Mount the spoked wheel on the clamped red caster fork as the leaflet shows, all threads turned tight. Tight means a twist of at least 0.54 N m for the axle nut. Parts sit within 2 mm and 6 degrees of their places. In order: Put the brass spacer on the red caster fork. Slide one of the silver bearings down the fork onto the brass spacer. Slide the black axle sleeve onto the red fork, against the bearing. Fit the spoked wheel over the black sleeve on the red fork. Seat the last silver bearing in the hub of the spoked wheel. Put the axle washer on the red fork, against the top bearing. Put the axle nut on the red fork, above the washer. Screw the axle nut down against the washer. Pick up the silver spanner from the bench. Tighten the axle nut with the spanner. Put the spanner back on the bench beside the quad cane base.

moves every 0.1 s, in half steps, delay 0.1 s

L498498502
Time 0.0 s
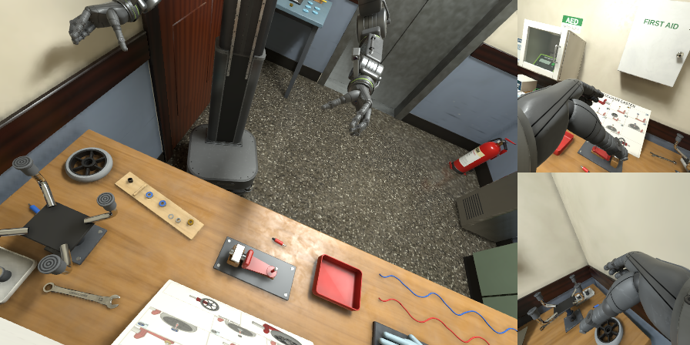C555 R422597391517543411406480473080t513490603i518589604m503590605r489590602l476588586e459574507 L567584352423538450460532586081t513510603i518411604m503411605r489410602l476412586e616574464

Lm500501500
R498500502 Li498500500m500516499r500509501l500502501
R498500502 Li497500500m500537488r500536496l502520506
L500500500i496500500m501547468r502554473l505545497
Li497500500m502535463r502544457l506551473
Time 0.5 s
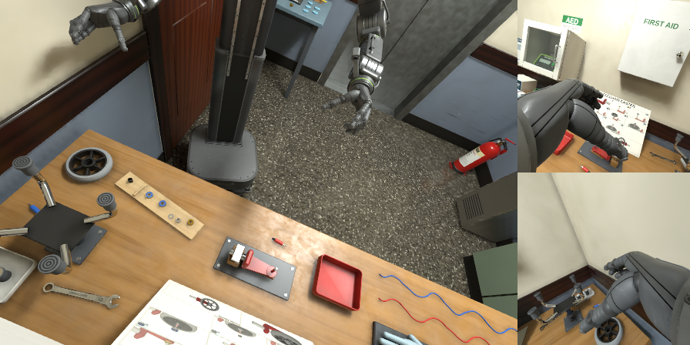C555 R422597391516543411406480473080t513490603i518589604m503590605r489590602l476588586e459574507 L567584352422538450460531586068t513510603i515411604m504448592r489447596l478435591e616574464

Lr502520462l503532461
Ll502510471
Lm500501494l501501488
Lr500499496l501500495
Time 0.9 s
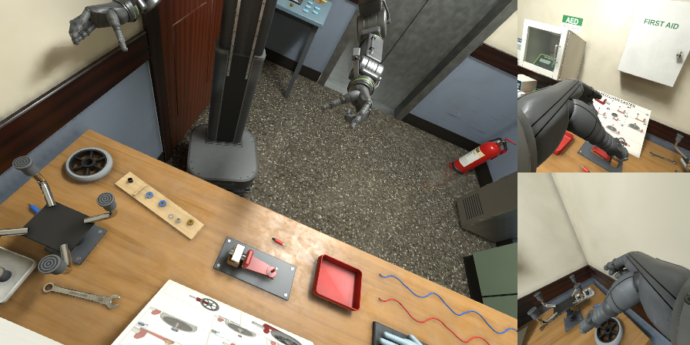C555 R422597391516543411406480473080t513490603i518589604m503590605r489590602l476588586e459574507 L567584351422538450460531586061t513511603i513411604m505464566r491467559l482468554e616574464

R511498502500496500500 L501496504501502496500t500494501i500505501m500500497
R527498501500490500500 L506492507504502491500t500491500i499510498
R545496501500484500500 L511486512509506482500t500488495i500512494r500500499l500500499
R555494499500480500500 L518480517511508473500t500487488i500513487
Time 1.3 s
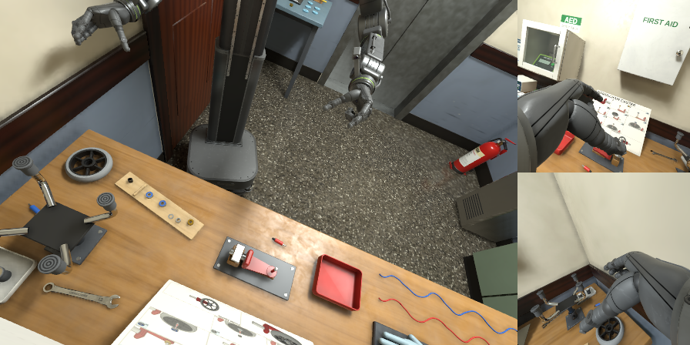C555 R425596391520543412407480469080t513490603i518589604m503590605r489590602l476588586e458573508 L568583352423542451462531587046t513501603i513422602m505464563r492466556l482467551e617572464

R561494500500476500500 L522474520515510464500t500489488i500511489
R565494499500476500500 L525470521516512458500t500489491i500510493
R565496499500476500500 L525468521519514455500t501489496i501509498
R565496499500476498500 L525470521519514455500t500495499i500503499m500500499
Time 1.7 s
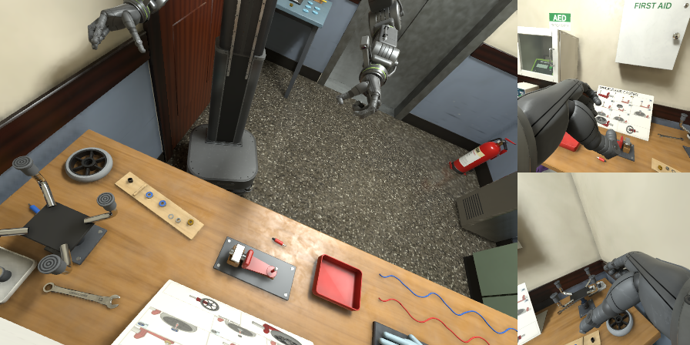C555 R435596391530543415411480458080t513490603i518589604m503590605r489590602l476588586e456571510 L571580355431560460473531591024t513486591i513436592m505464563r492466556l482467550e626564462

R565494499500474500500 L525472523519514455500t501487497i502512496m500500498r500500498l500500498
R565494499500474500500 L525476523519514453500t500499500i500502500m500499500r501500500l500499500
R564494501500476500500 L525476523519516453500m500500501r500500501l500500501
R564496501500476500500 L525480523521516453500t500503500i500500501m500500501r500500501l500500501
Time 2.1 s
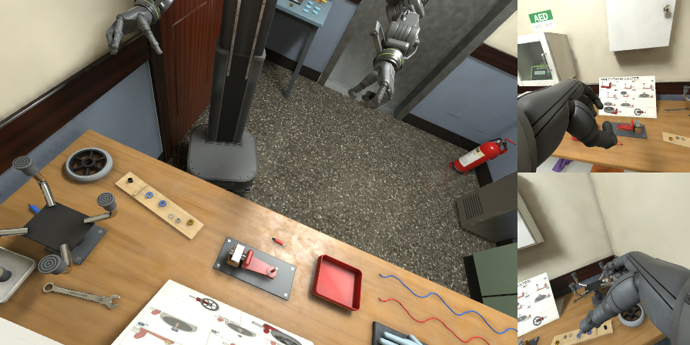C555 R446595391541543420418480447080t513490603i518589604m503590605r489590602l476588586e452569511 L576577359446579472487526596016t514481590i514441591m505463562r492466555l482467550e634553459

R565494499500476498500 L525484523521514455500t500501500i500499501
R565494499500474498500 L526486525521514455500
R561494498500476500500 L526490525519514455500
R555496499500478500500 L526490525519514453500
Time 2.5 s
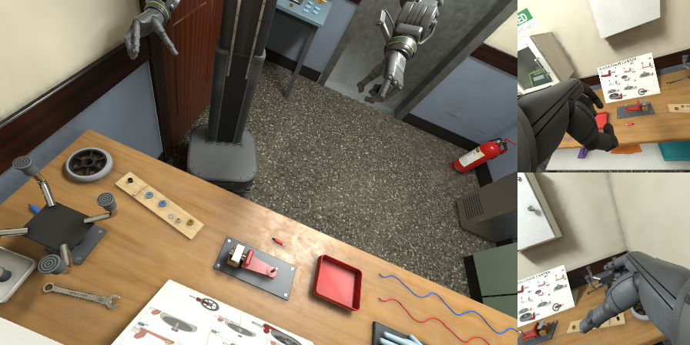C555 R457594391551543426425480437080t513490603i518589604m503590605r489590602l476588586e448568511 L581575363465593485500516599017t514482590i514440592m505463562r492466556l482467550e637545456

R541498500500484500500 L523494522519514455500
L521494520518512459500
L516496517515510466500
R502498502 L511496514511508475500
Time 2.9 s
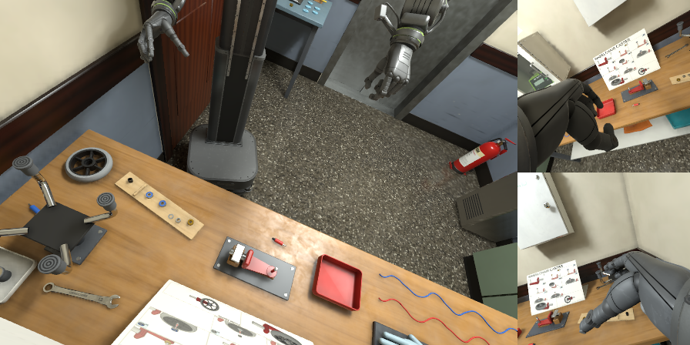C555 R462594390556543429429480432080t513490603i518589604m503590605r489590602l476588586e445568510 L585575366486599495509506599017t514482590i514440592m505463562r492466556l482467550e638542452

L508496511507506482500
hold
hold
hold
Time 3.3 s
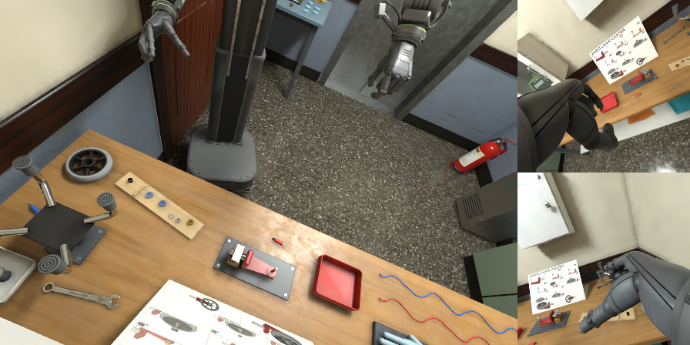C555 R462594390556543429430480432080t513490603i518589604m503590605r489590602l476588586e445568510 L587574368494600499512502599017t514482590i514440592m505463562r492466556l482467550e638541451

hold
hold
hold
L496498503
R496500503
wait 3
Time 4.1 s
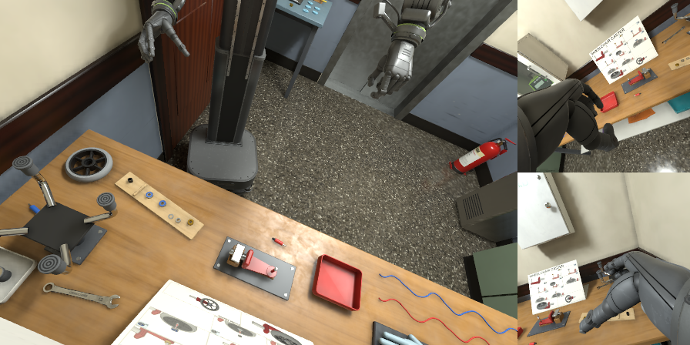C555 R462594391556543429430480432080t513490603i518589604m503590605r489590602l476588586e445568510 L586574368494600499512502599017t514482590i514440592m505463562r492466556l482467550e638541451

hold
B500501498
B501503491
B503507481
B505511472
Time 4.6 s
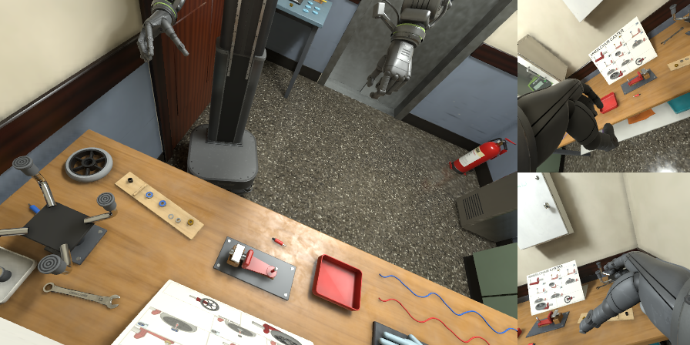C555 R461594392554543428428480434080t513490603i518589604m503590605r489590602l476588586e447568512 L584574366494600499515502599017t514482590i514440592m505463562r492466556l482467550e638541447

B506514463
B507517454
B509520446
B510522439
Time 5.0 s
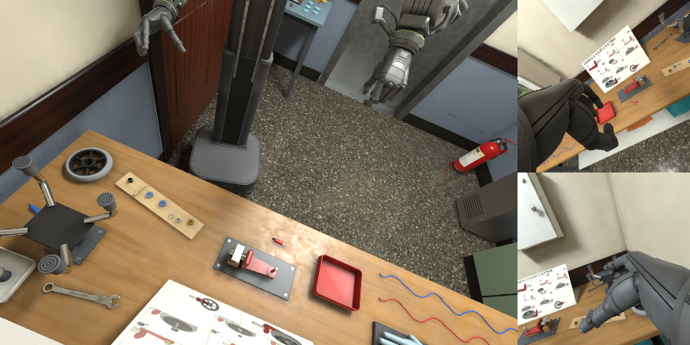C555 R457594397545543422420480443080t513490603i518589604m503590605r489590602l476588586e458568517 L577574355494600500527502596017t514482590i514440592m505463562r492466556l482467550e640541429

B511524433
B512527427
B513529422
B514530418
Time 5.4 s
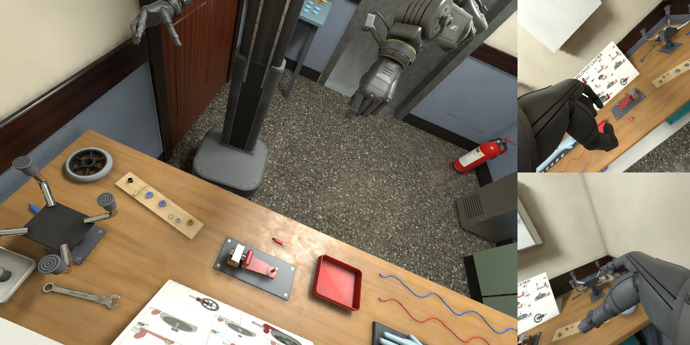C555 R452594406528543414410480461080t513490603i518589604m503590605r489590602l476588586e478568523 L561574341494600501546502589017t514482590i514440592m505463562r492466556l482467550e638541400

B515530415
B515531414
R497500500 B515531414
B515531415
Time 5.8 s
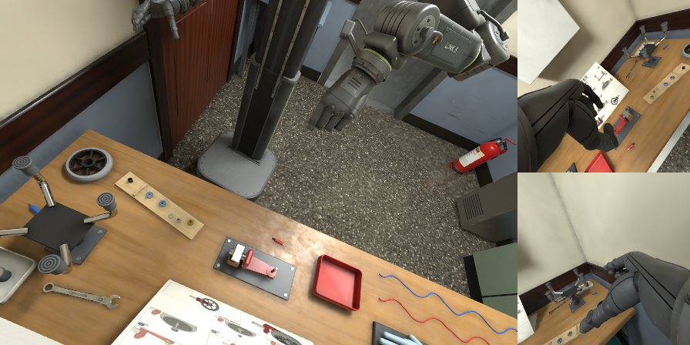C555 R449594417506543410403480484080t513490603i518589604m503590605r489590602l476588586e502568525 L538574328494600503566502575017t514482590i514440592m505463562r492466556l482467550e628541367

B515530416
B514529419
B513528423
B512527428
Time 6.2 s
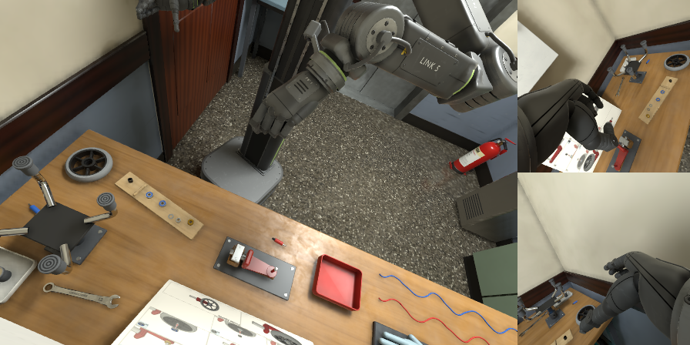C555 R448594429485543411402480507080t513490603i518589604m503590605r489590602l476588586e525568522 L514574321495600504582502557017t514482590i514440592m505463562r492466556l482467550e610541338

B511525433
B510522440
B509519447
B507516455
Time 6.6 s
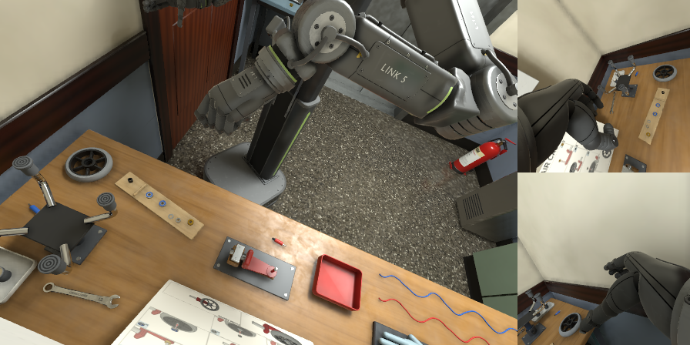C555 R449594437470543415405480524080t513490603i518589604m503590605r489590602l476588586e542568515 L496574319495600505591502542017t514482590i514440592m505463562r492466556l482467550e593541320

B505513464
B504510474
L503498505500500500500 B503506483
L501498504
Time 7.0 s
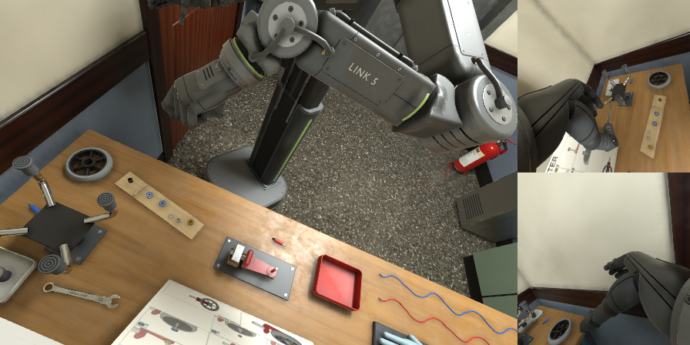C555 R450594441463543418407480532080t513490603i518589604m503590605r489590602l476588586e549568511 L487574320496600505594502534017t514482590i514440592m505463562r492466556l482467550e584541312

hold
hold
hold
hold
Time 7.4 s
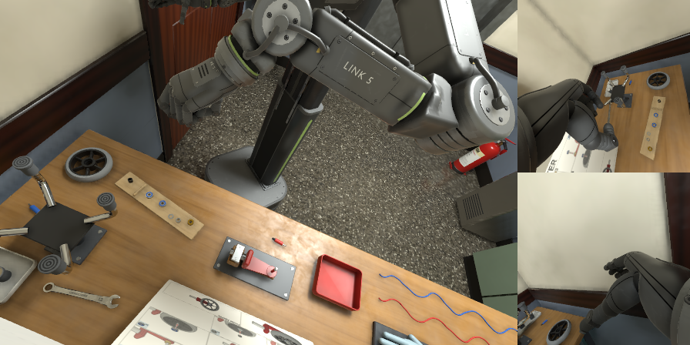C555 R450594442462543418407480532080t513490603i518589604m503590605r489590602l476588586e549568511 L486574321496600505594502534017t514482590i514440592m505463562r492466556l482467550e583541312

hold
E501500
E515504
E543512
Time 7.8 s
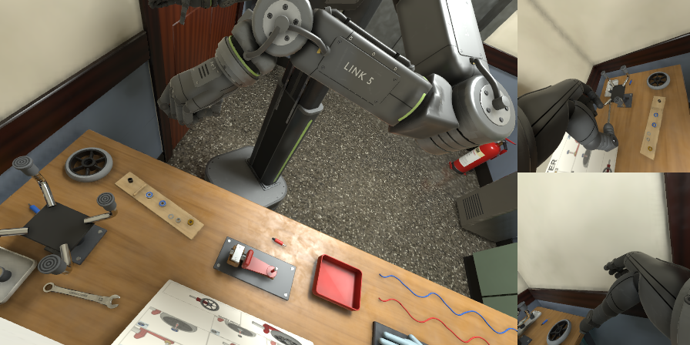C555 R450594442462543418407480532080t513490603i518589604m503590605r489590602l476588586e549568511 L486574320496600505594502534017t514482590i514440592m505463562r492466556l482467550e584541312

E579521
E611530
E630535
E632536
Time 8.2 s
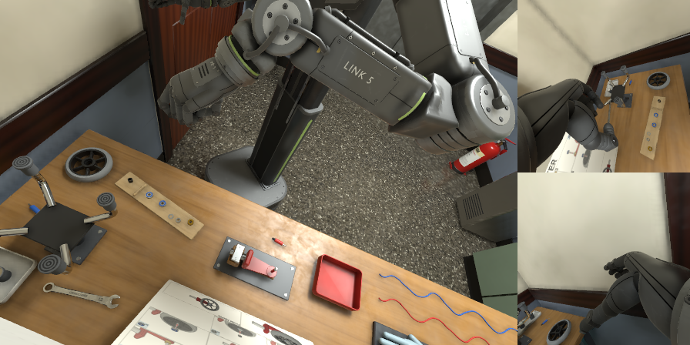C555 R450594442462543418407480532080t513490603i518589604m503590605r489590602l476588586e549568511 L486574321496600505594502534017t514482590i514440592m505463562r492466556l482467550e584541312

E618531
E588523
hold
hold
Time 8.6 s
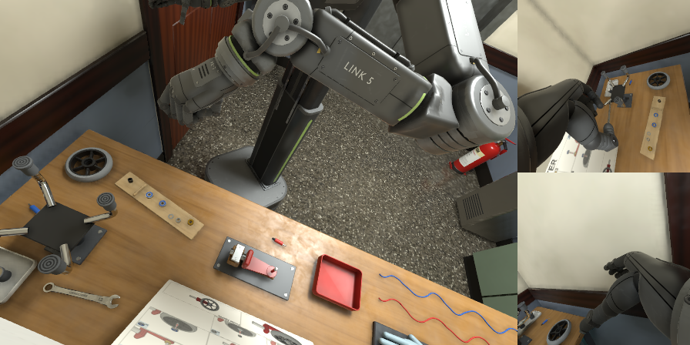C555 R450594442462543418407480532080t513490603i518589604m503590605r489590602l476588586e549568511 L486574321496600505594502534017t514482590i514440592m505463562r492466556l482467550e584541312

hold
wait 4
L501500502
R501506502e500506500 L501504502e500506500
R501514502e500514500 L501514502e500514500
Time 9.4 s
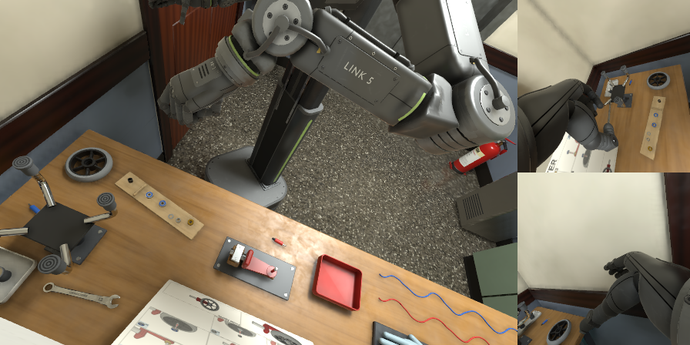C555 R450594442462543418407480532080t513490603i518589604m503590605r489590602l476588586e549568511 L486574321496600505594502534017t514482590i514440592m505463562r492466556l482467550e584541312

R501526502e500526500 L501524502e500526500
R501536502e500538500 L501536502e500538500
R501548502e500548500 L501546502e500548500
R501558502e501556497 L499556503e500556500
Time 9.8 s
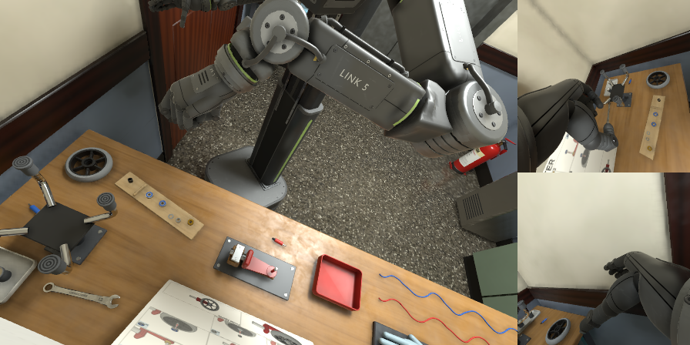C555 R450598442462543418407480532080t513490603i518589604m503590605r489590602l476588586e549573511 L487578320496600505594502534017t514482590i514440592m505463562r492466556l482467550e584546312

R501568502e502560495 L499566503e501560502
R499568503e502560495 L499568503e501562502
R499564503e500558496 L502564504e501560502
R499558503e501556497 L502558504e501556502
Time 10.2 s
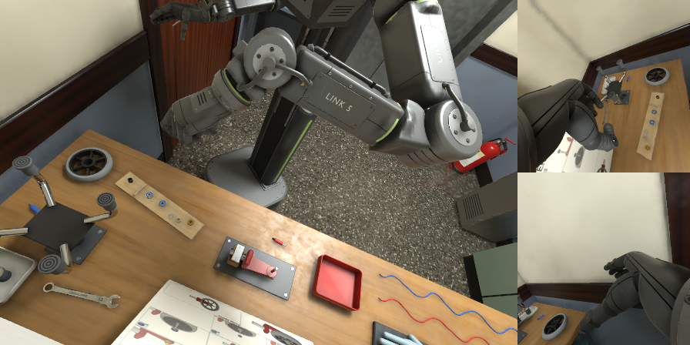C555 R450608442462543418407480532080t513490603i518589604m503590605r489590602l476588586e549582510 L486588320496600505594502534017t514482590i514440592m505463562r492466556l482467550e584556312

R501554502e500554500 L502552504e500554500
R501552502e501554502 L501550502e500554500
R501554502e501554502 L501552502e500554500
R501554502e501554502 L501552502e500554500
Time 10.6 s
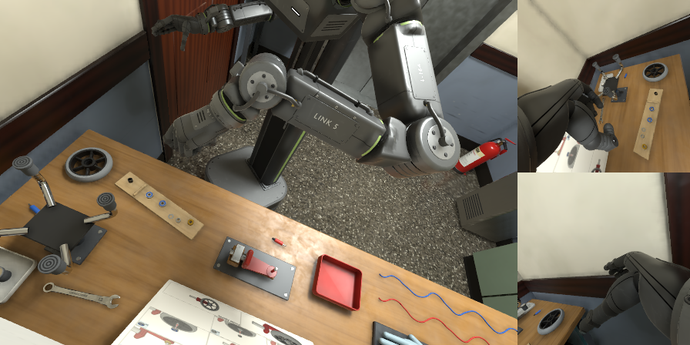C555 R450617442462543418407480532080t513490603i518589604m503590605r489590602l476588586e549591510 L486597321496600505594502534017t514482590i514440592m505463562r492466556l482467550e584564312

R501554502e501554502 L501554502e500554500
R501552502e501554502 L501552502e500554500
R501552502e501554502 L501552502e500554500
R501552502e501554502 L501552502e500554500
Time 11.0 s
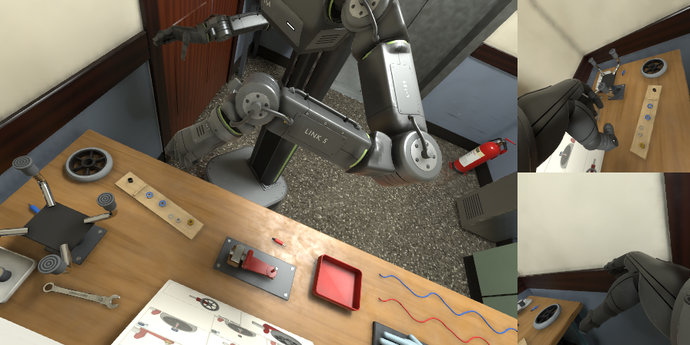C555 R450625442462543418407480532080t513490603i518589604m503590605r489590602l476588586e549599510 L486606321496600505594502534017t514482590i514440592m505463562r492466556l482467550e584573312

R501554502e501556502 L501552502e500554500
R501556502e500558500 L501556502e500558500
R501560502e500560500 L501558502e500560500
R501558502e500560500 L501558502e500560500
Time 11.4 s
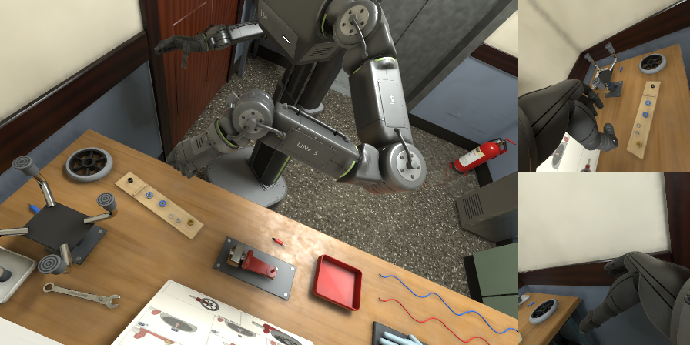C555 R450634442462543418407480532080t513490603i518589604m503590605r489590602l476588586e550608510 L487614321496600505594502534017t514482590i514440592m505463562r492466556l482467550e584581312

R501558502e500560500 L499558503e500560500
R501558502e500560500 L499558503e500560500
R501560502e500560500 L501558502e500560500
R499562503e500560500 L501560502e500560500
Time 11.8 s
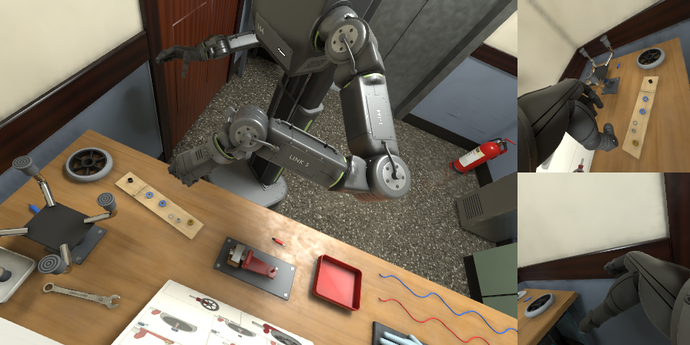C555 R450643442462543418407480532080t513490603i518589604m503590605r489590602l476588586e550617510 L486623321496600505594502534017t514482590i514440592m505463562r492466556l482467550e584591312

R499560503e500560500 L501558502e500558500
R501558502e500558500 L501558502e500558500
R501556502e500558500 L501556502e500558500
R501558502e500558500 L501556502e500558500
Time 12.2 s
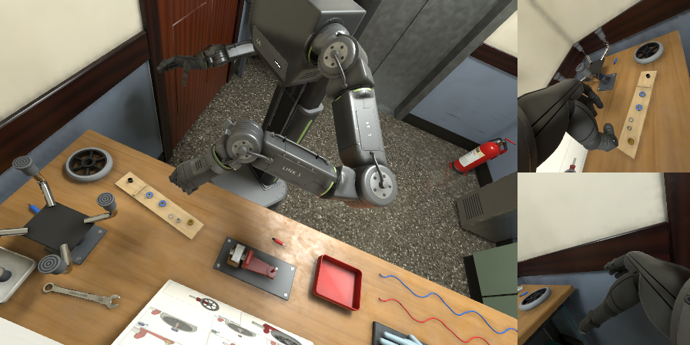C555 R450652442462543418407480532080t513490603i518589604m503590605r489590602l476588586e550626510 L486633321496600505594502534017t514482590i514440592m505463562r492466556l482467550e584600312

R501558502e500558500 L501556502e500558500
R501558502e498558501 L501556502e500558500
R501552502e499556503 L501552502e499558498
R501544502e497554508 L501544502e499554498
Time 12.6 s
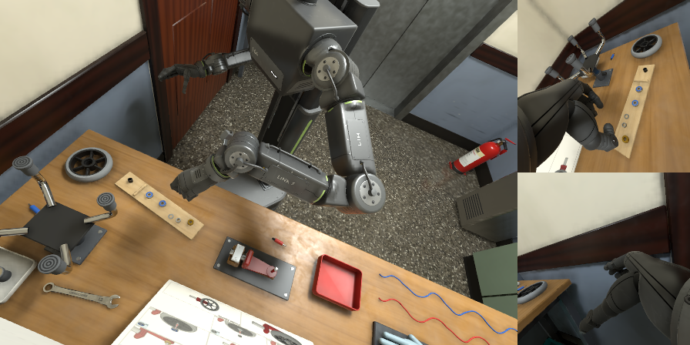C555 R450661442462543418407480532080t513490603i518589604m503590605r489590602l476588586e550635510 L487641321496600505594502534017t514482590i514440592m505463562r492466556l482467550e584609312

R501534502e497544508 L501534502e499544498
R501524502e498530505 L499522503
hold
hold
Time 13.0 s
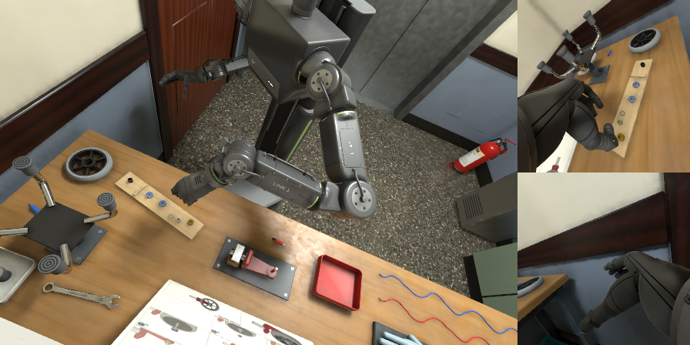C555 R450666442462543418407480532080t513490603i518589604m503590605r489590602l476588586e549641511 L486647321496600505594502534017t514482590i514440592m505463562r492466556l482467550e583614312

hold
hold
L502516495500496500500
L504532485500492500500
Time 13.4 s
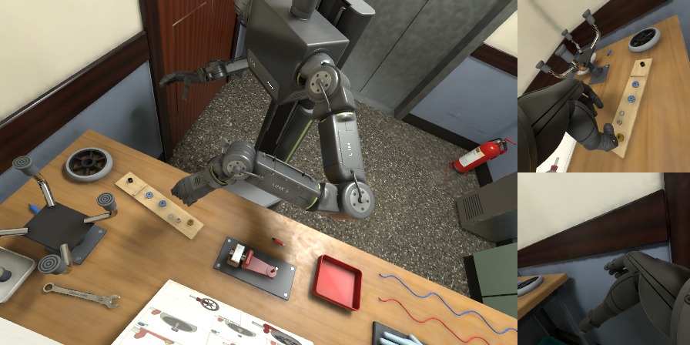C555 R450667442462543418407480532080t513490603i518589604m503590605r489590602l476588586e549641511 L486647321496600505594502534017t514482590i514440592m505463562r492466556l482467550e583615312

L505556475500488500500
L506572468500484500500
L506580463500482500500
L506580463500480500500
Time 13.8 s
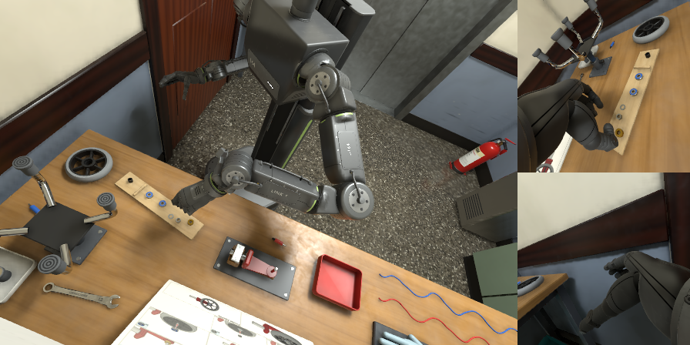C555 R450667442462543418407480532080t513490603i518589604m503590605r489590602l476588586e549641511 L487655317496600505592502540017t514482590i514440592m505463562r492466556l482467550e585616313

L506570468498484501500
L505554475497486499500
L504534485
hold
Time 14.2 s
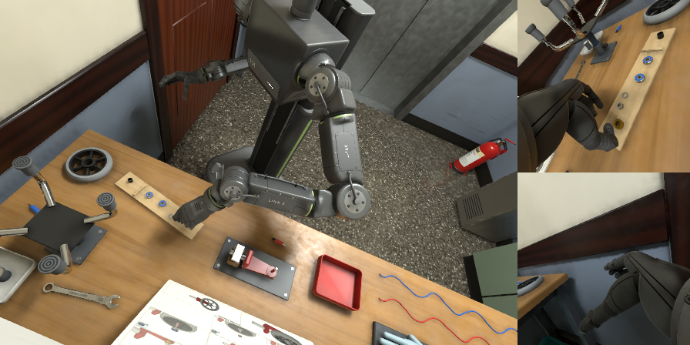C555 R450667442462543418407480532080t513490603i518589604m503590605r489590602l476588586e549641511 L488667311496600505587502548017t514482590i514440592m505463562r492466556l482467550e586620315

hold
hold
hold
L499514503
L499530503
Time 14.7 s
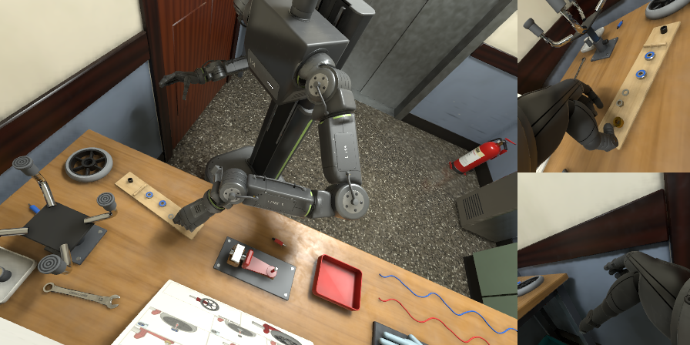C555 R450667442462543418407480532080t513490603i518589604m503590605r489590602l476588586e549641511 L488668311496600504587502549017t514482590i514440592m505463562r492466556l482467550e585621316

L498542505
L498544505
L497538504
L499530503
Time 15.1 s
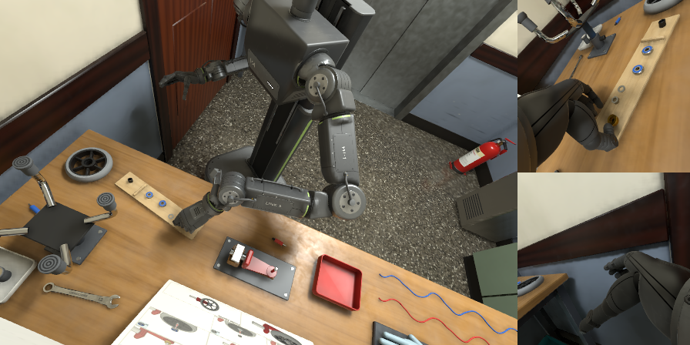C555 R450667442462543418407480532080t513490603i518589604m503590605r489590602l476588586e549641511 L487674311496600504587502549017t514482590i514440592m505463562r492466556l482467550e585624317

L501522502
L501516502
L501510502
hold
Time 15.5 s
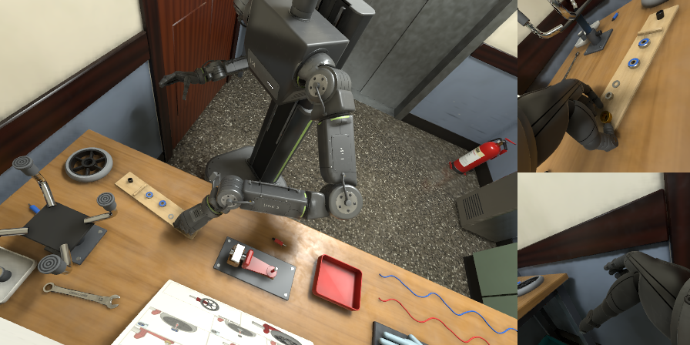C555 R450667442462543418407480532080t513490603i518589604m503590605r489590602l476588586e549641511 L487677311496600504587502549017t514482590i514440592m505463562r492466556l482467550e585626318

hold
hold
Lt500497500i500503500
Lt501495500i501505500
hold
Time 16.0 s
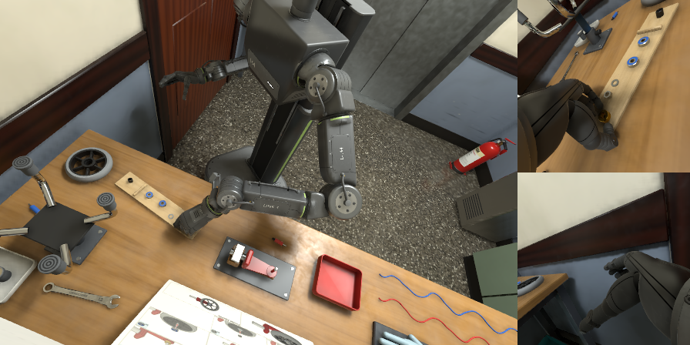C555 R450667442462543418407480532080t513490603i518589604m503590605r489590602l476588586e549641511 L487678311496600504587502549014t514480590i514443592m505463562r492466556l482467550e585626318

Lt501497500i501505500
Lt500498500i500505500
Lt500498500i500505500
Lt500498500i500505500
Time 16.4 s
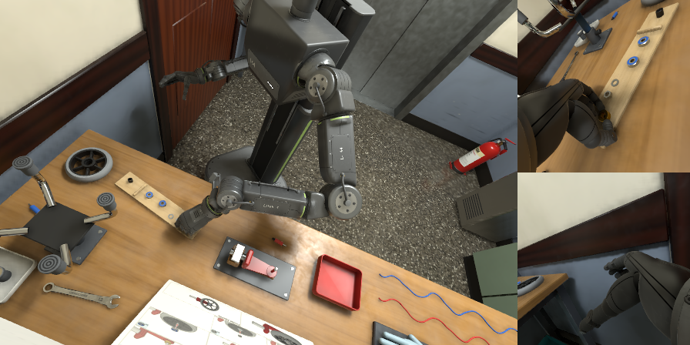C555 R450667442462543418407480532080t513490603i518589604m503590605r489590602l476588586e549641511 L487678311496600504587502549008t514476591i515448592m505464562r492466556l482467550e585626318

Lt500501500i500501500
Lt500498499i500502499m500500499r500500499l500500499
Lt501495498i501504497m500500497r500500498l501500498
Lt501493497i501506496r500500497
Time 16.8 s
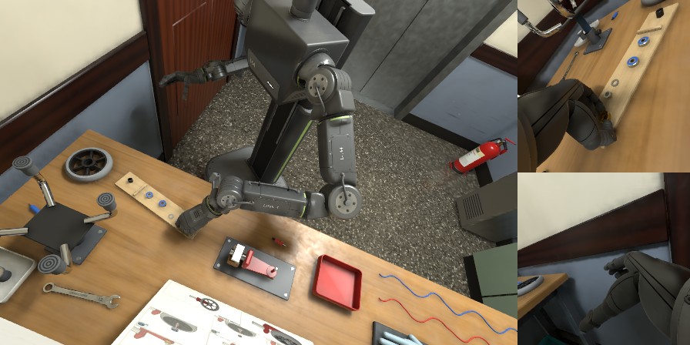C555 R450667442462543418407480532080t513490603i518589604m503590605r489590602l476588586e549641511 L487678311496600504587502549007t514476590i515450591m505464561r492466555l482467549e585626318

L499492503i501506497m500500497l501500498
L499482503t500494498i501507498m500500497r500500498l501500498
L501474502r500500498l500500498
L501470502i501507497m500500497r500500498l500500498
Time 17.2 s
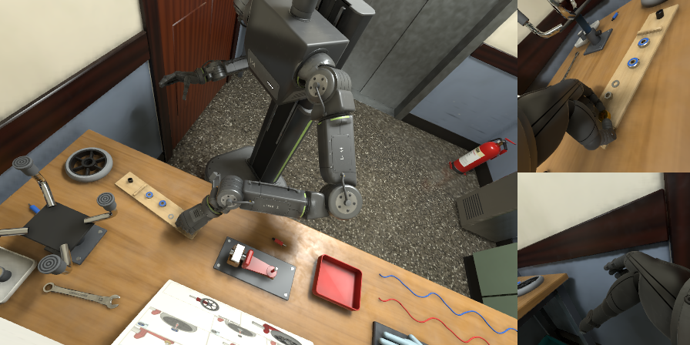C555 R450667442462543418407480532080t513490603i518589604m503590605r489590602l476588586e549641511 L487676311496600504587502549006t514475590i515450592m505463557r492467552l483467547e585625318

L501470502r500500498l500500498
L500472500
L500480500t501493497m500500498r500500498l500500498
hold
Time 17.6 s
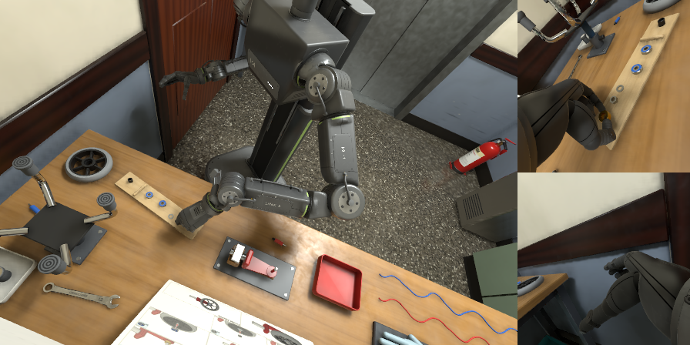C555 R450667442462543418407480532080t513490603i518589604m503590605r489590602l476588586e549641511 L487672311496600504587502549006t514475591i515450592m505463555r492467550l482467545e585623317

hold
Lm500499499r500499499l500499499
L501498502
hold
L503496501
L513488496496502502500r499499499l500499499
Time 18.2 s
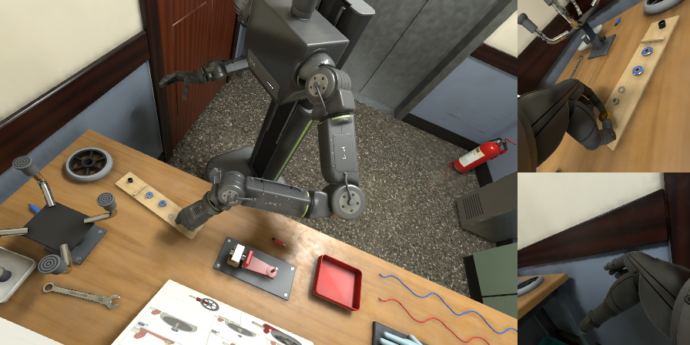C555 R450667442462543418407480532080t513490603i518589604m503590605r489590602l476588586e549641511 L487671311496600504587502549006t514475591i515450592m505462553r492466548l482466543e585623317

L528474488491504504500
L548458476483506506500
L566442467477506507500
L581430460470508508500
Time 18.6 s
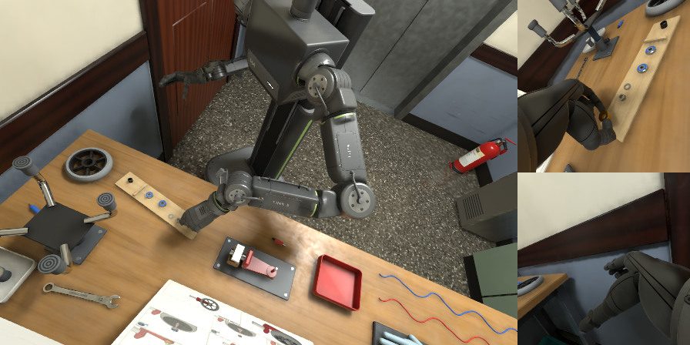C555 R450667442463543418407480532080t513490603i518589604m503590605r489590602l476588586e549641511 L493666308493600497588507547006t514475591i515450592m505462553r491465547l482465543e592615315

L590420456467510510500
L596420455465512511500e555268493
L599424456465514511500e537262511
L604436453470516508500
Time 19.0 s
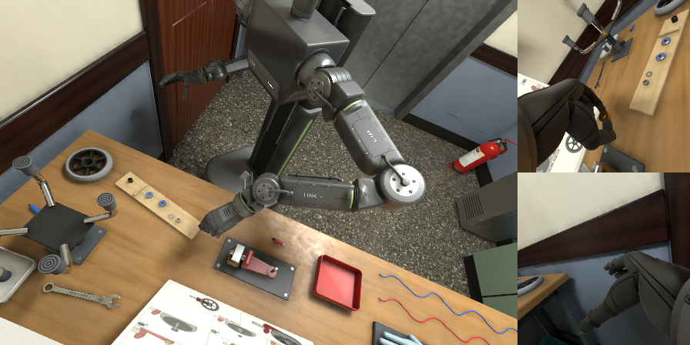C555 R451667442462543418407480532080t513490603i518589604m503590605r489590602l476588586e549641511 L507654300486597479589521540006t514475591i515450592m505462553r491465547l482465542e602584313

L614448446479516503500
L621468438500516496500
L625486432518516487500
L624504430531516482500
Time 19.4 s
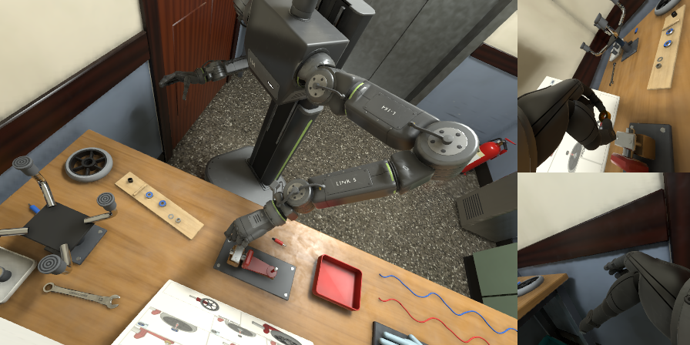C555 R451667442462543418407480532080t513490603i518589604m503590605r489590602l476588586e549641511 L524648291484596476593523530006t515475591i515450592m505462553r491465547l482465542e608563321

R498500501 L619516430537514480500
L608524435536514482500
L597526443531512482500
L576522456525510488500
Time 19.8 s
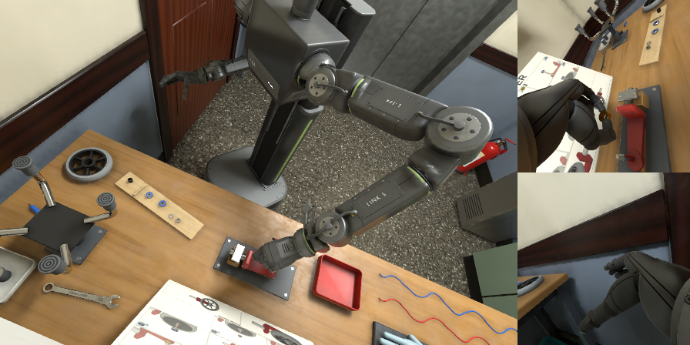C555 R450667442462543418407480532080t513490603i518589604m503590605r489590602l476588586e549641511 L542652280492600495596509526006t515475591i515450592m505462553r491465547l482465542e609560323

L556516470519508488500
L534510483
hold
hold
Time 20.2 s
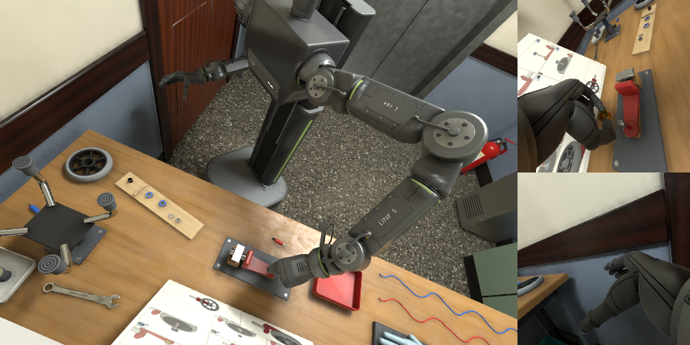C555 R450667442462543418407480532080t513490603i518589604m503590605r489590602l476588586e549641511 L550654277497600503597503523006t515475591i515450592m505462553r491465547l482465542e607561322

L500498500
L500498500500500500500
hold
hold
L497510508
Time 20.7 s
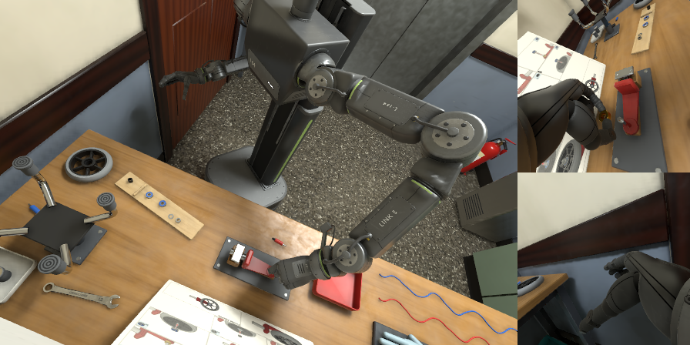C555 R450667442462543418407480532080t513490603i518589604m503590605r489590602l476588586e549641511 L550654276497600503597502523006t515475591i515450592m505462553r491465547l482465542e607561321

L495520512
L495526513
L496526511
L498522510
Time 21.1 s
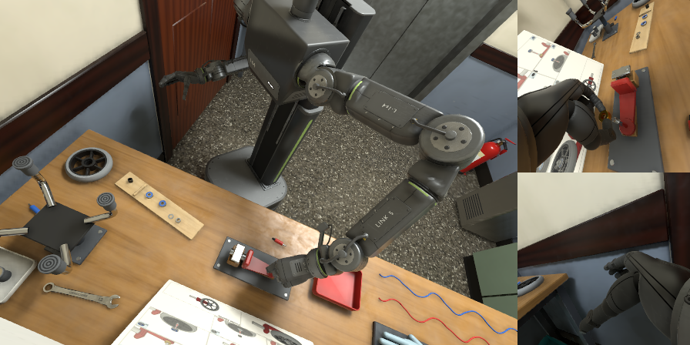C555 R450667442462543418407480532080t513490603i518589604m503590605r489590602l476588586e549641511 L549657278497600503597502523006t515475591i515450592m505462553r491465547l482465542e607563321

L499518507
L500514504
L499512503
L498516501
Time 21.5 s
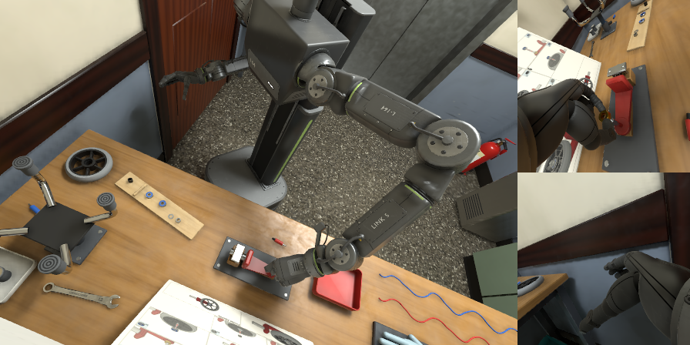C555 R450667442462543418407480532080t513490603i518589604m503590605r489590602l476588586e549641511 L549660279497600504597502523006t515475591i515450592m505462553r491465547l482465542e607565320

L498520501
L499526503
L499530503
L501532502
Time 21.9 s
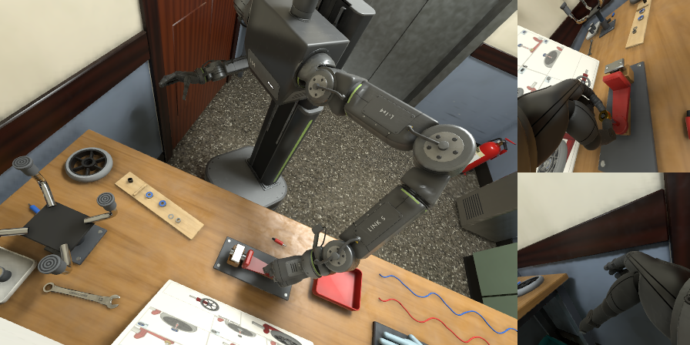C555 R450667442462543418407480532080t513490603i518589604m503590605r489590602l476588586e549641511 L549664278497600504597502523006t514475591i515450592m505462553r491465547l482465542e607568319

L501532502
L501532502
L499528503
L499524503
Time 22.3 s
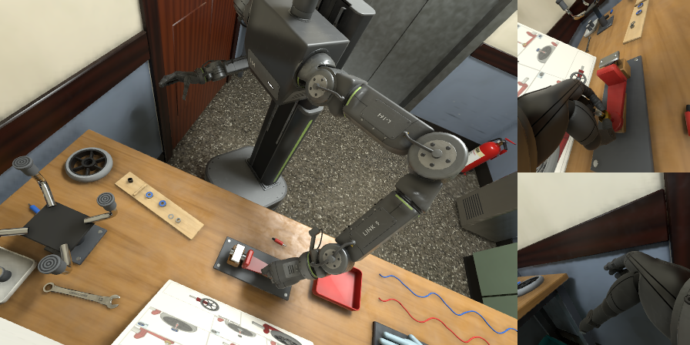C555 R450667442462543418407480532080t513490603i518589604m503590605r489590602l476588586e549641511 L549669278497600504597502523006t515475591i515450592m505462553r491465547l482465542e607572318

L499518503
hold
hold
hold
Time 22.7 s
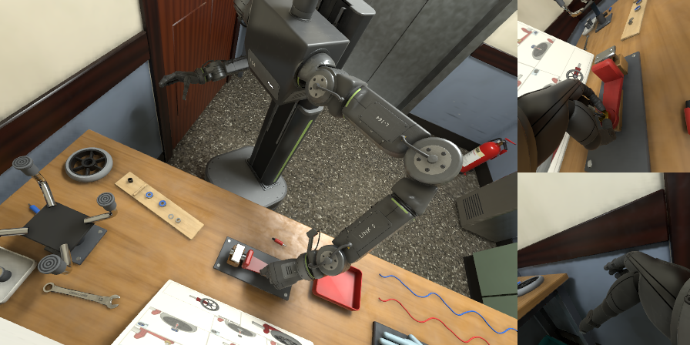C555 R450667442462543418407480532080t513490603i518589604m503590605r489590602l476588586e549641511 L549671278497600504597502523006t515475591i515450592m505462553r491465547l482465542e607574317

hold
Lt500495498i501505497r500499500
Lt500498499i500502499
Lt500501500i500499500r500501500
Lt500502500i500499500r500501500
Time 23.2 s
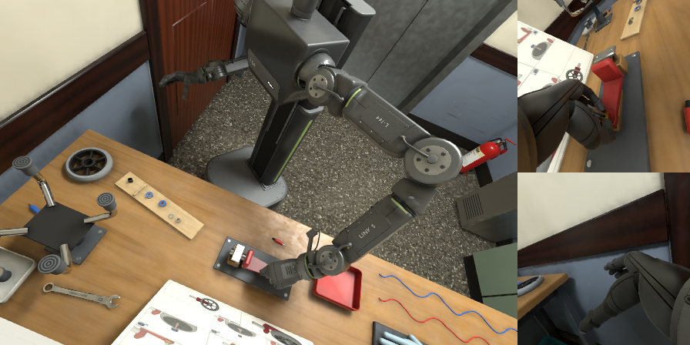C555 R450667442462543418407480532080t513490603i518589604m503590605r489590602l476588586e549641511 L549672278497600504597502523007t514475590i515449592m505462553r491464547l482465542e607574317

Lt500503500i500498500
Lt500503500i500498500
Lt499505500i499493500m500500502r500500501l500500501
Lt499505500i499492500m500500504r500500503l500501503
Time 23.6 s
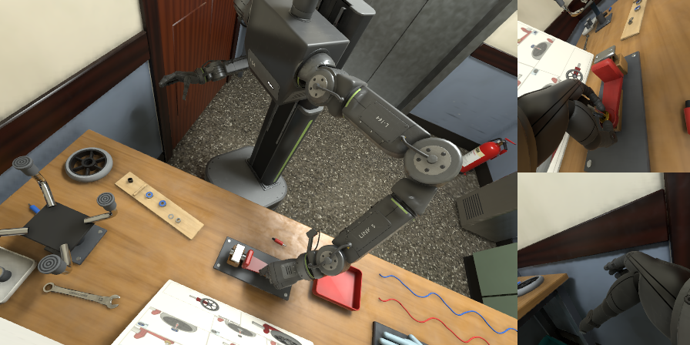C555 R450667442462543418407480532080t513490603i518589604m503590605r489590602l476588586e549641511 L549672278497600504597502523013t514479591i515446592m505462553r492465547l482465543e607574317

Lt500503500m500501505r500501503l500502505
Lt500501500m500501509r500501505l500501503
L498496501i500499499m500500508
L498484501m500499508r500500503l501500501
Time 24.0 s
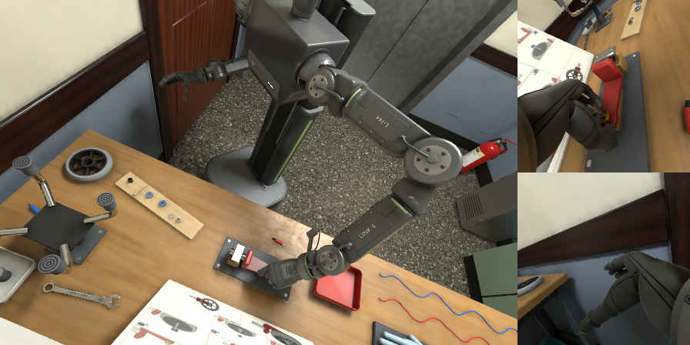C555 R450667442462543418407480532080t513490603i518589604m503590605r489590602l476588586e549641511 L549671279497600504597502523018t514482591i514440592m505464562r492466553l481467547e607574317

L501468502m500499505
L501448502r500500502l500500501
L501434502m500500499l500500501
L499428503l500500501e507450519
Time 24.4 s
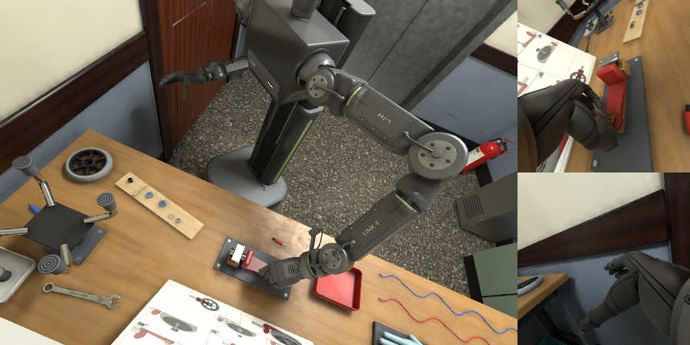C555 R450667442462543418407480532080t513490603i518589604m503590605r489590602l476588586e549641511 L549665279497600503597502523019t514482591i514439591m505463566r492466555l482467548e607569319

L498428501m500501496l500500501
L498436501l500500501
L500448500
L499466503l501500501
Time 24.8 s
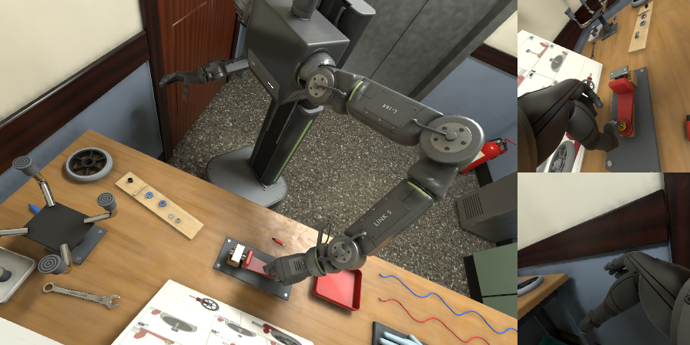C555 R450667442462543418407480532080t513490603i518589604m503590605r489590602l476588586e549641511 L549655278497600503597502523018t514482591i514439591m505464563r492466555l482467549e608561321

L499480503
hold
hold
hold
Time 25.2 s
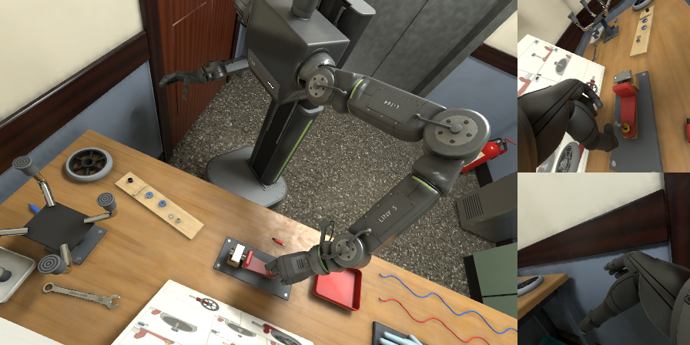C555 R450667442462543418407480532080t513490603i518589604m503590605r489590602l476588586e549641511 L549653279497600503597502523018t514482591i514439591m505464562r492466555l482467550e608560322

hold
L485496510496502502500t500499500
L468492520491502504500
L442486536484504508500
L421480548478506511500
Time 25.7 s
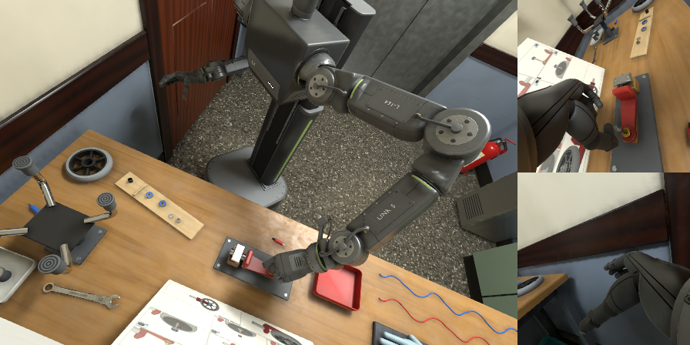C555 R450667442462543418407480532080t513490603i518589604m503590605r489590602l476588586e549641511 L547653280496600501597504522018t514482591i514439591m505464562r492466555l482467550e608560322

L401478558474508515500
L390476566470508517500
L383478569469510518500
L380480573469510518500
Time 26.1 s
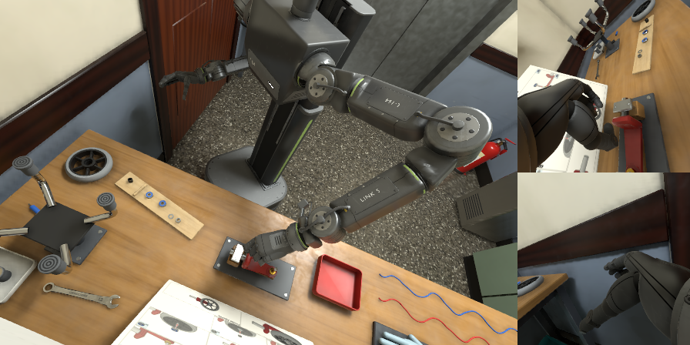C555 R450667442462543418407480532080t513490603i518589604m503590605r489590602l476588586e549641511 L529649289487598486598515516017t514482591i514439591m505464562r492466555l482467550e607560322

L378488574469510518500
L378496574470510517500
L380506568480508510500e438554451
L384514564494508501500e421550450
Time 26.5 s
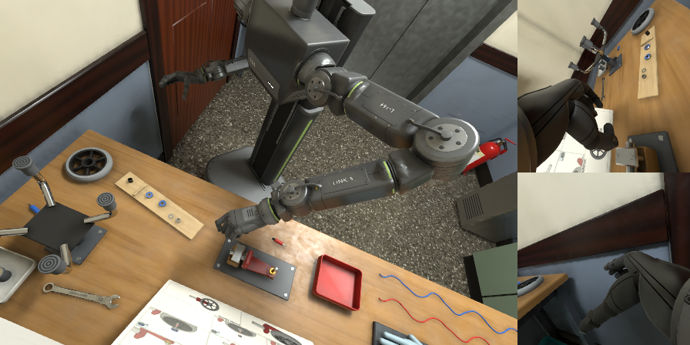C555 R450667442462543418407480532080t513490603i518589604m503590605r489590602l476588586e549641511 L510648300479593471597525508017t514482591i514439591m505464562r492466555l482467550e600565316

L388524558508508489500e391526451
L388532558517508485500e363504458
L385542561522510482500e335488468
L381550566527510482500
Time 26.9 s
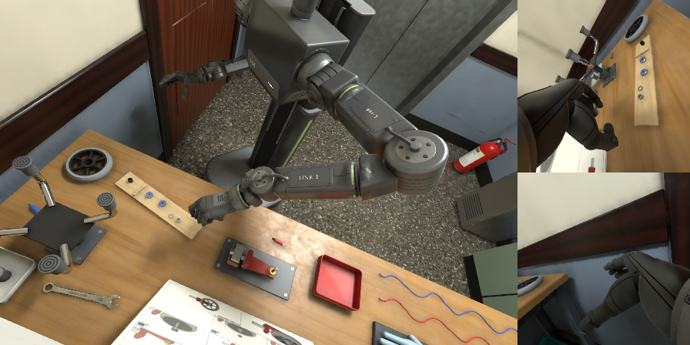C555 R450667442462543418407480532080t513490603i518589604m503590605r489590602l476588586e549641511 L494652308484596477598517505017t514482591i514439591m505464562r492466555l482467550e581567309

L379556567527510482500
L381560566526510480500
L388556562524508481500
L400550556523508484500
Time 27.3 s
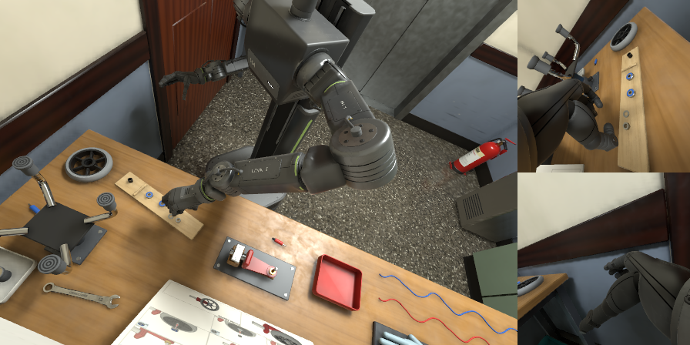C555 R450667442462543418407480532080t513490603i518589604m503590605r489590602l476588586e549641511 L476661318494599490600506502017t514482591i514439591m505464562r492466555l482467550e552565309

L418540545519506488500
L439528535513506491500
L461518521508504494500
L479508512
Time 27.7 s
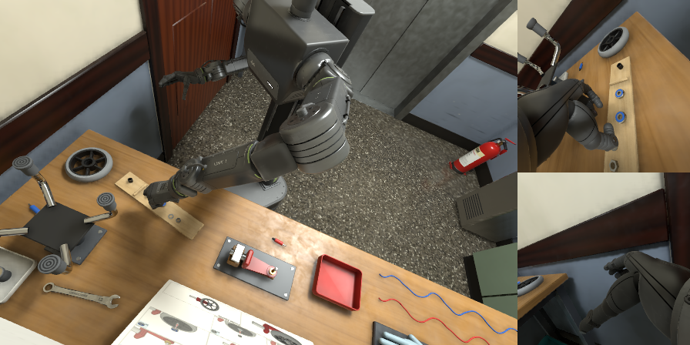C555 R450667442462543418407480532080t513490603i518589604m503590605r489590602l476588586e549641511 L465667324501600499600499499017t514482591i514439591m505464562r492466555l482467550e536566314

L492502506502500499500
hold
hold
hold
L503502501
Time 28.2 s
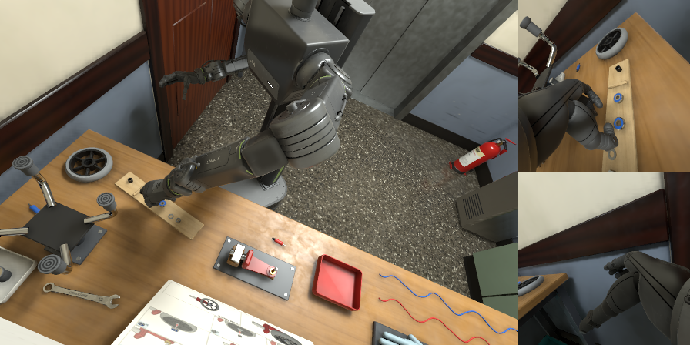C555 R450667442462543418407480532080t513490603i518589604m503590605r489590602l476588586e549641511 L464667324501600500600499499017t514482591i514439591m505464562r492466555l482467550e534566315

hold
hold
hold
L503498501
hold
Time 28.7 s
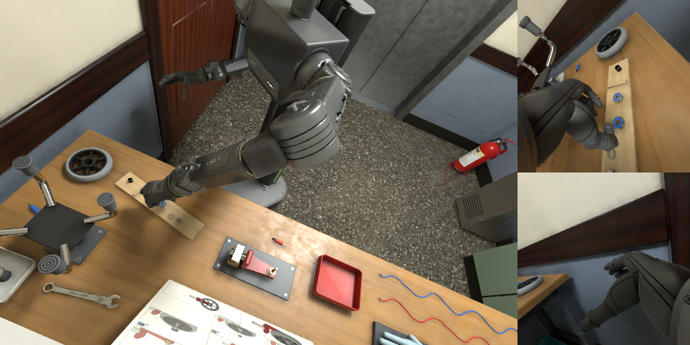C555 R450667442463543418407480532080t513490603i518589604m503590605r489590602l476588586e549641511 L464667324501600500600499499017t514482591i514439591m505464562r492466555l482467550e534567315

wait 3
L512486505
L525474510e518474500
L542454517e536454500
L556440523e548440503
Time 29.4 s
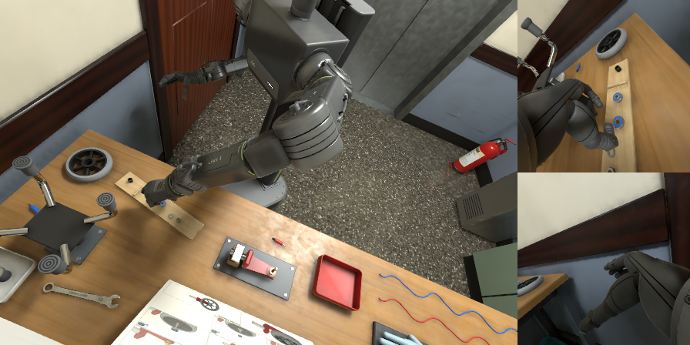C555 R450667442463543418407480532080t513490603i518589604m503590605r489590602l476588586e549641511 L466665325501600500600499499017t514482591i514439591m505464562r492466555l482467550e537563315

L569426531e561428506
L576418532e571422512
L574420533e569422517
L568428529e563428520
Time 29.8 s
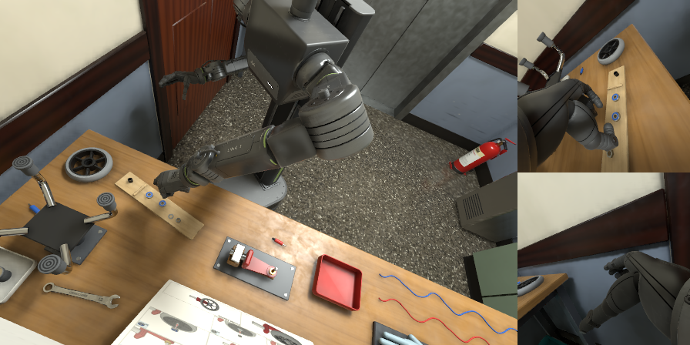C555 R450667442463543418407480532080t513490603i518589604m503590605r489590602l476588586e549641511 L476654329500600499600500499017t514482591i514439591m505464562r492466555l482467550e547553315

L554442524e549440523
L540456518e537454520
L526472512e522470514
Le509484509
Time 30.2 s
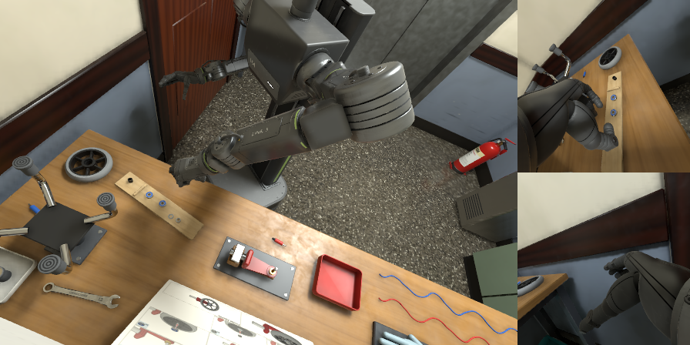C555 R450667442462543418407480532080t513490603i518589604m503590605r489590602l476588586e549641511 L484646333501600500600499499017t514482591i514439591m505464562r492466555l482467550e555545318

L506494504
hold
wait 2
L502498499
L505492487496496502500
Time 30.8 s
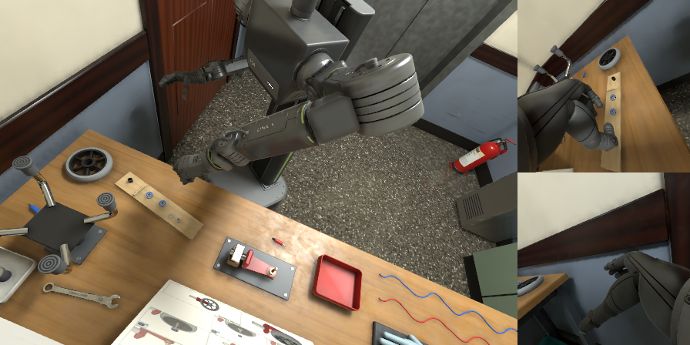C555 R450667442462543418407480532080t513490603i518589604m503590605r489590602l476588586e549641511 L485645333501600500600499499017t514482591i514439591m505464562r492466555l482467550e555544319

L511484463492492506500
L524474435487484509500
L539464407480478510500e584498494
L555458386477470512500e608504493
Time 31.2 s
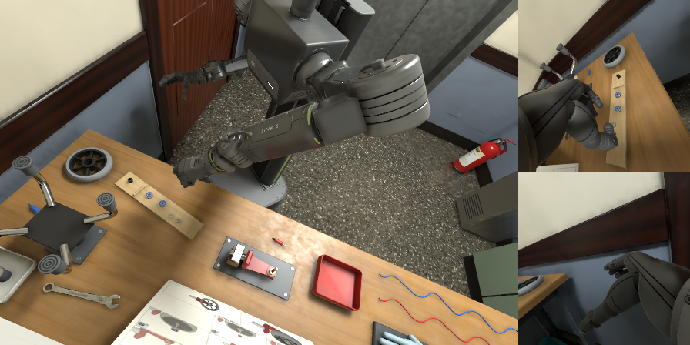C555 R450667442463543418407480532080t513490603i518589604m503590605r489590602l476588586e549641511 L487642327498600496600502504017t514482591i514439591m505464562r492466555l482467550e562544318

L572456375472464512500e629518494
L588464376474460511500e645538495
L599478389479460506500e650562497
L600500413486464503500e646590497
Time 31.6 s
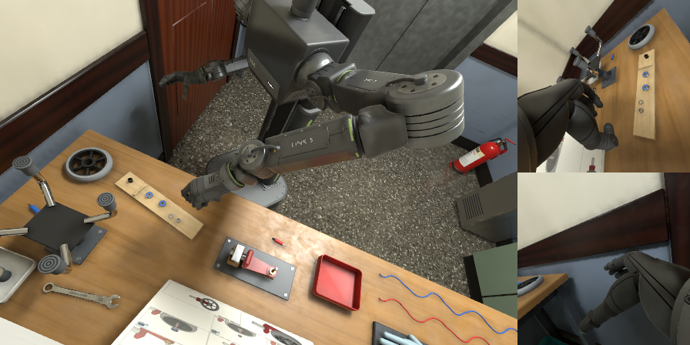C555 R450667442463543418407480532080t513490603i518589604m503590605r489590602l476588586e549641511 L498636307494598482597510521017t514482591i514439591m505464562r492466555l482467550e583548317

L585524442494468501500e631618493
L556544468504474500500e603650487
L514560493517480503500e571676481
L469568518526488503500e524692472
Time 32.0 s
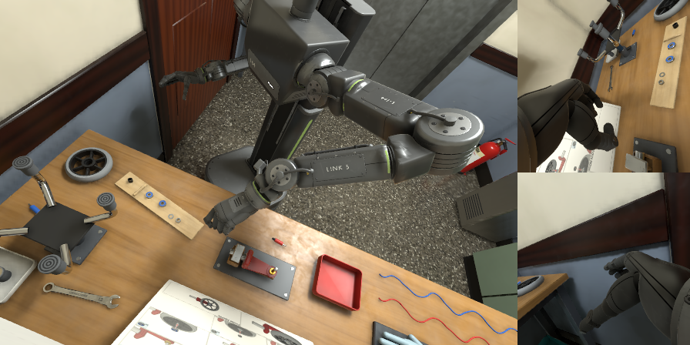C555 R451667442463543418407480532080t513490603i518589604m503590605r489590602l476588586e549641511 L511639297496597478592513538017t514482591i514439591m505464562r492466555l482467550e602568316

L426568545530500503500e478694469
L392556576529516499500e433676468
L369538601525530497500e398652470
L360518618520542495500e371622474
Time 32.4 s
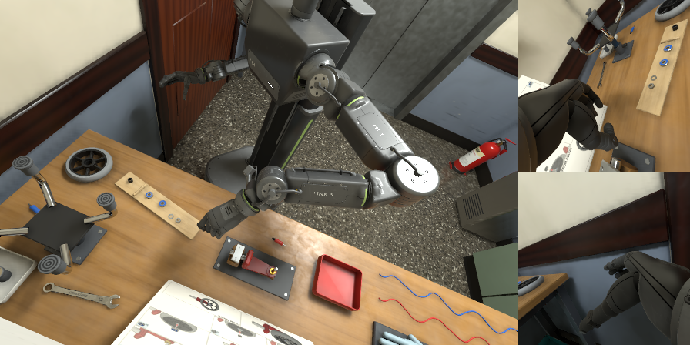C555 R450667442462543418407480532080t513490603i518589604m503590605r489590602l476588586e549641511 L501649303494600494592508540017t514482591i514439591m505464562r492466555l482467550e596596311

L363500626513548494500e358586479
L378486623505550493500e361554484
L398478610499546494500e372528490
L421476593496540493500e393516495
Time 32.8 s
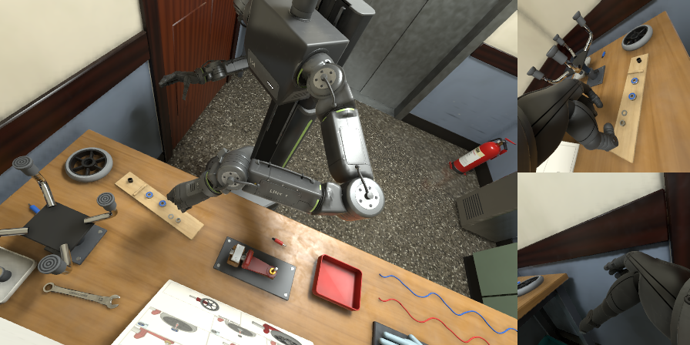C555 R450667442462543418407480532080t513490603i518589604m503590605r489590602l476588586e549641511 L480650322498600502599502516017t514482591i514439591m505464562r492466555l482467550e575608308

L443478570496530496500e419504498
L465486546496520497500
L484492526
hold
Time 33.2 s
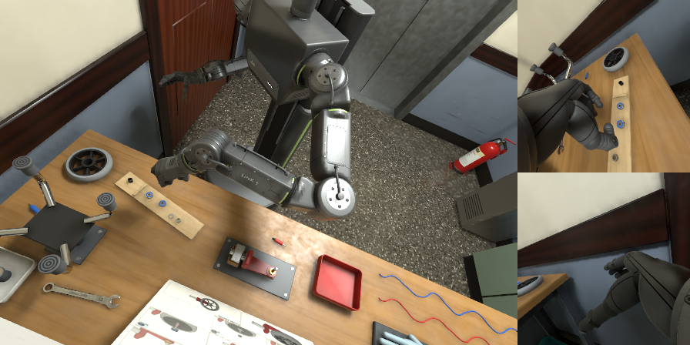C555 R450667442462543418407480532080t513490603i518589604m503590605r489590602l476588586e549641511 L471647332501600500600499500017t514482591i514439591m505464562r492466555l482467550e564608308

L500496504500502500500
hold
L501498502
hold
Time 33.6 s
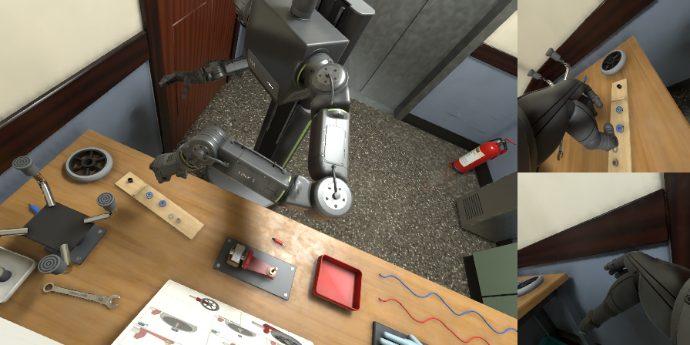C555 R450667442462543418407480532080t513490603i518589604m503590605r489590602l476588586e549641511 L471647333501600499600499499017t514482591i514439591m505464562r492466555l482467550e564608308

B500499502
B500493511
B500483528
B501472546
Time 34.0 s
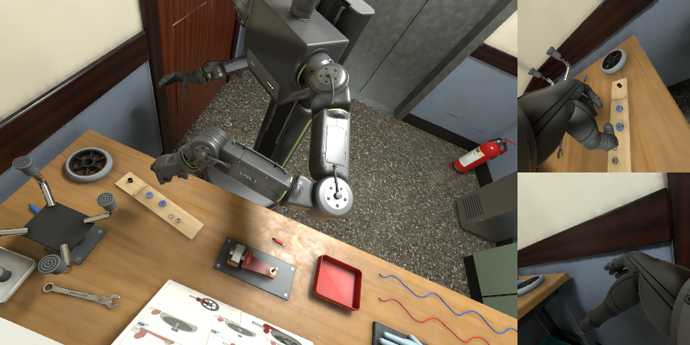C555 R449667440465543417406480529080t513490603i518589604m503590605r489590602l476588586e545641514 L473647332501600500600499502017t514482591i514439591m505464562r492466555l482467550e567608311

B502464560
B502459566
B502459566
B502463560
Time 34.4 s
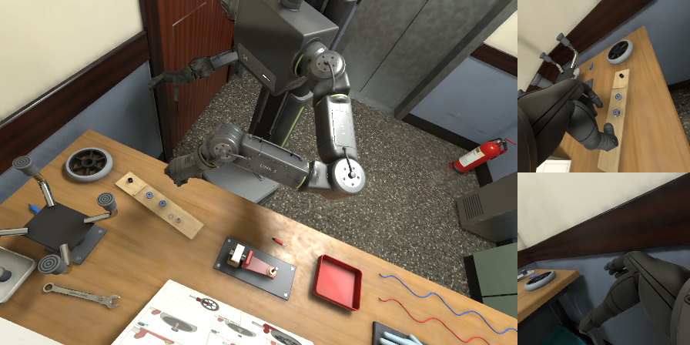C555 R440667435481543412403480512080t513490603i518589604m503590605r489590602l476588586e522641523 L483647333501600500598499520017t514482591i514439591m505464562r492466555l482467550e579608328

B501471548
B501482531
hold
hold
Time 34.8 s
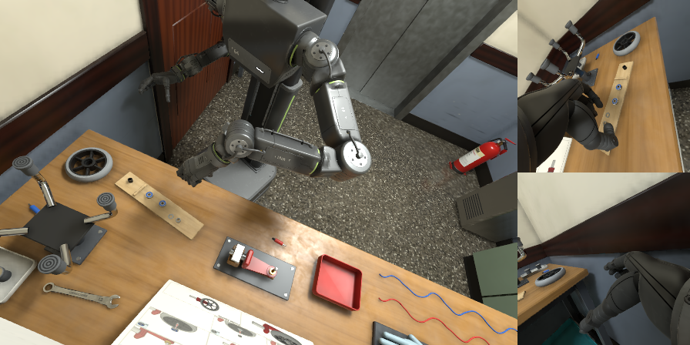C555 R435667431490543410402480502080t513490603i518589604m503590605r489590602l476588586e508641527 L488647334501600500595499530017t514482591i514439591m505464562r492466555l482467550e585608338

hold
hold
hold
hold
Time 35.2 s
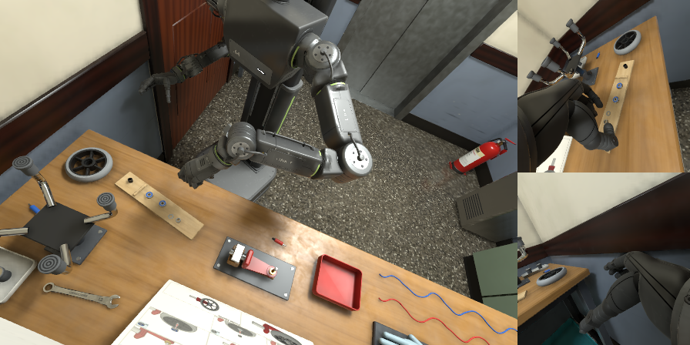C555 R436667430489543410402480502080t513490603i518589604m503590605r489590602l476588586e509641527 L489647333501600500596499529017t514482591i514439591m505464562r492466555l482467550e585608338

hold
hold
L487494496495500507500
L469492493490500512500
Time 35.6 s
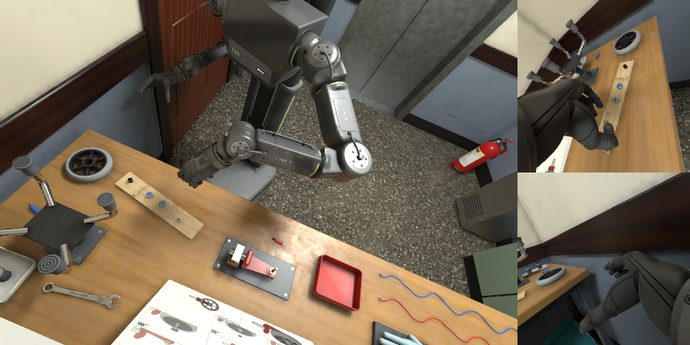C555 R436667430489543410402480502080t513490603i518589604m503590605r489590602l476588586e509641527 L488647333501600500596499529017t514482591i514439591m505464562r492466555l482467550e585608338

L445494484483500521500
L428506478480500525500
L417536474488500516500
L415570470500500500500
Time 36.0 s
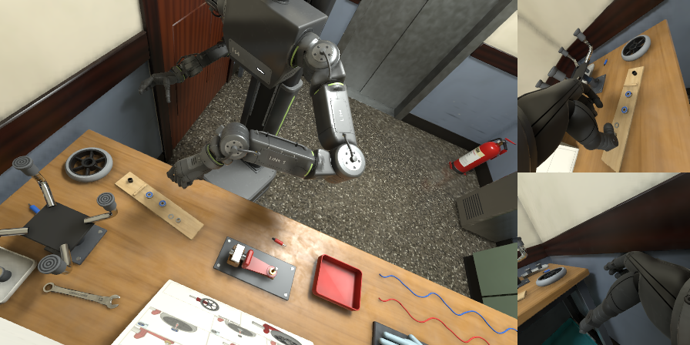C555 R436667430489543410402480502080t513490603i518589604m503590605r489590602l476588586e509641527 L478648329490599491595512529017t514482591i514439591m505464562r492466555l482467550e580612338

L421594473510500488500
L432600476513500482500
L447588484514500484500
L462566488510500488500
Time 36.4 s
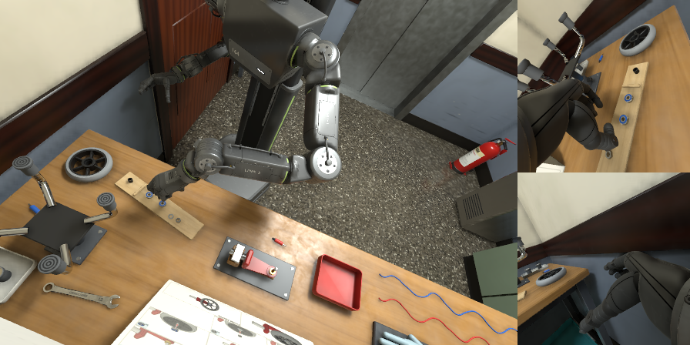C555 R436667430489543411402480502080t513490603i518589604m503590605r489590602l476588586e509641527 L467662325497600498596503529017t514482591i514439591m505464562r492466555l482467550e565618339

L479542493
L490520498
hold
hold
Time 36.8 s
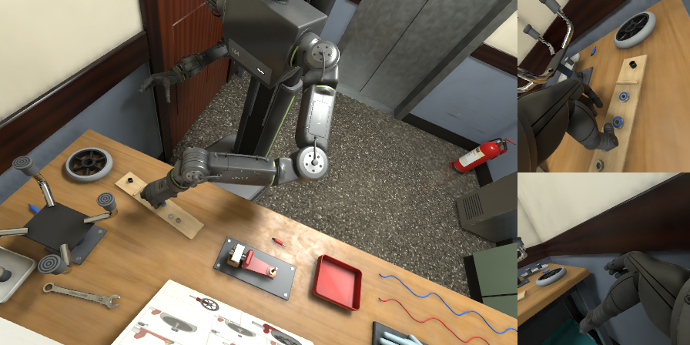C555 R436667430489543410402480502080t513490603i518589604m503590605r489590602l476588586e509641527 L464667325500600500596500529017t514482591i514439591m505464562r492466555l482467550e561620339

hold
L500516500
L500532500
L500544500
L502546500
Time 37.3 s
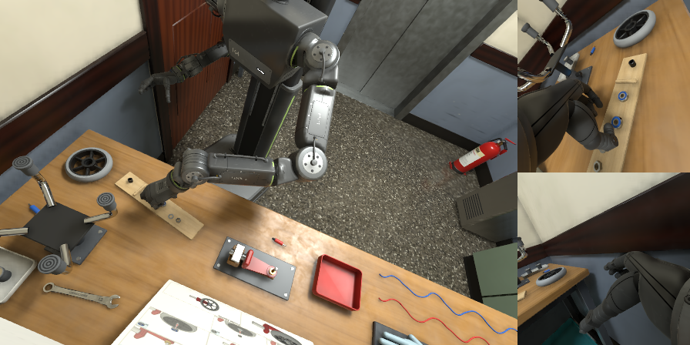C555 R436667430489543410402480502080t513490603i518589604m503590605r489590602l476588586e509641527 L464670325500600500596500529017t514482591i514439591m505464562r492466555l482467550e560621340

L502538500
L502528500
L500522502
L500516502
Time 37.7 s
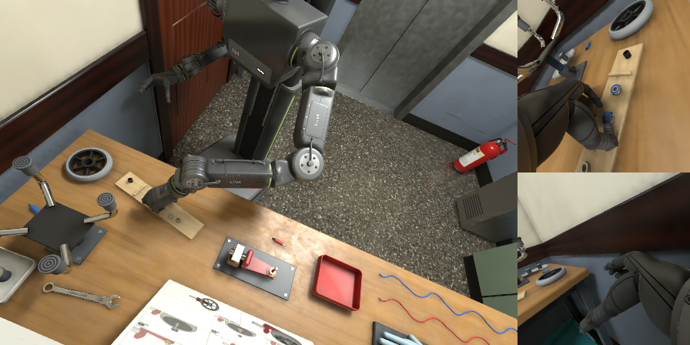C555 R436667430489543410402480502080t513490603i518589604m503590605r489590602l476588586e509641527 L464676324500600500596500529017t514482591i514439591m505464562r492466555l482467550e560623341

hold
hold
L500502500500500498500
hold
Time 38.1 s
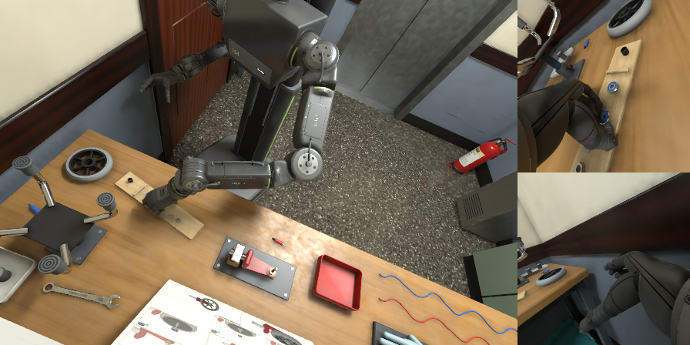C555 R436667430489543410402480502080t513490603i518589604m503590605r489590602l476588586e509641527 L464678324500600500596500529017t514482591i514439591m505464562r492466555l482467550e560624342

hold
Li500500501
L502500502t501498500i500502501
Lt501495500i500504501
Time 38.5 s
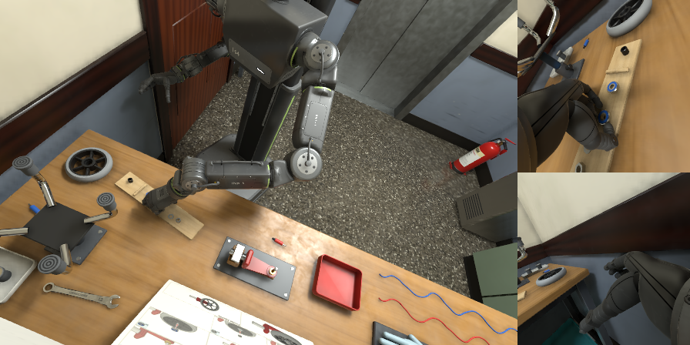C555 R436667430489543410402480502080t513490603i518589604m503590605r489590602l476588586e509641527 L464678324501600500596499529017t514481591i514440591m505464562r492466555l482467550e559624342

Li500504501
Li500504501
Lt500498500i501504501
Li501505500
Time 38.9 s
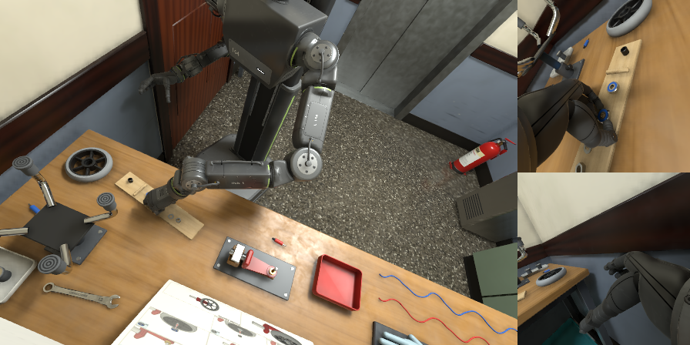C555 R436667430489543410402480502080t513490603i518589604m503590605r489590602l476588586e509641527 L464678324501600500596499529010t515477591i514444591m505464562r492466555l482467550e559624342

Lt499501499i500501499
Lt500497498i500504498m500500498r500500499l500500499
Lt501492497i501507497m500500497r500500497l500500498
Lt501491497i501508497
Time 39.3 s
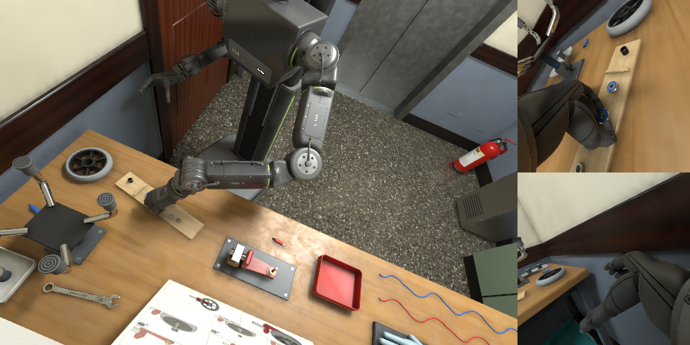C555 R436667430489543410402480502080t513490603i518589604m503590605r489590602l476588586e509641527 L464678324501600500596499529009t514477590i515446590m505464561r492466554l482467549e559624342

Lt501490497i501509497m500500497l501500498
Lt501490496m500500497r500500498l501500498
Li502510496r500500498
L500492500m500500497r500500498l500500498e501492496
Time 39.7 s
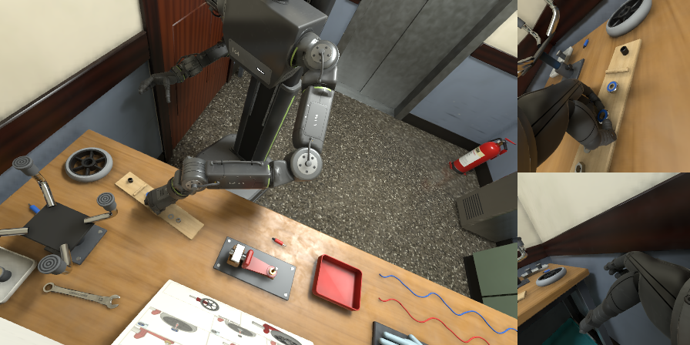C555 R436667430489543410402480502080t513490603i518589604m503590605r489590602l476588586e509641527 L464678324501600500596499529008t515475590i515446591m505464557r492467551l483467546e559624342

L500484500e501488494
L500476502t501493497i501509496m500500497r500500498l500500498
L500470502t500496499i500506498r500500498
L500470502t500498500i500505498m500499498r500499498l500499499
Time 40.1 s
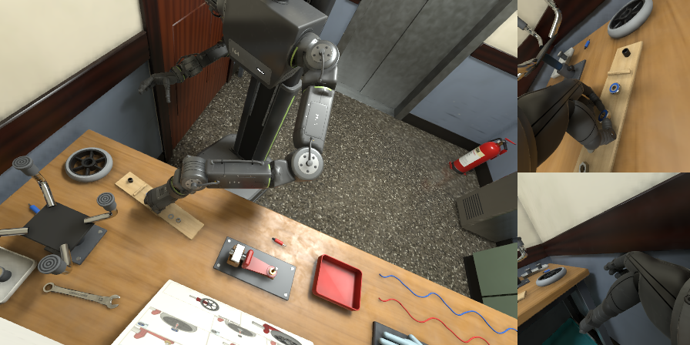C555 R436667430489543410402480502080t513490603i518589604m503590605r489590602l476588586e509641527 L464675324501600500596499529007t515475589i515447592m505464554r492467549l482467544e560622341

L500470502i501505498l500499499
hold
L502486500r500499499l500499499
hold
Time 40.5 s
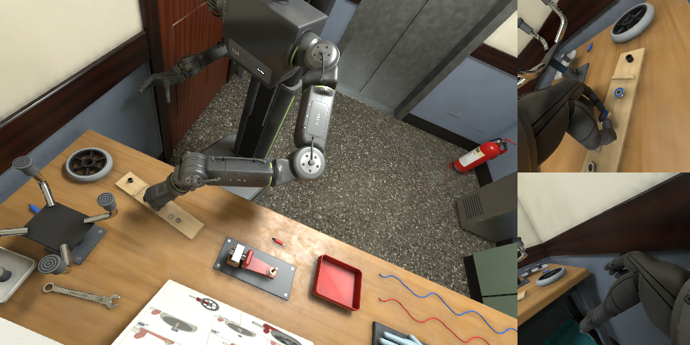C555 R436667430489543410402480502080t513490603i518589604m503590605r489590602l476588586e509641527 L464672324501600500596499529008t515475590i515447592m505463553r492466548l482466543e560621340

hold
hold
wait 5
L502510502
L502520502
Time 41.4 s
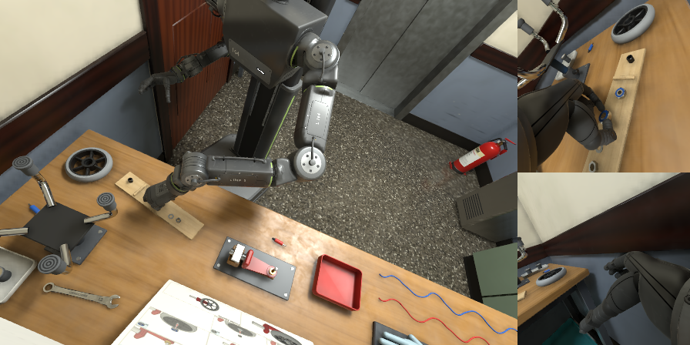C555 R436667430489543410402480502080t513490603i518589604m503590605r489590602l476588586e509641527 L464672324501600500596499529008t515476590i515447592m505463553r492465547l482465543e560621340

L502526502
L500524500
L500520500
L500516502
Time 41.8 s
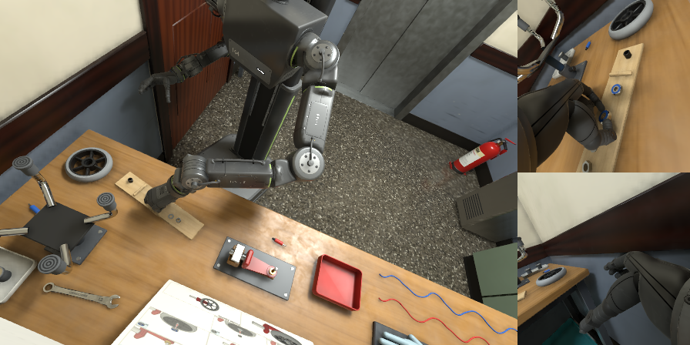C555 R436667430489543410402480502080t513490603i518589604m503590605r489590602l476588586e509641527 L464676324501600500596499529008t515476590i515447592m505463553r492465547l482465543e560622341

hold
hold
Lt501496499i501505497r499499500
Lt501495498i501506496
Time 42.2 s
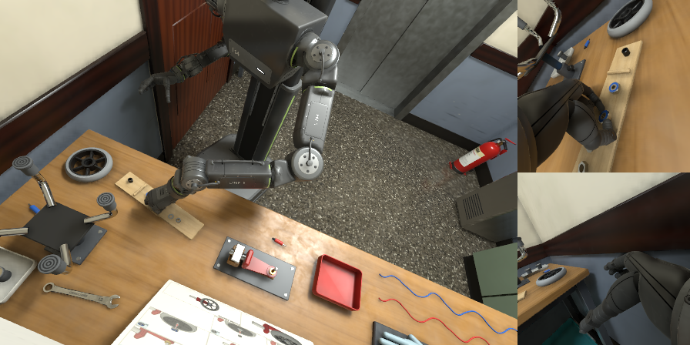C555 R436667430489543410402480502080t513490603i518589604m503590605r489590602l476588586e509641527 L464677324501600500596499529008t515476590i515447592m505463553r492465547l482465543e560623341

Lt500494498i501507496
Lt500493497i501508496
Lt500494498i501506497
Lt500498499i500502499
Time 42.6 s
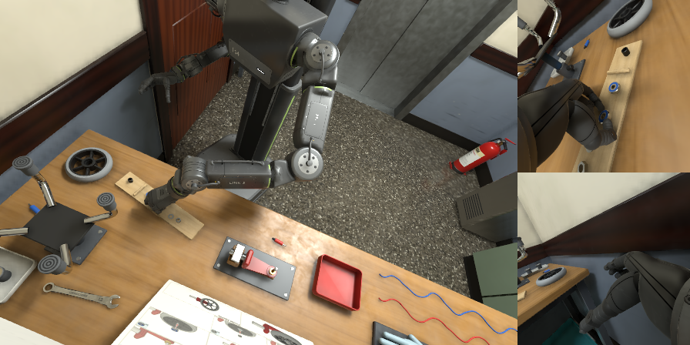C555 R436667430489543410402480502080t513490603i518589604m503590605r489590602l476588586e509641527 L464677324501600500596499529008t515476590i515447591m505463553r491464547l482465543e560623341

Lt500501500i500499500
Lt500502500i500499500
Lt500503500i500498500
L500500500t500503500i500497500
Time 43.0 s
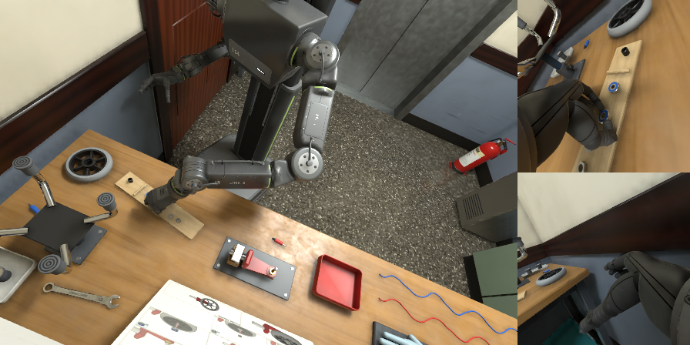C555 R436667430489543410402480502080t513490603i518589604m503590605r489590602l476588586e509641527 L464677324501600500596499529011t515478590i515446591m505463553r491464547l482465543e560623341

Lt499504500i499495500m500500501r500501501l500500501
Lm500501505r500501504
Li499497500m500501506r500501503l500502504
Lm500501506l500501503
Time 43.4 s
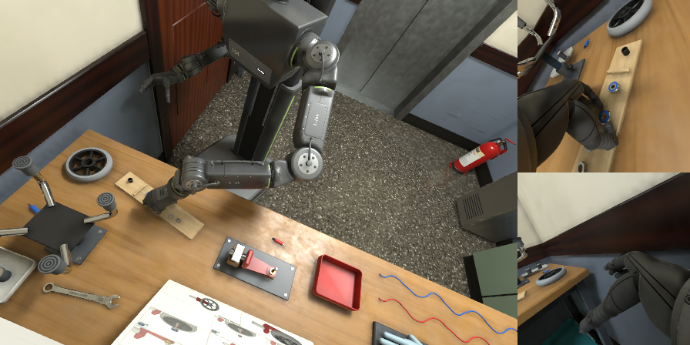C555 R436667430489543410402480502080t513490603i518589604m503590605r489590602l476588586e509641527 L464677324501600500596499529017t514481590i514441591m505464557r491466550l482466544e559623341

Lm500500505r500501504l501501504
Ll501501503
Lr500500504
Lr500500502
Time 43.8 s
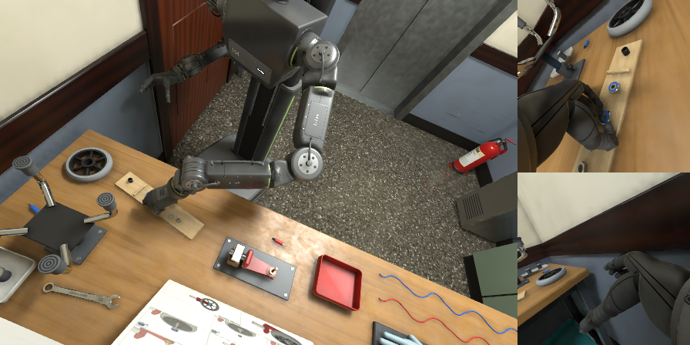C555 R436667430489543410402480502080t513490603i518589604m503590605r489590602l476588586e509641527 L464677324501600500596499529017t514482590i514440591m505464562r491466555l482467549e559623341

Ll500500501
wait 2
L502478502
L502458502
L502444502
L500444502
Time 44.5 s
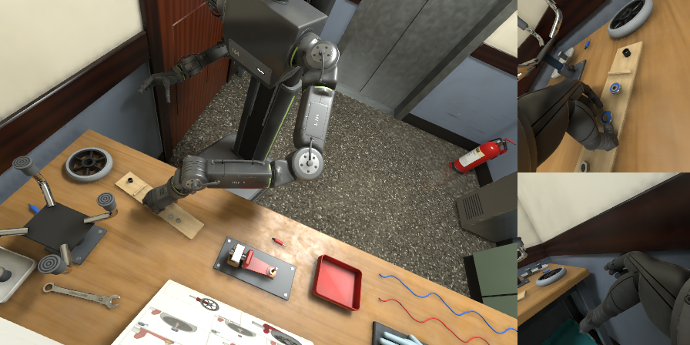C555 R436667430489543410402480502080t513490603i518589604m503590605r489590602l476588586e509641527 L464674324501600500596499529017t514482590i514440591m505464562r491466555l482467550e560622340

L500458502
hold
hold
hold
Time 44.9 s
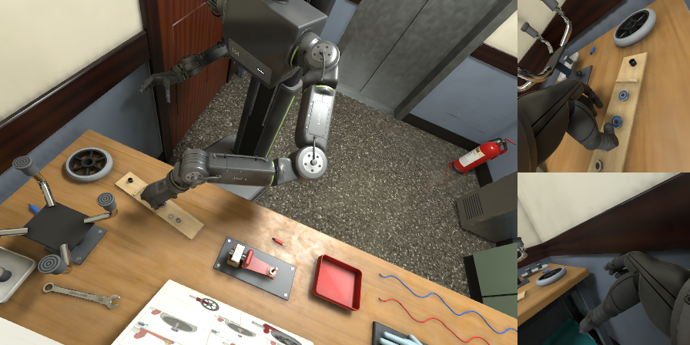C555 R436667430489543410402480502080t513490603i518589604m503590605r489590602l476588586e509641527 L464668324501600500596499529017t514482590i514440591m505464562r491466555l482467550e560620339

hold
hold
L502514500
L502530500
L500542500
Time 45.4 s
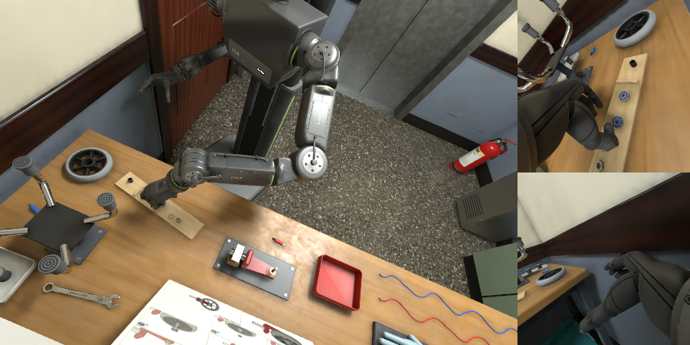C555 R436667430489543410402480502080t513490603i518589604m503590605r489590602l476588586e509641527 L464668324501600500596499529017t514482590i514440591m505464562r491466555l482467550e560620340

L500544500
L500538500
L502528500
L502522502
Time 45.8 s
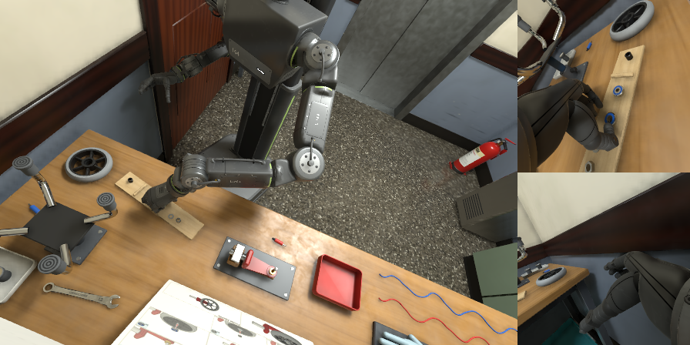C555 R436667430489543410402480502080t513490603i518589604m503590605r489590602l476588586e509641527 L464675324501600500596499529017t514482590i514440591m505464562r491466555l482467550e560623341

L500516502
L500510502
hold
hold
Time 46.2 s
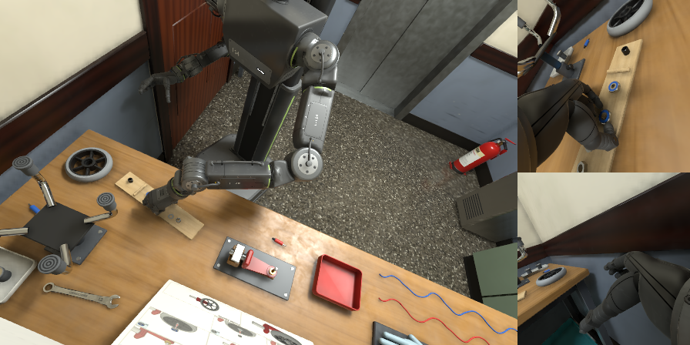C555 R436667430489543410402480502080t513490603i518589604m503590605r489590602l476588586e509641527 L464678324501600500596499529017t514482590i514440591m505464562r491466555l482467550e559624342

hold
Lt500495501i500504501
hold
Lt500496500i500504500
Li500505500
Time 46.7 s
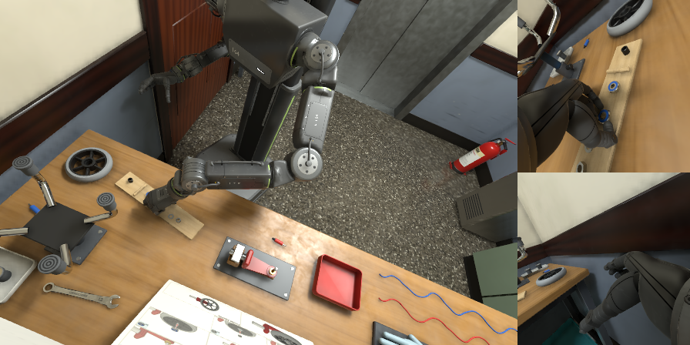C555 R436667430489543410402480502080t513490603i518589604m503590605r489590602l476588586e509641527 L464678324501600500596499529011t514477591i514444592m505464562r491466555l482467550e559624342

Lt500498499
Lt500501500i500501500
Lt500498499i500503499r500500499
Lt501494497i501506497m500500498r500500498l501500498
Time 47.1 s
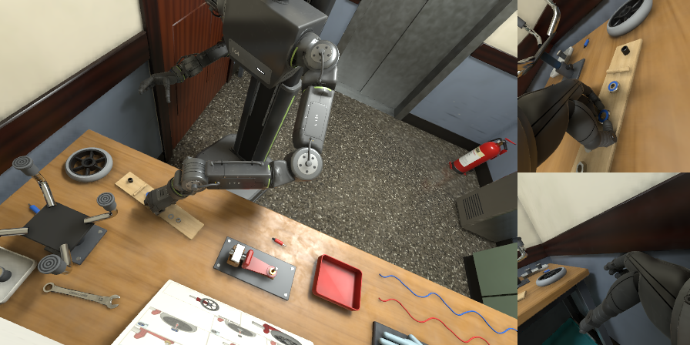C555 R436667430489543410402480502080t513490603i518589604m503590605r489590602l476588586e509641527 L464678324501600500596499529010t514478591i515446591m505464562r491466555l482467550e559624342

Lt501491496i502509496m500500497r500500497
L500500502
Lt501490497i502510496m500500497r500500498l501500498
Lr500500498
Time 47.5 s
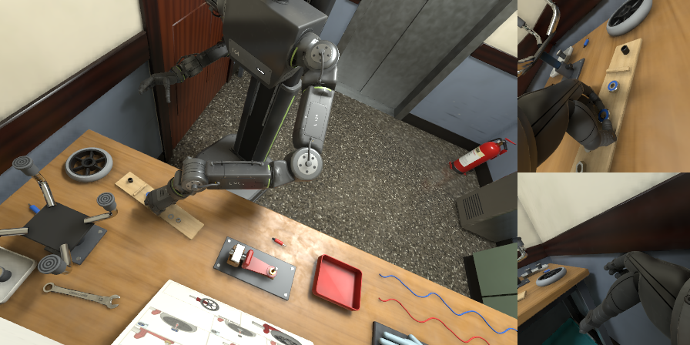C555 R436667430489543410402480502080t513490603i518589604m503590605r489590602l476588586e509641527 L464678324501600500596499529009t514476590i515446591m505464559r492467552l483467547e559624342

L500494502m500500497r500500498l500500498
L502488502r500500498l500500498
L502480502
L502472500t502489495m500500498r500499498l500499498e503484491
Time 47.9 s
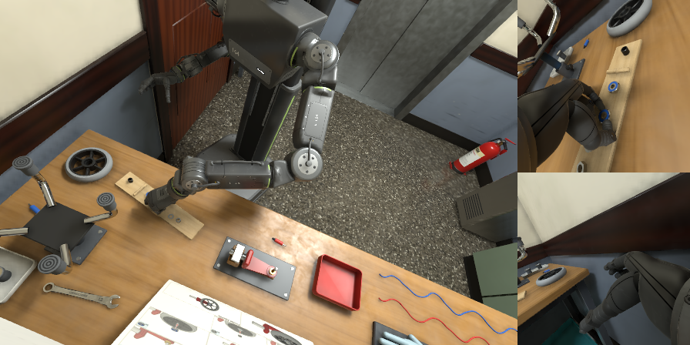C555 R436667430489543410402480502080t513490603i518589604m503590605r489590602l476588586e509641527 L465677324501600500596499529008t514476591i516447591m505464556r492467550l482467545e560623341

L500470500
L500470502
L500476502m500499498r500499499l500499499
hold
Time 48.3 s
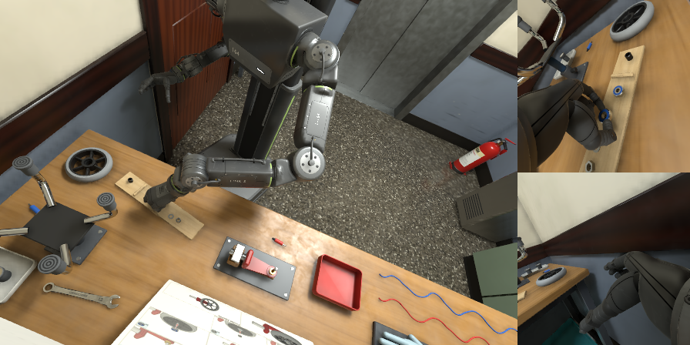C555 R436667430489543410402480502080t513490603i518589604m503590605r489590602l476588586e509641527 L464672324501600500596499529009t515476591i516447591m505463554r492466549l482466543e560621340

hold
hold
Lr500499499l500499500
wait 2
L515488494496496503500
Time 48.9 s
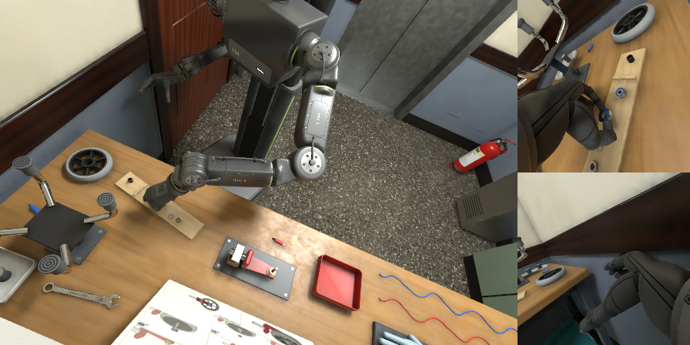C555 R436667430489543410402480502080t513490603i518589604m503590605r489590602l476588586e509641527 L464672324501600500596499529009t515476591i516447591m505463553r492464547l482465543e560621340

L532478485495492505500
L557462473489486510500
L578450464486482512500
L594440455482478515500
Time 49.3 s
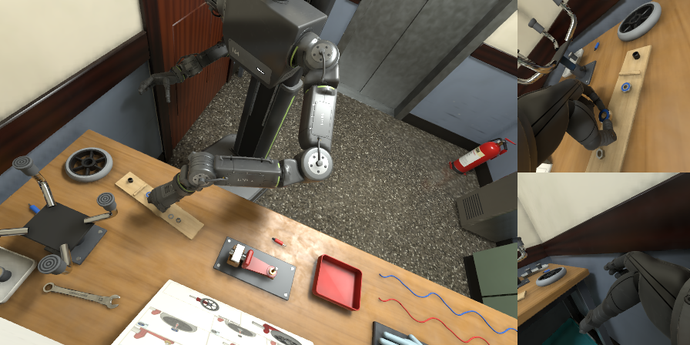C555 R436667430489543410402480502080t513490603i518589604m503590605r489590602l476588586e509641527 L471667320497600496594504535009t515476591i516447591m505463553r492464547l482465543e568619339

L606434450478476517500
L611432447478474517500
L615432446476474518500
L617438444476474518500
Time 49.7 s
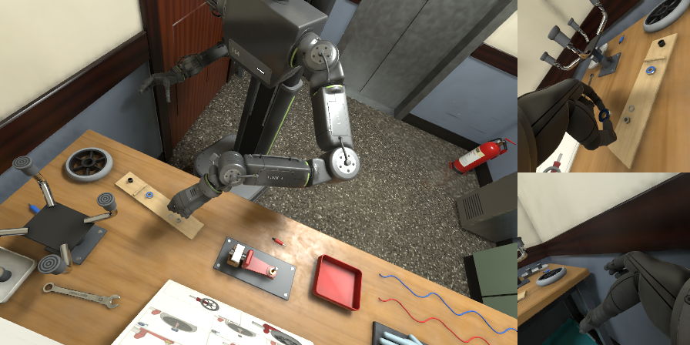C555 R436667430489543410402480502080t513490603i518589604m503590605r489590602l476588586e509641527 L487657312489598484587517546009t515476591i516447591m505463553r492464547l482465543e587614340

L621444441476472518500
L622454439482472515500
L624462439489470510500
L624472435504470501500
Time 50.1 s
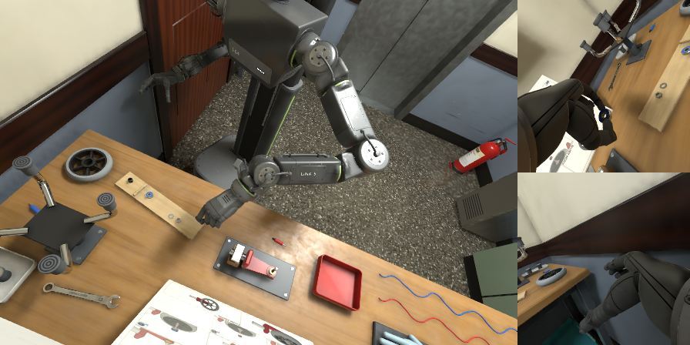C555 R436667430489543410402480502080t513490603i518589604m503590605r489590602l476588586e509641527 L506649302484595472577530556009t515476591i516447591m505463553r492464547l482465543e604606345

L623484433518470495500
L625496431527470490500
L625506431530470487500
L625514431532468487500
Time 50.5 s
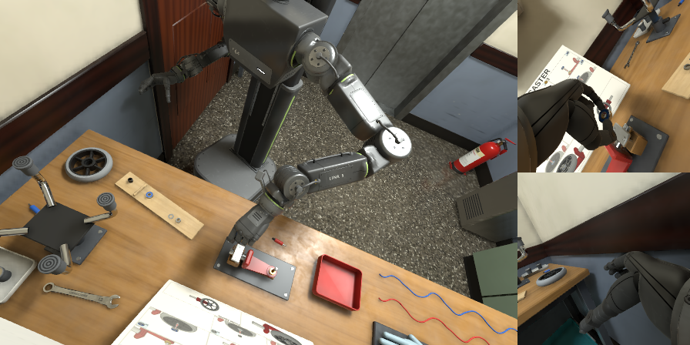C555 R436667430489543410402480502080t513490603i518589604m503590605r489590602l476588586e509641527 L526648291492598480568520570009t515476591i516447591m505463553r492464547l482465543e612597348

L621520431532470487500
L612522437528472488500
L601520444526476488500
L579516458521480491500
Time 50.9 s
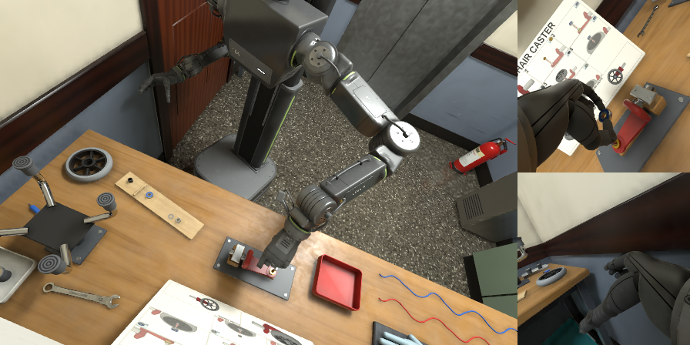C555 R436667430489543410402480502080t513490603i518589604m503590605r489590602l476588586e509641527 L544652281500600496557503582009t515476591i516447591m505463553r492464547l482465543e614595349

L558510469515484494500
L534506483
hold
hold
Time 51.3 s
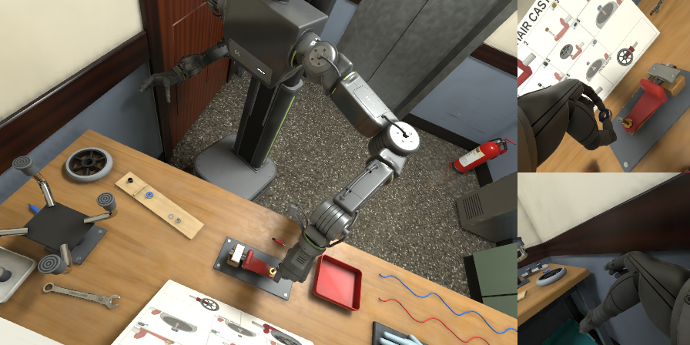C555 R436667430489543410402480502080t513490603i518589604m503590605r489590602l476588586e509641527 L551653277502600503552496586009t515476591i516447591m505463553r492464547l482465543e613595349

hold
L500498502
hold
L500500502
L497508505500500498500
L493518505
L489524508t503490495
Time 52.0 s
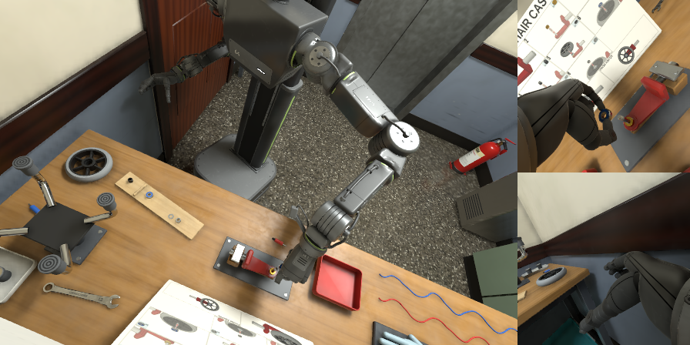C555 R436667430489543410402480502080t513490603i518589604m503590605r489590602l476588586e509641527 L552654277503600503551496586009t515476591i516447591m505463553r492464547l482465543e613595349

L489526508500500498500
L493522507
L495516505
L498512502
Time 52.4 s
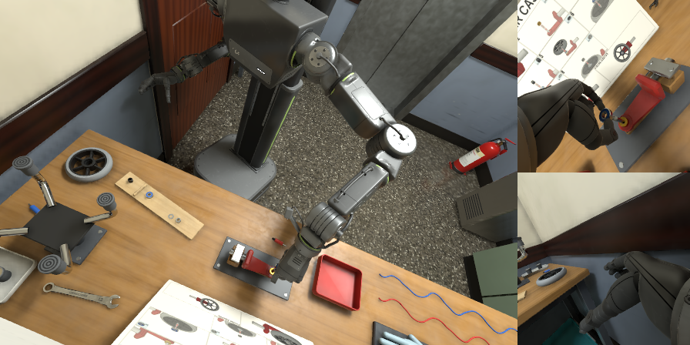C555 R436667430489543410402480502080t513490603i518589604m503590605r489590602l476588586e509641527 L550658278504600503551496586009t517476590i516447591m505463553r492464547l482465543e612597349

L498510502
L498508502
L498508502
hold
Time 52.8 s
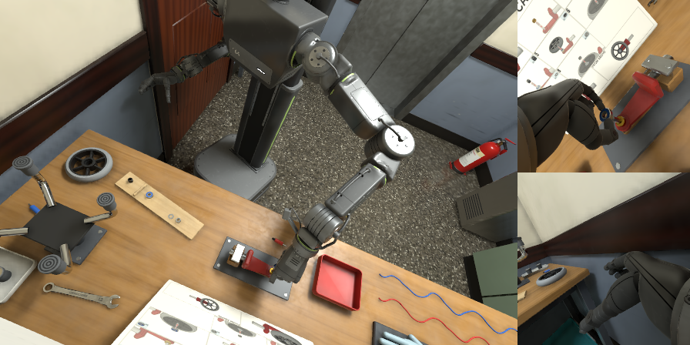C555 R436667430489543410402480502080t513490603i518589604m503590605r489590602l476588586e509641527 L550660278504600503551495586009t517476590i516447591m505463553r492464547l482465543e612598348

L500502502
Lt500490496
hold
hold
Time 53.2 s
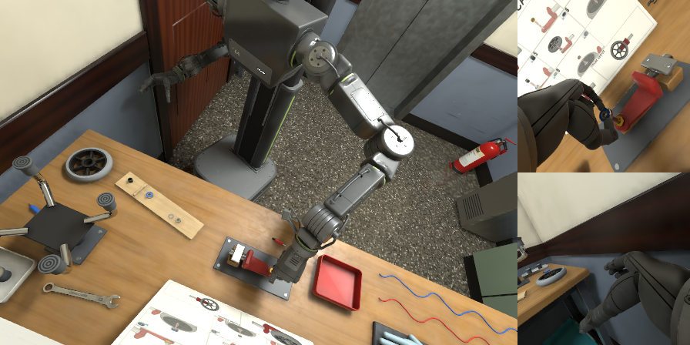C555 R436667430489543410402480502080t513490603i518589604m503590605r489590602l476588586e509641527 L550661278504600503551496586009t517476590i516447591m505463553r492464547l482465543e612598348

Lt500495498i500505498
Lt501500500i500501500
Lt500501500i500499500
Lt500502500i500498500
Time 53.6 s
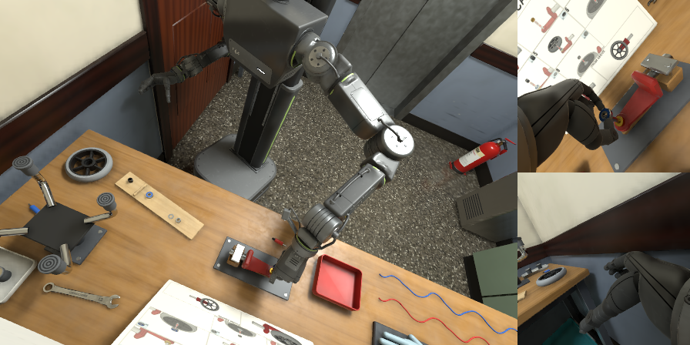C555 R436667430489543410402480502080t513490603i518589604m503590605r489590602l476588586e509641527 L550661278504600503551495586009t517476591i515447591m505463553r492464547l482465543e612598348

Lt499503500i500498500
Lt499503500i500497500
Lt500503500
Lt499501500i499497500m500501504r500501503l500500502
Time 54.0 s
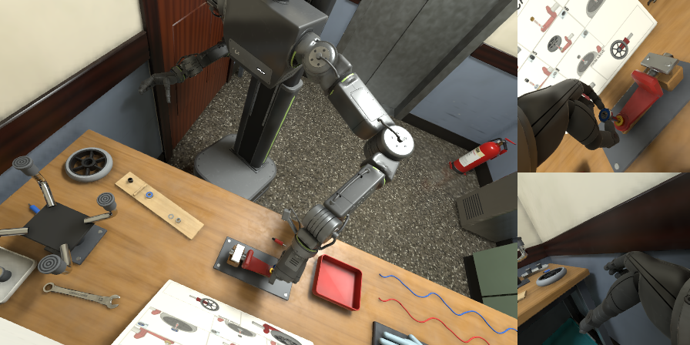C555 R436667430489543410402480502080t513490603i518589604m503590605r489590602l476588586e509641527 L550661278504600503551495586015t516480591i515443592m505463553r492464547l482465543e612598348

L498494502m500501506l500502504
L498490502t498499500m500501506r500503504l501503504
L498484502m500500505r500501505l501502504
L500480502m500500504l500500502
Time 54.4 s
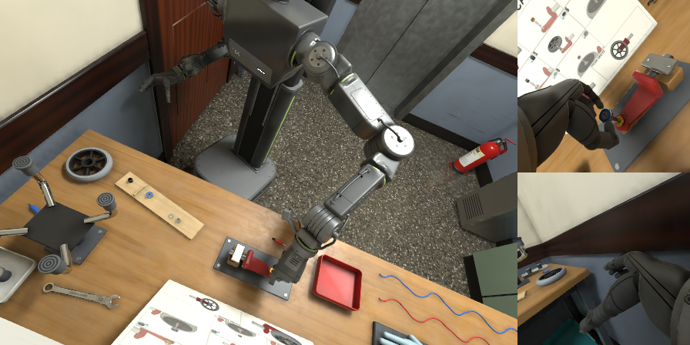C555 R436667430489543410402480502080t513490603i518589604m503590605r489590602l476588586e509641527 L550660278504600503551495586015t515480591i514441592m505464559r492467552l482467547e612598348

L500482502l500500502
Lr500500502
hold
Ll500500501
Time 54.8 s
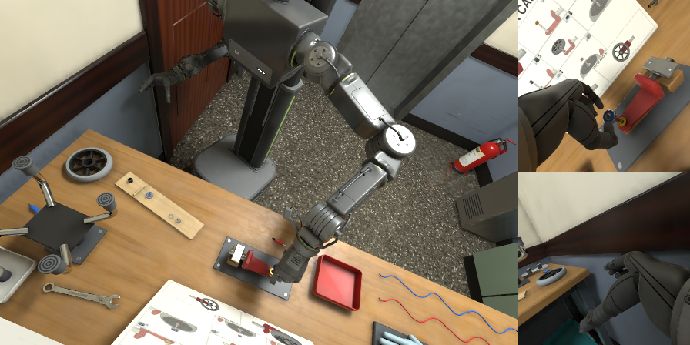C555 R436667430489543410402480502080t513490603i518589604m503590605r489590602l476588586e509641527 L550658278504600503551495586015t514480591i514441592m505464562r492467555l482467550e612597348

L498496502
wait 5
L499498504
hold
hold
hold
Lt500497500i500503500
Lt500495500i500505500
hold
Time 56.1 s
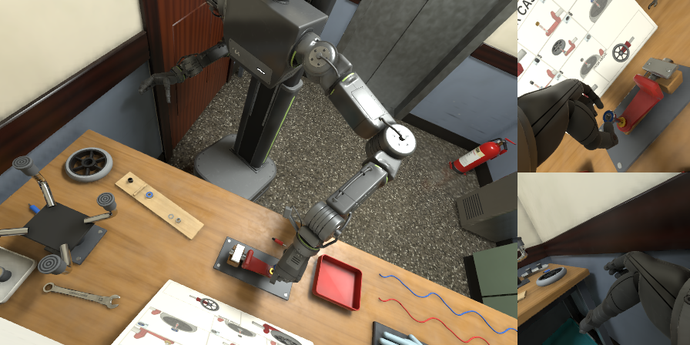C555 R436667430489543410402480502080t513490603i518589604m503590605r489590602l476588586e509641527 L550658278504600503551495586013t514479591i514443592m505464562r492466556l482467550e612597349

Li501505500
Li501505500
Lt500499500i501505500
Lt500498500i500505500
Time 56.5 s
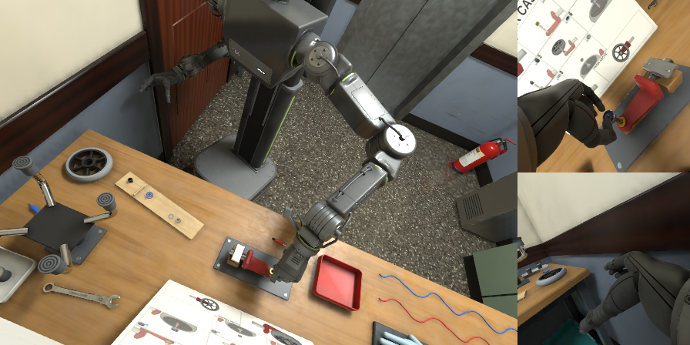C555 R436667430489543410402480502080t513490603i518589604m503590605r489590602l476588586e509641527 L550658278504600503551495586006t514475591i515449592m505464562r492466556l482467550e612597349

Lt500497500i500503500
Lt500497500
Lt500496500
Lt500498500
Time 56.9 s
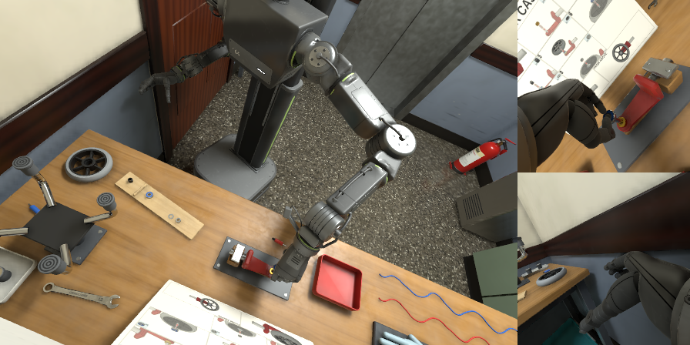C555 R436667430489543410402480502080t513490603i518589604m503590605r489590602l476588586e509641527 L550658278504600503551495586001t514472591i515452592m505464562r492466556l482467550e612597349

Lt500498499i500503499r500500499
Lt500499500i500501500r499500500
L500502502497500505500t500498499i500502499
L500506502495500507500t500499500i500499500
L500508502495500509500
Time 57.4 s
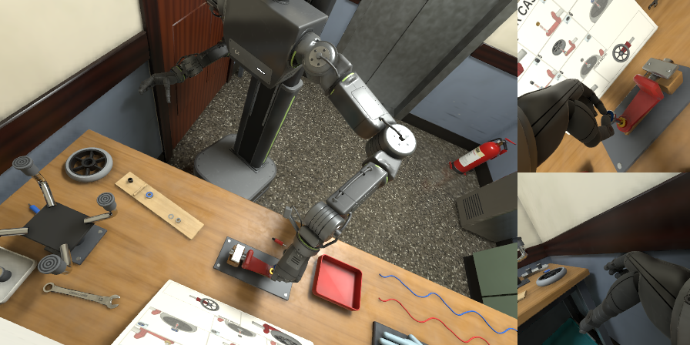C555 R436667430489543410402480502080t513490603i518589604m503590605r489590602l476588586e509641527 L550658278503600502551497586000t515469590i516454591m505464562r491467555l482467550e613597349

L500510502r501500500
L500510502
L500510502
L500514502
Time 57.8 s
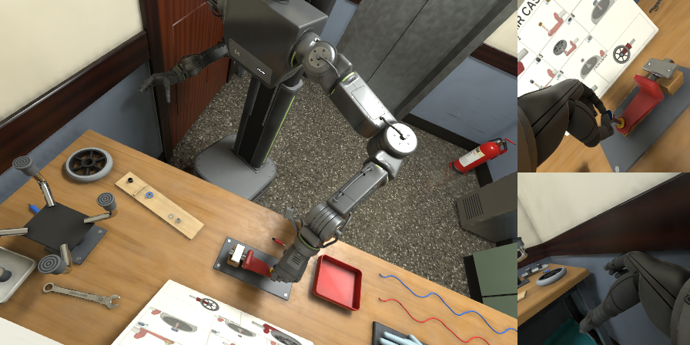C555 R436667430489543410402480502080t513490603i518589604m503590605r489590602l476588586e509641527 L550659278500600500551500586000t515468590i516453591m505464562r492466555l482467550e613597349

L500516502
L500520502
L500522502t500498500i500502500r500500499l501500499
L500526502t501495499i501504499m500500498r500500498l501500498
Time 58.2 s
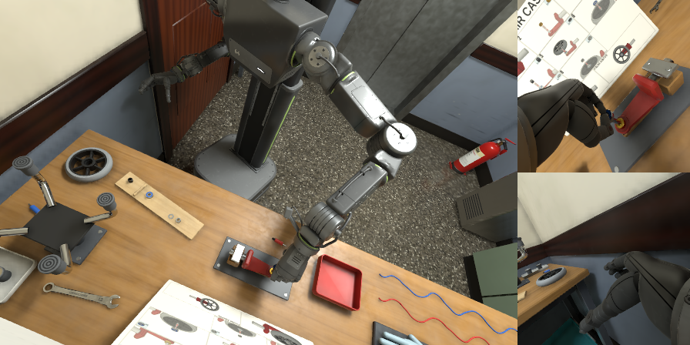C555 R436667431489543410402480502080t513490603i518589604m503590605r489590602l476588586e509641527 L550660278499600500551501586000t514468589i516453590m505464562r492467555l482467550e613597349

L500528502t501493498i501506498m500500497r500500497
Ll501500498
L500526500m500500497r500500498l500500498
Lr500500498l500500498
Lm500500497r500500498l500500498
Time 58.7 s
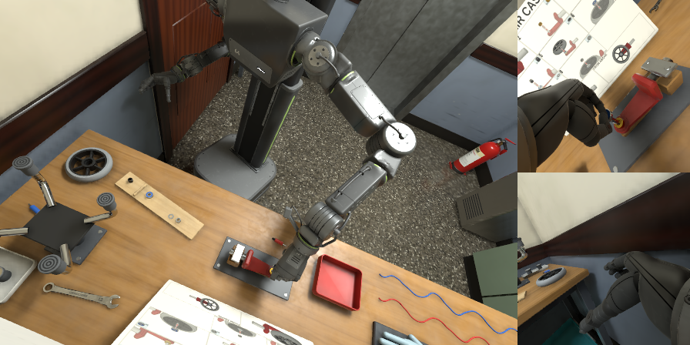C555 R436667431489543410402480502080t513490603i518589604m503590605r489590602l476588586e509641526 L550660279499600499551501586000t514465587i516456588m505464558r492467551l482467546e613597349

Lr500500498l500500498
Lm500500497r500500498
Lr500500498l500499498
L502528500m500500498r499499498
L502532500m500499498
L502532500502500498500l500499499
Lm500499499r500499499
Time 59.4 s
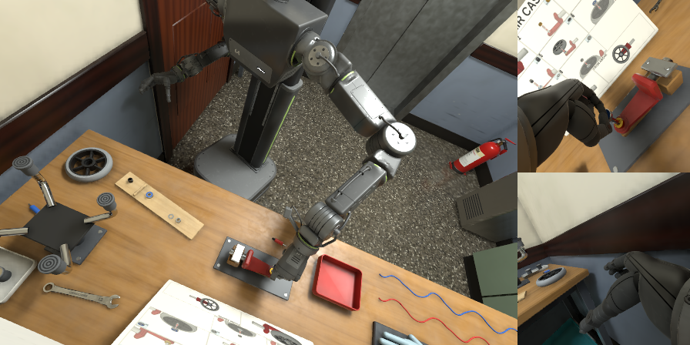C555 R436667431489543410402480502080t513490603i518589604m503590605r489590602l476588586e509641527 L550660279499600499551501586000t514465587i516456588m505463553r491466548l482466544e613597349

hold
Lr500499499
Lr500499499
hold
Lr500499500
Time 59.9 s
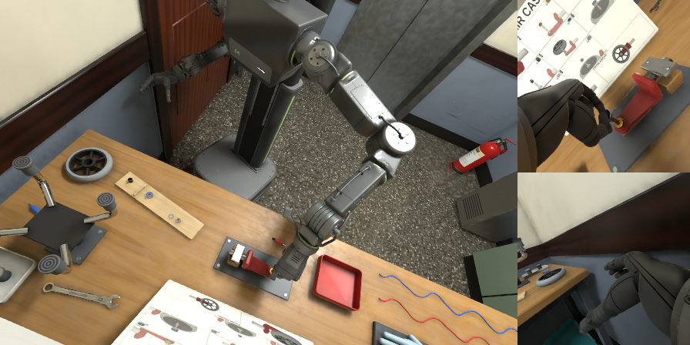C555 R436667431489543410402480502080t513490603i518589604m503590605r489590602l476588586e509641527 L550660279499600499551501586000t514465587i516456587m505463553r492464547l482465543e613597349

L502534498
L502538498
hold
hold
hold
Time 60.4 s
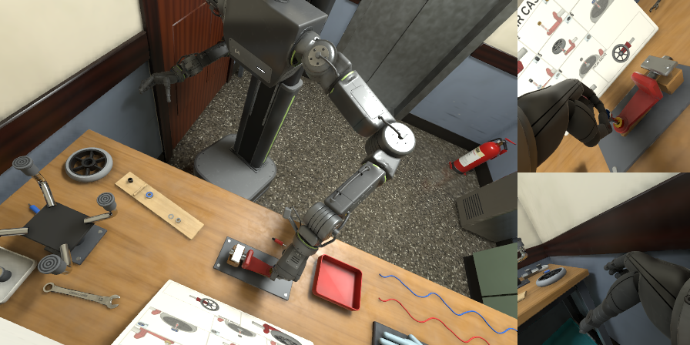C555 R436667431489543410402480502080t513490603i518589604m503590605r489590602l476588586e509641527 L550661278499600499551501586000t514465587i517456587m505463553r492464547l482465543e613598349

hold
hold
L500518500
L500508500
L500496502
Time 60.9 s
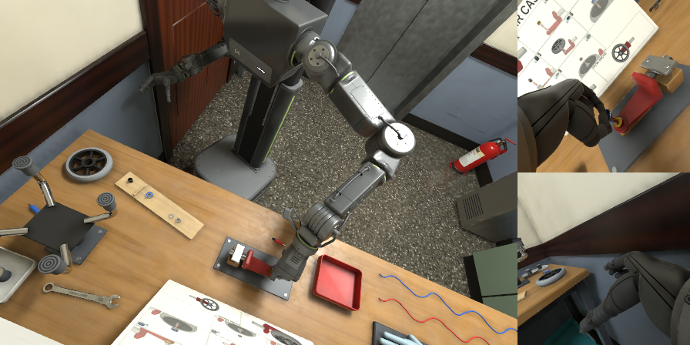C555 R436667431489543410402480502080t513490603i518589604m503590605r489590602l476588586e509641527 L550661279500600499551501586000t514465587i516456587m505463553r492464547l482465543e613598349

L500486502
L500486502
Lt501497499i500502500
Lt500504502i499497502m500501507r500502506l500502505
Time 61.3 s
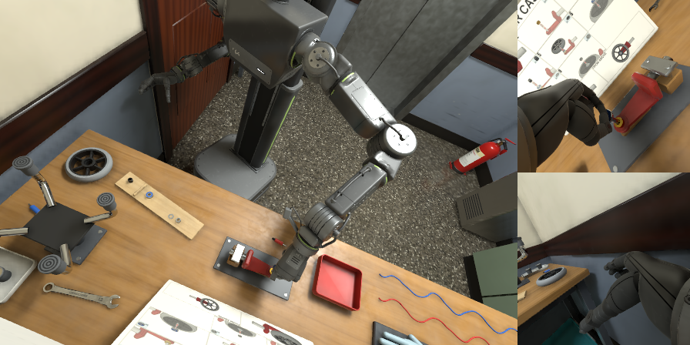C555 R436667430489543411402480502080t513490603i518589604m503590605r489590602l476588586e509641527 L550660278500600500551500586000t514465589i516456589m505463553r492464547l482465543e613597349

hold
hold
Li500499501
Lt500503500i499497500m500500502r500500502l501500501
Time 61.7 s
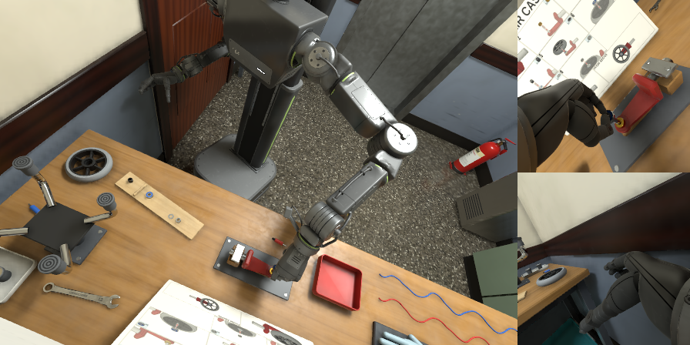C555 R436667430489543410402480502080t513490603i518589604m503590605r489590602l476588586e509641527 L550660278500600500551500586000t514468590i515453592m506464559r492466553l482467548e613596349

Lt500505500i499495500l501500501
Lt500504500m500500502r500500502l500500501
Lm500500502l500500501
Ll500500501
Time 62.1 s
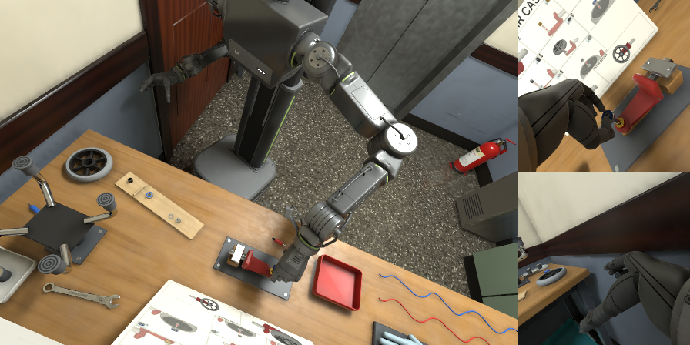C555 R436667430489543410402480502080t513490603i518589604m503590605r489590602l476588586e509641527 L550660278500600500551500586004t514473590i515448592m506464562r492466555l482467549e613596349

L498502502
L498506502
L500510502
L500512502
L500512502
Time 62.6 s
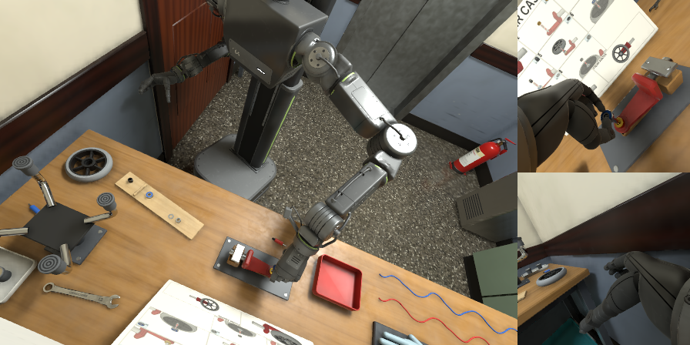C555 R436667430489543410402480502080t513490603i518589604m503590605r489590602l476588586e509641527 L550660278500600500551500586005t514473590i515448591m506464562r492466555l482467550e613597349

L500516502
L500518502i500500501
L500522502
L500526502i500499502
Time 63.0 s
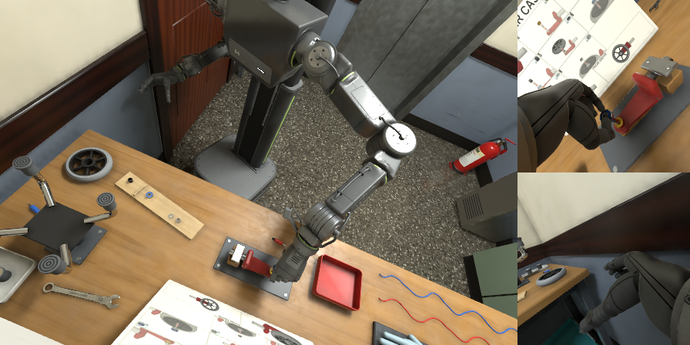C555 R436667431489543410402480502080t513490603i518589604m503590605r489590602l476588586e509641527 L550661278500600499551501586004t514473589i515448590m506464562r492466555l482467550e613597349

L500528502t501499501i500500501m500500499r500500499l500500499e495502497
L500532502m500500498r500500498
L500536502502500500500l500499498
L500542500505500503500m500500498
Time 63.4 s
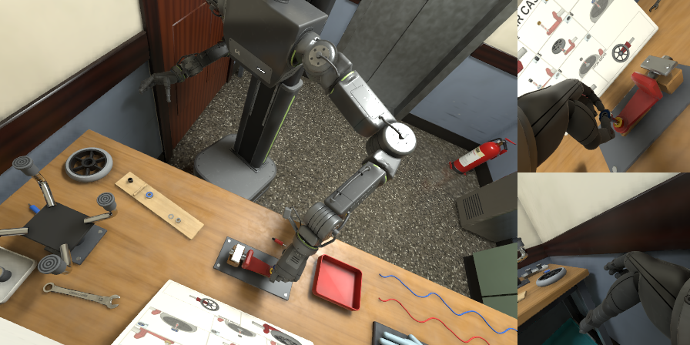C555 R436667431489543410402480502080t513490603i518589604m503590605r489590602l476588586e509641527 L550661279499600499551501586003t514472588i515448589m506464561r492466554l482467549e613597349

L502546500507500507500
L502552502509500509500
L502554502509500509500
L502552502509500507500
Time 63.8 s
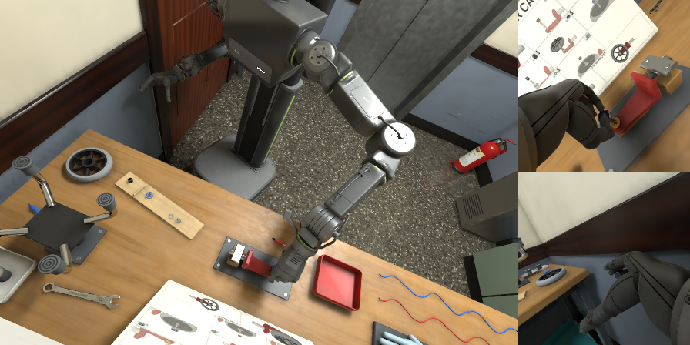C555 R436667431489543410402480502080t513490603i518589604m503590605r489590602l476588586e509641527 L549663278495600501551502586002t514471587i516449587m506464560r492466553l482466548e612598349

L502550502
L502546502
L502544502504502501500
L502542502
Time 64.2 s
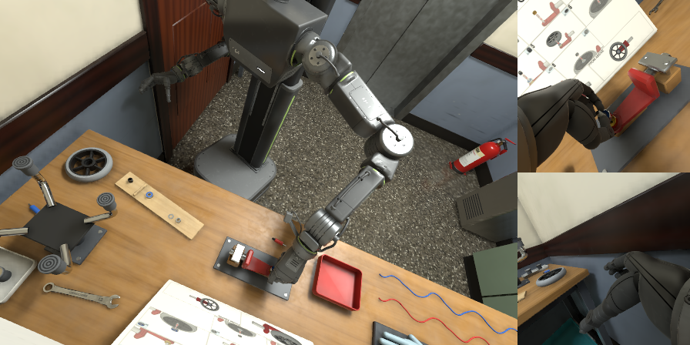C555 R436667431489543410402480502080t513490603i518589604m503590605r489590602l476588586e509641527 L549666278492600503551502586002t514471587i516449587m506464559r492466553l482466548e612599349

hold
L500538502504500497500
hold
hold
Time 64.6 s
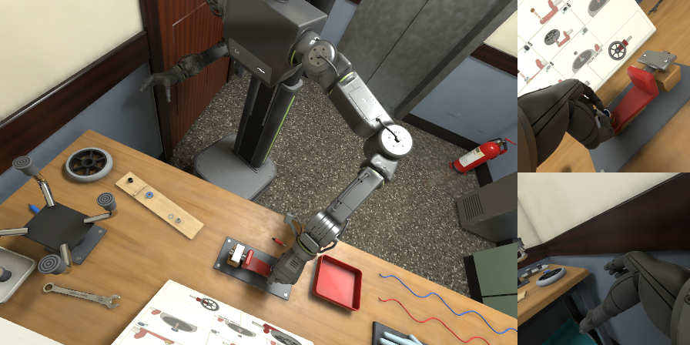C555 R436667431489543410402480502080t513490603i518589604m503590605r489590602l476588586e509641527 L549667278491600503551502586002t515471587i516449587m506464559r492466553l482466548e612599349

hold
L500534502
L500536502
L502540502
L502542502
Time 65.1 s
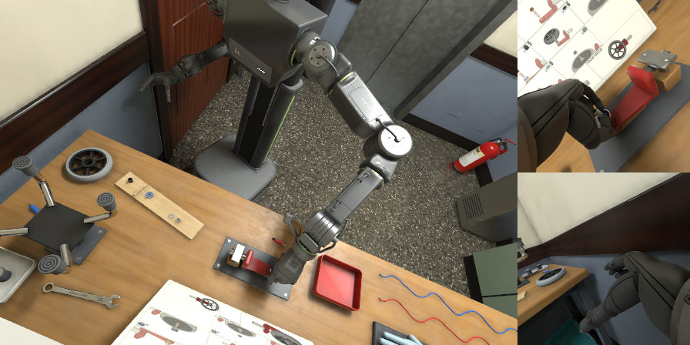C555 R436667431489543410402480502080t513490603i518589604m503590605r489590602l476588586e509641527 L549668278492600503551502586002t515471587i516449587m506464559r492466553l482466548e611599348

hold
hold
hold
hold
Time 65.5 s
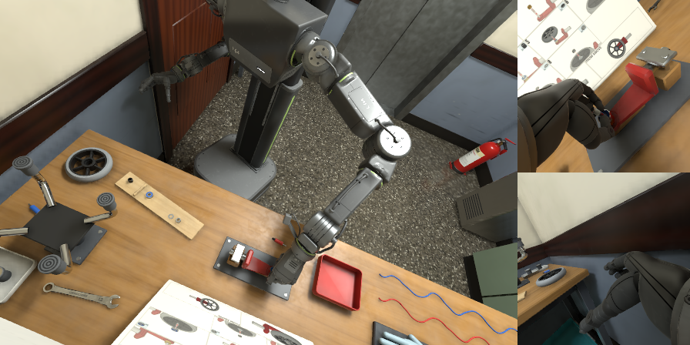C555 R436667431489543410402480502080t513490603i518589604m503590605r489590602l476588586e509641527 L549669278492600503551502586002t515471587i516449587m506464559r492466553l482466548e611600348

L500534502
L500536502
L500540502
L500540502
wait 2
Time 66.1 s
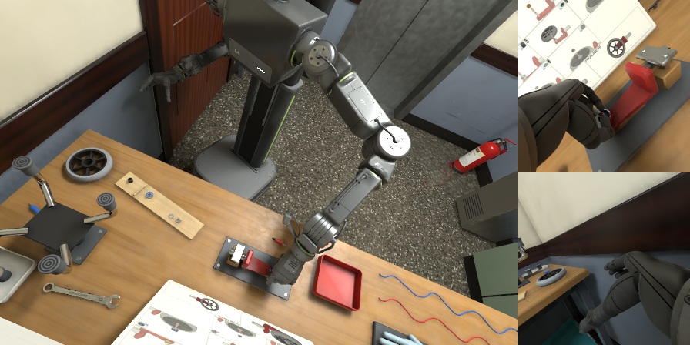C555 R436667431489543410402480502080t513490603i518589604m503590605r489590602l476588586e509641527 L549669278492600503551502586002t515471587i516449587m506464559r492466553l482466548e611600348

hold
L501522504
L501508504
L500496502
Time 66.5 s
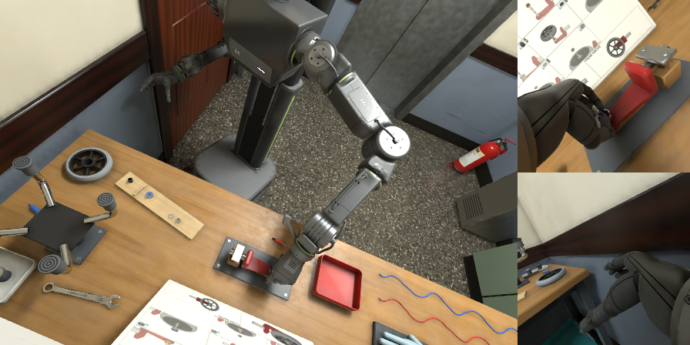C555 R436667431489543410402480502080t513490603i518589604m503590605r489590602l476588586e509641527 L549669278492600503551501586001t515470587i516449588m506464559r492466553l482466548e611600348

L500480502
L500460502497500494500m500500499r500500499
L500440502495500491500
L498430502492500487500t500502501m500500502r500500502l501501502
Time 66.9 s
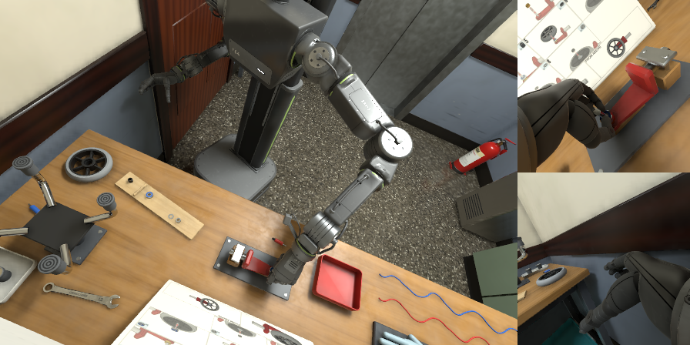C555 R436667430489543411402480502080t513490603i518589604m503590605r489590602l476588586e509641527 L550666278493600504551500586003t515472590i515449591m506464559r492466553l482466548e613598349

L498432502492500487500i500500501m500500504r500500502
L498452500
L500472500r500500501l500500501
hold
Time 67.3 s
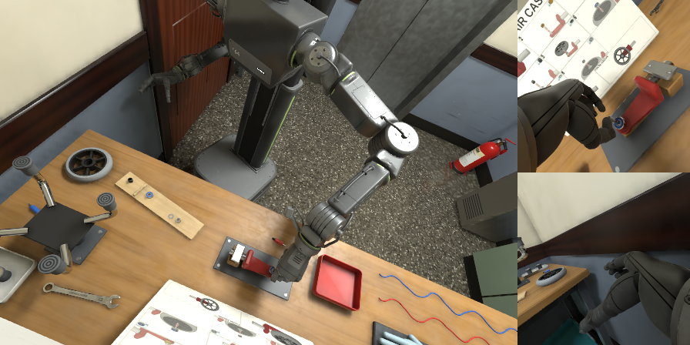C555 R436667430489543410402480502080t513490603i518589604m503590605r489590602l476588586e509641527 L550657278500600500551500586005t515473591i515448592m506464562r492466555l482467549e614595349

hold
hold
hold
L483494511496502501500t500501500i500498500
L465490521492506503500t499505500i499494500
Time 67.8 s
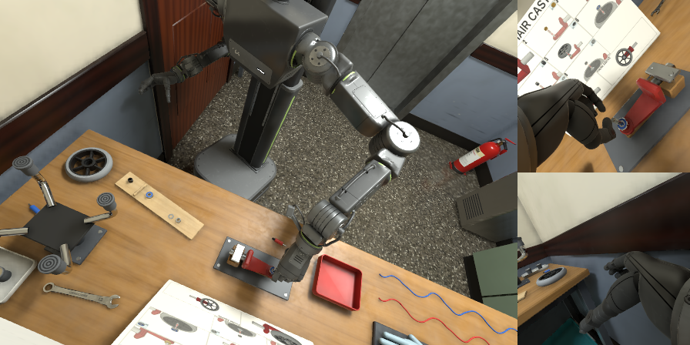C555 R436667430489543410402480502080t513490603i518589604m503590605r489590602l476588586e509641527 L550656278500600500551500586005t515473591i515448592m506464563r492466555l482467550e614595349

L437484538487510506500
L415480551483514509500
L394476562479516511500
L383474568477520511500
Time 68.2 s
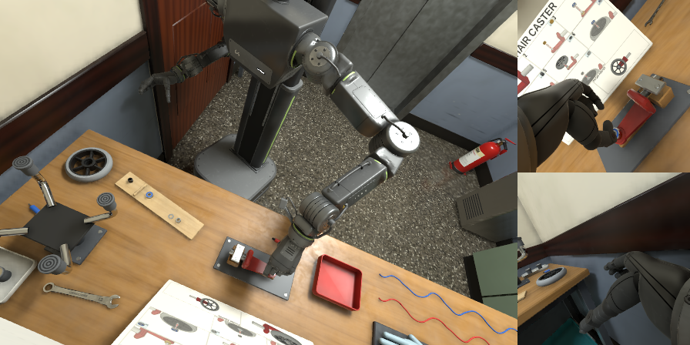C555 R436667430489543410402480502080t513490603i518589604m503590605r489590602l476588586e509641527 L540654283497600493556507583012t514478591i514443592m506464563r492466555l482467550e613596349

L375472571476520514500
L374474574476520514500
L372476576476520514500
L372482576474522514500
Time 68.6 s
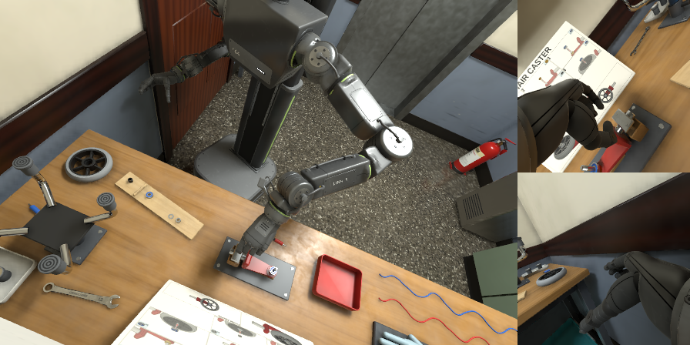C555 R436667430489543410402480502080t513490603i518589604m503590605r489590602l476588586e509641527 L521650293489598481563521575013t514478591i514442592m506464563r492466555l482467550e609601347

L372488576474522514500
L372496574476522514500e431566482
L371502572489522510500e418562480
L371508570507522507500e408554478
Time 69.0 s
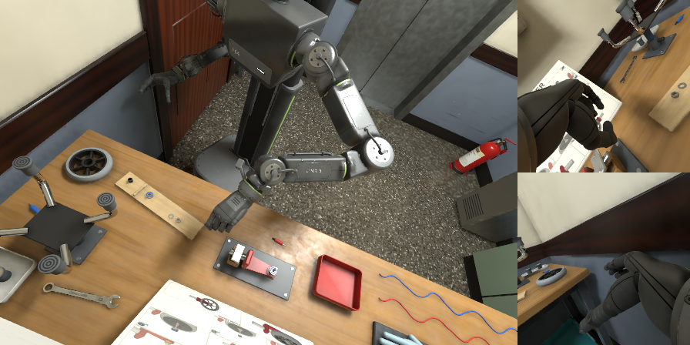C555 R436667430489543410402480502080t513490603i518589604m503590605r489590602l476588586e509641527 L501649304480593471569535563013t514478591i514442592m506464563r492466555l482467550e599611344

L371516568523524503500e397544477
L370524566534526499500
L372530566540526496500
L374536565542526496500
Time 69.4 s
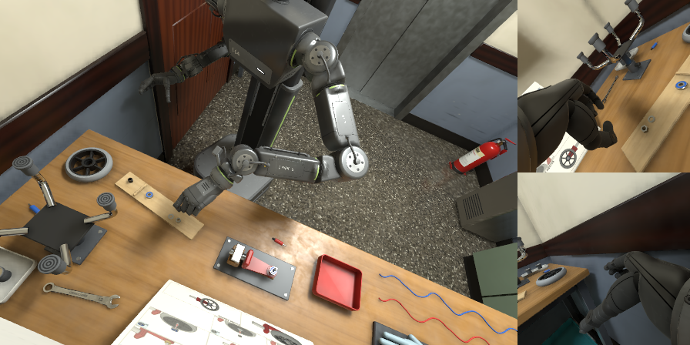C555 R436667430489543411402480502080t513490603i518589604m503590605r489590602l476588586e509641527 L481652315476596484576529558013t514478591i514442592m506464563r492466555l482467550e582618340

L374540565542526496500
L376544563542526498500
L376548563540526498500
L380548561540524498500
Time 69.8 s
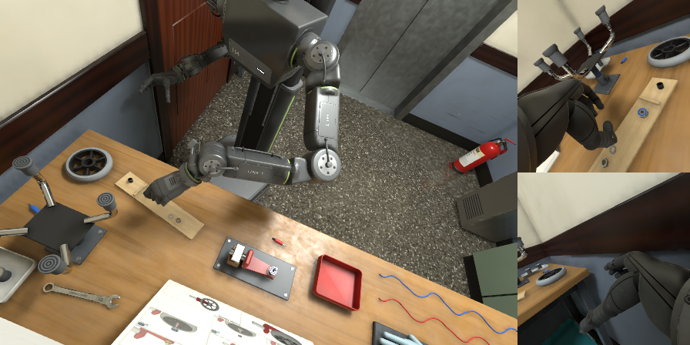C555 R436667430489543411402480502080t513490603i518589604m503590605r489590602l476588586e509641527 L461658325478597509585514552013t514478591i514442592m506464563r492466555l482467550e563621340

L389546557536522497500
L403540551534520497500
L423530540526514498500
L446522528518510499500
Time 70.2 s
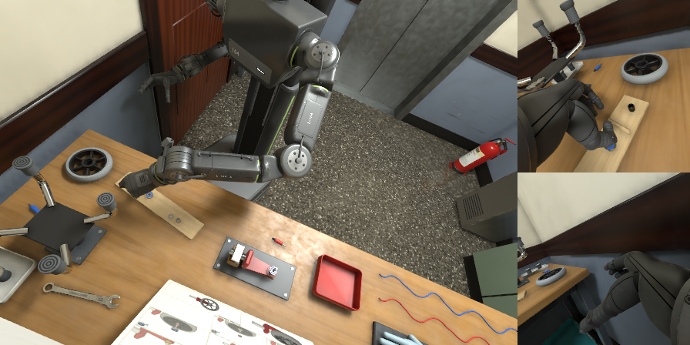C555 R436667430489543410402480502080t513490603i518589604m503590605r489590602l476588586e509641527 L444665335483594531590503543013t514478591i514442592m506464563r492466555l482467550e545623344

L468512517510506500500
L485506508
hold
hold
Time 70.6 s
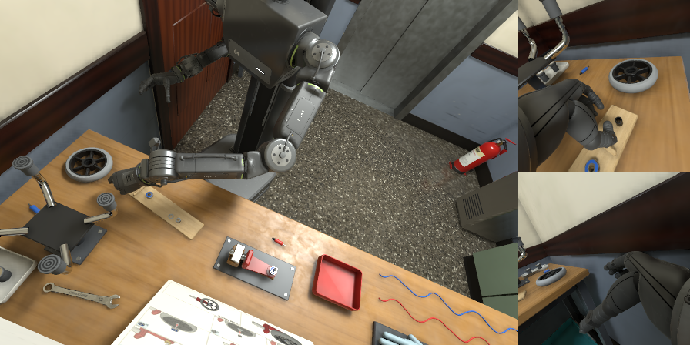C555 R436667430489543410402480502080t513490603i518589604m503590605r489590602l476588586e509641527 L439668338484591537592500539013t514478591i514442592m506464563r492466555l482467550e540624347

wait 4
L504500499
hold
hold
hold
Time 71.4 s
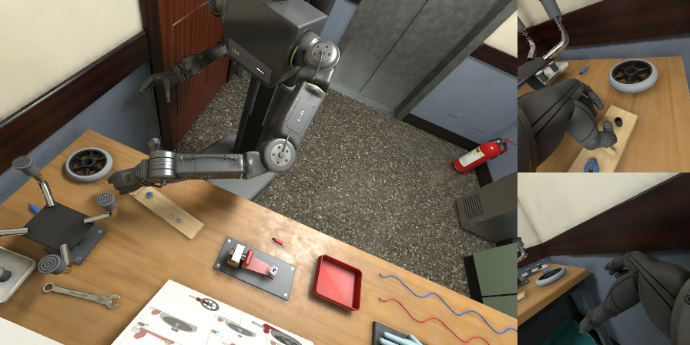C555 R436667430489543410402480502080t513490603i518589604m503590605r489590602l476588586e509641527 L439668337484591537592500539013t514478591i514442592m506464563r492466555l482467550e540624347

hold
L499512508
L496524515
L493534521
L491536524
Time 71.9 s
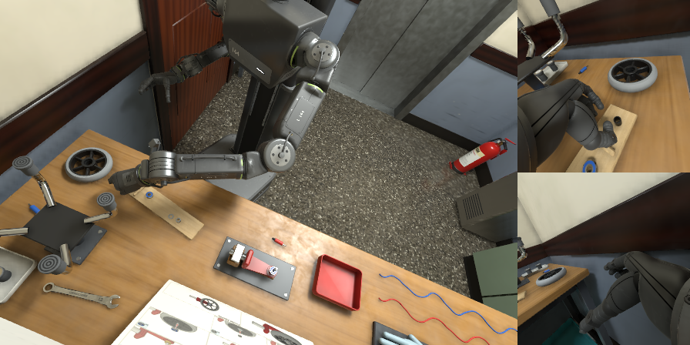C555 R436667430489543410402480502080t513490603i518589604m503590605r489590602l476588586e509641527 L438670338484591537592500539013t514478591i514442592m506464563r492466555l482467550e540625348

L493530519e491508509
L496524513
L499518506
L501516504
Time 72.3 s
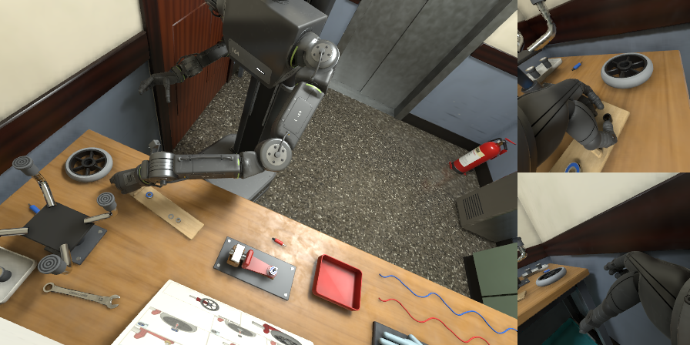C555 R436667430489543410402480502080t513490603i518589604m503590605r489590602l476588586e509641527 L437675341484591537592500539013t514478591i514442592m506464563r492466555l482467550e538627349

L501510504
hold
hold
hold
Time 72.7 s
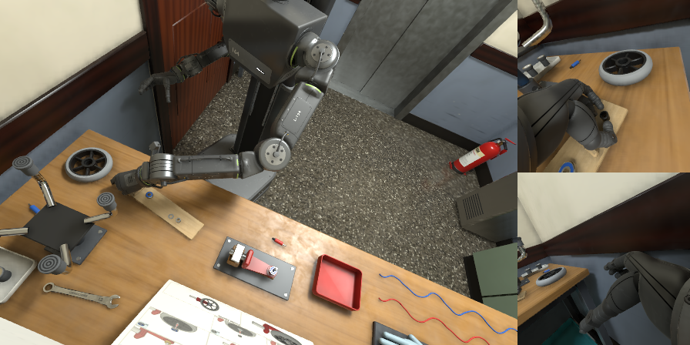C555 R436667430489543410402480502080t513490603i518589604m503590605r489590602l476588586e509641527 L437677341484591537592500539013t514478591i514442592m506464563r492466555l482467550e538627349

hold
Lt501495500i501506500
hold
Li501506500
Li500506500
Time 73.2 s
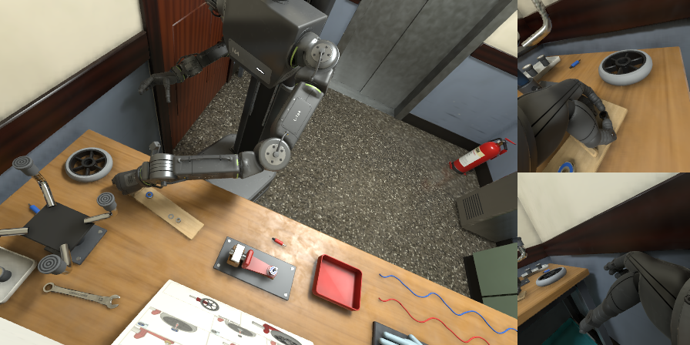C555 R436667430489543410402480502080t513490603i518589604m503590605r489590602l476588586e509641527 L437677341484591537592500539005t515474591i515448592m506464563r492466555l482467550e538627349

Li500506500
Lt500503499i500501499
Lt500499498i501502498m500500499l500500499
Lt500495497i501504497m500500497r500500498l500500498
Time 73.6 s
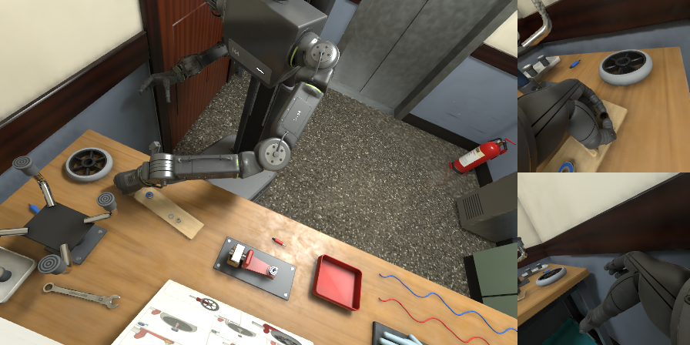C555 R436667430489543410402480502080t513490603i518589604m503590605r489590602l476588586e509641527 L437677341484591537592500539006t515475590i515451592m506464563r492466555l482467550e538627349

Lt500494497i501505497l501500498
Lt500495498m500500497r500500497l501500498
L502494500t501494498i501506497m500500497l501500498
L502486500r500500498
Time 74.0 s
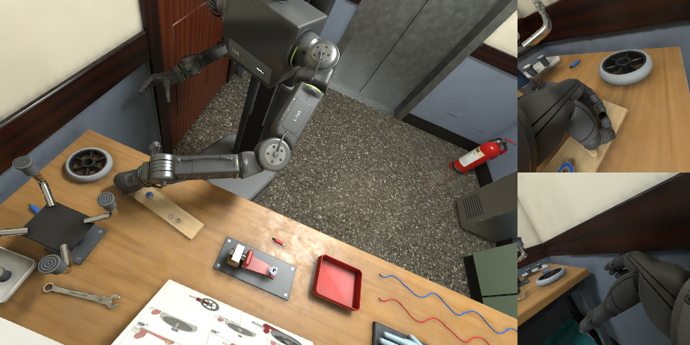C555 R436667430489543410402480502080t513490603i518589604m503590605r489590602l476588586e509641527 L437677341484591537592500539003t515474590i516452591m506464559r492466552l483467547e538627349

L502478500i501507497m500500497r500500498l500500498
L500472502t501493498r500500498l500500498
L500470502
L500470502m500500498r500500498l500499498
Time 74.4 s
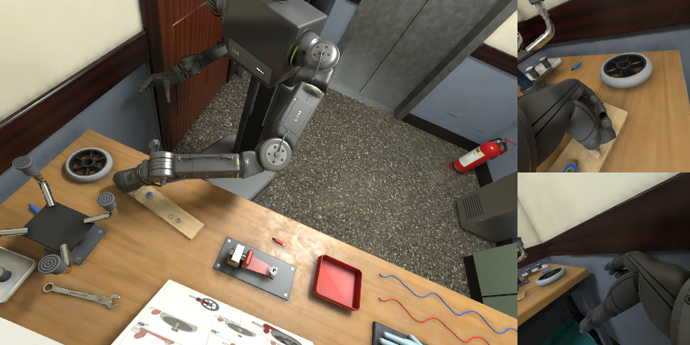C555 R436667430489543410402480502080t513490603i518589604m503590605r489590602l476588586e509641527 L437673341484591537592500539003t515473590i515452592m506464556r492466550l482467545e539626348

L502474500
hold
L502492502m500499498r499499499l500499499
hold
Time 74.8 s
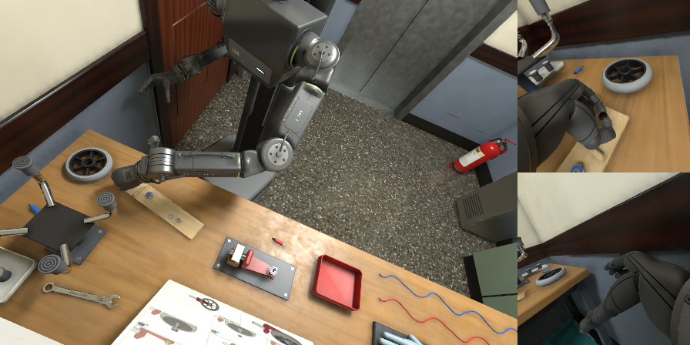C555 R436667430489543410402480502080t513490603i518589604m503590605r489590602l476588586e509641527 L437670341484591537592500539003t515473590i515452592m506463554r492466549l482466543e539625348

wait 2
Lr500499499l500499500
L510494497500498500500
L523488489500496500500
L543478477500492500500
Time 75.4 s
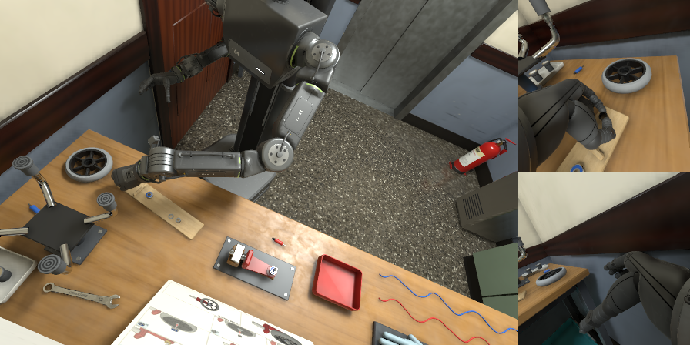C555 R436667430489543410402480502080t513490603i518589604m503590605r489590602l476588586e509641527 L438670341484591537592500540004t515473590i515452592m506463553r491465547l482465543e540625347

L567468464498490500500
L588460452498488500500
L605452444498486498500
L612448439498484498500e610470467
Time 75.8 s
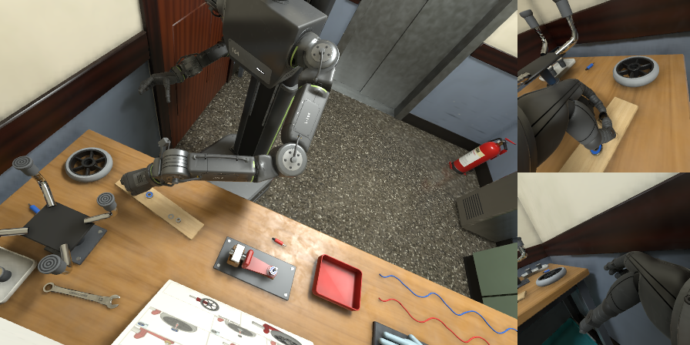C555 R436667430489543410402480502080t513490603i518589604m503590605r489590602l476588586e509641527 L449665334481592535589501546004t515473590i515452592m506463553r491465547l482465543e552624343

L618446438498482498500e613464471
L620446435498482498500
L622446435498482500500
L622450435500482500500
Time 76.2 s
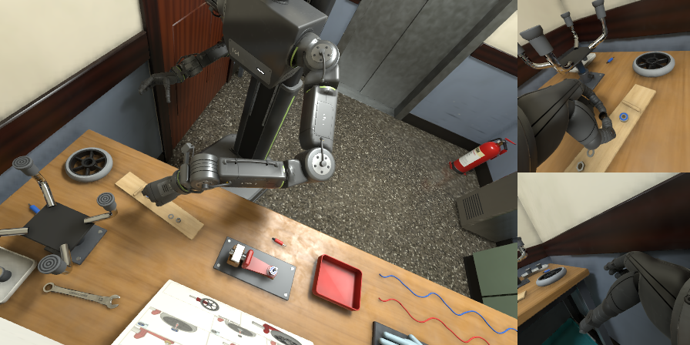C555 R436667430489543410402480502080t513490603i518589604m503590605r489590602l476588586e509641527 L467656324479592532584501554004t515473590i515452592m506463553r491465547l482465543e570618339

L622456435498482500500
L624462435498482498500
L623466433498482498500
L625474433498480498500
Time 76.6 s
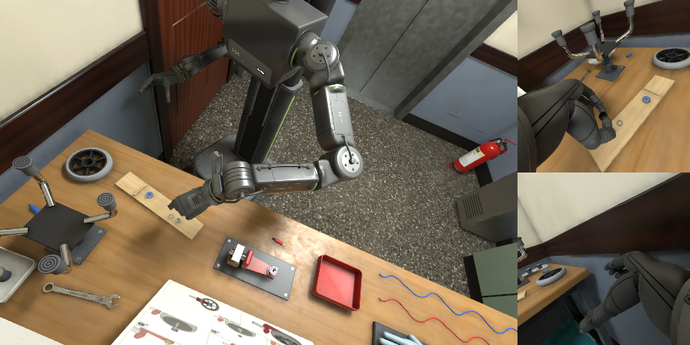C555 R436667430489543410402480502080t513490603i518589604m503590605r489590602l476588586e509641527 L486650314476593528578502562004t515473590i515452592m506463553r491465547l482465543e587612339

L625480433498480498500
L627488432498480498500
R500498502 L627494432498480498500
L627500432498480498500
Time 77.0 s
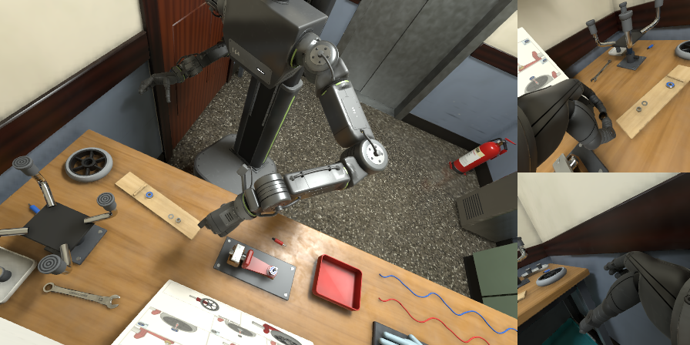C555 R436667430489543410402480502080t513490603i518589604m503590605r489590602l476588586e509641527 L506648302473593525571502570004t515473590i515452592m506463553r491465547l482465543e600606343

L626508435498480498500
L625512433498482498500
L625518433496482499500
L625520433496482499500
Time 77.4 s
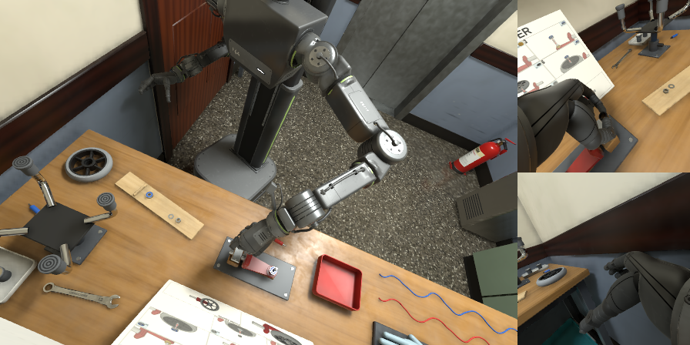C555 R436667430489543410402480502080t513490603i518589604m503590605r489590602l476588586e509641527 L525650292471593521564502577004t515473590i515452592m506463553r491465547l482465543e610599347

L625522433496480499500
L618520438498480498500
L607520443498482498500
L588516454498486498500
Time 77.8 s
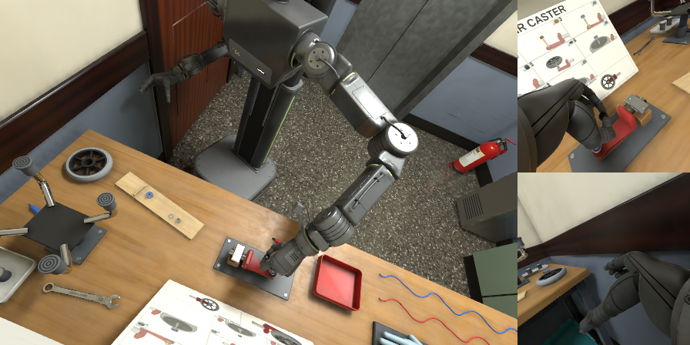C555 R436667430489543410402480502080t513490603i518589604m503590605r489590602l476588586e509641527 L544653281470594517555503583004t515473590i515452592m506463553r491465547l482465543e614596350

L566512466498490498500
L543506477
L525502488498496500500
hold
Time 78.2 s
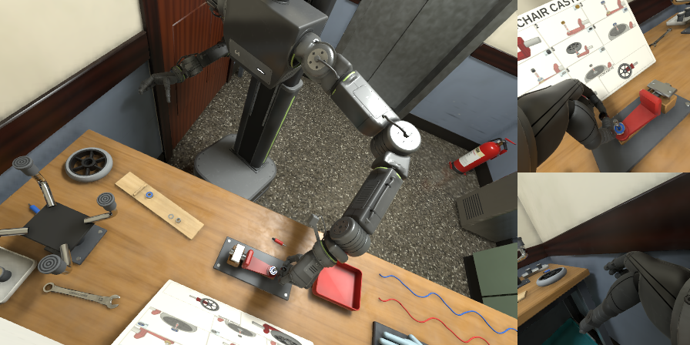C555 R436667430489543410402480502080t513490603i518589604m503590605r489590602l476588586e509641527 L552655276469594514552504585004t515473590i515452592m506463553r491465547l482465543e615595351

hold
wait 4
L496498503
hold
hold
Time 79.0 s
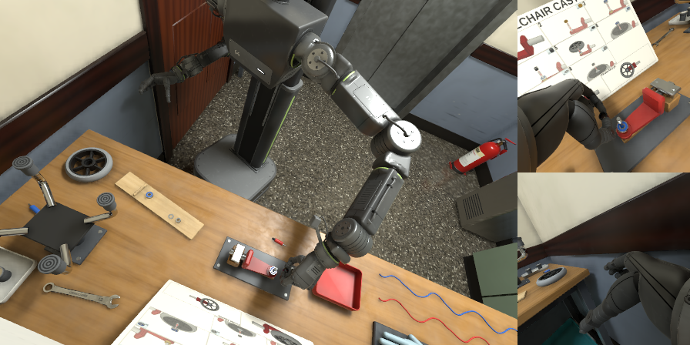C555 R436667430489543410402480502080t513490603i518589604m503590605r489590602l476588586e509641527 L553655276469594514551504586004t515473590i515452592m506463553r491465547l482465543e615595351

hold
L498498502
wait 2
L489504508
L480510513500500498500
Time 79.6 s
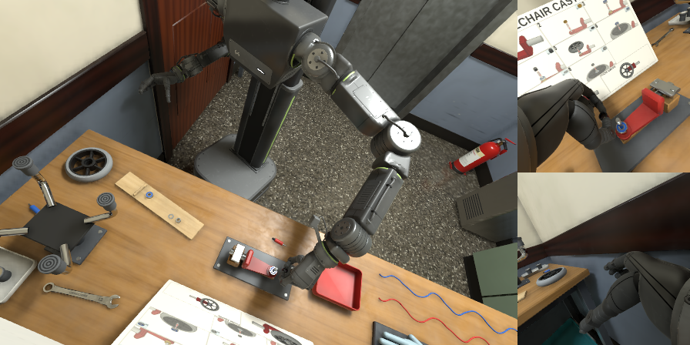C555 R436667430489543410402480502080t513490603i518589604m503590605r489590602l476588586e509641527 L552655276469594514551504586004t515473590i515452592m506463553r491465547l482465543e615595351

L476516516
L480516513
L487514510
L493514505
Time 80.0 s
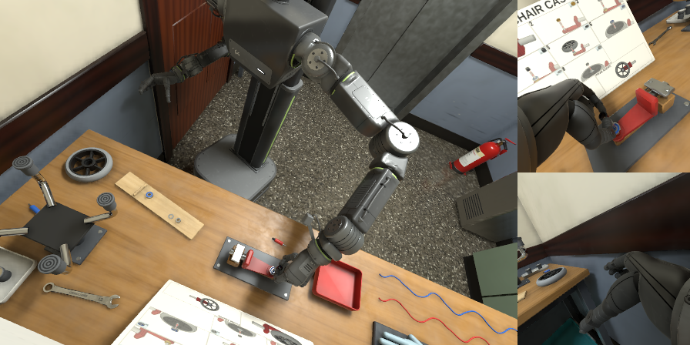C555 R436667430489543410402480502080t513490603i518589604m503590605r489590602l476588586e509641527 L549658278470594514551504586004t515473590i515452592m506463553r491465547l482465543e615596350

L496514503
L498514502
L500520502t500494498i502508496r500499499
L500526502
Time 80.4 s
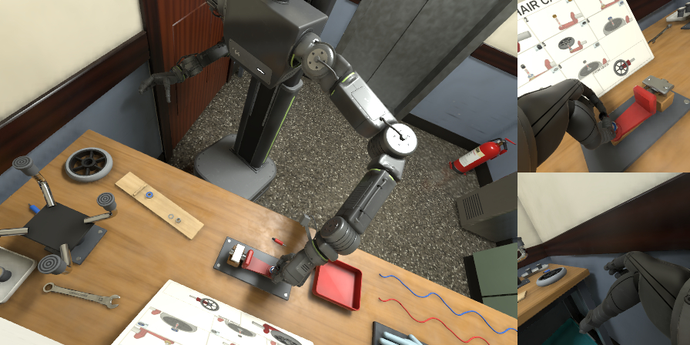C555 R436667430489543410402480502080t513490603i518589604m503590605r489590602l476588586e509641527 L549661278470594514551504586004t515473590i516452592m506463553r491465547l482465543e614598350

L500530502e491508493
L498530502
L498524502
L498518502
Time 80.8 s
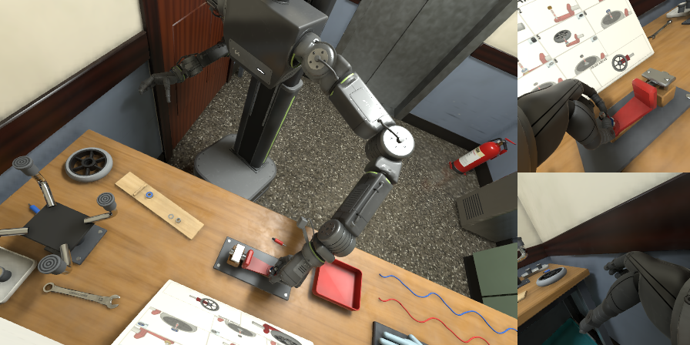C555 R436667430489543410402480502080t513490603i518589604m503590605r489590602l476588586e509641527 L549665278470594514551504586003t514473590i517452592m506463553r491464547l482465543e613599350

hold
L501506504
hold
hold
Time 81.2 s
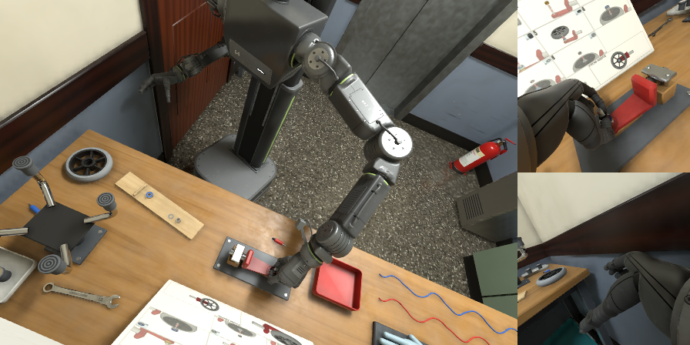C555 R436667430489543410402480502080t513490603i518589604m503590605r489590602l476588586e509641527 L549667278470594514551504586003t514473590i517452592m506463553r491464547l482465543e613600349

hold
Lt501495498i500505496
Lt501498500i500502499
Lt500501500i500499500
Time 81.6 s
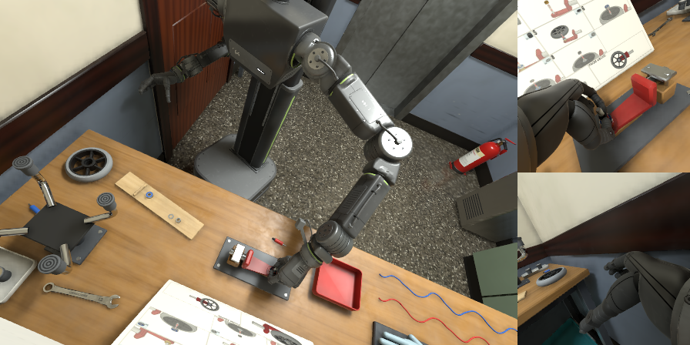C555 R436667430489543410402480502080t513490603i518589604m503590605r489590602l476588586e509641527 L549667278470594514551504586003t514473590i516452592m506463553r491464547l482465543e613600349

Lt500502500
Lt500503500i500498500
Lt500503500i500498500
Lt500506500i500493500m500500501r500501501l500501501
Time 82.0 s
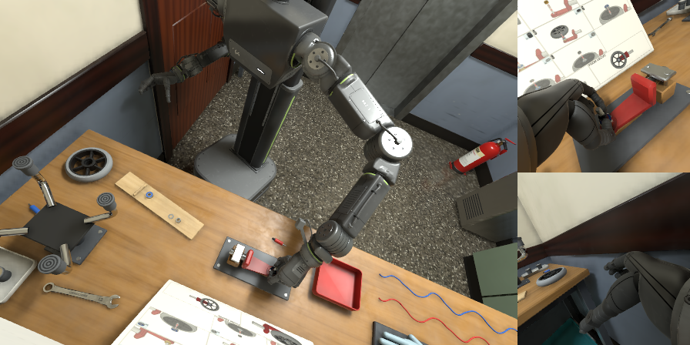C555 R436667430489543410402480502080t513490603i518589604m503590605r489590602l476588586e509641527 L549667279470594514551504586007t514476590i517450592m506463553r491464547l482465543e613600349

Li499491499m500501505l500500502
Lt500503500i498493499m500500506r500502505l500501503
Lm500500505r500501504l501502505
L498494500m500500505
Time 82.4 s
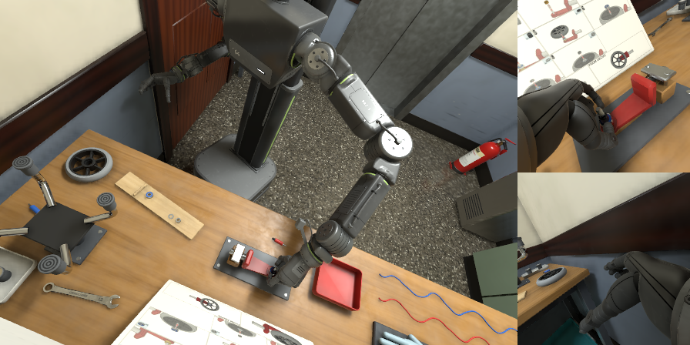C555 R436667430489543410402480502080t513490603i518589604m503590605r489590602l476588586e509641527 L549667279470594514551504586016t514480590i515442591m506463558r492466551l482466546e613600349

L498480500r500500502l500500502
L498462502i499500500l500500501
L500444502r500500502l500500501
L500432502
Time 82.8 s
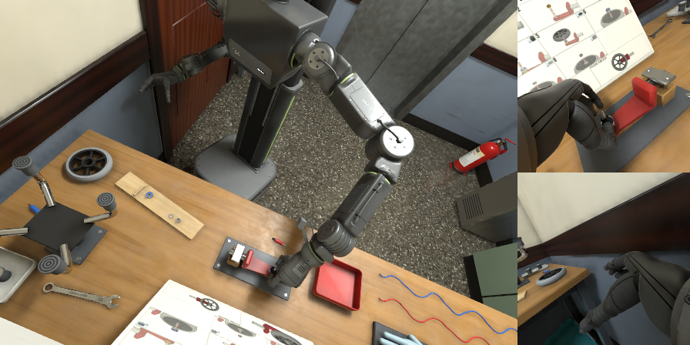C555 R436667430489543410402480502080t513490603i518589604m503590605r489590602l476588586e509641527 L549663278470594514551504586015t514480590i514441591m506463562r492466553l482467549e614598350

L500434502r500500502
L498442502r500500502l501500501
L498462502
L498478502
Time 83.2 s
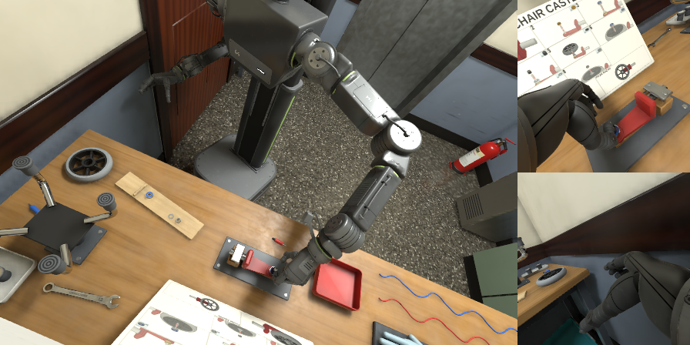C555 R436667430489543410402480502080t513490603i518589604m503590605r489590602l476588586e509641527 L549654278470594514551504586015t514480590i514441591m506463562r492466555l482467550e615594351

hold
hold
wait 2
Lt500502503i499497505
Lt500509511i498487512
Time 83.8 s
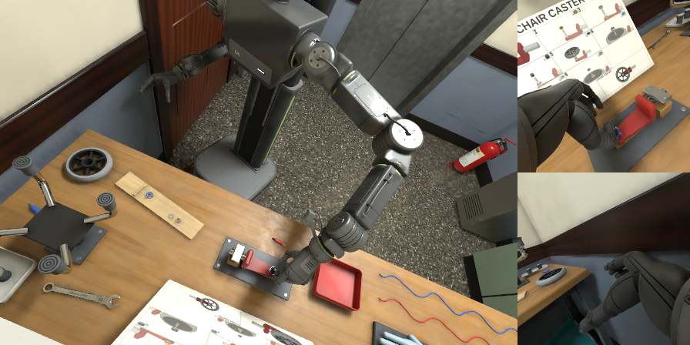C555 R436667430489543410402480502080t513490603i518589604m503590605r489590602l476588586e509641527 L549653278470594514551504586016t514481591i514441593m506463562r492466555l482467550e616594351

Lt501521514i498477513
Lt500525509i500477507
Lt499520502i501484500
Lt498510499
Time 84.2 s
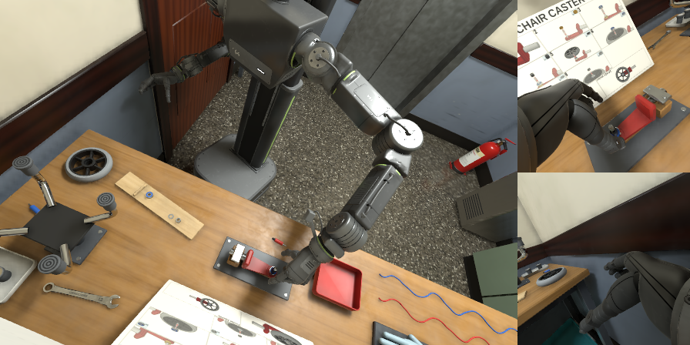C555 R436667430489543410402480502080t513490603i518589604m503590605r489590602l476588586e509641527 L549653278470594514551504586054t514505604i512414605m506463562r492466555l482467550e616594351

Lt498505499
Lt499502500
Lt500501500
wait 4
L483496511496498501500t500495501i500511502
L465494520494498499500t500489501i500517502
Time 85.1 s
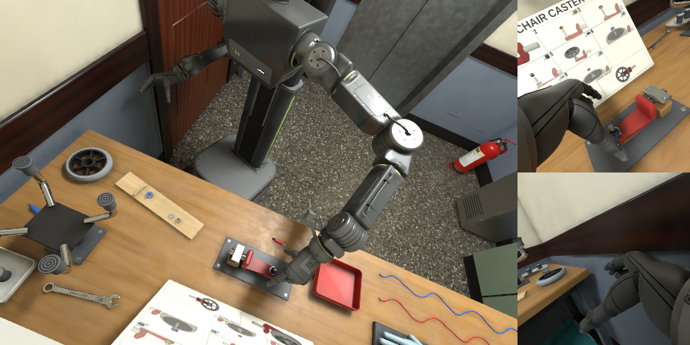C555 R436667430489543410402480502080t513490603i518589604m503590605r489590602l476588586e509641527 L549653279470594514551504586060t513510603i513412604m506463562r492466555l482467550e616594351

L436490534490496500500t500489501i500516501
L414486547486494498500t500488500i500511500
L394484559482492499500t500489500i500504500
L379482567480492501500t500498500i500503500
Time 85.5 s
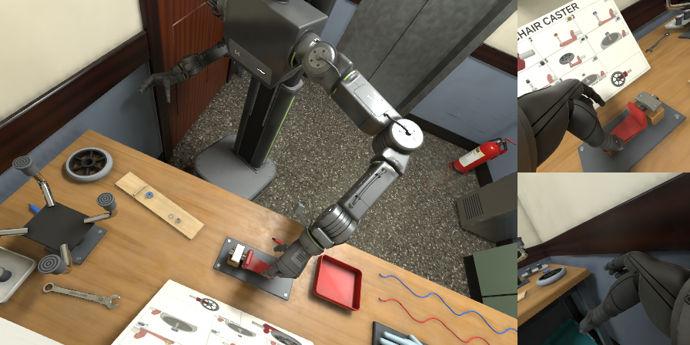C555 R436667430489543410402480502080t513490603i518589604m503590605r489590602l476588586e509641527 L540652283471595508549508587037t513496605i513430605m506463562r492466555l482467550e615594350

L371480570478492501500t500494500i500508499m500500499r500500499l500500499
L367480571478492501500t500497500i500501500m499500501r500501500l500501500
L367480571476490502500
L367480569476490502500t500498500m500500501r500500501
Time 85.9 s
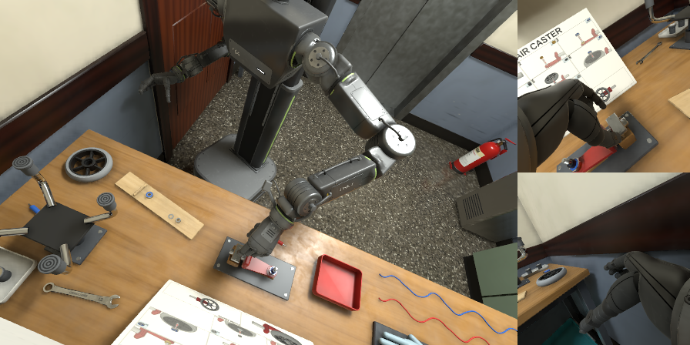C555 R436667430489543410402480502080t513490603i518589604m503590605r489590602l476588586e509641527 L520650294471596497546517587029t513490605i513435605m505463562r492466555l482467550e609601347

L367482571476490502500t500499500
L367486571476490502500l500499500
L367490571478490501500e382584479
L367496573478490501500e370580485
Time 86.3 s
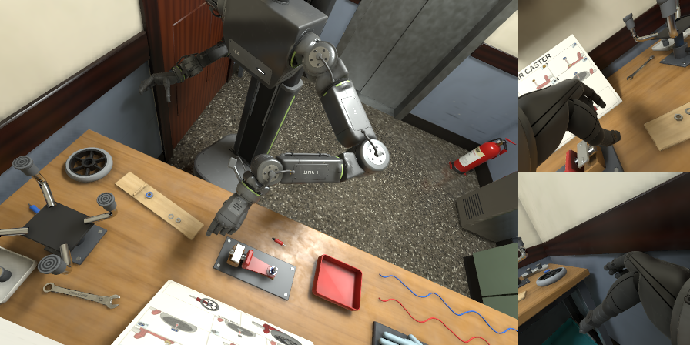C555 R436667430489543411402480502080t513490603i518589604m503590605r489590602l476588586e509641527 L499648304471594484542528587029t513489605i513432605m505463562r492466556l482467550e594615343

L367500573482492501500e364572494
L367504573486494502500e361566503
L367510571499496506500e364556510
L369514568510498511500e369546518
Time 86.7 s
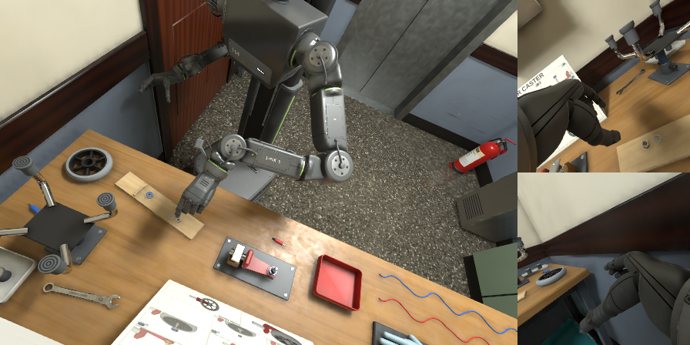C555 R436667430489543411402480502080t513490603i518589604m503590605r489590602l476588586e509641527 L479648314472592474538535586029t513489605i513432605m505463562r492466556l482467550e573625343

L371518568520500513500e376536523
L372522566524500515500e381530530
L374526565526500514500e386526535
L374530565526502514500e389522541
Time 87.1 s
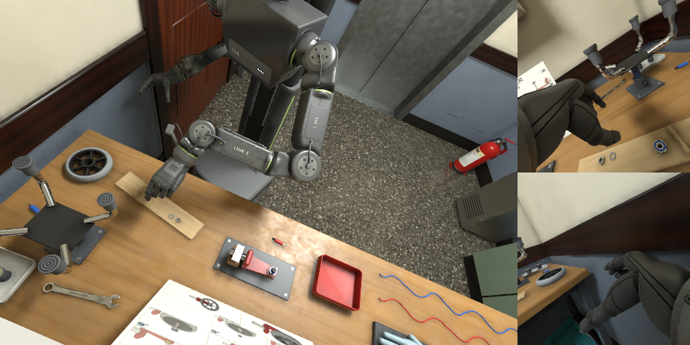C555 R436667430489543410402480502080t513490603i518589604m503590605r489590602l476588586e509641527 L458651324466592483535529589029t513489605i513432605m505463562r492466556l482467550e554631347

L374534565526502514500e392518547
L374536563526502514500e394512550
L376540563528502514500e395508556
L376540563528502514500e396502560
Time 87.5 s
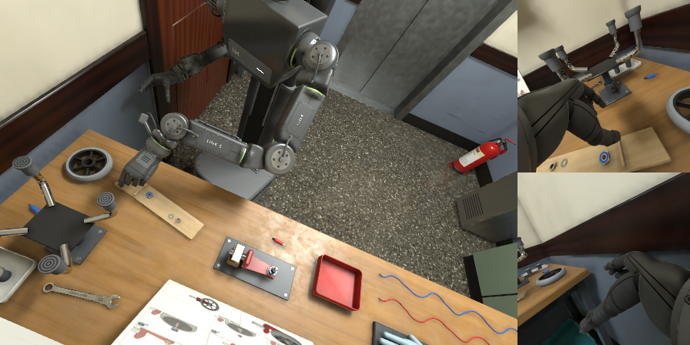C555 R436667430489543410402480502080t513490603i518589604m503590605r489590602l476588586e509641527 L438657334459591496534519592029t513489605i513432605m505463562r492466556l482467550e537633354

L378542563526502514500e396494564
L380540561526500514500
L391538557524500513500
L405532551522500513500e417466551
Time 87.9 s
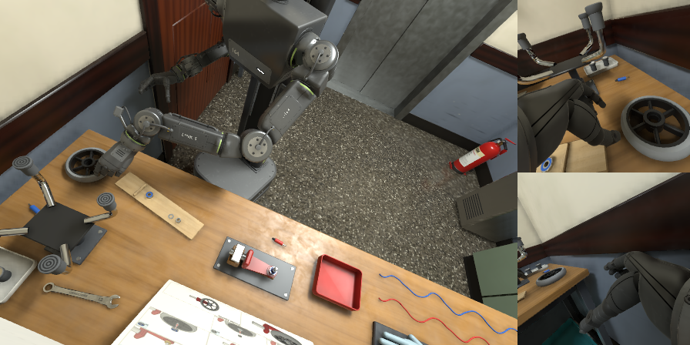C555 R436667430489543410402480502080t513490603i518589604m503590605r489590602l476588586e509641527 L418663344453588510533507594029t513489605i513432605m505463562r492466556l482467550e521631365

L429524537516500510500e435462536
L451516524511500508500e453464521
L473508510
hold
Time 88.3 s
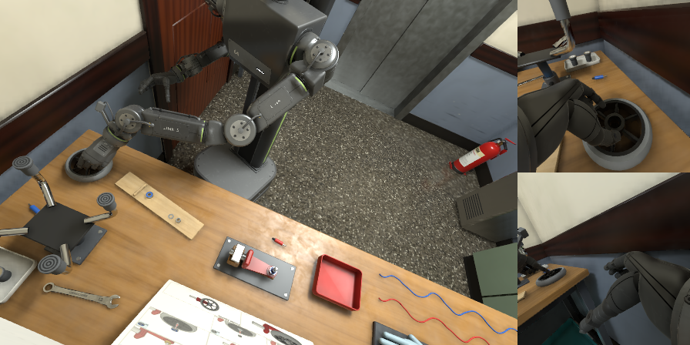C555 R436667430489543410402480502080t513490603i518589604m503590605r489590602l476588586e509641527 L407667351450585517533501594029t513489605i513432605m505463562r492466556l482467550e512626369

hold
hold
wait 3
L504498499
L506498499
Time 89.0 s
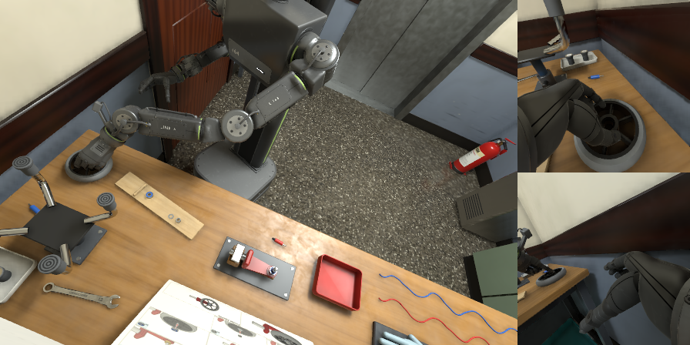C555 R436667430489543410402480502080t513490603i518589604m503590605r489590602l476588586e509641527 L406667351449584518533500594029t513489605i513432605m505463562r492466556l482467550e512626370

hold
hold
L504500499
hold
hold
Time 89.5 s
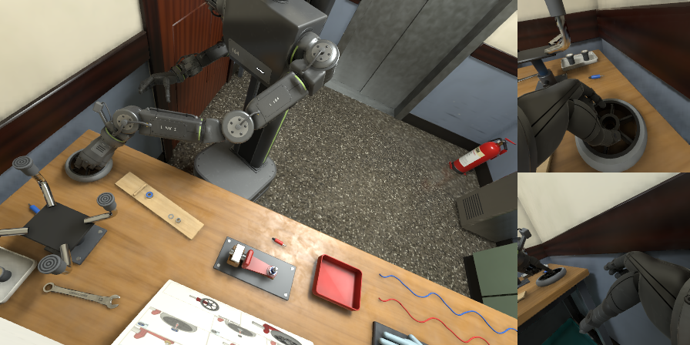C555 R436667430489543410402480502080t513490603i518589604m503590605r489590602l476588586e509641527 L406668351449584518533500594029t513489605i513432605m505463562r492466556l482467550e512626369

hold
L502510500500502500500
L500520498500504500500e496496501
L500524498e496494501
L500520498e496492499
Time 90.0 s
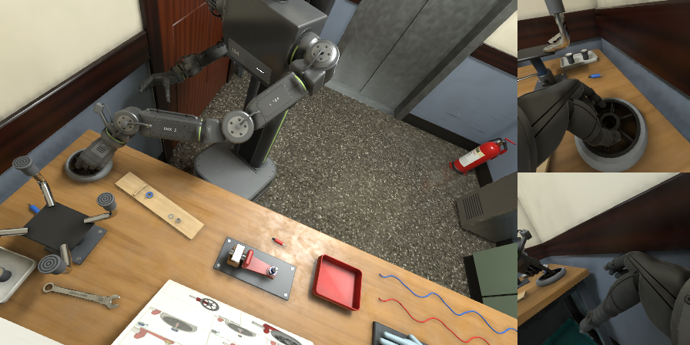C555 R436667430489543410402480502080t513490603i518589604m503590605r489590602l476588586e509641527 L406670351449584519534500594029t513489605i513432605m505463562r492466556l482467550e512626370

L502516500e496492499
L502514500e496492499
hold
hold
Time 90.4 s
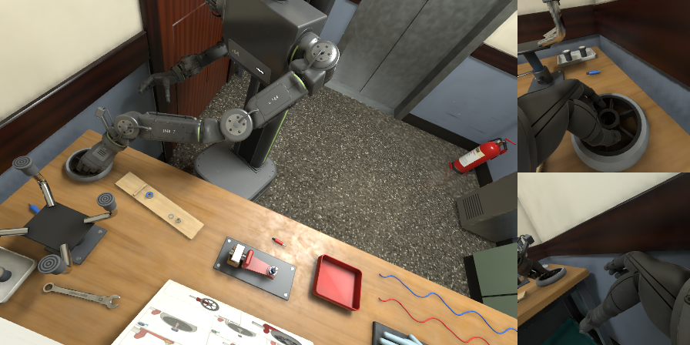C555 R436667430489543410402480502080t513490603i518589604m503590605r489590602l476588586e509641527 L406673351449584519535500594029t513489605i513432605m505463562r492466556l482467550e511625369

hold
hold
Lt500497500i500503500
Lt500495500i500505500
Lt500495500i500505500
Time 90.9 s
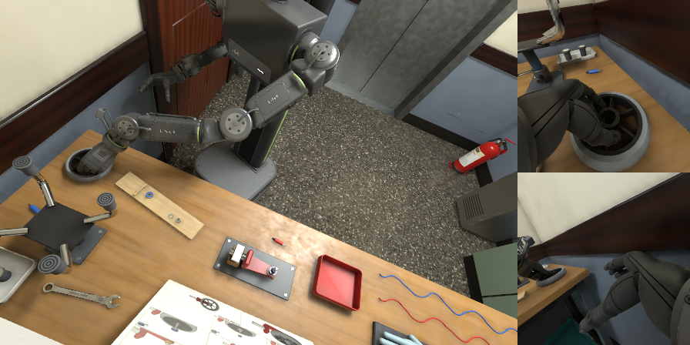C555 R436667430489543410402480502080t513490603i518589604m503590605r489590602l476588586e509641527 L406673351449584519535500594027t513488605i513434605m505463562r492466556l482467550e511624369

Lt500495500i500505500
Lt500501500i500505500
Lt500501500i500505500
Lt500494499i500506499r500500499
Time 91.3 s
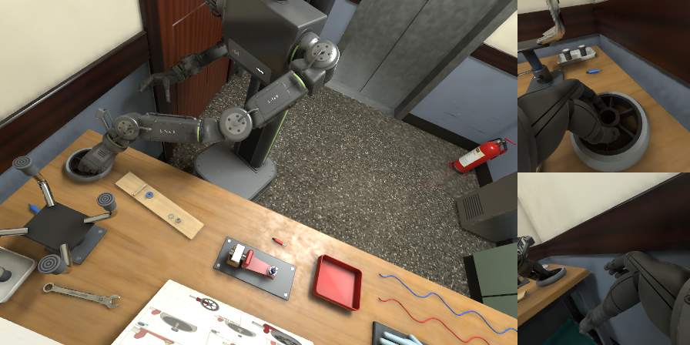C555 R436667430489543410402480502080t513490603i518589604m503590605r489590602l476588586e509641527 L406673350449584519535500594022t513486605i513439606m505463562r492466556l482467550e511624369

Lt501481496i502516495m500500498r500500498l500500498
Lt502471491i504526490m500500497r500500497
Lt503470490i504528489l501500498
Lt503470490i504528489m500500497r500500498l501500498
L502490502r500500498
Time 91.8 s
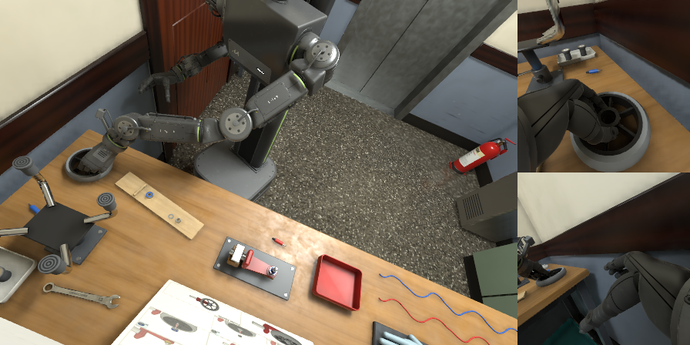C555 R436667430489543410402480502080t513490603i518589604m503590605r489590602l476588586e509641527 L406673351449584519535500594018t513483604i517441605m505463560r492466553l482467548e511624369

L502482502t504471490m500500497r500500498l500500498
L502476500r500500498l500500498e502486486
L502472500e501482482
L504478499m500500498r500500498l500500498e500484484
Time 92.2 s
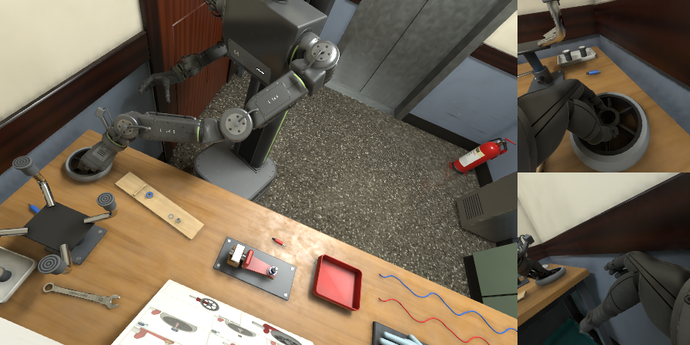C555 R436667430489543410402480502080t513490603i518589604m503590605r489590602l476588586e509641527 L406671351449584519535500594018t513483604i512441605m506463556r492466551l482467546e511623368

hold
hold
Lt502471490m500499498r500499498l500499499
hold
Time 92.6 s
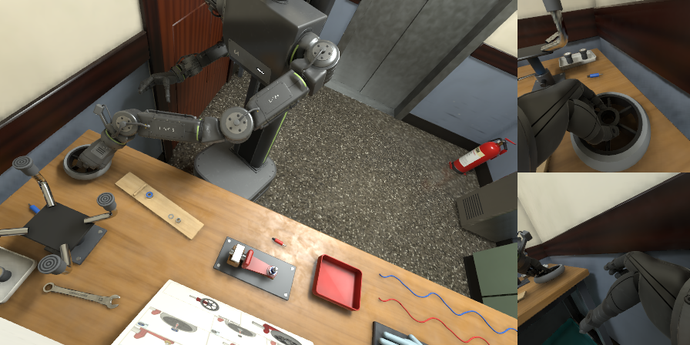C555 R436667430489543410402480502080t513490603i518589604m503590605r489590602l476588586e509641527 L406669351449584519535500594018t514483604i512441605m506463555r492466549l482467544e512622366

hold
L517492491e513496480
L532486483
L558476467t501471490r499499499l500499499
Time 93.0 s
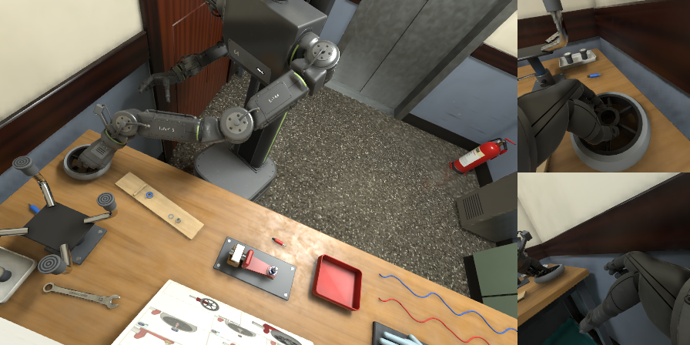C555 R436667430489543410402480502080t513490603i518589604m503590605r489590602l476588586e509641527 L407669350449584519535500594019t514483604i512441605m506462553r492466548l482466543e513622364

L578470456
L599464445500498500500e597504421
L612458437e609498419
L621456431e618490422
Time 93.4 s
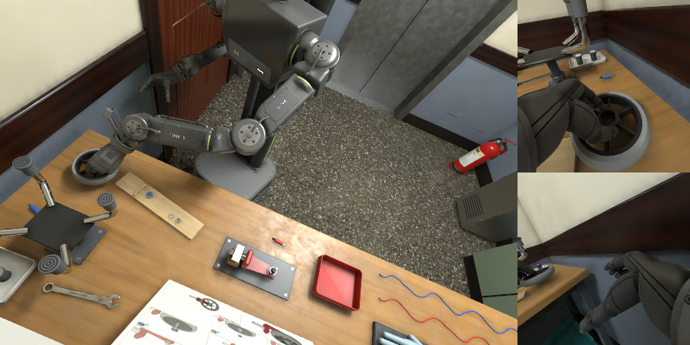C555 R436667430489543410402480502080t513490603i518589604m503590605r489590602l476588586e509641527 L418665343449584518534500594018t512483604i512441605m506462553r491465547l482465543e527623353

L625454431500498500500e621486429
L625454431e622480437
L625456431e621476445
L625456431500498498500e618470454
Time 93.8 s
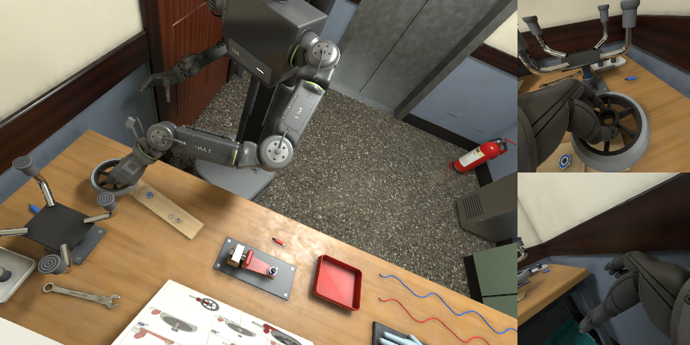C555 R436667430489543410402480502080t513490603i518589604m503590605r489590602l476588586e509641527 L437658332449584518533501594018t512483604i512441605m506462553r491465547l482465542e545620343

L625456429e620468464
L625458429e621464472
L625462429e620462480
L627466428500498500500e619460486
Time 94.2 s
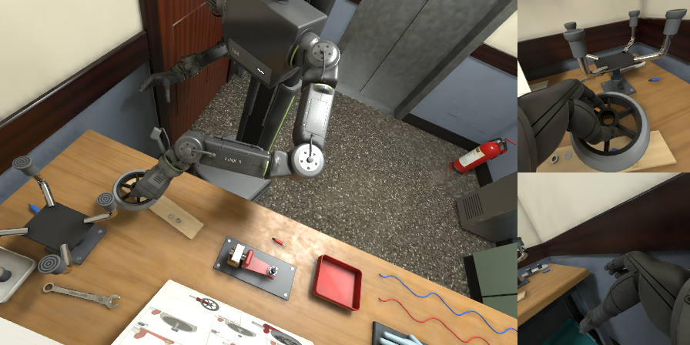C555 R436667430489543410402480502080t513490603i518589604m503590605r489590602l476588586e509641527 L456652321449584517532501595018t512483604i512441605m506462553r491465547l482465542e564615337

L627470428e618458494
L627472428498498500500e613456501
L627474428
L627478428
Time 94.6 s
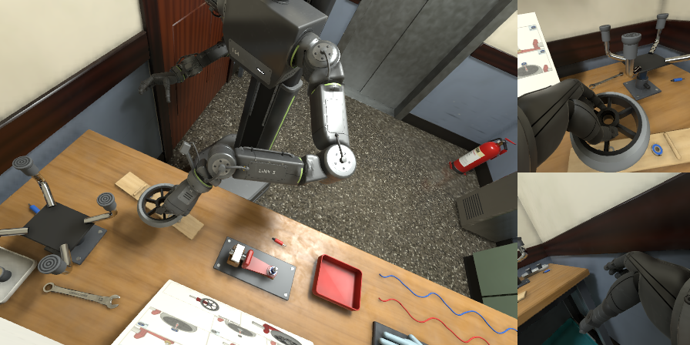C555 R436667430489543410402480502080t513490603i518589604m503590605r489590602l476588586e509641527 L475647310449584516532501595018t512483604i512441605m506462553r491465547l482465542e582609337

L627482428500498500500
L627486428
L627490428500496498500
L629492428
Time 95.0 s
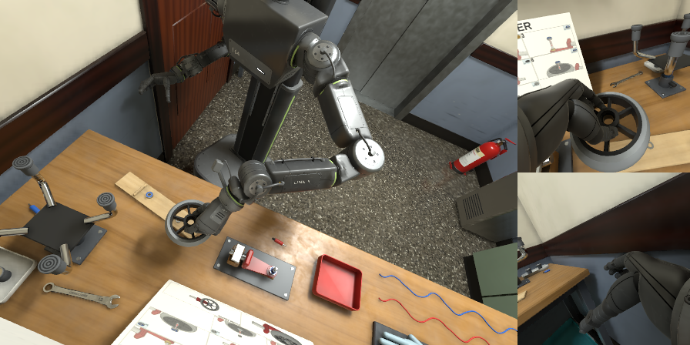C555 R436667430489543410402480502080t513490603i518589604m503590605r489590602l476588586e509641527 L494645299449584516531501595018t512483604i512441605m506462553r491465547l482465542e597602340

L629496428
L629500428
L627504428498498500500
L626506426
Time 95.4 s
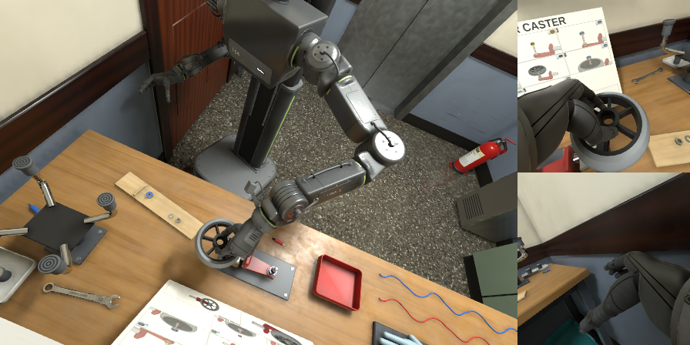C555 R436667430489543410402480502080t513490603i518589604m503590605r489590602l476588586e509641527 L514645287449585515530501595018t512483604i512441605m506462553r491465547l482465542e607597345

L627508428498496500500
L627508428
L627510428498496498500
L625508429
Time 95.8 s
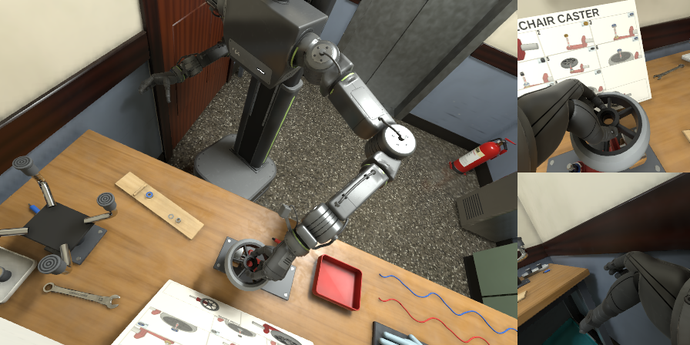C555 R436667430489543410402480502080t513490603i518589604m503590605r489590602l476588586e509641527 L534647275449585514528501596018t512483604i512441605m506462553r491465547l482465542e611595348

L621510431
L610508439
L595506447
L573504461498498500500
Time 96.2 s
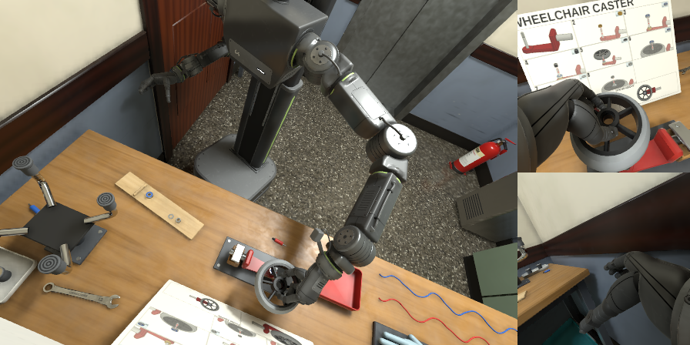C555 R436667430489543410402480502080t513490603i518589604m503590605r489590602l476588586e509641527 L552649265449585513527502596018t512483604i512441605m506462553r491465547l482465542e611597347

L551500474
L528500488
hold
L506498499
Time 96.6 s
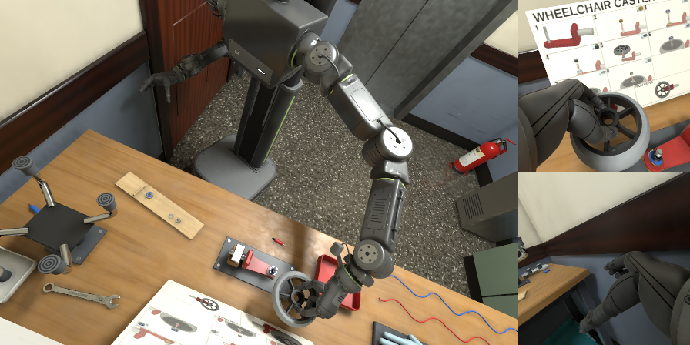C555 R436667430489543410402480502080t513490603i518589604m503590605r489590602l476588586e509641527 L560650260449585512527502596018t512483604i512441605m506462553r491465547l482465542e609598347

Le497494496
hold
hold
hold
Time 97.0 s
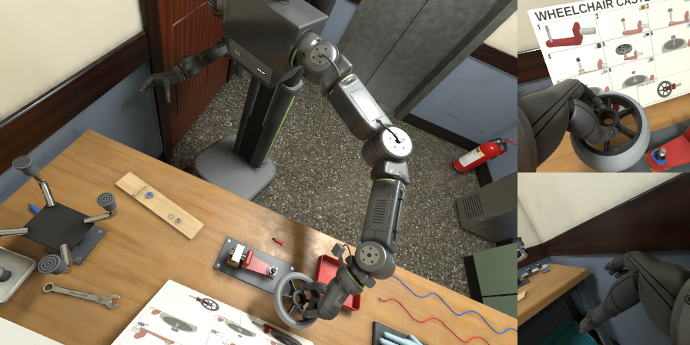C555 R436667430489543410402480502080t513490603i518589604m503590605r489590602l476588586e509641527 L561650260449585512527502596018t512483604i512441605m506462553r491465547l482465542e609597346

hold
hold
hold
hold
L499496504
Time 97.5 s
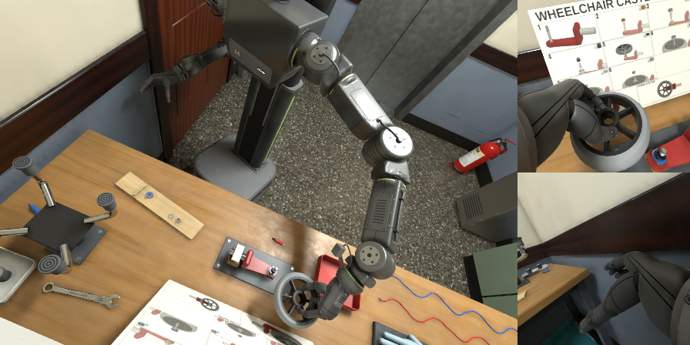C555 R436667430489543410402480502080t513490603i518589604m503590605r489590602l476588586e509641527 L561650260449585512527502596018t512483604i512441605m506462553r491465547l482465542e609597346

L497494505
hold
hold
hold
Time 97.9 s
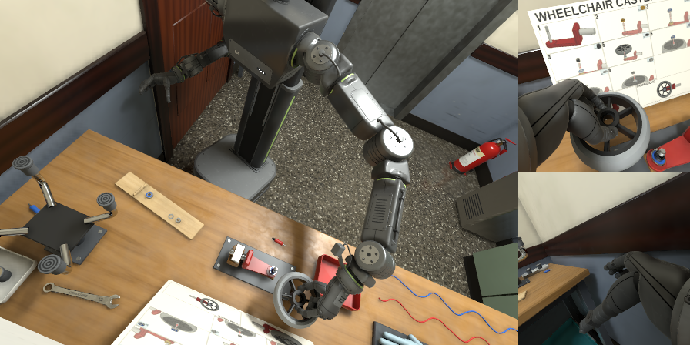C555 R436667430489543410402480502080t513490603i518589604m503590605r489590602l476588586e509641527 L561650260449585512527502596018t512483604i512441605m506462553r491465547l482465542e609597347

hold
L489498520
L479500537502500500500
L469504559
L462504570
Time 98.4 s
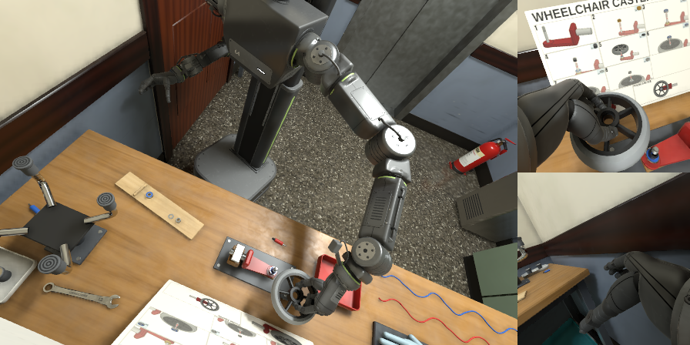C555 R436667430489543410402480502080t513490603i518589604m503590605r489590602l476588586e509641527 L558650264449585512526502596018t512483604i512441605m506462553r491465547l482465542e612595348

L459506577502502502500
L459504575504502501500
L467506562
L476506544
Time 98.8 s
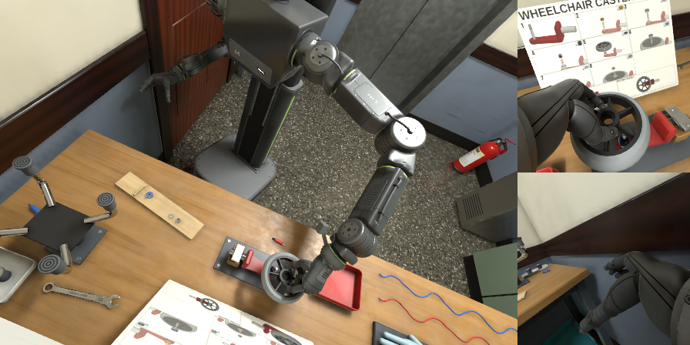C555 R436667430489543410402480502080t513490603i518589604m503590605r489590602l476588586e509641527 L552651275449585514527501596018t512483604i512441605m506462553r491465547l482465542e617591352

L486508526
L492510513
L495512507
L499512504
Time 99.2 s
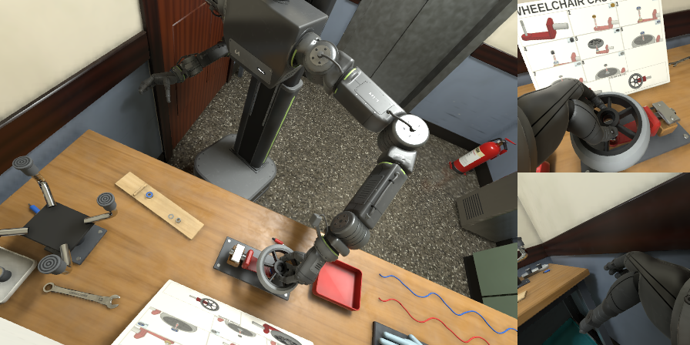C555 R436667430489543410402480502080t513490603i518589604m503590605r489590602l476588586e509641527 L550653278449585514527500596018t512483604i512441605m506462553r491465547l482465542e618591352

L500516502
L500522502
L500528502
L500530502
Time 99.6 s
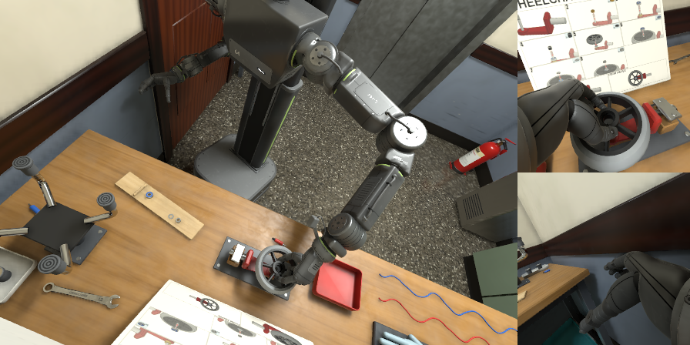C555 R436667430489543410402480502080t513490603i518589604m503590605r489590602l476588586e509641527 L550657278449585515527500596018t512483604i512441605m506462553r491465547l482465542e617592352

L500530502
L498528502
L498522502
L500516502
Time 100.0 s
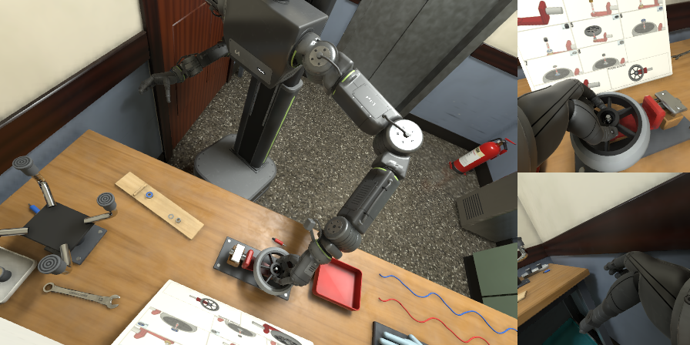C555 R436667430489543410402480502080t513490603i518589604m503590605r489590602l476588586e509641527 L550662278449585515527500596018t512483604i512441605m506462553r491465547l482465542e616594351

hold
L500504502
hold
hold
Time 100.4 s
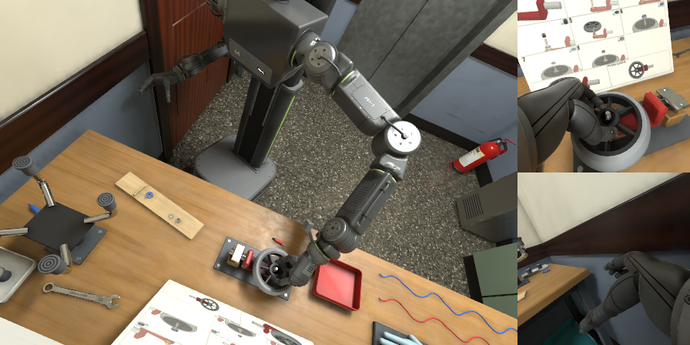C555 R436667430489543410402480502080t513490603i518589604m503590605r489590602l476588586e509641527 L550663278449585515527500596018t512483604i512441605m506462553r491465547l482465542e615595351

hold
hold
L498498502t502477493i503521493r500499500
Lt501492499i501508499
Lt500501500i500499500r500501500
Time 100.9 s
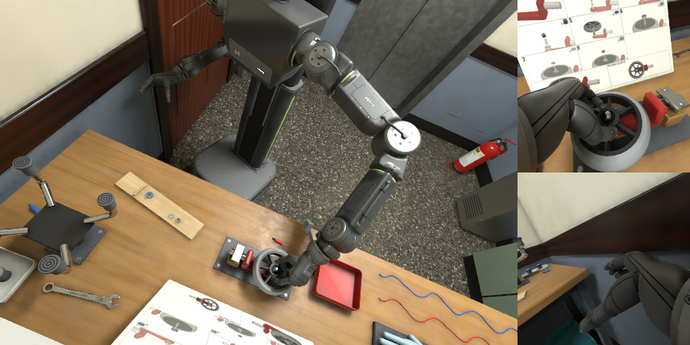C555 R436667430489543410402480502080t513490603i518589604m503590605r489590602l476588586e509641527 L550663278449585514527500596019t512483604i512441605m506462553r491464547l482465542e615595351

Lt500501500r500501500
Lt500501500i500498500
Lt500501500i500498500
Lt500505500i500495500m500500501r500500501l500500501
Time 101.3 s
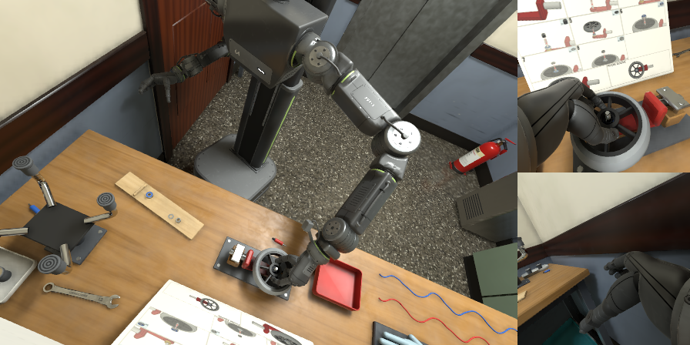C555 R436667430489543410402480502080t513490603i518589604m503590605r489590602l476588586e509641527 L550663278449585514527500596023t512486605i512438605m506462553r491465547l482465542e615595351

Lt500506499i500494500m500501505r500501503l501502502
Lt500504500m500500505r500499504l500501503
Lt501501500m500500505r500501505l501502505
L500494502m500500505
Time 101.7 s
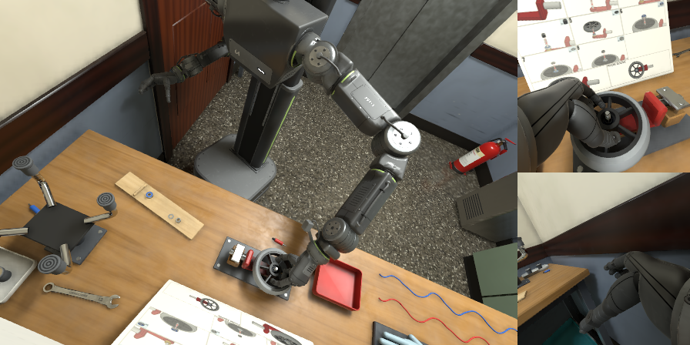C555 R436667430489543410402480502080t513490603i518589604m503590605r489590602l476588586e509641527 L550663278449585514527500596031t512491604i512433605m506463558r491465551l482466546e615595351

L500478502i501499500r500500502l500501503
L500456502t500499500r500500502
L500444502l500500502
L500442502r500500502
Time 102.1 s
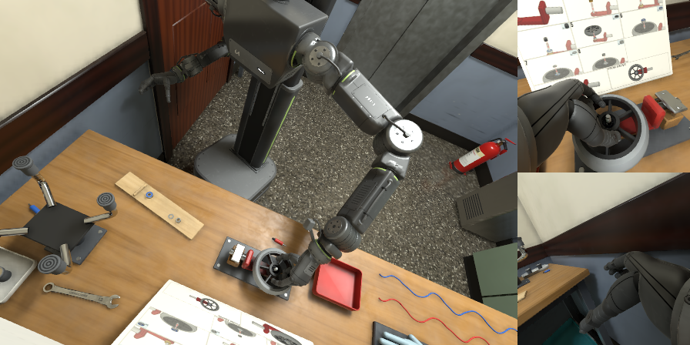C555 R436667430489543410402480502080t513490603i518589604m503590605r489590602l476588586e509641527 L550659278449585514527500596030t513490604i513432605m506463562r492466554l482467549e616593351

L498456502
Lr500500501
hold
hold
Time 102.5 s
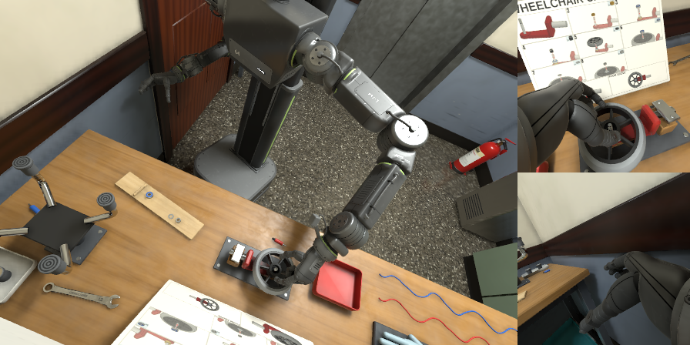C555 R436667430489543410402480502080t513490603i518589604m503590605r489590602l476588586e509641527 L550653278449585514527500596030t513490604i513432605m506463562r492466555l482467550e618591352

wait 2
Li500499500
Lt500505501i500494501
Lt500512501i500487501
Lt500518499i500483499
Lt500516498i500486498
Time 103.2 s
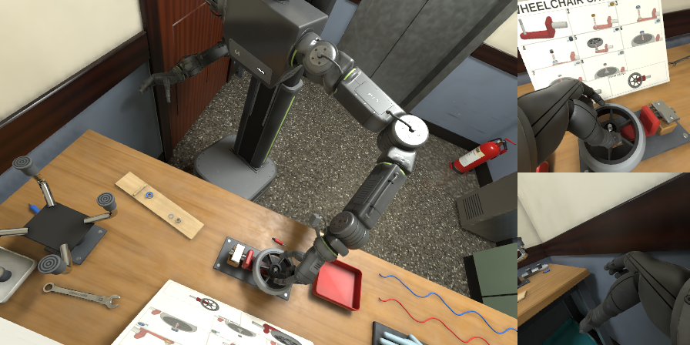C555 R436667430489543410402480502080t513490603i518589604m503590605r489590602l476588586e509641527 L550653278449585514527500596043t513498606i513421606m506463562r492466555l482467550e618591352

hold
hold
hold
hold
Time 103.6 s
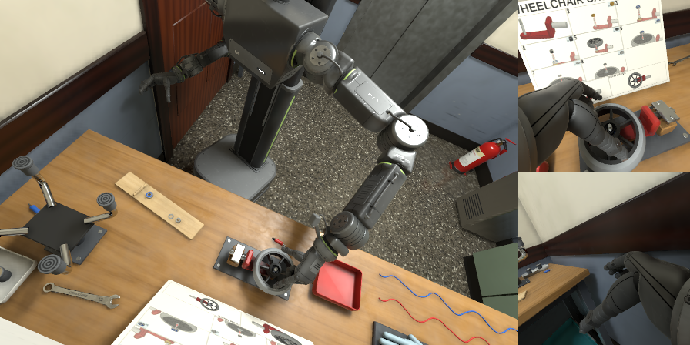C555 R436667430489543410402480502080t513490603i518589604m503590605r489590602l476588586e509641527 L550653278449585515527500596060t513511603i513413604m506463562r492466555l482467550e618591352

L487494510494502499500t500495501i500506501
L472492518489504494500t500491500i500511495
L450488530480508489500t500488496i500512491
L429486541473512484500t500487489i500508488
L410482550467516483500t500488487i500508489
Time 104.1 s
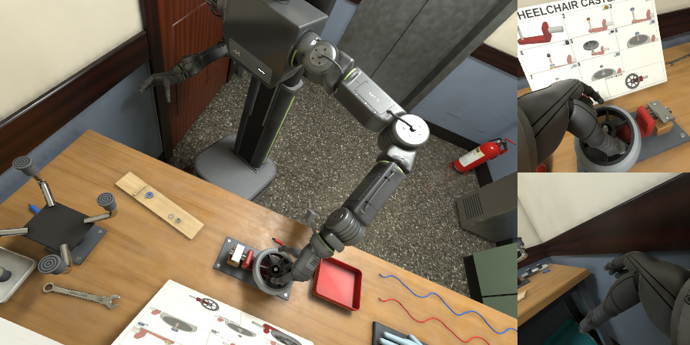C555 R436667430489543410402480502080t513490603i518589604m503590605r489590602l476588586e509641527 L546653280452587510529505595042t513499602i513427599m506463562r492466555l482467550e618590353

L399478558463518481500t501489490i501510494
L396476560461520480500t501489495i501510497
L394476561459520480500t500496499i500501499
L394478561458518478500t500493499i501507498m500500499r500500499l501500499
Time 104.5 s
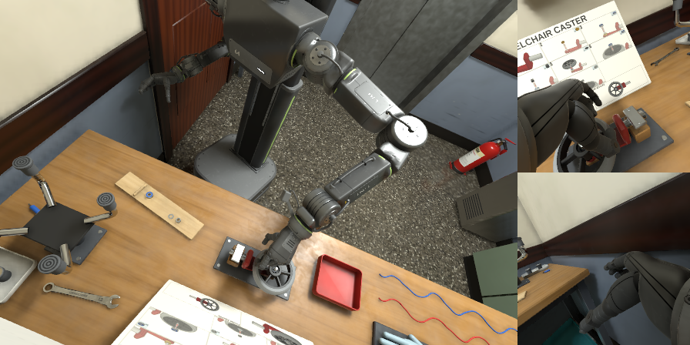C555 R436667430489543410402480502080t513490603i518589604m503590605r489590602l476588586e509641527 L531650289462593498540518590022t514485590i514437591m506463562r492466555l482467550e616593351

L392482561456518478500t500498500i500502500m500500501r500500501l501500500
L392486561456518478500r500500501e449542467
L392492561459520480500t500501500i500500501m500500501r500500501e440548467
L392498561463520479500t500495499i501508498m500500498r500500498l500500499
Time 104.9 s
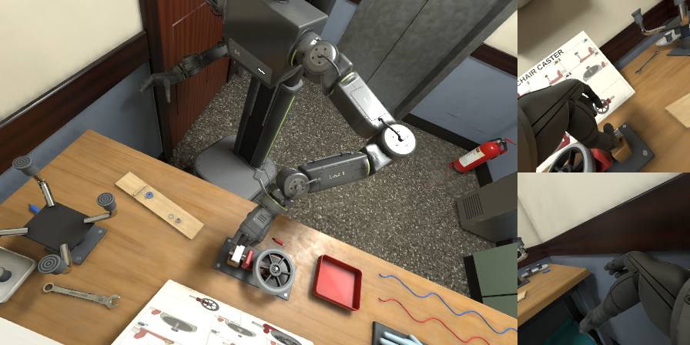C555 R436667430489543410402480502080t513490603i518589604m503590605r489590602l476588586e509641527 L515648297473594480552532580018t514482590i514440591m506463563r492466556l482467550e608599346

L390504563471522480500t500499500i500500501m499500500r500500499l500499500
L386512564485526480500l500499500
L380518565501530480500i499496501m500500501r500500501l500500501
L378528565513532478500
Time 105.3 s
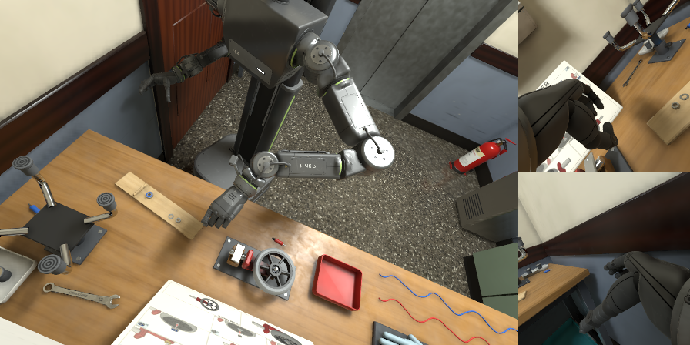C555 R436667430489543410402480502080t513490603i518589604m503590605r489590602l476588586e509641527 L498649306480593470564536568016t514481590i514441592m505463562r492466555l482467550e595608341

L376536565519532479500e382528471
L378542565521532479500
L380546565523532478500
L382548564521530479500
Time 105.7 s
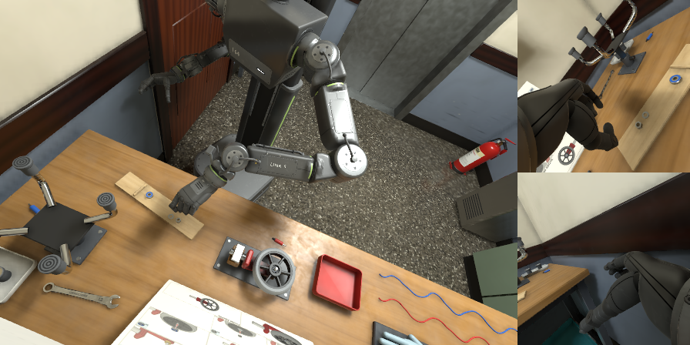C555 R436667430489543411402480502080t513490603i518589604m503590605r489590602l476588586e509641527 L479655316487597482578522558017t514481590i514440591m505463562r492466556l482467550e577612337

L384550564521530481500
L394546559520528483500
L405540551518526485500
L425532542514520488500
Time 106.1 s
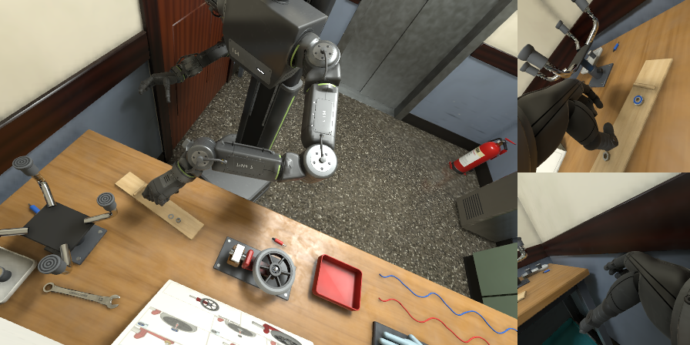C555 R436667430489543411402480502080t513490603i518589604m503590605r489590602l476588586e509641527 L462663326496600495588506547017t514481590i514440591m505463562r492466556l482467550e558615338

L446522530509514491500
L468512519505508495500
hold
hold
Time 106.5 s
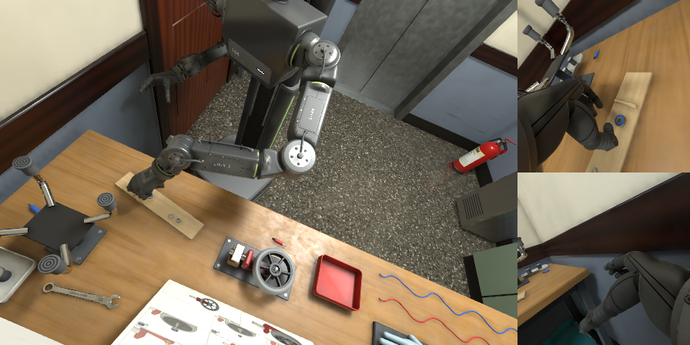C555 R436667430489543410402480502080t513490603i518589604m503590605r489590602l476588586e509641527 L454667330501600500592499540017t514481590i514440591m505463562r492466556l482467550e550616339

hold
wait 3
L504500499
Le502494498
hold
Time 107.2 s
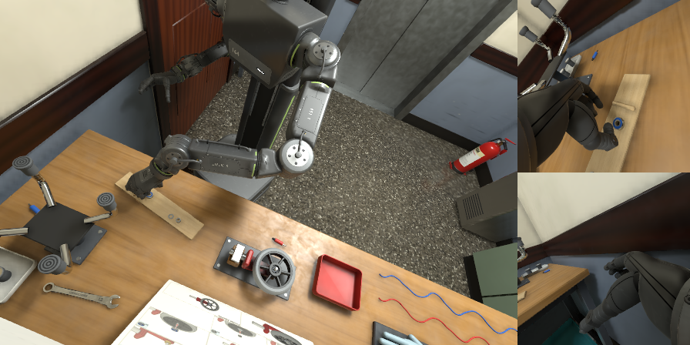C555 R436667430489543410402480502080t513490603i518589604m503590605r489590602l476588586e509641527 L453667330501600500592499539017t514481590i514440591m505463562r492466556l482467550e550616339

hold
hold
hold
L500514502
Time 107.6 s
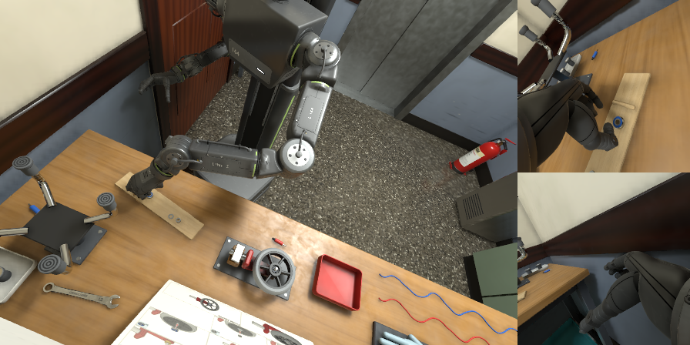C555 R436667430489543410402480502080t513490603i518589604m503590605r489590602l476588586e509641527 L454667330501600500592499539017t514481590i514440591m505463562r492466556l482467550e550615339

L500530502
L500544502
L500546502
L500538500
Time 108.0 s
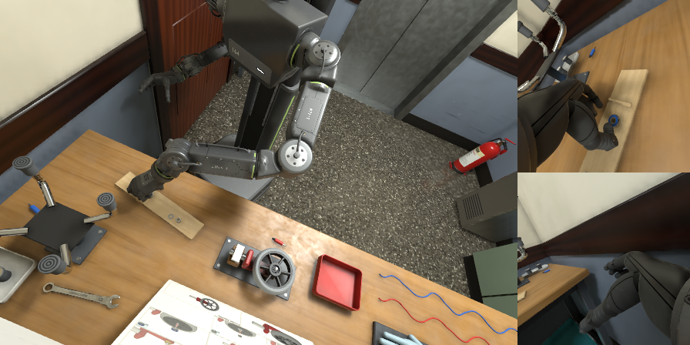C555 R436667430489543410402480502080t513490603i518589604m503590605r489590602l476588586e509641527 L453673330501600500592499539017t514481590i514440591m505463562r492466556l482467550e549618340

L500528502
L502522502
L502518502
hold
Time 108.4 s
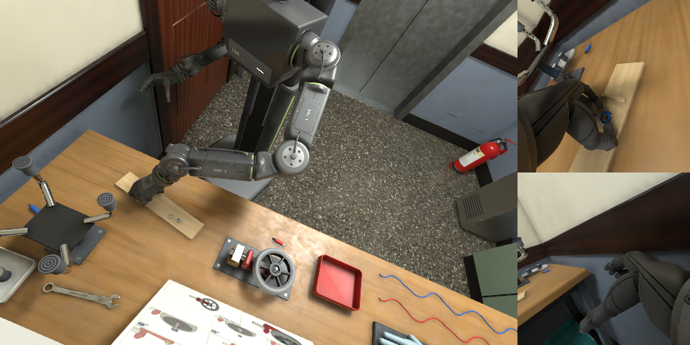C555 R436667430489543410402480502080t513490603i518589604m503590605r489590602l476588586e509641527 L453677330501600500592499539017t514481590i514440591m505463562r492466556l482467550e549620341

hold
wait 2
Lt501495500i501505500
hold
hold
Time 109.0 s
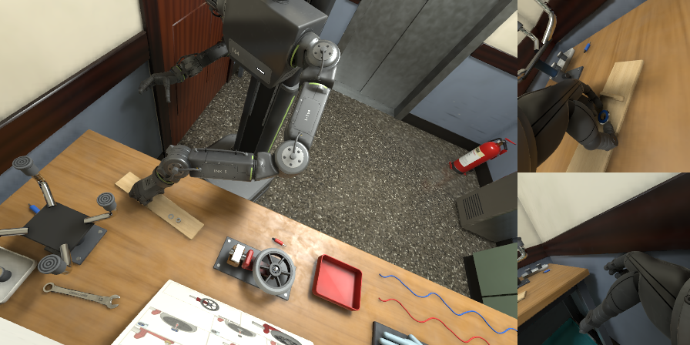C555 R436667430489543410402480502080t513490603i518589604m503590605r489590602l476588586e509641527 L453678330501600500592499539014t514479590i514442591m505463562r492466556l482467550e549620342

Li500504500
Li500502501
Lt500500499i500503499m500500499r500500499l500500499
Lt500495497i501506497m500500497r500500497l500500498
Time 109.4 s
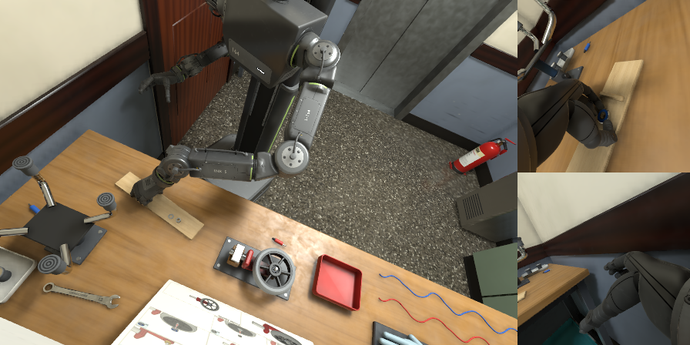C555 R436667430489543410402480502080t513490603i518589604m503590605r489590602l476588586e509641527 L453678330501600500592499539010t515477591i515445591m505463562r492466556l482467550e549620342

Lt501492496i502509495l501500498
Lt500493498i501506498m500500497l501500498
Lt500492497i501509497m500500497r500500498l501500498
L500494500r500500498
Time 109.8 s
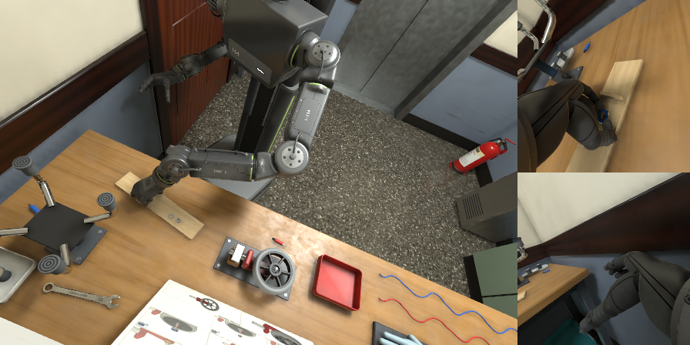C555 R436667430489543410402480502080t513490603i518589604m503590605r489590602l476588586e509641527 L453678330501600500592499539009t515476590i515446591m505463559r492466553l483467548e549620342

L500488500t501491497m500500497r500500498l500500498
L500480500r500500498l500500498
L502472502
L502470502m500500498r500500498l500499498
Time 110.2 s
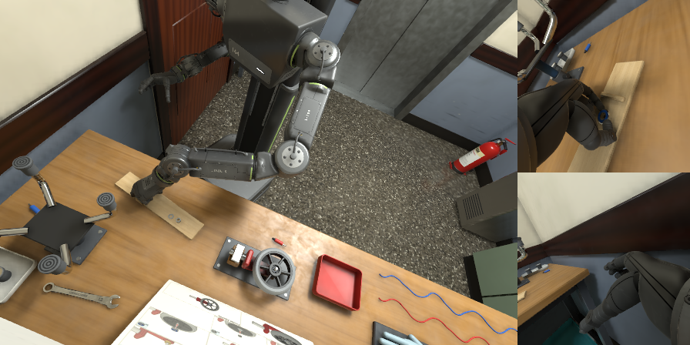C555 R436667430489543410402480502080t513490603i518589604m503590605r489590602l476588586e509641527 L453676330501600500592499540009t514476591i515447592m505463556r492466550l482467546e549619341

L502468502
L502474500
Lm500499498r500499499l500499499
L500492502
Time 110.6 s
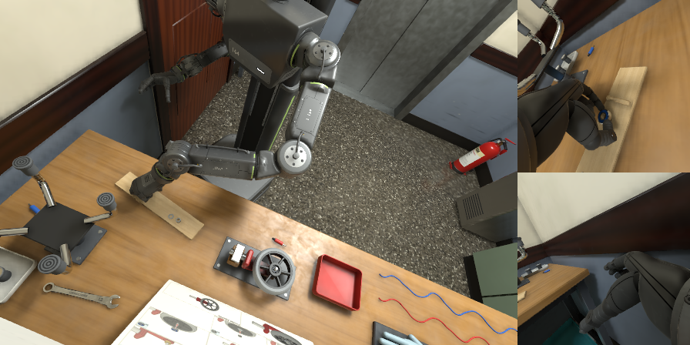C555 R436667430489543410402480502080t513490603i518589604m503590605r489590602l476588586e509641527 L454672330501600500592499540009t515476591i515447592m505463554r492466549l482466544e549618340

hold
L500498502
Lr499499499l500499499
hold
L510494497498498500500
L523486490496496503500
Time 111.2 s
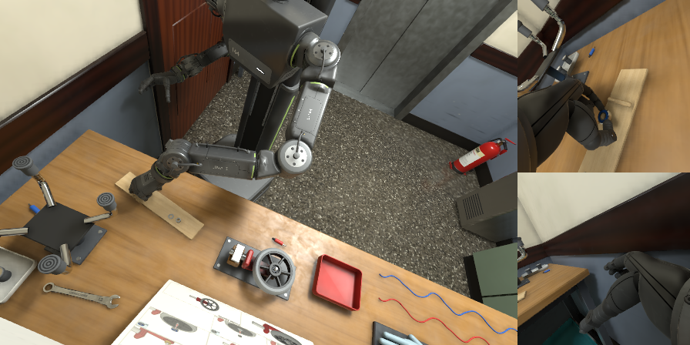C555 R436667430489543410402480502080t513490603i518589604m503590605r489590602l476588586e509641527 L454671330501600500592499540010t515476591i515447592m505462552r491465547l482464543e549618340

L545474479493492507500e550488484
L568462468487488510500e578482480
L588450456484484513500
L604442450482482515500i502509495r500499500
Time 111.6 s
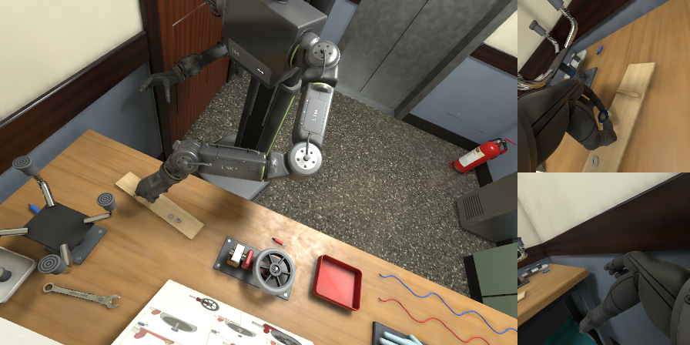C555 R436667430489543410402480502080t513490603i518589604m503590605r489590602l476588586e509641527 L462667326497600495589505544010t515476591i515447592m505462552r491465547l482464543e559615338

L613438445482480517500t501490496i502510495
L617436444480480517500
L619438442480480517500
L621442441478478517500
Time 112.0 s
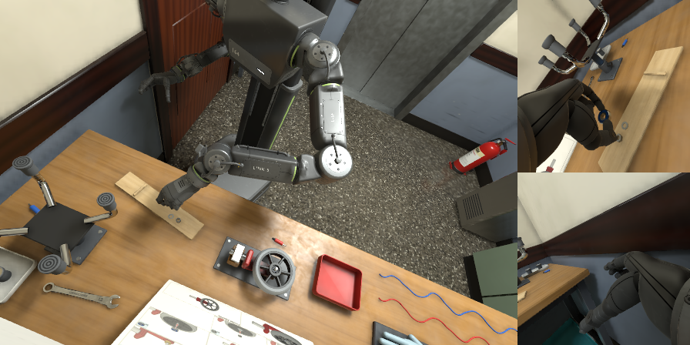C555 R436667430489543410402480502080t513490603i518589604m503590605r489590602l476588586e509641527 L479657316488598484583518553010t515476591i515447592m505462552r491464547l482464543e579612337

L622448439478478517500
L624456439478478517500
L626464437486478512500
L626472435499476504500
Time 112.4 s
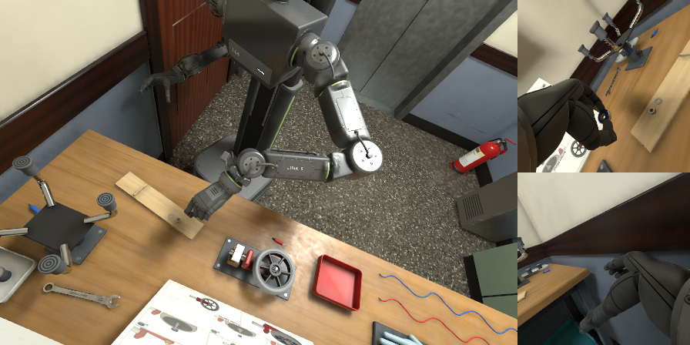C555 R436667430489543410402480502080t513490603i518589604m503590605r489590602l476588586e509641527 L498650306482594472574532559010t515477591i515447592m505462552r491464547l482464543e598606342

L625480433512476496500
L625488431521476491500
L625498431525476488500
L625508429526476486500
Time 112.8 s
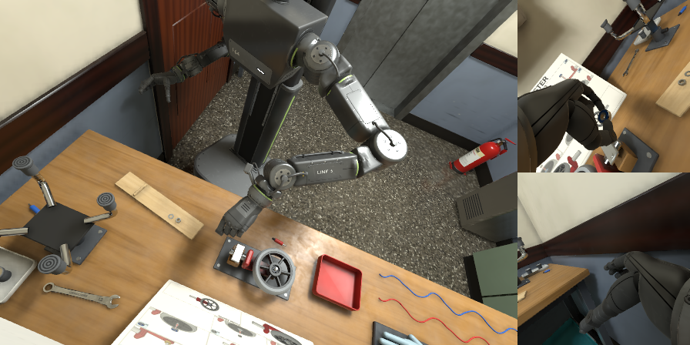C555 R436667430489543410402480502080t513490603i518589604m503590605r489590602l476588586e509641527 L518648295488597477567525570010t515477591i515447592m505462552r491464547l482464543e609598346

L625514431526476486500
L625518431526476486500
L619520433525478488500
L608518439523480489500
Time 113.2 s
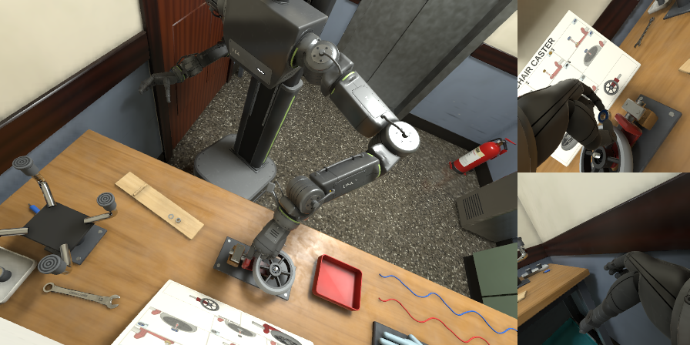C555 R436667430489543410402480502080t513490603i518589604m503590605r489590602l476588586e509641527 L537651285497599490558509581010t515477591i515447592m505462552r491464547l482464543e613594349

L590516450519482491500
L569510461515486492500
L545506475509490495500
hold
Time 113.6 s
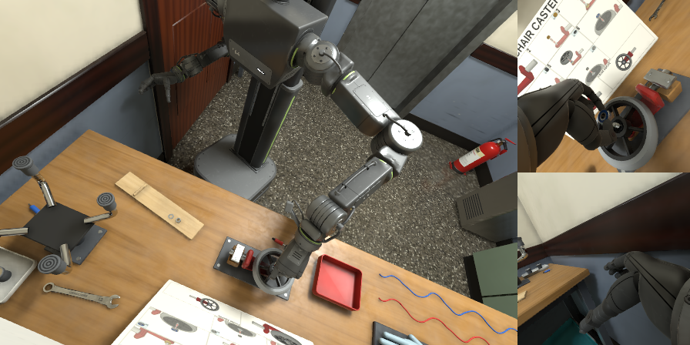C555 R436667430489543410402480502080t513490603i518589604m503590605r489590602l476588586e509641527 L550653278502600500552499586010t515477591i515447592m505462552r491464547l482464543e614593349

L510500497
hold
hold
hold
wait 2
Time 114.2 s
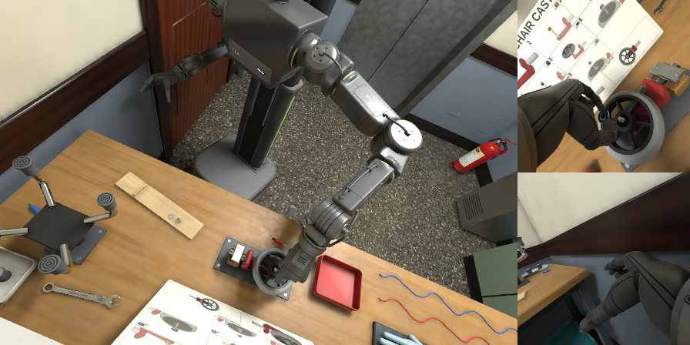C555 R436667430489543410402480502080t513490603i518589604m503590605r489590602l476588586e509641527 L551654277502600500551498586010t515477591i515447592m505462552r491464547l482464543e614593349

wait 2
L495508505
L491518507500500498500
L487526510502500498500
L489526510
L491522509e493498493
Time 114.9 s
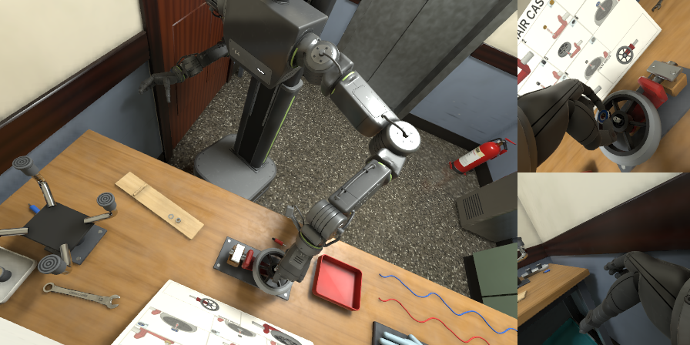C555 R436667430489543410402480502080t513490603i518589604m503590605r489590602l476588586e509641527 L550657278503600501551497586010t515477591i515447592m505462552r491464547l482464543e613594348

L495516507e495498497
L497510505
L498508502
L500508502
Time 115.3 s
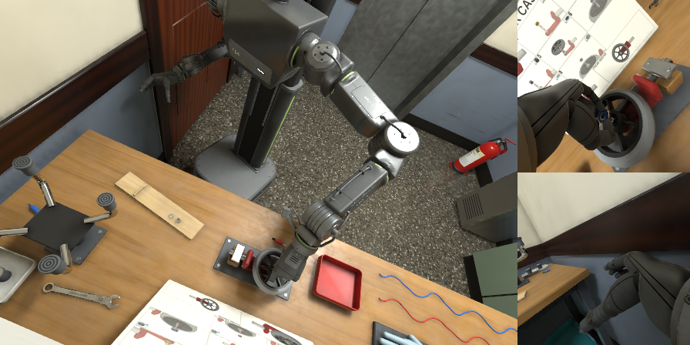C555 R436667430489543410402480502080t513490603i518589604m503590605r489590602l476588586e509641527 L549659279503600501551497586010t515477591i515447592m505462552r491464547l482464543e612594348

L500508502
hold
hold
hold
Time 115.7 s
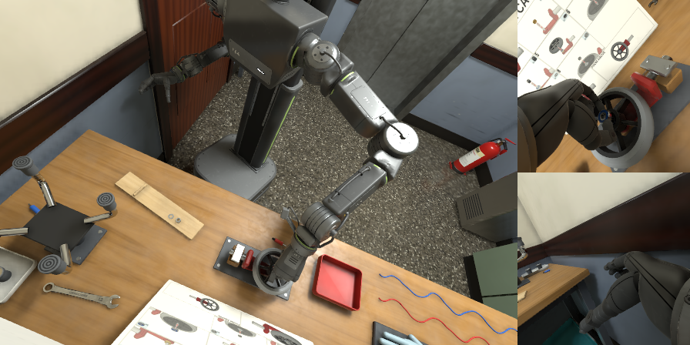C555 R436667430489543410402480502080t513490603i518589604m503590605r489590602l476588586e509641527 L549661279503600501551497586010t515477591i515447592m505462552r491464547l482464543e612595348

Lt500492497i501508496
Lt500497499i500503499
Lt500501500i500499500
Lt500502500
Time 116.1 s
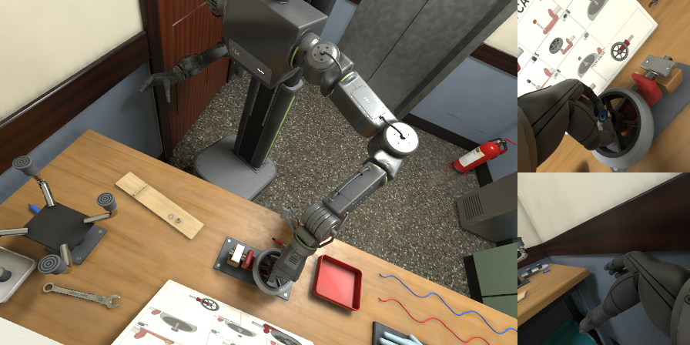C555 R436667430489543410402480502080t513490603i518589604m503590605r489590602l476588586e509641527 L549661279503600501551497586010t514477591i515446592m505462552r491464547l482464543e612595348

Lt500503500i500498500
Lt500503500i500497500
Li500496500m500500501r500500501l500500501
Lm500501504r500502503l500502502
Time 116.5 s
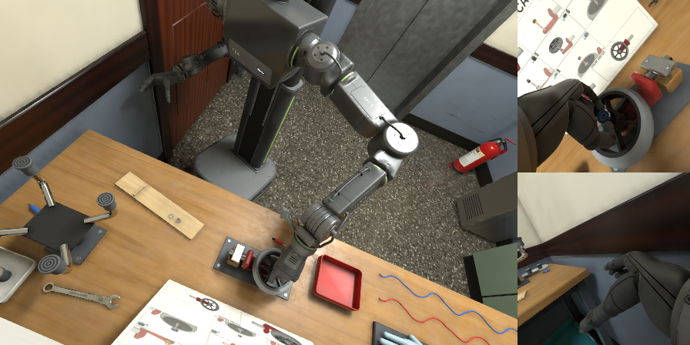C555 R436667430489543410402480502080t513490603i518589604m503590605r489590602l476588586e509641527 L549661279503600501551497586015t514480591i515443592m505462553r491464547l481464543e612595348

Lm500502506r500503503l501502505
L498492502m500501506r500502504l500501503
L500486502m500500505r500500505l501502503
L500482502m500500504l501501502
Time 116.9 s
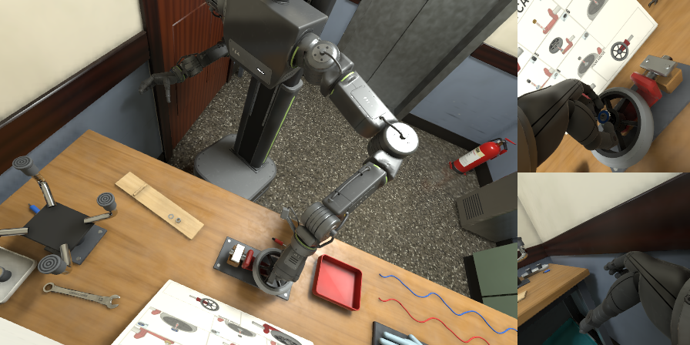C555 R436667430489543410402480502080t513490603i518589604m503590605r489590602l476588586e509641527 L549660279503600501551497586015t514480591i515442592m505464559r491467552l482467547e612595348

L500480502l501501502
Lr500500502
L498490502l500500501
Ll500500501
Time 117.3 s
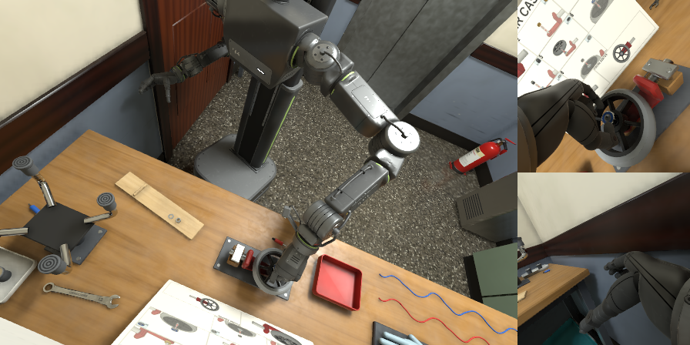C555 R436667430489543410402480502080t513490603i518589604m503590605r489590602l476588586e509641527 L549658279503600501551497586015t514480591i515442592m505464562r491466555l482468549e612594348

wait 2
Lt500495500i500505500
hold
Li500505500
Lt500497500i500505500
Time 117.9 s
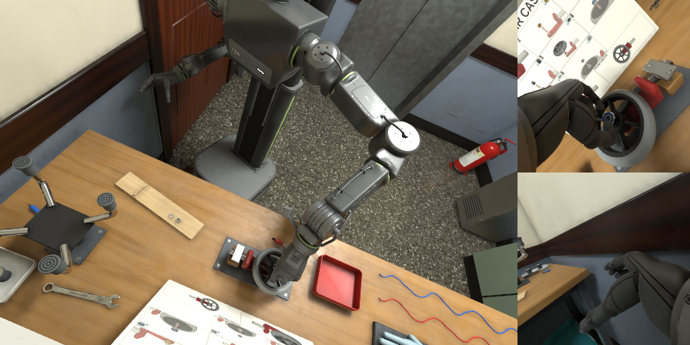C555 R436667430489543410402480502080t513490603i518589604m503590605r489590602l476588586e509641527 L549658279503600501551497586009t514476591i515446592m505464562r491466556l482468550e612594348

Li500505500
Lt500498500i501505500
Lt500498500
Lt500497500
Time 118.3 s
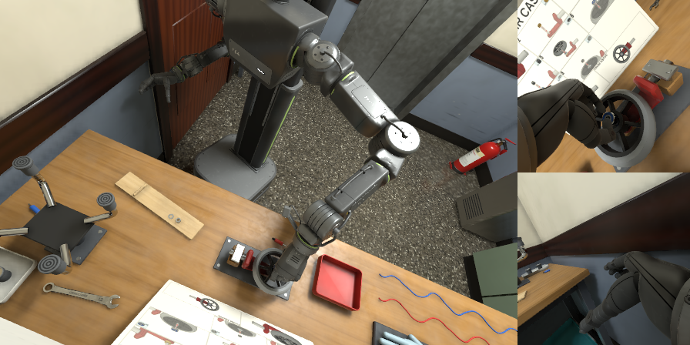C555 R436667430489543410402480502080t513490603i518589604m503590605r489590602l476588586e509641527 L549658279503600501551497586004t514474591i515451592m505464562r491466556l482468550e612594348

Lt500497500i500501500
Lt500496500
Lt500498499i500503499r500500499
Li499500500r501500500
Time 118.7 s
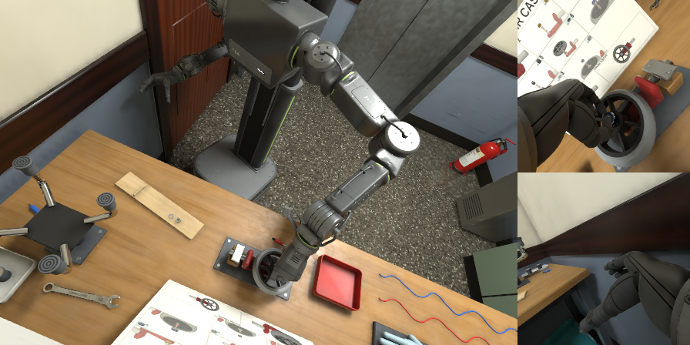C555 R436667430489543410402480502080t513490603i518589604m503590605r489590602l476588586e509641527 L549658279503600501551497586000t515471591i516452592m505464562r491466556l482468550e612594348

L500500502t500499500i500499500r501500500
L502504502497500505500i500499500r500500501
L504508501497500507500r499500500
L502510502497500507500
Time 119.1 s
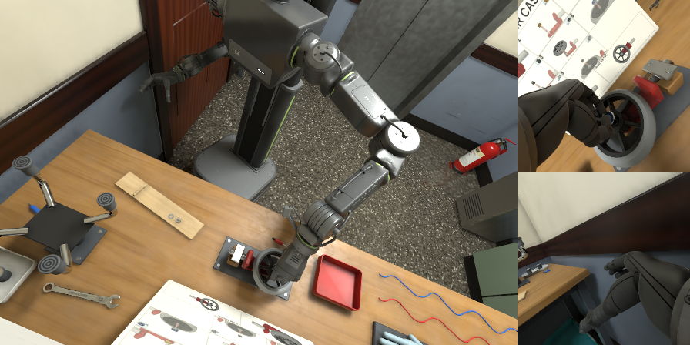C555 R436667430489543410402480502080t513490603i518589604m503590605r489590602l476588586e509641527 L550659278502600500551499586000t515469591i516453592m505464562r492466556l482468550e613594348

L500510502
L500510502
L500512502
L500514502
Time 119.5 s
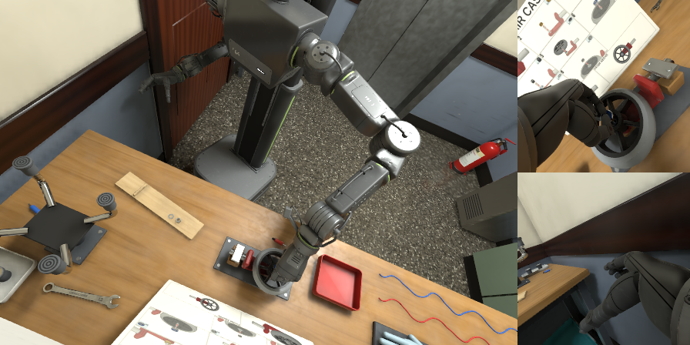C555 R436667430489543410402480502080t513490603i518589604m503590605r489590602l476588586e509641527 L550660278500600500551500586000t515468590i516453591m505464562r491466556l482468550e613594349

L500516502i500499501
L500518500
L500520500
L500522500t501499500i500502500r500500499
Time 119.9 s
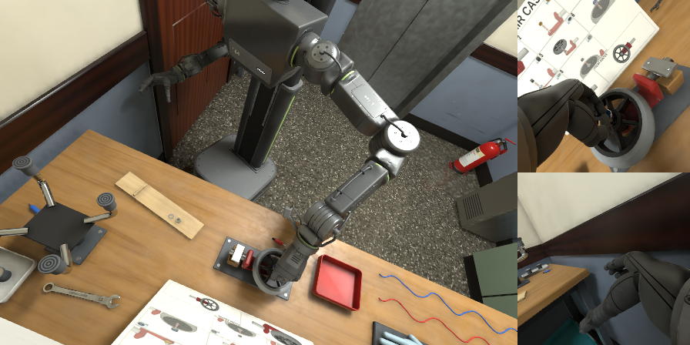C555 R436667431489543410402480502080t513490603i518589604m503590605r489590602l476588586e509641527 L550660279500600499551501586000t514468589i516453590m505464562r491466556l482468550e613594348

L500526500t501496498i501505498m500500498r500500497l500500498
L500526500t501494498i501506498m500500497l501500498
L502526500
L502528500m500500497r500500498l501499498
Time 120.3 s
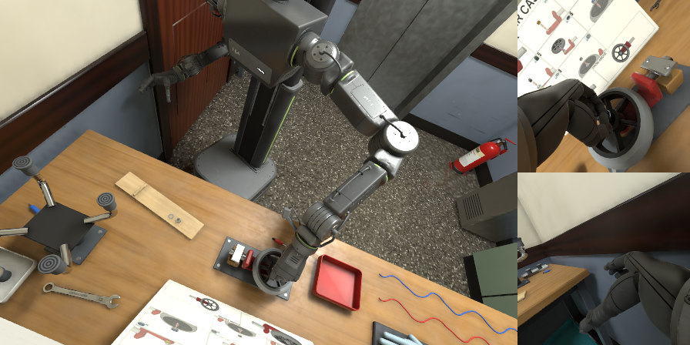C555 R436667431489543410402480502080t513490603i518589604m503590605r489590602l476588586e509641527 L549661279500600499551501586000t515466587i517456588m505464559r491466553l482468548e612595348

L502528500i500503500r500500498
hold
Lt501497500m500500497r500500498l500500498
Lr500500498
Lt501496500r500500498l500500498
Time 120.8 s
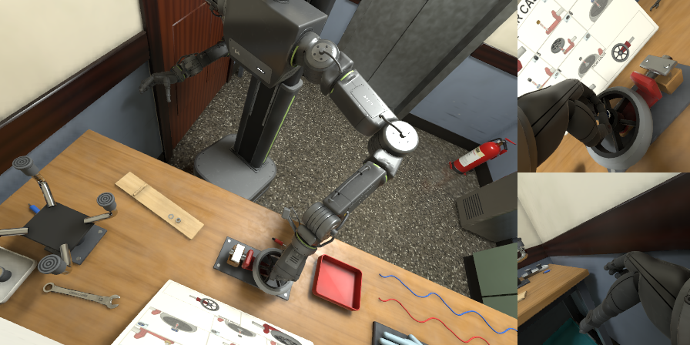C555 R436667431489543410402480502080t513490603i518589604m503590605r489590602l476588586e509641527 L549662279499600499551501586000t514465587i516456588m506464556r492466551l482467545e612595348

Lm500500498r500499498
Lm500499498l500499499
L502518500l500499499
L502508500r500499499
L502498502m500499499l500499499
L502486502r500499499
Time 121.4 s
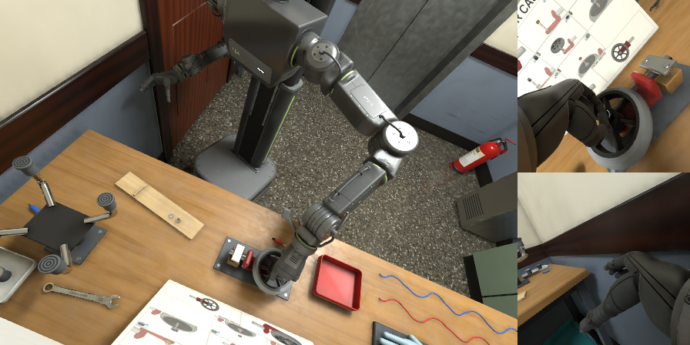C555 R436667431489543410402480502080t513490603i518589604m503590605r489590602l476588586e509641527 L549662279500600499551501586000t514465587i516456588m506463553r492465548l482466543e612595348

L502482502
Lt501497499i500503500r500499499
Lt500504502i499496502m500501507r500501506l501502505
hold
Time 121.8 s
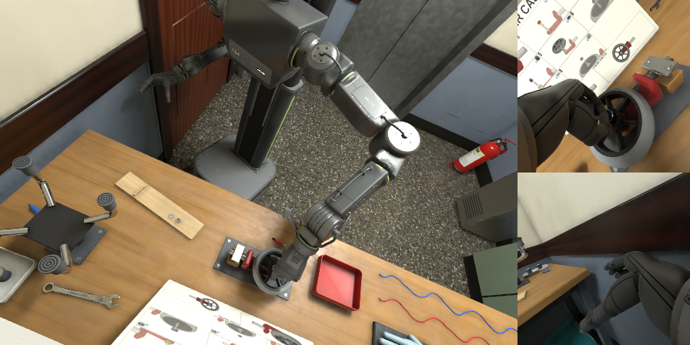C555 R436667430489543410402480502080t513490603i518589604m503590605r489590602l476588586e509641527 L550660279500600500551500586000t514465589i516456590m506462553r492464547l482465543e613594349

hold
Li500499501
Lm500500502r500500502l500500501
Lt500504500i499496500l500500501
Lm500500502l500500501
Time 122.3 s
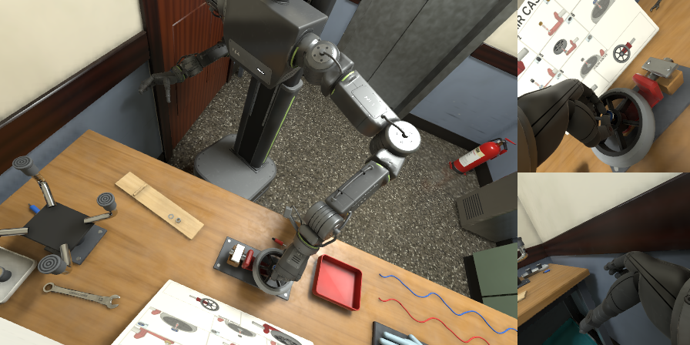C555 R436667430489543410402480502080t513490603i518589604m503590605r489590602l476588586e509641527 L550660279500600500551500586000t514469590i516452592m506463560r492466554l482467548e613594349

Ll500500502
Li500499500m500500501r500501501
L498500502m500500501
L498504502
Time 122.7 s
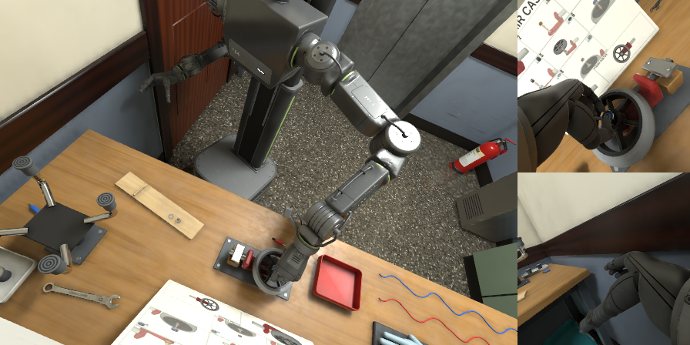C555 R436667430489543410402480502080t513490603i518589604m503590605r489590602l476588586e509641527 L550660279500600500551500586004t514473590i515448592m506463562r492466556l482467550e613594349

L498508502
L500512502
L500512502
L500512502
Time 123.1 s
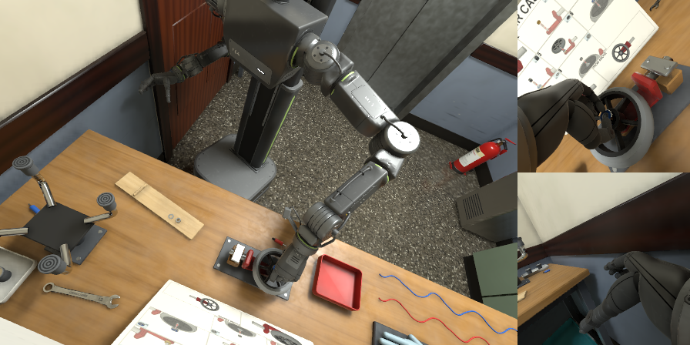C555 R436667430489543410402480502080t513490603i518589604m503590605r489590602l476588586e509641527 L550661279500600500551500586004t514473590i515449591m506463562r492467556l482467550e613594349

L500516502
L500520502t501501501
L500522502
L500526502t501501501i500499501
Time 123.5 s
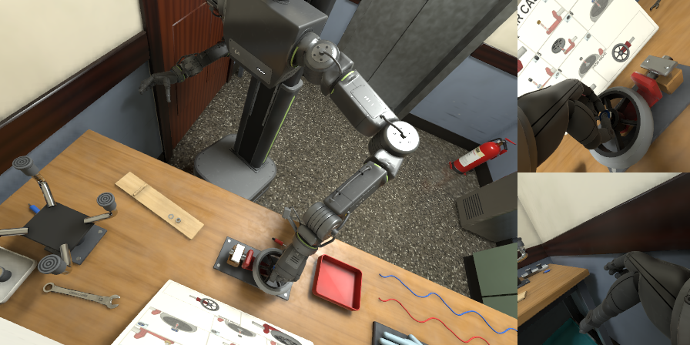C555 R436667431489543410402480502080t513490603i518589604m503590605r489590602l476588586e509641527 L550661279500600499551501586004t514472589i515448590m506463562r492467556l482467550e612595348

L500530500t501500501i500500501m500500499r500499499l500500499
L500534500m500500498r500500498l500500498
L502534500
L502534500m500500498r500500498
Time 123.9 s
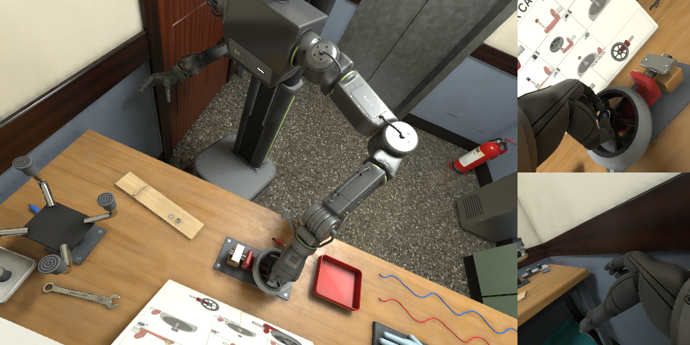C555 R436667431489543410402480502080t513490603i518589604m503590605r489590602l476588586e509641527 L549663279499600499551501586003t514472588i516449589m506463561r492466554l482467549e612595348

L502534502
L502534502
L502532502
hold
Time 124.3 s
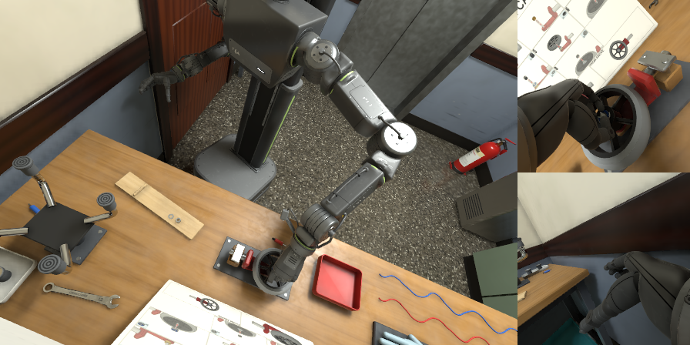C555 R436667431489543410402480502080t513490603i518589604m503590605r489590602l476588586e509641527 L549664279499600499551502586003t514471588i516449588m506463559r492466553l482467548e612596348

hold
hold
L502534500
L502536500
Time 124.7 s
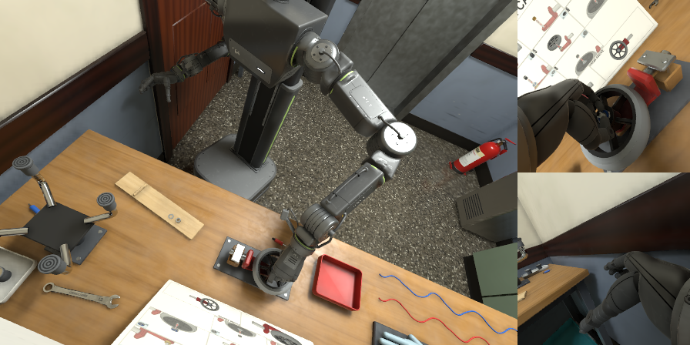C555 R436667431489543410402480502080t513490603i518589604m503590605r489590602l476588586e509641527 L549665279499600498551502586003t514472587i516449588m506463559r492466553l482467548e612596348

hold
hold
hold
L502524502
L502514502
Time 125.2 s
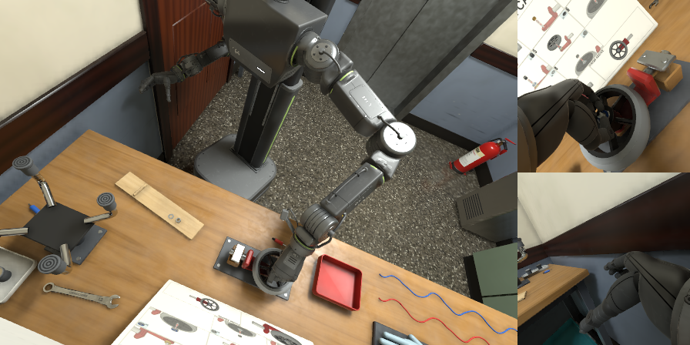C555 R436667431489543410402480502080t513490603i518589604m503590605r489590602l476588586e509641527 L549665279499600498551502586003t514472587i516449587m506463559r492466553l482467548e612596348

L502502502
L502490500
L502478500
L502466500l500500499
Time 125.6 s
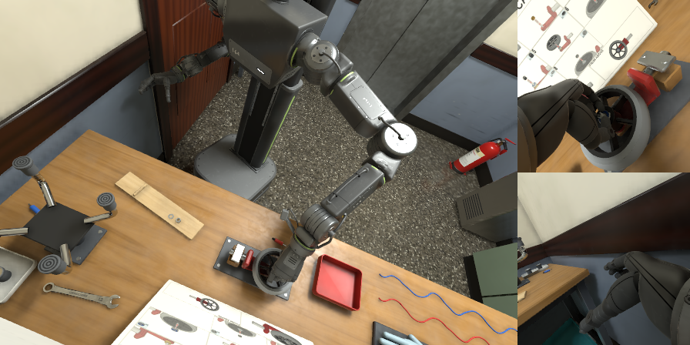C555 R436667430489543410402480502080t513490603i518589604m503590605r489590602l476588586e509641527 L549664279500600500551500586004t515472590i515449590m506463559r492466553l482467548e612595348

L502456500t500501501m500500503r500500502l500500502
L500454502l500500501
L498466502
L498480502r500500501l501500501
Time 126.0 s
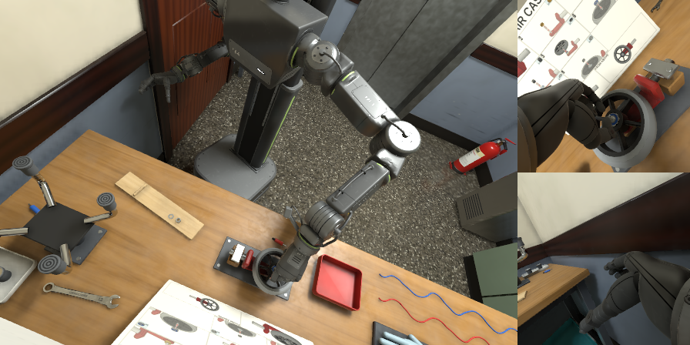C555 R436667430489543410402480502080t513490603i518589604m503590605r489590602l476588586e509641527 L550657278500600500551500586005t515473590i515448591m506463562r492466555l482467549e613594349

hold
hold
hold
L483492511494504503500t499503500i499497501
L466486519490508503500t499507500i499493500
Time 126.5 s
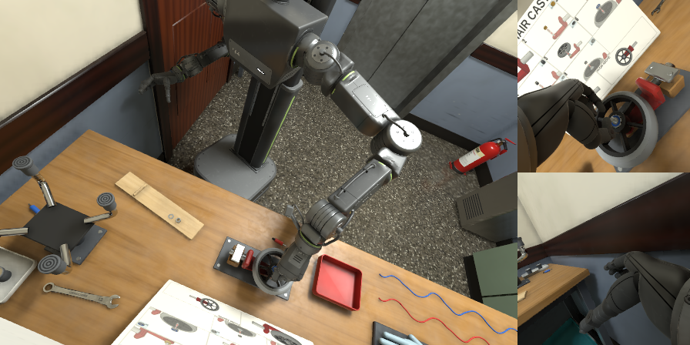C555 R436667430489543410402480502080t513490603i518589604m503590605r489590602l476588586e509641527 L550657278500600500551500586005t515473591i515448591m506463562r492466555l483467550e613593349

L440478533482514505500
L418472545475520508500
L399468554469524509500
L388466559465526511500
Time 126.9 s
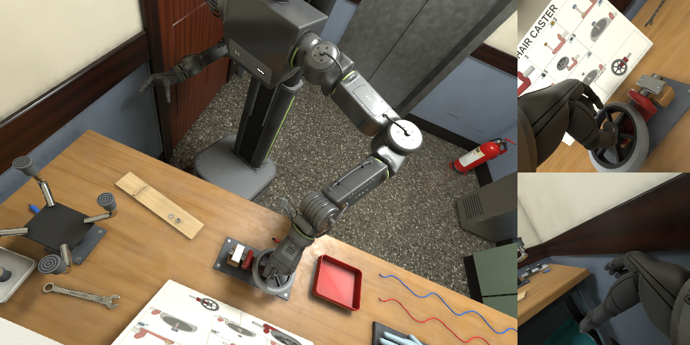C555 R436667430489543410402480502080t513490603i518589604m503590605r489590602l476588586e509641527 L541653283497599490557510582015t514480590i514442591m506463562r492466555l483467550e613593349

L380468565465528511500
L377474567465528511500
L377486567469530511500
L374498565475530508500e449540473
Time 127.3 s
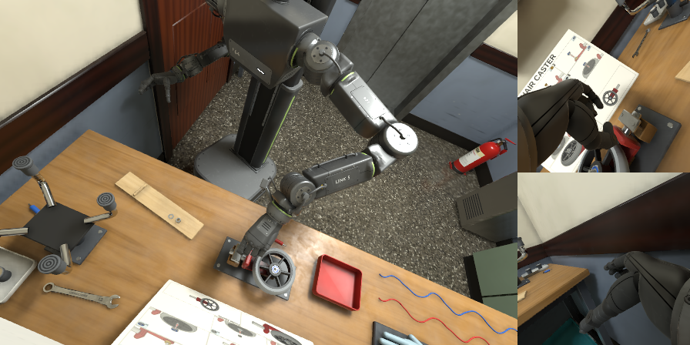C555 R436667430489543410402480502080t513490603i518589604m503590605r489590602l476588586e509641527 L522649292489596473567527569015t514480590i514441591m506463562r492466555l483467550e610597347

L376512561492530501500e430542466
L375524559509530491500e413540461
L377538557522530485500e399536459
L379546555528528482500
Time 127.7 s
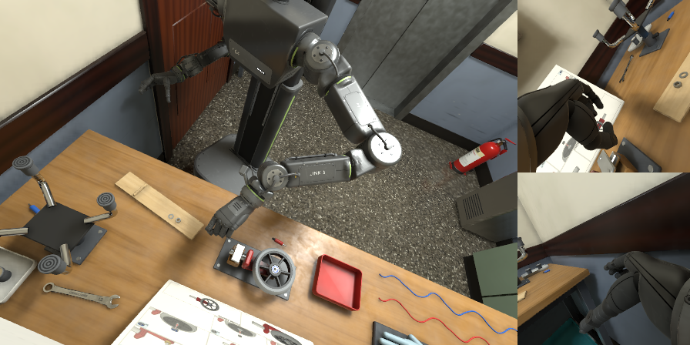C555 R436667430489543410402480502080t513490603i518589604m503590605r489590602l476588586e509641527 L503651301485595472577529557015t514480591i514441591m506463562r492466555l483467550e598604341

L380554552530528481500
L384558552529526479500
L394556548526524482500
L408550544522522485500
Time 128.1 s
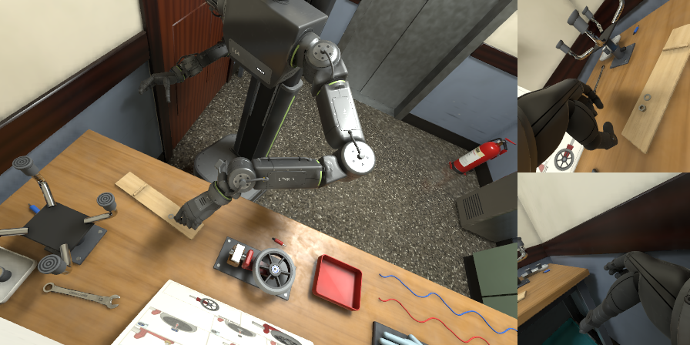C555 R436667430489543411402480502080t513490603i518589604m503590605r489590602l476588586e509641527 L485660309492599489587512548015t514480591i514441591m506463562r492466555l483467550e579609336

L428540535517518489500
L447528526513512492500
L468516517507508495500
hold
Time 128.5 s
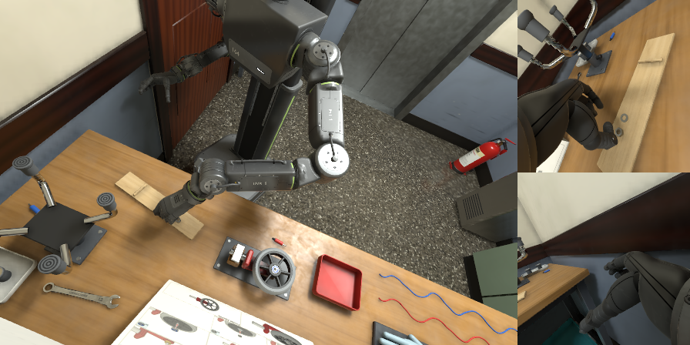C555 R436667430489543410402480502080t513490603i518589604m503590605r489590602l476588586e509641527 L473666314498600498591502540015t514480591i514441591m506463562r492466555l483467550e568611336

hold
hold
hold
hold
hold
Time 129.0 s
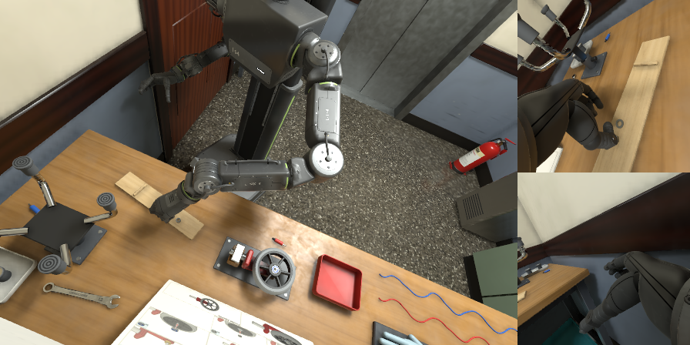C555 R436667430489543410402480502080t513490603i518589604m503590605r489590602l476588586e509641527 L472667315499600499592501539015t514480591i514441591m506463562r492466555l483467550e567612336

hold
L502500502
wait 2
L502514500
L502530500
L502544500
L502546502e493514505
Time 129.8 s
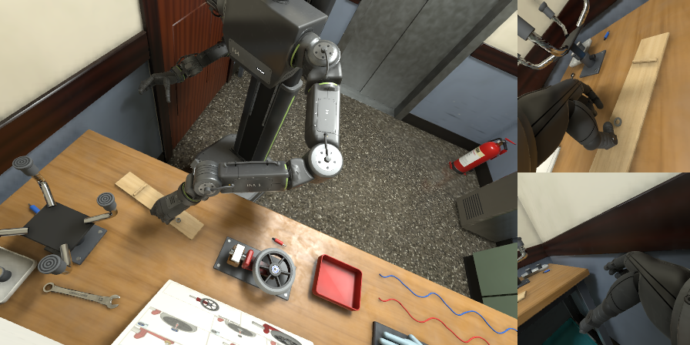C555 R436667430489543410402480502080t513490603i518589604m503590605r489590602l476588586e509641527 L473670315499600499592501539015t514480591i514441591m506463562r492466555l483467550e567612336

L502540502
L500530502
L500522502
L500516500
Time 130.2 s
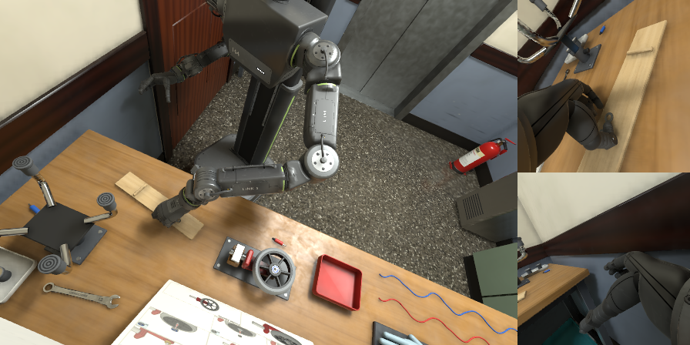C555 R436667430489543410402480502080t513490603i518589604m503590605r489590602l476588586e509641527 L473677315499600499592501539015t514480591i514441591m506463562r492466555l483467550e566615337

L500510502
hold
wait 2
L502502502i500500501
hold
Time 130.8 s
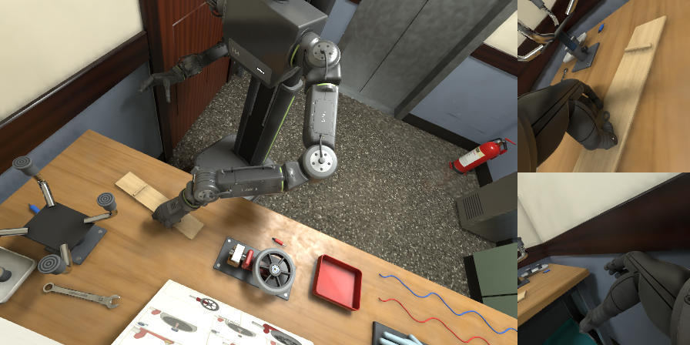C555 R436667430489543410402480502080t513490603i518589604m503590605r489590602l476588586e509641527 L473678315499600499592501539015t514480590i514441591m506463562r492466555l483467550e566615337

hold
Lt501497500i500502500
Lt501495500i500505500
hold
Li500504500
L500502500i500504501
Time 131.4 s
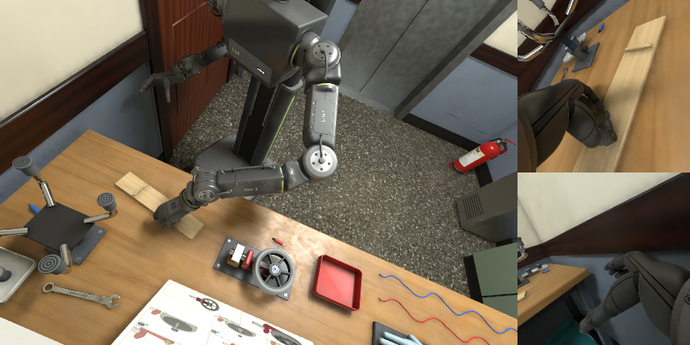C555 R436667430489543410402480502080t513490603i518589604m503590605r489590602l476588586e509641527 L473678315499600499592501539008t515475590i515446591m506463562r492466555l483467550e566616338

Lt500499500i500504501
Lt500498500i500504500
Lt500497500i501504500
L502502502t500497500i500504500
Lt500501500i500501500
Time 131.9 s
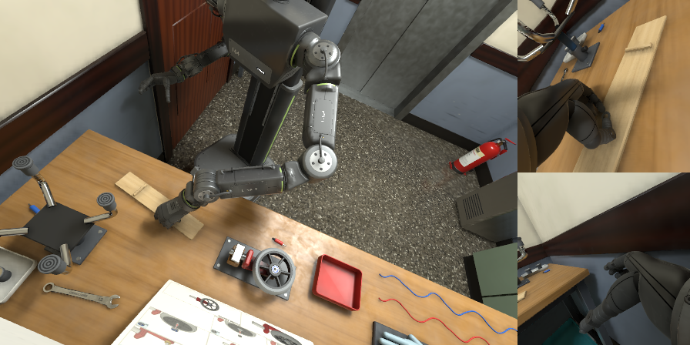C555 R436667430489543410402480502080t513490603i518589604m503590605r489590602l476588586e509641527 L472678315499600499592501539005t515474590i515450591m506463562r492466555l483467550e565615338

Lt500498498i500503498m500500498r500500498l500500498
Lt500497498m500500497
Li501504499r500500497l500500498
L502494502t500496499m500500497l500500498
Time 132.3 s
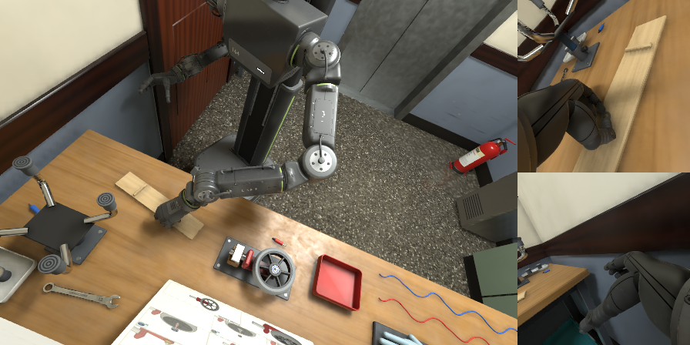C555 R436667430489543410402480502080t513490603i518589604m503590605r489590602l476588586e509641527 L472678315499600499592501539005t515474590i515450591m506463560r492466554l482467548e565616338

L502484502r500500498
L502476502m500500497r500500498l500500498
L500470502
L500470502t500495499i500505498m500500497r500500498l500499498
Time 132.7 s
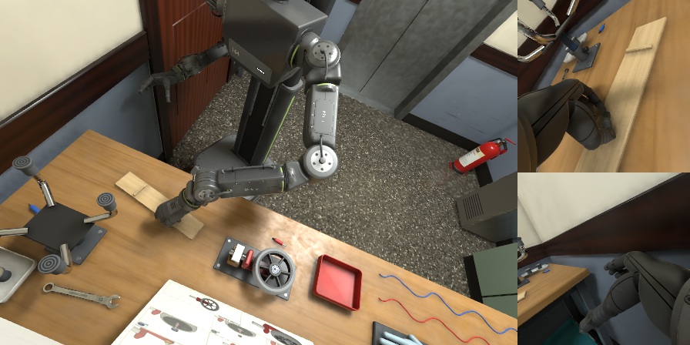C555 R436667430489543410402480502080t513490603i518589604m503590605r489590602l476588586e509641527 L473676315499600499592501539004t515474590i516451592m506463557r492466551l482467546e566615337

L500472502t500496499i500504498r500499498
L500480502t500497499i500503499m500500499
Lm500500501r499499500
Lm500500502l500500501
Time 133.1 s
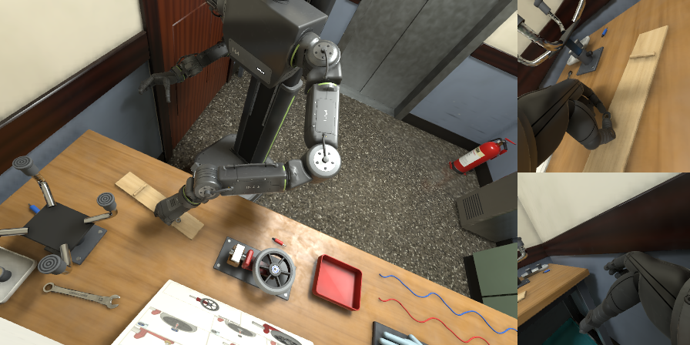C555 R436667430489543410402480502080t513490603i518589604m503590605r489590602l476588586e509641527 L473672315499600499592501539004t515474591i515451592m506463555r492466549l482466545e567613337

Lr500500501
hold
hold
L515488494496496503500
L532476487493492505500
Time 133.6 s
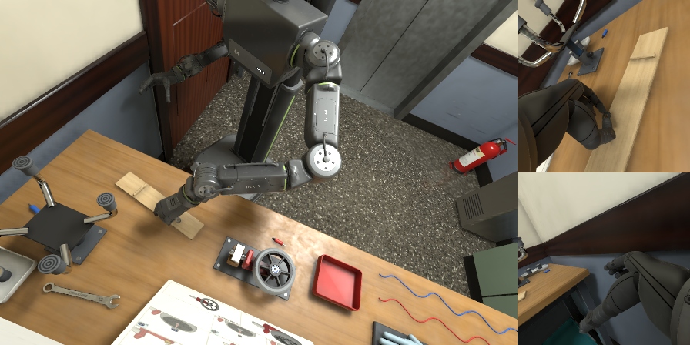C555 R436667430489543410402480502080t513490603i518589604m503590605r489590602l476588586e509641527 L473672315499600499592501540004t515474591i515451592m506463556r492466550l482466546e567613337

L557460475487488508500
L576446468484484513500
L593434462480480515500
L605426456478476515500
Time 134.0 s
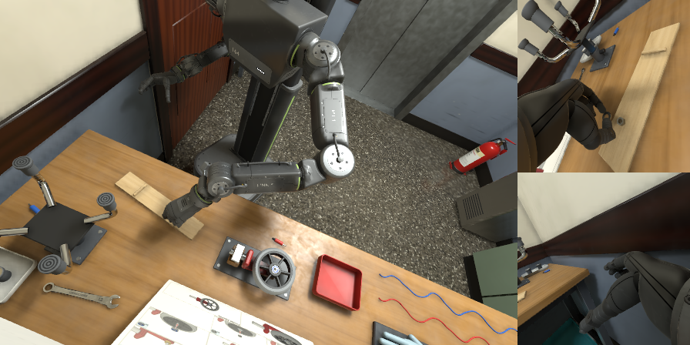C555 R436667430489543410402480502080t513490603i518589604m503590605r489590602l476588586e509641527 L483665310494599491588510546004t515474591i515451592m506463556r492466550l482466546e579610337

L610424453476476516500
L614428452474474516500t501496499i501504498
L618434452472474518500t501495498
L622444449474474516500i501505497m500500499r500499499l500500499
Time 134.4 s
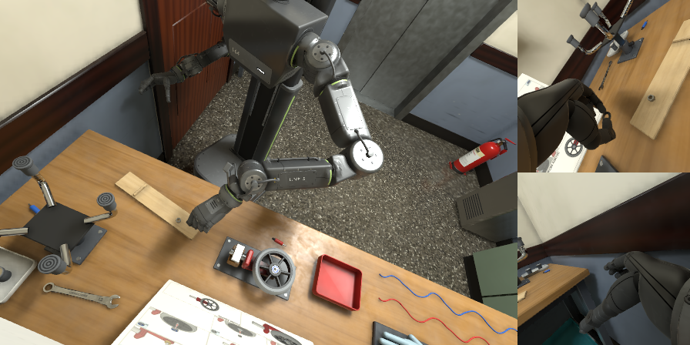C555 R436667430489543410402480502080t513490603i518589604m503590605r489590602l476588586e509641527 L500654302487596477580524556004t515474591i515451592m506463557r492466550l482466546e597604341

L625454445487472510500
L627466440504472501500m500500498r500499498
L626482438519470495500l500499499
L628494436527470492500
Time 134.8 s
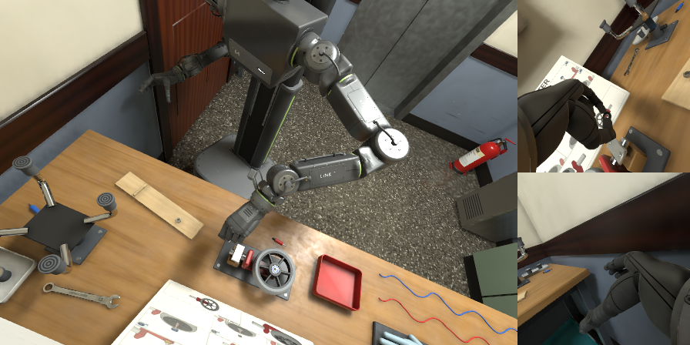C555 R436667430489543410402480502080t513490603i518589604m503590605r489590602l476588586e509641527 L519648292488595472570528566004t515474591i515451592m506463555r492464549l482466544e610597347

L628506436531470491500
L626516436533472491500
L617518442531474491500
L603518448527476492500
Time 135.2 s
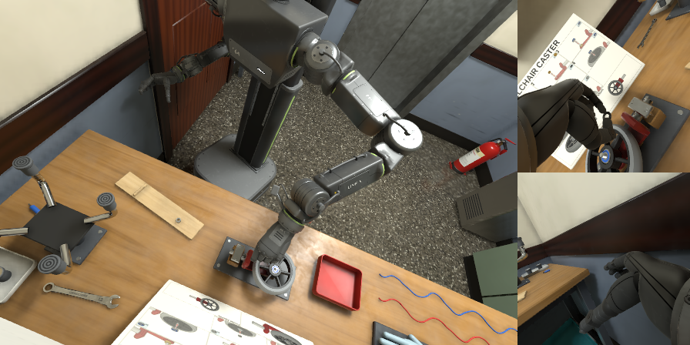C555 R436667430489543410402480502080t513490603i518589604m503590605r489590602l476588586e509641527 L537649284495599486561514578004t515474591i515451592m506463554r492464548l481465544e614593349

L583514459521480493500
L560510471516486496500
L536506484510492497500
L519502493t500495498i501504498
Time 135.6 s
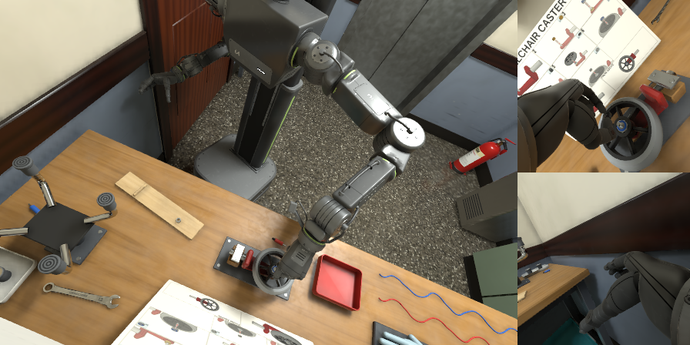C555 R436667430489543410402480502080t513490603i518589604m503590605r489590602l476588586e509641527 L551652277499600498552502585004t515474591i515451592m506463554r492464548l481465544e615592350

Lt500496499i501503499m500500501r500500501l501501501
hold
Lm500500502r500501502
Li500504498l500500501
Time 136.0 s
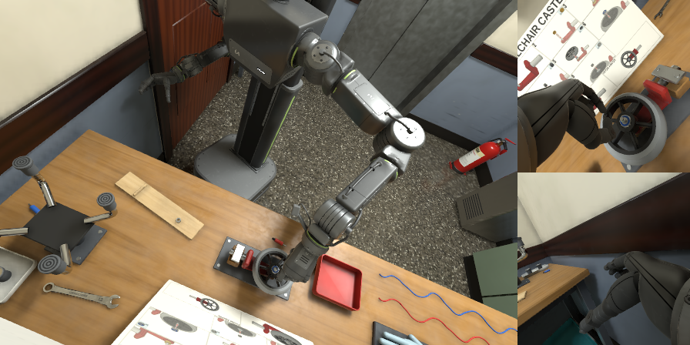C555 R436667430489543410402480502080t513490603i518589604m503590605r489590602l476588586e509641527 L552652277499600499552501586004t515474591i516451592m506463556r492465549l482466545e615592350

hold
L498498502
L496498503
hold
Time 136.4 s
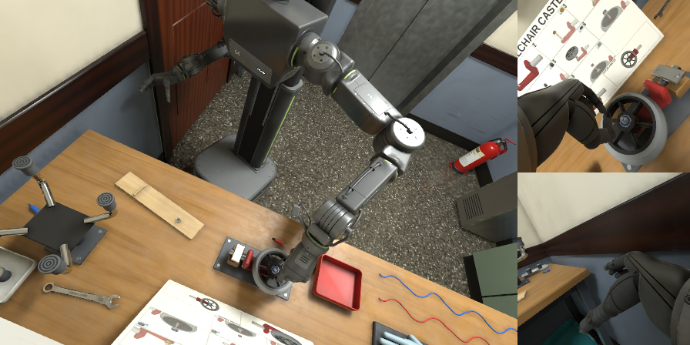C555 R436667430489543410402480502080t513490603i518589604m503590605r489590602l476588586e509641527 L552652277499600499552502586004t515474591i515451592m506463556r492465550l482466546e615592350

hold
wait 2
L495510505504500497500
L491522505505500493500
L489532508507500491500
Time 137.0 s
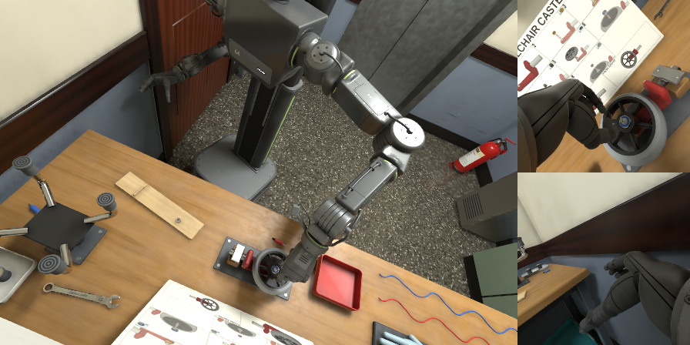C555 R436667430489543410402480502080t513490603i518589604m503590605r489590602l476588586e509641527 L551653277500600499552501586004t515474591i515451592m506463556r492465550l482466546e614593349

L491534505506498489500
L493528505
L497522505
L499516504
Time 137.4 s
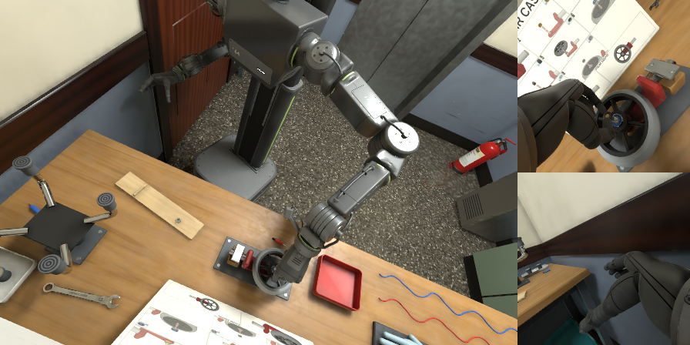C555 R436667430489543410402480502080t513490603i518589604m503590605r489590602l476588586e509641527 L550658278505600503551495586004t515474591i515451592m506463556r492465550l482466546e611595348

L499514504
L498512502
L498512502
L500512502
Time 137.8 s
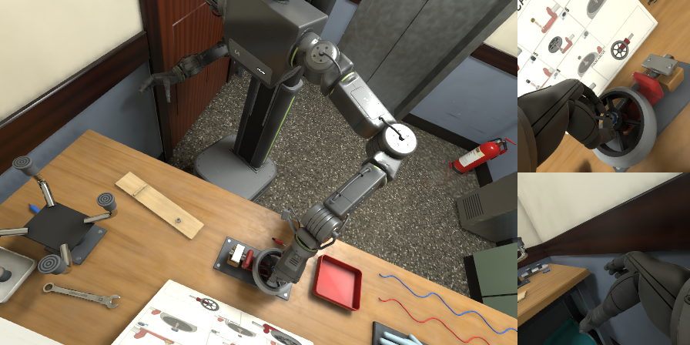C555 R436667430489543410402480502080t513490603i518589604m503590605r489590602l476588586e509641527 L550661278505600503551495586004t515474591i515451592m506463556r492465550l482466546e611596347

L500512502
L500510502
Lt500496497
hold
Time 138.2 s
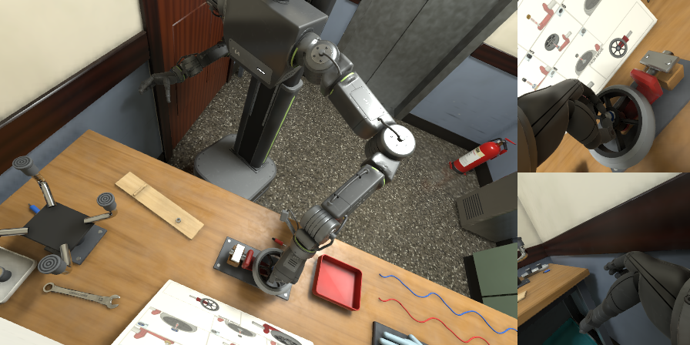C555 R436667430489543410402480502080t513490603i518589604m503590605r489590602l476588586e509641527 L550663278505600503551495586004t515474592i515451592m506463556r492465550l482466546e611596347

hold
Lt500497499i501503499
Lt500499500i500501500
Lt500501500i500499500
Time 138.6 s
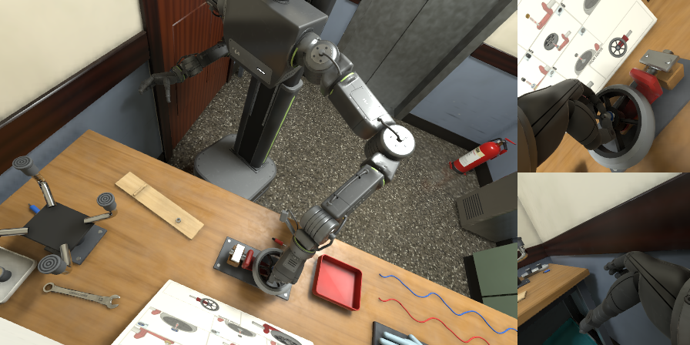C555 R436667430489543410402480502080t513490603i518589604m503590605r489590602l476588586e509641527 L550663278505600503551495586004t515474591i515451592m506463556r492465550l482466546e611596347

hold
Lt500503500i500497500
Lt500506501i499493500m500500502r500500502l500500501
Lt500504500i499493500m500500504l500501502
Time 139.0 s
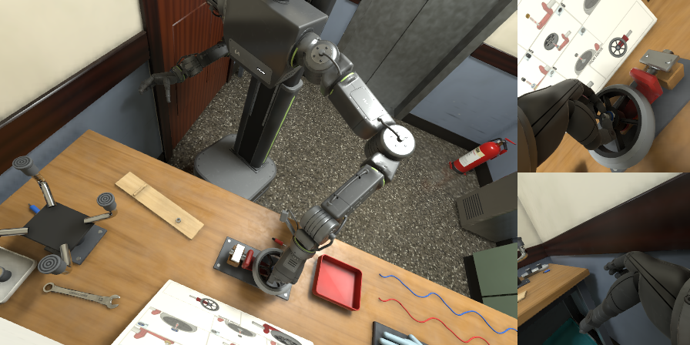C555 R436667430489543410402480502080t513490603i518589604m503590605r489590602l476588586e509641527 L550663278505600503551495586007t515476591i515449592m506463557r492465550l482466546e611596347

Lm500500504l500501503
Lm499500503r500500502
Lm499500502l501501502
L498496502l500500501
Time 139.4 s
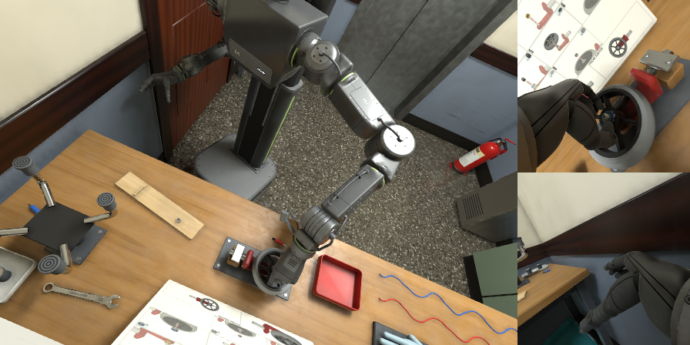C555 R436667430489543410402480502080t513490603i518589604m503590605r489590602l476588586e509641527 L550663278505600503551495586013t515479591i514443592m505463561r492465554l482467549e611596347

L498484502r500500502l500500501
L498472502
L500462502
L500462502r500501501
L500472502m500500501
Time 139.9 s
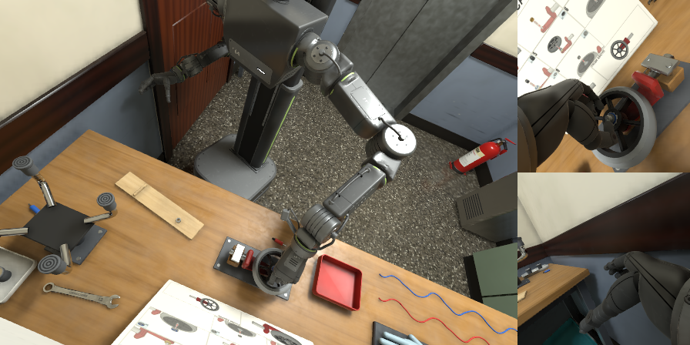C555 R436667430489543410402480502080t513490603i518589604m503590605r489590602l476588586e509641527 L550659278505600503551495586014t515479591i514443592m505463562r492466555l482467550e611595348

hold
hold
hold
hold
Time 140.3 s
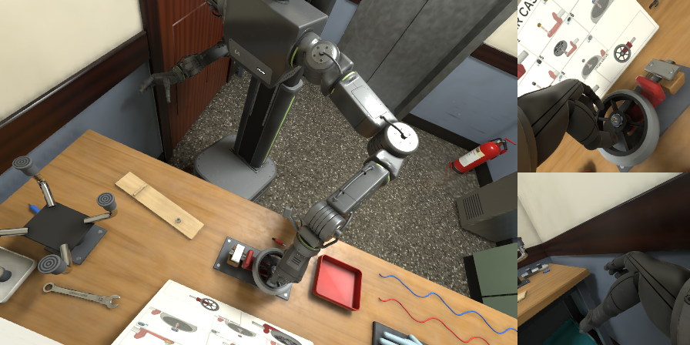C555 R436667430489543410402480502080t513490603i518589604m503590605r489590602l476588586e509641527 L550657278505600503551495586013t515479591i514443592m505463563r492466556l482467550e612595348

L485492510494504503500
L468486519488508504500
L446478532481514507500
L427472541475520510500
L412468550470524513500
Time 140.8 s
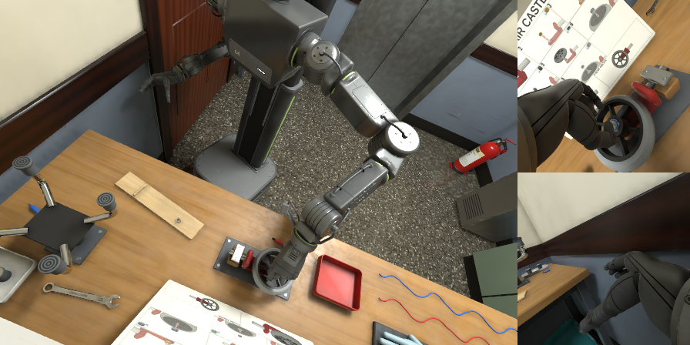C555 R436667430489543410402480502080t513490603i518589604m503590605r489590602l476588586e509641527 L545655280503600496555501584013t515479591i514443592m505463563r492466556l482467550e613594348

L401466555466526513500e497496496
L396468558464528516500
L392472559464528516500
L392484561464528516500
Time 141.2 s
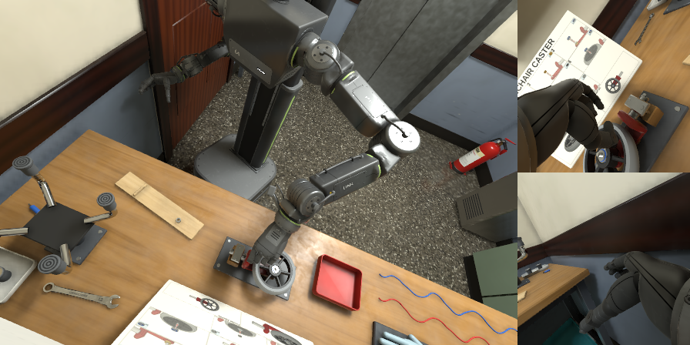C555 R436667430489543410402480502080t513490603i518589604m503590605r489590602l476588586e509641527 L530650288495598478565520574014t515479591i514443592m505463563r492466556l482467550e612594348

L392494561470528513500
L388508559486530504500
L385520556507530495500
L382534552522530487500
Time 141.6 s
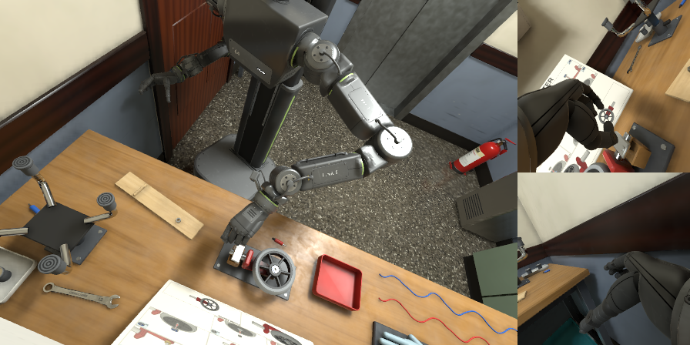C555 R436667430489543410402480502080t513490603i518589604m503590605r489590602l476588586e509641527 L513649296485593467574532559014t515479591i514443592m505463563r492466556l482467550e605600344

L382546552530528481500
L384554552531528479500
L386558552529528479500
L396558548528526482500e387522473
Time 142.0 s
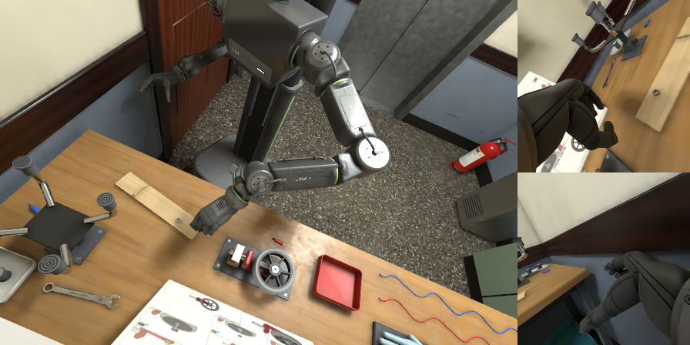C555 R436667430489543411402480502080t513490603i518589604m503590605r489590602l476588586e509641527 L495657304491598483584517551014t515479591i514443592m505463563r492466556l482467550e589606338

L408552544524524484500e396520481
L428542535520518487500
L447530526515514492500
L470518517509508495500
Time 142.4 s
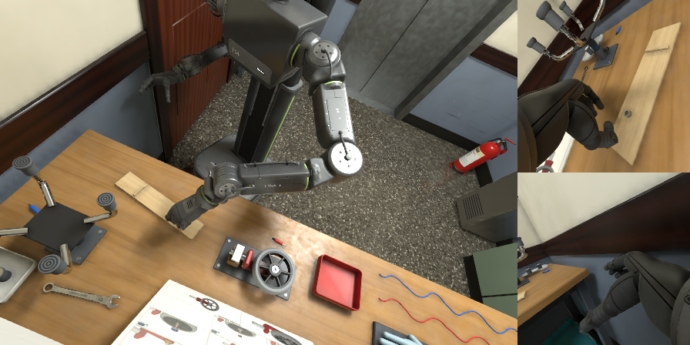C555 R436667430489543411402480502080t513490603i518589604m503590605r489590602l476588586e509641527 L481665311498600497591503542014t515479591i514443592m505463563r492466556l482467550e574609336

hold
hold
L498498502
hold
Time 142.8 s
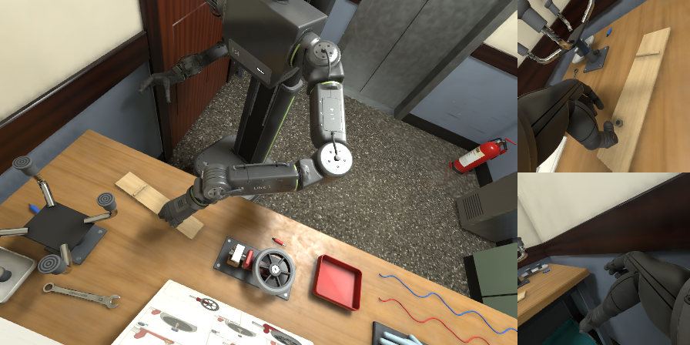C555 R436667430489543410402480502080t513490603i518589604m503590605r489590602l476588586e509641527 L478667312500600500592500539014t515479591i514443592m505463563r492466556l482467550e572609336

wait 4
L502498502
hold
hold
L502516502
L502532500
L502546500
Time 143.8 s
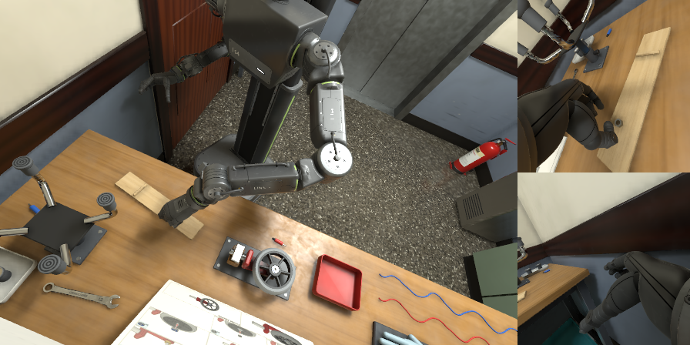C555 R436667430489543410402480502080t513490603i518589604m503590605r489590602l476588586e509641527 L478669312500600500592500539014t515479591i514443592m505463563r492466556l482467550e572610336

L502548500
L504540501
L502530502
L502522502
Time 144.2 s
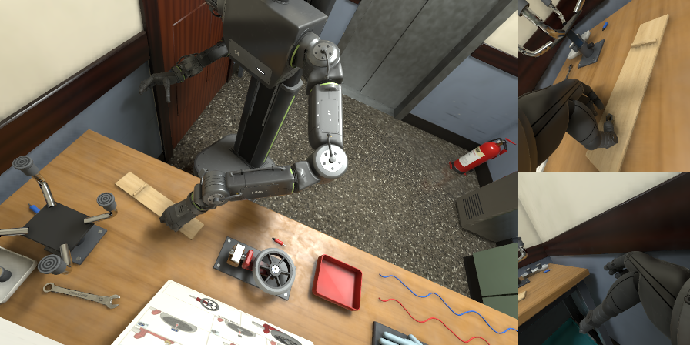C555 R436667430489543410402480502080t513490603i518589604m503590605r489590602l476588586e509641527 L479676312500600500592500539014t515479591i514443592m505463563r492466556l482467550e571613337

L500518502
hold
hold
hold
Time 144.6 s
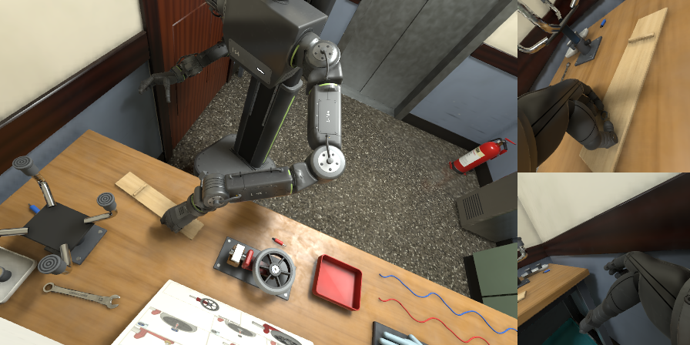C555 R436667430489543410402480502080t513490603i518589604m503590605r489590602l476588586e509641527 L479678312500600500592500539013t515479591i514443592m505463563r492466556l482467550e570614337

Lt500497500i500503500
Lt500495500i501505500
hold
Li501505500
Lt500498500i500505501
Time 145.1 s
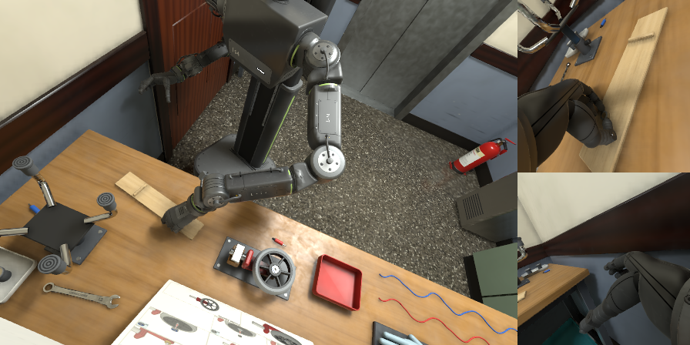C555 R436667430489543410402480502080t513490603i518589604m503590605r489590602l476588586e509641527 L479678312500600500592500539006t515475591i515448591m505463563r492466556l482467550e570614337

hold
Lt500498500i500505500
Lt500499499i500502499m500500499r500500499
Lt501496497i501504497m500500497r500500498l501500498
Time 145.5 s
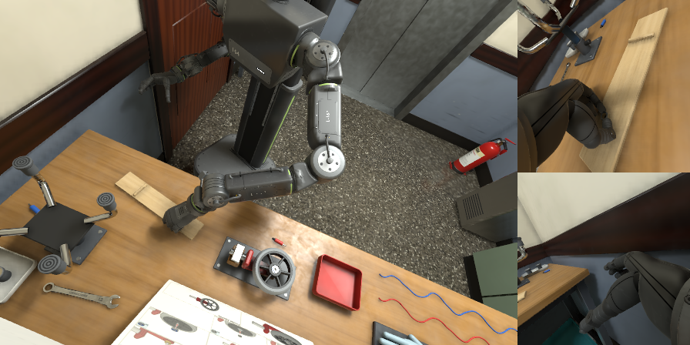C555 R436667430489543410402480502080t513490603i518589604m503590605r489590602l476588586e509641527 L479678312500600500592500539004t514474591i515451592m505463562r492466556l482467550e570614337

Lt501494496i501506496r500500497
Lm500500497
L500490502t500492497i501507497m500500497r500500498l501500498
L500482502r500500498
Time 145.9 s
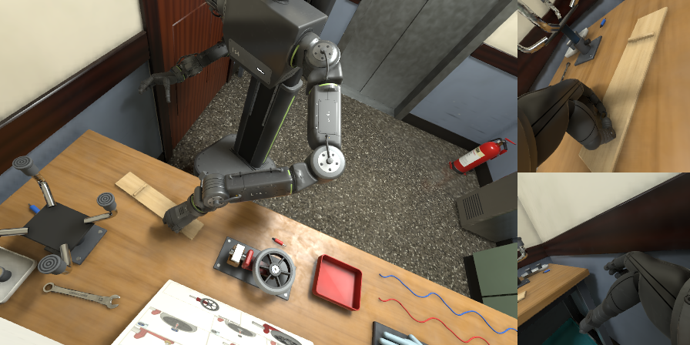C555 R436667430489543410402480502080t513490603i518589604m503590605r489590602l476588586e509641527 L479678312500600500592500539004t515474590i515452591m505463558r492466553l483467548e570614337

L500474502m500500497r500500498l500500498
L500472502r500500498l500500498
L500470502
L500472502m500500498r499500498l500500498
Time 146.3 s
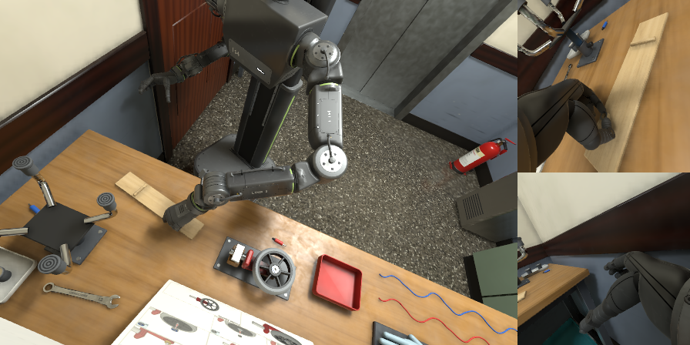C555 R436667430489543410402480502080t513490603i518589604m503590605r489590602l476588586e509641527 L479674312500600500592500539003t514473590i515452591m505463556r492467550l483467545e571613337

L500478502
hold
Lt501493497m500499498r500499499l500499499
hold
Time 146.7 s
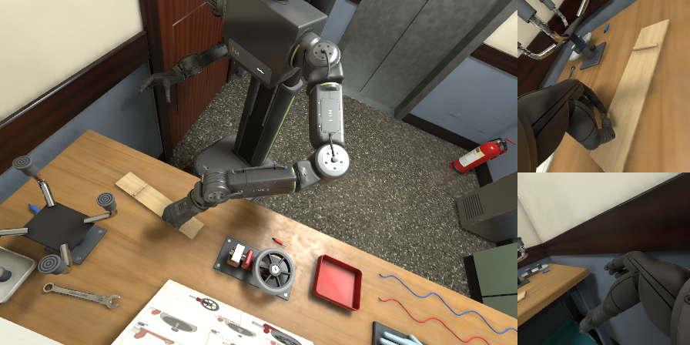C555 R436667430489543410402480502080t513490603i518589604m503590605r489590602l476588586e509641527 L479672312500600500592500539003t514473590i515452591m505463554r492467549l482467544e572612336

hold
L516488496496494503500
L531478489493488505500r500499499l500499500
L554462480487478510500
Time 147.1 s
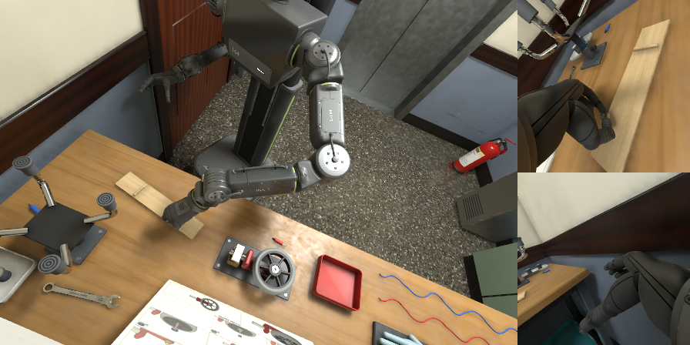C555 R436667430489543410402480502080t513490603i518589604m503590605r489590602l476588586e509641527 L480670311499600499591501541004t514473590i515452591m505462552r492466548l482466543e574611336

L569448473484470515500
L584436467480464517500
L593430462478460517500e598466518
L599428461479458519500
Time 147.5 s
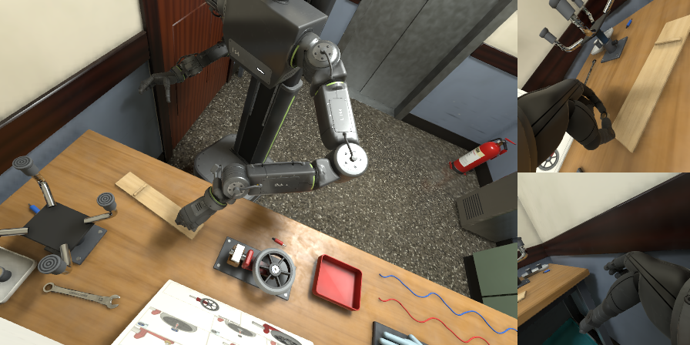C555 R436667430489543410402480502080t513490603i518589604m503590605r489590602l476588586e509641527 L492662306492599489582513556004t514473590i515452591m505462552r492465548l482465543e587608338

L599430459477456520500
L599438461477456520500
L599446461477456520500
L599458461484456515500
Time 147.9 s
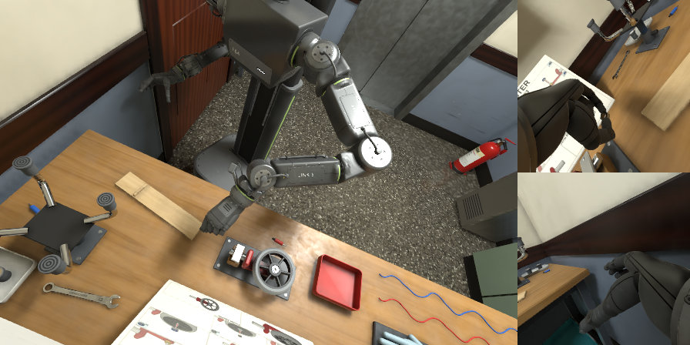C555 R436667430489543410402480502080t513490603i518589604m503590605r489590602l476588586e509641527 L507652299486596474565528571004t514473590i515452591m505462552r492465548l482465543e601603342

L601468458493456509500
L600478455507456503500
L600488453516456500500
L600500453522456499500
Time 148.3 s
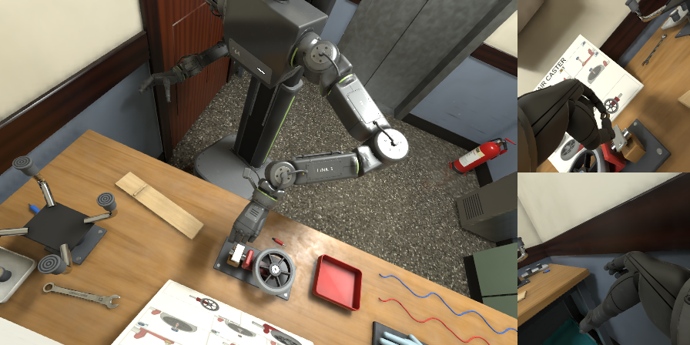C555 R436667430489543410402480502080t513490603i518589604m503590605r489590602l476588586e509641527 L523648292489595471545531584004t514473590i515452591m505462552r492465548l482465543e609598346

L600510453526454496500
L600516453528454496500
L600520453528454496500
L592522456526458496500
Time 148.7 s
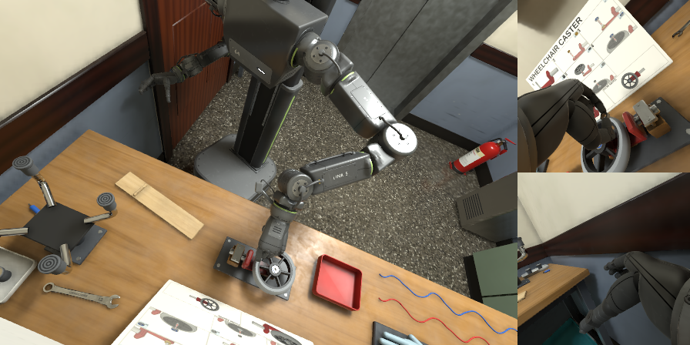C555 R436667430489543410402480502080t513490603i518589604m503590605r489590602l476588586e509641527 L538650285496599483524517596004t514473590i515452591m505462552r492465548l482465543e612595348

L585520459522462497500
L568516468518470497500
L549510478512478498500
L528506488
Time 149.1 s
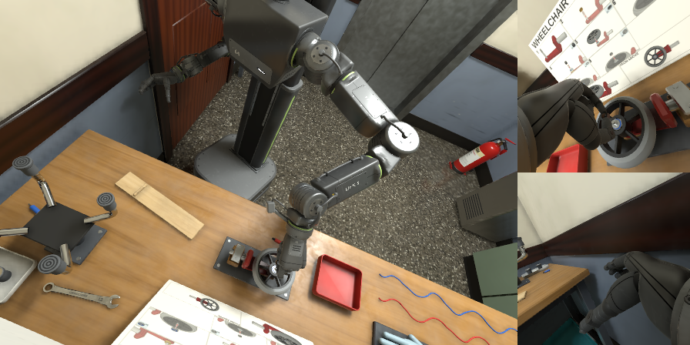C555 R436667430489543410402480502080t513490603i518589604m503590605r489590602l476588586e509641527 L550653279499600494506506600004t514473590i515452591m505462552r492465548l482465543e612594348

L514502496504494497500
hold
hold
hold
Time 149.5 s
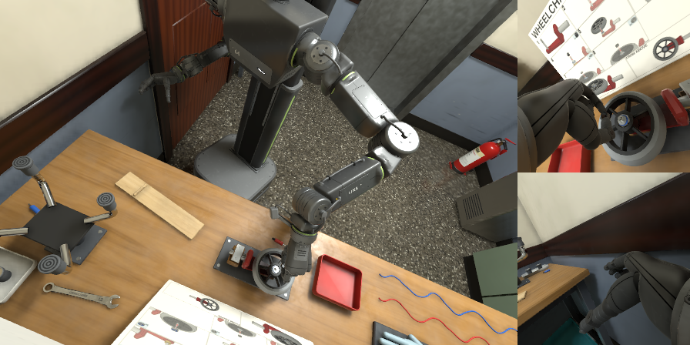C555 R436667430489543410402480502080t513490603i518589604m503590605r489590602l476588586e509641527 L552654278500600496504504600004t514473590i515452591m505462552r492465548l482465543e612595348

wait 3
L498498502
hold
hold
L494510501498500500500
L488520502496500501500
L486528502
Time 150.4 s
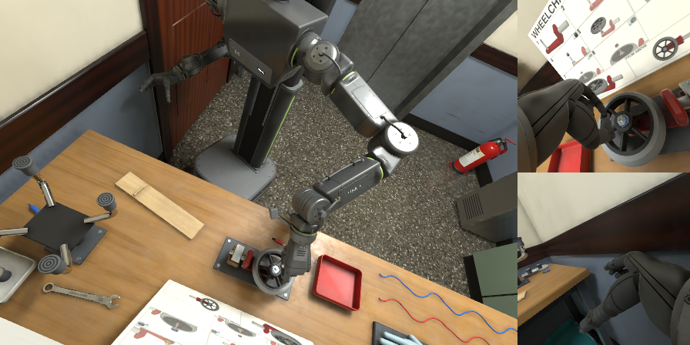C555 R436667430489543410402480502080t513490603i518589604m503590605r489590602l476588586e509641527 L551655278500600495504505600004t514473590i515452591m505462552r492465548l482465543e612595348

L486528502496500501500
L492524501
L496518501
L498514502
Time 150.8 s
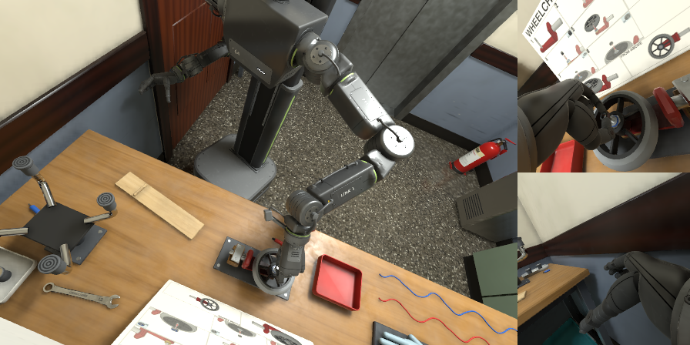C555 R436667430489543410402480502080t513490603i518589604m503590605r489590602l476588586e509641527 L550659278500600493504507600004t514473590i515452591m505462552r492465548l482465543e610597347

L498512502t502493498i502508496r500499499
L498510502
L498510502
hold
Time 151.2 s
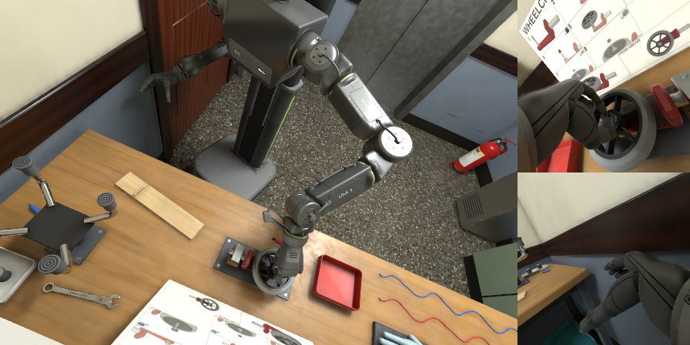C555 R436667430489543410402480502080t513490603i518589604m503590605r489590602l476588586e509641527 L550661278500600493504507600004t515473590i517452591m505462552r492464547l482465543e610598347

hold
hold
hold
L500498502500512500500
L498498502500526500500
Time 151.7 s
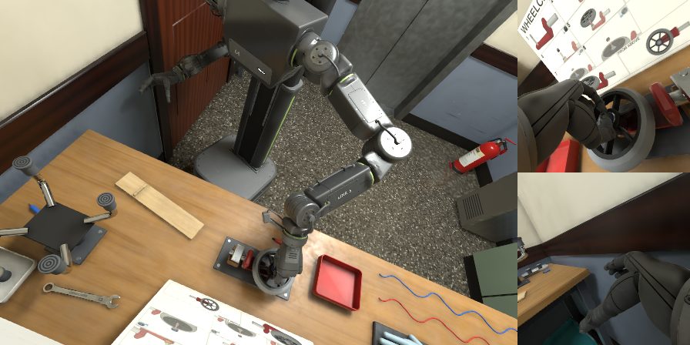C555 R436667430489543410402480502080t513490603i518589604m503590605r489590602l476588586e509641527 L550662278500600493504507600003t515473591i517452592m505462552r492464547l482465543e610598347

L498498502500546500500
L498498502500560500500
L498498502500570500500
L498498502500574500500
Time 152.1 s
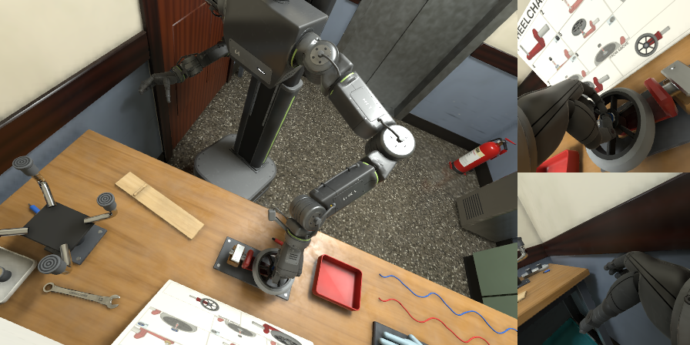C555 R436667430489543410402480502080t513490603i518589604m503590605r489590602l476588586e509641527 L549662278499600494527506596003t515473591i517452592m505462552r492464547l482465543e612596349

L498498502500576502500
L498498500500576502500
L498498500498576502500
L500496498498576502500t501493498i500508496
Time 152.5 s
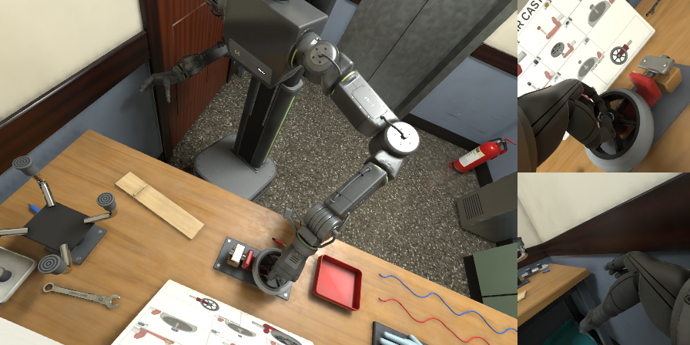C555 R436667430489543410402480502080t513490603i518589604m503590605r489590602l476588586e509641527 L549662278497600496563505578001t516472590i517454591m505462552r492464547l482465543e613595349

L498496498498576502500
L498496498498576502500e473518482
L498496498498578502500
L498494498498578502500
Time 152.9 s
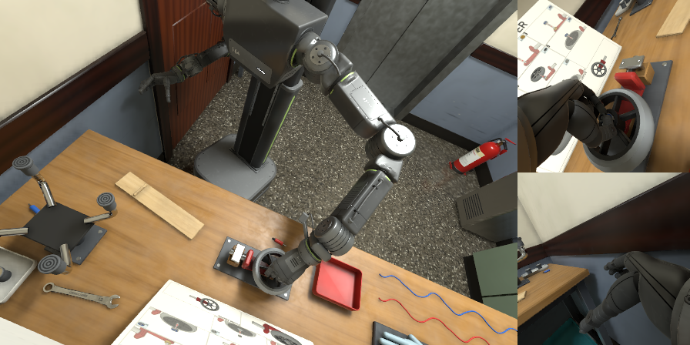C555 R436667430489543410402480502080t513490603i518589604m503590605r489590602l476588586e509641527 L549662278495600497588505547000t518471591i516455591m505462552r492464547l482465543e610598347

L496494499498578502500
L496494499501576504500t497494497
L496494501500568502500
L496494501500556502500
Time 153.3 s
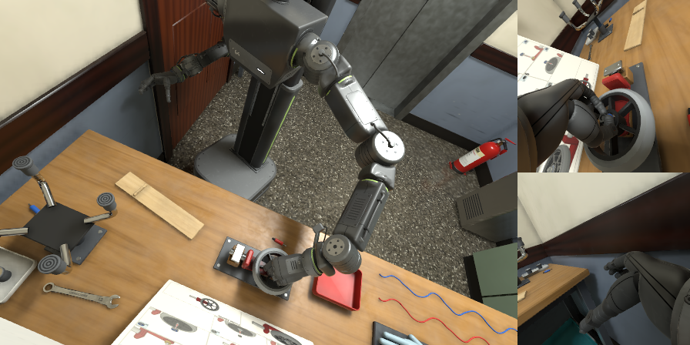C555 R436667430489543410402480502080t513490603i518589604m503590605r489590602l476588586e509641527 L549662279494600499599506508001t519472591i516455591m505462552r492464547l482465543e602603343

L496496501500536502500
hold
hold
hold
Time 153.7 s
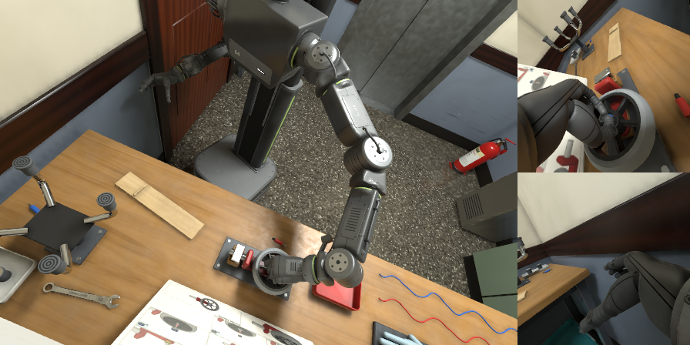C555 R436667430489543410402480502080t513490603i518589604m503590605r489590602l476588586e509641527 L549662279493600500599507489001t519472591i516455591m505462552r492464547l482465543e597604341

Lt495493497
hold
L496494499500500498500t496495498i501505496
L497496496499494492500t499498500i500502499
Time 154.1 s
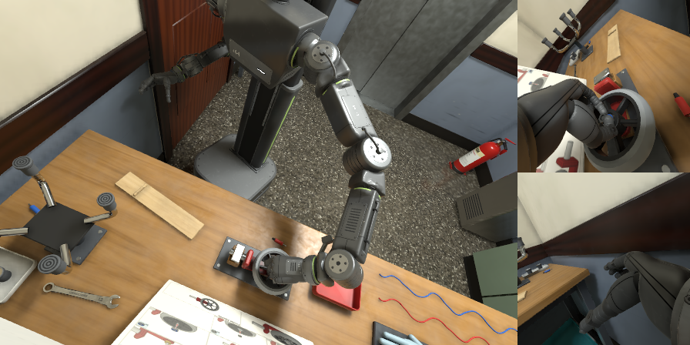C555 R436667430489543410402480502080t513490603i518589604m503590605r489590602l476588586e509641527 L549662279493600500599507488001t518472591i516455591m505462552r492464547l482465543e597604341

L499498496500484486500t501500500i500499500
L501498496500452486500t501501500
L502498498502418490500t500502499i500498499
L504500499501390494500t499502499i500498499
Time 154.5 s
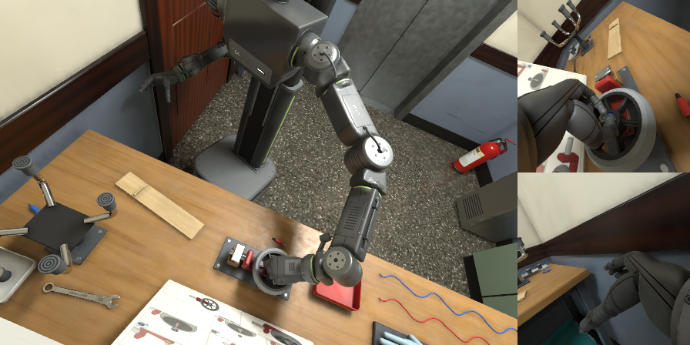C555 R436667430489543410402480502080t513490603i518589604m503590605r489590602l476588586e509641527 L549662278499600500600501501004t520474591i516453592m505462552r492464547l482465543e601602342

L504498501500376498500t498505500i499493500m500500502r500501501l500500501
L503498504498374502500t496506500i499491500m500501505r500502503l500501503
L499494506499376504500t496503500i499491500m500500505r500501505
L497494507497378505500t497499500i499497500m500500505r500501504l501502503
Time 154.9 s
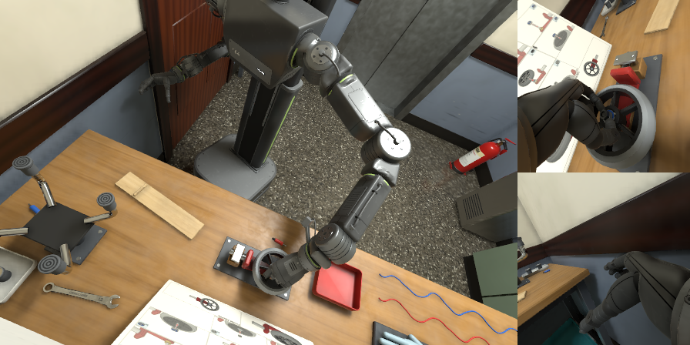C555 R436667430489543410402480502080t513490603i518589604m503590605r489590602l476588586e509641527 L550663278503600501579497561013t517480591i515445591m505463556r492466549l482466545e611596347

L497494505497374505500t498497500m500500505l501501503
L498494502494372503500i500502500r500500502l501501502e484508490
L500492498494374503500m500501503r500500502
L500492498494404501500m500500501l500500502
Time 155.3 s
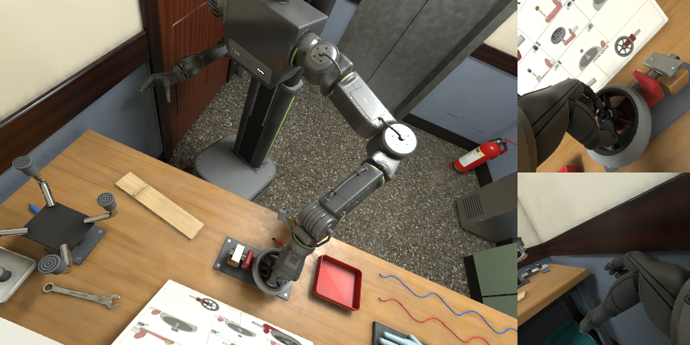C555 R436667430489543410402480502080t513490603i518589604m503590605r489590602l476588586e509641527 L550663279501600502526498597012t514477591i514444591m505463561r492466553l482467548e610597347

L500494498494440501500m500500501r500500502
hold
hold
hold
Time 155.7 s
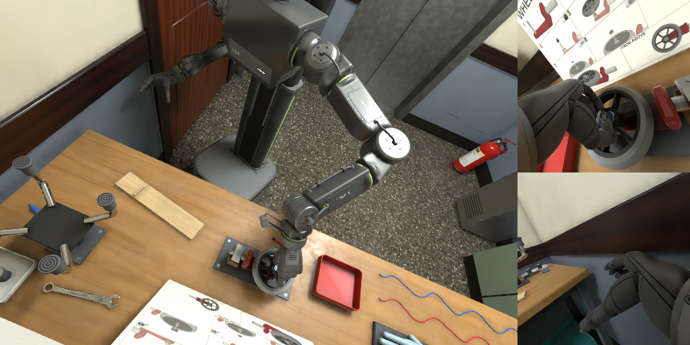C555 R436667430489543410402480502080t513490603i518589604m503590605r489590602l476588586e509641527 L550662278499600500493500600011t514477591i514444591m505463562r492466555l482467550e607598345

hold
L500498502500502498500t500498500i500502500
L502498502502504500500t500495500i500505500
L502498502500508500500
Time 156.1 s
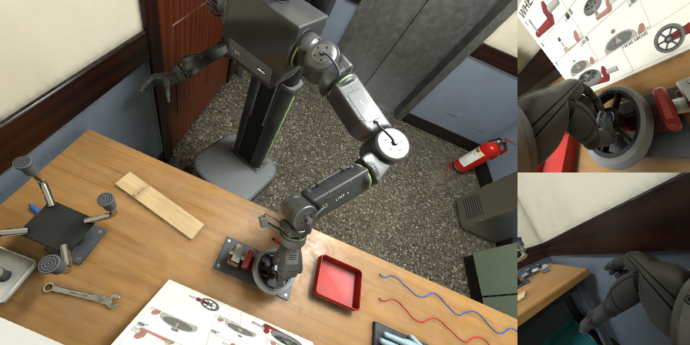C555 R436667430489543410402480502080t513490603i518589604m503590605r489590602l476588586e509641527 L550662278500600500493500600008t514475591i515446592m505463562r492466555l482467550e607598345

L502498502500512500500i500505500
L500498502500526500500t500502500i500501500
L502498502500542500500t500500498i500502498m500500499
L502498500500564500500t500496497i501505497m500500497r500500498l500500498
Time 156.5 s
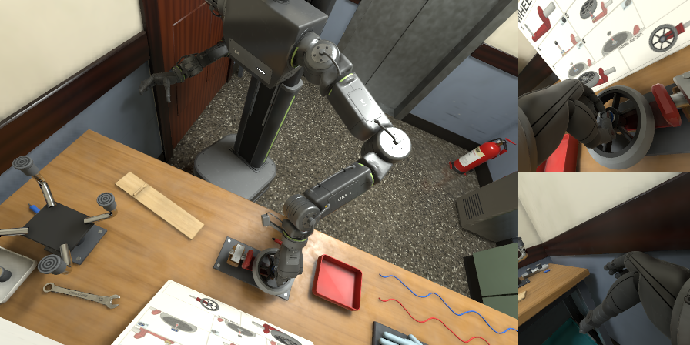C555 R436667430489543410402480502080t513490603i518589604m503590605r489590602l476588586e509641527 L550662278500600500504500600005t514474590i515449591m505463562r492466555l482467550e609597346

L502498500500582500500t501490495i502510495l501500498
L500498500500596500500m500500497r500500497
L498498498500602500500t501491497m500500497l501500498
L498496498498604502500r500500498
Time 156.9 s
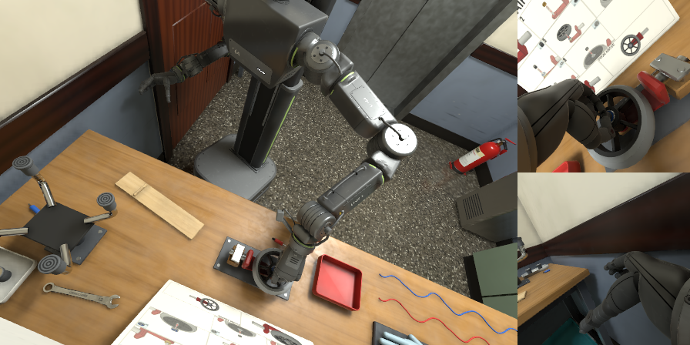C555 R436667430489543410402480502080t513490603i518589604m503590605r489590602l476588586e509641527 L550663278501600501549498587002t515472589i516451590m505463558r492466552l483467548e612595348

L495496497498604502500m500500497r500500498l500500498
L495496497498606502500r500500498l500500498
L494496499498606502500e460524476
L492496499499608504500m500500498r500500498l500500498
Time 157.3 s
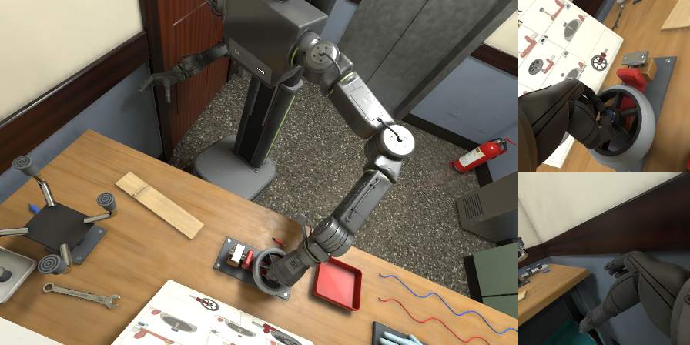C555 R436667430489543410402480502080t513490603i518589604m503590605r489590602l476588586e509641527 L550663278502600501587498549002t515472590i516451590m505463555r492466550l483467545e609598346

L492496499499604504500
L492494501501594504500
L493496505501576504500m500499499r499499499l500499499
L493496505500550502500
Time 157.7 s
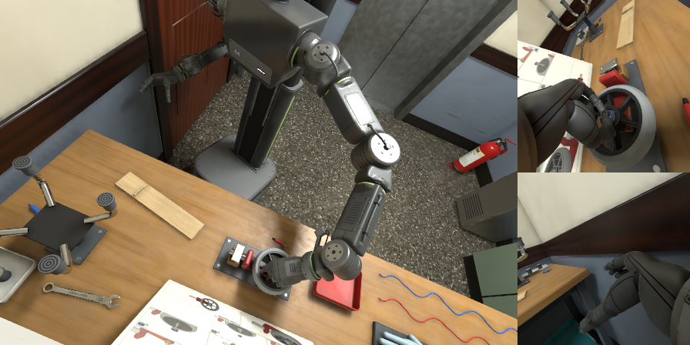C555 R436667430489543410402480502080t513490603i518589604m503590605r489590602l476588586e509641527 L549663278500600500600500500002t516472590i516451591m505463554r492466549l482467544e599602341

L495496505
hold
L497496505502504500500t500491496r500499499l500499499
hold
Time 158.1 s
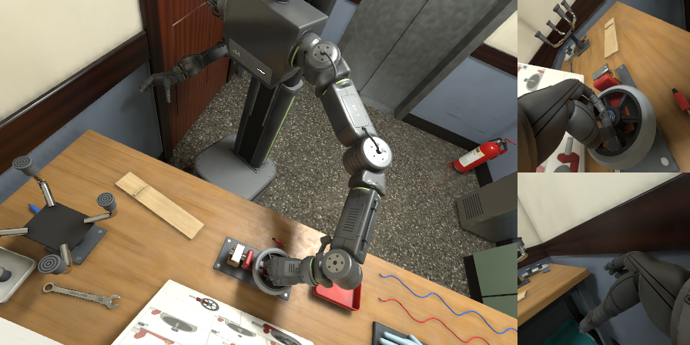C555 R436667430489543410402480502080t513490603i518589604m503590605r489590602l476588586e509641527 L549663278500600499599500488003t515472590i516452591m505462553r491465548l482466543e596603340

hold
hold
L494496503500494500500t500493497i501506497r500499500
L497496505500480500500t500498499i500502499r500499500
L496496503500448498500t500501500i500499500r500501500
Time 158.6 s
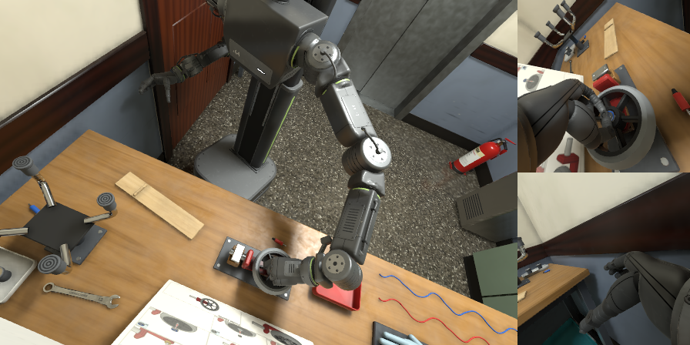C555 R436667430489543410402480502080t513490603i518589604m503590605r489590602l476588586e509641527 L549663278500600500599500489003t515473590i516452591m505462553r492464547l482465543e597603340

L500498502500414498500t500501500i500498500r500501500
L501498504502388498500t500501500i500498500
L503498506500376500500t500502500i500497500
L501496506498374502500t500503500i499496500
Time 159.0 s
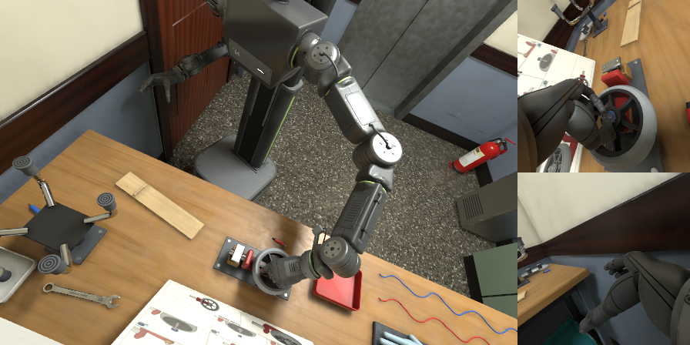C555 R436667430489543410402480502080t513490603i518589604m503590605r489590602l476588586e509641527 L550663278502600500595498533006t515475590i515450591m505462553r492465547l482465542e607598345

L499496506497378505500t500503500
L497496507497378505500t500501500l500500501
L497496505497374505500i500498500m500501504r500502502l500500502
L498494500494370503500m500500505r500501505l501502503e482510489
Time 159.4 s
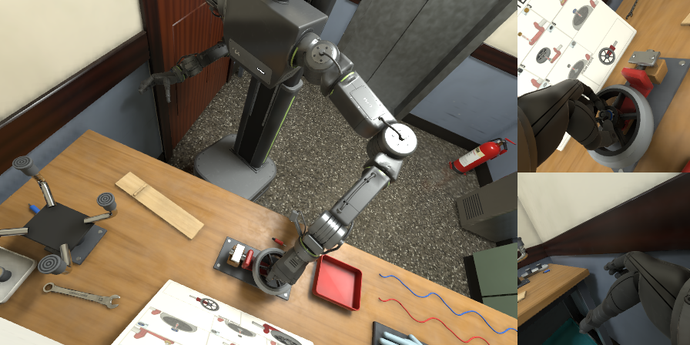C555 R436667430489543410402480502080t513490603i518589604m503590605r489590602l476588586e509641527 L550663279502600502555497583011t515477590i515446591m505462553r492465547l482465543e612595348

L500492498494366503500m500500505l501502504
L500492498494366501500m500500505r500500503l500501502
L502494500496368499500m500501504r500500502l500500502
L502496502496398499500r500500502e443524470
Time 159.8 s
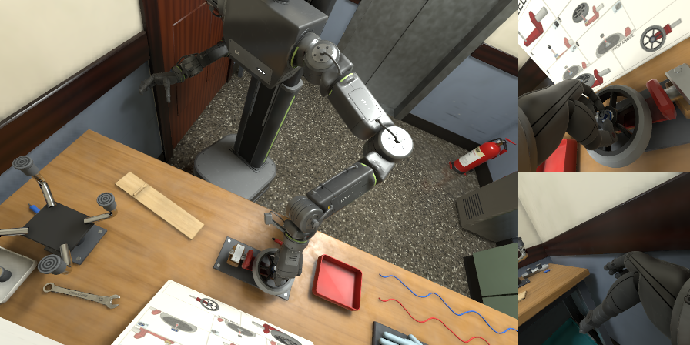C555 R436667430489543410402480502080t513490603i518589604m503590605r489590602l476588586e509641527 L550663279499600501489499599011t515477590i515445591m505463560r492466552l482467547e606599344

L500496502498436498500m500500502
Lr500500502l500500501
Ll500500501
Ll500500501
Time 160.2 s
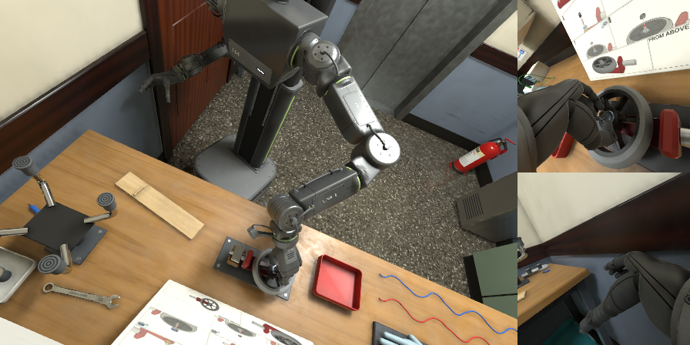C555 R436667430489543410402480502080t513490603i518589604m503590605r489590602l476588586e509641527 L550662279499600500455500589011t515477590i515445591m505463562r492466554l482467548e601601342

Lr500500501l500500501
Lt500498500i500501500l500500502
L501498504500502500500t500495500i500504501
L503498504500504500500
L503498504500508500500i500504500
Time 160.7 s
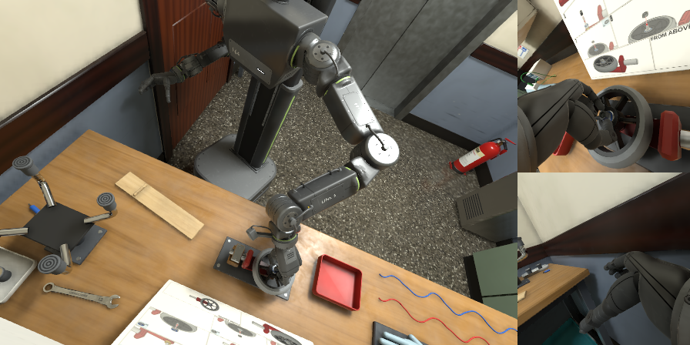C555 R436667430489543410402480502080t513490603i518589604m503590605r489590602l476588586e509641527 L550662279500600500455500589007t515474590i515447592m505463562r492466556l482467550e601601342

L502498502500512500500t500498500i501504500
L500498502500526500500i500501500
L502498502500540500500t500502500i500501499
L502498502500564500500t500498498i501505497m500500498r500500499l501500499
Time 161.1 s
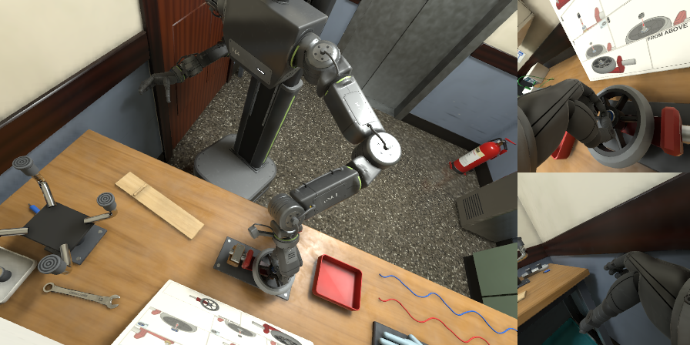C555 R436667430489543410402480502080t513490603i518589604m503590605r489590602l476588586e509641527 L550662279500600500462500593004t515472591i515449592m505463563r492466556l482467550e603600343

L502498500500584500500t501494496i502509495m500500497r500500497l501500498
L500498498500600500500t501492496i502509495
L500496498498606500500t501491496i502510496m500500497l501500498
L498496498498610500500r500500498l500500498
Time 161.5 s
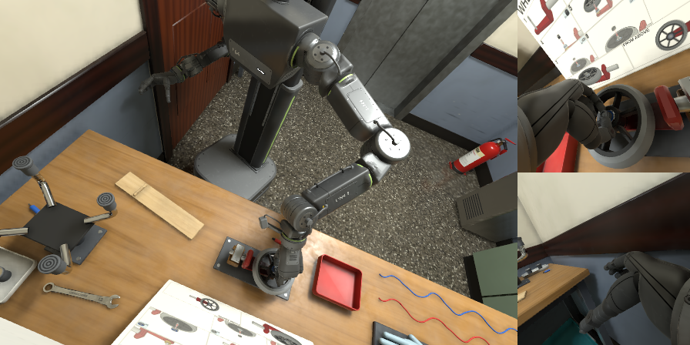C555 R436667430489543410402480502080t513490603i518589604m503590605r489590602l476588586e509641527 L550663278500600501505499600002t515472589i516451590m505463560r492466553l482467549e610596346

L498496500498610500500m500500497r500500498
L498496498498610502500r500500498l500500498
L496496499498610502500m500500497r500500498
L495496497498610502500
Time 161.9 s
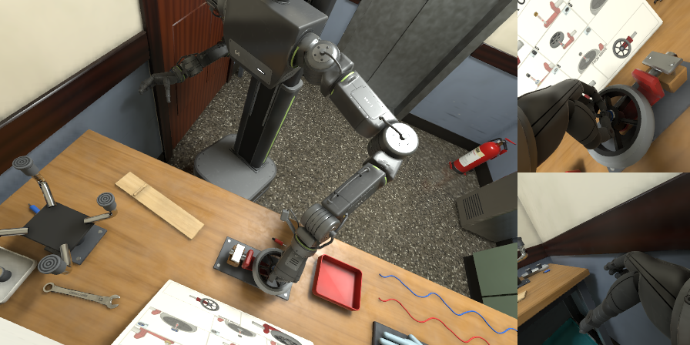C555 R436667430489543410402480502080t513490603i518589604m503590605r489590602l476588586e509641527 L550663278501600501560498580002t514471589i518451591m505463557r492467551l482467546e612595348

L493496497498610502500t502492497m500500498r500500498l500499498
L492496499499612504500
L492496501499612504500t502493497i499507496m500499498r500499498
L492496503499602504500l500499499
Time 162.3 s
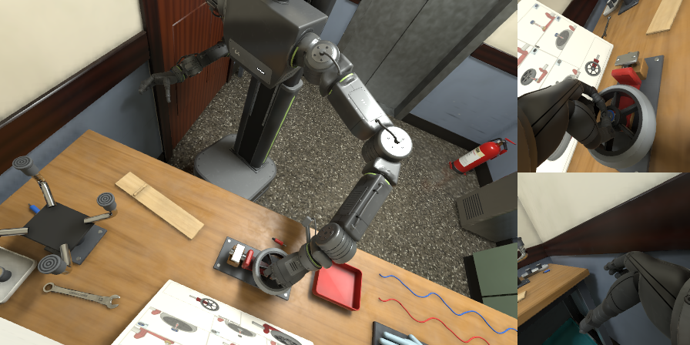C555 R436667430489543410402480502080t513490603i518589604m503590605r489590602l476588586e509641527 L550663277502600501594498535002t515472590i518452591m505463554r492467549l482466544e605599344

L493496505499586504500t501493497i499506497l500499499
L495496505500558502500t500493497r499499499
L495496505i501505498
Lt499494497r500499499
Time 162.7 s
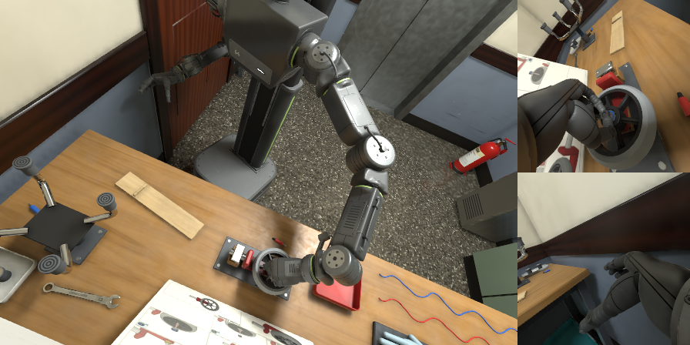C555 R436667430489543410402480502080t513490603i518589604m503590605r489590602l476588586e509641527 L549663278499600500600501492003t517473590i515452591m505462553r492465548l482465543e597603340

hold
Lr500499500
L496496503500502500500
hold
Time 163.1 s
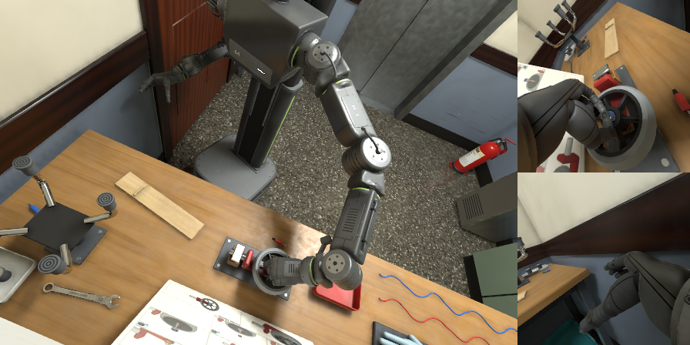C555 R436667430489543410402480502080t513490603i518589604m503590605r489590602l476588586e509641527 L549663278499600500599501489004t516473590i515452591m505462553r492465547l482465543e596603340

hold
hold
L497498505500492498500t500495498i501503498e508490501
L499498504500480498500t500498499i500501499
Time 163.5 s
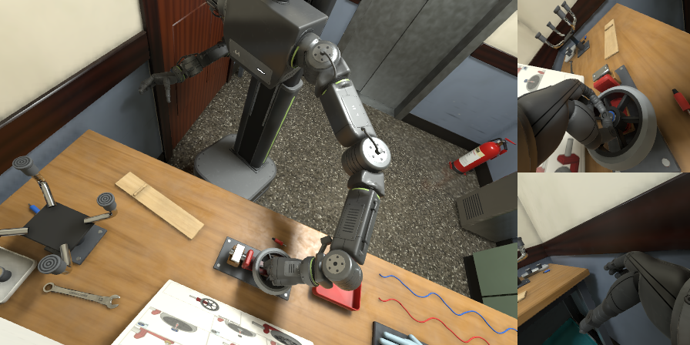C555 R436667430489543410402480502080t513490603i518589604m503590605r489590602l476588586e509641527 L549663278499600500599501489004t516473590i516452591m505462553r492464547l482465543e596603340

L499498504500448498500t500501500i500499500
L500498502500414498500
L503498504502388498500t500501500i500498500
L503498506500376500500t500502500i499497500
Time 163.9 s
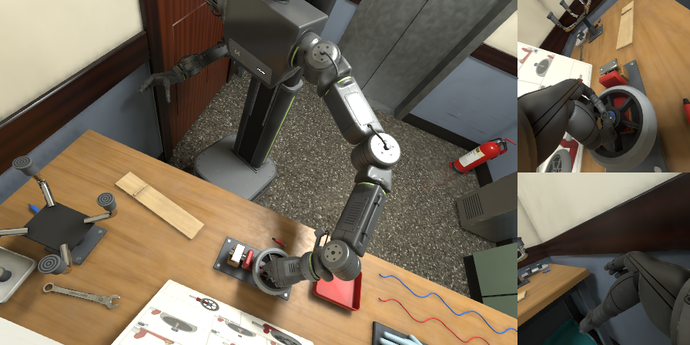C555 R436667430489543410402480502080t513490603i518589604m503590605r489590602l476588586e509641527 L549663277502600500597498525006t516475590i516451592m505462553r492464547l482465543e605599344

L501498506498376502500t500505501i499495500
L499496506496378503500t499504500i499493500m500501504r500501504l500501503
L497496505497378505500t499501500m500502506r500501503
L498494502497374505500t499498499i500498500m500501507r500502504l501502503
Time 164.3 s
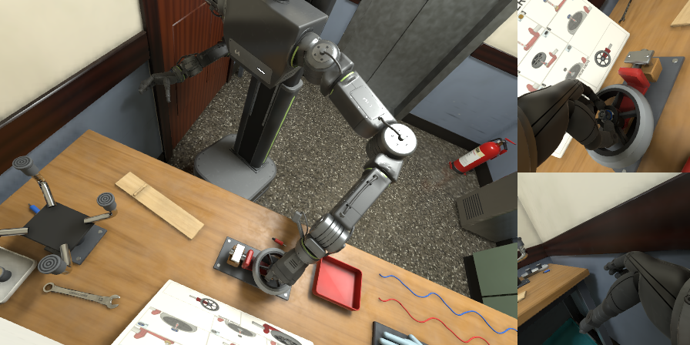C555 R436667430489543410402480502080t513490603i518589604m503590605r489590602l476588586e509641527 L550663279502600502562497579013t515479591i514444592m505464556r492465550l482466545e611595348

L500494500494370503500m500500505r500501504l501501503
L500492498494368501500t500499500i500501500m500499504l500501503
L500492500494366501500r500499503l500500502e449524469
L500494500496368501500m500500501r500500502
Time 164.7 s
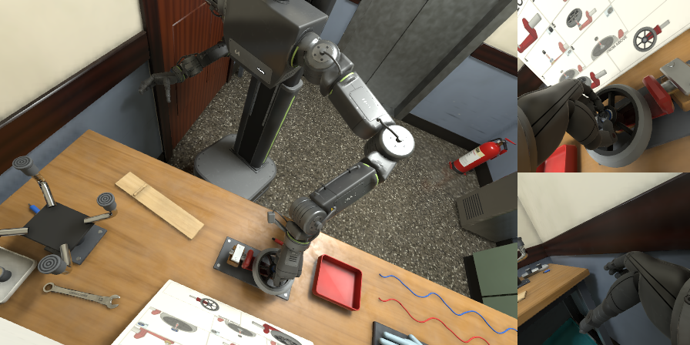C555 R436667430489543410402480502080t513490603i518589604m503590605r489590602l476588586e509641527 L550663279500600501498498600011t515477590i514444592m505463562r492466554l482467549e608597346

L500494502496398499500l500500501
L500496502498436498500
L501496504
hold
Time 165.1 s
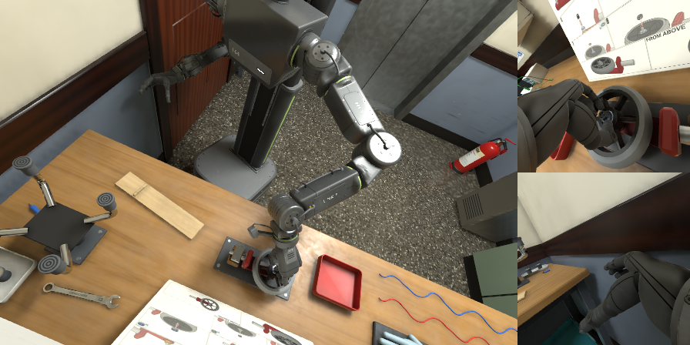C555 R436667430489543411402480502080t513490603i518589604m503590605r489590602l476588586e509641527 L550663279499600500456500590011t515477591i514444592m505463562r492466555l482467550e601600342

hold
hold
L500498502500502498500t500499500i500502500
L502498502500504498500t500495500i501505500
L502498502500510500500
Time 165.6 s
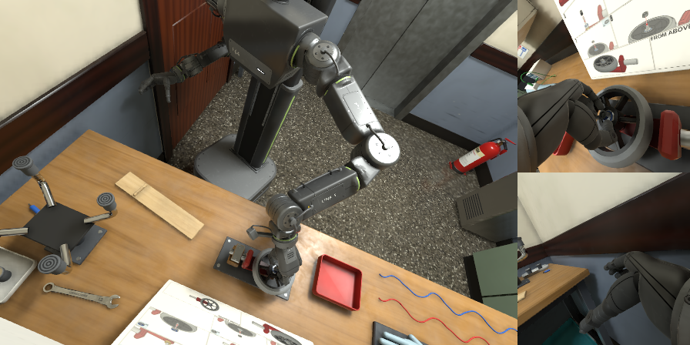C555 R436667430489543410402480502080t513490603i518589604m503590605r489590602l476588586e509641527 L550662279500600500455500589010t515477591i514445592m505464562r492466555l482467550e601600342

L502498502500514500500i501505500
L502498502500528500500
L502498502500544500500t500503500i500501500
L502498502500568500500t500499498i500504498
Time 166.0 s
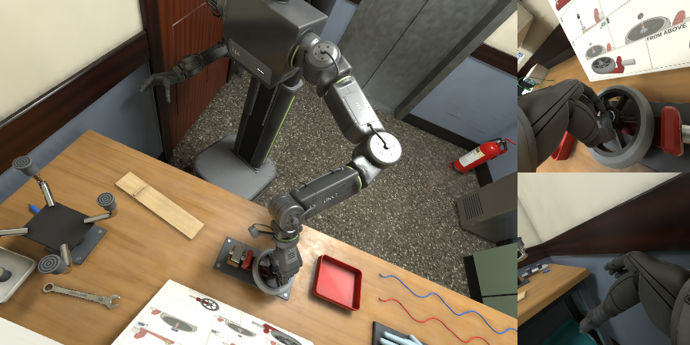C555 R436667430489543410402480502080t513490603i518589604m503590605r489590602l476588586e509641527 L550662279500600500464500593004t515473591i515449592m505464562r492466555l482467550e603599343

L500498500500588500500t500494496i501507496m500500497r500500498l501500498
L500498498500602500500t501491496i502509495
L500498498500608500500r500500497
L498496500500610502500t501492497i502509496m500500497l501500498
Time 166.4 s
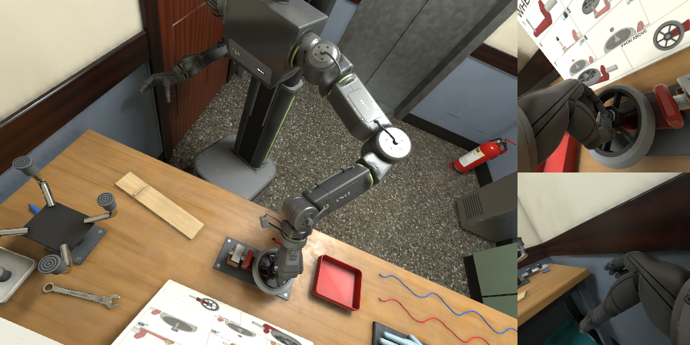C555 R436667430489543410402480502080t513490603i518589604m503590605r489590602l476588586e509641527 L550663278501600501508499600003t515472589i516451591m505463559r492466554l482467548e610596347

L498496498500610502500t501492497i501509496r500500498
L496496499498610502500m500500497r500500498l500500498
L495496497496610503500m500500497r500500498l500500498
L495496497497610505500
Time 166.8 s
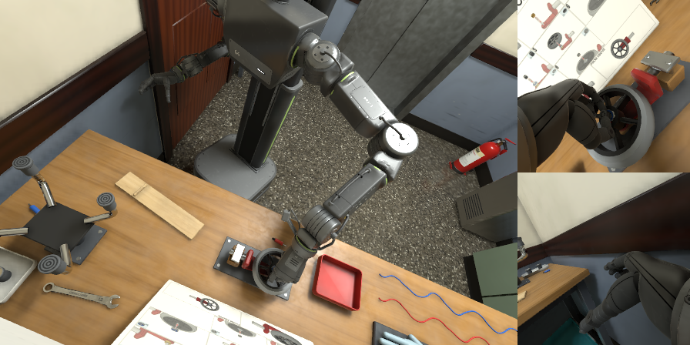C555 R436667430489543410402480502080t513490603i518589604m503590605r489590602l476588586e509641527 L550663278501600502562498578002t514472589i517451591m505463556r492467551l482467546e611595348

L493496497497610505500m500500498r500500498l500499498
L494496499499612504500
L492496501499610504500
L492496503499598504500m500499499r500499499l500499499e428526464
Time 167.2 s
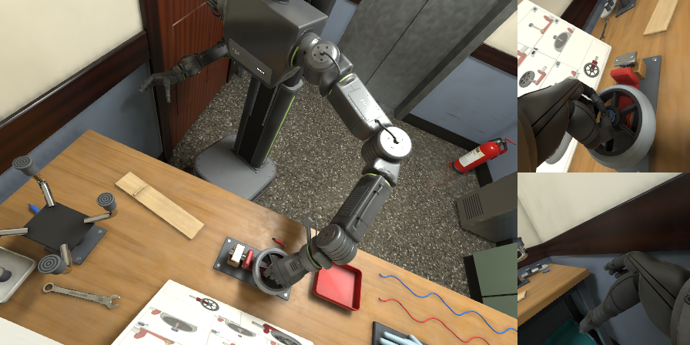C555 R436667430489543410402480502080t513490603i518589604m503590605r489590602l476588586e509641527 L550663277501600500595499532002t515472590i516452591m505463554r492467549l482466544e605600344

L493496505500580502500e430520468
L495494505500554502500
hold
Li500507496r499499499
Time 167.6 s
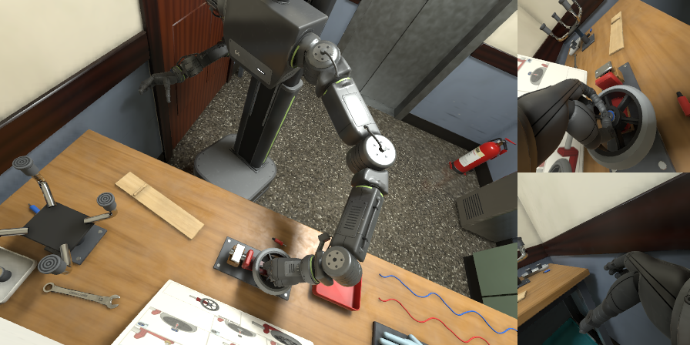C555 R436667430489543410402480502080t513490603i518589604m503590605r489590602l476588586e509641527 L549663278499600500600501491003t515473590i516452591m505462553r492466548l482466543e596602340

Li500506497l500499500
Lt501493497
Lr500499499
Lt501495498i501504498
L497498505500492498500t500498499i500501499
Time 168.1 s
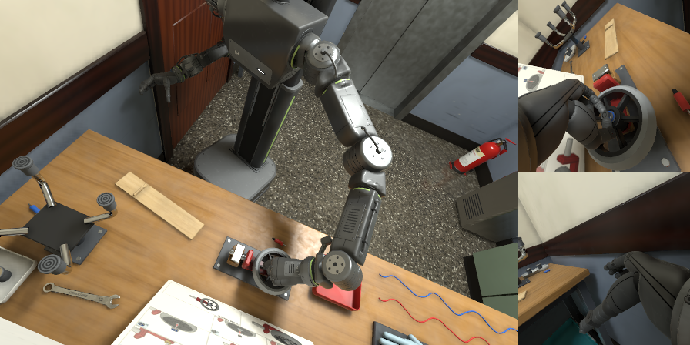C555 R436667430489543410402480502080t513490603i518589604m503590605r489590602l476588586e509641527 L549663278499600500599501488003t515473590i515452591m505462553r491464547l482465543e596602340

L499498504500480498500t499500500i500499500r500501500
L501498504500448498500t500501500i500498500
L502498502500414498500t500501499i500498500
L503498504500388498500t500502499i499497500
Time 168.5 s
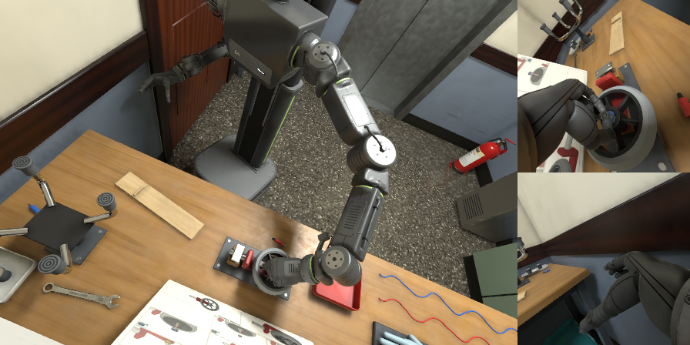C555 R436667430489543410402480502080t513490603i518589604m503590605r489590602l476588586e509641527 L549663278500600500600500503006t515475591i515451591m505462553r491465547l482465543e598602341

L503498506500376500500t500504501i499494500m500500501r500500501l500501501
L501496506498376502500t500504500m500501505r500501503l500502502
L499496506499378504500t500501500m500500505l501502505
L497496505497378505500t500499500m500500505r500501505l500500503
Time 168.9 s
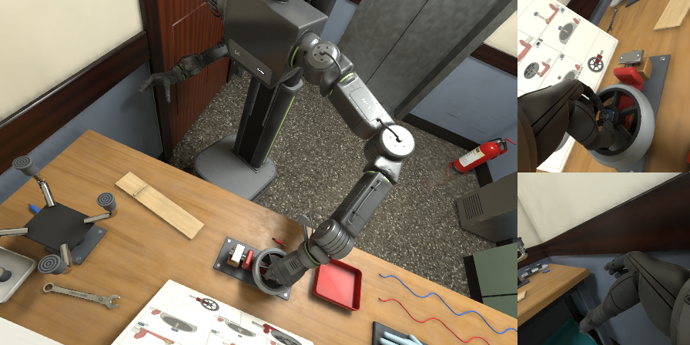C555 R436667430489543410402480502080t513490603i518589604m503590605r489590602l476588586e509641527 L550663278502600501573498568012t514479590i514445591m505463557r492466550l482467545e611595347

L496494503496374503500m500500505r500500504l500500502
L500494500494370503500r500500503l500500501
L500492498494368501500r500500503l500500501
L500494500494366501500r500500502l500500501e449522469
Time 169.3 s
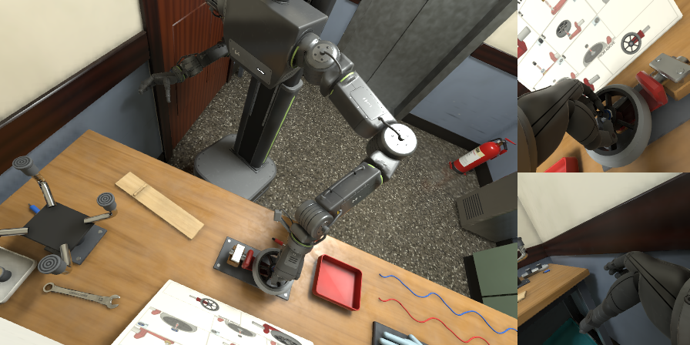C555 R436667430489543410402480502080t513490603i518589604m503590605r489590602l476588586e509641527 L550663279500600502516498599011t514477591i514444591m505463562r492466554l482466548e610596347

L500494500496368499500l500500501
L500494502496398499500l501501502
L500494502497436496500
hold
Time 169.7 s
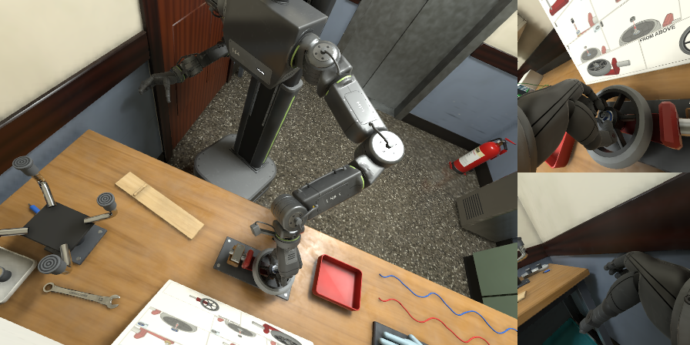C555 R436667430489543411402480502080t513490603i518589604m503590605r489590602l476588586e509641527 L550663279499600500459500591011t514477591i514444591m505463562r492466555l482467550e601600342

hold
hold
hold
L502498502500502500500t500498500i500502500
L502498502500506500500t500495500i500505500
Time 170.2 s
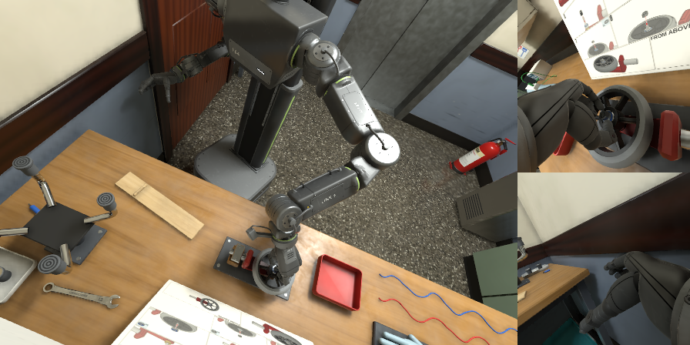C555 R436667430489543410402480502080t513490603i518589604m503590605r489590602l476588586e509641527 L550662279500600500454500589011t514477591i514444591m505463562r492466555l482467550e600600341

L502498502500510500500i501505500
L500498502500514500500i501505500
L502498502500528500500t500498500
L502498502500544500500t500502499i500501499
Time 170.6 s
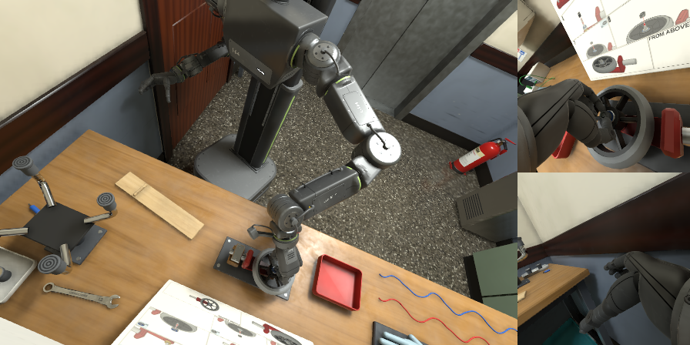C555 R436667430489543410402480502080t513490603i518589604m503590605r489590602l476588586e509641527 L550662279500600500459500591004t514473591i515449592m505463562r492466555l482467550e602599342

L502500502500568500500t500498497i500505497m500500499r500500499l500500499
L502500500500586500500t500493496i501508496m500500497r500500497l500500498
L500498500500600502500t501492496i502509495l501500498
L500496500500608502500t501491497i502509496m500500497l501500498
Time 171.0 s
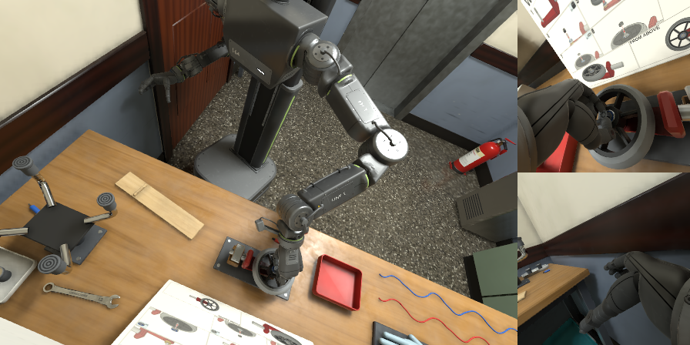C555 R436667430489543410402480502080t513490603i518589604m503590605r489590602l476588586e509641527 L550663278501600501493500600003t515473589i515451591m506463560r492466554l482467548e608597345

L498496500500610502500m500500497r500500498l501500498
L498496498498610502500r500500498
L498496498498610502500i501509496m500500497r500500498l500500498
L497496496498610502500r500500498l500500498
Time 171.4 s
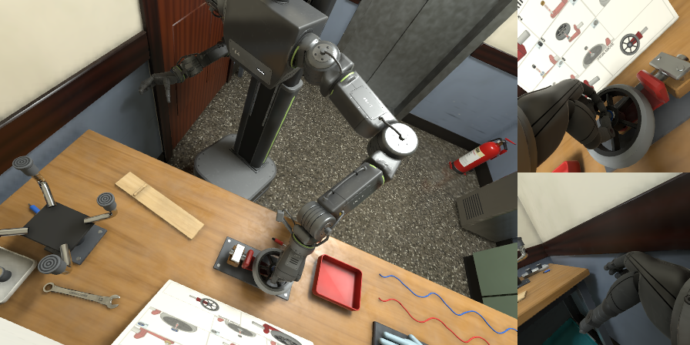C555 R436667430489543410402480502080t513490603i518589604m503590605r489590602l476588586e509641527 L550663278501600502550498587002t514471589i517451591m506463557r492467551l483467546e612595348

L495496497496610503500
L493496497497612505500m500500498r500500498l500499498
L492496499499612504500
L492496501501610504500
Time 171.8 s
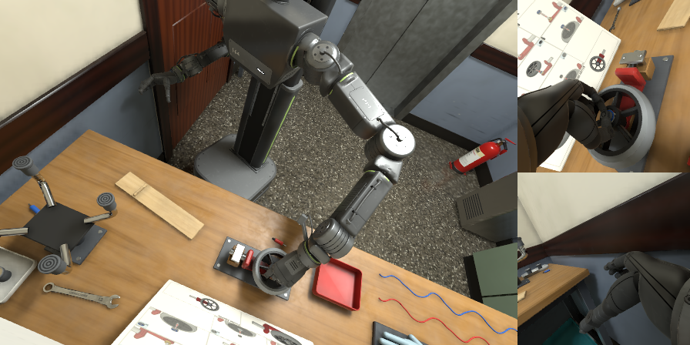C555 R436667430489543410402480502080t513490603i518589604m503590605r489590602l476588586e509641527 L550663277502600500589498545002t515472590i517451591m506463554r492467549l482467544e607598345

L492496503501598504500e426528465
L493496505501580504500t501493497i500508496m500499499r500499499l500499499
L495496505501554504500
Lt501494497i500507496
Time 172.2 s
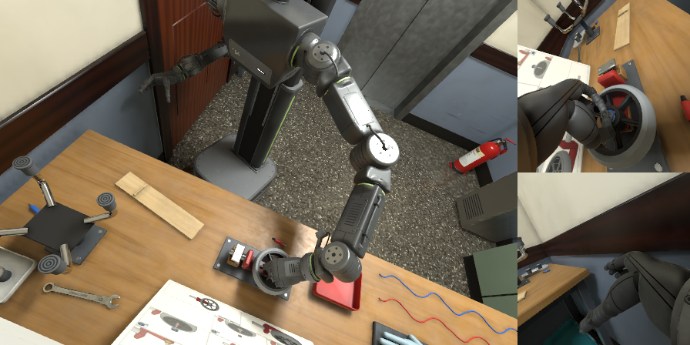C555 R436667430489543410402480502080t513490603i518589604m503590605r489590602l476588586e509641527 L549663277500600499600500497003t515472590i516452591m506463553r492466548l482466543e597602340

Lr499499499
hold
Li501506497r500499500
Lt500493497r500499500
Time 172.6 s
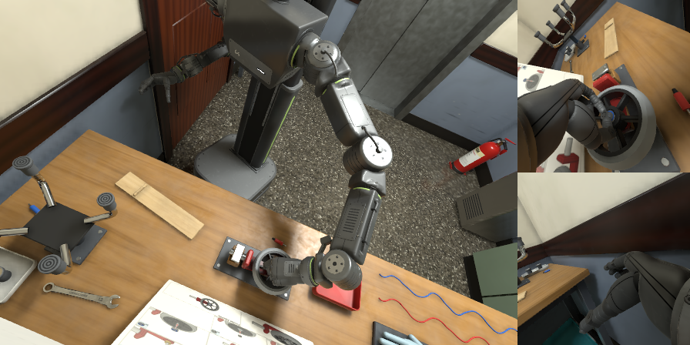C555 R436667430489543410402480502080t513490603i518589604m503590605r489590602l476588586e509641527 L549663278500600500599500488003t516473590i515452591m506462553r492465547l482465543e596602340

Lt500494498i501505498
L499496504500492500500t500498499i500502499
L499498504500480500500t500501500i500499500r500501500
L500498502500448498500t500501500
L502500502500414498500t500502500i500498500
L502498502500388498500t500502500i500497500
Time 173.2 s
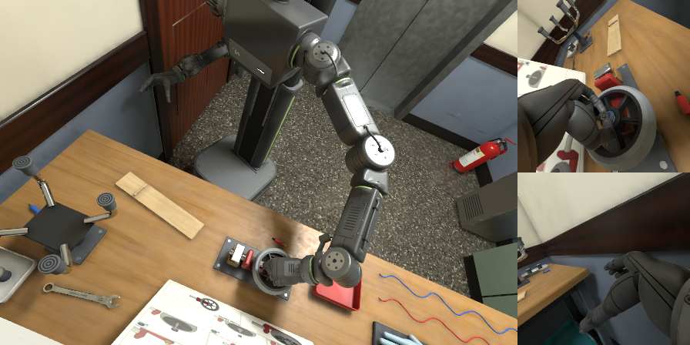C555 R436667430489543410402480502080t513490603i518589604m503590605r489590602l476588586e509641527 L549663278501600500600499503006t515475590i515451591m506462552r492465547l482465543e601600342

L503498506500376500500t500504500i499496500
L501496506498376502500t500503500
L499496506497378505500t500500499i499496500m500501502r500500501l500500501
L497496507497378505500t500499500m500501505r500501503l501502502
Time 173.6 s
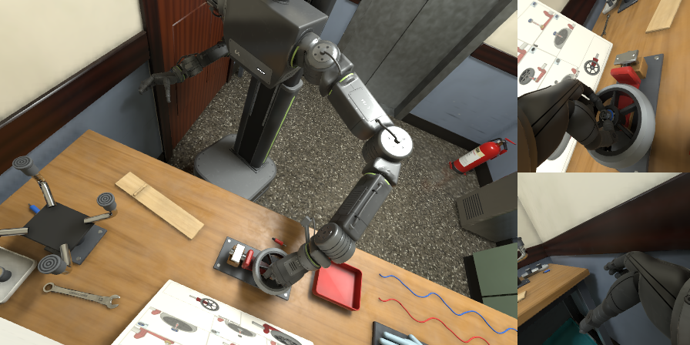C555 R436667430489543410402480502080t513490603i518589604m503590605r489590602l476588586e509641527 L550663278503600501578497562011t515479590i515447591m506462553r492466547l482465543e611595347

L499494504497374505500m500502506r500499504l500501504
L500494500494370503500t499499501m500501506r500500505l500501503
L502492498494366501500m500500505e464516477
L500494498494366501500r500501503l500500503e447522468
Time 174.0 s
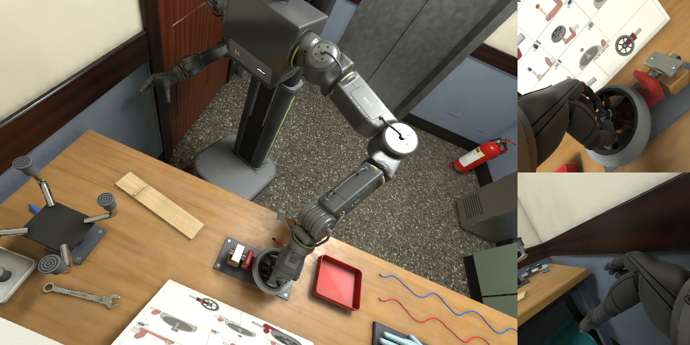C555 R436667430489543410402480502080t513490603i518589604m503590605r489590602l476588586e509641527 L550663279501600502524498597010t515477591i514444592m506464560r492466552l482467546e610596347

L500494500494368499500r500500502
L500494502496398499500r500500502
L500494502498436498500
Lm500500501l501500501
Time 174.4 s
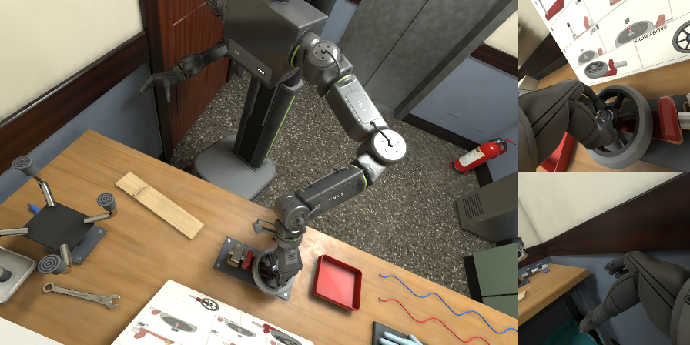C555 R436667430489543411402480502080t513490603i518589604m503590605r489590602l476588586e509641527 L550663279499600500462500592010t514477591i514444592m506464562r492466555l482467549e601599342

hold
hold
hold
L500498502500502498500t500499500i500502500
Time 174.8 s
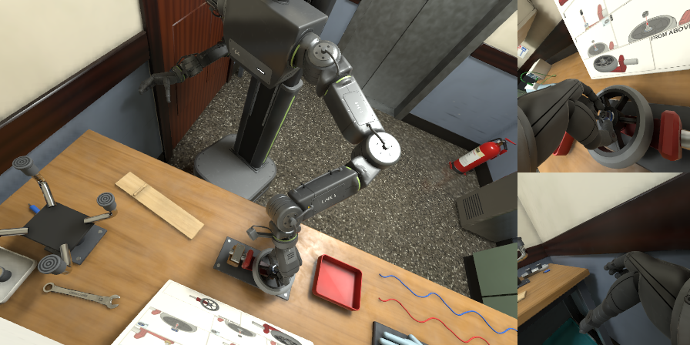C555 R436667430489543410402480502080t513490603i518589604m503590605r489590602l476588586e509641527 L550663279500600500454500589010t514477591i514444592m506464563r492466555l482467550e600600341

L502498502500506500500t500495499i500505500
L502498502500510500500
L502498502500514500500t500496500i500505500
L502498502500528500500t500501500i500501500
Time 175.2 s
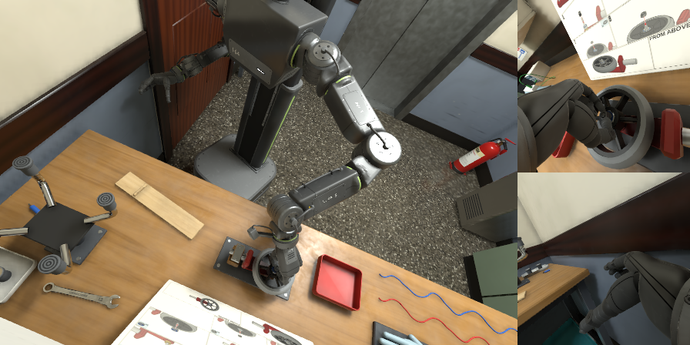C555 R436667430489543410402480502080t513490603i518589604m503590605r489590602l476588586e509641527 L550663279500600500457500590004t514473590i515449592m506464563r492466555l482467550e601599342

L502498502500544500500t500500499i500502499m500500499
L502500502500568500500t500496497i501506496m500500498r500500498l500500498
L502500500500588500500t501492496i502509495m500500497
L502498500500600500500m500500497r500500497l500500498
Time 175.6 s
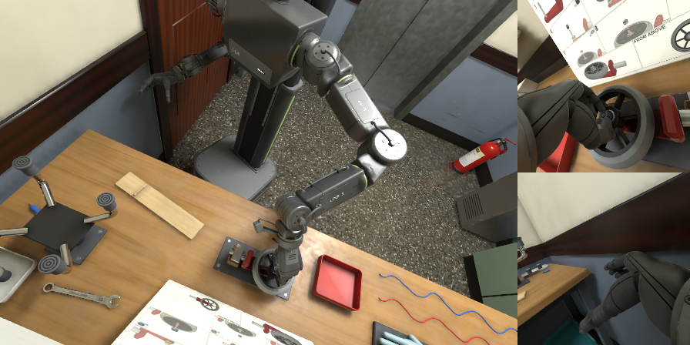C555 R436667430489543410402480502080t513490603i518589604m503590605r489590602l476588586e509641527 L550663278500600501487500599003t515473589i515451590m506464561r492466554l482467548e606597344

L500496498500608500500t501491496i502509496m500500497l500500498
L500496500500610502500m500500497r500500498
L498496498498610502500r500500498l500500498
L498496498498610502500t501492497m500500497r500500498
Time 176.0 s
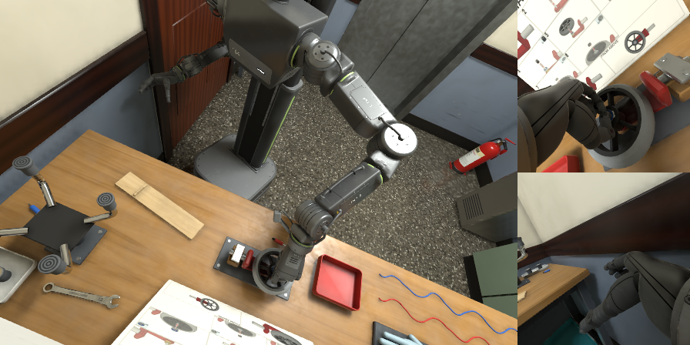C555 R436667430489543410402480502080t513490603i518589604m503590605r489590602l476588586e509641527 L550663278501600502543498590002t515471589i517451591m506464557r492466551l482467546e611594348

L497496496498610502500
L495496497496610503500m500500497r500500498l500499498
L493496497497612505500
L492496499499612506500
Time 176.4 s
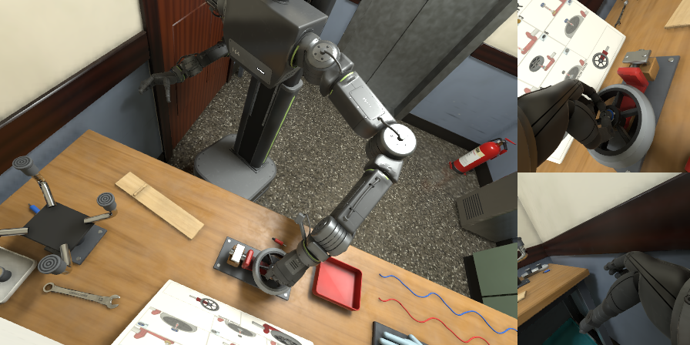C555 R436667430489543410402480502080t513490603i518589604m503590605r489590602l476588586e509641527 L550663278502600500586498552002t515472590i517451591m506464554r492466549l482466544e609596346

L492496499501610506500m500499499r500499498l500499499e428532462
L492496503501598504500
L492494503501580504500
L495494505500554502500
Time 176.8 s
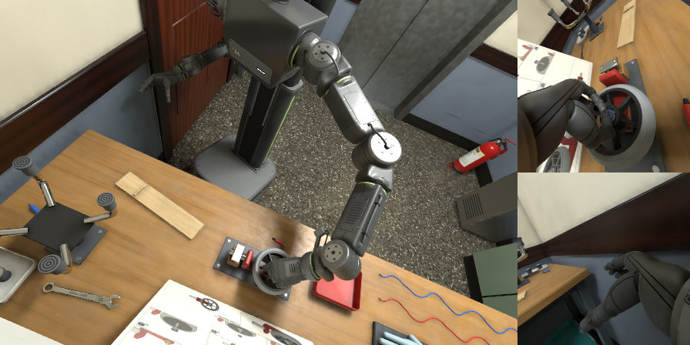C555 R436667430489543410402480502080t513490603i518589604m503590605r489590602l476588586e509641527 L549663277501600500600499501002t515472590i517451591m506463553r492465547l482465543e599601341

Lt501491496r499499499
hold
hold
hold
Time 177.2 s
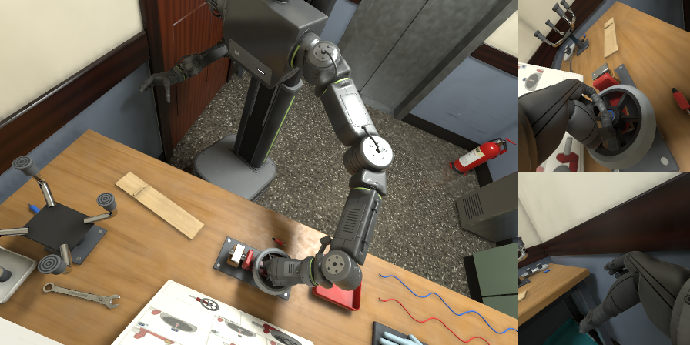C555 R436667430489543410402480502080t513490603i518589604m503590605r489590602l476588586e509641527 L549663278500600500599500488002t515472590i517452591m506463553r491465547l482465543e595602340

Lt501492496i500507496r500499500
L496496503500498500500t500494497i500506497
L497496505500492500500t500498499i500502499r500500499
L497496505500480500500t500501500i501500500r500501500
L498498502500448500500i500498500
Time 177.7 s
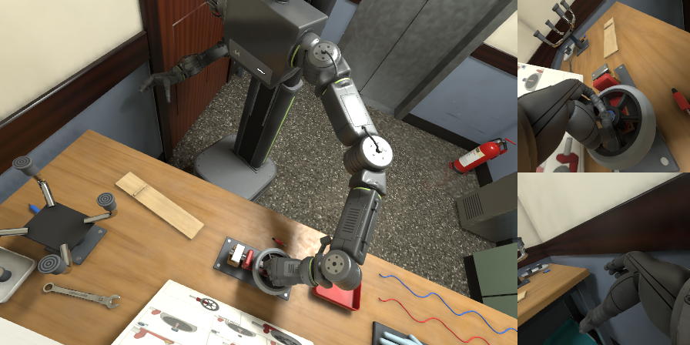C555 R436667430489543410402480502080t513490603i518589604m503590605r489590602l476588586e509641527 L549663278500600500599500490004t515473590i516452591m506463553r491464547l482465543e597601340

L502498502500416500500t500501500i500497500
L502500502500390500500t500502500i500497500
L503498506500378500500t500504500i500496500
L501496506498376502500
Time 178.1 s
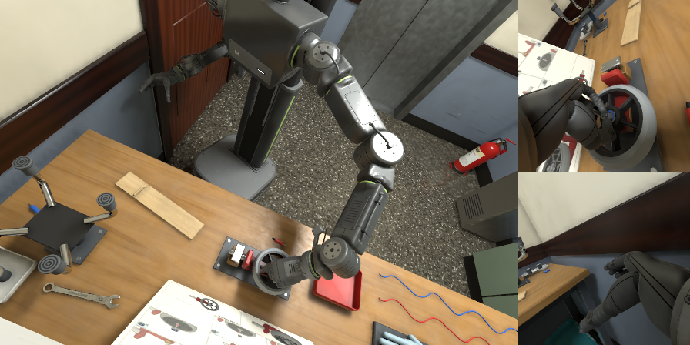C555 R436667430489543410402480502080t513490603i518589604m503590605r489590602l476588586e509641527 L550663277502600501595498532007t515476590i516449591m506463553r491465547l482465543e607597345

L499496506496378503500t500501500i500497500m500500502r500500501l500500501
L497496505497378505500i499498500m500500505r500500503l500502502
L498494502497374505500r500499504l501502505
L500494500494370503500i499499500m500500505r500501505l500501503
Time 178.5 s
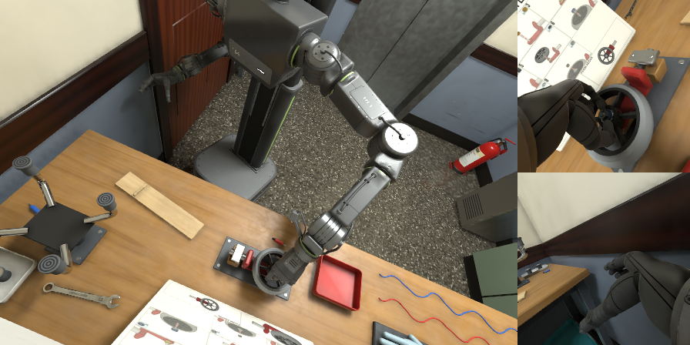C555 R436667430489543410402480502080t513490603i518589604m503590605r489590602l476588586e509641527 L550663279502600502556497583011t515477590i516445591m506463556r491465549l481466544e611594347

L500492498494368501500i499499500m500500504r500500503e466514479
L500492498494368501500m500501504l500500501e449520469
L500492500494370499500r500500502
L500496502496398499500l501500501
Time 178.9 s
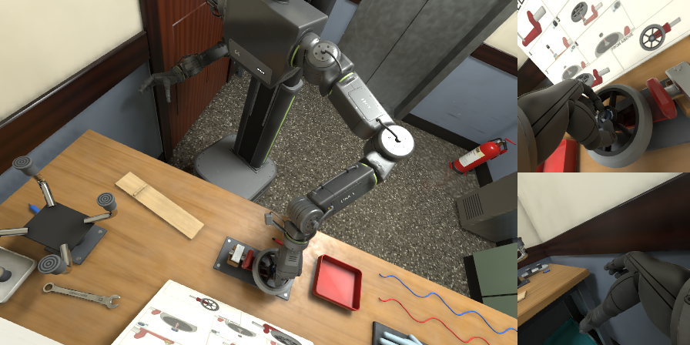C555 R436667430489543410402480502080t513490603i518589604m503590605r489590602l476588586e509641527 L550663279499600501491499600011t515477590i515444591m506463561r492465553l481467547e605597344

Ll500500501
Lr500500501l500500501
Ll500500501
Lr500501501
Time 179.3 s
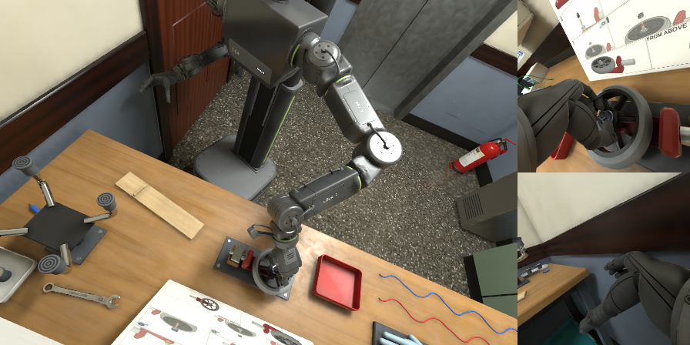C555 R436667430489543410402480502080t513490603i518589604m503590605r489590602l476588586e509641527 L550663279500600500457500590011t515477590i515444591m506464562r492465554l482467549e601599342

Ll501500501
Lt500498500i500501500
Lt500495500i500505500
L502498502500504500500
L502498502500508500500i501505500
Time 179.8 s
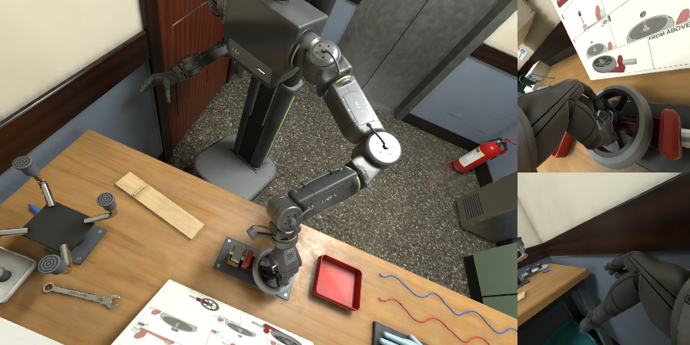C555 R436667430489543410402480502080t513490603i518589604m503590605r489590602l476588586e509641527 L550663279500600500456500590007t515474590i515447591m506464562r492466555l482467550e601599342

L502498502500512500500
L502498502500524500500t500502499i500501499
L502498502500540500500t500498498i501504498m500500499r500500498l500500499
L504498501500562500500t500493496i501507496m500500497l500500498
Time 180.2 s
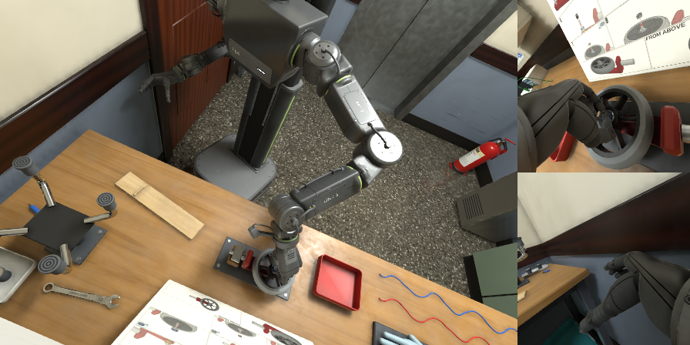C555 R436667430489543410402480502080t513490603i518589604m503590605r489590602l476588586e509641527 L550663278500600500464500593005t515474590i515449591m506464562r492466555l482467550e603598343

L502498500500584500500i502508496r500500497
L502496500500598500500t501491496i502509496m500500497l501500498
L500496498500606500500i501509496m500500497r500500498l501500498
L500496498500608500500t501491497r500500498
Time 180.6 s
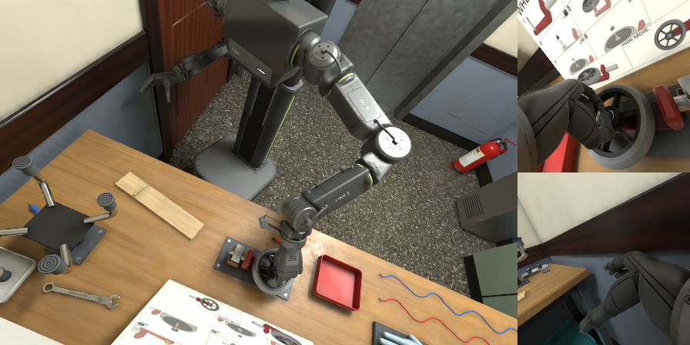C555 R436667430489543410402480502080t513490603i518589604m503590605r489590602l476588586e509641527 L550663278500600501506499600002t515472589i517452590m506464558r492467552l482467547e609595346

L498496498500610502500m500500497r500500498l500500498
L498496498498610502500r500500498
L498496498498610502500
L497496496497610505500m500499498r500499498l500500498
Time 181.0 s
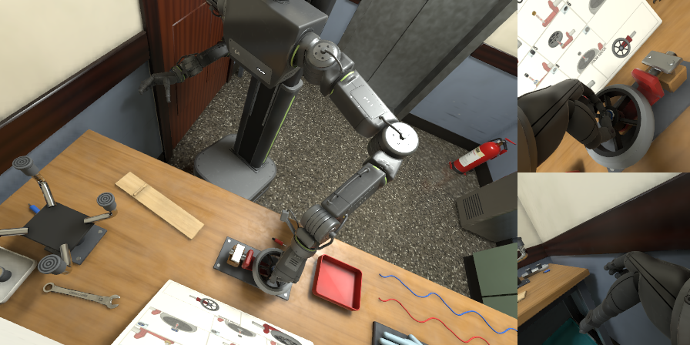C555 R436667430489543410402480502080t513490603i518589604m503590605r489590602l476588586e509641527 L550663278502600502560498580002t515472590i515451591m506464555r492467550l482467545e611594347

L495496497499610504500
L493496497499610506500
L494496499499610504500e434530465
L492496501499600506500m500499499r500499499l500499499
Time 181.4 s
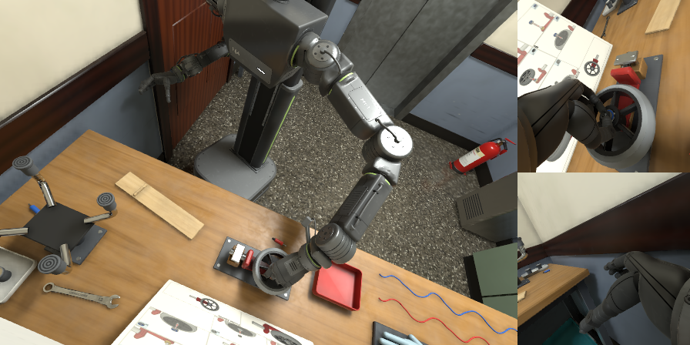C555 R436667430489543410402480502080t513490603i518589604m503590605r489590602l476588586e509641527 L550663277502600500594498534002t516472590i515452591m506463553r492466549l482467543e605598344

L492496503499586504500
L495494505501558504500
L497496505500534502500
L496496503t499492496i502508496r499499499l500499500
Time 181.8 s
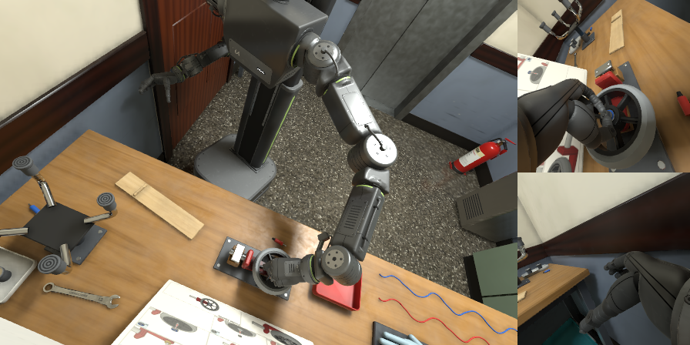C555 R436667430489543410402480502080t513490603i518589604m503590605r489590602l476588586e509641527 L549663278500600499600500492003t516472590i515452591m506462553r492465548l482466543e596601340

hold
Lt499493496
Li500507496
Lt500494497i500506497
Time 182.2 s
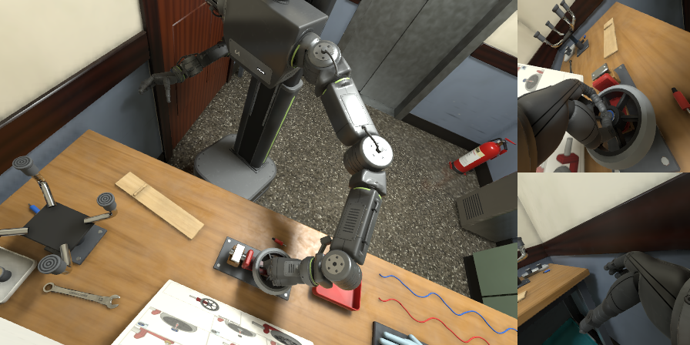C555 R436667430489543410402480502080t513490603i518589604m503590605r489590602l476588586e509641527 L549663278500600499599500488003t515473590i517452591m506462553r491464547l481465543e595602340

L498496502502494500500t500497499i500502499
L498496502502484500500t500499500i501500500
L500498502500448500500t500501500i500499500
L502498502500408498500t500501500i500498500
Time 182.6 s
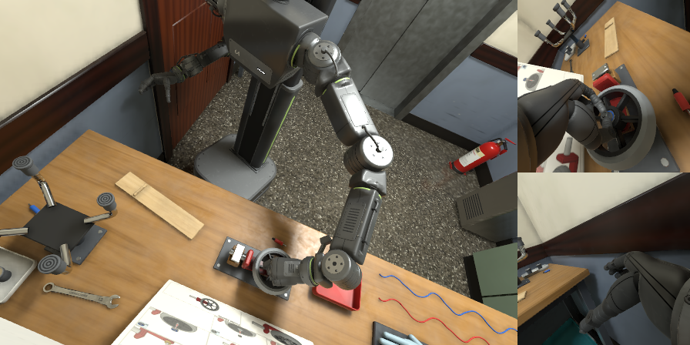C555 R436667430489543410402480502080t513490603i518589604m503590605r489590602l476588586e509641527 L549663278500600500600500492005t515474590i516451591m506462553r491464547l481465543e598601340

L503498504500382498500t500502500i500497500
L503498506500374500500t500504501i501495500
L501496506498378502500t500504500
L499496506497380505500t500501500
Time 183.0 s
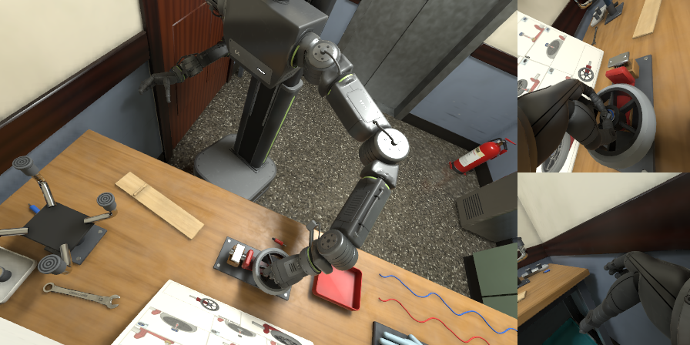C555 R436667430489543410402480502080t513490603i518589604m503590605r489590602l476588586e509641527 L550663278503600501587497549010t515477591i516447591m506462553r491464547l481465543e609596346

L497494505497382505500i499498500m500501503r500500501l500500501
L496494503497374505500m500500505r500502505l501502504
L498494500494364503500t499499500i498499500m500500505l500501503
L500494498494352501500m500500505r500501502l501502505e455514470
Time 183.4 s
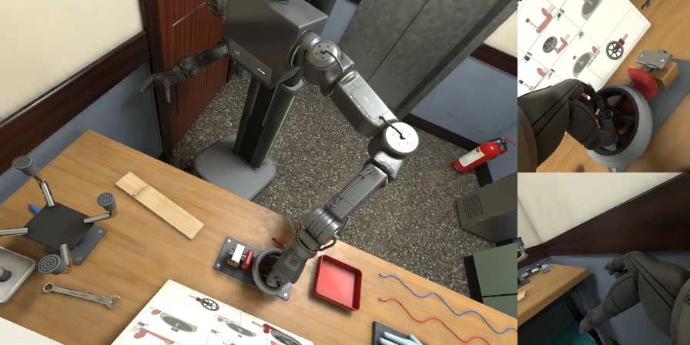C555 R436667430489543410402480502080t513490603i518589604m503590605r489590602l476588586e509641527 L550663279501600503541497591011t515477591i516445591m506462556r491465550l482466545e611595347

L500494498494346499500m500501504r500500502
L500492500494372499500m500501503
L500492500496416499500
Lm500500501r500500502l500500501
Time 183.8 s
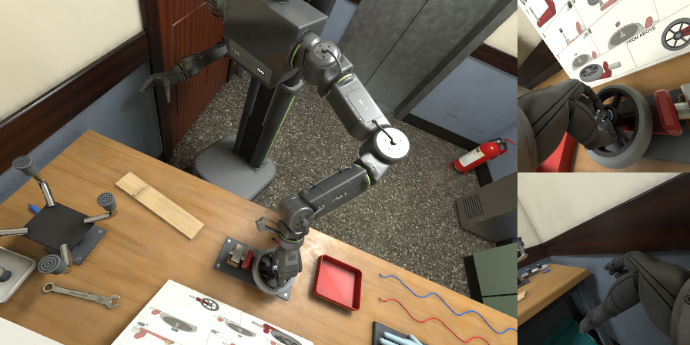C555 R436667430489543410402480502080t513490603i518589604m503590605r489590602l476588586e509641527 L550663278499600501468499595010t514477591i515445591m506463561r491466553l482467549e602598342

Ll500500501
L503498504500494498500m500500501r500500502
hold
hold
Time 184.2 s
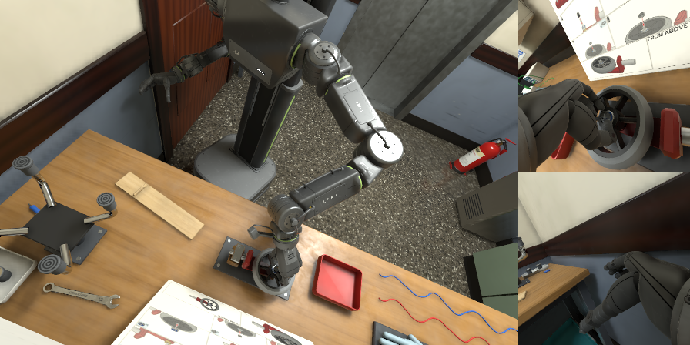C555 R436667430489543410402480502080t513490603i518589604m503590605r489590602l476588586e509641527 L550663278500600500458500591010t514477591i515444591m506463562r491466555l482467550e601598341

hold
L500498502500502500500t500495500i500505500
L500498502500506500500
L500498502500510500500
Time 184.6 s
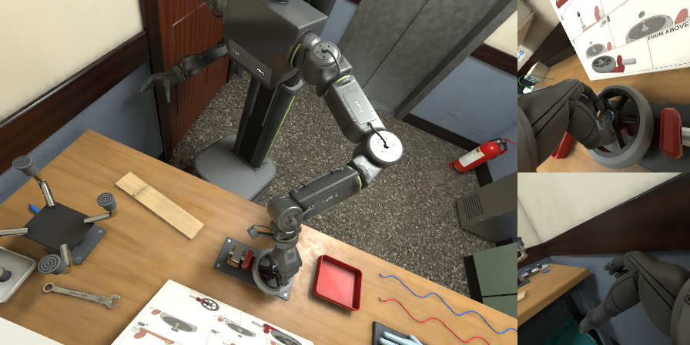C555 R436667430489543410402480502080t513490603i518589604m503590605r489590602l476588586e509641527 L550663279500600500458500591005t514474591i515448592m506463562r491466555l482467550e601598341

L500498502500514500500i500503500
L502498502500528500500t500501499i500502499
L504498501500544500500t501497497i501505497m500500498r500500498l500500498
L504498499500566500500t501493495i502508495m500500497l501500498
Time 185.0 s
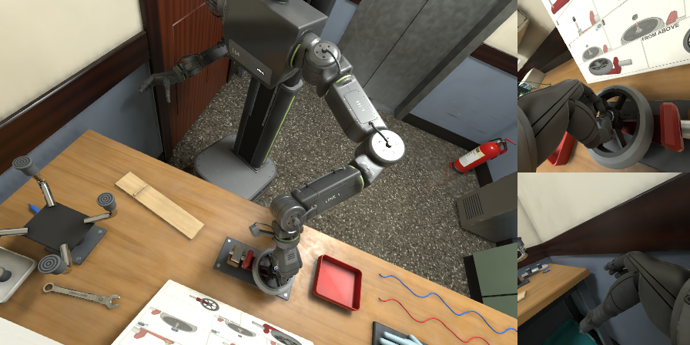C555 R436667430489543410402480502080t513490603i518589604m503590605r489590602l476588586e509641527 L550663278500600500470500595004t515473590i515450591m506463562r491466555l482467549e603597343

L502498500500586500500t501492496r500500498
L500496498500598500500t500491497i501509497m500500497r500500498l501499498
L500496498498606500500r500500498
L500496498498608502500m500500497r500500498l500500498
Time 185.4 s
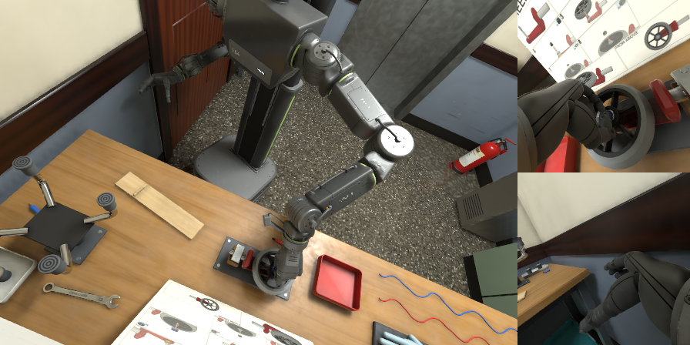C555 R436667430489543410402480502080t513490603i518589604m503590605r489590602l476588586e509641527 L550663278501600501517499599002t515472590i515451591m506463558r491466552l482467547e610595346

L500498498498610502500t501491496i502508496r500500498l500500498
L498498498498608502500
L497498496498608502500t501492497m500500498r500499498l500499498
L495496497498608502500t501493497m500500498r500499498
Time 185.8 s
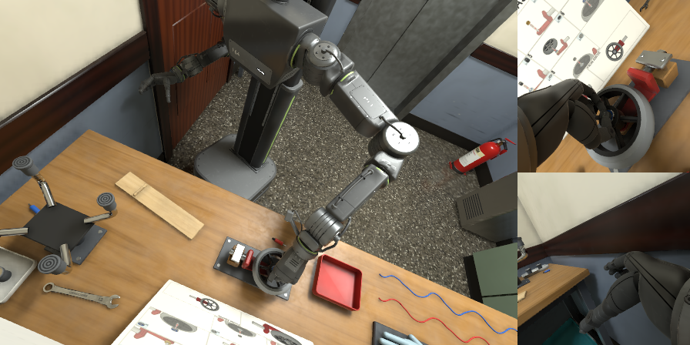C555 R436667430489543410402480502080t513490603i518589604m503590605r489590602l476588586e509641527 L550663278501600501568498573002t515472590i517451591m506463556r492466550l482466545e611594347

L495496497499610504500i500507496m500500498
L494496499499610504500m500499498r500499498l500499499
L492496499499608504500
L492496501499596504500
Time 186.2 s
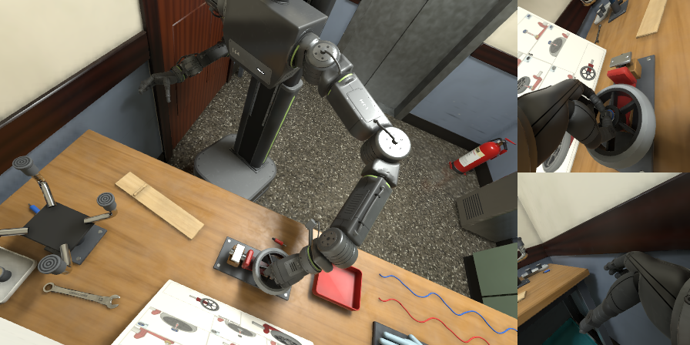C555 R436667430489543410402480502080t513490603i518589604m503590605r489590602l476588586e509641527 L550663277502600500597499524003t516472590i515452591m506462553r492465547l482465543e604598343

L494496503501580504500
L495496505501552504500
hold
L497496505502512500500
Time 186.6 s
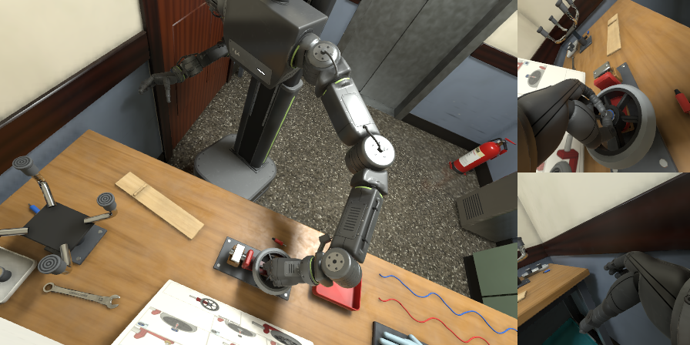C555 R436667430489543411402480502080t513490603i518589604m503590605r489590602l476588586e509641527 L549663277499600499599501490003t516472590i515452591m506462553r492465547l482465543e596602340

hold
hold
hold
L497496505500492500500t499494497i501505497e508490501
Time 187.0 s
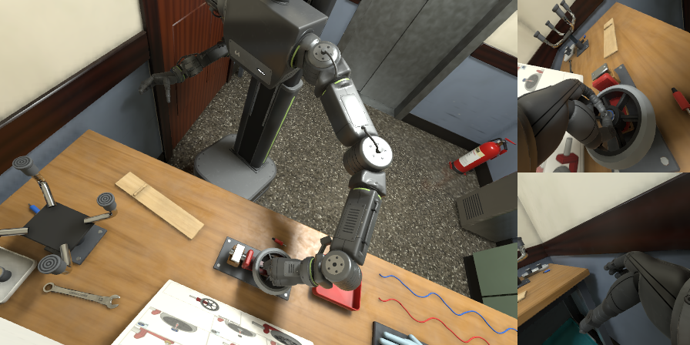C555 R436667430489543410402480502080t513490603i518589604m503590605r489590602l476588586e509641527 L549663278500600500599500488003t516472590i515452591m506462553r492465547l482465543e595602340

L497496505500480500500t499498499i500502499
L498496502500448500500t500501500i500499500
L500498502500414498500i500498500
L502498502500388498500t501501500i500497500
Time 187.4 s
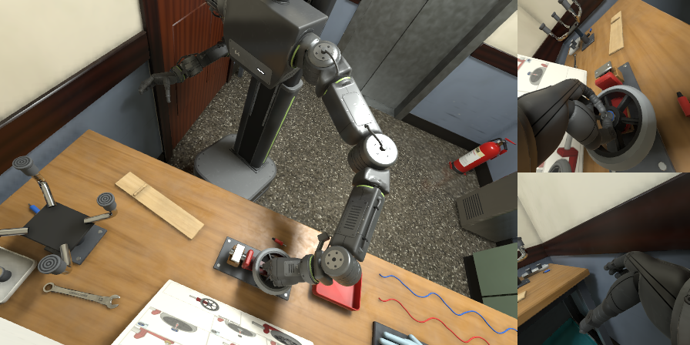C555 R436667430489543410402480502080t513490603i518589604m503590605r489590602l476588586e509641527 L549663277501600500600499509005t516474590i515451591m506462553r492465547l482465543e601599342

L503498506500376500500t500502500
L501496506498374502500t500504500i499496500
L499496506499376504500
L497494505497376505500t500501500
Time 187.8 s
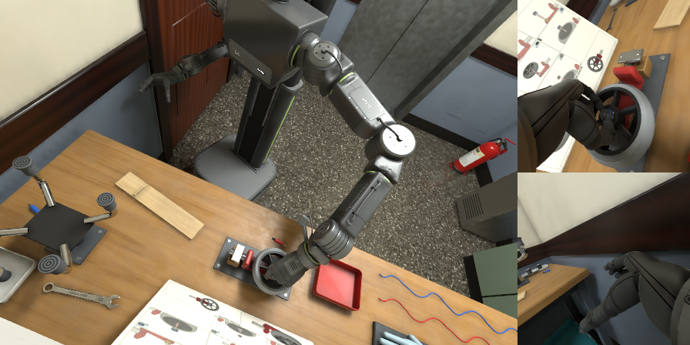C555 R436667430489543410402480502080t513490603i518589604m503590605r489590602l476588586e509641527 L550663278503600501573497568011t516478590i515447591m506462553r492465547l482465543e611594347

L498494502497374505500i500498500m500501502r500500501l500500501
L500494500494370503500t499499500m500501506r500502503l500500503
L500494498494368501500r500501505
L500494500494366501500m500500505l501502504e447518468
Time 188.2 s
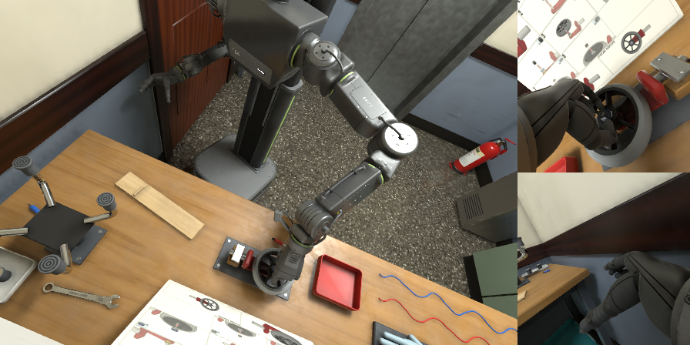C555 R436667430489543410402480502080t513490603i518589604m503590605r489590602l476588586e509641527 L550663279500600502515498599011t515477590i515445591m506463558r492466550l481465545e609595346

L500494500494368499500m500500504r500500502l500501502
L500494502496398499500r500500502
Ll500500501
L501496504500470498500m499500501r500500502
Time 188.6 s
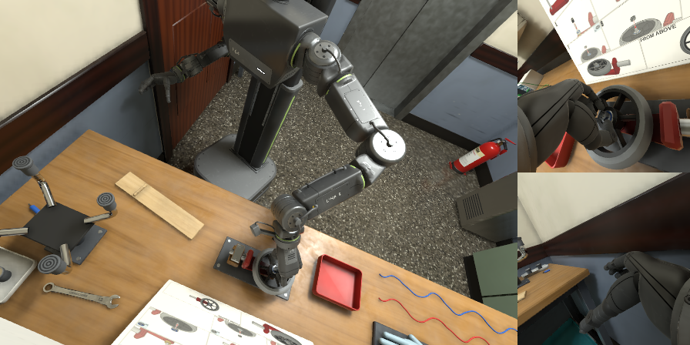C555 R436667430489543411402480502080t513490603i518589604m503590605r489590602l476588586e509641527 L550663279499600500459500591011t515477590i515445591m506463561r492466553l481466548e601598342

Lr500500502l500500501
Ll500500501
L500498502
Lt500498500i500501500l501501501
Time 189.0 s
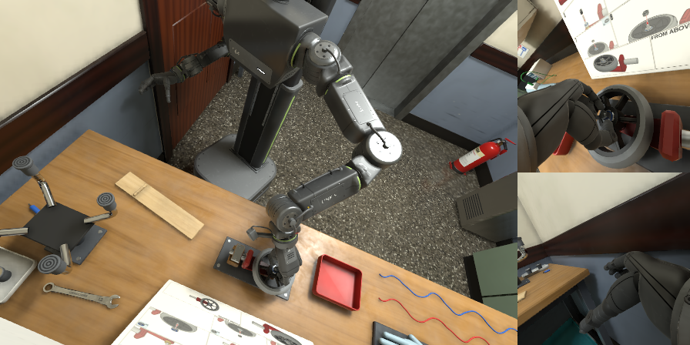C555 R436667430489543410402480502080t513490603i518589604m503590605r489590602l476588586e509641527 L550663279500600500454500589011t515477590i515445591m505463562r492466555l482466549e600598341

L500498502500502500500t500495500i500504500l501501501
L502498502500506500500
L502498502500510500500i500504500
L502498502500512500500i501504500
L502498502500524500500t499501499i500501499
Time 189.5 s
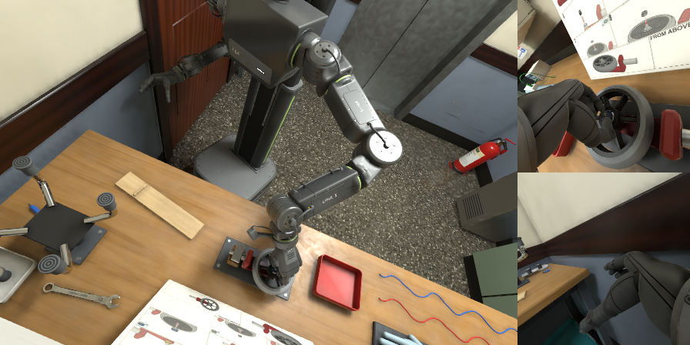C555 R436667430489543410402480502080t513490603i518589604m503590605r489590602l476588586e509641527 L550663279500600500457500590005t515473591i515448591m505464562r492466555l482467550e601598341

L502498502500540500500t500498498i501504498m500500499r500500499l500500499
L504500501500564500500t500494496i501507496m501500497r500500497l500500498
L502498500500584500500t501492496l501500498
L502498500500598500500t501490496i501508496m500500497l501500498
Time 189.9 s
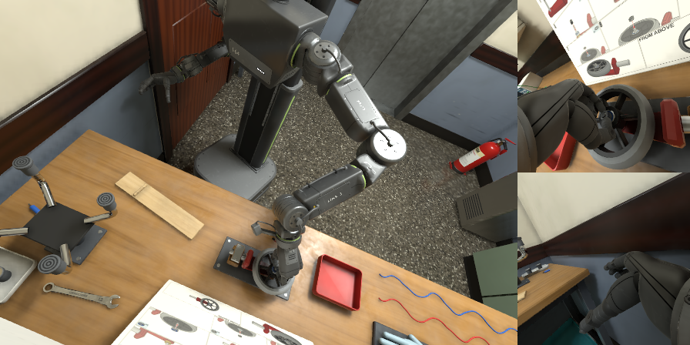C555 R436667430489543410402480502080t513490603i518589604m503590605r489590602l476588586e509641527 L550663278500600501478499598003t515473589i515451590m505464560r492466553l482467548e606596344

L500498498498606500500m500500497r500500498l501500498
L500498498498610500500r500500498l500500498
L500498498498612502500m500500497r500500498l500500498
L498498498498612502500r500500498l500500498
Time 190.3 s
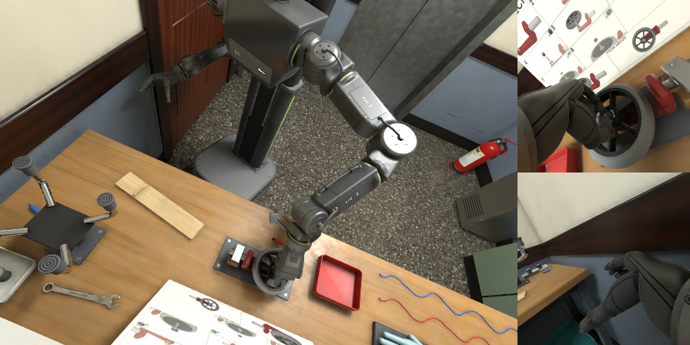C555 R436667430489543410402480502080t513490603i518589604m503590605r489590602l476588586e509641527 L550663278501600501533499594003t515472590i515450591m506464557r492466551l483467546e611594347

L497498496498610502500
L497498494498610502500i502509496m500499498r500500498l500499498
L495498495496610503500
L493496497499612504500
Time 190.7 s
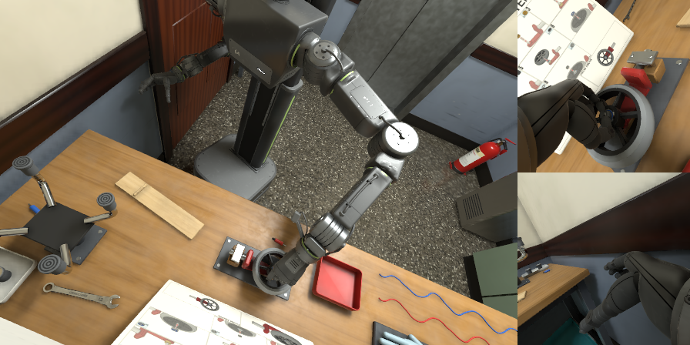C555 R436667430489543410402480502080t513490603i518589604m503590605r489590602l476588586e509641527 L550663278502600501580498560003t515472590i516450591m505463554r492466549l482467544e609595346

L492496499499612504500e434530465
L492496501499600504500r500499499l500499499e427526460
L492496503499584504500
L494496503501558504500
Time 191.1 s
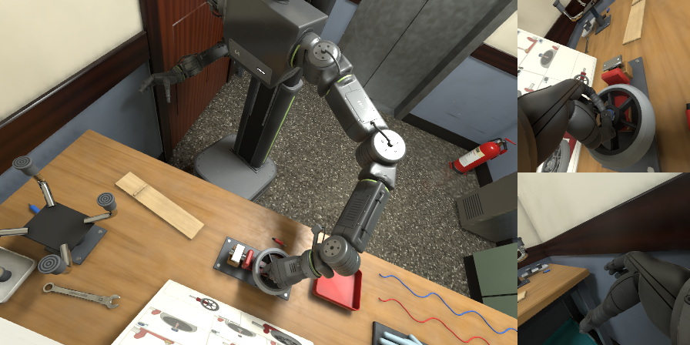C555 R436667430489543410402480502080t513490603i518589604m503590605r489590602l476588586e509641527 L550663277501600500600499508003t515472590i516450591m505463553r492466548l482466543e600599341

L494496503500534502500
Lm500500499r499499500
hold
hold
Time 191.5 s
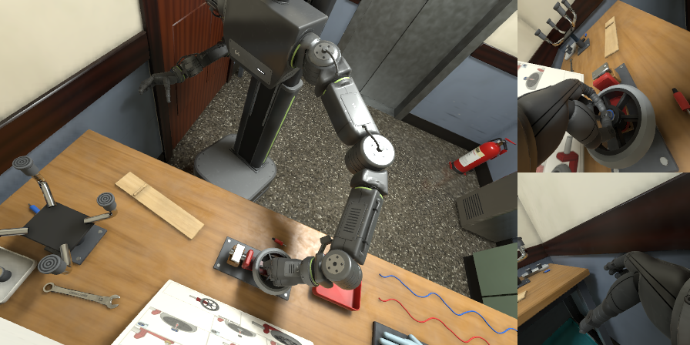C555 R436667430489543410402480502080t513490603i518589604m503590605r489590602l476588586e509641527 L549663278500600500599500489003t515472590i516451591m505462553r492465547l482465543e595601339

hold
L497498505500494500500t501492496i501507496
L497498505500480500500t500497499i500503499
L499498504500448500500t500501500i500499500
L500498502500414500500i500498500
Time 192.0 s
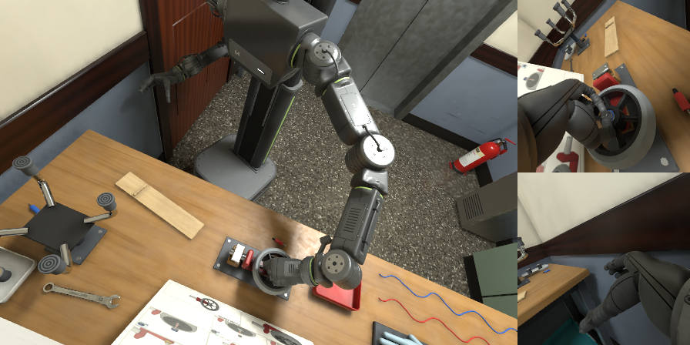C555 R436667430489543410402480502080t513490603i518589604m503590605r489590602l476588586e509641527 L549663278500600500600500493004t515473590i516451591m505463552r491465547l482465543e598600340

L502498502500390500500t500501500i500497500
L503498504500378500500t501502500i500497500
L501496506498376502500t500504500i499496500
L499496506499378504500
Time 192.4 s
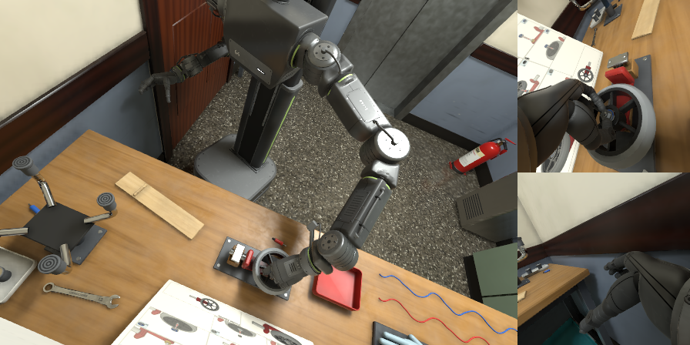C555 R436667430489543410402480502080t513490603i518589604m503590605r489590602l476588586e509641527 L550664278503600501588497548008t515475590i516448591m505463552r491465547l482465543e609595346

L497494505497378505500t500501500m500501502r500500501l500500501
L496494503497376505500i500499500m500501506r500501504l500501504
L498494500494372503500i499499500m500501506r500501503
L500492498494370501500t499500500m500500505l500501502
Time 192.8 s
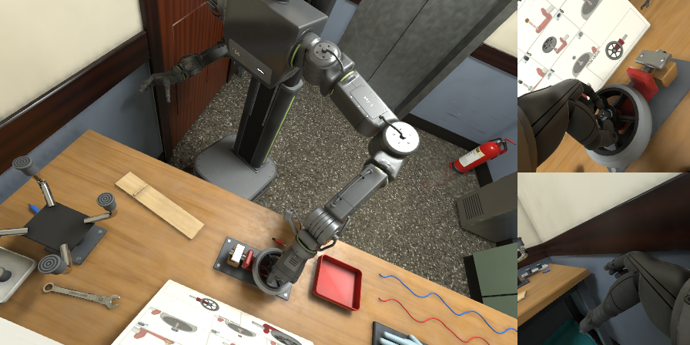C555 R436667430489543410402480502080t513490603i518589604m503590605r489590602l476588586e509641527 L550664279501600502542497591010t515477590i515445591m505464556r491465550l482466545e611594347

L500492498494368501500m500500504r500500502l500500501e449514467
L502494500496370499500l500500501e436520463
L502494500496398499500m500500502
L502496502r500500502l501500501
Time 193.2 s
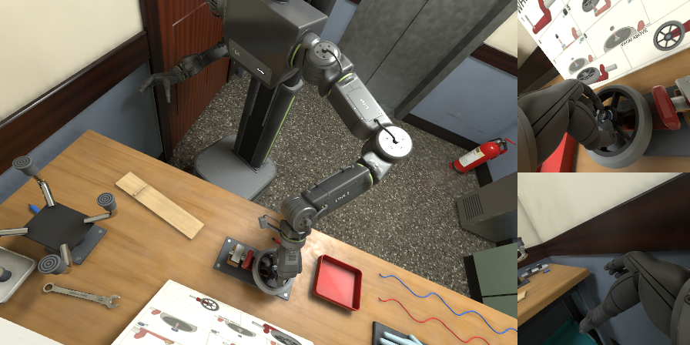C555 R436667430489543410402480502080t513490603i518589604m503590605r489590602l476588586e509641527 L550663278499600501475499597011t514477590i515445591m505464561r491466552l481466547e603597342

Lm500500501l501500501
Lr500500502l500500501
L500498502500496498500l500500501
Lr500500501l500500501
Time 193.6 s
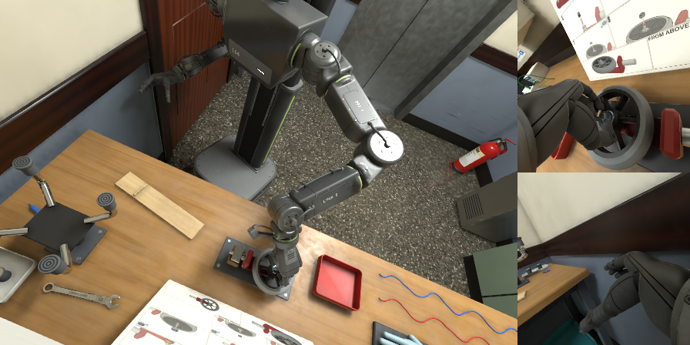C555 R436667430489543410402480502080t513490603i518589604m503590605r489590602l476588586e509641527 L550663278500600500457500590011t514477590i515445591m505464562r491466554l482466548e601598341

L498498502r500500501
Lt500499500i500501500r500501501l501501502
L501498504500502500500t500495500i500504500
L500498502500504500500
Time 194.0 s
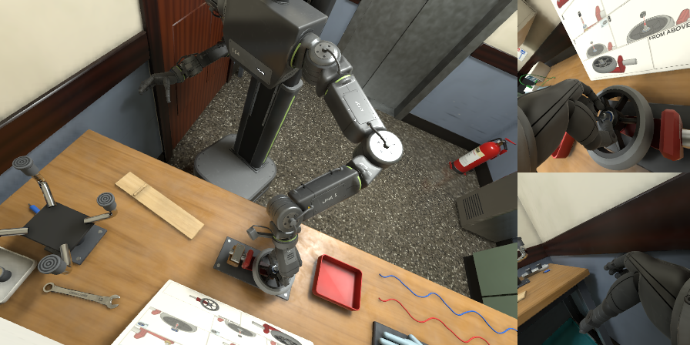C555 R436667430489543410402480502080t513490603i518589604m503590605r489590602l476588586e509641527 L550663278500600500457500590010t514477590i515445591m505464562r491466555l482467550e600598341

L502498502500508500500i500504500
L500498502500512500500i500504500
L502498502500524500500t500501500i500501500
L504498501500540500500t501498498i501503498m500500499r500499498l500499498
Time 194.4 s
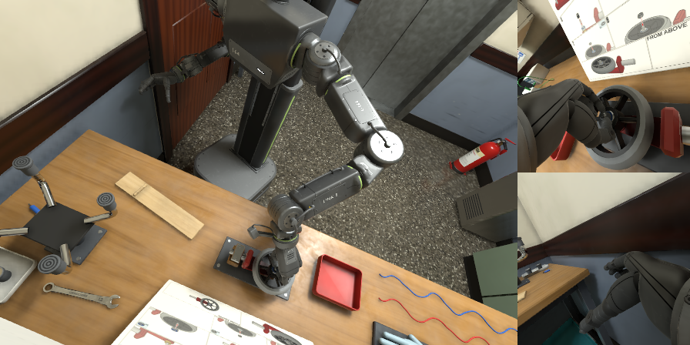C555 R436667430489543410402480502080t513490603i518589604m503590605r489590602l476588586e509641527 L550663278500600500461500592004t514473590i515449591m505464562r491467556l482467550e602597342

L504498499500562500500t501494496i501506496m500500497r500500497l500500498
L502498500500584500500t501492496i502507496l501500498
L502498500500598500500t500491497i501508497m500500497r500500498l501500498
L500498498500606500500t500491496m500500497r500500498
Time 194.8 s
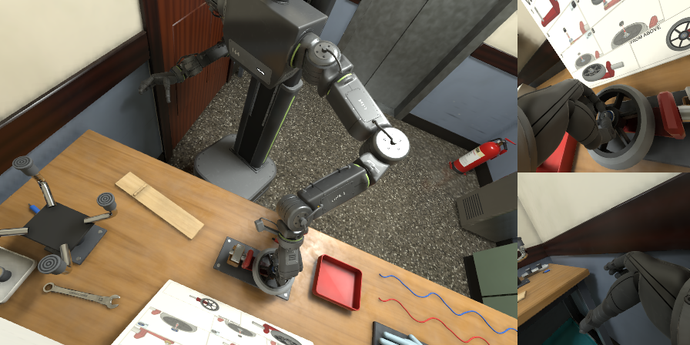C555 R436667430489543410402480502080t513490603i518589604m503590605r489590602l476588586e509641527 L550663278500600500492500600003t515473589i516451590m505464559r492466553l482467548e608595345

L500498498500608502500t501490496i501508497r500500498l500500498
L500498498500610502500i502509496m500500497r500500498l500500498
L500498498498610502500r500500498
L499498496498610502500m500500497r500500498l500499498
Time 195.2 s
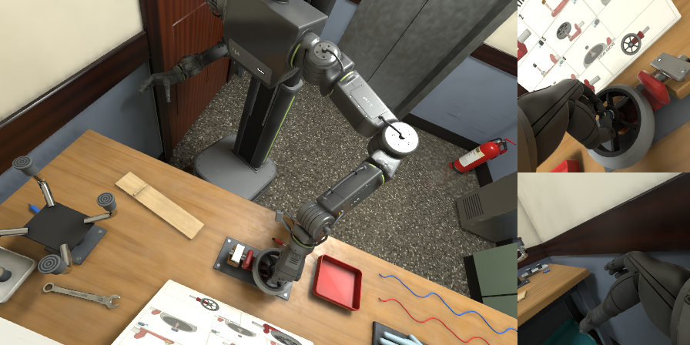C555 R436667430489543410402480502080t513490603i518589604m503590605r489590602l476588586e509641527 L550663278501600502548498588003t515472590i516450591m506464556r492466551l482467546e611594347

L497498496496608503500
L495498497496610503500
L493498497497610505500t500491496m500499499r500499499l500499499
L493496497499610504500e432528464
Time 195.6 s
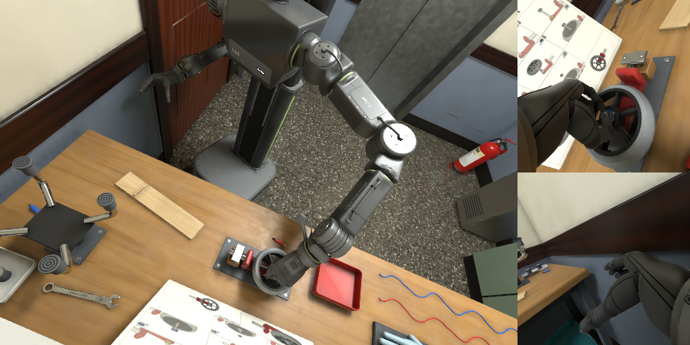C555 R436667430489543410402480502080t513490603i518589604m503590605r489590602l476588586e509641527 L550663278502600501588498547002t516472590i517451591m506464553r492467549l482466544e607596345

L494496501501600504500
L494496503501584504500
L494496503501558504500m500499500r500499499
hold
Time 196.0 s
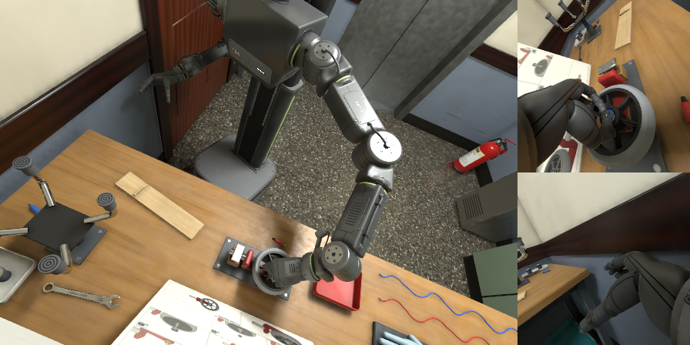C555 R436667430489543410402480502080t513490603i518589604m503590605r489590602l476588586e509641527 L549663278500600500600500498003t516472590i517451591m506463553r492466548l482465543e597600340

hold
hold
L496498503500502500500t500492496i500508495r499499499l500500499
hold
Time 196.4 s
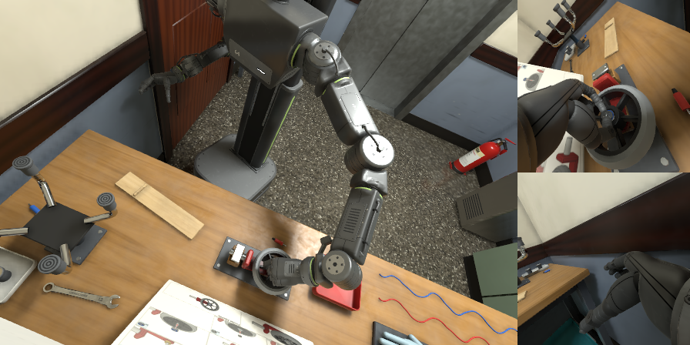C555 R436667430489543410402480502080t513490603i518589604m503590605r489590602l476588586e509641527 L549663278500600500599500489003t515472590i517451591m506462553r492465548l482465543e595601339

Lt500493497i500507496
L498498502500494500500t500497499i501503499r501500500
L498498502500486500500t501500500i501500500r501501501l500500501
L500498502500450498500t500501500i501498500
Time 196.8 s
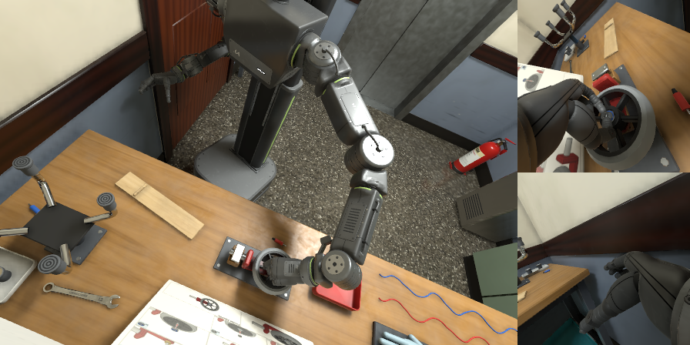C555 R436667430489543410402480502080t513490603i518589604m503590605r489590602l476588586e509641527 L549663278500600500599500489004t515473590i515451591m506462553r492464547l481465542e596600340

L502498500500410498500t500501500i500497500
L502498502500382498500t500502500i500497500
L503498506500376500500t500504500i500496500
L501496506499378504500
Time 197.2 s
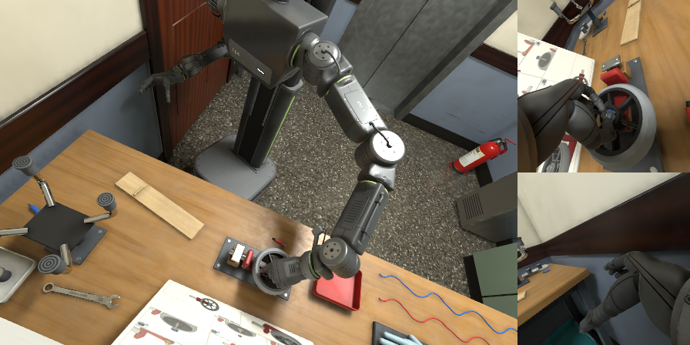C555 R436667430489543410402480502080t513490603i518589604m503590605r489590602l476588586e509641527 L550663277503600500594497534008t515475591i516448591m506462553r492465548l481465543e607596345

L499494506497384505500t499501500i499497500m500501503r500500502l501501502
L497494505497386505500m500500505r500502503
L496494503496380503500m500500505r500501505
L498494500496366503500i499499500m500500505l501502503e480502485
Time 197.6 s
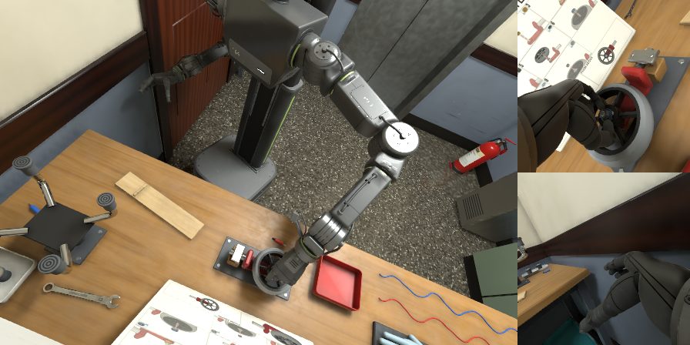C555 R436667430489543410402480502080t513490603i518589604m503590605r489590602l476588586e509641527 L550663278502600502557498582011t515477591i515445591m506463556r492466550l482466545e611594347

L500494498494354501500m500501504
L500494498494348501500m500501503r500500502
L500494500494370499500l500500501
L500494502494412499500m500500501r499500502l500500501
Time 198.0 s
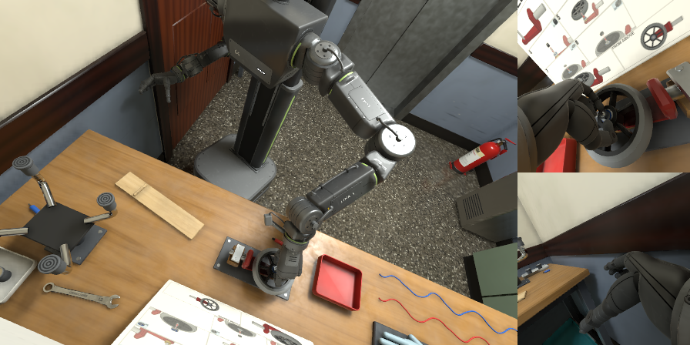C555 R436667430489543410402480502080t513490603i518589604m503590605r489590602l476588586e509641527 L550663279499600502486498599011t515477591i514444591m506463561r492466554l483468548e604596343

Ll500500501
Ll500500501
hold
hold
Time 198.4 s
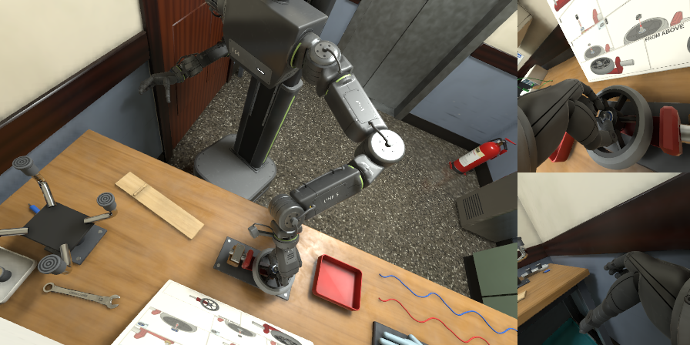C555 R436667430489543410402480502080t513490603i518589604m503590605r489590602l476588586e509641527 L550663278499600499459500591011t515477591i514444591m506463562r491466555l482468549e601597341

Ll500499501
L500498502t500495500i501505500
L502498502502504500500
L502498502502508500500
L502498502500512500500i500504500
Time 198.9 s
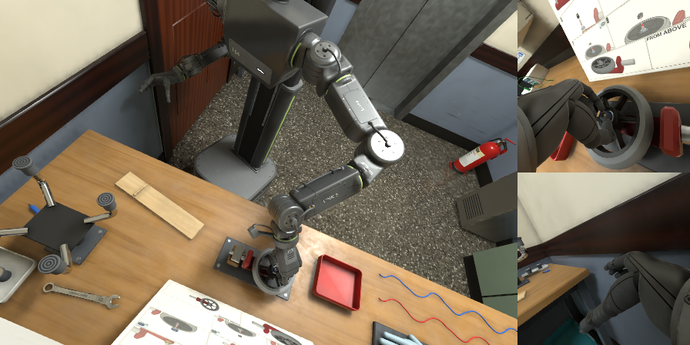C555 R436667430489543410402480502080t513490603i518589604m503590605r489590602l476588586e509641527 L550663278500600500460500592005t515473591i515448591m506463562r491466555l482467550e601597341

L502498502500520500500t500502500i500501500
L502498502500534500500t500498498i500504498m500500499r500500499l500500499
L502498502500554500500t500494496i501507496m500500497r500500497l500500498
L502498500500576500500t501492496i502508496l501500498
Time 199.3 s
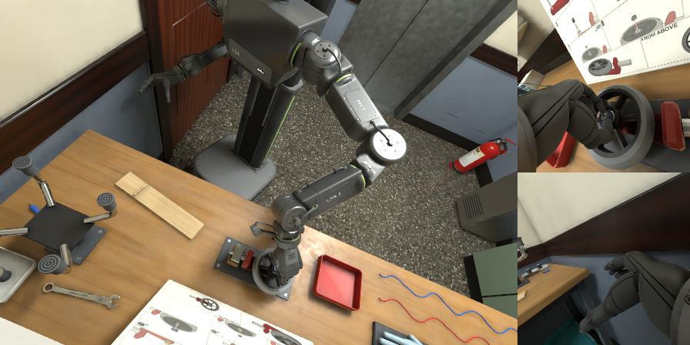C555 R436667430489543410402480502080t513490603i518589604m503590605r489590602l476588586e509641527 L550663278500600500471500596004t515473590i515450591m506463561r491466555l482467550e604596343

L502498500500592500500t501492496i502509496m500500497l501500498
L500496498498602500500t501490496m500500497r500500498l501499498
L498498498498606500500r500500498
L498498498498608502500m500500497r500500498l500500498
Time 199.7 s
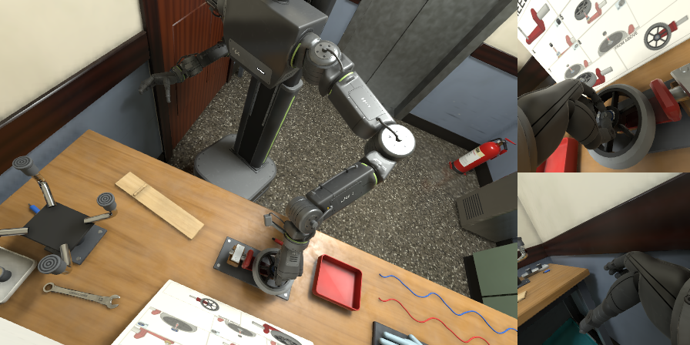C555 R436667430489543410402480502080t513490603i518589604m503590605r489590602l476588586e509641527 L550663278500600501518499598003t515473590i517451591m506463557r491466552l482466547e610594347

L498498498500608502500r500500498l500500498
L498498498498608502500
L497498496498608502500i501510495m500500498r500499498l500500498
L495496497496608503500
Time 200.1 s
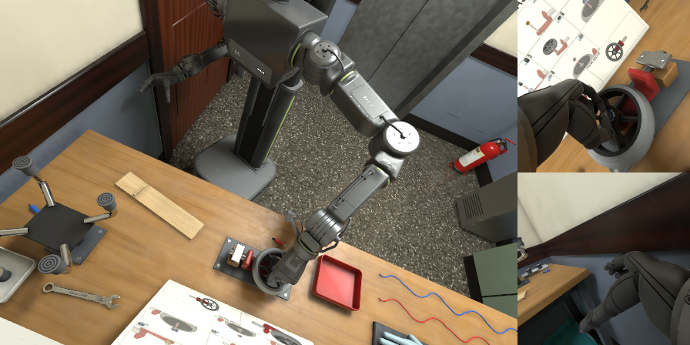C555 R436667430489543410402480502080t513490603i518589604m503590605r489590602l476588586e509641527 L550663278501600502569498572003t514472590i517451591m506463555r491466550l482466545e610594347

L494496499497608505500
L494496499499610504500m500499499r500499498l500499499e436528465
L494496501499602504500
L494496503501588504500
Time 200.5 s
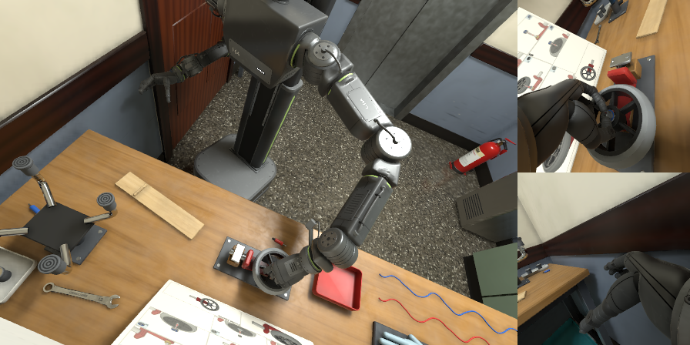C555 R436667430489543410402480502080t513490603i518589604m503590605r489590602l476588586e509641527 L550663277501600500597499524003t515472590i518451592m506463553r492465548l482466543e603598342

L495496505500566502500t501492497i499509495r500499499l500499500
L495496505500540502500
Lt501493497i499508495
Li500507496
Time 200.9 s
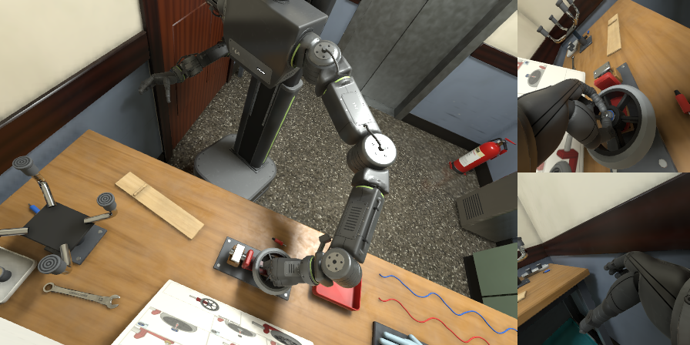C555 R436667430489543410402480502080t513490603i518589604m503590605r489590602l476588586e509641527 L549663278500600500599500490003t515473590i516451592m506462553r492464547l481465543e596600339

L498498502t502493497
Li501506497
hold
L498498502500496500500t500497499i500503499
L498498502500490500500t499500500i500500501
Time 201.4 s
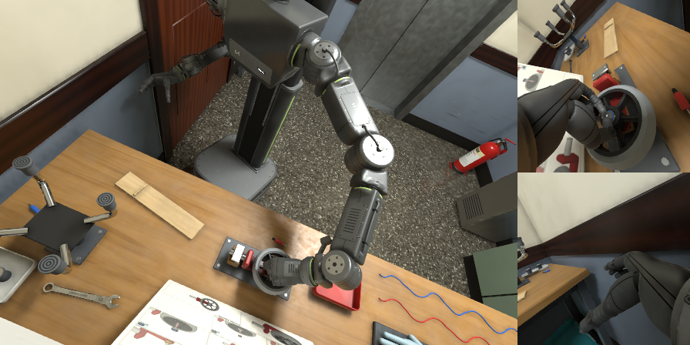C555 R436667430489543410402480502080t513490603i518589604m503590605r489590602l476588586e509641527 L549663278500600500599500488004t516473591i515452591m506462553r492464547l481465543e595600339

L498498502500466500500t500501500i500499500
L500498502500430500500t500501500i500498500
L502500502500400498500t500502499i500497499
L505500503500380498500t500503500i500497500
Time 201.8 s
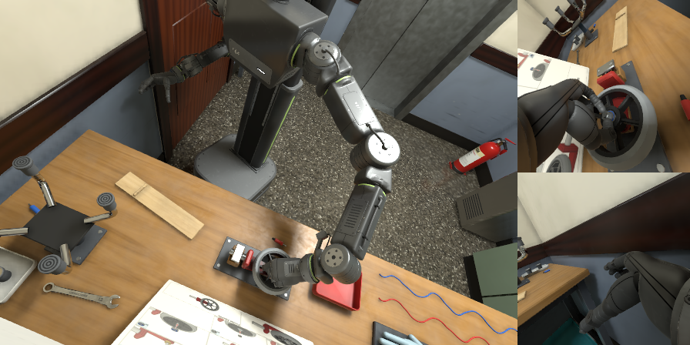C555 R436667430489543410402480502080t513490603i518589604m503590605r489590602l476588586e509641527 L549663277501600500599499517007t515475591i515450592m506462553r492464547l481465543e603598342

L503496506498376500500t499504500i499496500
L501494506499378504500t500502500
L499496506497382505500i499497500
L497496505497378505500t500499500i500497500m500501503r500501502l500501502
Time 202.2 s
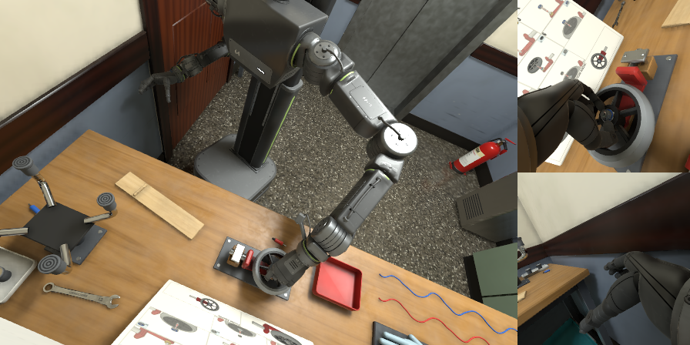C555 R436667430489543410402480502080t513490603i518589604m503590605r489590602l476588586e509641527 L550663278502600501568497573012t515479591i515446592m506462553r492464547l481465543e611593347

L498494502496374503500i500499500e491496491
L500494498494370503500i500499500r500501502
L500492498494368501500
L500494498494366501500m500500501r500500502l501500501
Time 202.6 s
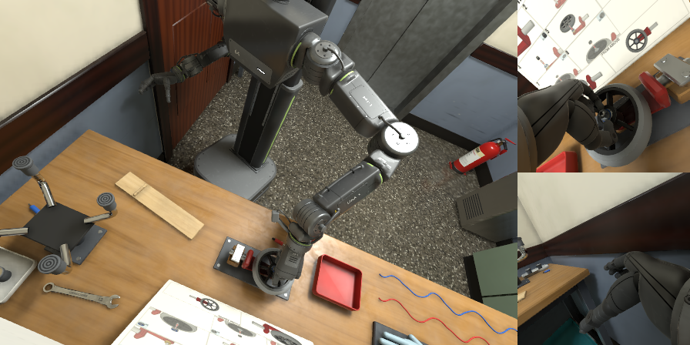C555 R436667430489543410402480502080t513490603i518589604m503590605r489590602l476588586e509641527 L550663279500600502509498600011t515478591i515444591m506463556r492465549l481466545e608594345

L500494500496378499500m500500504
L500496502496412499500m500500505l500500501
Lm500500505r500500502l501502503
hold
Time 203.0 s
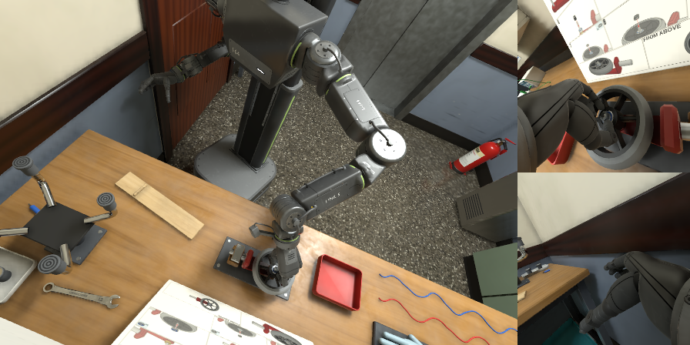C555 R436667430489543411402480502080t513490603i518589604m503590605r489590602l476588586e509641527 L550663278499600500457500590011t515478591i515444591m506463560r492465551l482466546e601597341

Ll501501503
Lr500500502
L500498502
Lt499496500i500504500m500500501r500501503l500500501
L500498502500502500500t499495500i500505500
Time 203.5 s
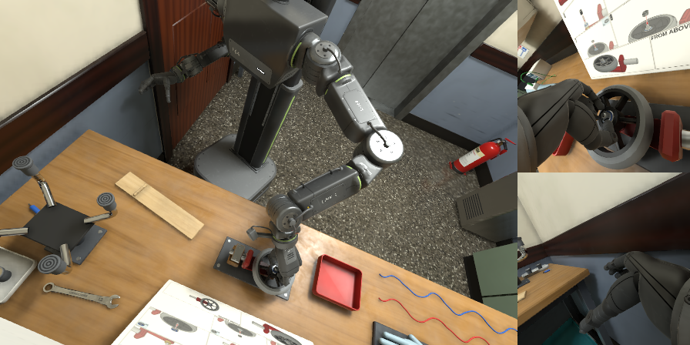C555 R436667430489543410402480502080t513490603i518589604m503590605r489590602l476588586e509641527 L550663279500600500454500589010t515477591i515445591m506463562r492465554l482467549e600597341

L502498502500506500500t500495500
L502498502500510500500i500504500
L502498502500518500500t500501500i500501500
L502498502500530500500t500500499i500502499m500500499r500500499
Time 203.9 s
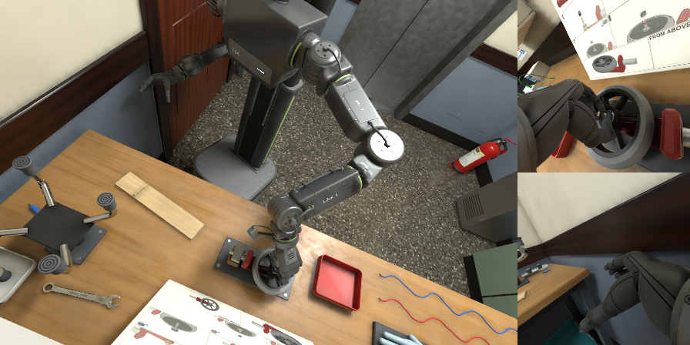C555 R436667430489543410402480502080t513490603i518589604m503590605r489590602l476588586e509641527 L550663279500600500459500591004t515473591i515449592m506464563r492466556l482467550e601597341

L502498502500548500500t500496497i501505497m500500497r500500498l500500498
L502498500500572500500t501492495i502509495r500500497l501500498
L502498500500590500500m500500497
L502498498500604500500t501490496i502509496m500500497r500500498l501500498
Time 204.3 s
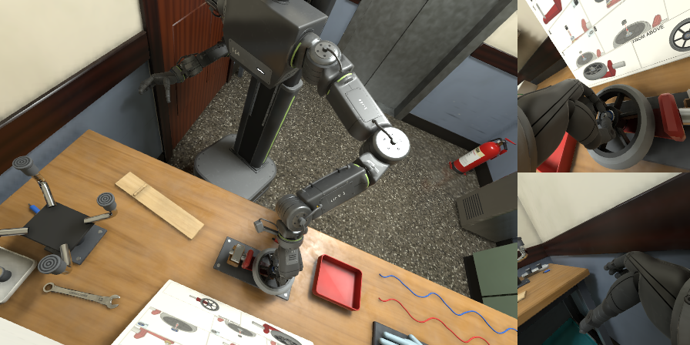C555 R436667430489543410402480502080t513490603i518589604m503590605r489590602l476588586e509641527 L550663278500600500489500599003t515473590i516451590m506463559r492466553l483467548e606595344

L500496498500608500500r500500498
L500498498500610500500m500500497r500500498l500500498
L498498498498610502500r500500498l500500498
L498498498498610502500
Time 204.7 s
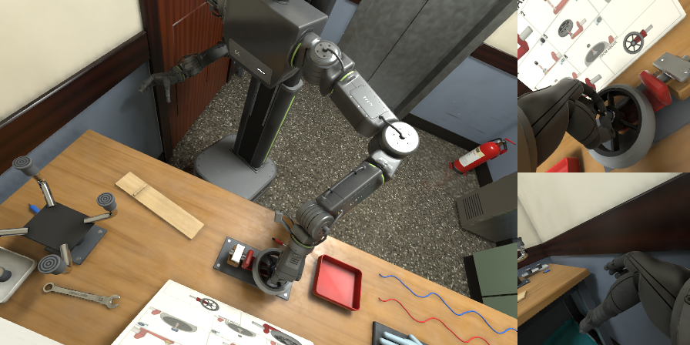C555 R436667430489543410402480502080t513490603i518589604m503590605r489590602l476588586e509641527 L550663278501600502546498589003t515472590i517451591m506463556r492466551l483467546e611593347

L498498498498610502500i500510495m500500498r500500498l500499498
L495496497496610503500
L495496497497612505500
L493496497499612504500m500499498r500499499l500499499e440524465
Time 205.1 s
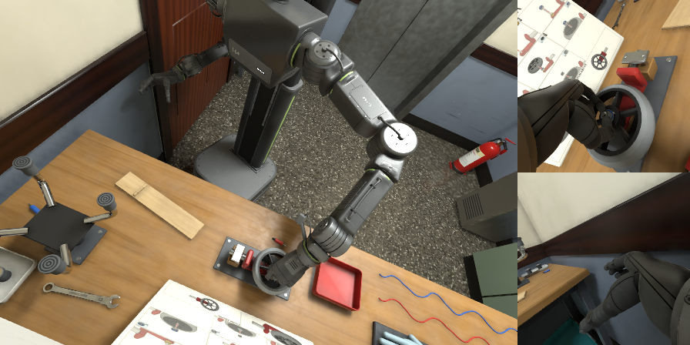C555 R436667430489543410402480502080t513490603i518589604m503590605r489590602l476588586e509641527 L550663278502600501587498549003t516472590i515451591m506463554r492466549l482466544e608595345

L494496499499608504500
L492496501499596504500
L494496503501576504500t500492496i502509495r499499499l500499499
L495496505501548504500
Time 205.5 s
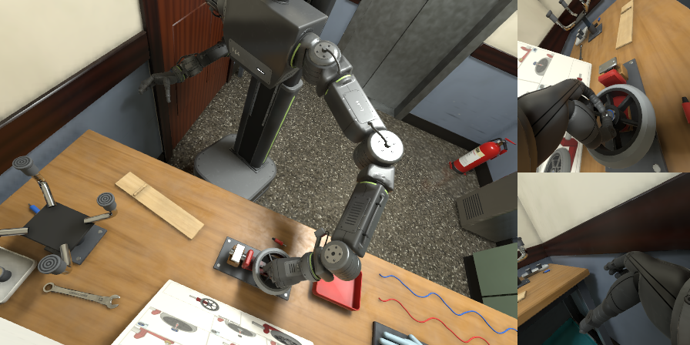C555 R436667430489543410402480502080t513490603i518589604m503590605r489590602l476588586e509641527 L549663277501600499600499499003t516472590i515451591m506462553r492465548l482465543e598599340

Lt499492496
Li501508495r500499499
L499496504500504500500t499492497i501508496
Lt500493497
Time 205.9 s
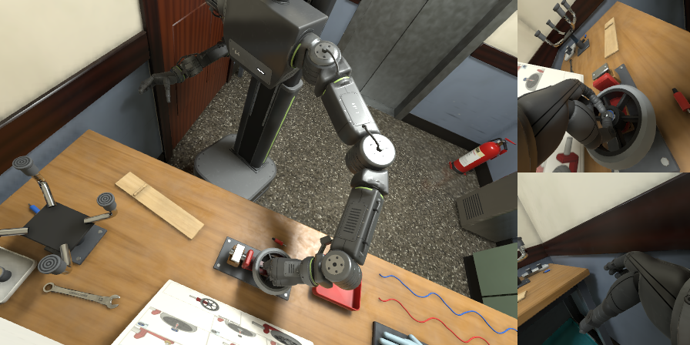C555 R436667430489543410402480502080t513490603i518589604m503590605r489590602l476588586e509641527 L549663278500600500599500488004t515473591i515452591m506462553r491464547l482465542e596600339

Li501507496
L498498502500498500500t500495498i501504498
L498498502500492500500t500499499i500501499
L500498502500476500500t500501500i500499500
L500498502500442498500t500501500i500498500
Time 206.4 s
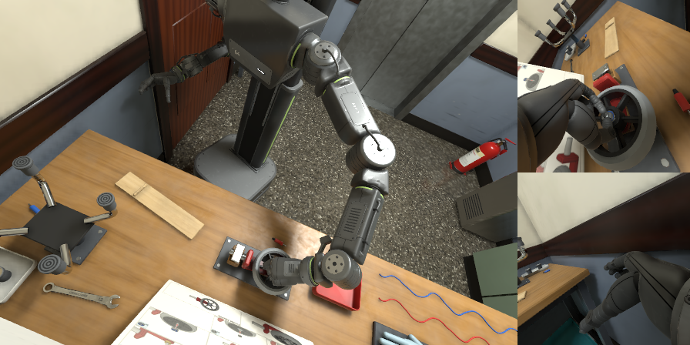C555 R436667430489543410402480502080t513490603i518589604m503590605r489590602l476588586e509641527 L549663278500600500600500492005t515474591i515452591m506462553r492464547l482465542e597599340

L502500502500408498500t500502500i500497500
L505498503500384498500t500503500i500497500
L503498506498376502500t499504500i499496500
L501496506499376504500t499502500i499496500m500501502r500500501l500500501
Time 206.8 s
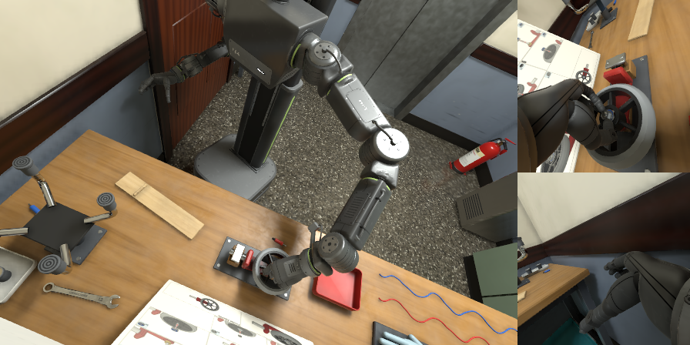C555 R436667430489543410402480502080t513490603i518589604m503590605r489590602l476588586e509641527 L550664277503600500590497544010t515478591i515448591m506462552r492464547l482465542e607595345

L499494506497380505500i499497500
L497494505499380504500t500499500i500498500m500500503
L498494500496376503500i500499500m500500504r500500503l500500501
L500494498494370503500m500500505r500502505l501502503e480500485
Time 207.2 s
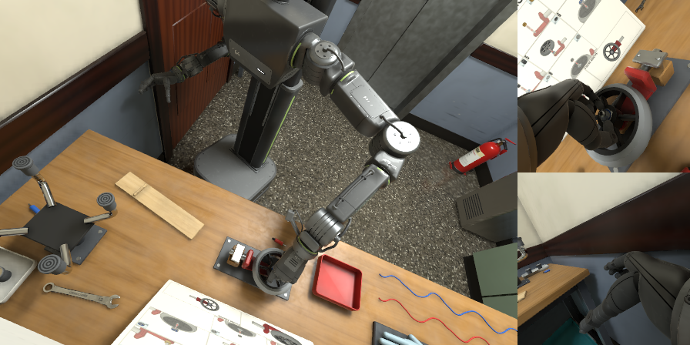C555 R436667430489543410402480502080t513490603i518589604m503590605r489590602l476588586e509641527 L550664279501600503546497589011t515478591i515445591m506463556r492464548l481465543e611593347

L500494498494368501500m500500505r500501504l501503504
L500492498494366501500r500500503l501502504
L500494500496372499500m500500502r500500502l500500503
L500494502496402499500m500500502l500500502
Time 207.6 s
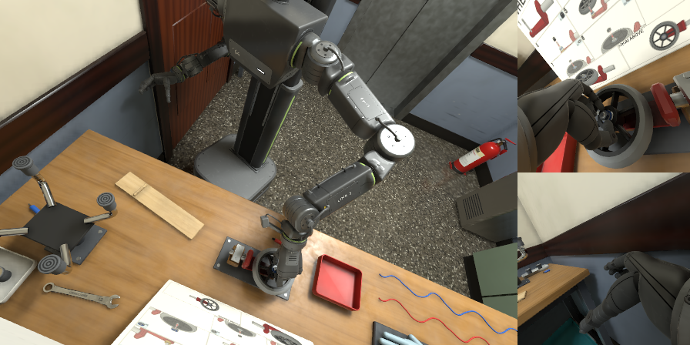C555 R436667430489543410402480502080t513490603i518589604m503590605r489590602l476588586e509641527 L550663278499600501479499598011t515478591i515445591m506463561r492465553l482467548e604595343

L501496504497440496500r500500501
Lr500500501l500500501
L502498502
hold
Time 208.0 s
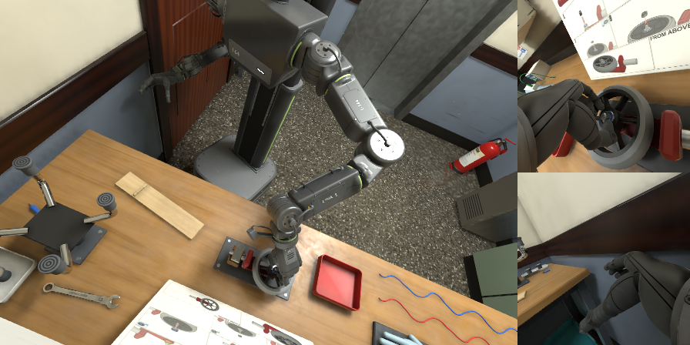C555 R436667430489543410402480502080t513490603i518589604m503590605r489590602l476588586e509641527 L550663278500600500455500589011t515478591i515445591m506463562r492465554l482467549e600596341

Lr500501501
Lt500497500i500502501
L501498504500502500500t500495500i500504501
L501498504500504500500i501505500
L503498504500508500500t500497500i501505500
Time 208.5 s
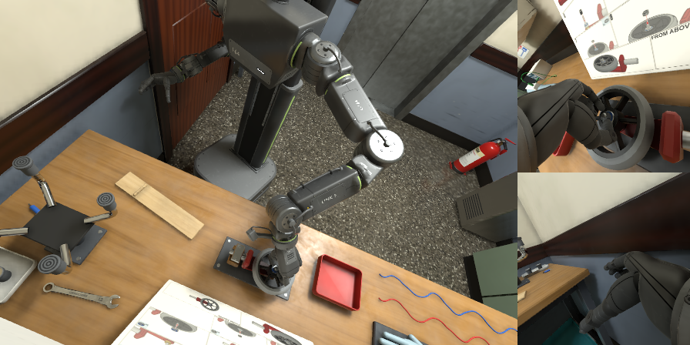C555 R436667430489543410402480502080t513490603i518589604m503590605r489590602l476588586e509641527 L550663278500600500455500589007t515474591i515447592m506463562r492466555l482467550e600596341

L500498502500512500500
L502498502500524500500t500502499i500501499
L502498502500538500500t500498498i500505497m500500499r500500499l500500499
L504498499500560500500t500493496i501508495m500500497r500500497l501500498
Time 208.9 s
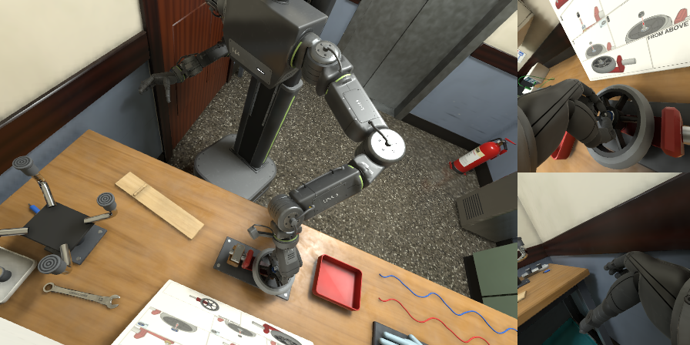C555 R436667430489543410402480502080t513490603i518589604m503590605r489590602l476588586e509641527 L550663278500600500462500592005t515474591i515450592m506463562r492466555l482467550e602596342

L502498500500578500500t501492496i502509495
L502498500500592500500t501491496i502510495m500500497l501499498
L500498500500598502500t501490496m500500497r500500498l501500498
L500498500500600502500r500500498l500500498
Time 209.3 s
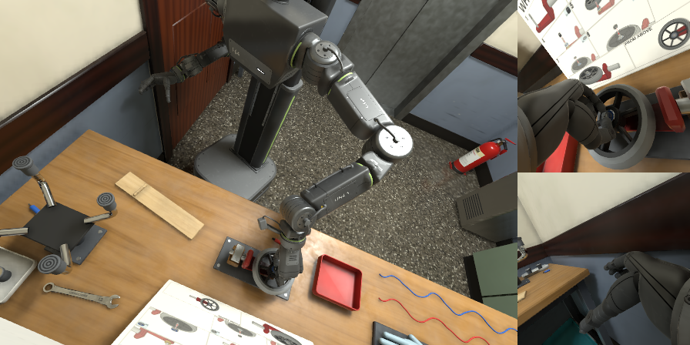C555 R436667430489543410402480502080t513490603i518589604m503590605r489590602l476588586e509641527 L550663278501600501501499600003t515473590i516451591m506463559r492466553l483467547e608594345

L500498500500602502500m500500497r500500498l500500498
L500498498498602502500r500500498l500500498
L498498498498602502500
L498498498496600503500m500500498r500500498l500499498
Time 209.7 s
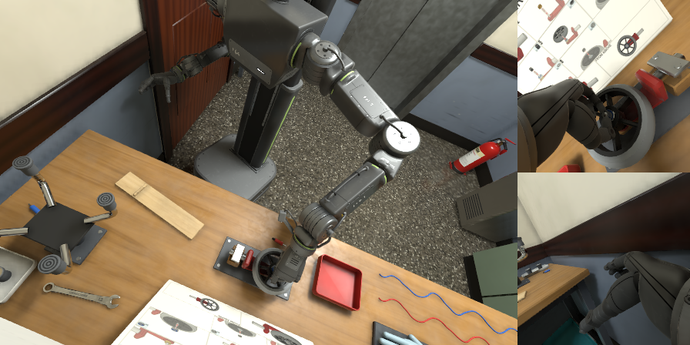C555 R436667430489543410402480502080t513490603i518589604m503590605r489590602l476588586e509641527 L550663278501600502553498585003t515472590i515451591m506463555r492466550l482467545e611593347

L498498498496600503500
L498498498496600503500
L496498499498600502500t500491496m500499499r500499499l500499499e451518469
L494498503499592504500
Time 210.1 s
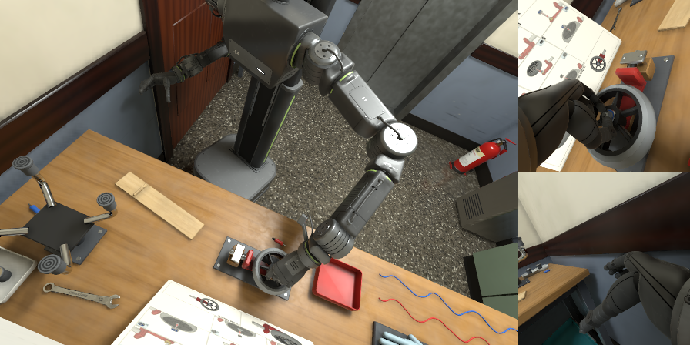C555 R436667430489543410402480502080t513490603i518589604m503590605r489590602l476588586e509641527 L550663277501600500588499547003t517473590i515451592m506463554r492466548l482466543e607595345

L493498505499578504500
L493498507500552502500
L495498509500530502500t499493496r499499499
Li502509495
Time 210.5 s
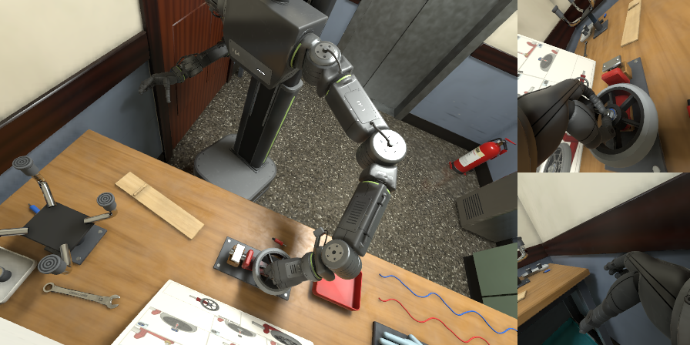C555 R436667430489543411402480502080t513490603i518589604m503590605r489590602l476588586e509641527 L550663277500600500599500510003t515472590i515451592m506462553r492466548l482465543e601597341

Lt501493497
Lt501493497r500499500
L499498506t501494497i501508496
Lt501495498i501506497
Lt500498499i500502499
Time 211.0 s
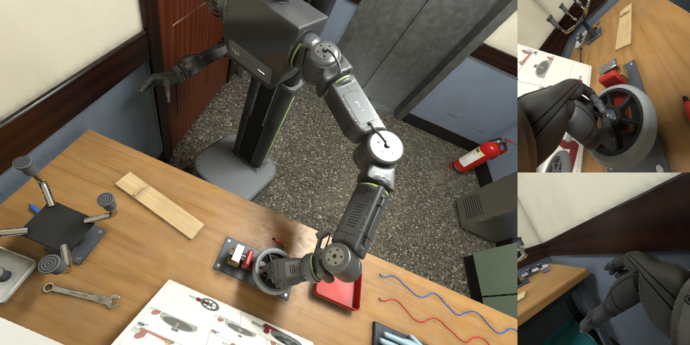C555 R436667430489543410402480502080t513490603i518589604m503590605r489590602l476588586e509641527 L549663277499600500600501507003t514473590i516451592m506462553r491464547l482465543e600597341

Lt500501500i500499500r500501500
hold
Lt500502500i500498500
Lt500503500i500498500
Lt500506500i500494500m500500501r500500501l500500501
Li499494500m500501504r500501503l500501503
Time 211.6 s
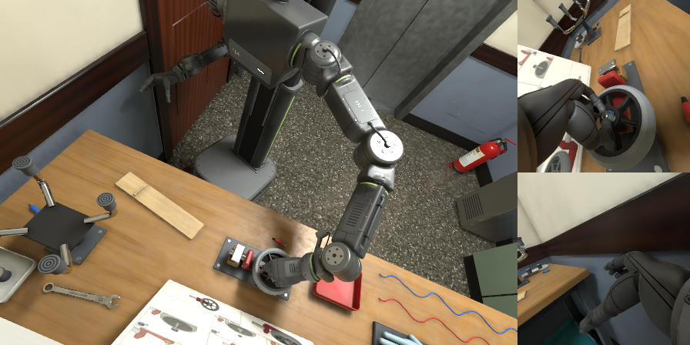C555 R436667430489543410402480502080t513490603i518589604m503590605r489590602l476588586e509641527 L549663278499600500600501507008t513476590i515449592m506462553r492465547l482465543e600597341

Lt501501501m500502506l501502503
Lm500501506r500501505l500501503
L500494502t501499500m499500505r500500504
L500478502l500500501
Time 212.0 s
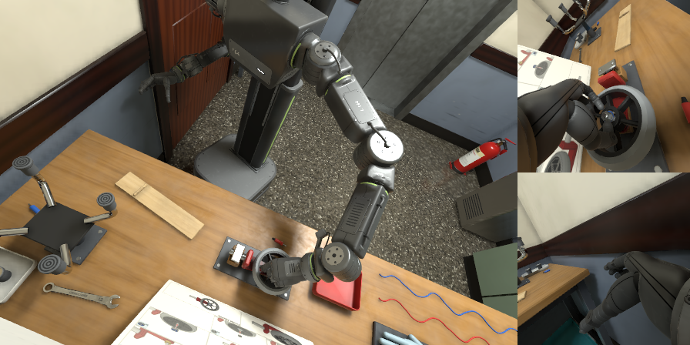C555 R436667430489543410402480502080t513490603i518589604m503590605r489590602l476588586e509641527 L549663278499600500600501507012t514478591i514443592m506464560r492466552l482467546e600597341

L500456502r500500502l500500501
L500442502m500500501r500500502l500500501
L500440502l500500501
L500454502l500500501
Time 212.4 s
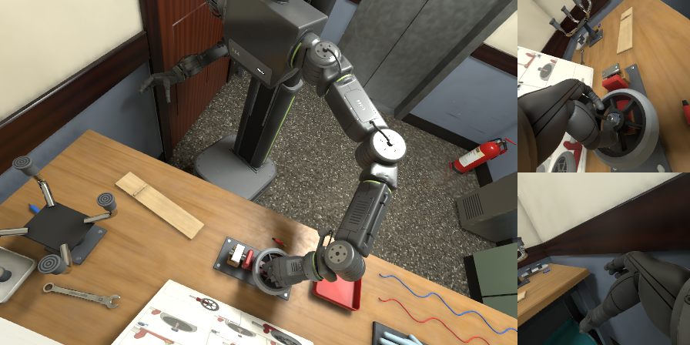C555 R436667430489543410402480502080t513490603i518589604m503590605r489590602l476588586e509641527 L549657278499600500600501507012t514478590i514443592m505464562r492466555l482467547e602595342

L500472502l500500501
Ll500500501
Ll501501502
hold
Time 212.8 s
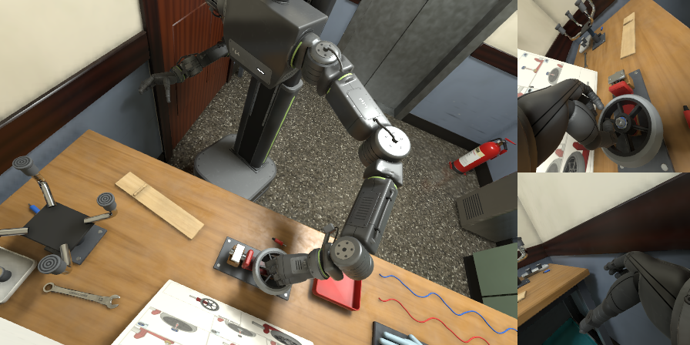C555 R436667430489543410402480502080t513490603i518589604m503590605r489590602l476588586e509641527 L549653278499600500600501507012t514478590i514443592m505464562r492466555l481467549e603594342

hold
L489496510500494500500
L476494516502486502500
L457490527505476505500
L443488535507468509500
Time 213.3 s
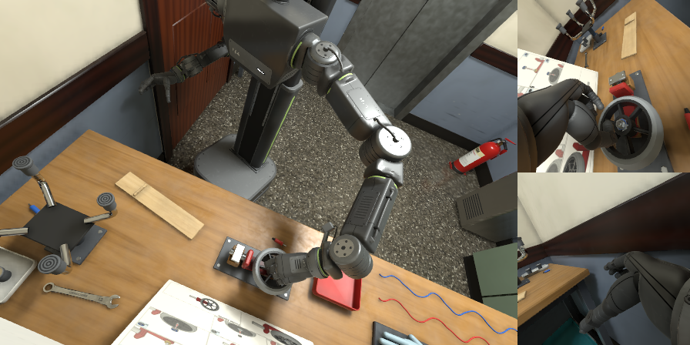C555 R436667430489543410402480502080t513490603i518589604m503590605r489590602l476588586e509641527 L547652279499600501599501510012t514478590i514443592m505464562r492466555l482468550e604594343

L430486545508462513500
L425484550510458515500
L419484553510456515500
L417484553510454515500
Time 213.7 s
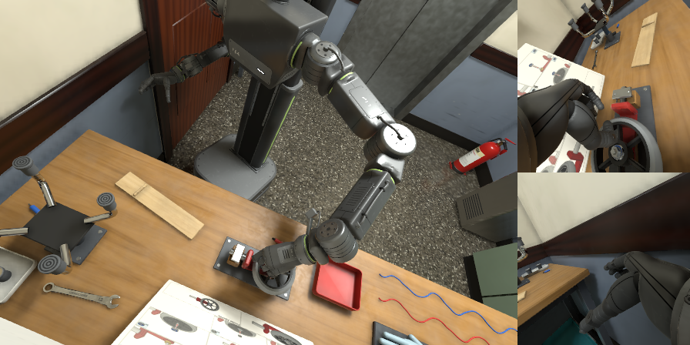C555 R436667430489543410402480502080t513490603i518589604m503590605r489590602l476588586e509641527 L537651285493600504595505530012t514478590i514443592m505464562r492466555l482468550e608592345

L415488553510452515500
L415490553510452515500
L415494553510452515500
L415498553510454515500
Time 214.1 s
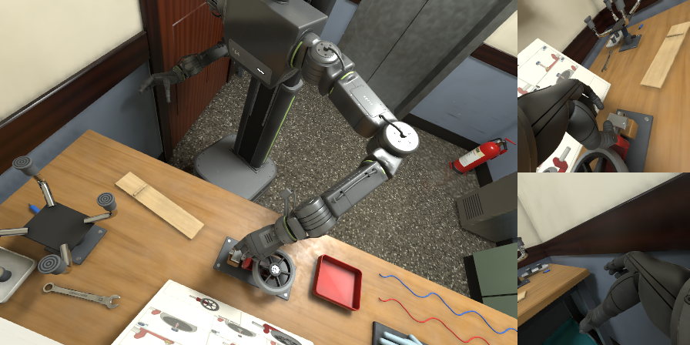C555 R436667430489543410402480502080t513490603i518589604m503590605r489590602l476588586e509641527 L524649293485599507584509553012t514478590i514443592m505464562r492466555l482468550e608592345

L415502553511454517500e473504484
L415506553511452517500e467508481
L415512553511452517500
L415516553511452517500
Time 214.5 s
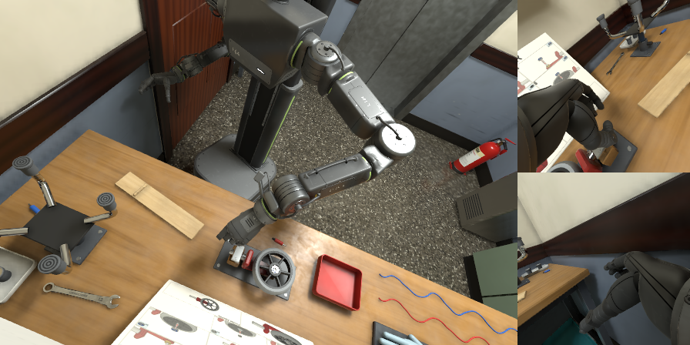C555 R436667430489543410402480502080t513490603i518589604m503590605r489590602l476588586e509641527 L511650301476597508568511573012t514478590i514443592m505464562r492466555l482468550e603593342

L413520554509452517500
L413522554509452517500
L415524553509452517500
L417524551508452515500
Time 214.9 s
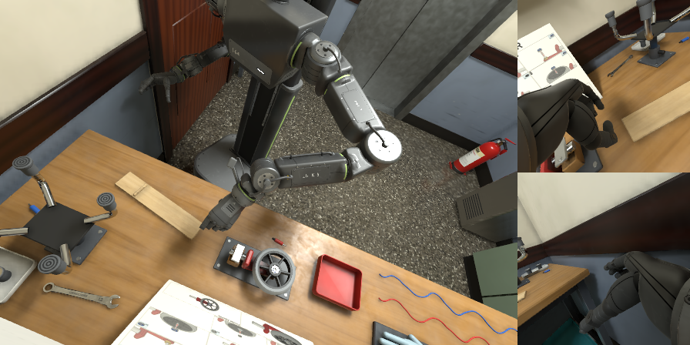C555 R436667430489543410402480502080t513490603i518589604m503590605r489590602l476588586e509641527 L497653309467594506546511588012t514478590i514443592m505464562r492466555l482468550e594599338

L422522548508456515500
L432522543508460513500e421542488
L447516534507470509500
L461512526505478507500
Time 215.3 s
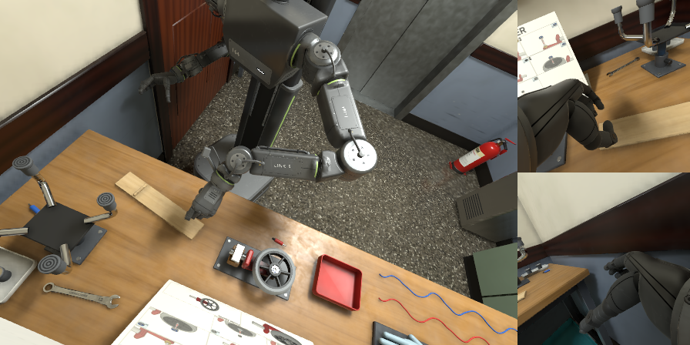C555 R436667430489543411402480502080t513490603i518589604m503590605r489590602l476588586e509641527 L485657316459591501524509597012t514478590i514443592m505464562r492466555l482468550e582606336

L478506517
hold
hold
L498500502500498500500
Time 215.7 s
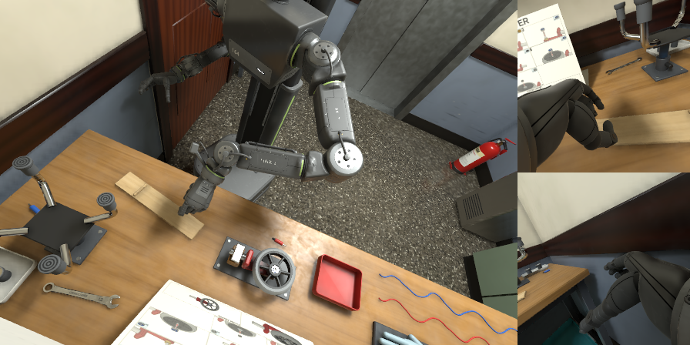C555 R436667430489543410402480502080t513490603i518589604m503590605r489590602l476588586e509641527 L481658318457590500517508598012t514478590i514443592m505464562r492466555l482468550e579608336

hold
hold
hold
L502498502
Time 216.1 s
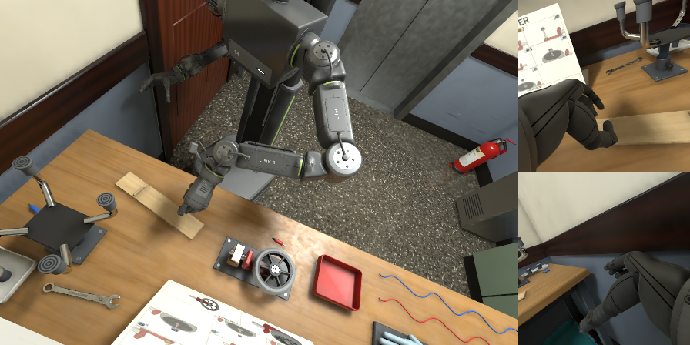C555 R436667430489543410402480502080t513490603i518589604m503590605r489590602l476588586e509641527 L481659318457590500516508598012t514478590i514443592m505464562r492466555l482468550e578608336

hold
hold
L504498501
hold
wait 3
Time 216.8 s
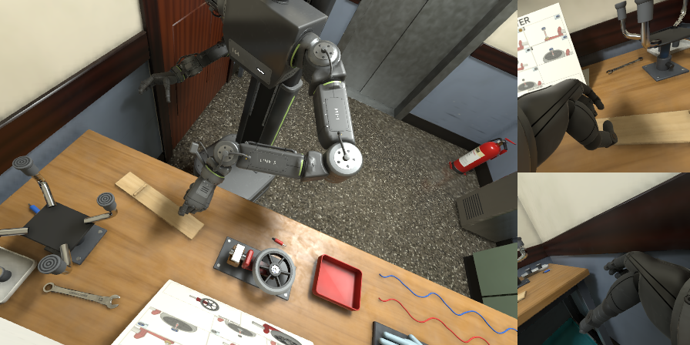C555 R436667430489543410402480502080t513490603i518589604m503590605r489590602l476588586e509641527 L481659318457590500516508598012t514478590i514443592m505464562r492466555l482468550e579608336

B504502499
B514507497
B529514493
B542520490
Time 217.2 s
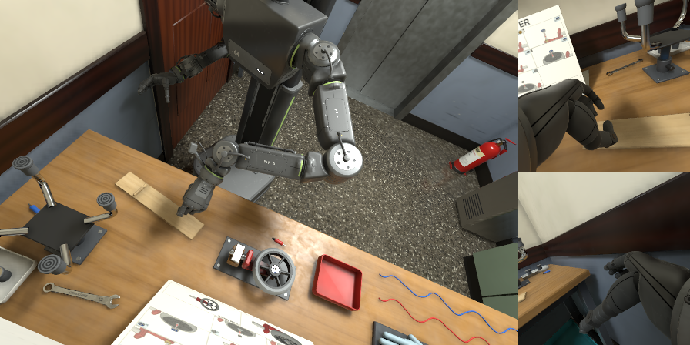C555 R435666427488543410402480503080t513490603i518589604m503590605r489590602l476588586e508641521 L479658314457590499517509598012t514478590i514443592m505464562r492466555l482468550e576608330

B549524488
B549524488
B544521490
B532516493
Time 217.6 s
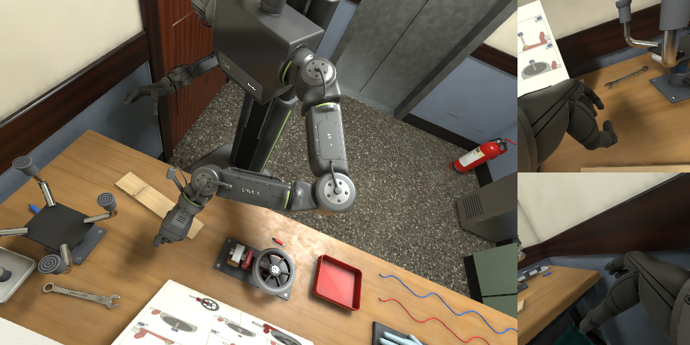C555 R427667407486544411402480506080t513490603i518589604m503590605r489590602l476588586e504641501 L468659293457590502520507598012t514478590i514443592m505464562r492466555l482468550e566608308

B517508496
hold
hold
hold
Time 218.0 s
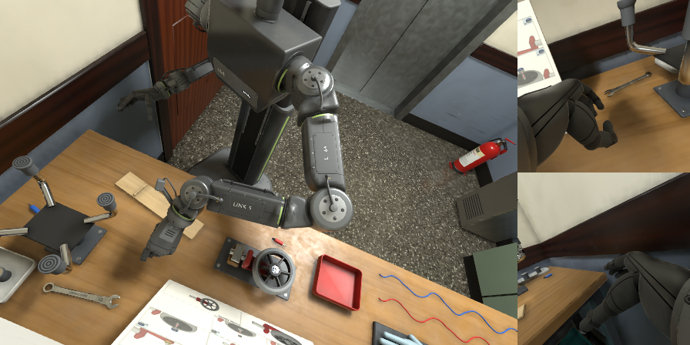C555 R426667404485543411402480507080t513490603i518589604m503590605r489590602l476588586e504641497 L466658290457590502521508597012t514478590i514443592m505464562r492466555l482468550e564608303

hold
hold
hold
hold
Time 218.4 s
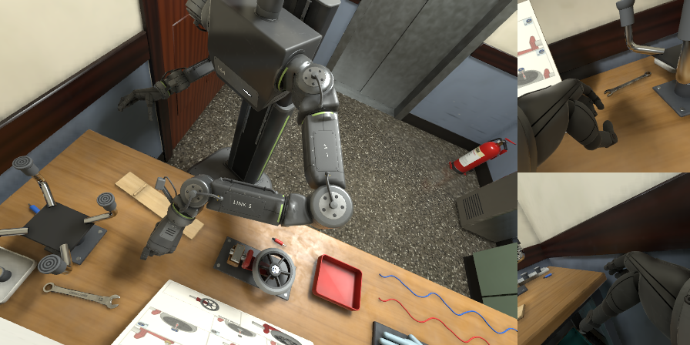C555 R426667404485543411402480507080t513490603i518589604m503590605r489590602l476588586e503641497 L466659290457590502521508597012t514478590i514443592m505464562r492466555l482468550e564608303

hold
hold
hold
L491504485
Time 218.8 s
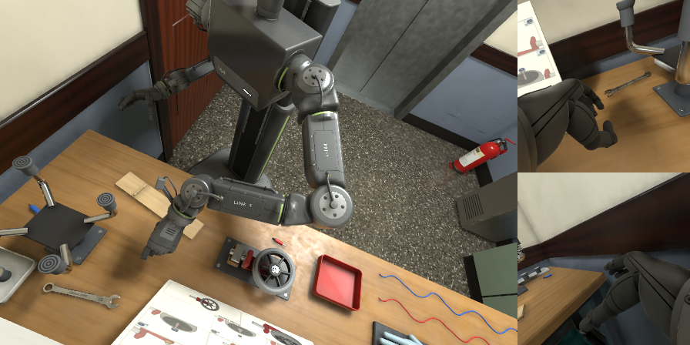C555 R426667404485543411402480507080t513490603i518589604m503590605r489590602l476588586e503641497 L466659290457590502521508597012t514478590i514443592m505464562r492466555l482468550e564608303

L483508469
L471514447
L463518430500502500500
L456520421
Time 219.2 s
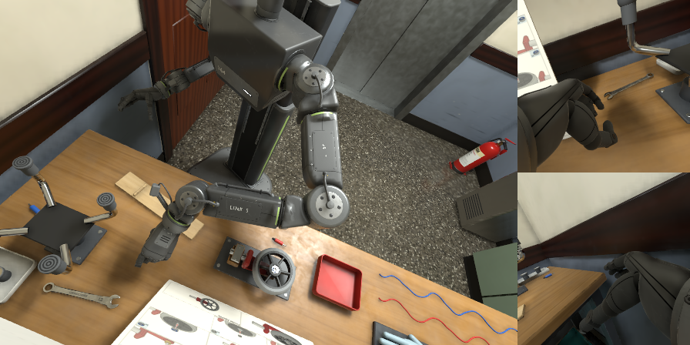C555 R426667404485543411402480507080t513490603i518589604m503590605r489590602l476588586e503641497 L462661283457590502521508597012t514478590i514443592m505464562r492466555l482468550e560609303

L453522418e445504499
L452522426e439504500
L452522434
L452522444
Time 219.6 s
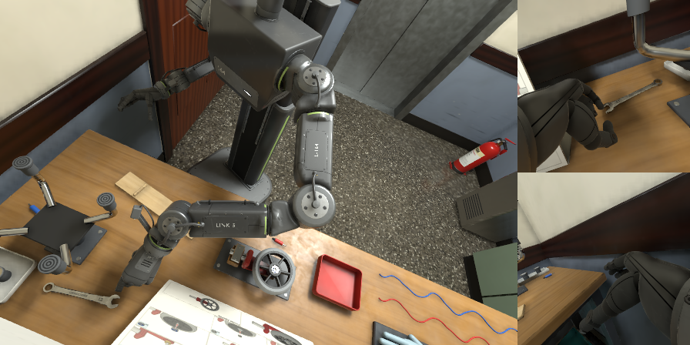C555 R426667404485543411402480507080t513490603i518589604m503590605r489590602l476588586e504641497 L455665271457590503522507597012t514478590i514443592m505464562r492466555l482468550e552610303

L452522453
L451522459498500500500
L452524463
L455522468
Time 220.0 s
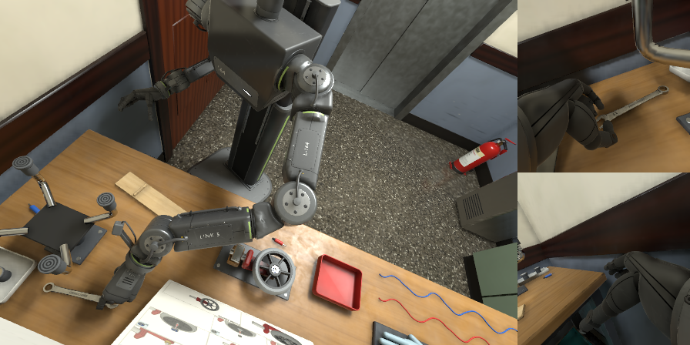C555 R426667404485543411402480507080t513490603i518589604m503590605r489590602l476588586e504641497 L447668264457590503522507597012t514478590i514443592m505464562r492466555l482468550e542612304

L460520473
L472512483
L484506491
hold
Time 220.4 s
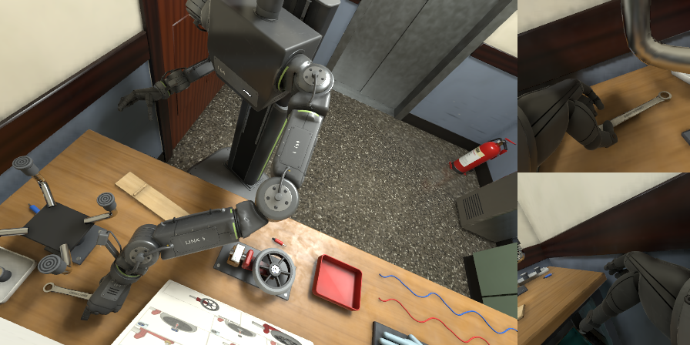C555 R426667404485543411402480507080t513490603i518589604m503590605r489590602l476588586e504641497 L442671260457590503522508597012t514478590i514443592m505464562r492466555l482468550e535613307

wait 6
L500500502
hold
hold
L500498502
hold
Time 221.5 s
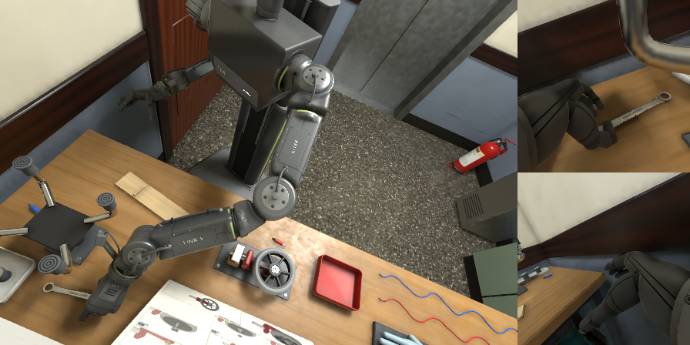C555 R426667404485543411402480507080t513490603i518589604m503590605r489590602l476588586e504641497 L441671260457590502522508597012t514478590i514443592m505464562r492466555l482468550e534613307

hold
L493506504500498500500
L483516507
L475524509500496500500
L473526509500494500500
L475524509
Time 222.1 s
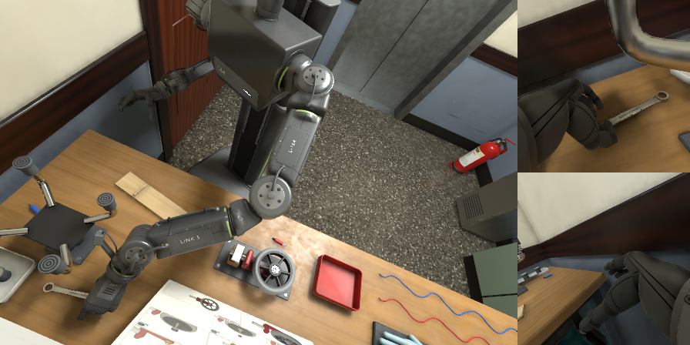C555 R426667404485543411402480507080t513490603i518589604m503590605r489590602l476588586e504641497 L439673261457590502521508597012t514478590i514443592m505464562r492466555l482468550e531614308

L479522508
L487518507500496500500
L491516504
L495514503
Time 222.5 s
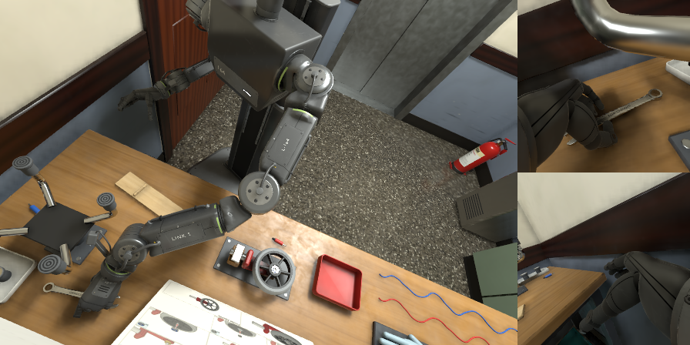C555 R426667404485543411402480507080t513490603i518589604m503590605r489590602l476588586e504641497 L436677262457590501519508598012t514478590i514443592m505464562r492466555l482468550e525617312

L496512503
L498508502
hold
hold
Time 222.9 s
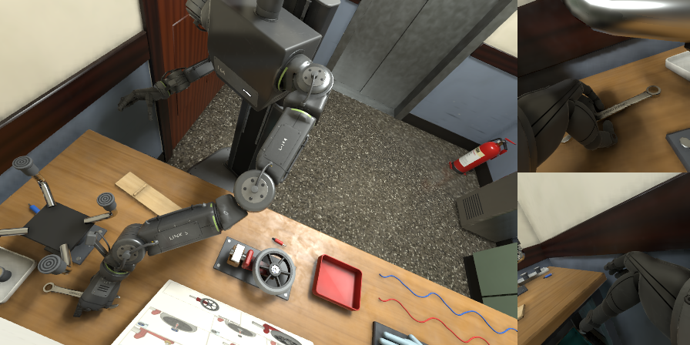C555 R426667404485543411402480507080t513490603i518589604m503590605r489590602l476588586e504641497 L435679262457590501518508598012t515478590i514443592m505464562r492466555l482468550e524618313

hold
L500498498
hold
L499498496
L501500496t499500501
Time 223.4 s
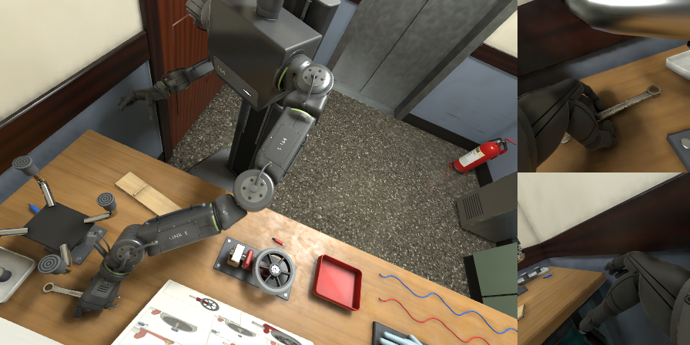C555 R426667404485543411402480507080t513490603i518589604m503590605r489590602l476588586e504641497 L435679261457590501518508598012t515478590i514443592m505464562r492466555l482468550e524618313

L502500498
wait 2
Lt499497500i500503500
Lt500495500i501505500
Li501505500
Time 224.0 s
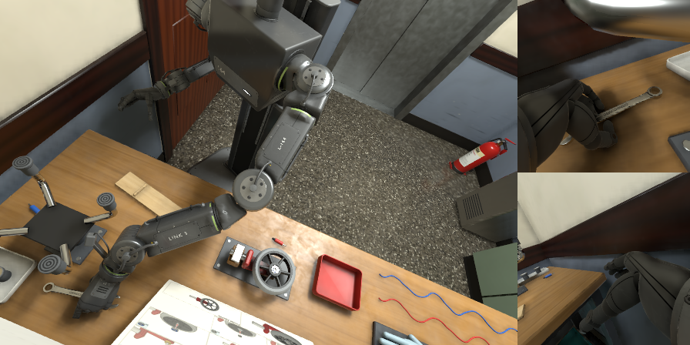C555 R426667404485543411402480507080t513490603i518589604m503590605r489590602l476588586e504641497 L435679261457590501518508598011t515477591i514444592m505464562r492466555l482468550e523618313

Li501505500
Li500505500
Lt499498500
Li500501500
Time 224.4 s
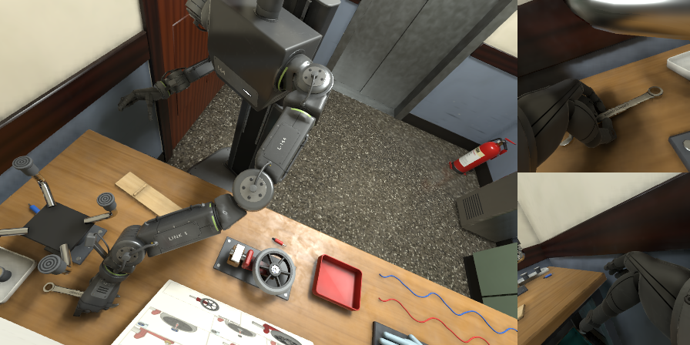C555 R426667404485543411402480507080t513490603i518589604m503590605r489590602l476588586e504641497 L435679261457590501518508598004t515474591i515450592m505464562r492466555l482468550e523618313

Lt500501499i501502498
Lt500498498i501505497m500500499r500500499l500499499
Lm500500497r500500498l500500498
L500498502t500497499i500504499r500500497
L500494502t500496499i500505499m500500497l500500498
L502488502t500497499i500503499m500500497r500500498l501500498
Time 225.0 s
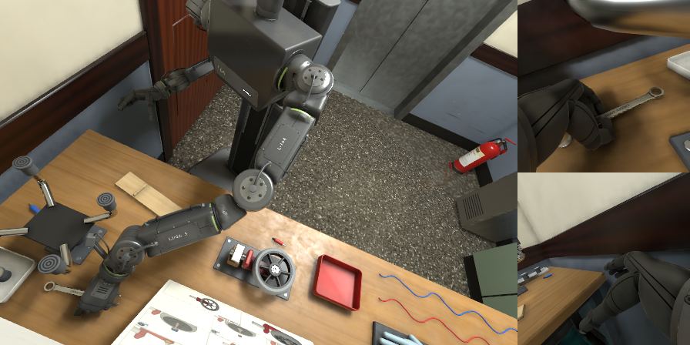C555 R426667404485543411402480507080t513490603i518589604m503590605r489590602l476588586e504641497 L435680261457590501518508598004t515474590i515452591m505464560r492466554l482467548e523618313

L504484501r500500498e506488491
L506480499m500500498l500499498
L510480498r500499498
L516482497
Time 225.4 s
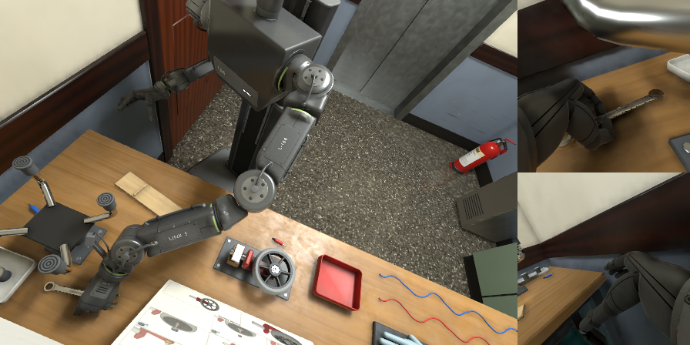C555 R426667404485543411402480507080t513490603i518589604m503590605r489590602l476588586e504641497 L435678261457590501518508598004t515474590i515452592m505463556r492466551l482467546e525616311

L518482496i501504498m500499499l500499499
L518484496t500495498i501505497m500499498r500499498l500499499
L514486497l500499498
Lt501494498i501506497m500500498
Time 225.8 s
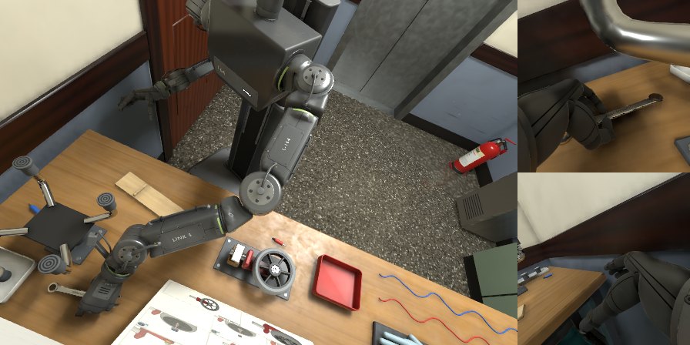C555 R426667404485543411402480507080t513490603i518589604m503590605r489590602l476588586e504641497 L438675260457590501518508598004t515474590i515452592m505463555r492465549l482465544e528615310

Lt501493497i502507496r500499499
Lr499499499
Lt500492497i501509496
hold
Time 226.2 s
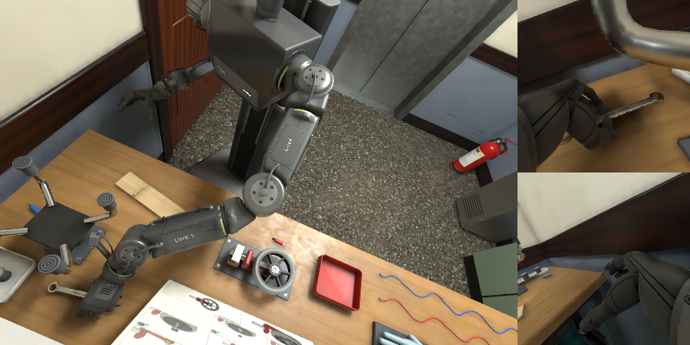C555 R426667404485543411402480507080t513490603i518589604m503590605r489590602l476588586e504641497 L438675260457590501518508598004t515473590i517452592m505463553r491464548l482465543e529615309

L504498501r500500499
L515490503
L529482504
L540476506t500494497i502507495m500499499
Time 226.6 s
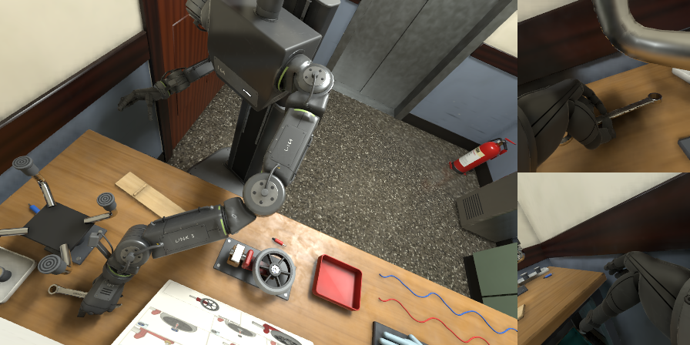C555 R426667404485543411402480507080t513490603i518589604m503590605r489590602l476588586e504641497 L439674260457590501518508598003t515473591i515452593m505463553r491464547l482465543e531614308

L546472507
L547472511t500495498i501506496
L547472519t500494498
L547476533t500493497i501507495e562486483
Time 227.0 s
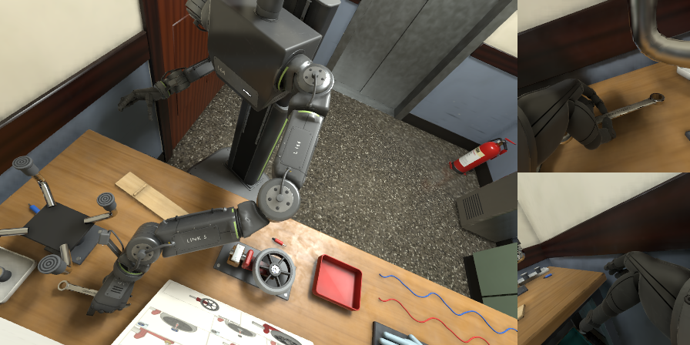C555 R426667404485543411402480507080t513490603i518589604m503590605r489590602l476588586e504641497 L446670261457590501518508598004t515474591i515452593m505462552r491464547l482465543e540613305

L546476548e563488487
L545480562e561490490
L543482571t500492497e554494493
L542484575t500492496i501508495e552496496
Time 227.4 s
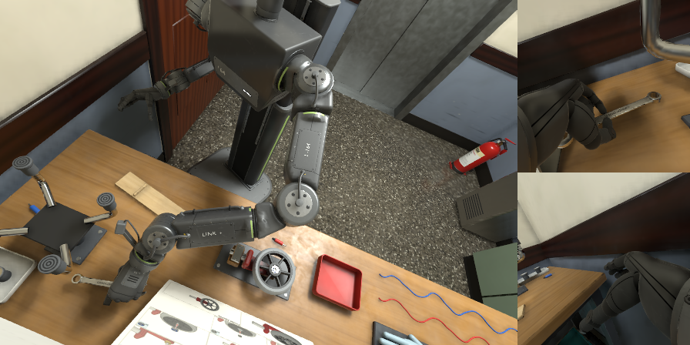C555 R426667404485543411402480507080t513490603i518589604m503590605r489590602l476588586e504641497 L453667268457590500518508598004t515474591i515452592m505462552r491464547l482465543e549611303

L540484578500502500500i502508495e549498498
L541484582500506500500e551496500
L541484584500510500500e551494500
L544484585500514500500e551490500
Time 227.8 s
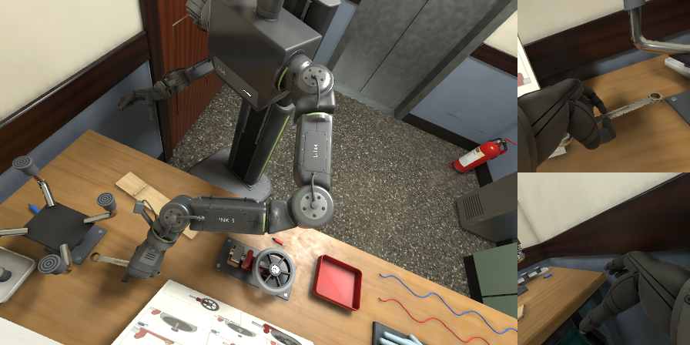C555 R426667404485543411402480507080t513490603i518589604m503590605r489590602l476588586e504641497 L459664280457590501519508598004t515474591i517452592m505462552r491464547l482465543e557611303

L546484585500514500500
L546484585502516500500
L547482582502516500500
L544482579502520500500
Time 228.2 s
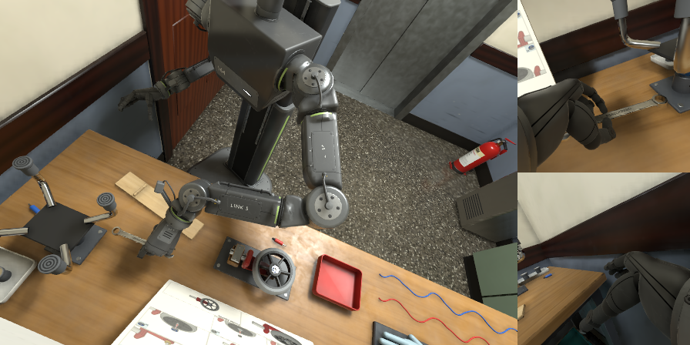C555 R426667404485543411402480507080t513490603i518589604m503590605r489590602l476588586e503641497 L466662293457590504526509596004t515473591i517452592m505462552r491464547l482465543e565609304

L544480575500524500500
L543480571500532500500
L545478571500538500500
L547476570502542500500t501491496
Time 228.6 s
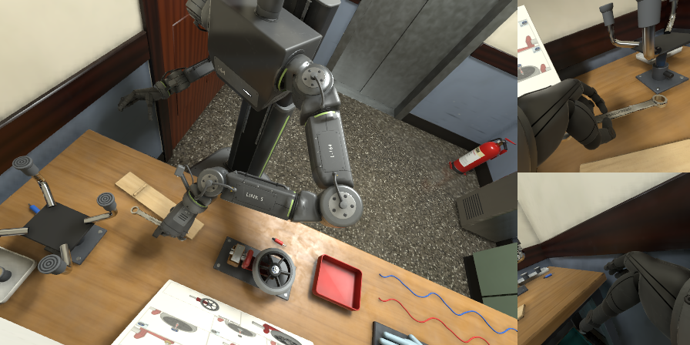C555 R426667404485543411402480507080t513490603i518589604m503590605r489590602l476588586e503641497 L473659304458590509538509592004t515473591i517452592m505462552r491464547l482465543e574607305

L549474570502542500500
L546474564502540500500
L540476559500536500500
L530480547500530500500
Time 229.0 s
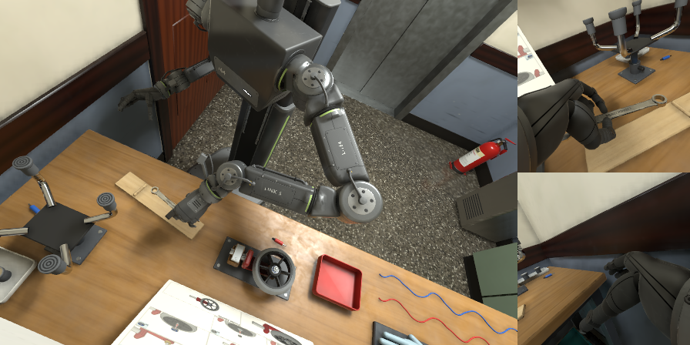C555 R426667404485543411402480507080t513490603i518589604m503590605r489590602l476588586e503641497 L480655315461590518557508582004t515473591i517452592m505462552r491464547l482465543e583603307

L522486536500524500500
L513490522
hold
hold
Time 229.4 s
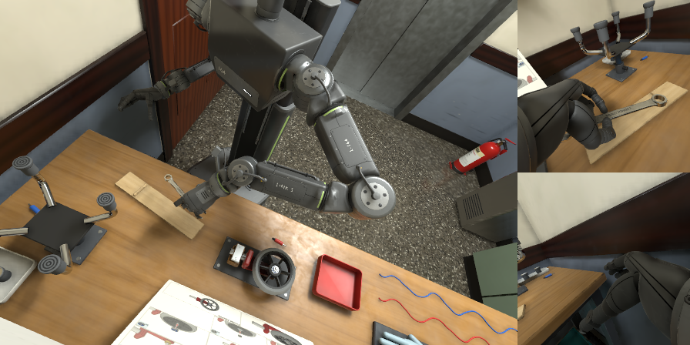C555 R426667404485543411402480507080t513490603i518589604m503590605r489590602l476588586e503641497 L483653320463590523567508574004t515473591i517452592m505462552r491464547l482465543e587601308

hold
hold
B498503500
Lt502491496i500509495 B493510501
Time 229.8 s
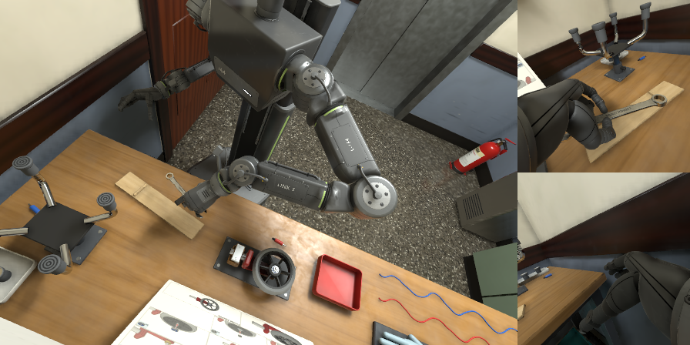C555 R426667404485543411402480507080t513490603i518589604m503590605r489590602l476588586e504641497 L484653320464590523567508574004t515473591i517452592m505462552r491464547l482465543e587601308

B486521503
L508498500 B479532505
Le496494499 B472542506
Lt501492496i502508495 B467549507
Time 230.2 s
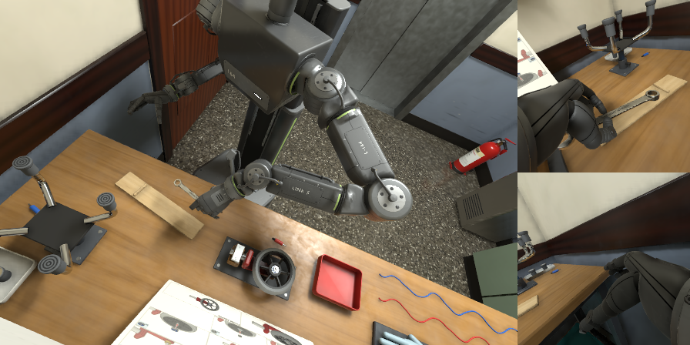C555 R440667400486543411402480506080t513490603i518589604m503590605r489590602l476588586e517641494 L499653317464590523566508574004t516473591i515452593m505462552r491464547l482465543e603600306

B464553508
B463555508
B463554508
B465551508
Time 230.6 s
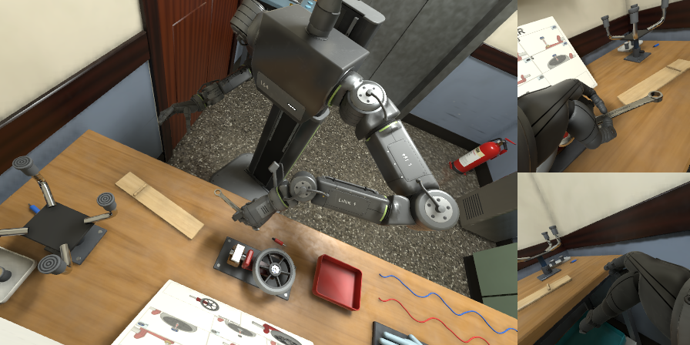C555 R468667394488543411402480503080t513490603i518589604m503590605r489590602l476588586e542641489 L528653312463590522565508576004t516473591i516452593m505462552r491464547l482465543e632600303

B469545507
B475538505
B482528504
B489516502
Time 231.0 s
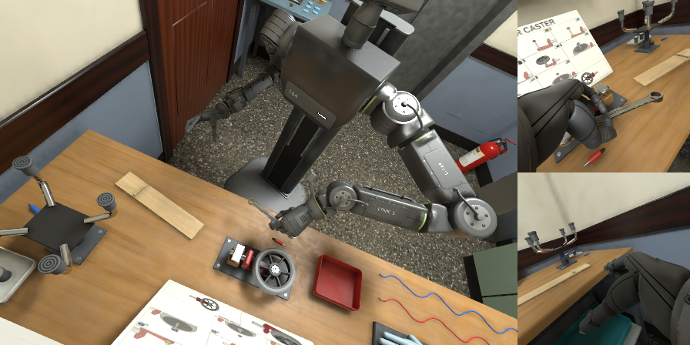C555 R488666390489543410402480502080t513490603i518589604m503590605r489590602l476588586e560641486 L550653309462590521563508577004t516473591i516452593m505462552r491464547l482465543e653600302

hold
hold
hold
hold
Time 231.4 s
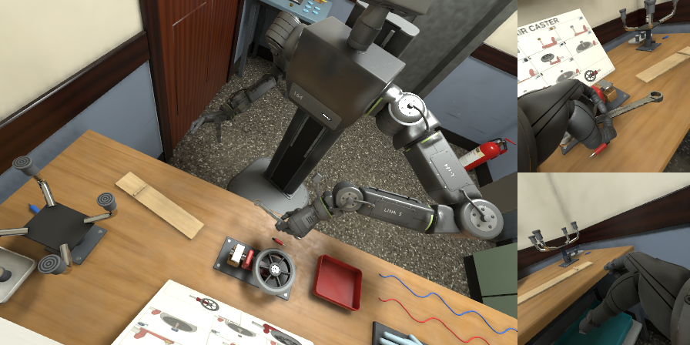C555 R489667390490543410402480502080t513490603i518589604m503590605r489590602l476588586e562641486 L550653309463590521563508577004t516473591i516452593m505462552r491464547l482465543e654600302

hold
hold
hold
hold
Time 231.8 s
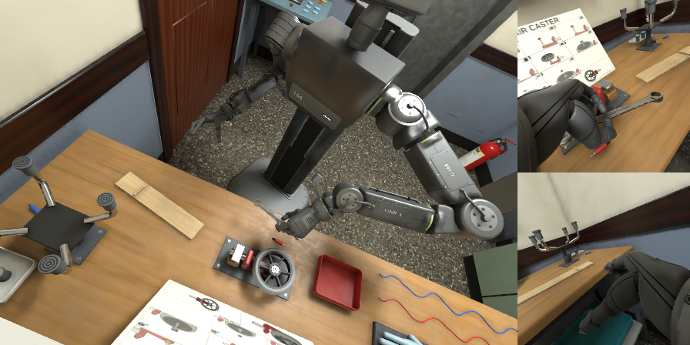C555 R489667390490543410402480502080t513490603i518589604m503590605r489590602l476588586e562641486 L551653309462590521563508577004t516473591i516452593m505462552r491464547l482465543e655600302

L500498500498506500500
L504498499496512501500
L508498497494522501500t501493497
L510498497494530499500
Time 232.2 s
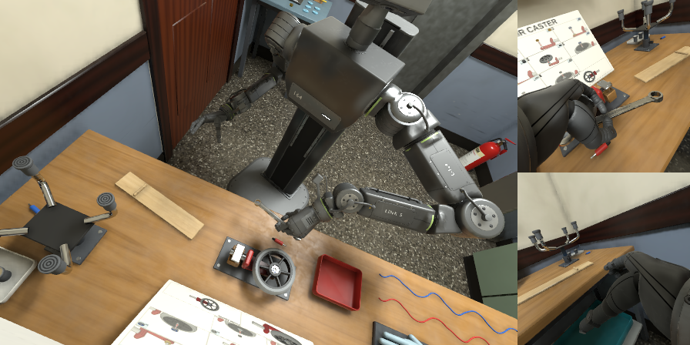C555 R489667390490543410402480502080t513490603i518589604m503590605r489590602l476588586e562641486 L551653309463590522567509574004t516473591i516452593m505462552r491464547l482465543e656599302

L511498494492538499500
L511498494490542499500
L513498492490544499500
L513498492490546499500
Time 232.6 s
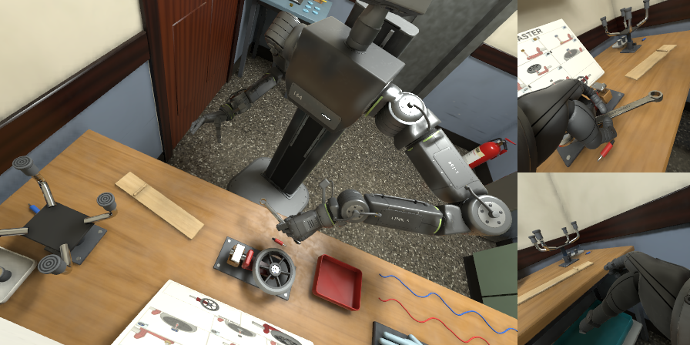C555 R489667390490543410402480502080t513490603i518589604m503590605r489590602l476588586e562641486 L553653308469592525581512557004t516473591i516452593m505462552r491464547l482465543e658596303

L513498492490546499500
L513498492488546500500
L513498492488546500500
L511498492488546500500
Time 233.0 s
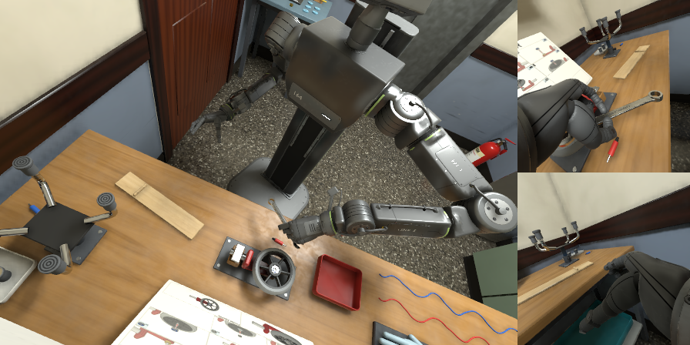C555 R489667390490543410402480502080t513490603i518589604m503590605r489590602l476588586e562641486 L556654306476593526593514535004t516473591i516452593m505462552r491464547l482465543e659594303

L511498492488548500500
L511500492490548499500
L511502492490548499500
L511502490490548501500
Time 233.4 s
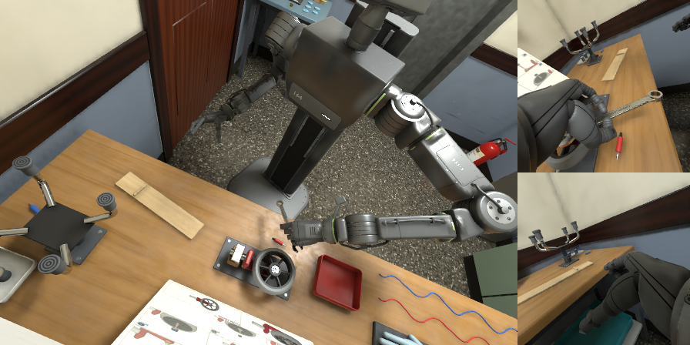C555 R489667390490543410402480502080t513490603i518589604m503590605r489590602l476588586e562641486 L558654305483595526598515510004t516473591i516452593m505462552r491464547l482465543e658593303

L511504490490548501500
L512506488488548502500
L512508486488548502500e480502489
L514508484488548500500
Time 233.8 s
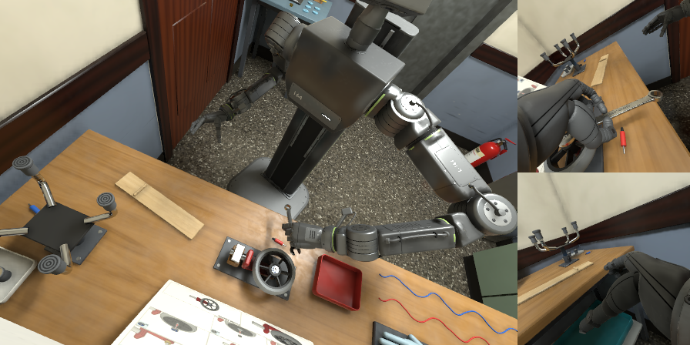C555 R489667390490543410402480502080t513490603i518589604m503590605r489590602l476588586e562641486 L560655303489596524598515484004t516473591i516452593m505462552r491464547l482465543e656594301

L512510484490546499500
L512512482490546499500
L512514482490546499500
L512516482488548500500
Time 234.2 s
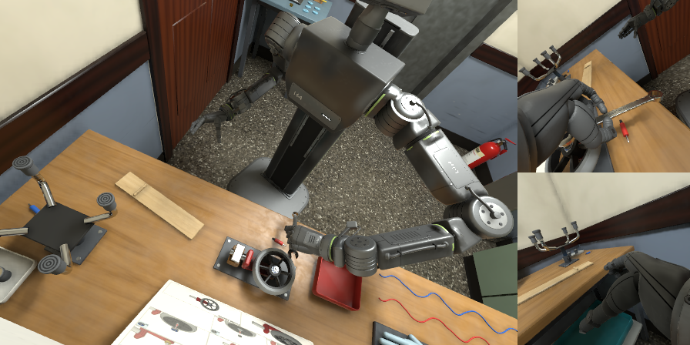C555 R489667390490543410402480502080t513490603i518589604m503590605r489590602l476588586e562641486 L562657300494598520591514460004t516473591i516452593m505462552r491464547l482465543e651595299

L512516482488546500500
L513516482488546500500
L512514484490542499500
L510512484492538499500
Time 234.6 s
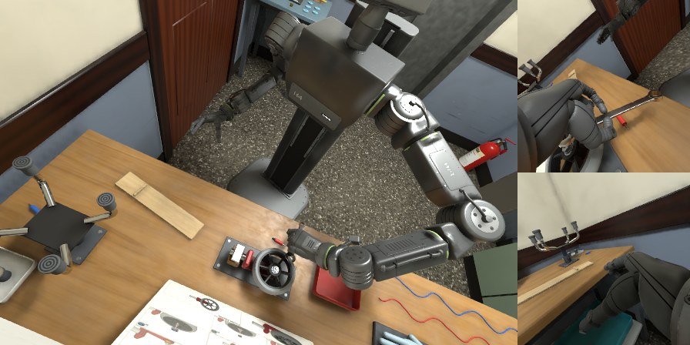C555 R489667390490543410402480502080t513490603i518589604m503590605r489590602l476588586e562641486 L564660296499599515578511438004t516473591i516452593m505462552r491464547l482465543e647597298

L506508489492530499500
L505506493494522499500
L504504497
hold
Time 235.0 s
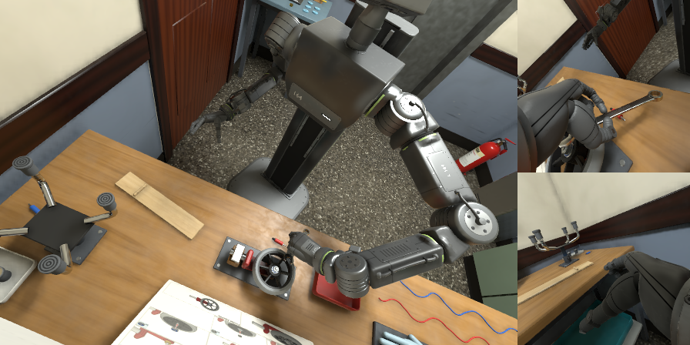C555 R489667390490543410402480502080t513490603i518589604m503590605r489590602l476588586e562641486 L565662295501599512569508428004t516473591i516452593m505462552r491464547l482465543e643598297

hold
hold
L502508502
L502518502
L502528502498500500500
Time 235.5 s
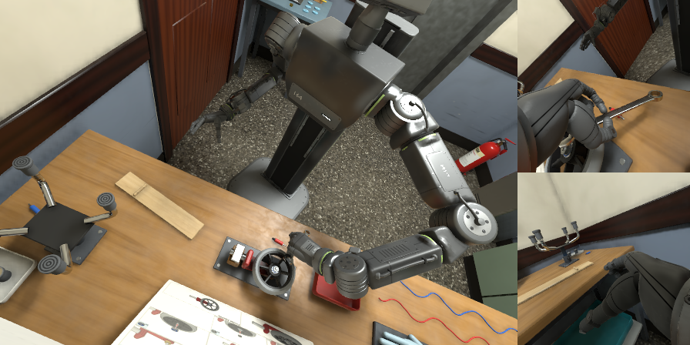C555 R489667390490543410402480502080t513490603i518589604m503590605r489590602l476588586e562641486 L565662294501599512568508427004t516473591i516452593m505462552r491464547l482465543e643598296

L502530502e494506499
L502526502e494506499
L500520502e498502500
L500516502e498504500
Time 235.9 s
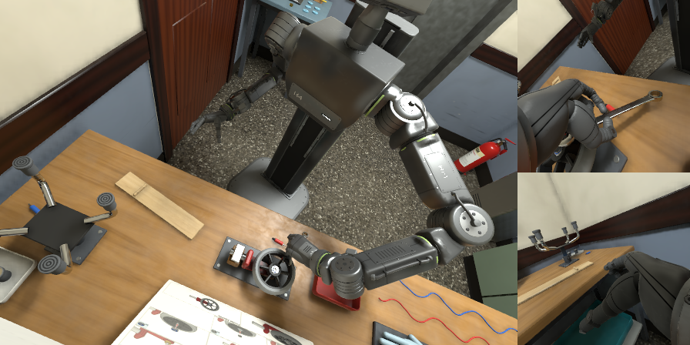C555 R489667390490543410402480502080t513490603i518589604m503590605r489590602l476588586e562641486 L566667294501599511568507427004t516473591i516452593m505462552r491464547l482465543e642599296

L500512502e498504500
L500508502e496502499
hold
hold
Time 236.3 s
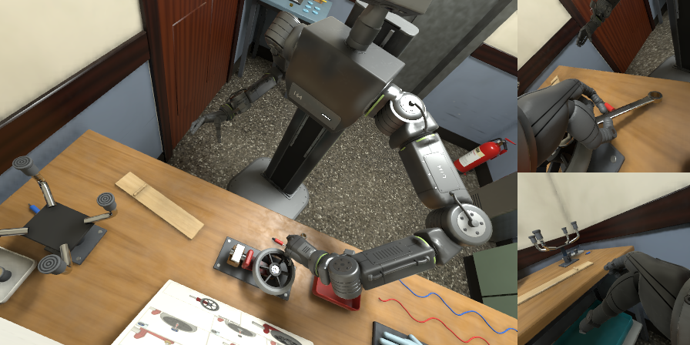C555 R489667390490543410402480502080t513490603i518589604m503590605r489590602l476588586e562641486 L566669294501599511568507427004t516474591i517453592m505462552r491464547l482465543e642599296

hold
hold
L500502500t500496499i500504498
L502500500t500499500i500501500
Lt500501500i500499500
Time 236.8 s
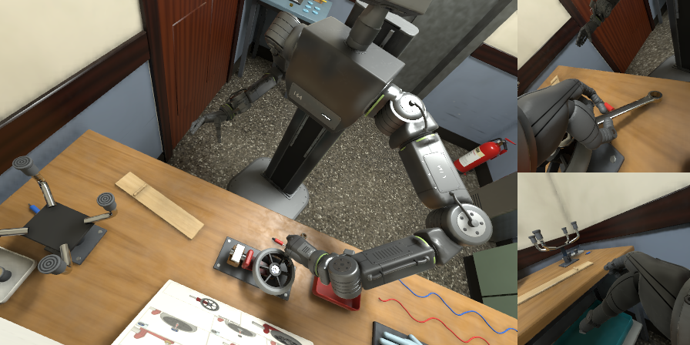C555 R489667390490543410402480502080t513490603i518589604m503590605r489590602l476588586e562641486 L566669294501599511568507427005t516474591i516453591m505462552r491464547l482465543e642599296

Lt500502500i500498500
L500498502t500503500i500497500
L500498502498500502500t500504500i500497500
L501498504495500505500i500495500m500500501r500500501l500500501
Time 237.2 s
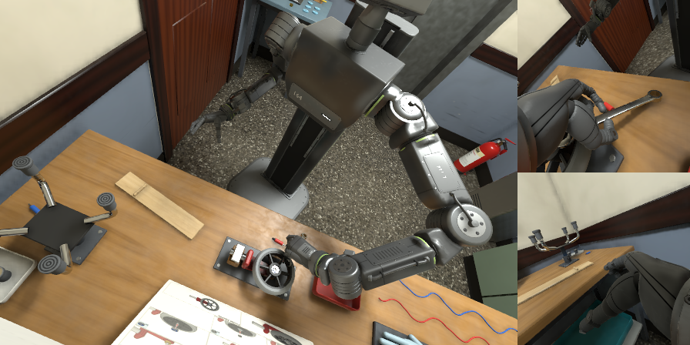C555 R489667390490543410402480502080t513490603i518589604m503590605r489590602l476588586e562641486 L566669294501599511568507427009t517477591i516450591m505462552r491464547l482465543e642599296

L503500506491498509500t499499500i499495500m500501504r500501504l501502502
L505500507484496516500m500500505r500501503l500502504
L507502509479496523500t498498500m500500505r500501505l500501503
L509504509474494528500i499500500m500500505r500500503l500500502
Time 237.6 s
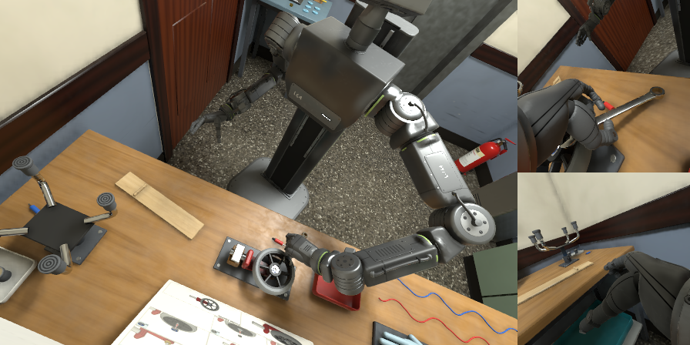C555 R489667390490543410402480502080t513490603i518589604m503590605r489590602l476588586e562641486 L566669295494600504569507428010t515476591i515445591m505462557r491465551l482467546e646599298

L512504510472494528500m500501504r500500503l501500501
L512504510470494531500m500501503l501500501
L512506510470494531500m500501502r500500502l500500501
L510506511470494531500l500500501
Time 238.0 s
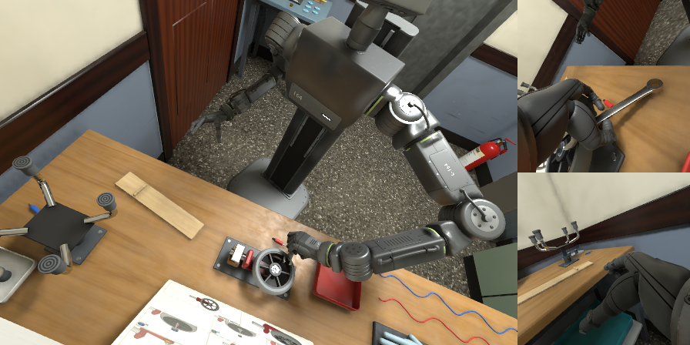C555 R489667390490543410402480502080t513490603i518589604m503590605r489590602l476588586e562641486 L567670295478597488570507429009t514476591i515445591m505463561r492465554l482467548e655598302

L508504511474496526500l500500501
L507504509477496522500r500501501l500500501
L505502507482498517500l500500501
hold
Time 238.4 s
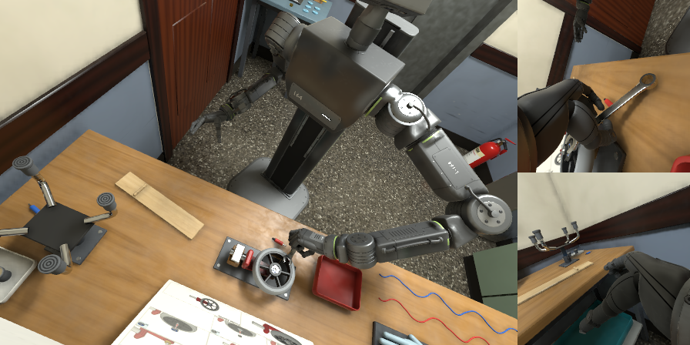C555 R489667390490543410402480502080t513490603i518589604m503590605r489590602l476588586e562641486 L568671296467591475570507429009t514476591i515445591m505464562r492466555l482467549e661598305

Ll501500501
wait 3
L500500502
L503502504
L503502506
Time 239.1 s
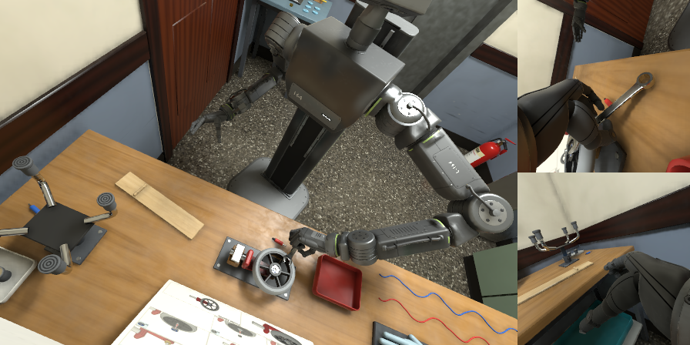C555 R489667390490543410402480502080t513490603i518589604m503590605r489590602l476588586e562641486 L568671296465590473570507429009t514476591i515445591m505464562r492466556l482467550e661597306

L503502508
L503502508
L505502505
hold
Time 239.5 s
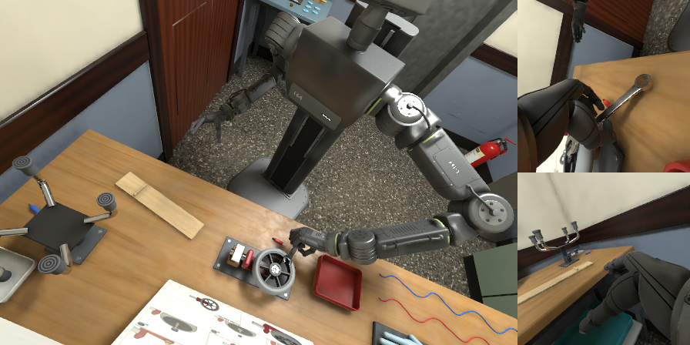C555 R489667390490543410402480502080t513490603i518589604m503590605r489590602l476588586e562641486 L569671297465590473570507429009t514476591i515445591m505464562r492466556l482467550e662597306

hold
L500500502
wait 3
Lt500497500i500502500
Lt500495500i500505500
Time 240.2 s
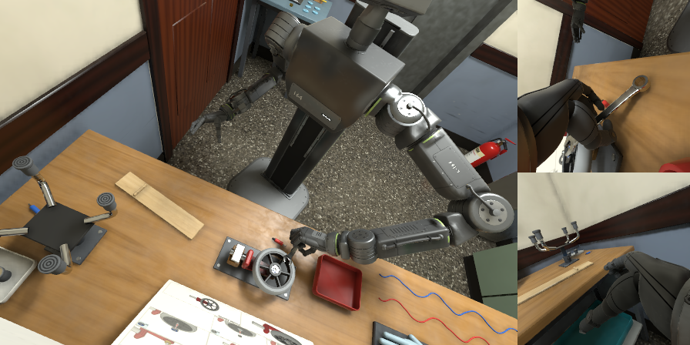C555 R489667390490543410402480502080t513490603i518589604m503590605r489590602l476588586e562641486 L569672297465590473570507429009t514476591i515446591m505464562r492466556l482467550e662597306

hold
Li500505500
Lt500503500i500501500
Lt500500498i500503498m500500499r500500499
Lt501496497i501505497m500500497r500500497l500500498
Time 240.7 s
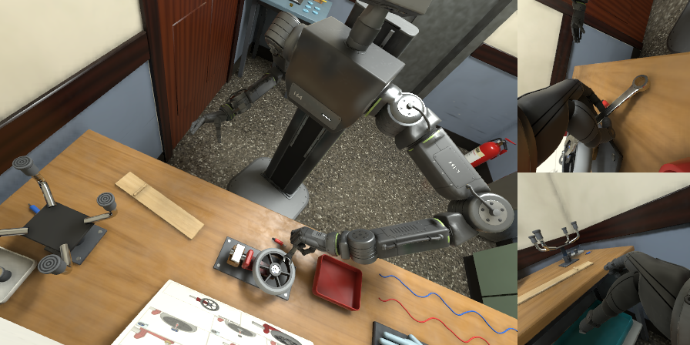C555 R489667390490543410402480502080t513490603i518589604m503590605r489590602l476588586e562641486 L569672297465590473570507429005t514474591i515449592m505464562r492466556l482467550e662597306

Lt501493496i501506496
Lm500500497
L500496502t500493498i501507498m500500497r500500498l501500498
Li501506498r500500498
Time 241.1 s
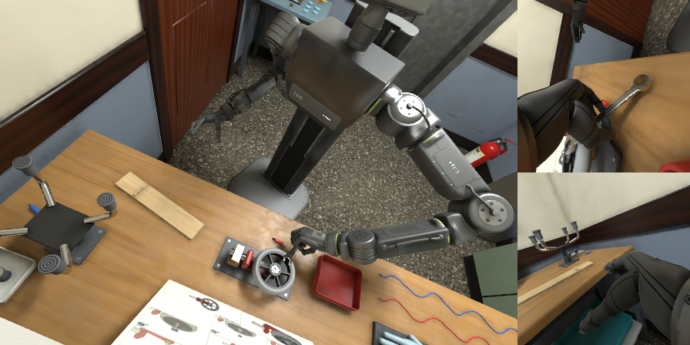C555 R489667390490543410402480502080t513490603i518589604m503590605r489590602l476588586e562641486 L569672297465590473570507429003t515472589i515451590m505464558r492466553l482467548e662597306

Lm500500497r500500498l501500498
L498496502i501507497r500500498l500500498
hold
Lt501493497m500499498r500500498l500500498
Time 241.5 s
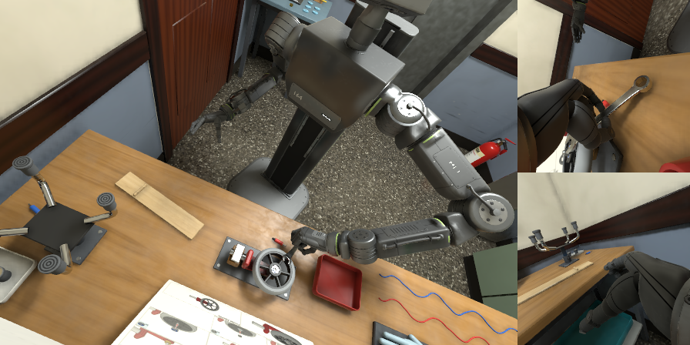C555 R489667390490543410402480502080t513490603i518589604m503590605r489590602l476588586e562641486 L569671297465590473570507429002t514472590i515451591m505464555r492466550l482467545e662597306

hold
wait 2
L500498502m500499499r500499499l500499499
L500492502
L500486502
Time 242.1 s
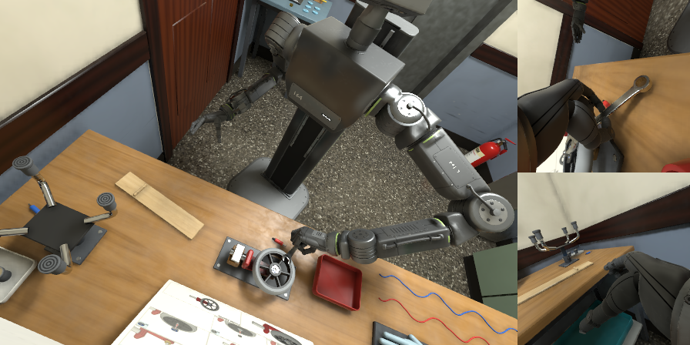C555 R489667390490543410402480502080t513490603i518589604m503590605r489590602l476588586e562641486 L569671297465590473570507429003t514472590i515451592m505462553r492466548l482466543e662597306

L498480502
L496480503502498500500i501507496r500499499l500499500
L493480505506494497500
L489480506511488492500
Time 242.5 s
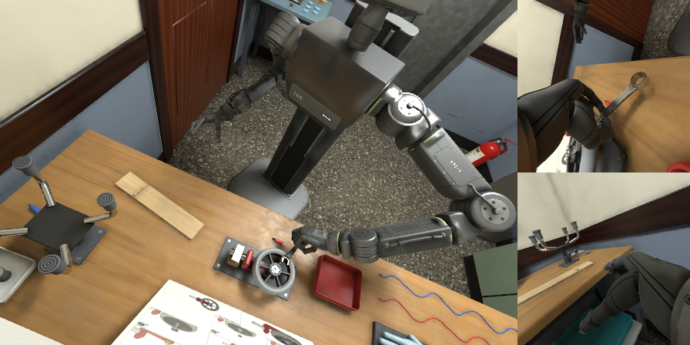C555 R489667390490543410402480502080t513490603i518589604m503590605r489590602l476588586e562641486 L569669297465590474571507430003t514472590i515451591m505462553r492465547l482465543e663596306

L483478507518482487500
L477476507526478484500
L471474510530474481500
L469474511529472480500e467494479
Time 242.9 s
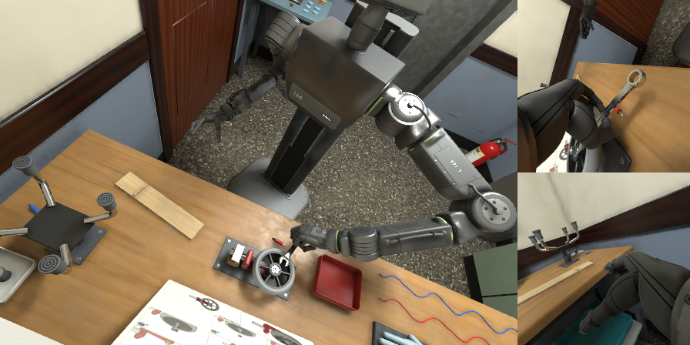C555 R489667390490543410402480502080t513490603i518589604m503590605r489590602l476588586e562641486 L566666299473594480577509437003t514472590i515451591m505462553r492465547l482465543e660596304

L468478513528474482500
L470484513526476482500
L470490513524478484500
L471492512522480485500
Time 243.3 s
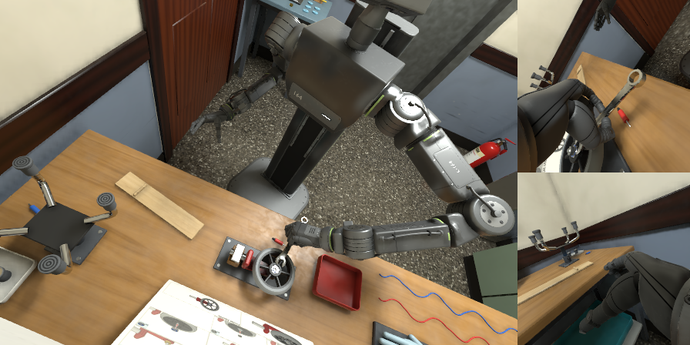C555 R489667390490543410402480502080t513490603i518589604m503590605r489590602l476588586e562641486 L562663300485598492586509450003t514472590i515451591m505462553r492465547l482465543e655596301

L473494512520482487500
L477494511517486489500
L485496508
hold
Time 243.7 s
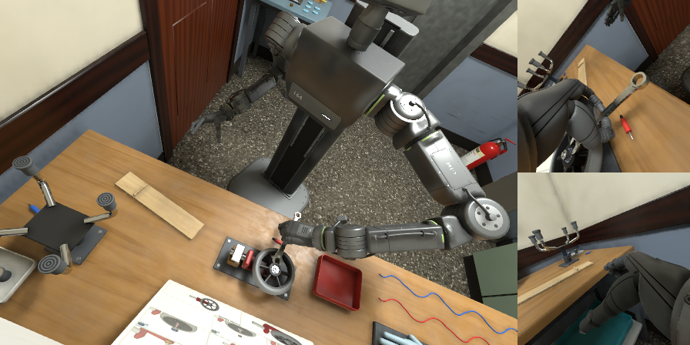C555 R489667390490543410402480502080t513490603i518589604m503590605r489590602l476588586e562641486 L558662302492600502591508459003t514472590i515451591m505462553r492465547l482465543e651596299

hold
hold
hold
L500500498492498503500
L499502496486496504500
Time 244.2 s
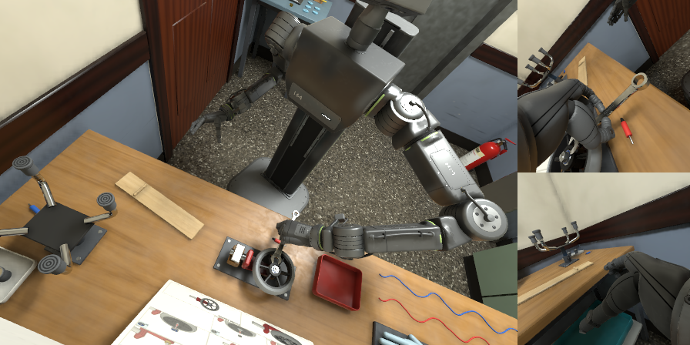C555 R489667390490543410402480502080t513490603i518589604m503590605r489590602l476588586e562641486 L558662303493600503591508460003t514472590i515451591m505462553r492465547l482465543e650596299

L499504496481494507500
L499502496481494507500
hold
L500500500492498503500
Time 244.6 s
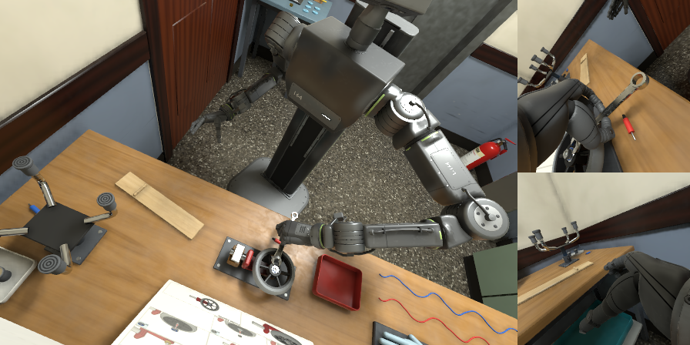C555 R489667390490543410402480502080t513490603i518589604m503590605r489590602l476588586e562641486 L557663301490599494592507462003t514472590i515451591m505462553r492465547l482465543e652596300

hold
hold
hold
hold
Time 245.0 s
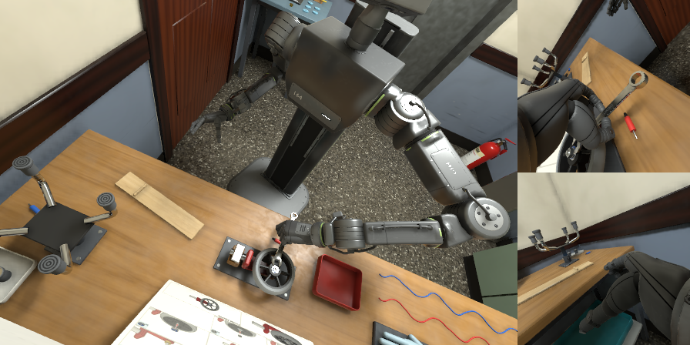C555 R489667390490543410402480502080t513490603i518589604m503590605r489590602l476588586e562641486 L557663301489599491592507462003t514472590i515451591m505462553r492465547l482465543e652596300

hold
L500502500504500497500
L498506500508502497500
L498510500512502496500
L498512500514502496500
L500512500514502496500
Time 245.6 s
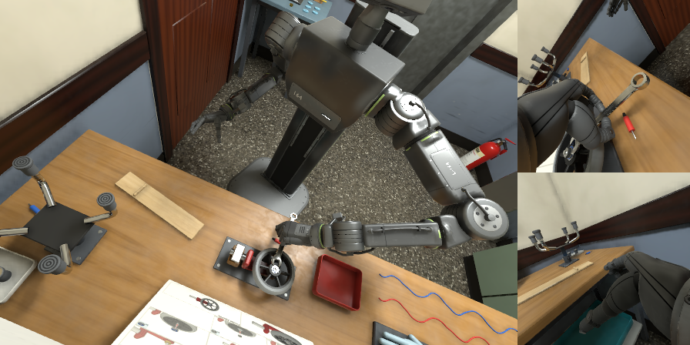C555 R489667390490543410402480502080t513490603i518589604m503590605r489590602l476588586e562641486 L557664301490599495592507462003t514472590i515451591m505462553r492465547l482465543e651597299

L500510502514500496500
L500506502510500497500
Lt502494498r499499500
hold
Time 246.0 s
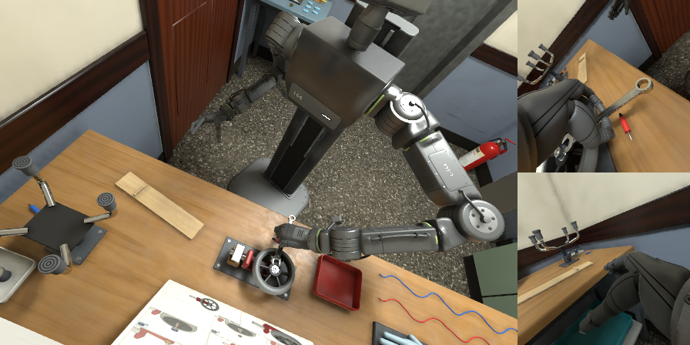C555 R489667390490543410402480502080t513490603i518589604m503590605r489590602l476588586e562641486 L557666301492600502592508462003t514472590i515451591m505462553r492465547l482465543e649598299

hold
hold
L500500502500502500500
L500502500
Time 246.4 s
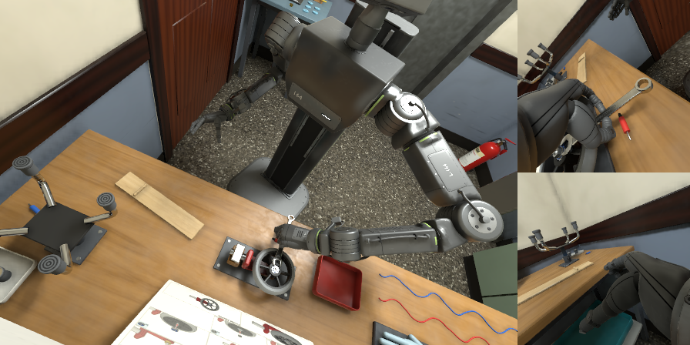C555 R489667390490543410402480502080t513490603i518589604m503590605r489590602l476588586e562641486 L557666301493600503592508462004t515473590i515452591m505462553r491464547l482465543e649598299

L500504500500504500500
L500504500
hold
hold
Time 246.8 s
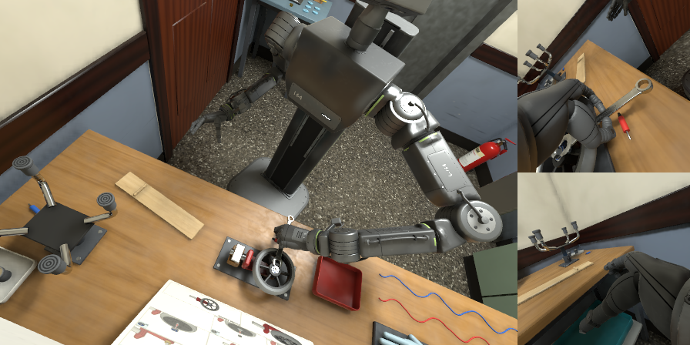C555 R489667390490543410402480502080t513490603i518589604m503590605r489590602l476588586e562641486 L557667301493600503592508461004t515473590i515452591m505462553r491464547l482465543e649598299

L500500502
hold
hold
hold
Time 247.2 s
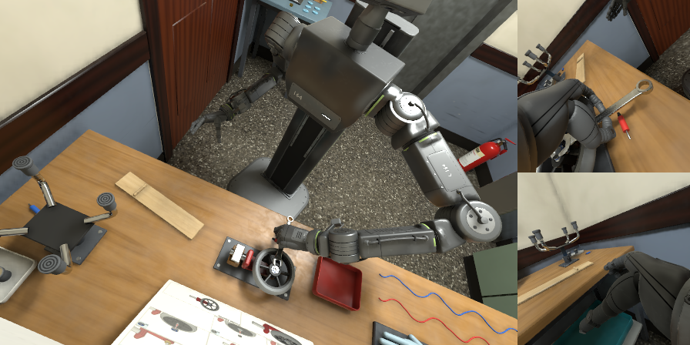C555 R489667390490543410402480502080t513490603i518589604m503590605r489590602l476588586e562641486 L557667301493600503592508461004t515473590i515452591m505462553r491464547l482465543e649598299

hold
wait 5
Lt500493497
hold
hold
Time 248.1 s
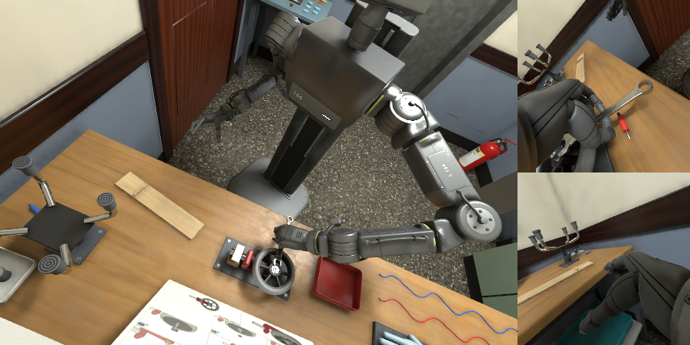C555 R489667390490543410402480502080t513490603i518589604m503590605r489590602l476588586e562641486 L557667301493600503592508461004t515473590i515452591m505462553r491464547l482465543e649598299

L498498502494502503500
L498498502489504506500
L498498502485504506500
L500498500483504507500
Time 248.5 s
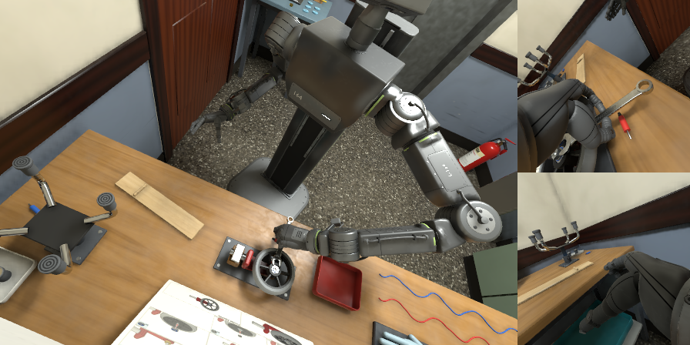C555 R489667390490543410402480502080t513490603i518589604m503590605r489590602l476588586e562641486 L557667301491600499591508459004t515473590i515452591m505462553r491464547l482465543e649598299

L498498500485504506500
L500498498487502506500
L499498496489502506500
L499498494e502494500
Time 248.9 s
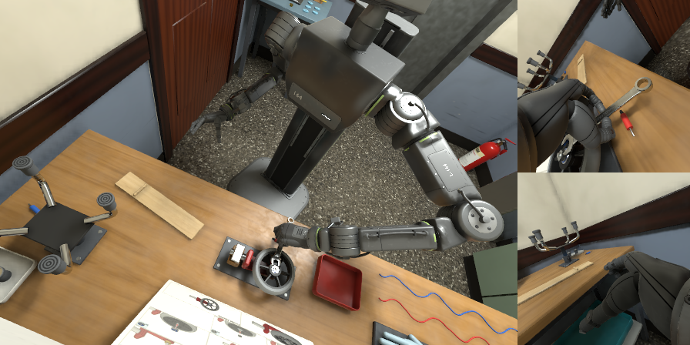C555 R489667390490543410402480502080t513490603i518589604m503590605r489590602l476588586e562641486 L557667300487599492590508457004t515473590i515452591m505462553r491464547l482465543e650598299

L499498494494500503500e500490498
Le498494498
hold
hold
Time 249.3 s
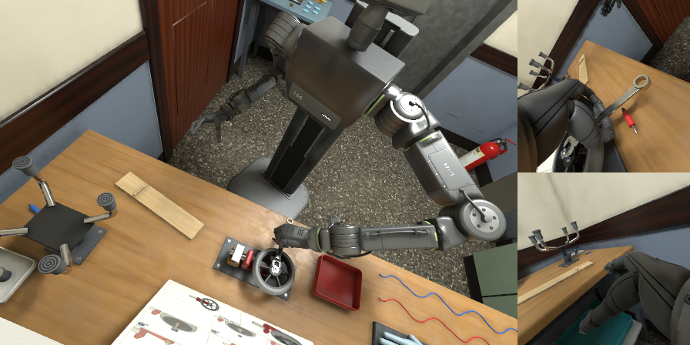C555 R489667390490543410402480502080t513490603i518589604m503590605r489590602l476588586e562641486 L557667299486598489590508457004t515473590i515452591m505462553r491464547l482465543e650597299

L500498502
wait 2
L500498498
L499498496500502500500
L499498492
L497498492500504500500
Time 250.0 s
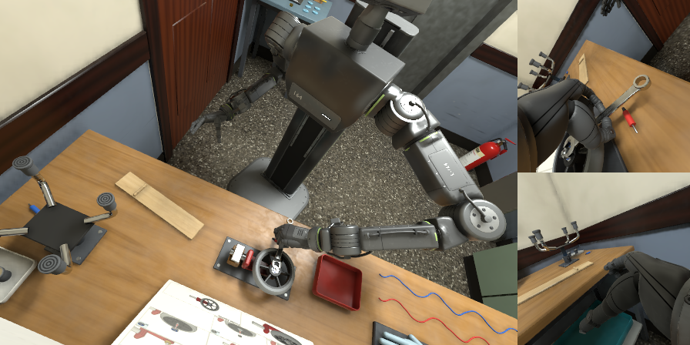C555 R489667390490543410402480502080t513490603i518589604m503590605r489590602l476588586e562641486 L557667299486598489590508457004t515473590i515452591m505462553r491464547l482465543e650597299

L497496490
L497496490
L499496490
L499496492
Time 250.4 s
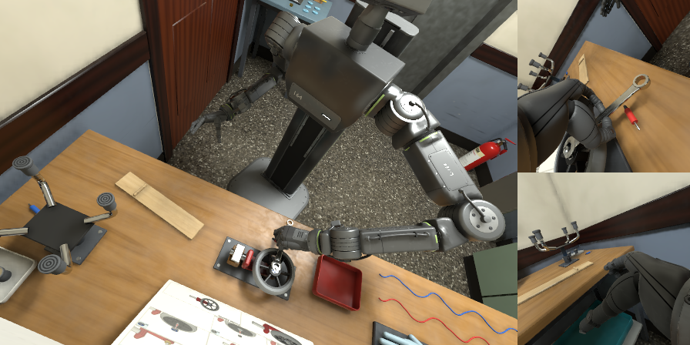C555 R489667390490543410402480502080t513490603i518589604m503590605r489590602l476588586e562641486 L556666297486598489589508455004t515473590i515452591m505462553r491464547l482465543e650597299

L499496494
L499494494502500498500
L499492496507500495500
L499490496513500492500
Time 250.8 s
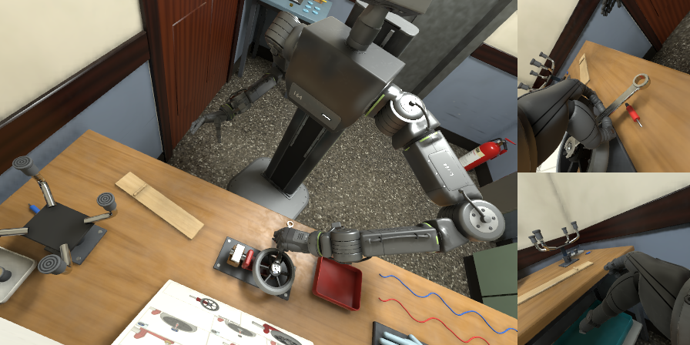C555 R489667390490543410402480502080t513490603i518589604m503590605r489590602l476588586e562641486 L556666296486599490589508455004t516473590i515452591m505462553r491464547l482465543e649597299

L498488498517500491500
L498488498517500491500
L498490498
L500494498508500497500
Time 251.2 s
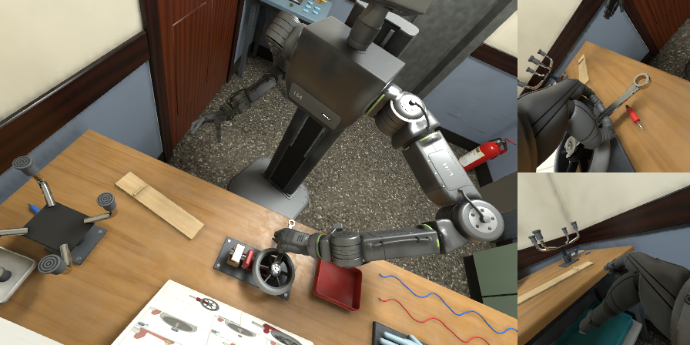C555 R489667390490543410402480502080t513490603i518589604m503590605r489590602l476588586e562641486 L556665296491600498589507456004t516473590i515452591m505462553r491464547l482465543e648597298

hold
hold
hold
hold
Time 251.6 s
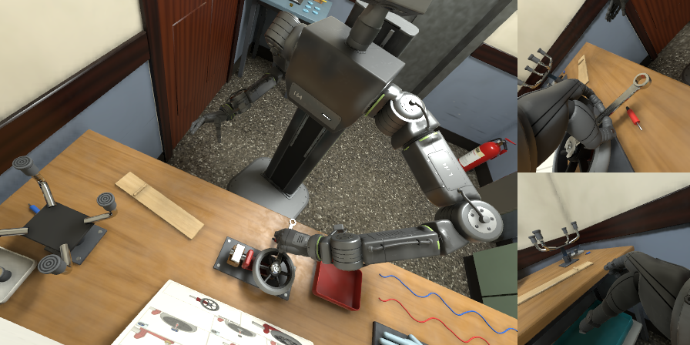C555 R489667390490543410402480502080t513490603i518589604m503590605r489590602l476588586e562641486 L556664296491600500589508456004t516473590i515452591m505462553r491464547l482465543e648597298

L504498497500508502500
L509498495503516504500
L513498492503524506500t498493497
L515498492503526506500
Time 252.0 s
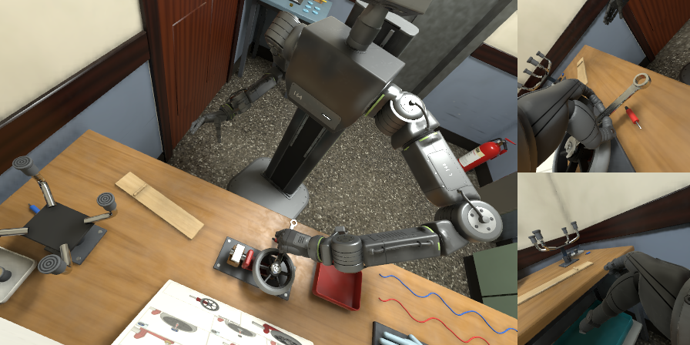C555 R489667390490543410402480502080t513490603i518589604m503590605r489590602l476588586e562641486 L557664296490600501586509450003t516473590i515452591m505462553r491464547l482465543e648598298

L515500490503528504500
L517500489503528504500
L516500487503528504500
L516498487503528504500
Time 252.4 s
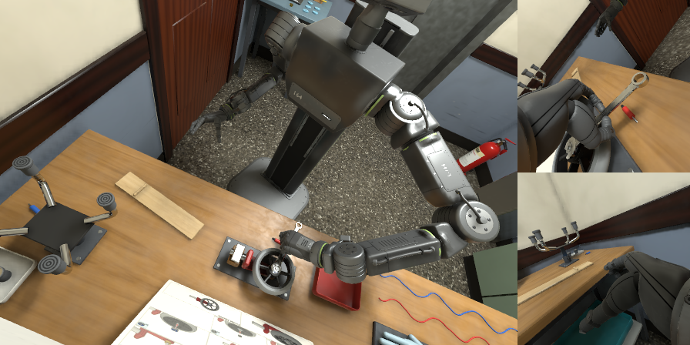C555 R489667390490543410402480502080t513490603i518589604m503590605r489590602l476588586e562641486 L560664295488599504578512438003t515471590i515450592m505462553r491464547l482465543e647599298

L516498486505528503500
L516500485505528503500
L516500484505528503500
L516500484502528502500t499497499i502510495
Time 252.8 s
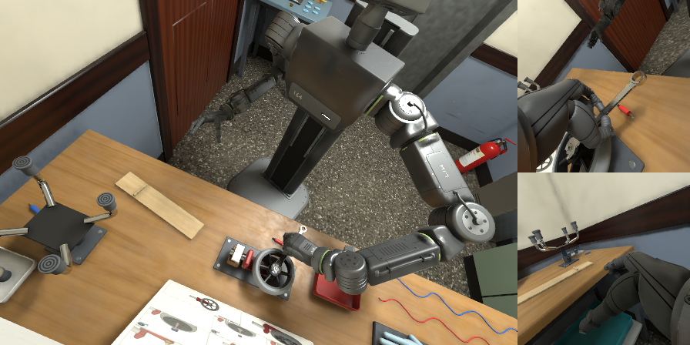C555 R489667390490543410402480502080t513490603i518589604m503590605r489590602l476588586e562641486 L562664294487599508568514428002t515470589i515449592m505462553r491464547l482465543e645600298

L516500484502528502500
L516498484502528502500i502511494e476500491
L512500486502520502500
Lt499498499
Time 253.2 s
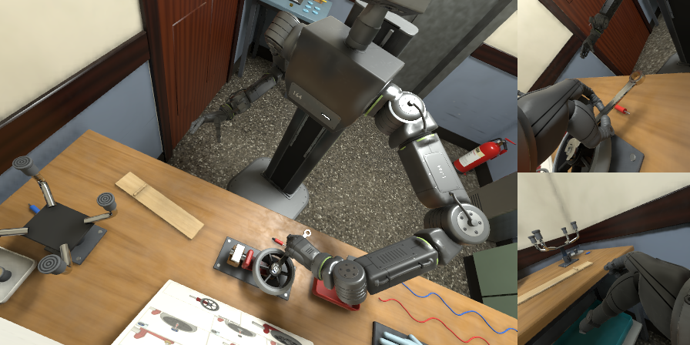C555 R489667390490543410402480502080t513490603i518589604m503590605r489590602l476588586e562641486 L563664292488599511557516419002t515469589i515448593m505462553r491464547l482465543e642601297

L503500495498498498500
L500500500493488495500
L496500503489480492500
L495500505489478492500
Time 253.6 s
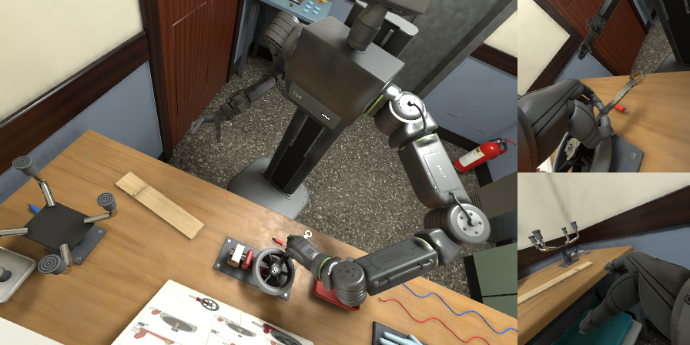C555 R489667390490543410402480502080t513490603i518589604m503590605r489590602l476588586e562641486 L563664292489599508559513420002t514470589i515449592m505462553r491464547l482465543e643600297

L495498505491484493500
L496498503495490497500
hold
Lt500495498
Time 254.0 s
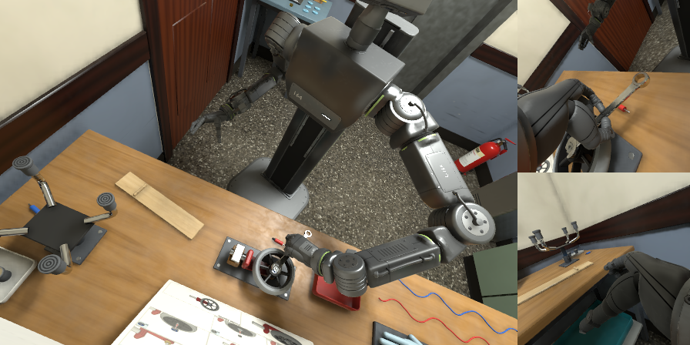C555 R489667390490543410402480502080t513490603i518589604m503590605r489590602l476588586e562641486 L563664293492600504565508424003t514472590i515451591m505462553r491464547l482465543e644599297

hold
hold
L505500495502508502500
L509500491507518503500
L512500486509526505500
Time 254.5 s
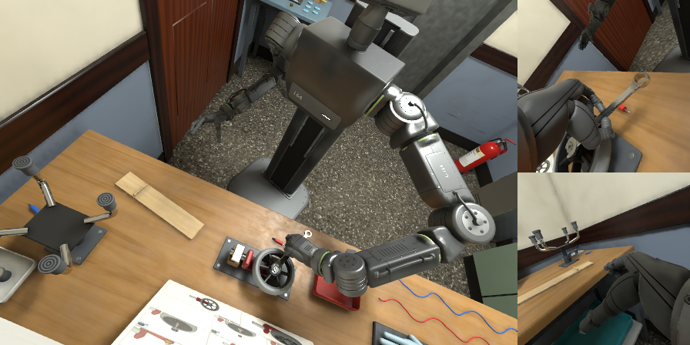C555 R489667390490543410402480502080t513490603i518589604m503590605r489590602l476588586e562641486 L563664292491600505563509423003t514472590i515451591m505462553r491464547l482465543e643599297

L513500482509530507500
L515498480509530507500
L517500477507530505500t499498500
L513500482507522503500
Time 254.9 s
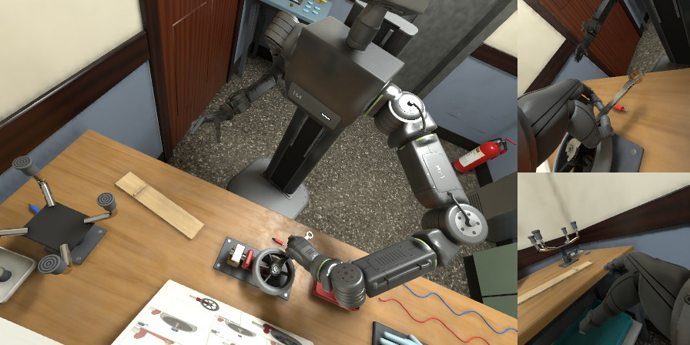C555 R489667390490543410402480502080t513490603i518589604m503590605r489590602l476588586e562641486 L564664291489599511549515414002t514469589i515447593m505462553r491464547l482465543e640601296

L510500486i503513493
hold
hold
hold
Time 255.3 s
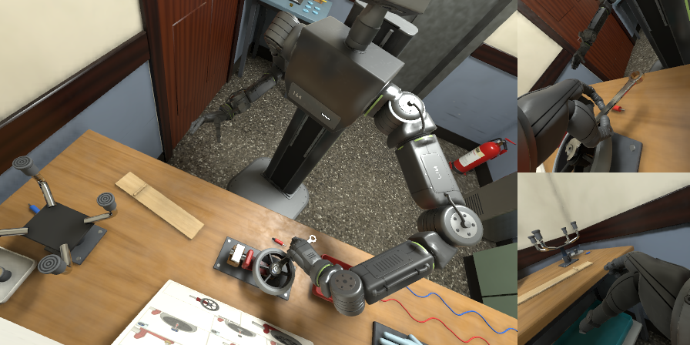C555 R489667390490543410402480502080t513490603i518589604m503590605r489590602l476588586e562641486 L565664290490599513544516412002t514469590i517447593m505462553r491464547l482465543e638602296

hold
L504500499496492499500t501500500
L501500504491484495500i500513492
L497500507489478494500
L495500509487476494500
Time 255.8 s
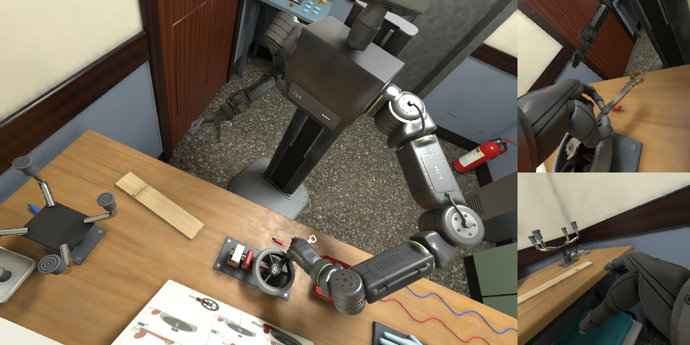C555 R489667390490543410402480502080t513490603i518589604m503590605r489590602l476588586e562641486 L565664290490599510548513414003t515470590i515449592m505462553r491464547l482465543e640601296

L495500507491480495500t500497499
hold
Lt500495498
L500498502i502508495
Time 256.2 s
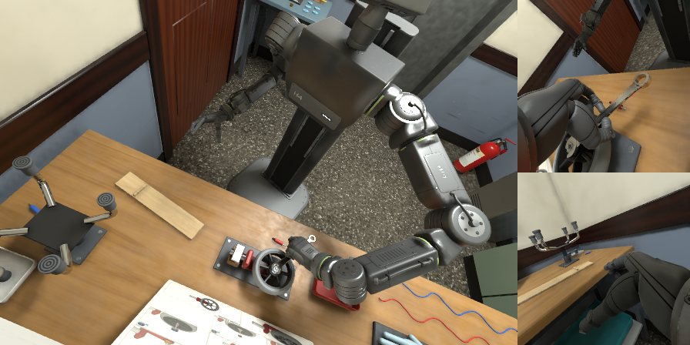C555 R489667390490543410402480502080t513490603i518589604m503590605r489590602l476588586e562641486 L564664291492600504557508418004t514473591i515452590m505462553r491464547l482465543e642600296

hold
hold
L503500506498498500500e506492501
L508502511498496502500e515492504
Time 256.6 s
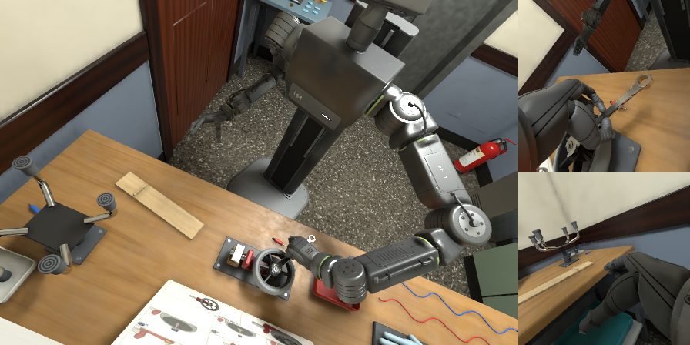C555 R489667390490543410402480502080t513490603i518589604m503590605r489590602l476588586e562641486 L564664291492600504557508418004t514473591i517452590m505462553r491464547l482465543e642600296

L510504515496494503500
L513504516497494505500t501493497i500507496
L513504516495494507500
L513506516493496509500
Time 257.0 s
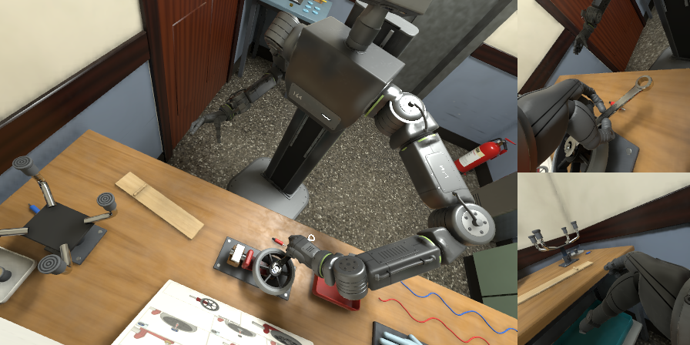C555 R489667390490543410402480502080t513490603i518589604m503590605r489590602l476588586e562641486 L565665292491600503560508420004t513473591i516452590m505462553r491464547l482465543e645599297

L512510514492498511500
L510514513488500516500
L510516511487500518500
L511516508485500520500
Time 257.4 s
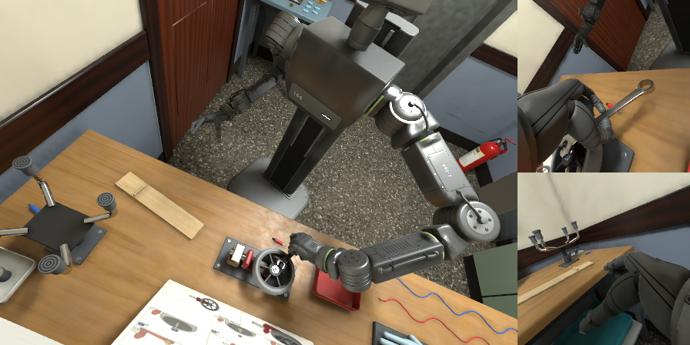C555 R489667390490543410402480502080t513490603i518589604m503590605r489590602l476588586e562641486 L566667294484599498560508420004t514473591i516452590m505462553r491464547l482465543e650599299

L513516506483500521500
L513516504483500521500t502493497i501506497
L513516504483500521500
L510514502485500518500
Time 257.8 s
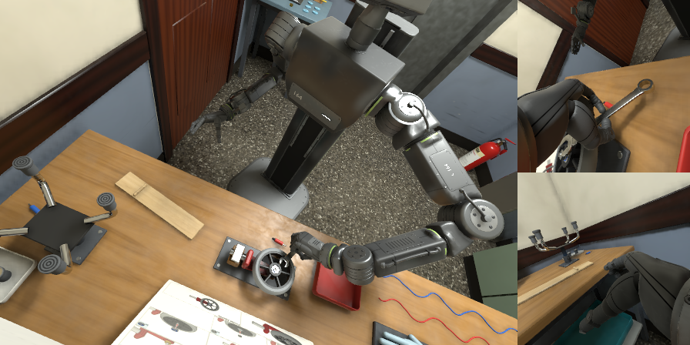C555 R489667390490543410402480502080t513490603i518589604m503590605r489590602l476588586e562641486 L568669294474596489559507420004t514473591i515452590m505462553r491464547l482465543e655599302

L511512504488500516500
L509510505490500512500
L507508505
L505506503497500505500
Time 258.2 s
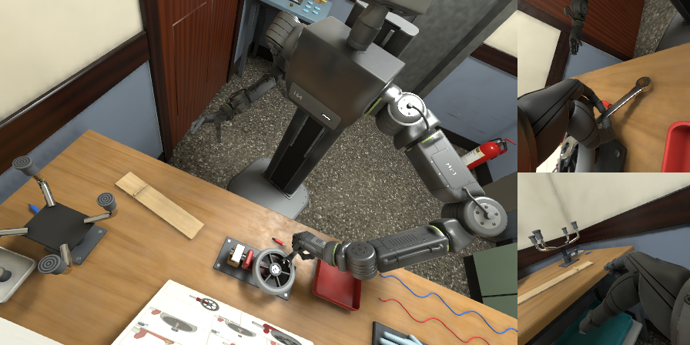C555 R489667390490543410402480502080t513490603i518589604m503590605r489590602l476588586e562641486 L569671295466592483559507419004t514473590i516452590m505462553r491464547l482465543e658599304

hold
hold
hold
Lt501492497
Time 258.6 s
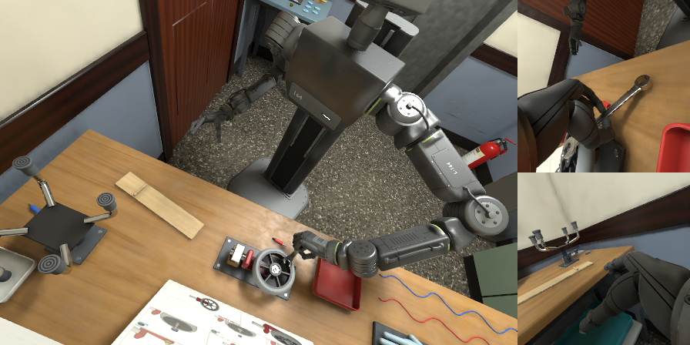C555 R489667390490543410402480502080t513490603i518589604m503590605r489590602l476588586e562641486 L570671295464592482559507419004t514473590i516452590m505462553r491464547l482465543e659599304

Lt501494498i501505498
L500502500t500498499i500502499
L500500500t500501500i500499500
Lt500502500i500499500
Lt500502500i500498500
Lt500503500i499498500
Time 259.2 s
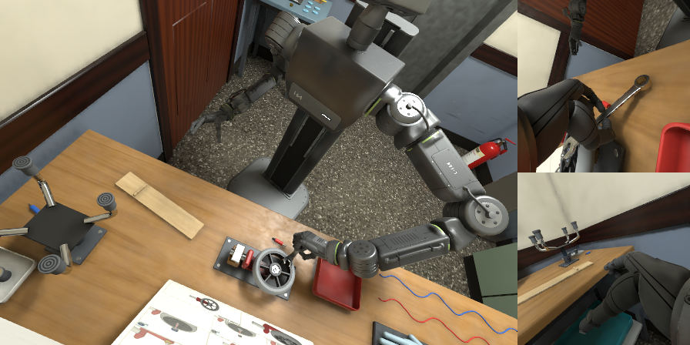C555 R489667390490543410402480502080t513490603i518589604m503590605r489590602l476588586e562641486 L570671295464592482559507419007t514475590i515450590m505462553r491464547l482465543e659599304

hold
L498498500503500495500t500501500i500499500
L498496500505498493500t500499500i499498500m500501503r500501502l500500501
L496496499510496488500i499497501m500500505r500501503l500502504
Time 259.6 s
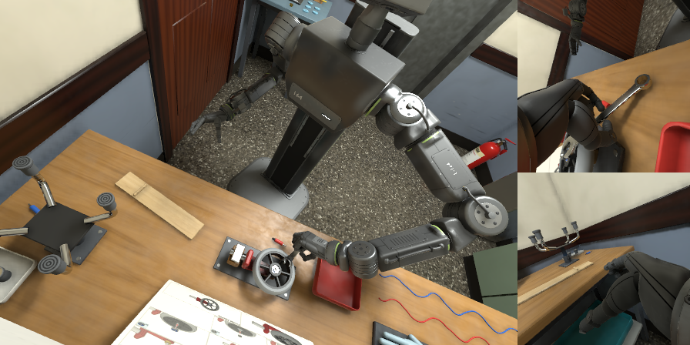C555 R489667390490543410402480502080t513490603i518589604m503590605r489590602l476588586e562641486 L569671295466592483559507420009t514477590i515448590m505462553r491464548l482465543e658599304

L493496497514494484500m500500505r501503504l500501503
L491494495517494479500m500500505r500501505l501501504
L491494493519494475500m500501504l501501503
L491494493521494475500m500501504r500499503
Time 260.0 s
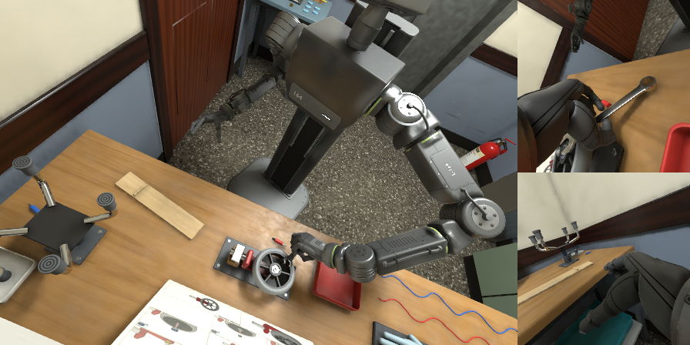C555 R489667390490543410402480502080t513490603i518589604m503590605r489590602l476588586e562641486 L569671294475596490562508422009t514476590i515446591m505463560r491466553l482467548e655600302

L491494491521494475500r500500502
L491494493519494477500l500500501e461500482
L493494495517494479500l500500501e465494483
L495496497514494484500
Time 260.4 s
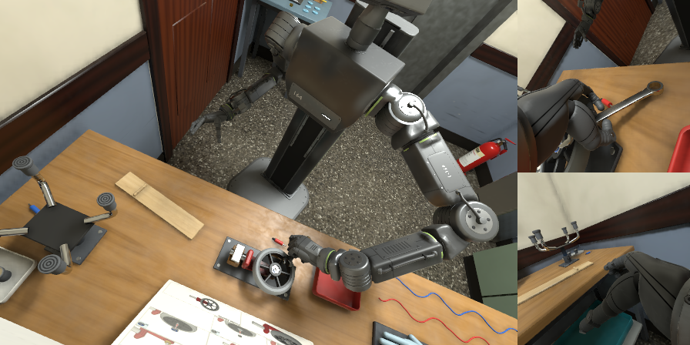C555 R489667390490543410402480502080t513490603i518589604m503590605r489590602l476588586e562641486 L568670293488599500565508425009t514476590i515446591m505463562r492466555l482467549e649600299

L495496497510496486500
hold
L498498500
hold
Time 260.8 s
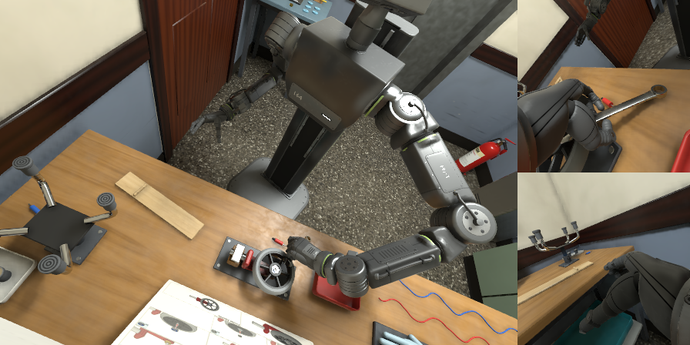C555 R489667390490543410402480502080t513490603i518589604m503590605r489590602l476588586e562641486 L567670292493600504567508426009t514476590i515446591m505463562r492466555l482467550e646600298

hold
hold
hold
Lt501495500i501504500
L503498504
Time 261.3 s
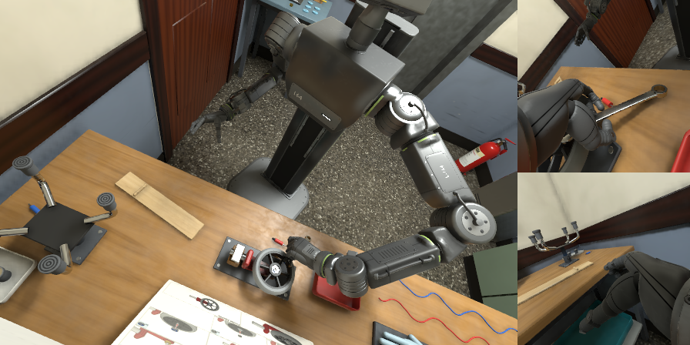C555 R489667390490543410402480502080t513490603i518589604m503590605r489590602l476588586e562641486 L568670293494600504567508426008t514475590i515446591m505463562r492466555l482467550e646600298

Li500504500
Lt500502500i499500500
Lt500500499i500503499m500500499
Lt500496497i501505497m500500497r500500498l501500498
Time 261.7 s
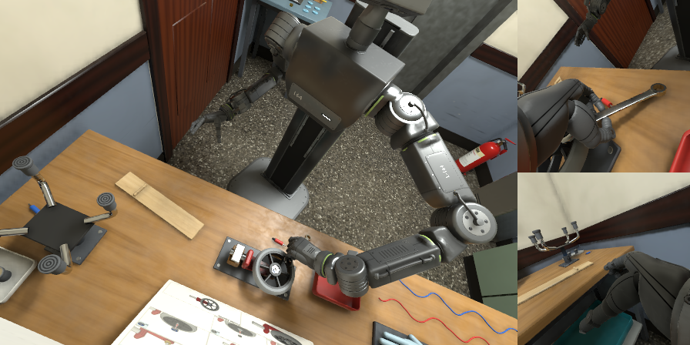C555 R489667390490543410402480502080t513490603i518589604m503590605r489590602l476588586e562641486 L568670293494600504567508426005t515474590i515448591m505463562r492466555l482467550e647600298

Lt500494497i501507497
Lt501494497i501505497m500500497r500500497
L500496502t501493498i501506498m500500497l501500498
Lr500500498
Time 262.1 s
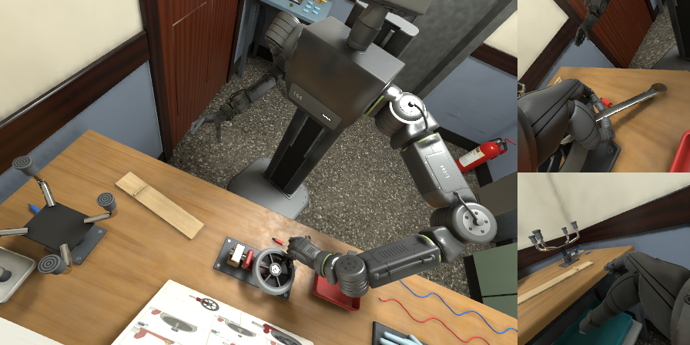C555 R489667390490543410402480502080t513490603i518589604m503590605r489590602l476588586e562641486 L568670293494600504567508426003t515472590i515450591m505463558r492466552l483467547e647600298

Lm500500497r500500498l500500498
Lt500493497i501507497r500500498l500500498
hold
Lt501493497m500500498r500500498l500499498
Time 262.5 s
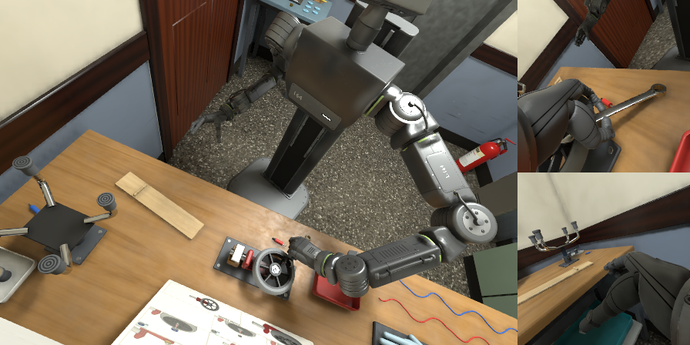C555 R489667390490543410402480502080t513490603i518589604m503590605r489590602l476588586e562641486 L568670293494600504567508426003t514472590i515450591m505463555r492467550l482467545e647600298

hold
hold
L500486502m500499499r500499499l500499499
L500474502
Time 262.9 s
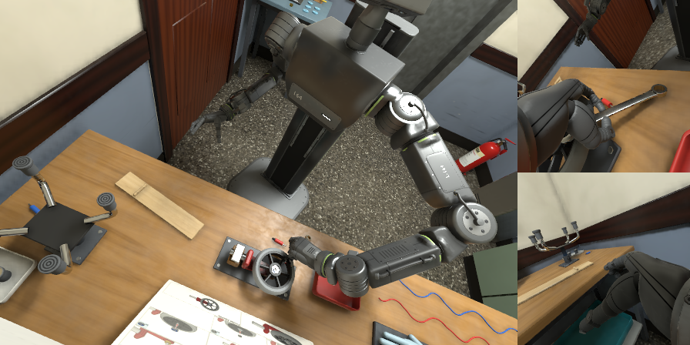C555 R489667390490543410402480502080t513490603i518589604m503590605r489590602l476588586e562641486 L568669293494600504567508426003t515472590i515450591m505463553r492466549l482466544e647599298

L499464504
L499462504
L497466505502496500500r500499499
L495472505504490499500
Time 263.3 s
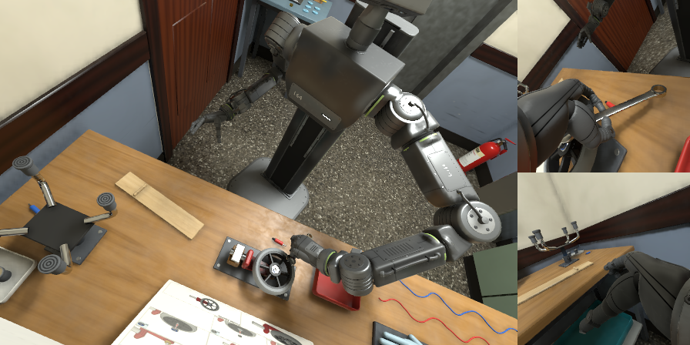C555 R489667390490543410402480502080t513490603i518589604m503590605r489590602l476588586e562641486 L568664293494600504567508427003t515472590i515450591m505462553r492465548l482465543e648598298

L493478507506480501500
L493482507508470501500
L491486507510464502500
L491488507512460502500
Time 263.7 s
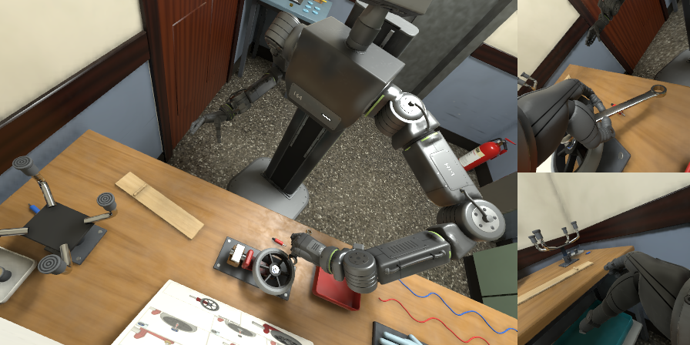C555 R489667390490543410402480502080t513490603i518589604m503590605r489590602l476588586e562641486 L566661294493599507576510436003t515472590i515450591m505462553r492465547l482465543e650597299

L489488510512458502500
L489488510512458500500
L488488512512456500500
L487490510512456500500
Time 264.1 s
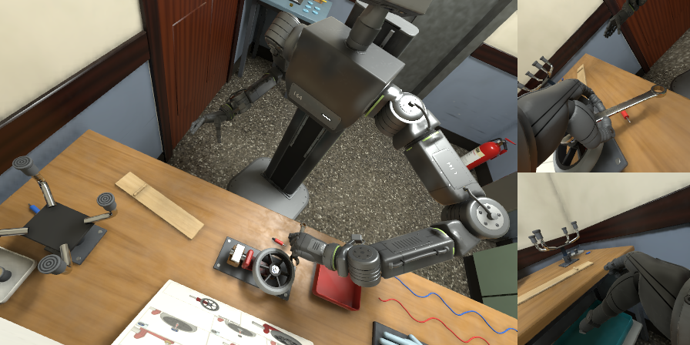C555 R489667390490543410402480502080t513490603i518589604m503590605r489590602l476588586e562641486 L565660295490599512589514456003t515472590i515450591m505462553r492465547l482465543e654596301

L488490512512456502500
L488490512514458502500
L488488512512458502500
L487488510512458502500
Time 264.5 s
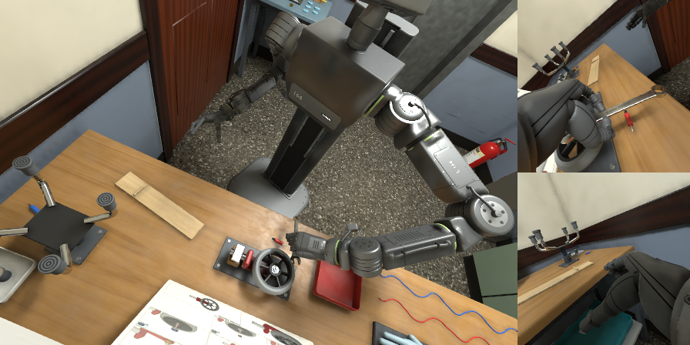C555 R489667390490543410402480502080t513490603i518589604m503590605r489590602l476588586e562641486 L563659297486598516596517479003t515472590i515450591m505462553r492465547l482465543e657595302

L487490510512456500500
L487490510512456502500
L490490512512456502500
L490490512512456502500
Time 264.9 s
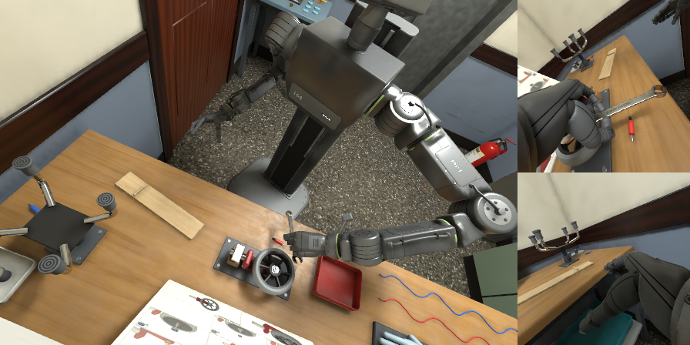C555 R489667390490543410402480502080t513490603i518589604m503590605r489590602l476588586e562641486 L561657298481596519598518503003t515472590i515450591m505462553r492465547l482465543e659594304

L488488512512458502500
L488490512514458502500
L488490512514458502500
L488490512514456500500e500496500
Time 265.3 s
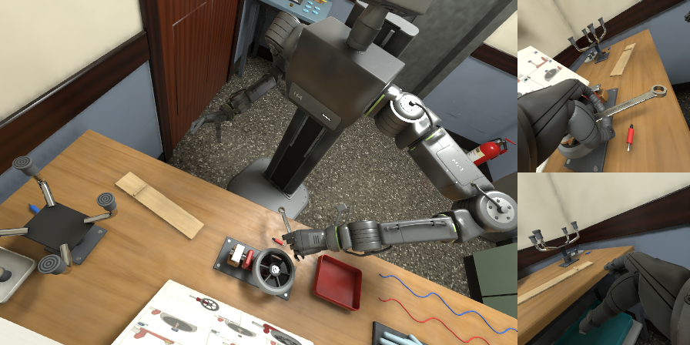C555 R489667390490543410402480502080t513490603i518589604m503590605r489590602l476588586e562641486 L559656299476595521595518526003t515472590i515450591m505462553r492465547l482465543e660594304

L488488512512456500500
L488488512512456502500
L487488510512456502500
L487488510512456502500
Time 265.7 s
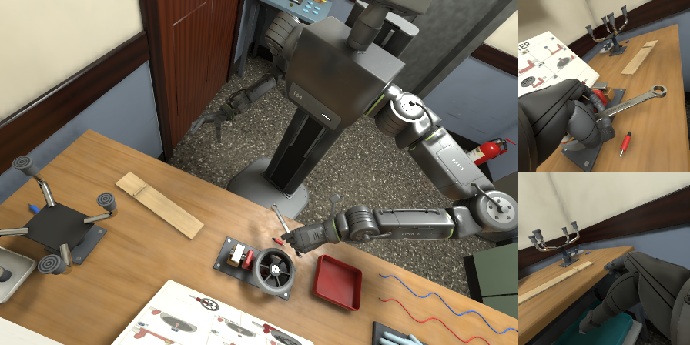C555 R489667390490543410402480502080t513490603i518589604m503590605r489590602l476588586e562641486 L557655301471593521586515548003t515472590i515450591m505462553r492465547l482465543e661594304

L485488510512456502500
L486488512512456502500
L487490510512456502500
L489490510512458502500
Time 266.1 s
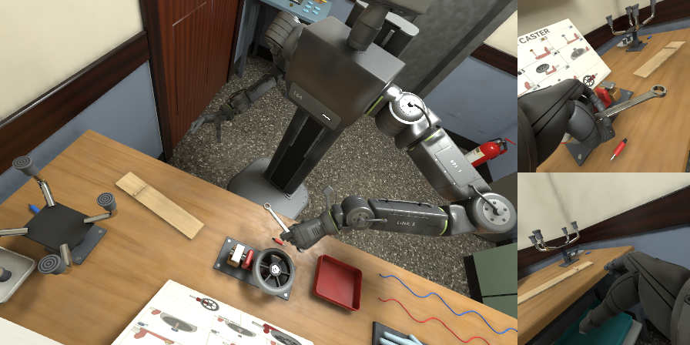C555 R489667390490543410402480502080t513490603i518589604m503590605r489590602l476588586e562641486 L555653303466592521573512568003t515472590i515450591m505462553r492465547l482465543e659596304

L491490509510466502500
L493492507506472501500
L495494507504482501500
L497496505504486499500
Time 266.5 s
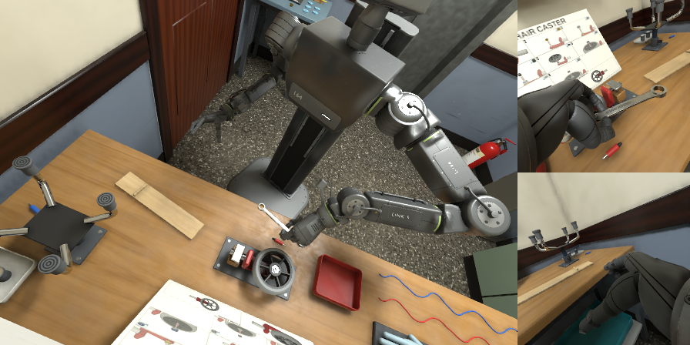C555 R489667390490543410402480502080t513490603i518589604m503590605r489590602l476588586e562641486 L553652304462591519560509579003t515472590i515450591m505462553r492465547l482465543e657598303

hold
hold
hold
hold
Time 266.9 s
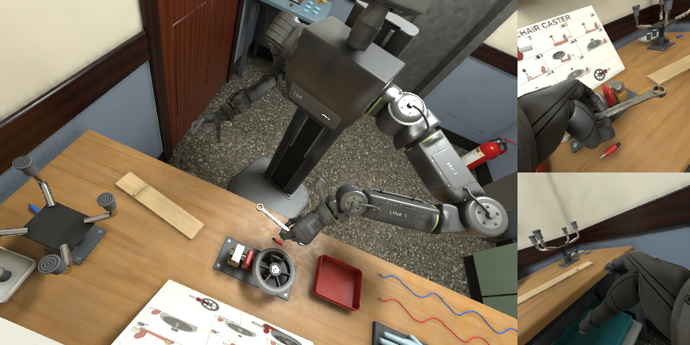C555 R489667390490543410402480502080t513490603i518589604m503590605r489590602l476588586e562641486 L553652304461590519558508581003t515472590i515450591m505462553r492465547l482465543e656598303

B500499500
B504494499
B510485498
L494500503 B518474497
B524463497
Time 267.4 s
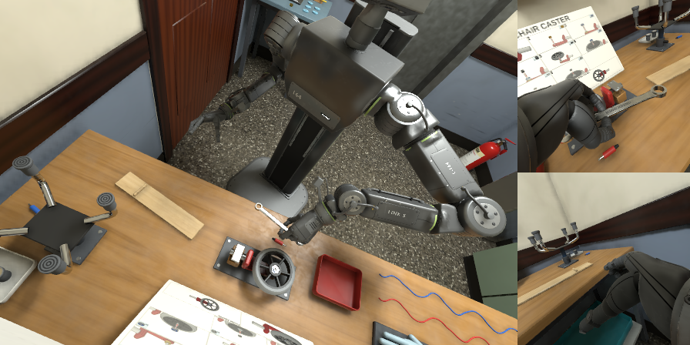C555 R487666390489543410402479502080t513490603i518589604m503590605r489590602l476588586e559641487 L551652304461590519558508581003t515472590i515450591m505462553r492465547l482465543e653598303

B530455496
B533449495
B536445494
B537444494
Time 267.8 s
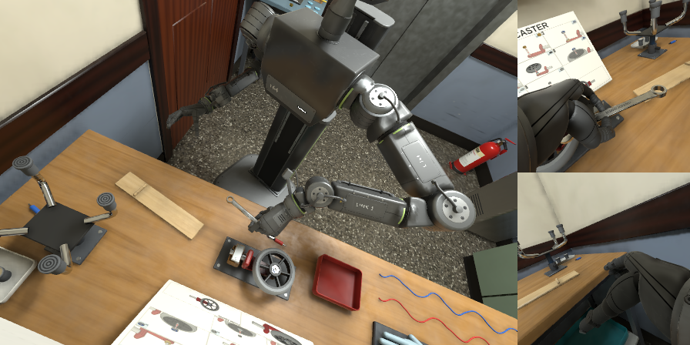C555 R462667395488543411402480503080t513490603i518589604m503590605r489590602l476588586e532641491 L524652308462590519559508580003t515472590i515450591m505462553r492465547l482465543e623599305

B536445494
B533449494
B529455495
B524464496
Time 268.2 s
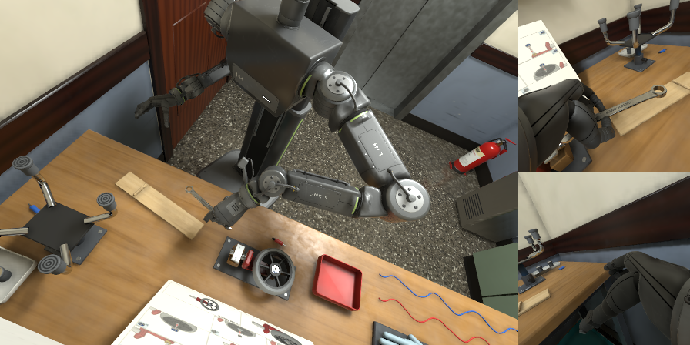C555 R435667401487543411402480505080t513490603i518589604m503590605r489590602l476588586e509641495 L495652313462590520560508579003t515472590i515450591m505462553r492465547l482465543e597599308

B518473497
B511484498
hold
hold
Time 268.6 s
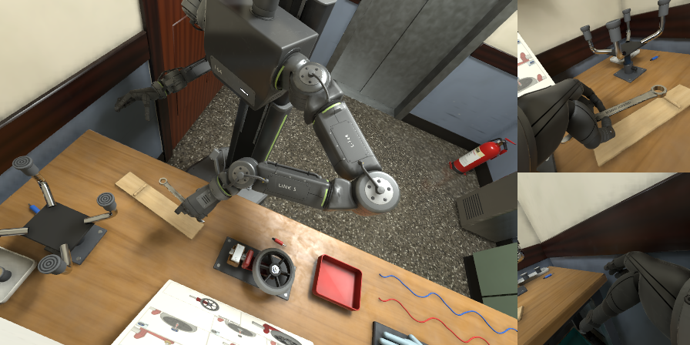C555 R423667403486543411402480506080t513490603i518589604m503590605r489590602l476588586e500641497 L483652315463591520561508579003t515472590i515450591m505462553r492465547l482465543e587599309

hold
hold
hold
hold
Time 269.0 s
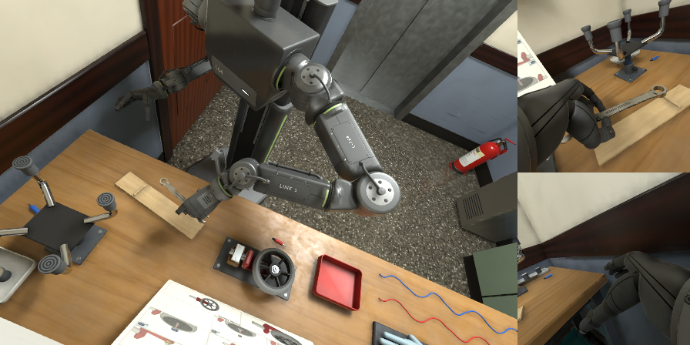C555 R424667403486543411402480506080t513490603i518589604m503590605r489590602l476588586e500641497 L484652315462590520561508579003t515472590i515450591m505462553r492465547l482465543e587599309

L500498502
hold
hold
hold
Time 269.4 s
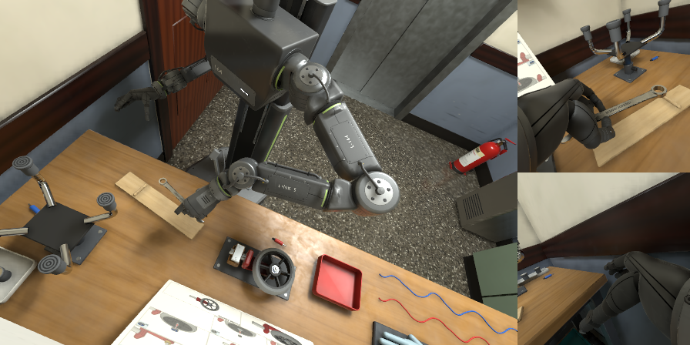C555 R424667403486543411402480506080t513490603i518589604m503590605r489590602l476588586e500641497 L484652315462590520561508579003t515472590i515450591m505462553r492465547l482465543e587599309

L490506492500494500500
L481516477500486500500i502508496r499499499
L468528461500478500500
L460536451500472500500
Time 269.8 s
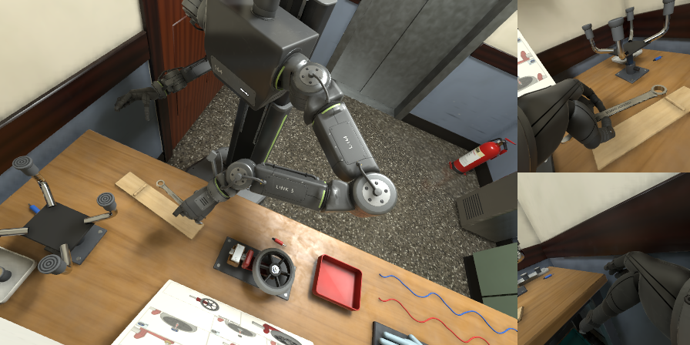C555 R424667403486543411402480506080t513490603i518589604m503590605r489590602l476588586e500641497 L481654312461590518556508582003t515472590i516451591m505462553r491464547l482465543e584600308

L455540443500468500500
L452538438498466500500
L451536436498466500500
L451532436498470500500
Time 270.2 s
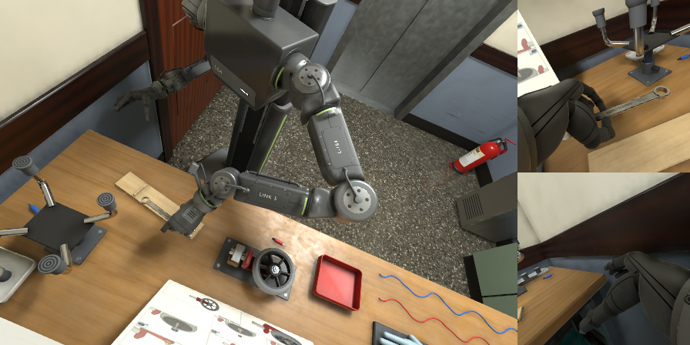C555 R424667403486543411402480506080t513490603i518589604m503590605r489590602l476588586e500641497 L474660302459590512542507591003t515472590i516451591m505462553r491464547l482465543e575606306

L451526434498474500500e437522490
L453522434500476500500
L452518432500478500500
L452514432500480500500
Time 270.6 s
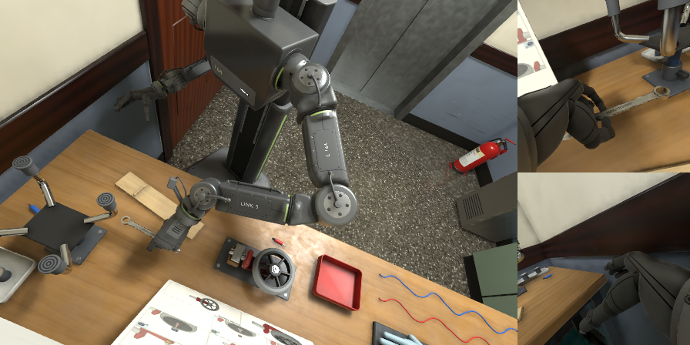C555 R424667403486543411402480506080t513490603i518589604m503590605r489590602l476588586e500641497 L467664292458590506529507595003t515472590i516451591m505462553r491464547l482465543e566610305

L452512430498480500500
L452510430498482500500
L454510431498486500500e441508499
L457510435e445504498
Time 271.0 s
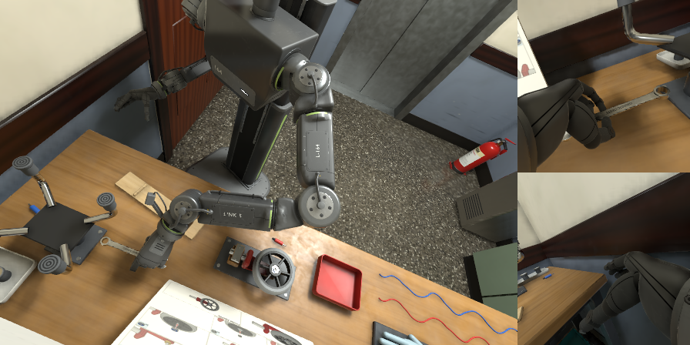C555 R424667403486543411402480506080t513490603i518589604m503590605r489590602l476588586e500641497 L459667281457590502520507598003t515472590i516451591m505462553r491464547l482465543e556612304

L459510436e449500499
L460510438e449502501
L460510438e443502503
L460512440
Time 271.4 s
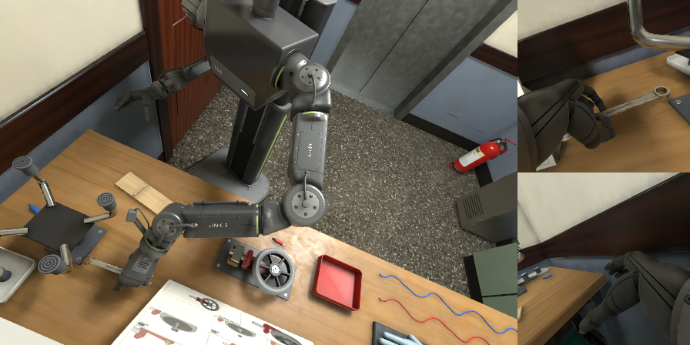C555 R424667403486543411402480506080t513490603i518589604m503590605r489590602l476588586e500641497 L453669271457590501519507598003t515472590i516451591m505462553r491464547l482465543e548612304

L460512449
L464514460
L466512472
L468514482
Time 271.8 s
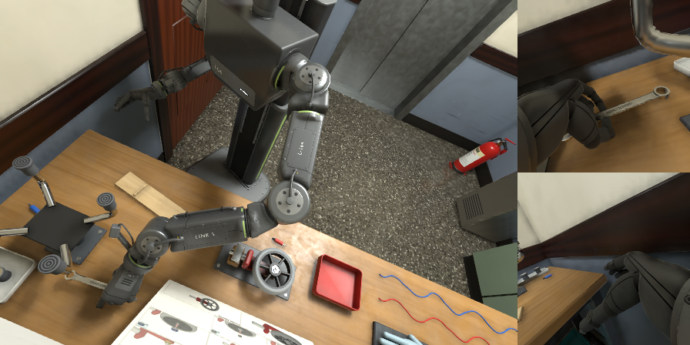C555 R424667403486543411402480506080t513490603i518589604m503590605r489590602l476588586e500641497 L447671263457590501519507598003t515472590i516451591m505462553r491464547l482465543e540613305

L469514488t502493498
L470516491
L468516494
L471516495
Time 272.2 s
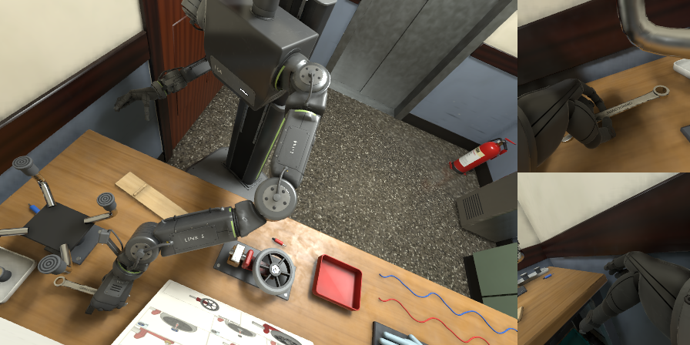C555 R424667403486543411402480506080t513490603i518589604m503590605r489590602l476588586e500641497 L441674261457590501519508598003t515472591i516451591m505462553r491464547l482465543e533615307

L477516496
L484514499
L490512500
L492510501t502492496i500507496
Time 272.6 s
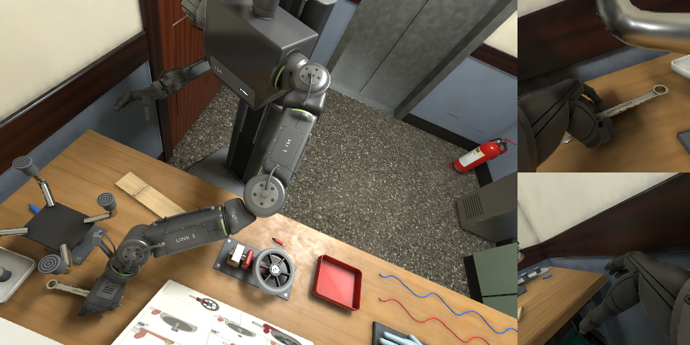C555 R423667403486543411402480506080t513490603i518589604m503590605r489590602l476588586e500641497 L438677261457590501519508598003t515473591i516451591m505462553r491464547l482465543e529616310

L494510501
L494508503
L498508500500498500500
L498508502
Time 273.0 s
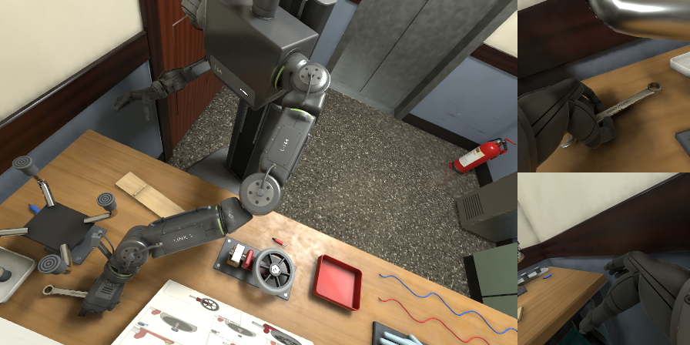C555 R423667403486543411402480506080t513490603i518589604m503590605r489590602l476588586e500641497 L437679261457590501518508598003t517472591i515451591m505462553r491464547l482465543e527617311

L498506502
hold
hold
hold
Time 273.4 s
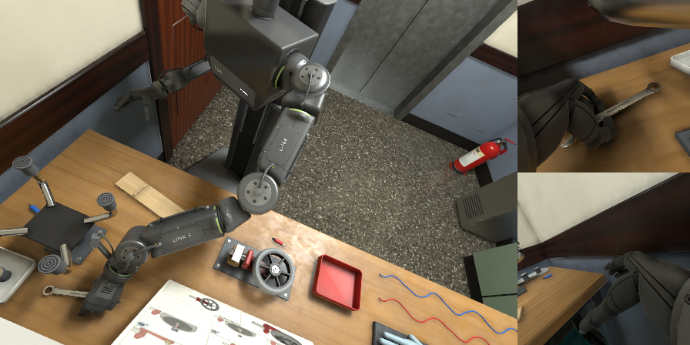C555 R423667403486543411402480506080t513490603i518589604m503590605r489590602l476588586e500641497 L437680261457590501518508598003t517472591i515451591m505462553r491464547l482465543e526618311

Lt500494497i501505497
Lt500498499i500502499
Lt500501500i500499500
Lt500501500i500499500
Lt500502500i500498500
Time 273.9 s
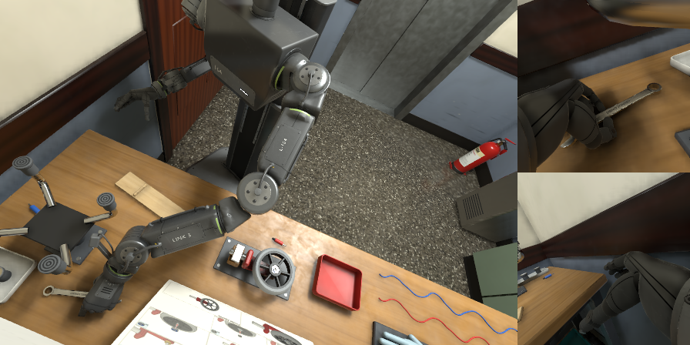C555 R424667403486543411402480506080t513490603i518589604m503590605r489590602l476588586e500641497 L437680261457590501518508598005t517474591i515449592m505462553r491464547l482465543e526618311

Lt500503500i500498500
Lt499506501i499494500m500500501r500501501l500500501
Lt499504500i499494500m500501505l501502502
Lt498503500m500500505r500501505l500501504
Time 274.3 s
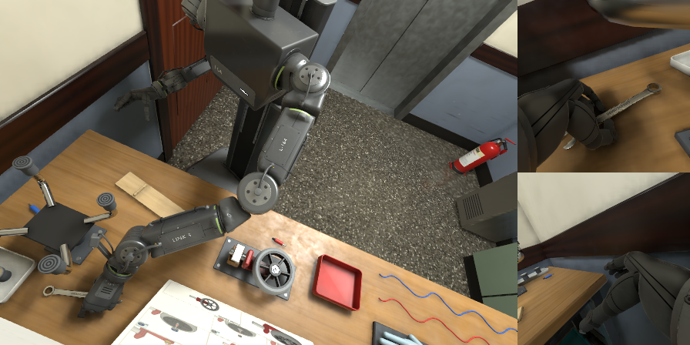C555 R424667403486543411402480506080t513490603i518589604m503590605r489590602l476588586e500641497 L437679261457590501518508598012t516478591i514444592m505463555r491465548l482466544e526618311

Lt498502499m500500505r500501504l500501503
Lt498502500m500500505
Lt498501500r500501503l500500501
Lt498501500l501500501
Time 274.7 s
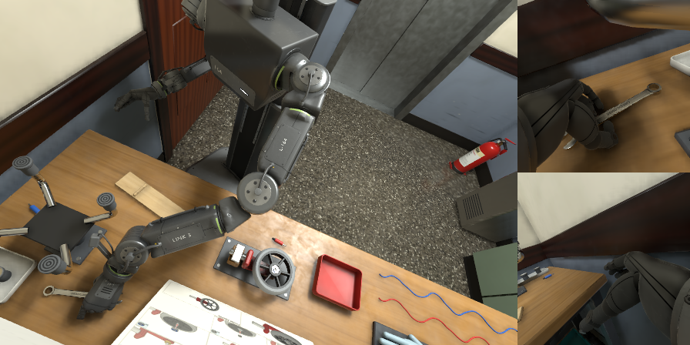C555 R423667403486543411402480506080t513490603i518589604m503590605r489590602l476588586e500641497 L437679261457590501518508598014t515479590i514442592m505463561r491466553l481467547e526617311

Ll501500501
Lm500500501r500500502l501500501
L502490500l500500501
L506482499t498500501l500500501
L508474499t499500501l500500501
L513470502t501499500l500500501
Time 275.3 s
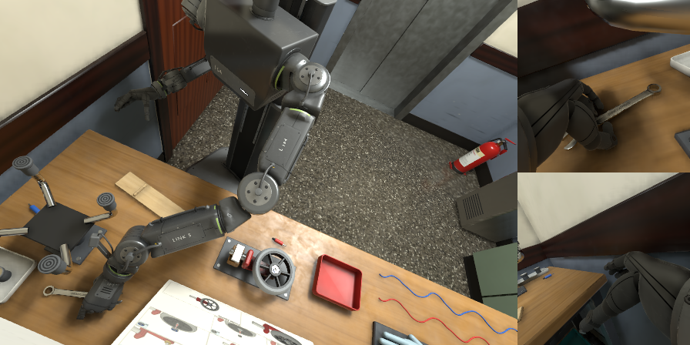C555 R423667403486543411402480506080t513490603i518589604m503590605r489590602l476588586e500641497 L437678261457590501518508598014t513480590i514442592m505463562r491467555l482467549e527617310

L523468506e535480479
L534466510
L548466515
L553466523
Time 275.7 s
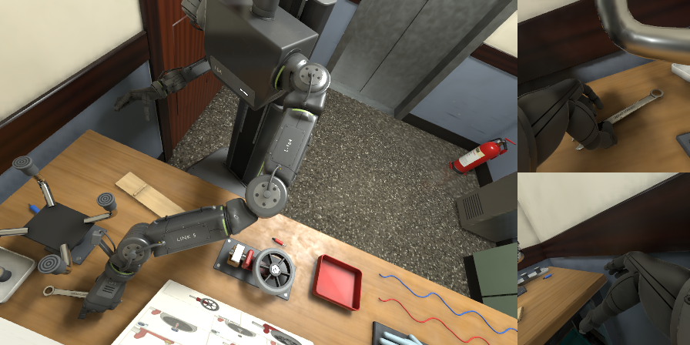C555 R423667403486543411402480506080t513490603i518589604m503590605r489590602l476588586e500641497 L441674261457590500518508598014t514479590i514442592m505463562r491467555l482467549e534614307

L558468536
L556474548
L554478561
L552482570
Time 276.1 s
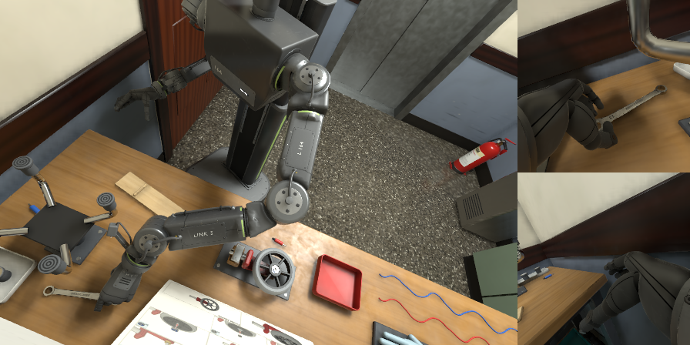C555 R424667403486543411402480506080t513490603i518589604m503590605r489590602l476588586e500641497 L449669267457590500518508598014t514479590i514442592m505463562r491467555l482467549e545613304

L553484573500502500500e562494496
L551482578500504500500e560488497
L554482583500512500500
L558480591502518500500
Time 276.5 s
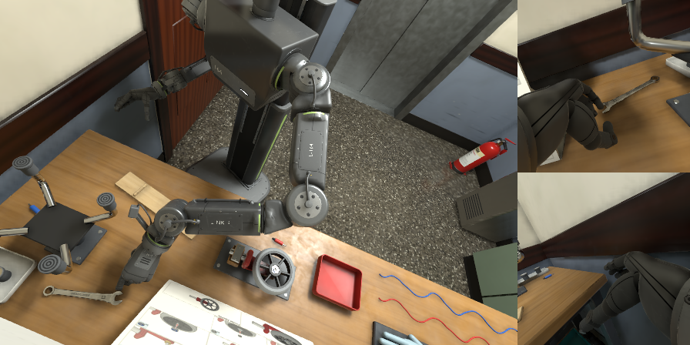C555 R424667403486543411402480506080t513490603i518589604m503590605r489590602l476588586e500641497 L457666278457590500519509598014t514479590i514442592m505463562r491467555l482467549e555611304

L561478594502524500500
L561474598502528500500
L559470597500532500500
L558466593500534500500e572466507
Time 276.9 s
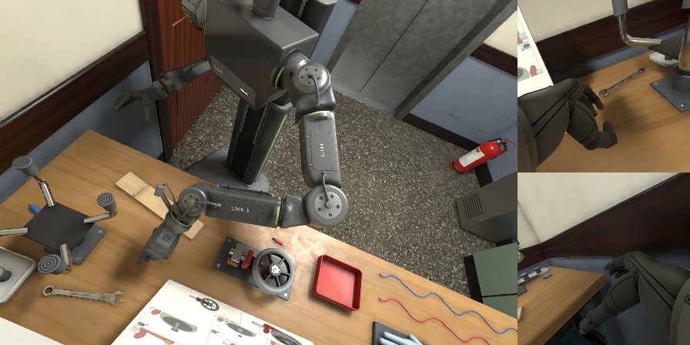C555 R424667403486543411402480506080t513490603i518589604m503590605r489590602l476588586e500641497 L466663292457590506530508595014t514479590i514442592m505463562r491467555l482467549e567609305

L555460587500538500500
L554456583502544500500
L552454580502548500500
L549450576502548500500
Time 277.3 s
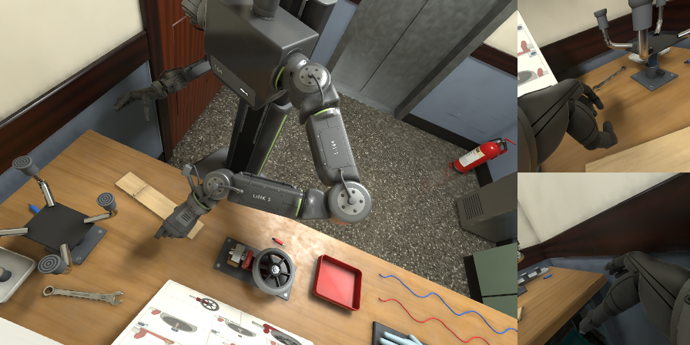C555 R424667403486543411402480506080t513490603i518589604m503590605r489590602l476588586e500641497 L475657305459590514548508587014t514479590i514442592m505463562r491467555l482467549e578603306

L546452569500546500500
L540456562500542500500
L532464551500534500500
L524474538502526500500
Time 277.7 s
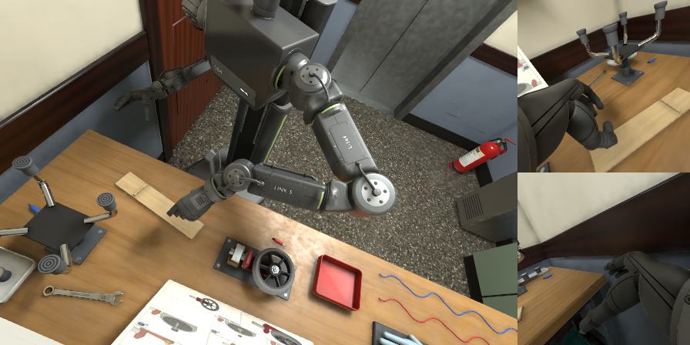C555 R424667403486543411402480506080t513490603i518589604m503590605r489590602l476588586e500641497 L482650316464590523567508573014t514479590i514442592m505463562r491467555l482467549e587597309

L515482524
hold
L503496506500504500500
hold
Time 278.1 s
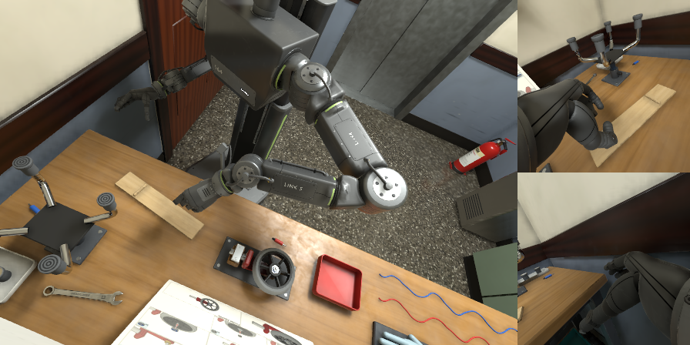C555 R424667403486543411402480506080t513490603i518589604m503590605r489590602l476588586e500641497 L484647320466590527573508567014t514479590i514442592m505463563r491467555l482467549e590596310

hold
hold
hold
hold
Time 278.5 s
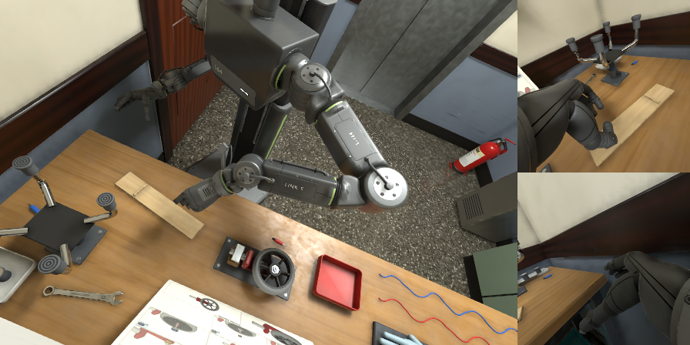C555 R424667403486543411402480506080t513490603i518589604m503590605r489590602l476588586e500641497 L485647320466590527574508567014t514479590i514442592m505463562r491467555l482467549e590596310

hold
hold
hold
hold
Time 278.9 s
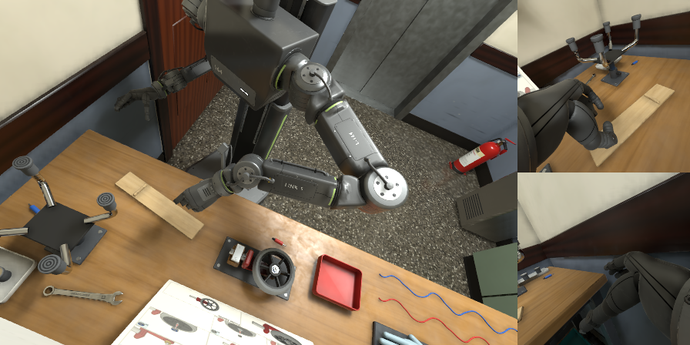C555 R424667403486543411402480506080t513490603i518589604m503590605r489590602l476588586e500641497 L485647320466590527574508567014t514479590i514442592m505463563r491467555l482467549e590596310

hold
hold
hold
hold
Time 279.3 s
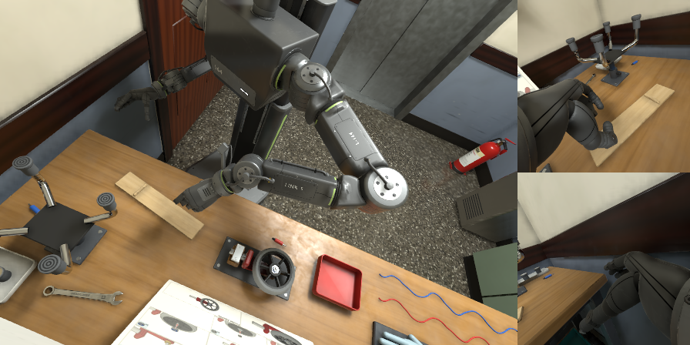C555 R424667403486543411402480506080t513490603i518589604m503590605r489590602l476588586e500641497 L485647320466590527574508567014t514479590i514442592m505463562r491467555l482467549e590596310

done
